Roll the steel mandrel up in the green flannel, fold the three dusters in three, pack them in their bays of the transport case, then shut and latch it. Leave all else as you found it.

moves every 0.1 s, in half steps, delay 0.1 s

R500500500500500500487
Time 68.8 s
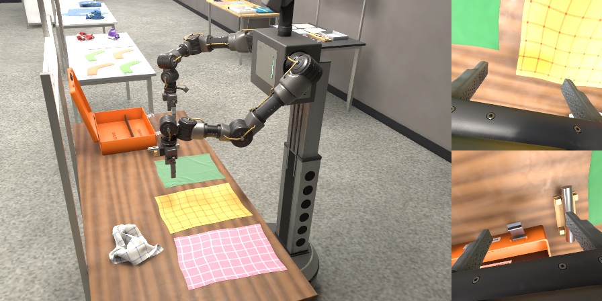C527 R428715771500600500533500406110e457629821 L442725638500600500533500406110e518682648

R494510473e488496475
R486526434500498500475e469490431
R477538407e463496404
R474542401500498500486e470514400
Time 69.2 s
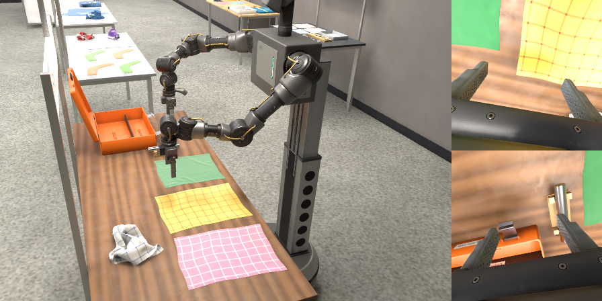C527 R426719763500600500534500406085e454628815 L442725638500600500533500406110e518682648

R478542411500498500500e480526407
R482544424500496500488e488528416
R485546443
R489546458500498503500
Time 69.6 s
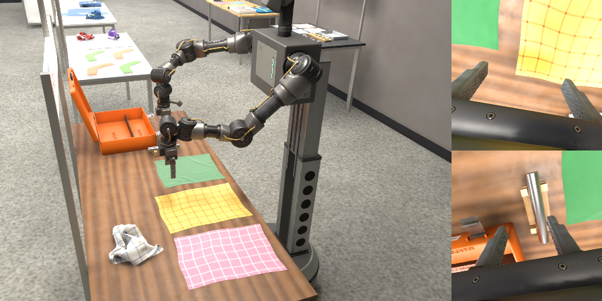C527 R422728746501600500535500406060e449632795 L442725638500600500533500406110e518682648

R491546473500498503497
R496552484500498500495
R498558491
R499564496499500501497
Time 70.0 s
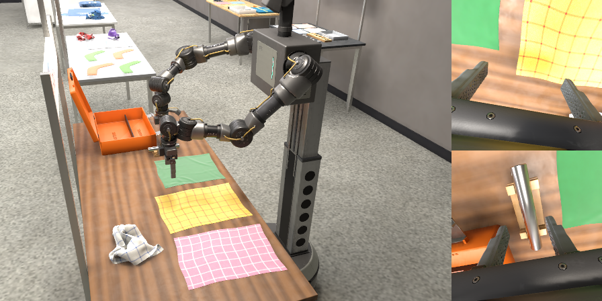C527 R420739741501600500536500407055e450641784 L442725638500600500533500406110e518683648

R497562497
R499558496
R499546496
R500534497
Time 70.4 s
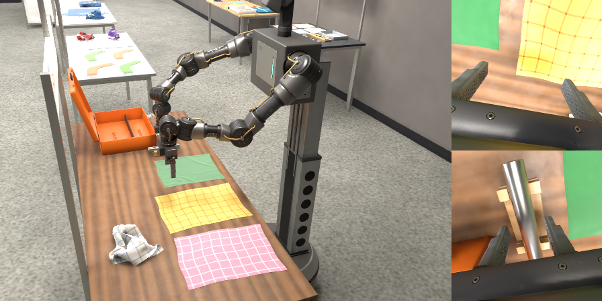C527 R420750740500600500536500407052e452647781 L442725638500600500533500406110e518683648

R499520499
R500508500500500500503
hold
hold
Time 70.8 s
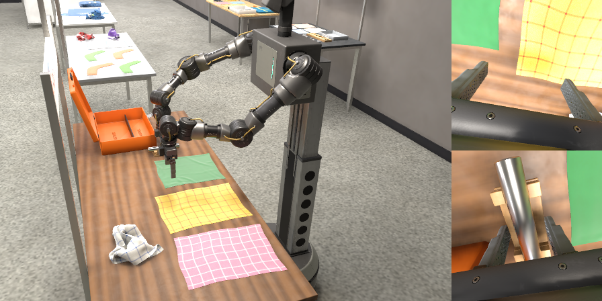C527 R420754740500600500536500407052e453650778 L442725638500600500533500406110e518683648

R500500500500500500460
R500500500500500500460
R500500500500500500460
R500500500501500501460
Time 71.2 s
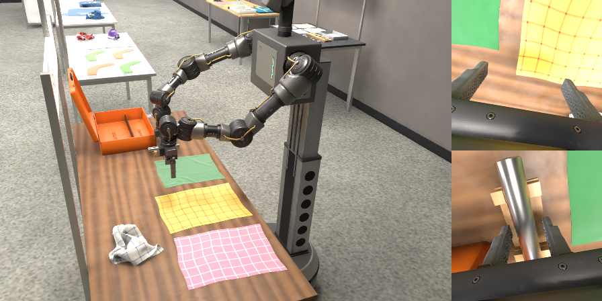C527 R420754740500600500536500407039e453650778 L442725638500600500533500406110e518683648

R500500500501500501468
R501500499500500500500
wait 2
R501478499
R501458499e488468516
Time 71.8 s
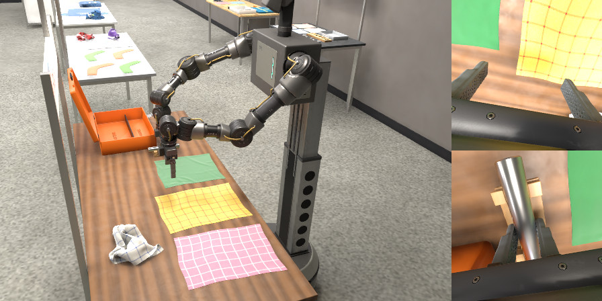C527 R419754740500600500536500407027e453650778 L442725638500600500533500406110e518683648

R499442499
R501438499
R503450500
R503464497500498500500
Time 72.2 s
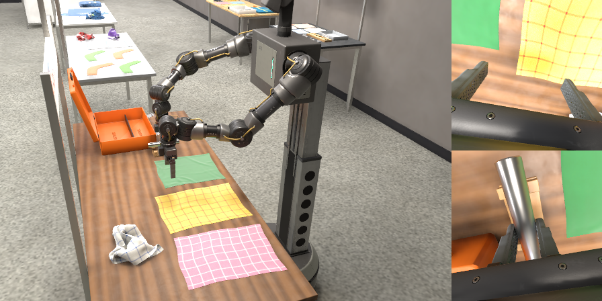C527 R420744740500600500536500407027e451643782 L442725638500600500533500406110e518682648

R507482496500484500500
R509490489500470500500
R516494485500462500500
R526494478500460500500
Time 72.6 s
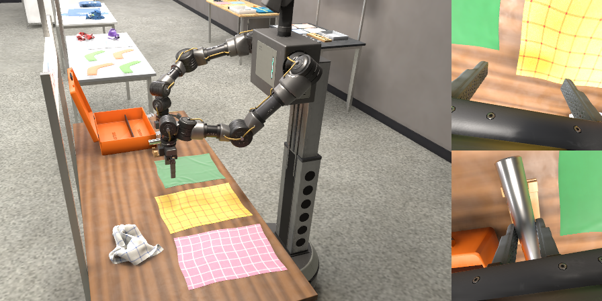C527 R421742739500600500549500413027e450641782 L442725638500600500533500406110e518682648

R538494473500460500500
R544496468500462500500
R547496462500462500500e498494480
R551498458500462500500e498494474
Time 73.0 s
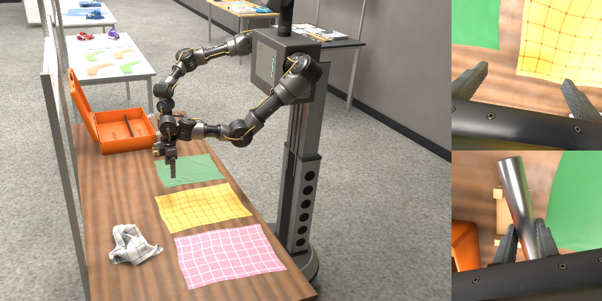C527 R427742734500600500568500427027e450641781 L442725638500600500533500406110e518682648

R556496454500462500500e500496473
R560496453500460500500e501500469
R561496452500460500500e502500463
R560498453500462500500e503500462
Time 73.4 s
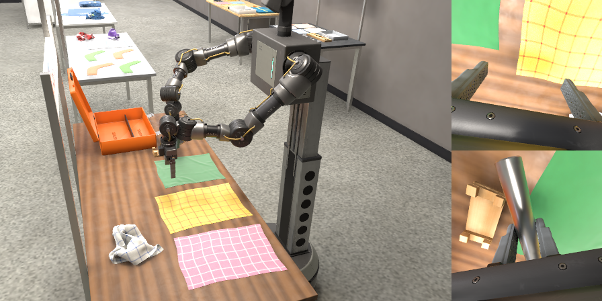C527 R439742724500600500588500452027e450641773 L442725638500600500533500406110e518682648

R561498452500460500500e505502458
R560498453500460500500e506502456
R560500453499460499500e506500454
R556500457499462499500
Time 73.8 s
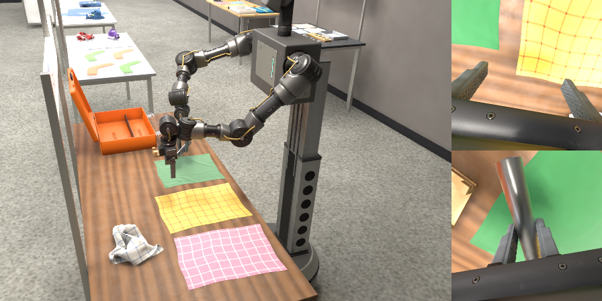C527 R451743714500600500598500478027e452642765 L442725638500600500533500406110e518682648

R553498460500462500500
R547498465500462500500
R540500469500460500500
R534502475500462500500
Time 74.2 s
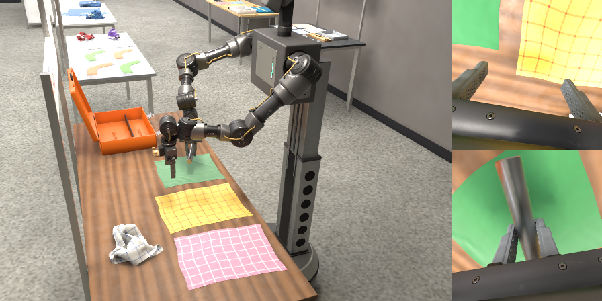C527 R461744707500600500600500502027e453642758 L442725638500600500533500406110e518682648

R525502480500462500500
R519502485500464500500
R512504492499476501500
R509508495
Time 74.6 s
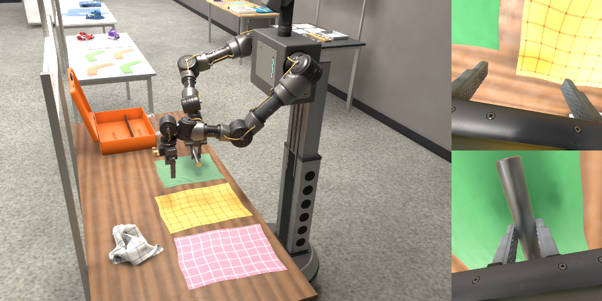C527 R466746703500600500595500531027e455643752 L442725638500600500533500406110e518682648

R506516497
R504522499e508512488
R504526499
R503528497
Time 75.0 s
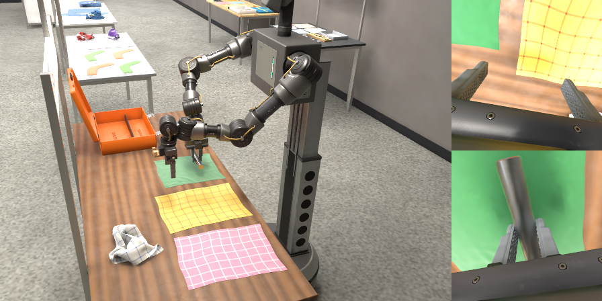C527 R467750702500600500594500533027e456645751 L442725638500600500533500406110e518682648

R503530497
R503530500
R501516501
R500502500
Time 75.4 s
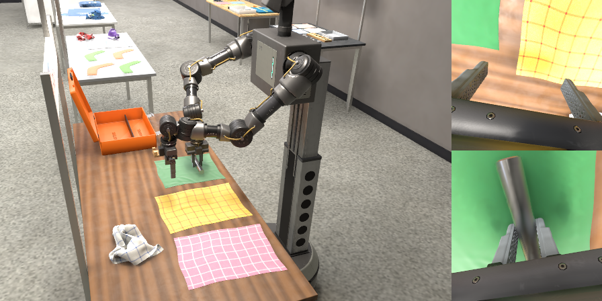C527 R467757702500600500594500533027e459650749 L442725638500600500533500406110e518682648

R501494499500500500500
hold
hold
hold
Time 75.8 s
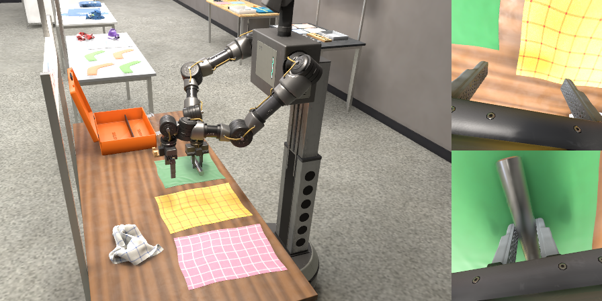C527 R467758702500600500595500533027e459650749 L442725638500600500533500406110e518682648

hold
L499496499499500501500
L493490493494502505500
L485480484487504509500
L477470478481506515500
L467460473475510520500
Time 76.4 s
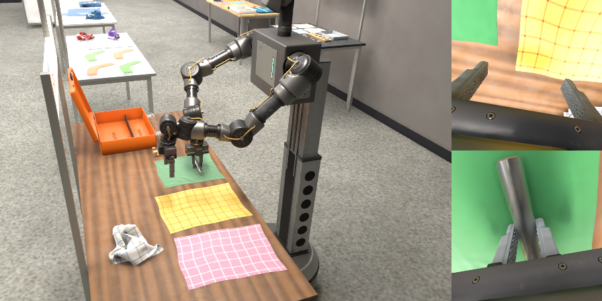C527 R467758702500600500595500533027e459650749 L440724636497600496532497405110e518682647

L461452473469514523500
L458444478465518527500
L457440488463522531500
L457438501462528532500
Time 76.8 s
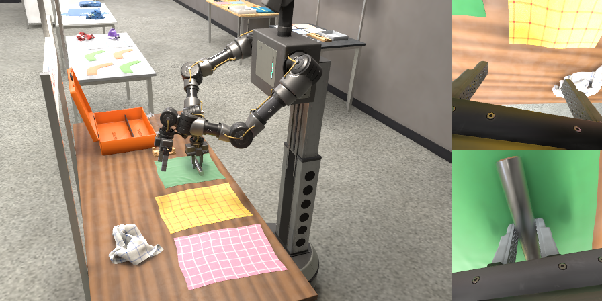C527 R467758702500600500595500533027e459650749 L432713631477594474523479405110e519681638

L461440517463532534500
L459438541464538538500
L453436567470546541500e500470438
L458442590477552540500e493458436
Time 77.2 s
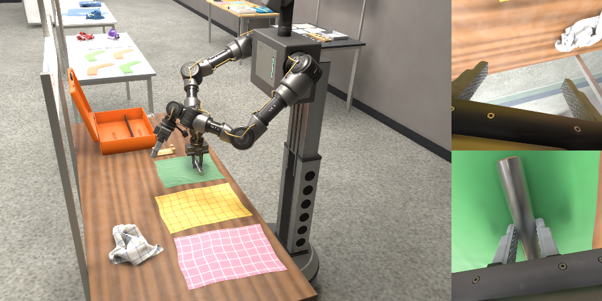C527 R467758702500600500595500533027e459650749 L424702634452579461511461409110e521679629

L477464605484558533500e493454436
L505496609491560522500e496456436
L538528603495560510500e500454438
L567558588499558496500e505454438
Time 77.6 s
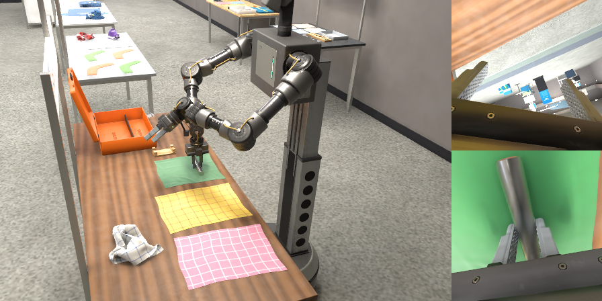C527 R467758702500600500595500533027e459650749 L419695654423559476487449415110e519670617

L592584568501554483500e510456440
L614600542503548473500e509452442
L630606517501540466500e512454445
L640604493500532459500e513456450
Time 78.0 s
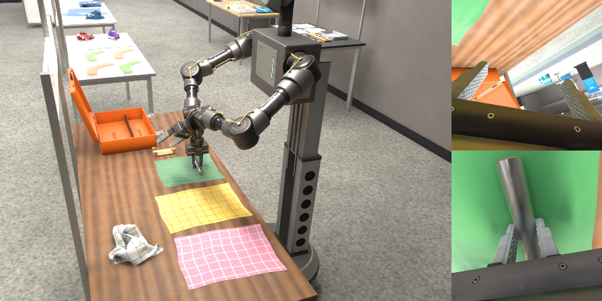C527 R467758702500600500595500533027e459650749 L436710668424565504454451426110e520661605

L643596475500524456500e513460458
L637584463499516457500e511460462
L625568458497510462500e511466471
L609552459497506464500e511474476
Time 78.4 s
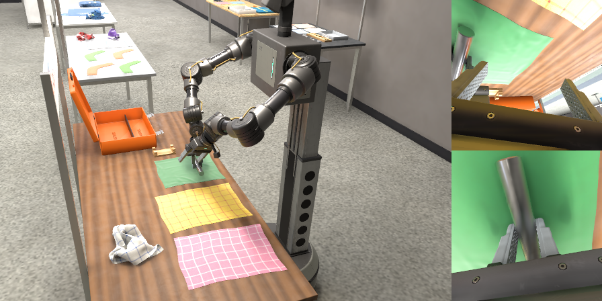C527 R467758702500600500595500533027e459650749 L464730665447583516430467437110e523653595

L586536464497504470500e508480482
L563524472497502479500e503484489
L537512485498500489500e500490494
L514504495
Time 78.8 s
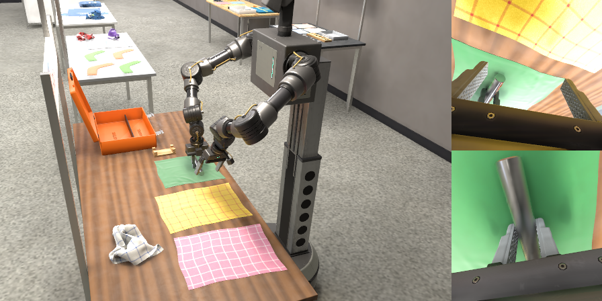C527 R467758702500600500595500533027e459650749 L483739657466593515423482439110e526648590

L503500500500500497500
hold
hold
hold
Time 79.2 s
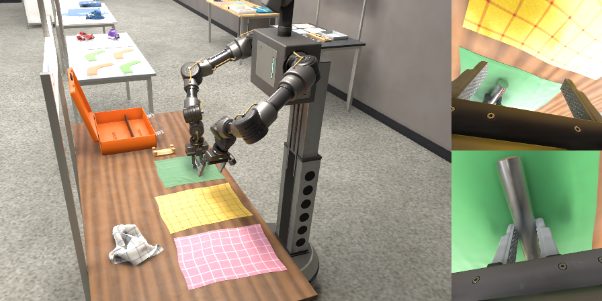C527 R467758702500600500595500533027e459650749 L484739656468593515422483439110e525648591

hold
hold
L501498501
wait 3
L505500520497504497492
R503500500500500500514 L508502541495508494484
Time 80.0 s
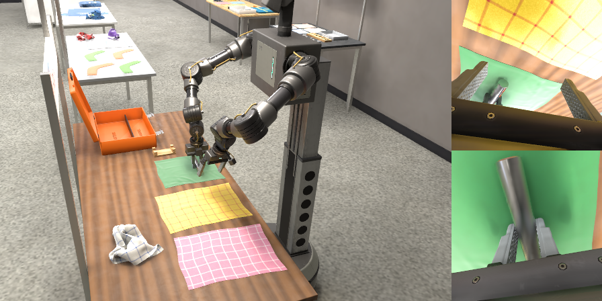C527 R467758702500600500595500533027e459650749 L484739657468594515422483439110e525648591

R501500501500500500512 L511504553493508493500
R500496503 L511506553495508491488
R499484501 L511508550495508491500
R501480501 L511508547495508491492
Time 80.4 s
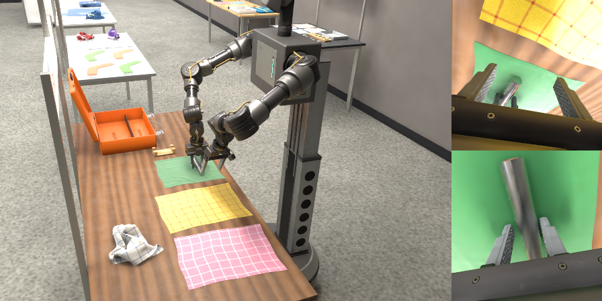C527 R467757702500600500595500533039e459650749 L486740667474596513418485445086e518649599

R500468503 L511510544493508490500
R498462504 L508510541493508490492
R497464506 L507510540493508490500e465500554
R500472508500500500503 L508510539495508491492e471500551
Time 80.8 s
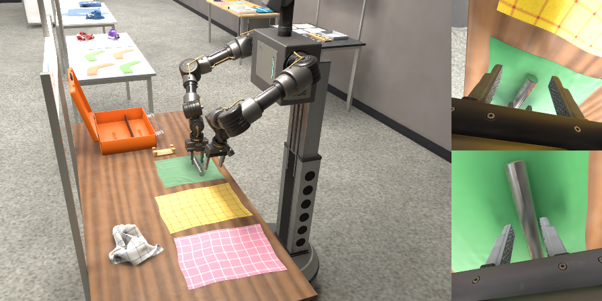C527 R467751702500600500594500533039e457647751 L488742676481598510414488450070e510651610

R504484516 L508510536495508491500
R509494524500500500496 L510512532495510491492
R520502539 L509514527495508491500
R525504551501500499491e490500536 L507514526493508493492
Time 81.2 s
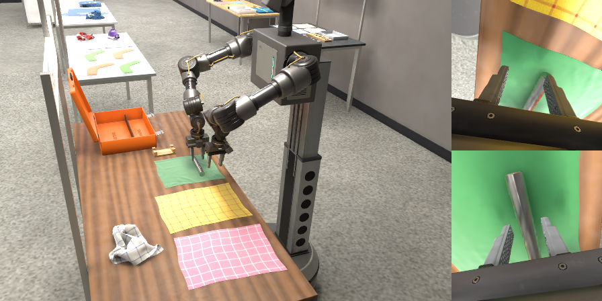C527 R468748706500600500595500533041e455644754 L490745682487599508411492456053e505651620

R531506561e490500542 L506512524493508493500
R534504564500500500500 L505512520495508491492
R536506562 L505514517495508491500
R532506555500500500496 L506516516493510490492
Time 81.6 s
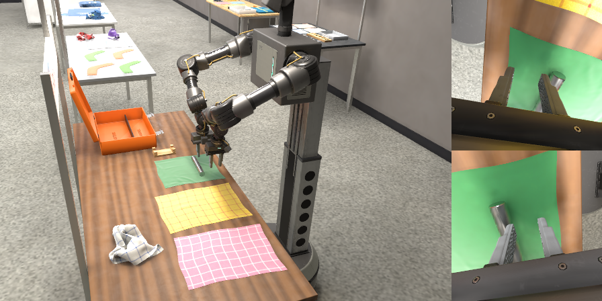C527 R475749718500600500594500533033e453645762 L491747687494600504408496461037e502653628

R525506542 L507516510493508490500
R517508530 L504514507495508491500
R512512516 L504516504
R505514506 L503518503
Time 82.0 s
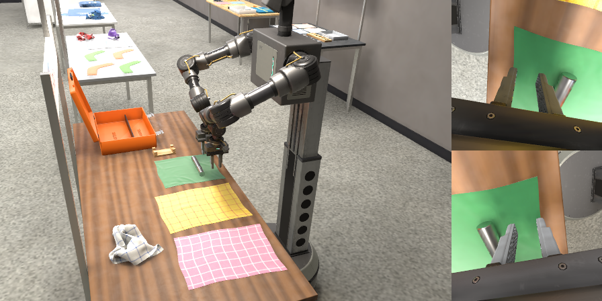C527 R479751726500600500594500533029e453647770 L492751689500600500406500467029e501655635

R503518500 L504520504
R501520499 L501522504
R503524500 L503524503
R500524500 L501522501
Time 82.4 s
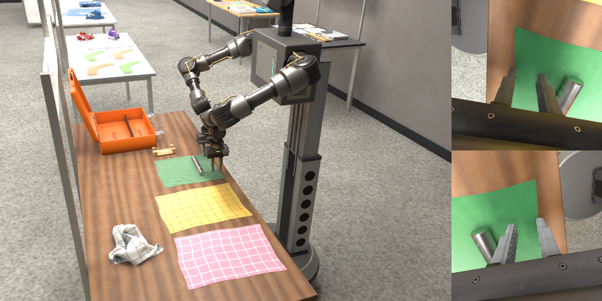C527 R480755726500600500595500533029e454650770 L492756690500600500406500467029e502658637

R500518500 L500514500
hold
hold
hold
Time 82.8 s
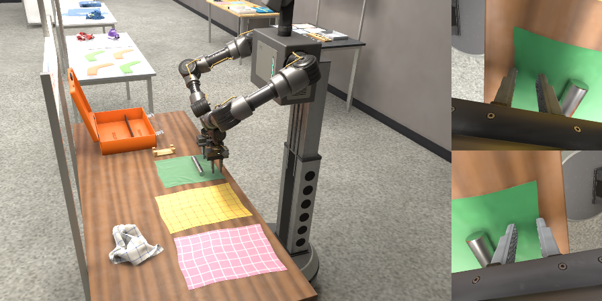C527 R480758726500600500594500533029e455652770 L492757690500600500406500467029e503659637

R500504500 L500504500
R500508500 L500508500
R500512500 L501512501
R500510500 L501512501
R500506500
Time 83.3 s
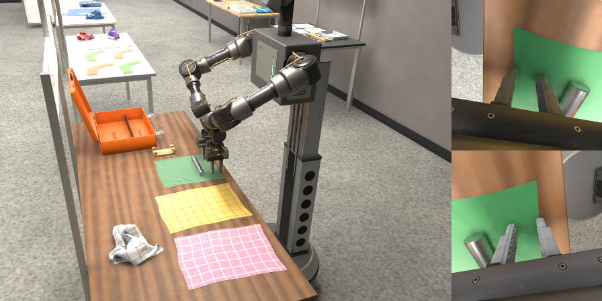C527 R480759726500600500594500533029e455653770 L492759690500600500406500467029e503660637

R500506500500500500497 L500504500500500500497
R497506500 L499504499
R496506498500500500493 L496504498500500500495
L494504497
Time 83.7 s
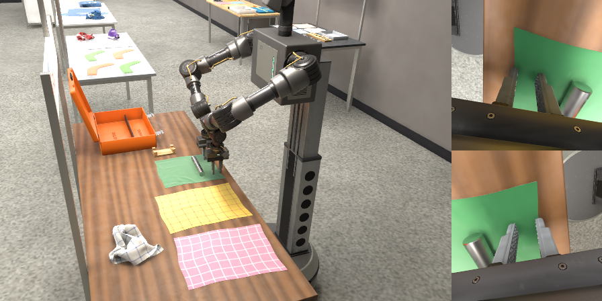C527 R480759726500600500594500533027e455653770 L493759690500600500406500467027e503660638

R494506500500500500496 L494504497500500500495
R493506498 L493504495
R493506498500500500496 L493504495500500500496
R493506498 L493504495
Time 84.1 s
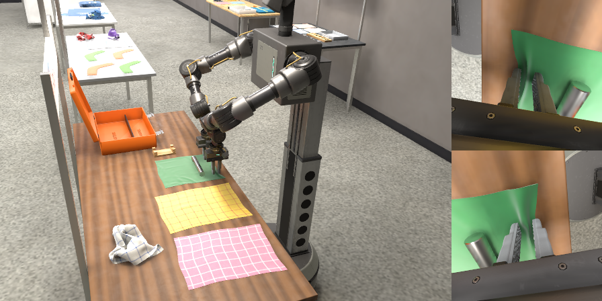C527 R479759726500600500594500533019e455653770 L492759690500600500406500467018e503660638

R493506498500500500495 L494504497500500500496
R492506500e497496494 L493504498
R493506498500500500497e497496494 L493504498499500501497
R493506498 L494504497
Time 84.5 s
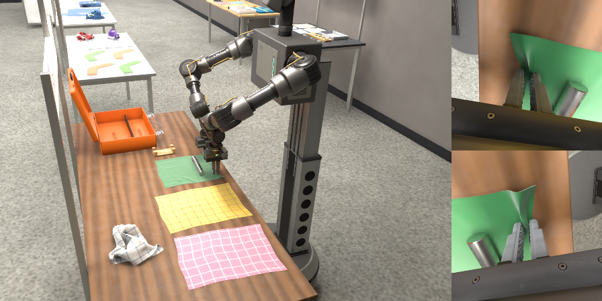C527 R478759726501600500594499533011e455652769 L491759690500600500406500467011e503660638

R493506498500500500497 L494504497500500500497
R492506500 L493504495
R493506498 L493504495500500500504
hold
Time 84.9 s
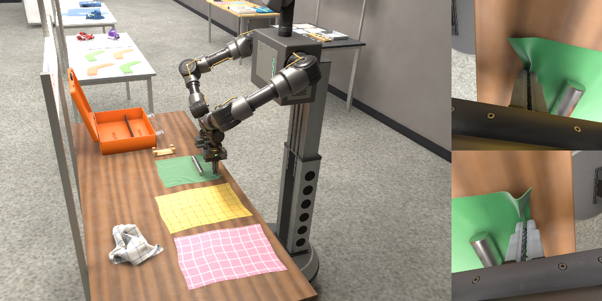C527 R478759725501600500594499533004e455652769 L490759689500600500405500467002e503659638

hold
R496506501501500501490 L499504499500500500495
hold
R497506500
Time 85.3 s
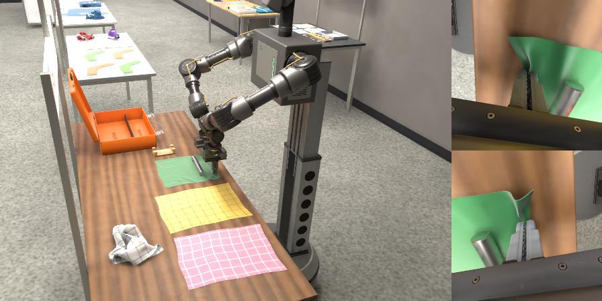C527 R477759725500600500594500533002e455652769 L490759689500600500405500467003e503659638

hold
hold
hold
R496494501 L496492498
R494482500 L494480497e492482500
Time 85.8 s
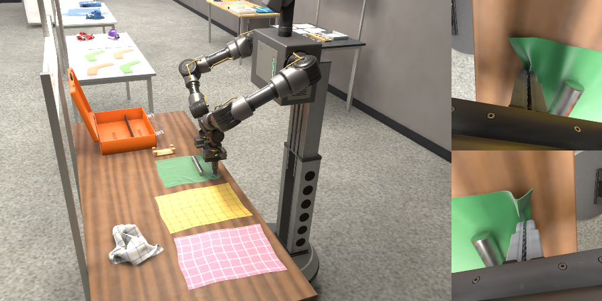C527 R477759725500600500594500533002e455652769 L490759689500600500405500467002e503659638

R492474500 L492472497
R493472498 L492472497
R493472498 L493474495
R490474495 L490474495
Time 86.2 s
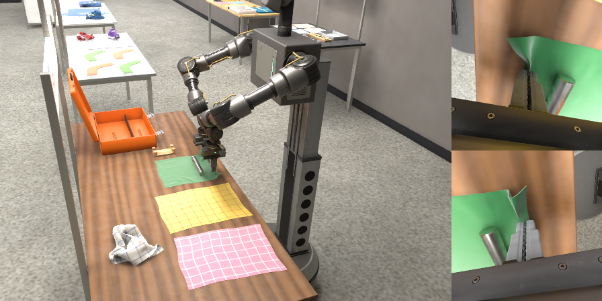C527 R476755725500600500594500533002e453649769 L488755689500600500405500467002e501656637

R483474494500500497500 L486474494500500497500
R480474494502502496500 L480474494500500494500
R473474492502502493500 L473474492502500493500
R471474489502500493500 L469474490502500493500
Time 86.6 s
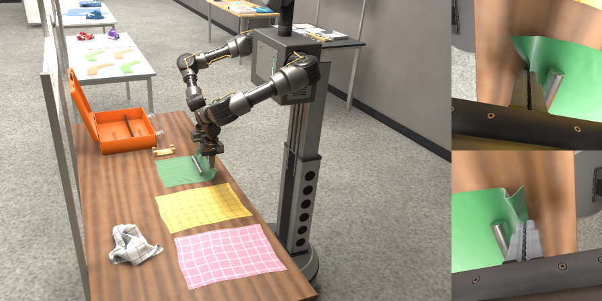C527 R473749724501600501594498533002e452644770 L486749688501600501405501467002e500652636

R469480490502500493500 L471480489502500493500
R469486490503500494500 L471486489502500493500
R472494490503500492500 L472494490503500492500
R472500490505500490500 L472500490503500489500
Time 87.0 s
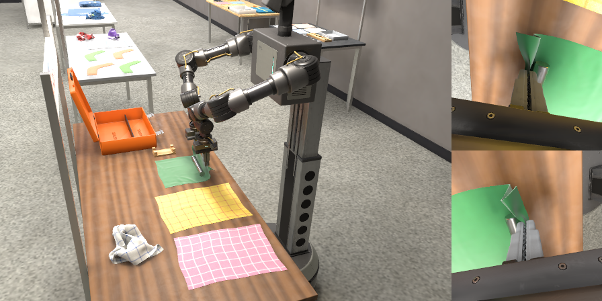C527 R466745722507600502594493533002e451640768 L479745685507600502406507468002e498648636

R472504490505500487500 L472504490505498487500
R472506490505500487500 L472506490505498487500
R476508492505500487500 L476508492503500489500
R479508492503500489500 L479508492503502489500
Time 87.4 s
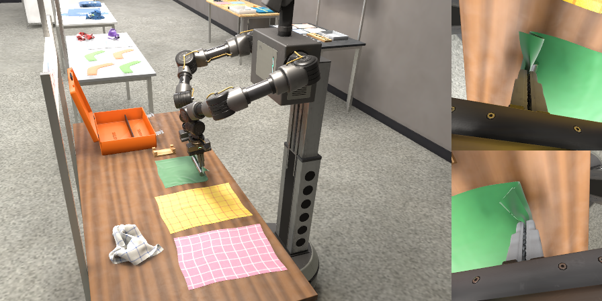C527 R460746720516599505593484532002e451640764 L473746683516599506407517467002e497647641

R483510494503500489500 L483510494503500489500
R485510495505500490500 L485512492503500489500
R486514497505500490500 L487514495503500489500
R487516495505500490500 L489516494503500489500
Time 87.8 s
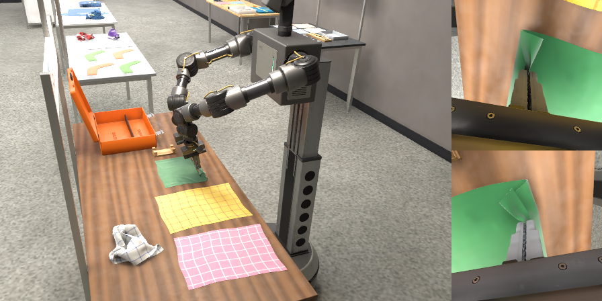C527 R457748718522597508592476532002e453642760 L470747682523597508408524468002e496648646

R489518497503500489500 L493522495503500489500
R492518497505500490500 L492518497502500490500e507514572
L494510500502500496500e502510547
R499504501501500499500 Le499504517
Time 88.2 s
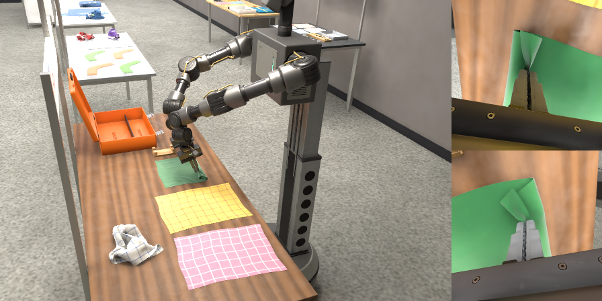C527 R455751718530595511590468531002e456646752 L468751682531595510411532469002e497651661

hold
hold
hold
hold
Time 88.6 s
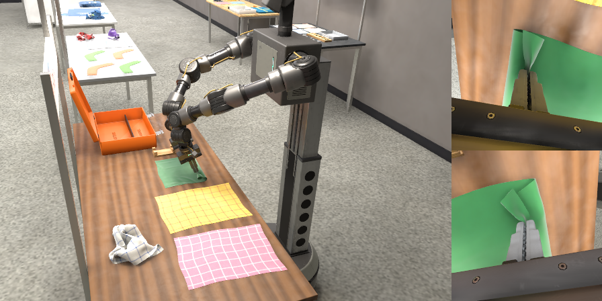C527 R455752718530595511590468531002e456646752 L468752681530595511411532469002e497652661

hold
R497500500499500501514 L499498499499500501515
R496498498498500504500 L494498497498500504514
R494498497497500506500 L492498497497500506500
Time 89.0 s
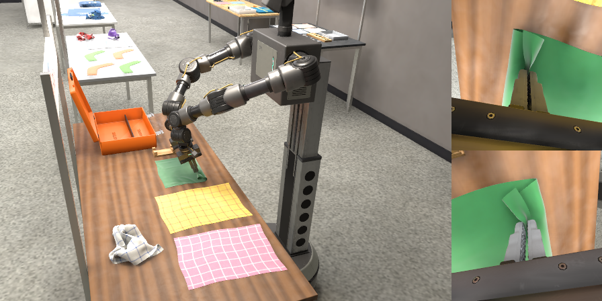C527 R454752718530595510590468531013e456646752 L467751681530595510410531469002e497652661

R492498494498500507508 L492498497498500507522
R490498495498500507500 L492498497498500507500
R489498497498500507500 L490498495498500507524
R487498495497500508500 L487498495498500507500
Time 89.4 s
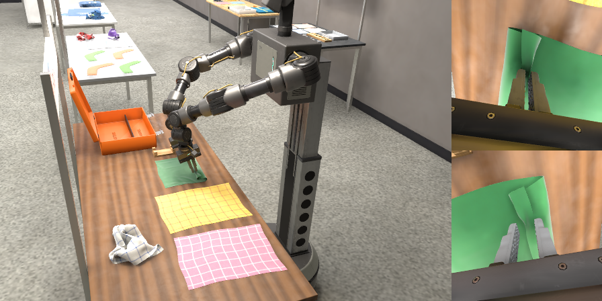C527 R453751717525596509591473531024e455645753 L465751681525596509409527468014e496651657

R485498495497500508504 L485498495497500508507
R482498495495500510500 L482496495497500511500
R480496494497500511500 L480496494497500511500
R483496494497500511500e494486505 L482496492497500511500
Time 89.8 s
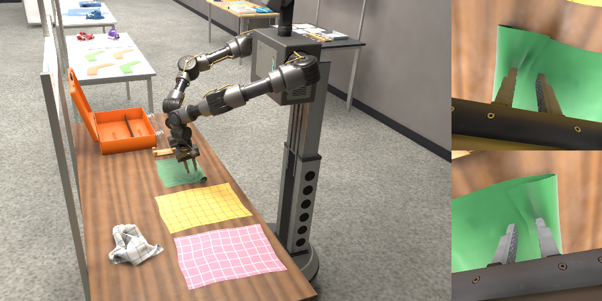C527 R449751716519598506593480532028e455644755 L462751680519598507407520468028e496650654

R488494492497498511508 L486496497497500511508
R493492498495500513500 L493492498495500513500
R500488500495500513507 L499488499495500513507
R504482504495500513500 L504482502495500513500
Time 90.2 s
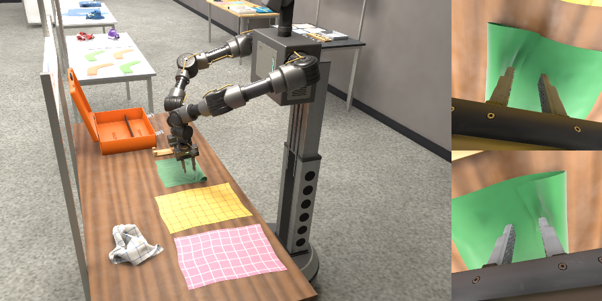C527 R447749715511599504594488532042e453641757 L460749679511599504406511467042e496648649

R508476503495500513507 L508476503497500511506
R513472505495500513500 L514472506497500511500
R517472504497500511500 L515472505497500511500
R513482505498500507500 L514482503497500508500
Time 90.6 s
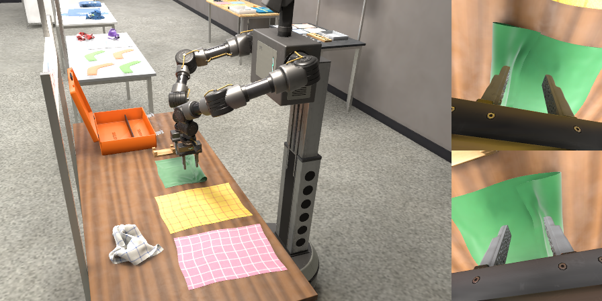C527 R449745716502600501594498533050e451638763 L462745680503600501406503467049e496645641

hold
hold
R500500500
L500500500
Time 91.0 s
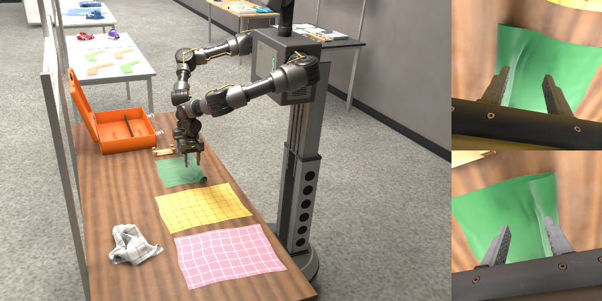C527 R450743716500600500594500533050e450637765 L463743680500600500406500467049e496644638

hold
R503500500499500501489 L504500502500500500490
R515506502498500504500 L514506506498500504500
R529512505497500508479 L526512514497500508480
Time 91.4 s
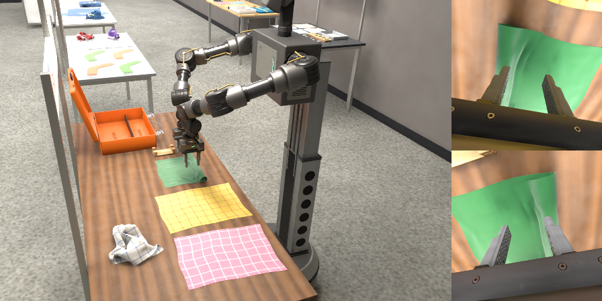C527 R450743716499600500594501533050e450637765 L463743680500600500406500467048e496644638

R538516509497500511500 L535516517497500511500e506510492
R541516509495500513482 L536516518497500511490
R539516507495500513500 L536516518497500511500
R539516507497500511491 L537516520495500513490
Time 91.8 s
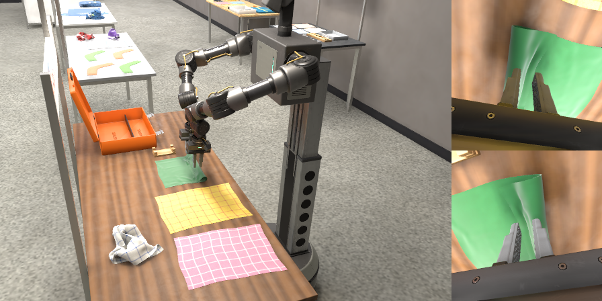C527 R458746718492600497594509533019e451640767 L470746683492600497406492467019e497646637

R539516507497500511500 L536516518495500513500
R538518506495500510500 L533518518497500511500
R527524505e507520496 L524524511498500507500
R514530503500500503500 L514528506
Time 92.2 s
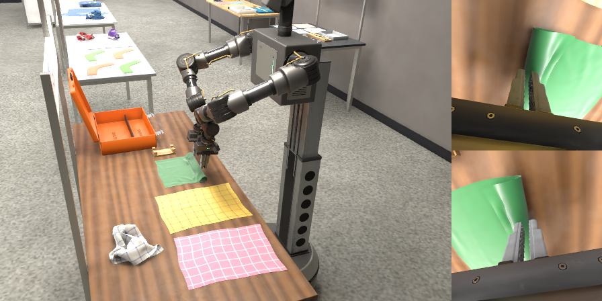C527 R466751719484599494593517532009e452645767 L477750687484598494407483468008e499652639

R503524500 L504524502
R496512498 L494512497
R486500497 L485500495
R478494493 L479494492
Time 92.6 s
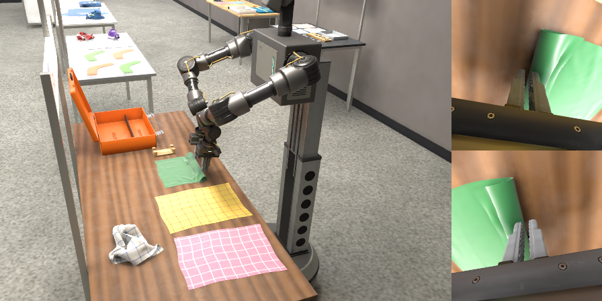C527 R466754719484599495593517532009e453647766 L477754687484598494407483468008e500654639

R472494490 L472494490
R469496490 L469496487
R468496489 L468496489
R468496489 L469496490
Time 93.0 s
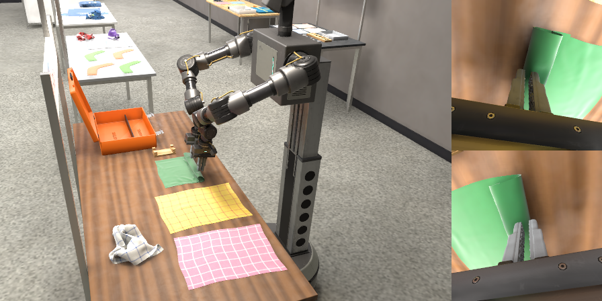C527 R460753717484599495593517532009e453646766 L471753685484598494407483468008e499652639

R468496489 L469496490
R469496490 L469496490
R468498489 L468498489e493488510
R468500489 L467498487
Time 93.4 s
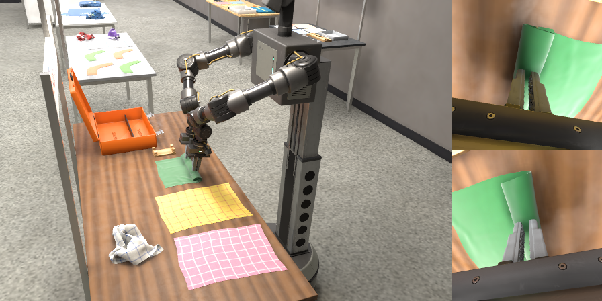C527 R454752715484599495593517532009e452644766 L465752683484599494407483468008e498651639

R468500489 L467498487
R468502489 L468502489
R468504489e500494489 L468504489
R472504490 L472504490
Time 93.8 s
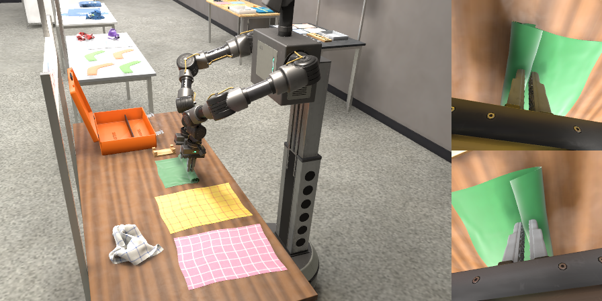C527 R447751713484599495593517532009e452643764 L459751681484599495407483468008e497649641

R483504494 L483504494
hold
hold
hold
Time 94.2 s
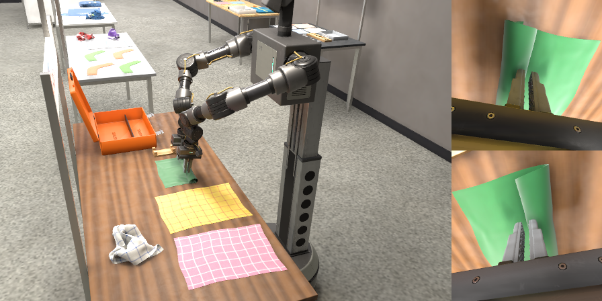C527 R444752712484599495593517532009e452643762 L456752680484599495407483468008e497649642

hold
hold
hold
L500502500
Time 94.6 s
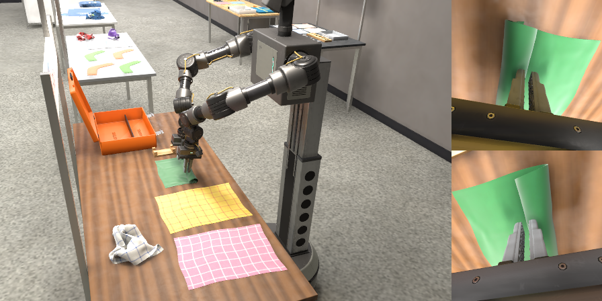C527 R444752712484599495593517532009e452643762 L456752680484598494407483468008e497649642

hold
hold
hold
hold
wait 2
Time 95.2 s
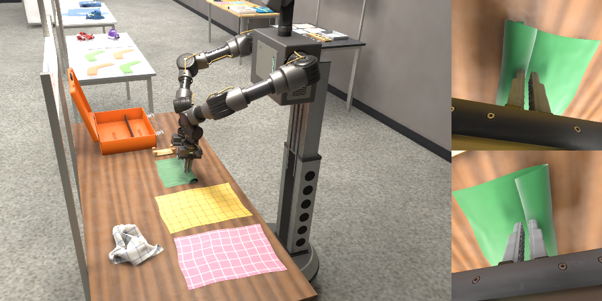C527 R444752712484599495593517532009e452643762 L456752680484598494407483468008e497649642

hold
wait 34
R500492500 L501492499
R504484502499500501500 L503484500
R520484506497500506500 L518486505498500504500
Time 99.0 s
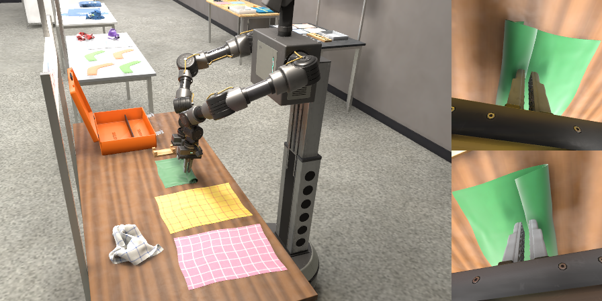C527 R445751712484599495593517532009e452643762 L456751680484599494407483468008e497649642

R536492513497500508500 L538492514497500508500
R549496518497500511500 L549496518495500513500
R549500518497500511500 L549498518497500511500
R535516511 L535516511498500507500
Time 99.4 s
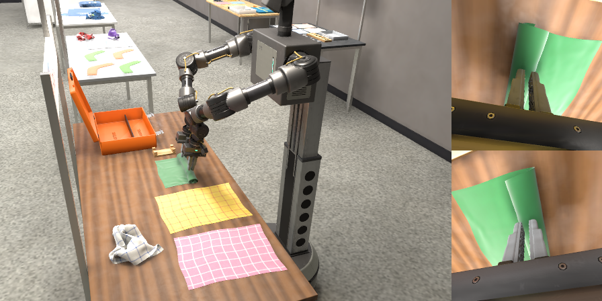C527 R450749714479597492592523532009e452642766 L462749682479597493408477468008e497649639

R515530505e507520496 L518530505
R503528500e506514492 L503528500
R496514498 L494514497
R487500495 L485500495
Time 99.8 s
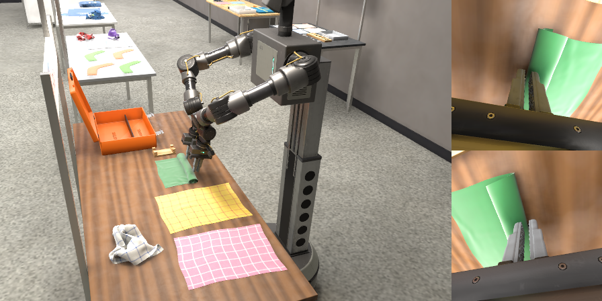C527 R455754715476597492591526532009e453646766 L466754683476597492409474468008e499653639

R478492493 L476492492
R468490489 L469490490
R465492489 L468492489e491486508
R465496486 L465496489
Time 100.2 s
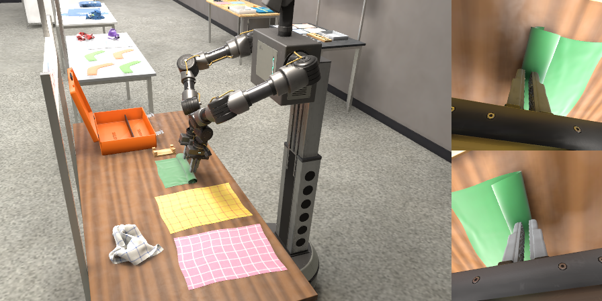C527 R451752714476597492591525532009e453645765 L462753682476597492409474468008e499652639

R467496487 L464496487
R465494489 L465496489
R465494489 L465496489
R465496486 L465496489
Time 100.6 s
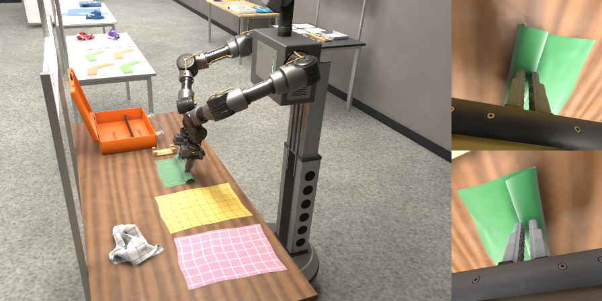C527 R444751712476597492591525532009e452644764 L455752679476597492409475468008e497649641

R465496486 L464496487
R467496487e501492486 L467498487
R469496490e501492486 L469498487
R479490495 L480492494
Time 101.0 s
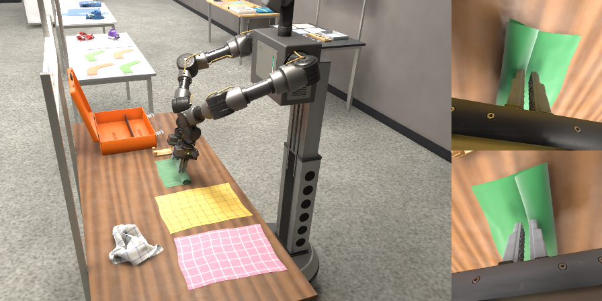C527 R437751709476597492591525532009e453643762 L448751677476597492409475468008e497649643

R496484498500500503500 L494484500499500501500
R518488505498500507500 L518486508497500506500
R538496511497500511500 L536494513497500511500
R546500517495500513500 L546500515495500515500
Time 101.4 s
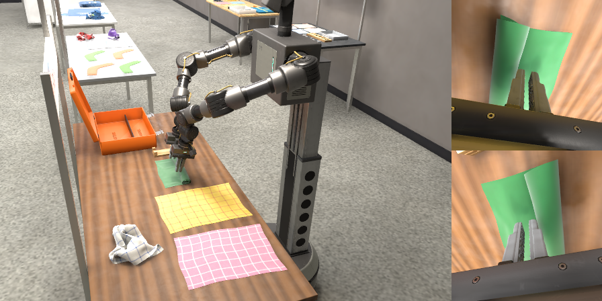C527 R435748708474596491591527532009e452641762 L447749677475596491409473468008e496647643

R546502517495500513500 L545502513495500515500e505506487
R532520511497500508500 L532520511
R517536506 L517534506
R501532501 L504532502
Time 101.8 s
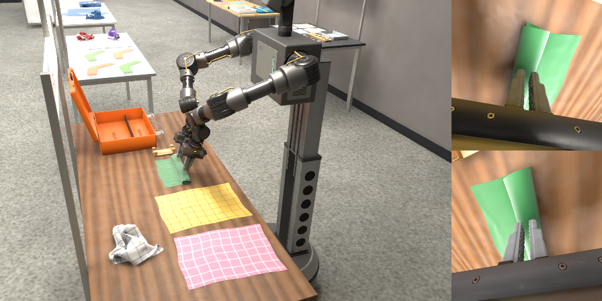C527 R444750711466593488588535531009e452644765 L455750679466593488412464469008e497649640

R494514497 L496514498
R485502495e499494493 L486504494
R475498490 L475500490
R467496487 L467498487
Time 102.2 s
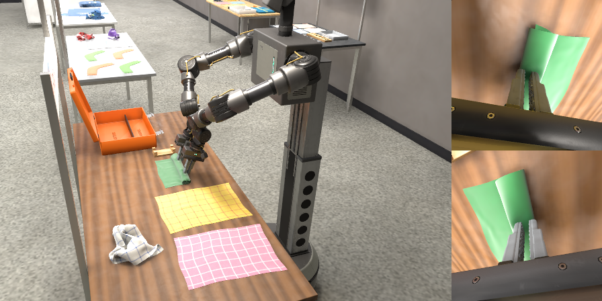C527 R444753711466593488588536530009e453646765 L455753679465593488412464469008e498651641

R464496487 L464498487
R464496487 L465496486
R464496487 L465496486
R464496487 L464496487
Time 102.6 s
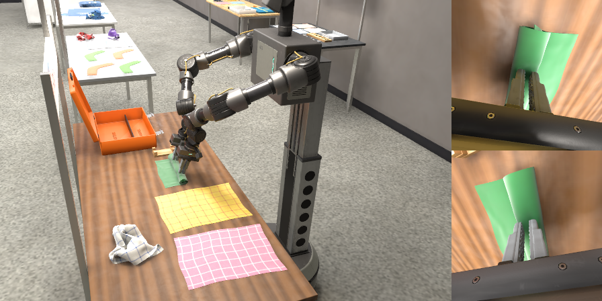C527 R437752709466593488588536531009e453644763 L448752677466593488412464469008e497650642

R464496487 L462496486
R464494487 L462496486
R464494487 L464496487
R464496487e501492483 L464496487
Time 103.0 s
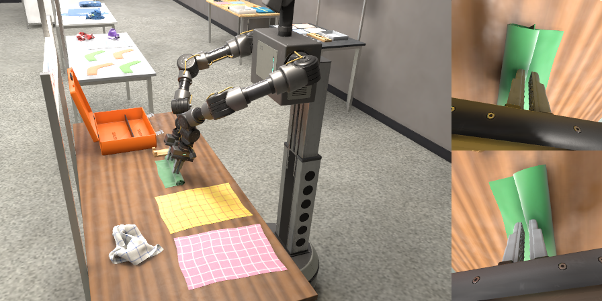C527 R430750707466593488588536531009e453644762 L441751675466593488412464469008e497649644

R468496489 L468496489
R479496492 L482498492
L493498498
hold
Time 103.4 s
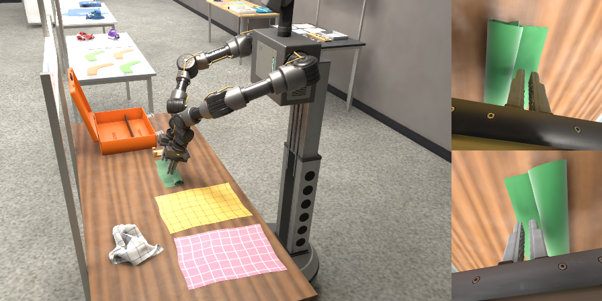C527 R424750705467594488588535531009e453643759 L435750672466593488412464469008e496649646

R501500501
hold
hold
R500490500 L501490499
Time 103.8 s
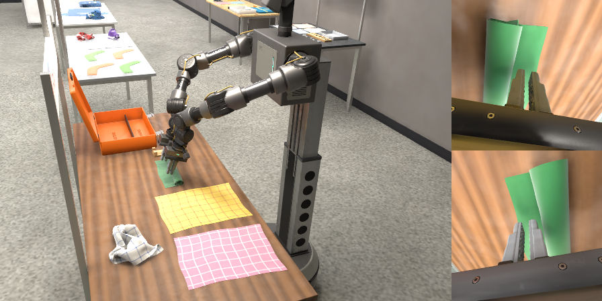C527 R424750705466593488588536531009e453643759 L435750673466593489412464469008e496649647

R504480502500500500505 L506480500500500500503e493480493
R520482506500500503500 L521482508499500501500
R540494514498500504504 L540492514498500504505
R552500518498500504500 L552500518498500504500
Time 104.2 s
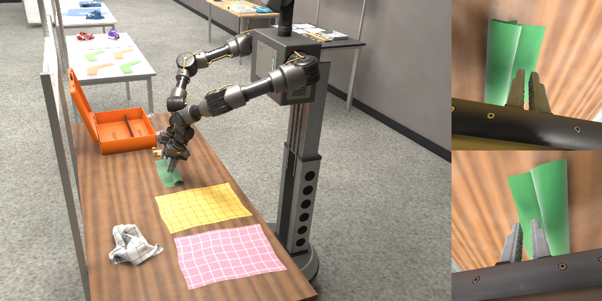C527 R425747705466593488588536531014e452641760 L437747673466593488412464469011e496646645

R554500518498500504500 L553500516498500504500
R552500518498500504500 L552500518498500504500
R550506519498500504500e500506511 L550506516498500504500
R535526511500500503505 L533528513
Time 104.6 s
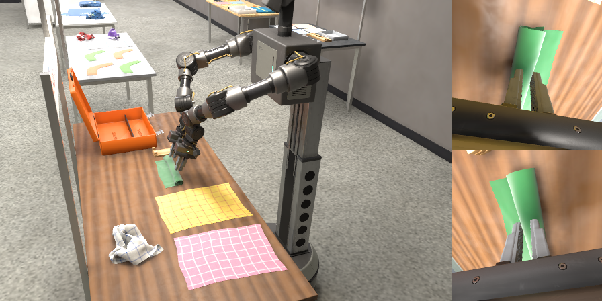C527 R436747709463592487587539530013e452642765 L447747676463592487413460470013e497647640

R518546505 L517548506499500501505
R501542501500500500497 L501542501
R492520497 L492518497500500500500
R483500494 L483500494e497492506
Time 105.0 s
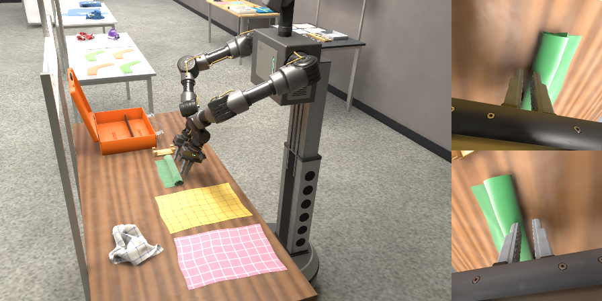C527 R441754710462591487586541530018e453647764 L452754678461591486414459470013e499653642

R481492491 L479492492500500500505
R475490490 L476490492500500500505
R473492492 L475492490500500500497
R471492492 L472492490
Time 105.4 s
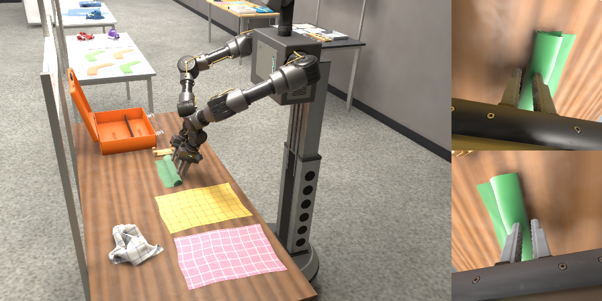C527 R436753709462591487586541530015e453646763 L448753677462591486414459470018e498651643

R469492490 L469492490
R471494489 L469492490
R471494489 L469494490
R471494489e499490487 L471494489
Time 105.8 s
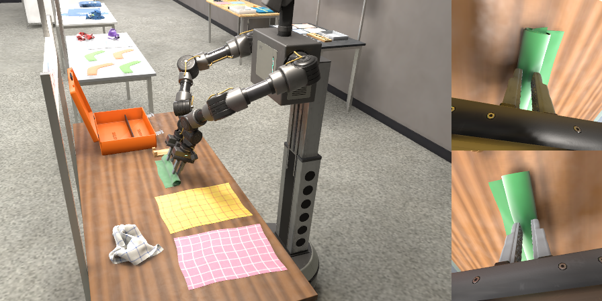C527 R431752707462591487586541530015e453645762 L442752675462591486414459470015e497650644

R468494489 L469496487
R468496489 L467496487
R469496490 L468496489
R469496490 L471496489
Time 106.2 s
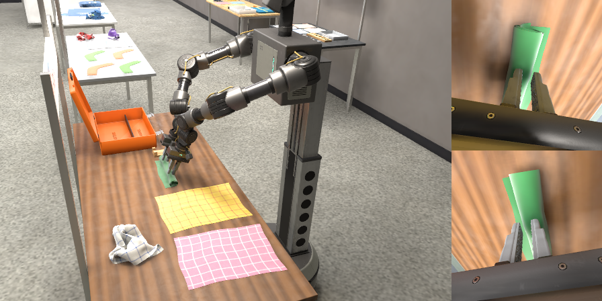C527 R425750705462591487586541530015e453644760 L436750673462591487414459470015e497649646

R472494490 L473494492
R474494489 L473494492
R474494489 L472496490
R471498489 L471500489
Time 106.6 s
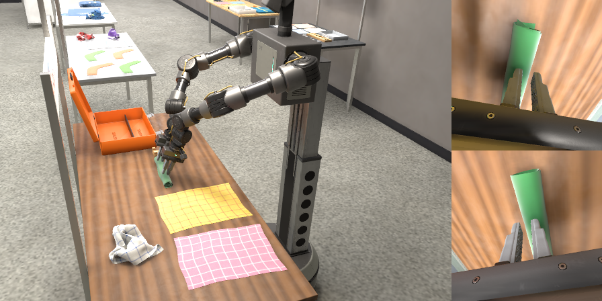C527 R418749702462591487586541530015e454644757 L429749670462591487414459470015e496650650

R472500490 L474502489
R483502494 L483502494
hold
hold
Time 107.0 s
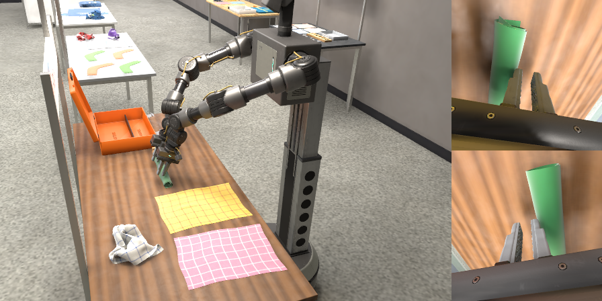C527 R413749701462591487586541530015e455645755 L425750669462591487414459470015e496651654

hold
hold
R500490500 L500488500
R501482501500500500503 L503480500500500500503
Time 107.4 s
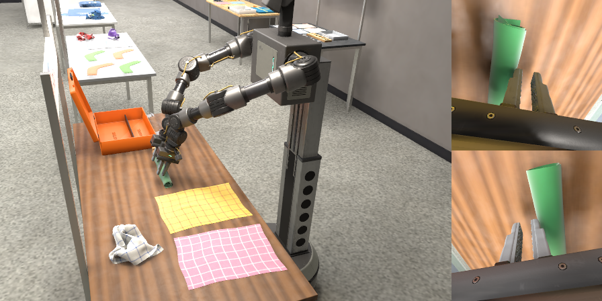C527 R414749701462591487586541530015e455645755 L425750669461591486414459470015e496651654

R517482506 L515482505e494476476
R535492511500500500496 L534494510500500500496
R543498515e492490518 L543500515
R543502517500500500492e494492517 L545500516500500500491
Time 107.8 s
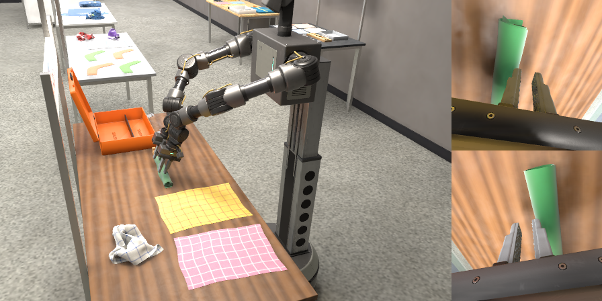C527 R417747702462591487586541530018e453642758 L428747670461591487414459470018e495647649

R543502515 L545500516
R540506514 L542506513
R531526510 L529526511
R515542505 L515542505
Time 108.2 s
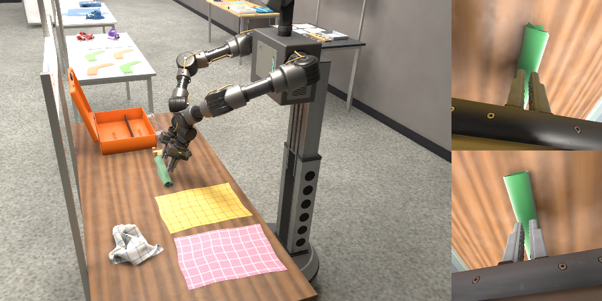C527 R425747705461591487586541530009e452641761 L437747673461591486414459470008e496647644

R500536500 L501536501
R490518498 L492518497
R485502495 L483502494
R480494494 L480494494
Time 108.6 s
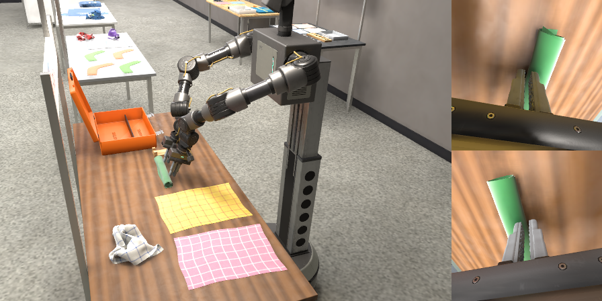C527 R426753705462591487586541530009e454646760 L438754673461591486414459470008e497652646

R478490491 L476490492
R475492490 L476492492
R473492492 L475494490
R472492490 L472494490
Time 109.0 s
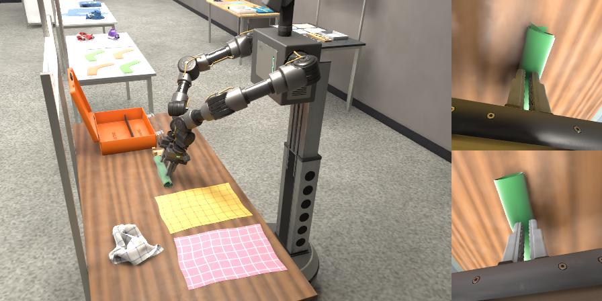C527 R422752704462591487586541530009e454646758 L433752672461591487414459470008e497651649

R472494490500500500497 L472494490
R472494490 L473494492
R473494492 L473496492
R474496489500500500495e504496480 L472496490
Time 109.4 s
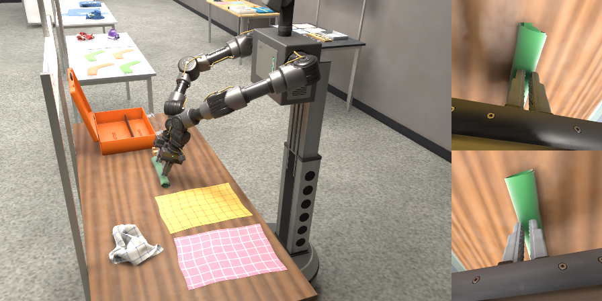C527 R417751702462591487586541530009e455645757 L428751670461591487414459470008e497651651

R474496489500500500506 L472496490
R474494489 L475496490
R483496496 L483498494
hold
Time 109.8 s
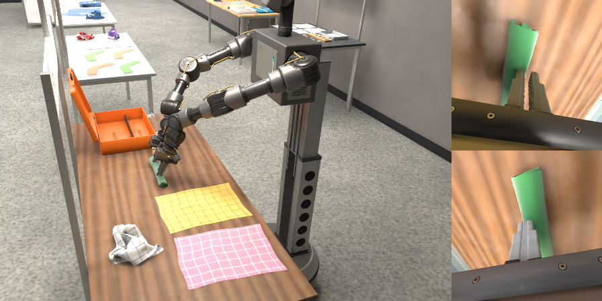C527 R411750700462591487586540530000e456645753 L423750668462591487414459470008e497652657

R500500500
hold
R501500499
hold
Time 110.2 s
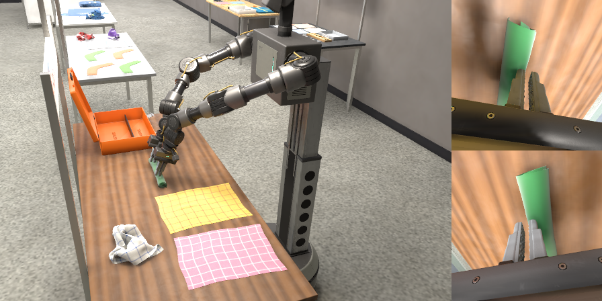C527 R411750700462591487586540530008e456645752 L422750668461591487414459470008e497652658

hold
hold
R501486501 L501486499
R501474501 L503472500
R503468500 L503466500
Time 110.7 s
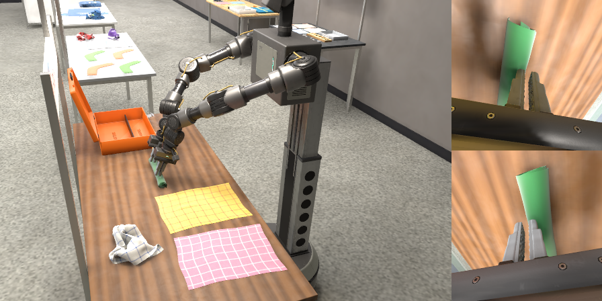C527 R411749700462591487586540530008e455644753 L422749668461591486414459470008e497652657

R506472500501500499506 L507472502501500499506
R514476503503502489500 L514478498503502489500
R524482505505504479511 L524484497507504478511
R537486507508506473500 L540486490508504471500
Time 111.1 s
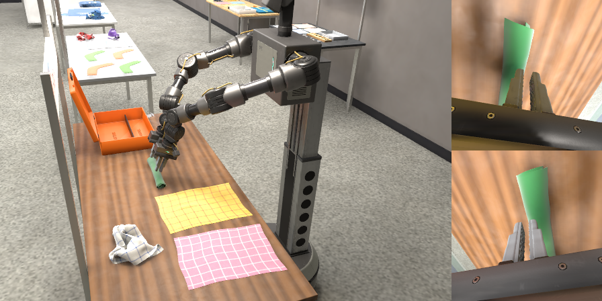C527 R413743700466593488588536530019e453639754 L424743668465593488412464470019e494646652

R551488508508506471505 L553488484508504471506
R563488510508506471500 L566488474510506472500
R573490509510506469506e500486489 L578490466510506472505
R583494511511508471500e502490490 L588492463510506469500
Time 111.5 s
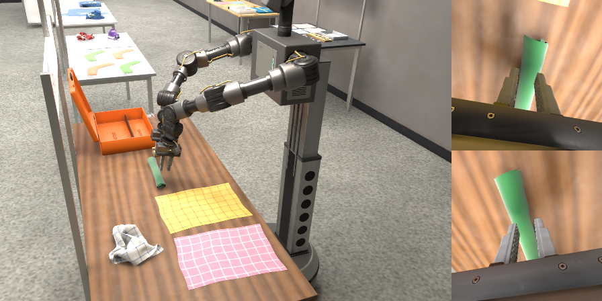C527 R423740702485599494595516527030e453637753 L435740664484599495405483472030e494642642

R583494511510506472500e500494494 L589494464508504471500
R556498508505504482500 L561498474506502480500
R522498504 L526500490
hold
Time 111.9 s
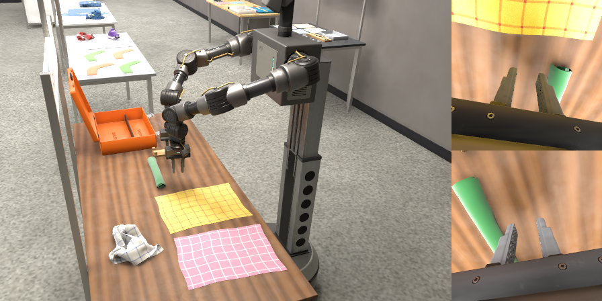C527 R436739704499600500597501524030e453636752 L449739658499600500404499474030e496640633

hold
hold
B500500502
B500500508
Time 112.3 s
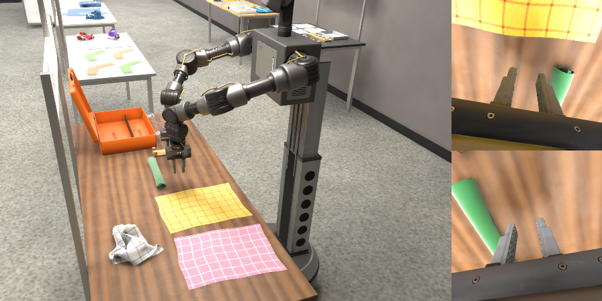C527 R436739704500600500597500524030e453636752 L449739658500600500403500474030e496640633

B500500517
B500500527
R500500497 B500500536
R502500496 L502500496 B500500543
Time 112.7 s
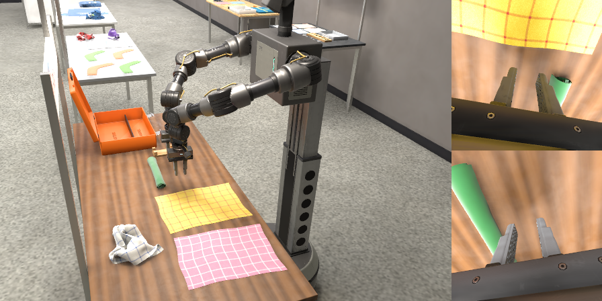C527 R437739698500600500596500529030e452636747 L452739652500600500405500469030e500640629

B500500551
L503500497 B500500558
R501500499 B500500564
R501500499 B500500570
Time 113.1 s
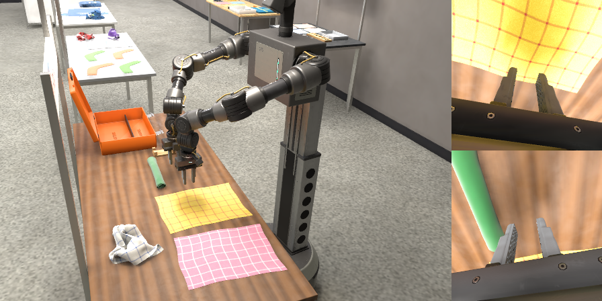C527 R443739676500600500590500543030e450636727 L465740634500600500410500456030e515640618

B500500574
B500500577
R501498499 B500500580
L503498500 B500500583
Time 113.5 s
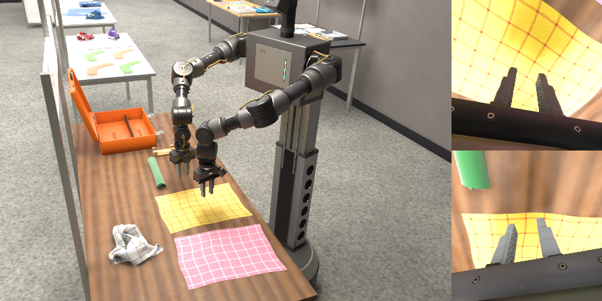C527 R457740648500600500579500561030e453636699 L487740611500600500422500437030e540640607

B500500584
B500500582
B500500581
B500500579
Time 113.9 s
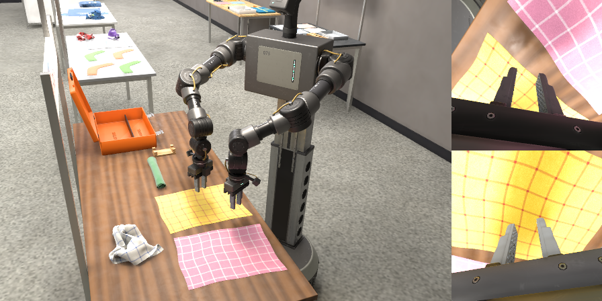C527 R480739620500600500562500579030e463636668 L518740592500600500440500420030e571640600

B500500576
L499500501 B500500570
B500500564
B500500559
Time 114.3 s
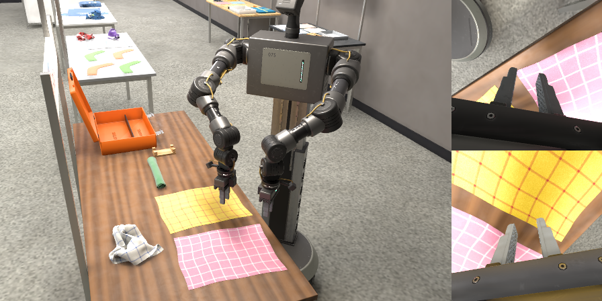C527 R506739600500600500542500591030e479636644 L550740581500600500460500408030e599640602

R497500503 B500500552
B500500544
L499498501 B500500536
B500500527
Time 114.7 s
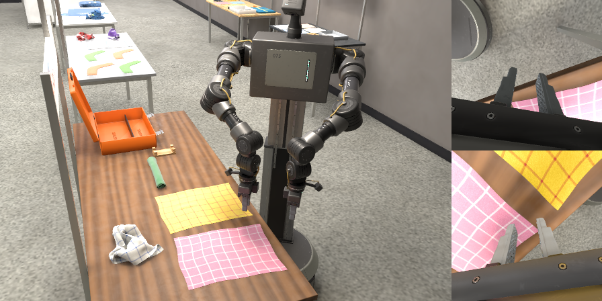C527 R526739590500600500527500596030e493636629 L573740579500600500475500403030e618640607

L496500501 B500500519
B500500509
R496500501 L496500501 B503500502
B512500500
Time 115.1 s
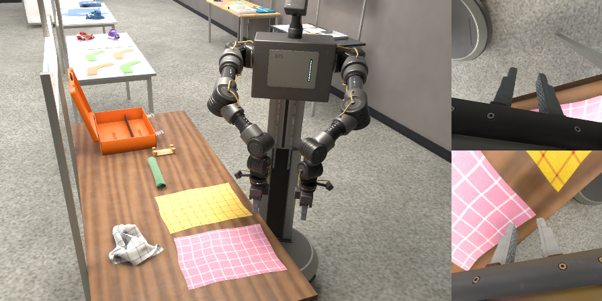C527 R535739587500600500521500598030e499636624 L581740579500600500481500402030e625640609

B523500500
B534500499
B544500499
B552500500
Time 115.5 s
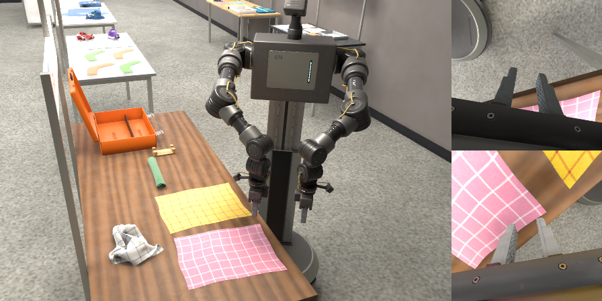C527 R533739580500600499521501598030e497636615 L580739571500600499481499402030e623640600

B557500500
B559500499
B559500499
B557500500
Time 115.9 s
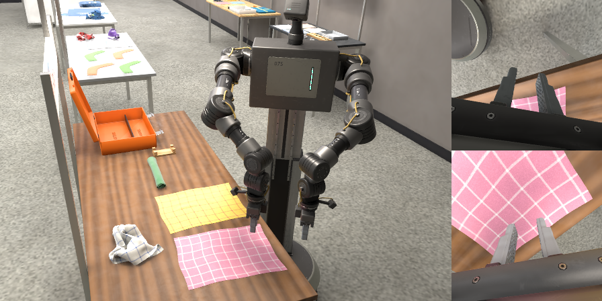C527 R530739552500600500521500598030e493636585 L576740543500600500481500402030e620640571

B553500500
B546500500
B536500500
B526500500
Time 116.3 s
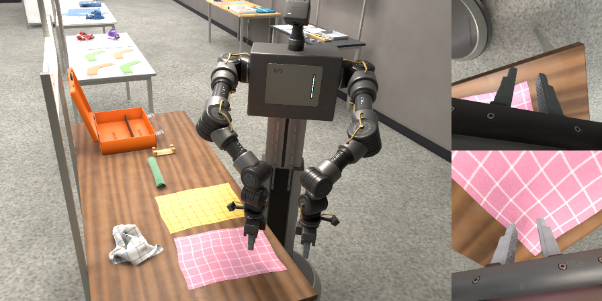C527 R527740532500600500521500598030e491636569 L574740523500600500481500402030e617640554

B514500500
B504500498
B499500491
B499500481
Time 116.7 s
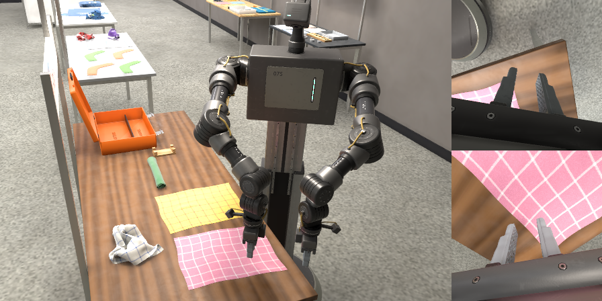C527 R526740525500600500522500598030e490636562 L573740516500600500480500402030e616640547

B500500471
R496502498 L494502497 B500500462
B500500453
R496500501 B500500446
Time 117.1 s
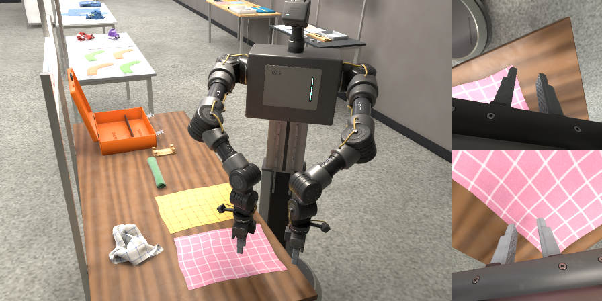C527 R516739530500600500529500596030e482636569 L561740517500600500473500404030e607640544

B500500439
R498498504 B500500433
L499498501500502500500 B500500427
L497500500 B500500422
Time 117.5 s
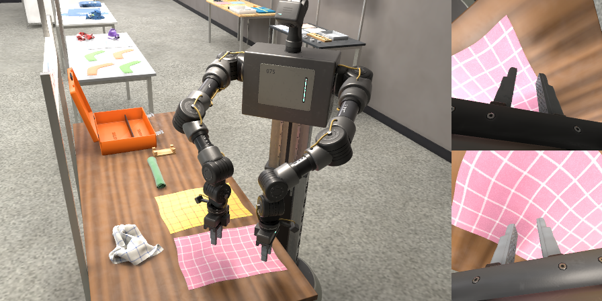C527 R492739542500600500546500589030e467636586 L535740521500600500456500410030e585640540

B500500420
B500500419
B500500419
B500500419
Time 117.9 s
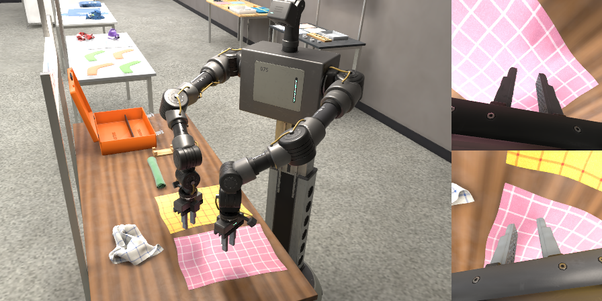C527 R466740564500600500566500576030e452636613 L502740534500600500435500424030e555640540

R501498501 B500500421
B500500424
B500500429
B500500434
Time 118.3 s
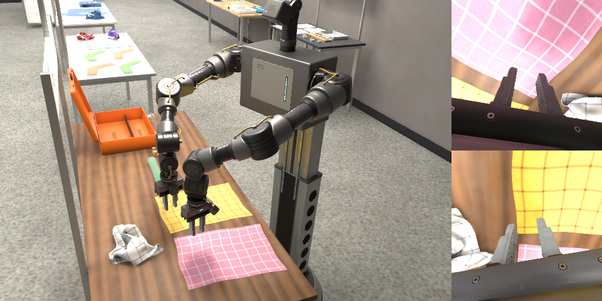C527 R446739592500600500581500558030e443636643 L474740554500600500419500441030e527640547

B500500441
B500500449
R503500497 B500500456
L503500497 B500500466
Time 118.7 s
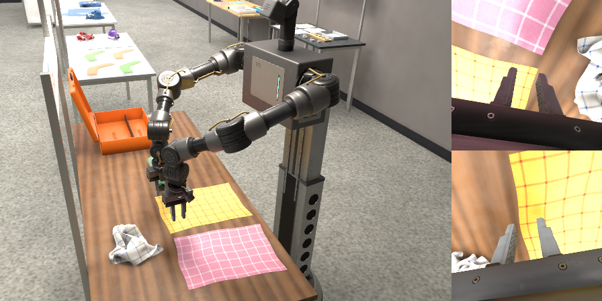C527 R435739616500600500591500542030e442636667 L456740573500600500410500457030e507640557

R502500496 B500500475
B500500485
R502500496 L502500496500498500500
hold
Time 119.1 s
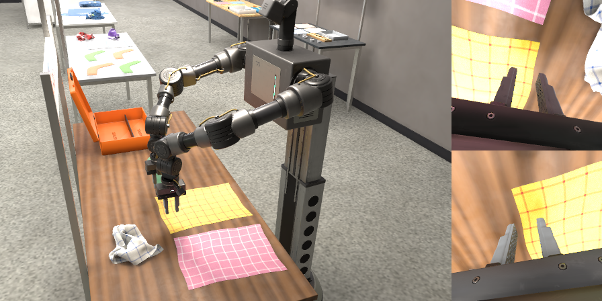C527 R432739627500600500594500535030e443636677 L449740583500600500407500464030e499640563

hold
hold
hold
R500504503 L500504503
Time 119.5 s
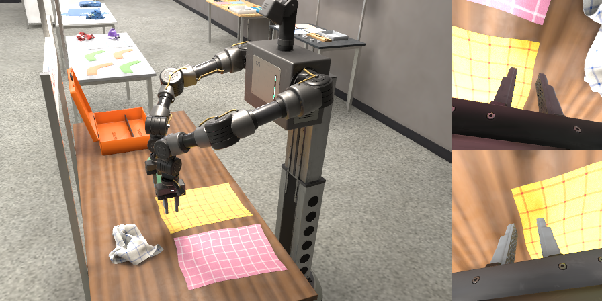C527 R432740626500600500594500535030e443636676 L450740582500600500407500463030e499640562

R500522503 L500522503
R498542504 L500542503
R498550504500498500500 L500550503
R498550504 L498548504
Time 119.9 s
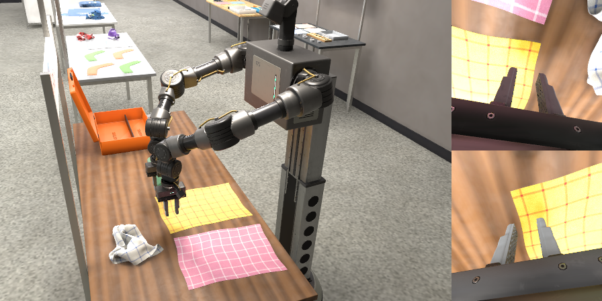C527 R432744627500600500594500535030e444639676 L450744583500600500407500463030e499643565

R498544504 L498542504
R500540506 L500538503
R500532503500498500500 L499532501
R500528500 L501528501
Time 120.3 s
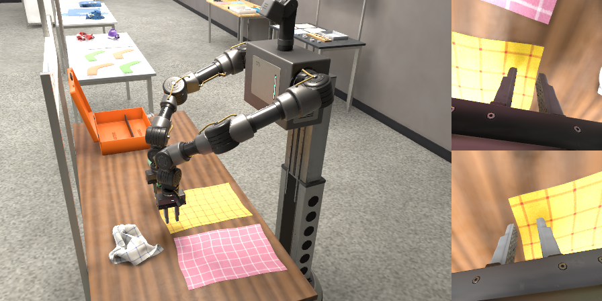C527 R431753628500600500593500536030e447646674 L449753583500600500407500463030e499650571

R500524500 L500524500
R500520500 L500522500
R500514500 L500516500
R501512501500500500495 L500512500499500501496
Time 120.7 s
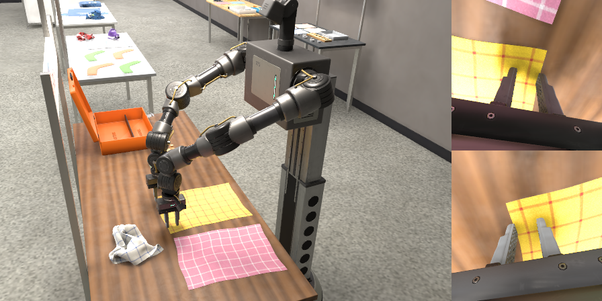C527 R431758628500600500593500537030e450650672 L449759583500600500407500463030e500655577

L501506501
R504504502500500500490 L504504502500500500490
R506504503 L504504502
R506504503500500500496 L504504502501500499496
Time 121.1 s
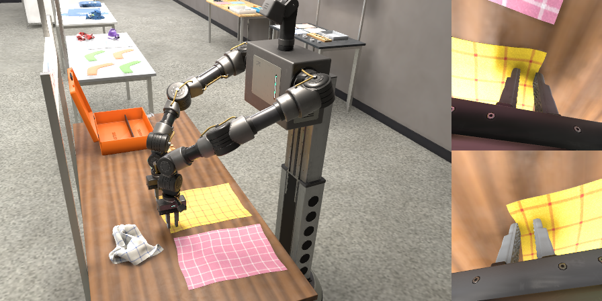C527 R432759628500600500593500537021e450651672 L450759583499600500407499463020e500655577

R506504503 L507504502
R508504503501500499495 L508504503500500500495
R508504503 L508504503
R508504503500500500496 L507504502500500500496
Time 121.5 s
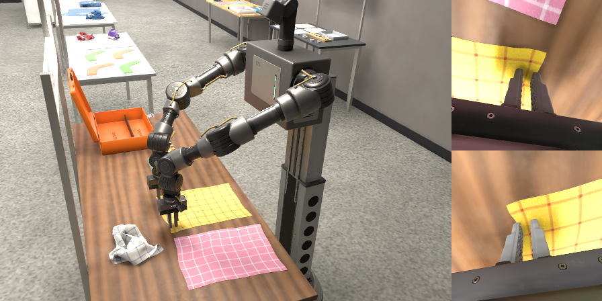C527 R433759628500600500593500537013e450651673 L450759584499600500407499463013e500654575

R507504505500500500500 L507504502
R507504505501500499497 L507504502500500497497
R507504505501500499500 L508504503
R506504503 L508504503
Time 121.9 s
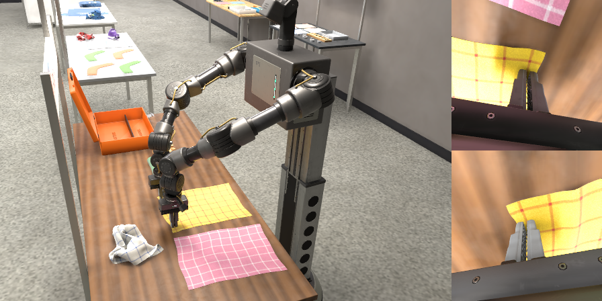C527 R434759629500600500593500537003e449650674 L451759584500600500407499463003e501654574

L507504502500500500500
hold
hold
R501504501500500500495 L503504500501500499495
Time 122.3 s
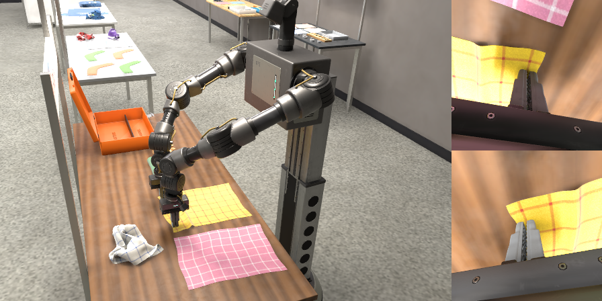C527 R434759629500600500593500537003e449650674 L452759584499600500407499463003e501654572

hold
hold
hold
hold
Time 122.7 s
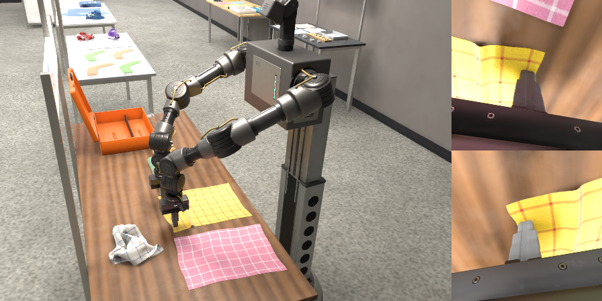C527 R434759629499600500593501537000e449650674 L452759584500600500407500463000e501654572

hold
R494504500 L494504497
R487504495 L486504494
R483504494 L483504491
R483504494 L483504494
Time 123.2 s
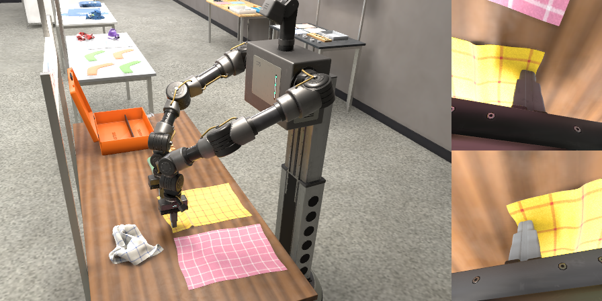C527 R433759628500600500593501537000e450651673 L451759584500600500407500463000e500655575

R486504497 L487504495
R490502498500500500514 L492502497499500501514
R494498500500500500507 L496496498499500501507
R496492498500500500510 L496492498500500500510
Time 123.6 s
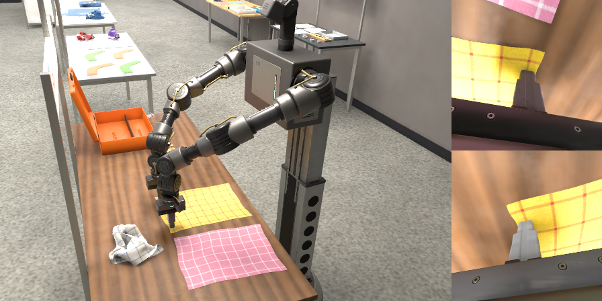C527 R431759628500600500593500537000e451651671 L449759583500600500407500463000e500655579

R497488500 L499488499
R500486500500500500524 L501486499500500500527
R506490503 L506490500
R510496502500500500529 L508496503500500500532
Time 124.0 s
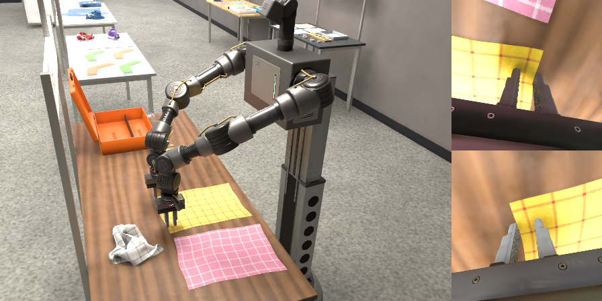C527 R430757627500600500593500537030e450649672 L448757583500600500407500463027e499653577

R515500505 L514500506
R517500506 L517500506
R511498506 L513500505
hold
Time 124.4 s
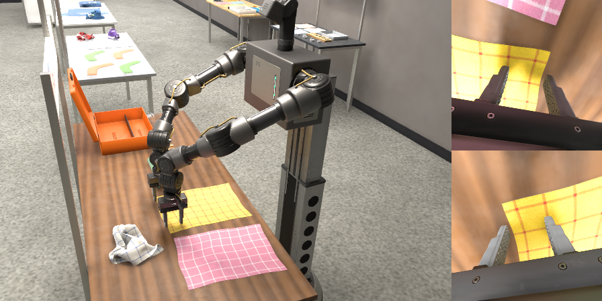C527 R433757629500600500593500537052e448649674 L451757584500600500407500463052e500653572

hold
hold
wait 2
R504510502 L506508503
R508518503 L510516505
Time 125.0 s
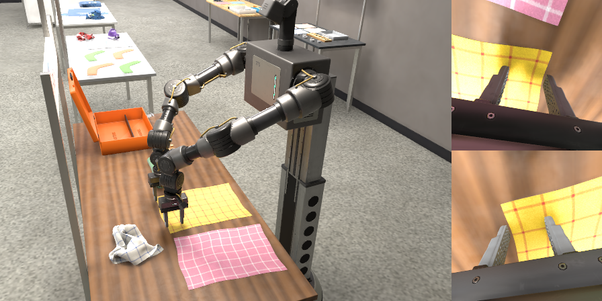C527 R433757629500600500593500537052e448649675 L451757584500600500407500463052e500653571

R510518505 L510518505
R506512503 L506512503
hold
R501506501500500500496 L503506503500500500496
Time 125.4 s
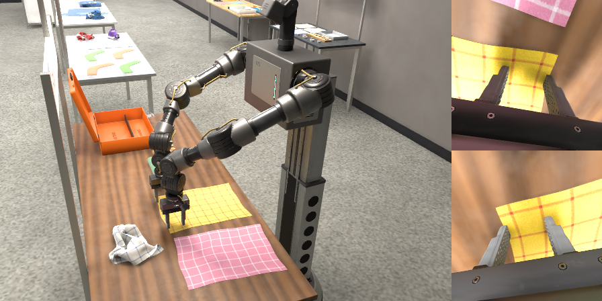C527 R435759629500600500593501537052e449651675 L453759585500600500407499463052e501654572

R504506502e500496497 L504506502
R506506503501500499492 L506506503501500499492
R506506503 L507506502
R506506503500500500496 L507506502500500500490
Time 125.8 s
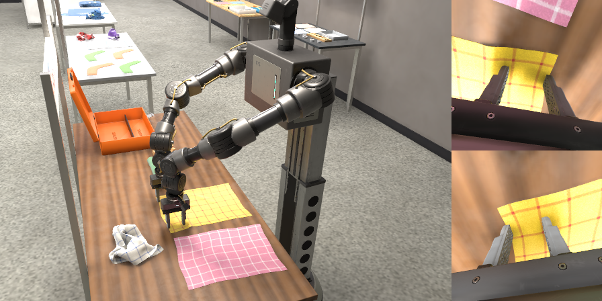C527 R435759629500600500593500537045e449650674 L453759585500600500407500463052e501654571

R507506505 L507506502
R507506505501500499495 L507506502
R506506503 L507506502500500500494
R506506503500500500496 L507506502501500499490
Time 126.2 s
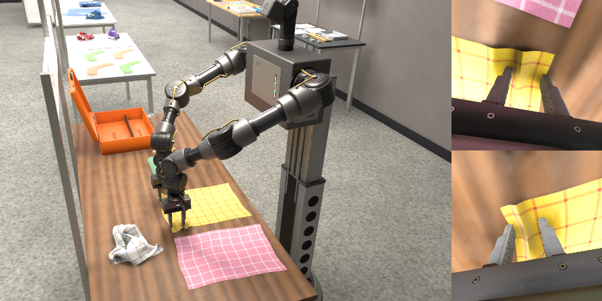C527 R436759630500600500593500537036e448650675 L454759585499600500407499463037e502654570

L506506500
R506506503500500497496 L506506503499500499496
R507506505 L507506502
R508506503501500499496 L507506502500500500496
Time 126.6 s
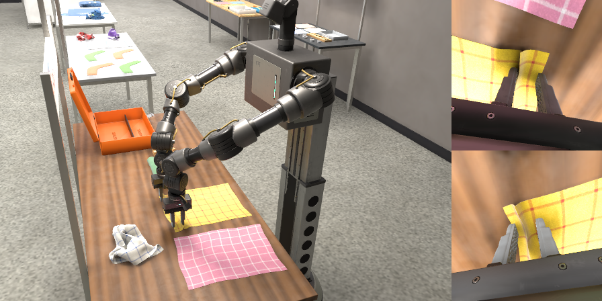C527 R437759630500600500593500537028e448650676 L455759586500600499407499463028e502654569

L507506502501500499500
R506506503500500500496 L507506502501500499496
R507506505 L508506503
R507506505501500499496 L508506503500500500495
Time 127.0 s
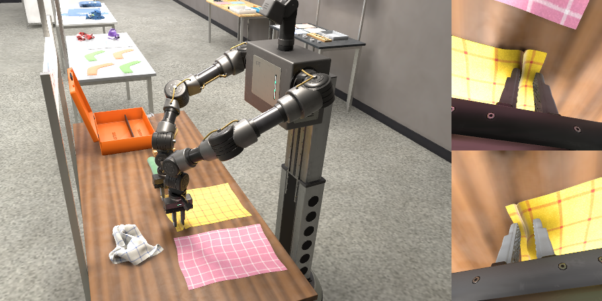C527 R438759630499600500593501537020e448650676 L456759586499600500407499463021e502654568

R507506505 L508506503
R507506505501500499495 L507506502501500499495
R507506505 L507506502
R507506505499500499496 L507506502499500499496
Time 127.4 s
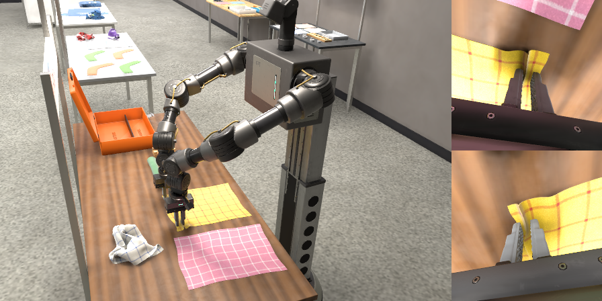C527 R439759631499600500593500537013e448650677 L457759587499600500407499463013e503654567

R507506505 L507506502499500499500
R507506505501500499497 L507506502500500500497
L507506502501500499500
R506506503 L506506500
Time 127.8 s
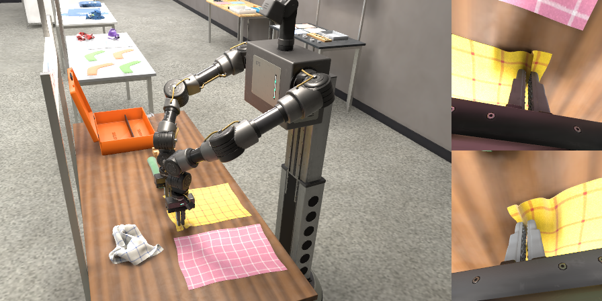C527 R440759631500600500593500536005e447650678 L458759587499600500407499463006e503654566

L506506500500500497497
hold
R501506501500500500496 L503506500500500500505
L503506500500500500495
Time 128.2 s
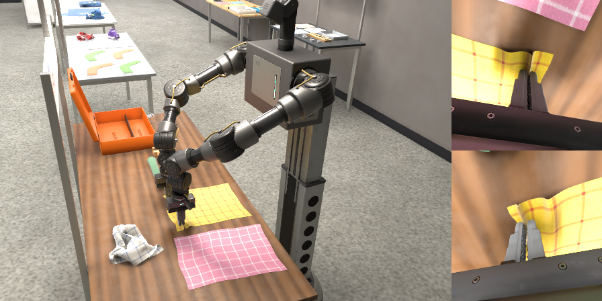C527 R440759631500600500593500536002e447650678 L458759587500600500407500463002e503654566

hold
hold
hold
hold
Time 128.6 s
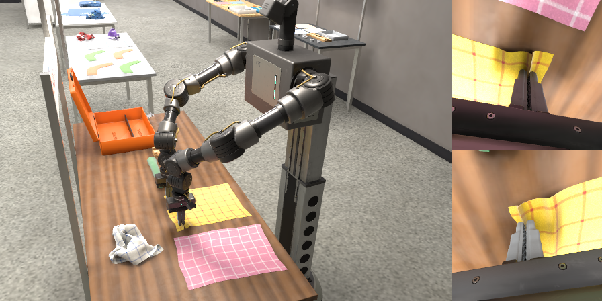C527 R440759631499600500593501536002e447650678 L458759587499600500407499463002e503654565

hold
hold
R508490503 L508490500
R514474506 L514474503
R517464506 L517464506e498470469
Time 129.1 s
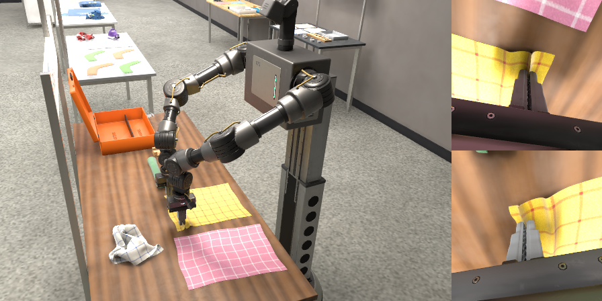C527 R441758632500600500593500536002e447649678 L459758587499600500407499463002e504654565

R519464509 L521464508e501476472
R526470511497500506500 L525468510497500506500e509482465
R526470511495500513500 L526472511495500513500
R533472513494500517500 L532474514494500517500
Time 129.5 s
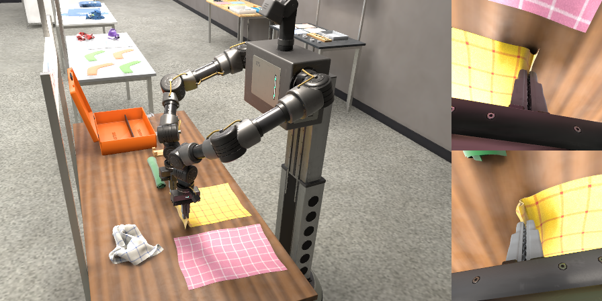C527 R445751634497600499593503536002e443645682 L463751589497600498407496463002e504650558

R536476516494500517500 L538476517494500517500
R542482516494500517500 L540480517494500517500
R540488517494500517500e499496501 L540486517494500517500
R542498519494500517500e504508496 L540498517494500517500
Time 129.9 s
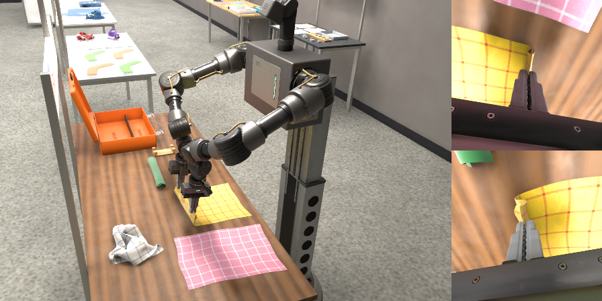C527 R453746637485599494592516536002e441643687 L471746592485599494408483464002e508648550

R540506517494500520500e509520492 L540506517492500518500
R540514517494500520500e515530486 L539514516492500518500
R539518516492500521500 L539518516494500520500
R536520516494500520500 L536520516494500520500
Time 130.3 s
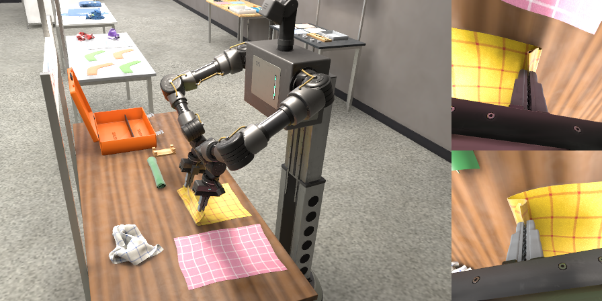C527 R462748641470595489588532535002e444648684 L480748596471595488412469465002e511654549

R533520513492500518500 L532520514494500520500
R528520510494498517500 L526520511492500515500
R522522509495500513500 L522522509494500511500
R518524508497500511500 L517522509495500510500e505522514
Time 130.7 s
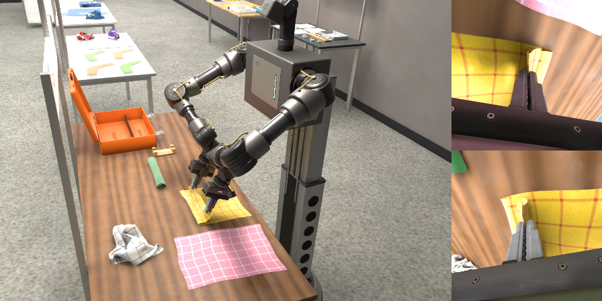C527 R468752643460590484584543533002e448656681 L485752598460590484416457467002e514660552

R514522506497500508500 L514524506495500510500e505520509
R508514503498500507500 Le504512504
R504506502 L504506502
hold
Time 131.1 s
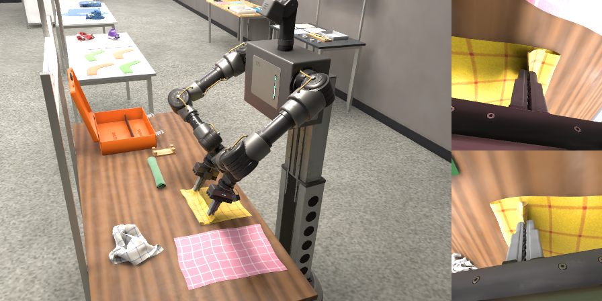C527 R469755644456588483582547532002e451660680 L487755599457588482418453468002e514663553

hold
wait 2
R501500501502500496515 L503500500503500497514
R504500502503500492511 L506500500505500493511
R507498502503500489500 L507500502505500490500
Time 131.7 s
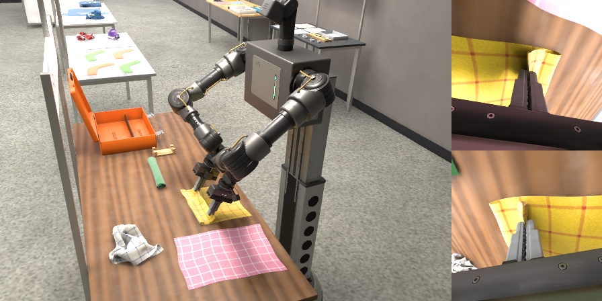C527 R470756644457589483583546533006e451660680 L487755599457589483417454467002e515663553

R508498503503500489500 L508500503503500489518
R510500505503500489506 L508500503503500489500
R511502506505500487509 L510500505505500487521
R514500506506500486500 L515500505506500486500
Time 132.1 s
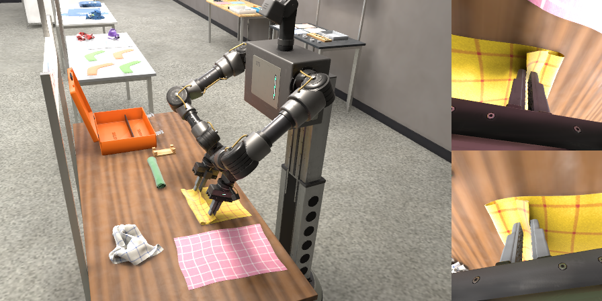C527 R471755644464592486586539534013e449658682 L489756600464592486414461466013e514662552

R520500506506500483503e490486504 L520500506506500483500
R524500508506500480500 L524500508506500480500
R526500511508500479500 L526500511508500479505
R532500514508500479500 L532500514508500479500
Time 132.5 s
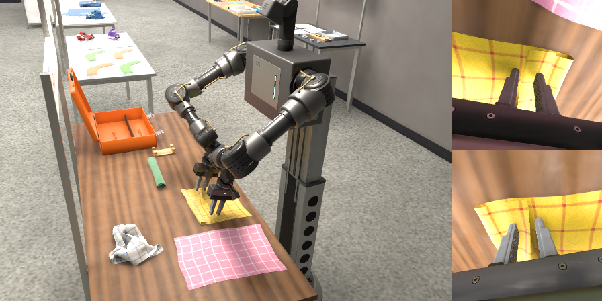C527 R475756646474596490589528535025e448656683 L493756601474596490411472465023e514661552

R536498516508500482510 L535498514508500482508e497494500
R540496514506500483500 L539496516506500483500
R546494515505500485508 L545492516506500486508
R554490518506500486500 L553490519506500486500
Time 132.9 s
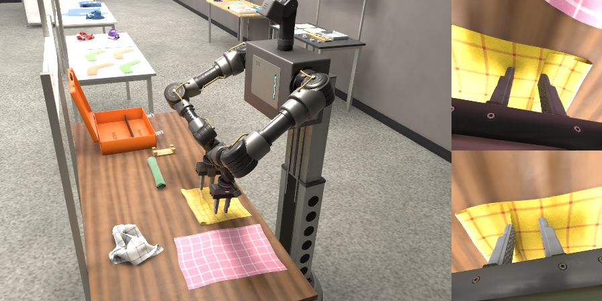C527 R482755649487599495592514536035e447656684 L499755604487599495408486463036e514660552

R560484521505500487508 L560484521505500487508
R567480523505500487500 L567480525505500487500e493498510
R567480523505500487500 L567480525505500487500e480484516
R545488516 L545488516e481484512
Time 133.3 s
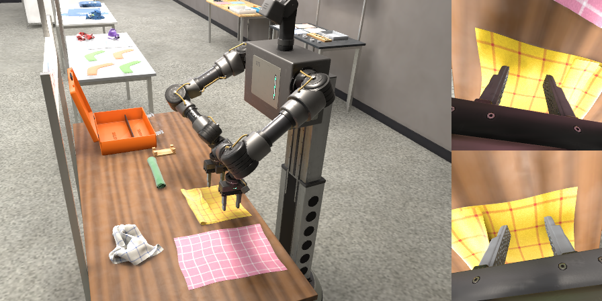C527 R494752653496600498593504536052e448657684 L511752608496600499407496463052e514661552

hold
R503500500501500499500 L503500500500500497500
hold
hold
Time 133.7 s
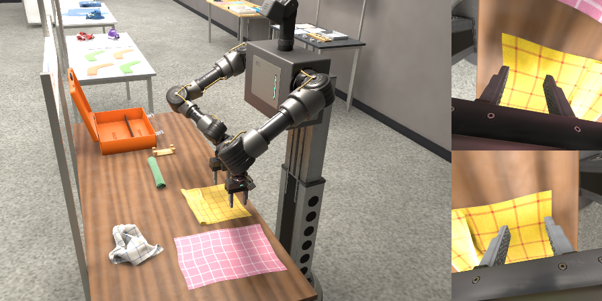C527 R499751655500600500593500536052e449658682 L517751610500600500407500463052e512659554

hold
R457500485501500499496e484478515 L457500485500500500496
R415500470500500497493e471462527 L415500470501500499492
R390502460500500497500 L393502460502500496500
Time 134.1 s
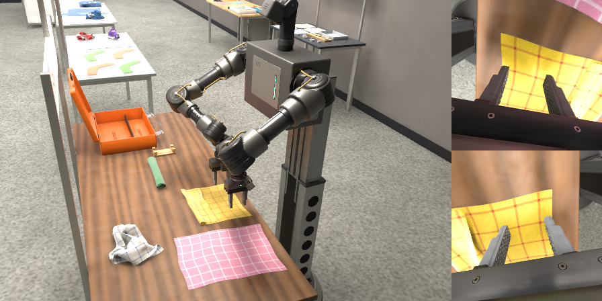C527 R497751654500600500593500537052e448657682 L515751609500600500407500463049e511658553

R397504462502500496489 L398504463502500496497
R405502465 L407502466
R415502470500500497496 L416502468501500499496
R426502473500500497500 L426502473501500499500
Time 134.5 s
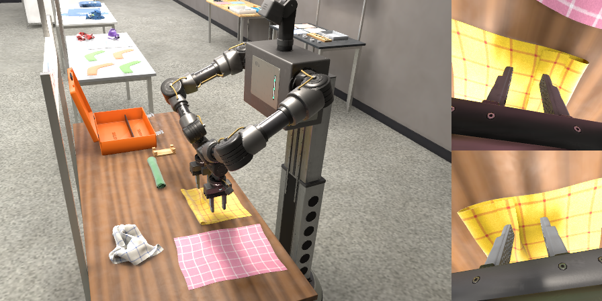C527 R476751646503600501593497537041e443650687 L494751602503600501407503463041e510653551

R434504476500500497497e496484493 L434504476501500499496e484484518
R443506479 L444506481500500497500
R454508483501500499496 L454506483500500497497
R469508490501500499500 L469508490501500499500
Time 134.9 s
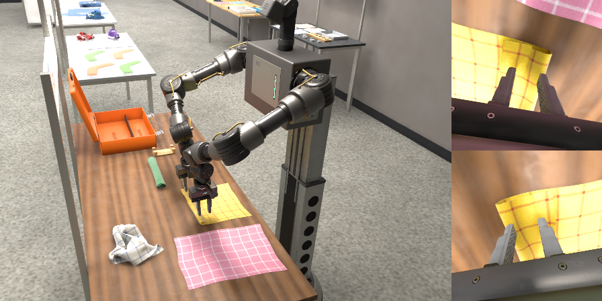C527 R462752641505600502593495537034e443647686 L480752597505600502407505463033e507650554

R483506494500500497500 L483508494501500499500
R494510497 L494512497
R499516499 L499516499
R500522500 L500522500
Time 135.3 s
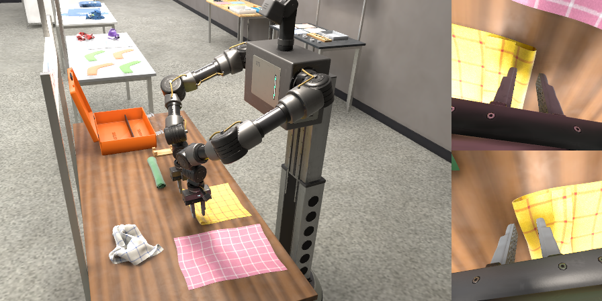C527 R458754639507600502593493537030e443648685 L476754595506600502407507463030e505650557

R500524500 L500524500
R500522500 L500520500
R500516500500500500497 L500514500500500500496
R501508501 L501508501
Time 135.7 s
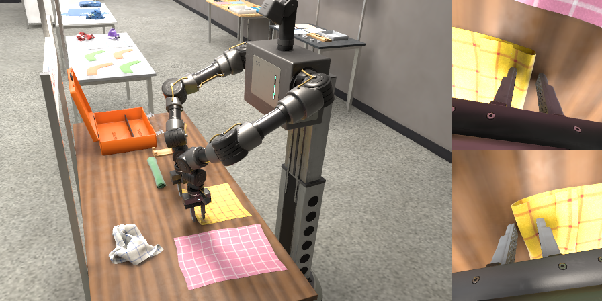C527 R458759639507600502593493537030e445651684 L476759595506600502407507463030e506654559

R504504502501500499494 L504504502500500497493
hold
R506504503502500496496 L506504503502500496497
L507504502
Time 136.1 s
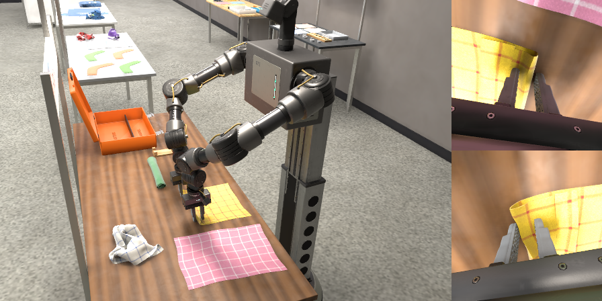C527 R458759639506600503593493536024e445651684 L476759595507600502407507463023e506654559

R508504503502500496496 L508504503502500496496
R510504505502500496500 L511504503
R510504505502500496496 L510504505502500496496
R510504505503500494500 L511504503
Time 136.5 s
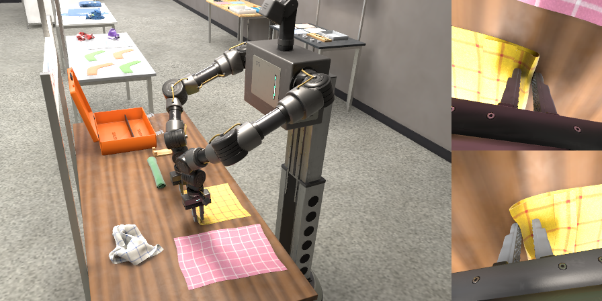C527 R458759639508600503593492536018e445651684 L476759595508600503407509463018e506654559

R510504505503500494496 L511504503502502496495
L511504503503502494500
R510504505502500496497 L508504503502500496497
R510504505 L508504503502500496500
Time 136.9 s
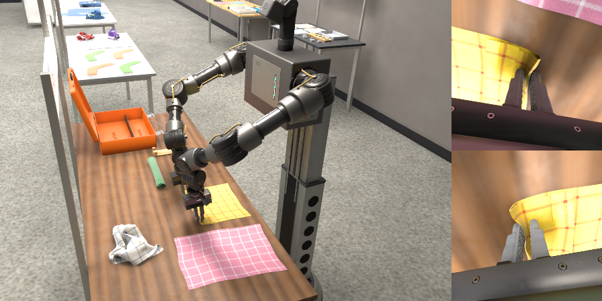C527 R459759640510599504593490536012e445651684 L477759596510599504407510464012e506654559

R510504505502500496497 L508504503502500496497
R510504505
R508504503502500496500 L507504502500500497500
hold
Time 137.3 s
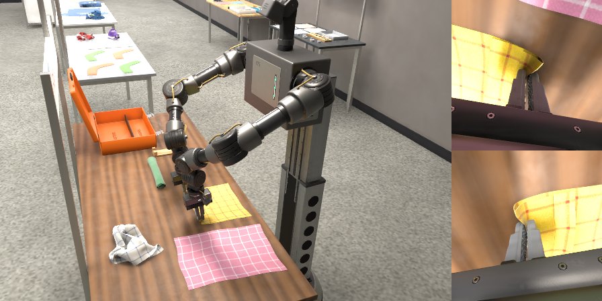C527 R460759640511599504592488536004e445652684 L478759596512599505408513464006e506654559

hold
hold
hold
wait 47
R513480505499500501500 L510480505500500503500
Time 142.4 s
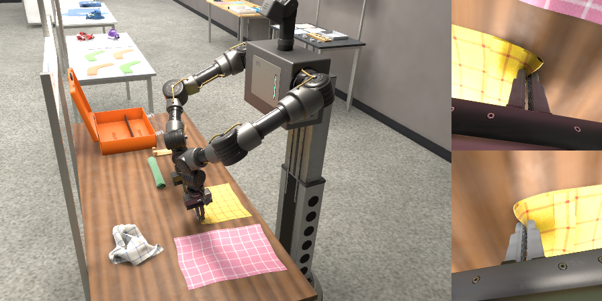C527 R460759640512599505592487536004e445652684 L478759596513599505408513464006e506654560

R521456508497500506500 L518456508498500507500
R524440511497500508495e478460517 L525442510497500511500
R528442512498500510500 L529442511495500510495
R531448513497500508500 L532448511497500508500e501470475
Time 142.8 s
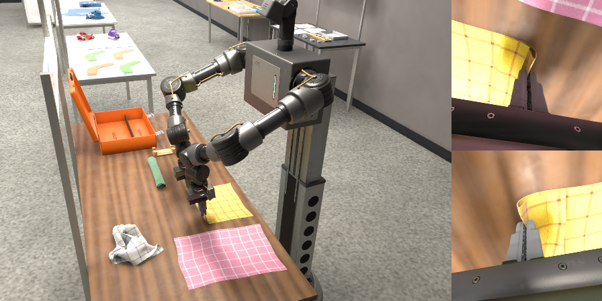C527 R464752642509600503593490536002e443648687 L481752598508600503407509464002e507651554

R532454511497500508500 L532454511497500508500
R533458513495500510500 L533458513497500508500
R538462514497500511500 L536460516495500510500
R542462516497500511500 L542464516495500510500
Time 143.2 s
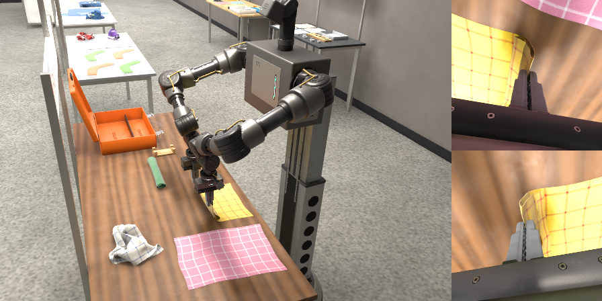C527 R470742644502600501593498536002e440642688 L488742600502600501407502463002e507645549

R545464516497500511500 L546466517497500511500e488476505
R549468518497498511500 L547468519497500511500e480466513
R552472518495498513500e514478447 L550470519494500511500e472468526
R554474521495500513500e520470427 L553474522494500511500e467472544
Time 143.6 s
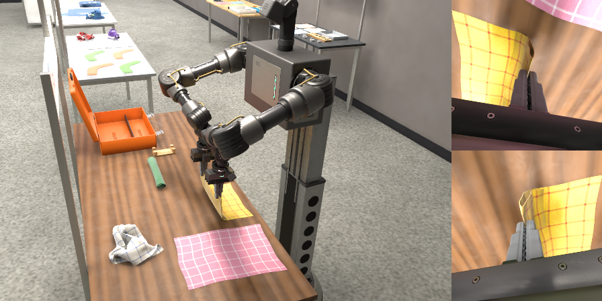C527 R480734648493600497593507537002e442639682 L498734604493600498407492463002e504639551

R553476522497500511500e527468418 L554478521495500510500e467474550
R535486514e522480441 L536486513497500506500e479484536
L515494505e491496514
L500500500500500500500e499498501
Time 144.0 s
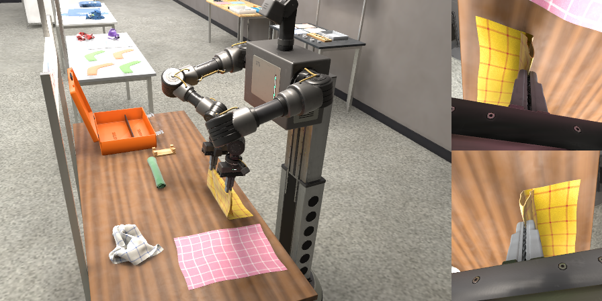C527 R489730651487599494592514537002e445635671 L506730607487599495408486464002e500636558

hold
hold
hold
hold
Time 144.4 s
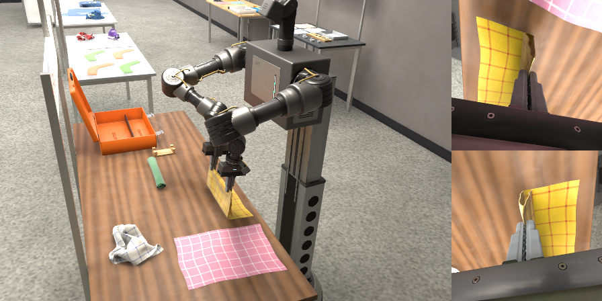C527 R488731651487599495592514537002e445635670 L506730607487599495408486464002e500636558

R503498500
R504500502 L501500501
L501500501
hold
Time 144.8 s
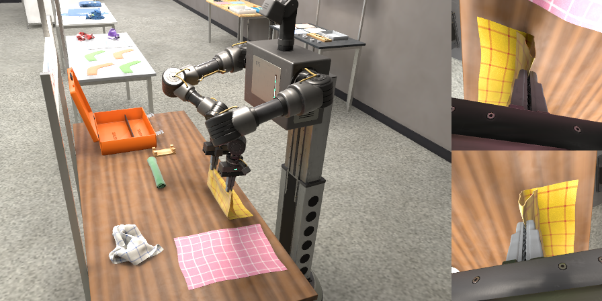C527 R489730651487599495592514537002e446635670 L507730607487599495408486464002e500636558

hold
hold
hold
hold
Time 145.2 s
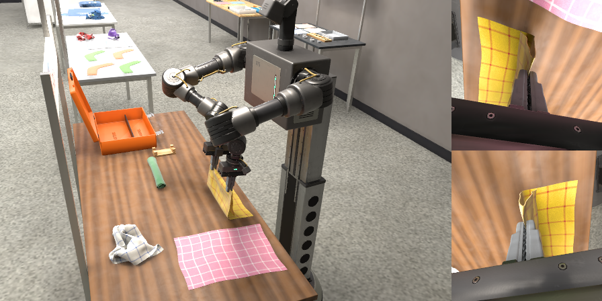C527 R489730651487599495592514537002e446635670 L507730607487599495408486464002e499636558

hold
hold
hold
hold
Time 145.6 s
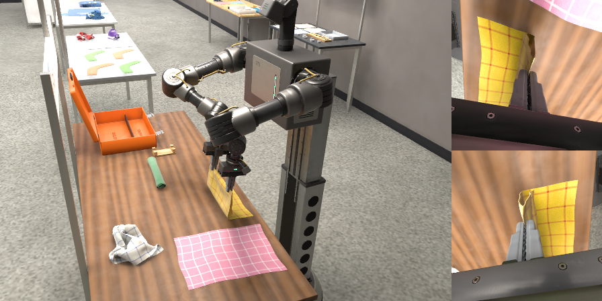C527 R489730651487599495592514537002e446635670 L507730607487599495408486464002e499636558

hold
R487502495500502497500 L483502494500500497500
R476504489502502496500 L469504487502502496500
R472506488503502494500 L465506486503502494500
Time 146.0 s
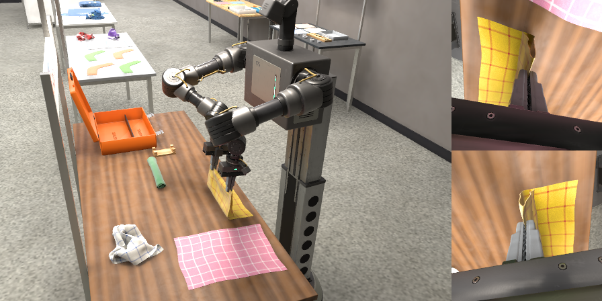C527 R489731651488599495592513536002e445635671 L506731607488599495408487464002e500636558

R481506491502502493500 L474506489503502494500
R489506494500502494500 L485506492503502494500
R499506499502500496500 L494506497502502496500
R507506502500500500500 L506506503
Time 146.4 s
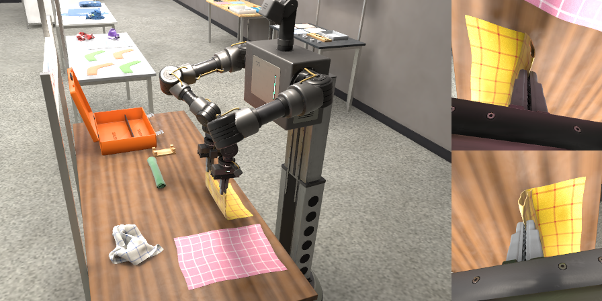C527 R484732649492600497593508535002e442634677 L500732604492600497407491465002e502635553

R517506506 L517506506500500503500
R529508511497502506500 L529508508497500506500
R538508514498502507500 L539508513498502507500
R545510516498500507500 L542510516498502507500
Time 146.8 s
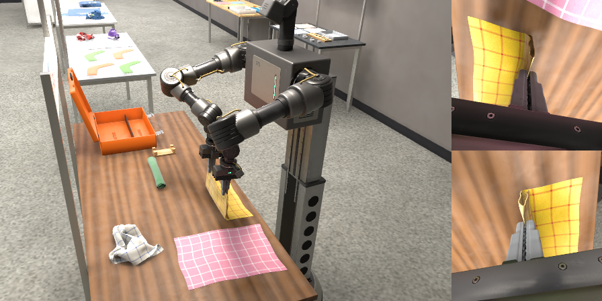C527 R488734650491599496593510534002e445638673 L504733606490599496407490465002e502638555

R543510515498500507500e535520446 L545510516497500506500
R543514515498500507500e539516439 L542514516497500506500
R538518514e546508438 L538518514497500506500
R535524514498500504500e543518447 L535526514497500506500e488520546
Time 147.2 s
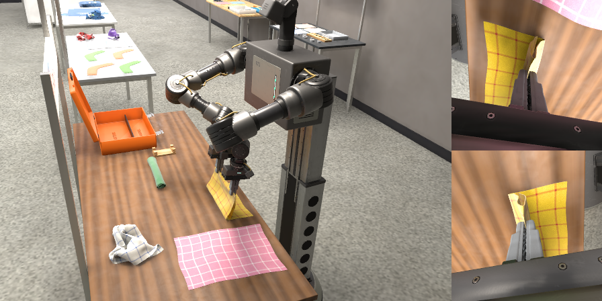C527 R497736654486599495593515534002e453641662 L513736609486599495407485466002e500644562

R533528513498500504500 L533530513e485514552
R532532511497500506500 L532532511498500504500e492522548
R526534511 L528532510498500504500
R524538508498500504500 L524536508497500506500
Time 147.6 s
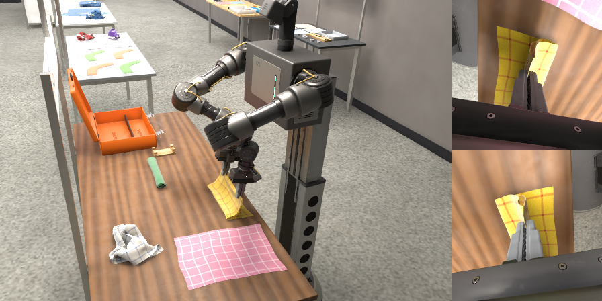C527 R503741656483598494592518534002e459646656 L518741611483598494408482466002e499647569

R520542506500500506500e531554501 L520542506
R517544506500500506500 L517546506498500504500
R514546506498500504500 L514546503498500504500e527552500
R513538505497500506500 L513538505500500506500e525546501
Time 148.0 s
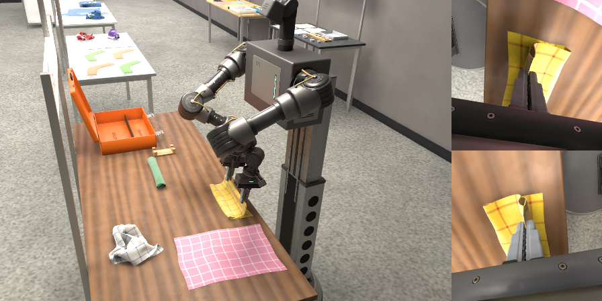C527 R507749657480598493592521534002e465657656 L523749613481598492408479466002e501656574

R511526503498500504514 L511526503500500506515e518534505
R511512503500500500506 L510512505500500503506e508518503
R508504503502500496511 L510504505502500496511e504504496
R507500505500500494500 L507500502502500493500
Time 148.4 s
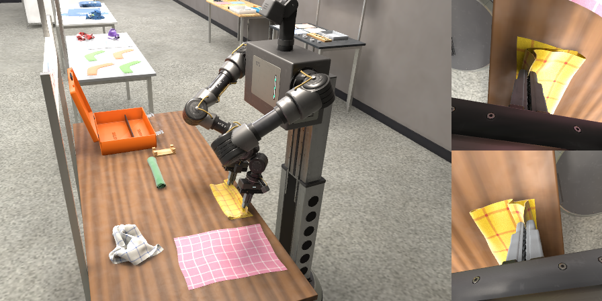C527 R509755658478597492591523533002e469662656 L525755613478597492409476466004e505663574

R506500503502500493514 L506500503502500493513
R507498502503500494500 L506498503502500493500
R504496502503500494503 L504496502503500494503
R504492502503500492500 L504492499503500492500
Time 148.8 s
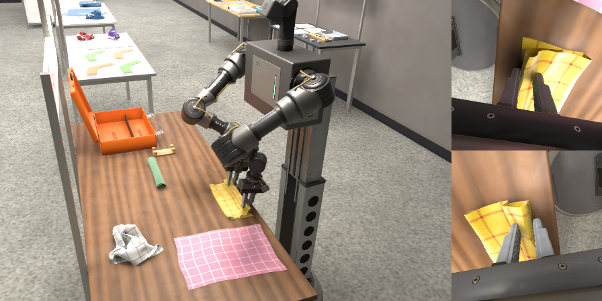C527 R510755659482598493592519534020e467662658 L526755614482598493408481466020e505662572

R501488501503500489503 L504488499505500490503
R501478501503500489500 L501478501503500489500
R500470500503500489503 L499470501503500489504
R499462499503500489500 L499462501503500489500
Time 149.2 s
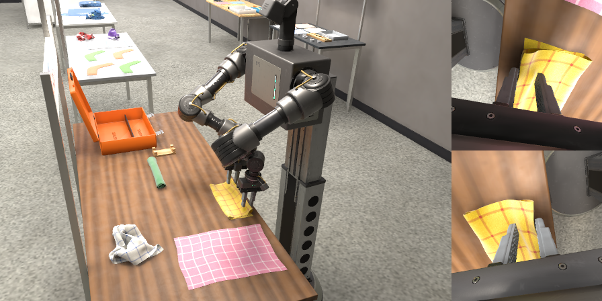C527 R511752659489599496593512534030e461658661 L527752614489599496407488466030e504658568

R499460499505500490500 L499460499505500490500
R499474499 L499472499
R500490500
hold
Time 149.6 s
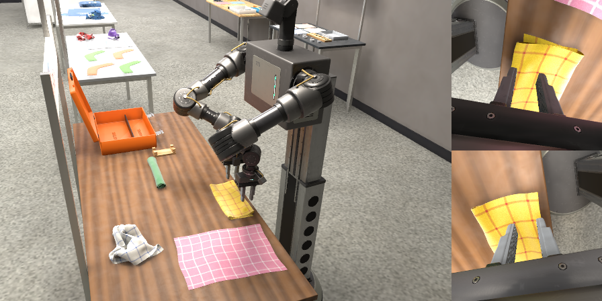C527 R511746659494600498594506534029e458653662 L526746614494600498406494466030e503653565

R500500500499500499500
hold
hold
hold
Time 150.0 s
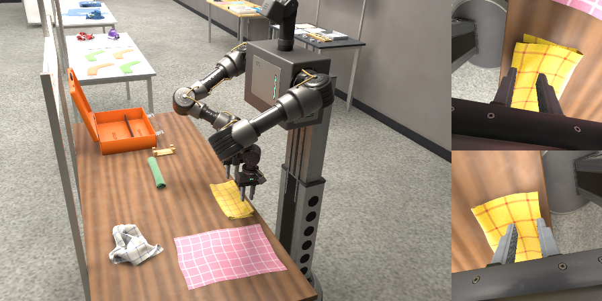C527 R511746659495600498594505534029e457653663 L526746614495600498406494466030e503653565

hold
hold
R497500500 L497500500
hold
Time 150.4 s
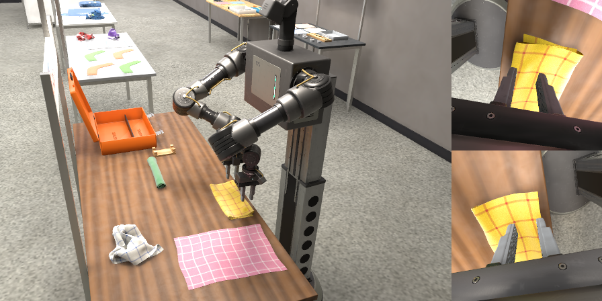C527 R511746659495600498594505534029e457653663 L526746614495600498406494466030e503653565

hold
hold
R463496480501500499504 L464496479500500497503
R422492460501500499507 L425492460500498497506e507456437
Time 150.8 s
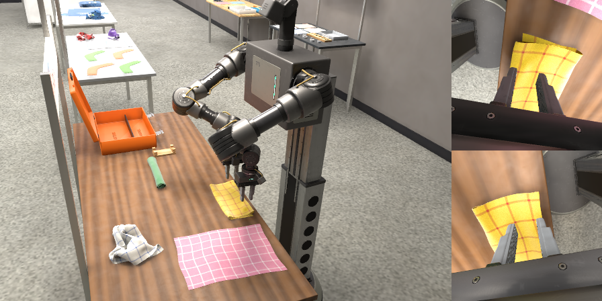C527 R508746658495600498594505535029e455652665 L524745613495600498406495466033e503652563

R397488448501498499500e442462570 L400490448e509444430
R396490449500498497503 L399490446501498499503e511450441
R397490450500498497500 L400488448e511454449
R399488449499498499503 L404488449501498499503e509460462
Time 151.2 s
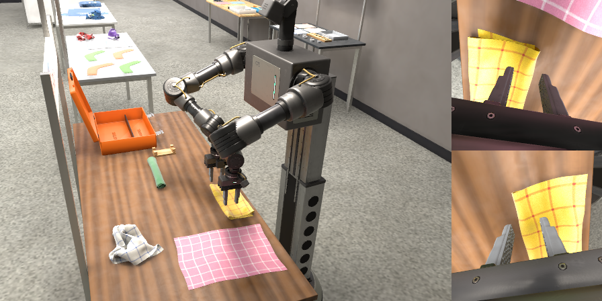C527 R490744648497600499593503535039e447646674 L507744603497600498407496464039e504644553

R403488451 L404488449501498499500
R402488449501498499503 L405488446501498499504
R399488449 L402488446501498499500
R399490449500498497503 L403490448501498499503
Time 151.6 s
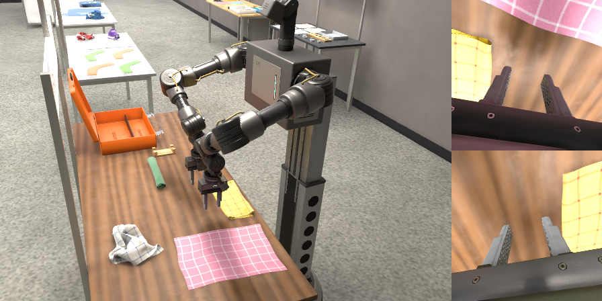C527 R468741637498600500593502537045e442637679 L485741591498600499407498463046e506635547

R400490451 L404490449e485478514
R400488451499498499504 L404488449499498499503
R403488451e510480464 L404488449499498499500
R409490454500498500500e514486460 L411490454501498499500
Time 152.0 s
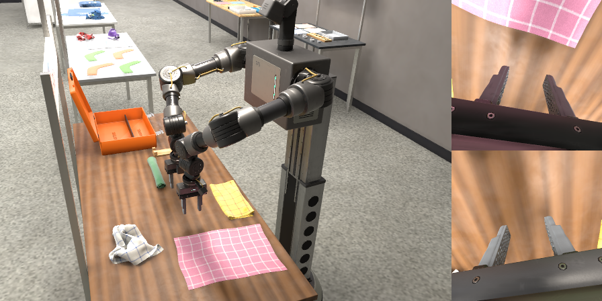C527 R447739627500600500592500538052e442633676 L465739581500600499407500462052e502632551

R440492468 L440492468
R475496488500500500500
hold
hold
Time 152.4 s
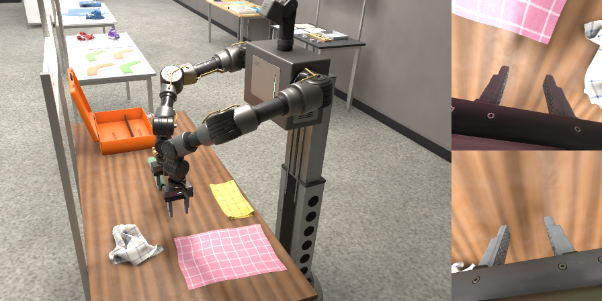C527 R439738622500600500592500539052e444632672 L457738577500600500408501462052e501631554

hold
hold
hold
R500502500
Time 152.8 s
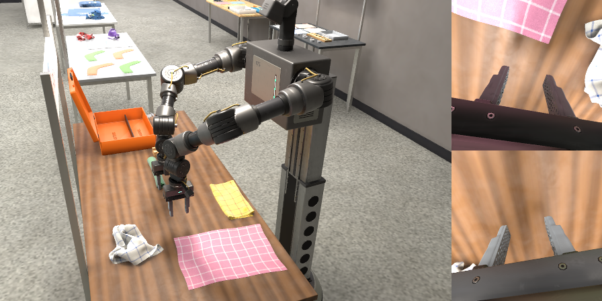C527 R439738623500600500592500539052e444632672 L458738577500600500408500462052e501631553

hold
hold
hold
L500500500
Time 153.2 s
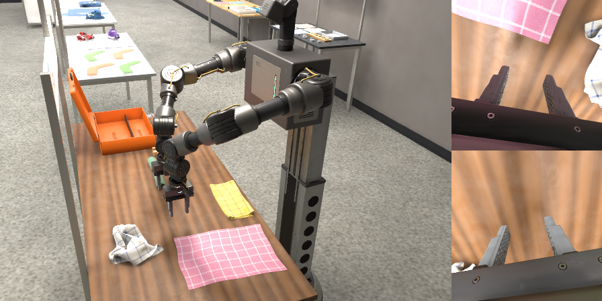C527 R439738623500600500592500539052e444633672 L458738577500600500408500462052e501631553

hold
B500500501
R500500500 B500500506
B500500514
B500500522
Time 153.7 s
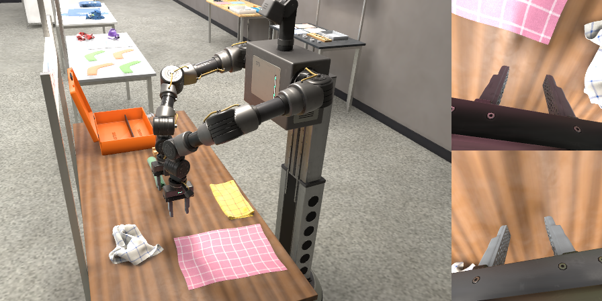C527 R440738622500600500592500540052e444633670 L458738576500600500408500461052e503631552

L502500496 B500500529
R502500496 B500500536
B500500543
B500500549
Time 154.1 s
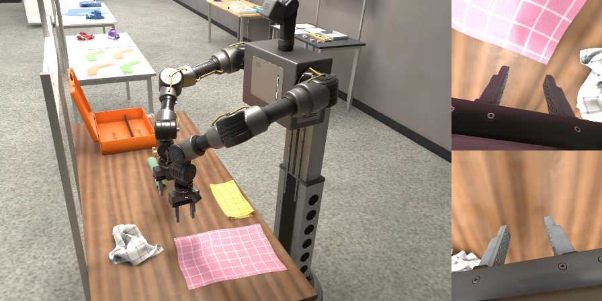C527 R443738611500600500589500546052e444633661 L466738567500600500411500454052e511631548

B500500555
L503500500 B500500560
R501500499 B500500564
B500500569
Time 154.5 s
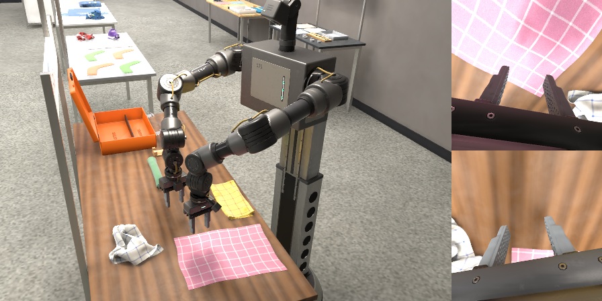C527 R453738591500600500580500560052e446633640 L482738551500600500420500440052e530631539

L501498499 B500500573
R503498500 B500500577
B500500579
B500500582
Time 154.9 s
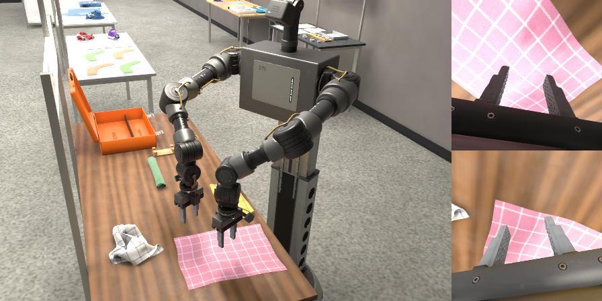C527 R472739567500600500565500576052e454633614 L509738535500600500435500424052e558631533

L503500500500498500500 B500500583
B500500586
B500500585
B500500585
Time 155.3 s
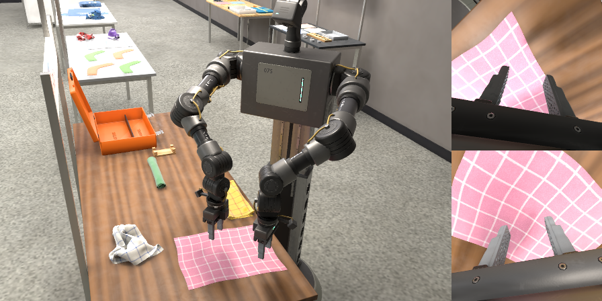C527 R502738543500600500541500591052e475633580 L547738522500600500459500409052e599631535

B500500584
B500500582
B500500580
B500500577
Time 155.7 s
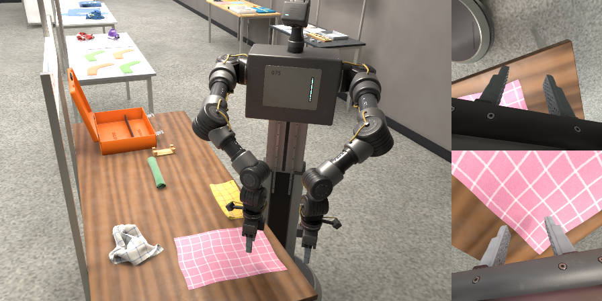C527 R530738531500600500520500598052e492633563 L578738520500600500480500402052e622631543

B500500573
B500500568
B500500563
L496498501 B500500560
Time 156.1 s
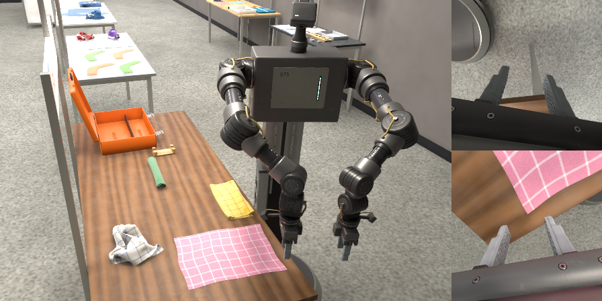C527 R560738525500600500498500600052e516633548 L610738525500600500502500400052e647631557

R497500500 B500500553
B500500547
B500500541
B500500535
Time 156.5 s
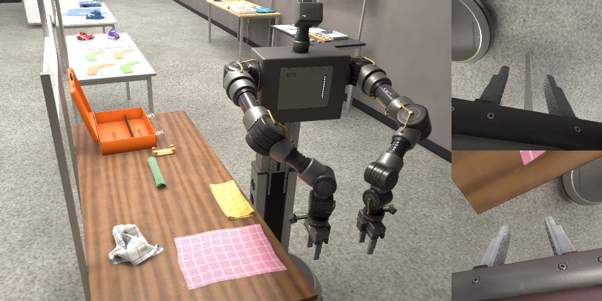C527 R582738525500600500482500598052e535633540 L631738533500600500519500402052e663631570

L499500499 B500500528
B500500519
R497500500 L497500500 B500500512
L496500498500502500500 B500500506
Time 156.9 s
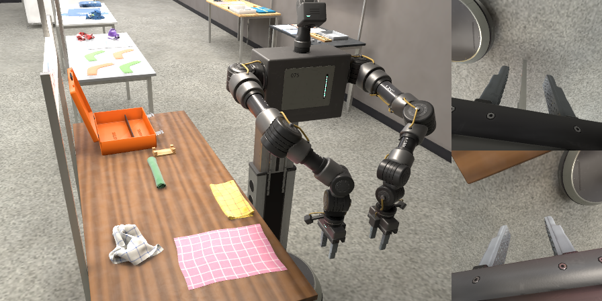C527 R594738527500600500474500596052e546633538 L642738539500600500527500404052e671631579

B504500502
B513500499
B523500499
L503504494 B533500500
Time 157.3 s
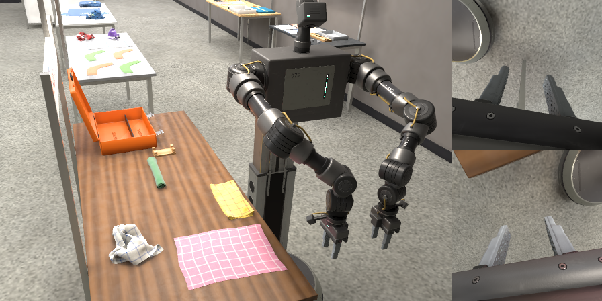C527 R596738524500600499473501596052e548633533 L644737537500600500527500404052e673632575

R502504493 B542500500
B549500499
R500502497 B554500499
B559500500
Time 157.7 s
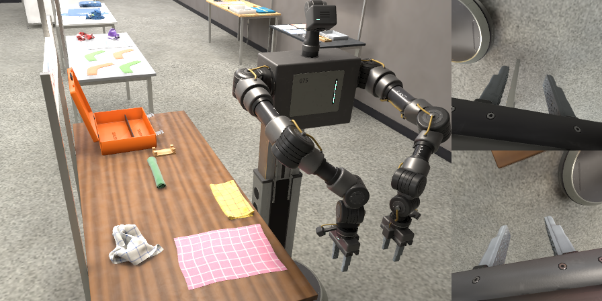C527 R602738509500600500473500596052e553633519 L649738521500600500527500404052e678632561

B562500500
B563500500
B562500500
B561500500
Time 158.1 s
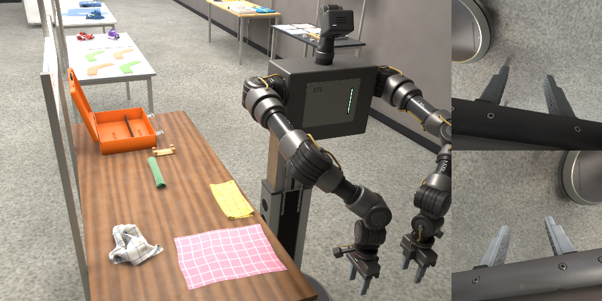C527 R610738484500600500473500596052e561633494 L658738496500600500527500404052e686631537

B556500500
B550500500
B543500500
B535500500
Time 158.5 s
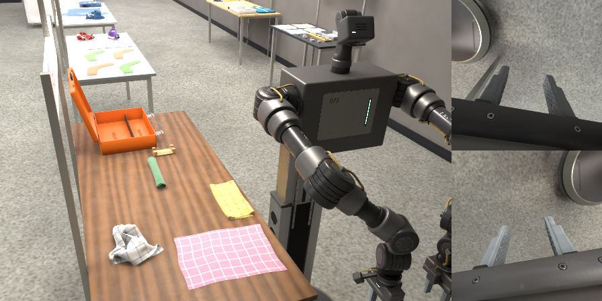C527 R618739460500600500473500596052e569633471 L666738473500600500527500404052e694632514

B526500500
B517500500
hold
L497496506499500499500 B500500497
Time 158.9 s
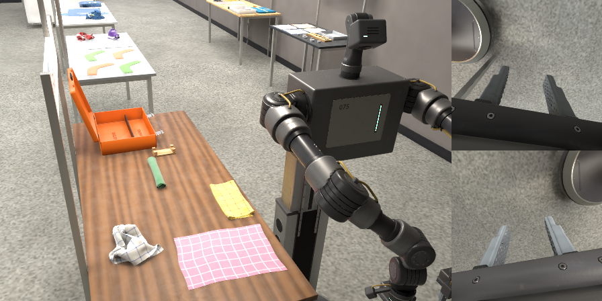C527 R622739449500600500473500596052e573633460 L670738461500600500527501404052e698632502

B499500490
B500500482
B500500475
B500500469
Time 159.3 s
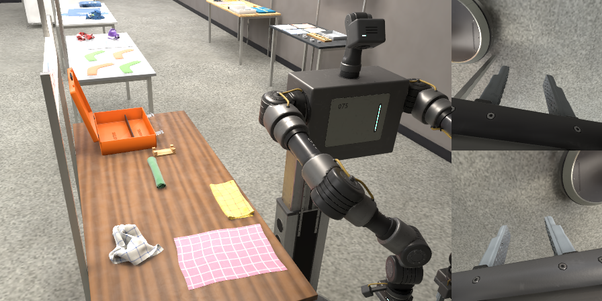C527 R618738449500600500475500597052e570633460 L666738461500600500524499403052e696631499

R497502497 L497500497 B500500462
L497498500 B500500456
B500500450
R497498503 B500500445
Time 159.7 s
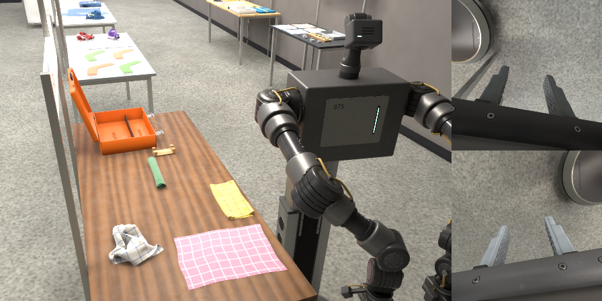C527 R603739447500600500486500599052e556633464 L652738453500600500514500401052e685631489

B500500439
B500500435
L497500500 B500500431
R499498501 B500500426
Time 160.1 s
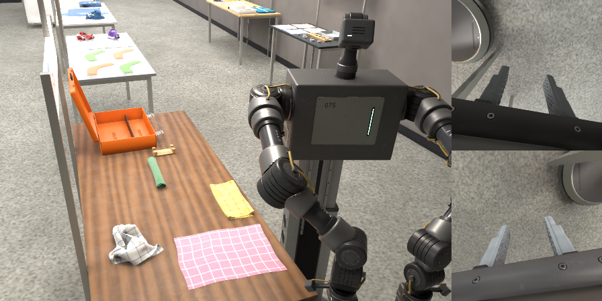C527 R578739448500600500504500600052e535633473 L627738445500600500496500400052e667631475

B500500423
B500500421
R499500501 B500500419
B500500417
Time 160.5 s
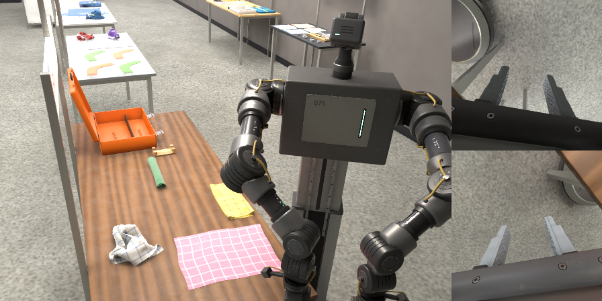C527 R547738457500600500527500596052e511633491 L594738443500600500473500404052e640632462

B500500414
B500500414
B500500414
B500500416
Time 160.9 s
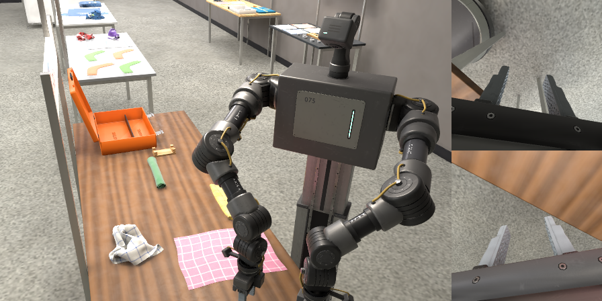C527 R516738473500600500550500587052e490633516 L559738448500600500450500414052e607632456

B500500417
B500500419
B500500420
B500500422
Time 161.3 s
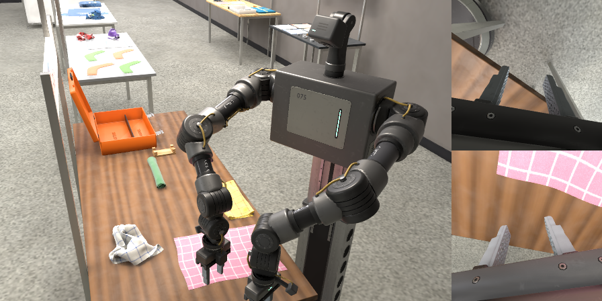C527 R491738497500600500570500572052e476633544 L526738462500600500430500429052e575632457

B500500427
B500500432
B500500436
B500500441
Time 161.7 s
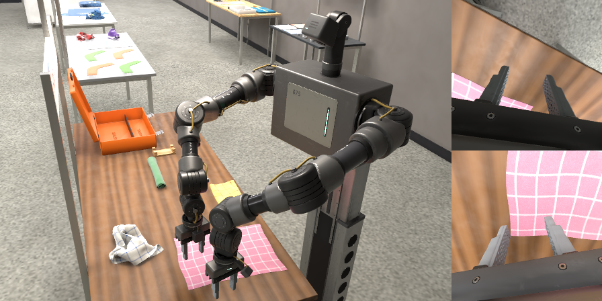C527 R474739523500600500584500554052e470633572 L500738481500600500416500446052e547632465

B500500447
R501500499 L501500499 B500500451
B500500456
R501500499 B500500464
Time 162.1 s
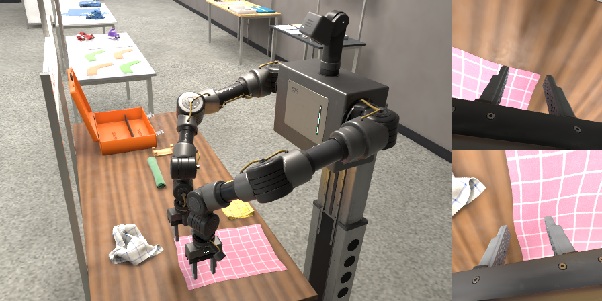C527 R466738544500600500592500540052e470633594 L485738498500600500408500461052e528632475

B500500470
L503500497 B500500477
B500500484
R502500496 B500500491
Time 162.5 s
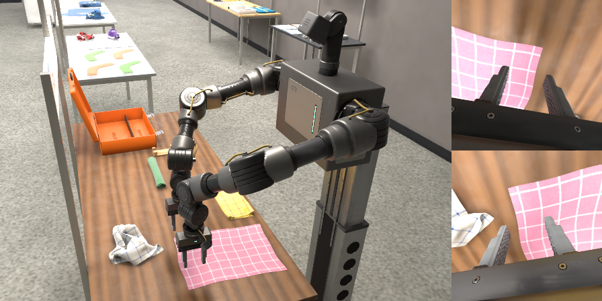C527 R463738557500600500595500531052e471633606 L477738509500600500405500469052e518632482

hold
hold
hold
hold
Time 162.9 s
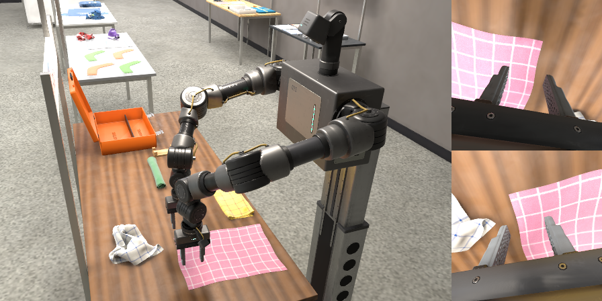C527 R463739558500600500596500529052e472633607 L476738511500600500404500471052e517632483

hold
R503532500 L503532503
R504562499 L507564505
R507574499 L510578505
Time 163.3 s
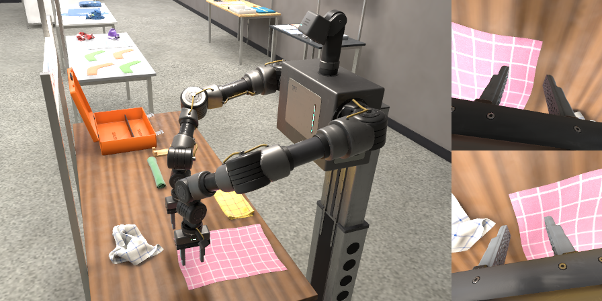C527 R463740558500600500596500529052e472634607 L476740511500600500404500471052e517633484

R503564497 L507566502
R503552500 L506552503
R503542500 L504542502
R501530501 L501530501
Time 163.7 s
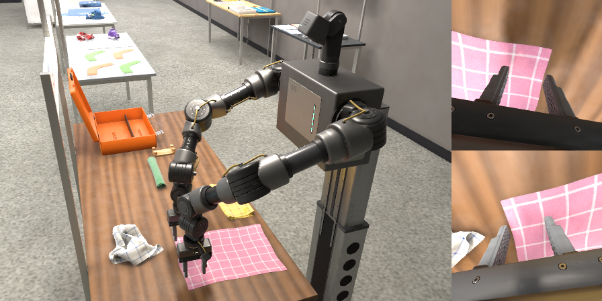C527 R464754558500600500596500529052e477645603 L478754512500600500404500471052e518644489

R500524500 L501524501
R499516499 L500516500
R500512500 L500512500
hold
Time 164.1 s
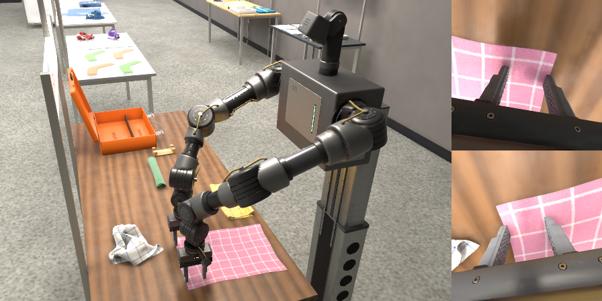C527 R464759558500600500596500529052e479649602 L478759512500600500404500471052e519648491

R501504501500500500496 L500506500500500500496
L503506500
R504506502501500499493 L504506502501500499492
R504504502 L506506500
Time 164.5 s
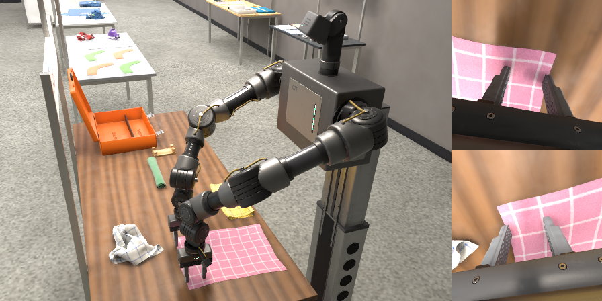C527 R464759558500600500596500529048e479649602 L478759512500600500404500471048e519648491

R506504503500500500496 L506506500500500500496
R506506503 L507506502
R506504503500500500496 L507506502500500500496
R507506505 L507506502
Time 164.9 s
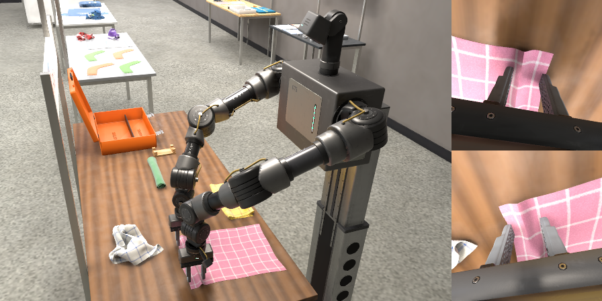C527 R465759558499600499596501529040e479649603 L479759512499600500404499471040e519648490

R506506503501500499496 L507506502501500499496
R506506503 L507506502
R506504503501500499496 L507506502499500499496
R506504503 L507506502
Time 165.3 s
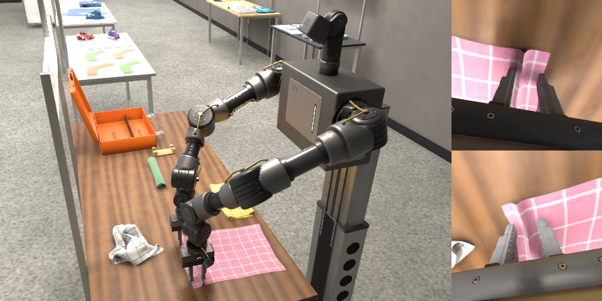C527 R465759558500600500596500529032e479649603 L480759513499600500404500471032e519648489

R506506503500500500496 L507506502500500500496
R506506503 L507506502
R508504503500500500495 L507506502501500499496
L507506502
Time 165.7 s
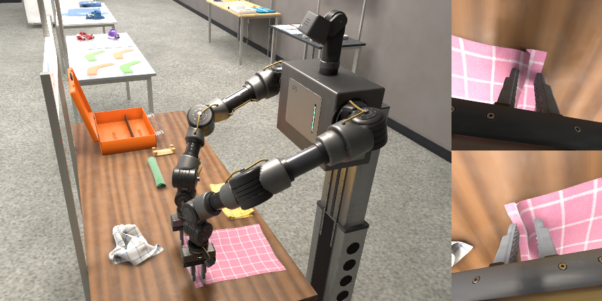C527 R466759559499600500596501529024e479649603 L480759513499600500404499471024e520648489

R506506503500500497496 L506506500501500499496
R506506503 L508506500
R507504502501500499496 L508506500499500499495
R508504503 L508506500
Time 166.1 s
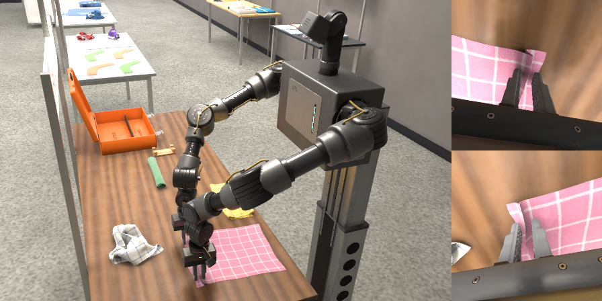C527 R467759559500600499596500529016e478649604 L481759513499600500404500471017e520648488

R507506502500500500496 L507506502500500500496
R506506503 L507506502
R506506503500500500497 L507506502501500499497
R507506502 L507506502
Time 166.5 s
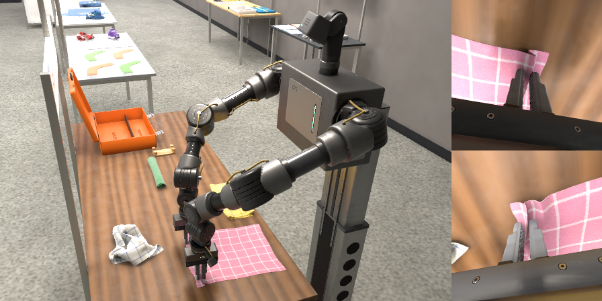C527 R468759559499600500596501529009e478649605 L482759514499600500404499471010e520648487

R506506503 L506506500499500499497
hold
hold
R501506501501500499490
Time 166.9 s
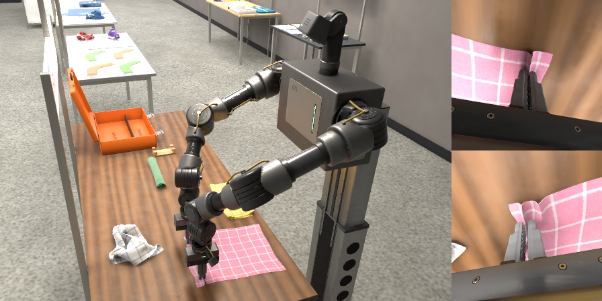C527 R469759559499600499596501529006e478649605 L483759514499600500404499471002e520648487

hold
L501506499501500499490
hold
hold
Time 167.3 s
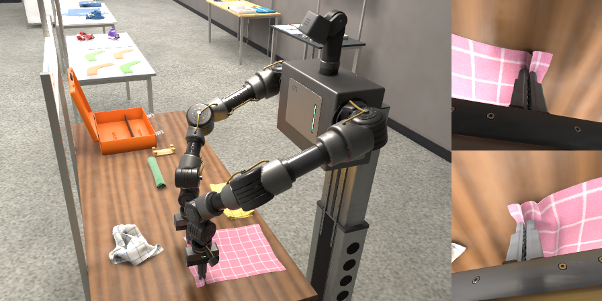C527 R469759559499600500596501529002e478649605 L483759514500600500404500471002e520648487

R507490505 L508490500
R513474505 L513474502
R515464505 L517464504
R522466507 L522464507499500501500
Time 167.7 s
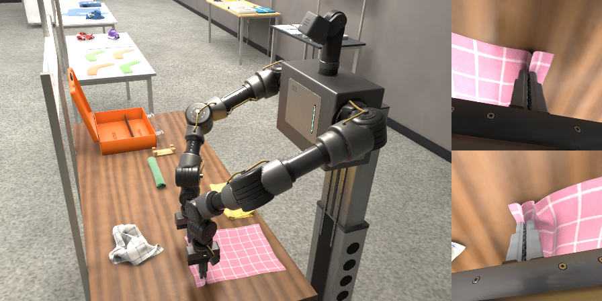C527 R470757560499600500596501529002e477647606 L485757514500600500404500471002e520646485

R527468508497500506500 L528468510498500507500
R531470510495500513500 L529472508495500513500
R536472513494500517500 L534474510495500515500
R538474514495500518500 L539476513495500518500
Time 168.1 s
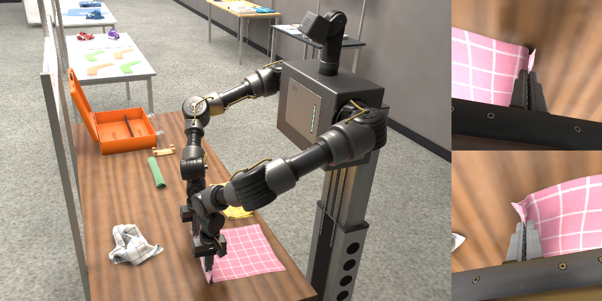C527 R476750562494600498595507529002e473642612 L490750516494600498405493471002e522641477

R540480514495500518500 L542480513495500518500
R543488515495500518500 L543486515495500518500
R543498515495500518500e506508489 L542496513495500518500e503506497
R542508513495500518500 L542506513494500520500
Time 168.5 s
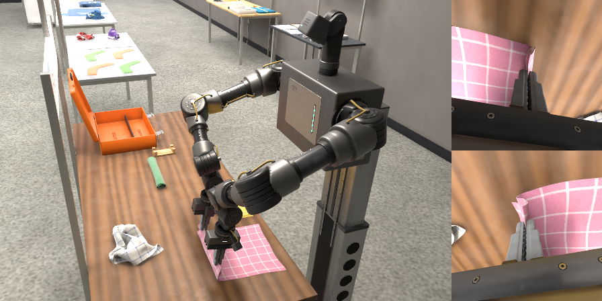C527 R485746565481598494594520529002e473643613 L499746519481598495406480471002e524641474

R540514514496500520500 L540514514494500520500
R540518514495500521500 L540518514494500520500
R539520513495500521500 L538520511494500520500e515550511
R534520510494500520500 L534520510494500520500e524558505
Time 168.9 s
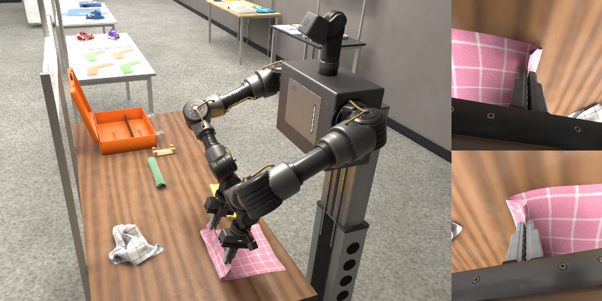C527 R493749568468594490590534528002e477649608 L507749521468594490410466472002e525648476

R529522508495500515500 L529522508495500515500e522554507
R524522508495500513500 L524522508495500513500e517544509
R518522508497500511500 L520524506497500511500e515538508
R514522506498500510500 L514522506498500510500e518532505
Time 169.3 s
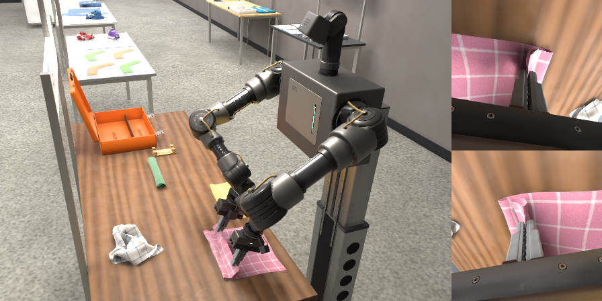C527 R498752569459590487586543526002e481655605 L512752523459590488414457474002e528656477

R508516503498500507500 L508514503498500507500e514524501
hold
L501500499
hold
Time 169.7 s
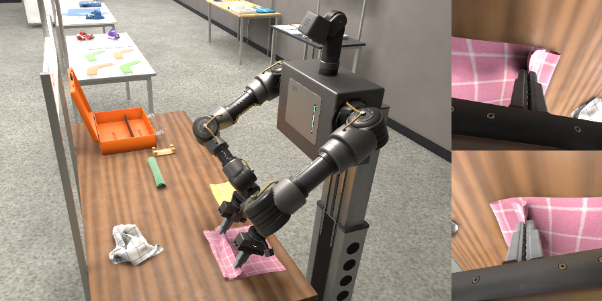C527 R500756570455588486584547526002e484659603 L514755524455588486416453474002e531660477

hold
hold
R501498501
hold
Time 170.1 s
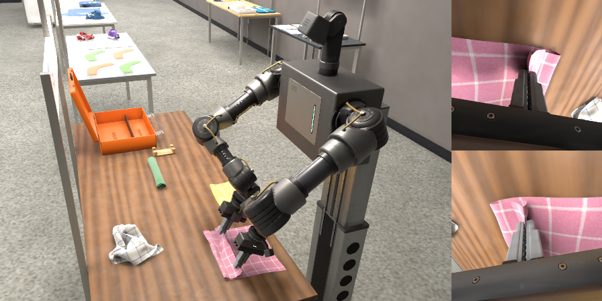C527 R500756570455588486584547526002e484659603 L514755524455588487416453474002e531660477

hold
hold
R504500502502500496514 L503500500500500494514
R508500503503500492511 L507500502502500490511
R508498503503500489500 L508500503503500489500
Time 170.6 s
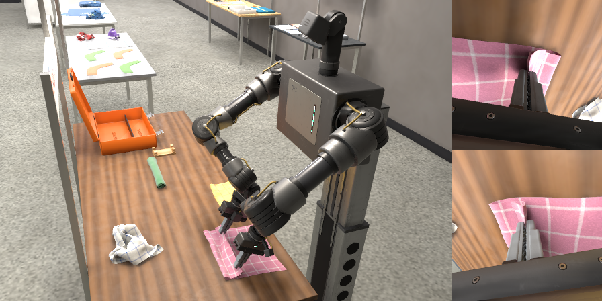C527 R500755570457589487585545526007e484659603 L514755524457589487415455474002e531660477

R507498502503500489505e488494519 L508500503503500489516
R507498502503500489500 L507498502503500489500
R506498503503500489511 L504496502503500489511
R504488502505500485500 L504488502505500485500
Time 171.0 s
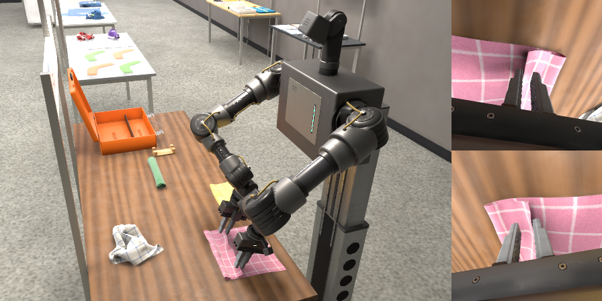C527 R502755571464592489588538527024e482658606 L516755524464593489411462473013e531659476

R504478502506500480504 L504478502506500480515
R504472502507500478500 L504474502508500479500
R501474501505500479500 L501476501505500479500
R497486500506500480500 L497486500505500479500
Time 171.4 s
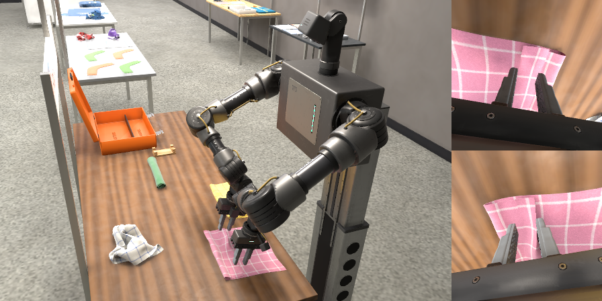C527 R502751571476597493593525529028e478653609 L517751524476597493407475472028e529654474

R492496497506500480500 L492494500506500480500
R483500494505500479500 L485500495506498480500
R473500492505500479500 L473502492506500480500
R464504490506500480500 L462504489506500480504
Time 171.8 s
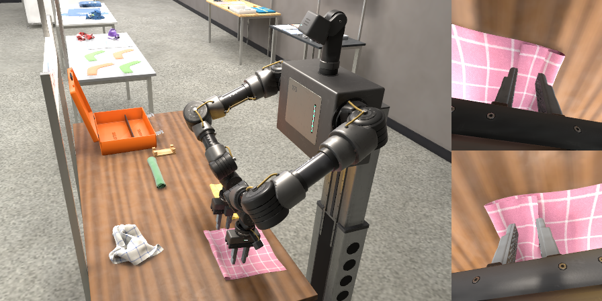C527 R500750570490599497595511529028e475649613 L514750524490599497405489470028e528651473

R457506488505500482505 L457504485505500482500e487482509
R451506485505500482500 L451504485505500482500
R450506484505500482500 L451506485506500483500
R468504489 L466504490503500489500
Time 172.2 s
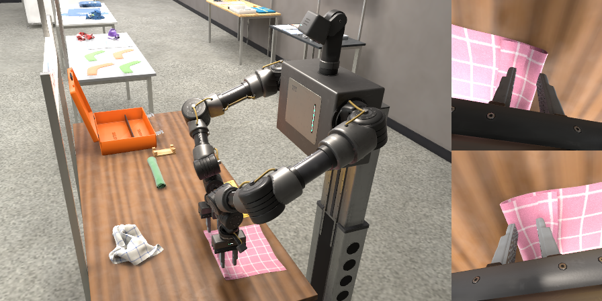C527 R491751568503600501595497530033e474647615 L505751521503600501404503471032e526648474

R487502495502500496497 L486502497502500496500
hold
L503498500500500500503
hold
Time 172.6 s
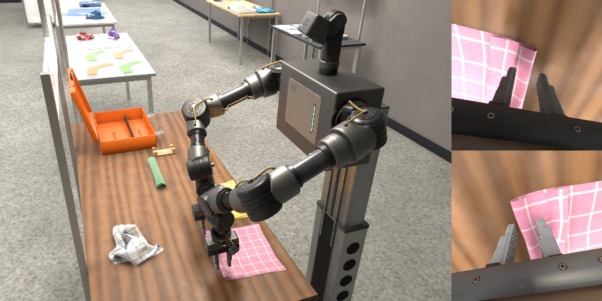C527 R488751566507600502595493530030e474647614 L502751520507600502405507471032e525647476

R500500500
L500502500500500500495
hold
L500500500
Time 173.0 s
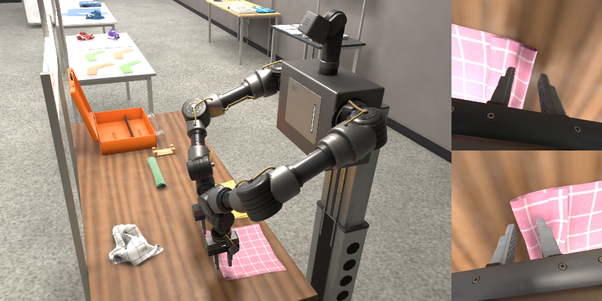C527 R488751566507600502595493530030e474647614 L502751520507600502405507471035e525647476

hold
hold
hold
R494508497 L500508500
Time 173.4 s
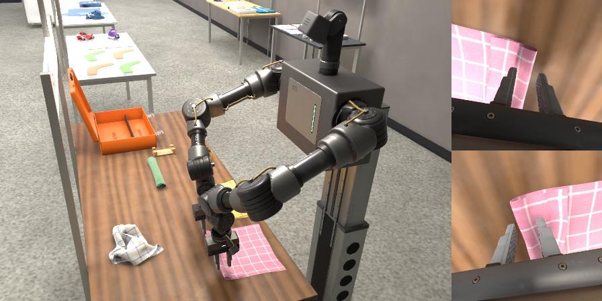C527 R488751566507600502595493530030e474647614 L502751520507600502405507471030e525647477

R489516494 L503516500
R490522495 L503524500
R496524498 L503524500
R500524500 L500524500
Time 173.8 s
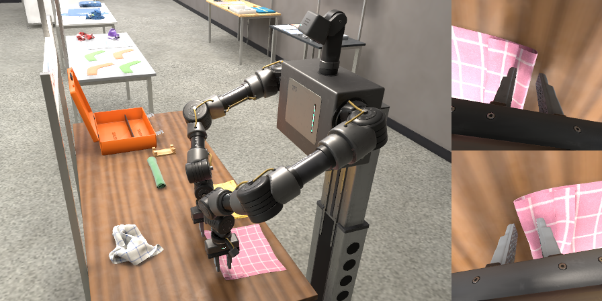C527 R487755566507600502595493530030e475648613 L502755520507600502405507471030e525649477

R501522501e506510492 L500522500
R500518500 L500518500
R500512500500500500496 L501514501500500500496
R503506500 L501506501
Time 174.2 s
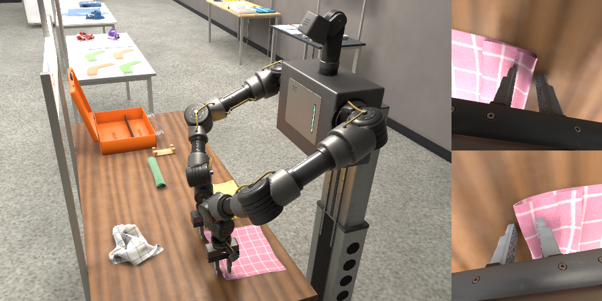C527 R487759566507600502595493530030e476651612 L503759520507600502405507471030e526652479

R503502500499500499493 L504504502500500500493
R504502502500500497500 L504504502500500497500
R504502502500500497497 L506504500502500496497
R504502502502500496500
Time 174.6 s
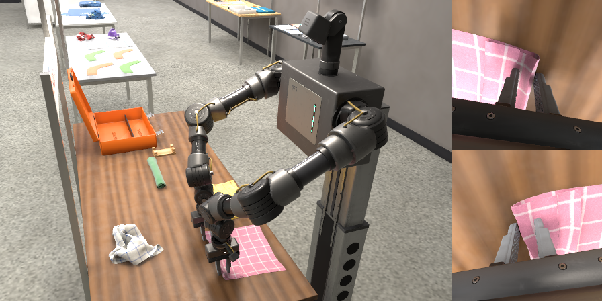C527 R487759566508600502595492530020e476651612 L503759520508600502405508471020e526653479

R504502502502500496496 L508504500500500497496
R507502502 L510504502502500496500
R507502502501500499497 L510504502502500496496
R508502503500500497500
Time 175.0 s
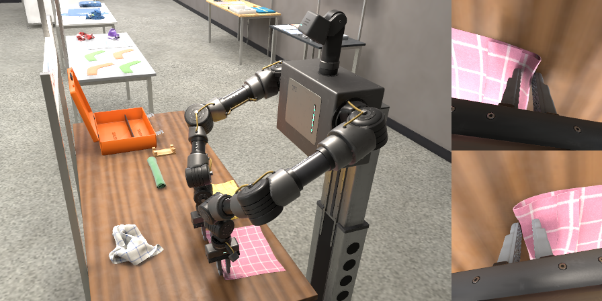C527 R488759566509600503595491529014e476651611 L503759520509600503405509471015e526653479

R507502502502500496496 L510504502502500496495
R508502503 L510504502
R507502502502500496497 L508504503502500496497
R507502502 L510504502
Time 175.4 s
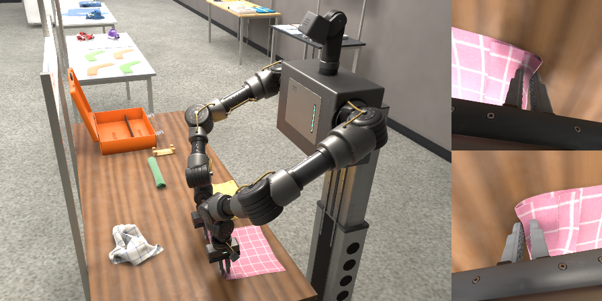C527 R489759566511599503595489529010e477652611 L504759521510599503405511471008e526653479

R506502503500500497497 L507504502502500496497
R506502503500500497500 L507504502
L507504502500500497500
R503504503501500499500 L506504500500500497500
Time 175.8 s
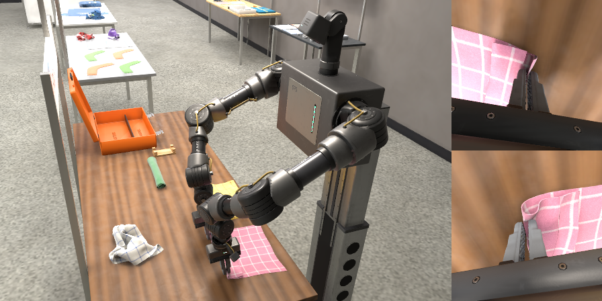C527 R490759566513599504595487529008e477652612 L505759521512599504405513471005e526653479

hold
R501504501 L503504500500500500509
L503504500500500500490
hold
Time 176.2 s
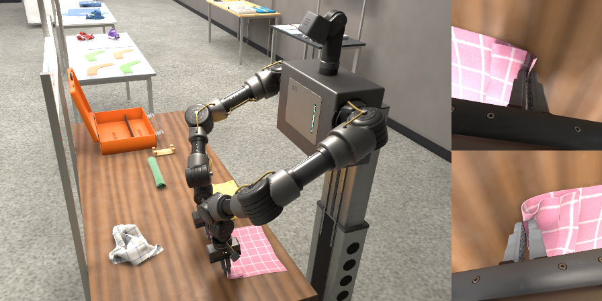C527 R490759567513599504595486529008e477652611 L505759521513599504405513471005e526653480

hold
hold
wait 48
R510480505498500504500 L508480500500500503500
R518456508498500507500 L515456502498500507500e500470473
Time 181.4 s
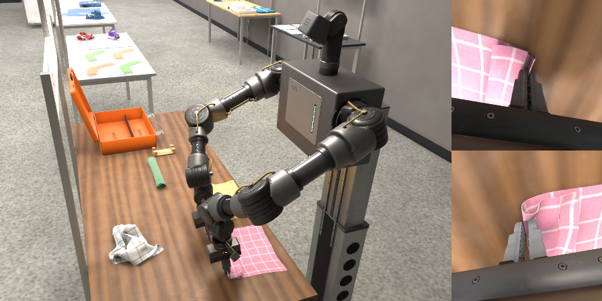C527 R490759567513599504595487529007e477652611 L506759521513599504405514471002e526653480

R524444508497500508495 L518442505497500508500
R527444508497500508500 L524442508497500508500
R528448510497500508500 L527448508497500508500
R529452508498500510500 L525452507497500511500
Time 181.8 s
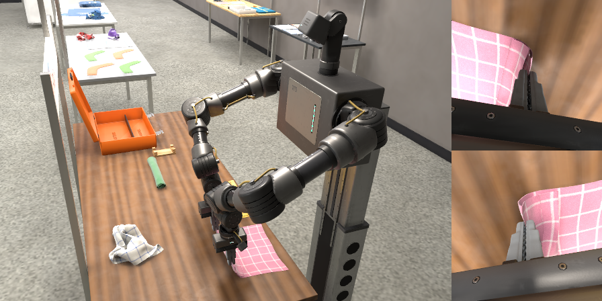C527 R495748568507600502595493530002e473646615 L510748522507600502405507471002e526647474

R531458510498500510500e492474497 L527458508498500510500
R535462511497500508500e493474493 L531462510497500508500
R536464513497500508500e498480489 L535464511497500508500
R539464513498500510500 L539466513497500508500
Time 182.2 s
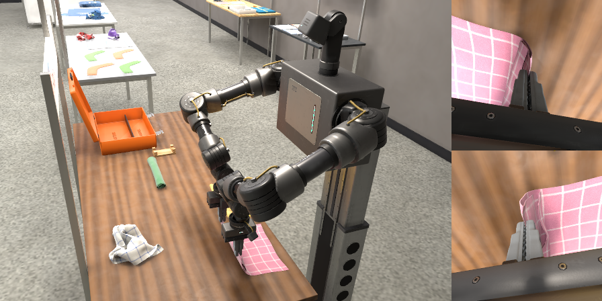C527 R502738571499600499596501529002e471640615 L517738524499600500404499471002e526642471

R542468513498500510500 L542468513497500508500
R545470513498500510500 L543470515497500508500e487486515
R548474513497500508500e510482455 L546474515497500511500e478478529
R545478513497500508500e514472444 L546478515497500508500e471472540
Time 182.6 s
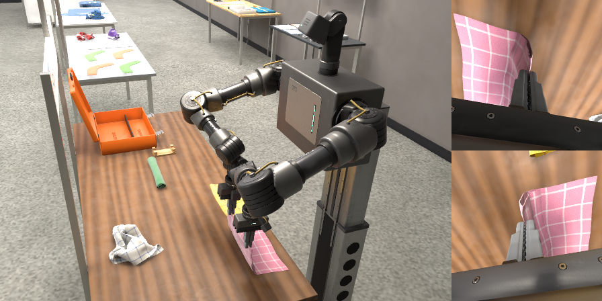C527 R510733573493600498595507529002e472639611 L524733527493600498405493471002e525640472

R529488511e510478458 L531488510498500504500e482482530
R511496506500500503500 L513494505499500501500
hold
hold
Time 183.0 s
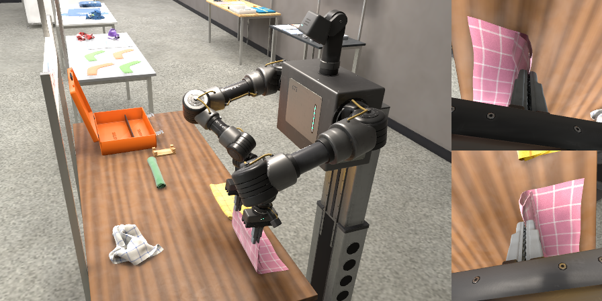C527 R515730575490599497595511529002e474635603 L529730528490599497405489471002e521637477

R499500499
hold
L503500500
R501500499 L504500502
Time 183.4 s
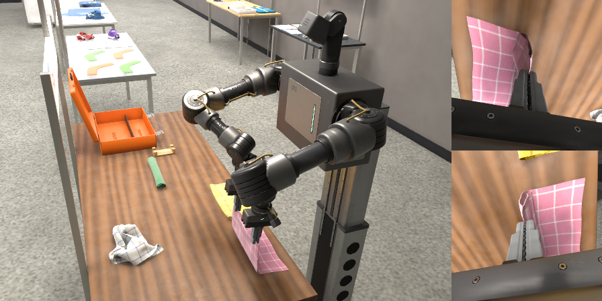C527 R515730575490599497595510529002e474635603 L529731528490599497405490471002e521637477

R501500499
hold
hold
hold
hold
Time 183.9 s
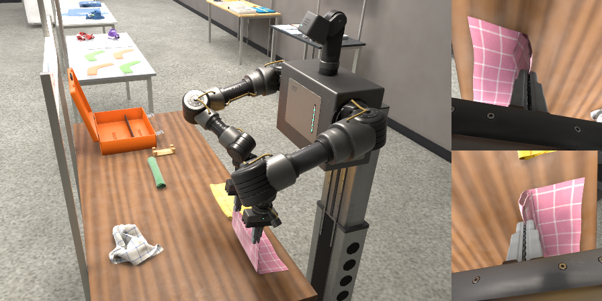C527 R515730575490599497595511529002e474635603 L530731528490599497405490471002e521637477

hold
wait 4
R487500495501500499500 L485500495501500499500
R473500492502500496500 L469500490502500496500
R472500490502500496500 L468500489502500496500
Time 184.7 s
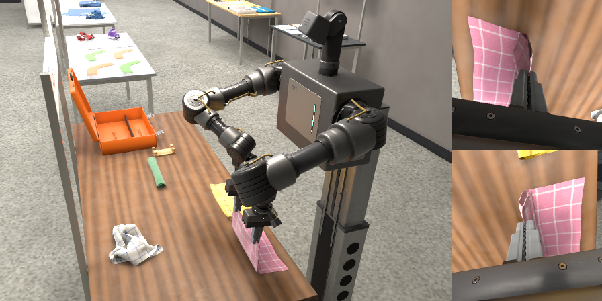C527 R514730574491600497595510529002e473634605 L528731528491600497405490471002e522636475

R480500494500500494500 L478502493502500496500
R490500495 L489502497502500496500
R499502499500500497500
R511504503500500500500 L510502502
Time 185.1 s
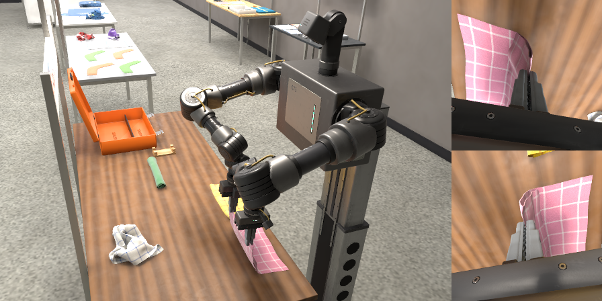C527 R510731573494600498595507529002e472634608 L524731526494600498405494471002e522635473

R524506508498500504500 L522506507498500504500
R539510513498500507500 L539510513497500508500
R550514516498500510500 L552514518497500508500
R556516516498500510500e532516435 L557516518497500508500e485530546
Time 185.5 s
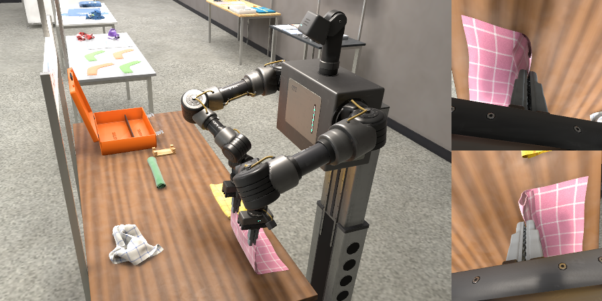C527 R514732574492600497595509529002e474636605 L528732528491600498405491471002e522638475

R554518518498500507500e538508427 L554518518497500508500e481520559
R548518513500500506500e539512437 L546520515e479512563
R542522513500500506500e537526452 L542522513498500504500e485520557
R536526513498500504500e537536463 L538524511498500504500e495532548
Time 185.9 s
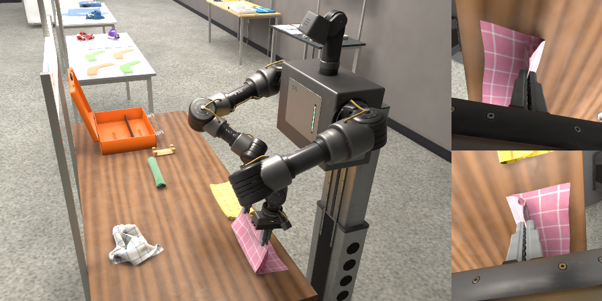C527 R526736577486599496595515529002e483641590 L539736531486599496406485471002e518643489

R533528513497500506500 L535528511498500504500e501540545
R531530510498500507500 L531532510497500506500
R528532507 L527532508497500506500
R524536505500500506500 L524536505498500504500
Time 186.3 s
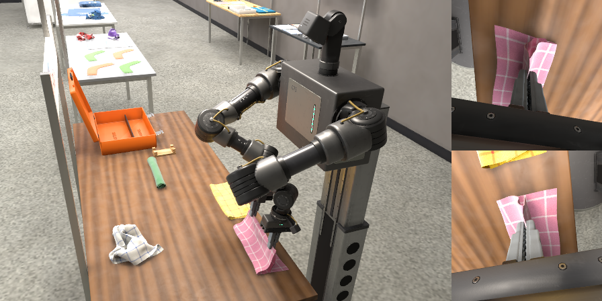C527 R532741580483598494594518529002e489647585 L545741533483598495406482471002e518650496

R520542506498500504500e528554504 L521542505498500504500
R517546506498500504500e525556512 L518546505500500506500
R515546508498500504500 L515546505500500506500
R513538505497500506500 L513538505498500504500
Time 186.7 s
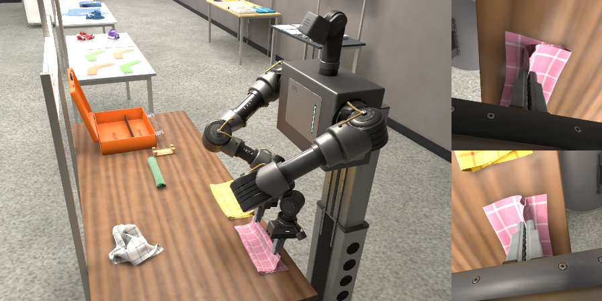C527 R536749581480598494593521529002e494657585 L550750535480598494407479471002e522659500

R510526502498500504515 L510526505498500504515
R507514502500500500506 L507512502500500500506
R504504502502500496511 L504504502502500496511
R503500500502500493500 L501500501503500494500
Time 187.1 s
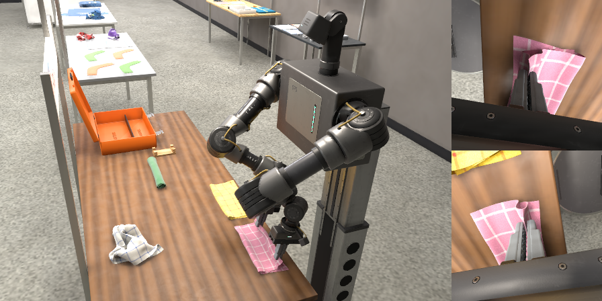C527 R538755582478597493593523529006e497662586 L552755535478597493407477471013e525664500

R501498501502500493514 L501498501503500494510
R503498503502500493500 L503496500502500493500
R503496503502500493517 L503496503502500493504
R501490501502500493500 L501492501502500493500
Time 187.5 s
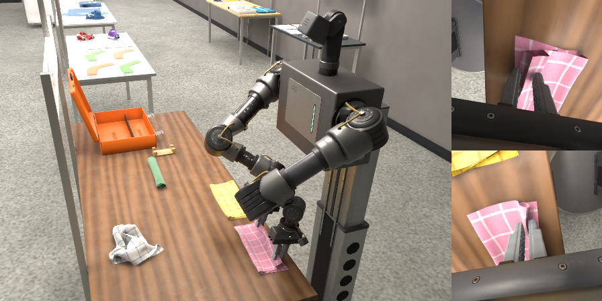C527 R539755582482598495594518529022e494661589 L552755536483598495406482471023e525663496

R500486500503500492504 L500486500503500492503
R500478500503498489500 L499478499503500489500
R499470499503500489503 L499470499503500489503
R497464500503500489500 L497464500503500489500e482460484
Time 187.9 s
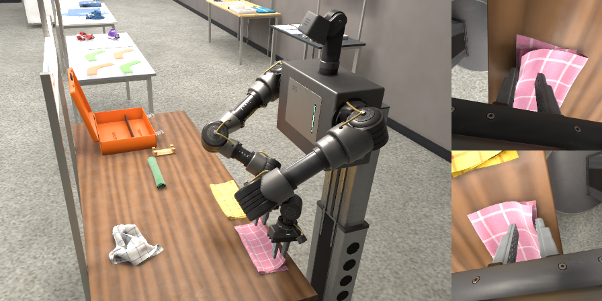C527 R539752582488599496595513529027e491659591 L552753536488599496405487471026e524660493

R496462498503500489500 L497462500503500489500
R497474500 L497474500
hold
hold
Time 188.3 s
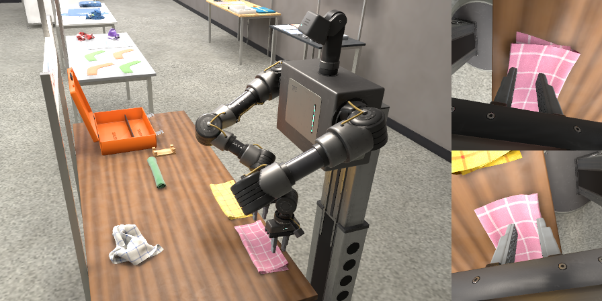C527 R538746582494600498595506530030e486653593 L552746535495600498405494470029e521653491

hold
hold
hold
R499502501 L497500500
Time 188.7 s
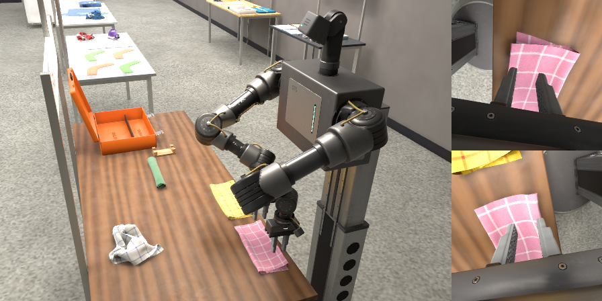C527 R538745582495600498595506530030e486653593 L552746535495600498405494470029e521653491

hold
hold
hold
L476482500510492507504
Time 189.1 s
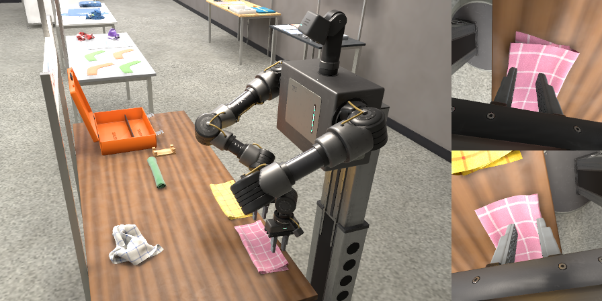C527 R538746582495600498595506530030e486653593 L551746535495600498405494470029e521653490

L450464502518484516500e517480430
L435456500523478522500
L438456500525478521500
L438454500525478521500
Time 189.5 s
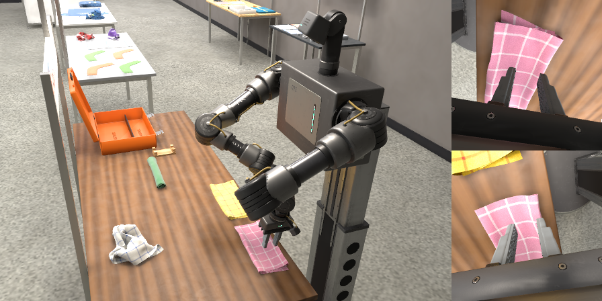C527 R538746582495600498595506530030e486653593 L540738536482598511411488457033e526648475

L436454502523480522500
L438454503523480522500
L438454503523478522504
L438452500524478524500
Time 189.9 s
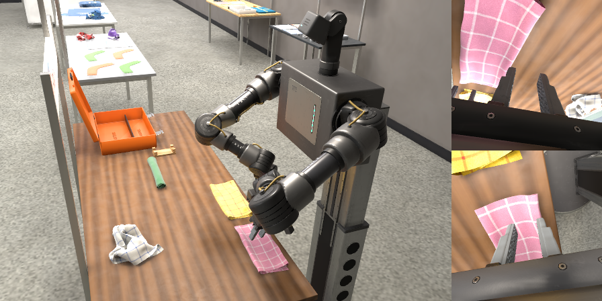C527 R538746582495600498595506530030e486653593 L527729536465591522420483442033e536647460

L436452499524478524500
L436452499524480524500
L438450500523480522500e573528455
L435450500524478524500e569530463
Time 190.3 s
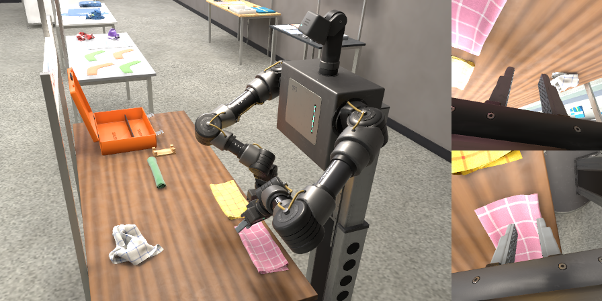C527 R538746582495600498595506530030e486653593 L516720536450582529431482430037e547650450

L436450502526478522500e568536473
L436450499526478522500e567546484
L438448497523480522500
L438450497523480522500
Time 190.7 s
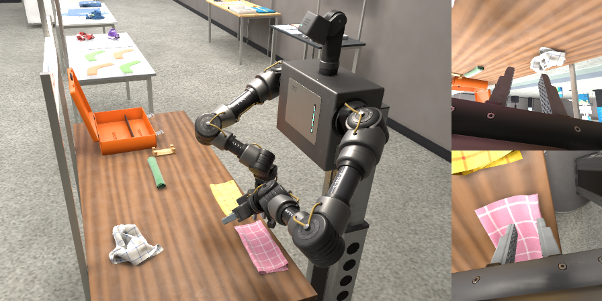C527 R538746582495600498595506530030e486653593 L503710535434568532445486418037e559656445

L436450499524480524505
L436450499524478524500
L436448499524478524500
L438448497524478524497
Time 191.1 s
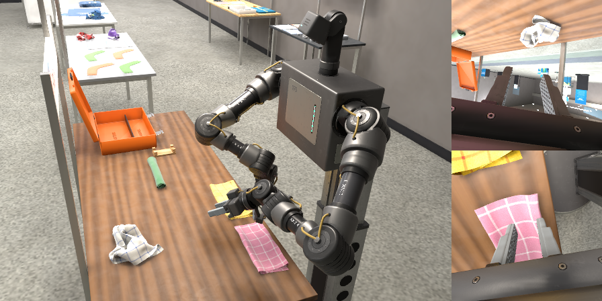C527 R538746582495600498595506530030e486653593 L491700534420552531460492409042e567665446

L442452496523480522500
L463470498514486515500e500530524
L484488501507494507500
hold
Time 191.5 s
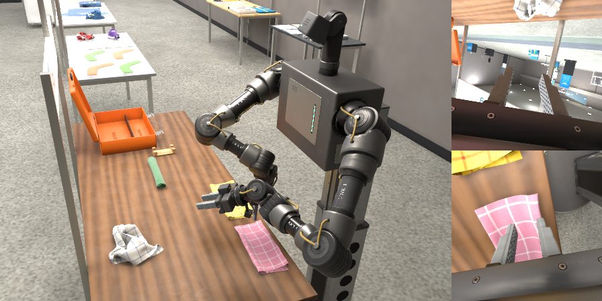C527 R538746582495600498595506530030e486653593 L481692533412538527471499404039e568673452

hold
hold
hold
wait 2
R472484499500506500500 L487512501498498491500
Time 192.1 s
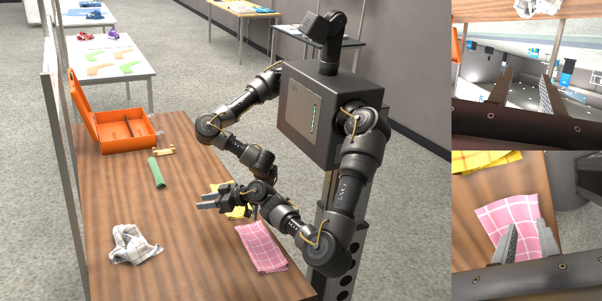C527 R538746582495600498595506530030e486653593 L481692534411537527471500404039e568673452

R443470498500510500500e458452534 L475522499495496483500
R425462495499512499500e448438547 L465526497492494477500
R422466498499514499500 L465528497492494477500
R422468498499514499500 L466528496492494477500
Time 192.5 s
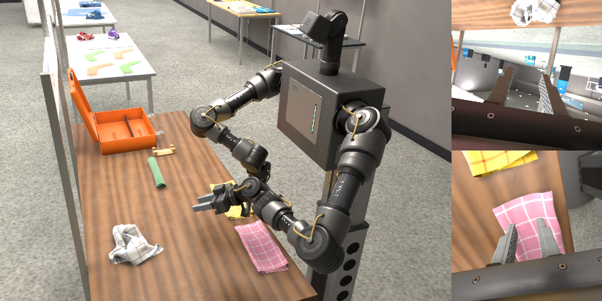C527 R529741581495600498597506524030e479645599 L477696533414546524473500404039e561668452

R425472498500514500504 L471528495492496477500
R424476497499516501500 L471526495492496477500
R421480497496518504500 L471528495494494476500
R418482497496518504500 L469528496494494476500e440474536
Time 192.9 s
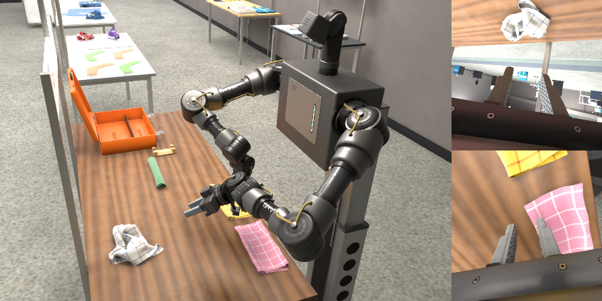C527 R513735581495600498599505514030e472636611 L470701532422559518477499403039e549661455

R418484499496518504500 L469528496492494477500
R415484499496520504500e482468549 L468528494492494477500
R418484499496520504500e485470546 L471526495492494477500
R417484498496520504500e490472539 L473526495492494477500
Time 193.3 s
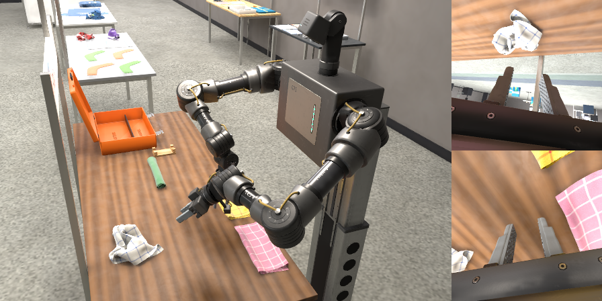C527 R497732580492600496600508500034e467630621 L463707531431572512481498402039e538656463

R417484498494520505504 L472526496492494477500
R414486498494520505500 L469526496494494476500
R412486499496520504500 L469526496492494477500
R411486501496520504500 L469524496492494477500
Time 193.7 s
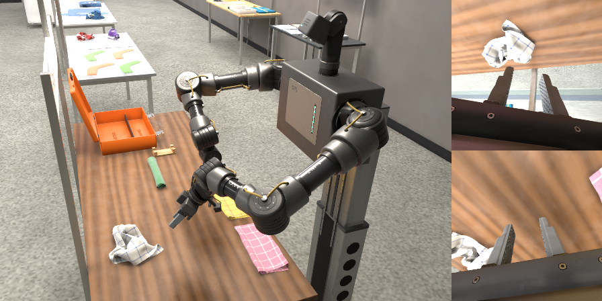C527 R479729580488599494598511486038e465625630 L458712530443582506484496401039e530653472

R411488501496518504500 L472526496494494479500
R412490499496518504500e498490518 L472524496494494479500
R412490499496520504500e498488513 L472524496494496479500
R408490500494520505500e498488507 L471524495492496477500
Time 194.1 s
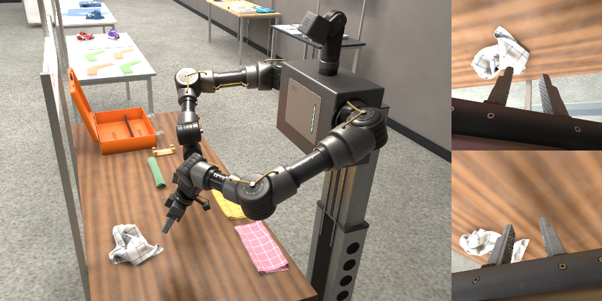C527 R459726580484599493595513471038e465622635 L451718529459591499488494401039e521649487

R408492500494520505504 L471524495492494477500
R405492500496520504500 L470524497492494477500
R407494502496520504500 L472518496494494481500
R407496502494520505500 L483512496495496488500
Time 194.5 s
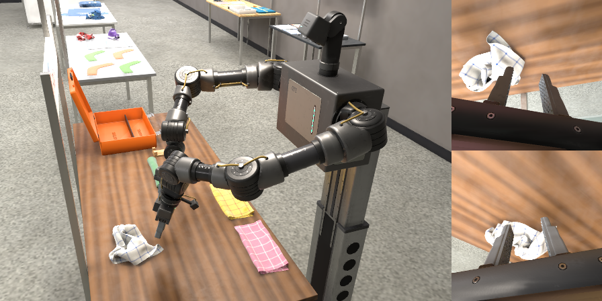C527 R442725580481598492590514459042e465622635 L445723529472596495490491401039e515645500

R411498501497518506500
R443498500498512504500
R479498498
R499498499499500501503 L503500497
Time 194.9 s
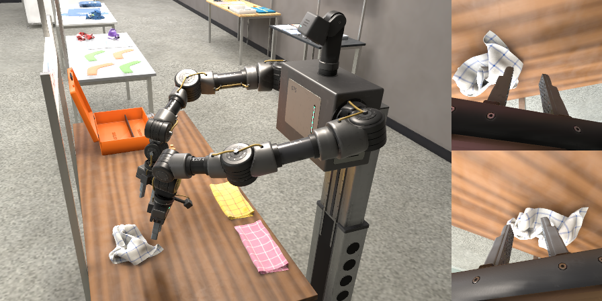C527 R425724580478597492584515448042e465624632 L443724528477597492491490401039e513642510

hold
hold
R500500500500500500495
hold
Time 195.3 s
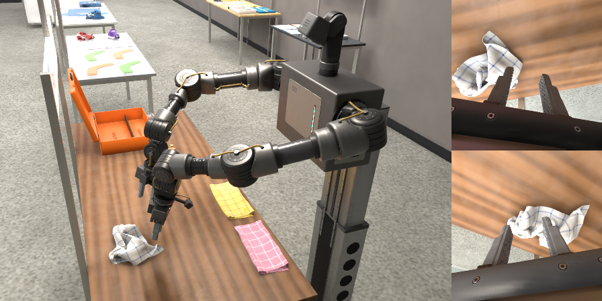C527 R425724580477597491584515448045e465624633 L443724528477597492491490401039e513642510

R501500499
hold
hold
hold
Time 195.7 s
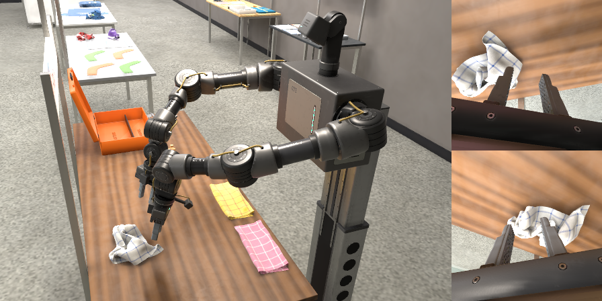C527 R425724580477597492584515448040e465624633 L443724528477597492491490401039e513642510

hold
R500504500 L500504500
R501516499e500510494 L500516500e500512503
R501532499e500528494 L500532500e500530500
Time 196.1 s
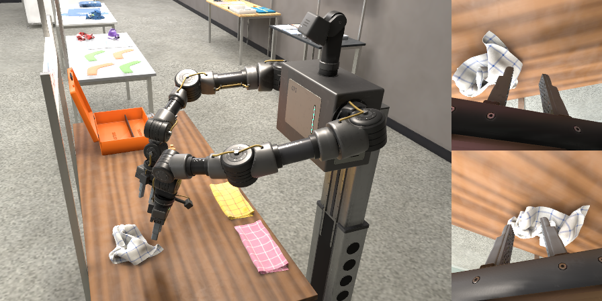C527 R425725580477597492584515448040e465625632 L443725528477597492491490401039e513643510

R500548500e500546497 L500548500e500546500
R499558501e501556499 L499558499e501552501
R499558501e500556497 L499558499e501552504
R500552500e500550497 L500550500e500550503
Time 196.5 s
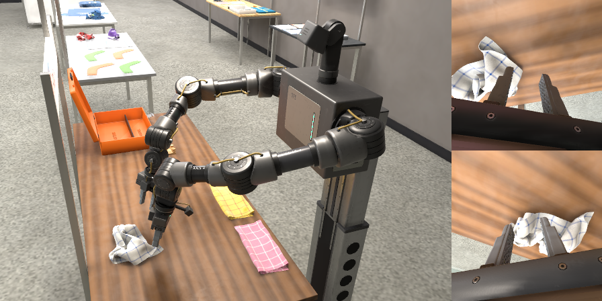C527 R425733580477597492584515448040e465632632 L443733528477597492491490401039e513650510

R501546499e500548500 L501546501e500548500
R501536499e499542501 L501538501e499544496
R500522500e500528503 L500522500e499530493
hold
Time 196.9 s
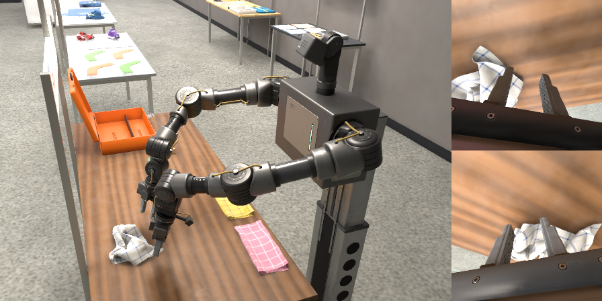C527 R425743580477597492584515448040e465642632 L443743528477597492491490401039e513660510

hold
hold
hold
hold
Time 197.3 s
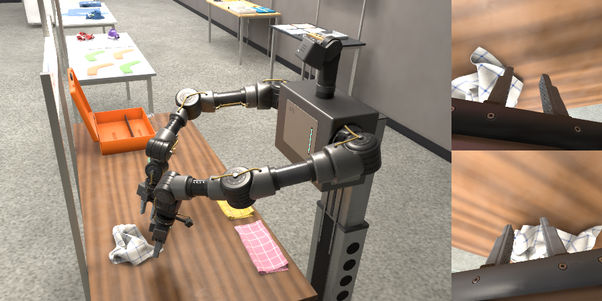C527 R425744580477597492584515448040e465644632 L443744528477597492491490401039e513661510

R493502495497514503505 L500508524503492503504
R489502491491528505503 L499514550504484504507
R486502488487534507500 L499516561505482506500
R483502491486534505500 L499512555505482506504
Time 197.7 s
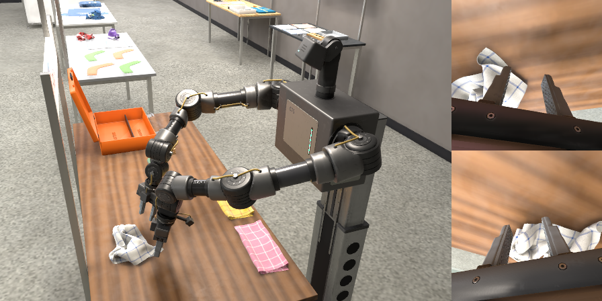C527 R424744579475596492579515440045e465645632 L443746533476597492496491400046e513663513

R483502491486536505500 L501512548505480506500
R484502488486536505504 L500512541505480506504
R485502487487536507500 L497508532505482506500
R484502488488534505505 L499506525505482506503
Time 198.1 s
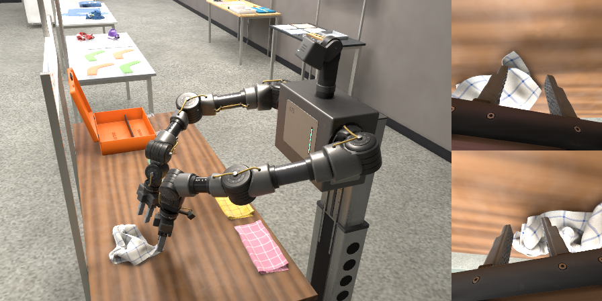C527 R420745577468594489558510419047e466649633 L443748544473596492511495401054e514666521

R486504488488534505500 L501504518505482506500
R485502489487534507500e503512494 L500504511505482506500
R485502489487534507500e503510492 L498500504504488504500
R485502489488532505500
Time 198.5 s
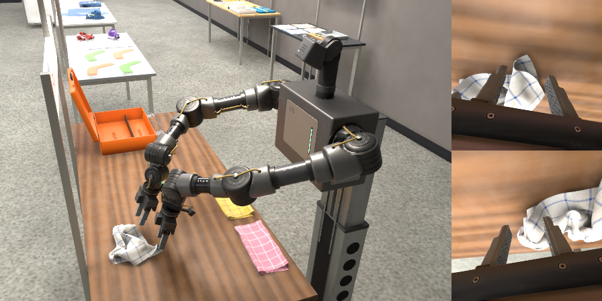C527 R418745575463592489540505408048e466652632 L443749547470595492523499403057e515667521

R492502494491522502500
R496500498496510501505
hold
hold
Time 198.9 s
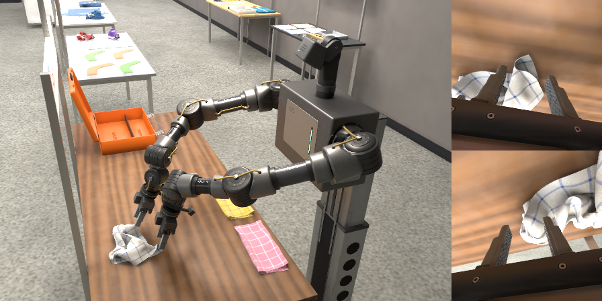C527 R415746573459591490524500403051e467654630 L443749547470595493525500403057e515668520

R501500499501498501497
hold
R501500499500500500500
hold
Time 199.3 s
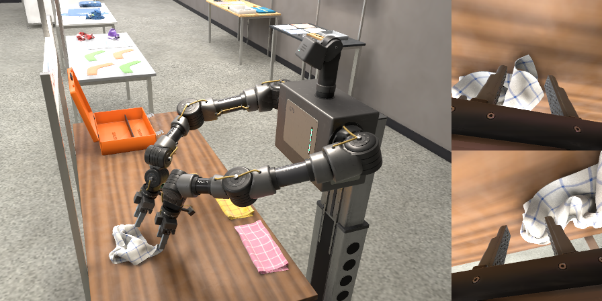C527 R415746573459590490525501403052e467654630 L443749547470595493525500403057e515668520

hold
hold
Le501506499
Le506518495
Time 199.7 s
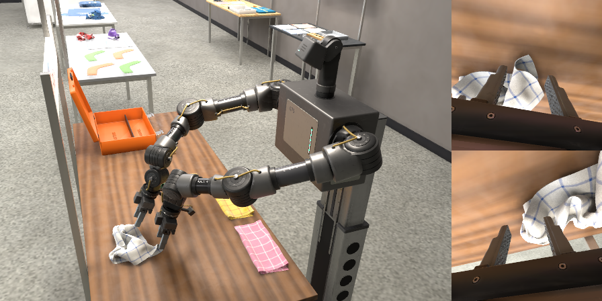C527 R415746573459591490524500403050e467654630 L443749547470595492525500403057e515668520

Le512530492
Le515536489
Le517540492
Le517538495
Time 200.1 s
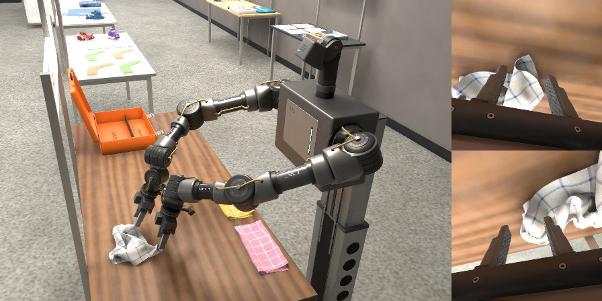C527 R415746573459591490524500403050e467654630 L443749547470595493525500403057e517672519

Le519538497
Le521540499
Le524544502
R496510498 L497512500
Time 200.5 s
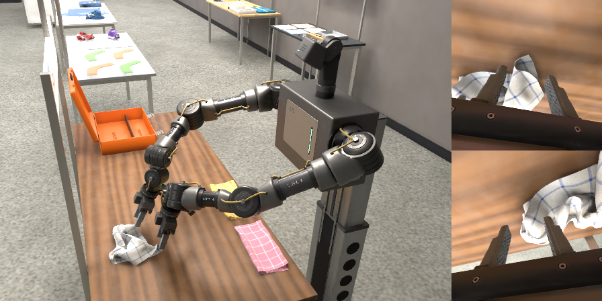C527 R415746573459591490524500403050e467654630 L443749547470595493525500403057e522682518

R489528497 L494530500500500500500
R483540494 L492538500
R482540495 L492540500
R485532495 L493532498
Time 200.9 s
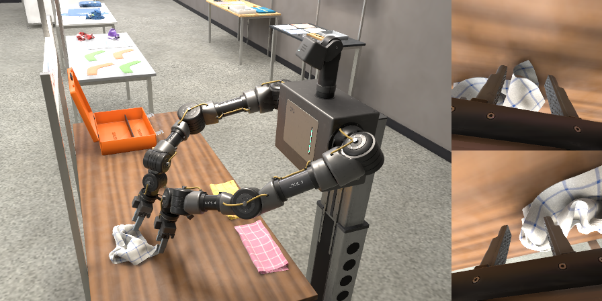C527 R413752573459591490524500403050e468659626 L441756547471595493525500403057e522682521

R492522497 L496522498
R496512498 L499512501
R499504499
hold
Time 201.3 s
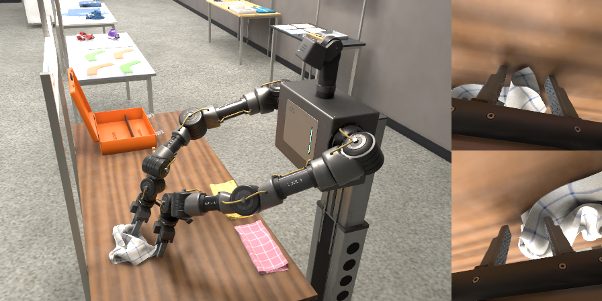C527 R411756572459591490524500403050e470661624 L441759547470595492525500403058e521682523

R500500500500500500493 L500504500500500500492
hold
hold
hold
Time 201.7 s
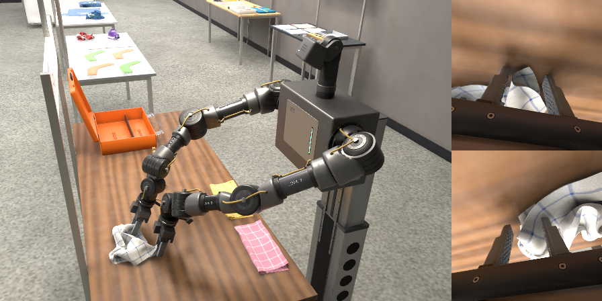C527 R411755572459591490524500403043e469661624 L441759547470595492525500403050e521682523

hold
R499500499500500500494 L501504499500500500492
hold
hold
R500500500500500500493 L501504499500500500493
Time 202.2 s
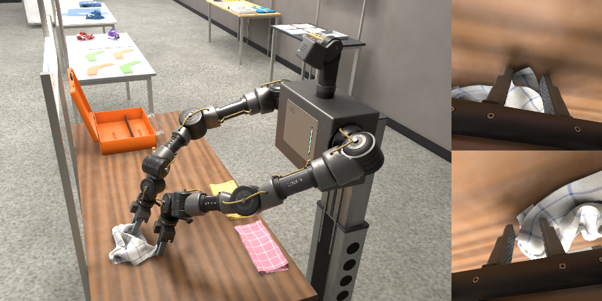C527 R411755572459591490524500403037e470661624 L441759547470595492525500403042e522682523

hold
hold
R500500500500500500494 L500504500500500500492
hold
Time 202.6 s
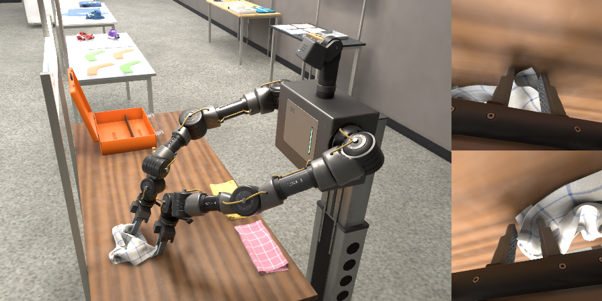C527 R411755572459591490524500403030e469661624 L441759547470595492524500403035e522682522

hold
hold
R499502501500500500493 L500504500500500500492
hold
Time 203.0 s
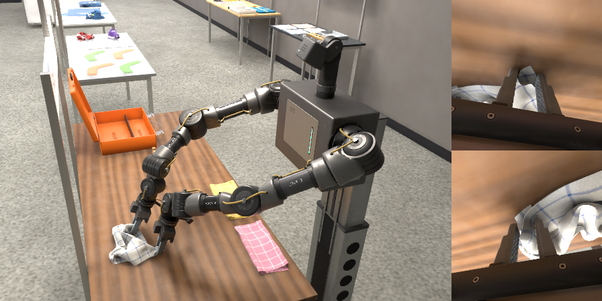C527 R411755572459591490524500403018e469661624 L441759547470595492524500403022e522682523

hold
R499500499
R499500499500500500494 L500504497500500500492
hold
R500500500500500500497
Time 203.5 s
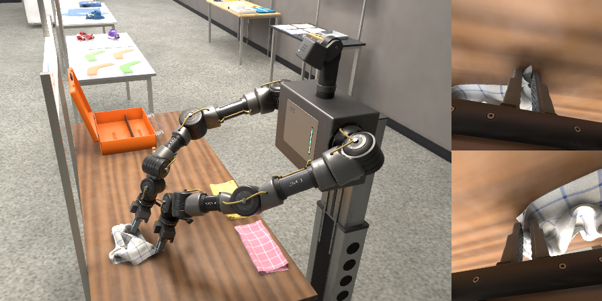C527 R411756572459590490524500403012e470661624 L441759547469595492524500403012e522682522

hold
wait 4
R499500499500500500503
hold
R500500500500500500497
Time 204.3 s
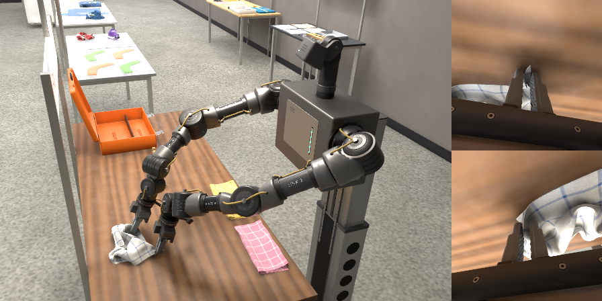C527 R411755572459590490524500403013e469661624 L441759547470595493524500403012e522682522

hold
hold
R499502499
hold
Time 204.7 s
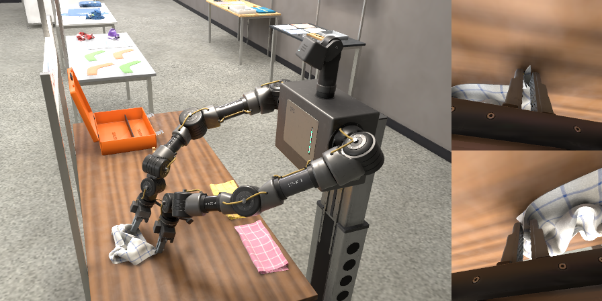C527 R411755572459590490524500403011e469661624 L441759547470595493524500403012e522682522

hold
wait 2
R500500500500500500496 L499504499500500500495
hold
R499500499500500500496
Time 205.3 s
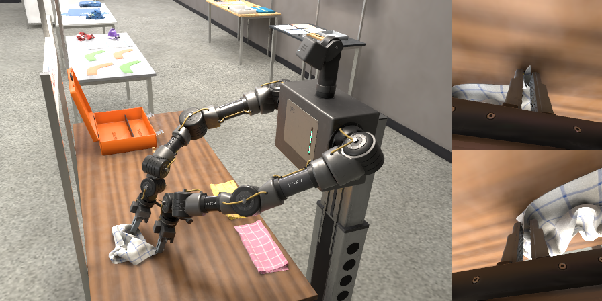C527 R411756572459590490524500403011e469661624 L441759547470595492524500403008e522682522

hold
R500500500500500500495 L500504500500500500495
R500502500500500500495
R499502501
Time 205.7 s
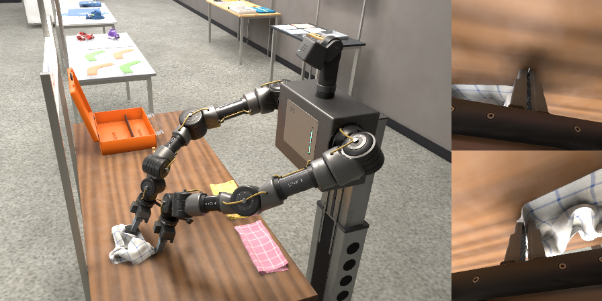C527 R411755572458590490524500403004e469661624 L441759547470595492524500403002e522682522

hold
hold
R500500500501500499490
hold
hold
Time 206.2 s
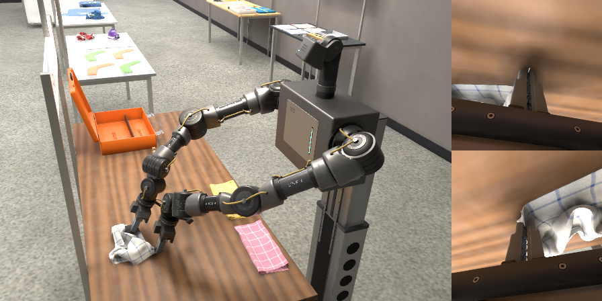C527 R411755572459591490524501403004e469661624 L441759547469595492524500403002e522682522

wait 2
L500502500
R499492499e499486499 L500492500e500490503
R499474499e499470499 L500476500e500474503
R500456500e499454501 L500456500e500460503
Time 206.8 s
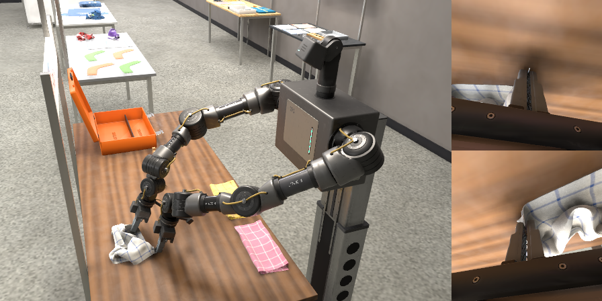C527 R411755572459591490524501403004e469661623 L441758547470595492524500403002e522682522

R501446501e498448504 L501444501e501454499
R501442501e497446506 L503442500e500452497
R500448500e497450503 L500448500e500452500
R500454500e499454501 L499454499e499454501
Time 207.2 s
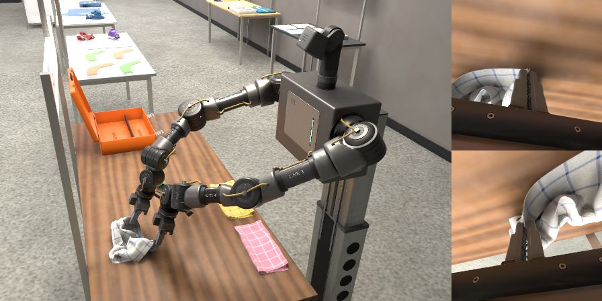C527 R411745572459591490524501403004e469651624 L441748547470595492524500403002e522673522

R500458500e500456500 L500458500e500456503
R500468500e503462497 L501466501e501454507
R501484499e505478493
L501494501500500500500
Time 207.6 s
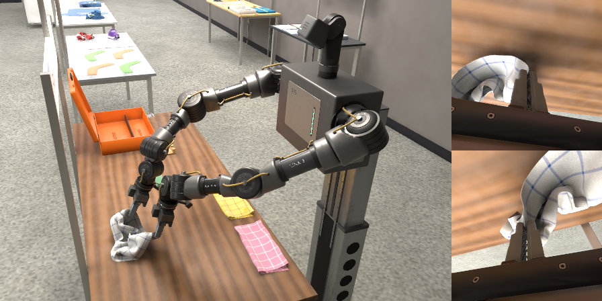C527 R411736572459591490524501403004e469642624 L441740547470595492524500403002e522664522

R500500500 L500502497
hold
hold
hold
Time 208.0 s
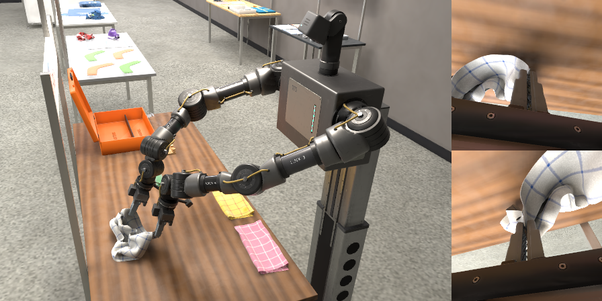C527 R411736572459591490524501403004e469641623 L441739547470595492524500403002e522662523

hold
hold
R509474498498498504500 L503472492497502503500
R516448496498498507500 L505446482494504508500
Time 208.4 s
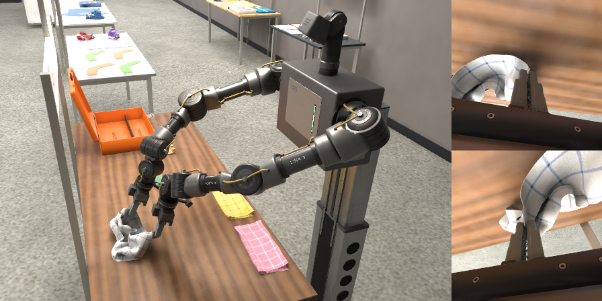C527 R411735572459591490524501403004e469641623 L441739547470595492524500403002e522662523

R520432495497498508500 L507430475493506510500
R521430494497498508500 L508428473493506510500
R523432495498496507500e489458529 L507428475493506510500
R521434494498496507500e490456525 L507428475491506508500
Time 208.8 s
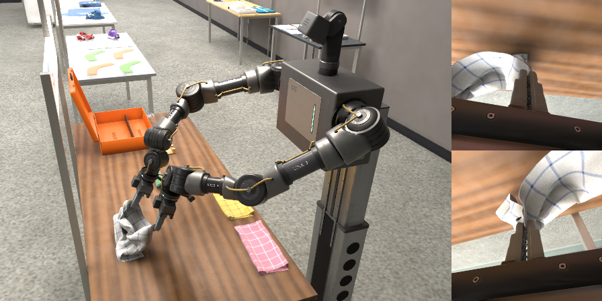C527 R415724571454588488526500403004e467634631 L442727543464593489521497402002e524667514

R520434495498498507500e492458521 L507428475491506508500
R520434495497498508500e494458520 L505428476490506509500
R520432495497498508500 L505428476491506511500
R521432494498496507500 L507428478491506511500
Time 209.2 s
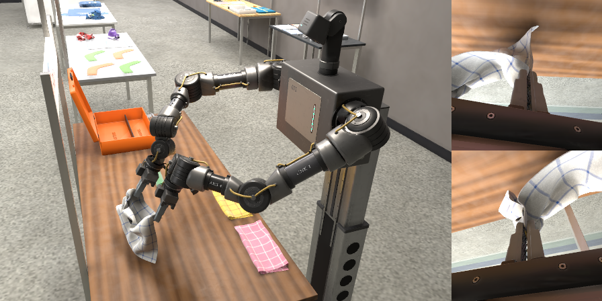C527 R419710570450585486528500404004e465625636 L443713538457589486517493402002e526668510

R521434494498498507500 L508428476493506510500e513522526
R521434494498498507500 L505428476491506508500e517528539
R521434494497498508500 L507430475490506509500e518528540
R520434495497496508500 L507428475490506509500e516522535
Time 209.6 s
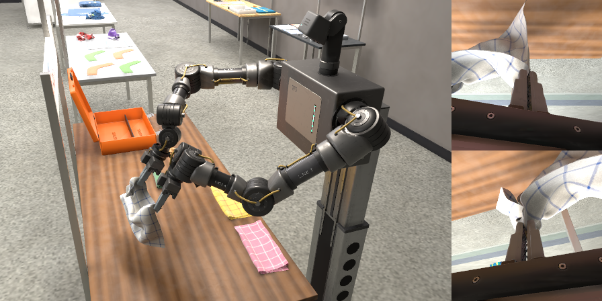C527 R423697569445582483529500404004e464618638 L444699533451585484513489402002e528672514

R521434497498496507500 L508428476490506509500e514518527
R520432495498498507500 L508430476491504511500e512512519
R521434494498498507500 L508430476491504511500e508508512
R521434494497498508500 L507430475491506511500e504504504
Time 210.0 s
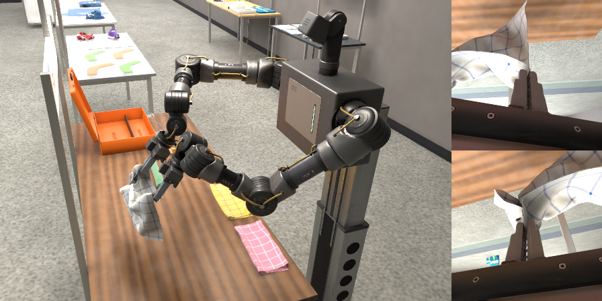C527 R427683568441579480531499405004e464610640 L446684529444581481510483402002e531676520

R521432494497498508500 L507428475491506508500e501500501
R519436494498498507500e507446493 L507432478491506508500e499498496
R513460496500498506500e506460492 L505456487495504507500
Re503480494
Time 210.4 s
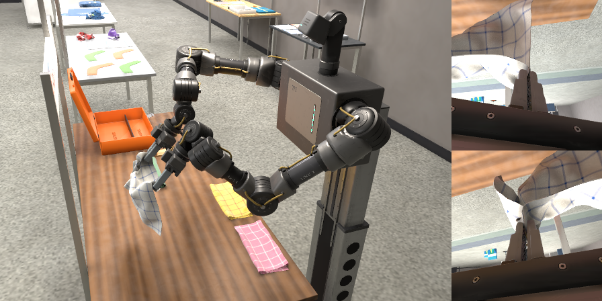C527 R432669567437574478533499406004e466598639 L447669523438575478507478403002e531676521

L499498499499500501500
hold
hold
hold
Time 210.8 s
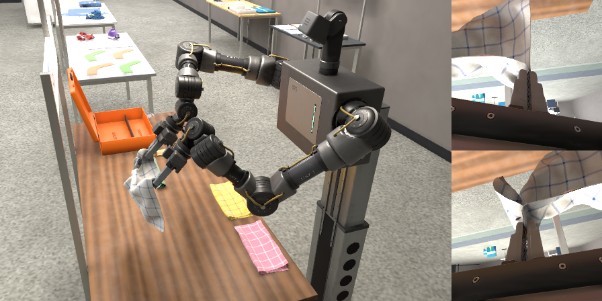C527 R432668567437574478533500406004e466598639 L447668523437574478507477403002e531676520

hold
R503498500 L503498500
L503498500
R500498500
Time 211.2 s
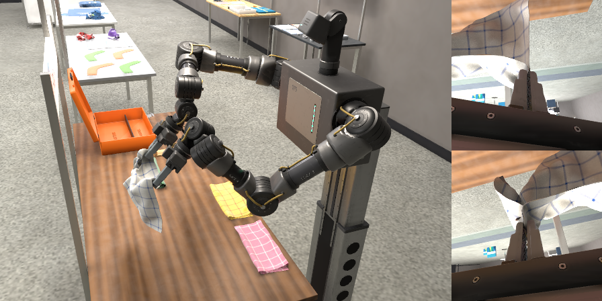C527 R432668567437574478533500406004e466598639 L447668523437574478507477403002e531676520

hold
hold
hold
hold
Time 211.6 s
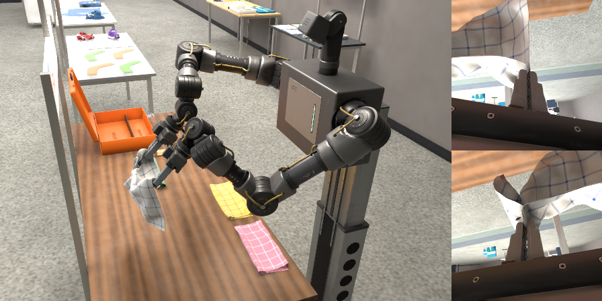C527 R432668567437574478533500406004e466598639 L447668523437574478507477403002e532676521

hold
hold
hold
hold
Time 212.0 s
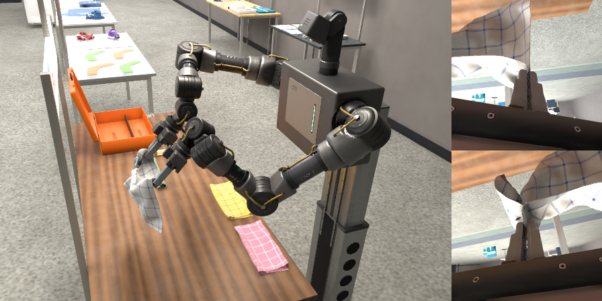C527 R432668567437574478533500406004e466598639 L447668523437574478507477403002e531676521

hold
hold
hold
hold
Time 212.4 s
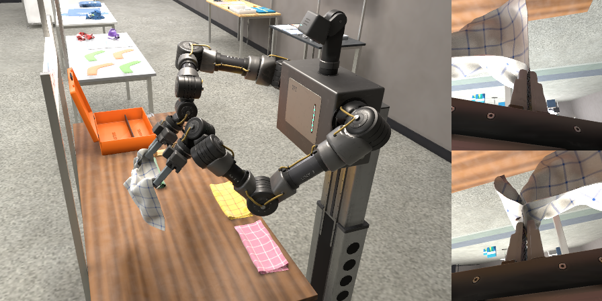C527 R432668567437574478533500406004e466598639 L447668523437574478507477403002e531676521

hold
hold
hold
hold
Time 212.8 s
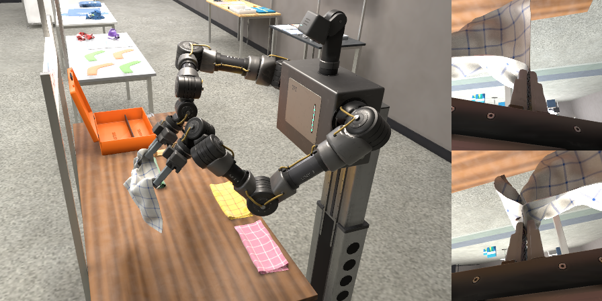C527 R432668567437574478533500406004e466598639 L447668523437574478507477403002e531676521

hold
hold
hold
hold
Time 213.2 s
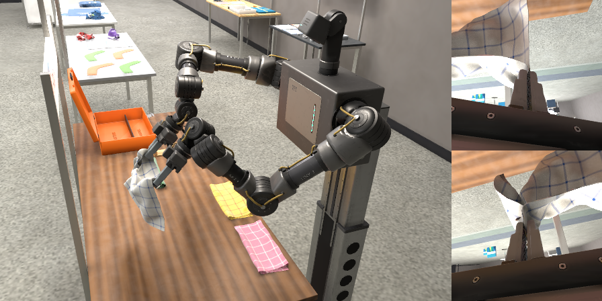C527 R432668567437574478533500406004e466598639 L447668523437574478507477403002e531676521

hold
hold
hold
R504520510504494502500 L504520510497502500500
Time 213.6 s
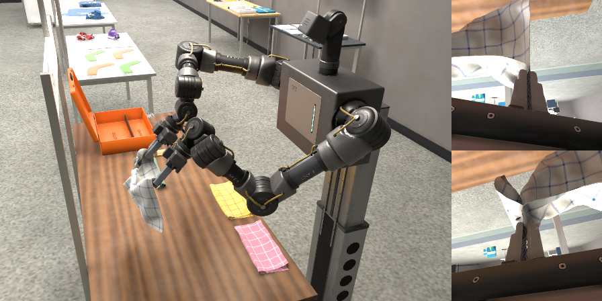C527 R432668567437574478533500406004e466598639 L447668523437574478507477403002e531676521

R508542520511488503500 L508542520494504503500e521524467
R510554526514484503500 L509554524493506504500e524530456
R509554524513484505500 L509554524493508504500e522524458
R509552524513484505500 L509552524494508503500e517516462
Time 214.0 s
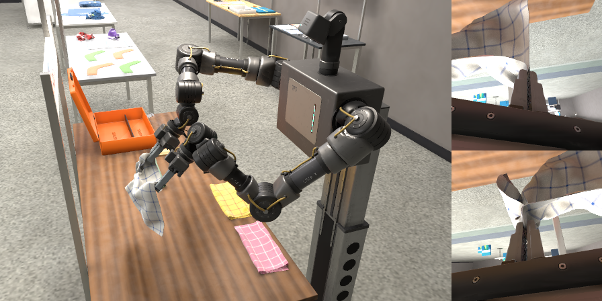C527 R433675570437574478539506408004e465602641 L448674526435573477505474404002e535680515

R509554524513486505500 L510554526494506503500
R510554526513486505500 L510554526494506503500
R509554524513484505500 L509554524493506501500
R509552524514484503500 L509552524493508501500
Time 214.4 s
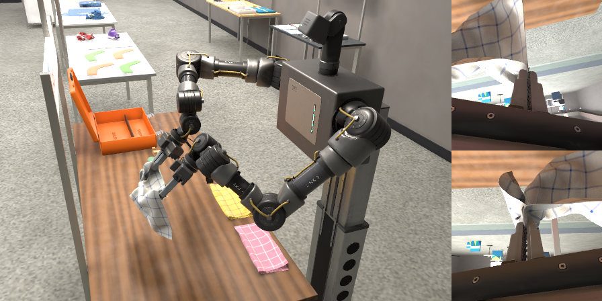C527 R435685575437574478548515414004e464609645 L450685531433570476502469405002e537682507

R509552524513484505500e502526520 L507552526494508503500
R510554526513484505500e501528521 L510554526494506503500
R509548524513486505500 L509550522494506503500e490476468
R506532516508490503500 L506532516e494482481
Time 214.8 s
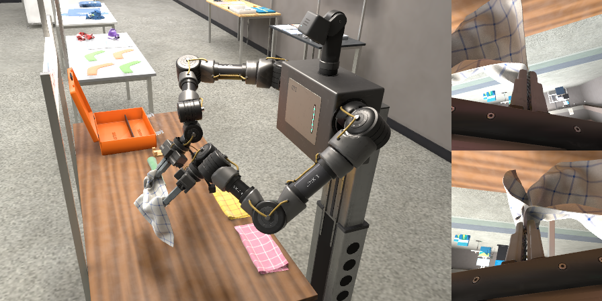C527 R437696580437574477557525421004e465615649 L452696536430568475499464407002e537679498

hold
hold
hold
hold
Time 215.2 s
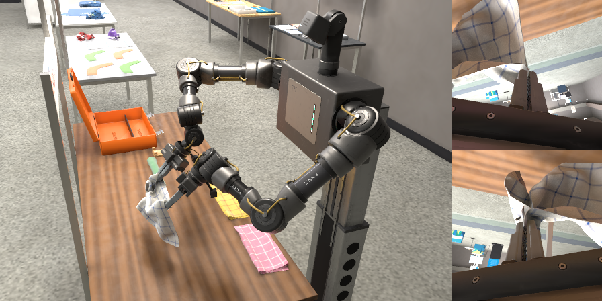C527 R437701582437574477560528425004e465618651 L453700538430567476497463407002e536677495

hold
hold
R499500499 L500500500
hold
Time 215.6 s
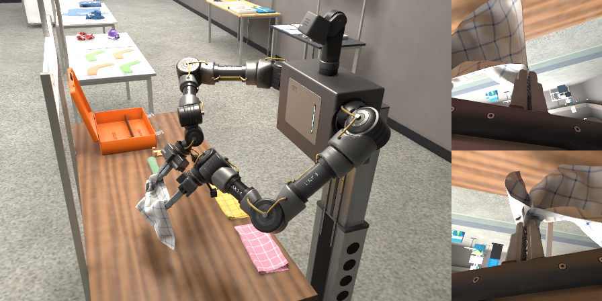C527 R437700582437574477560528425004e465618651 L453700538430567476497463407002e536677495

hold
hold
hold
hold
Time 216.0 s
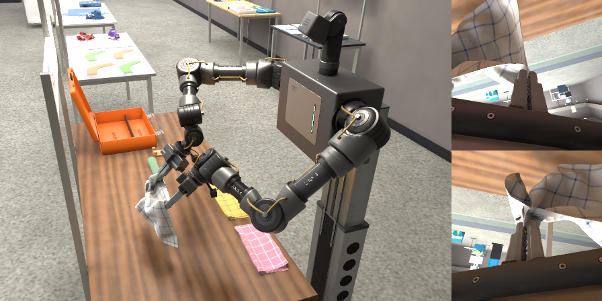C527 R437700582437574477560528425004e465618651 L453700538430567476497463407002e536677495

hold
hold
hold
hold
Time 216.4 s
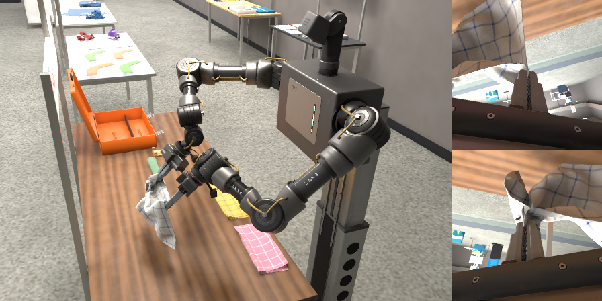C527 R437701582437574477560528425004e465618651 L453700538430567476497463407002e536677495

hold
hold
hold
hold
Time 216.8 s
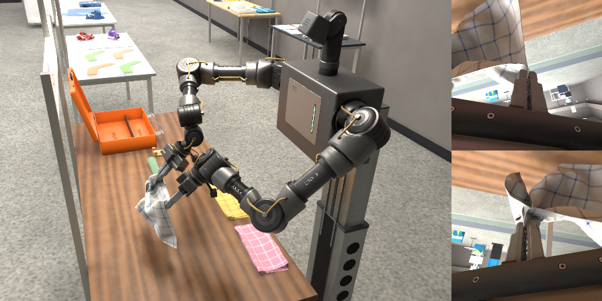C527 R437701582437574477560528425004e465618651 L453700538430567476497463407002e536677495

hold
hold
hold
hold
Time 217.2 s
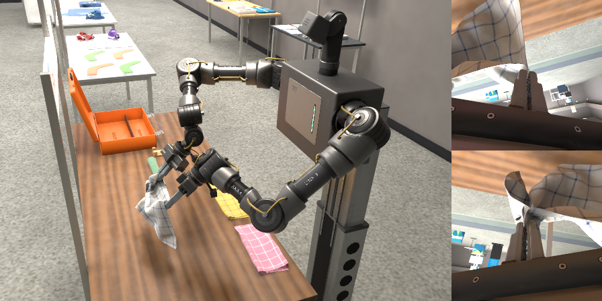C527 R437701582437574477560528425004e465618651 L453700538430567476497463407002e536677495

hold
R507518496504496502500 L509518495496504496500
R516538491507492502500 L516538491493508490500
R523548490508490503500 L522550488492510488500
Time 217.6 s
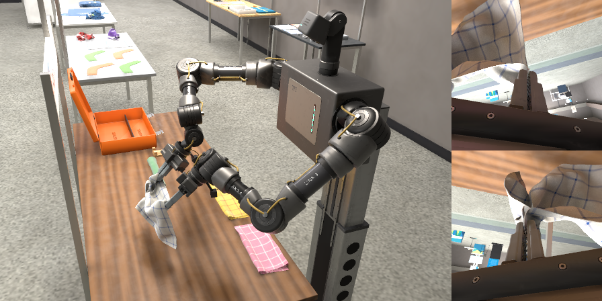C527 R438702582437574477560529426004e465618650 L453701538430567476496462407002e536677495

R523548490508490503500 L523548490493510490500
R524546494508490503500 L524546494493512490500
R527546497508490503500 L527546497493512490500
R528542501508490503500e502524485 L528544501493510490500
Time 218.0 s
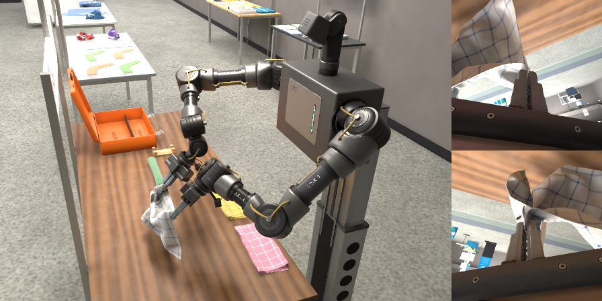C527 R442712580437574478565535432004e465626647 L458711536434571477486458410002e539679492

R528542504510490502500e502522485 L529542505492510488500
R531544507510488499500e502520493 L531542507493512487500
R534544510510488493500e503518497 L532542511495514486500
R538542511510486491500e504514499 L535542511496516484500
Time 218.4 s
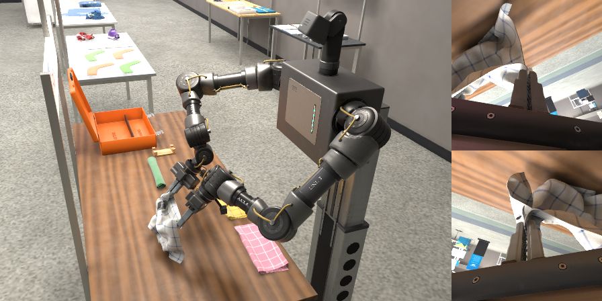C527 R448720580438575478569539439004e466631644 L463720537438575479476455414002e542682492

R542542513512486489500 L538542514496516484500
R543542515512486489500 L542542516496514484500
R545540516512488489500 L545540516495514483500
R547540516512488489500 L549540518495516483500
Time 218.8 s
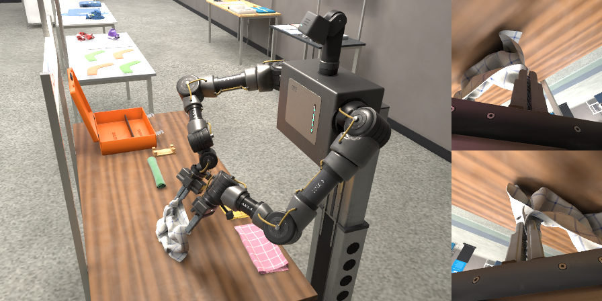C527 R456729583445581478577539449004e466634644 L471728539444581483462457418002e547687494

R552540518512488489500 L552540518495516486500
R554538518512486489500e508534503 L554540518495514486500e530524524
R559538519512486489500e511538506 L557538518496514484500e537530531
R560538521513486491500 L560536521496514484500e551536538
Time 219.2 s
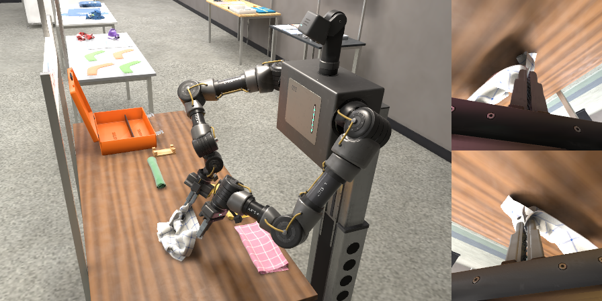C527 R466737586453586481584537459004e468639644 L481737543451586486449459424002e553693499

R561536522513488491500 L563536524496514484500e559538538
R566536524512488489500 L566536524495514483500e561538536
R567534523512488489500 L568536521496516484500e558530536
R568534524512486489500e513536493 L570534523495516486500e558528531
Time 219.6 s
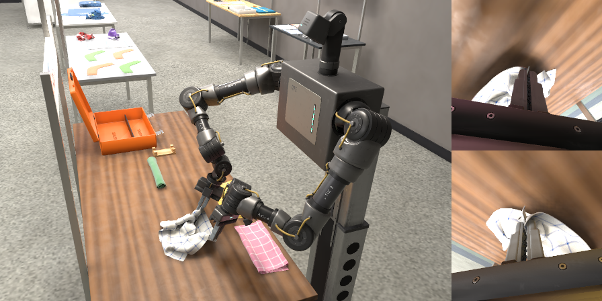C527 R478745591460591484589534470004e469646643 L494744547460591488437464431002e565700507

R566530524512488489500e518548505 L567532523495514486500e555524528
R543520517507492493500e517538509 L545520516496508490500e537514520
R518508508 L520506506e514504509
hold
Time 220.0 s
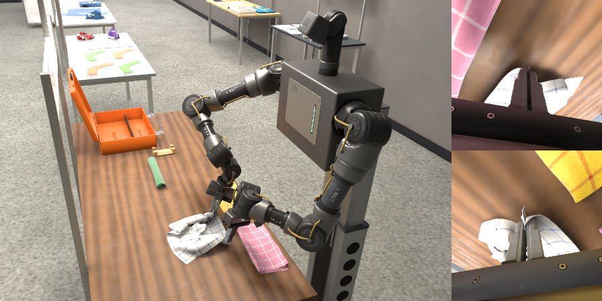C527 R491750595467594488593530479004e473653643 L506750551468594489428468438002e575705512

L499502499
hold
hold
hold
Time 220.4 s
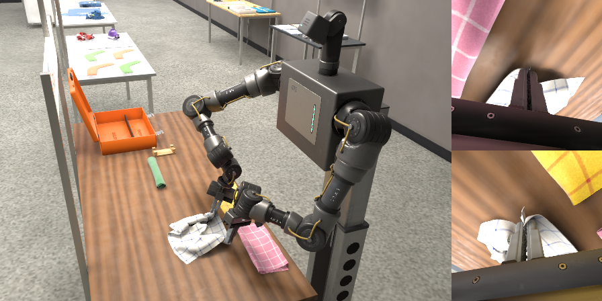C527 R491751595468594488593530480004e473654643 L506750551468594488428468438002e575705512

hold
R501500501
hold
hold
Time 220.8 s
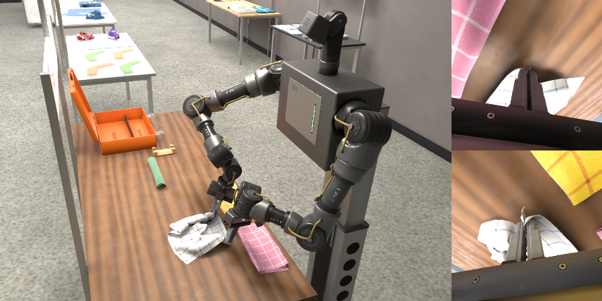C527 R491751595468594488593530480004e473654643 L506750551468594488428468438002e575705512

hold
R500500500500500500514 L500500500500500500515
R500500500500500500506 L500500500500500500508
hold
hold
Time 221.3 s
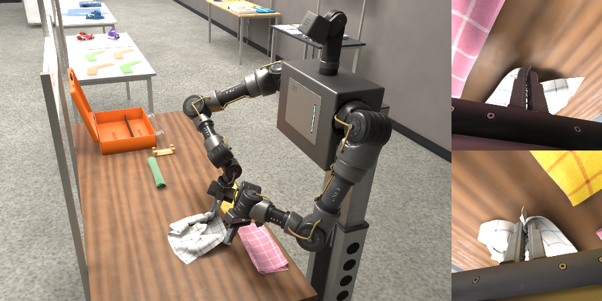C527 R491751595468594488593530479009e473654644 L506750551468594488428468438010e575705512

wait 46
R500500500500500500510 L500500500500500500510
hold
hold
hold
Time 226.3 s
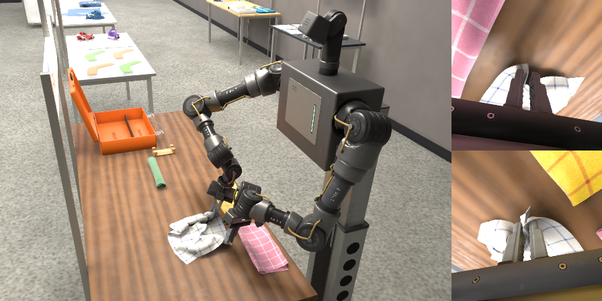C527 R491751595468594488593530480016e473654644 L506750551468594488428468438015e575705512

R500500500500500500510 L500500500500500500510
hold
hold
hold
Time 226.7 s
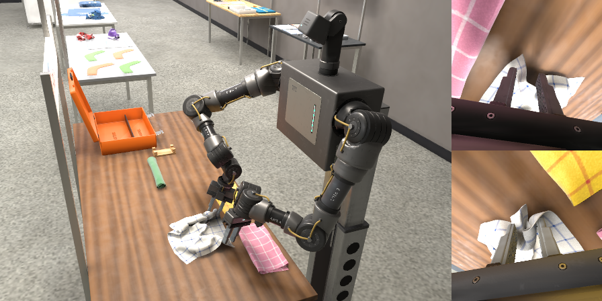C527 R491751595468594488593530480029e473654644 L506750551468594488428468438030e575705512

R501492501500500500504 L502494496500500500503
R500480503 L503486486
R498464504500500500503 L504474472500500500503
R498450507 L503464459e550514533
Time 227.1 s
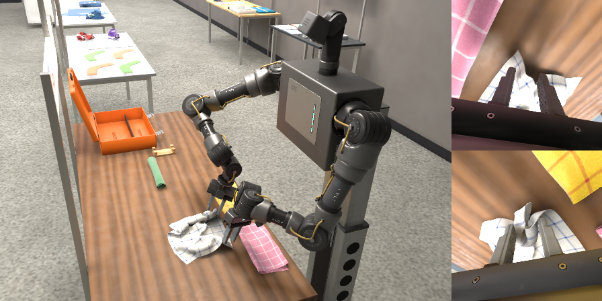C527 R491748596468594488593530480037e472653644 L507748550468594489428468439036e577705514

R497444508501500501504 L502460458500500500504
R497450508 L497464462
R493464507501498499500 L490470471499502501500
R488478505504492496500 L480478481497504500500
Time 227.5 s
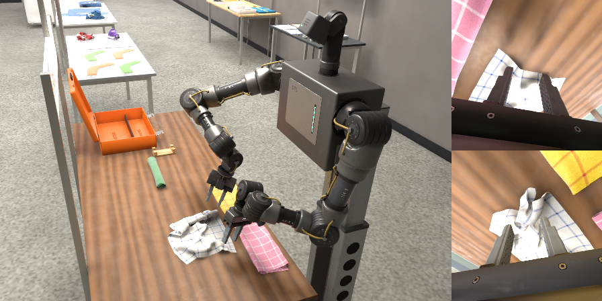C527 R490738597467594488593530480040e470646642 L506741542468594489428468438040e585708522

R479486503506486495503 L469484487497506500503
R469490499507484493500 L461486487497506500500
R458492493507484493500 L454488483497506500500
R448490488507484493500e493470522 L446486479497506500500
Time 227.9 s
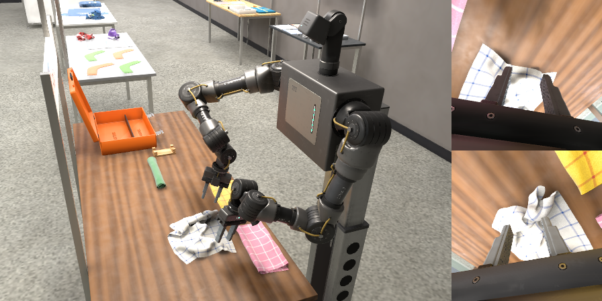C527 R486735598472596490596527490043e468641646 L500738539468594489425468442043e582707525

R435492486506484495503e492464518 L439488478499506499503
R427492483506484495500e494468511 L433490477499506499500
R417494481507484493500e494474503 L426492476497506500500
R409494478507484493500e495478494 L419494471497506500500
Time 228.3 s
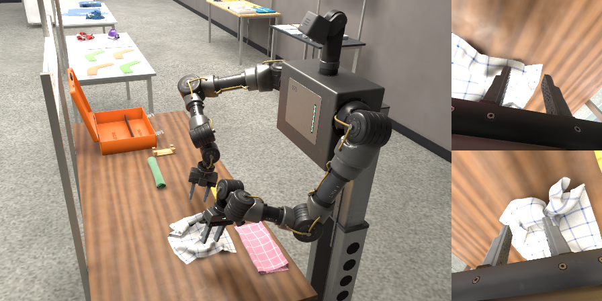C527 R472734595477597491597523502046e467635650 L487736534468594489422468446046e570703522

R403496475506484495504e495482480 L414494468497506500504
R399498470506484495500e494482470 L409496469500506500500
R418498475504488496500 L427498474500504500500
R455498490503494497500 L461498484
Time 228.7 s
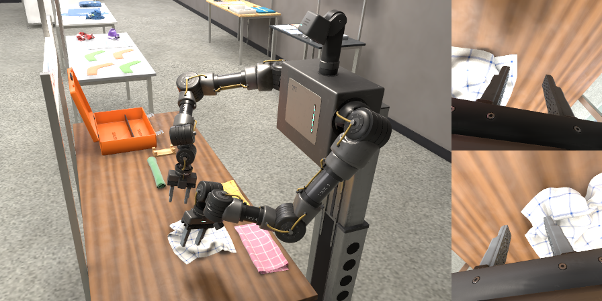C527 R453733589483598494597518514050e466631646 L470735528468594489420467449050e554695512

hold
hold
hold
hold
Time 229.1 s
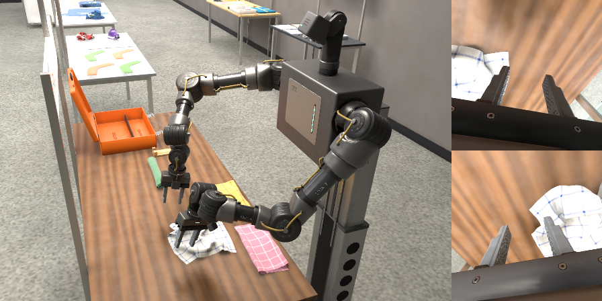C527 R450733589483598494597517515050e466630644 L467735527468594489420467450050e550692509

hold
R497502497 L496502498
R499502499 L497502500
hold
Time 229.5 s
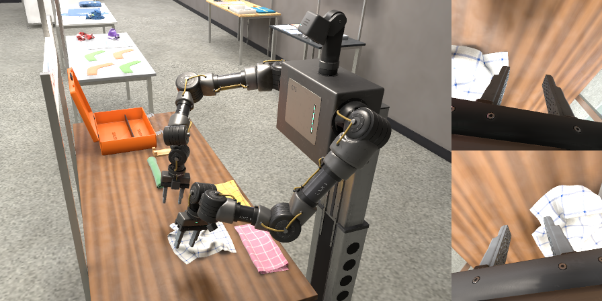C527 R449733589483598494597517515050e466630644 L467735527468594489420467450050e550692509

hold
hold
hold
Le493494493
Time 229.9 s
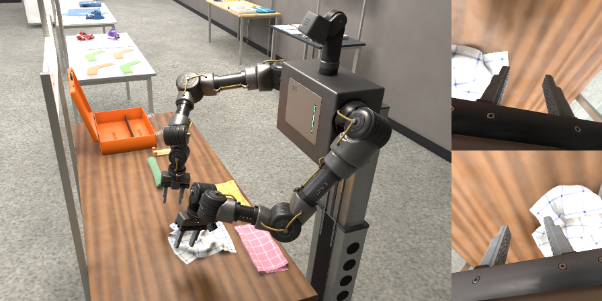C527 R449733589483598494597517515050e466631643 L467735527468594489420467450050e549692508

Le479484484
Le470474476
Le466470472
L499500499500500500500e465464467
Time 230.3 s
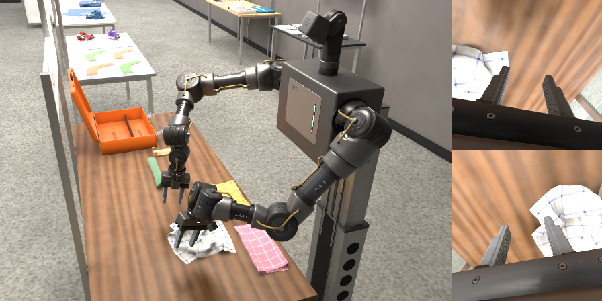C527 R449733589483598494597517515050e466631643 L467735527468594489420467450050e546689505

Le463460463
Le463456460
Le463452460
Le465450462
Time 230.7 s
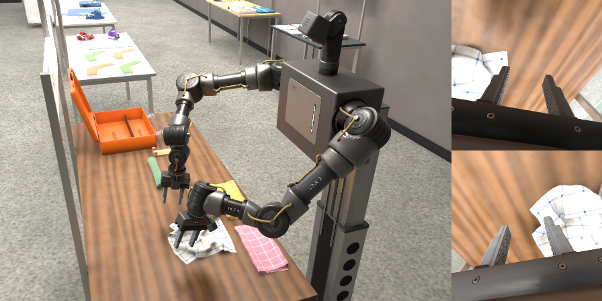C527 R449733589483598494597517515050e466631643 L467735527467594489420466450050e539682498

Le465446465
Le465444467
Le464440470
Le466438475
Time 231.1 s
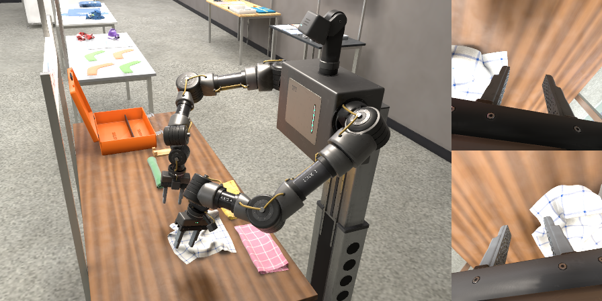C527 R449733589483598494597517515050e466631643 L467735527467594488420466450050e531668489

L501498501e467438482
Le465434486
Le465432491
Le466432499
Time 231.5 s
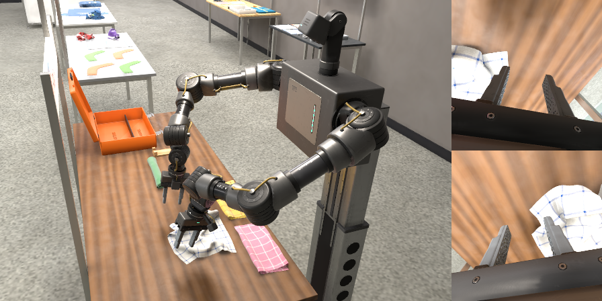C527 R449733589483598494597517515050e466631643 L467735527467594488420466450050e524655486

Le469432504
Le470430509
Le477446510
hold
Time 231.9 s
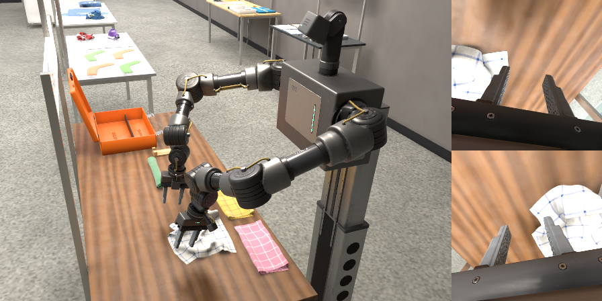C527 R449733589483598494597517515050e466631643 L467735527467594489420466450050e519645487

hold
hold
R503508494500502497503 L501506507504488496503
R506514492502502496497 L504512516507474493500
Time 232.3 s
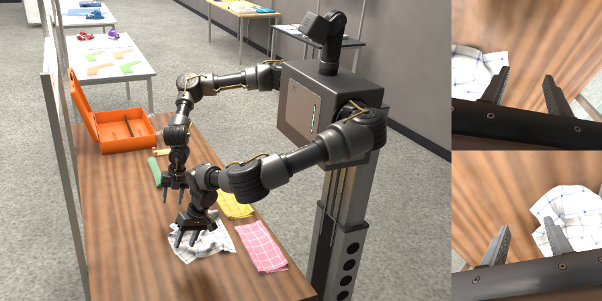C527 R449733589483598494597517515050e466631643 L467735527468594489421467449050e518642488

R509518492502504493500 L503514521509466492500
R507520493500504494494 L502516520509466492494
R507520493500506494500 L503516519510466491500
R506520492503506494500 L505518517509466489500
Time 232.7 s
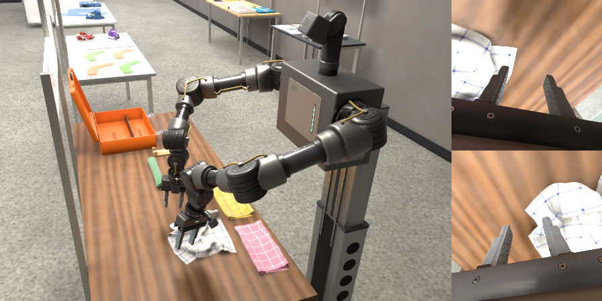C527 R451737587487599495598513513046e466633641 L467738531476596488433475430047e517645494

R506520492503506494500 L504516516509466492500
R507522493502504493500 L505518514509466492500
R506522495500504494500 L504520513509466492500
R504522496502504496497 L502520514509466492500
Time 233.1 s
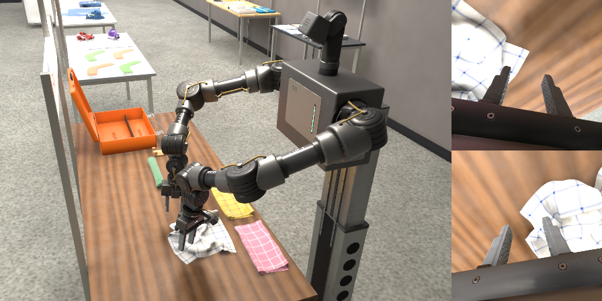C527 R452741586492600497599508509046e467637637 L468742534485598490450484415047e517649500

R504522496502504496500 L504520513510466491503
R504522496502506493500 L504520510510466491500
R504522496502506493500 L502522509509466492500
R506524497502504493497 L502524509509466492493
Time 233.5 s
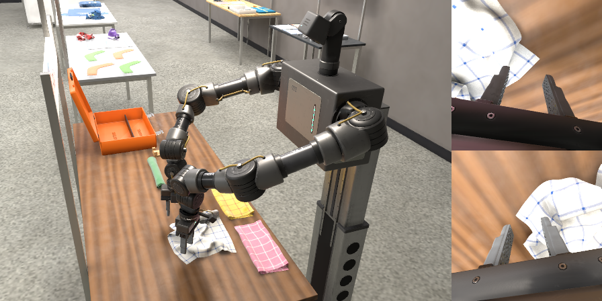C527 R453747585496600499600504505043e468641633 L469747537494600495474494404050e517653508

R504524499502504496500 L501522507509466492500
R501524499502504496500 L503524506509468492500
R500528500 L501526504506480495500
R500532500 L500530500
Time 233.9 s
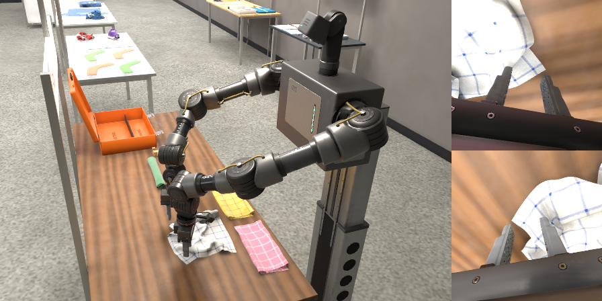C527 R453752584500600500600500503040e470645630 L469752538500600500495500400043e518656515

R500534500500502500500 L500532497
R500534500 L500534500
R500528500500500500500 L501530501
R501520501 L501520501
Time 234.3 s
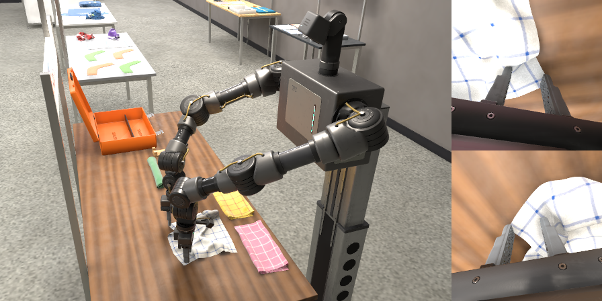C527 R453758584500600500600500502040e471649628 L469758538501600500495500400043e519658522

L500510500
hold
hold
L499504499
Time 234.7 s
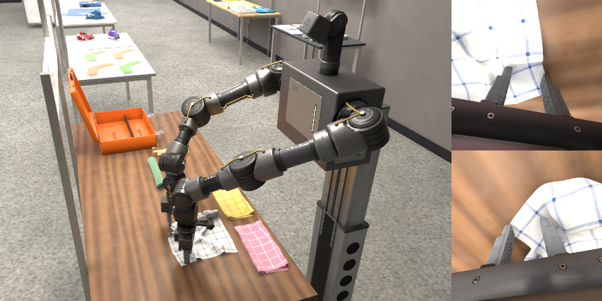C527 R453759584500600500600500502039e472650628 L469759538500600500495500400043e520658529

R500506500500500500497e500498494 L499504499500500500497
Le500502494
L500504500
L500504500501500499497
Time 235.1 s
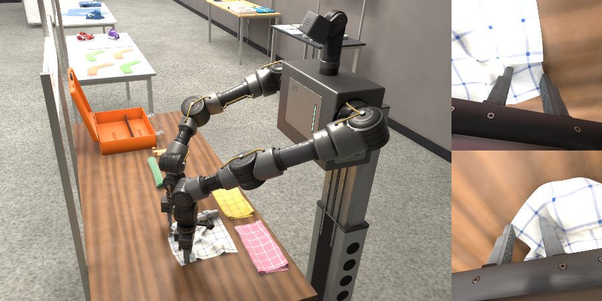C527 R453759584500600499600500502037e472650627 L469759538500600500495500400040e520658528

R500506500501500501497
Le500500497
R500506503500500500500 L500504500500500500500
Le500502494
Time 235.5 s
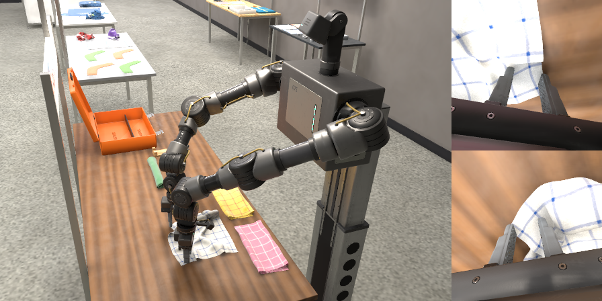C527 R454759584499600500600501502034e472650627 L469759538500600500495500400038e520658529

hold
L503504500500500500505
R501506501500500500497 L501504501500500500497
R501506501501500501496
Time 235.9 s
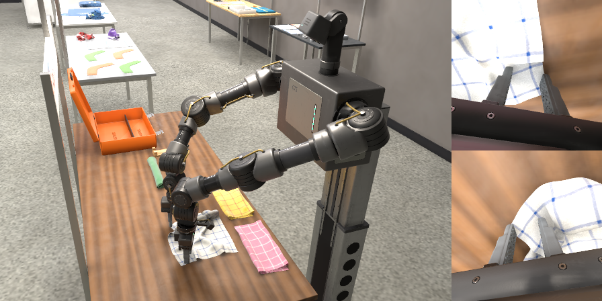C527 R454759584500600499600500502034e472650628 L469759538500600500495500400042e520658528

hold
hold
R499506501500500500497 L500504500501500499497
Le500500506
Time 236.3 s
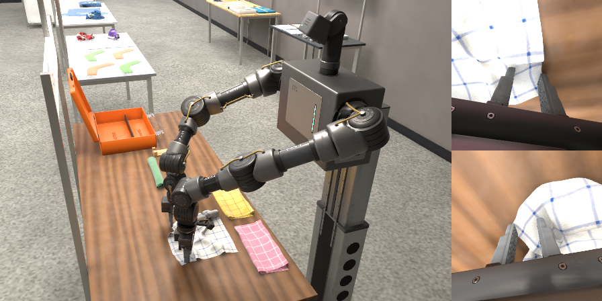C527 R454759584500600499600501502027e472650628 L469759538500600500495500400032e520658527

hold
hold
hold
R499506501500500500497 L500504500500500500496
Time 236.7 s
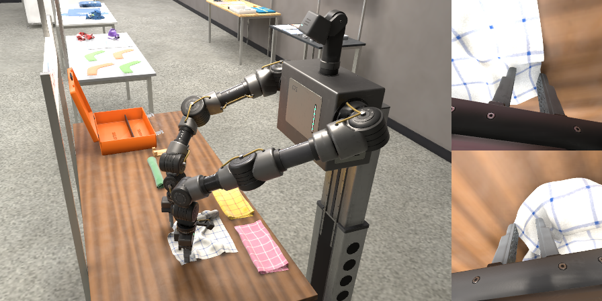C527 R454759584500600499600500502027e472650628 L469759538500600500495500400032e520658528

R500506503500500500496
L501504501
hold
hold
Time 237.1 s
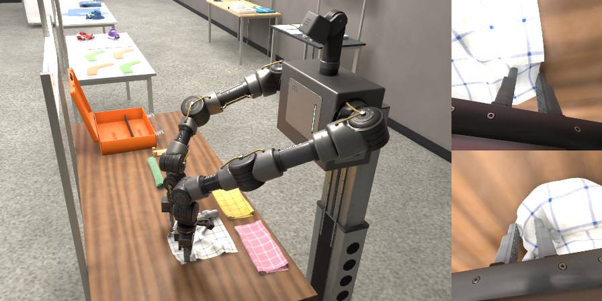C527 R454759584500600499600500503024e472650628 L469759538500600500495500400028e520658527

hold
R501506501503500500497 L500504503500500500496e500500503
R501506501503500500496 Le500500503
hold
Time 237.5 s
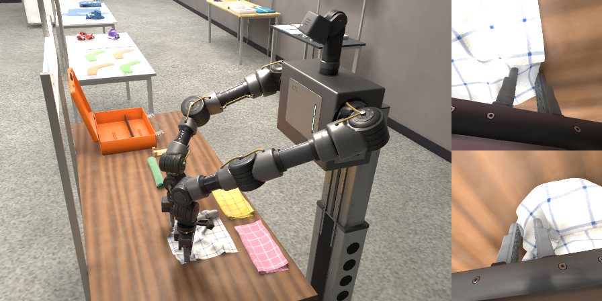C527 R454759584500600500600500503020e472650628 L469759538500600500495500400024e520658527

L501504501501500499497e500502497
R499506501500500500500 Le500502497
L501504499
hold
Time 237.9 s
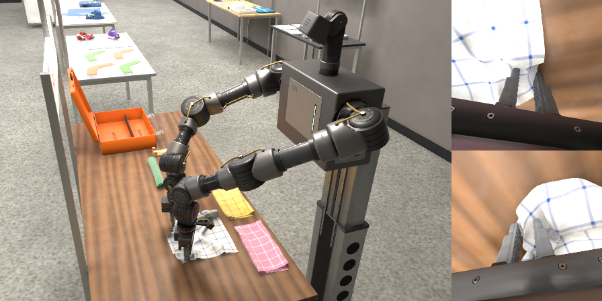C527 R454759584500600500600500503020e472650627 L469759539500600500495500400022e519658527

R500506503500500500505
R501506501500500500497 L501504499500500500497
L500504500500500500508
L501504501
hold
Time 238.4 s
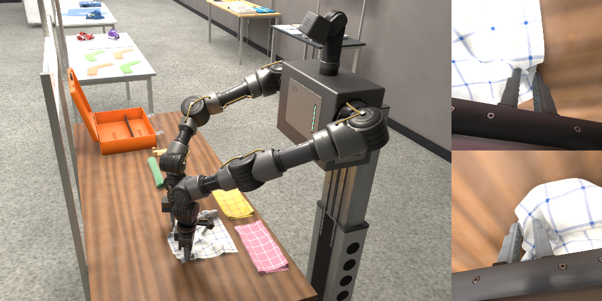C527 R454759584500600499600500503017e472650628 L469759538500600500495500400019e519658526

hold
hold
R500506503501500501497 L501504499501500499496
L501504501
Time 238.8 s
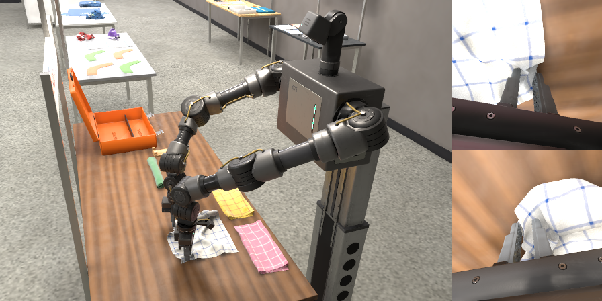C527 R454759584500600499600500503017e472650628 L469759539500600500495500400020e519658526

hold
hold
hold
R501506501500502500497 L500504500500500500496
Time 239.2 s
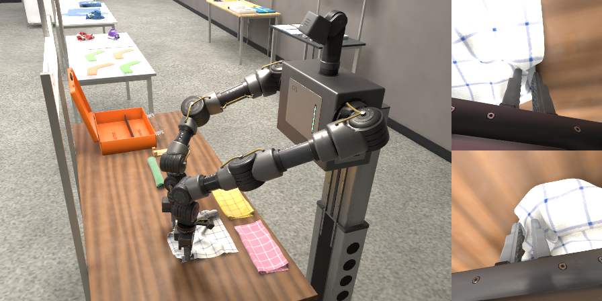C527 R454759584499600500600501503014e472650628 L469759539500600500495500400016e519658527

hold
R501506501500500500497
hold
L501504501499500499497
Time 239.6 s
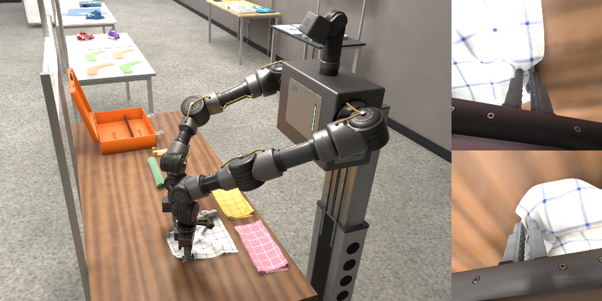C527 R455759584499600499600501502008e472650628 L469759539500600500495500400012e519658527

Le503498506
L501504501500500500497
hold
L500506497500498500506
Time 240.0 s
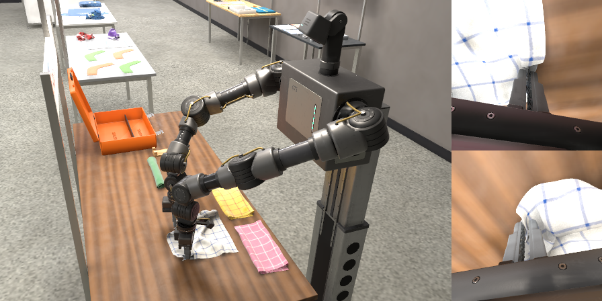C527 R455759584500600499600501502008e472650628 L469759539500600500495500400003e519657526

hold
R500506503501500499497
L501504499500500500497
hold
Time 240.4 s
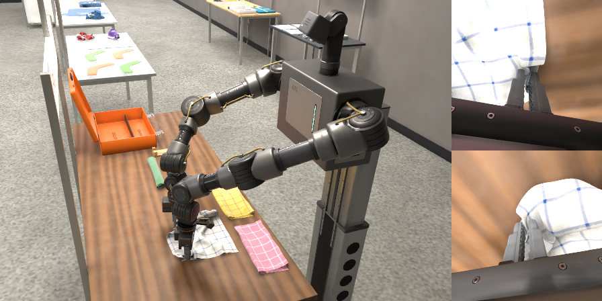C527 R455759584500600499600500502008e472650628 L469759539500600500495500400008e519657526

R501506501
R501506501501500501504 L501504501500500500504
hold
R500506500500500500500
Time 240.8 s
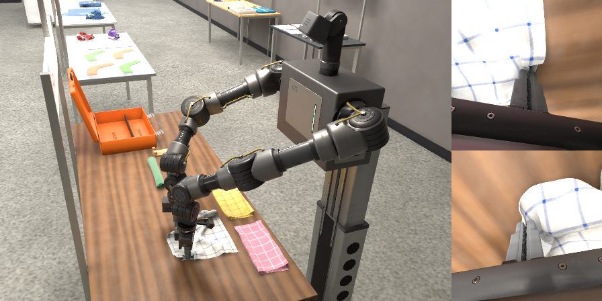C527 R455759584500600500600500502003e472650628 L469759539500600500495500400002e519657525

hold
R501506501500500500495 L501504499501500499495
hold
hold
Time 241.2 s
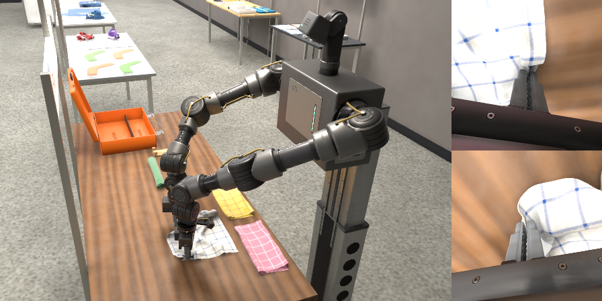C527 R455759584499600499600501503004e472650628 L469759539500600500496500400002e519657525

hold
hold
hold
R496486504500500503500 L500486494496508501500
R490466507498500507500 L498464489494518505500
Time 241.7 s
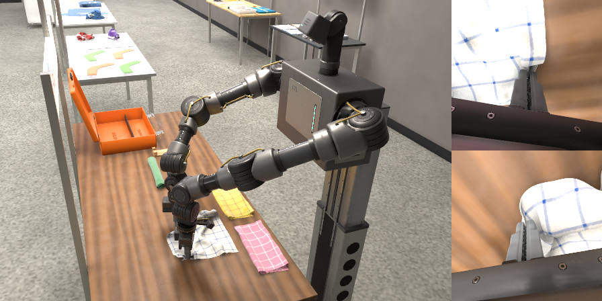C527 R455759584499600499600501503002e472650628 L469759539500600500495500400002e519657526

R486450508495500510500 L495448486494522508500
R488446508495500510500 L498444486494520508500
R488446508497500511500 L499446487493520510500
R488446508497500511500e488460528 L496446487493520510500
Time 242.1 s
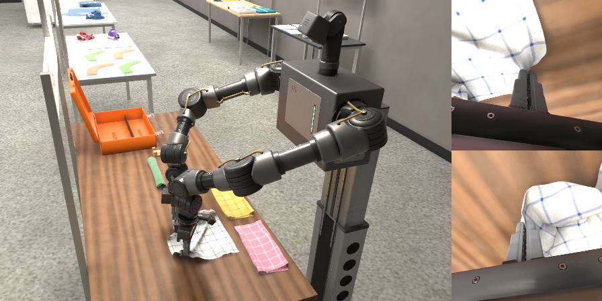C527 R452749586493600497600507503002e469644635 L468749537494600496481495402002e516651511

R487448509497502511500e489460526 L496448487494522508500
R487450507495500510500 L496450487494522508500
R487450507497500508500 L495450486494520508500
R488448508498500510500 L496448487494520508500
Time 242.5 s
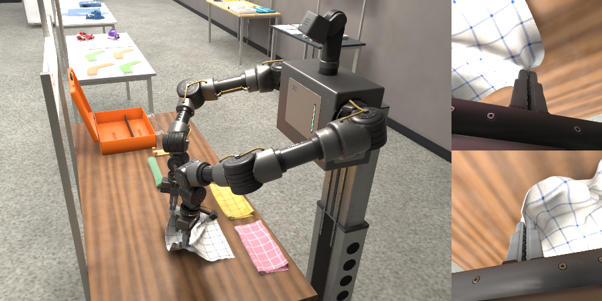C527 R449739588485599494599515502002e467636641 L468739534486599492467488406002e515644501

R487446509497500511500 L495446488494520508500
R487448509497500511500 L496448487491520508500
R488448508495500510500 L498448489491520508500
R488448508495500510500 L496448487493522510500
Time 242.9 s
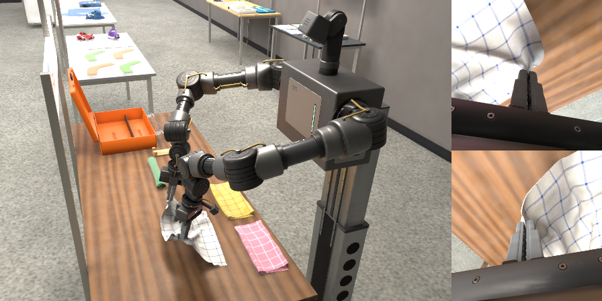C527 R447728589478597492597522501002e466630647 L467728531479597490455481412002e514636495

R487448507497500511500e496460522 L496448487494522508500
R487448507498500510500 L496450487494520508500e498456480
R487448507498500510500 L496448487494520508500e499456482
R488450508498500510500 L496450490494520508500
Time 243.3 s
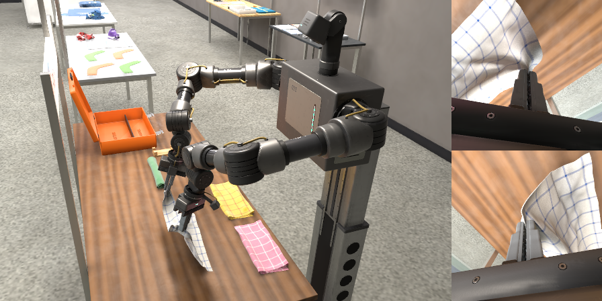C527 R444716591470595490595530501002e465621652 L466716529470595489443473422002e514626488

R493468507498500507500 L497466494496512504500
hold
hold
R499500499
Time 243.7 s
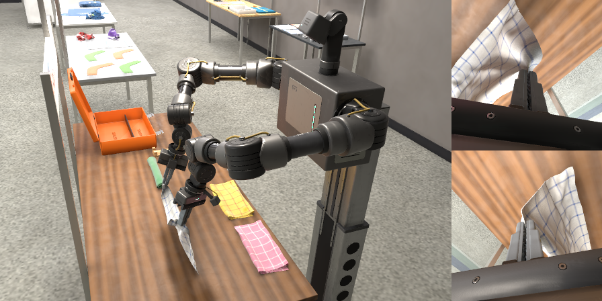C527 R443712592468594489594533501002e465618654 L465712528468594489440471426002e514623487

hold
hold
hold
R504496502 L504498502
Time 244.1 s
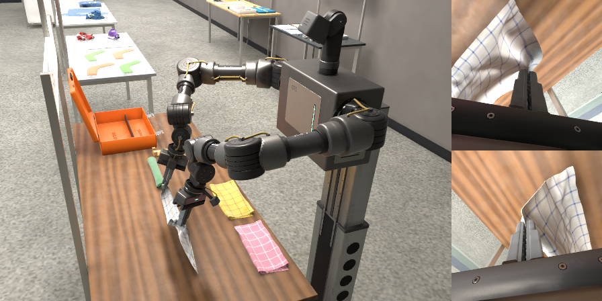C527 R443712592468594489595533501002e465618654 L465712528468594489440471426002e514623487

hold
hold
hold
hold
R503480500 L507480502501500499500
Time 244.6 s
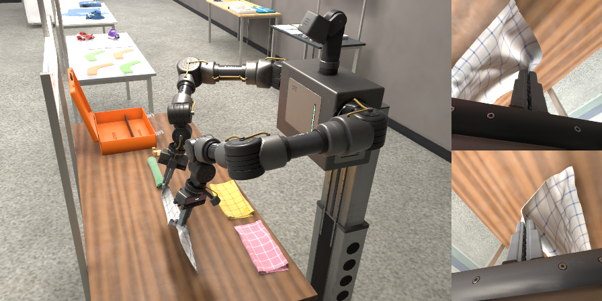C527 R443712592468594489595533501002e465618654 L466712528468594489440471426002e514623487

R507458502500500497500 L515460502502500496500e499460496
R510448502502500496500 L522452504503498492500e497444497
R514454503503500494500 L529456505503496492500e500438500
R515464502503500494500 L534466510503496492500e500448503
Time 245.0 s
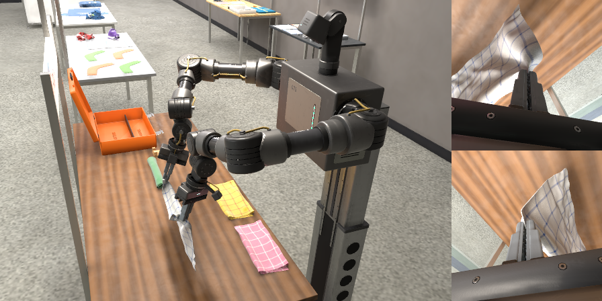C527 R444705592469594489595531501002e465614655 L468706528471595490440473425002e514617486

R515470502502500493500 L536476510503498492500e501460501
R518478502502500493500 L539486513505498490500e501480499
R520484504502500493500 L546494515505496490500e501478501
R524488502503500492500 L553496519503496489500e500476506
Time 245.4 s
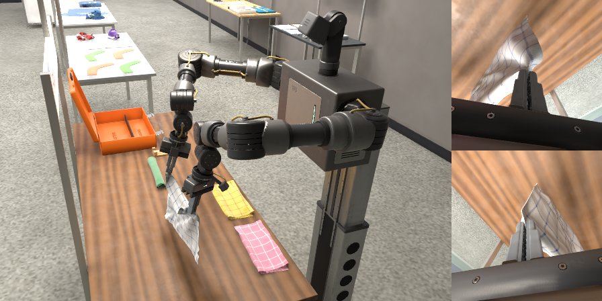C527 R448699592473596490596527501002e466609655 L475700531476597492440479423002e514609486

R527490505503500492500 L563498521503498489500e500482506
R531490504503500492500 L568496527505498490500e500490503
R532492506503500492500 L575500529505498490500e498496507
R534494504503500492500 L581500532505498490500e496480520
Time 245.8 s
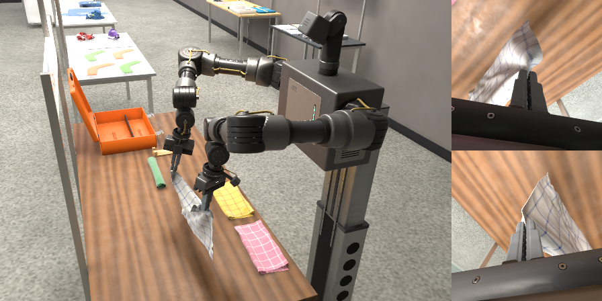C527 R454697593479597492598521502002e466606655 L489700536483598494441486421002e514605487

R537494504503500492500e500480492 L588500533503498489500e496478522
R538496506503500492500e502474487 L593498534503496489500e495488527
R539498507503500492500e502476490 L592498535503496489500
R528498504e500490494 L561498522
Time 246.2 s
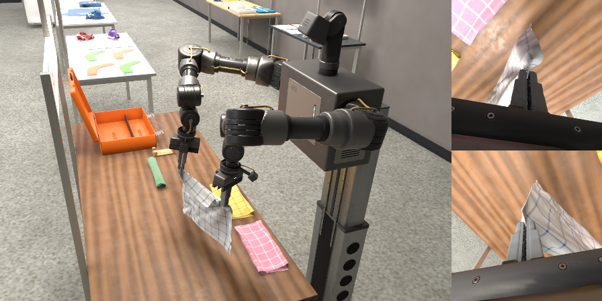C527 R460696594484598494599516502002e466603653 L504700541489599496441491420002e514602491

L527500508
R500500500501500499500
hold
hold
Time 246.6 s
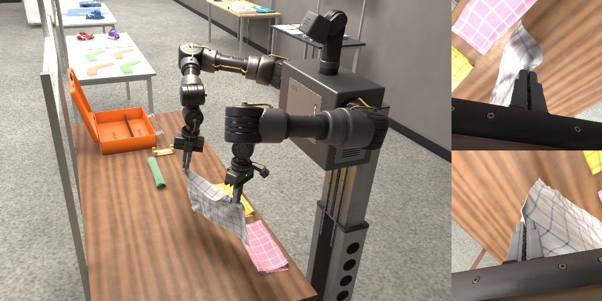C527 R463695595486599495599514502002e466602653 L512699544492600497442493419002e513602493

hold
hold
hold
hold
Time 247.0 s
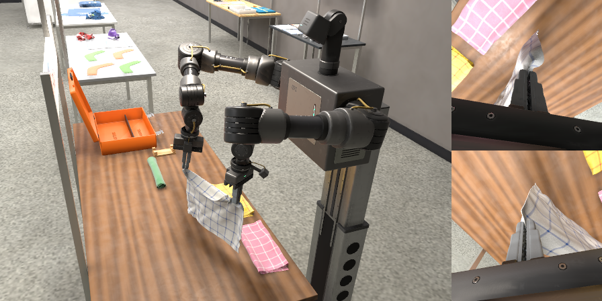C527 R463695595486599495599514502002e466602653 L512699544492600497442493419002e513602493

hold
hold
hold
hold
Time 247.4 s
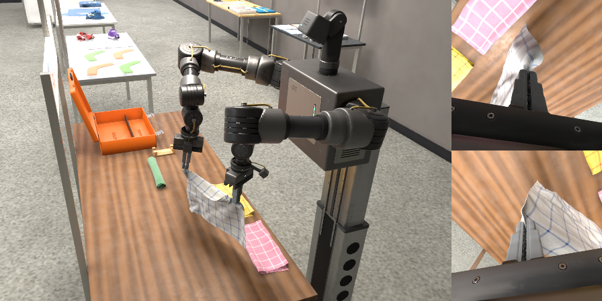C527 R463695595486599495599514502002e466602653 L512699544492600497442493419002e513602493

hold
hold
hold
hold
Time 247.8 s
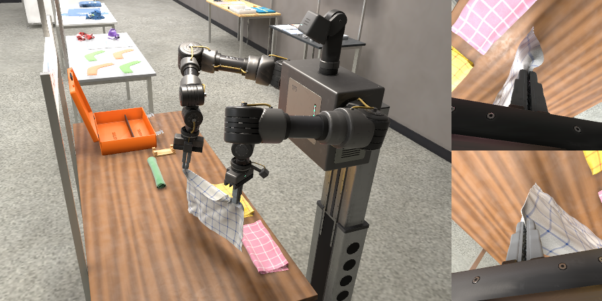C527 R463695595486599495599514502002e466602653 L512699544492600497442493419002e513602493

hold
hold
hold
hold
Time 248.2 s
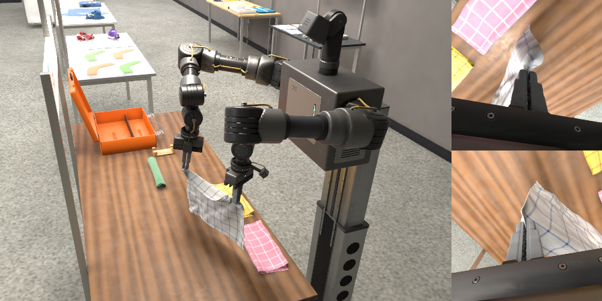C527 R463695595486599495599514502002e466602653 L512699544492600497442493419002e513602493

hold
hold
hold
hold
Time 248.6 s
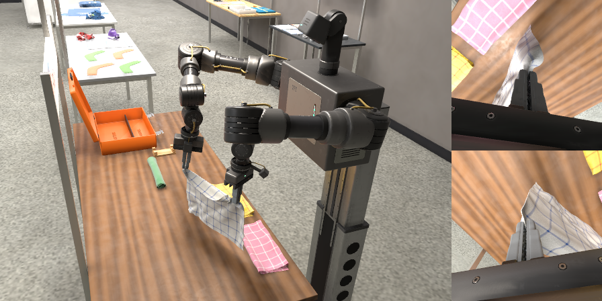C527 R463695595486599495599514502002e466602653 L512699544492600497442493419002e513602493

hold
hold
hold
hold
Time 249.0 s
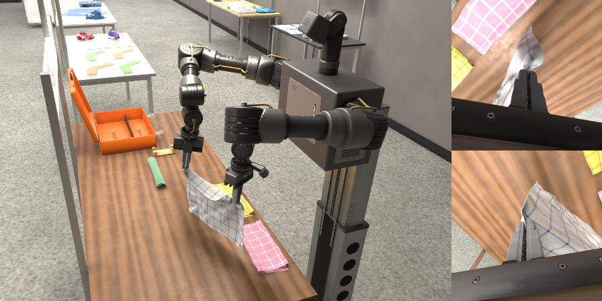C527 R463695595486599495599514502002e466602653 L512699544492600497442493419002e513602493

hold
hold
hold
hold
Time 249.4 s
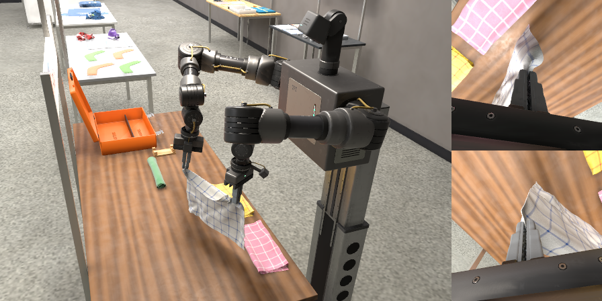C527 R463695595486599495599514502002e466602653 L512699544492600497442493419002e513602493

hold
hold
R492530494 L493532493499498501500
R484558485 L486562485500496503500
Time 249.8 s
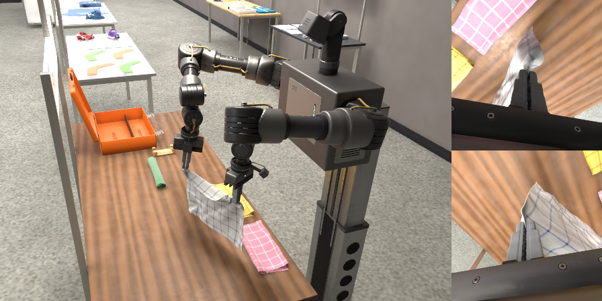C527 R463696595486599495599514502002e466603652 L512700544492600497442493419002e513604493

R475574479 L481576479500494503500
R470568473500500500500 L477572475500494503500
R467564470499500501500 L474566472500492503500
R467558468497500506500 L472556469500490503500
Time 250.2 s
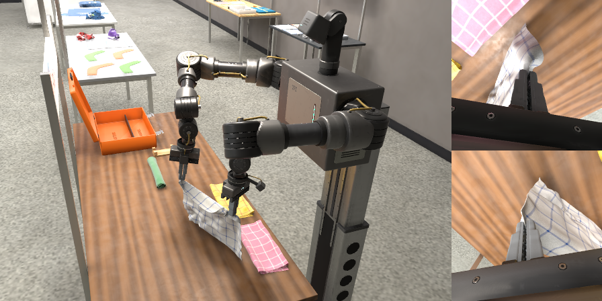C527 R459708591487599496599513502002e465612648 L509713541491600496445492417002e513613491

R465554465497500508500 L469550466500490503500
R460550463498500510500e500534459 L468546465501490501500
R456550459497500508500e502532455 L463546460501490501500
R454550456497500508500 L458546457501490501500
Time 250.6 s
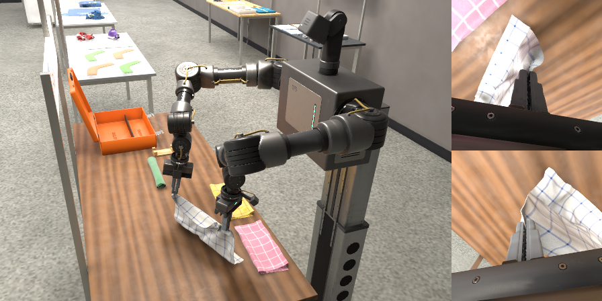C527 R452720584483598494599517502002e464620641 L502723535490599496451491413002e514622486

R454550453497500508500 L458546457501490501500e512528478
R454552456497500508500 L459546459500488503500e509524486
R455552457497500508500 L462548462500488503500
R456556459498500510500 L462550462500488503500
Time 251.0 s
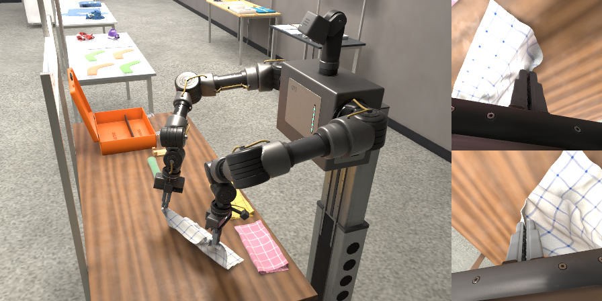C527 R443730575479597492598521502002e466628631 L494733526489599496457492410002e517628482

R456558459498500510500 L461554460501490501500
R455560457495500510500 L461554460503490503500
R455560457495500510500 L461556460503488503500
R455560457497500508500 L462556462500488503500
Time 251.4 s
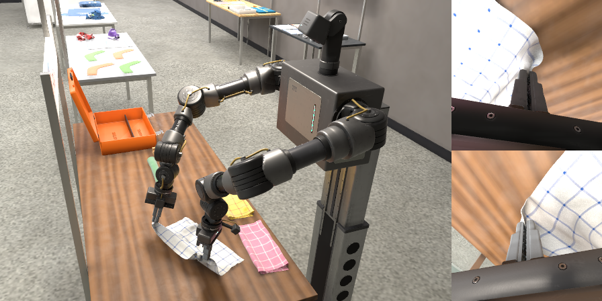C527 R434742567474596491596526501002e470638620 L486743519489599496464492407002e519635481

R456560459498500510500 L462556462500490503500
R459558461498502510500 L465552465500490503500
R471538472 L476536474e511538506
R486514485498500504500 L489516488
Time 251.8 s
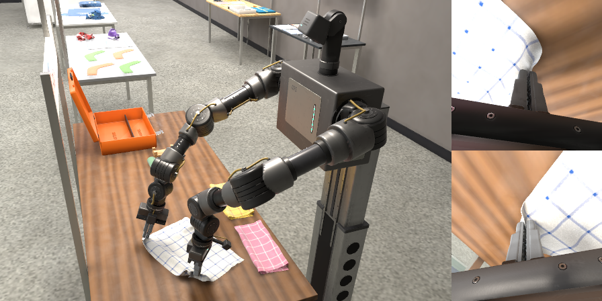C527 R426754559469595489595531501002e480652604 L479754512488599496472492404002e520644483

hold
hold
hold
hold
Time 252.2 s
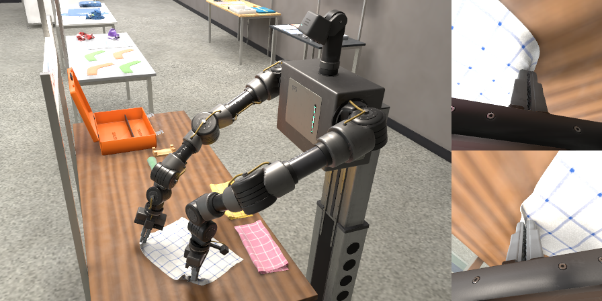C527 R424756557468594489595533500002e483655600 L477756510487599495473492404002e521647483

hold
R496500498500500500514 L500500494500498500514
R492498500500500500512 L500500492500498500512
R492498500 L500498492
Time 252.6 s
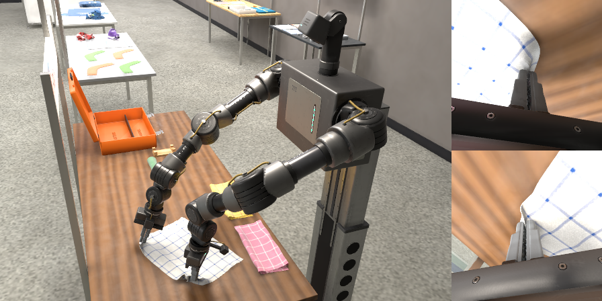C527 R424756557468594488595532500008e483655600 L477756510487599495473492404002e521647483

R493496498500500500505 L500496494500500500518
R494494500 L497496494
R497490500500500500514 L497494494500500500511
R499478501 L499480496
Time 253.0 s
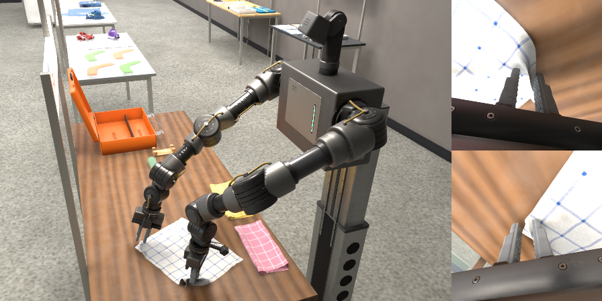C527 R422755557468594489595532500027e485655598 L477756508487599495474492404027e522646482

R500466503500500500506 L500466497500500500506
R501456504 L497460497
R506460503 L499464499500504500500
R506474503500506497500 L499476499499516499500
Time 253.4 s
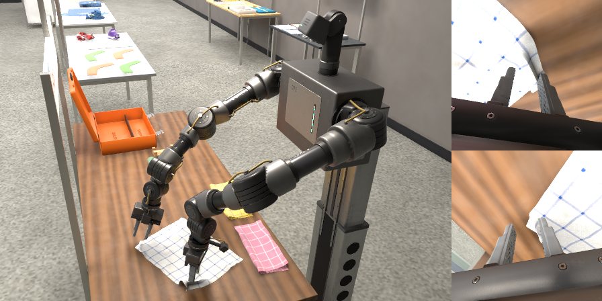C527 R422749557468594489594533500034e477648605 L477750507487599495473492404034e522641478

R507490502499512496504 L499492499499530499504
R511500500499514493500 L497500500499538496500
R514502501499516493500 L494500500497540497500
R517500501500516492500 L494498503499538499500
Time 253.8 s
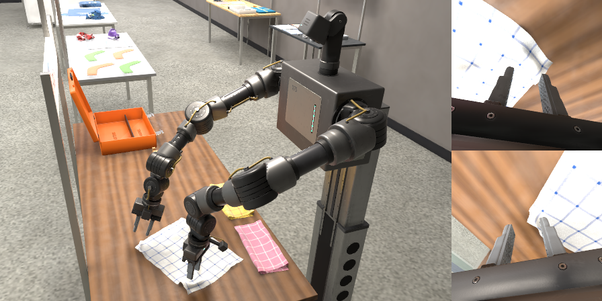C527 R423746557469595490595530494038e477647605 L476748507487599497457492410038e521640478

R518500502500516494503 L496500504499538499503
R521500499500514494500e500494492 L496500504497538497500e497500506
R524500500499514493500 L494500503497540497500
R526500498499514493500 L494500503497540497500
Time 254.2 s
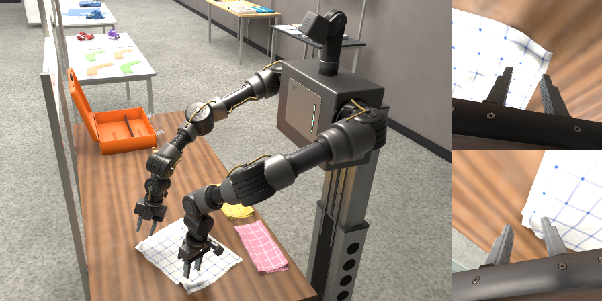C527 R428747557473596493595525483041e477646603 L475748508489599499432491427041e520638480

R530500500500516492503 L493500504499540499503e498502504
R534500499500516492500 L493500507499540499500e498504507
R536500497499516493500 L494500505497538497500e498506510
R540500496499514493500 L493500507497538497500
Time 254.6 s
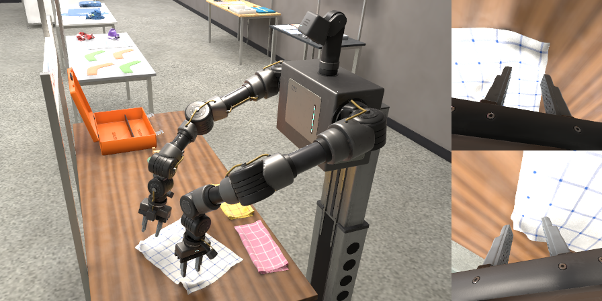C527 R433747557477597495594521473044e477646604 L474748508490599500416492446044e520639481

R541502497500514494504 L494500508497538497504
R543502496500514494500 L491498508499540499500
R545502496499516493500 L491500508499540499500
R550500495500516492500 L490500507499538499500
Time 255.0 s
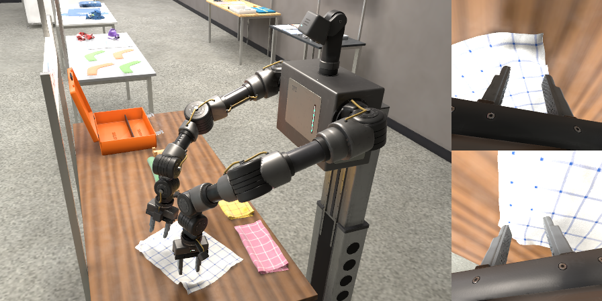C527 R441747556481598497592517464048e477647605 L472748510492600501404493472048e518638484

R553500495500514492503 L490500507497538497503e495504521
R554500494499514493500 L490498509497538497500e493506522
R557502494499516493500 L490500509497540497500e495506524
R558502493499516493500 L488500511499540499500e493508522
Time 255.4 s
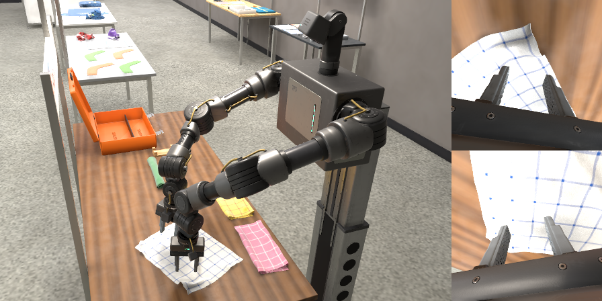C527 R451747555486599498588512454051e477648607 L470748511494600502400494499051e517638488

R561502493500514492504 L487500512499540499503e495510524
R564500493500514492500 L488500511497538497500e495508529
R568500492499514493500 L487500512497538497500e493506534
R568502492500516494500 L487500515499538499500e493508531
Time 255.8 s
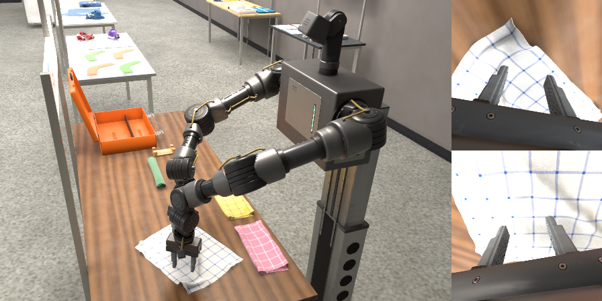C527 R463747554491600499583507445055e477650608 L468748514497600502404496526054e515640494

R571504492502516493503 L485500516499540499504e496512534
R574502489500514492500 L485498514497540497500e497514541
R577502489499514493500 L485500514497538497500e498516545
R580502489499514493500 L485502514497538497500e499514550
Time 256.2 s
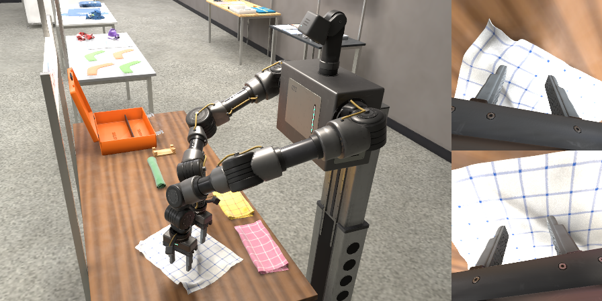C527 R478748552495600500577504436058e479654607 L465748517499600501415498552058e514642501

R575500490499514493500 L485500516499536499500e499516550
R550500495500510494500 L488498511497524500500
R520502498500504497504 L497500506500510500504
L500502500500502500500
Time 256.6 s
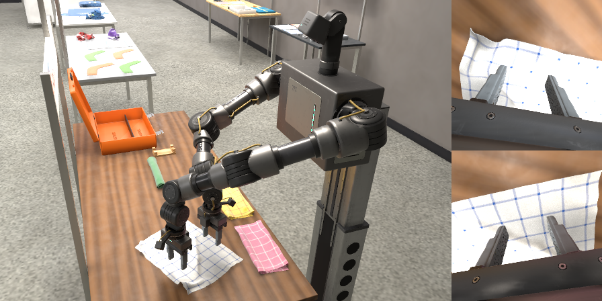C527 R492748550500600500571500430058e482657606 L462748519500600500429500570058e514645510

hold
hold
L500498500
hold
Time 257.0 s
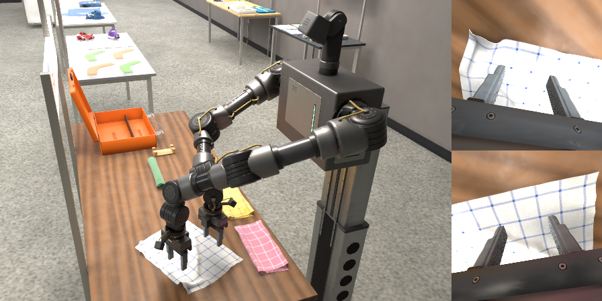C527 R492748550500600500571500429062e482658606 L462748519500600500429500571062e514645510

hold
R500498500500500500503 L500500500500500500503
hold
R501502499500500500496 L500504500500500500496
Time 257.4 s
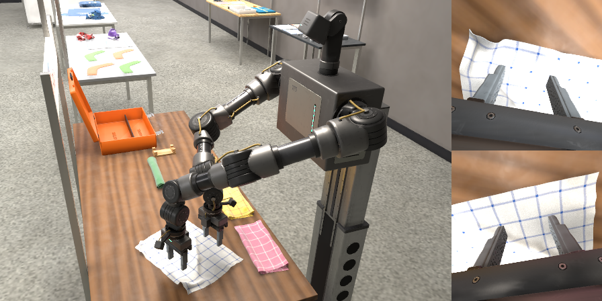C527 R492748550500600500571500429066e482658606 L462748519500600500429500571064e514645511

R506520500 L504518499
R508536500 L507534496500498500500
R508542500500498500500 L509542495
R506538500 L509538495
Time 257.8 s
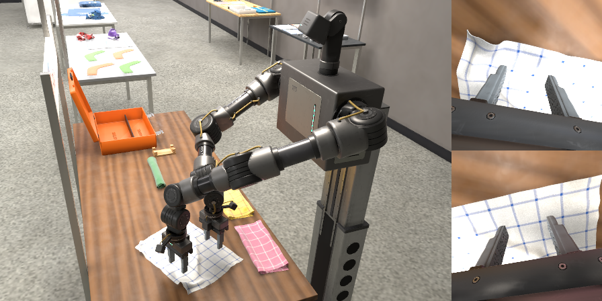C527 R493753550500600500571500429058e483660605 L463752519501600500429500570058e515648512

R507532502 L507532496500498500500
R506524500 L506526497
R506516500499498501500 L503518500499498501503
R503510500500498500503 L503510500
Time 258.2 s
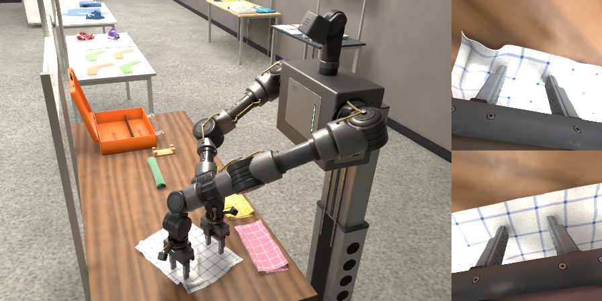C527 R494759550500600500572500430058e486663605 L464759518501600500428500570058e518655517

R501506501500498500500 L501504499500500500494
R500504500500498500497 L501504499
R500504500500500500500 L500504500500500500500
hold
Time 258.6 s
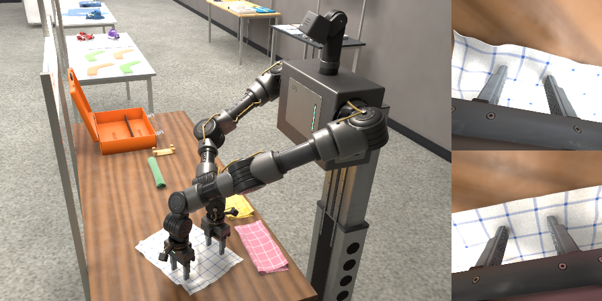C527 R494759550500600500573500431055e486664605 L464759518500600500428500569056e519657519

hold
R499504501500500500496 L501504499500500500496
hold
hold
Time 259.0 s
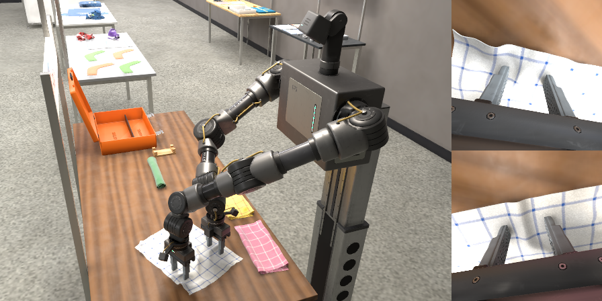C527 R494759550500600500572500431052e486664605 L464759518500600500428500569052e518656518

hold
R500504500500500500496 L500504500500500500496
hold
R500504500500500500497 L500504500500500500497
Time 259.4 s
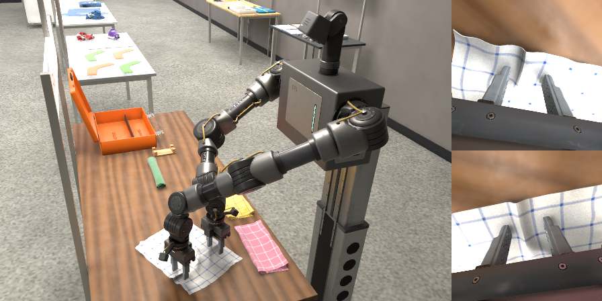C527 R494759550500600500572500431048e486664605 L464759518500600500428500569048e518656518

hold
R499504501500500500497 L500504500501500499497
hold
L500504500500500500500
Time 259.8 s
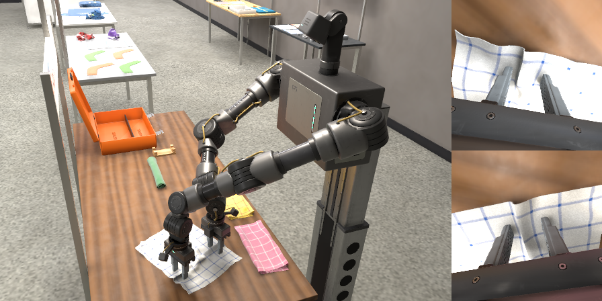C527 R494759550500600499572500431043e486664605 L464759518500600500428500569042e518656518

hold
hold
hold
R499504501501500499496 L501504499500500500496
hold
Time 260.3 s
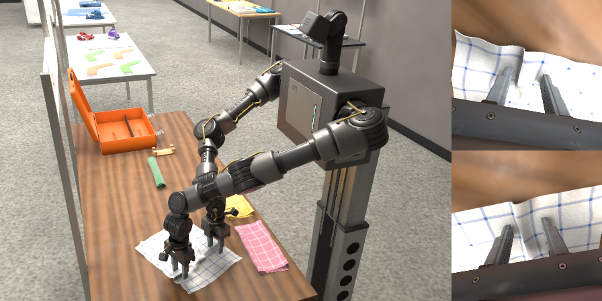C527 R494759550499600499572500431043e486664605 L464759518500600500428500569042e519657518

R500504500500500500500
R500504500 L500504500
hold
hold
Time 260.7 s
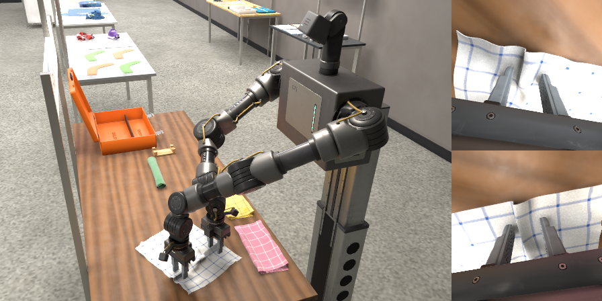C527 R494759550500600500572500431039e486664605 L464759518500600500428500569039e518656518

hold
R500504500500500500496 L500504500500500500496
hold
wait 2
R499504501501500499497
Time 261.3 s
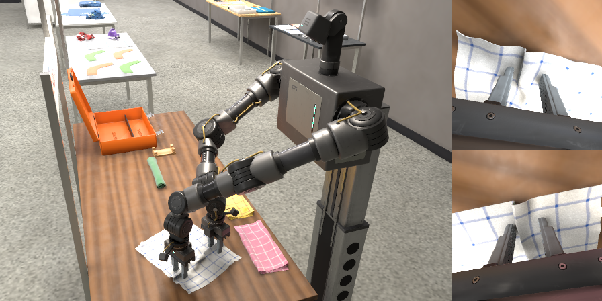C527 R494759550499600499572500431035e486664605 L464759518500600500428500569039e518656518

hold
R499504501500500500500 L500504500501500499497
hold
R499504501500500500497 L500504500500500500497
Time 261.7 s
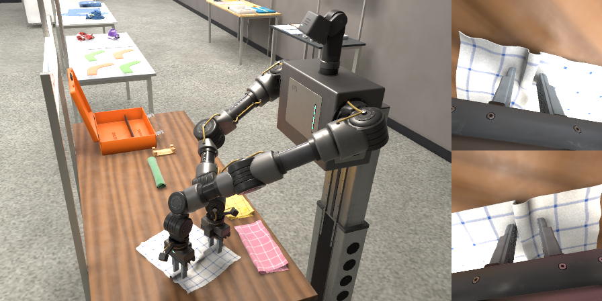C527 R494759550500600500572500431032e486664605 L464759518500600500428500569032e519657518

hold
L501504499
hold
hold
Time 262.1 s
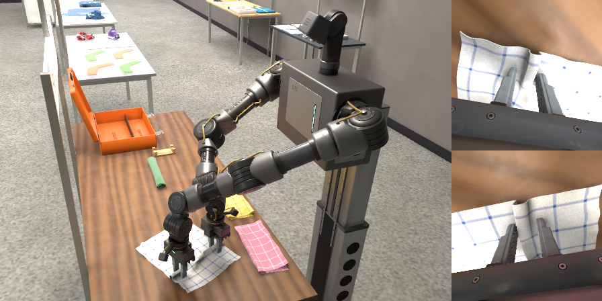C527 R494759550500600500573500431029e486664605 L464759518500600500428500569029e519657518

hold
R500504500500500500496 L501504499500500500496
hold
hold
hold
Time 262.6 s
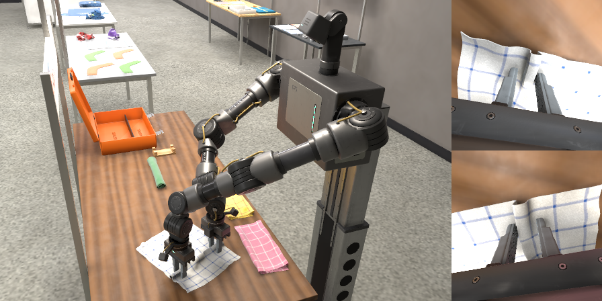C527 R494759550500600500573500431026e486664605 L464759518500600500428500569026e518656518

hold
hold
R499504501500500500496 L500504500500500500496
hold
R499504501500500500497 L500504500500500500497
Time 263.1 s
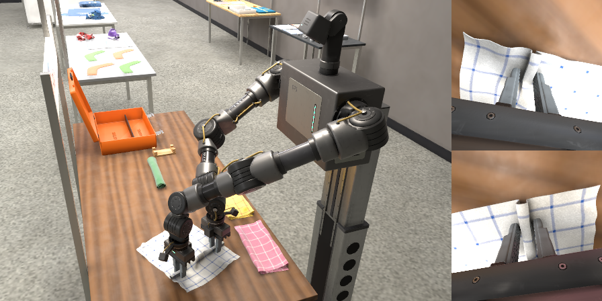C527 R494759550500600500573500431022e486664605 L464759518500600500428500569022e518656518

hold
R500504500500500500497 L500504500501500499497
hold
L500504500500500500500
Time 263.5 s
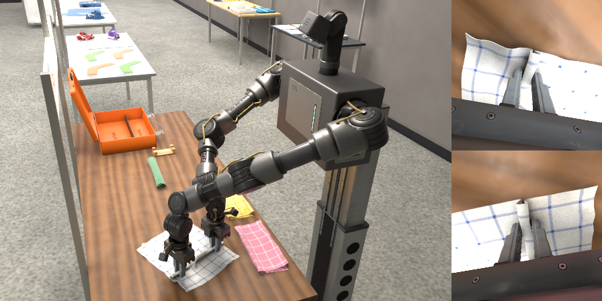C527 R494759550500600499573500431016e486664605 L464759518500600500428500569016e519657518

hold
hold
hold
R499504501500500500496 L501504499500500500496
hold
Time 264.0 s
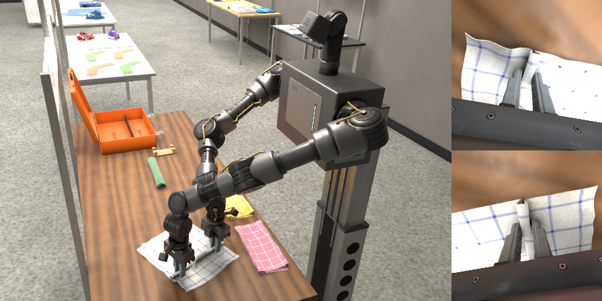C527 R494759550500600499573500431016e486664605 L464759518500600500428500569016e519657519

hold
hold
R500504500501502499496 L500504500500500500496
L500504500500500500505
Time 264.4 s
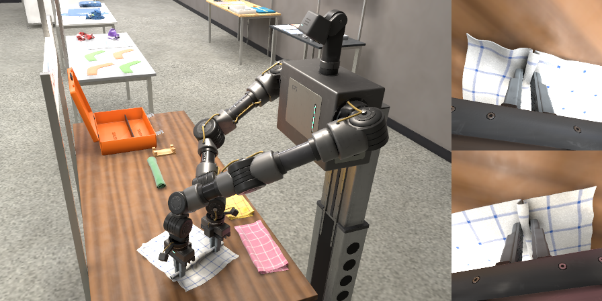C527 R494759550499600499573500431013e486664605 L464759518500600500428500569013e519657518

R500504500500500500500
hold
R500504500500500500495 L501504499500500500492
Re497496497
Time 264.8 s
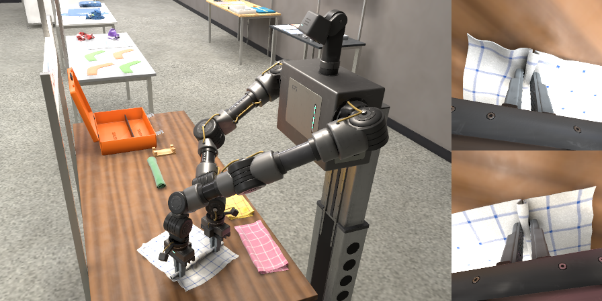C527 R494759550500600500572500431012e486664605 L464759518500600500428500569012e519657518

R500504500500500500504 L501504499501500499496
hold
hold
L501504499499500499504
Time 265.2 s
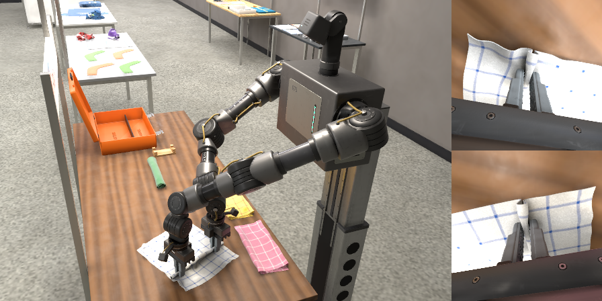C527 R494759550499600500572500431011e486663604 L464759518500600501428500569010e518657518

R499504501500500500490 L501504499500500500490
hold
L501504499500500500500
hold
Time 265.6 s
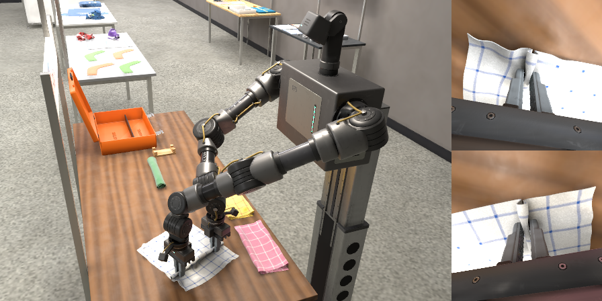C527 R494759550499600499572500431011e486663604 L464759518500600500428500569010e518657518

L501504501
hold
hold
hold
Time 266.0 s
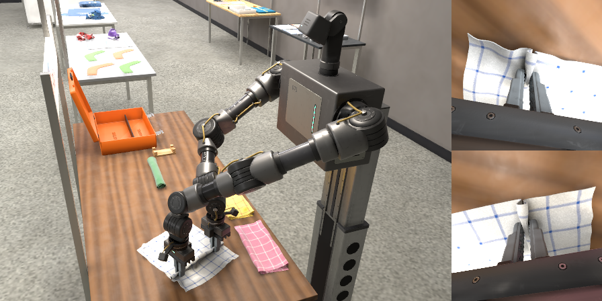C527 R494759550499600499573500431010e486663604 L464759518500600500428500569009e518657518

hold
R500502500 L501502501
R501498499 L501498501
R501496499 L501496501
R500494500 L500496500
R499494501 L501496501
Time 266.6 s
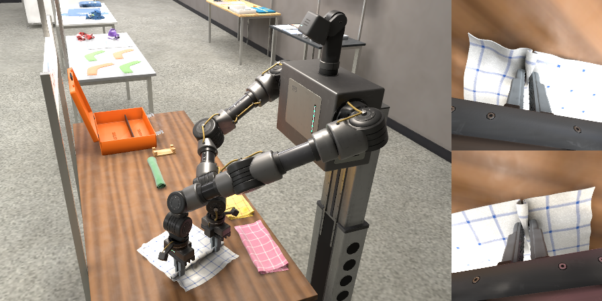C527 R495759550499600500572500431010e486663604 L464758518500600500428500569008e518656517

R499492501 L501494501
R498486504500498500500 L504490502500498500500
R498480507500494500500 L506480500500494500500
R495468515500490500500 L508466503500488500500
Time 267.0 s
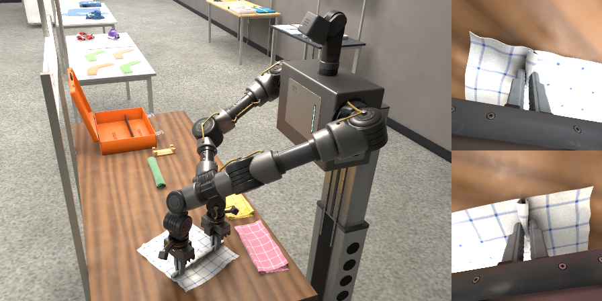C527 R494757550499600499573500431010e485662605 L464757518500600500428500569008e517654515

R493458522501484499500 L511454506500484500500
R492446529501480499500e465450521 L515446511500480500500
R491440535500476500500e459434521 L519438512501476499500
R490434536500474500500e457420521 L523432514501474499500
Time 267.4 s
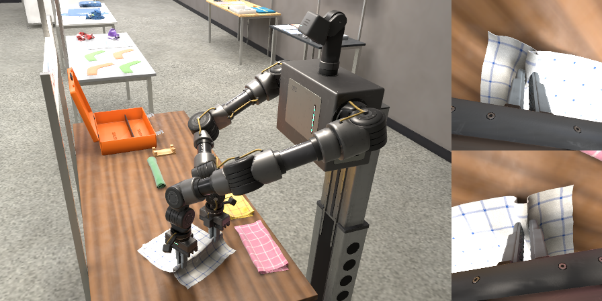C527 R493747555500600499581500441010e478653610 L467747520500600500419500559008e515643500

R491432538501472499500e461422522 L528430512501472499500
R489430538501470499500e465418521 L531430513500470500500
R489432538501468499500e471420521 L531432513499470499500
R490436534501470499500 L532436514500470497500
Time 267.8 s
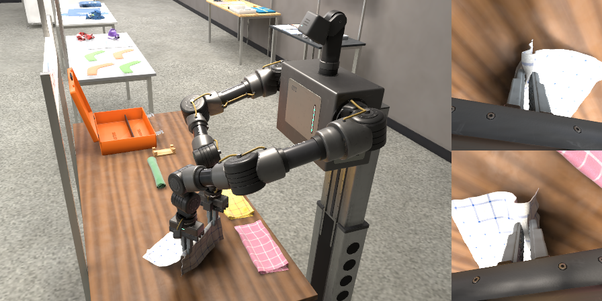C527 R491735562500600499590500456010e472641614 L471735522499600500410499544008e515637491

R493442531501472499500 L532442514501470499500
R495448527500472500500 L535450514501472499500e504466472
R496452522501474501500 L536454513500474500500e499456482
R498454521501474501500e490446512 L539454513500474500500e498448486
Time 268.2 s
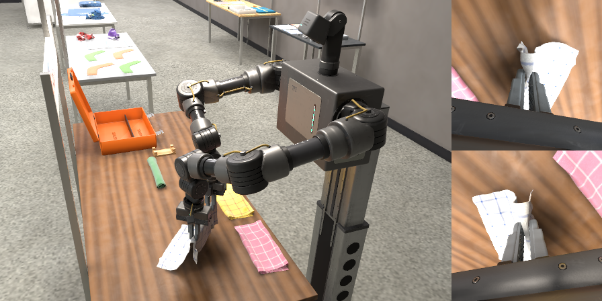C527 R489723568500600499597500475010e468629619 L478723525499600500403499525008e516631484

R501456521501472501500e491438508 L542456513500474500500e499442487
R502458523500472500500e495444510 L548458513500472500500e501450486
R503458521500472500500 L549458518500472500500e503458489
R505460520501472501500 L550460519500472500500e500458494
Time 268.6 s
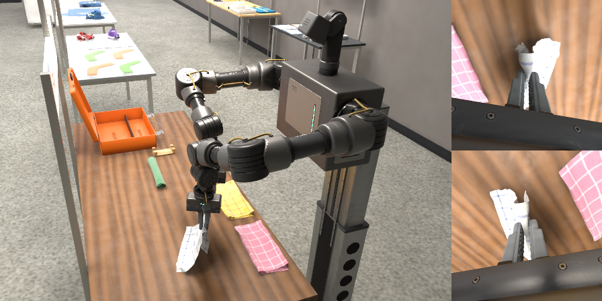C527 R489713573499600500600501496010e466616622 L487713528498600500400498504008e517618480

R506460519500470503500 L553460519500472500500e500456494
R509462516500470503500 L556462519501470501500e501460499
R511462515500470503500 L557462521501468501500e500454508
R514466515501470501500 L560464524500468500500e498458510
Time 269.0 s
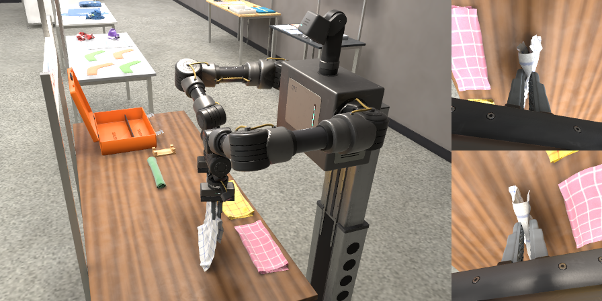C527 R490706576498600499599503515010e466610624 L497706531497600500401497486008e517612480

R512468513501472501500 L557468524500472500500e498470510
R508480509500482500500 L536480516500482500500
R501490501 L514490506
hold
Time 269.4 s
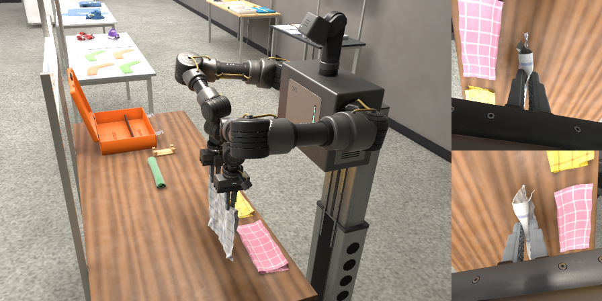C527 R493700579497600499594504533010e466605626 L507699536496600499406496467008e516605482

hold
hold
R501500501
hold
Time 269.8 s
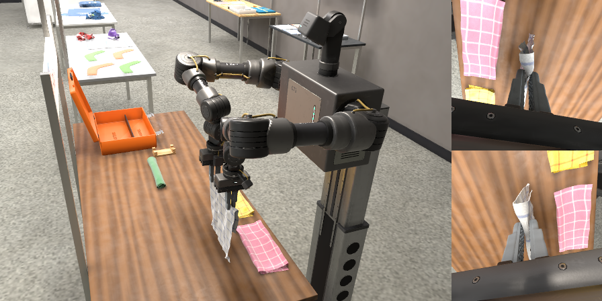C527 R492700579497600499594503533010e466605626 L507699535497600499406497467008e516605482

hold
R501500501
hold
hold
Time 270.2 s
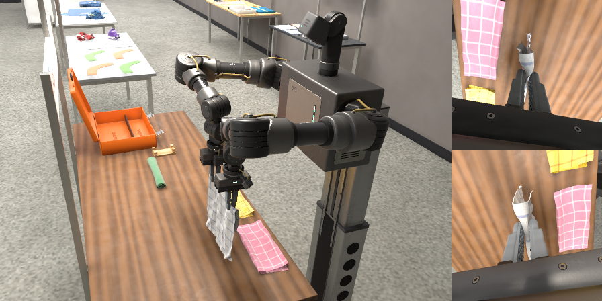C527 R493700579497600499594503533010e466605626 L507699536497600499406497467008e516605482

R500500500
hold
hold
hold
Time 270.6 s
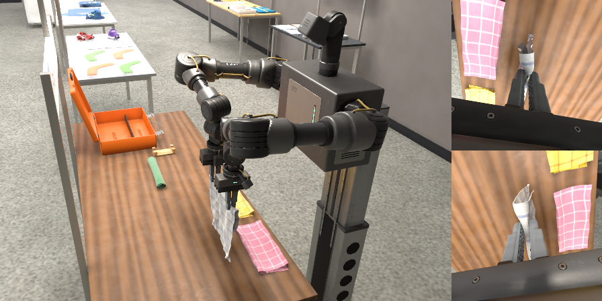C527 R492700579497600499594503533010e466605626 L507699535497600499406497467008e516605482

hold
hold
hold
hold
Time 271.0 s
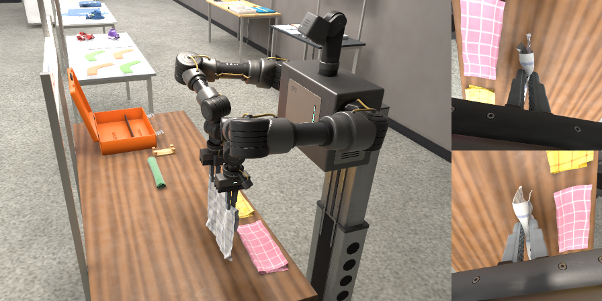C527 R492700579497600499594503533010e466605626 L507699535497600499406497467008e516605482

hold
hold
hold
hold
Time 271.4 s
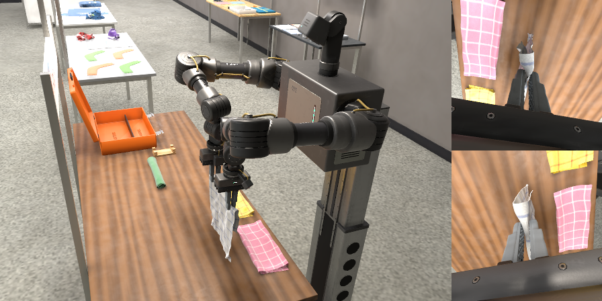C527 R492700579497600499594503533010e466605626 L507699535497600499406497467008e516605482

hold
hold
hold
hold
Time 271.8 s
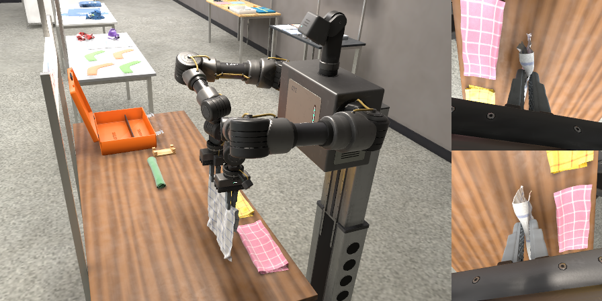C527 R492700579497600499594503533010e466605626 L507699535497600499406497467008e516605482

hold
hold
hold
hold
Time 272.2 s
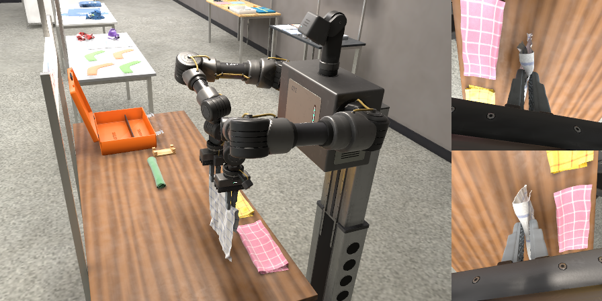C527 R492700579497600499594503533010e466605626 L507699535497600499406497467008e516605482

hold
hold
hold
hold
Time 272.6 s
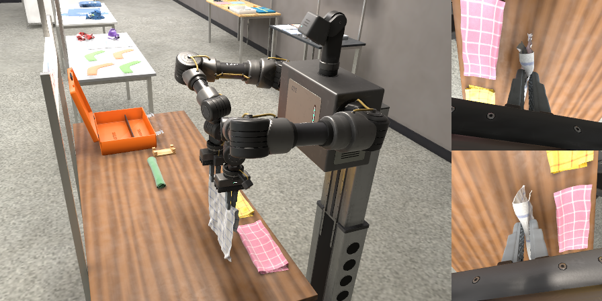C527 R492700579497600499594503533010e466605626 L507699535497600499406497467008e516605482

hold
R496506498 L496506498
R490512495 L492512497
R485518495 L485518495
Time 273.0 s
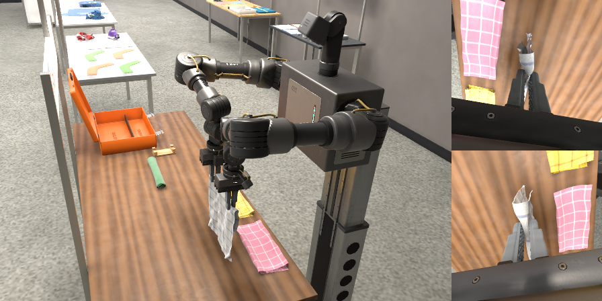C527 R492700579497600499594503533010e466605626 L507700535497600499406497467008e516606482

R480522494 L479522492
R473528492499500501500 L475528490
R468534489 L468534489
R461540487 L461542487
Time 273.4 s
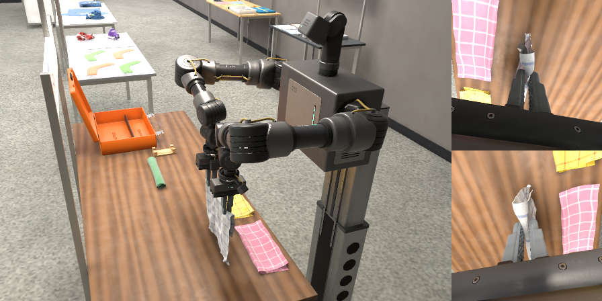C527 R488705578497600499594503533010e465609627 L503704534497600499406497467008e516609481

R453546484 L453548484
R448552482 L451552482
R448552482 L448552482
R453550484 L454550483
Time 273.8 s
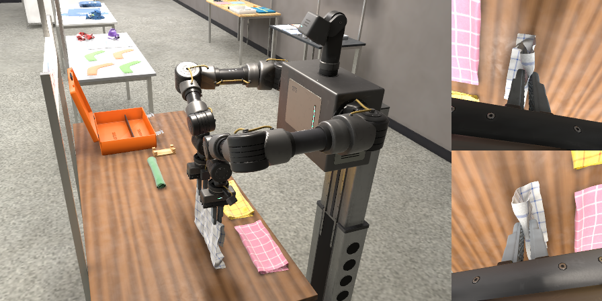C527 R479714575497600499594503533010e465616627 L494714531498600499406497467008e516616482

R458546484 L457546485e497526514
R464540487 L462540486
R468536489 L468536489
R469536490 L471534489
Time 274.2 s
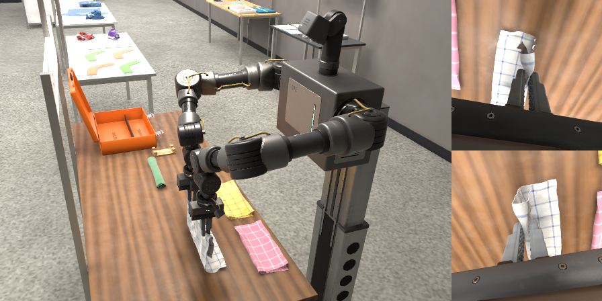C527 R470723571497600499594503533010e466623624 L485723528497600499406497467008e515622484

R471534489500500503500 L472532490500500503500
R472530490 L472532490
R475528490 L475530493
R479526492 L478526493499500501500
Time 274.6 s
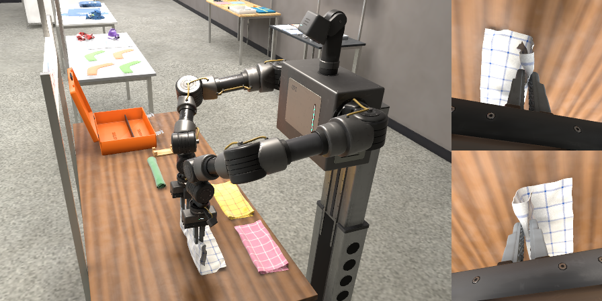C527 R464730569496600499594504533010e467628621 L479730526496600499406496467008e515627487

R482524495500500503500 L480522494497500503500
R489514497 L489516497
R494504497499500501500e500496497 L496506498
hold
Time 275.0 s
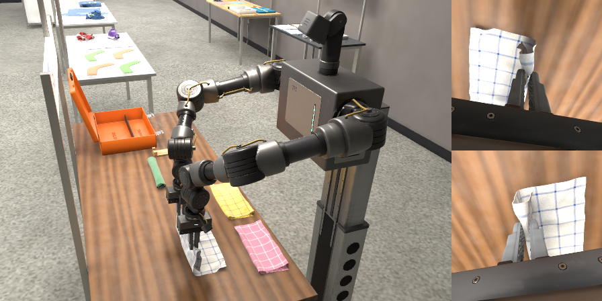C527 R461735568495600499594505533010e468631619 L476735525496600498406495467008e514631490

hold
hold
hold
hold
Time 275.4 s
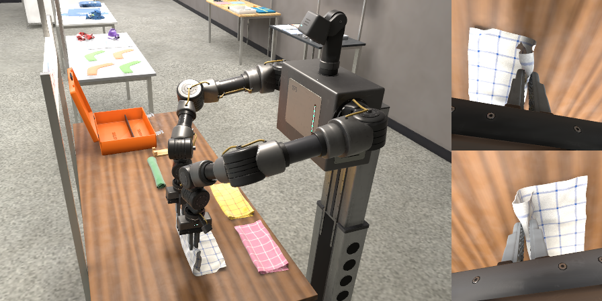C527 R460735568495600498594506533010e468630619 L476735524495600498406495467008e514631490

R500500500
hold
hold
R532502511498500504500 L532502511500500503500
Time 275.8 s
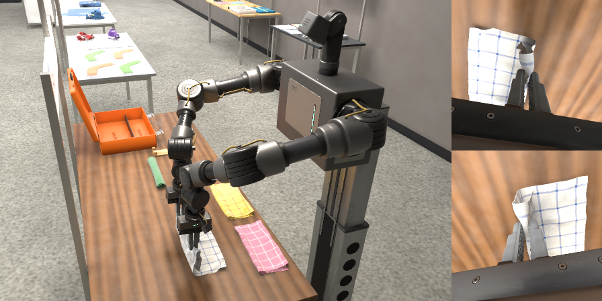C527 R460735568495600498594506533010e468630619 L475735524495600498406495467008e514631490

R563506521497500508500 L563504524498500507500e508500476
R577508527495500510500 L577508527498500510500e510504475
R570510526497500508500 L571510524497500511500
R560518521497500508500 L560518521497500508500
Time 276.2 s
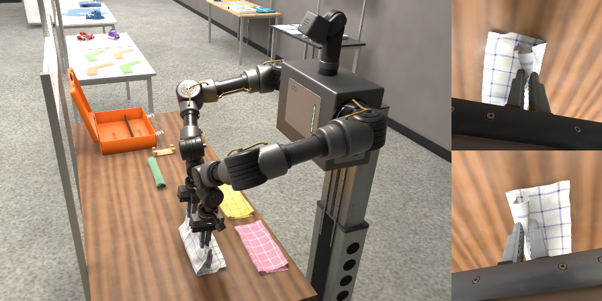C527 R473736572489599496594512533010e467632624 L488736529489599496406488467008e516632486

R550528516498500510500 L550528516497500508500
R540536514498500510500 L540536514497500508500
R535544511497500508500 L536542513497500508500
R532548511497500508500e512540495 L532546511497500508500
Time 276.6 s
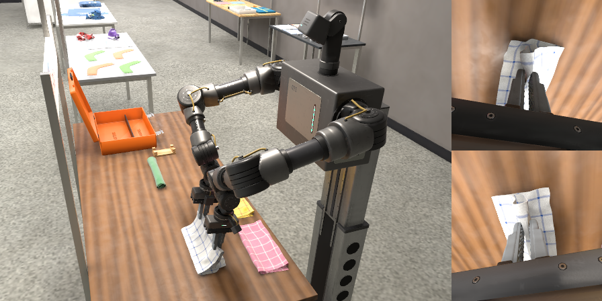C527 R482743575483598494593519532010e469640624 L497743532483598494407482467008e517639487

R526548511497500508500 L528548510497500508500
R521552508498500507500 L521554508497500508500e508542517
R515552505497500506500 L515554505498500507500
R510536502498500504500 L510536502
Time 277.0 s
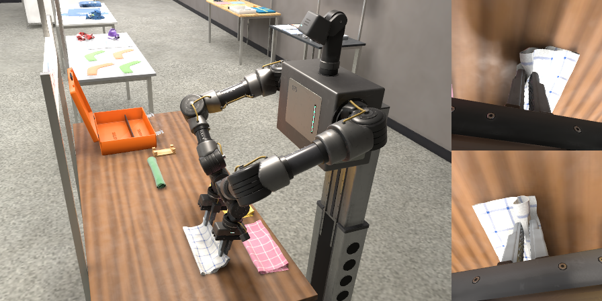C527 R487754577478597492592523532010e472648623 L502754534478597492408477468008e519647490

R504514502
hold
hold
R500500500
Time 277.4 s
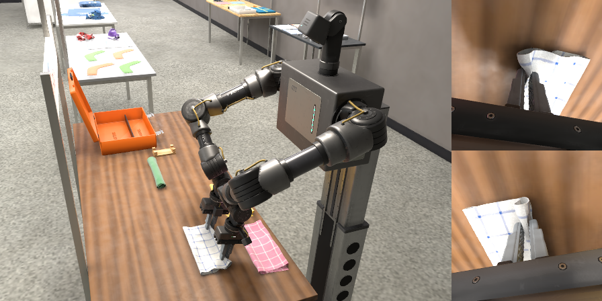C527 R487756577477597492592525532010e473650623 L502755534477597492408476468008e520649490

L500500500500500500515
R500500500 L501500501
R501498501500500500514 L501500501500500500503
R503498500500500500508
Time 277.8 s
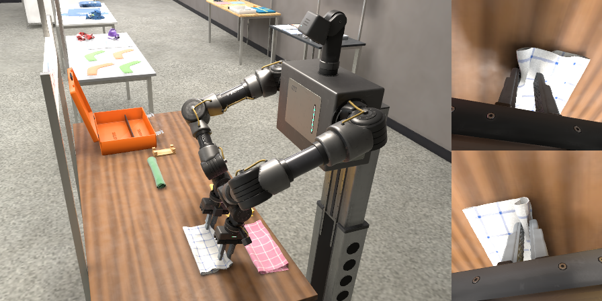C527 R487756577477597492592524532010e473650623 L502755534477597492408476468023e520649490

R503498500500500500514 L503498500
R503498500 L504496502500500500506
R501488501501500499504 L503488500500500500509
R501472501502500496500 L503472500500500497500
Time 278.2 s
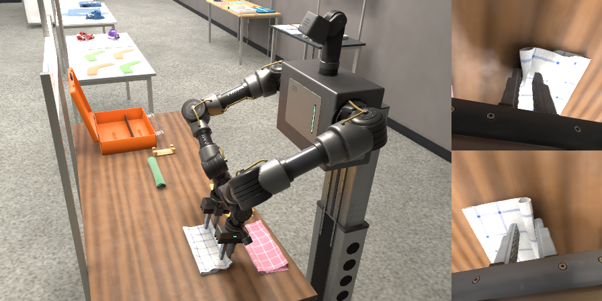C527 R488755577477597492592524532027e473650623 L503755534477597492408476468023e520649490

R501454501502500493503 L503454500502500493500
R504438502502500490500e483448499 L501438501503500489503
R501432501503500489504 L499432499505500487507
R497432503505500487500 L500434494505500487500e489440483
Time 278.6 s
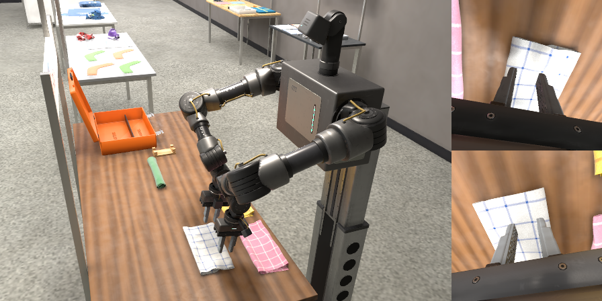C527 R488745578482598493593519532034e470644623 L503745534483598494407481468034e518643488

R493438507506500486506 L500438489503500486506e492442480
R487438509506500486500 L495438486505500485500
R488452511505500487500 L495452486505500487500
R493474504 L498474491
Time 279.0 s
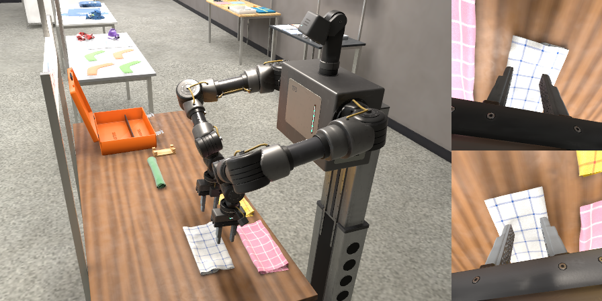C527 R486732579491600497594510533040e467632626 L503732532492600497406491467040e517631484

hold
hold
hold
R496510501500484500504 L496510498500514500504
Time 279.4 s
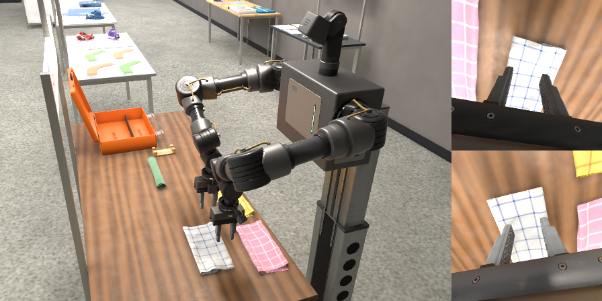C527 R486731579493600497594507533040e466629627 L503730531493600498406493467040e517629482

R492518500500470500503 L492518497500530500503
R489522500500464500500 L492522494499538499500
R489520500500462500500 L492520494500538500500
R489520500500462500500 L493520495500536500500
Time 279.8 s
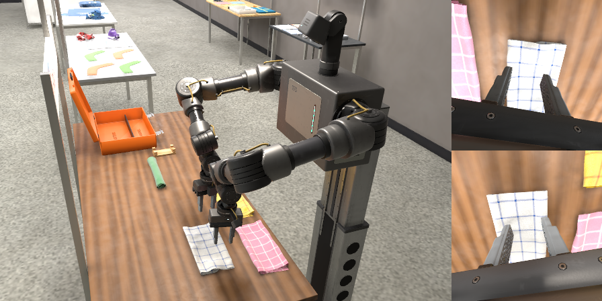C527 R484734579494600496586507550043e466631628 L501734530494600499401494486043e517630482

R492520500500462500503 L492520494500536500503
R492520500501464501500e502502496 L493520495500538500500e498502504
R492520500500464500504e500500494 L493520495500538500504e500500503
R492518500500464500500 L493520495500536500500e498500504
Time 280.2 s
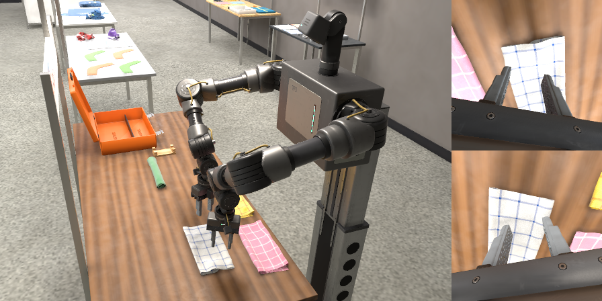C527 R482739579495600495568507573047e467632628 L499738529494600501401494515047e517631482

R492520500500462500500 L493520495500536500500
R492520500500462500500 L493518495500538500500
R494520500500464500503e503516506 L494518497500538500503e503514497
R494518500500464500500 L494518497500536500500e506516495
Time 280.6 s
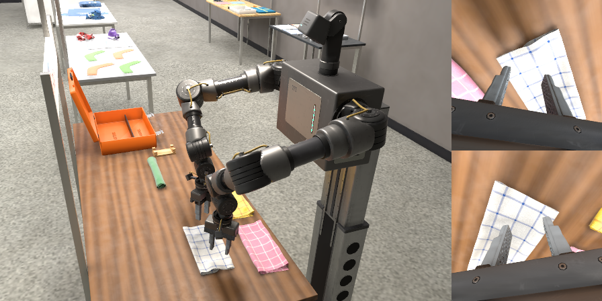C527 R481742579497600494549507587051e467633627 L498742529494600502408494538050e517632483

R494518500500464500500 L497520497500536500500e506516495
R494518500500462500500e503514503 L497520497500536500500e504516499
R497518500500464500503e504524510 L497520497500536500503e506518497
R496518501500464500500e504520507 L494516497500536500500e504514499
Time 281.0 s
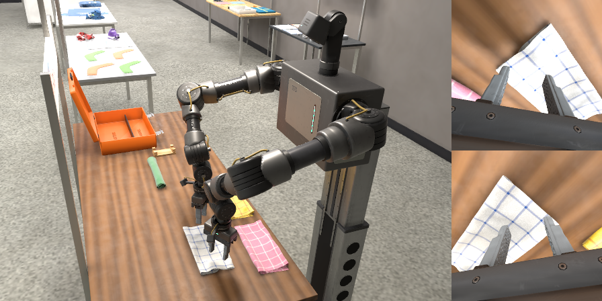C527 R480746579498600494525506597054e467636628 L497746528495600504420494560053e518635482

R496518501500464500500e504512499 L497518497500538500500e506518497
R497518500500462500500e503514500 L499518499500538500500e509522498
R499518499500462500503e504520504 L499518499500536500503e510524496
R499518499500464500500 L499518499500536500500e506518500
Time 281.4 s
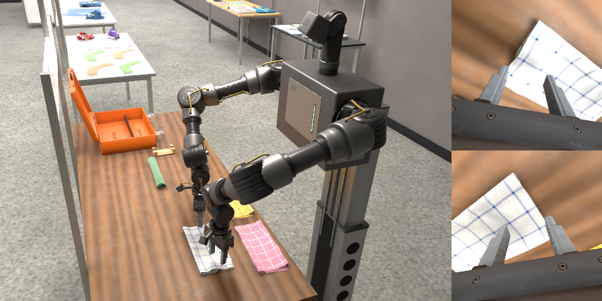C527 R479750579500600494499506600057e468639629 L497749528497600505439494579056e519639482

R499518501500464500500 L499518499501536501500e504516502
R500516500499464501500 L500518500500536500500e503510503
R500516500500466500500e504514499 L500518500500534500500e504516504
R500516500500478500500e506522503 L500516503500522500500e507520502
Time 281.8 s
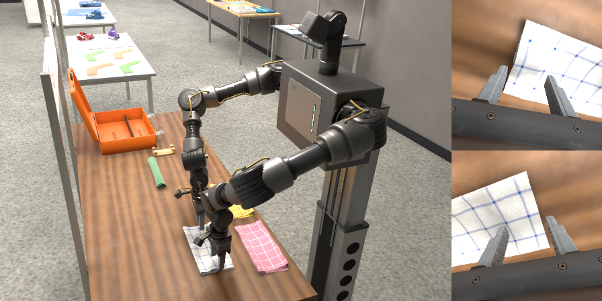C527 R479753579501600494473507596056e469641628 L497753527498600506461494592056e520643482

R500518503500490500504e507524507 L500516500500510500505e509522498
R500516500 L501516499
R500516500 L500516500
R500516500 L501516501
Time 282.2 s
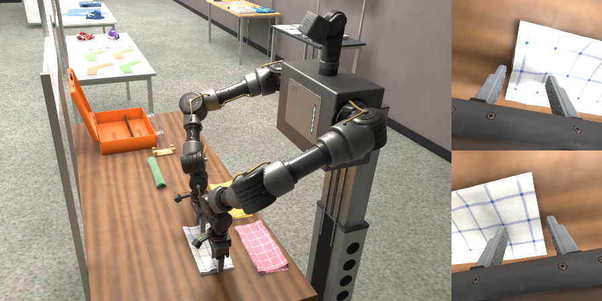C527 R478757579502600494466506594060e470646628 L496757527499600506468494594061e521647483

R500514500500502500497 L500514500500498500497
R500510500 L500508500
hold
hold
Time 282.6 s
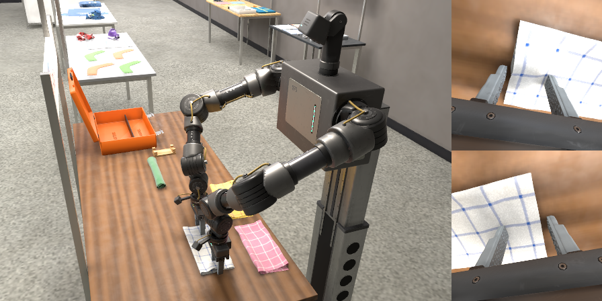C527 R478759579502600494467506594058e471647628 L497759528499600506467494594058e522649484

hold
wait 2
R503504494497500500496 L499500501501500501495
R503504494497500500492 L498500504501500501491
R503502492 L498500504
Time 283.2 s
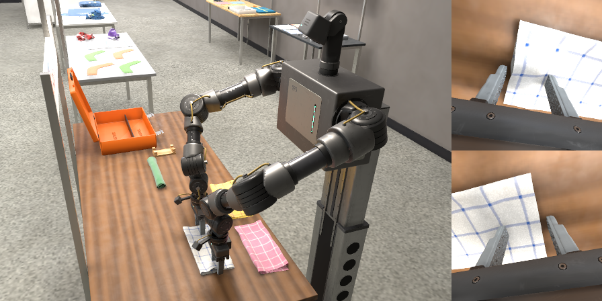C527 R478759579502600495467505594058e471647628 L497759528498600506467494594058e522649484

R505502490496500498487 L498502504500500500489
R506502489 L498500504
R505504493496500498483 L498500504503500500496
R503502492 L497500506
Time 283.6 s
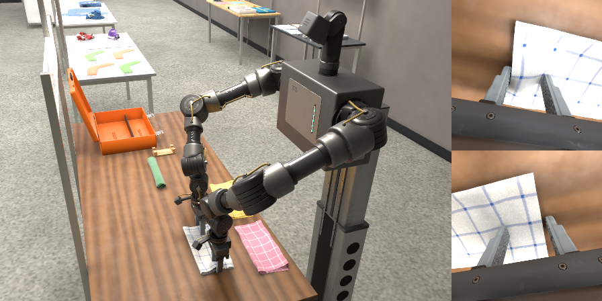C527 R479759578502600494467506594048e471647627 L496759528498600506467494594045e522649484

R503502492497500500495 L498500504503500500496
R505502490496500498500 L498500504
R503502494496500498496 L498500504501500501495
R503502492 L498500504501500501500
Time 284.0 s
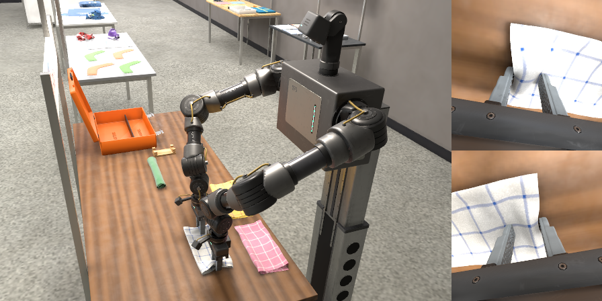C527 R479759577502600493467508594038e471648627 L496759530498600508467492594038e522649484

R502502493497500500495 L498500504503500500496
R503504492496500498500 L498500504503500500500
R503502494496500498495 L498500504504500502496
R503502492 L498502504
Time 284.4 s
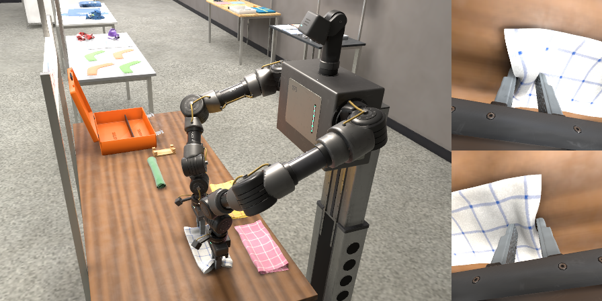C527 R479759576503600491467509594030e471648628 L496759531497600509467490594029e522649484

R502502493496500498496 L498502504504500502496
R503502492494500497500 L498500504504500502500
R502502496493502498495 L498500504504500502495
R502502493493500498500 L497500506506500503500
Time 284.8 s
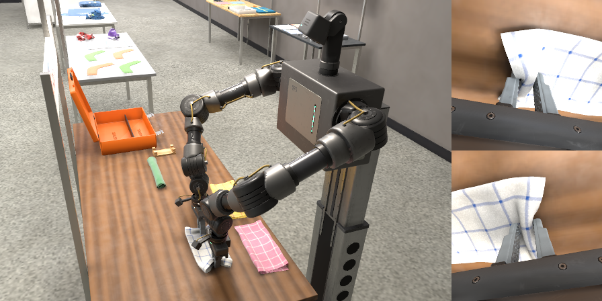C527 R480759575504599489467512594021e471648629 L495759531496599512467487594021e523650483

R500502494493500498496 L498500504507500502496
R502502493494500497500 L498500504
R502502496496500498496 L498500504504500502496
R502502493 L498500504
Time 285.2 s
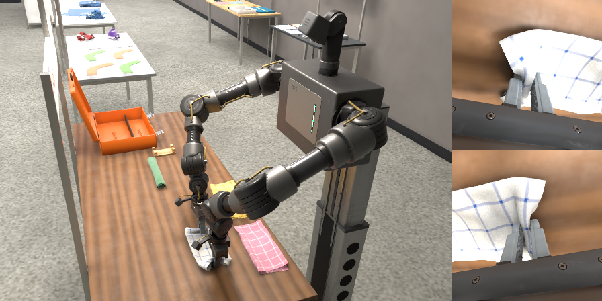C527 R480759574505599485467516593013e471649631 L495759532495599515467484593013e523650481

R500502494 L498500504
hold
hold
hold
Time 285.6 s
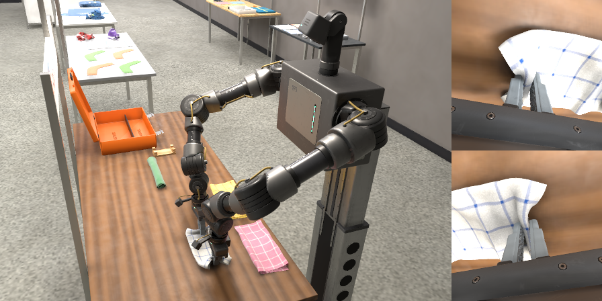C527 R481759573506599484467517593010e471649631 L495759534494598517467482593011e524650481

R500502497500502500495 L500500500500500500494
R500502497500502500495 L500500500500500500494
R500502497499500501495 L499500499500500500495
hold
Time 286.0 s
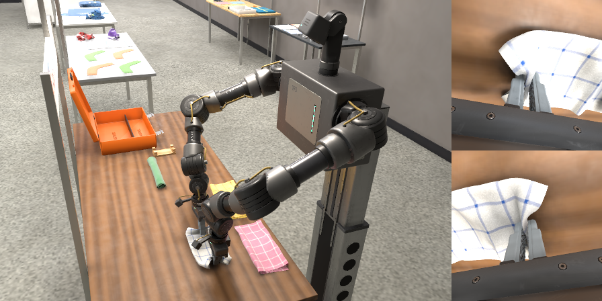C527 R481759573505599484467517593006e471649630 L495759533494598517467482593009e524650481

R499502501500500500500 L500500500500500500495
L500500500500500500495
hold
hold
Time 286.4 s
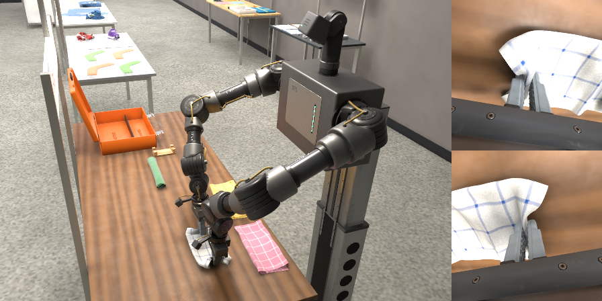C527 R481759573505598483467517593006e471649630 L495758533494598517467482593007e524650481

R500502500500500500500
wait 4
R500492503499500499500 L501492499
R500480503496500498500 L501480499504500502500
R497470503 L500472497
R499466501496500498500 L501468499506500500500
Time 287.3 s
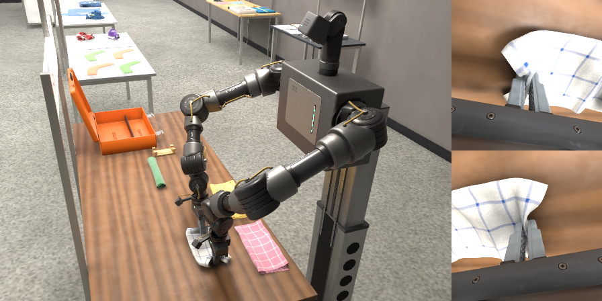C527 R481757573506598482467519593006e471648632 L495757533494598517467482593007e524649480

R500464503493500498500 L501464499507500502500
R498462504493500498500 L500460497507500502500
R500456503493500498500 L501456499507500502500
R501452501493500495500 L501452499507500502500
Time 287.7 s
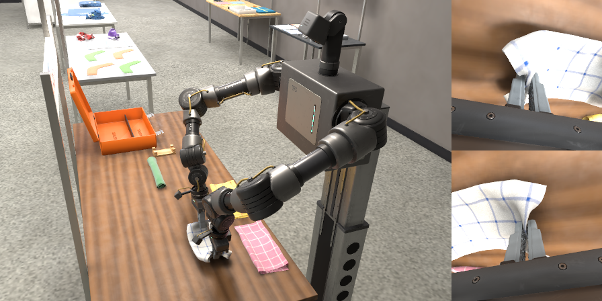C527 R480749574507597478468523592006e468642638 L495749533493597522468477592007e525644473

R501448501493500495500 L501450499508500503500e505464471
R500444503493500498500 L501444499508502503500e505460471
R500442503493500498500 L501440499507502502500
R501444501494500497500e492460524 L501442499507500502500
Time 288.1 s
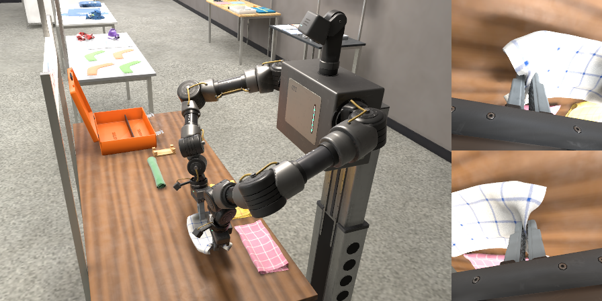C527 R480740574509596474468528591006e467637643 L495739532491596526468472591007e526638469

R501462501e494468514 L501462499
R501484501499500499500
R500498500 L500498500
hold
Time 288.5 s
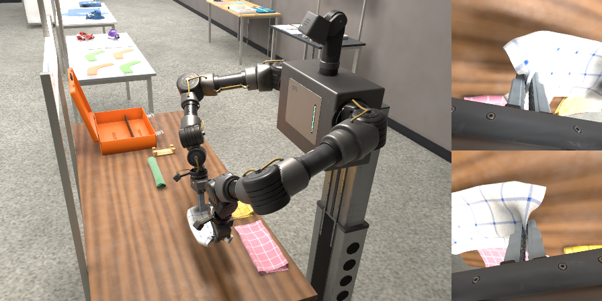C527 R481732574510595471469531590006e466632646 L495732532490595529469469590007e527633465

hold
hold
R507480496 L509480498
R513462493500498500500 L516460494
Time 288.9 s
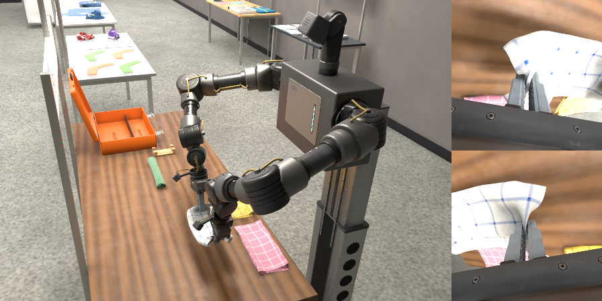C527 R480732575510595471469531590006e466632646 L495732532490595529469469590007e527633465

R517450492 L519450491
R519450494 L520452490500498500500
R517450492 L517450492
R516454494 L517454492
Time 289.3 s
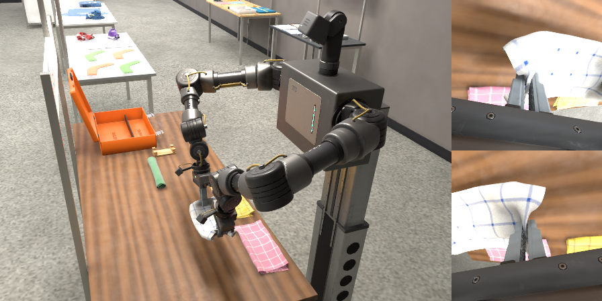C527 R484723573510595471468531590006e465627646 L498723531490595529468469590007e529628461

R510470496 L512470495
hold
L500500500
hold
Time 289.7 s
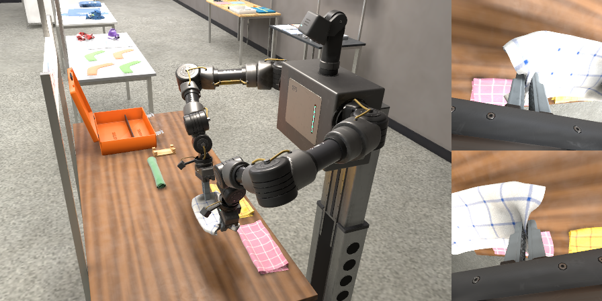C527 R486717572510595471468531590006e465622646 L501716530489595529468469589007e530623458

hold
hold
B500500498
B500500494
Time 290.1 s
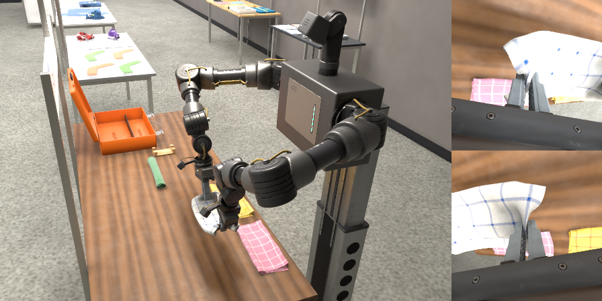C527 R485717572510595471468531590006e465622646 L501717530490595529468469589007e530623459

B500500487
B500500480
R500500503 B500500473
B500500466
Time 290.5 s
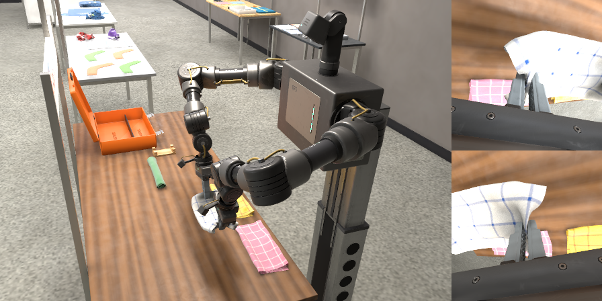C527 R485717576509595471471531591006e467623650 L499717533491595530471469590007e526623461

R500500503 L500498503 B500500459
B500500454
R500500503 B500500449
B500500444
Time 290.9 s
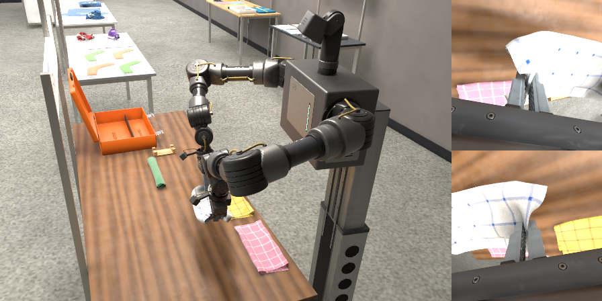C527 R485717589506595470482531593006e475623665 L493716545494595531482469593007e512623470

B500500438
L501500501 B500500434
B500500430
L501500501 B500500426
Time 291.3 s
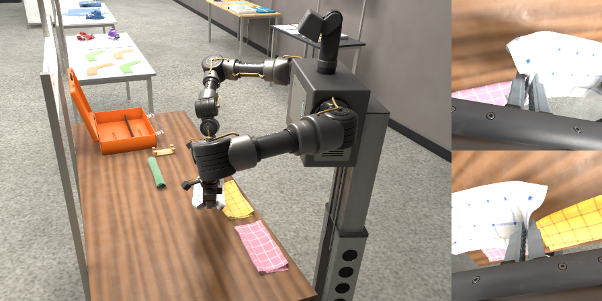C527 R487717610500595469499531595006e492623686 L488716565500595531499469595007e492623488

B500500423
R501498501 B500500419
B500500418
B500500416
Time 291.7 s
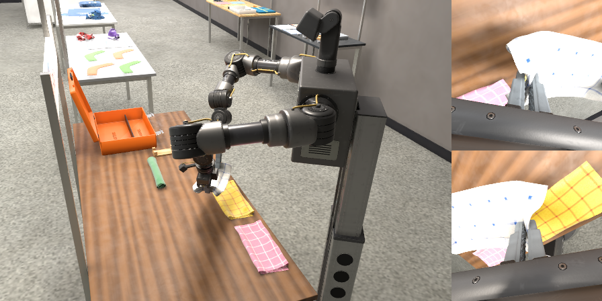C527 R498717638492595470524531592006e526622713 L486717594508595530524469592007e469623523

R503500500 B500500415
B500500414
B500500415
B500500416
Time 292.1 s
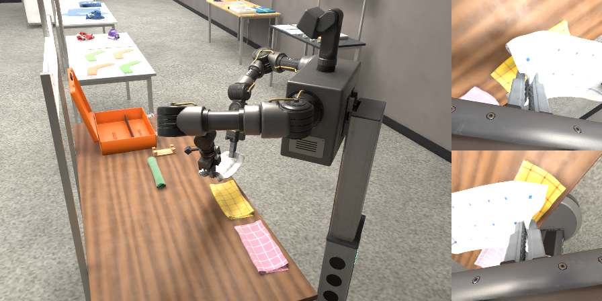C527 R512717659486595473544531585006e552623724 L491717619514595528544469584007e459623549

B500500417
B500500419
B500500421
B500500424
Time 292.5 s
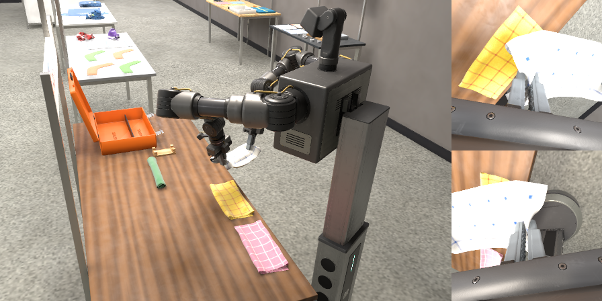C527 R533717678479595477563531571005e588623731 L503717644521595523563469571007e454623584

B500500426
B500500430
B500500435
B500500440
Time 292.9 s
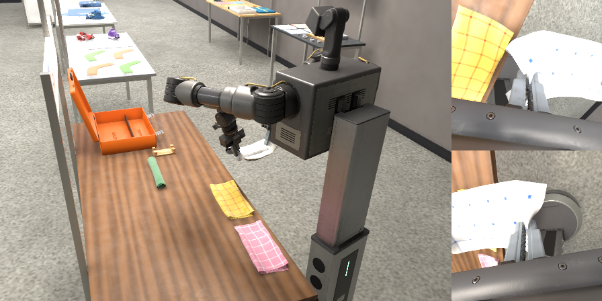C527 R558717691474595483579531553005e628623728 L521717666526595517579469553005e460623623

R499500499 B500500445
B500500450
B500500456
B500500463
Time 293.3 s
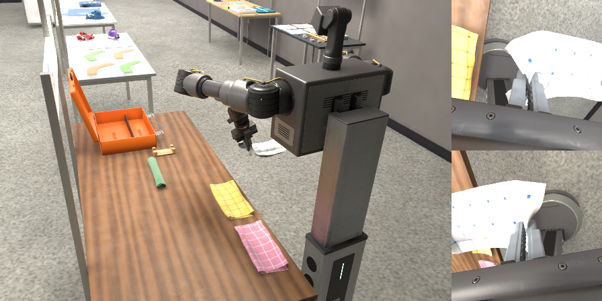C527 R574717695472595487586531541005e644623724 L533717676528595513586469542005e465623639

B500500469
R499498499 L496500498 B500500475
B500500482
R497498500 B500500489
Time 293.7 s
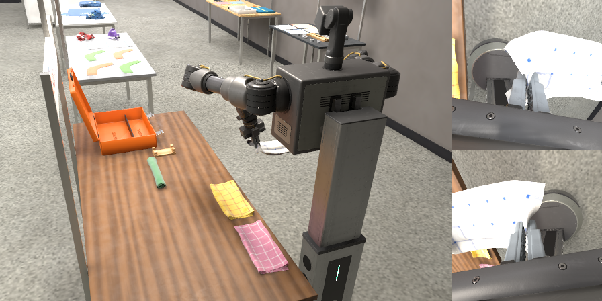C527 R585717697471595489589531533005e658623719 L542717682529595511589469533005e471623652

hold
B504500499
B512500500
L499500501 B521500500
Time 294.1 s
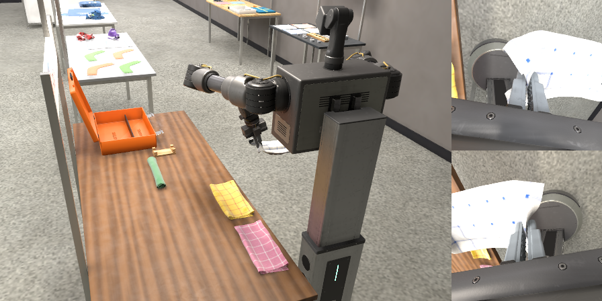C527 R586717698471595490590531531005e660623719 L544716683529595510590469531005e471623656

B529500501
B536500501
B544500500
B550500500
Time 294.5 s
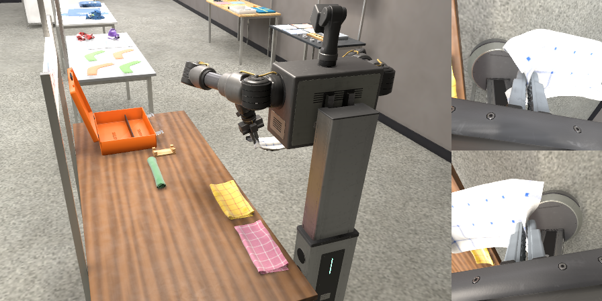C527 R582717709471595490590531531005e656623729 L540716694529595510590469531005e468623666

B556500500
B560500500
B563500500
B567500500
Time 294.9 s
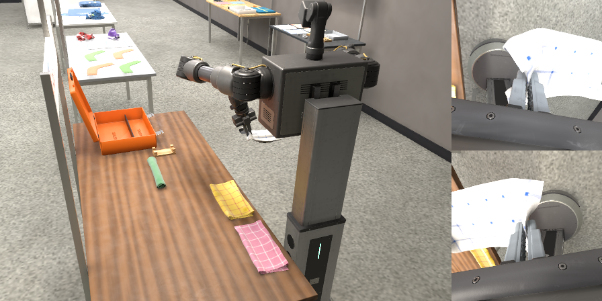C527 R575717731471595490590531531005e648623751 L532716716529595510590469531005e460623688

B567500500
B567500500
B567500500
B566500500
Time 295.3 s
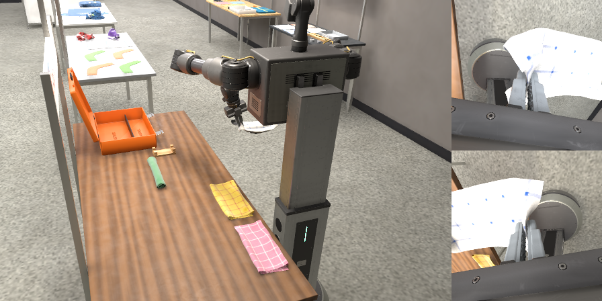C527 R564717762471595490590531531005e636623785 L521717747530595510590469531005e448623722

B562500501
B557500501
B552500500
B548500500
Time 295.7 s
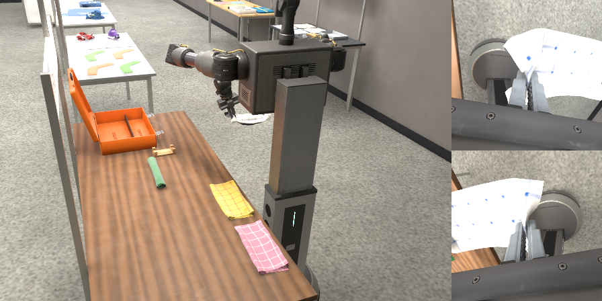C527 R556717784471595490590531531005e630623804 L513717769530595510590469531005e442623740

B540500500
B533500500
B525500500
R502498496 B517500500
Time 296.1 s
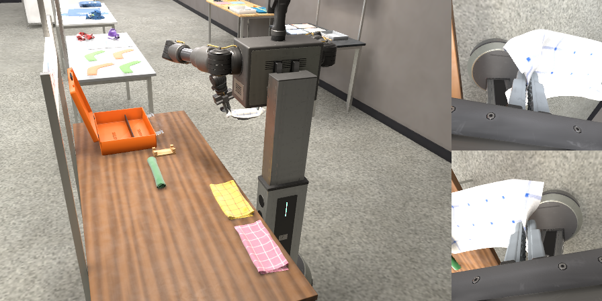C527 R550717801471595490590531531005e624623821 L507717786530595510590469531005e436623757

B508500500
hold
hold
hold
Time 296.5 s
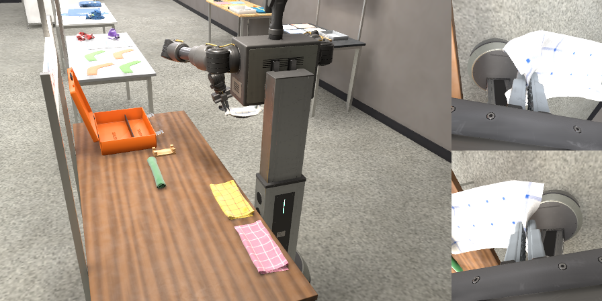C527 R548717805471595490590531531005e622623825 L506717791530595510590469531005e434623762

hold
hold
B501500500
B505500500
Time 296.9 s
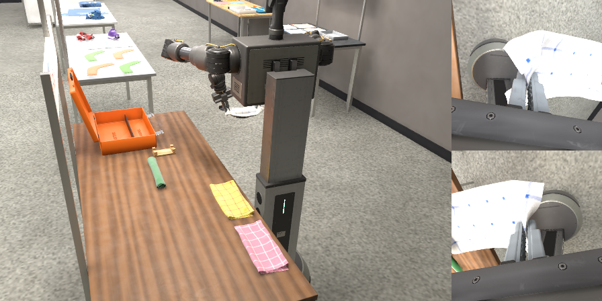C527 R548717805471595490590531531005e622623825 L506717790529595510590469531005e434623761

B512500500
B521500500
B529500500
B537500500
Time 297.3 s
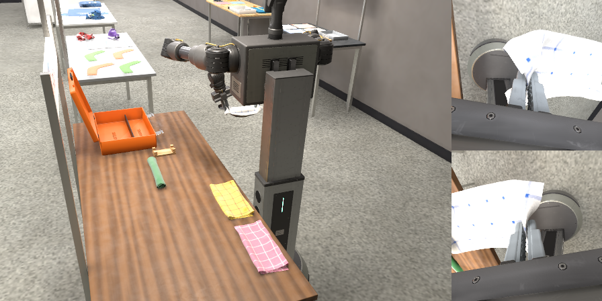C527 R547716808470595491590531531005e620623830 L504716794529595511590469531005e433623766

B543500500
B550500500
L500500500 B555500500
B560500501
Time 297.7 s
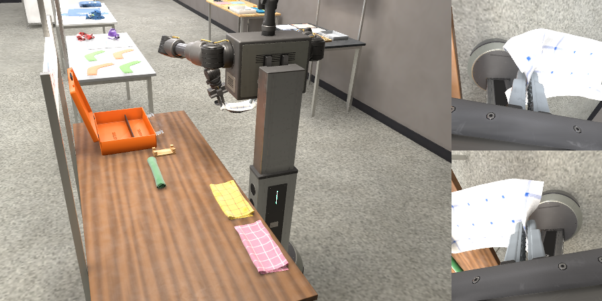C527 R540717829471595490590531531005e612623853 L497716815529595510590469531005e424623789

B563500501
B567500500
B567500500
B569500500
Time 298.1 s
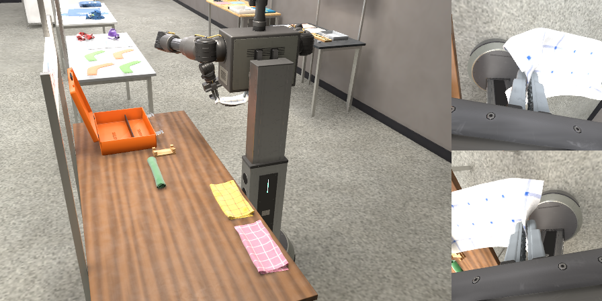C527 R532717852471595490590531531005e605623872 L489717837529595510590469531005e418623808

B568500500
B567500500
B564500501
B561500501
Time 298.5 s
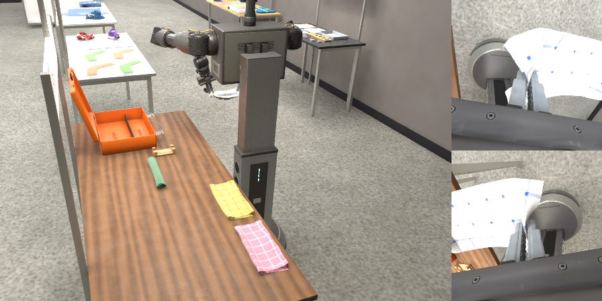C527 R522717880471595490590531531005e595623900 L479717865529595510590469531005e408623836

B556500500
B552500500
B545500500
B539500500
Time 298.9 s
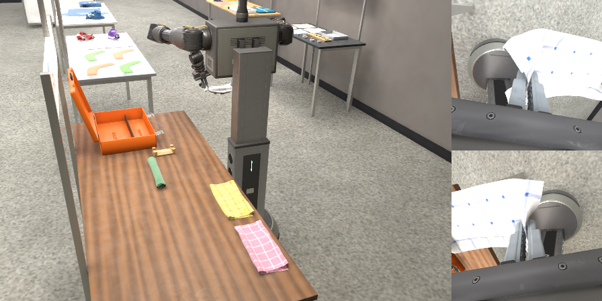C527 R513717903471595490590531531005e587623923 L471717889530595510590469532005e399623859

B532500500
B524500500
B516500500
hold
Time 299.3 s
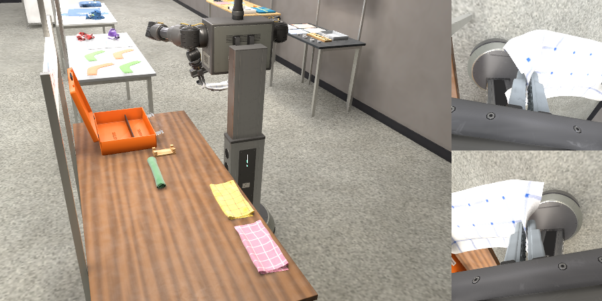C527 R508717917471595490590531531005e582623937 L466717902530595510590469532005e395623873

B502500503
B501500508
B502500515
B504500522
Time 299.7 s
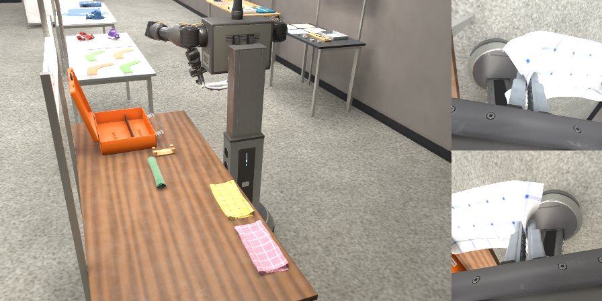C527 R506717918471595490589531533005e578623940 L464716902529595511589469533005e392623872

B506500529
R496502501 B507500536
R497500500 L496500498 B507500541
B509500547
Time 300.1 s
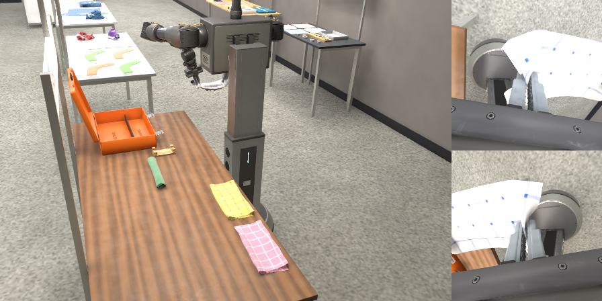C527 R497717919472595487586531540005e568623946 L456717901528595513586469540005e387623865

B510501553
B511501559
R497500500 B512501563
R497500500 B513501566
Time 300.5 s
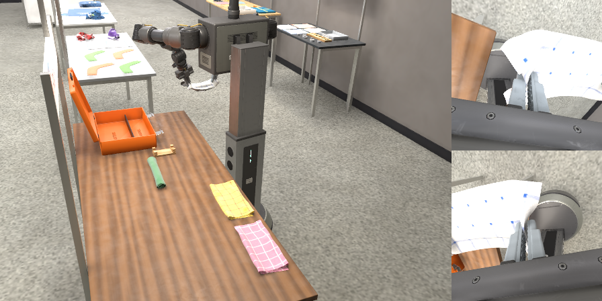C527 R478717918474595483579531553005e544623956 L440716893526595517579469553005e378623847

B514501571
B514501574
L500498497 B515501578
R500500497500498500500 L500498497500498500500 B515501581
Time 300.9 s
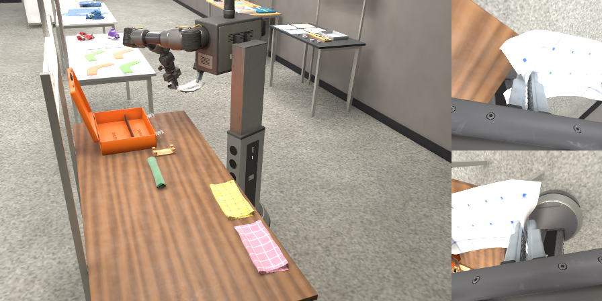C527 R452717912478595478567531568005e509623962 L421717879522595522566469568005e370623822

R499500499 B516501583
L499500499 B516502585
B516502586
B516502584
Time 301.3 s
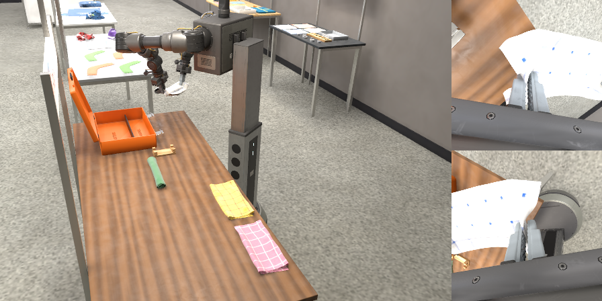C527 R425717898485595473547531583005e468623961 L403716859515595527547469583005e367623790

B516502583
B516502585
B516502582
B516502581
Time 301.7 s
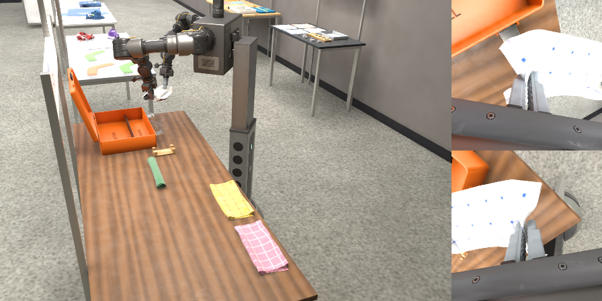C527 R402717877492595470525531592005e427623949 L390717833508595530524469592005e373623758

B515501577
B514501574
B513501572
B513501570
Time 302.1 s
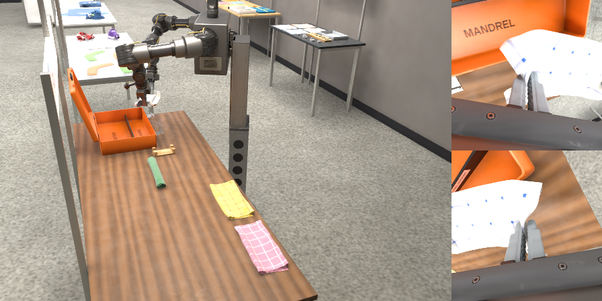C527 R385717853499595469502531595005e393623929 L384717808501595531502469595005e385623731

B512501564
B511501560
B510501554
R503498503 B509501549
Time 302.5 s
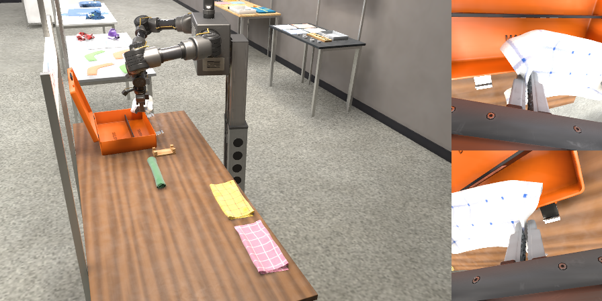C527 R376717830505595469484531594005e369623906 L384717786495595531483469594005e401623711

B508501543
B507501537
R500500503 L500500503 B506501531
B504501524
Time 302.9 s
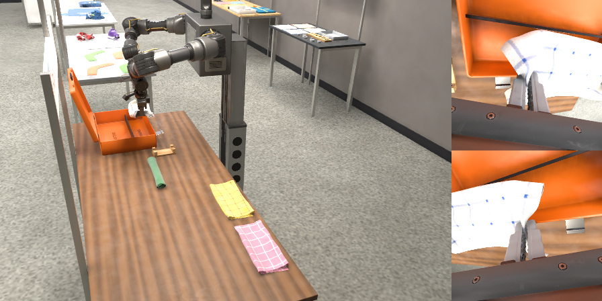C527 R373717814509595470471531591005e355623889 L387717771491595530471469590005e413623699

B503501517
R501498504 B502501511
hold
R500500503
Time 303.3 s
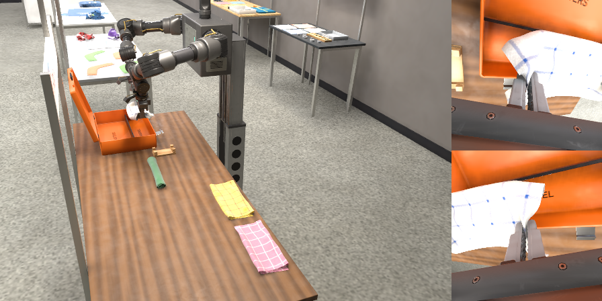C527 R372717808511595471466531589005e350623881 L388717766489595529466469589005e418623695

hold
hold
L500500500500502500500
hold
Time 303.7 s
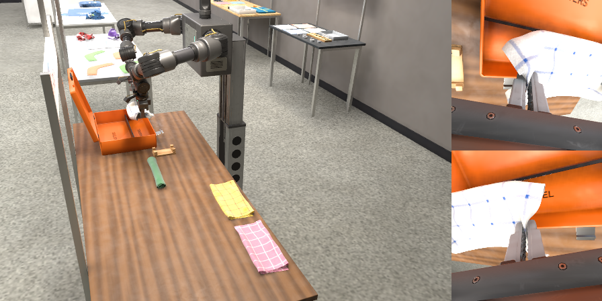C527 R372717808511595471466531589005e350623881 L388717766489595529466469589005e418623695

hold
B500500500
R494500500 L494500500
R469500502500500503500 L469500502497498503500
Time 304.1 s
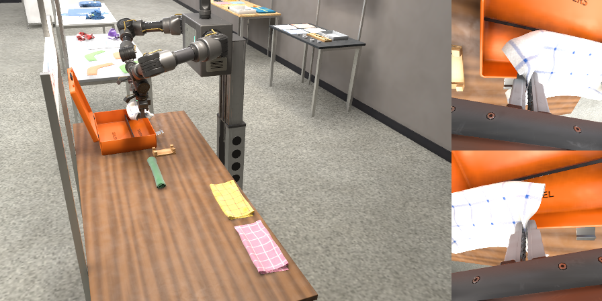C527 R372717808511595471466531589005e350623881 L388717766489595529467469589005e418623695

R443502503500502506500 L445502505496498504500
R432504506501502507500 L432506506496498504500
R432508506501502507500 L432508506496498504500
R436508504501502507500 L438510503494498505500
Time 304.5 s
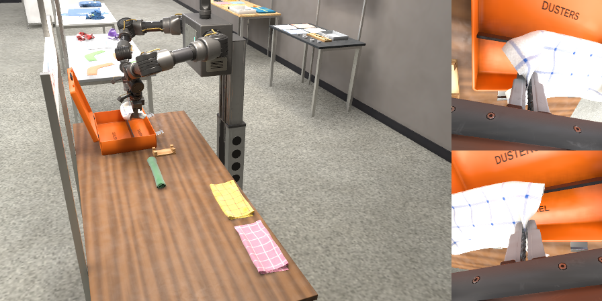C527 R361718808507595471466530589005e350622883 L377718766487595527466470589005e415624699

R442510502501502507500 L445510502494498505500
R448512502501502507500 L449512501495496507500
R450514502501502507500 L450514502495496507500
R455520504501502507500 L455522501496498504500
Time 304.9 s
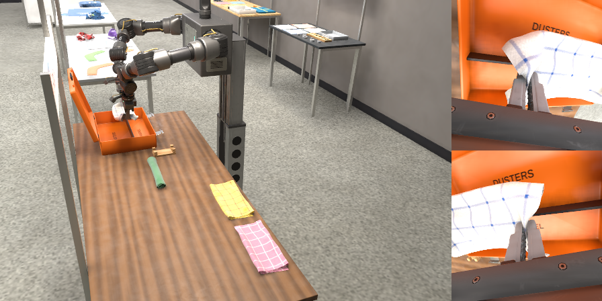C527 R348720809502596472466527590005e350623882 L364720767482596523466472590005e410625707

R459530503503502506500 L457530501494500503500
R462542503503500506500e501520477 L462540500493498501500
R463548501503500506500e501522472 L465548500493498501500
R467556500504500504500e504530472 L469556499494498503500
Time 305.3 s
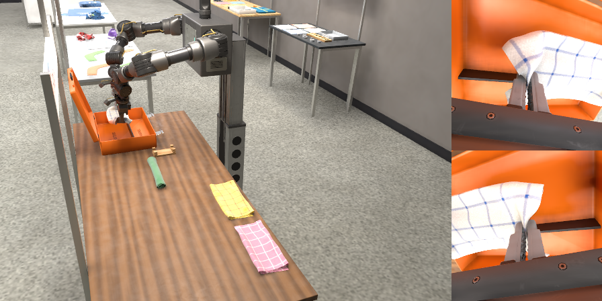C527 R341727809499596473466525590005e351626880 L357727767482596519466475591005e407629713

R473556500504502504500 L475556499494500503500
R486534499 L486536499
R496512501
hold
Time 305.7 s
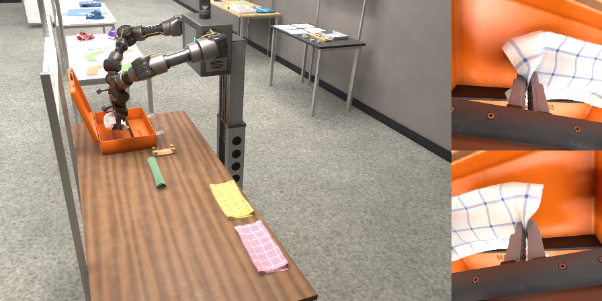C527 R336736809497597475466523591005e351632875 L352736767481597517466478591005e405635721

L503498500
hold
hold
hold
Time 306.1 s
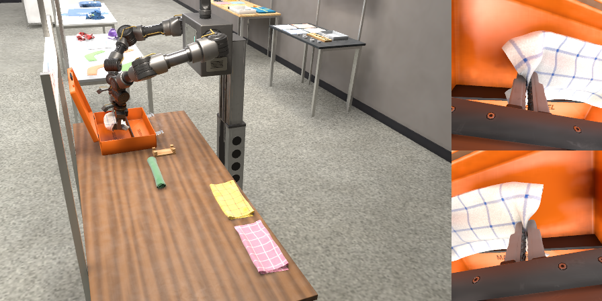C527 R337736809497597475466523591005e351632875 L353736767481597517466477591005e405635721

L500500497
hold
L501500499
R500500500501500501500
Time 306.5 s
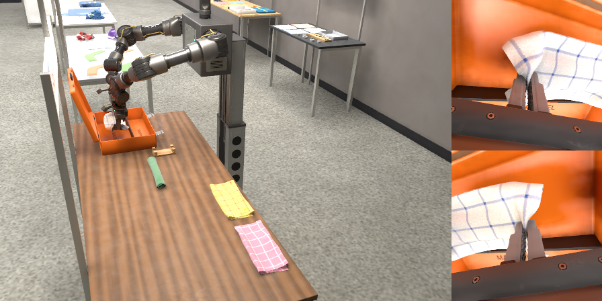C527 R337736809497597475466523591005e351632875 L353736767481597517466477591005e405635721

hold
hold
R501502501 L500504500
R506520503503498497500 L507520502499500496500
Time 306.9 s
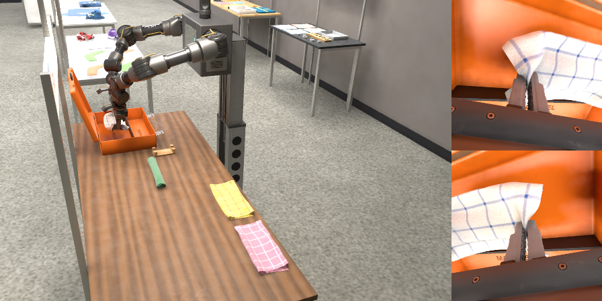C527 R337736809496597475466522591005e351632875 L353736767481597517466477591005e405636721

R511540503504498496500 L513540502499500493500
R510550502507498496500 L511548500498500491500
R504546502507498496500 L507546499496500493500
R499540499506498497500 L501540499
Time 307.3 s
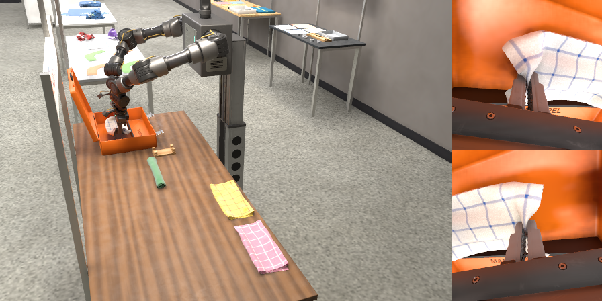C527 R338744810499598478465520592005e352636872 L354743767485598516465480592005e405640724

R493534498 L496536498497500497500
R490530498504500502500 L490532495
R487526498 L487528495497498500500
R487524495 L487522495
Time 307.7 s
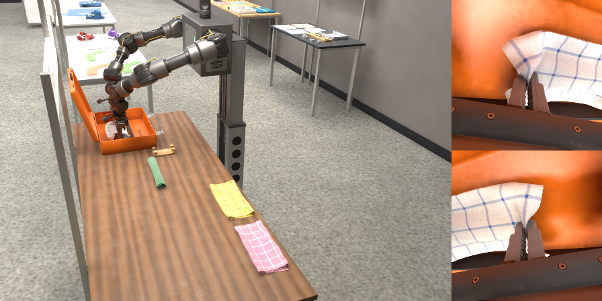C527 R337751809500598481465518592005e355642865 L353751767487598514465482592005e405646732

R487520495 L487518495
R487514495 L487514495
R490510498 L490510495
R493506498 L494506497
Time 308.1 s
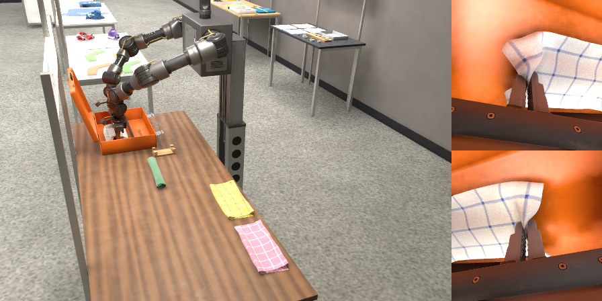C527 R334754808500598481465518592005e356645863 L350754766487598514464482592005e405649735

hold
R499500501
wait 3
R497500506503500503514 L502500493497500497514
R497500511506500503520 L505500487494500497520
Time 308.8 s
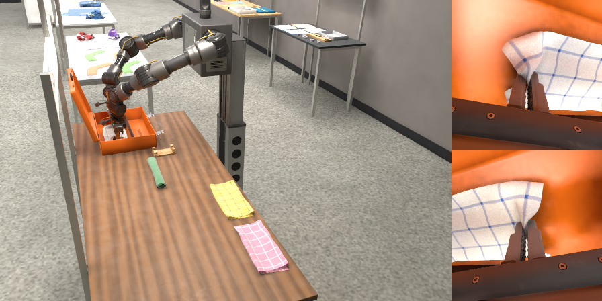C527 R334755808500598481465518592005e356645862 L350755766487598514464482592005e405649736

R495500515507500502500 L505500485493500498500
R494498514506500500520 L506500486494500500533
R495498513506500503500 L506500486494500497500
R495500513506500503513 L505500485494500497540
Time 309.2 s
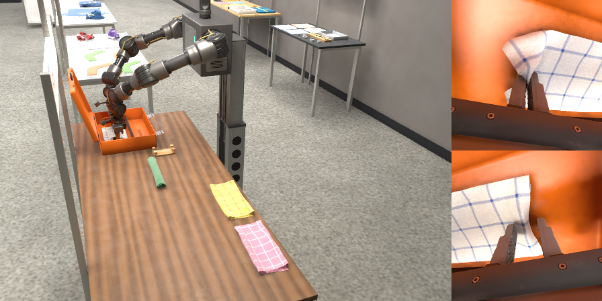C527 R333755811499599485465514592038e356645862 L351755764488599510464486592005e405649736

R497500514506500503500 L505498487494500497540
R495500515507500502513 L506498486493500498540
R495500515 L506500486493500498531
R497500511504500502500 L505500487
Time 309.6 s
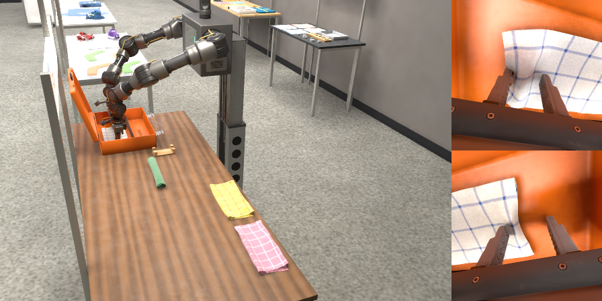C527 R332755814497599489464509593064e356644862 L352755760490599506464491593052e404648736

R497500508 L503500492
L502498496499500499500
hold
hold
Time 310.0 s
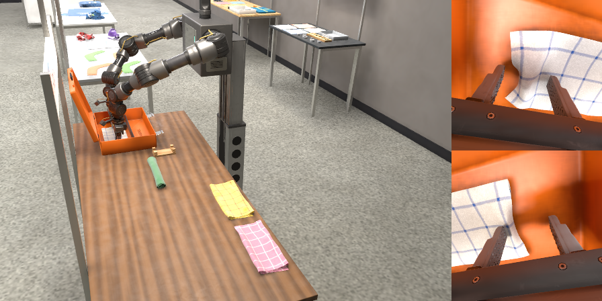C527 R331755815496599491464507593064e356644862 L353755759491600504464493593064e404648737

hold
hold
L500500500
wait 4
L501500501
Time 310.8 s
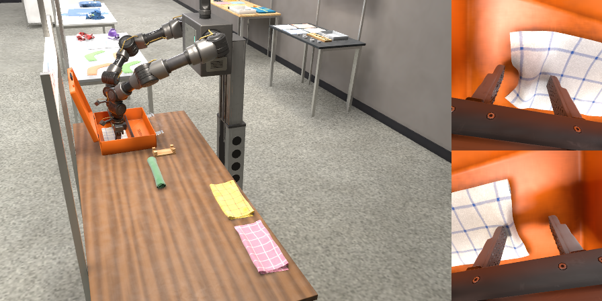C527 R331755815496599491464507593064e356644862 L353755759491600504464493593064e404648737

hold
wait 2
R503468500500500500503 L503468503500500500503
R506438500 L504438504e490444466
R507420499500500500496 L506420503500500500496
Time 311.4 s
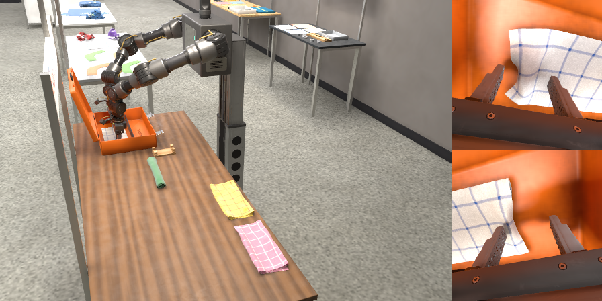C527 R331751815496599491464507593067e355643863 L353751759491600504464493593067e404647735

R514424501501500499493 L513424505500500500493
R518426499e485440514 L517426506
R524430500501500499496e488444514 L522428507500500497494
R531432498503500497500 L528432507
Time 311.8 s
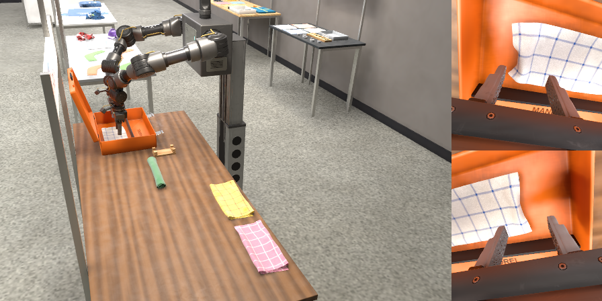C527 R335734815496600491464507593058e351628868 L356734761491600504464493593058e403631726

R536436497 L531438507499502496500
R527460497 L522460507500502497500
hold
hold
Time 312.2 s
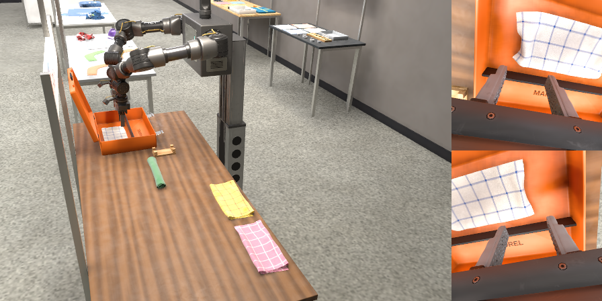C527 R340726815497600492464506593058e350622870 L361725762492600504465494593058e403625722

hold
hold
R500498500
hold
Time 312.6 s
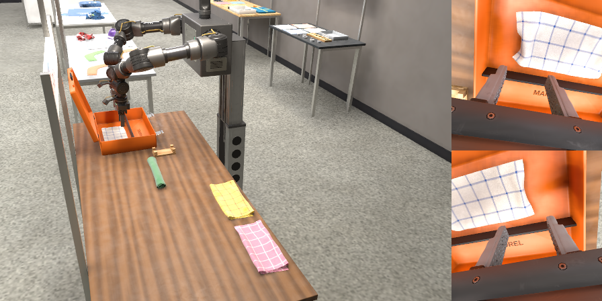C527 R340726814497600492464506593058e350622870 L360726762493600504464494593058e403625722

R501496499
R501498499
L500500500
hold
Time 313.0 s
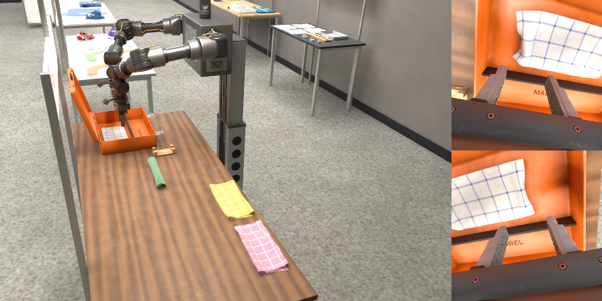C527 R340725814497600492464506593058e350622870 L360726762493600504464494593058e403625722

hold
hold
R534498501501500499500 L532498503
R566500501 L566500504500500497500
R588500501501498499500 L586500505
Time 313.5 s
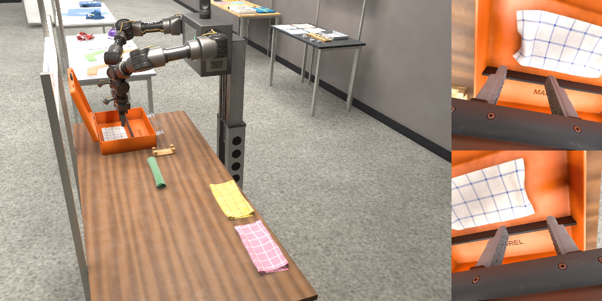C527 R342725814498600492465506593058e350622870 L362726762493600504464494593058e403625721

R588498501501498499500 L586500505503500497500e516496464
R588498501500500497500 L586500505e516498467
R585500501500500497500 L583500505502500496500
R585502501502500496500e502506479 L582500506
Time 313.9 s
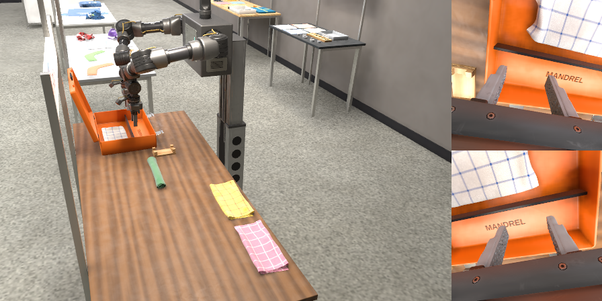C527 R361725815499600493464506593058e351624870 L381726763494600505464493593058e408625711

R585502501e504506469 L582500506
R586500502 L585500504500500497500
R586500502500500497500 L586500505502500496500
R585500501502500496500 L583500505
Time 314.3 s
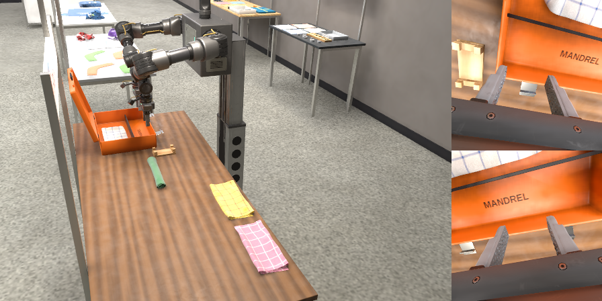C527 R376725815500600494464506593058e351625865 L396726764496600505464494593058e409626708

R579500500 L578500505500500497500
R552500501 L549500503
L521500502
hold
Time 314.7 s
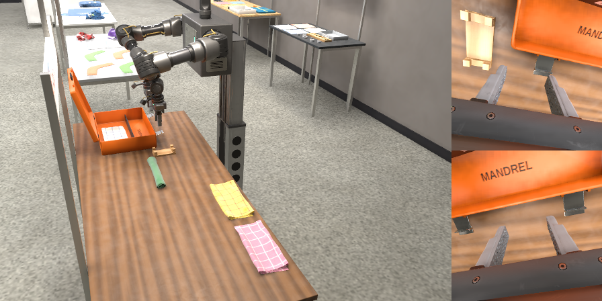C527 R391725815502600494464506593058e353628858 L411726765497600506464494593058e411629707

hold
hold
L500500500
hold
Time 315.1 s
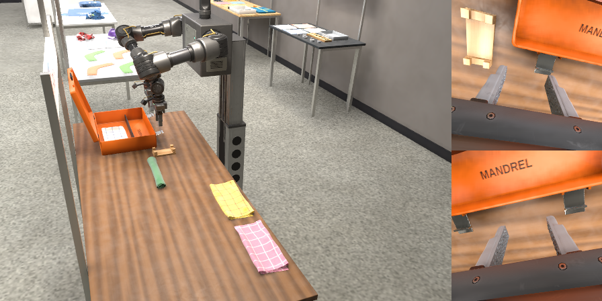C527 R391725815502600494464506593058e353628858 L411726765497600505464494593058e411629707

R501500499
R500502500
hold
hold
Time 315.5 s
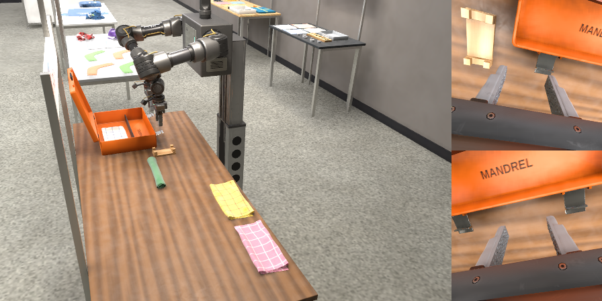C527 R392726815502600494464506593058e353628858 L411726765497600505464494593058e411629707

hold
hold
B499500497
B497500491
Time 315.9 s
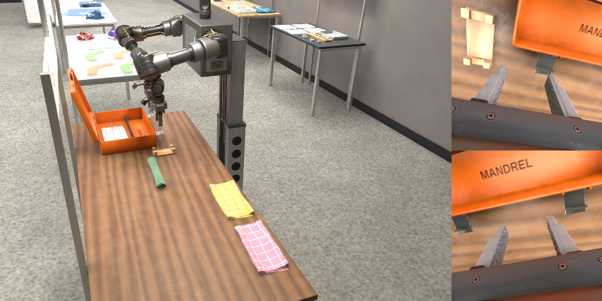C527 R392726815502600494464506593058e353628858 L411726765497600505464494593058e411629707

B494500483
B492500476
B490500470
B487500464
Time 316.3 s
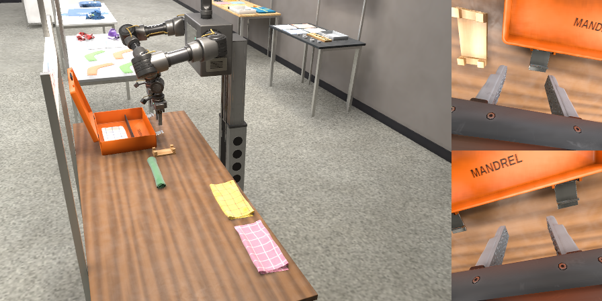C527 R394726821502600494470506595058e357628865 L410726770498600506469494595058e408629711

B485501458
L501500501 B483501451
L500500503500502500500 B481501447
B479501441
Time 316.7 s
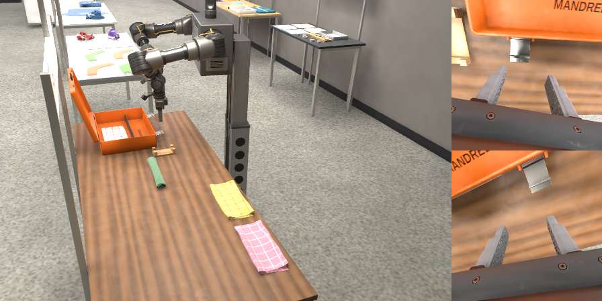C527 R402726837501600494485506599058e373628888 L410726784499600506485494599058e398629728

R503498503 L501498501 B478501437
B477502433
B475502428
B473502424
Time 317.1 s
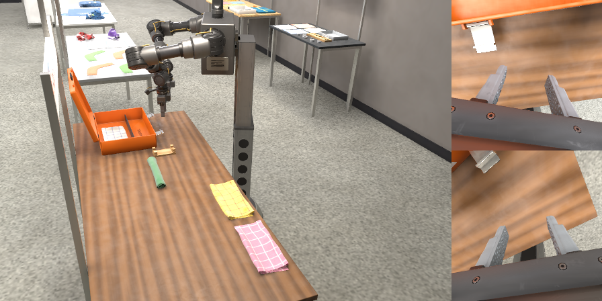C527 R415726854500600494502506600058e391628906 L413726800500600506503494600058e392629743

B472502423
B471502419
B472502418
B471503415
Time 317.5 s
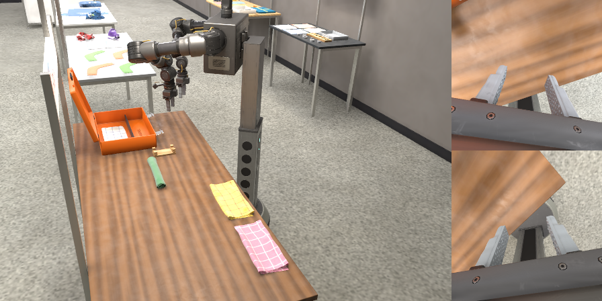C527 R436726873498600494525506597058e425628928 L422726821501600506526494596058e388629770

R500500500 B471503416
B470503416
B470502417
B470502417
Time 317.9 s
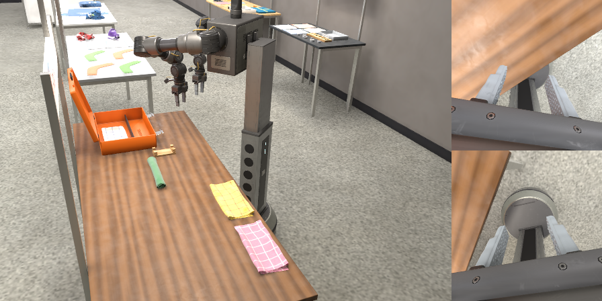C527 R463726887497600495549506587058e466628943 L436726840503600505550494586058e390629799

B471502418
B472502419
B473502422
L500500500 B474502426
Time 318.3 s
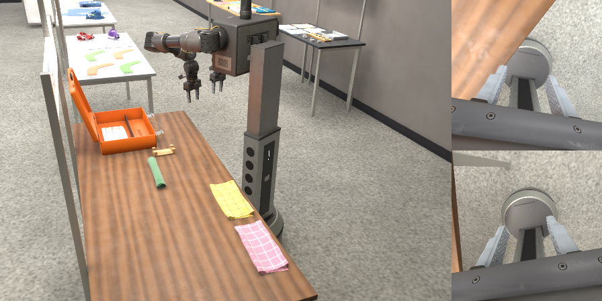C527 R495726893495600496571506570058e519628946 L456726855504600504572494570058e403629832

B475502428
B477502433
B478502437
B479502442
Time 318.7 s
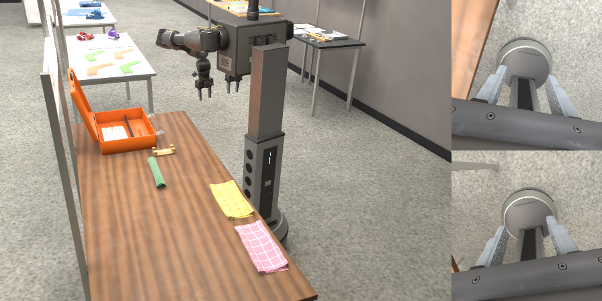C527 R520726892495600497584506554058e554628939 L474726863505600503585494553058e417629851

B481502447
B483502452
L499500499 B485501458
R497500500 B487501464
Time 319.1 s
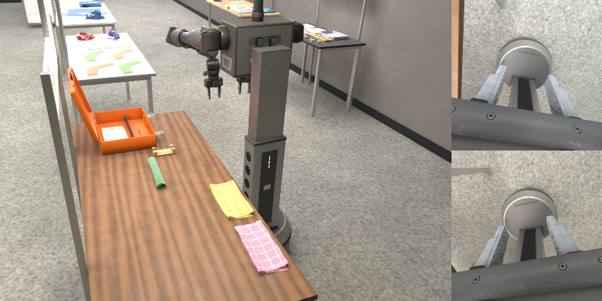C527 R537726888494600498591506541058e577628929 L488726866505600503591494540058e429629863

B490501470
L497500500 B492501476
B495501483
R497500500 L497500500 B497501489
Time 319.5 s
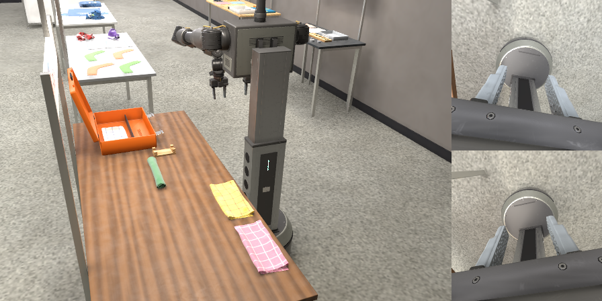C527 R544726885494600498594506535058e587628924 L494726867505600502594494534058e435629867

B498501495
B495501498
L500500500500498500500 B488501500
B479501501
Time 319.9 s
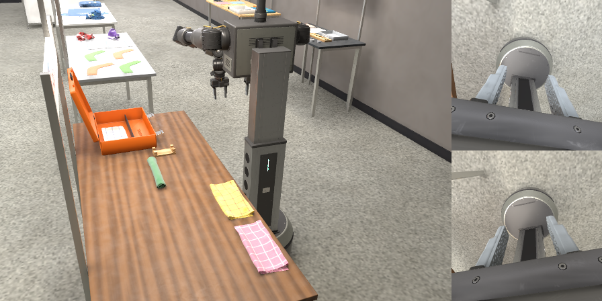C527 R546726884494600498594506533058e590628922 L495726866506600502594494532058e436629868

L505498493500500500500 B472501504
B464500507
L500498494 B457500508
B451500507
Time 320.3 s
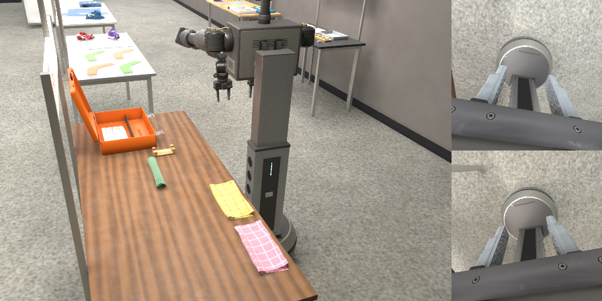C527 R551726871494600498594506532058e595628911 L500726854506600502594494532058e441629858

B446500506
B441499507
B436499507
B432499505
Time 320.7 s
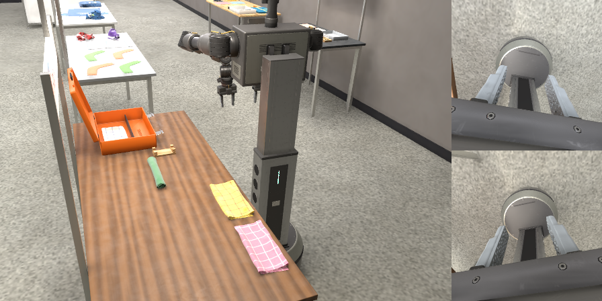C527 R558726849494600498594506533058e601628889 L507726831506600502594494533058e448629836

B430499503
B428499503
B428499503
B428499502
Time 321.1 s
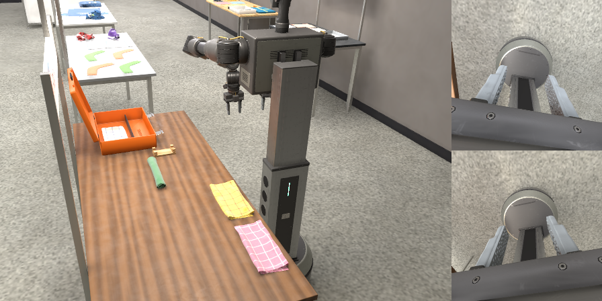C527 R569726816494600498594506533058e613628853 L518726797506600502594494533058e460629799

B430499501
B432499501
B434499500
B438499499
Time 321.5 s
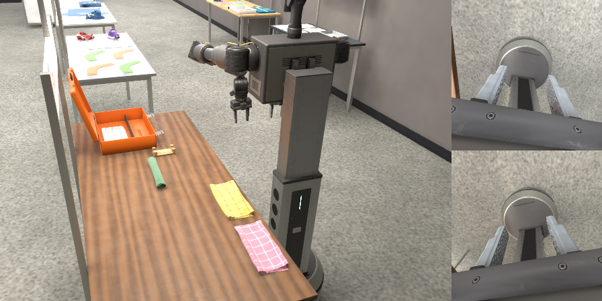C527 R577726791494600498594506534058e620628832 L527726773506600502594494534058e467629777

B443499499
B449499499
B454499498
B461499498
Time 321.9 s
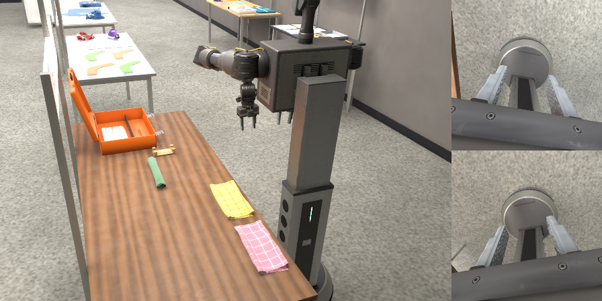C527 R585725768494600498594506534058e628628809 L535726750506600502594494534058e475629753

B469499498
B476499498
B483499497
B491499498
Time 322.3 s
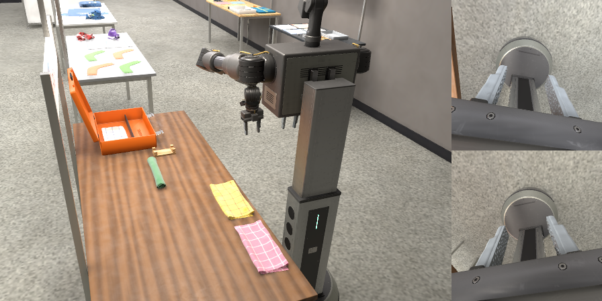C527 R589725756494600498594506534058e633628795 L539726738506600502594494534058e480629740

B498499501
B501499508
B501499515
B500499523
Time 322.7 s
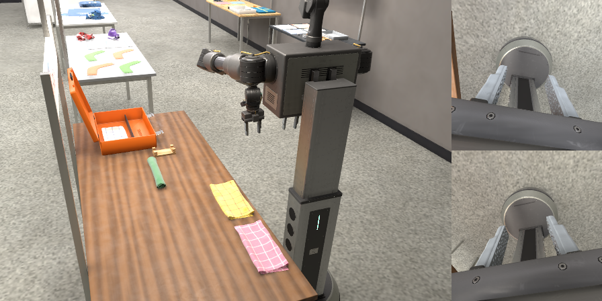C527 R589726756494600498594506535058e633628793 L539726737506600502594494534058e481629738

B500499529
B500499535
R499500499 B500499541
L499500501 B500499547
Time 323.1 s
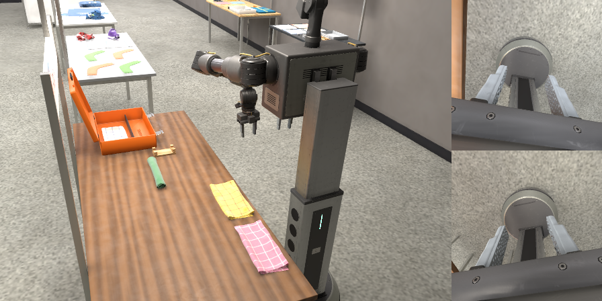C527 R579726754494600498589506545058e618628797 L531726730505600503589494544058e473629724

L497500500 B500499552
B500499558
B501499562
B501499567
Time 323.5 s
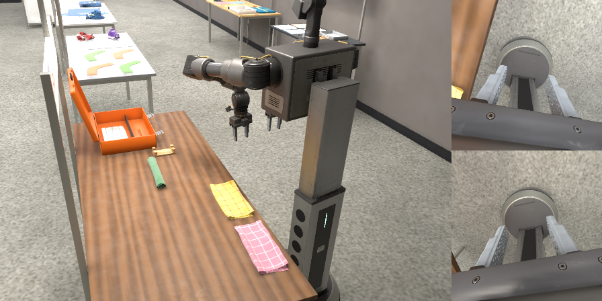C527 R566726751495600497582506557058e602628798 L522726720505600503582494557058e466629709

B500499572
B500499575
R499500499 B501499578
L500500497 B501499580
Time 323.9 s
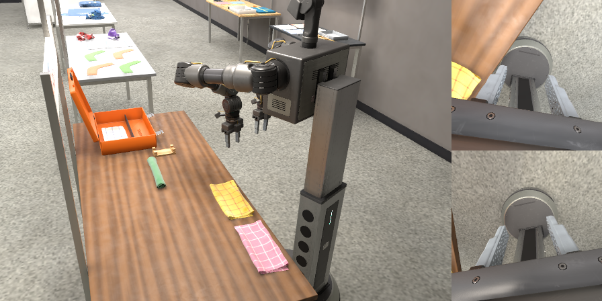C527 R548726742496600496568506573058e573628797 L511726703504600504568494573058e459629680

B500499584
B500499584
B501499584
B501499586
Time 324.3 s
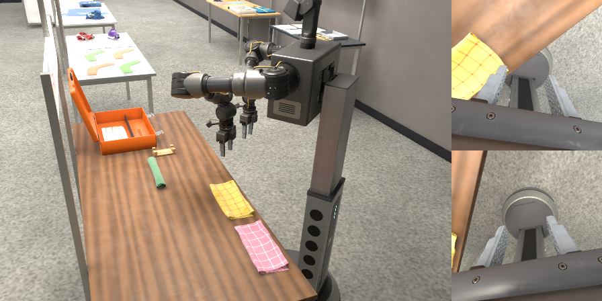C527 R529726728497600495547506588058e541628787 L504726680503600505548494588058e459629646

B501499586
L500500500500498500500 B501499585
B501499583
B501499581
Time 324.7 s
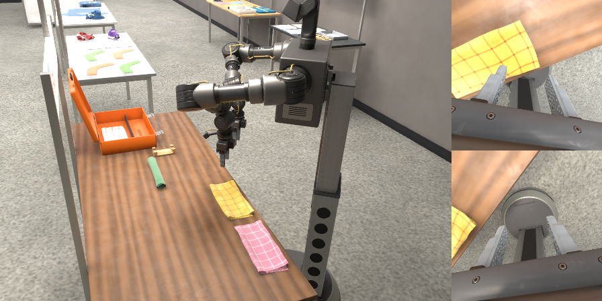C527 R515726709498600494523506597058e511628769 L502726656502600506523494597058e468629612

B501499578
B501498575
B501498572
B502498569
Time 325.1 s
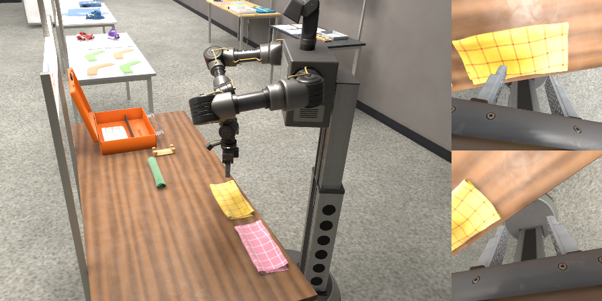C527 R506726689500600494500506600058e488628746 L506726635500600506500494600058e483629583

B502498564
B501498560
L501500501 B501498555
R501498501 B501498548
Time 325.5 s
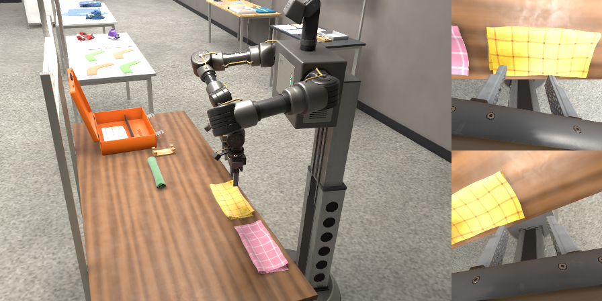C527 R503726671501600494482506598058e474628723 L513726618499600506481494598058e501629563

B501498542
R500500503 B501498535
R500500503 L499498501500502500500 B502498529
B502498524
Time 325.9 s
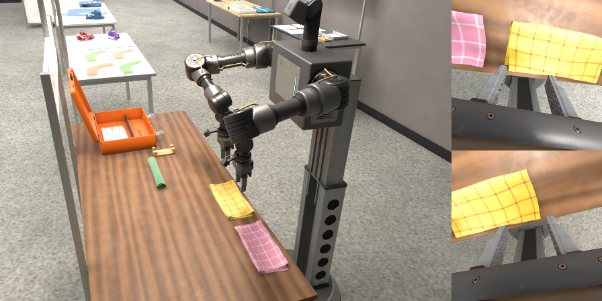C527 R503726660502600494470506595058e467628707 L519726609498600506469494595058e515629551

L499500501 B501498517
L500500503 B500498510
R501500501 L500500503
hold
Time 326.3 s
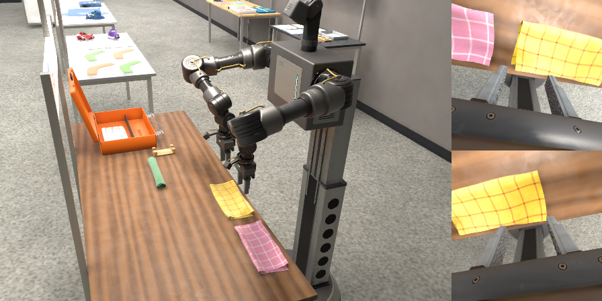C527 R503726656502600494466506594058e465628700 L521726606498600506466494594058e521629547

R500500503
hold
hold
hold
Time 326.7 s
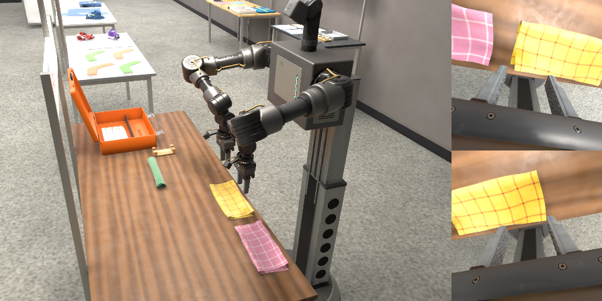C527 R503726657502600494466506594058e465628700 L521726606498600506466494594058e520629547

hold
hold
hold
R496538504500500500503 L497538500500500500503 B500500500
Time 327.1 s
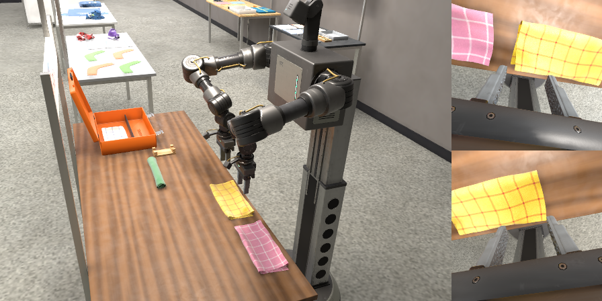C527 R503726657502600494466506594058e465628700 L521726606498600506466494594058e520629547

R494576508 L496574498
R492592512 L496592498
R491586511500500500494 L494586497500500500497
R493576510 L496576498
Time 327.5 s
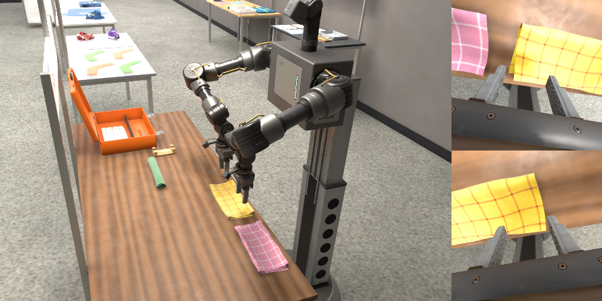C527 R501742658502600495466506594061e467641704 L520742606499600506466494594059e523642548

R495566507500502500493e514544506 L497566500499500501495
R498552504 L497552500
R499542501 L499542499e504524510
R500534503 L499532499
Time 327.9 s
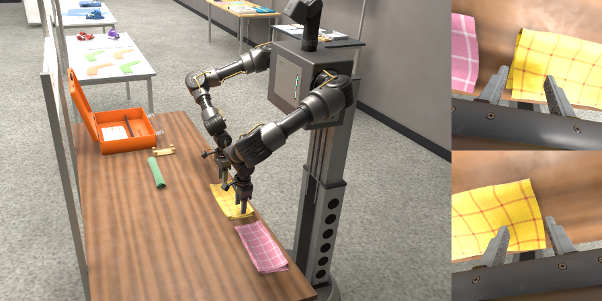C527 R501752659502600495467506594054e469648705 L520752606498600505466495594054e525649550

R499526501 L500526500
R500522500 L500522500
R500518500 L500518500
R500512500 L501514501
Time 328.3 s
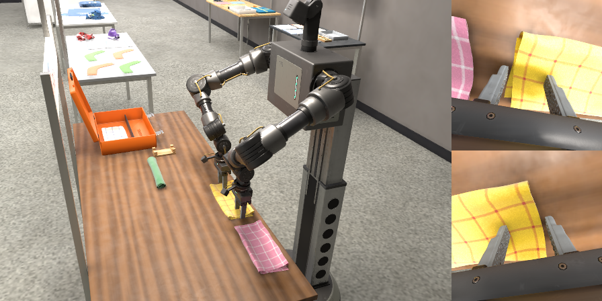C527 R500758659502600495467506594054e470652705 L519758605498600505466495594054e526652551

R500508500 L500508500
L500504500
R501504499500500500496 L500502500500500500496
hold
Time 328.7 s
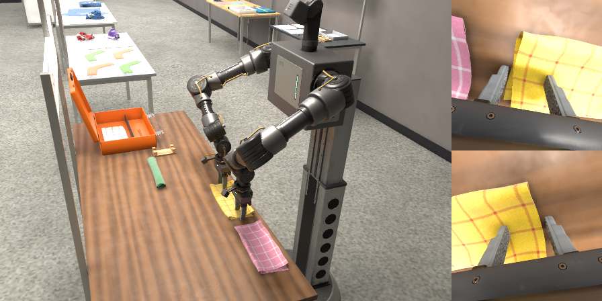C527 R500759659502600495467506594054e471653705 L519759606498600505466495594054e526654551

R502504496499500499492 L500502503503500500492
R503502492 L498502504
R503502494497500500496 L498502507503500500496
R503502492 L497502508
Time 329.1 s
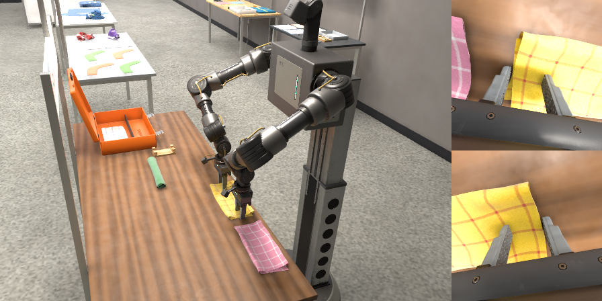C527 R500759659502600495467506594042e471653705 L519759606498600505466494594043e526654551

R503502494497500500496 L498502507503500500496
L497502508
R503502494497500497496 L498502507503500500495
L497502508
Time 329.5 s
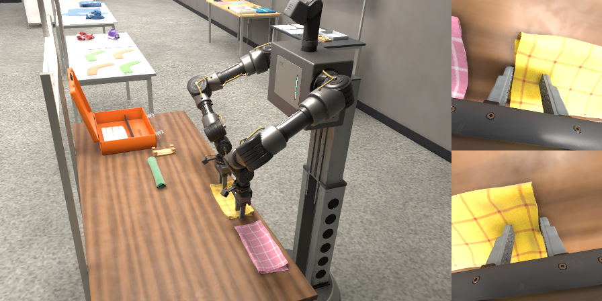C527 R501759658502600494467506594036e471653705 L519759607498600506466494594035e526654552

R502502493496500498496 L497502506503500503496
L497502508
R502502493497500500495 L498502504504500502495
R503504492496500498500 L498502507
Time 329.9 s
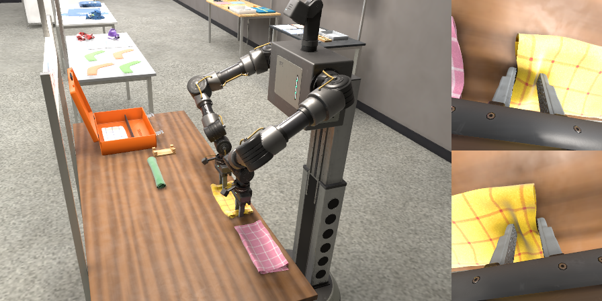C527 R501759657502600492467508594027e471654705 L519759608497600507467492594027e526654552

R502502493496500498496 L498502504503500500496
L497502506504500502500
R500502494496500498496 L498502504504500502496
R502502493 L497502506504500502500
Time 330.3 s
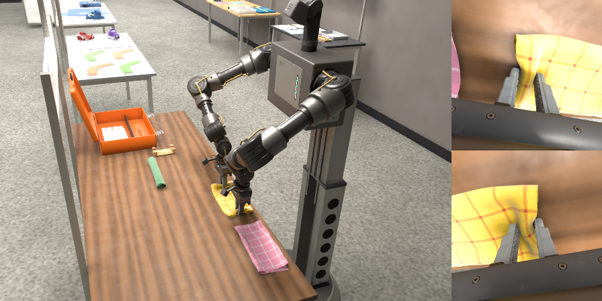C527 R501759657503600491466510594020e471654706 L518759609496599509467490594020e527654551

R500502494496500498496 L498502504506500500496
R502502493494500497500 L497502506507500502500
R502502496493500498496 L498502504506500503496
R502502493492500497500 L497502506506500503500
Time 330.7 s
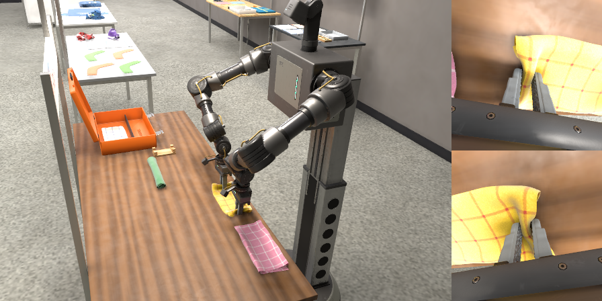C527 R502759655505599488467513593013e471654707 L518759610496599513467487593013e528655550

R502502496493500498496 L497502506507500502496
R502502493 L497502508
L498502504503500500497
R502502496499500499500
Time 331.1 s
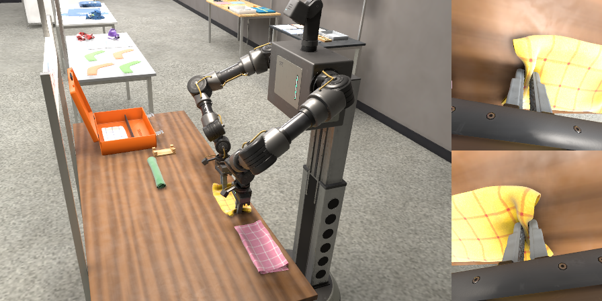C527 R502759654505599484467517593009e471655709 L518759611495599516467483593007e529655548

hold
hold
R500502500500500500495
R500502500500500500495
R501502499500500500495
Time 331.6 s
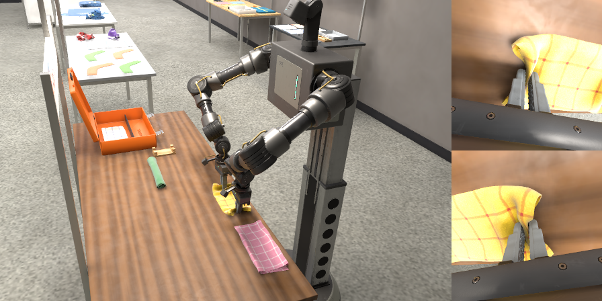C527 R502759654506599484467517593009e471655710 L518759611495599516467483593007e529655548

hold
R500502500
hold
hold
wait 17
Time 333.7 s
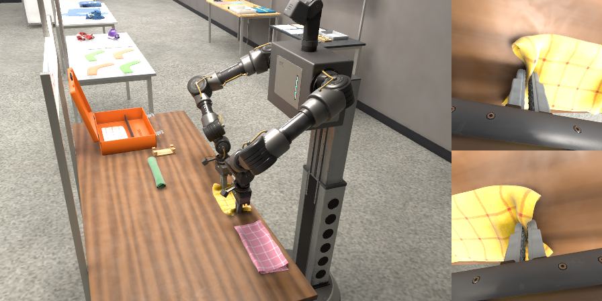C527 R502759654506598484467517593006e471655709 L518759611495599516467483593007e529655548

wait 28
R499494501499500499500 L499494499501500501500
R499484501496500498500 L500484497504500502500
R497472503496500498500 L500472497504500502500
R497464503494500500500 L501464499504500502500
R496454501493500498500e487466518 L499454496506500503500
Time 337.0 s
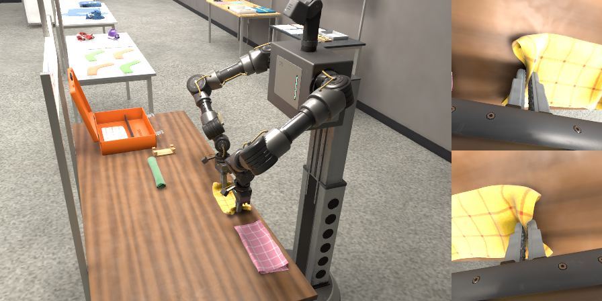C527 R502756654507598482467519592006e470653712 L518756611494598518467481593007e530654546

R493446501494500497500 L495446494507500502500
R485434498494500497500 L488434492507500502500e497448473
R480428496494500497500 L481426491507500502500
R476426495494500497500 L476424489507500502500
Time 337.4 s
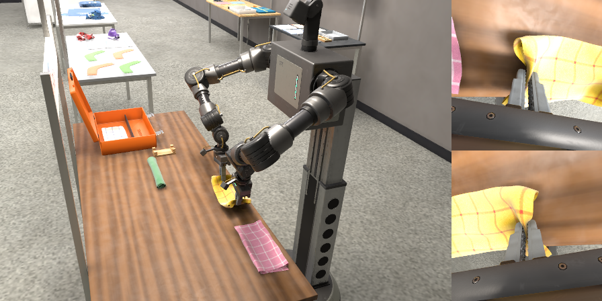C527 R500745654508597477467524591006e467645716 L516745610492597522468476592007e530646541

R473428495494500497500 L474430489
R472436490 L472436488503500500500
R469442487 L471442486
R465446486 L465446483
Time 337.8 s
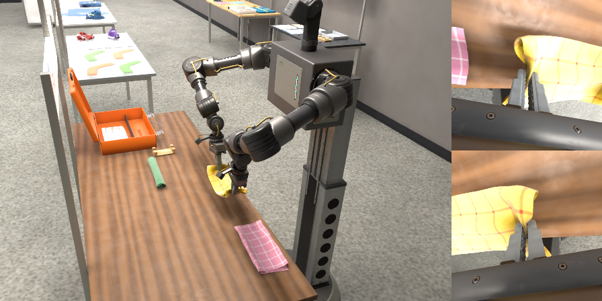C527 R495731653509596474468528591006e464634720 L511731607491596526468473591006e530635536

R460450483e492450497 L461450481
R454452483e495452491 L455454481
R455458481e496460490 L457460483
R472474488 L469474487
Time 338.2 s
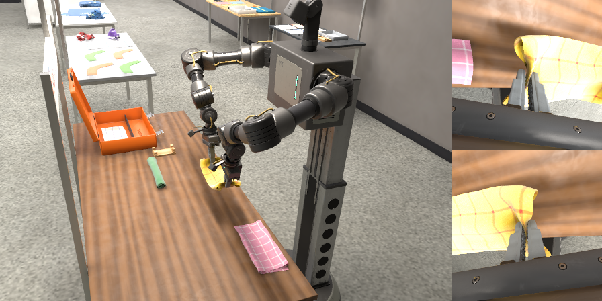C527 R487720650510596474468528591006e463625719 L504720604491596526468473591006e529626534

R489490494
hold
R500500500
hold
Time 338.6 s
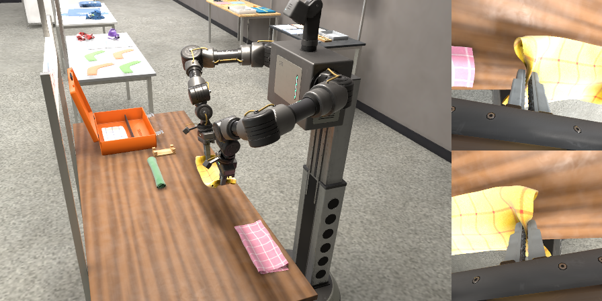C527 R483717648510596474468528591006e462622719 L500717602491596526468473591006e529623534

hold
hold
hold
R501500501
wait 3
B500500498
B500500494
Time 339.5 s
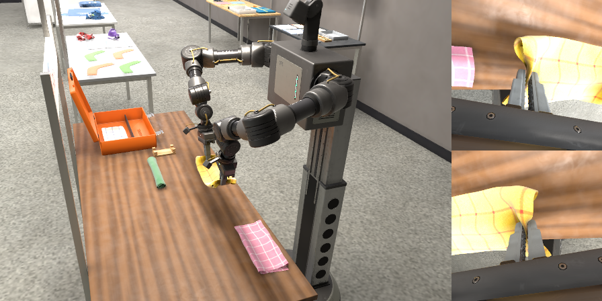C527 R483717648510596474468528591006e462622719 L500717602491596526468473591006e529623534

B500500487
R499500501 B500500480
R498500504 L500498503 B500500473
B500500467
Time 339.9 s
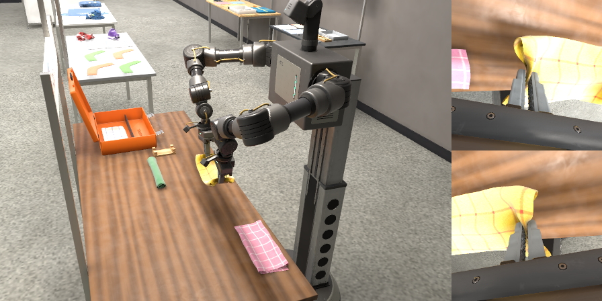C527 R483717653508596474472527592006e465622724 L497717606492596526472473592006e524623536

B500500460
B500500454
B500500449
L500500503 B500500443
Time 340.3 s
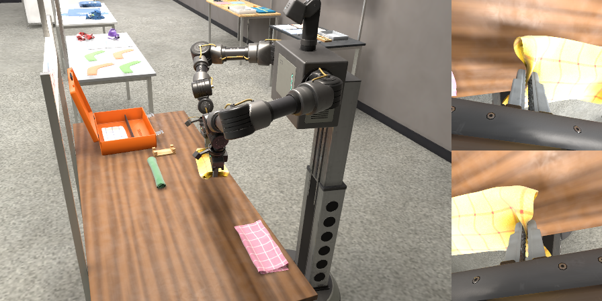C527 R483717668505596473483528595006e473622739 L491717619496596527484473595006e510623546

B500500438
B500500434
B500500429
R501500501 B500500425
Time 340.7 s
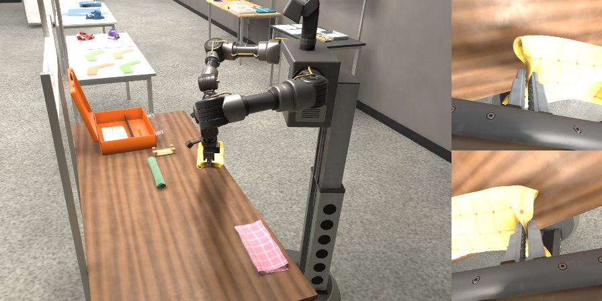C527 R486717689500596472501528596006e488622760 L485717640501596527502473596006e491623563

B500500422
B500500420
B500500418
B500500417
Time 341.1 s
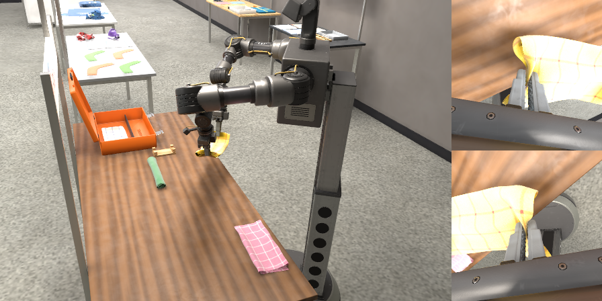C527 R496717717493596473527528592006e521622787 L483717670508596526527473592006e466623598

B500500414
B500500415
B500500414
B500500415
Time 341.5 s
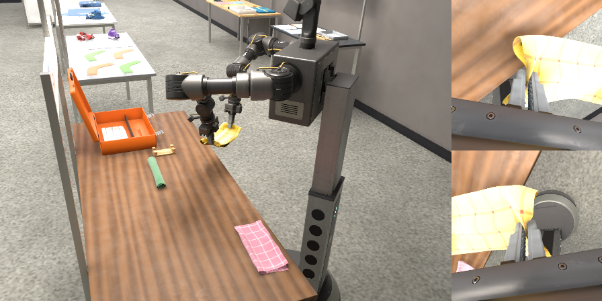C527 R511717738487596476547528584006e546622798 L487717695514596524547473584006e456623624

B500500417
B500500419
R501498499 B500500421
B500500424
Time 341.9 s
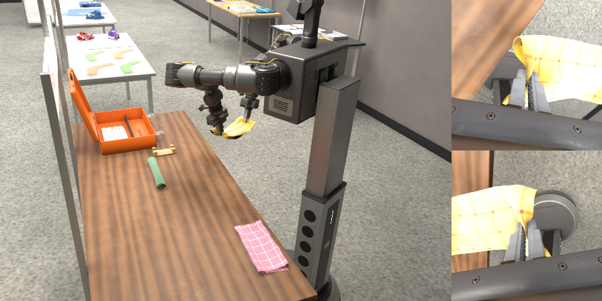C527 R533717756481596480566528570005e582622806 L499717721519596519566473570006e451623660

B500500427
L500500500501500501490 B500500430
R500500500 B500500435
B500500440
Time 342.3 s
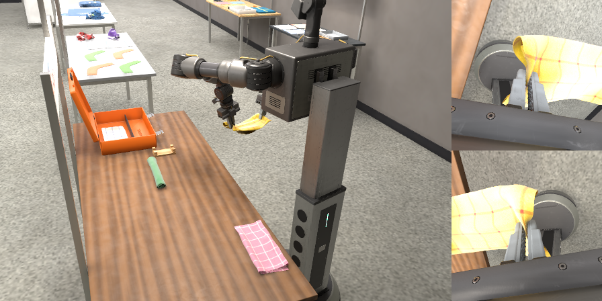C527 R554717767477596484579528554005e614622806 L514717740522596515580473554005e454623692

B500500445
L497498497 B500500451
B500499456
R499500499 B500499463
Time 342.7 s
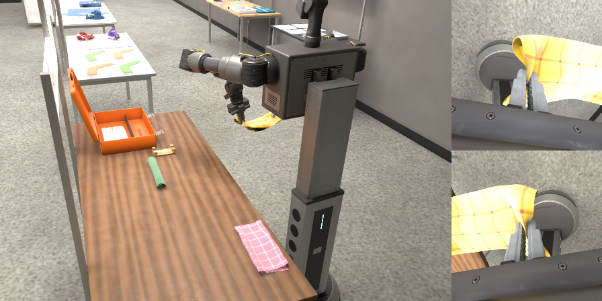C527 R572717773475596488587528541005e638622801 L527717752524596512587473541005e461623715

B499499469
L499500499 B499499476
R499498499 B500499482
R496498498 L497500497 B500499490
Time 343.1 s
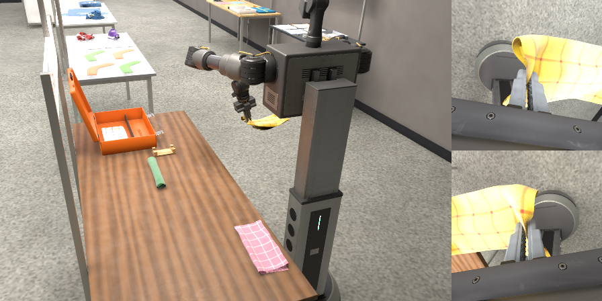C527 R581717774474596490590528533005e651622796 L535717758525596509591473533005e467623727

B501499496
B505499500
R500500500 B511499501
L500500503499500499500 B519500502
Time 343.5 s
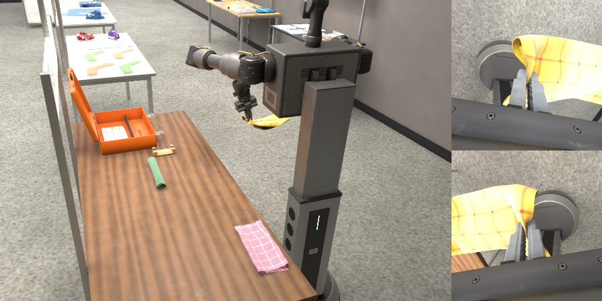C527 R582717775474596491591528532005e653622795 L536717759525596509591473531005e468623731

B526500503
B534500503
B541500503
B547500503
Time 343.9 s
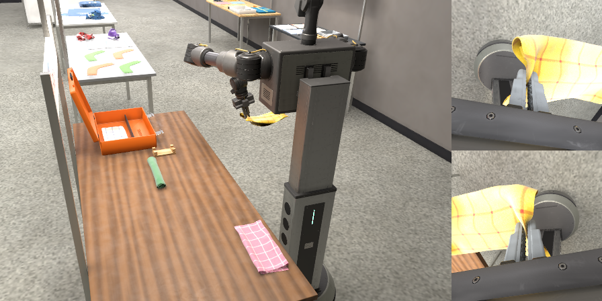C527 R579717787474596491591528531005e650622805 L533717771526596509591473531005e464623741

B552500502
B557500502
B560500502
B564500502
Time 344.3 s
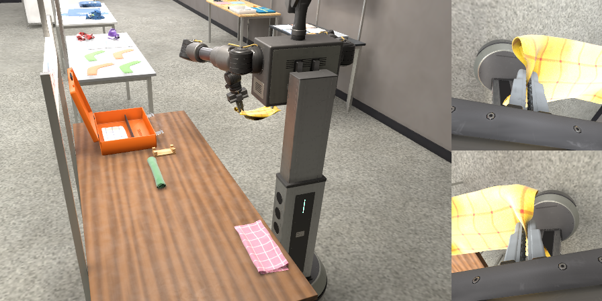C527 R571717809474596491591528531005e643622826 L525717793526596509591472531005e457623762

B567500502
B568500501
B569501501
B568501501
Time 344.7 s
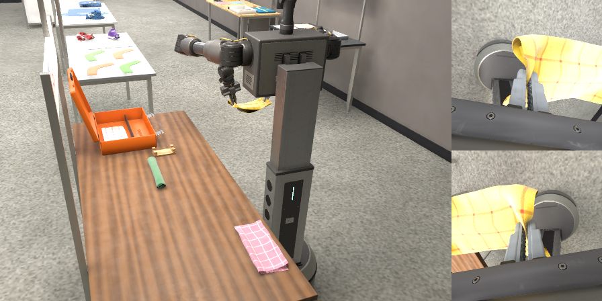C527 R561717837474596491591528531005e634622853 L515717821526596509591472531005e448623789

B567501500
B567500498
B564500499
B559500500
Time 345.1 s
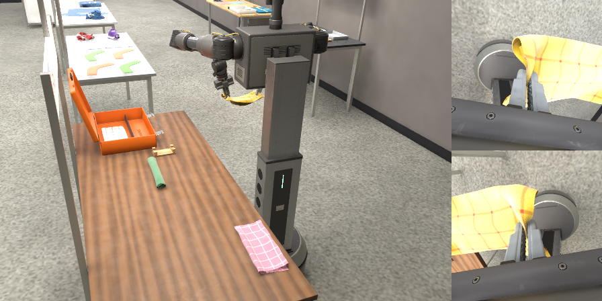C527 R552717864474596491591528531005e624622881 L505717848526596509591472531005e438623816

B555500500
B551500499
B544500500
B537500500
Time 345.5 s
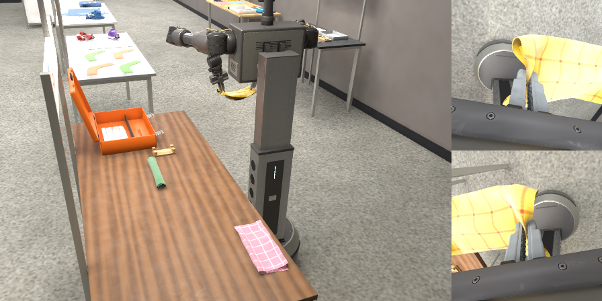C527 R543717888474596490591528531005e615622908 L497717872526596508591472532005e429623843

B531500500
B524500500
B517500500
B509500499
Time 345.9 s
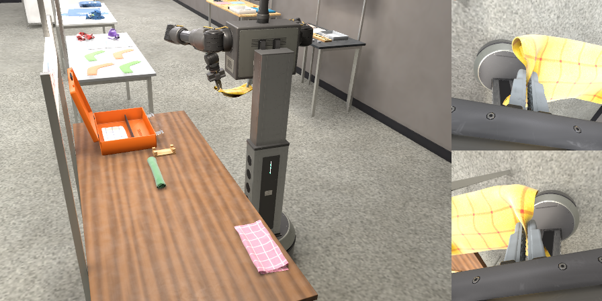C527 R540717898474596490591528531005e611622917 L494717882526596508591473532005e425623852

B503500500
B502500505
B504500512
B507500519
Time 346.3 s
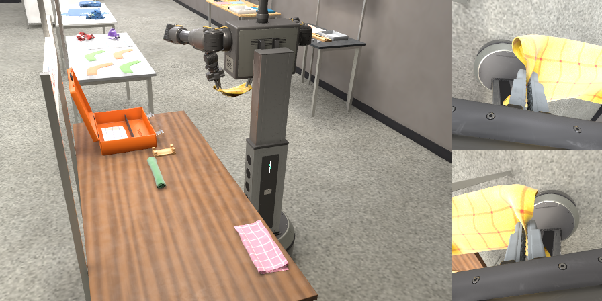C527 R538717899474596491590528533005e610622920 L492717882526596509590473533005e424623854

B509501526
R494502503 B512501532
L496502498 B515501539
L497500497 B517501544
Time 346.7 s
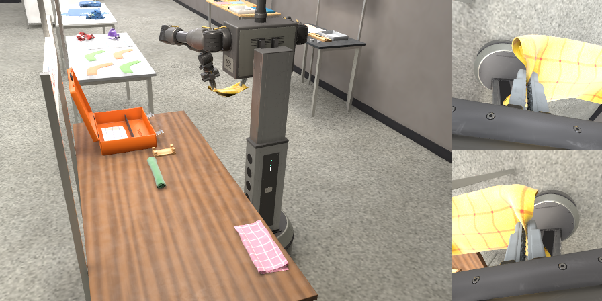C527 R527717902475596488587528540005e598622927 L483717882525596511587473540005e418623848

B518501550
B521501556
B523502561
B525502566
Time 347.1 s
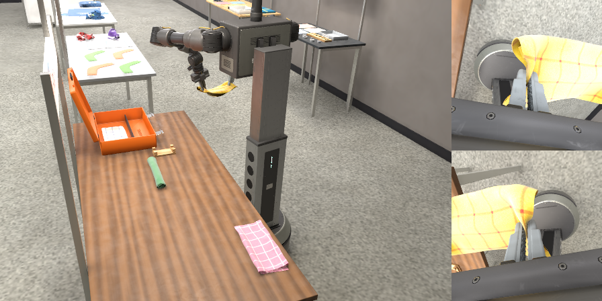C527 R506717904477596485580528553005e574622940 L465717877523596515580473553005e407623834

B526502568
B527502572
B529502577
B530503579
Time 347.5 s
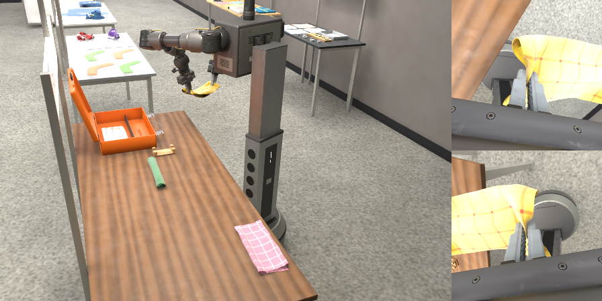C527 R473717901482596479565528571005e526622953 L440717865519596520565473571005e393623807

R499500499 L497500497500498500500 B530503581
B531503582
B532503582
B532503583
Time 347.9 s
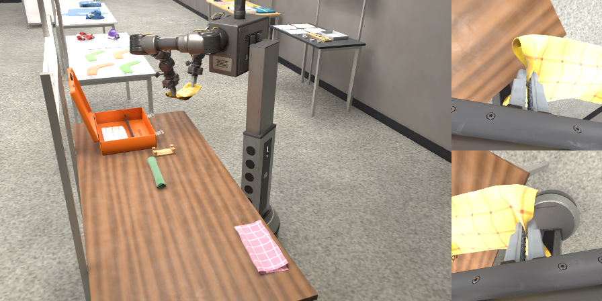C527 R441717890487596475545528585005e479622953 L418717847513596524545472585005e387623779

R501498499501498501500 B532503585
B531503583
B531503583
R500500497500500500500 B531503581
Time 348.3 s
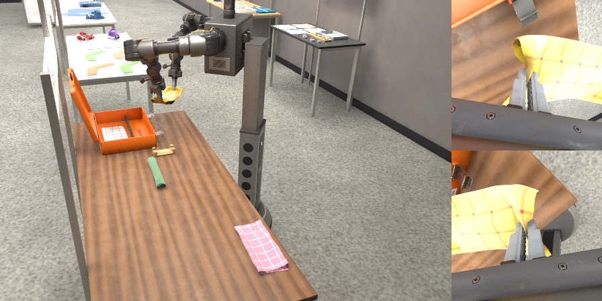C527 R412717870494596473521528594005e433622941 L401717823507596527522473594005e388623749

B530503580
R500500500 B529503576
B528503574
L503498500 B526503570
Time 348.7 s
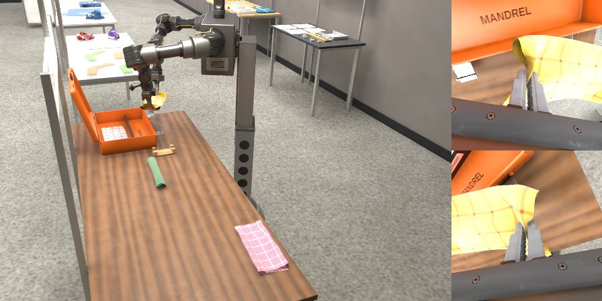C527 R393717849500596472502528596005e403622926 L392717800501596527502473596005e394623729

B524502565
B523502561
B521502556
L501500501 B520502551
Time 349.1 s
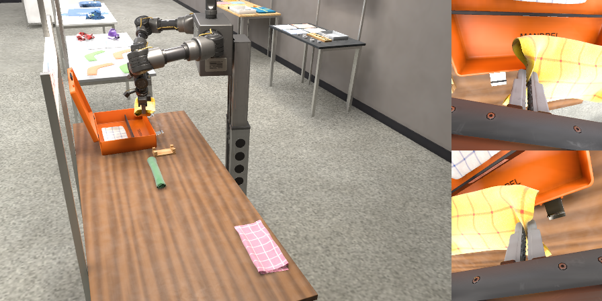C527 R379717826505596473483528595005e373622903 L388717778495596527483472595005e404623708

B518502546
R501498501 B515502539
B513502534
R503498503 L501498501 B510501527
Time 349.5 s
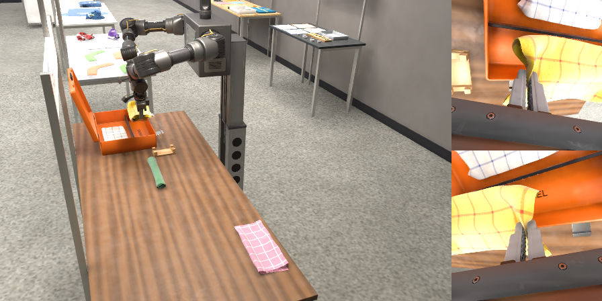C527 R371717808509596474469528591005e352622879 L387717761491596526469472591005e415623692

B508501522
L500498503 B505501517
R500500503500502500500 L500498503 B503501511
R500500503
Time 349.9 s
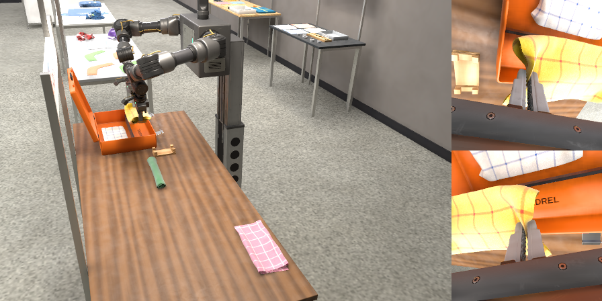C527 R370717802510596474465528589005e347622873 L387717756490596526465472589005e418623689

hold
hold
L501500501
hold
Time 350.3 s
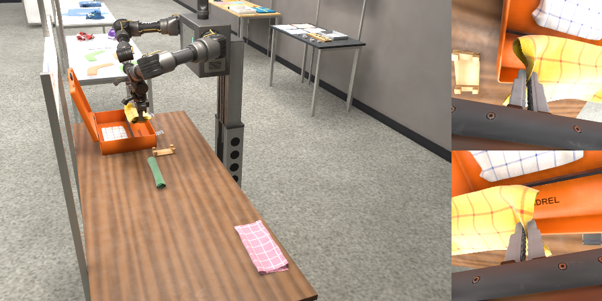C527 R370717802510596474465528590005e347622872 L388717756490596526465473589005e419623689

L500500500500502500500
hold
L500500500500500500500
hold
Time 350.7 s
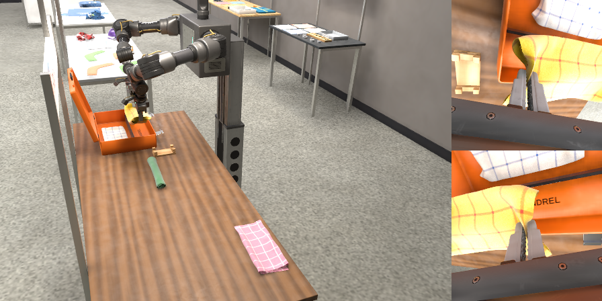C527 R370717801510596474465528590005e347622872 L388717756490596526465473590005e419623689

hold
R474500507 L474500507499500501500 B500500500
R448502515500500503500 L447502516
R433504521 L433504521497498503500
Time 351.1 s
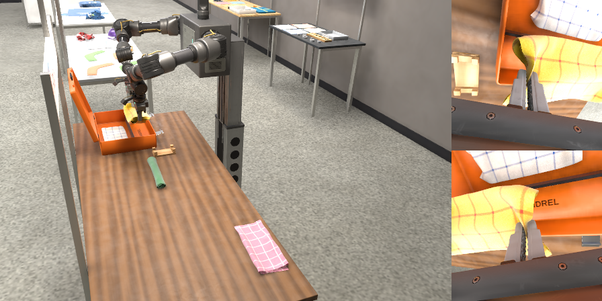C527 R367717802510596474465527590005e347622872 L385717757490596525465473590005e418623689

R433508521500502506500 L434508523
R438510519 L441510519498498504500
R447510516500500506500 L447510516498498504500
R454510515 L451510512497498506500
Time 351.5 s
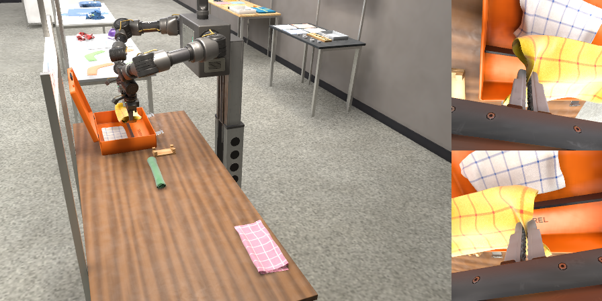C527 R354719806507596474465527590005e347622877 L372719761488596524465473590005e412624698

R457512515501500504500 L456512514
R458518517501502504500 L461518514497500503500
R461524517501502504500 L463524515496500501500
R465532516503500503500 L466532513
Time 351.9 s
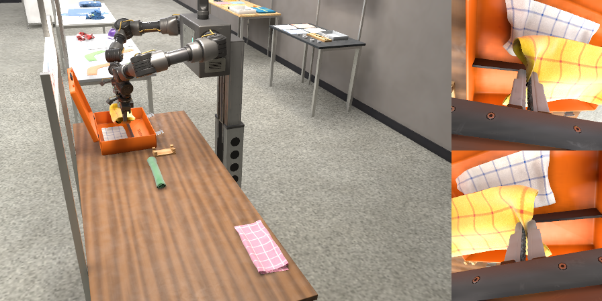C527 R345722809504597475465525590005e347623879 L363722764486597522465474590005e408626705

R467538514503500503500 L468538510494498500500
R470546511503500503500 L473546509
R473552512503500503500e502526485 L474552510496500501500
R477558513504500504500 L477558508496500501500
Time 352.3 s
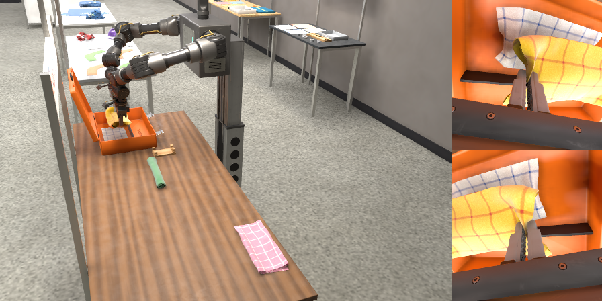C527 R339730812503597476464523590005e347627879 L357730766486597519464477591005e404632713

R481554512 L481556506496498501500
R490536509 L490536504
R496514504
hold
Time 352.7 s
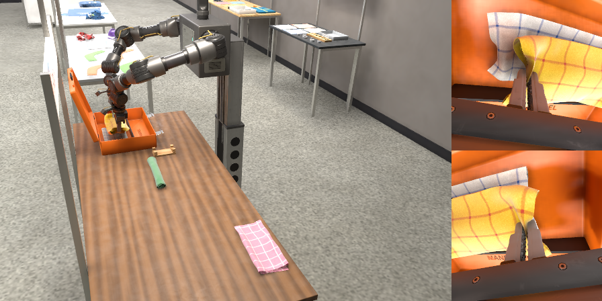C527 R335740814501597477464522591005e348633876 L353740768486597517464479591005e403639721

hold
hold
L500500497499500499500
hold
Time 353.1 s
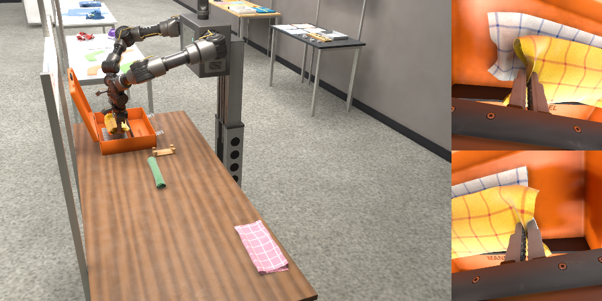C527 R335740814501597477464521591005e348633876 L353739768486597517464478591005e403639721

R497510500503500500500 L499510499
R493526498 L496526496497500500500
R492536497504500502500 L493538495
R489538497 L490538495497500500500
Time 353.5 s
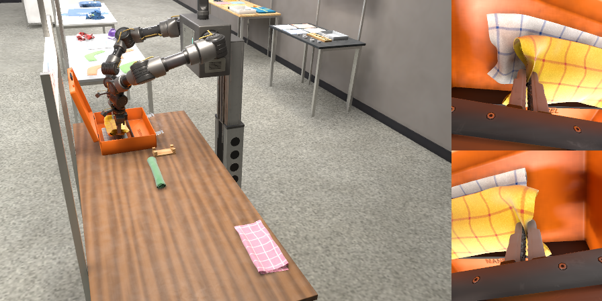C527 R334744813501598479464520591005e349636873 L352744767486598516464480591005e403642724

R489536497 L490536495
R490532498501500501500 L490532495496500498500
R492528500503500503500 L492528494
R492524500 L492524497
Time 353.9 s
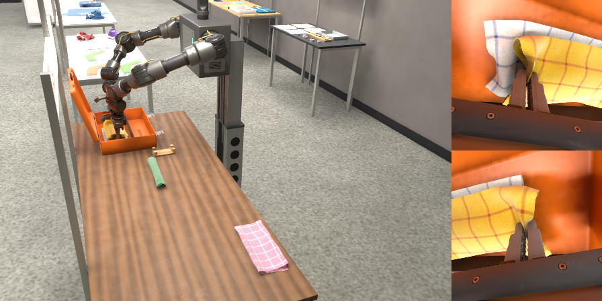C527 R332750812501598480464519591005e350640870 L350750767487598515464481592005e403646728

R493518498 L496518496497500500500
R496508498503500500500
hold
hold
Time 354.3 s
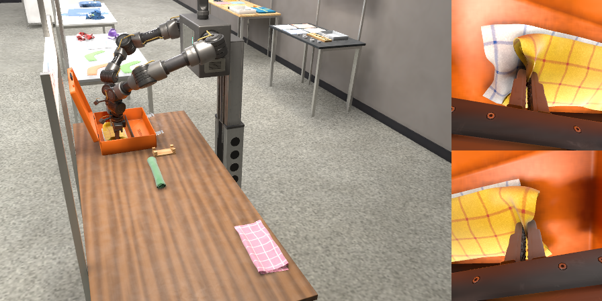C527 R331753812500598481464518592005e351643867 L350753766487598514464482592005e403648732

R500498503501500501514 L500498497500498500515
R498498507501500501507 L502500493497498500508
R495500513504500502519 L505500487496500498521
R495500513506500503500 L505500487494500497500
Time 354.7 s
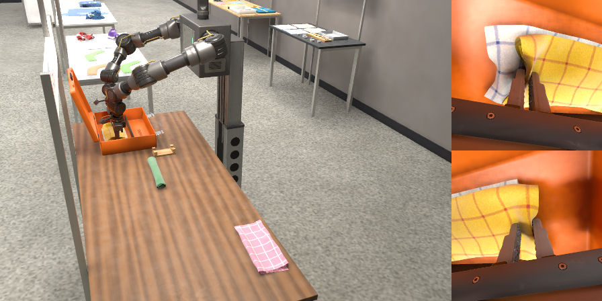C527 R331753813500598482464517592019e351643867 L350753765487598513464484592013e403648732

R495500513506500503518 L505500487494500497525
R495498513506500503500 L505500487494500497500
R495498513507500502513 L506498486493500498516
R495500513 L506498486493500498500
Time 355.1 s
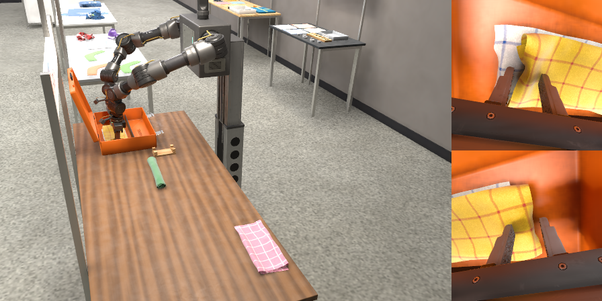C527 R330753816498599486464512592045e351642867 L351753763489599509464488592044e402648732

R495500513506500500513 L506500486494500497513
R495500515506500503500 L506500486494500497500
R495500513506500503500 L505500487
L503500492497500500500
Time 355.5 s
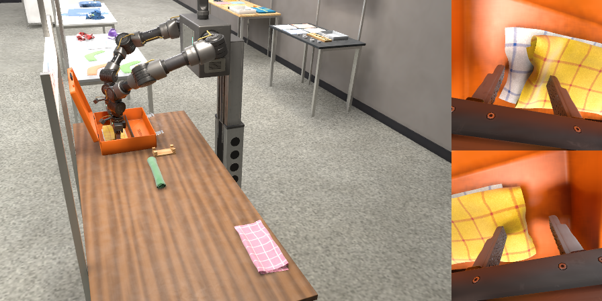C527 R329753819496599490463508593064e350641867 L352753760491599505464492593064e402647732

hold
hold
R501470501500500500503 L503470503500500500503e492470488
R504440502500500500495 L504440504500500500496
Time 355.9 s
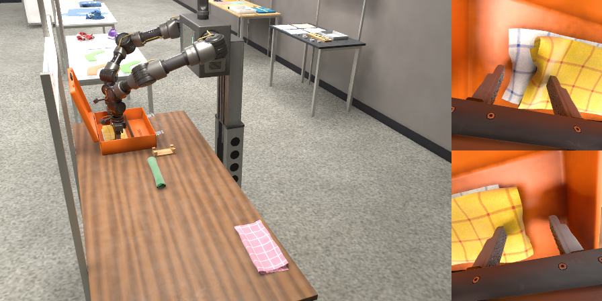C527 R329753819496600491463507593064e350641867 L352753759491600504463493593064e402647732

R506424500 L504424504
R511430498500500500494e488444514 L508430506500500500490
R513430491501500499500e491446508 L508430503500500497500
R516434485503500497497e493452498 L508434503500500497497
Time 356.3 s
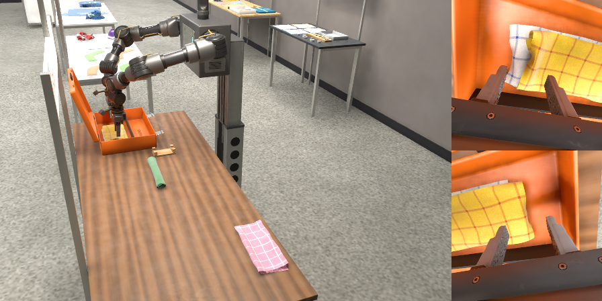C527 R330738819496599490463507593057e348632871 L353738760490599504463493593057e400637727

R521438475 L508438503500500497500
R523444468503500497500 L510444505500500497500
R517462477 L507462505
hold
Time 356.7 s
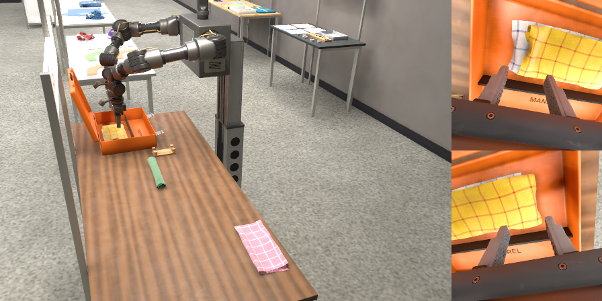C527 R334726814497600492464506593054e347622868 L355726761492600504463494593054e400626722

hold
hold
R500502500
hold
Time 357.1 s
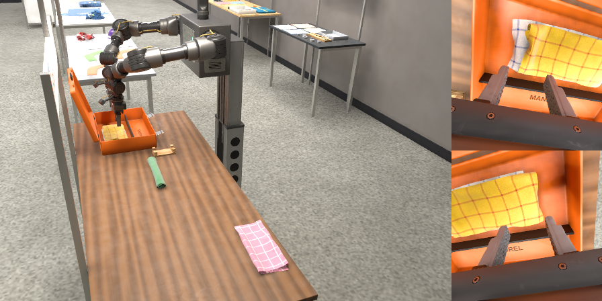C527 R334726814497600493464506593054e347622868 L355726761492600504463494593054e400626722

hold
R503498497
hold
hold
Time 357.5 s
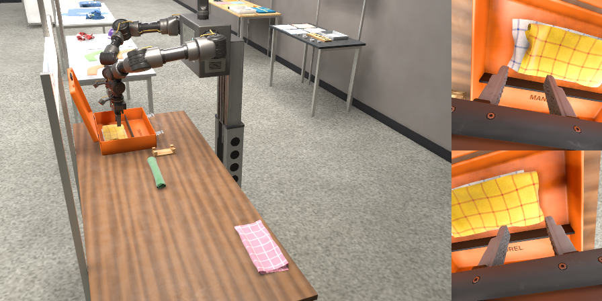C527 R335726813497600493464506593054e347622868 L355726761492600504463494593054e400626723

hold
R534500499 L534500499500500497500
R568500497 L568500497
R588500495500500497500 L589498497501500499500
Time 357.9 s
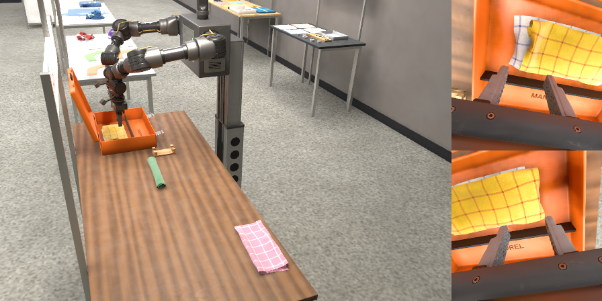C527 R338726813498600493464506593054e347622868 L359726761494600504463494593054e400626721

R589498494 L591498495501500499500
R589498494502498496500e501502486 L589500497
R588500495e501500480 L585500498502500496500
R586500497 L586500499
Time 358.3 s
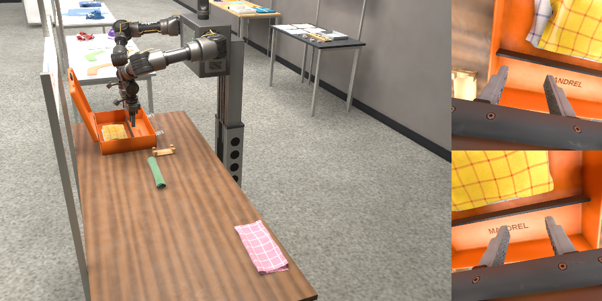C527 R356726812499600493463506593054e347623868 L377726760494600504463494593054e405627711

R586502497500500497500 L585500498502500496500
R588500495502500496500 L586500499e514502477
R588500495 L586500497500500497500
R587500494 L586500497500500497500
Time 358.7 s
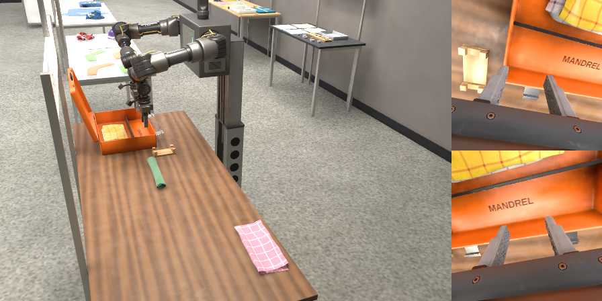C527 R374726811501600494463506593054e348625863 L394726760496600505463494593054e408628704

R581500496501500499500 L582500498502500496500
R554500497 L554500499
hold
R503500500500500497500
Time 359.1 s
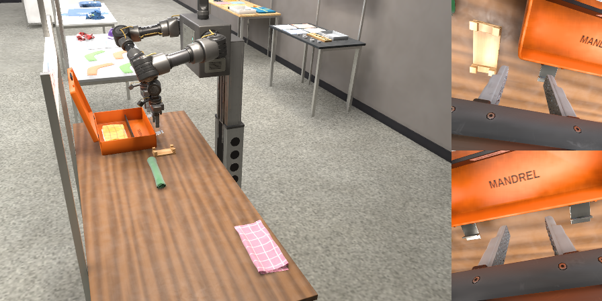C527 R387726810501600494463506593054e349628854 L408726759497600506463493593054e411629701

hold
hold
hold
B499500499
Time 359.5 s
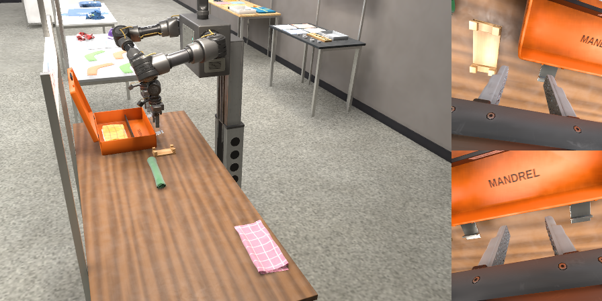C527 R387726811503600494463506593054e349628855 L407726760498600506463494593054e411629701

B498500494
B496500487
B493500480
B491500474
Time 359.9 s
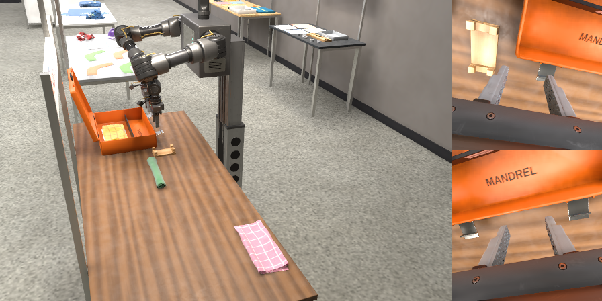C527 R388726813503600494466506594054e351628857 L407726762498600506465494594054e409629703

B489500468
L501498501 B487500461
R501500501 B485501455
B483501450
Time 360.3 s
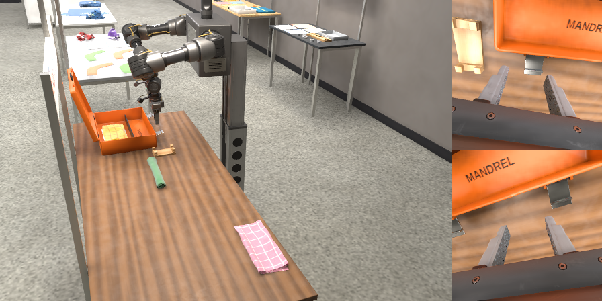C527 R393726825502600494476506597054e359628871 L406726772498600506475494597054e403629711

R500500503 L500500503 B480501444
B479501440
L501500501500502500500 B477501435
B476502430
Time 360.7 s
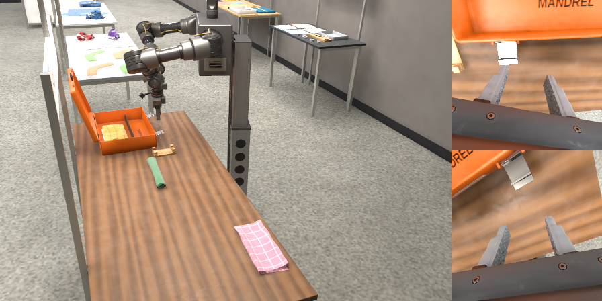C527 R403726843501600494493506600054e377628893 L407726788500600506492494600054e394629728

B475502427
B473502424
R501500501 L503498500 B473502423
R503498500 B472502419
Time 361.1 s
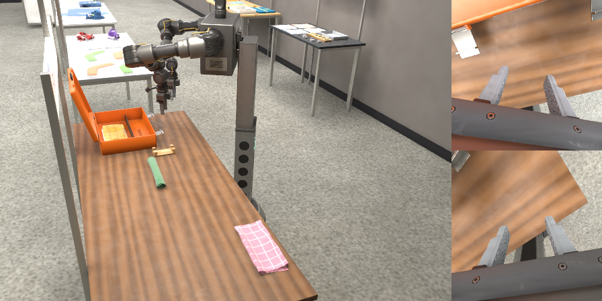C527 R422726862500600494515506599054e407628917 L413726808501600506515494599054e387629753

B471502417
L500500500 B471502416
B471503414
B471503414
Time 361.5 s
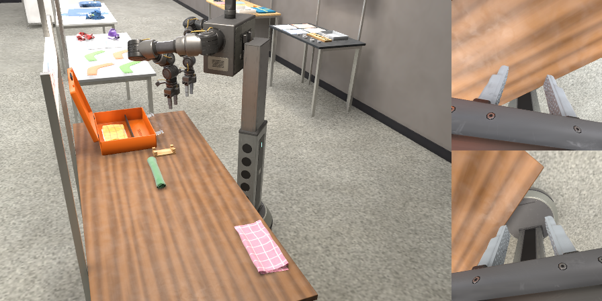C527 R450726881498600494542506590054e456628939 L427726832503600506543494590054e386629789

B471503417
B471503419
B471502419
B472502421
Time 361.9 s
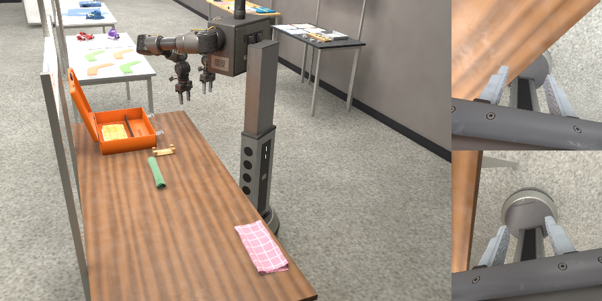C527 R476726890496600495561506579054e489628944 L442726847504600505562494578054e392629810

B473502422
B475502425
B476502429
L499500499 B477502432
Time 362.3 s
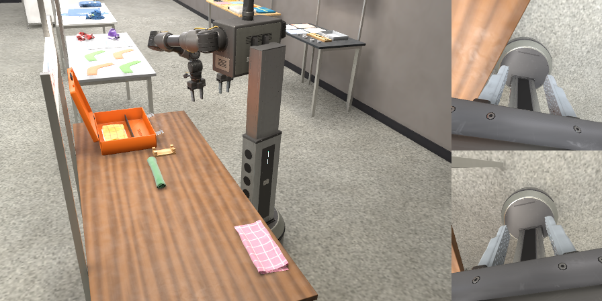C527 R503726892495600496578506563054e529628942 L461726858505600504578494562054e404629834

B478502438
B480502443
B482502448
B484502452
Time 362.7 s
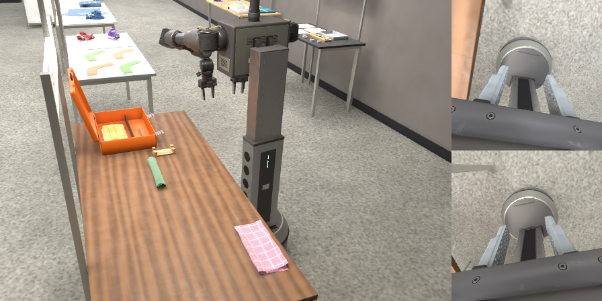C527 R525726889494600497588506547054e562628933 L477726863505600503588494547054e417629852

B486501458
R497500500 B488501465
L497500500 B490501470
B492501476
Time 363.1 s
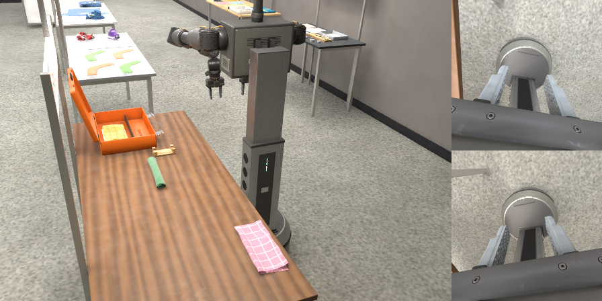C527 R540726885494600497593506535054e585628922 L489726865506600502594494535054e430629863

B494501483
L499500499500498500500 B497501490
hold
B497501497
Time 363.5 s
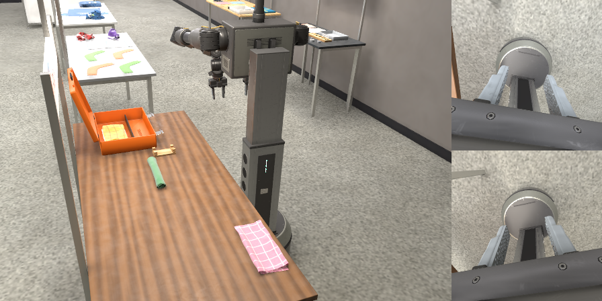C527 R544726883494600498594506532054e589628919 L492725865506600502594494533054e433629865

L499502501 B492501498
B486501500
R503498494 B480501503
B475501505
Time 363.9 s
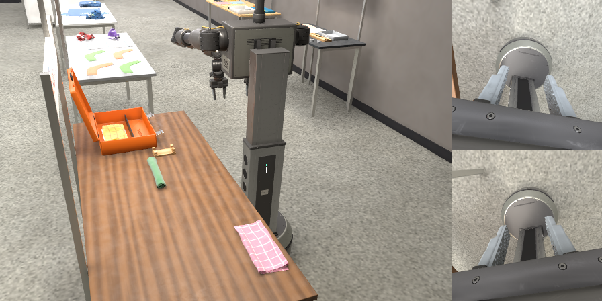C527 R546726879494600497595506531054e593628913 L494726862506600502595494531054e436630862

B470501507
B465500508
B460500509
B455500509
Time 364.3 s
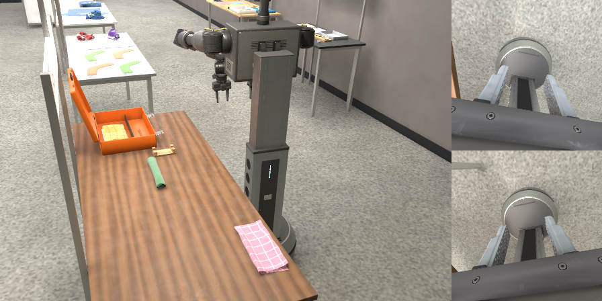C527 R550726867494600498595506531054e597628903 L498726850506600502595494531054e439630852

B451499508
B447499508
B444499506
B440499505
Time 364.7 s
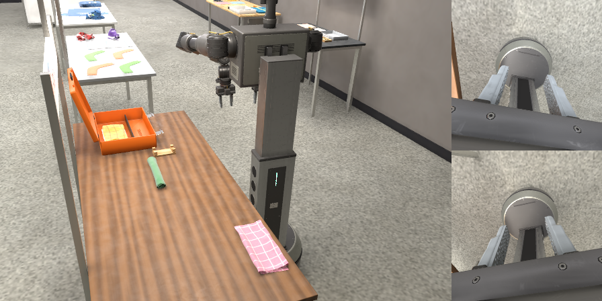C527 R558726843494600498595506531054e604628878 L506726825506600502595494532054e447630826

B437498505
B434498504
B432498502
B430498500
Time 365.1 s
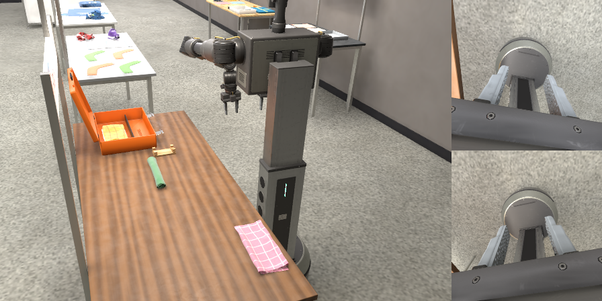C527 R565726819494600498595506532054e610628858 L513726802506600502594494532054e453630805

B428499499
B426499498
B426499498
B426499498
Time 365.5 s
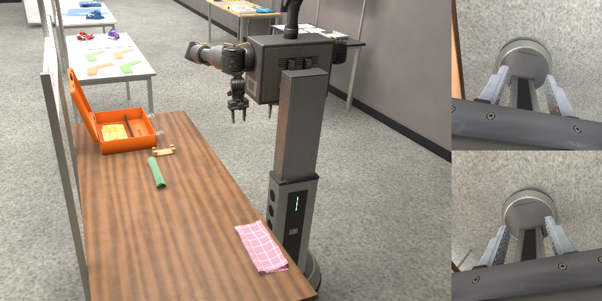C527 R575726789494600498594506532054e619628829 L523726772506600502594494533054e463630775

B426499497
B424499498
B425499498
B427500498
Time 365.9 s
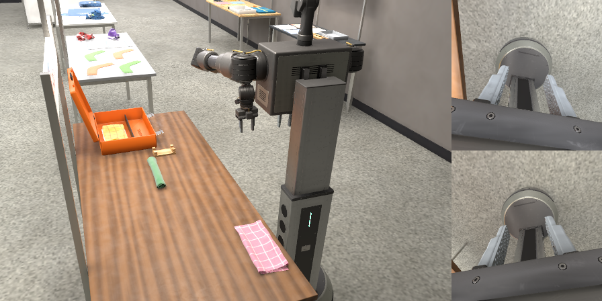C527 R585726759494600498594506532054e630628799 L533726741506600502594494533054e473630745

B430500497
B430500499
B433500500
B435500499
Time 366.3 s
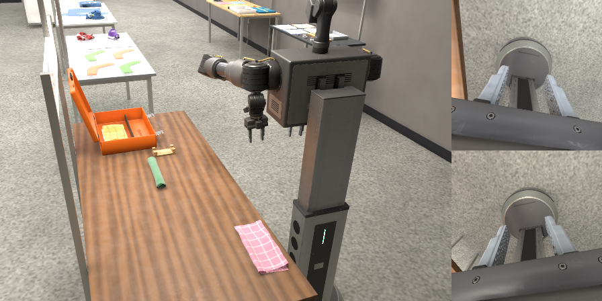C527 R595726730494600498595506532054e640628769 L543726712506600502594494532054e483630716

B439500499
B441500500
B445500500
B450500500
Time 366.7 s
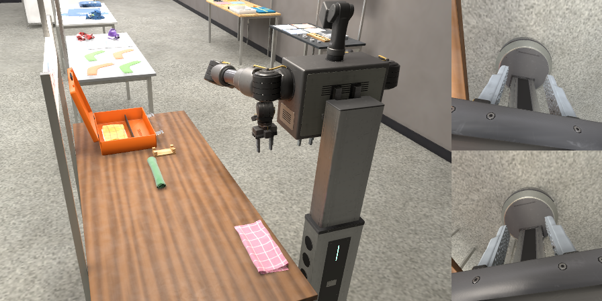C527 R605726702494600498595506532054e651628738 L553726685506600502595494532054e494630685

B454500500
B459500500
B463500500
B468500500
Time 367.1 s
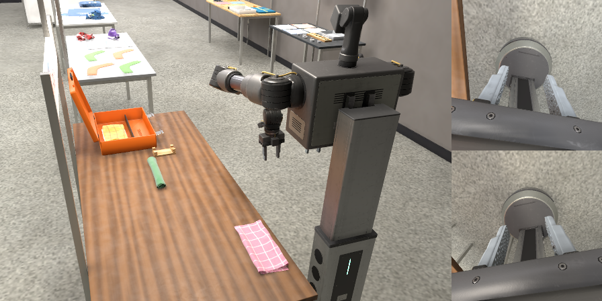C527 R610726686494600498595506532054e655628724 L558726669506600502595494532054e499630671

B473500500
B478500500
B483500500
B489500500
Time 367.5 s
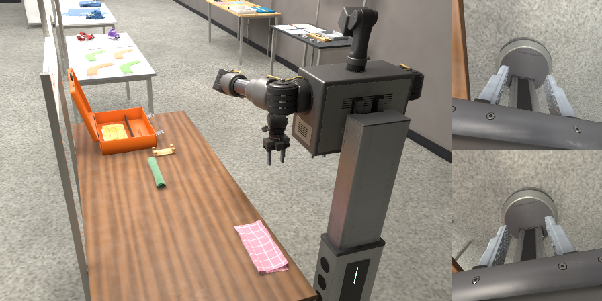C527 R614726676494600498595506532054e659628713 L562726658506600502595494532054e503630660

B495500500
B499500502
B500500508
B500500515
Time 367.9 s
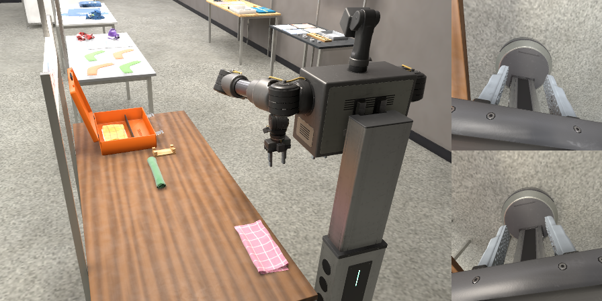C527 R614726674494600498595506532054e660628710 L562726657506600502594494532054e504630657

B500500522
R497498497 B500500529
L497498497 B500500536
B500500541
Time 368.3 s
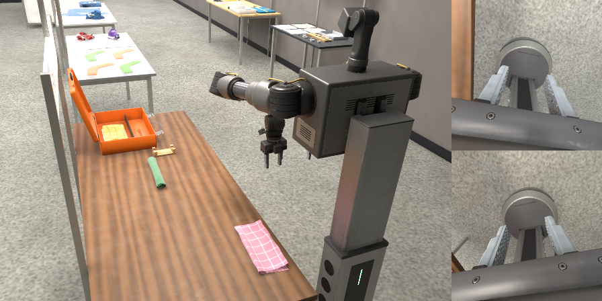C527 R606726673494600497592506540054e649628713 L556726651506600502591494540054e497629647

B500500547
B500500553
R499500499 L500500497 B500500559
B500500563
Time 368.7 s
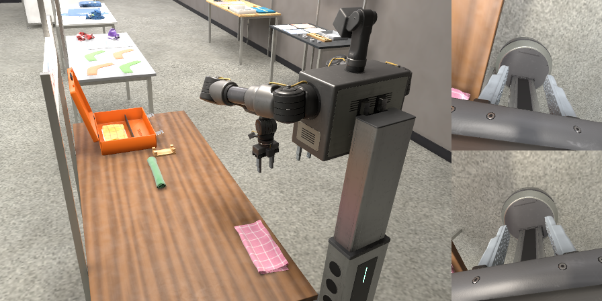C527 R593726671495600496585506552054e634628716 L547726643505600503585494552054e490629633

B500500568
L499500499 B500500571
B500500576
B500500578
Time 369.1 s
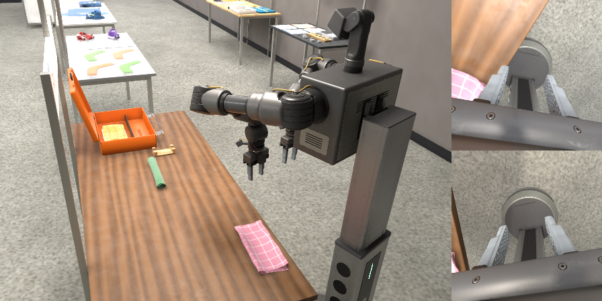C527 R575726664496600495573506568054e606628716 L535726627505600504573494568054e482629606

B500500582
B500500584
B500499584
R500498497501498501500 B500499585
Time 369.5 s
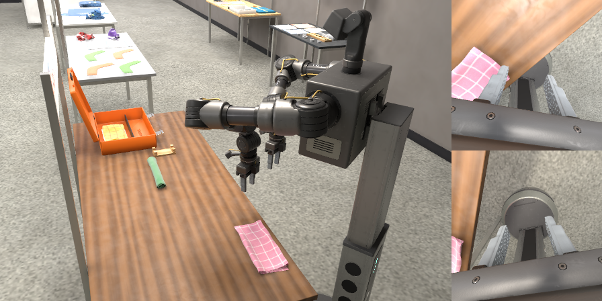C527 R555726651497600494554506584054e573628709 L526726605504600505554494584054e480629573

B500499586
R501500499500500500500 B500499584
B500499584
B501499583
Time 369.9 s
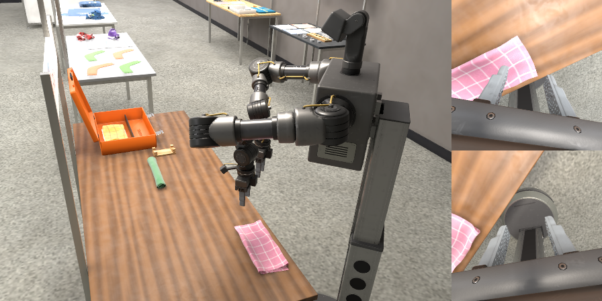C527 R539726633498600494531506595054e542628694 L522726581502600506531494595054e486629538

B501499580
B500499578
B500499574
R501498501 B500499571
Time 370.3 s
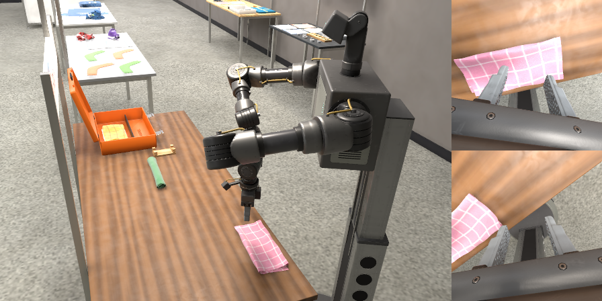C527 R529726613500600494508506600054e517628672 L525726559501600506508494600054e500629508

B500499567
B500499561
B501499556
B501499550
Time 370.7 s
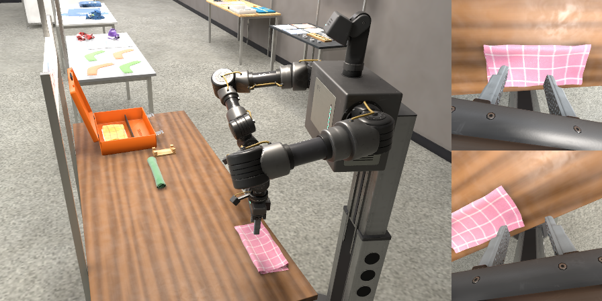C527 R524726595501600494488506599054e500628650 L531726541499600506488494599054e517629486

B501499544
R501500501 B500499538
L500500503 B500499533
B500499526
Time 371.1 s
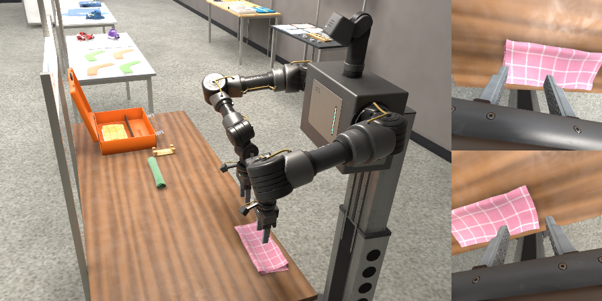C527 R523726582502600494474506596054e490628631 L537726529499600506474494596054e533629471

R500500503 B501499518
B501499511
hold
hold
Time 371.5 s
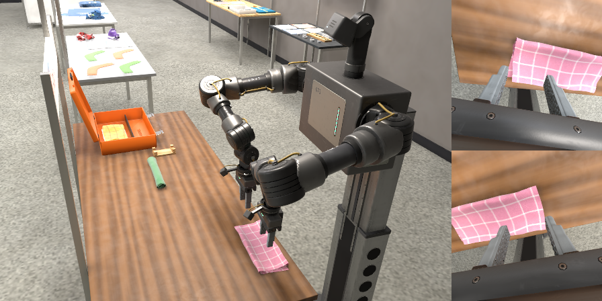C527 R523726579502600494471506595054e488628626 L539726526498600506471494595054e537630468

hold
hold
R511538506 L515538502 B500500500
R519574512 L527574505500498500500
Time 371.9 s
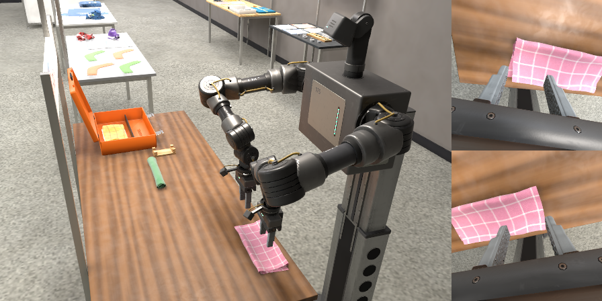C527 R523726579502600494471506595054e488628626 L539726526498600506471494595054e537630468

R523592517500498500500 L532592506
R519584512 L529584505
R518576513 L528576504
R516566512500498500500 L524566505500498500500
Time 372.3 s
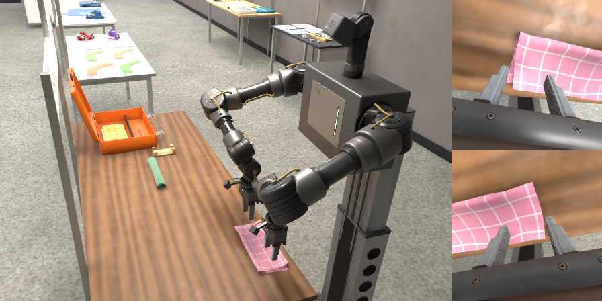C527 R527744581502600494470506595054e491642627 L545744528499600506470494595054e540644469

R511552506e514536501 L515552502e514538506
R507544505 L511544500e511528506
R504534502 L504534502500498503500
R501528501 L503528500
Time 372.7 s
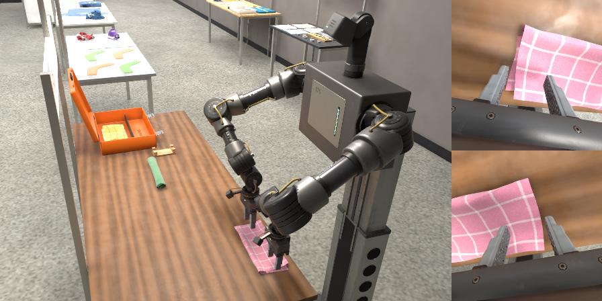C527 R529754583502600494469506595054e494651628 L548754528499600506469494595054e543653470

R500520500 L500520500
R501518501 L500518500
R500512500 L500512500
R500508500 L500508500
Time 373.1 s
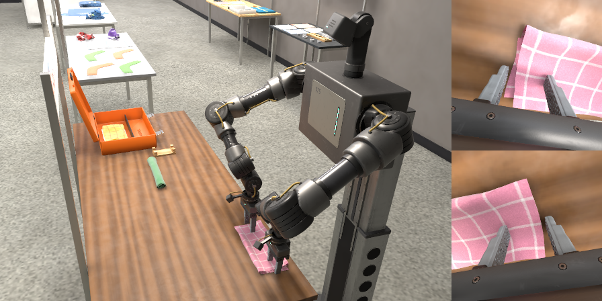C527 R529759583502600494469506595054e496654629 L548759528498600506468494595054e545656471

hold
R501504499500500500496 L500502500500500500496
L500502503
R502502496497500500492 L498502504503500500492
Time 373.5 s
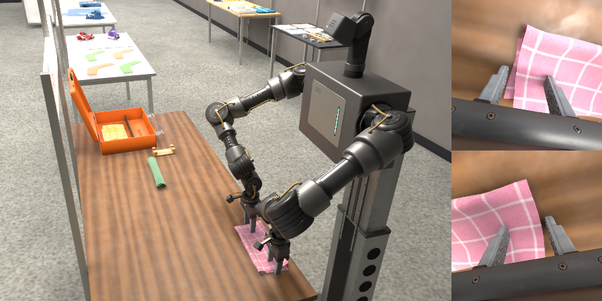C527 R529759583502600495469506595053e496655628 L548759528498600505468495595052e545657471

R503502492 L497502508
R503502492497500500496 L497502506503500500496
L497502508
R503502492499500499496 L497502506503500500496
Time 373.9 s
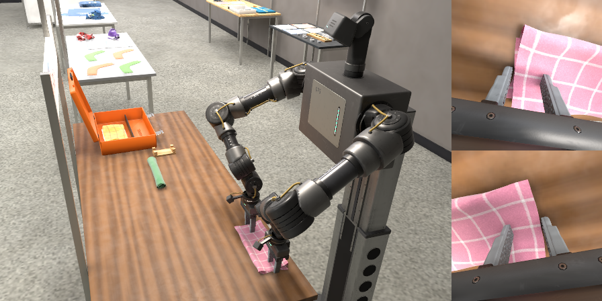C527 R529759583501600494469506595043e496655628 L548759529498600506468494595043e545657471

R503502492497500497500 L497502508
R502502493496500498495 L497502506504500502496
R503502494 L498502507
R503502494496500498496 L498502504503500500495
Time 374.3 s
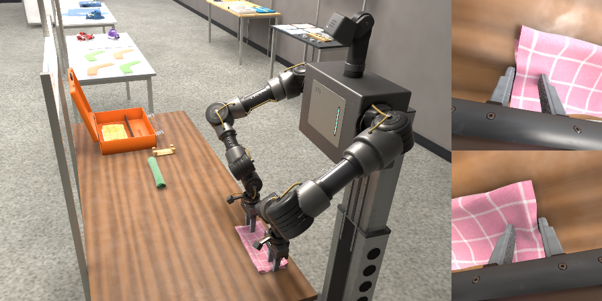C527 R530759581502600493469507595035e496655628 L547759530497600507468492595036e545657471

R502502493 L498502507503500500500
R500502494496500498496 L497502506504500502496
R502502493 L497502508
R502502496496500498495 L498502504504500502496
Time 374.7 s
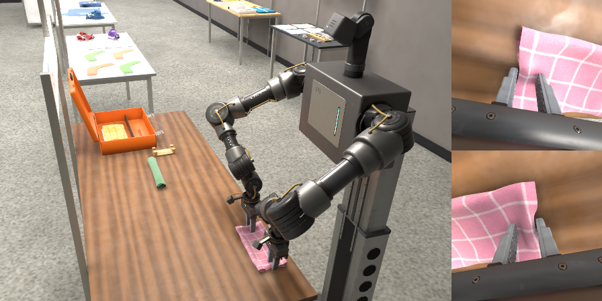C527 R530759580503600491468509594028e496656629 L547759531497600509469491594028e546657471

R502502493 L497502506
R502502496496500498496 L498502504504500502495
R502502493496500498500 L497502506504500502500
R502502496496500498496 L498502504504500502496
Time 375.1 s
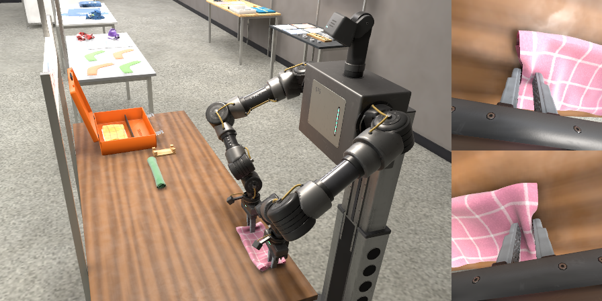C527 R530759579504599489468512594020e496656630 L547759532496599511469488594020e546658470

R502502493493500498500 L498502504507500502500
R502502496493500498496 L498502504507500502496
R502502493493500498500 L498502504506500503500
R502502493494500497496 L497502506504500502496
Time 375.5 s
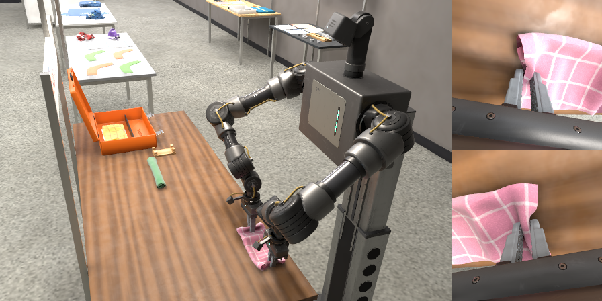C527 R530759579504599486468515594013e496656632 L547759532495599515469485594013e548658468

R503502492 L498502507
R502502496 L497502506
L498502504
hold
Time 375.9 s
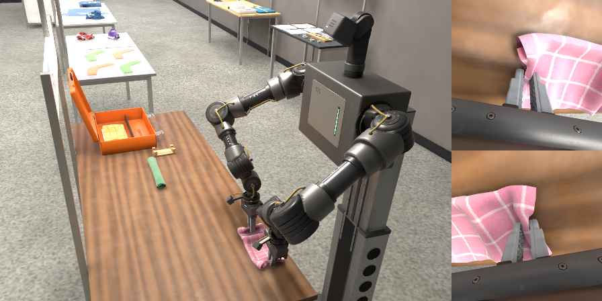C527 R531759578505599484468517593011e497656633 L546759533495599516469483594011e548658468

hold
R502502496500500500494 L500502500501500501494
R502502496500500500494 L500502500501500501494
R502502496499500499494 L500502500500500500494
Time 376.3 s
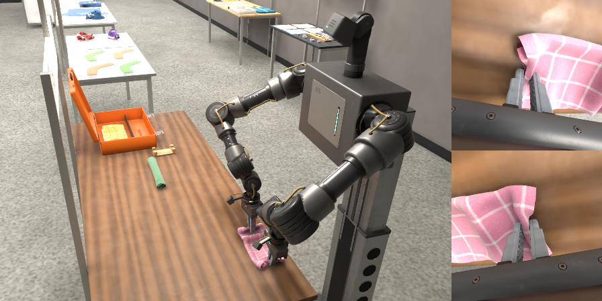C527 R531759578505599484468517593010e497656633 L546759534494599516469483594011e548658468

R500502497499500499495
R499502501500500500495
R499502501499500501495
hold
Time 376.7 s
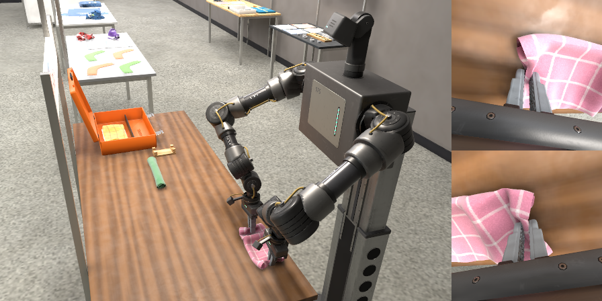C527 R531759577506599484468517593009e497657632 L546759534494599516469483594009e548659468

hold
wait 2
R500498503 L499498496503500500500
R498496507499502499500 L502494493
R498490507 L500488492
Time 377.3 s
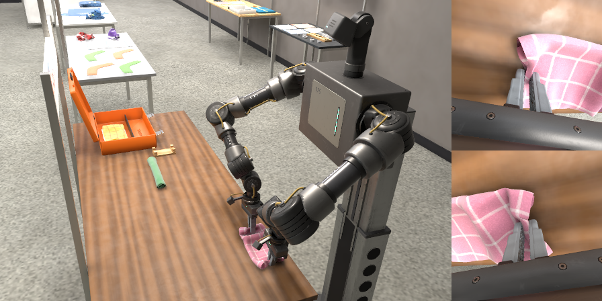C527 R531759578505598483468518593009e497657634 L546759533494598517469482593009e549658466

R498482507497500500500 L500484494501500501500
R497474506496500498500 L497474494504500502500
R496466504494500497500 L499468493507500502500
R494456503493500498500 L497456494507500502500
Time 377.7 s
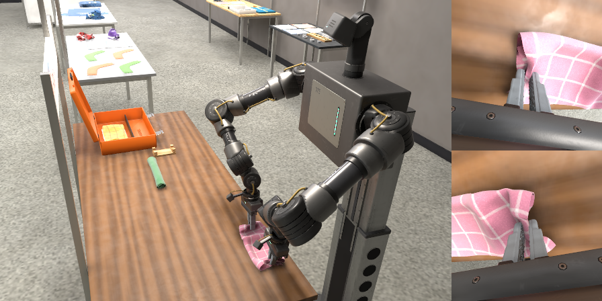C527 R531755579506598481469520593009e496655636 L546755532494598518469481593009e549656464

R493452501493500498500e485464522 L496452496507500502500e498464474
R494466500 L496464496
L499486499
R500498500
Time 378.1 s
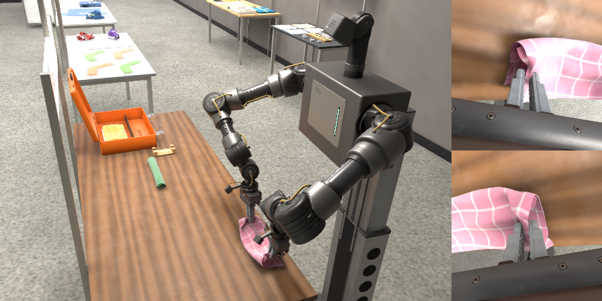C527 R529747579507597477470524592009e493649640 L545747531492597523470476592009e549650459

hold
hold
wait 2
R500500503
hold
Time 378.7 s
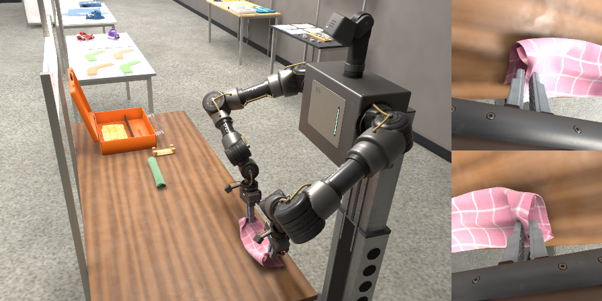C527 R529747579507597477470524592009e493648640 L545747531493597523470476592009e549650459

hold
hold
R501512501503500500500 L503512500497500500500
R503524503504500502500 L506524500496500498500
R507532505506500503500 L507532499493500498500
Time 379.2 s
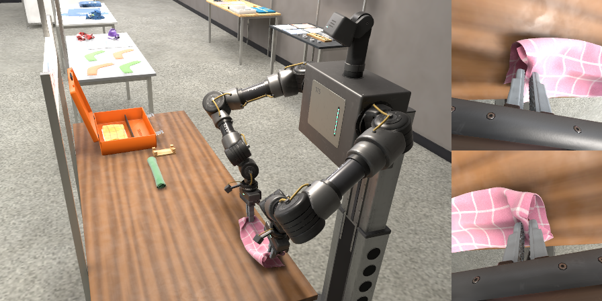C527 R529748580507597478470523592009e493649640 L545748531493597522470477592009e549651460

R506530503506500503500 L507530499493498498500
R506530503507498502500 L506528500493498498500
R503526503507500502514 L503526500494500497514
R500516506 L503516497496502498500
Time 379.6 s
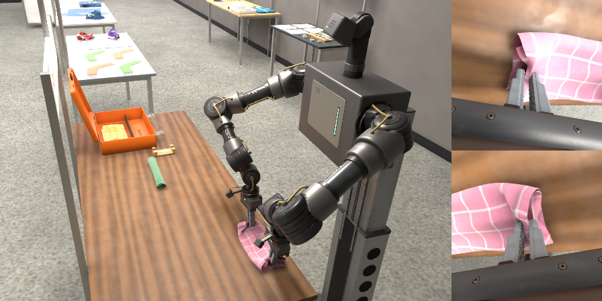C527 R530754580506598482469519593009e495653637 L547754531494598518469481593009e549655463

R497504508504500502517 L503506492494500500500
R497500511506500503500 L503500489494500500500
R497498511507500502531 L503498489493500498510
R497498511507500502500 L505498487494500497500
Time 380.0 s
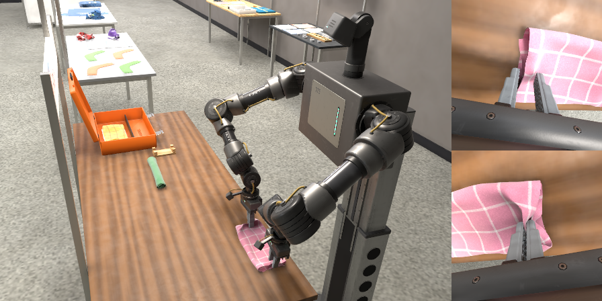C527 R530756582505599486469515594003e495654635 L547756530495599514469485594023e548656465

R495498510506500503540 L503498489494500497511
R497500511506500503534 L503500489493500498500
R497500511504500502531 L503498489493500498511
R497498511506500500500 L505498490
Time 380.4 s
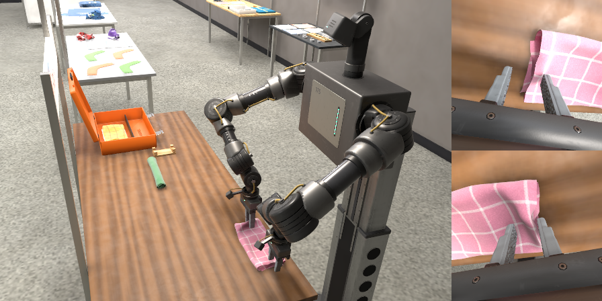C527 R529756584503599490469511594039e495653634 L548756527497599510469490594044e547655466

R497496511507500502503 L505498490496500498500
R500490503 L502492496496500498500
R502482496504500502500 L498482504496500498500
R503478492 L497476508
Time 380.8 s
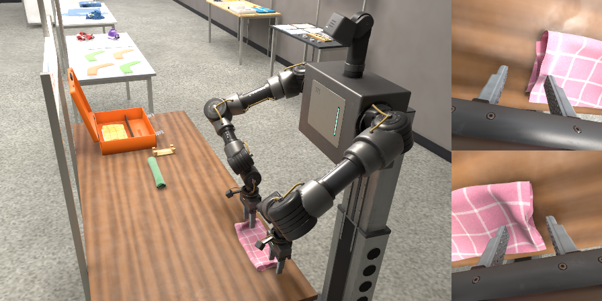C527 R529754586502600494469507595057e494651631 L549754525498600506469493595055e545653468

R503478492 L498478510497500500505
R503486494501500501504 L498486507
L500494503
R500500500500500500497 L500498500500500500497
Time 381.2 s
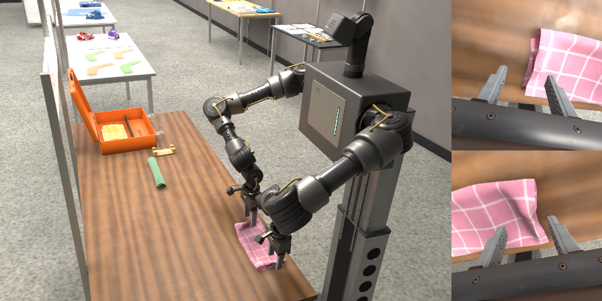C527 R529751584501600495469506595060e494650629 L548751527498600505469495595061e543652469

hold
L500500500
hold
hold
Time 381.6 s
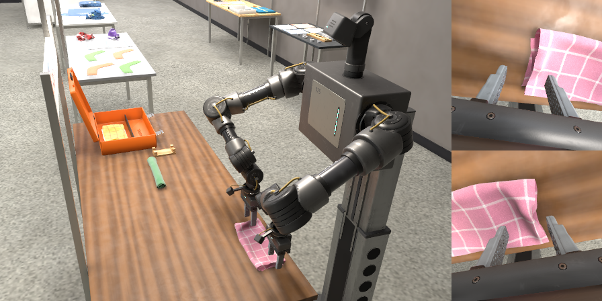C527 R529751584501600495468506595057e494650629 L548751527498600505469495595058e543651469

R499512496503500500500e500502489 L495514515499500499500
R496526493e505510482 L489526529
R496530493503498500500 L487530533499498499500
R496526496 L489526524497498500500
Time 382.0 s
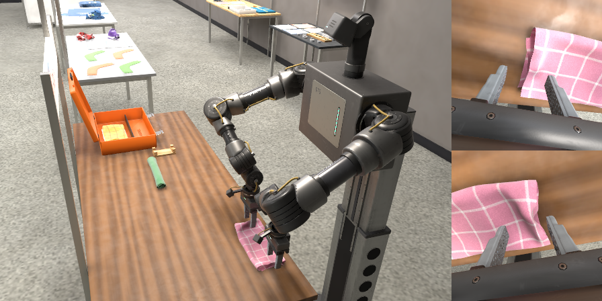C527 R529753583501600496469504595057e494651627 L547753530499600504469495595058e542653473

R497522497 L494522511
R500520500 L500520503e500508511
R500516500 L500516500
R501510499 L500510500
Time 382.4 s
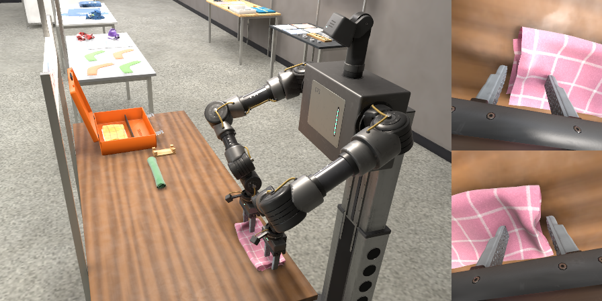C527 R528758583501600496468504595057e496654626 L546758533499600503468497595058e542657478

L500506500
R500504500
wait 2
R500504497500500500496 L499504501500500500496
R502504496500500500492 L498504504500500500492
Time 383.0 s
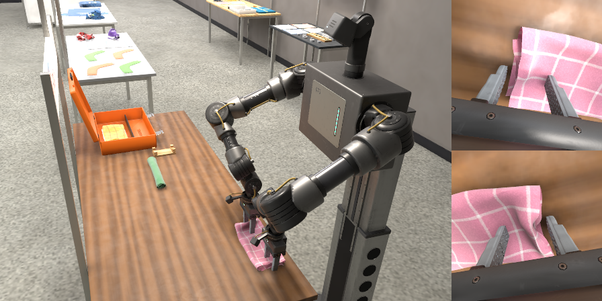C527 R528759583501600496468504595057e496654626 L546759533499600503468496595057e542657478

hold
R502504493500500500491 L497504506500500500489
L498504504500500500500
R502504496500500500495 L498504504500500500496
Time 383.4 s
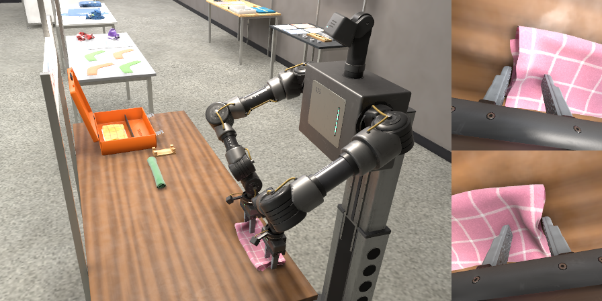C527 R529759582501600496468504595046e496655626 L545759534498600504468496595046e541657478

R500504494 L498504504
R500504497500500500496 L498504504500500500496
R500504494 L498504504
R502504496500500500496 L498504504500500500495
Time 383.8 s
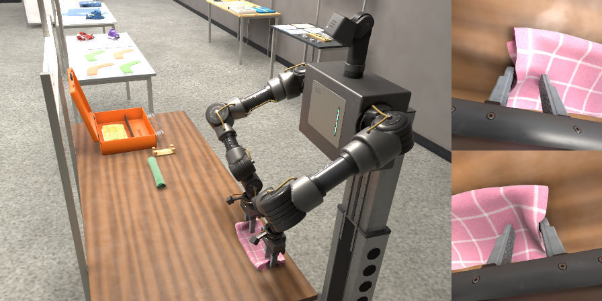C527 R529759581502600495468505595037e496655625 L545759535498600505468495595038e541657479

R500504494 L498504504
R500504497500500500496 L497504503500500500496
R500504494 L498504504
R502504496499500499495 L498504504501500499495
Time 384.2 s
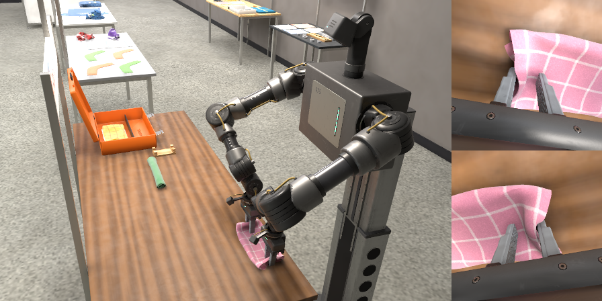C527 R529759580502600495468506595029e496655625 L545759536498600505468494595029e541658479

R500504494497500500500 L498504504503500500500
R500504497497500500496 L499504501503500500496
R502504496 L498504504
R502504496499500499495 L498504504501500501495
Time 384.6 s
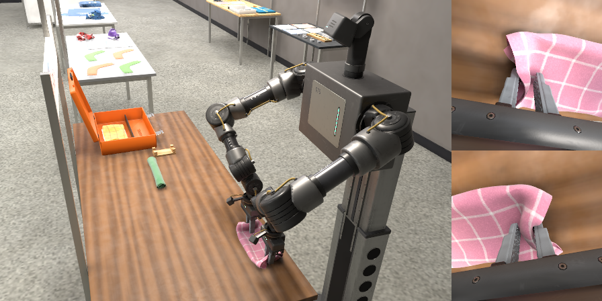C527 R530759579502600493468508594021e496655626 L544759537498600507468493594021e542658479

R500504494 L498504504
R502504496497500500495 L500504503503500500495
R502504493496500498500 L498504504503500500500
R503504494496500498495 L500504503503500500496
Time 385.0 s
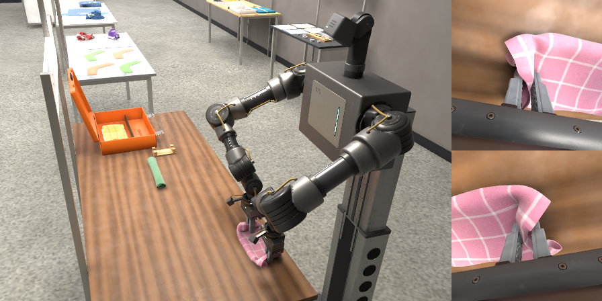C527 R530759578503600492468509594014e496655626 L544759538497600508468491594013e542658478

L498504504
R502504496 L498504504
R502504496
hold
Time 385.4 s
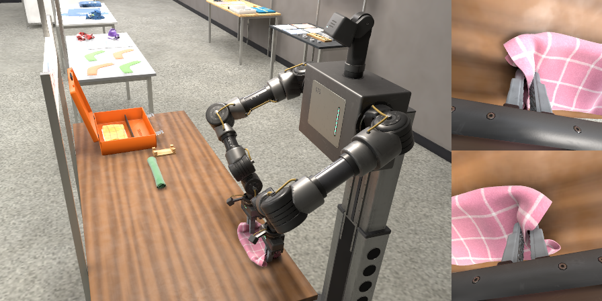C527 R530759577503599490468511594010e496656627 L544759539497599510468490594010e542658478

hold
R501504499500500500495 L500504500500500500495
R501504499500500500495 L499504501500500500495
R500504500500500500495 L499504501500500500495
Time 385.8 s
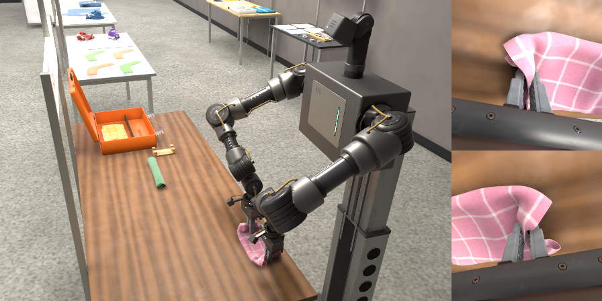C527 R530759577503599490468511594007e497656626 L544759539497599509468490594007e542658478

R500504500
hold
hold
R500504500500500500490 L500504500500500500490
hold
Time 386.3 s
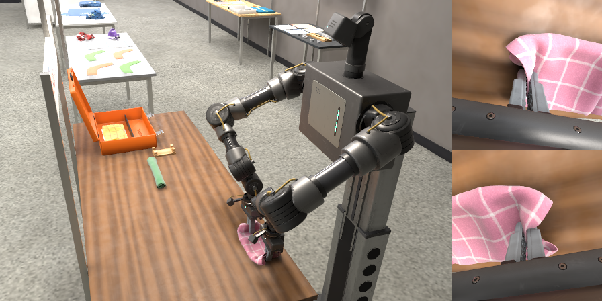C527 R530759577503599490468511594004e497656626 L544759539497599509468490594005e542658478

hold
hold
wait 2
R500500503499502499500 L501500499504500502500
R501494504494502497500 L502494496507500502500
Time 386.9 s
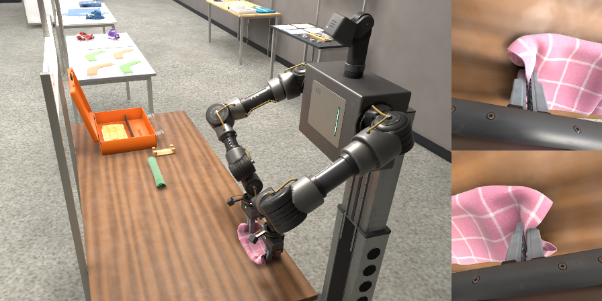C527 R530759577503599490468511594004e497656626 L544759539497599509468490594004e542658478

R500484506493500498500 L502486493507500502500
R500476506493498498500 L500476494507500502500
R497468506492500497500 L497466494508500503500
R494460503490500495500 L497458494511500503500
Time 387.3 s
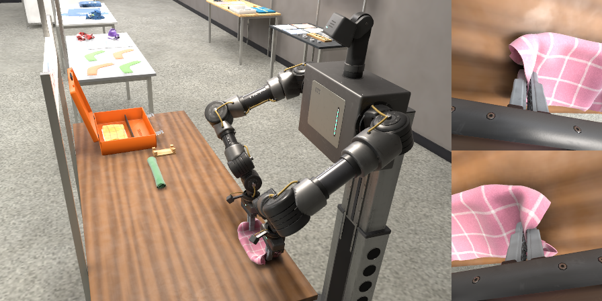C527 R530756578504599486468515594004e495654631 L544756538495599514468485594004e544657473

R489448502487500495500 L495448491511500503500
R487444501487500495500 L492444491511500503500
R492460500e489468524 L493460495
hold
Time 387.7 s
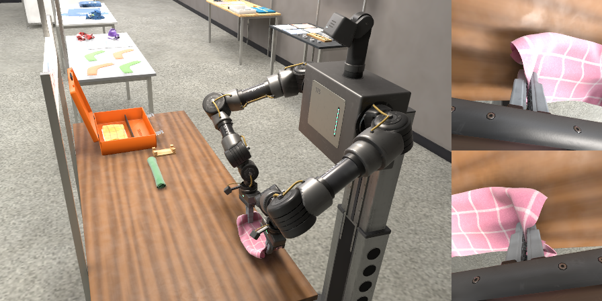C527 R528746579507597478469523592004e493648640 L543746536493597521469477592004e545651465

R500498500
hold
hold
L500500500
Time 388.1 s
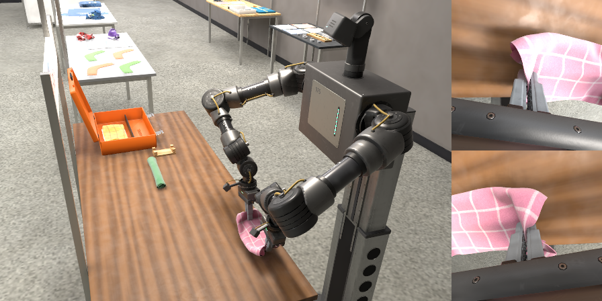C527 R528744579508597477469524592004e492646640 L542744536492597522469476592004e545649464

R489486497 L487486495501500501500
R469460487497502500500 L467460484e491456484
R453440481 L451440477503502500500e488436478
R447432478499502499500 L443432474503502500500
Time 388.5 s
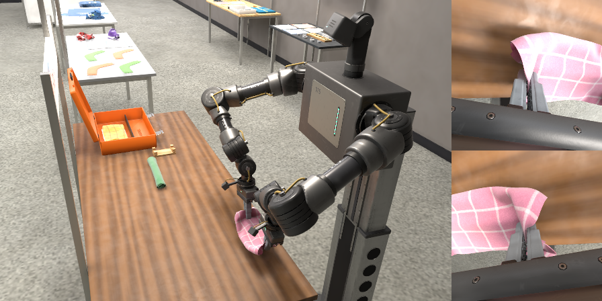C527 R525741578508597476469525592004e491643640 L540741535492597523469476592004e545646462

R444432478499502499500 L443432474503502500500
R446432477 L443432474503502500500
R446432479497502500500 L444432475
R448432479 L444432475501502501500
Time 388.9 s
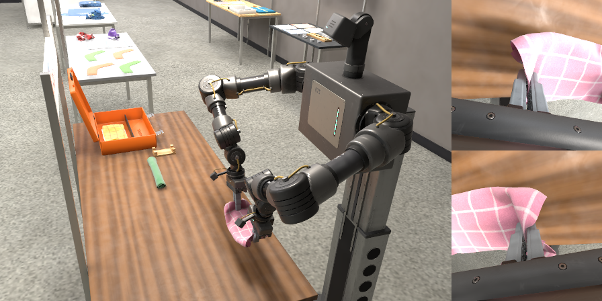C527 R514727573508596475471526592004e488631641 L528727530492596525471473592004e544633457

R457446485499502499500 L455446481
R476472492 L476472489500502500500
hold
hold
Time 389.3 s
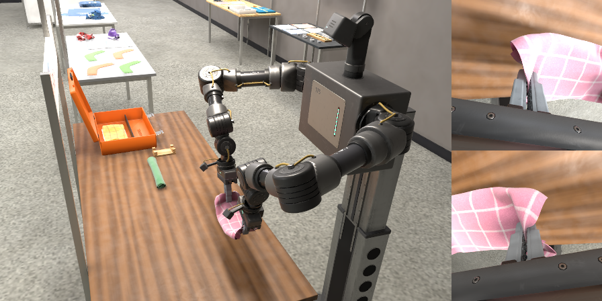C527 R506717570508596474472528592004e487623641 L519717526492596526472472592004e544624455

hold
hold
B500500497
L501500499 B500500491
B500500483
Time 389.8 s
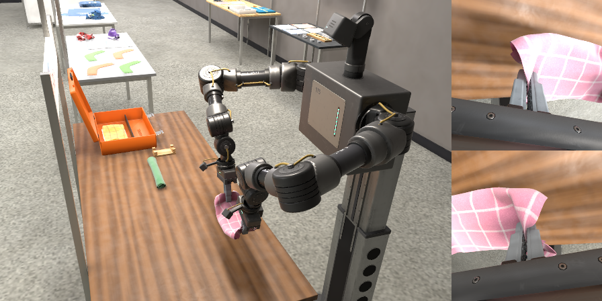C527 R506717570508596474473528592004e488623643 L519717527492596527473472592004e543624456

B500500476
B500500469
B500500462
R501500504 B500500457
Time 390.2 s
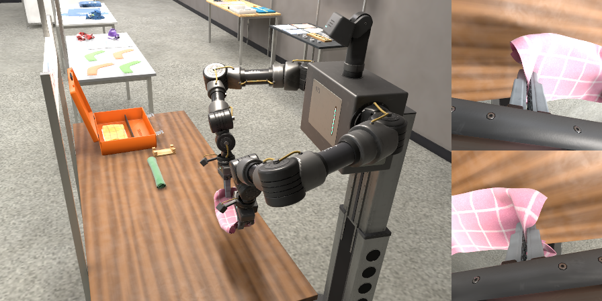C527 R505717579506596473480528594004e492623650 L515717534494596527480472594004e536624460

L500500500 B500500451
R501500504 B500500446
L501500501 B500500441
B500500435
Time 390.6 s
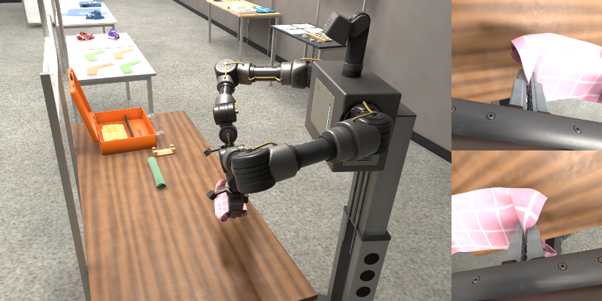C527 R507717596502596472494528596004e503623668 L509717550498596528494472596004e519624473

B500500430
B500500426
B500500423
B500500421
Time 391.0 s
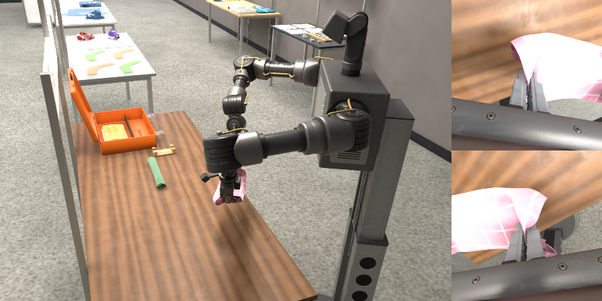C527 R513717619496596472515528595004e524623689 L506717574504596527515472595004e500624496

R503500503 L500498500 B500500419
B500500417
B500500416
L501500499 B500500415
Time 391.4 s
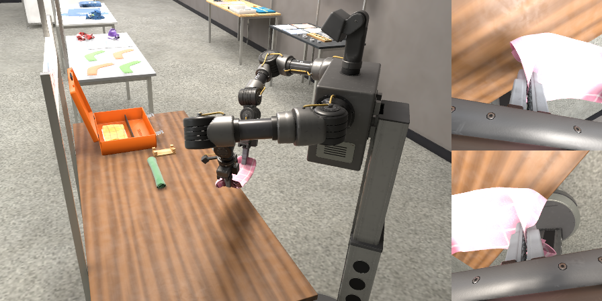C527 R526717643490596474537528589004e553623709 L508717601511596526537472589004e483624527

B500500414
B500500414
B500500416
B500500417
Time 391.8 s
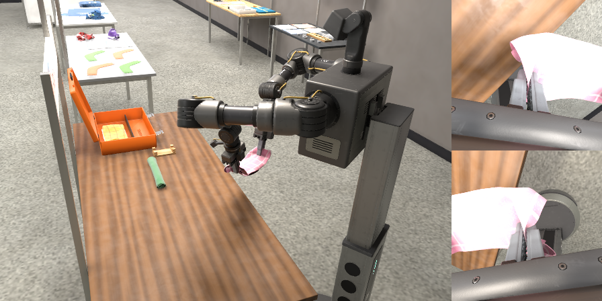C527 R545717665483596478559528576003e588623721 L517717629517596522559472576004e474624563

B500500420
B500500423
B500500425
B500500430
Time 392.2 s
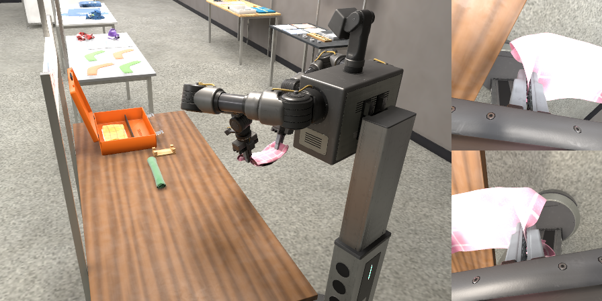C527 R567717679479596482575528560003e623623724 L531717651521596517575472560004e474624597

B500500434
B500500440
B500500445
B500500450
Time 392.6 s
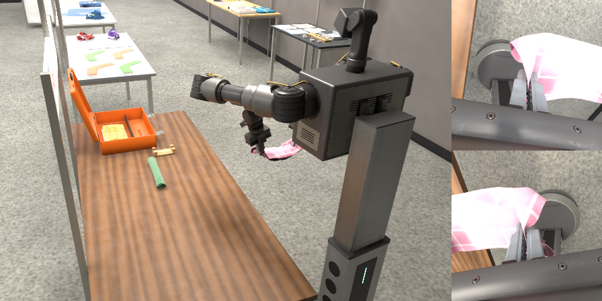C527 R590717688475596487586528543003e657623718 L549717667525596512586472543004e483624631

L497500497 B500500456
B500500461
R500502500 L497500497 B500500468
B500500474
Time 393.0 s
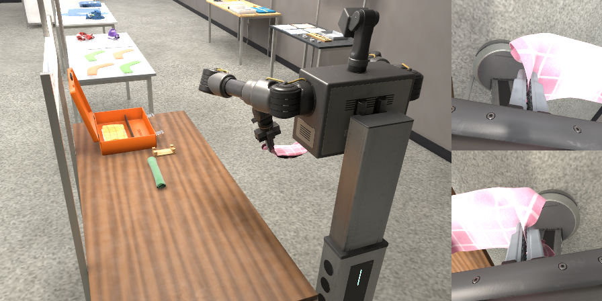C527 R602717690474596490590528532003e673623712 L560717675526596509590472532004e490624647

R499500499 B500500482
B500500489
L494500497
B502500499
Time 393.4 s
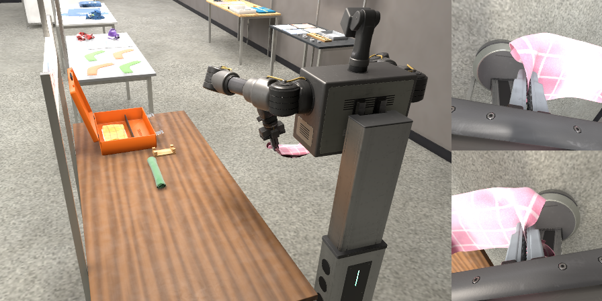C527 R607717691474596491592528529003e678623710 L563717677526596508592472529004e492624651

R500500500 B507500500
B512500500
L498502504 B517500501
B522500501
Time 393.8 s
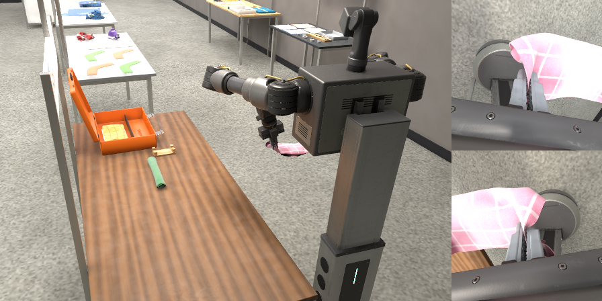C527 R605717693474596492592528529003e677623713 L562717680526596509592472529004e491624654

B527500500
B532500500
B536500500
B540500500
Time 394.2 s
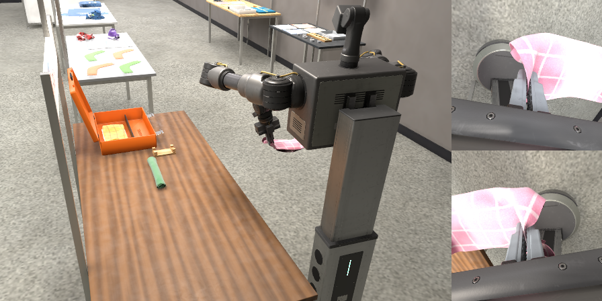C527 R602717705474596491592528529003e674623723 L558717692526596509592472529004e488624665

B545500500
B549500500
B552500500
B556500500
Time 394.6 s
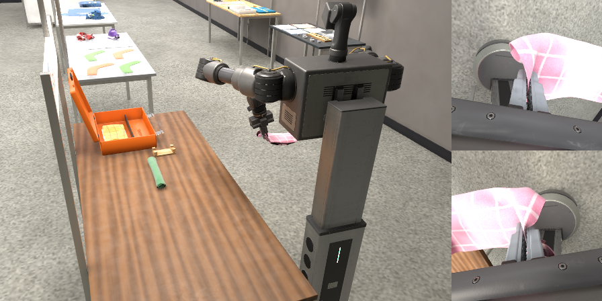C527 R596717724474596491592528529003e668623741 L552717711526596509592472529004e482624683

B558500500
B561500500
B564500500
B567500499
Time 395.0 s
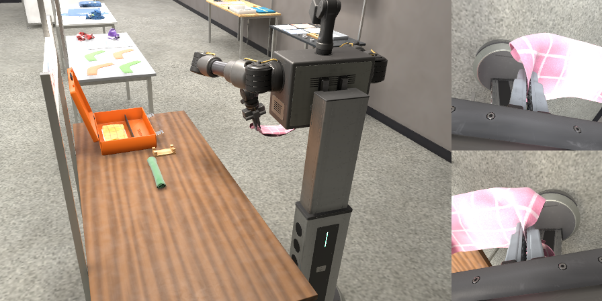C527 R587717752474596491592528529003e659623772 L543717739526596509592472529004e473624713

B569500499
B569500500
B570500500
B571500500
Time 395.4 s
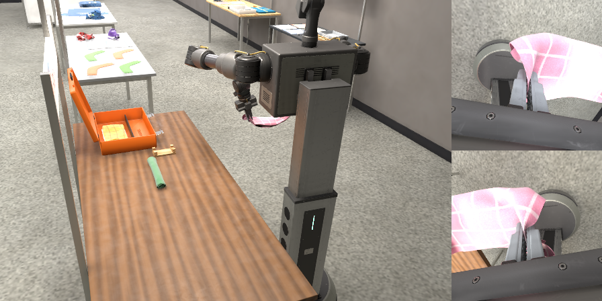C527 R579717778474596491592528529003e652623793 L536717764526596508592472529004e466624735

B572500500
B573500500
B571500500
B571500500
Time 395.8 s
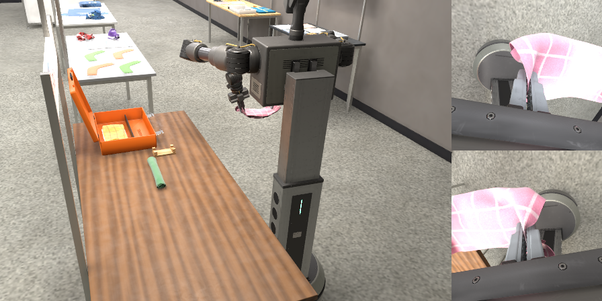C527 R570717807474596491592528529003e643623823 L526717794526596508592472529004e457624765

B571500499
B569500499
B566500500
B565500500
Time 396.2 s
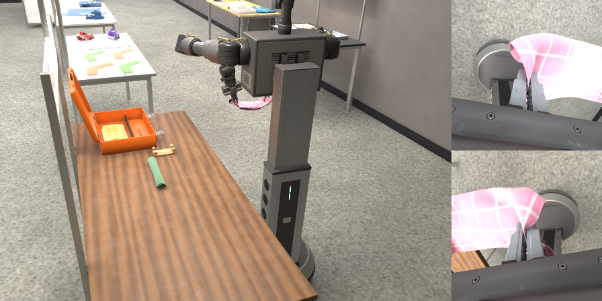C527 R560717840474596491592528529003e632623859 L516717826526596508592472529004e446624801

B563500500
B561500500
B557500500
B554500500
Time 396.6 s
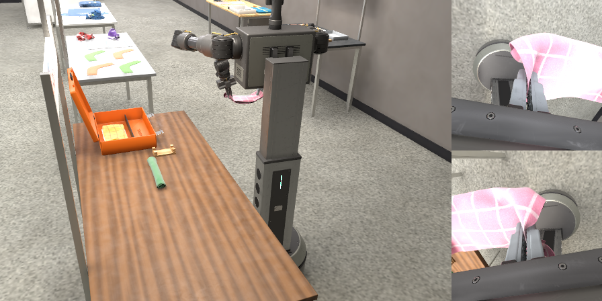C527 R553717862474596491592528529003e626623878 L509717848526596508592472529004e440624820

B551500500
B547500500
B543500499
B538500499
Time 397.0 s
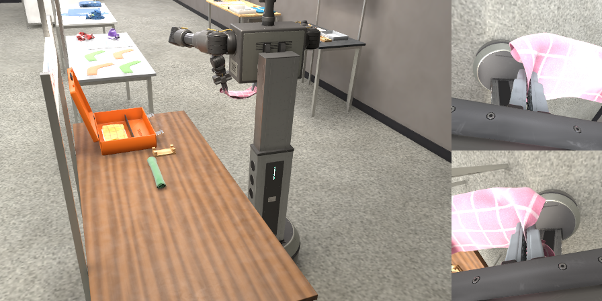C527 R547717883474596491592528529003e619623900 L503717869526596508592472529004e433624841

B534500500
B529500500
B524500500
B520500500
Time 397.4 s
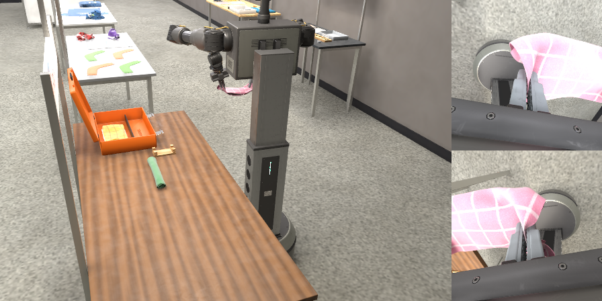C527 R543717896474596491592528529003e615623914 L499717883526596508592472529004e429624856

B515500500
B510500500
B505500500
B502500502
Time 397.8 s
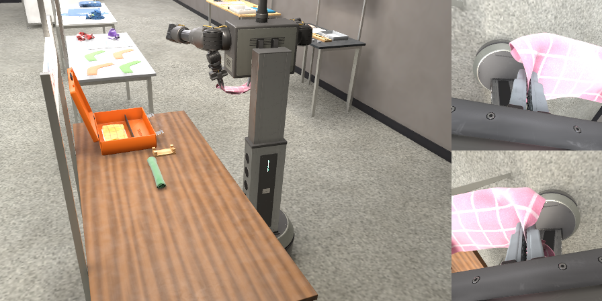C527 R541717902474596491592528529003e613623921 L497717888526596508592472529004e427624863

B502500507
B504500515
B507500522
R497502503 B509500529
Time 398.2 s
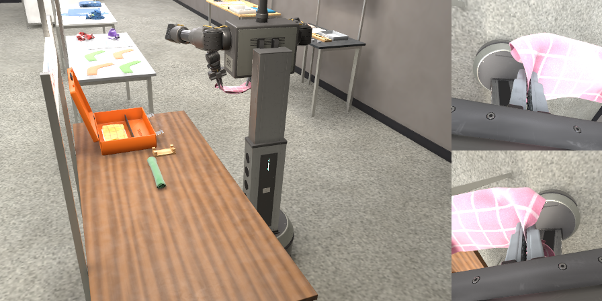C527 R538717902474596491591528531003e610623923 L495717887526596509591472531004e425624861

Re496490501 B511500535
L496500498 B513500540
B516500546
B518500553
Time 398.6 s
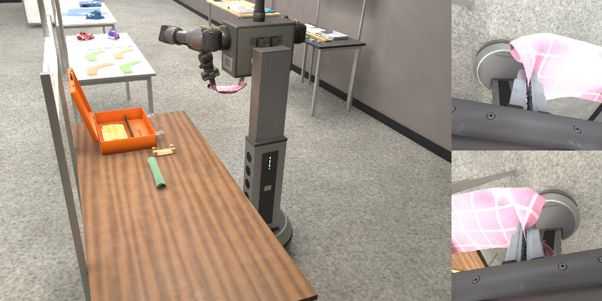C527 R524717905475596488587528541003e594622932 L482717886525596512587472541004e417624853

R499500501 B519501559
L494502500 B520501563
B522501567
B524501571
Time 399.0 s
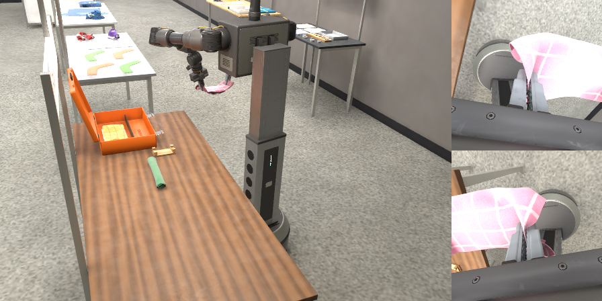C527 R500717906478596484578528555003e566622945 L463717880522596516579472555004e405624836

R500498497 L499500496500498500500 B525501576
B526502580
B527502582
B527502582
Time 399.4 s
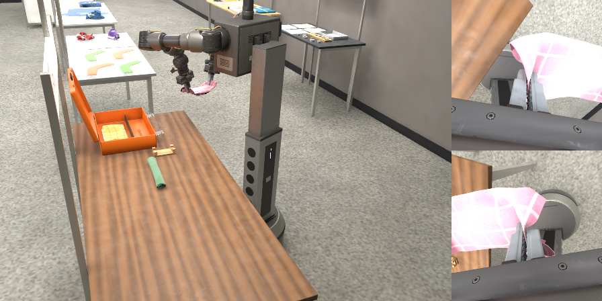C527 R467717900483596478562528574003e516622955 L438717865518596522561472574004e392624805

L497500497 B528502585
B528502588
B528503587
B529503587
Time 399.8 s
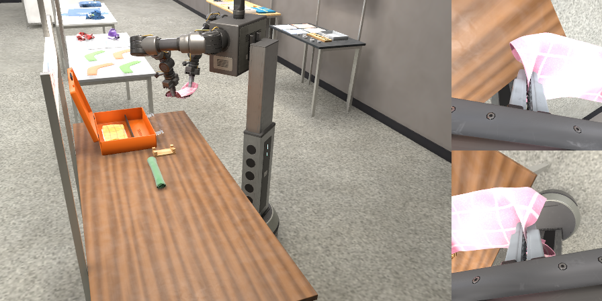C527 R441717889488596475544528585003e483622954 L420717848513596525543472586004e389624783

B529503585
B528502583
B527503582
B526502578
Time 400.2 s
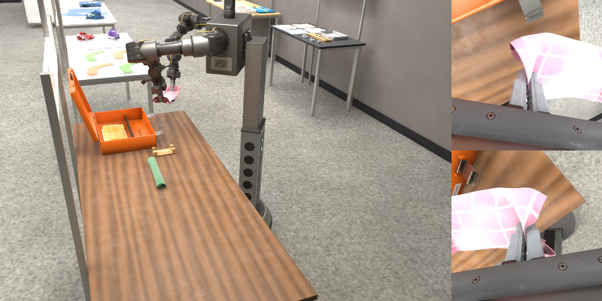C527 R414717868495596473521528594003e437622942 L404717824506596528520472594004e391624753

B525502575
B524502572
B523502570
B522502564
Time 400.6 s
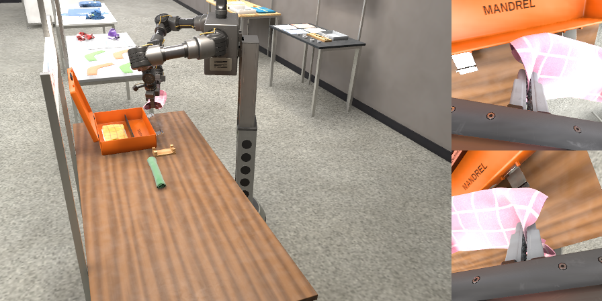C527 R396717845501596472499528596003e401622922 L397717799499596528498472596004e400624727

B520502559
R501500501 B518502553
B517501549
L503498500 B514501542
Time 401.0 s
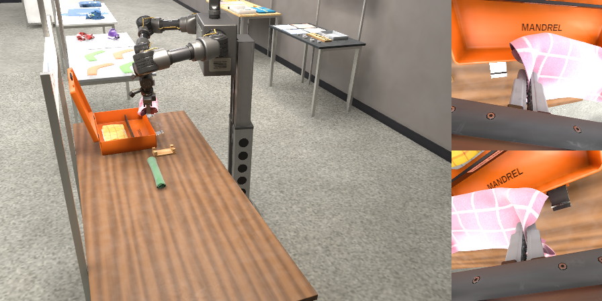C527 R385717824506596473482528594003e376622900 L394717780495596528481472594004e410624708

L501500501 B512501538
B510501532
R501498504 B508501526
B506501518
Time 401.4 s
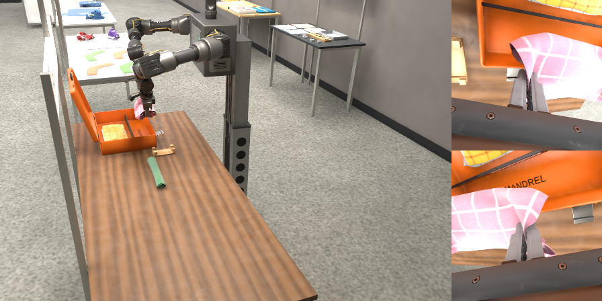C527 R381717812508596474472528592003e363622884 L394717768492596527472472592004e419624698

L501498501 B504501512
hold
hold
hold
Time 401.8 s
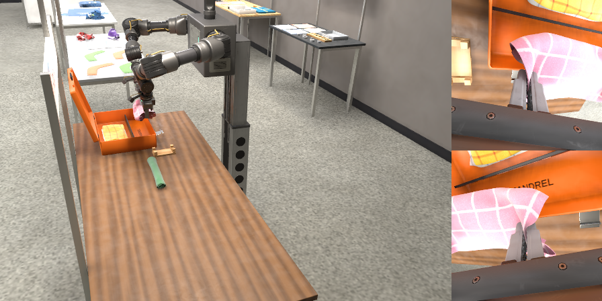C527 R380717808509596474470528591003e359622879 L394717765491596527469472591004e421624695

hold
hold
hold
R469500499500500503500 L473500500499498501500 B500500500
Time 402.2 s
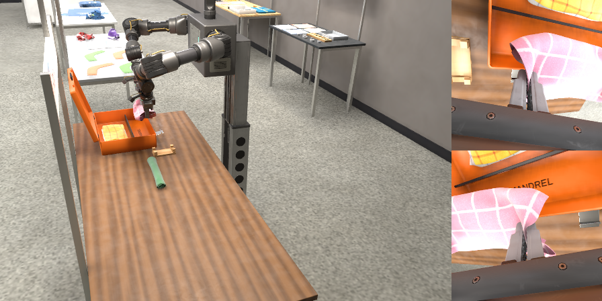C527 R380717808509596474470528591003e359622879 L395717765491596527469472591004e421624695

R442502499500498503500 L446502501497496503500
R425502498500498506500 L431504501497496503500
R426506500500498506500 L431506501496496504500
R429506500500498506500 L435506500497496506500
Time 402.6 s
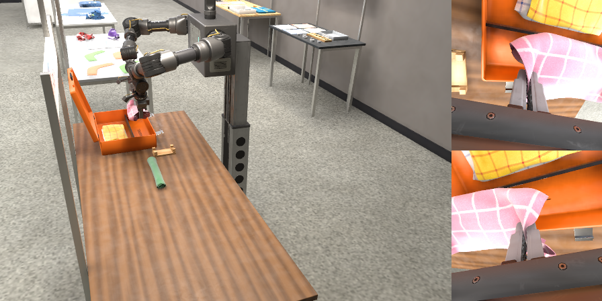C527 R369717808507596474468527591003e359621880 L385717765489596525468473591004e419624698

R434508499500498506500 L439506499497494506500
R442508499500498506500 L443508498497494506500
R443510500500498506500 L446510498496496504500
R448514502500500506500 L449514501
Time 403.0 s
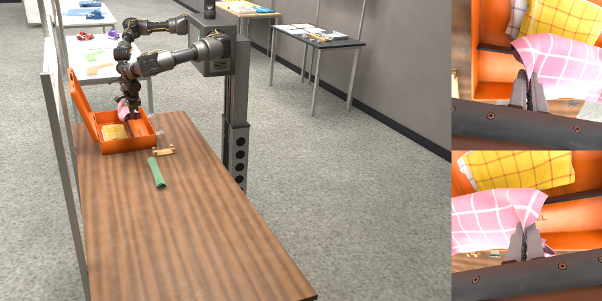C527 R355719808504596473465526590003e359622879 L371719765485596522466474590004e414626705

R448520502e501502486 L450520502497498503500
R452528504501500504500e501510483 L453530499497498503500
R455534501501500504500 L455536498497498503500
R459544503501502504500 L458544498497498503500
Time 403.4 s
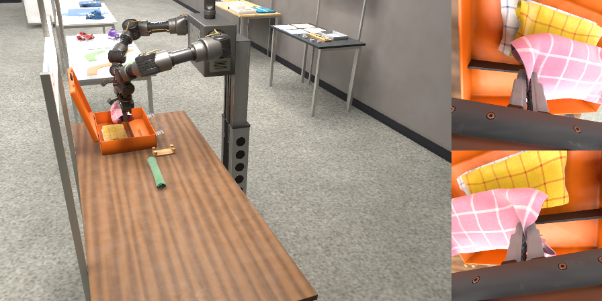C527 R346724808502596473465526590003e359623877 L363724765484596521466474590004e412628710

R459550503 L460550498497498503500
R463556504501500504500 L463556498497498503500
R467554506501500504500 L467554500497498503500
R480536505 L480536499
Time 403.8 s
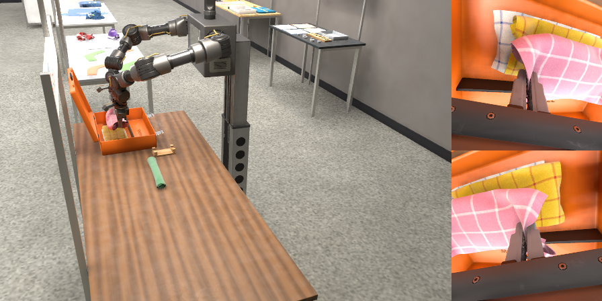C527 R337735808500596474465525590003e360632872 L354735766482596520465475590004e409637720

R491516502 L493516498
L500502497
hold
hold
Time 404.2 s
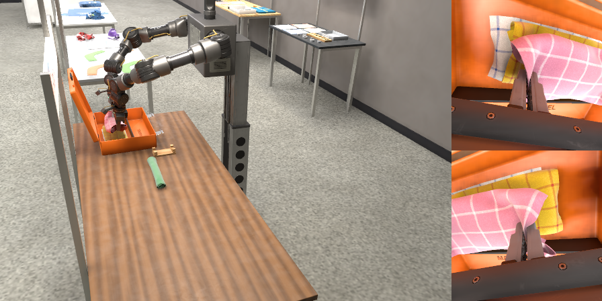C527 R336737808499596474465525590003e361633871 L353737766481596519465475590004e409638721

hold
R500500503
R497508503 L497510497
R494524503500500500500 L494526497501500499500
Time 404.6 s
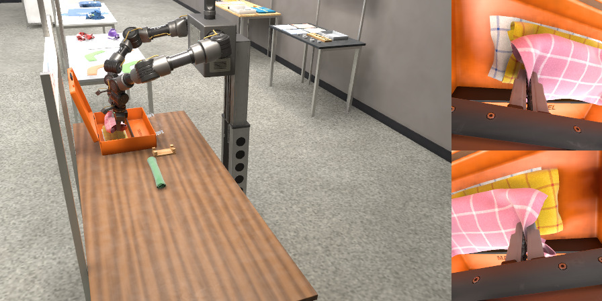C527 R336737808499596474465525590003e361633871 L353737766482596519465475590004e409638721

R493536504500500497500 L494538497
R490540504 L492540497501500499500
R487536504499500499500 L490536495501500499500
R489532502496500498500 L492532494503500500500
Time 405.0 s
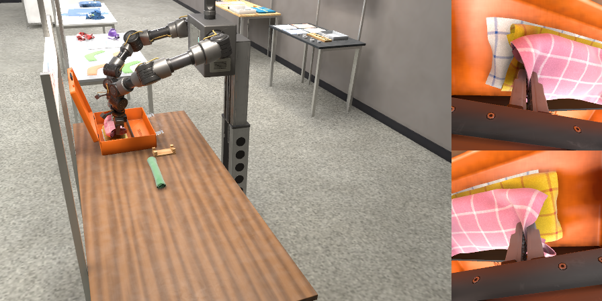C527 R334744808501596473465526590003e362638869 L351744766483596521466474590004e409643725

R491528502 L495528494504498502500
R493526501497500500500 L495526494503498503500
R496520501 L493520493
hold
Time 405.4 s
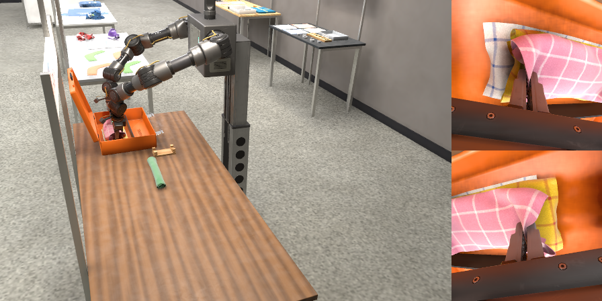C527 R333750808502595470465529589003e364644866 L349750765482595524466471589004e410648728

R498504504500502500500 L499502496
L502500496500500500500
hold
hold
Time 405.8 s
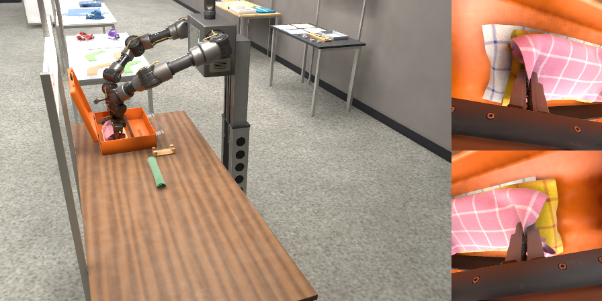C527 R332750808502595469466530589003e364645866 L349750765481595525466470589004e410649728

R497500508504500502515 L503500489497498500514
R495500515504500502522 L505500485496498498522
R494502520507500502500 L506502480494498497500
R495502515507500502525 L506500486494500497521
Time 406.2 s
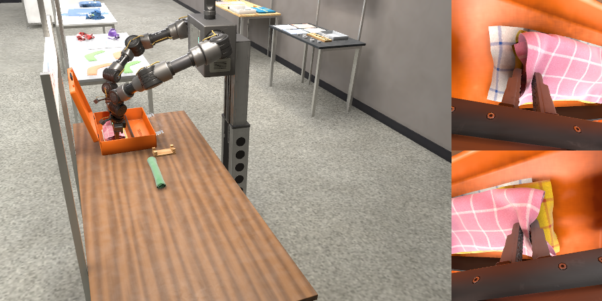C527 R332750810502596471466528590020e364644867 L350750763482596523466472590024e410648728

R495500513 L505500487494500497500
R495500513504500502513 L506500486494500500513
R495500515504500502500 L508502485496500498500
R495500515506500503513 L508502485496500498513
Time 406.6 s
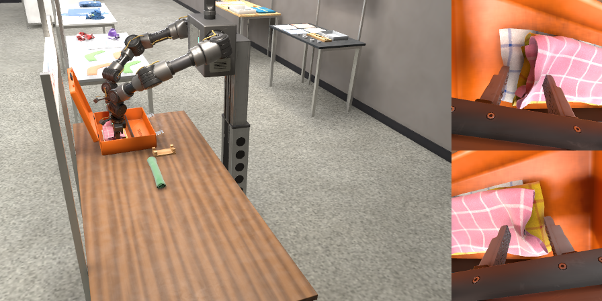C527 R331751813501597474465524591051e364644867 L351751760483597520465476591051e410648727

R495500515 L505500485494500497500
R495500513504500502500 L505500487e496490501
R497500508 L503500492497500500500
R498500504
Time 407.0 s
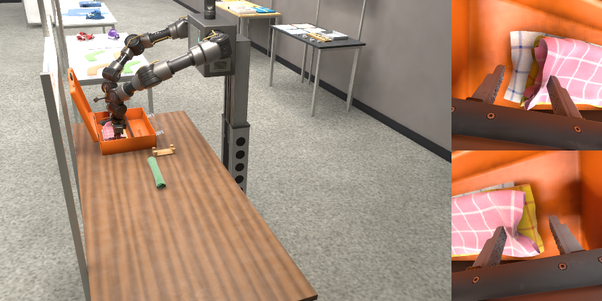C527 R330751816500597477465521591064e364643867 L352751757485597517465479591064e410647727

hold
hold
hold
R500502506503500503493 L503498497496500498493
R501502510506500503486 L507498493493500498486
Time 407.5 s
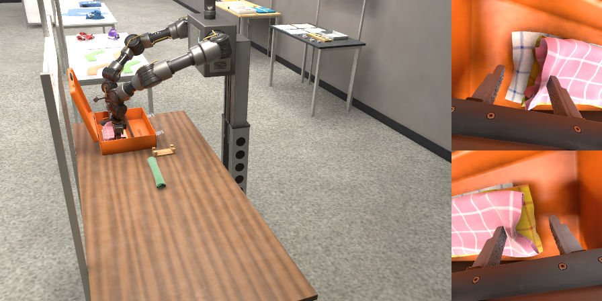C527 R329751816499597477465521591064e364643867 L352751757484597516465479591064e410646726

R499502514507500505500 L509496489493500498500
R499502514507500505494 L510496488493500498486
R499502514507500505500 L509498486490500498500
R499502514507500505493 L510500488490500498493
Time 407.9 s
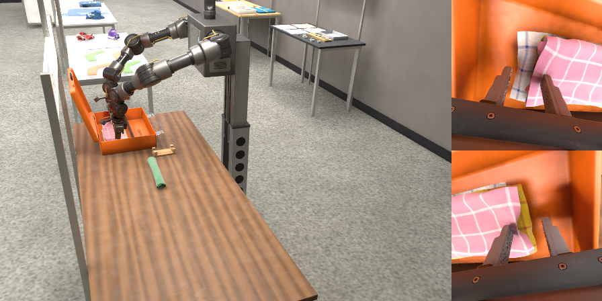C527 R329751818497598481464516592044e363643867 L353750755485598512465484592044e409645726

R499504514507500505500 L510500491493500498500
R499504517507500502492 L512498489496498498492
R501504516506500500500 L512500489496500498500
R501502516504500502493 L510500488496500498493
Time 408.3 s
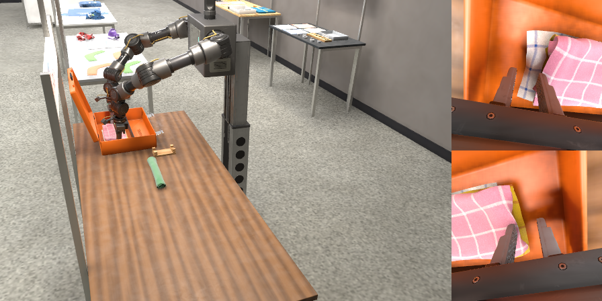C527 R329752822494599487464510593029e363642867 L356750753486599506464489593029e409644725

R502504517504500502500 L510500488496500498500
R499502517504500502500 L510500488496500498500
R500502511 L507500493496500498500
R501500504501500501500
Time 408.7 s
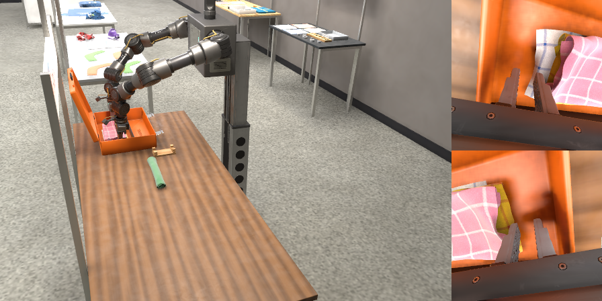C527 R329753825493599489464508593022e363642868 L358750751487599504464492593022e409643724

hold
hold
hold
hold
R501480499500500500504 L503482500500500500504
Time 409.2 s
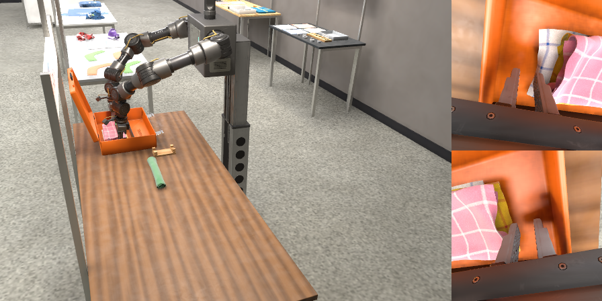C527 R329753825493599490464507593022e363642869 L358750750488599503464493593022e409643725

R503458500503500500508e490462507 L503464500499500499508
R503444500e487450509 L503452500497500500500
R507446499503500500510 L507452502497500500508
R509446498501500501500 L508452500
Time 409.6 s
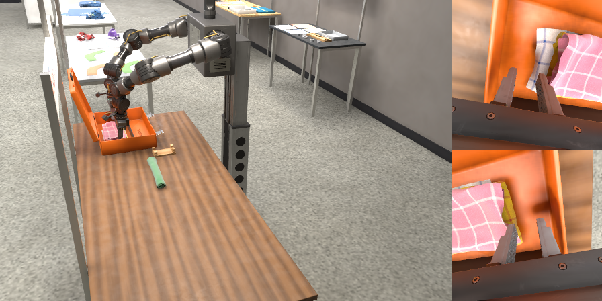C527 R330745825492599491464506593035e361636870 L358743750488599501464494593035e409639722

R512444495501500501505 L510450499499500499505
R512444492503500500500 L511450498497500497500
R513448491503500500500 L510454496
R509466492 L507470496
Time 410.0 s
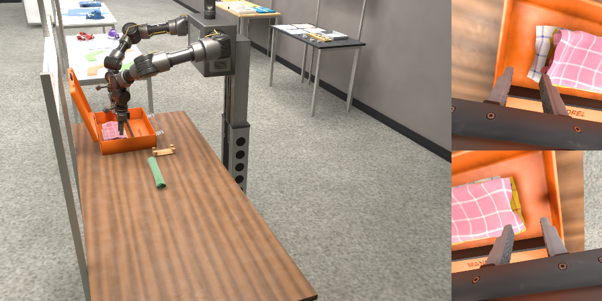C527 R332734824492599492464504593040e360627873 L361733750489599500464496593040e409631718

hold
hold
hold
hold
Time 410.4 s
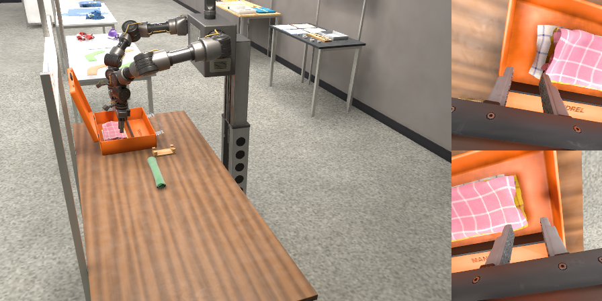C527 R333731823491599493464504593040e359624873 L361731750489599500464496593040e409629717

hold
R513470499491514502500 L525498480500486500504
R521444499486526505500 L547496459501472499507
R526428498480534508500 L559494449501464499500
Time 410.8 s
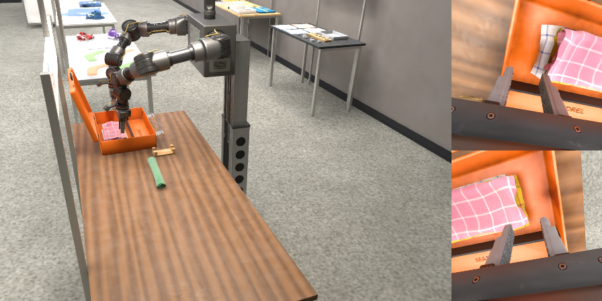C527 R334728823490599490470507595040e359624875 L364731747489599499458496591040e409629715

R527428497479534506500 L560494450503464497510
R524430497479534506500e505466561 L559496449503464497500e538494438
R521432497479532506500e505466553 L555498447503464497503
R520432495479534506500 L552500447503462497500
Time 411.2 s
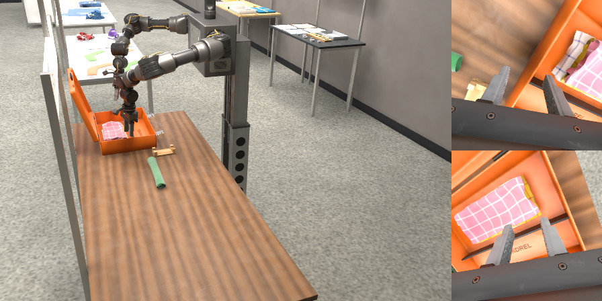C527 R339713823481596479492520598040e359617889 L376730737491600498437495577053e417628702

R517430492479534506500 L553500446502462496503
R514430492480532505500 L553500448500464497500
R512430492480532505500 L552498447501464499504
R507432490479534506500 L549500447503464497500
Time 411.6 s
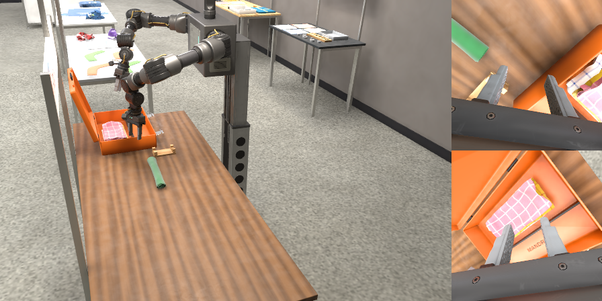C527 R342697821470591470516536592040e361610899 L387729725493600497417496556060e428629689

R505432487479534506504 L548500445503464497500
R503430486479534506500e504462502 L546502444503464497500
R499432487481532506503 L545502445501464499500
R499432484480532508500 L543502444501464499500
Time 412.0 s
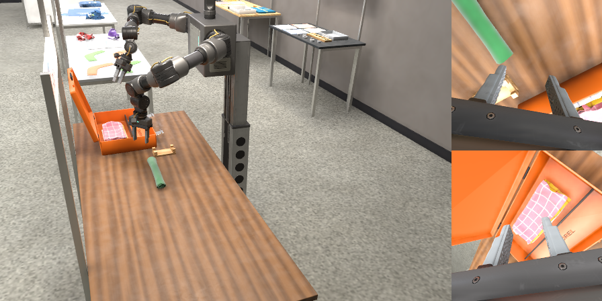C527 R343685819460585466532548581044e362605900 L395730715495600498407496536060e435629681

R499432484479534506500 L542504445503464497503
R502432485479534506500 L542506445503464497500e545494469
R499432484480534505503 L542508445502464496503e547496471
R501432483481534506500 L541508444500464497500e546500474
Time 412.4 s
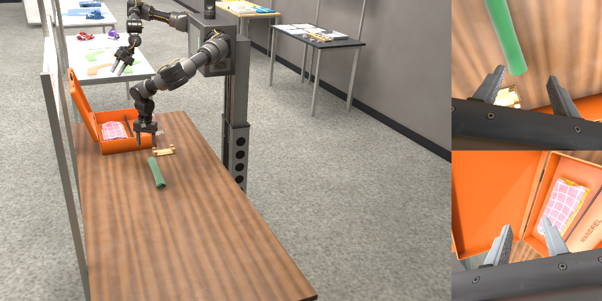C527 R343671816448577464547561564043e363597897 L404731704497600498401497511064e446629674

R499430482480534508505e511428441 L541510444501464499500
R502432479480534508500e520414433 L539510445501464499500
R502432482479534506500e533400426 L538510444503464497500
R502432482479534506500e546390420 L536512442503464497505
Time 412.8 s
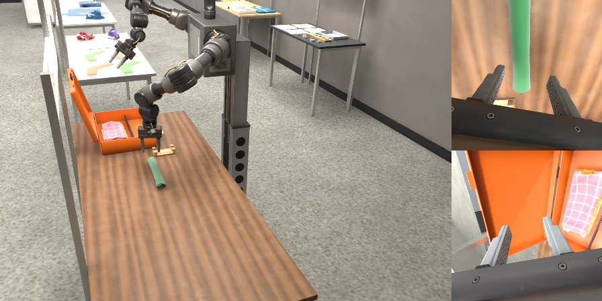C527 R343657812436570467556571542048e365583886 L412733693499600499401499485064e456629669

R501436483481532506500e548404426 L533512445501466499500
R500460489487522504500e533446450 L523508466501478499497
R500484497496510501505 L508502488500490500500
hold
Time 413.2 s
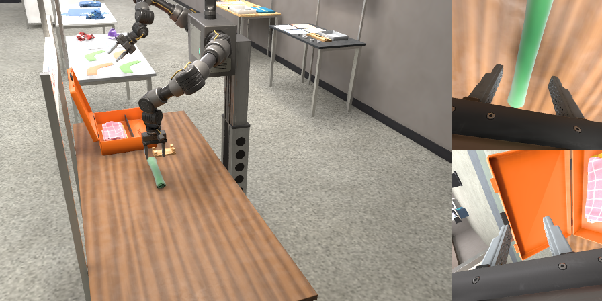C527 R344647809428564472560577523048e373565873 L418735684500600501406500467069e464630666

hold
R497500503
R501498499500500500497
hold
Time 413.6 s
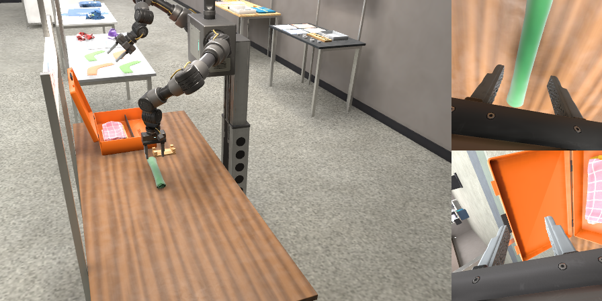C527 R343647810429564473560577523053e373565872 L417735684500600500406500466066e464630666

hold
hold
hold
hold
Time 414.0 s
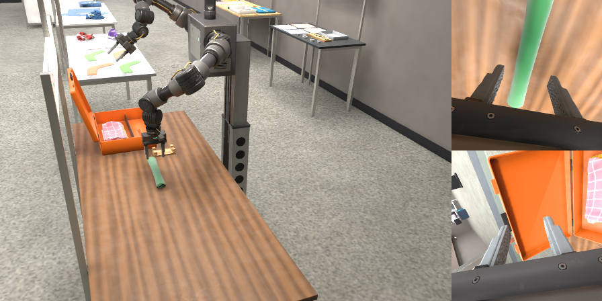C527 R343647809428564473560577523050e373565872 L418735684500600500406500466066e464630666

hold
L503530497
L504560496500502500503
L504572496
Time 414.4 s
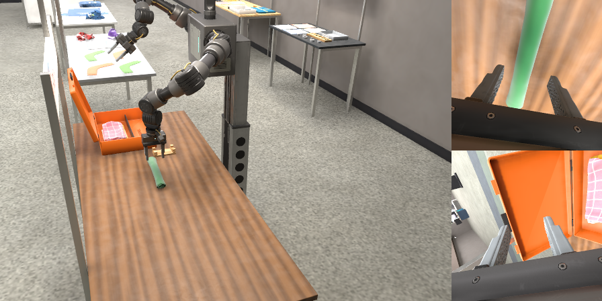C527 R343647810428564473560577523050e373565872 L418738684500600500406500466066e463631666

L500562497500500500497
L500552500
L501546501500500500493
L501542501
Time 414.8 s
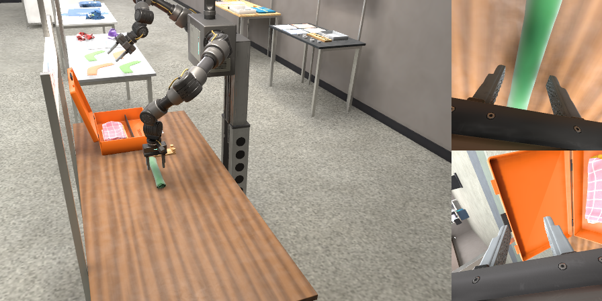C527 R343647809428564473560577523050e373565872 L418751683501600500406501467062e461639669

L503538500
L500528500
L500518500
L500508500499500501503
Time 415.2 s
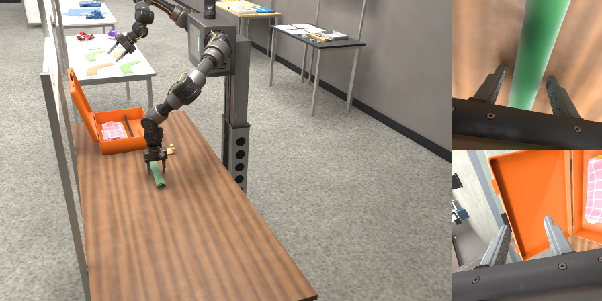C527 R343647809428564473560577523050e373565872 L418758683501600500406501467062e459644671

hold
L500500500
L500500500500500500487
hold
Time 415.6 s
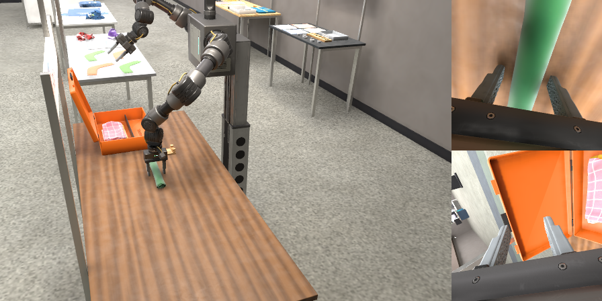C527 R343647810428564473560577523050e373565872 L418758683500600500406500467060e459644671

hold
hold
L500498500500500500491
hold
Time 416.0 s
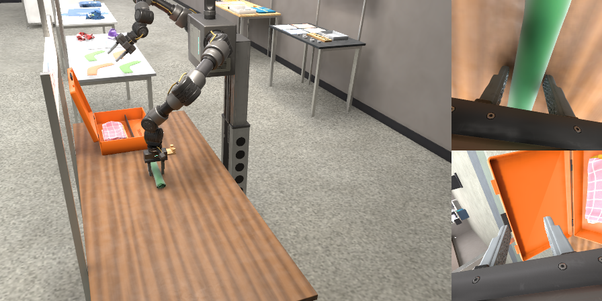C527 R343647810428564473560577523050e373565872 L418758683500600500406500467045e459644671

L500500500500500500491
hold
L500500500500500500490
L500500500500500500490
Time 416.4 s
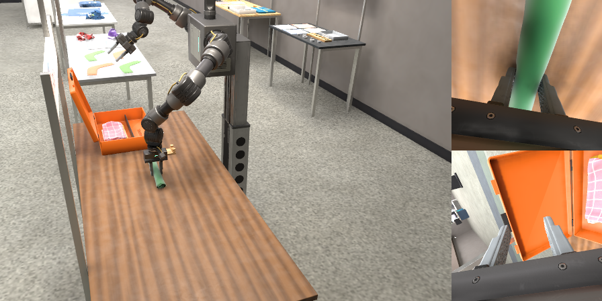C527 R343647810428564473560577523050e373565872 L418758683500600500406500467032e459644671

L500500500500500500490
L500500500500500500490
L500500500500500500490
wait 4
L500496500
L500492500
L500488500e497486497
L500482500
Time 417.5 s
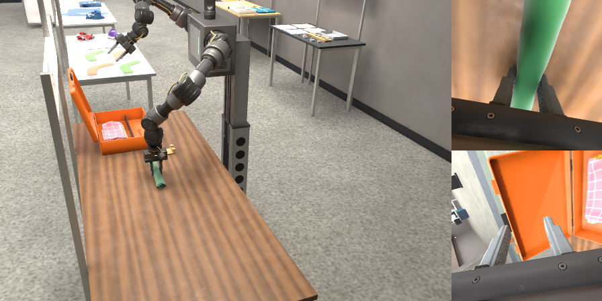C527 R343647809428564473560577523050e373565872 L418758683500600500406500467031e459644671

L500476503
L498468504
L498464504
L498456504
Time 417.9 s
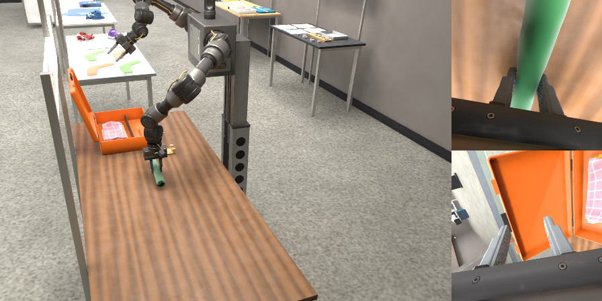C527 R343647809428564473560577523050e373565872 L418753684500600500406500467031e460640670

L498466504
hold
hold
hold
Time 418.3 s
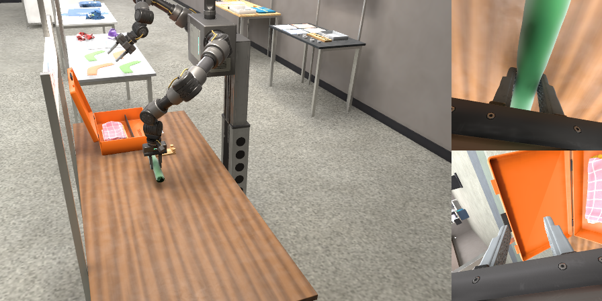C527 R343647809428564473560577523050e373565872 L418749684500600500406500467031e460638669

hold
hold
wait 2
L498472510
L495450521
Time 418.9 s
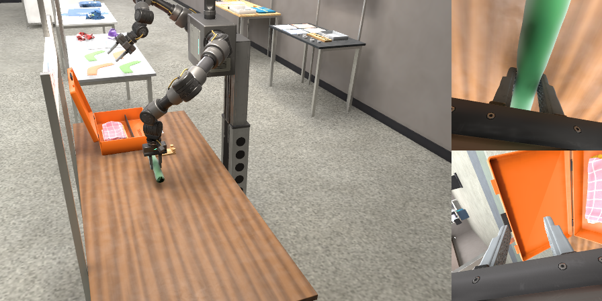C527 R343647809428564473560577523050e373565872 L418750684500600500406500467031e460638669

L489440529
L490446536
L486452540
L484458545
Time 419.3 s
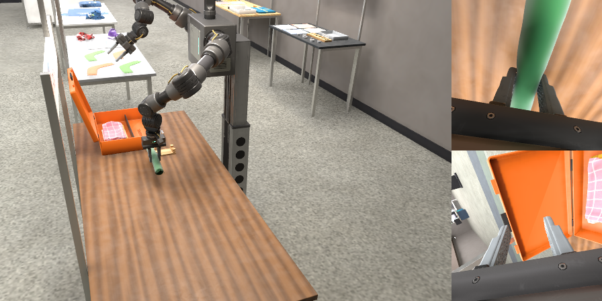C527 R343647809428564473560577523050e373565872 L416739690500600500406500467031e459633668

L481464553
L479466560e463488515
L474468570e454490521
L471472575e448494526
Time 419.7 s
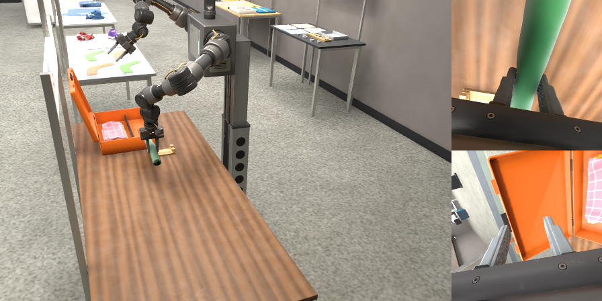C527 R343647809428564473560577523050e373565872 L412734699500600500406500467031e454632670

L470478582500498500500e443504533
L470484582e440504539
L471490584e439504543
L469492588e436504548
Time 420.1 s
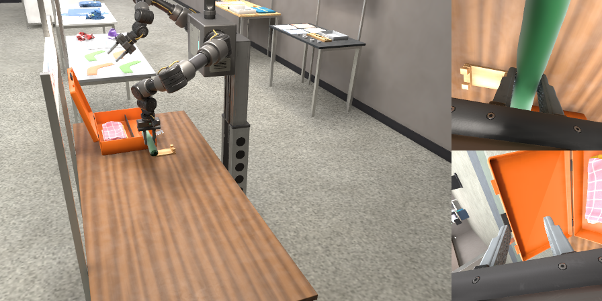C527 R343647809428564473560577523050e373565872 L406730714500600500406500466031e443632676

L469494591501500501500e437512555
L466494596e435512562
L466494596e433508569
L465494600500498500500e435510577
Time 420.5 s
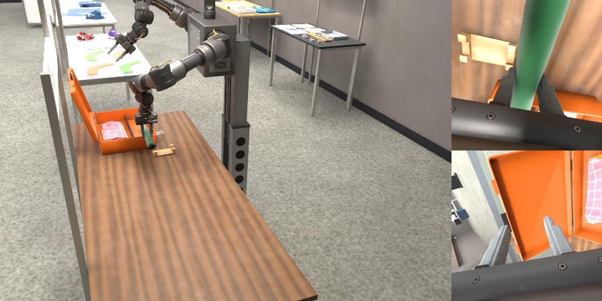C527 R343647809428564473560577523050e373565872 L400730732500600500406500466031e430634687

L465494600e437510582
L466494602e441504584
L468494598e441484587
L468494595e445484591
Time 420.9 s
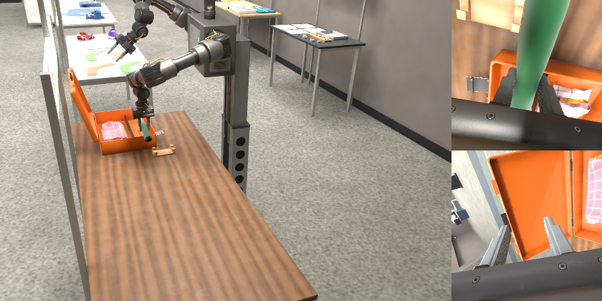C527 R343647809428564473560577523050e373565872 L392730752500600500406500465031e417636704

L468494589e457494586
L471494587501498501500e467502579
L473494580e473504574
L476494571e477502570
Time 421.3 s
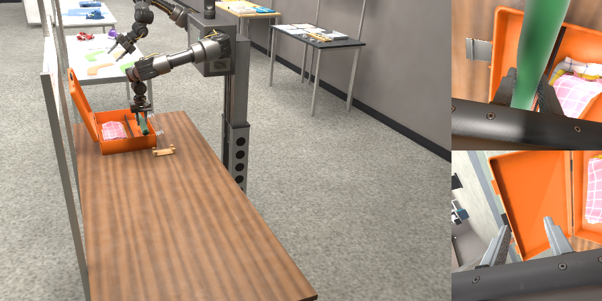C527 R343647810428564473560577523050e373565872 L386730771500600500406500465031e408635721

L479496566e482502566
L479500560e486504562
L481506556e489508559
L482510552e492508556
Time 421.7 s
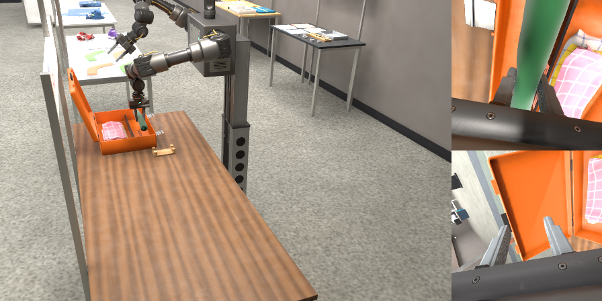C527 R343647810428564473560577523050e373565872 L381731785500600500407500464031e404636735

L484516547
L485520543
L486522540
L489520535
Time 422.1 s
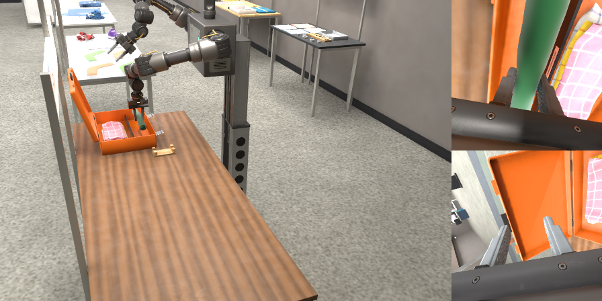C527 R343647810428564473560577523050e373565872 L377736795500600500407500464031e403640749

L493510522
L498500510
hold
hold
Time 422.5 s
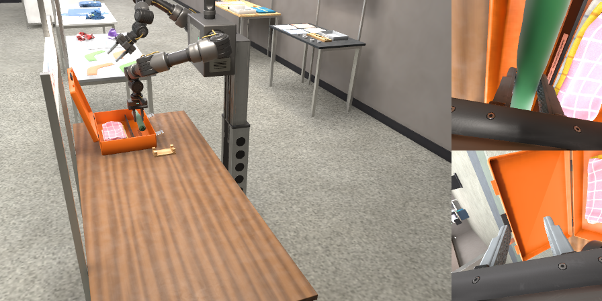C527 R343647810429564473560577523050e373565872 L375738799500600500407500464031e404642753

hold
hold
hold
L500520500
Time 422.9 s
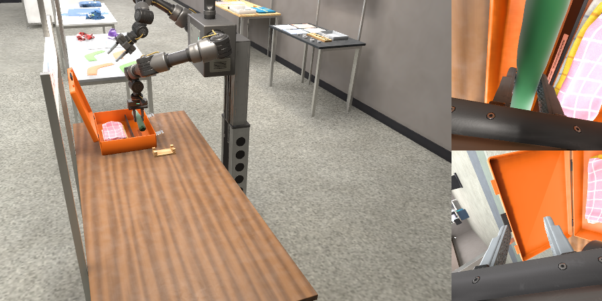C527 R343647810428564473560577523050e373565872 L375738799500600500407500464031e404642753

L501546499
L503556500
L500548500
L500540500
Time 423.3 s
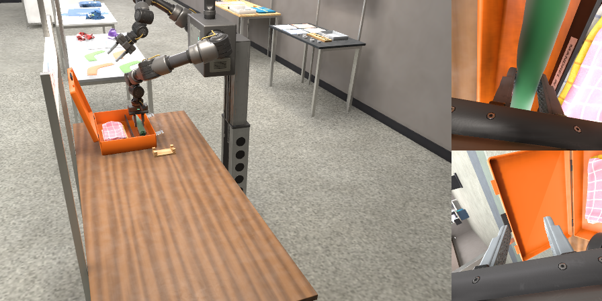C527 R343647810429564473560577523050e373565872 L375748799500600500407500464031e406647756

L503532500
L501522501
L500518500
L500512500
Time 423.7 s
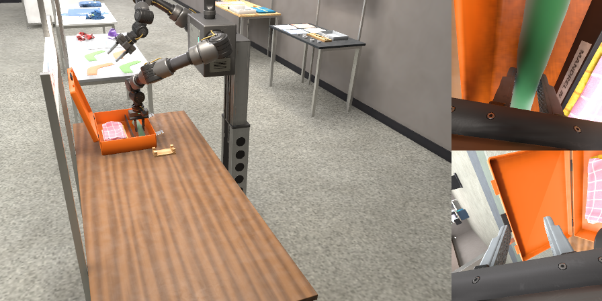C527 R343647810428564473560577523050e373565872 L375755799500600500407500464031e408652759

L501508499
L501502501
hold
hold
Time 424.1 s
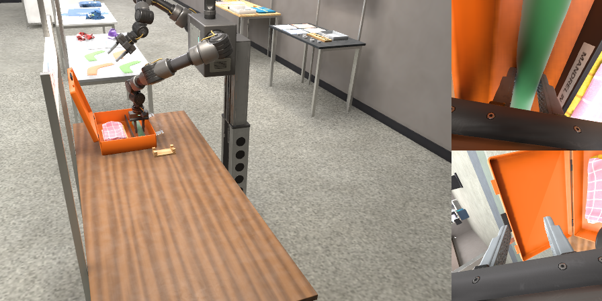C527 R343647810428564473560577523050e373565872 L375756799499600500407500464031e408653760

hold
L501500501
L501502501500500500515
L501502501500500500507
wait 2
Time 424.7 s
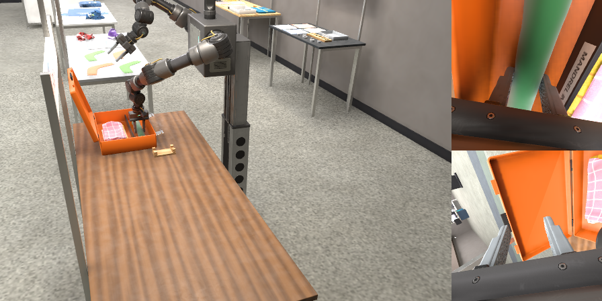C527 R343647810428564473560577523050e373565872 L376757799500600500407500464045e408654760

hold
hold
hold
hold
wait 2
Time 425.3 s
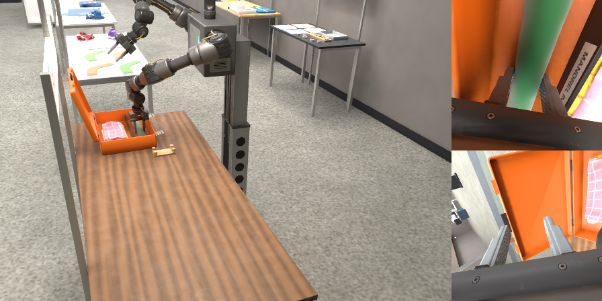C527 R343647810428564473560577523050e373565872 L376757799500600500407500464038e408654760

hold
hold
hold
hold
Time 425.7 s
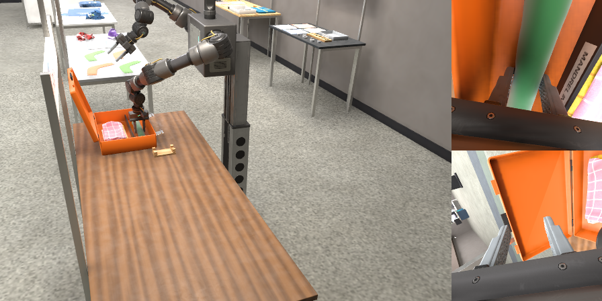C527 R343647810428564473560577523050e373565872 L376757799500600500407500464038e408654760

hold
hold
hold
hold
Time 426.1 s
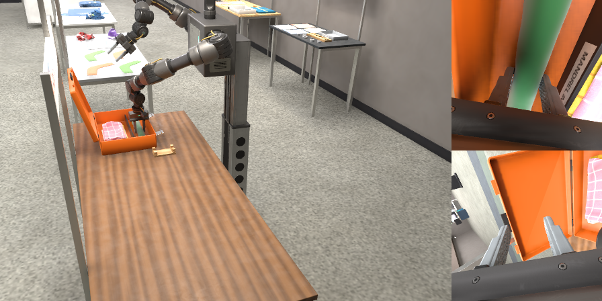C527 R343647810428564473560577523050e373565872 L376757799500600500407500464038e408654760

hold
hold
hold
hold
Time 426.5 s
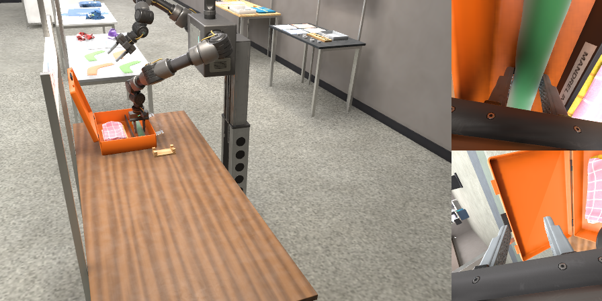C527 R343647810428564473560577523050e373565872 L376757799500600500407500464038e408654760

hold
hold
L500498500500500500507
hold
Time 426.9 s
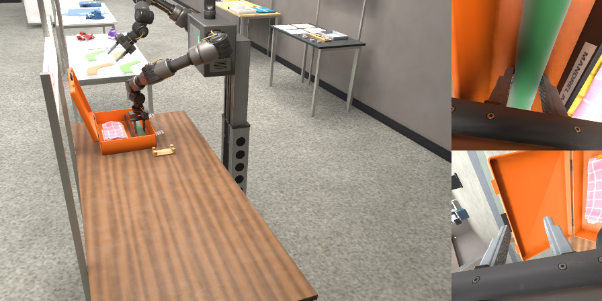C527 R343647810428564473560577523050e373565872 L376757799500600500407500464039e408654760

hold
hold
L501500499500500500507
hold
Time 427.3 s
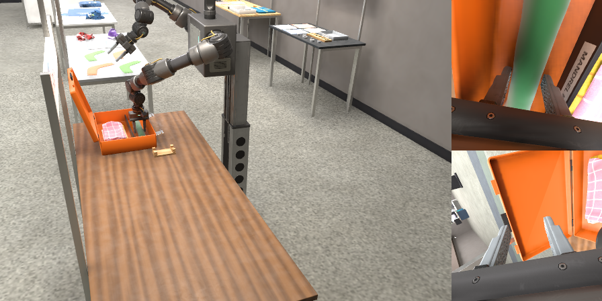C527 R343647810428564473560577523050e373565872 L376756799500600500407500464052e408654760

L500496500
L500484500
L501468499
L502450496
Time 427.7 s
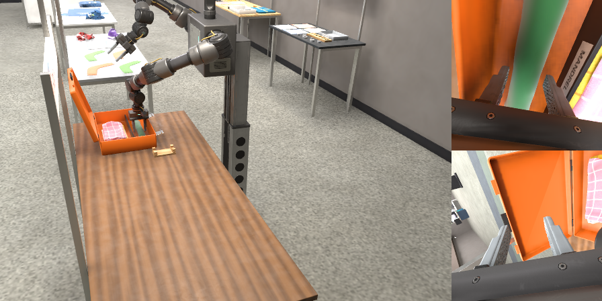C527 R343647810428564473560577523050e373565872 L375754799499600500407500464052e408653759

L502436493500500500504
L502436493
L503442492500500497503
L505456490
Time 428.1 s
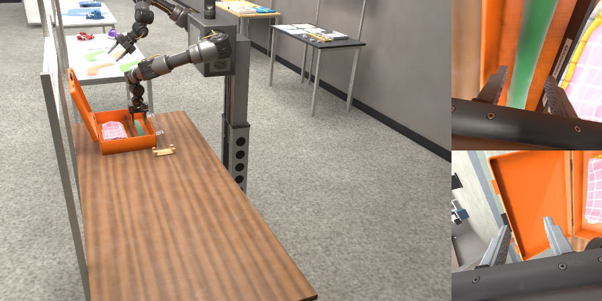C527 R343647810428564473560577523050e373565872 L376741798500600500407500464055e405644752

L505468485
L505476473500500500500
L509476465
L512478454
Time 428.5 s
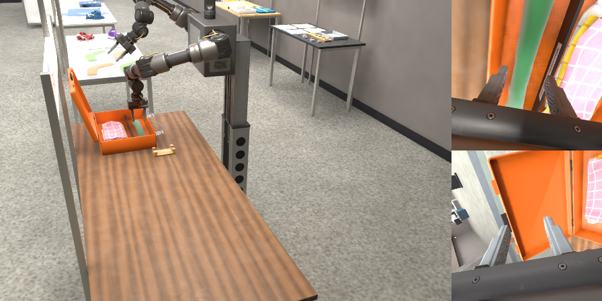C527 R343647810428564473560577523050e373565872 L377735793500600500407500464055e404641745

L515480445500500500497
L517482438500500500507
L518484431e510482431
L519486426
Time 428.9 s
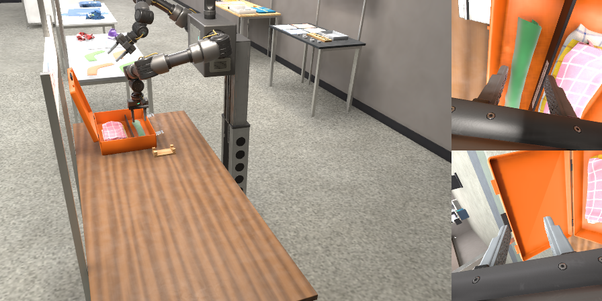C527 R343647810428564473560577523050e373565872 L380732783500600500407500464052e405639735

L520490419
L522494412
L522496415
L514496444
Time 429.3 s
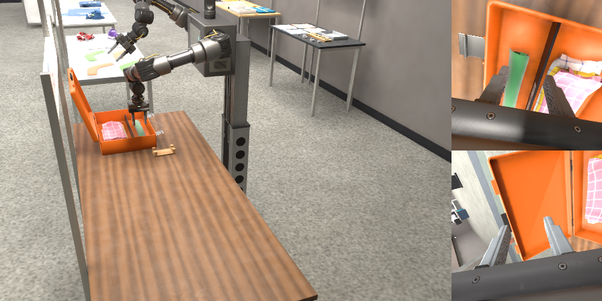C527 R343647810428564473560577523050e373565872 L384730766500600500407500464052e409636719

L507498478500500500503
hold
L500500503499500499495
hold
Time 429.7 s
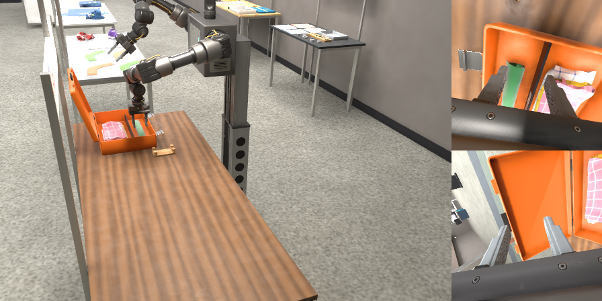C527 R343647810428564473560577523050e373565872 L385729761500600500407500464055e412636713

hold
hold
hold
hold
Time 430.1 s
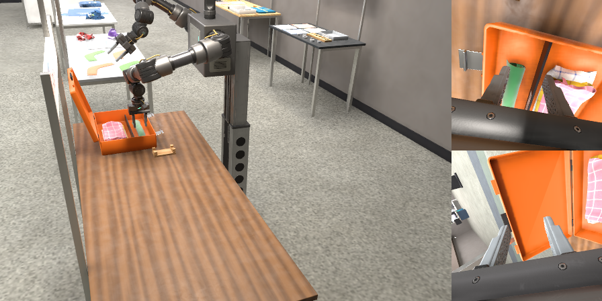C527 R343647809428564473560577523050e373565872 L385730761500600500407500464050e412636713

L499500501
hold
hold
L455506501500500503503
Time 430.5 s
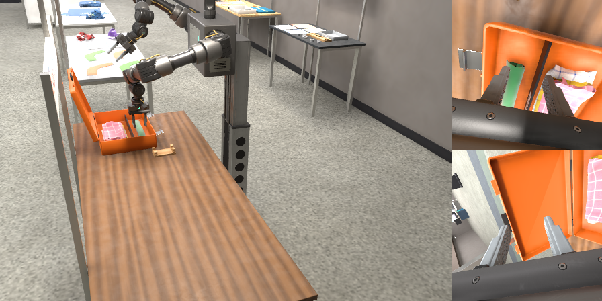C527 R343647810428564473560577523050e373565872 L385730761500600500407500464050e412636713

L411512503498500504500
L391516505498500504496e469498572
L396518508498500504500e473498574
L406520507498500507500
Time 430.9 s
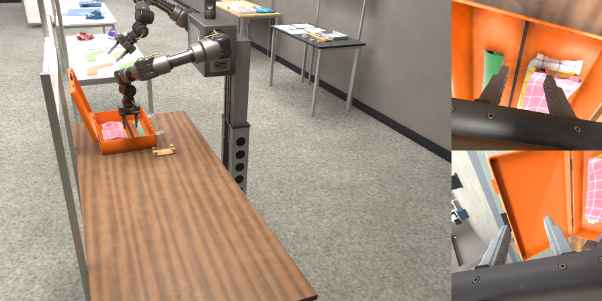C527 R343647809428564473560577523050e373565872 L369732762499600499407498464053e408636722

L421522505498500507493
L439524502498500507500
L455526501497500506500
L467534503
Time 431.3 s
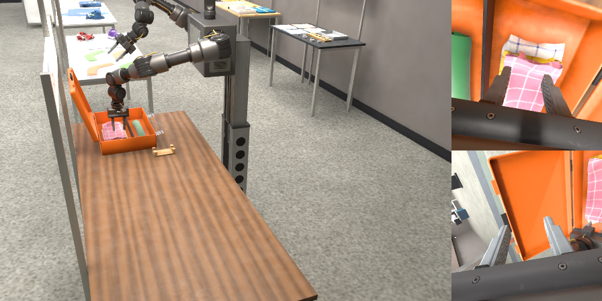C527 R343647810428564473560577523050e373565872 L353738763495600498407494464046e404639739

L477538505
L483544505
L487546501
L491544502
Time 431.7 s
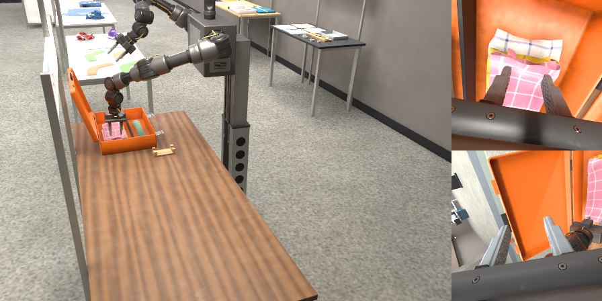C527 R343647810428564473560577523050e373565872 L349746763494600498407494464046e405647752

L494538500
L496528498e517530545
L499520496e511518515
L502516490e503508494
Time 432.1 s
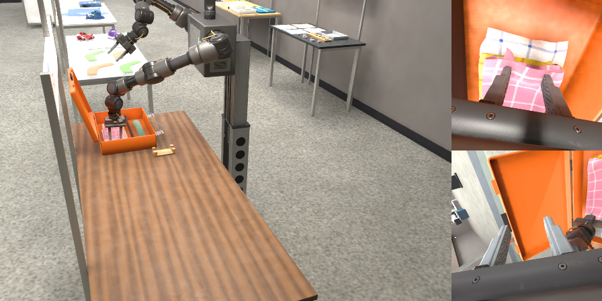C527 R343647810428564473560577523050e373565872 L348752763494600497407493464046e408653761

L502514490
L503508486
L505504487e494488470
Le494488473
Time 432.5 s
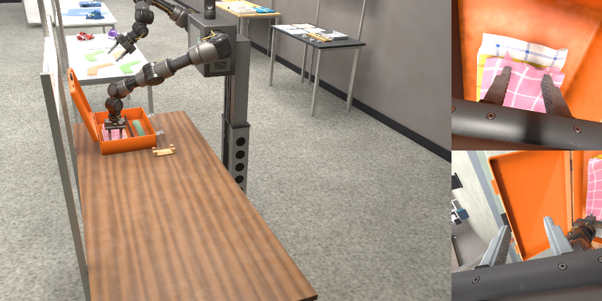C527 R343647810428564473560577523050e373565872 L349754761494600497407493464046e408654760

hold
hold
hold
hold
L503476497
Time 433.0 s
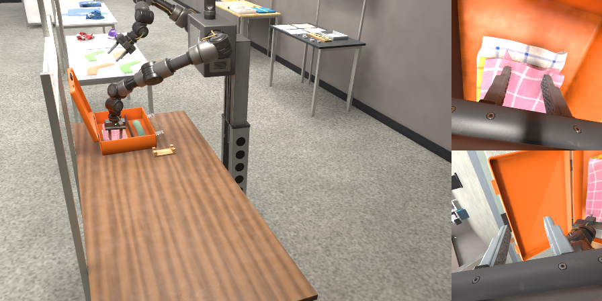C527 R343647810428564473560577523050e373565872 L349754760494600497407493464046e408652757

L504452496
L503436494
L506440495
L507444493
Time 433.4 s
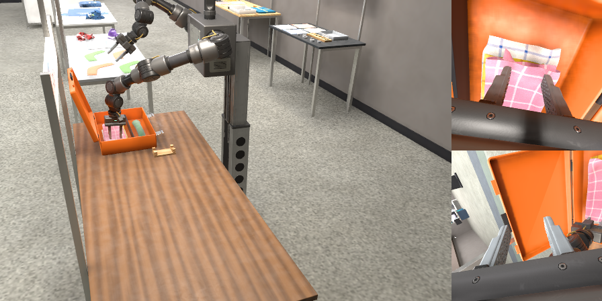C527 R343647810428564473560577523050e373565872 L350746760494600497407493464046e405644747

L512452492
L522458488
L533464483
L546468476
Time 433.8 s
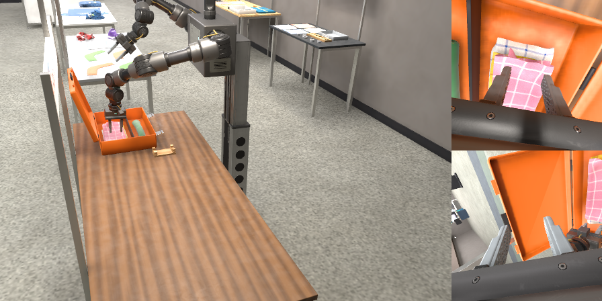C527 R343647810428564473560577523050e373565872 L352736758494600497407493464046e404636736

L553474475
L536484483
L516494494
hold
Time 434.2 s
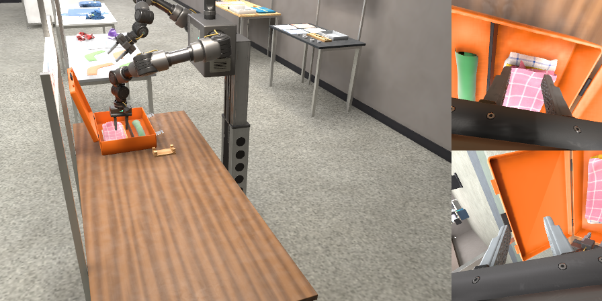C527 R343647809428564473560577523050e373565872 L361731754493600497407493464046e407631723

L500500503500500500500
L499500501
hold
hold
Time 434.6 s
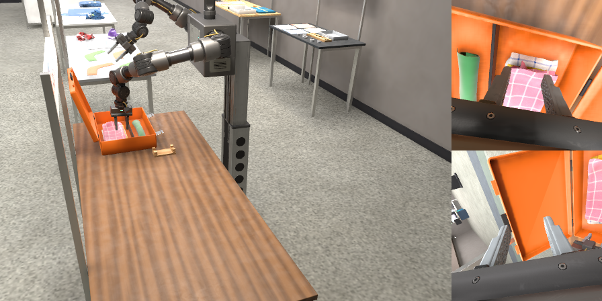C527 R343647810428564473560577523050e373565872 L361731754493600497407493464046e407631722

hold
L501500499
hold
hold
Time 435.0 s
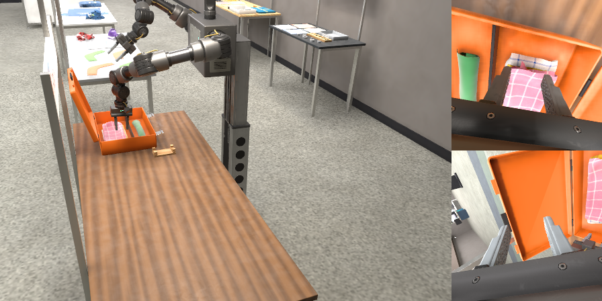C527 R343647809428564473560577523050e373565872 L361731754493600497407493464046e407631722

hold
hold
R464510473499498499500 L538498495502502511496e518492451
R430520448497496497503 L577496492505504523491e541492405
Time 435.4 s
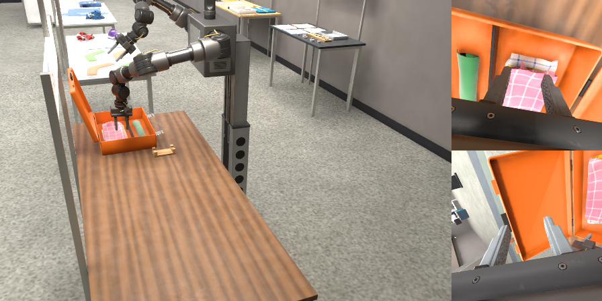C527 R343647810428564473560577523050e373565872 L361731753493600497407493464046e407631722

R409526434496494496500 L599494490507506529500e556498389
R414524433496494498500 L597496493507506529487
R418522437496494498500 L592496497507506529500
R423522443494494497503e482546481 L589496502507506529483
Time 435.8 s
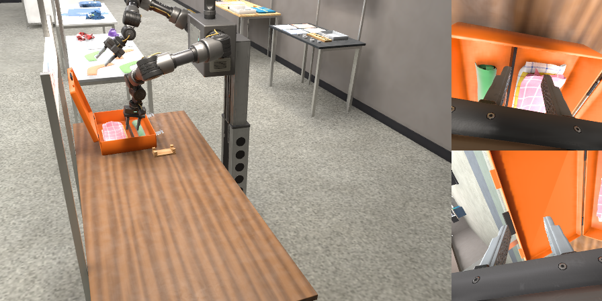C527 R328651798431565469561576524050e367576873 L378730752476597501408478467046e416630703

R430518448494494497503 L582494506507506526500
R434518452494494500495 L578496507506506527495
R441516454494494500500 L572496510507506529500
R449514457494494497500 L566498513507504529496e590564441
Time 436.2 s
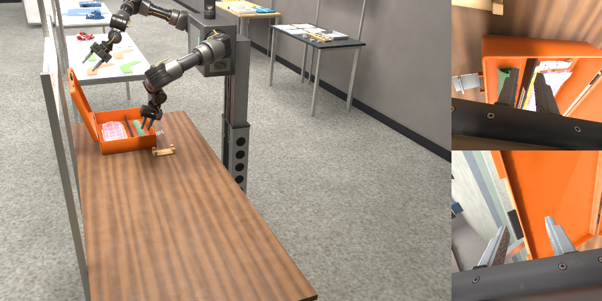C527 R313655787433566465562575524054e364584868 L395729753458590507413461469024e428637690

R463508469494494497504 L553498511506504524500e603568446
R475506479496494498500 L541496509505504520500e612572454
R482506487 L532496511505504517500e626586466
R486504488499496499500 L529496514501504516497e625598485
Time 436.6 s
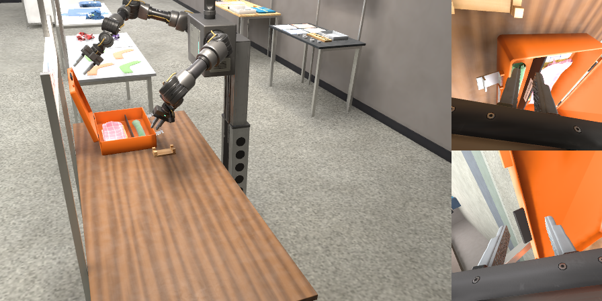C527 R304658781436566461562575524053e363590865 L406728755444582512420449470020e447650680

R489502491497496497500 L528498512497502514500e617606509
R493502493496496498500 L529500511497500511496
R494500497 L528506512495498510500
L529512514494498511500
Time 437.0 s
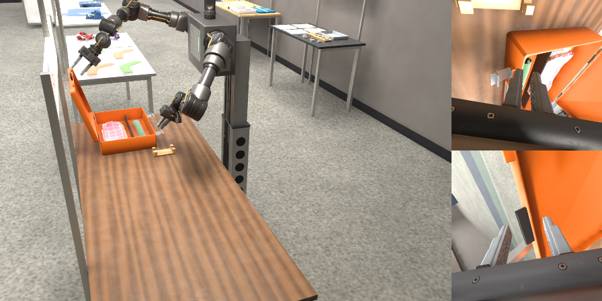C527 R302658778438566458562574524048e363591864 L413728758438577512423443471013e469669680

L535520517492496512497
L536524518492496512500e607598605
L536528524490496512500e601578600
L530532527490496512500e590556591
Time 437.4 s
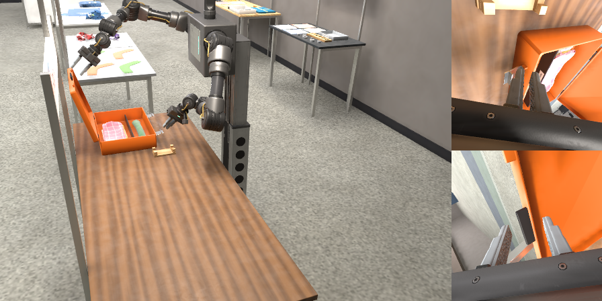C527 R302659778438566457562575524048e363592864 L420731762433574509427438472010e490691697

L527534532490494512497e584544586
L524536538491496511500e581534583
L519536542492496512495e576526580
R500500500 L517538545492496512500e566520578
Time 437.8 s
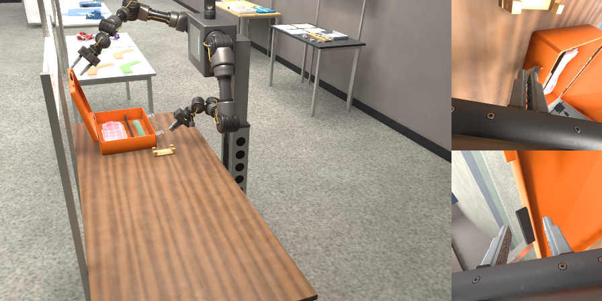C527 R302659778438566457562575524048e363592864 L427738769427569502433430474000e511701718

L513534537493498510500e544514563
L508520523e520506533
L501506507
hold
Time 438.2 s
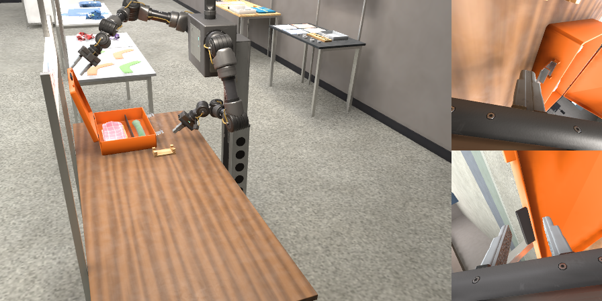C527 R302658778438566457562575524048e363592864 L429743775424565498437426476000e517703726

hold
R492510494
R484520488
R479528484
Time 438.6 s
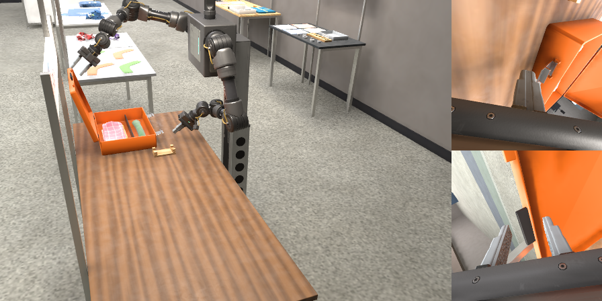C527 R301659778438566458562575524048e363592863 L429744775424565499437426476000e517703726

R478528482500500500503
R478528482
R478524485
R486516491500500500496
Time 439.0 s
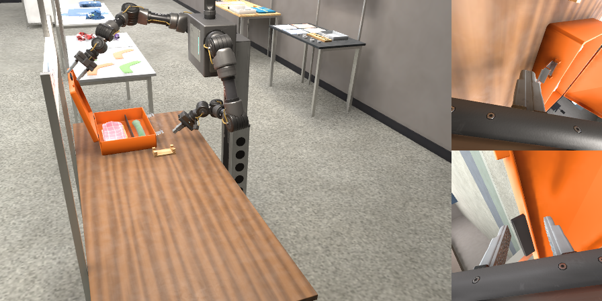C527 R297665774438566458562574524051e362598858 L429744775424565499437426476000e517703726

hold
hold
R501500501500500500493
hold
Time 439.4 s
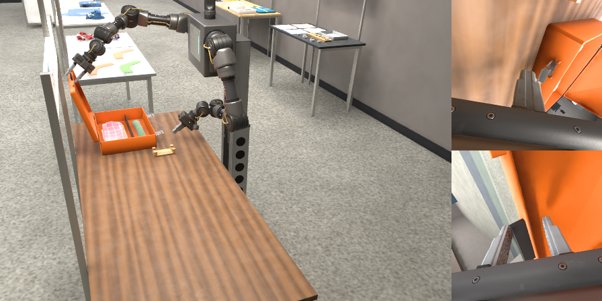C527 R295667773438566458562574524047e362600856 L429744775424565499437426476000e517703726

R501500501500500500496
R503500500
R507500502
R515498505e501488507
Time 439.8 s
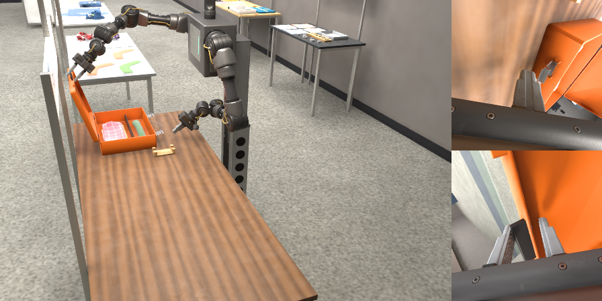C527 R295667773438566457562574524036e362600857 L429744775424565499437426476000e517703726

R524494508500498497496e499484514
R533492513e499482525
R542492516499496496500e497480530
R546492517499496496500
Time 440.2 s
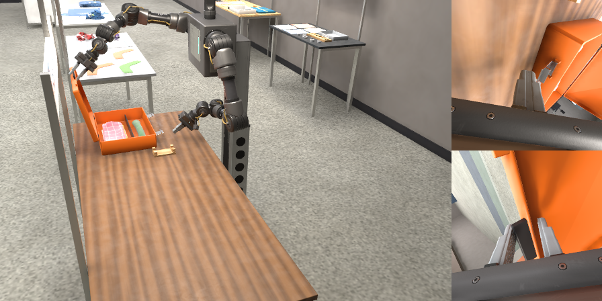C527 R299665775438566457563574524033e362597860 L429744775424565499437426476000e517703726

R547492519499496496500
R547494519500498494500
R546494517500498494497
R545496516499498496507
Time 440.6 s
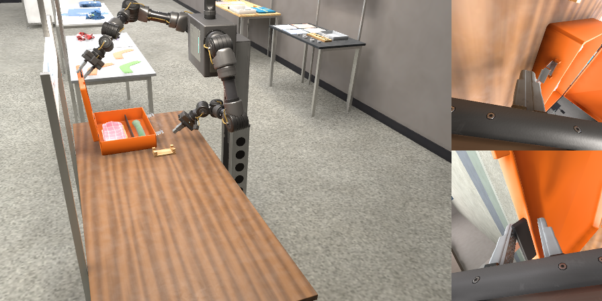C527 R308663778441567455564573525033e362593866 L429744775424565499437426476000e517703726

R545498516499496496500
R545500519e502486523
R545500519500498497500e502488523
R545500516497498497500e502490523
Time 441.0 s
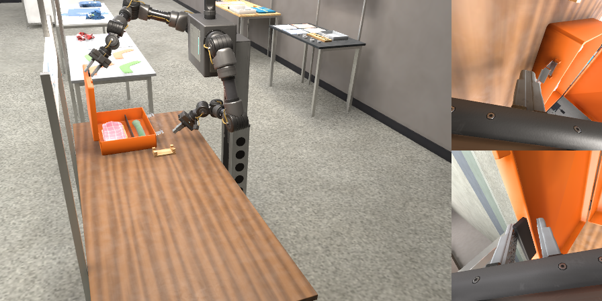C527 R319663782444568453566571526030e362590873 L429744775424565499437426476000e517703726

R545502516496496498503e500494524
R546504517496496498500
R546506517497496497495
R546508517497496497500
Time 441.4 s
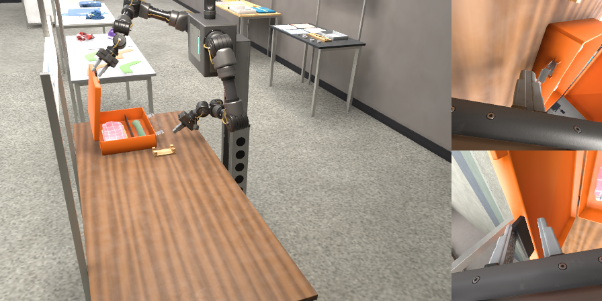C527 R327663785445568451566571525033e362589877 L429744775424565499437426476000e517703726

R542510516497496500500
R528508510499498499505
hold
R500500500500500500500
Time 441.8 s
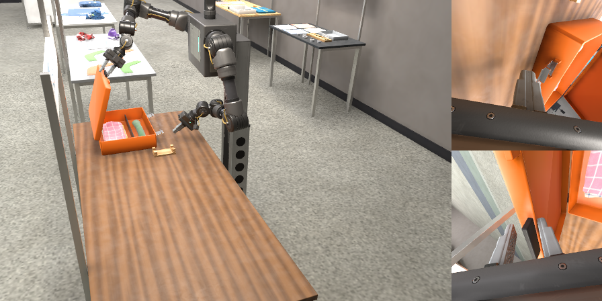C527 R335665789448568449566571525028e362590880 L429744775424565499437426476000e517703726

hold
R500500500
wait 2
R503498500500498500512
R504496502497498500521
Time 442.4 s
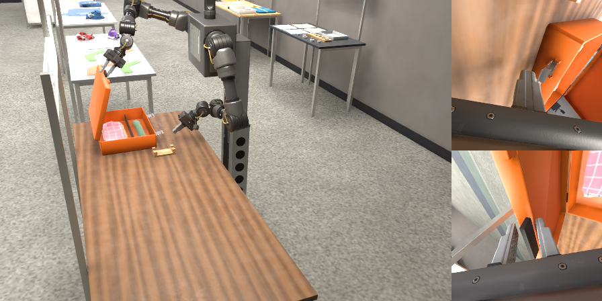C527 R335665788447568448566571525028e362590881 L429744775424565499437426476000e517703726

R510498505497498500500
R517500506497498500528
R521504508497498500500
R525508510497498500504
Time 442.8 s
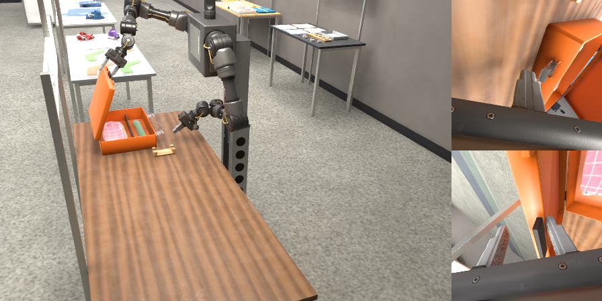C527 R337665789448567447566571525056e362591882 L429744775424565499437426476000e517703726

R531514510497498500500e500504511
R536520513497496500500e498510510
R542526516497496503500e497516511
R547530519497498503504
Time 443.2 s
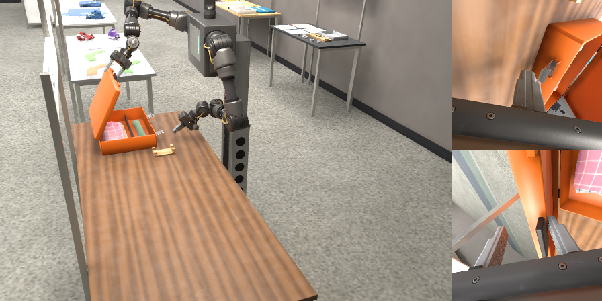C527 R344668792449566444565572525060e362592885 L429744775424565499437426476000e517703726

R549534520496498501500
R546536517
R543536517499498501500
R540534514498498504500
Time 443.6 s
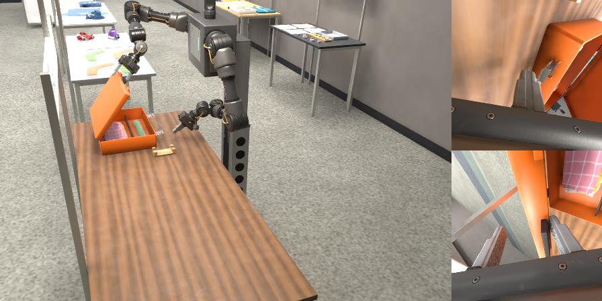C527 R353675796449564442564573524064e361598886 L429744775424565499437426476000e517703726

R538536514
R538536514497500503504
R533534513498500504500
R533536513498498504500e498556513
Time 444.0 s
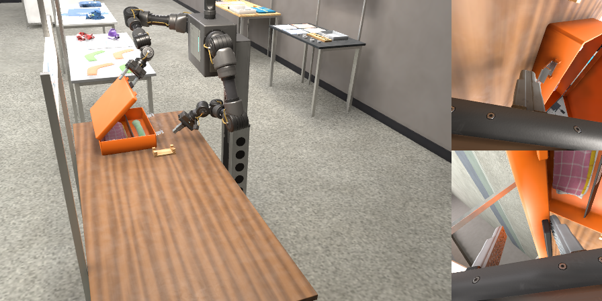C527 R361682799448562441562575524069e360607887 L429744775424565499437426476000e517703726

R532536511498498504497
R531536510496500504500
R529536508496500504500
R528536510497498503500
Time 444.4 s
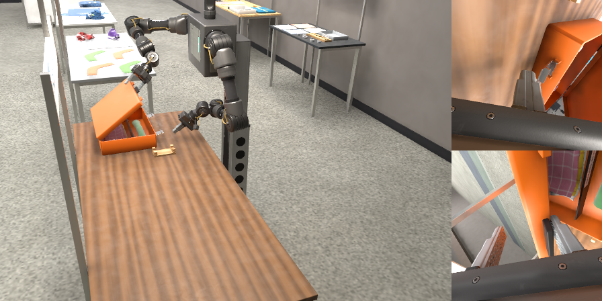C527 R368691801447559440560577523066e361628895 L429744775424565499437426476000e517703726

R525532510498498504500
R522530507e596684578
R520530506497500506500e616682559
R518530508e624664538
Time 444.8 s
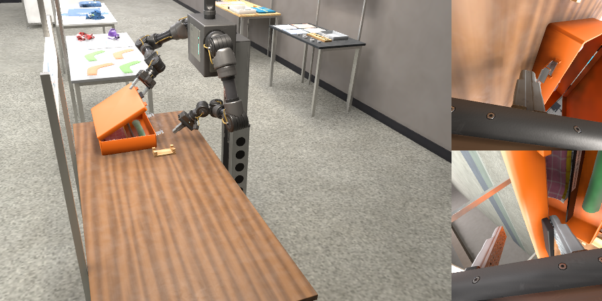C527 R373697802446559439559578523066e372654907 L429744776424565499437426476000e517703726

R515536511497502506500e622640521
R512540510497502506500
R512540508497500508500
R512540508
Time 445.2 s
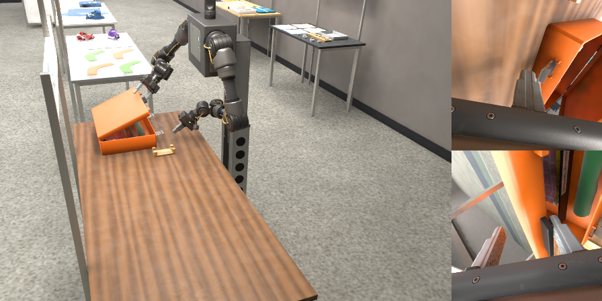C527 R377706805445556438556580522066e398683912 L429743775424565499437426476000e517703726

R515542508497502506500
R514540506497502506500
R515544505498500504500
R515542505498500504500
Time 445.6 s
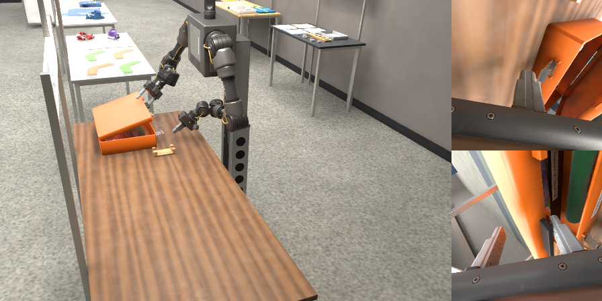C527 R380714806442553438554582521066e406689913 L429744775424565499437426476000e517703726

R511534503
R507516502
hold
hold
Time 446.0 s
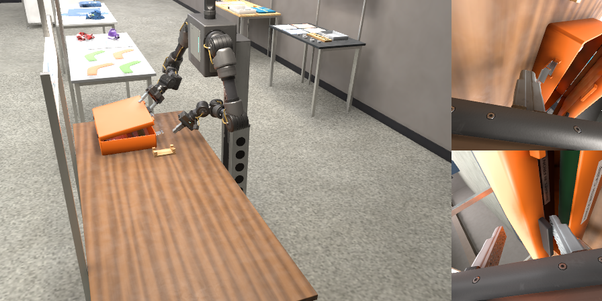C527 R382719807442552438552583520066e410691914 L429744775424565499437426476000e517703726

hold
R507514502499500501500
R511528503
R513534505500500503500e513506502
R511530503
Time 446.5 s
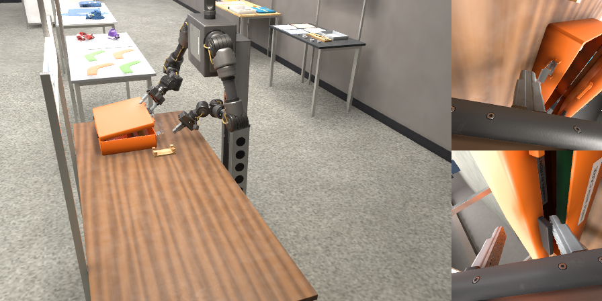C527 R383722807441551437552583520066e412692914 L429744775424565499437426476000e517703726

R508530503500500503500
R508528503
R506526503499500501500
R504524502
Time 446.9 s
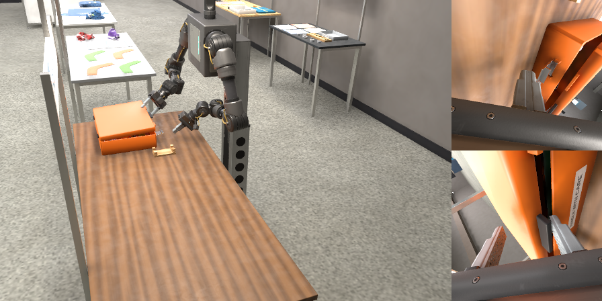C527 R385728808440550437550584519066e414693914 L429744775424565499437426476000e517703726

R501524501
R501520501
R500512500
hold
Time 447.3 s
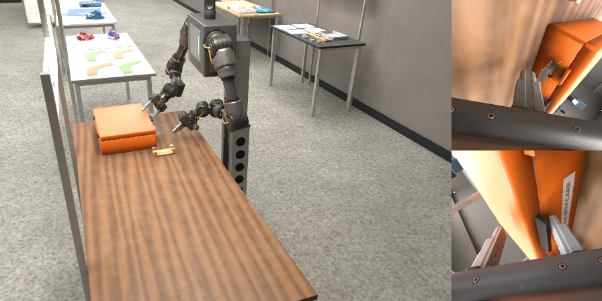C527 R385733808440549437550584519066e416694914 L429744775424565499437426476000e517703726

hold
hold
R510500505500500503500
R518502508
R526504511500500500500
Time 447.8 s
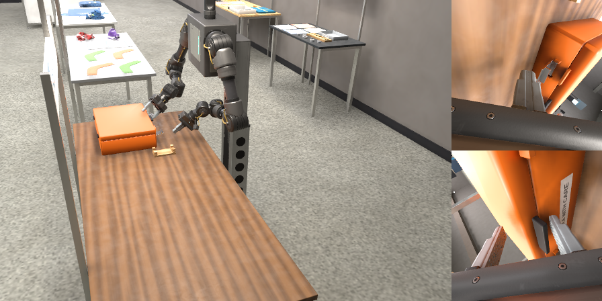C527 R386734808440549437549585519066e417694915 L429744775424565499437426476000e517703726

R530502515500500500495
R534502525501502499500
R540504537503504497490
R538504547504504496500e527496529
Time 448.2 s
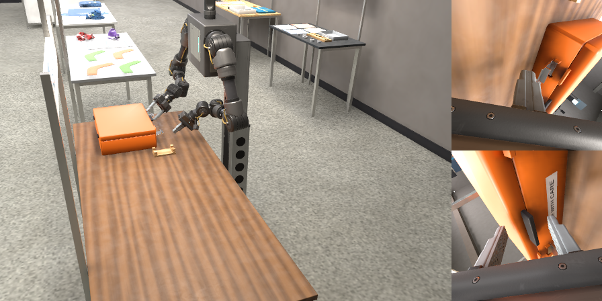C527 R392734812440550438550584519055e423695918 L429744775424565499437426476000e517703726

R533504551504504496489
R522506548504504496500 L499500501
R517510545506506495489 L496502504
R509514546509506495500 L493504507
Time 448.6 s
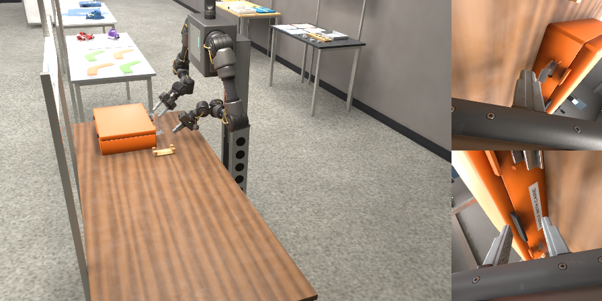C527 R398736822440554441553582520038e427693924 L429744776424565499437426476000e516703726

R508518544509506495489 L491506508
R504522545509506495500 L488506511
R504524545506508495490 L485508514
R501528548507508493500 L484510515
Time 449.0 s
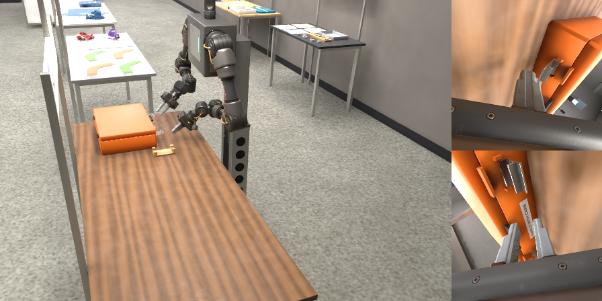C527 R400739830440559446557579522022e429691928 L427745777424565499437426476000e515704728

R498530545509506495489 L484510518
R494534546509506495500e488482519 L482510519
R491534544506506495500 L482510519
R493522528504504496500 L487508512
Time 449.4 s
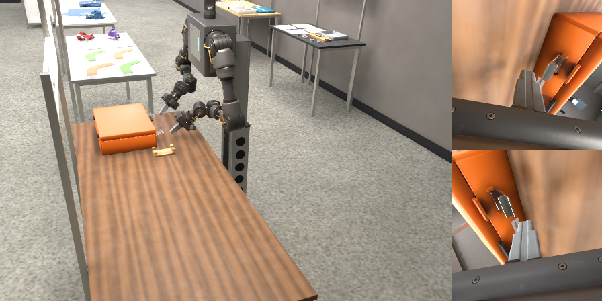C527 R400745839440564452561576524000e429688933 L424747781424565499437426476000e512705731

R497510511
L500500500
hold
hold
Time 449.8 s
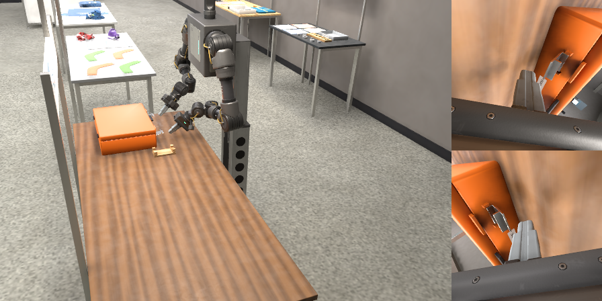C527 R399748843440566454563574524000e428687934 L422748782424565499437426476000e511706733

hold
hold
L499500501
hold
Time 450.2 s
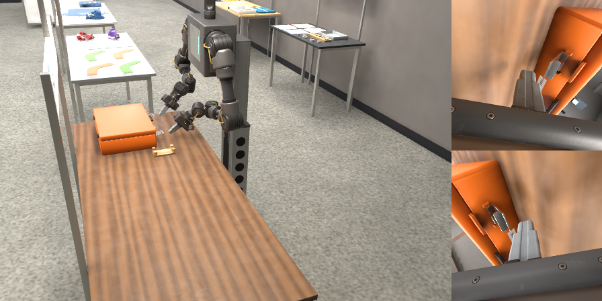C527 R399748843440566455563574524000e428687934 L422748782424565499437426476000e511706733

hold
hold
R492510497 L492512497
R482522492 L482522495
R475524490 L475524490
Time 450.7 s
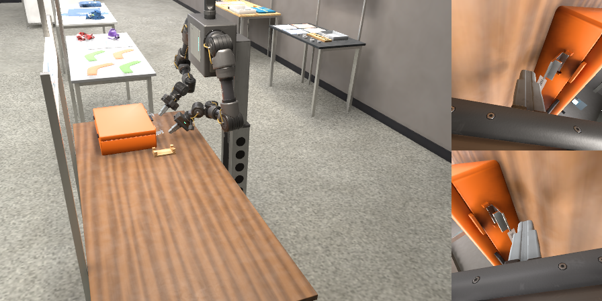C527 R398748843440566454563574524000e428687934 L422748782424565499437426476000e510706733

R475516490 L476516489
R476508492 L476508489
R479502492 L478502491
R480500494 L479500492
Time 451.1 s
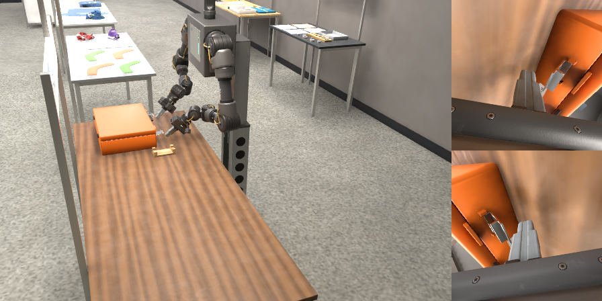C527 R393752841440566454563574524000e425687932 L416752780424565499437426476000e506706731

R483498494 L483498494
R490490495 L492490497
R496480498 L499480499
R500474500 L501474499e497500500
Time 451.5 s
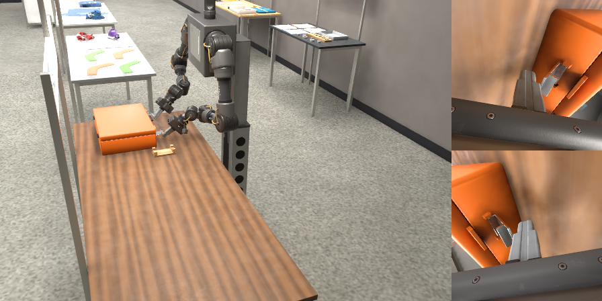C527 R390751840440566455563574524000e422686932 L413751779424565499437426476000e504706730

R500474500 L500474500e496500501
R496474498 L496474498e496502504
R492474497 L490476498e494502505
R487476495 L487476495e491502502
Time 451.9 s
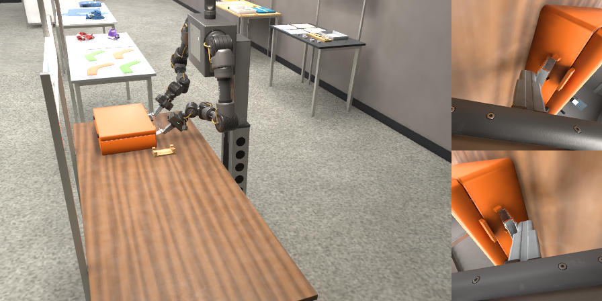C527 R390746840440566455563574524000e422685932 L413746779424565499437426476000e504706730

R485480495 L485480495e490500501
R486484494 L485484495e490500501
R486486494 L485486495e490500501
R486490494 L486488494e489500500
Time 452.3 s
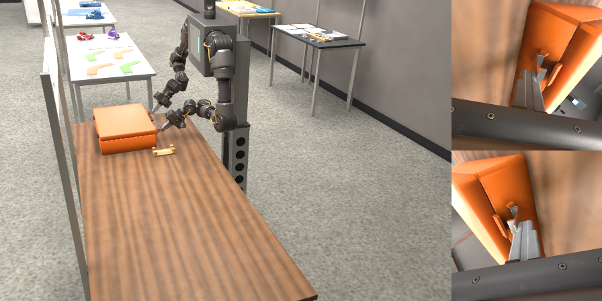C527 R387742839440566455563574524000e419684933 L410742778424565499437426476000e502706730

R487492495 L487492495e490500498
R492496497 L492496497e493500498
hold
hold
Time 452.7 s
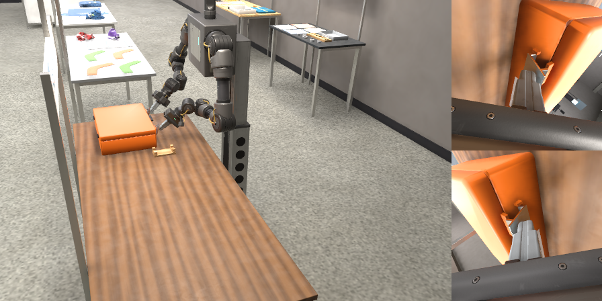C527 R385740838440566455563574524000e418684933 L408740777424565499437426476000e500706730

hold
R500498500 L499494499
R499494499 L497490497
R499492499 L494490497
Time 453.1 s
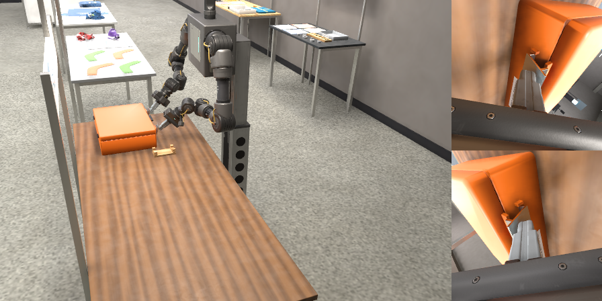C527 R385740838440566455563574524000e418683933 L408739777424565499437426476000e500706730

R499492499 L493494498
R499494499 L490494498
R496496498 L490496498
R493496498 L494498497
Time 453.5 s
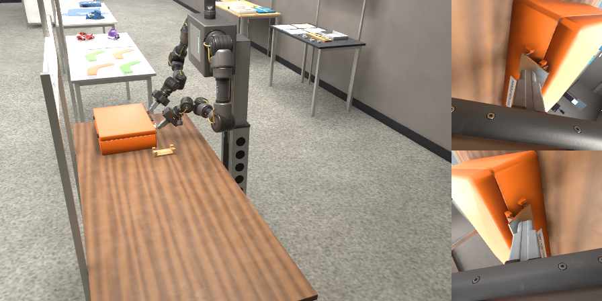C527 R385739838440566455563574524000e418683933 L407738777424565499437426476000e499707730

R493496498 L497498497
R492498497
R494498497
hold
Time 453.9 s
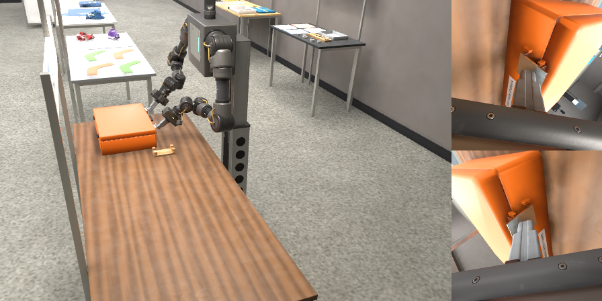C527 R383738837440566455563574524000e416683932 L406738777424565499437426476000e498707730

R499498499
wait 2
R497500497 L497500497
R496500498 L496500498
L494500497
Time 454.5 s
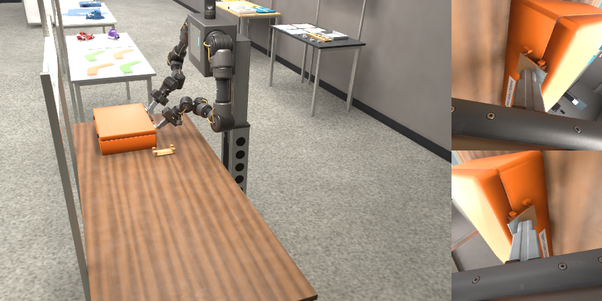C527 R383738837440566455563574524000e416683932 L406738776424565499437426476000e498706729

R494500497
L494500497
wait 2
R510502505 L507500502
R524502508 L517500506
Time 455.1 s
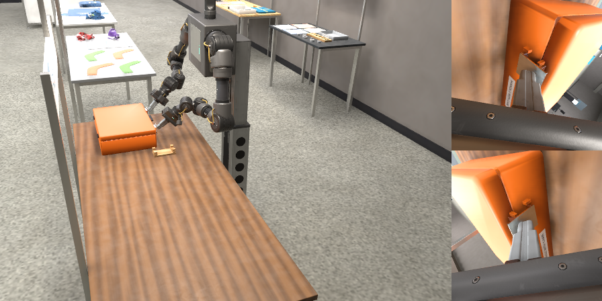C527 R383738837440566455563574524000e416683932 L406738776424565499437426476000e498706729

R532506511 L529500511
R528506507 L535500514
R523508492496498504500e512510495 L538500511
R518510475493494507500 L537502507
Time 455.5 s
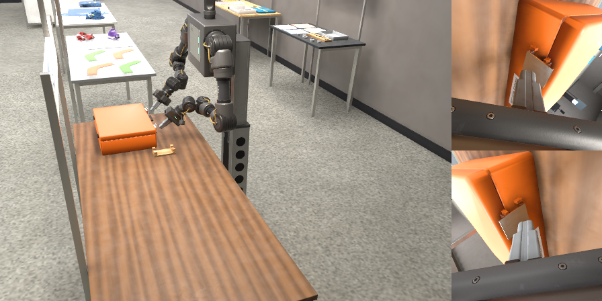C527 R388739839440566454563574524000e420684933 L411738778424565499437426476000e503707732

R519514453491492508500 L538506500
R524518437490492507500 L541508497
R529518425490492507500 L544508495
R529516425493492507500 L544506495
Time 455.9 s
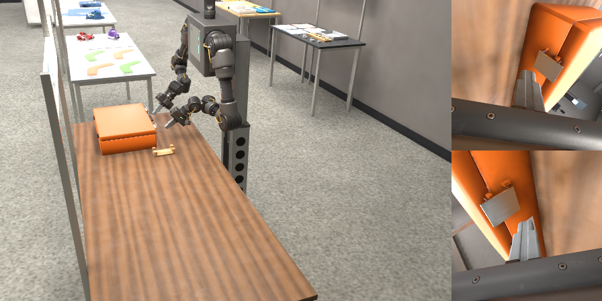C527 R392742829439559447557579522000e424691925 L420739779424565499437426476000e511705732

R524512434493492507500 L528504496
R516510447491492505500e503522462 L511502498
R503508459e494514470
R489504470497498503500e488510475
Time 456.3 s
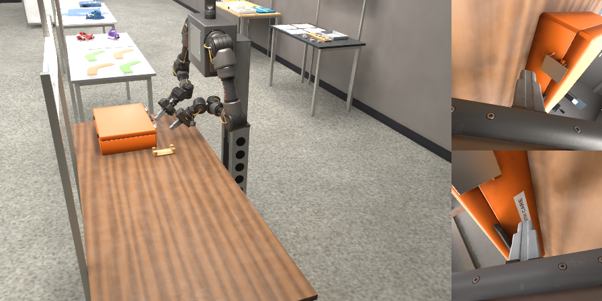C527 R397744817440554441553582521000e426696918 L425740778424565499437426476000e514705731

R474502475
R467502479500500500500
R475500485
hold
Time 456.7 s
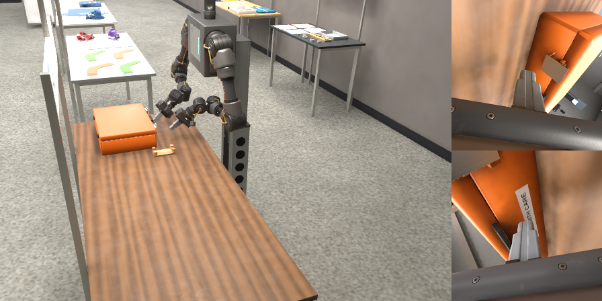C527 R392745811439552440552583520000e423697914 L425740778424565499437426476000e515705731

R500500500
hold
hold
R500494500
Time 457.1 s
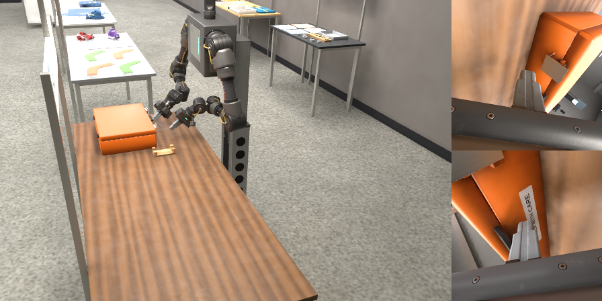C527 R391745811440553440552583520000e422697913 L424740778424565499437426476000e515705731

R500486500
R500482500
R500482500
R500484500
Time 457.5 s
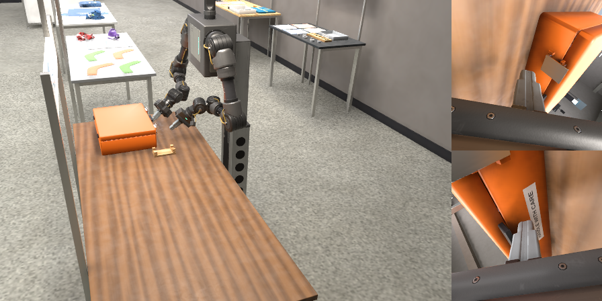C527 R391742811440553440552583520000e422697914 L424740778424565499437426476000e515705731

R500484500
R500490500
hold
hold
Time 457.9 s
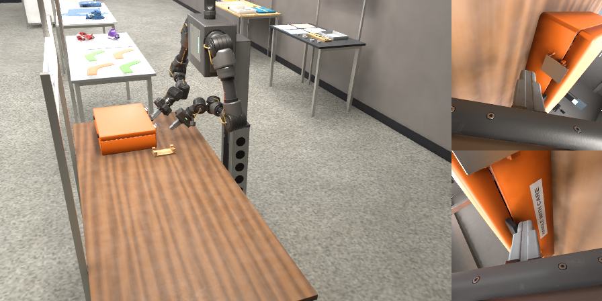C527 R391740811440553440552583520000e422697914 L424740778424565499437426476000e515705731

R500506500
R503514500
R504514502
R510512505 L500500500500498500514
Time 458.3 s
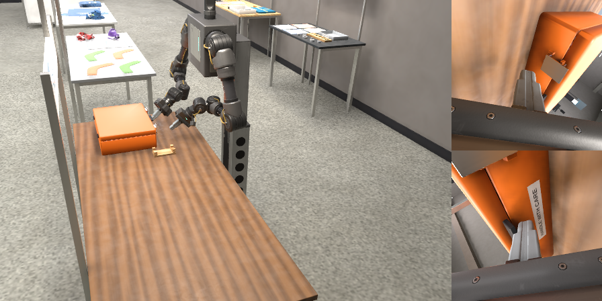C527 R392742811440553440552583520000e423697914 L424740778424565499437426476000e515705731

R519506512 L500500500500498500512
R530500521 L500498500500500500524
R538496533 L503496500
R538494541500500500515e523490531 L504494499500500500525
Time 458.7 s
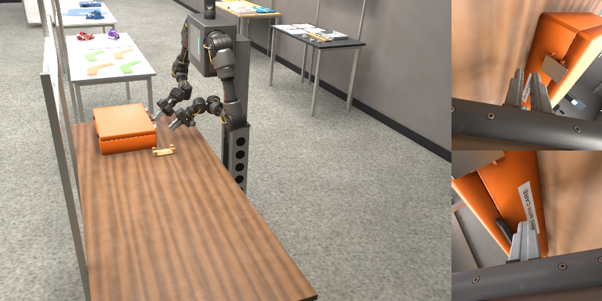C527 R396743814440553440552583520000e425697916 L424739778424565498437426476015e515705731

R531488548504502496500e516486535 L506492497
R520480552507504493530e511484536 L504490496500500500512
R512472560509506489500 L504488496e517498504
R507464564509508489525 L506486495500500500512e525496510
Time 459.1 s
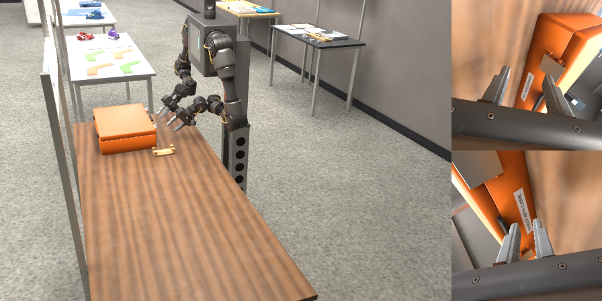C527 R402739825441558444557579522030e429693925 L426737777424565498437426476048e517705732

R503462562509508489500 L509484495e528496512
R503464560509506492518 L509484495500500500512e526496511
R501468551506504495500 L509482495
R501474543503502497519 L510480493500500500512
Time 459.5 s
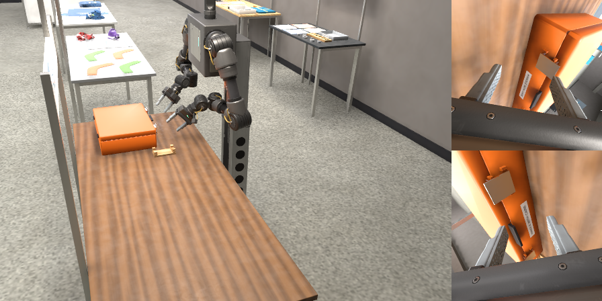C527 R402732836442564449562575524062e430689932 L427735776424565499437426476073e521704734

R500478538 L512478492
R500480535500500500518 L512478492500500500512e525494510
R501480534 L512476492e528494515
R500482533499500501519 L513474491499500501512e532494520
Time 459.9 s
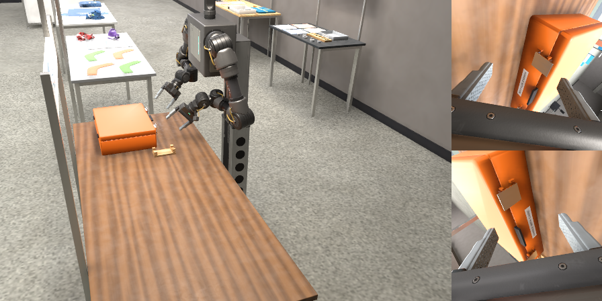C527 R403727844443565450563574524093e430683939 L429730775424565499437426476097e525703735

R499486528 L513472491e530494521
R499488523 L513474491e533492524
R499492514 L509482495e523494519
Le511496509
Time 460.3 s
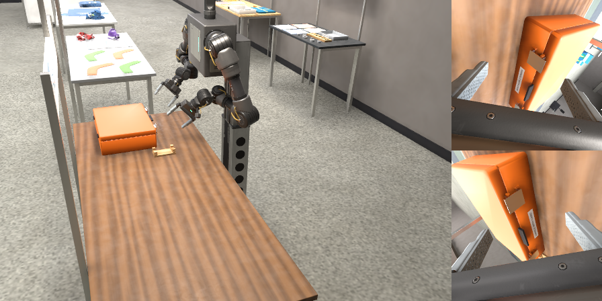C527 R403724850442564450562574524110e430677945 L432725773424565499437426476109e532701740

hold
hold
hold
hold
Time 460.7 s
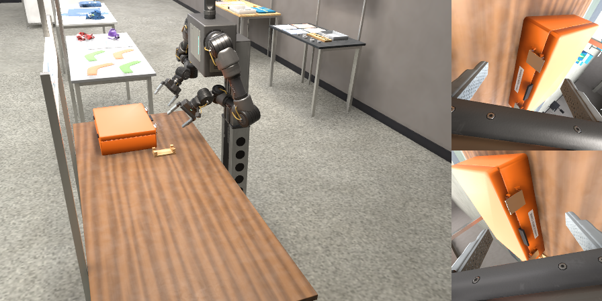C527 R402724850442564450562574524110e429676945 L432725773424565498437426476109e532701740

hold
hold
hold
hold
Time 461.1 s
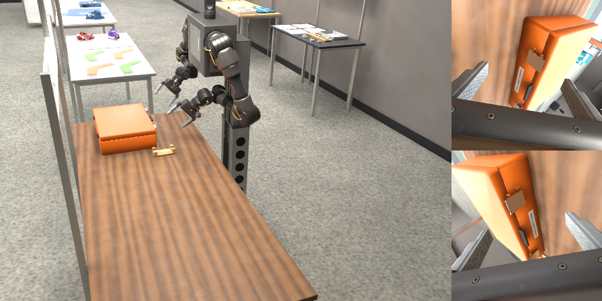C527 R402724850442564450562574524110e429677945 L432724773424565498437426476109e532701740

hold
hold
hold
hold
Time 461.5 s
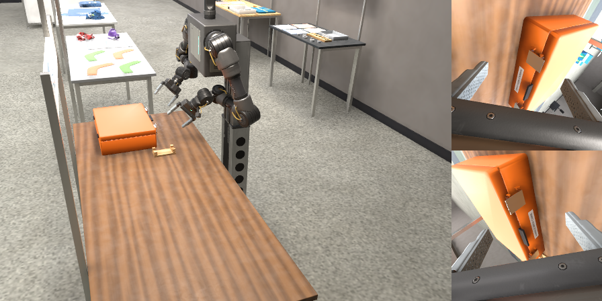C527 R402724850442564450562574524110e429677945 L432725773424565498437426476109e532701740

done
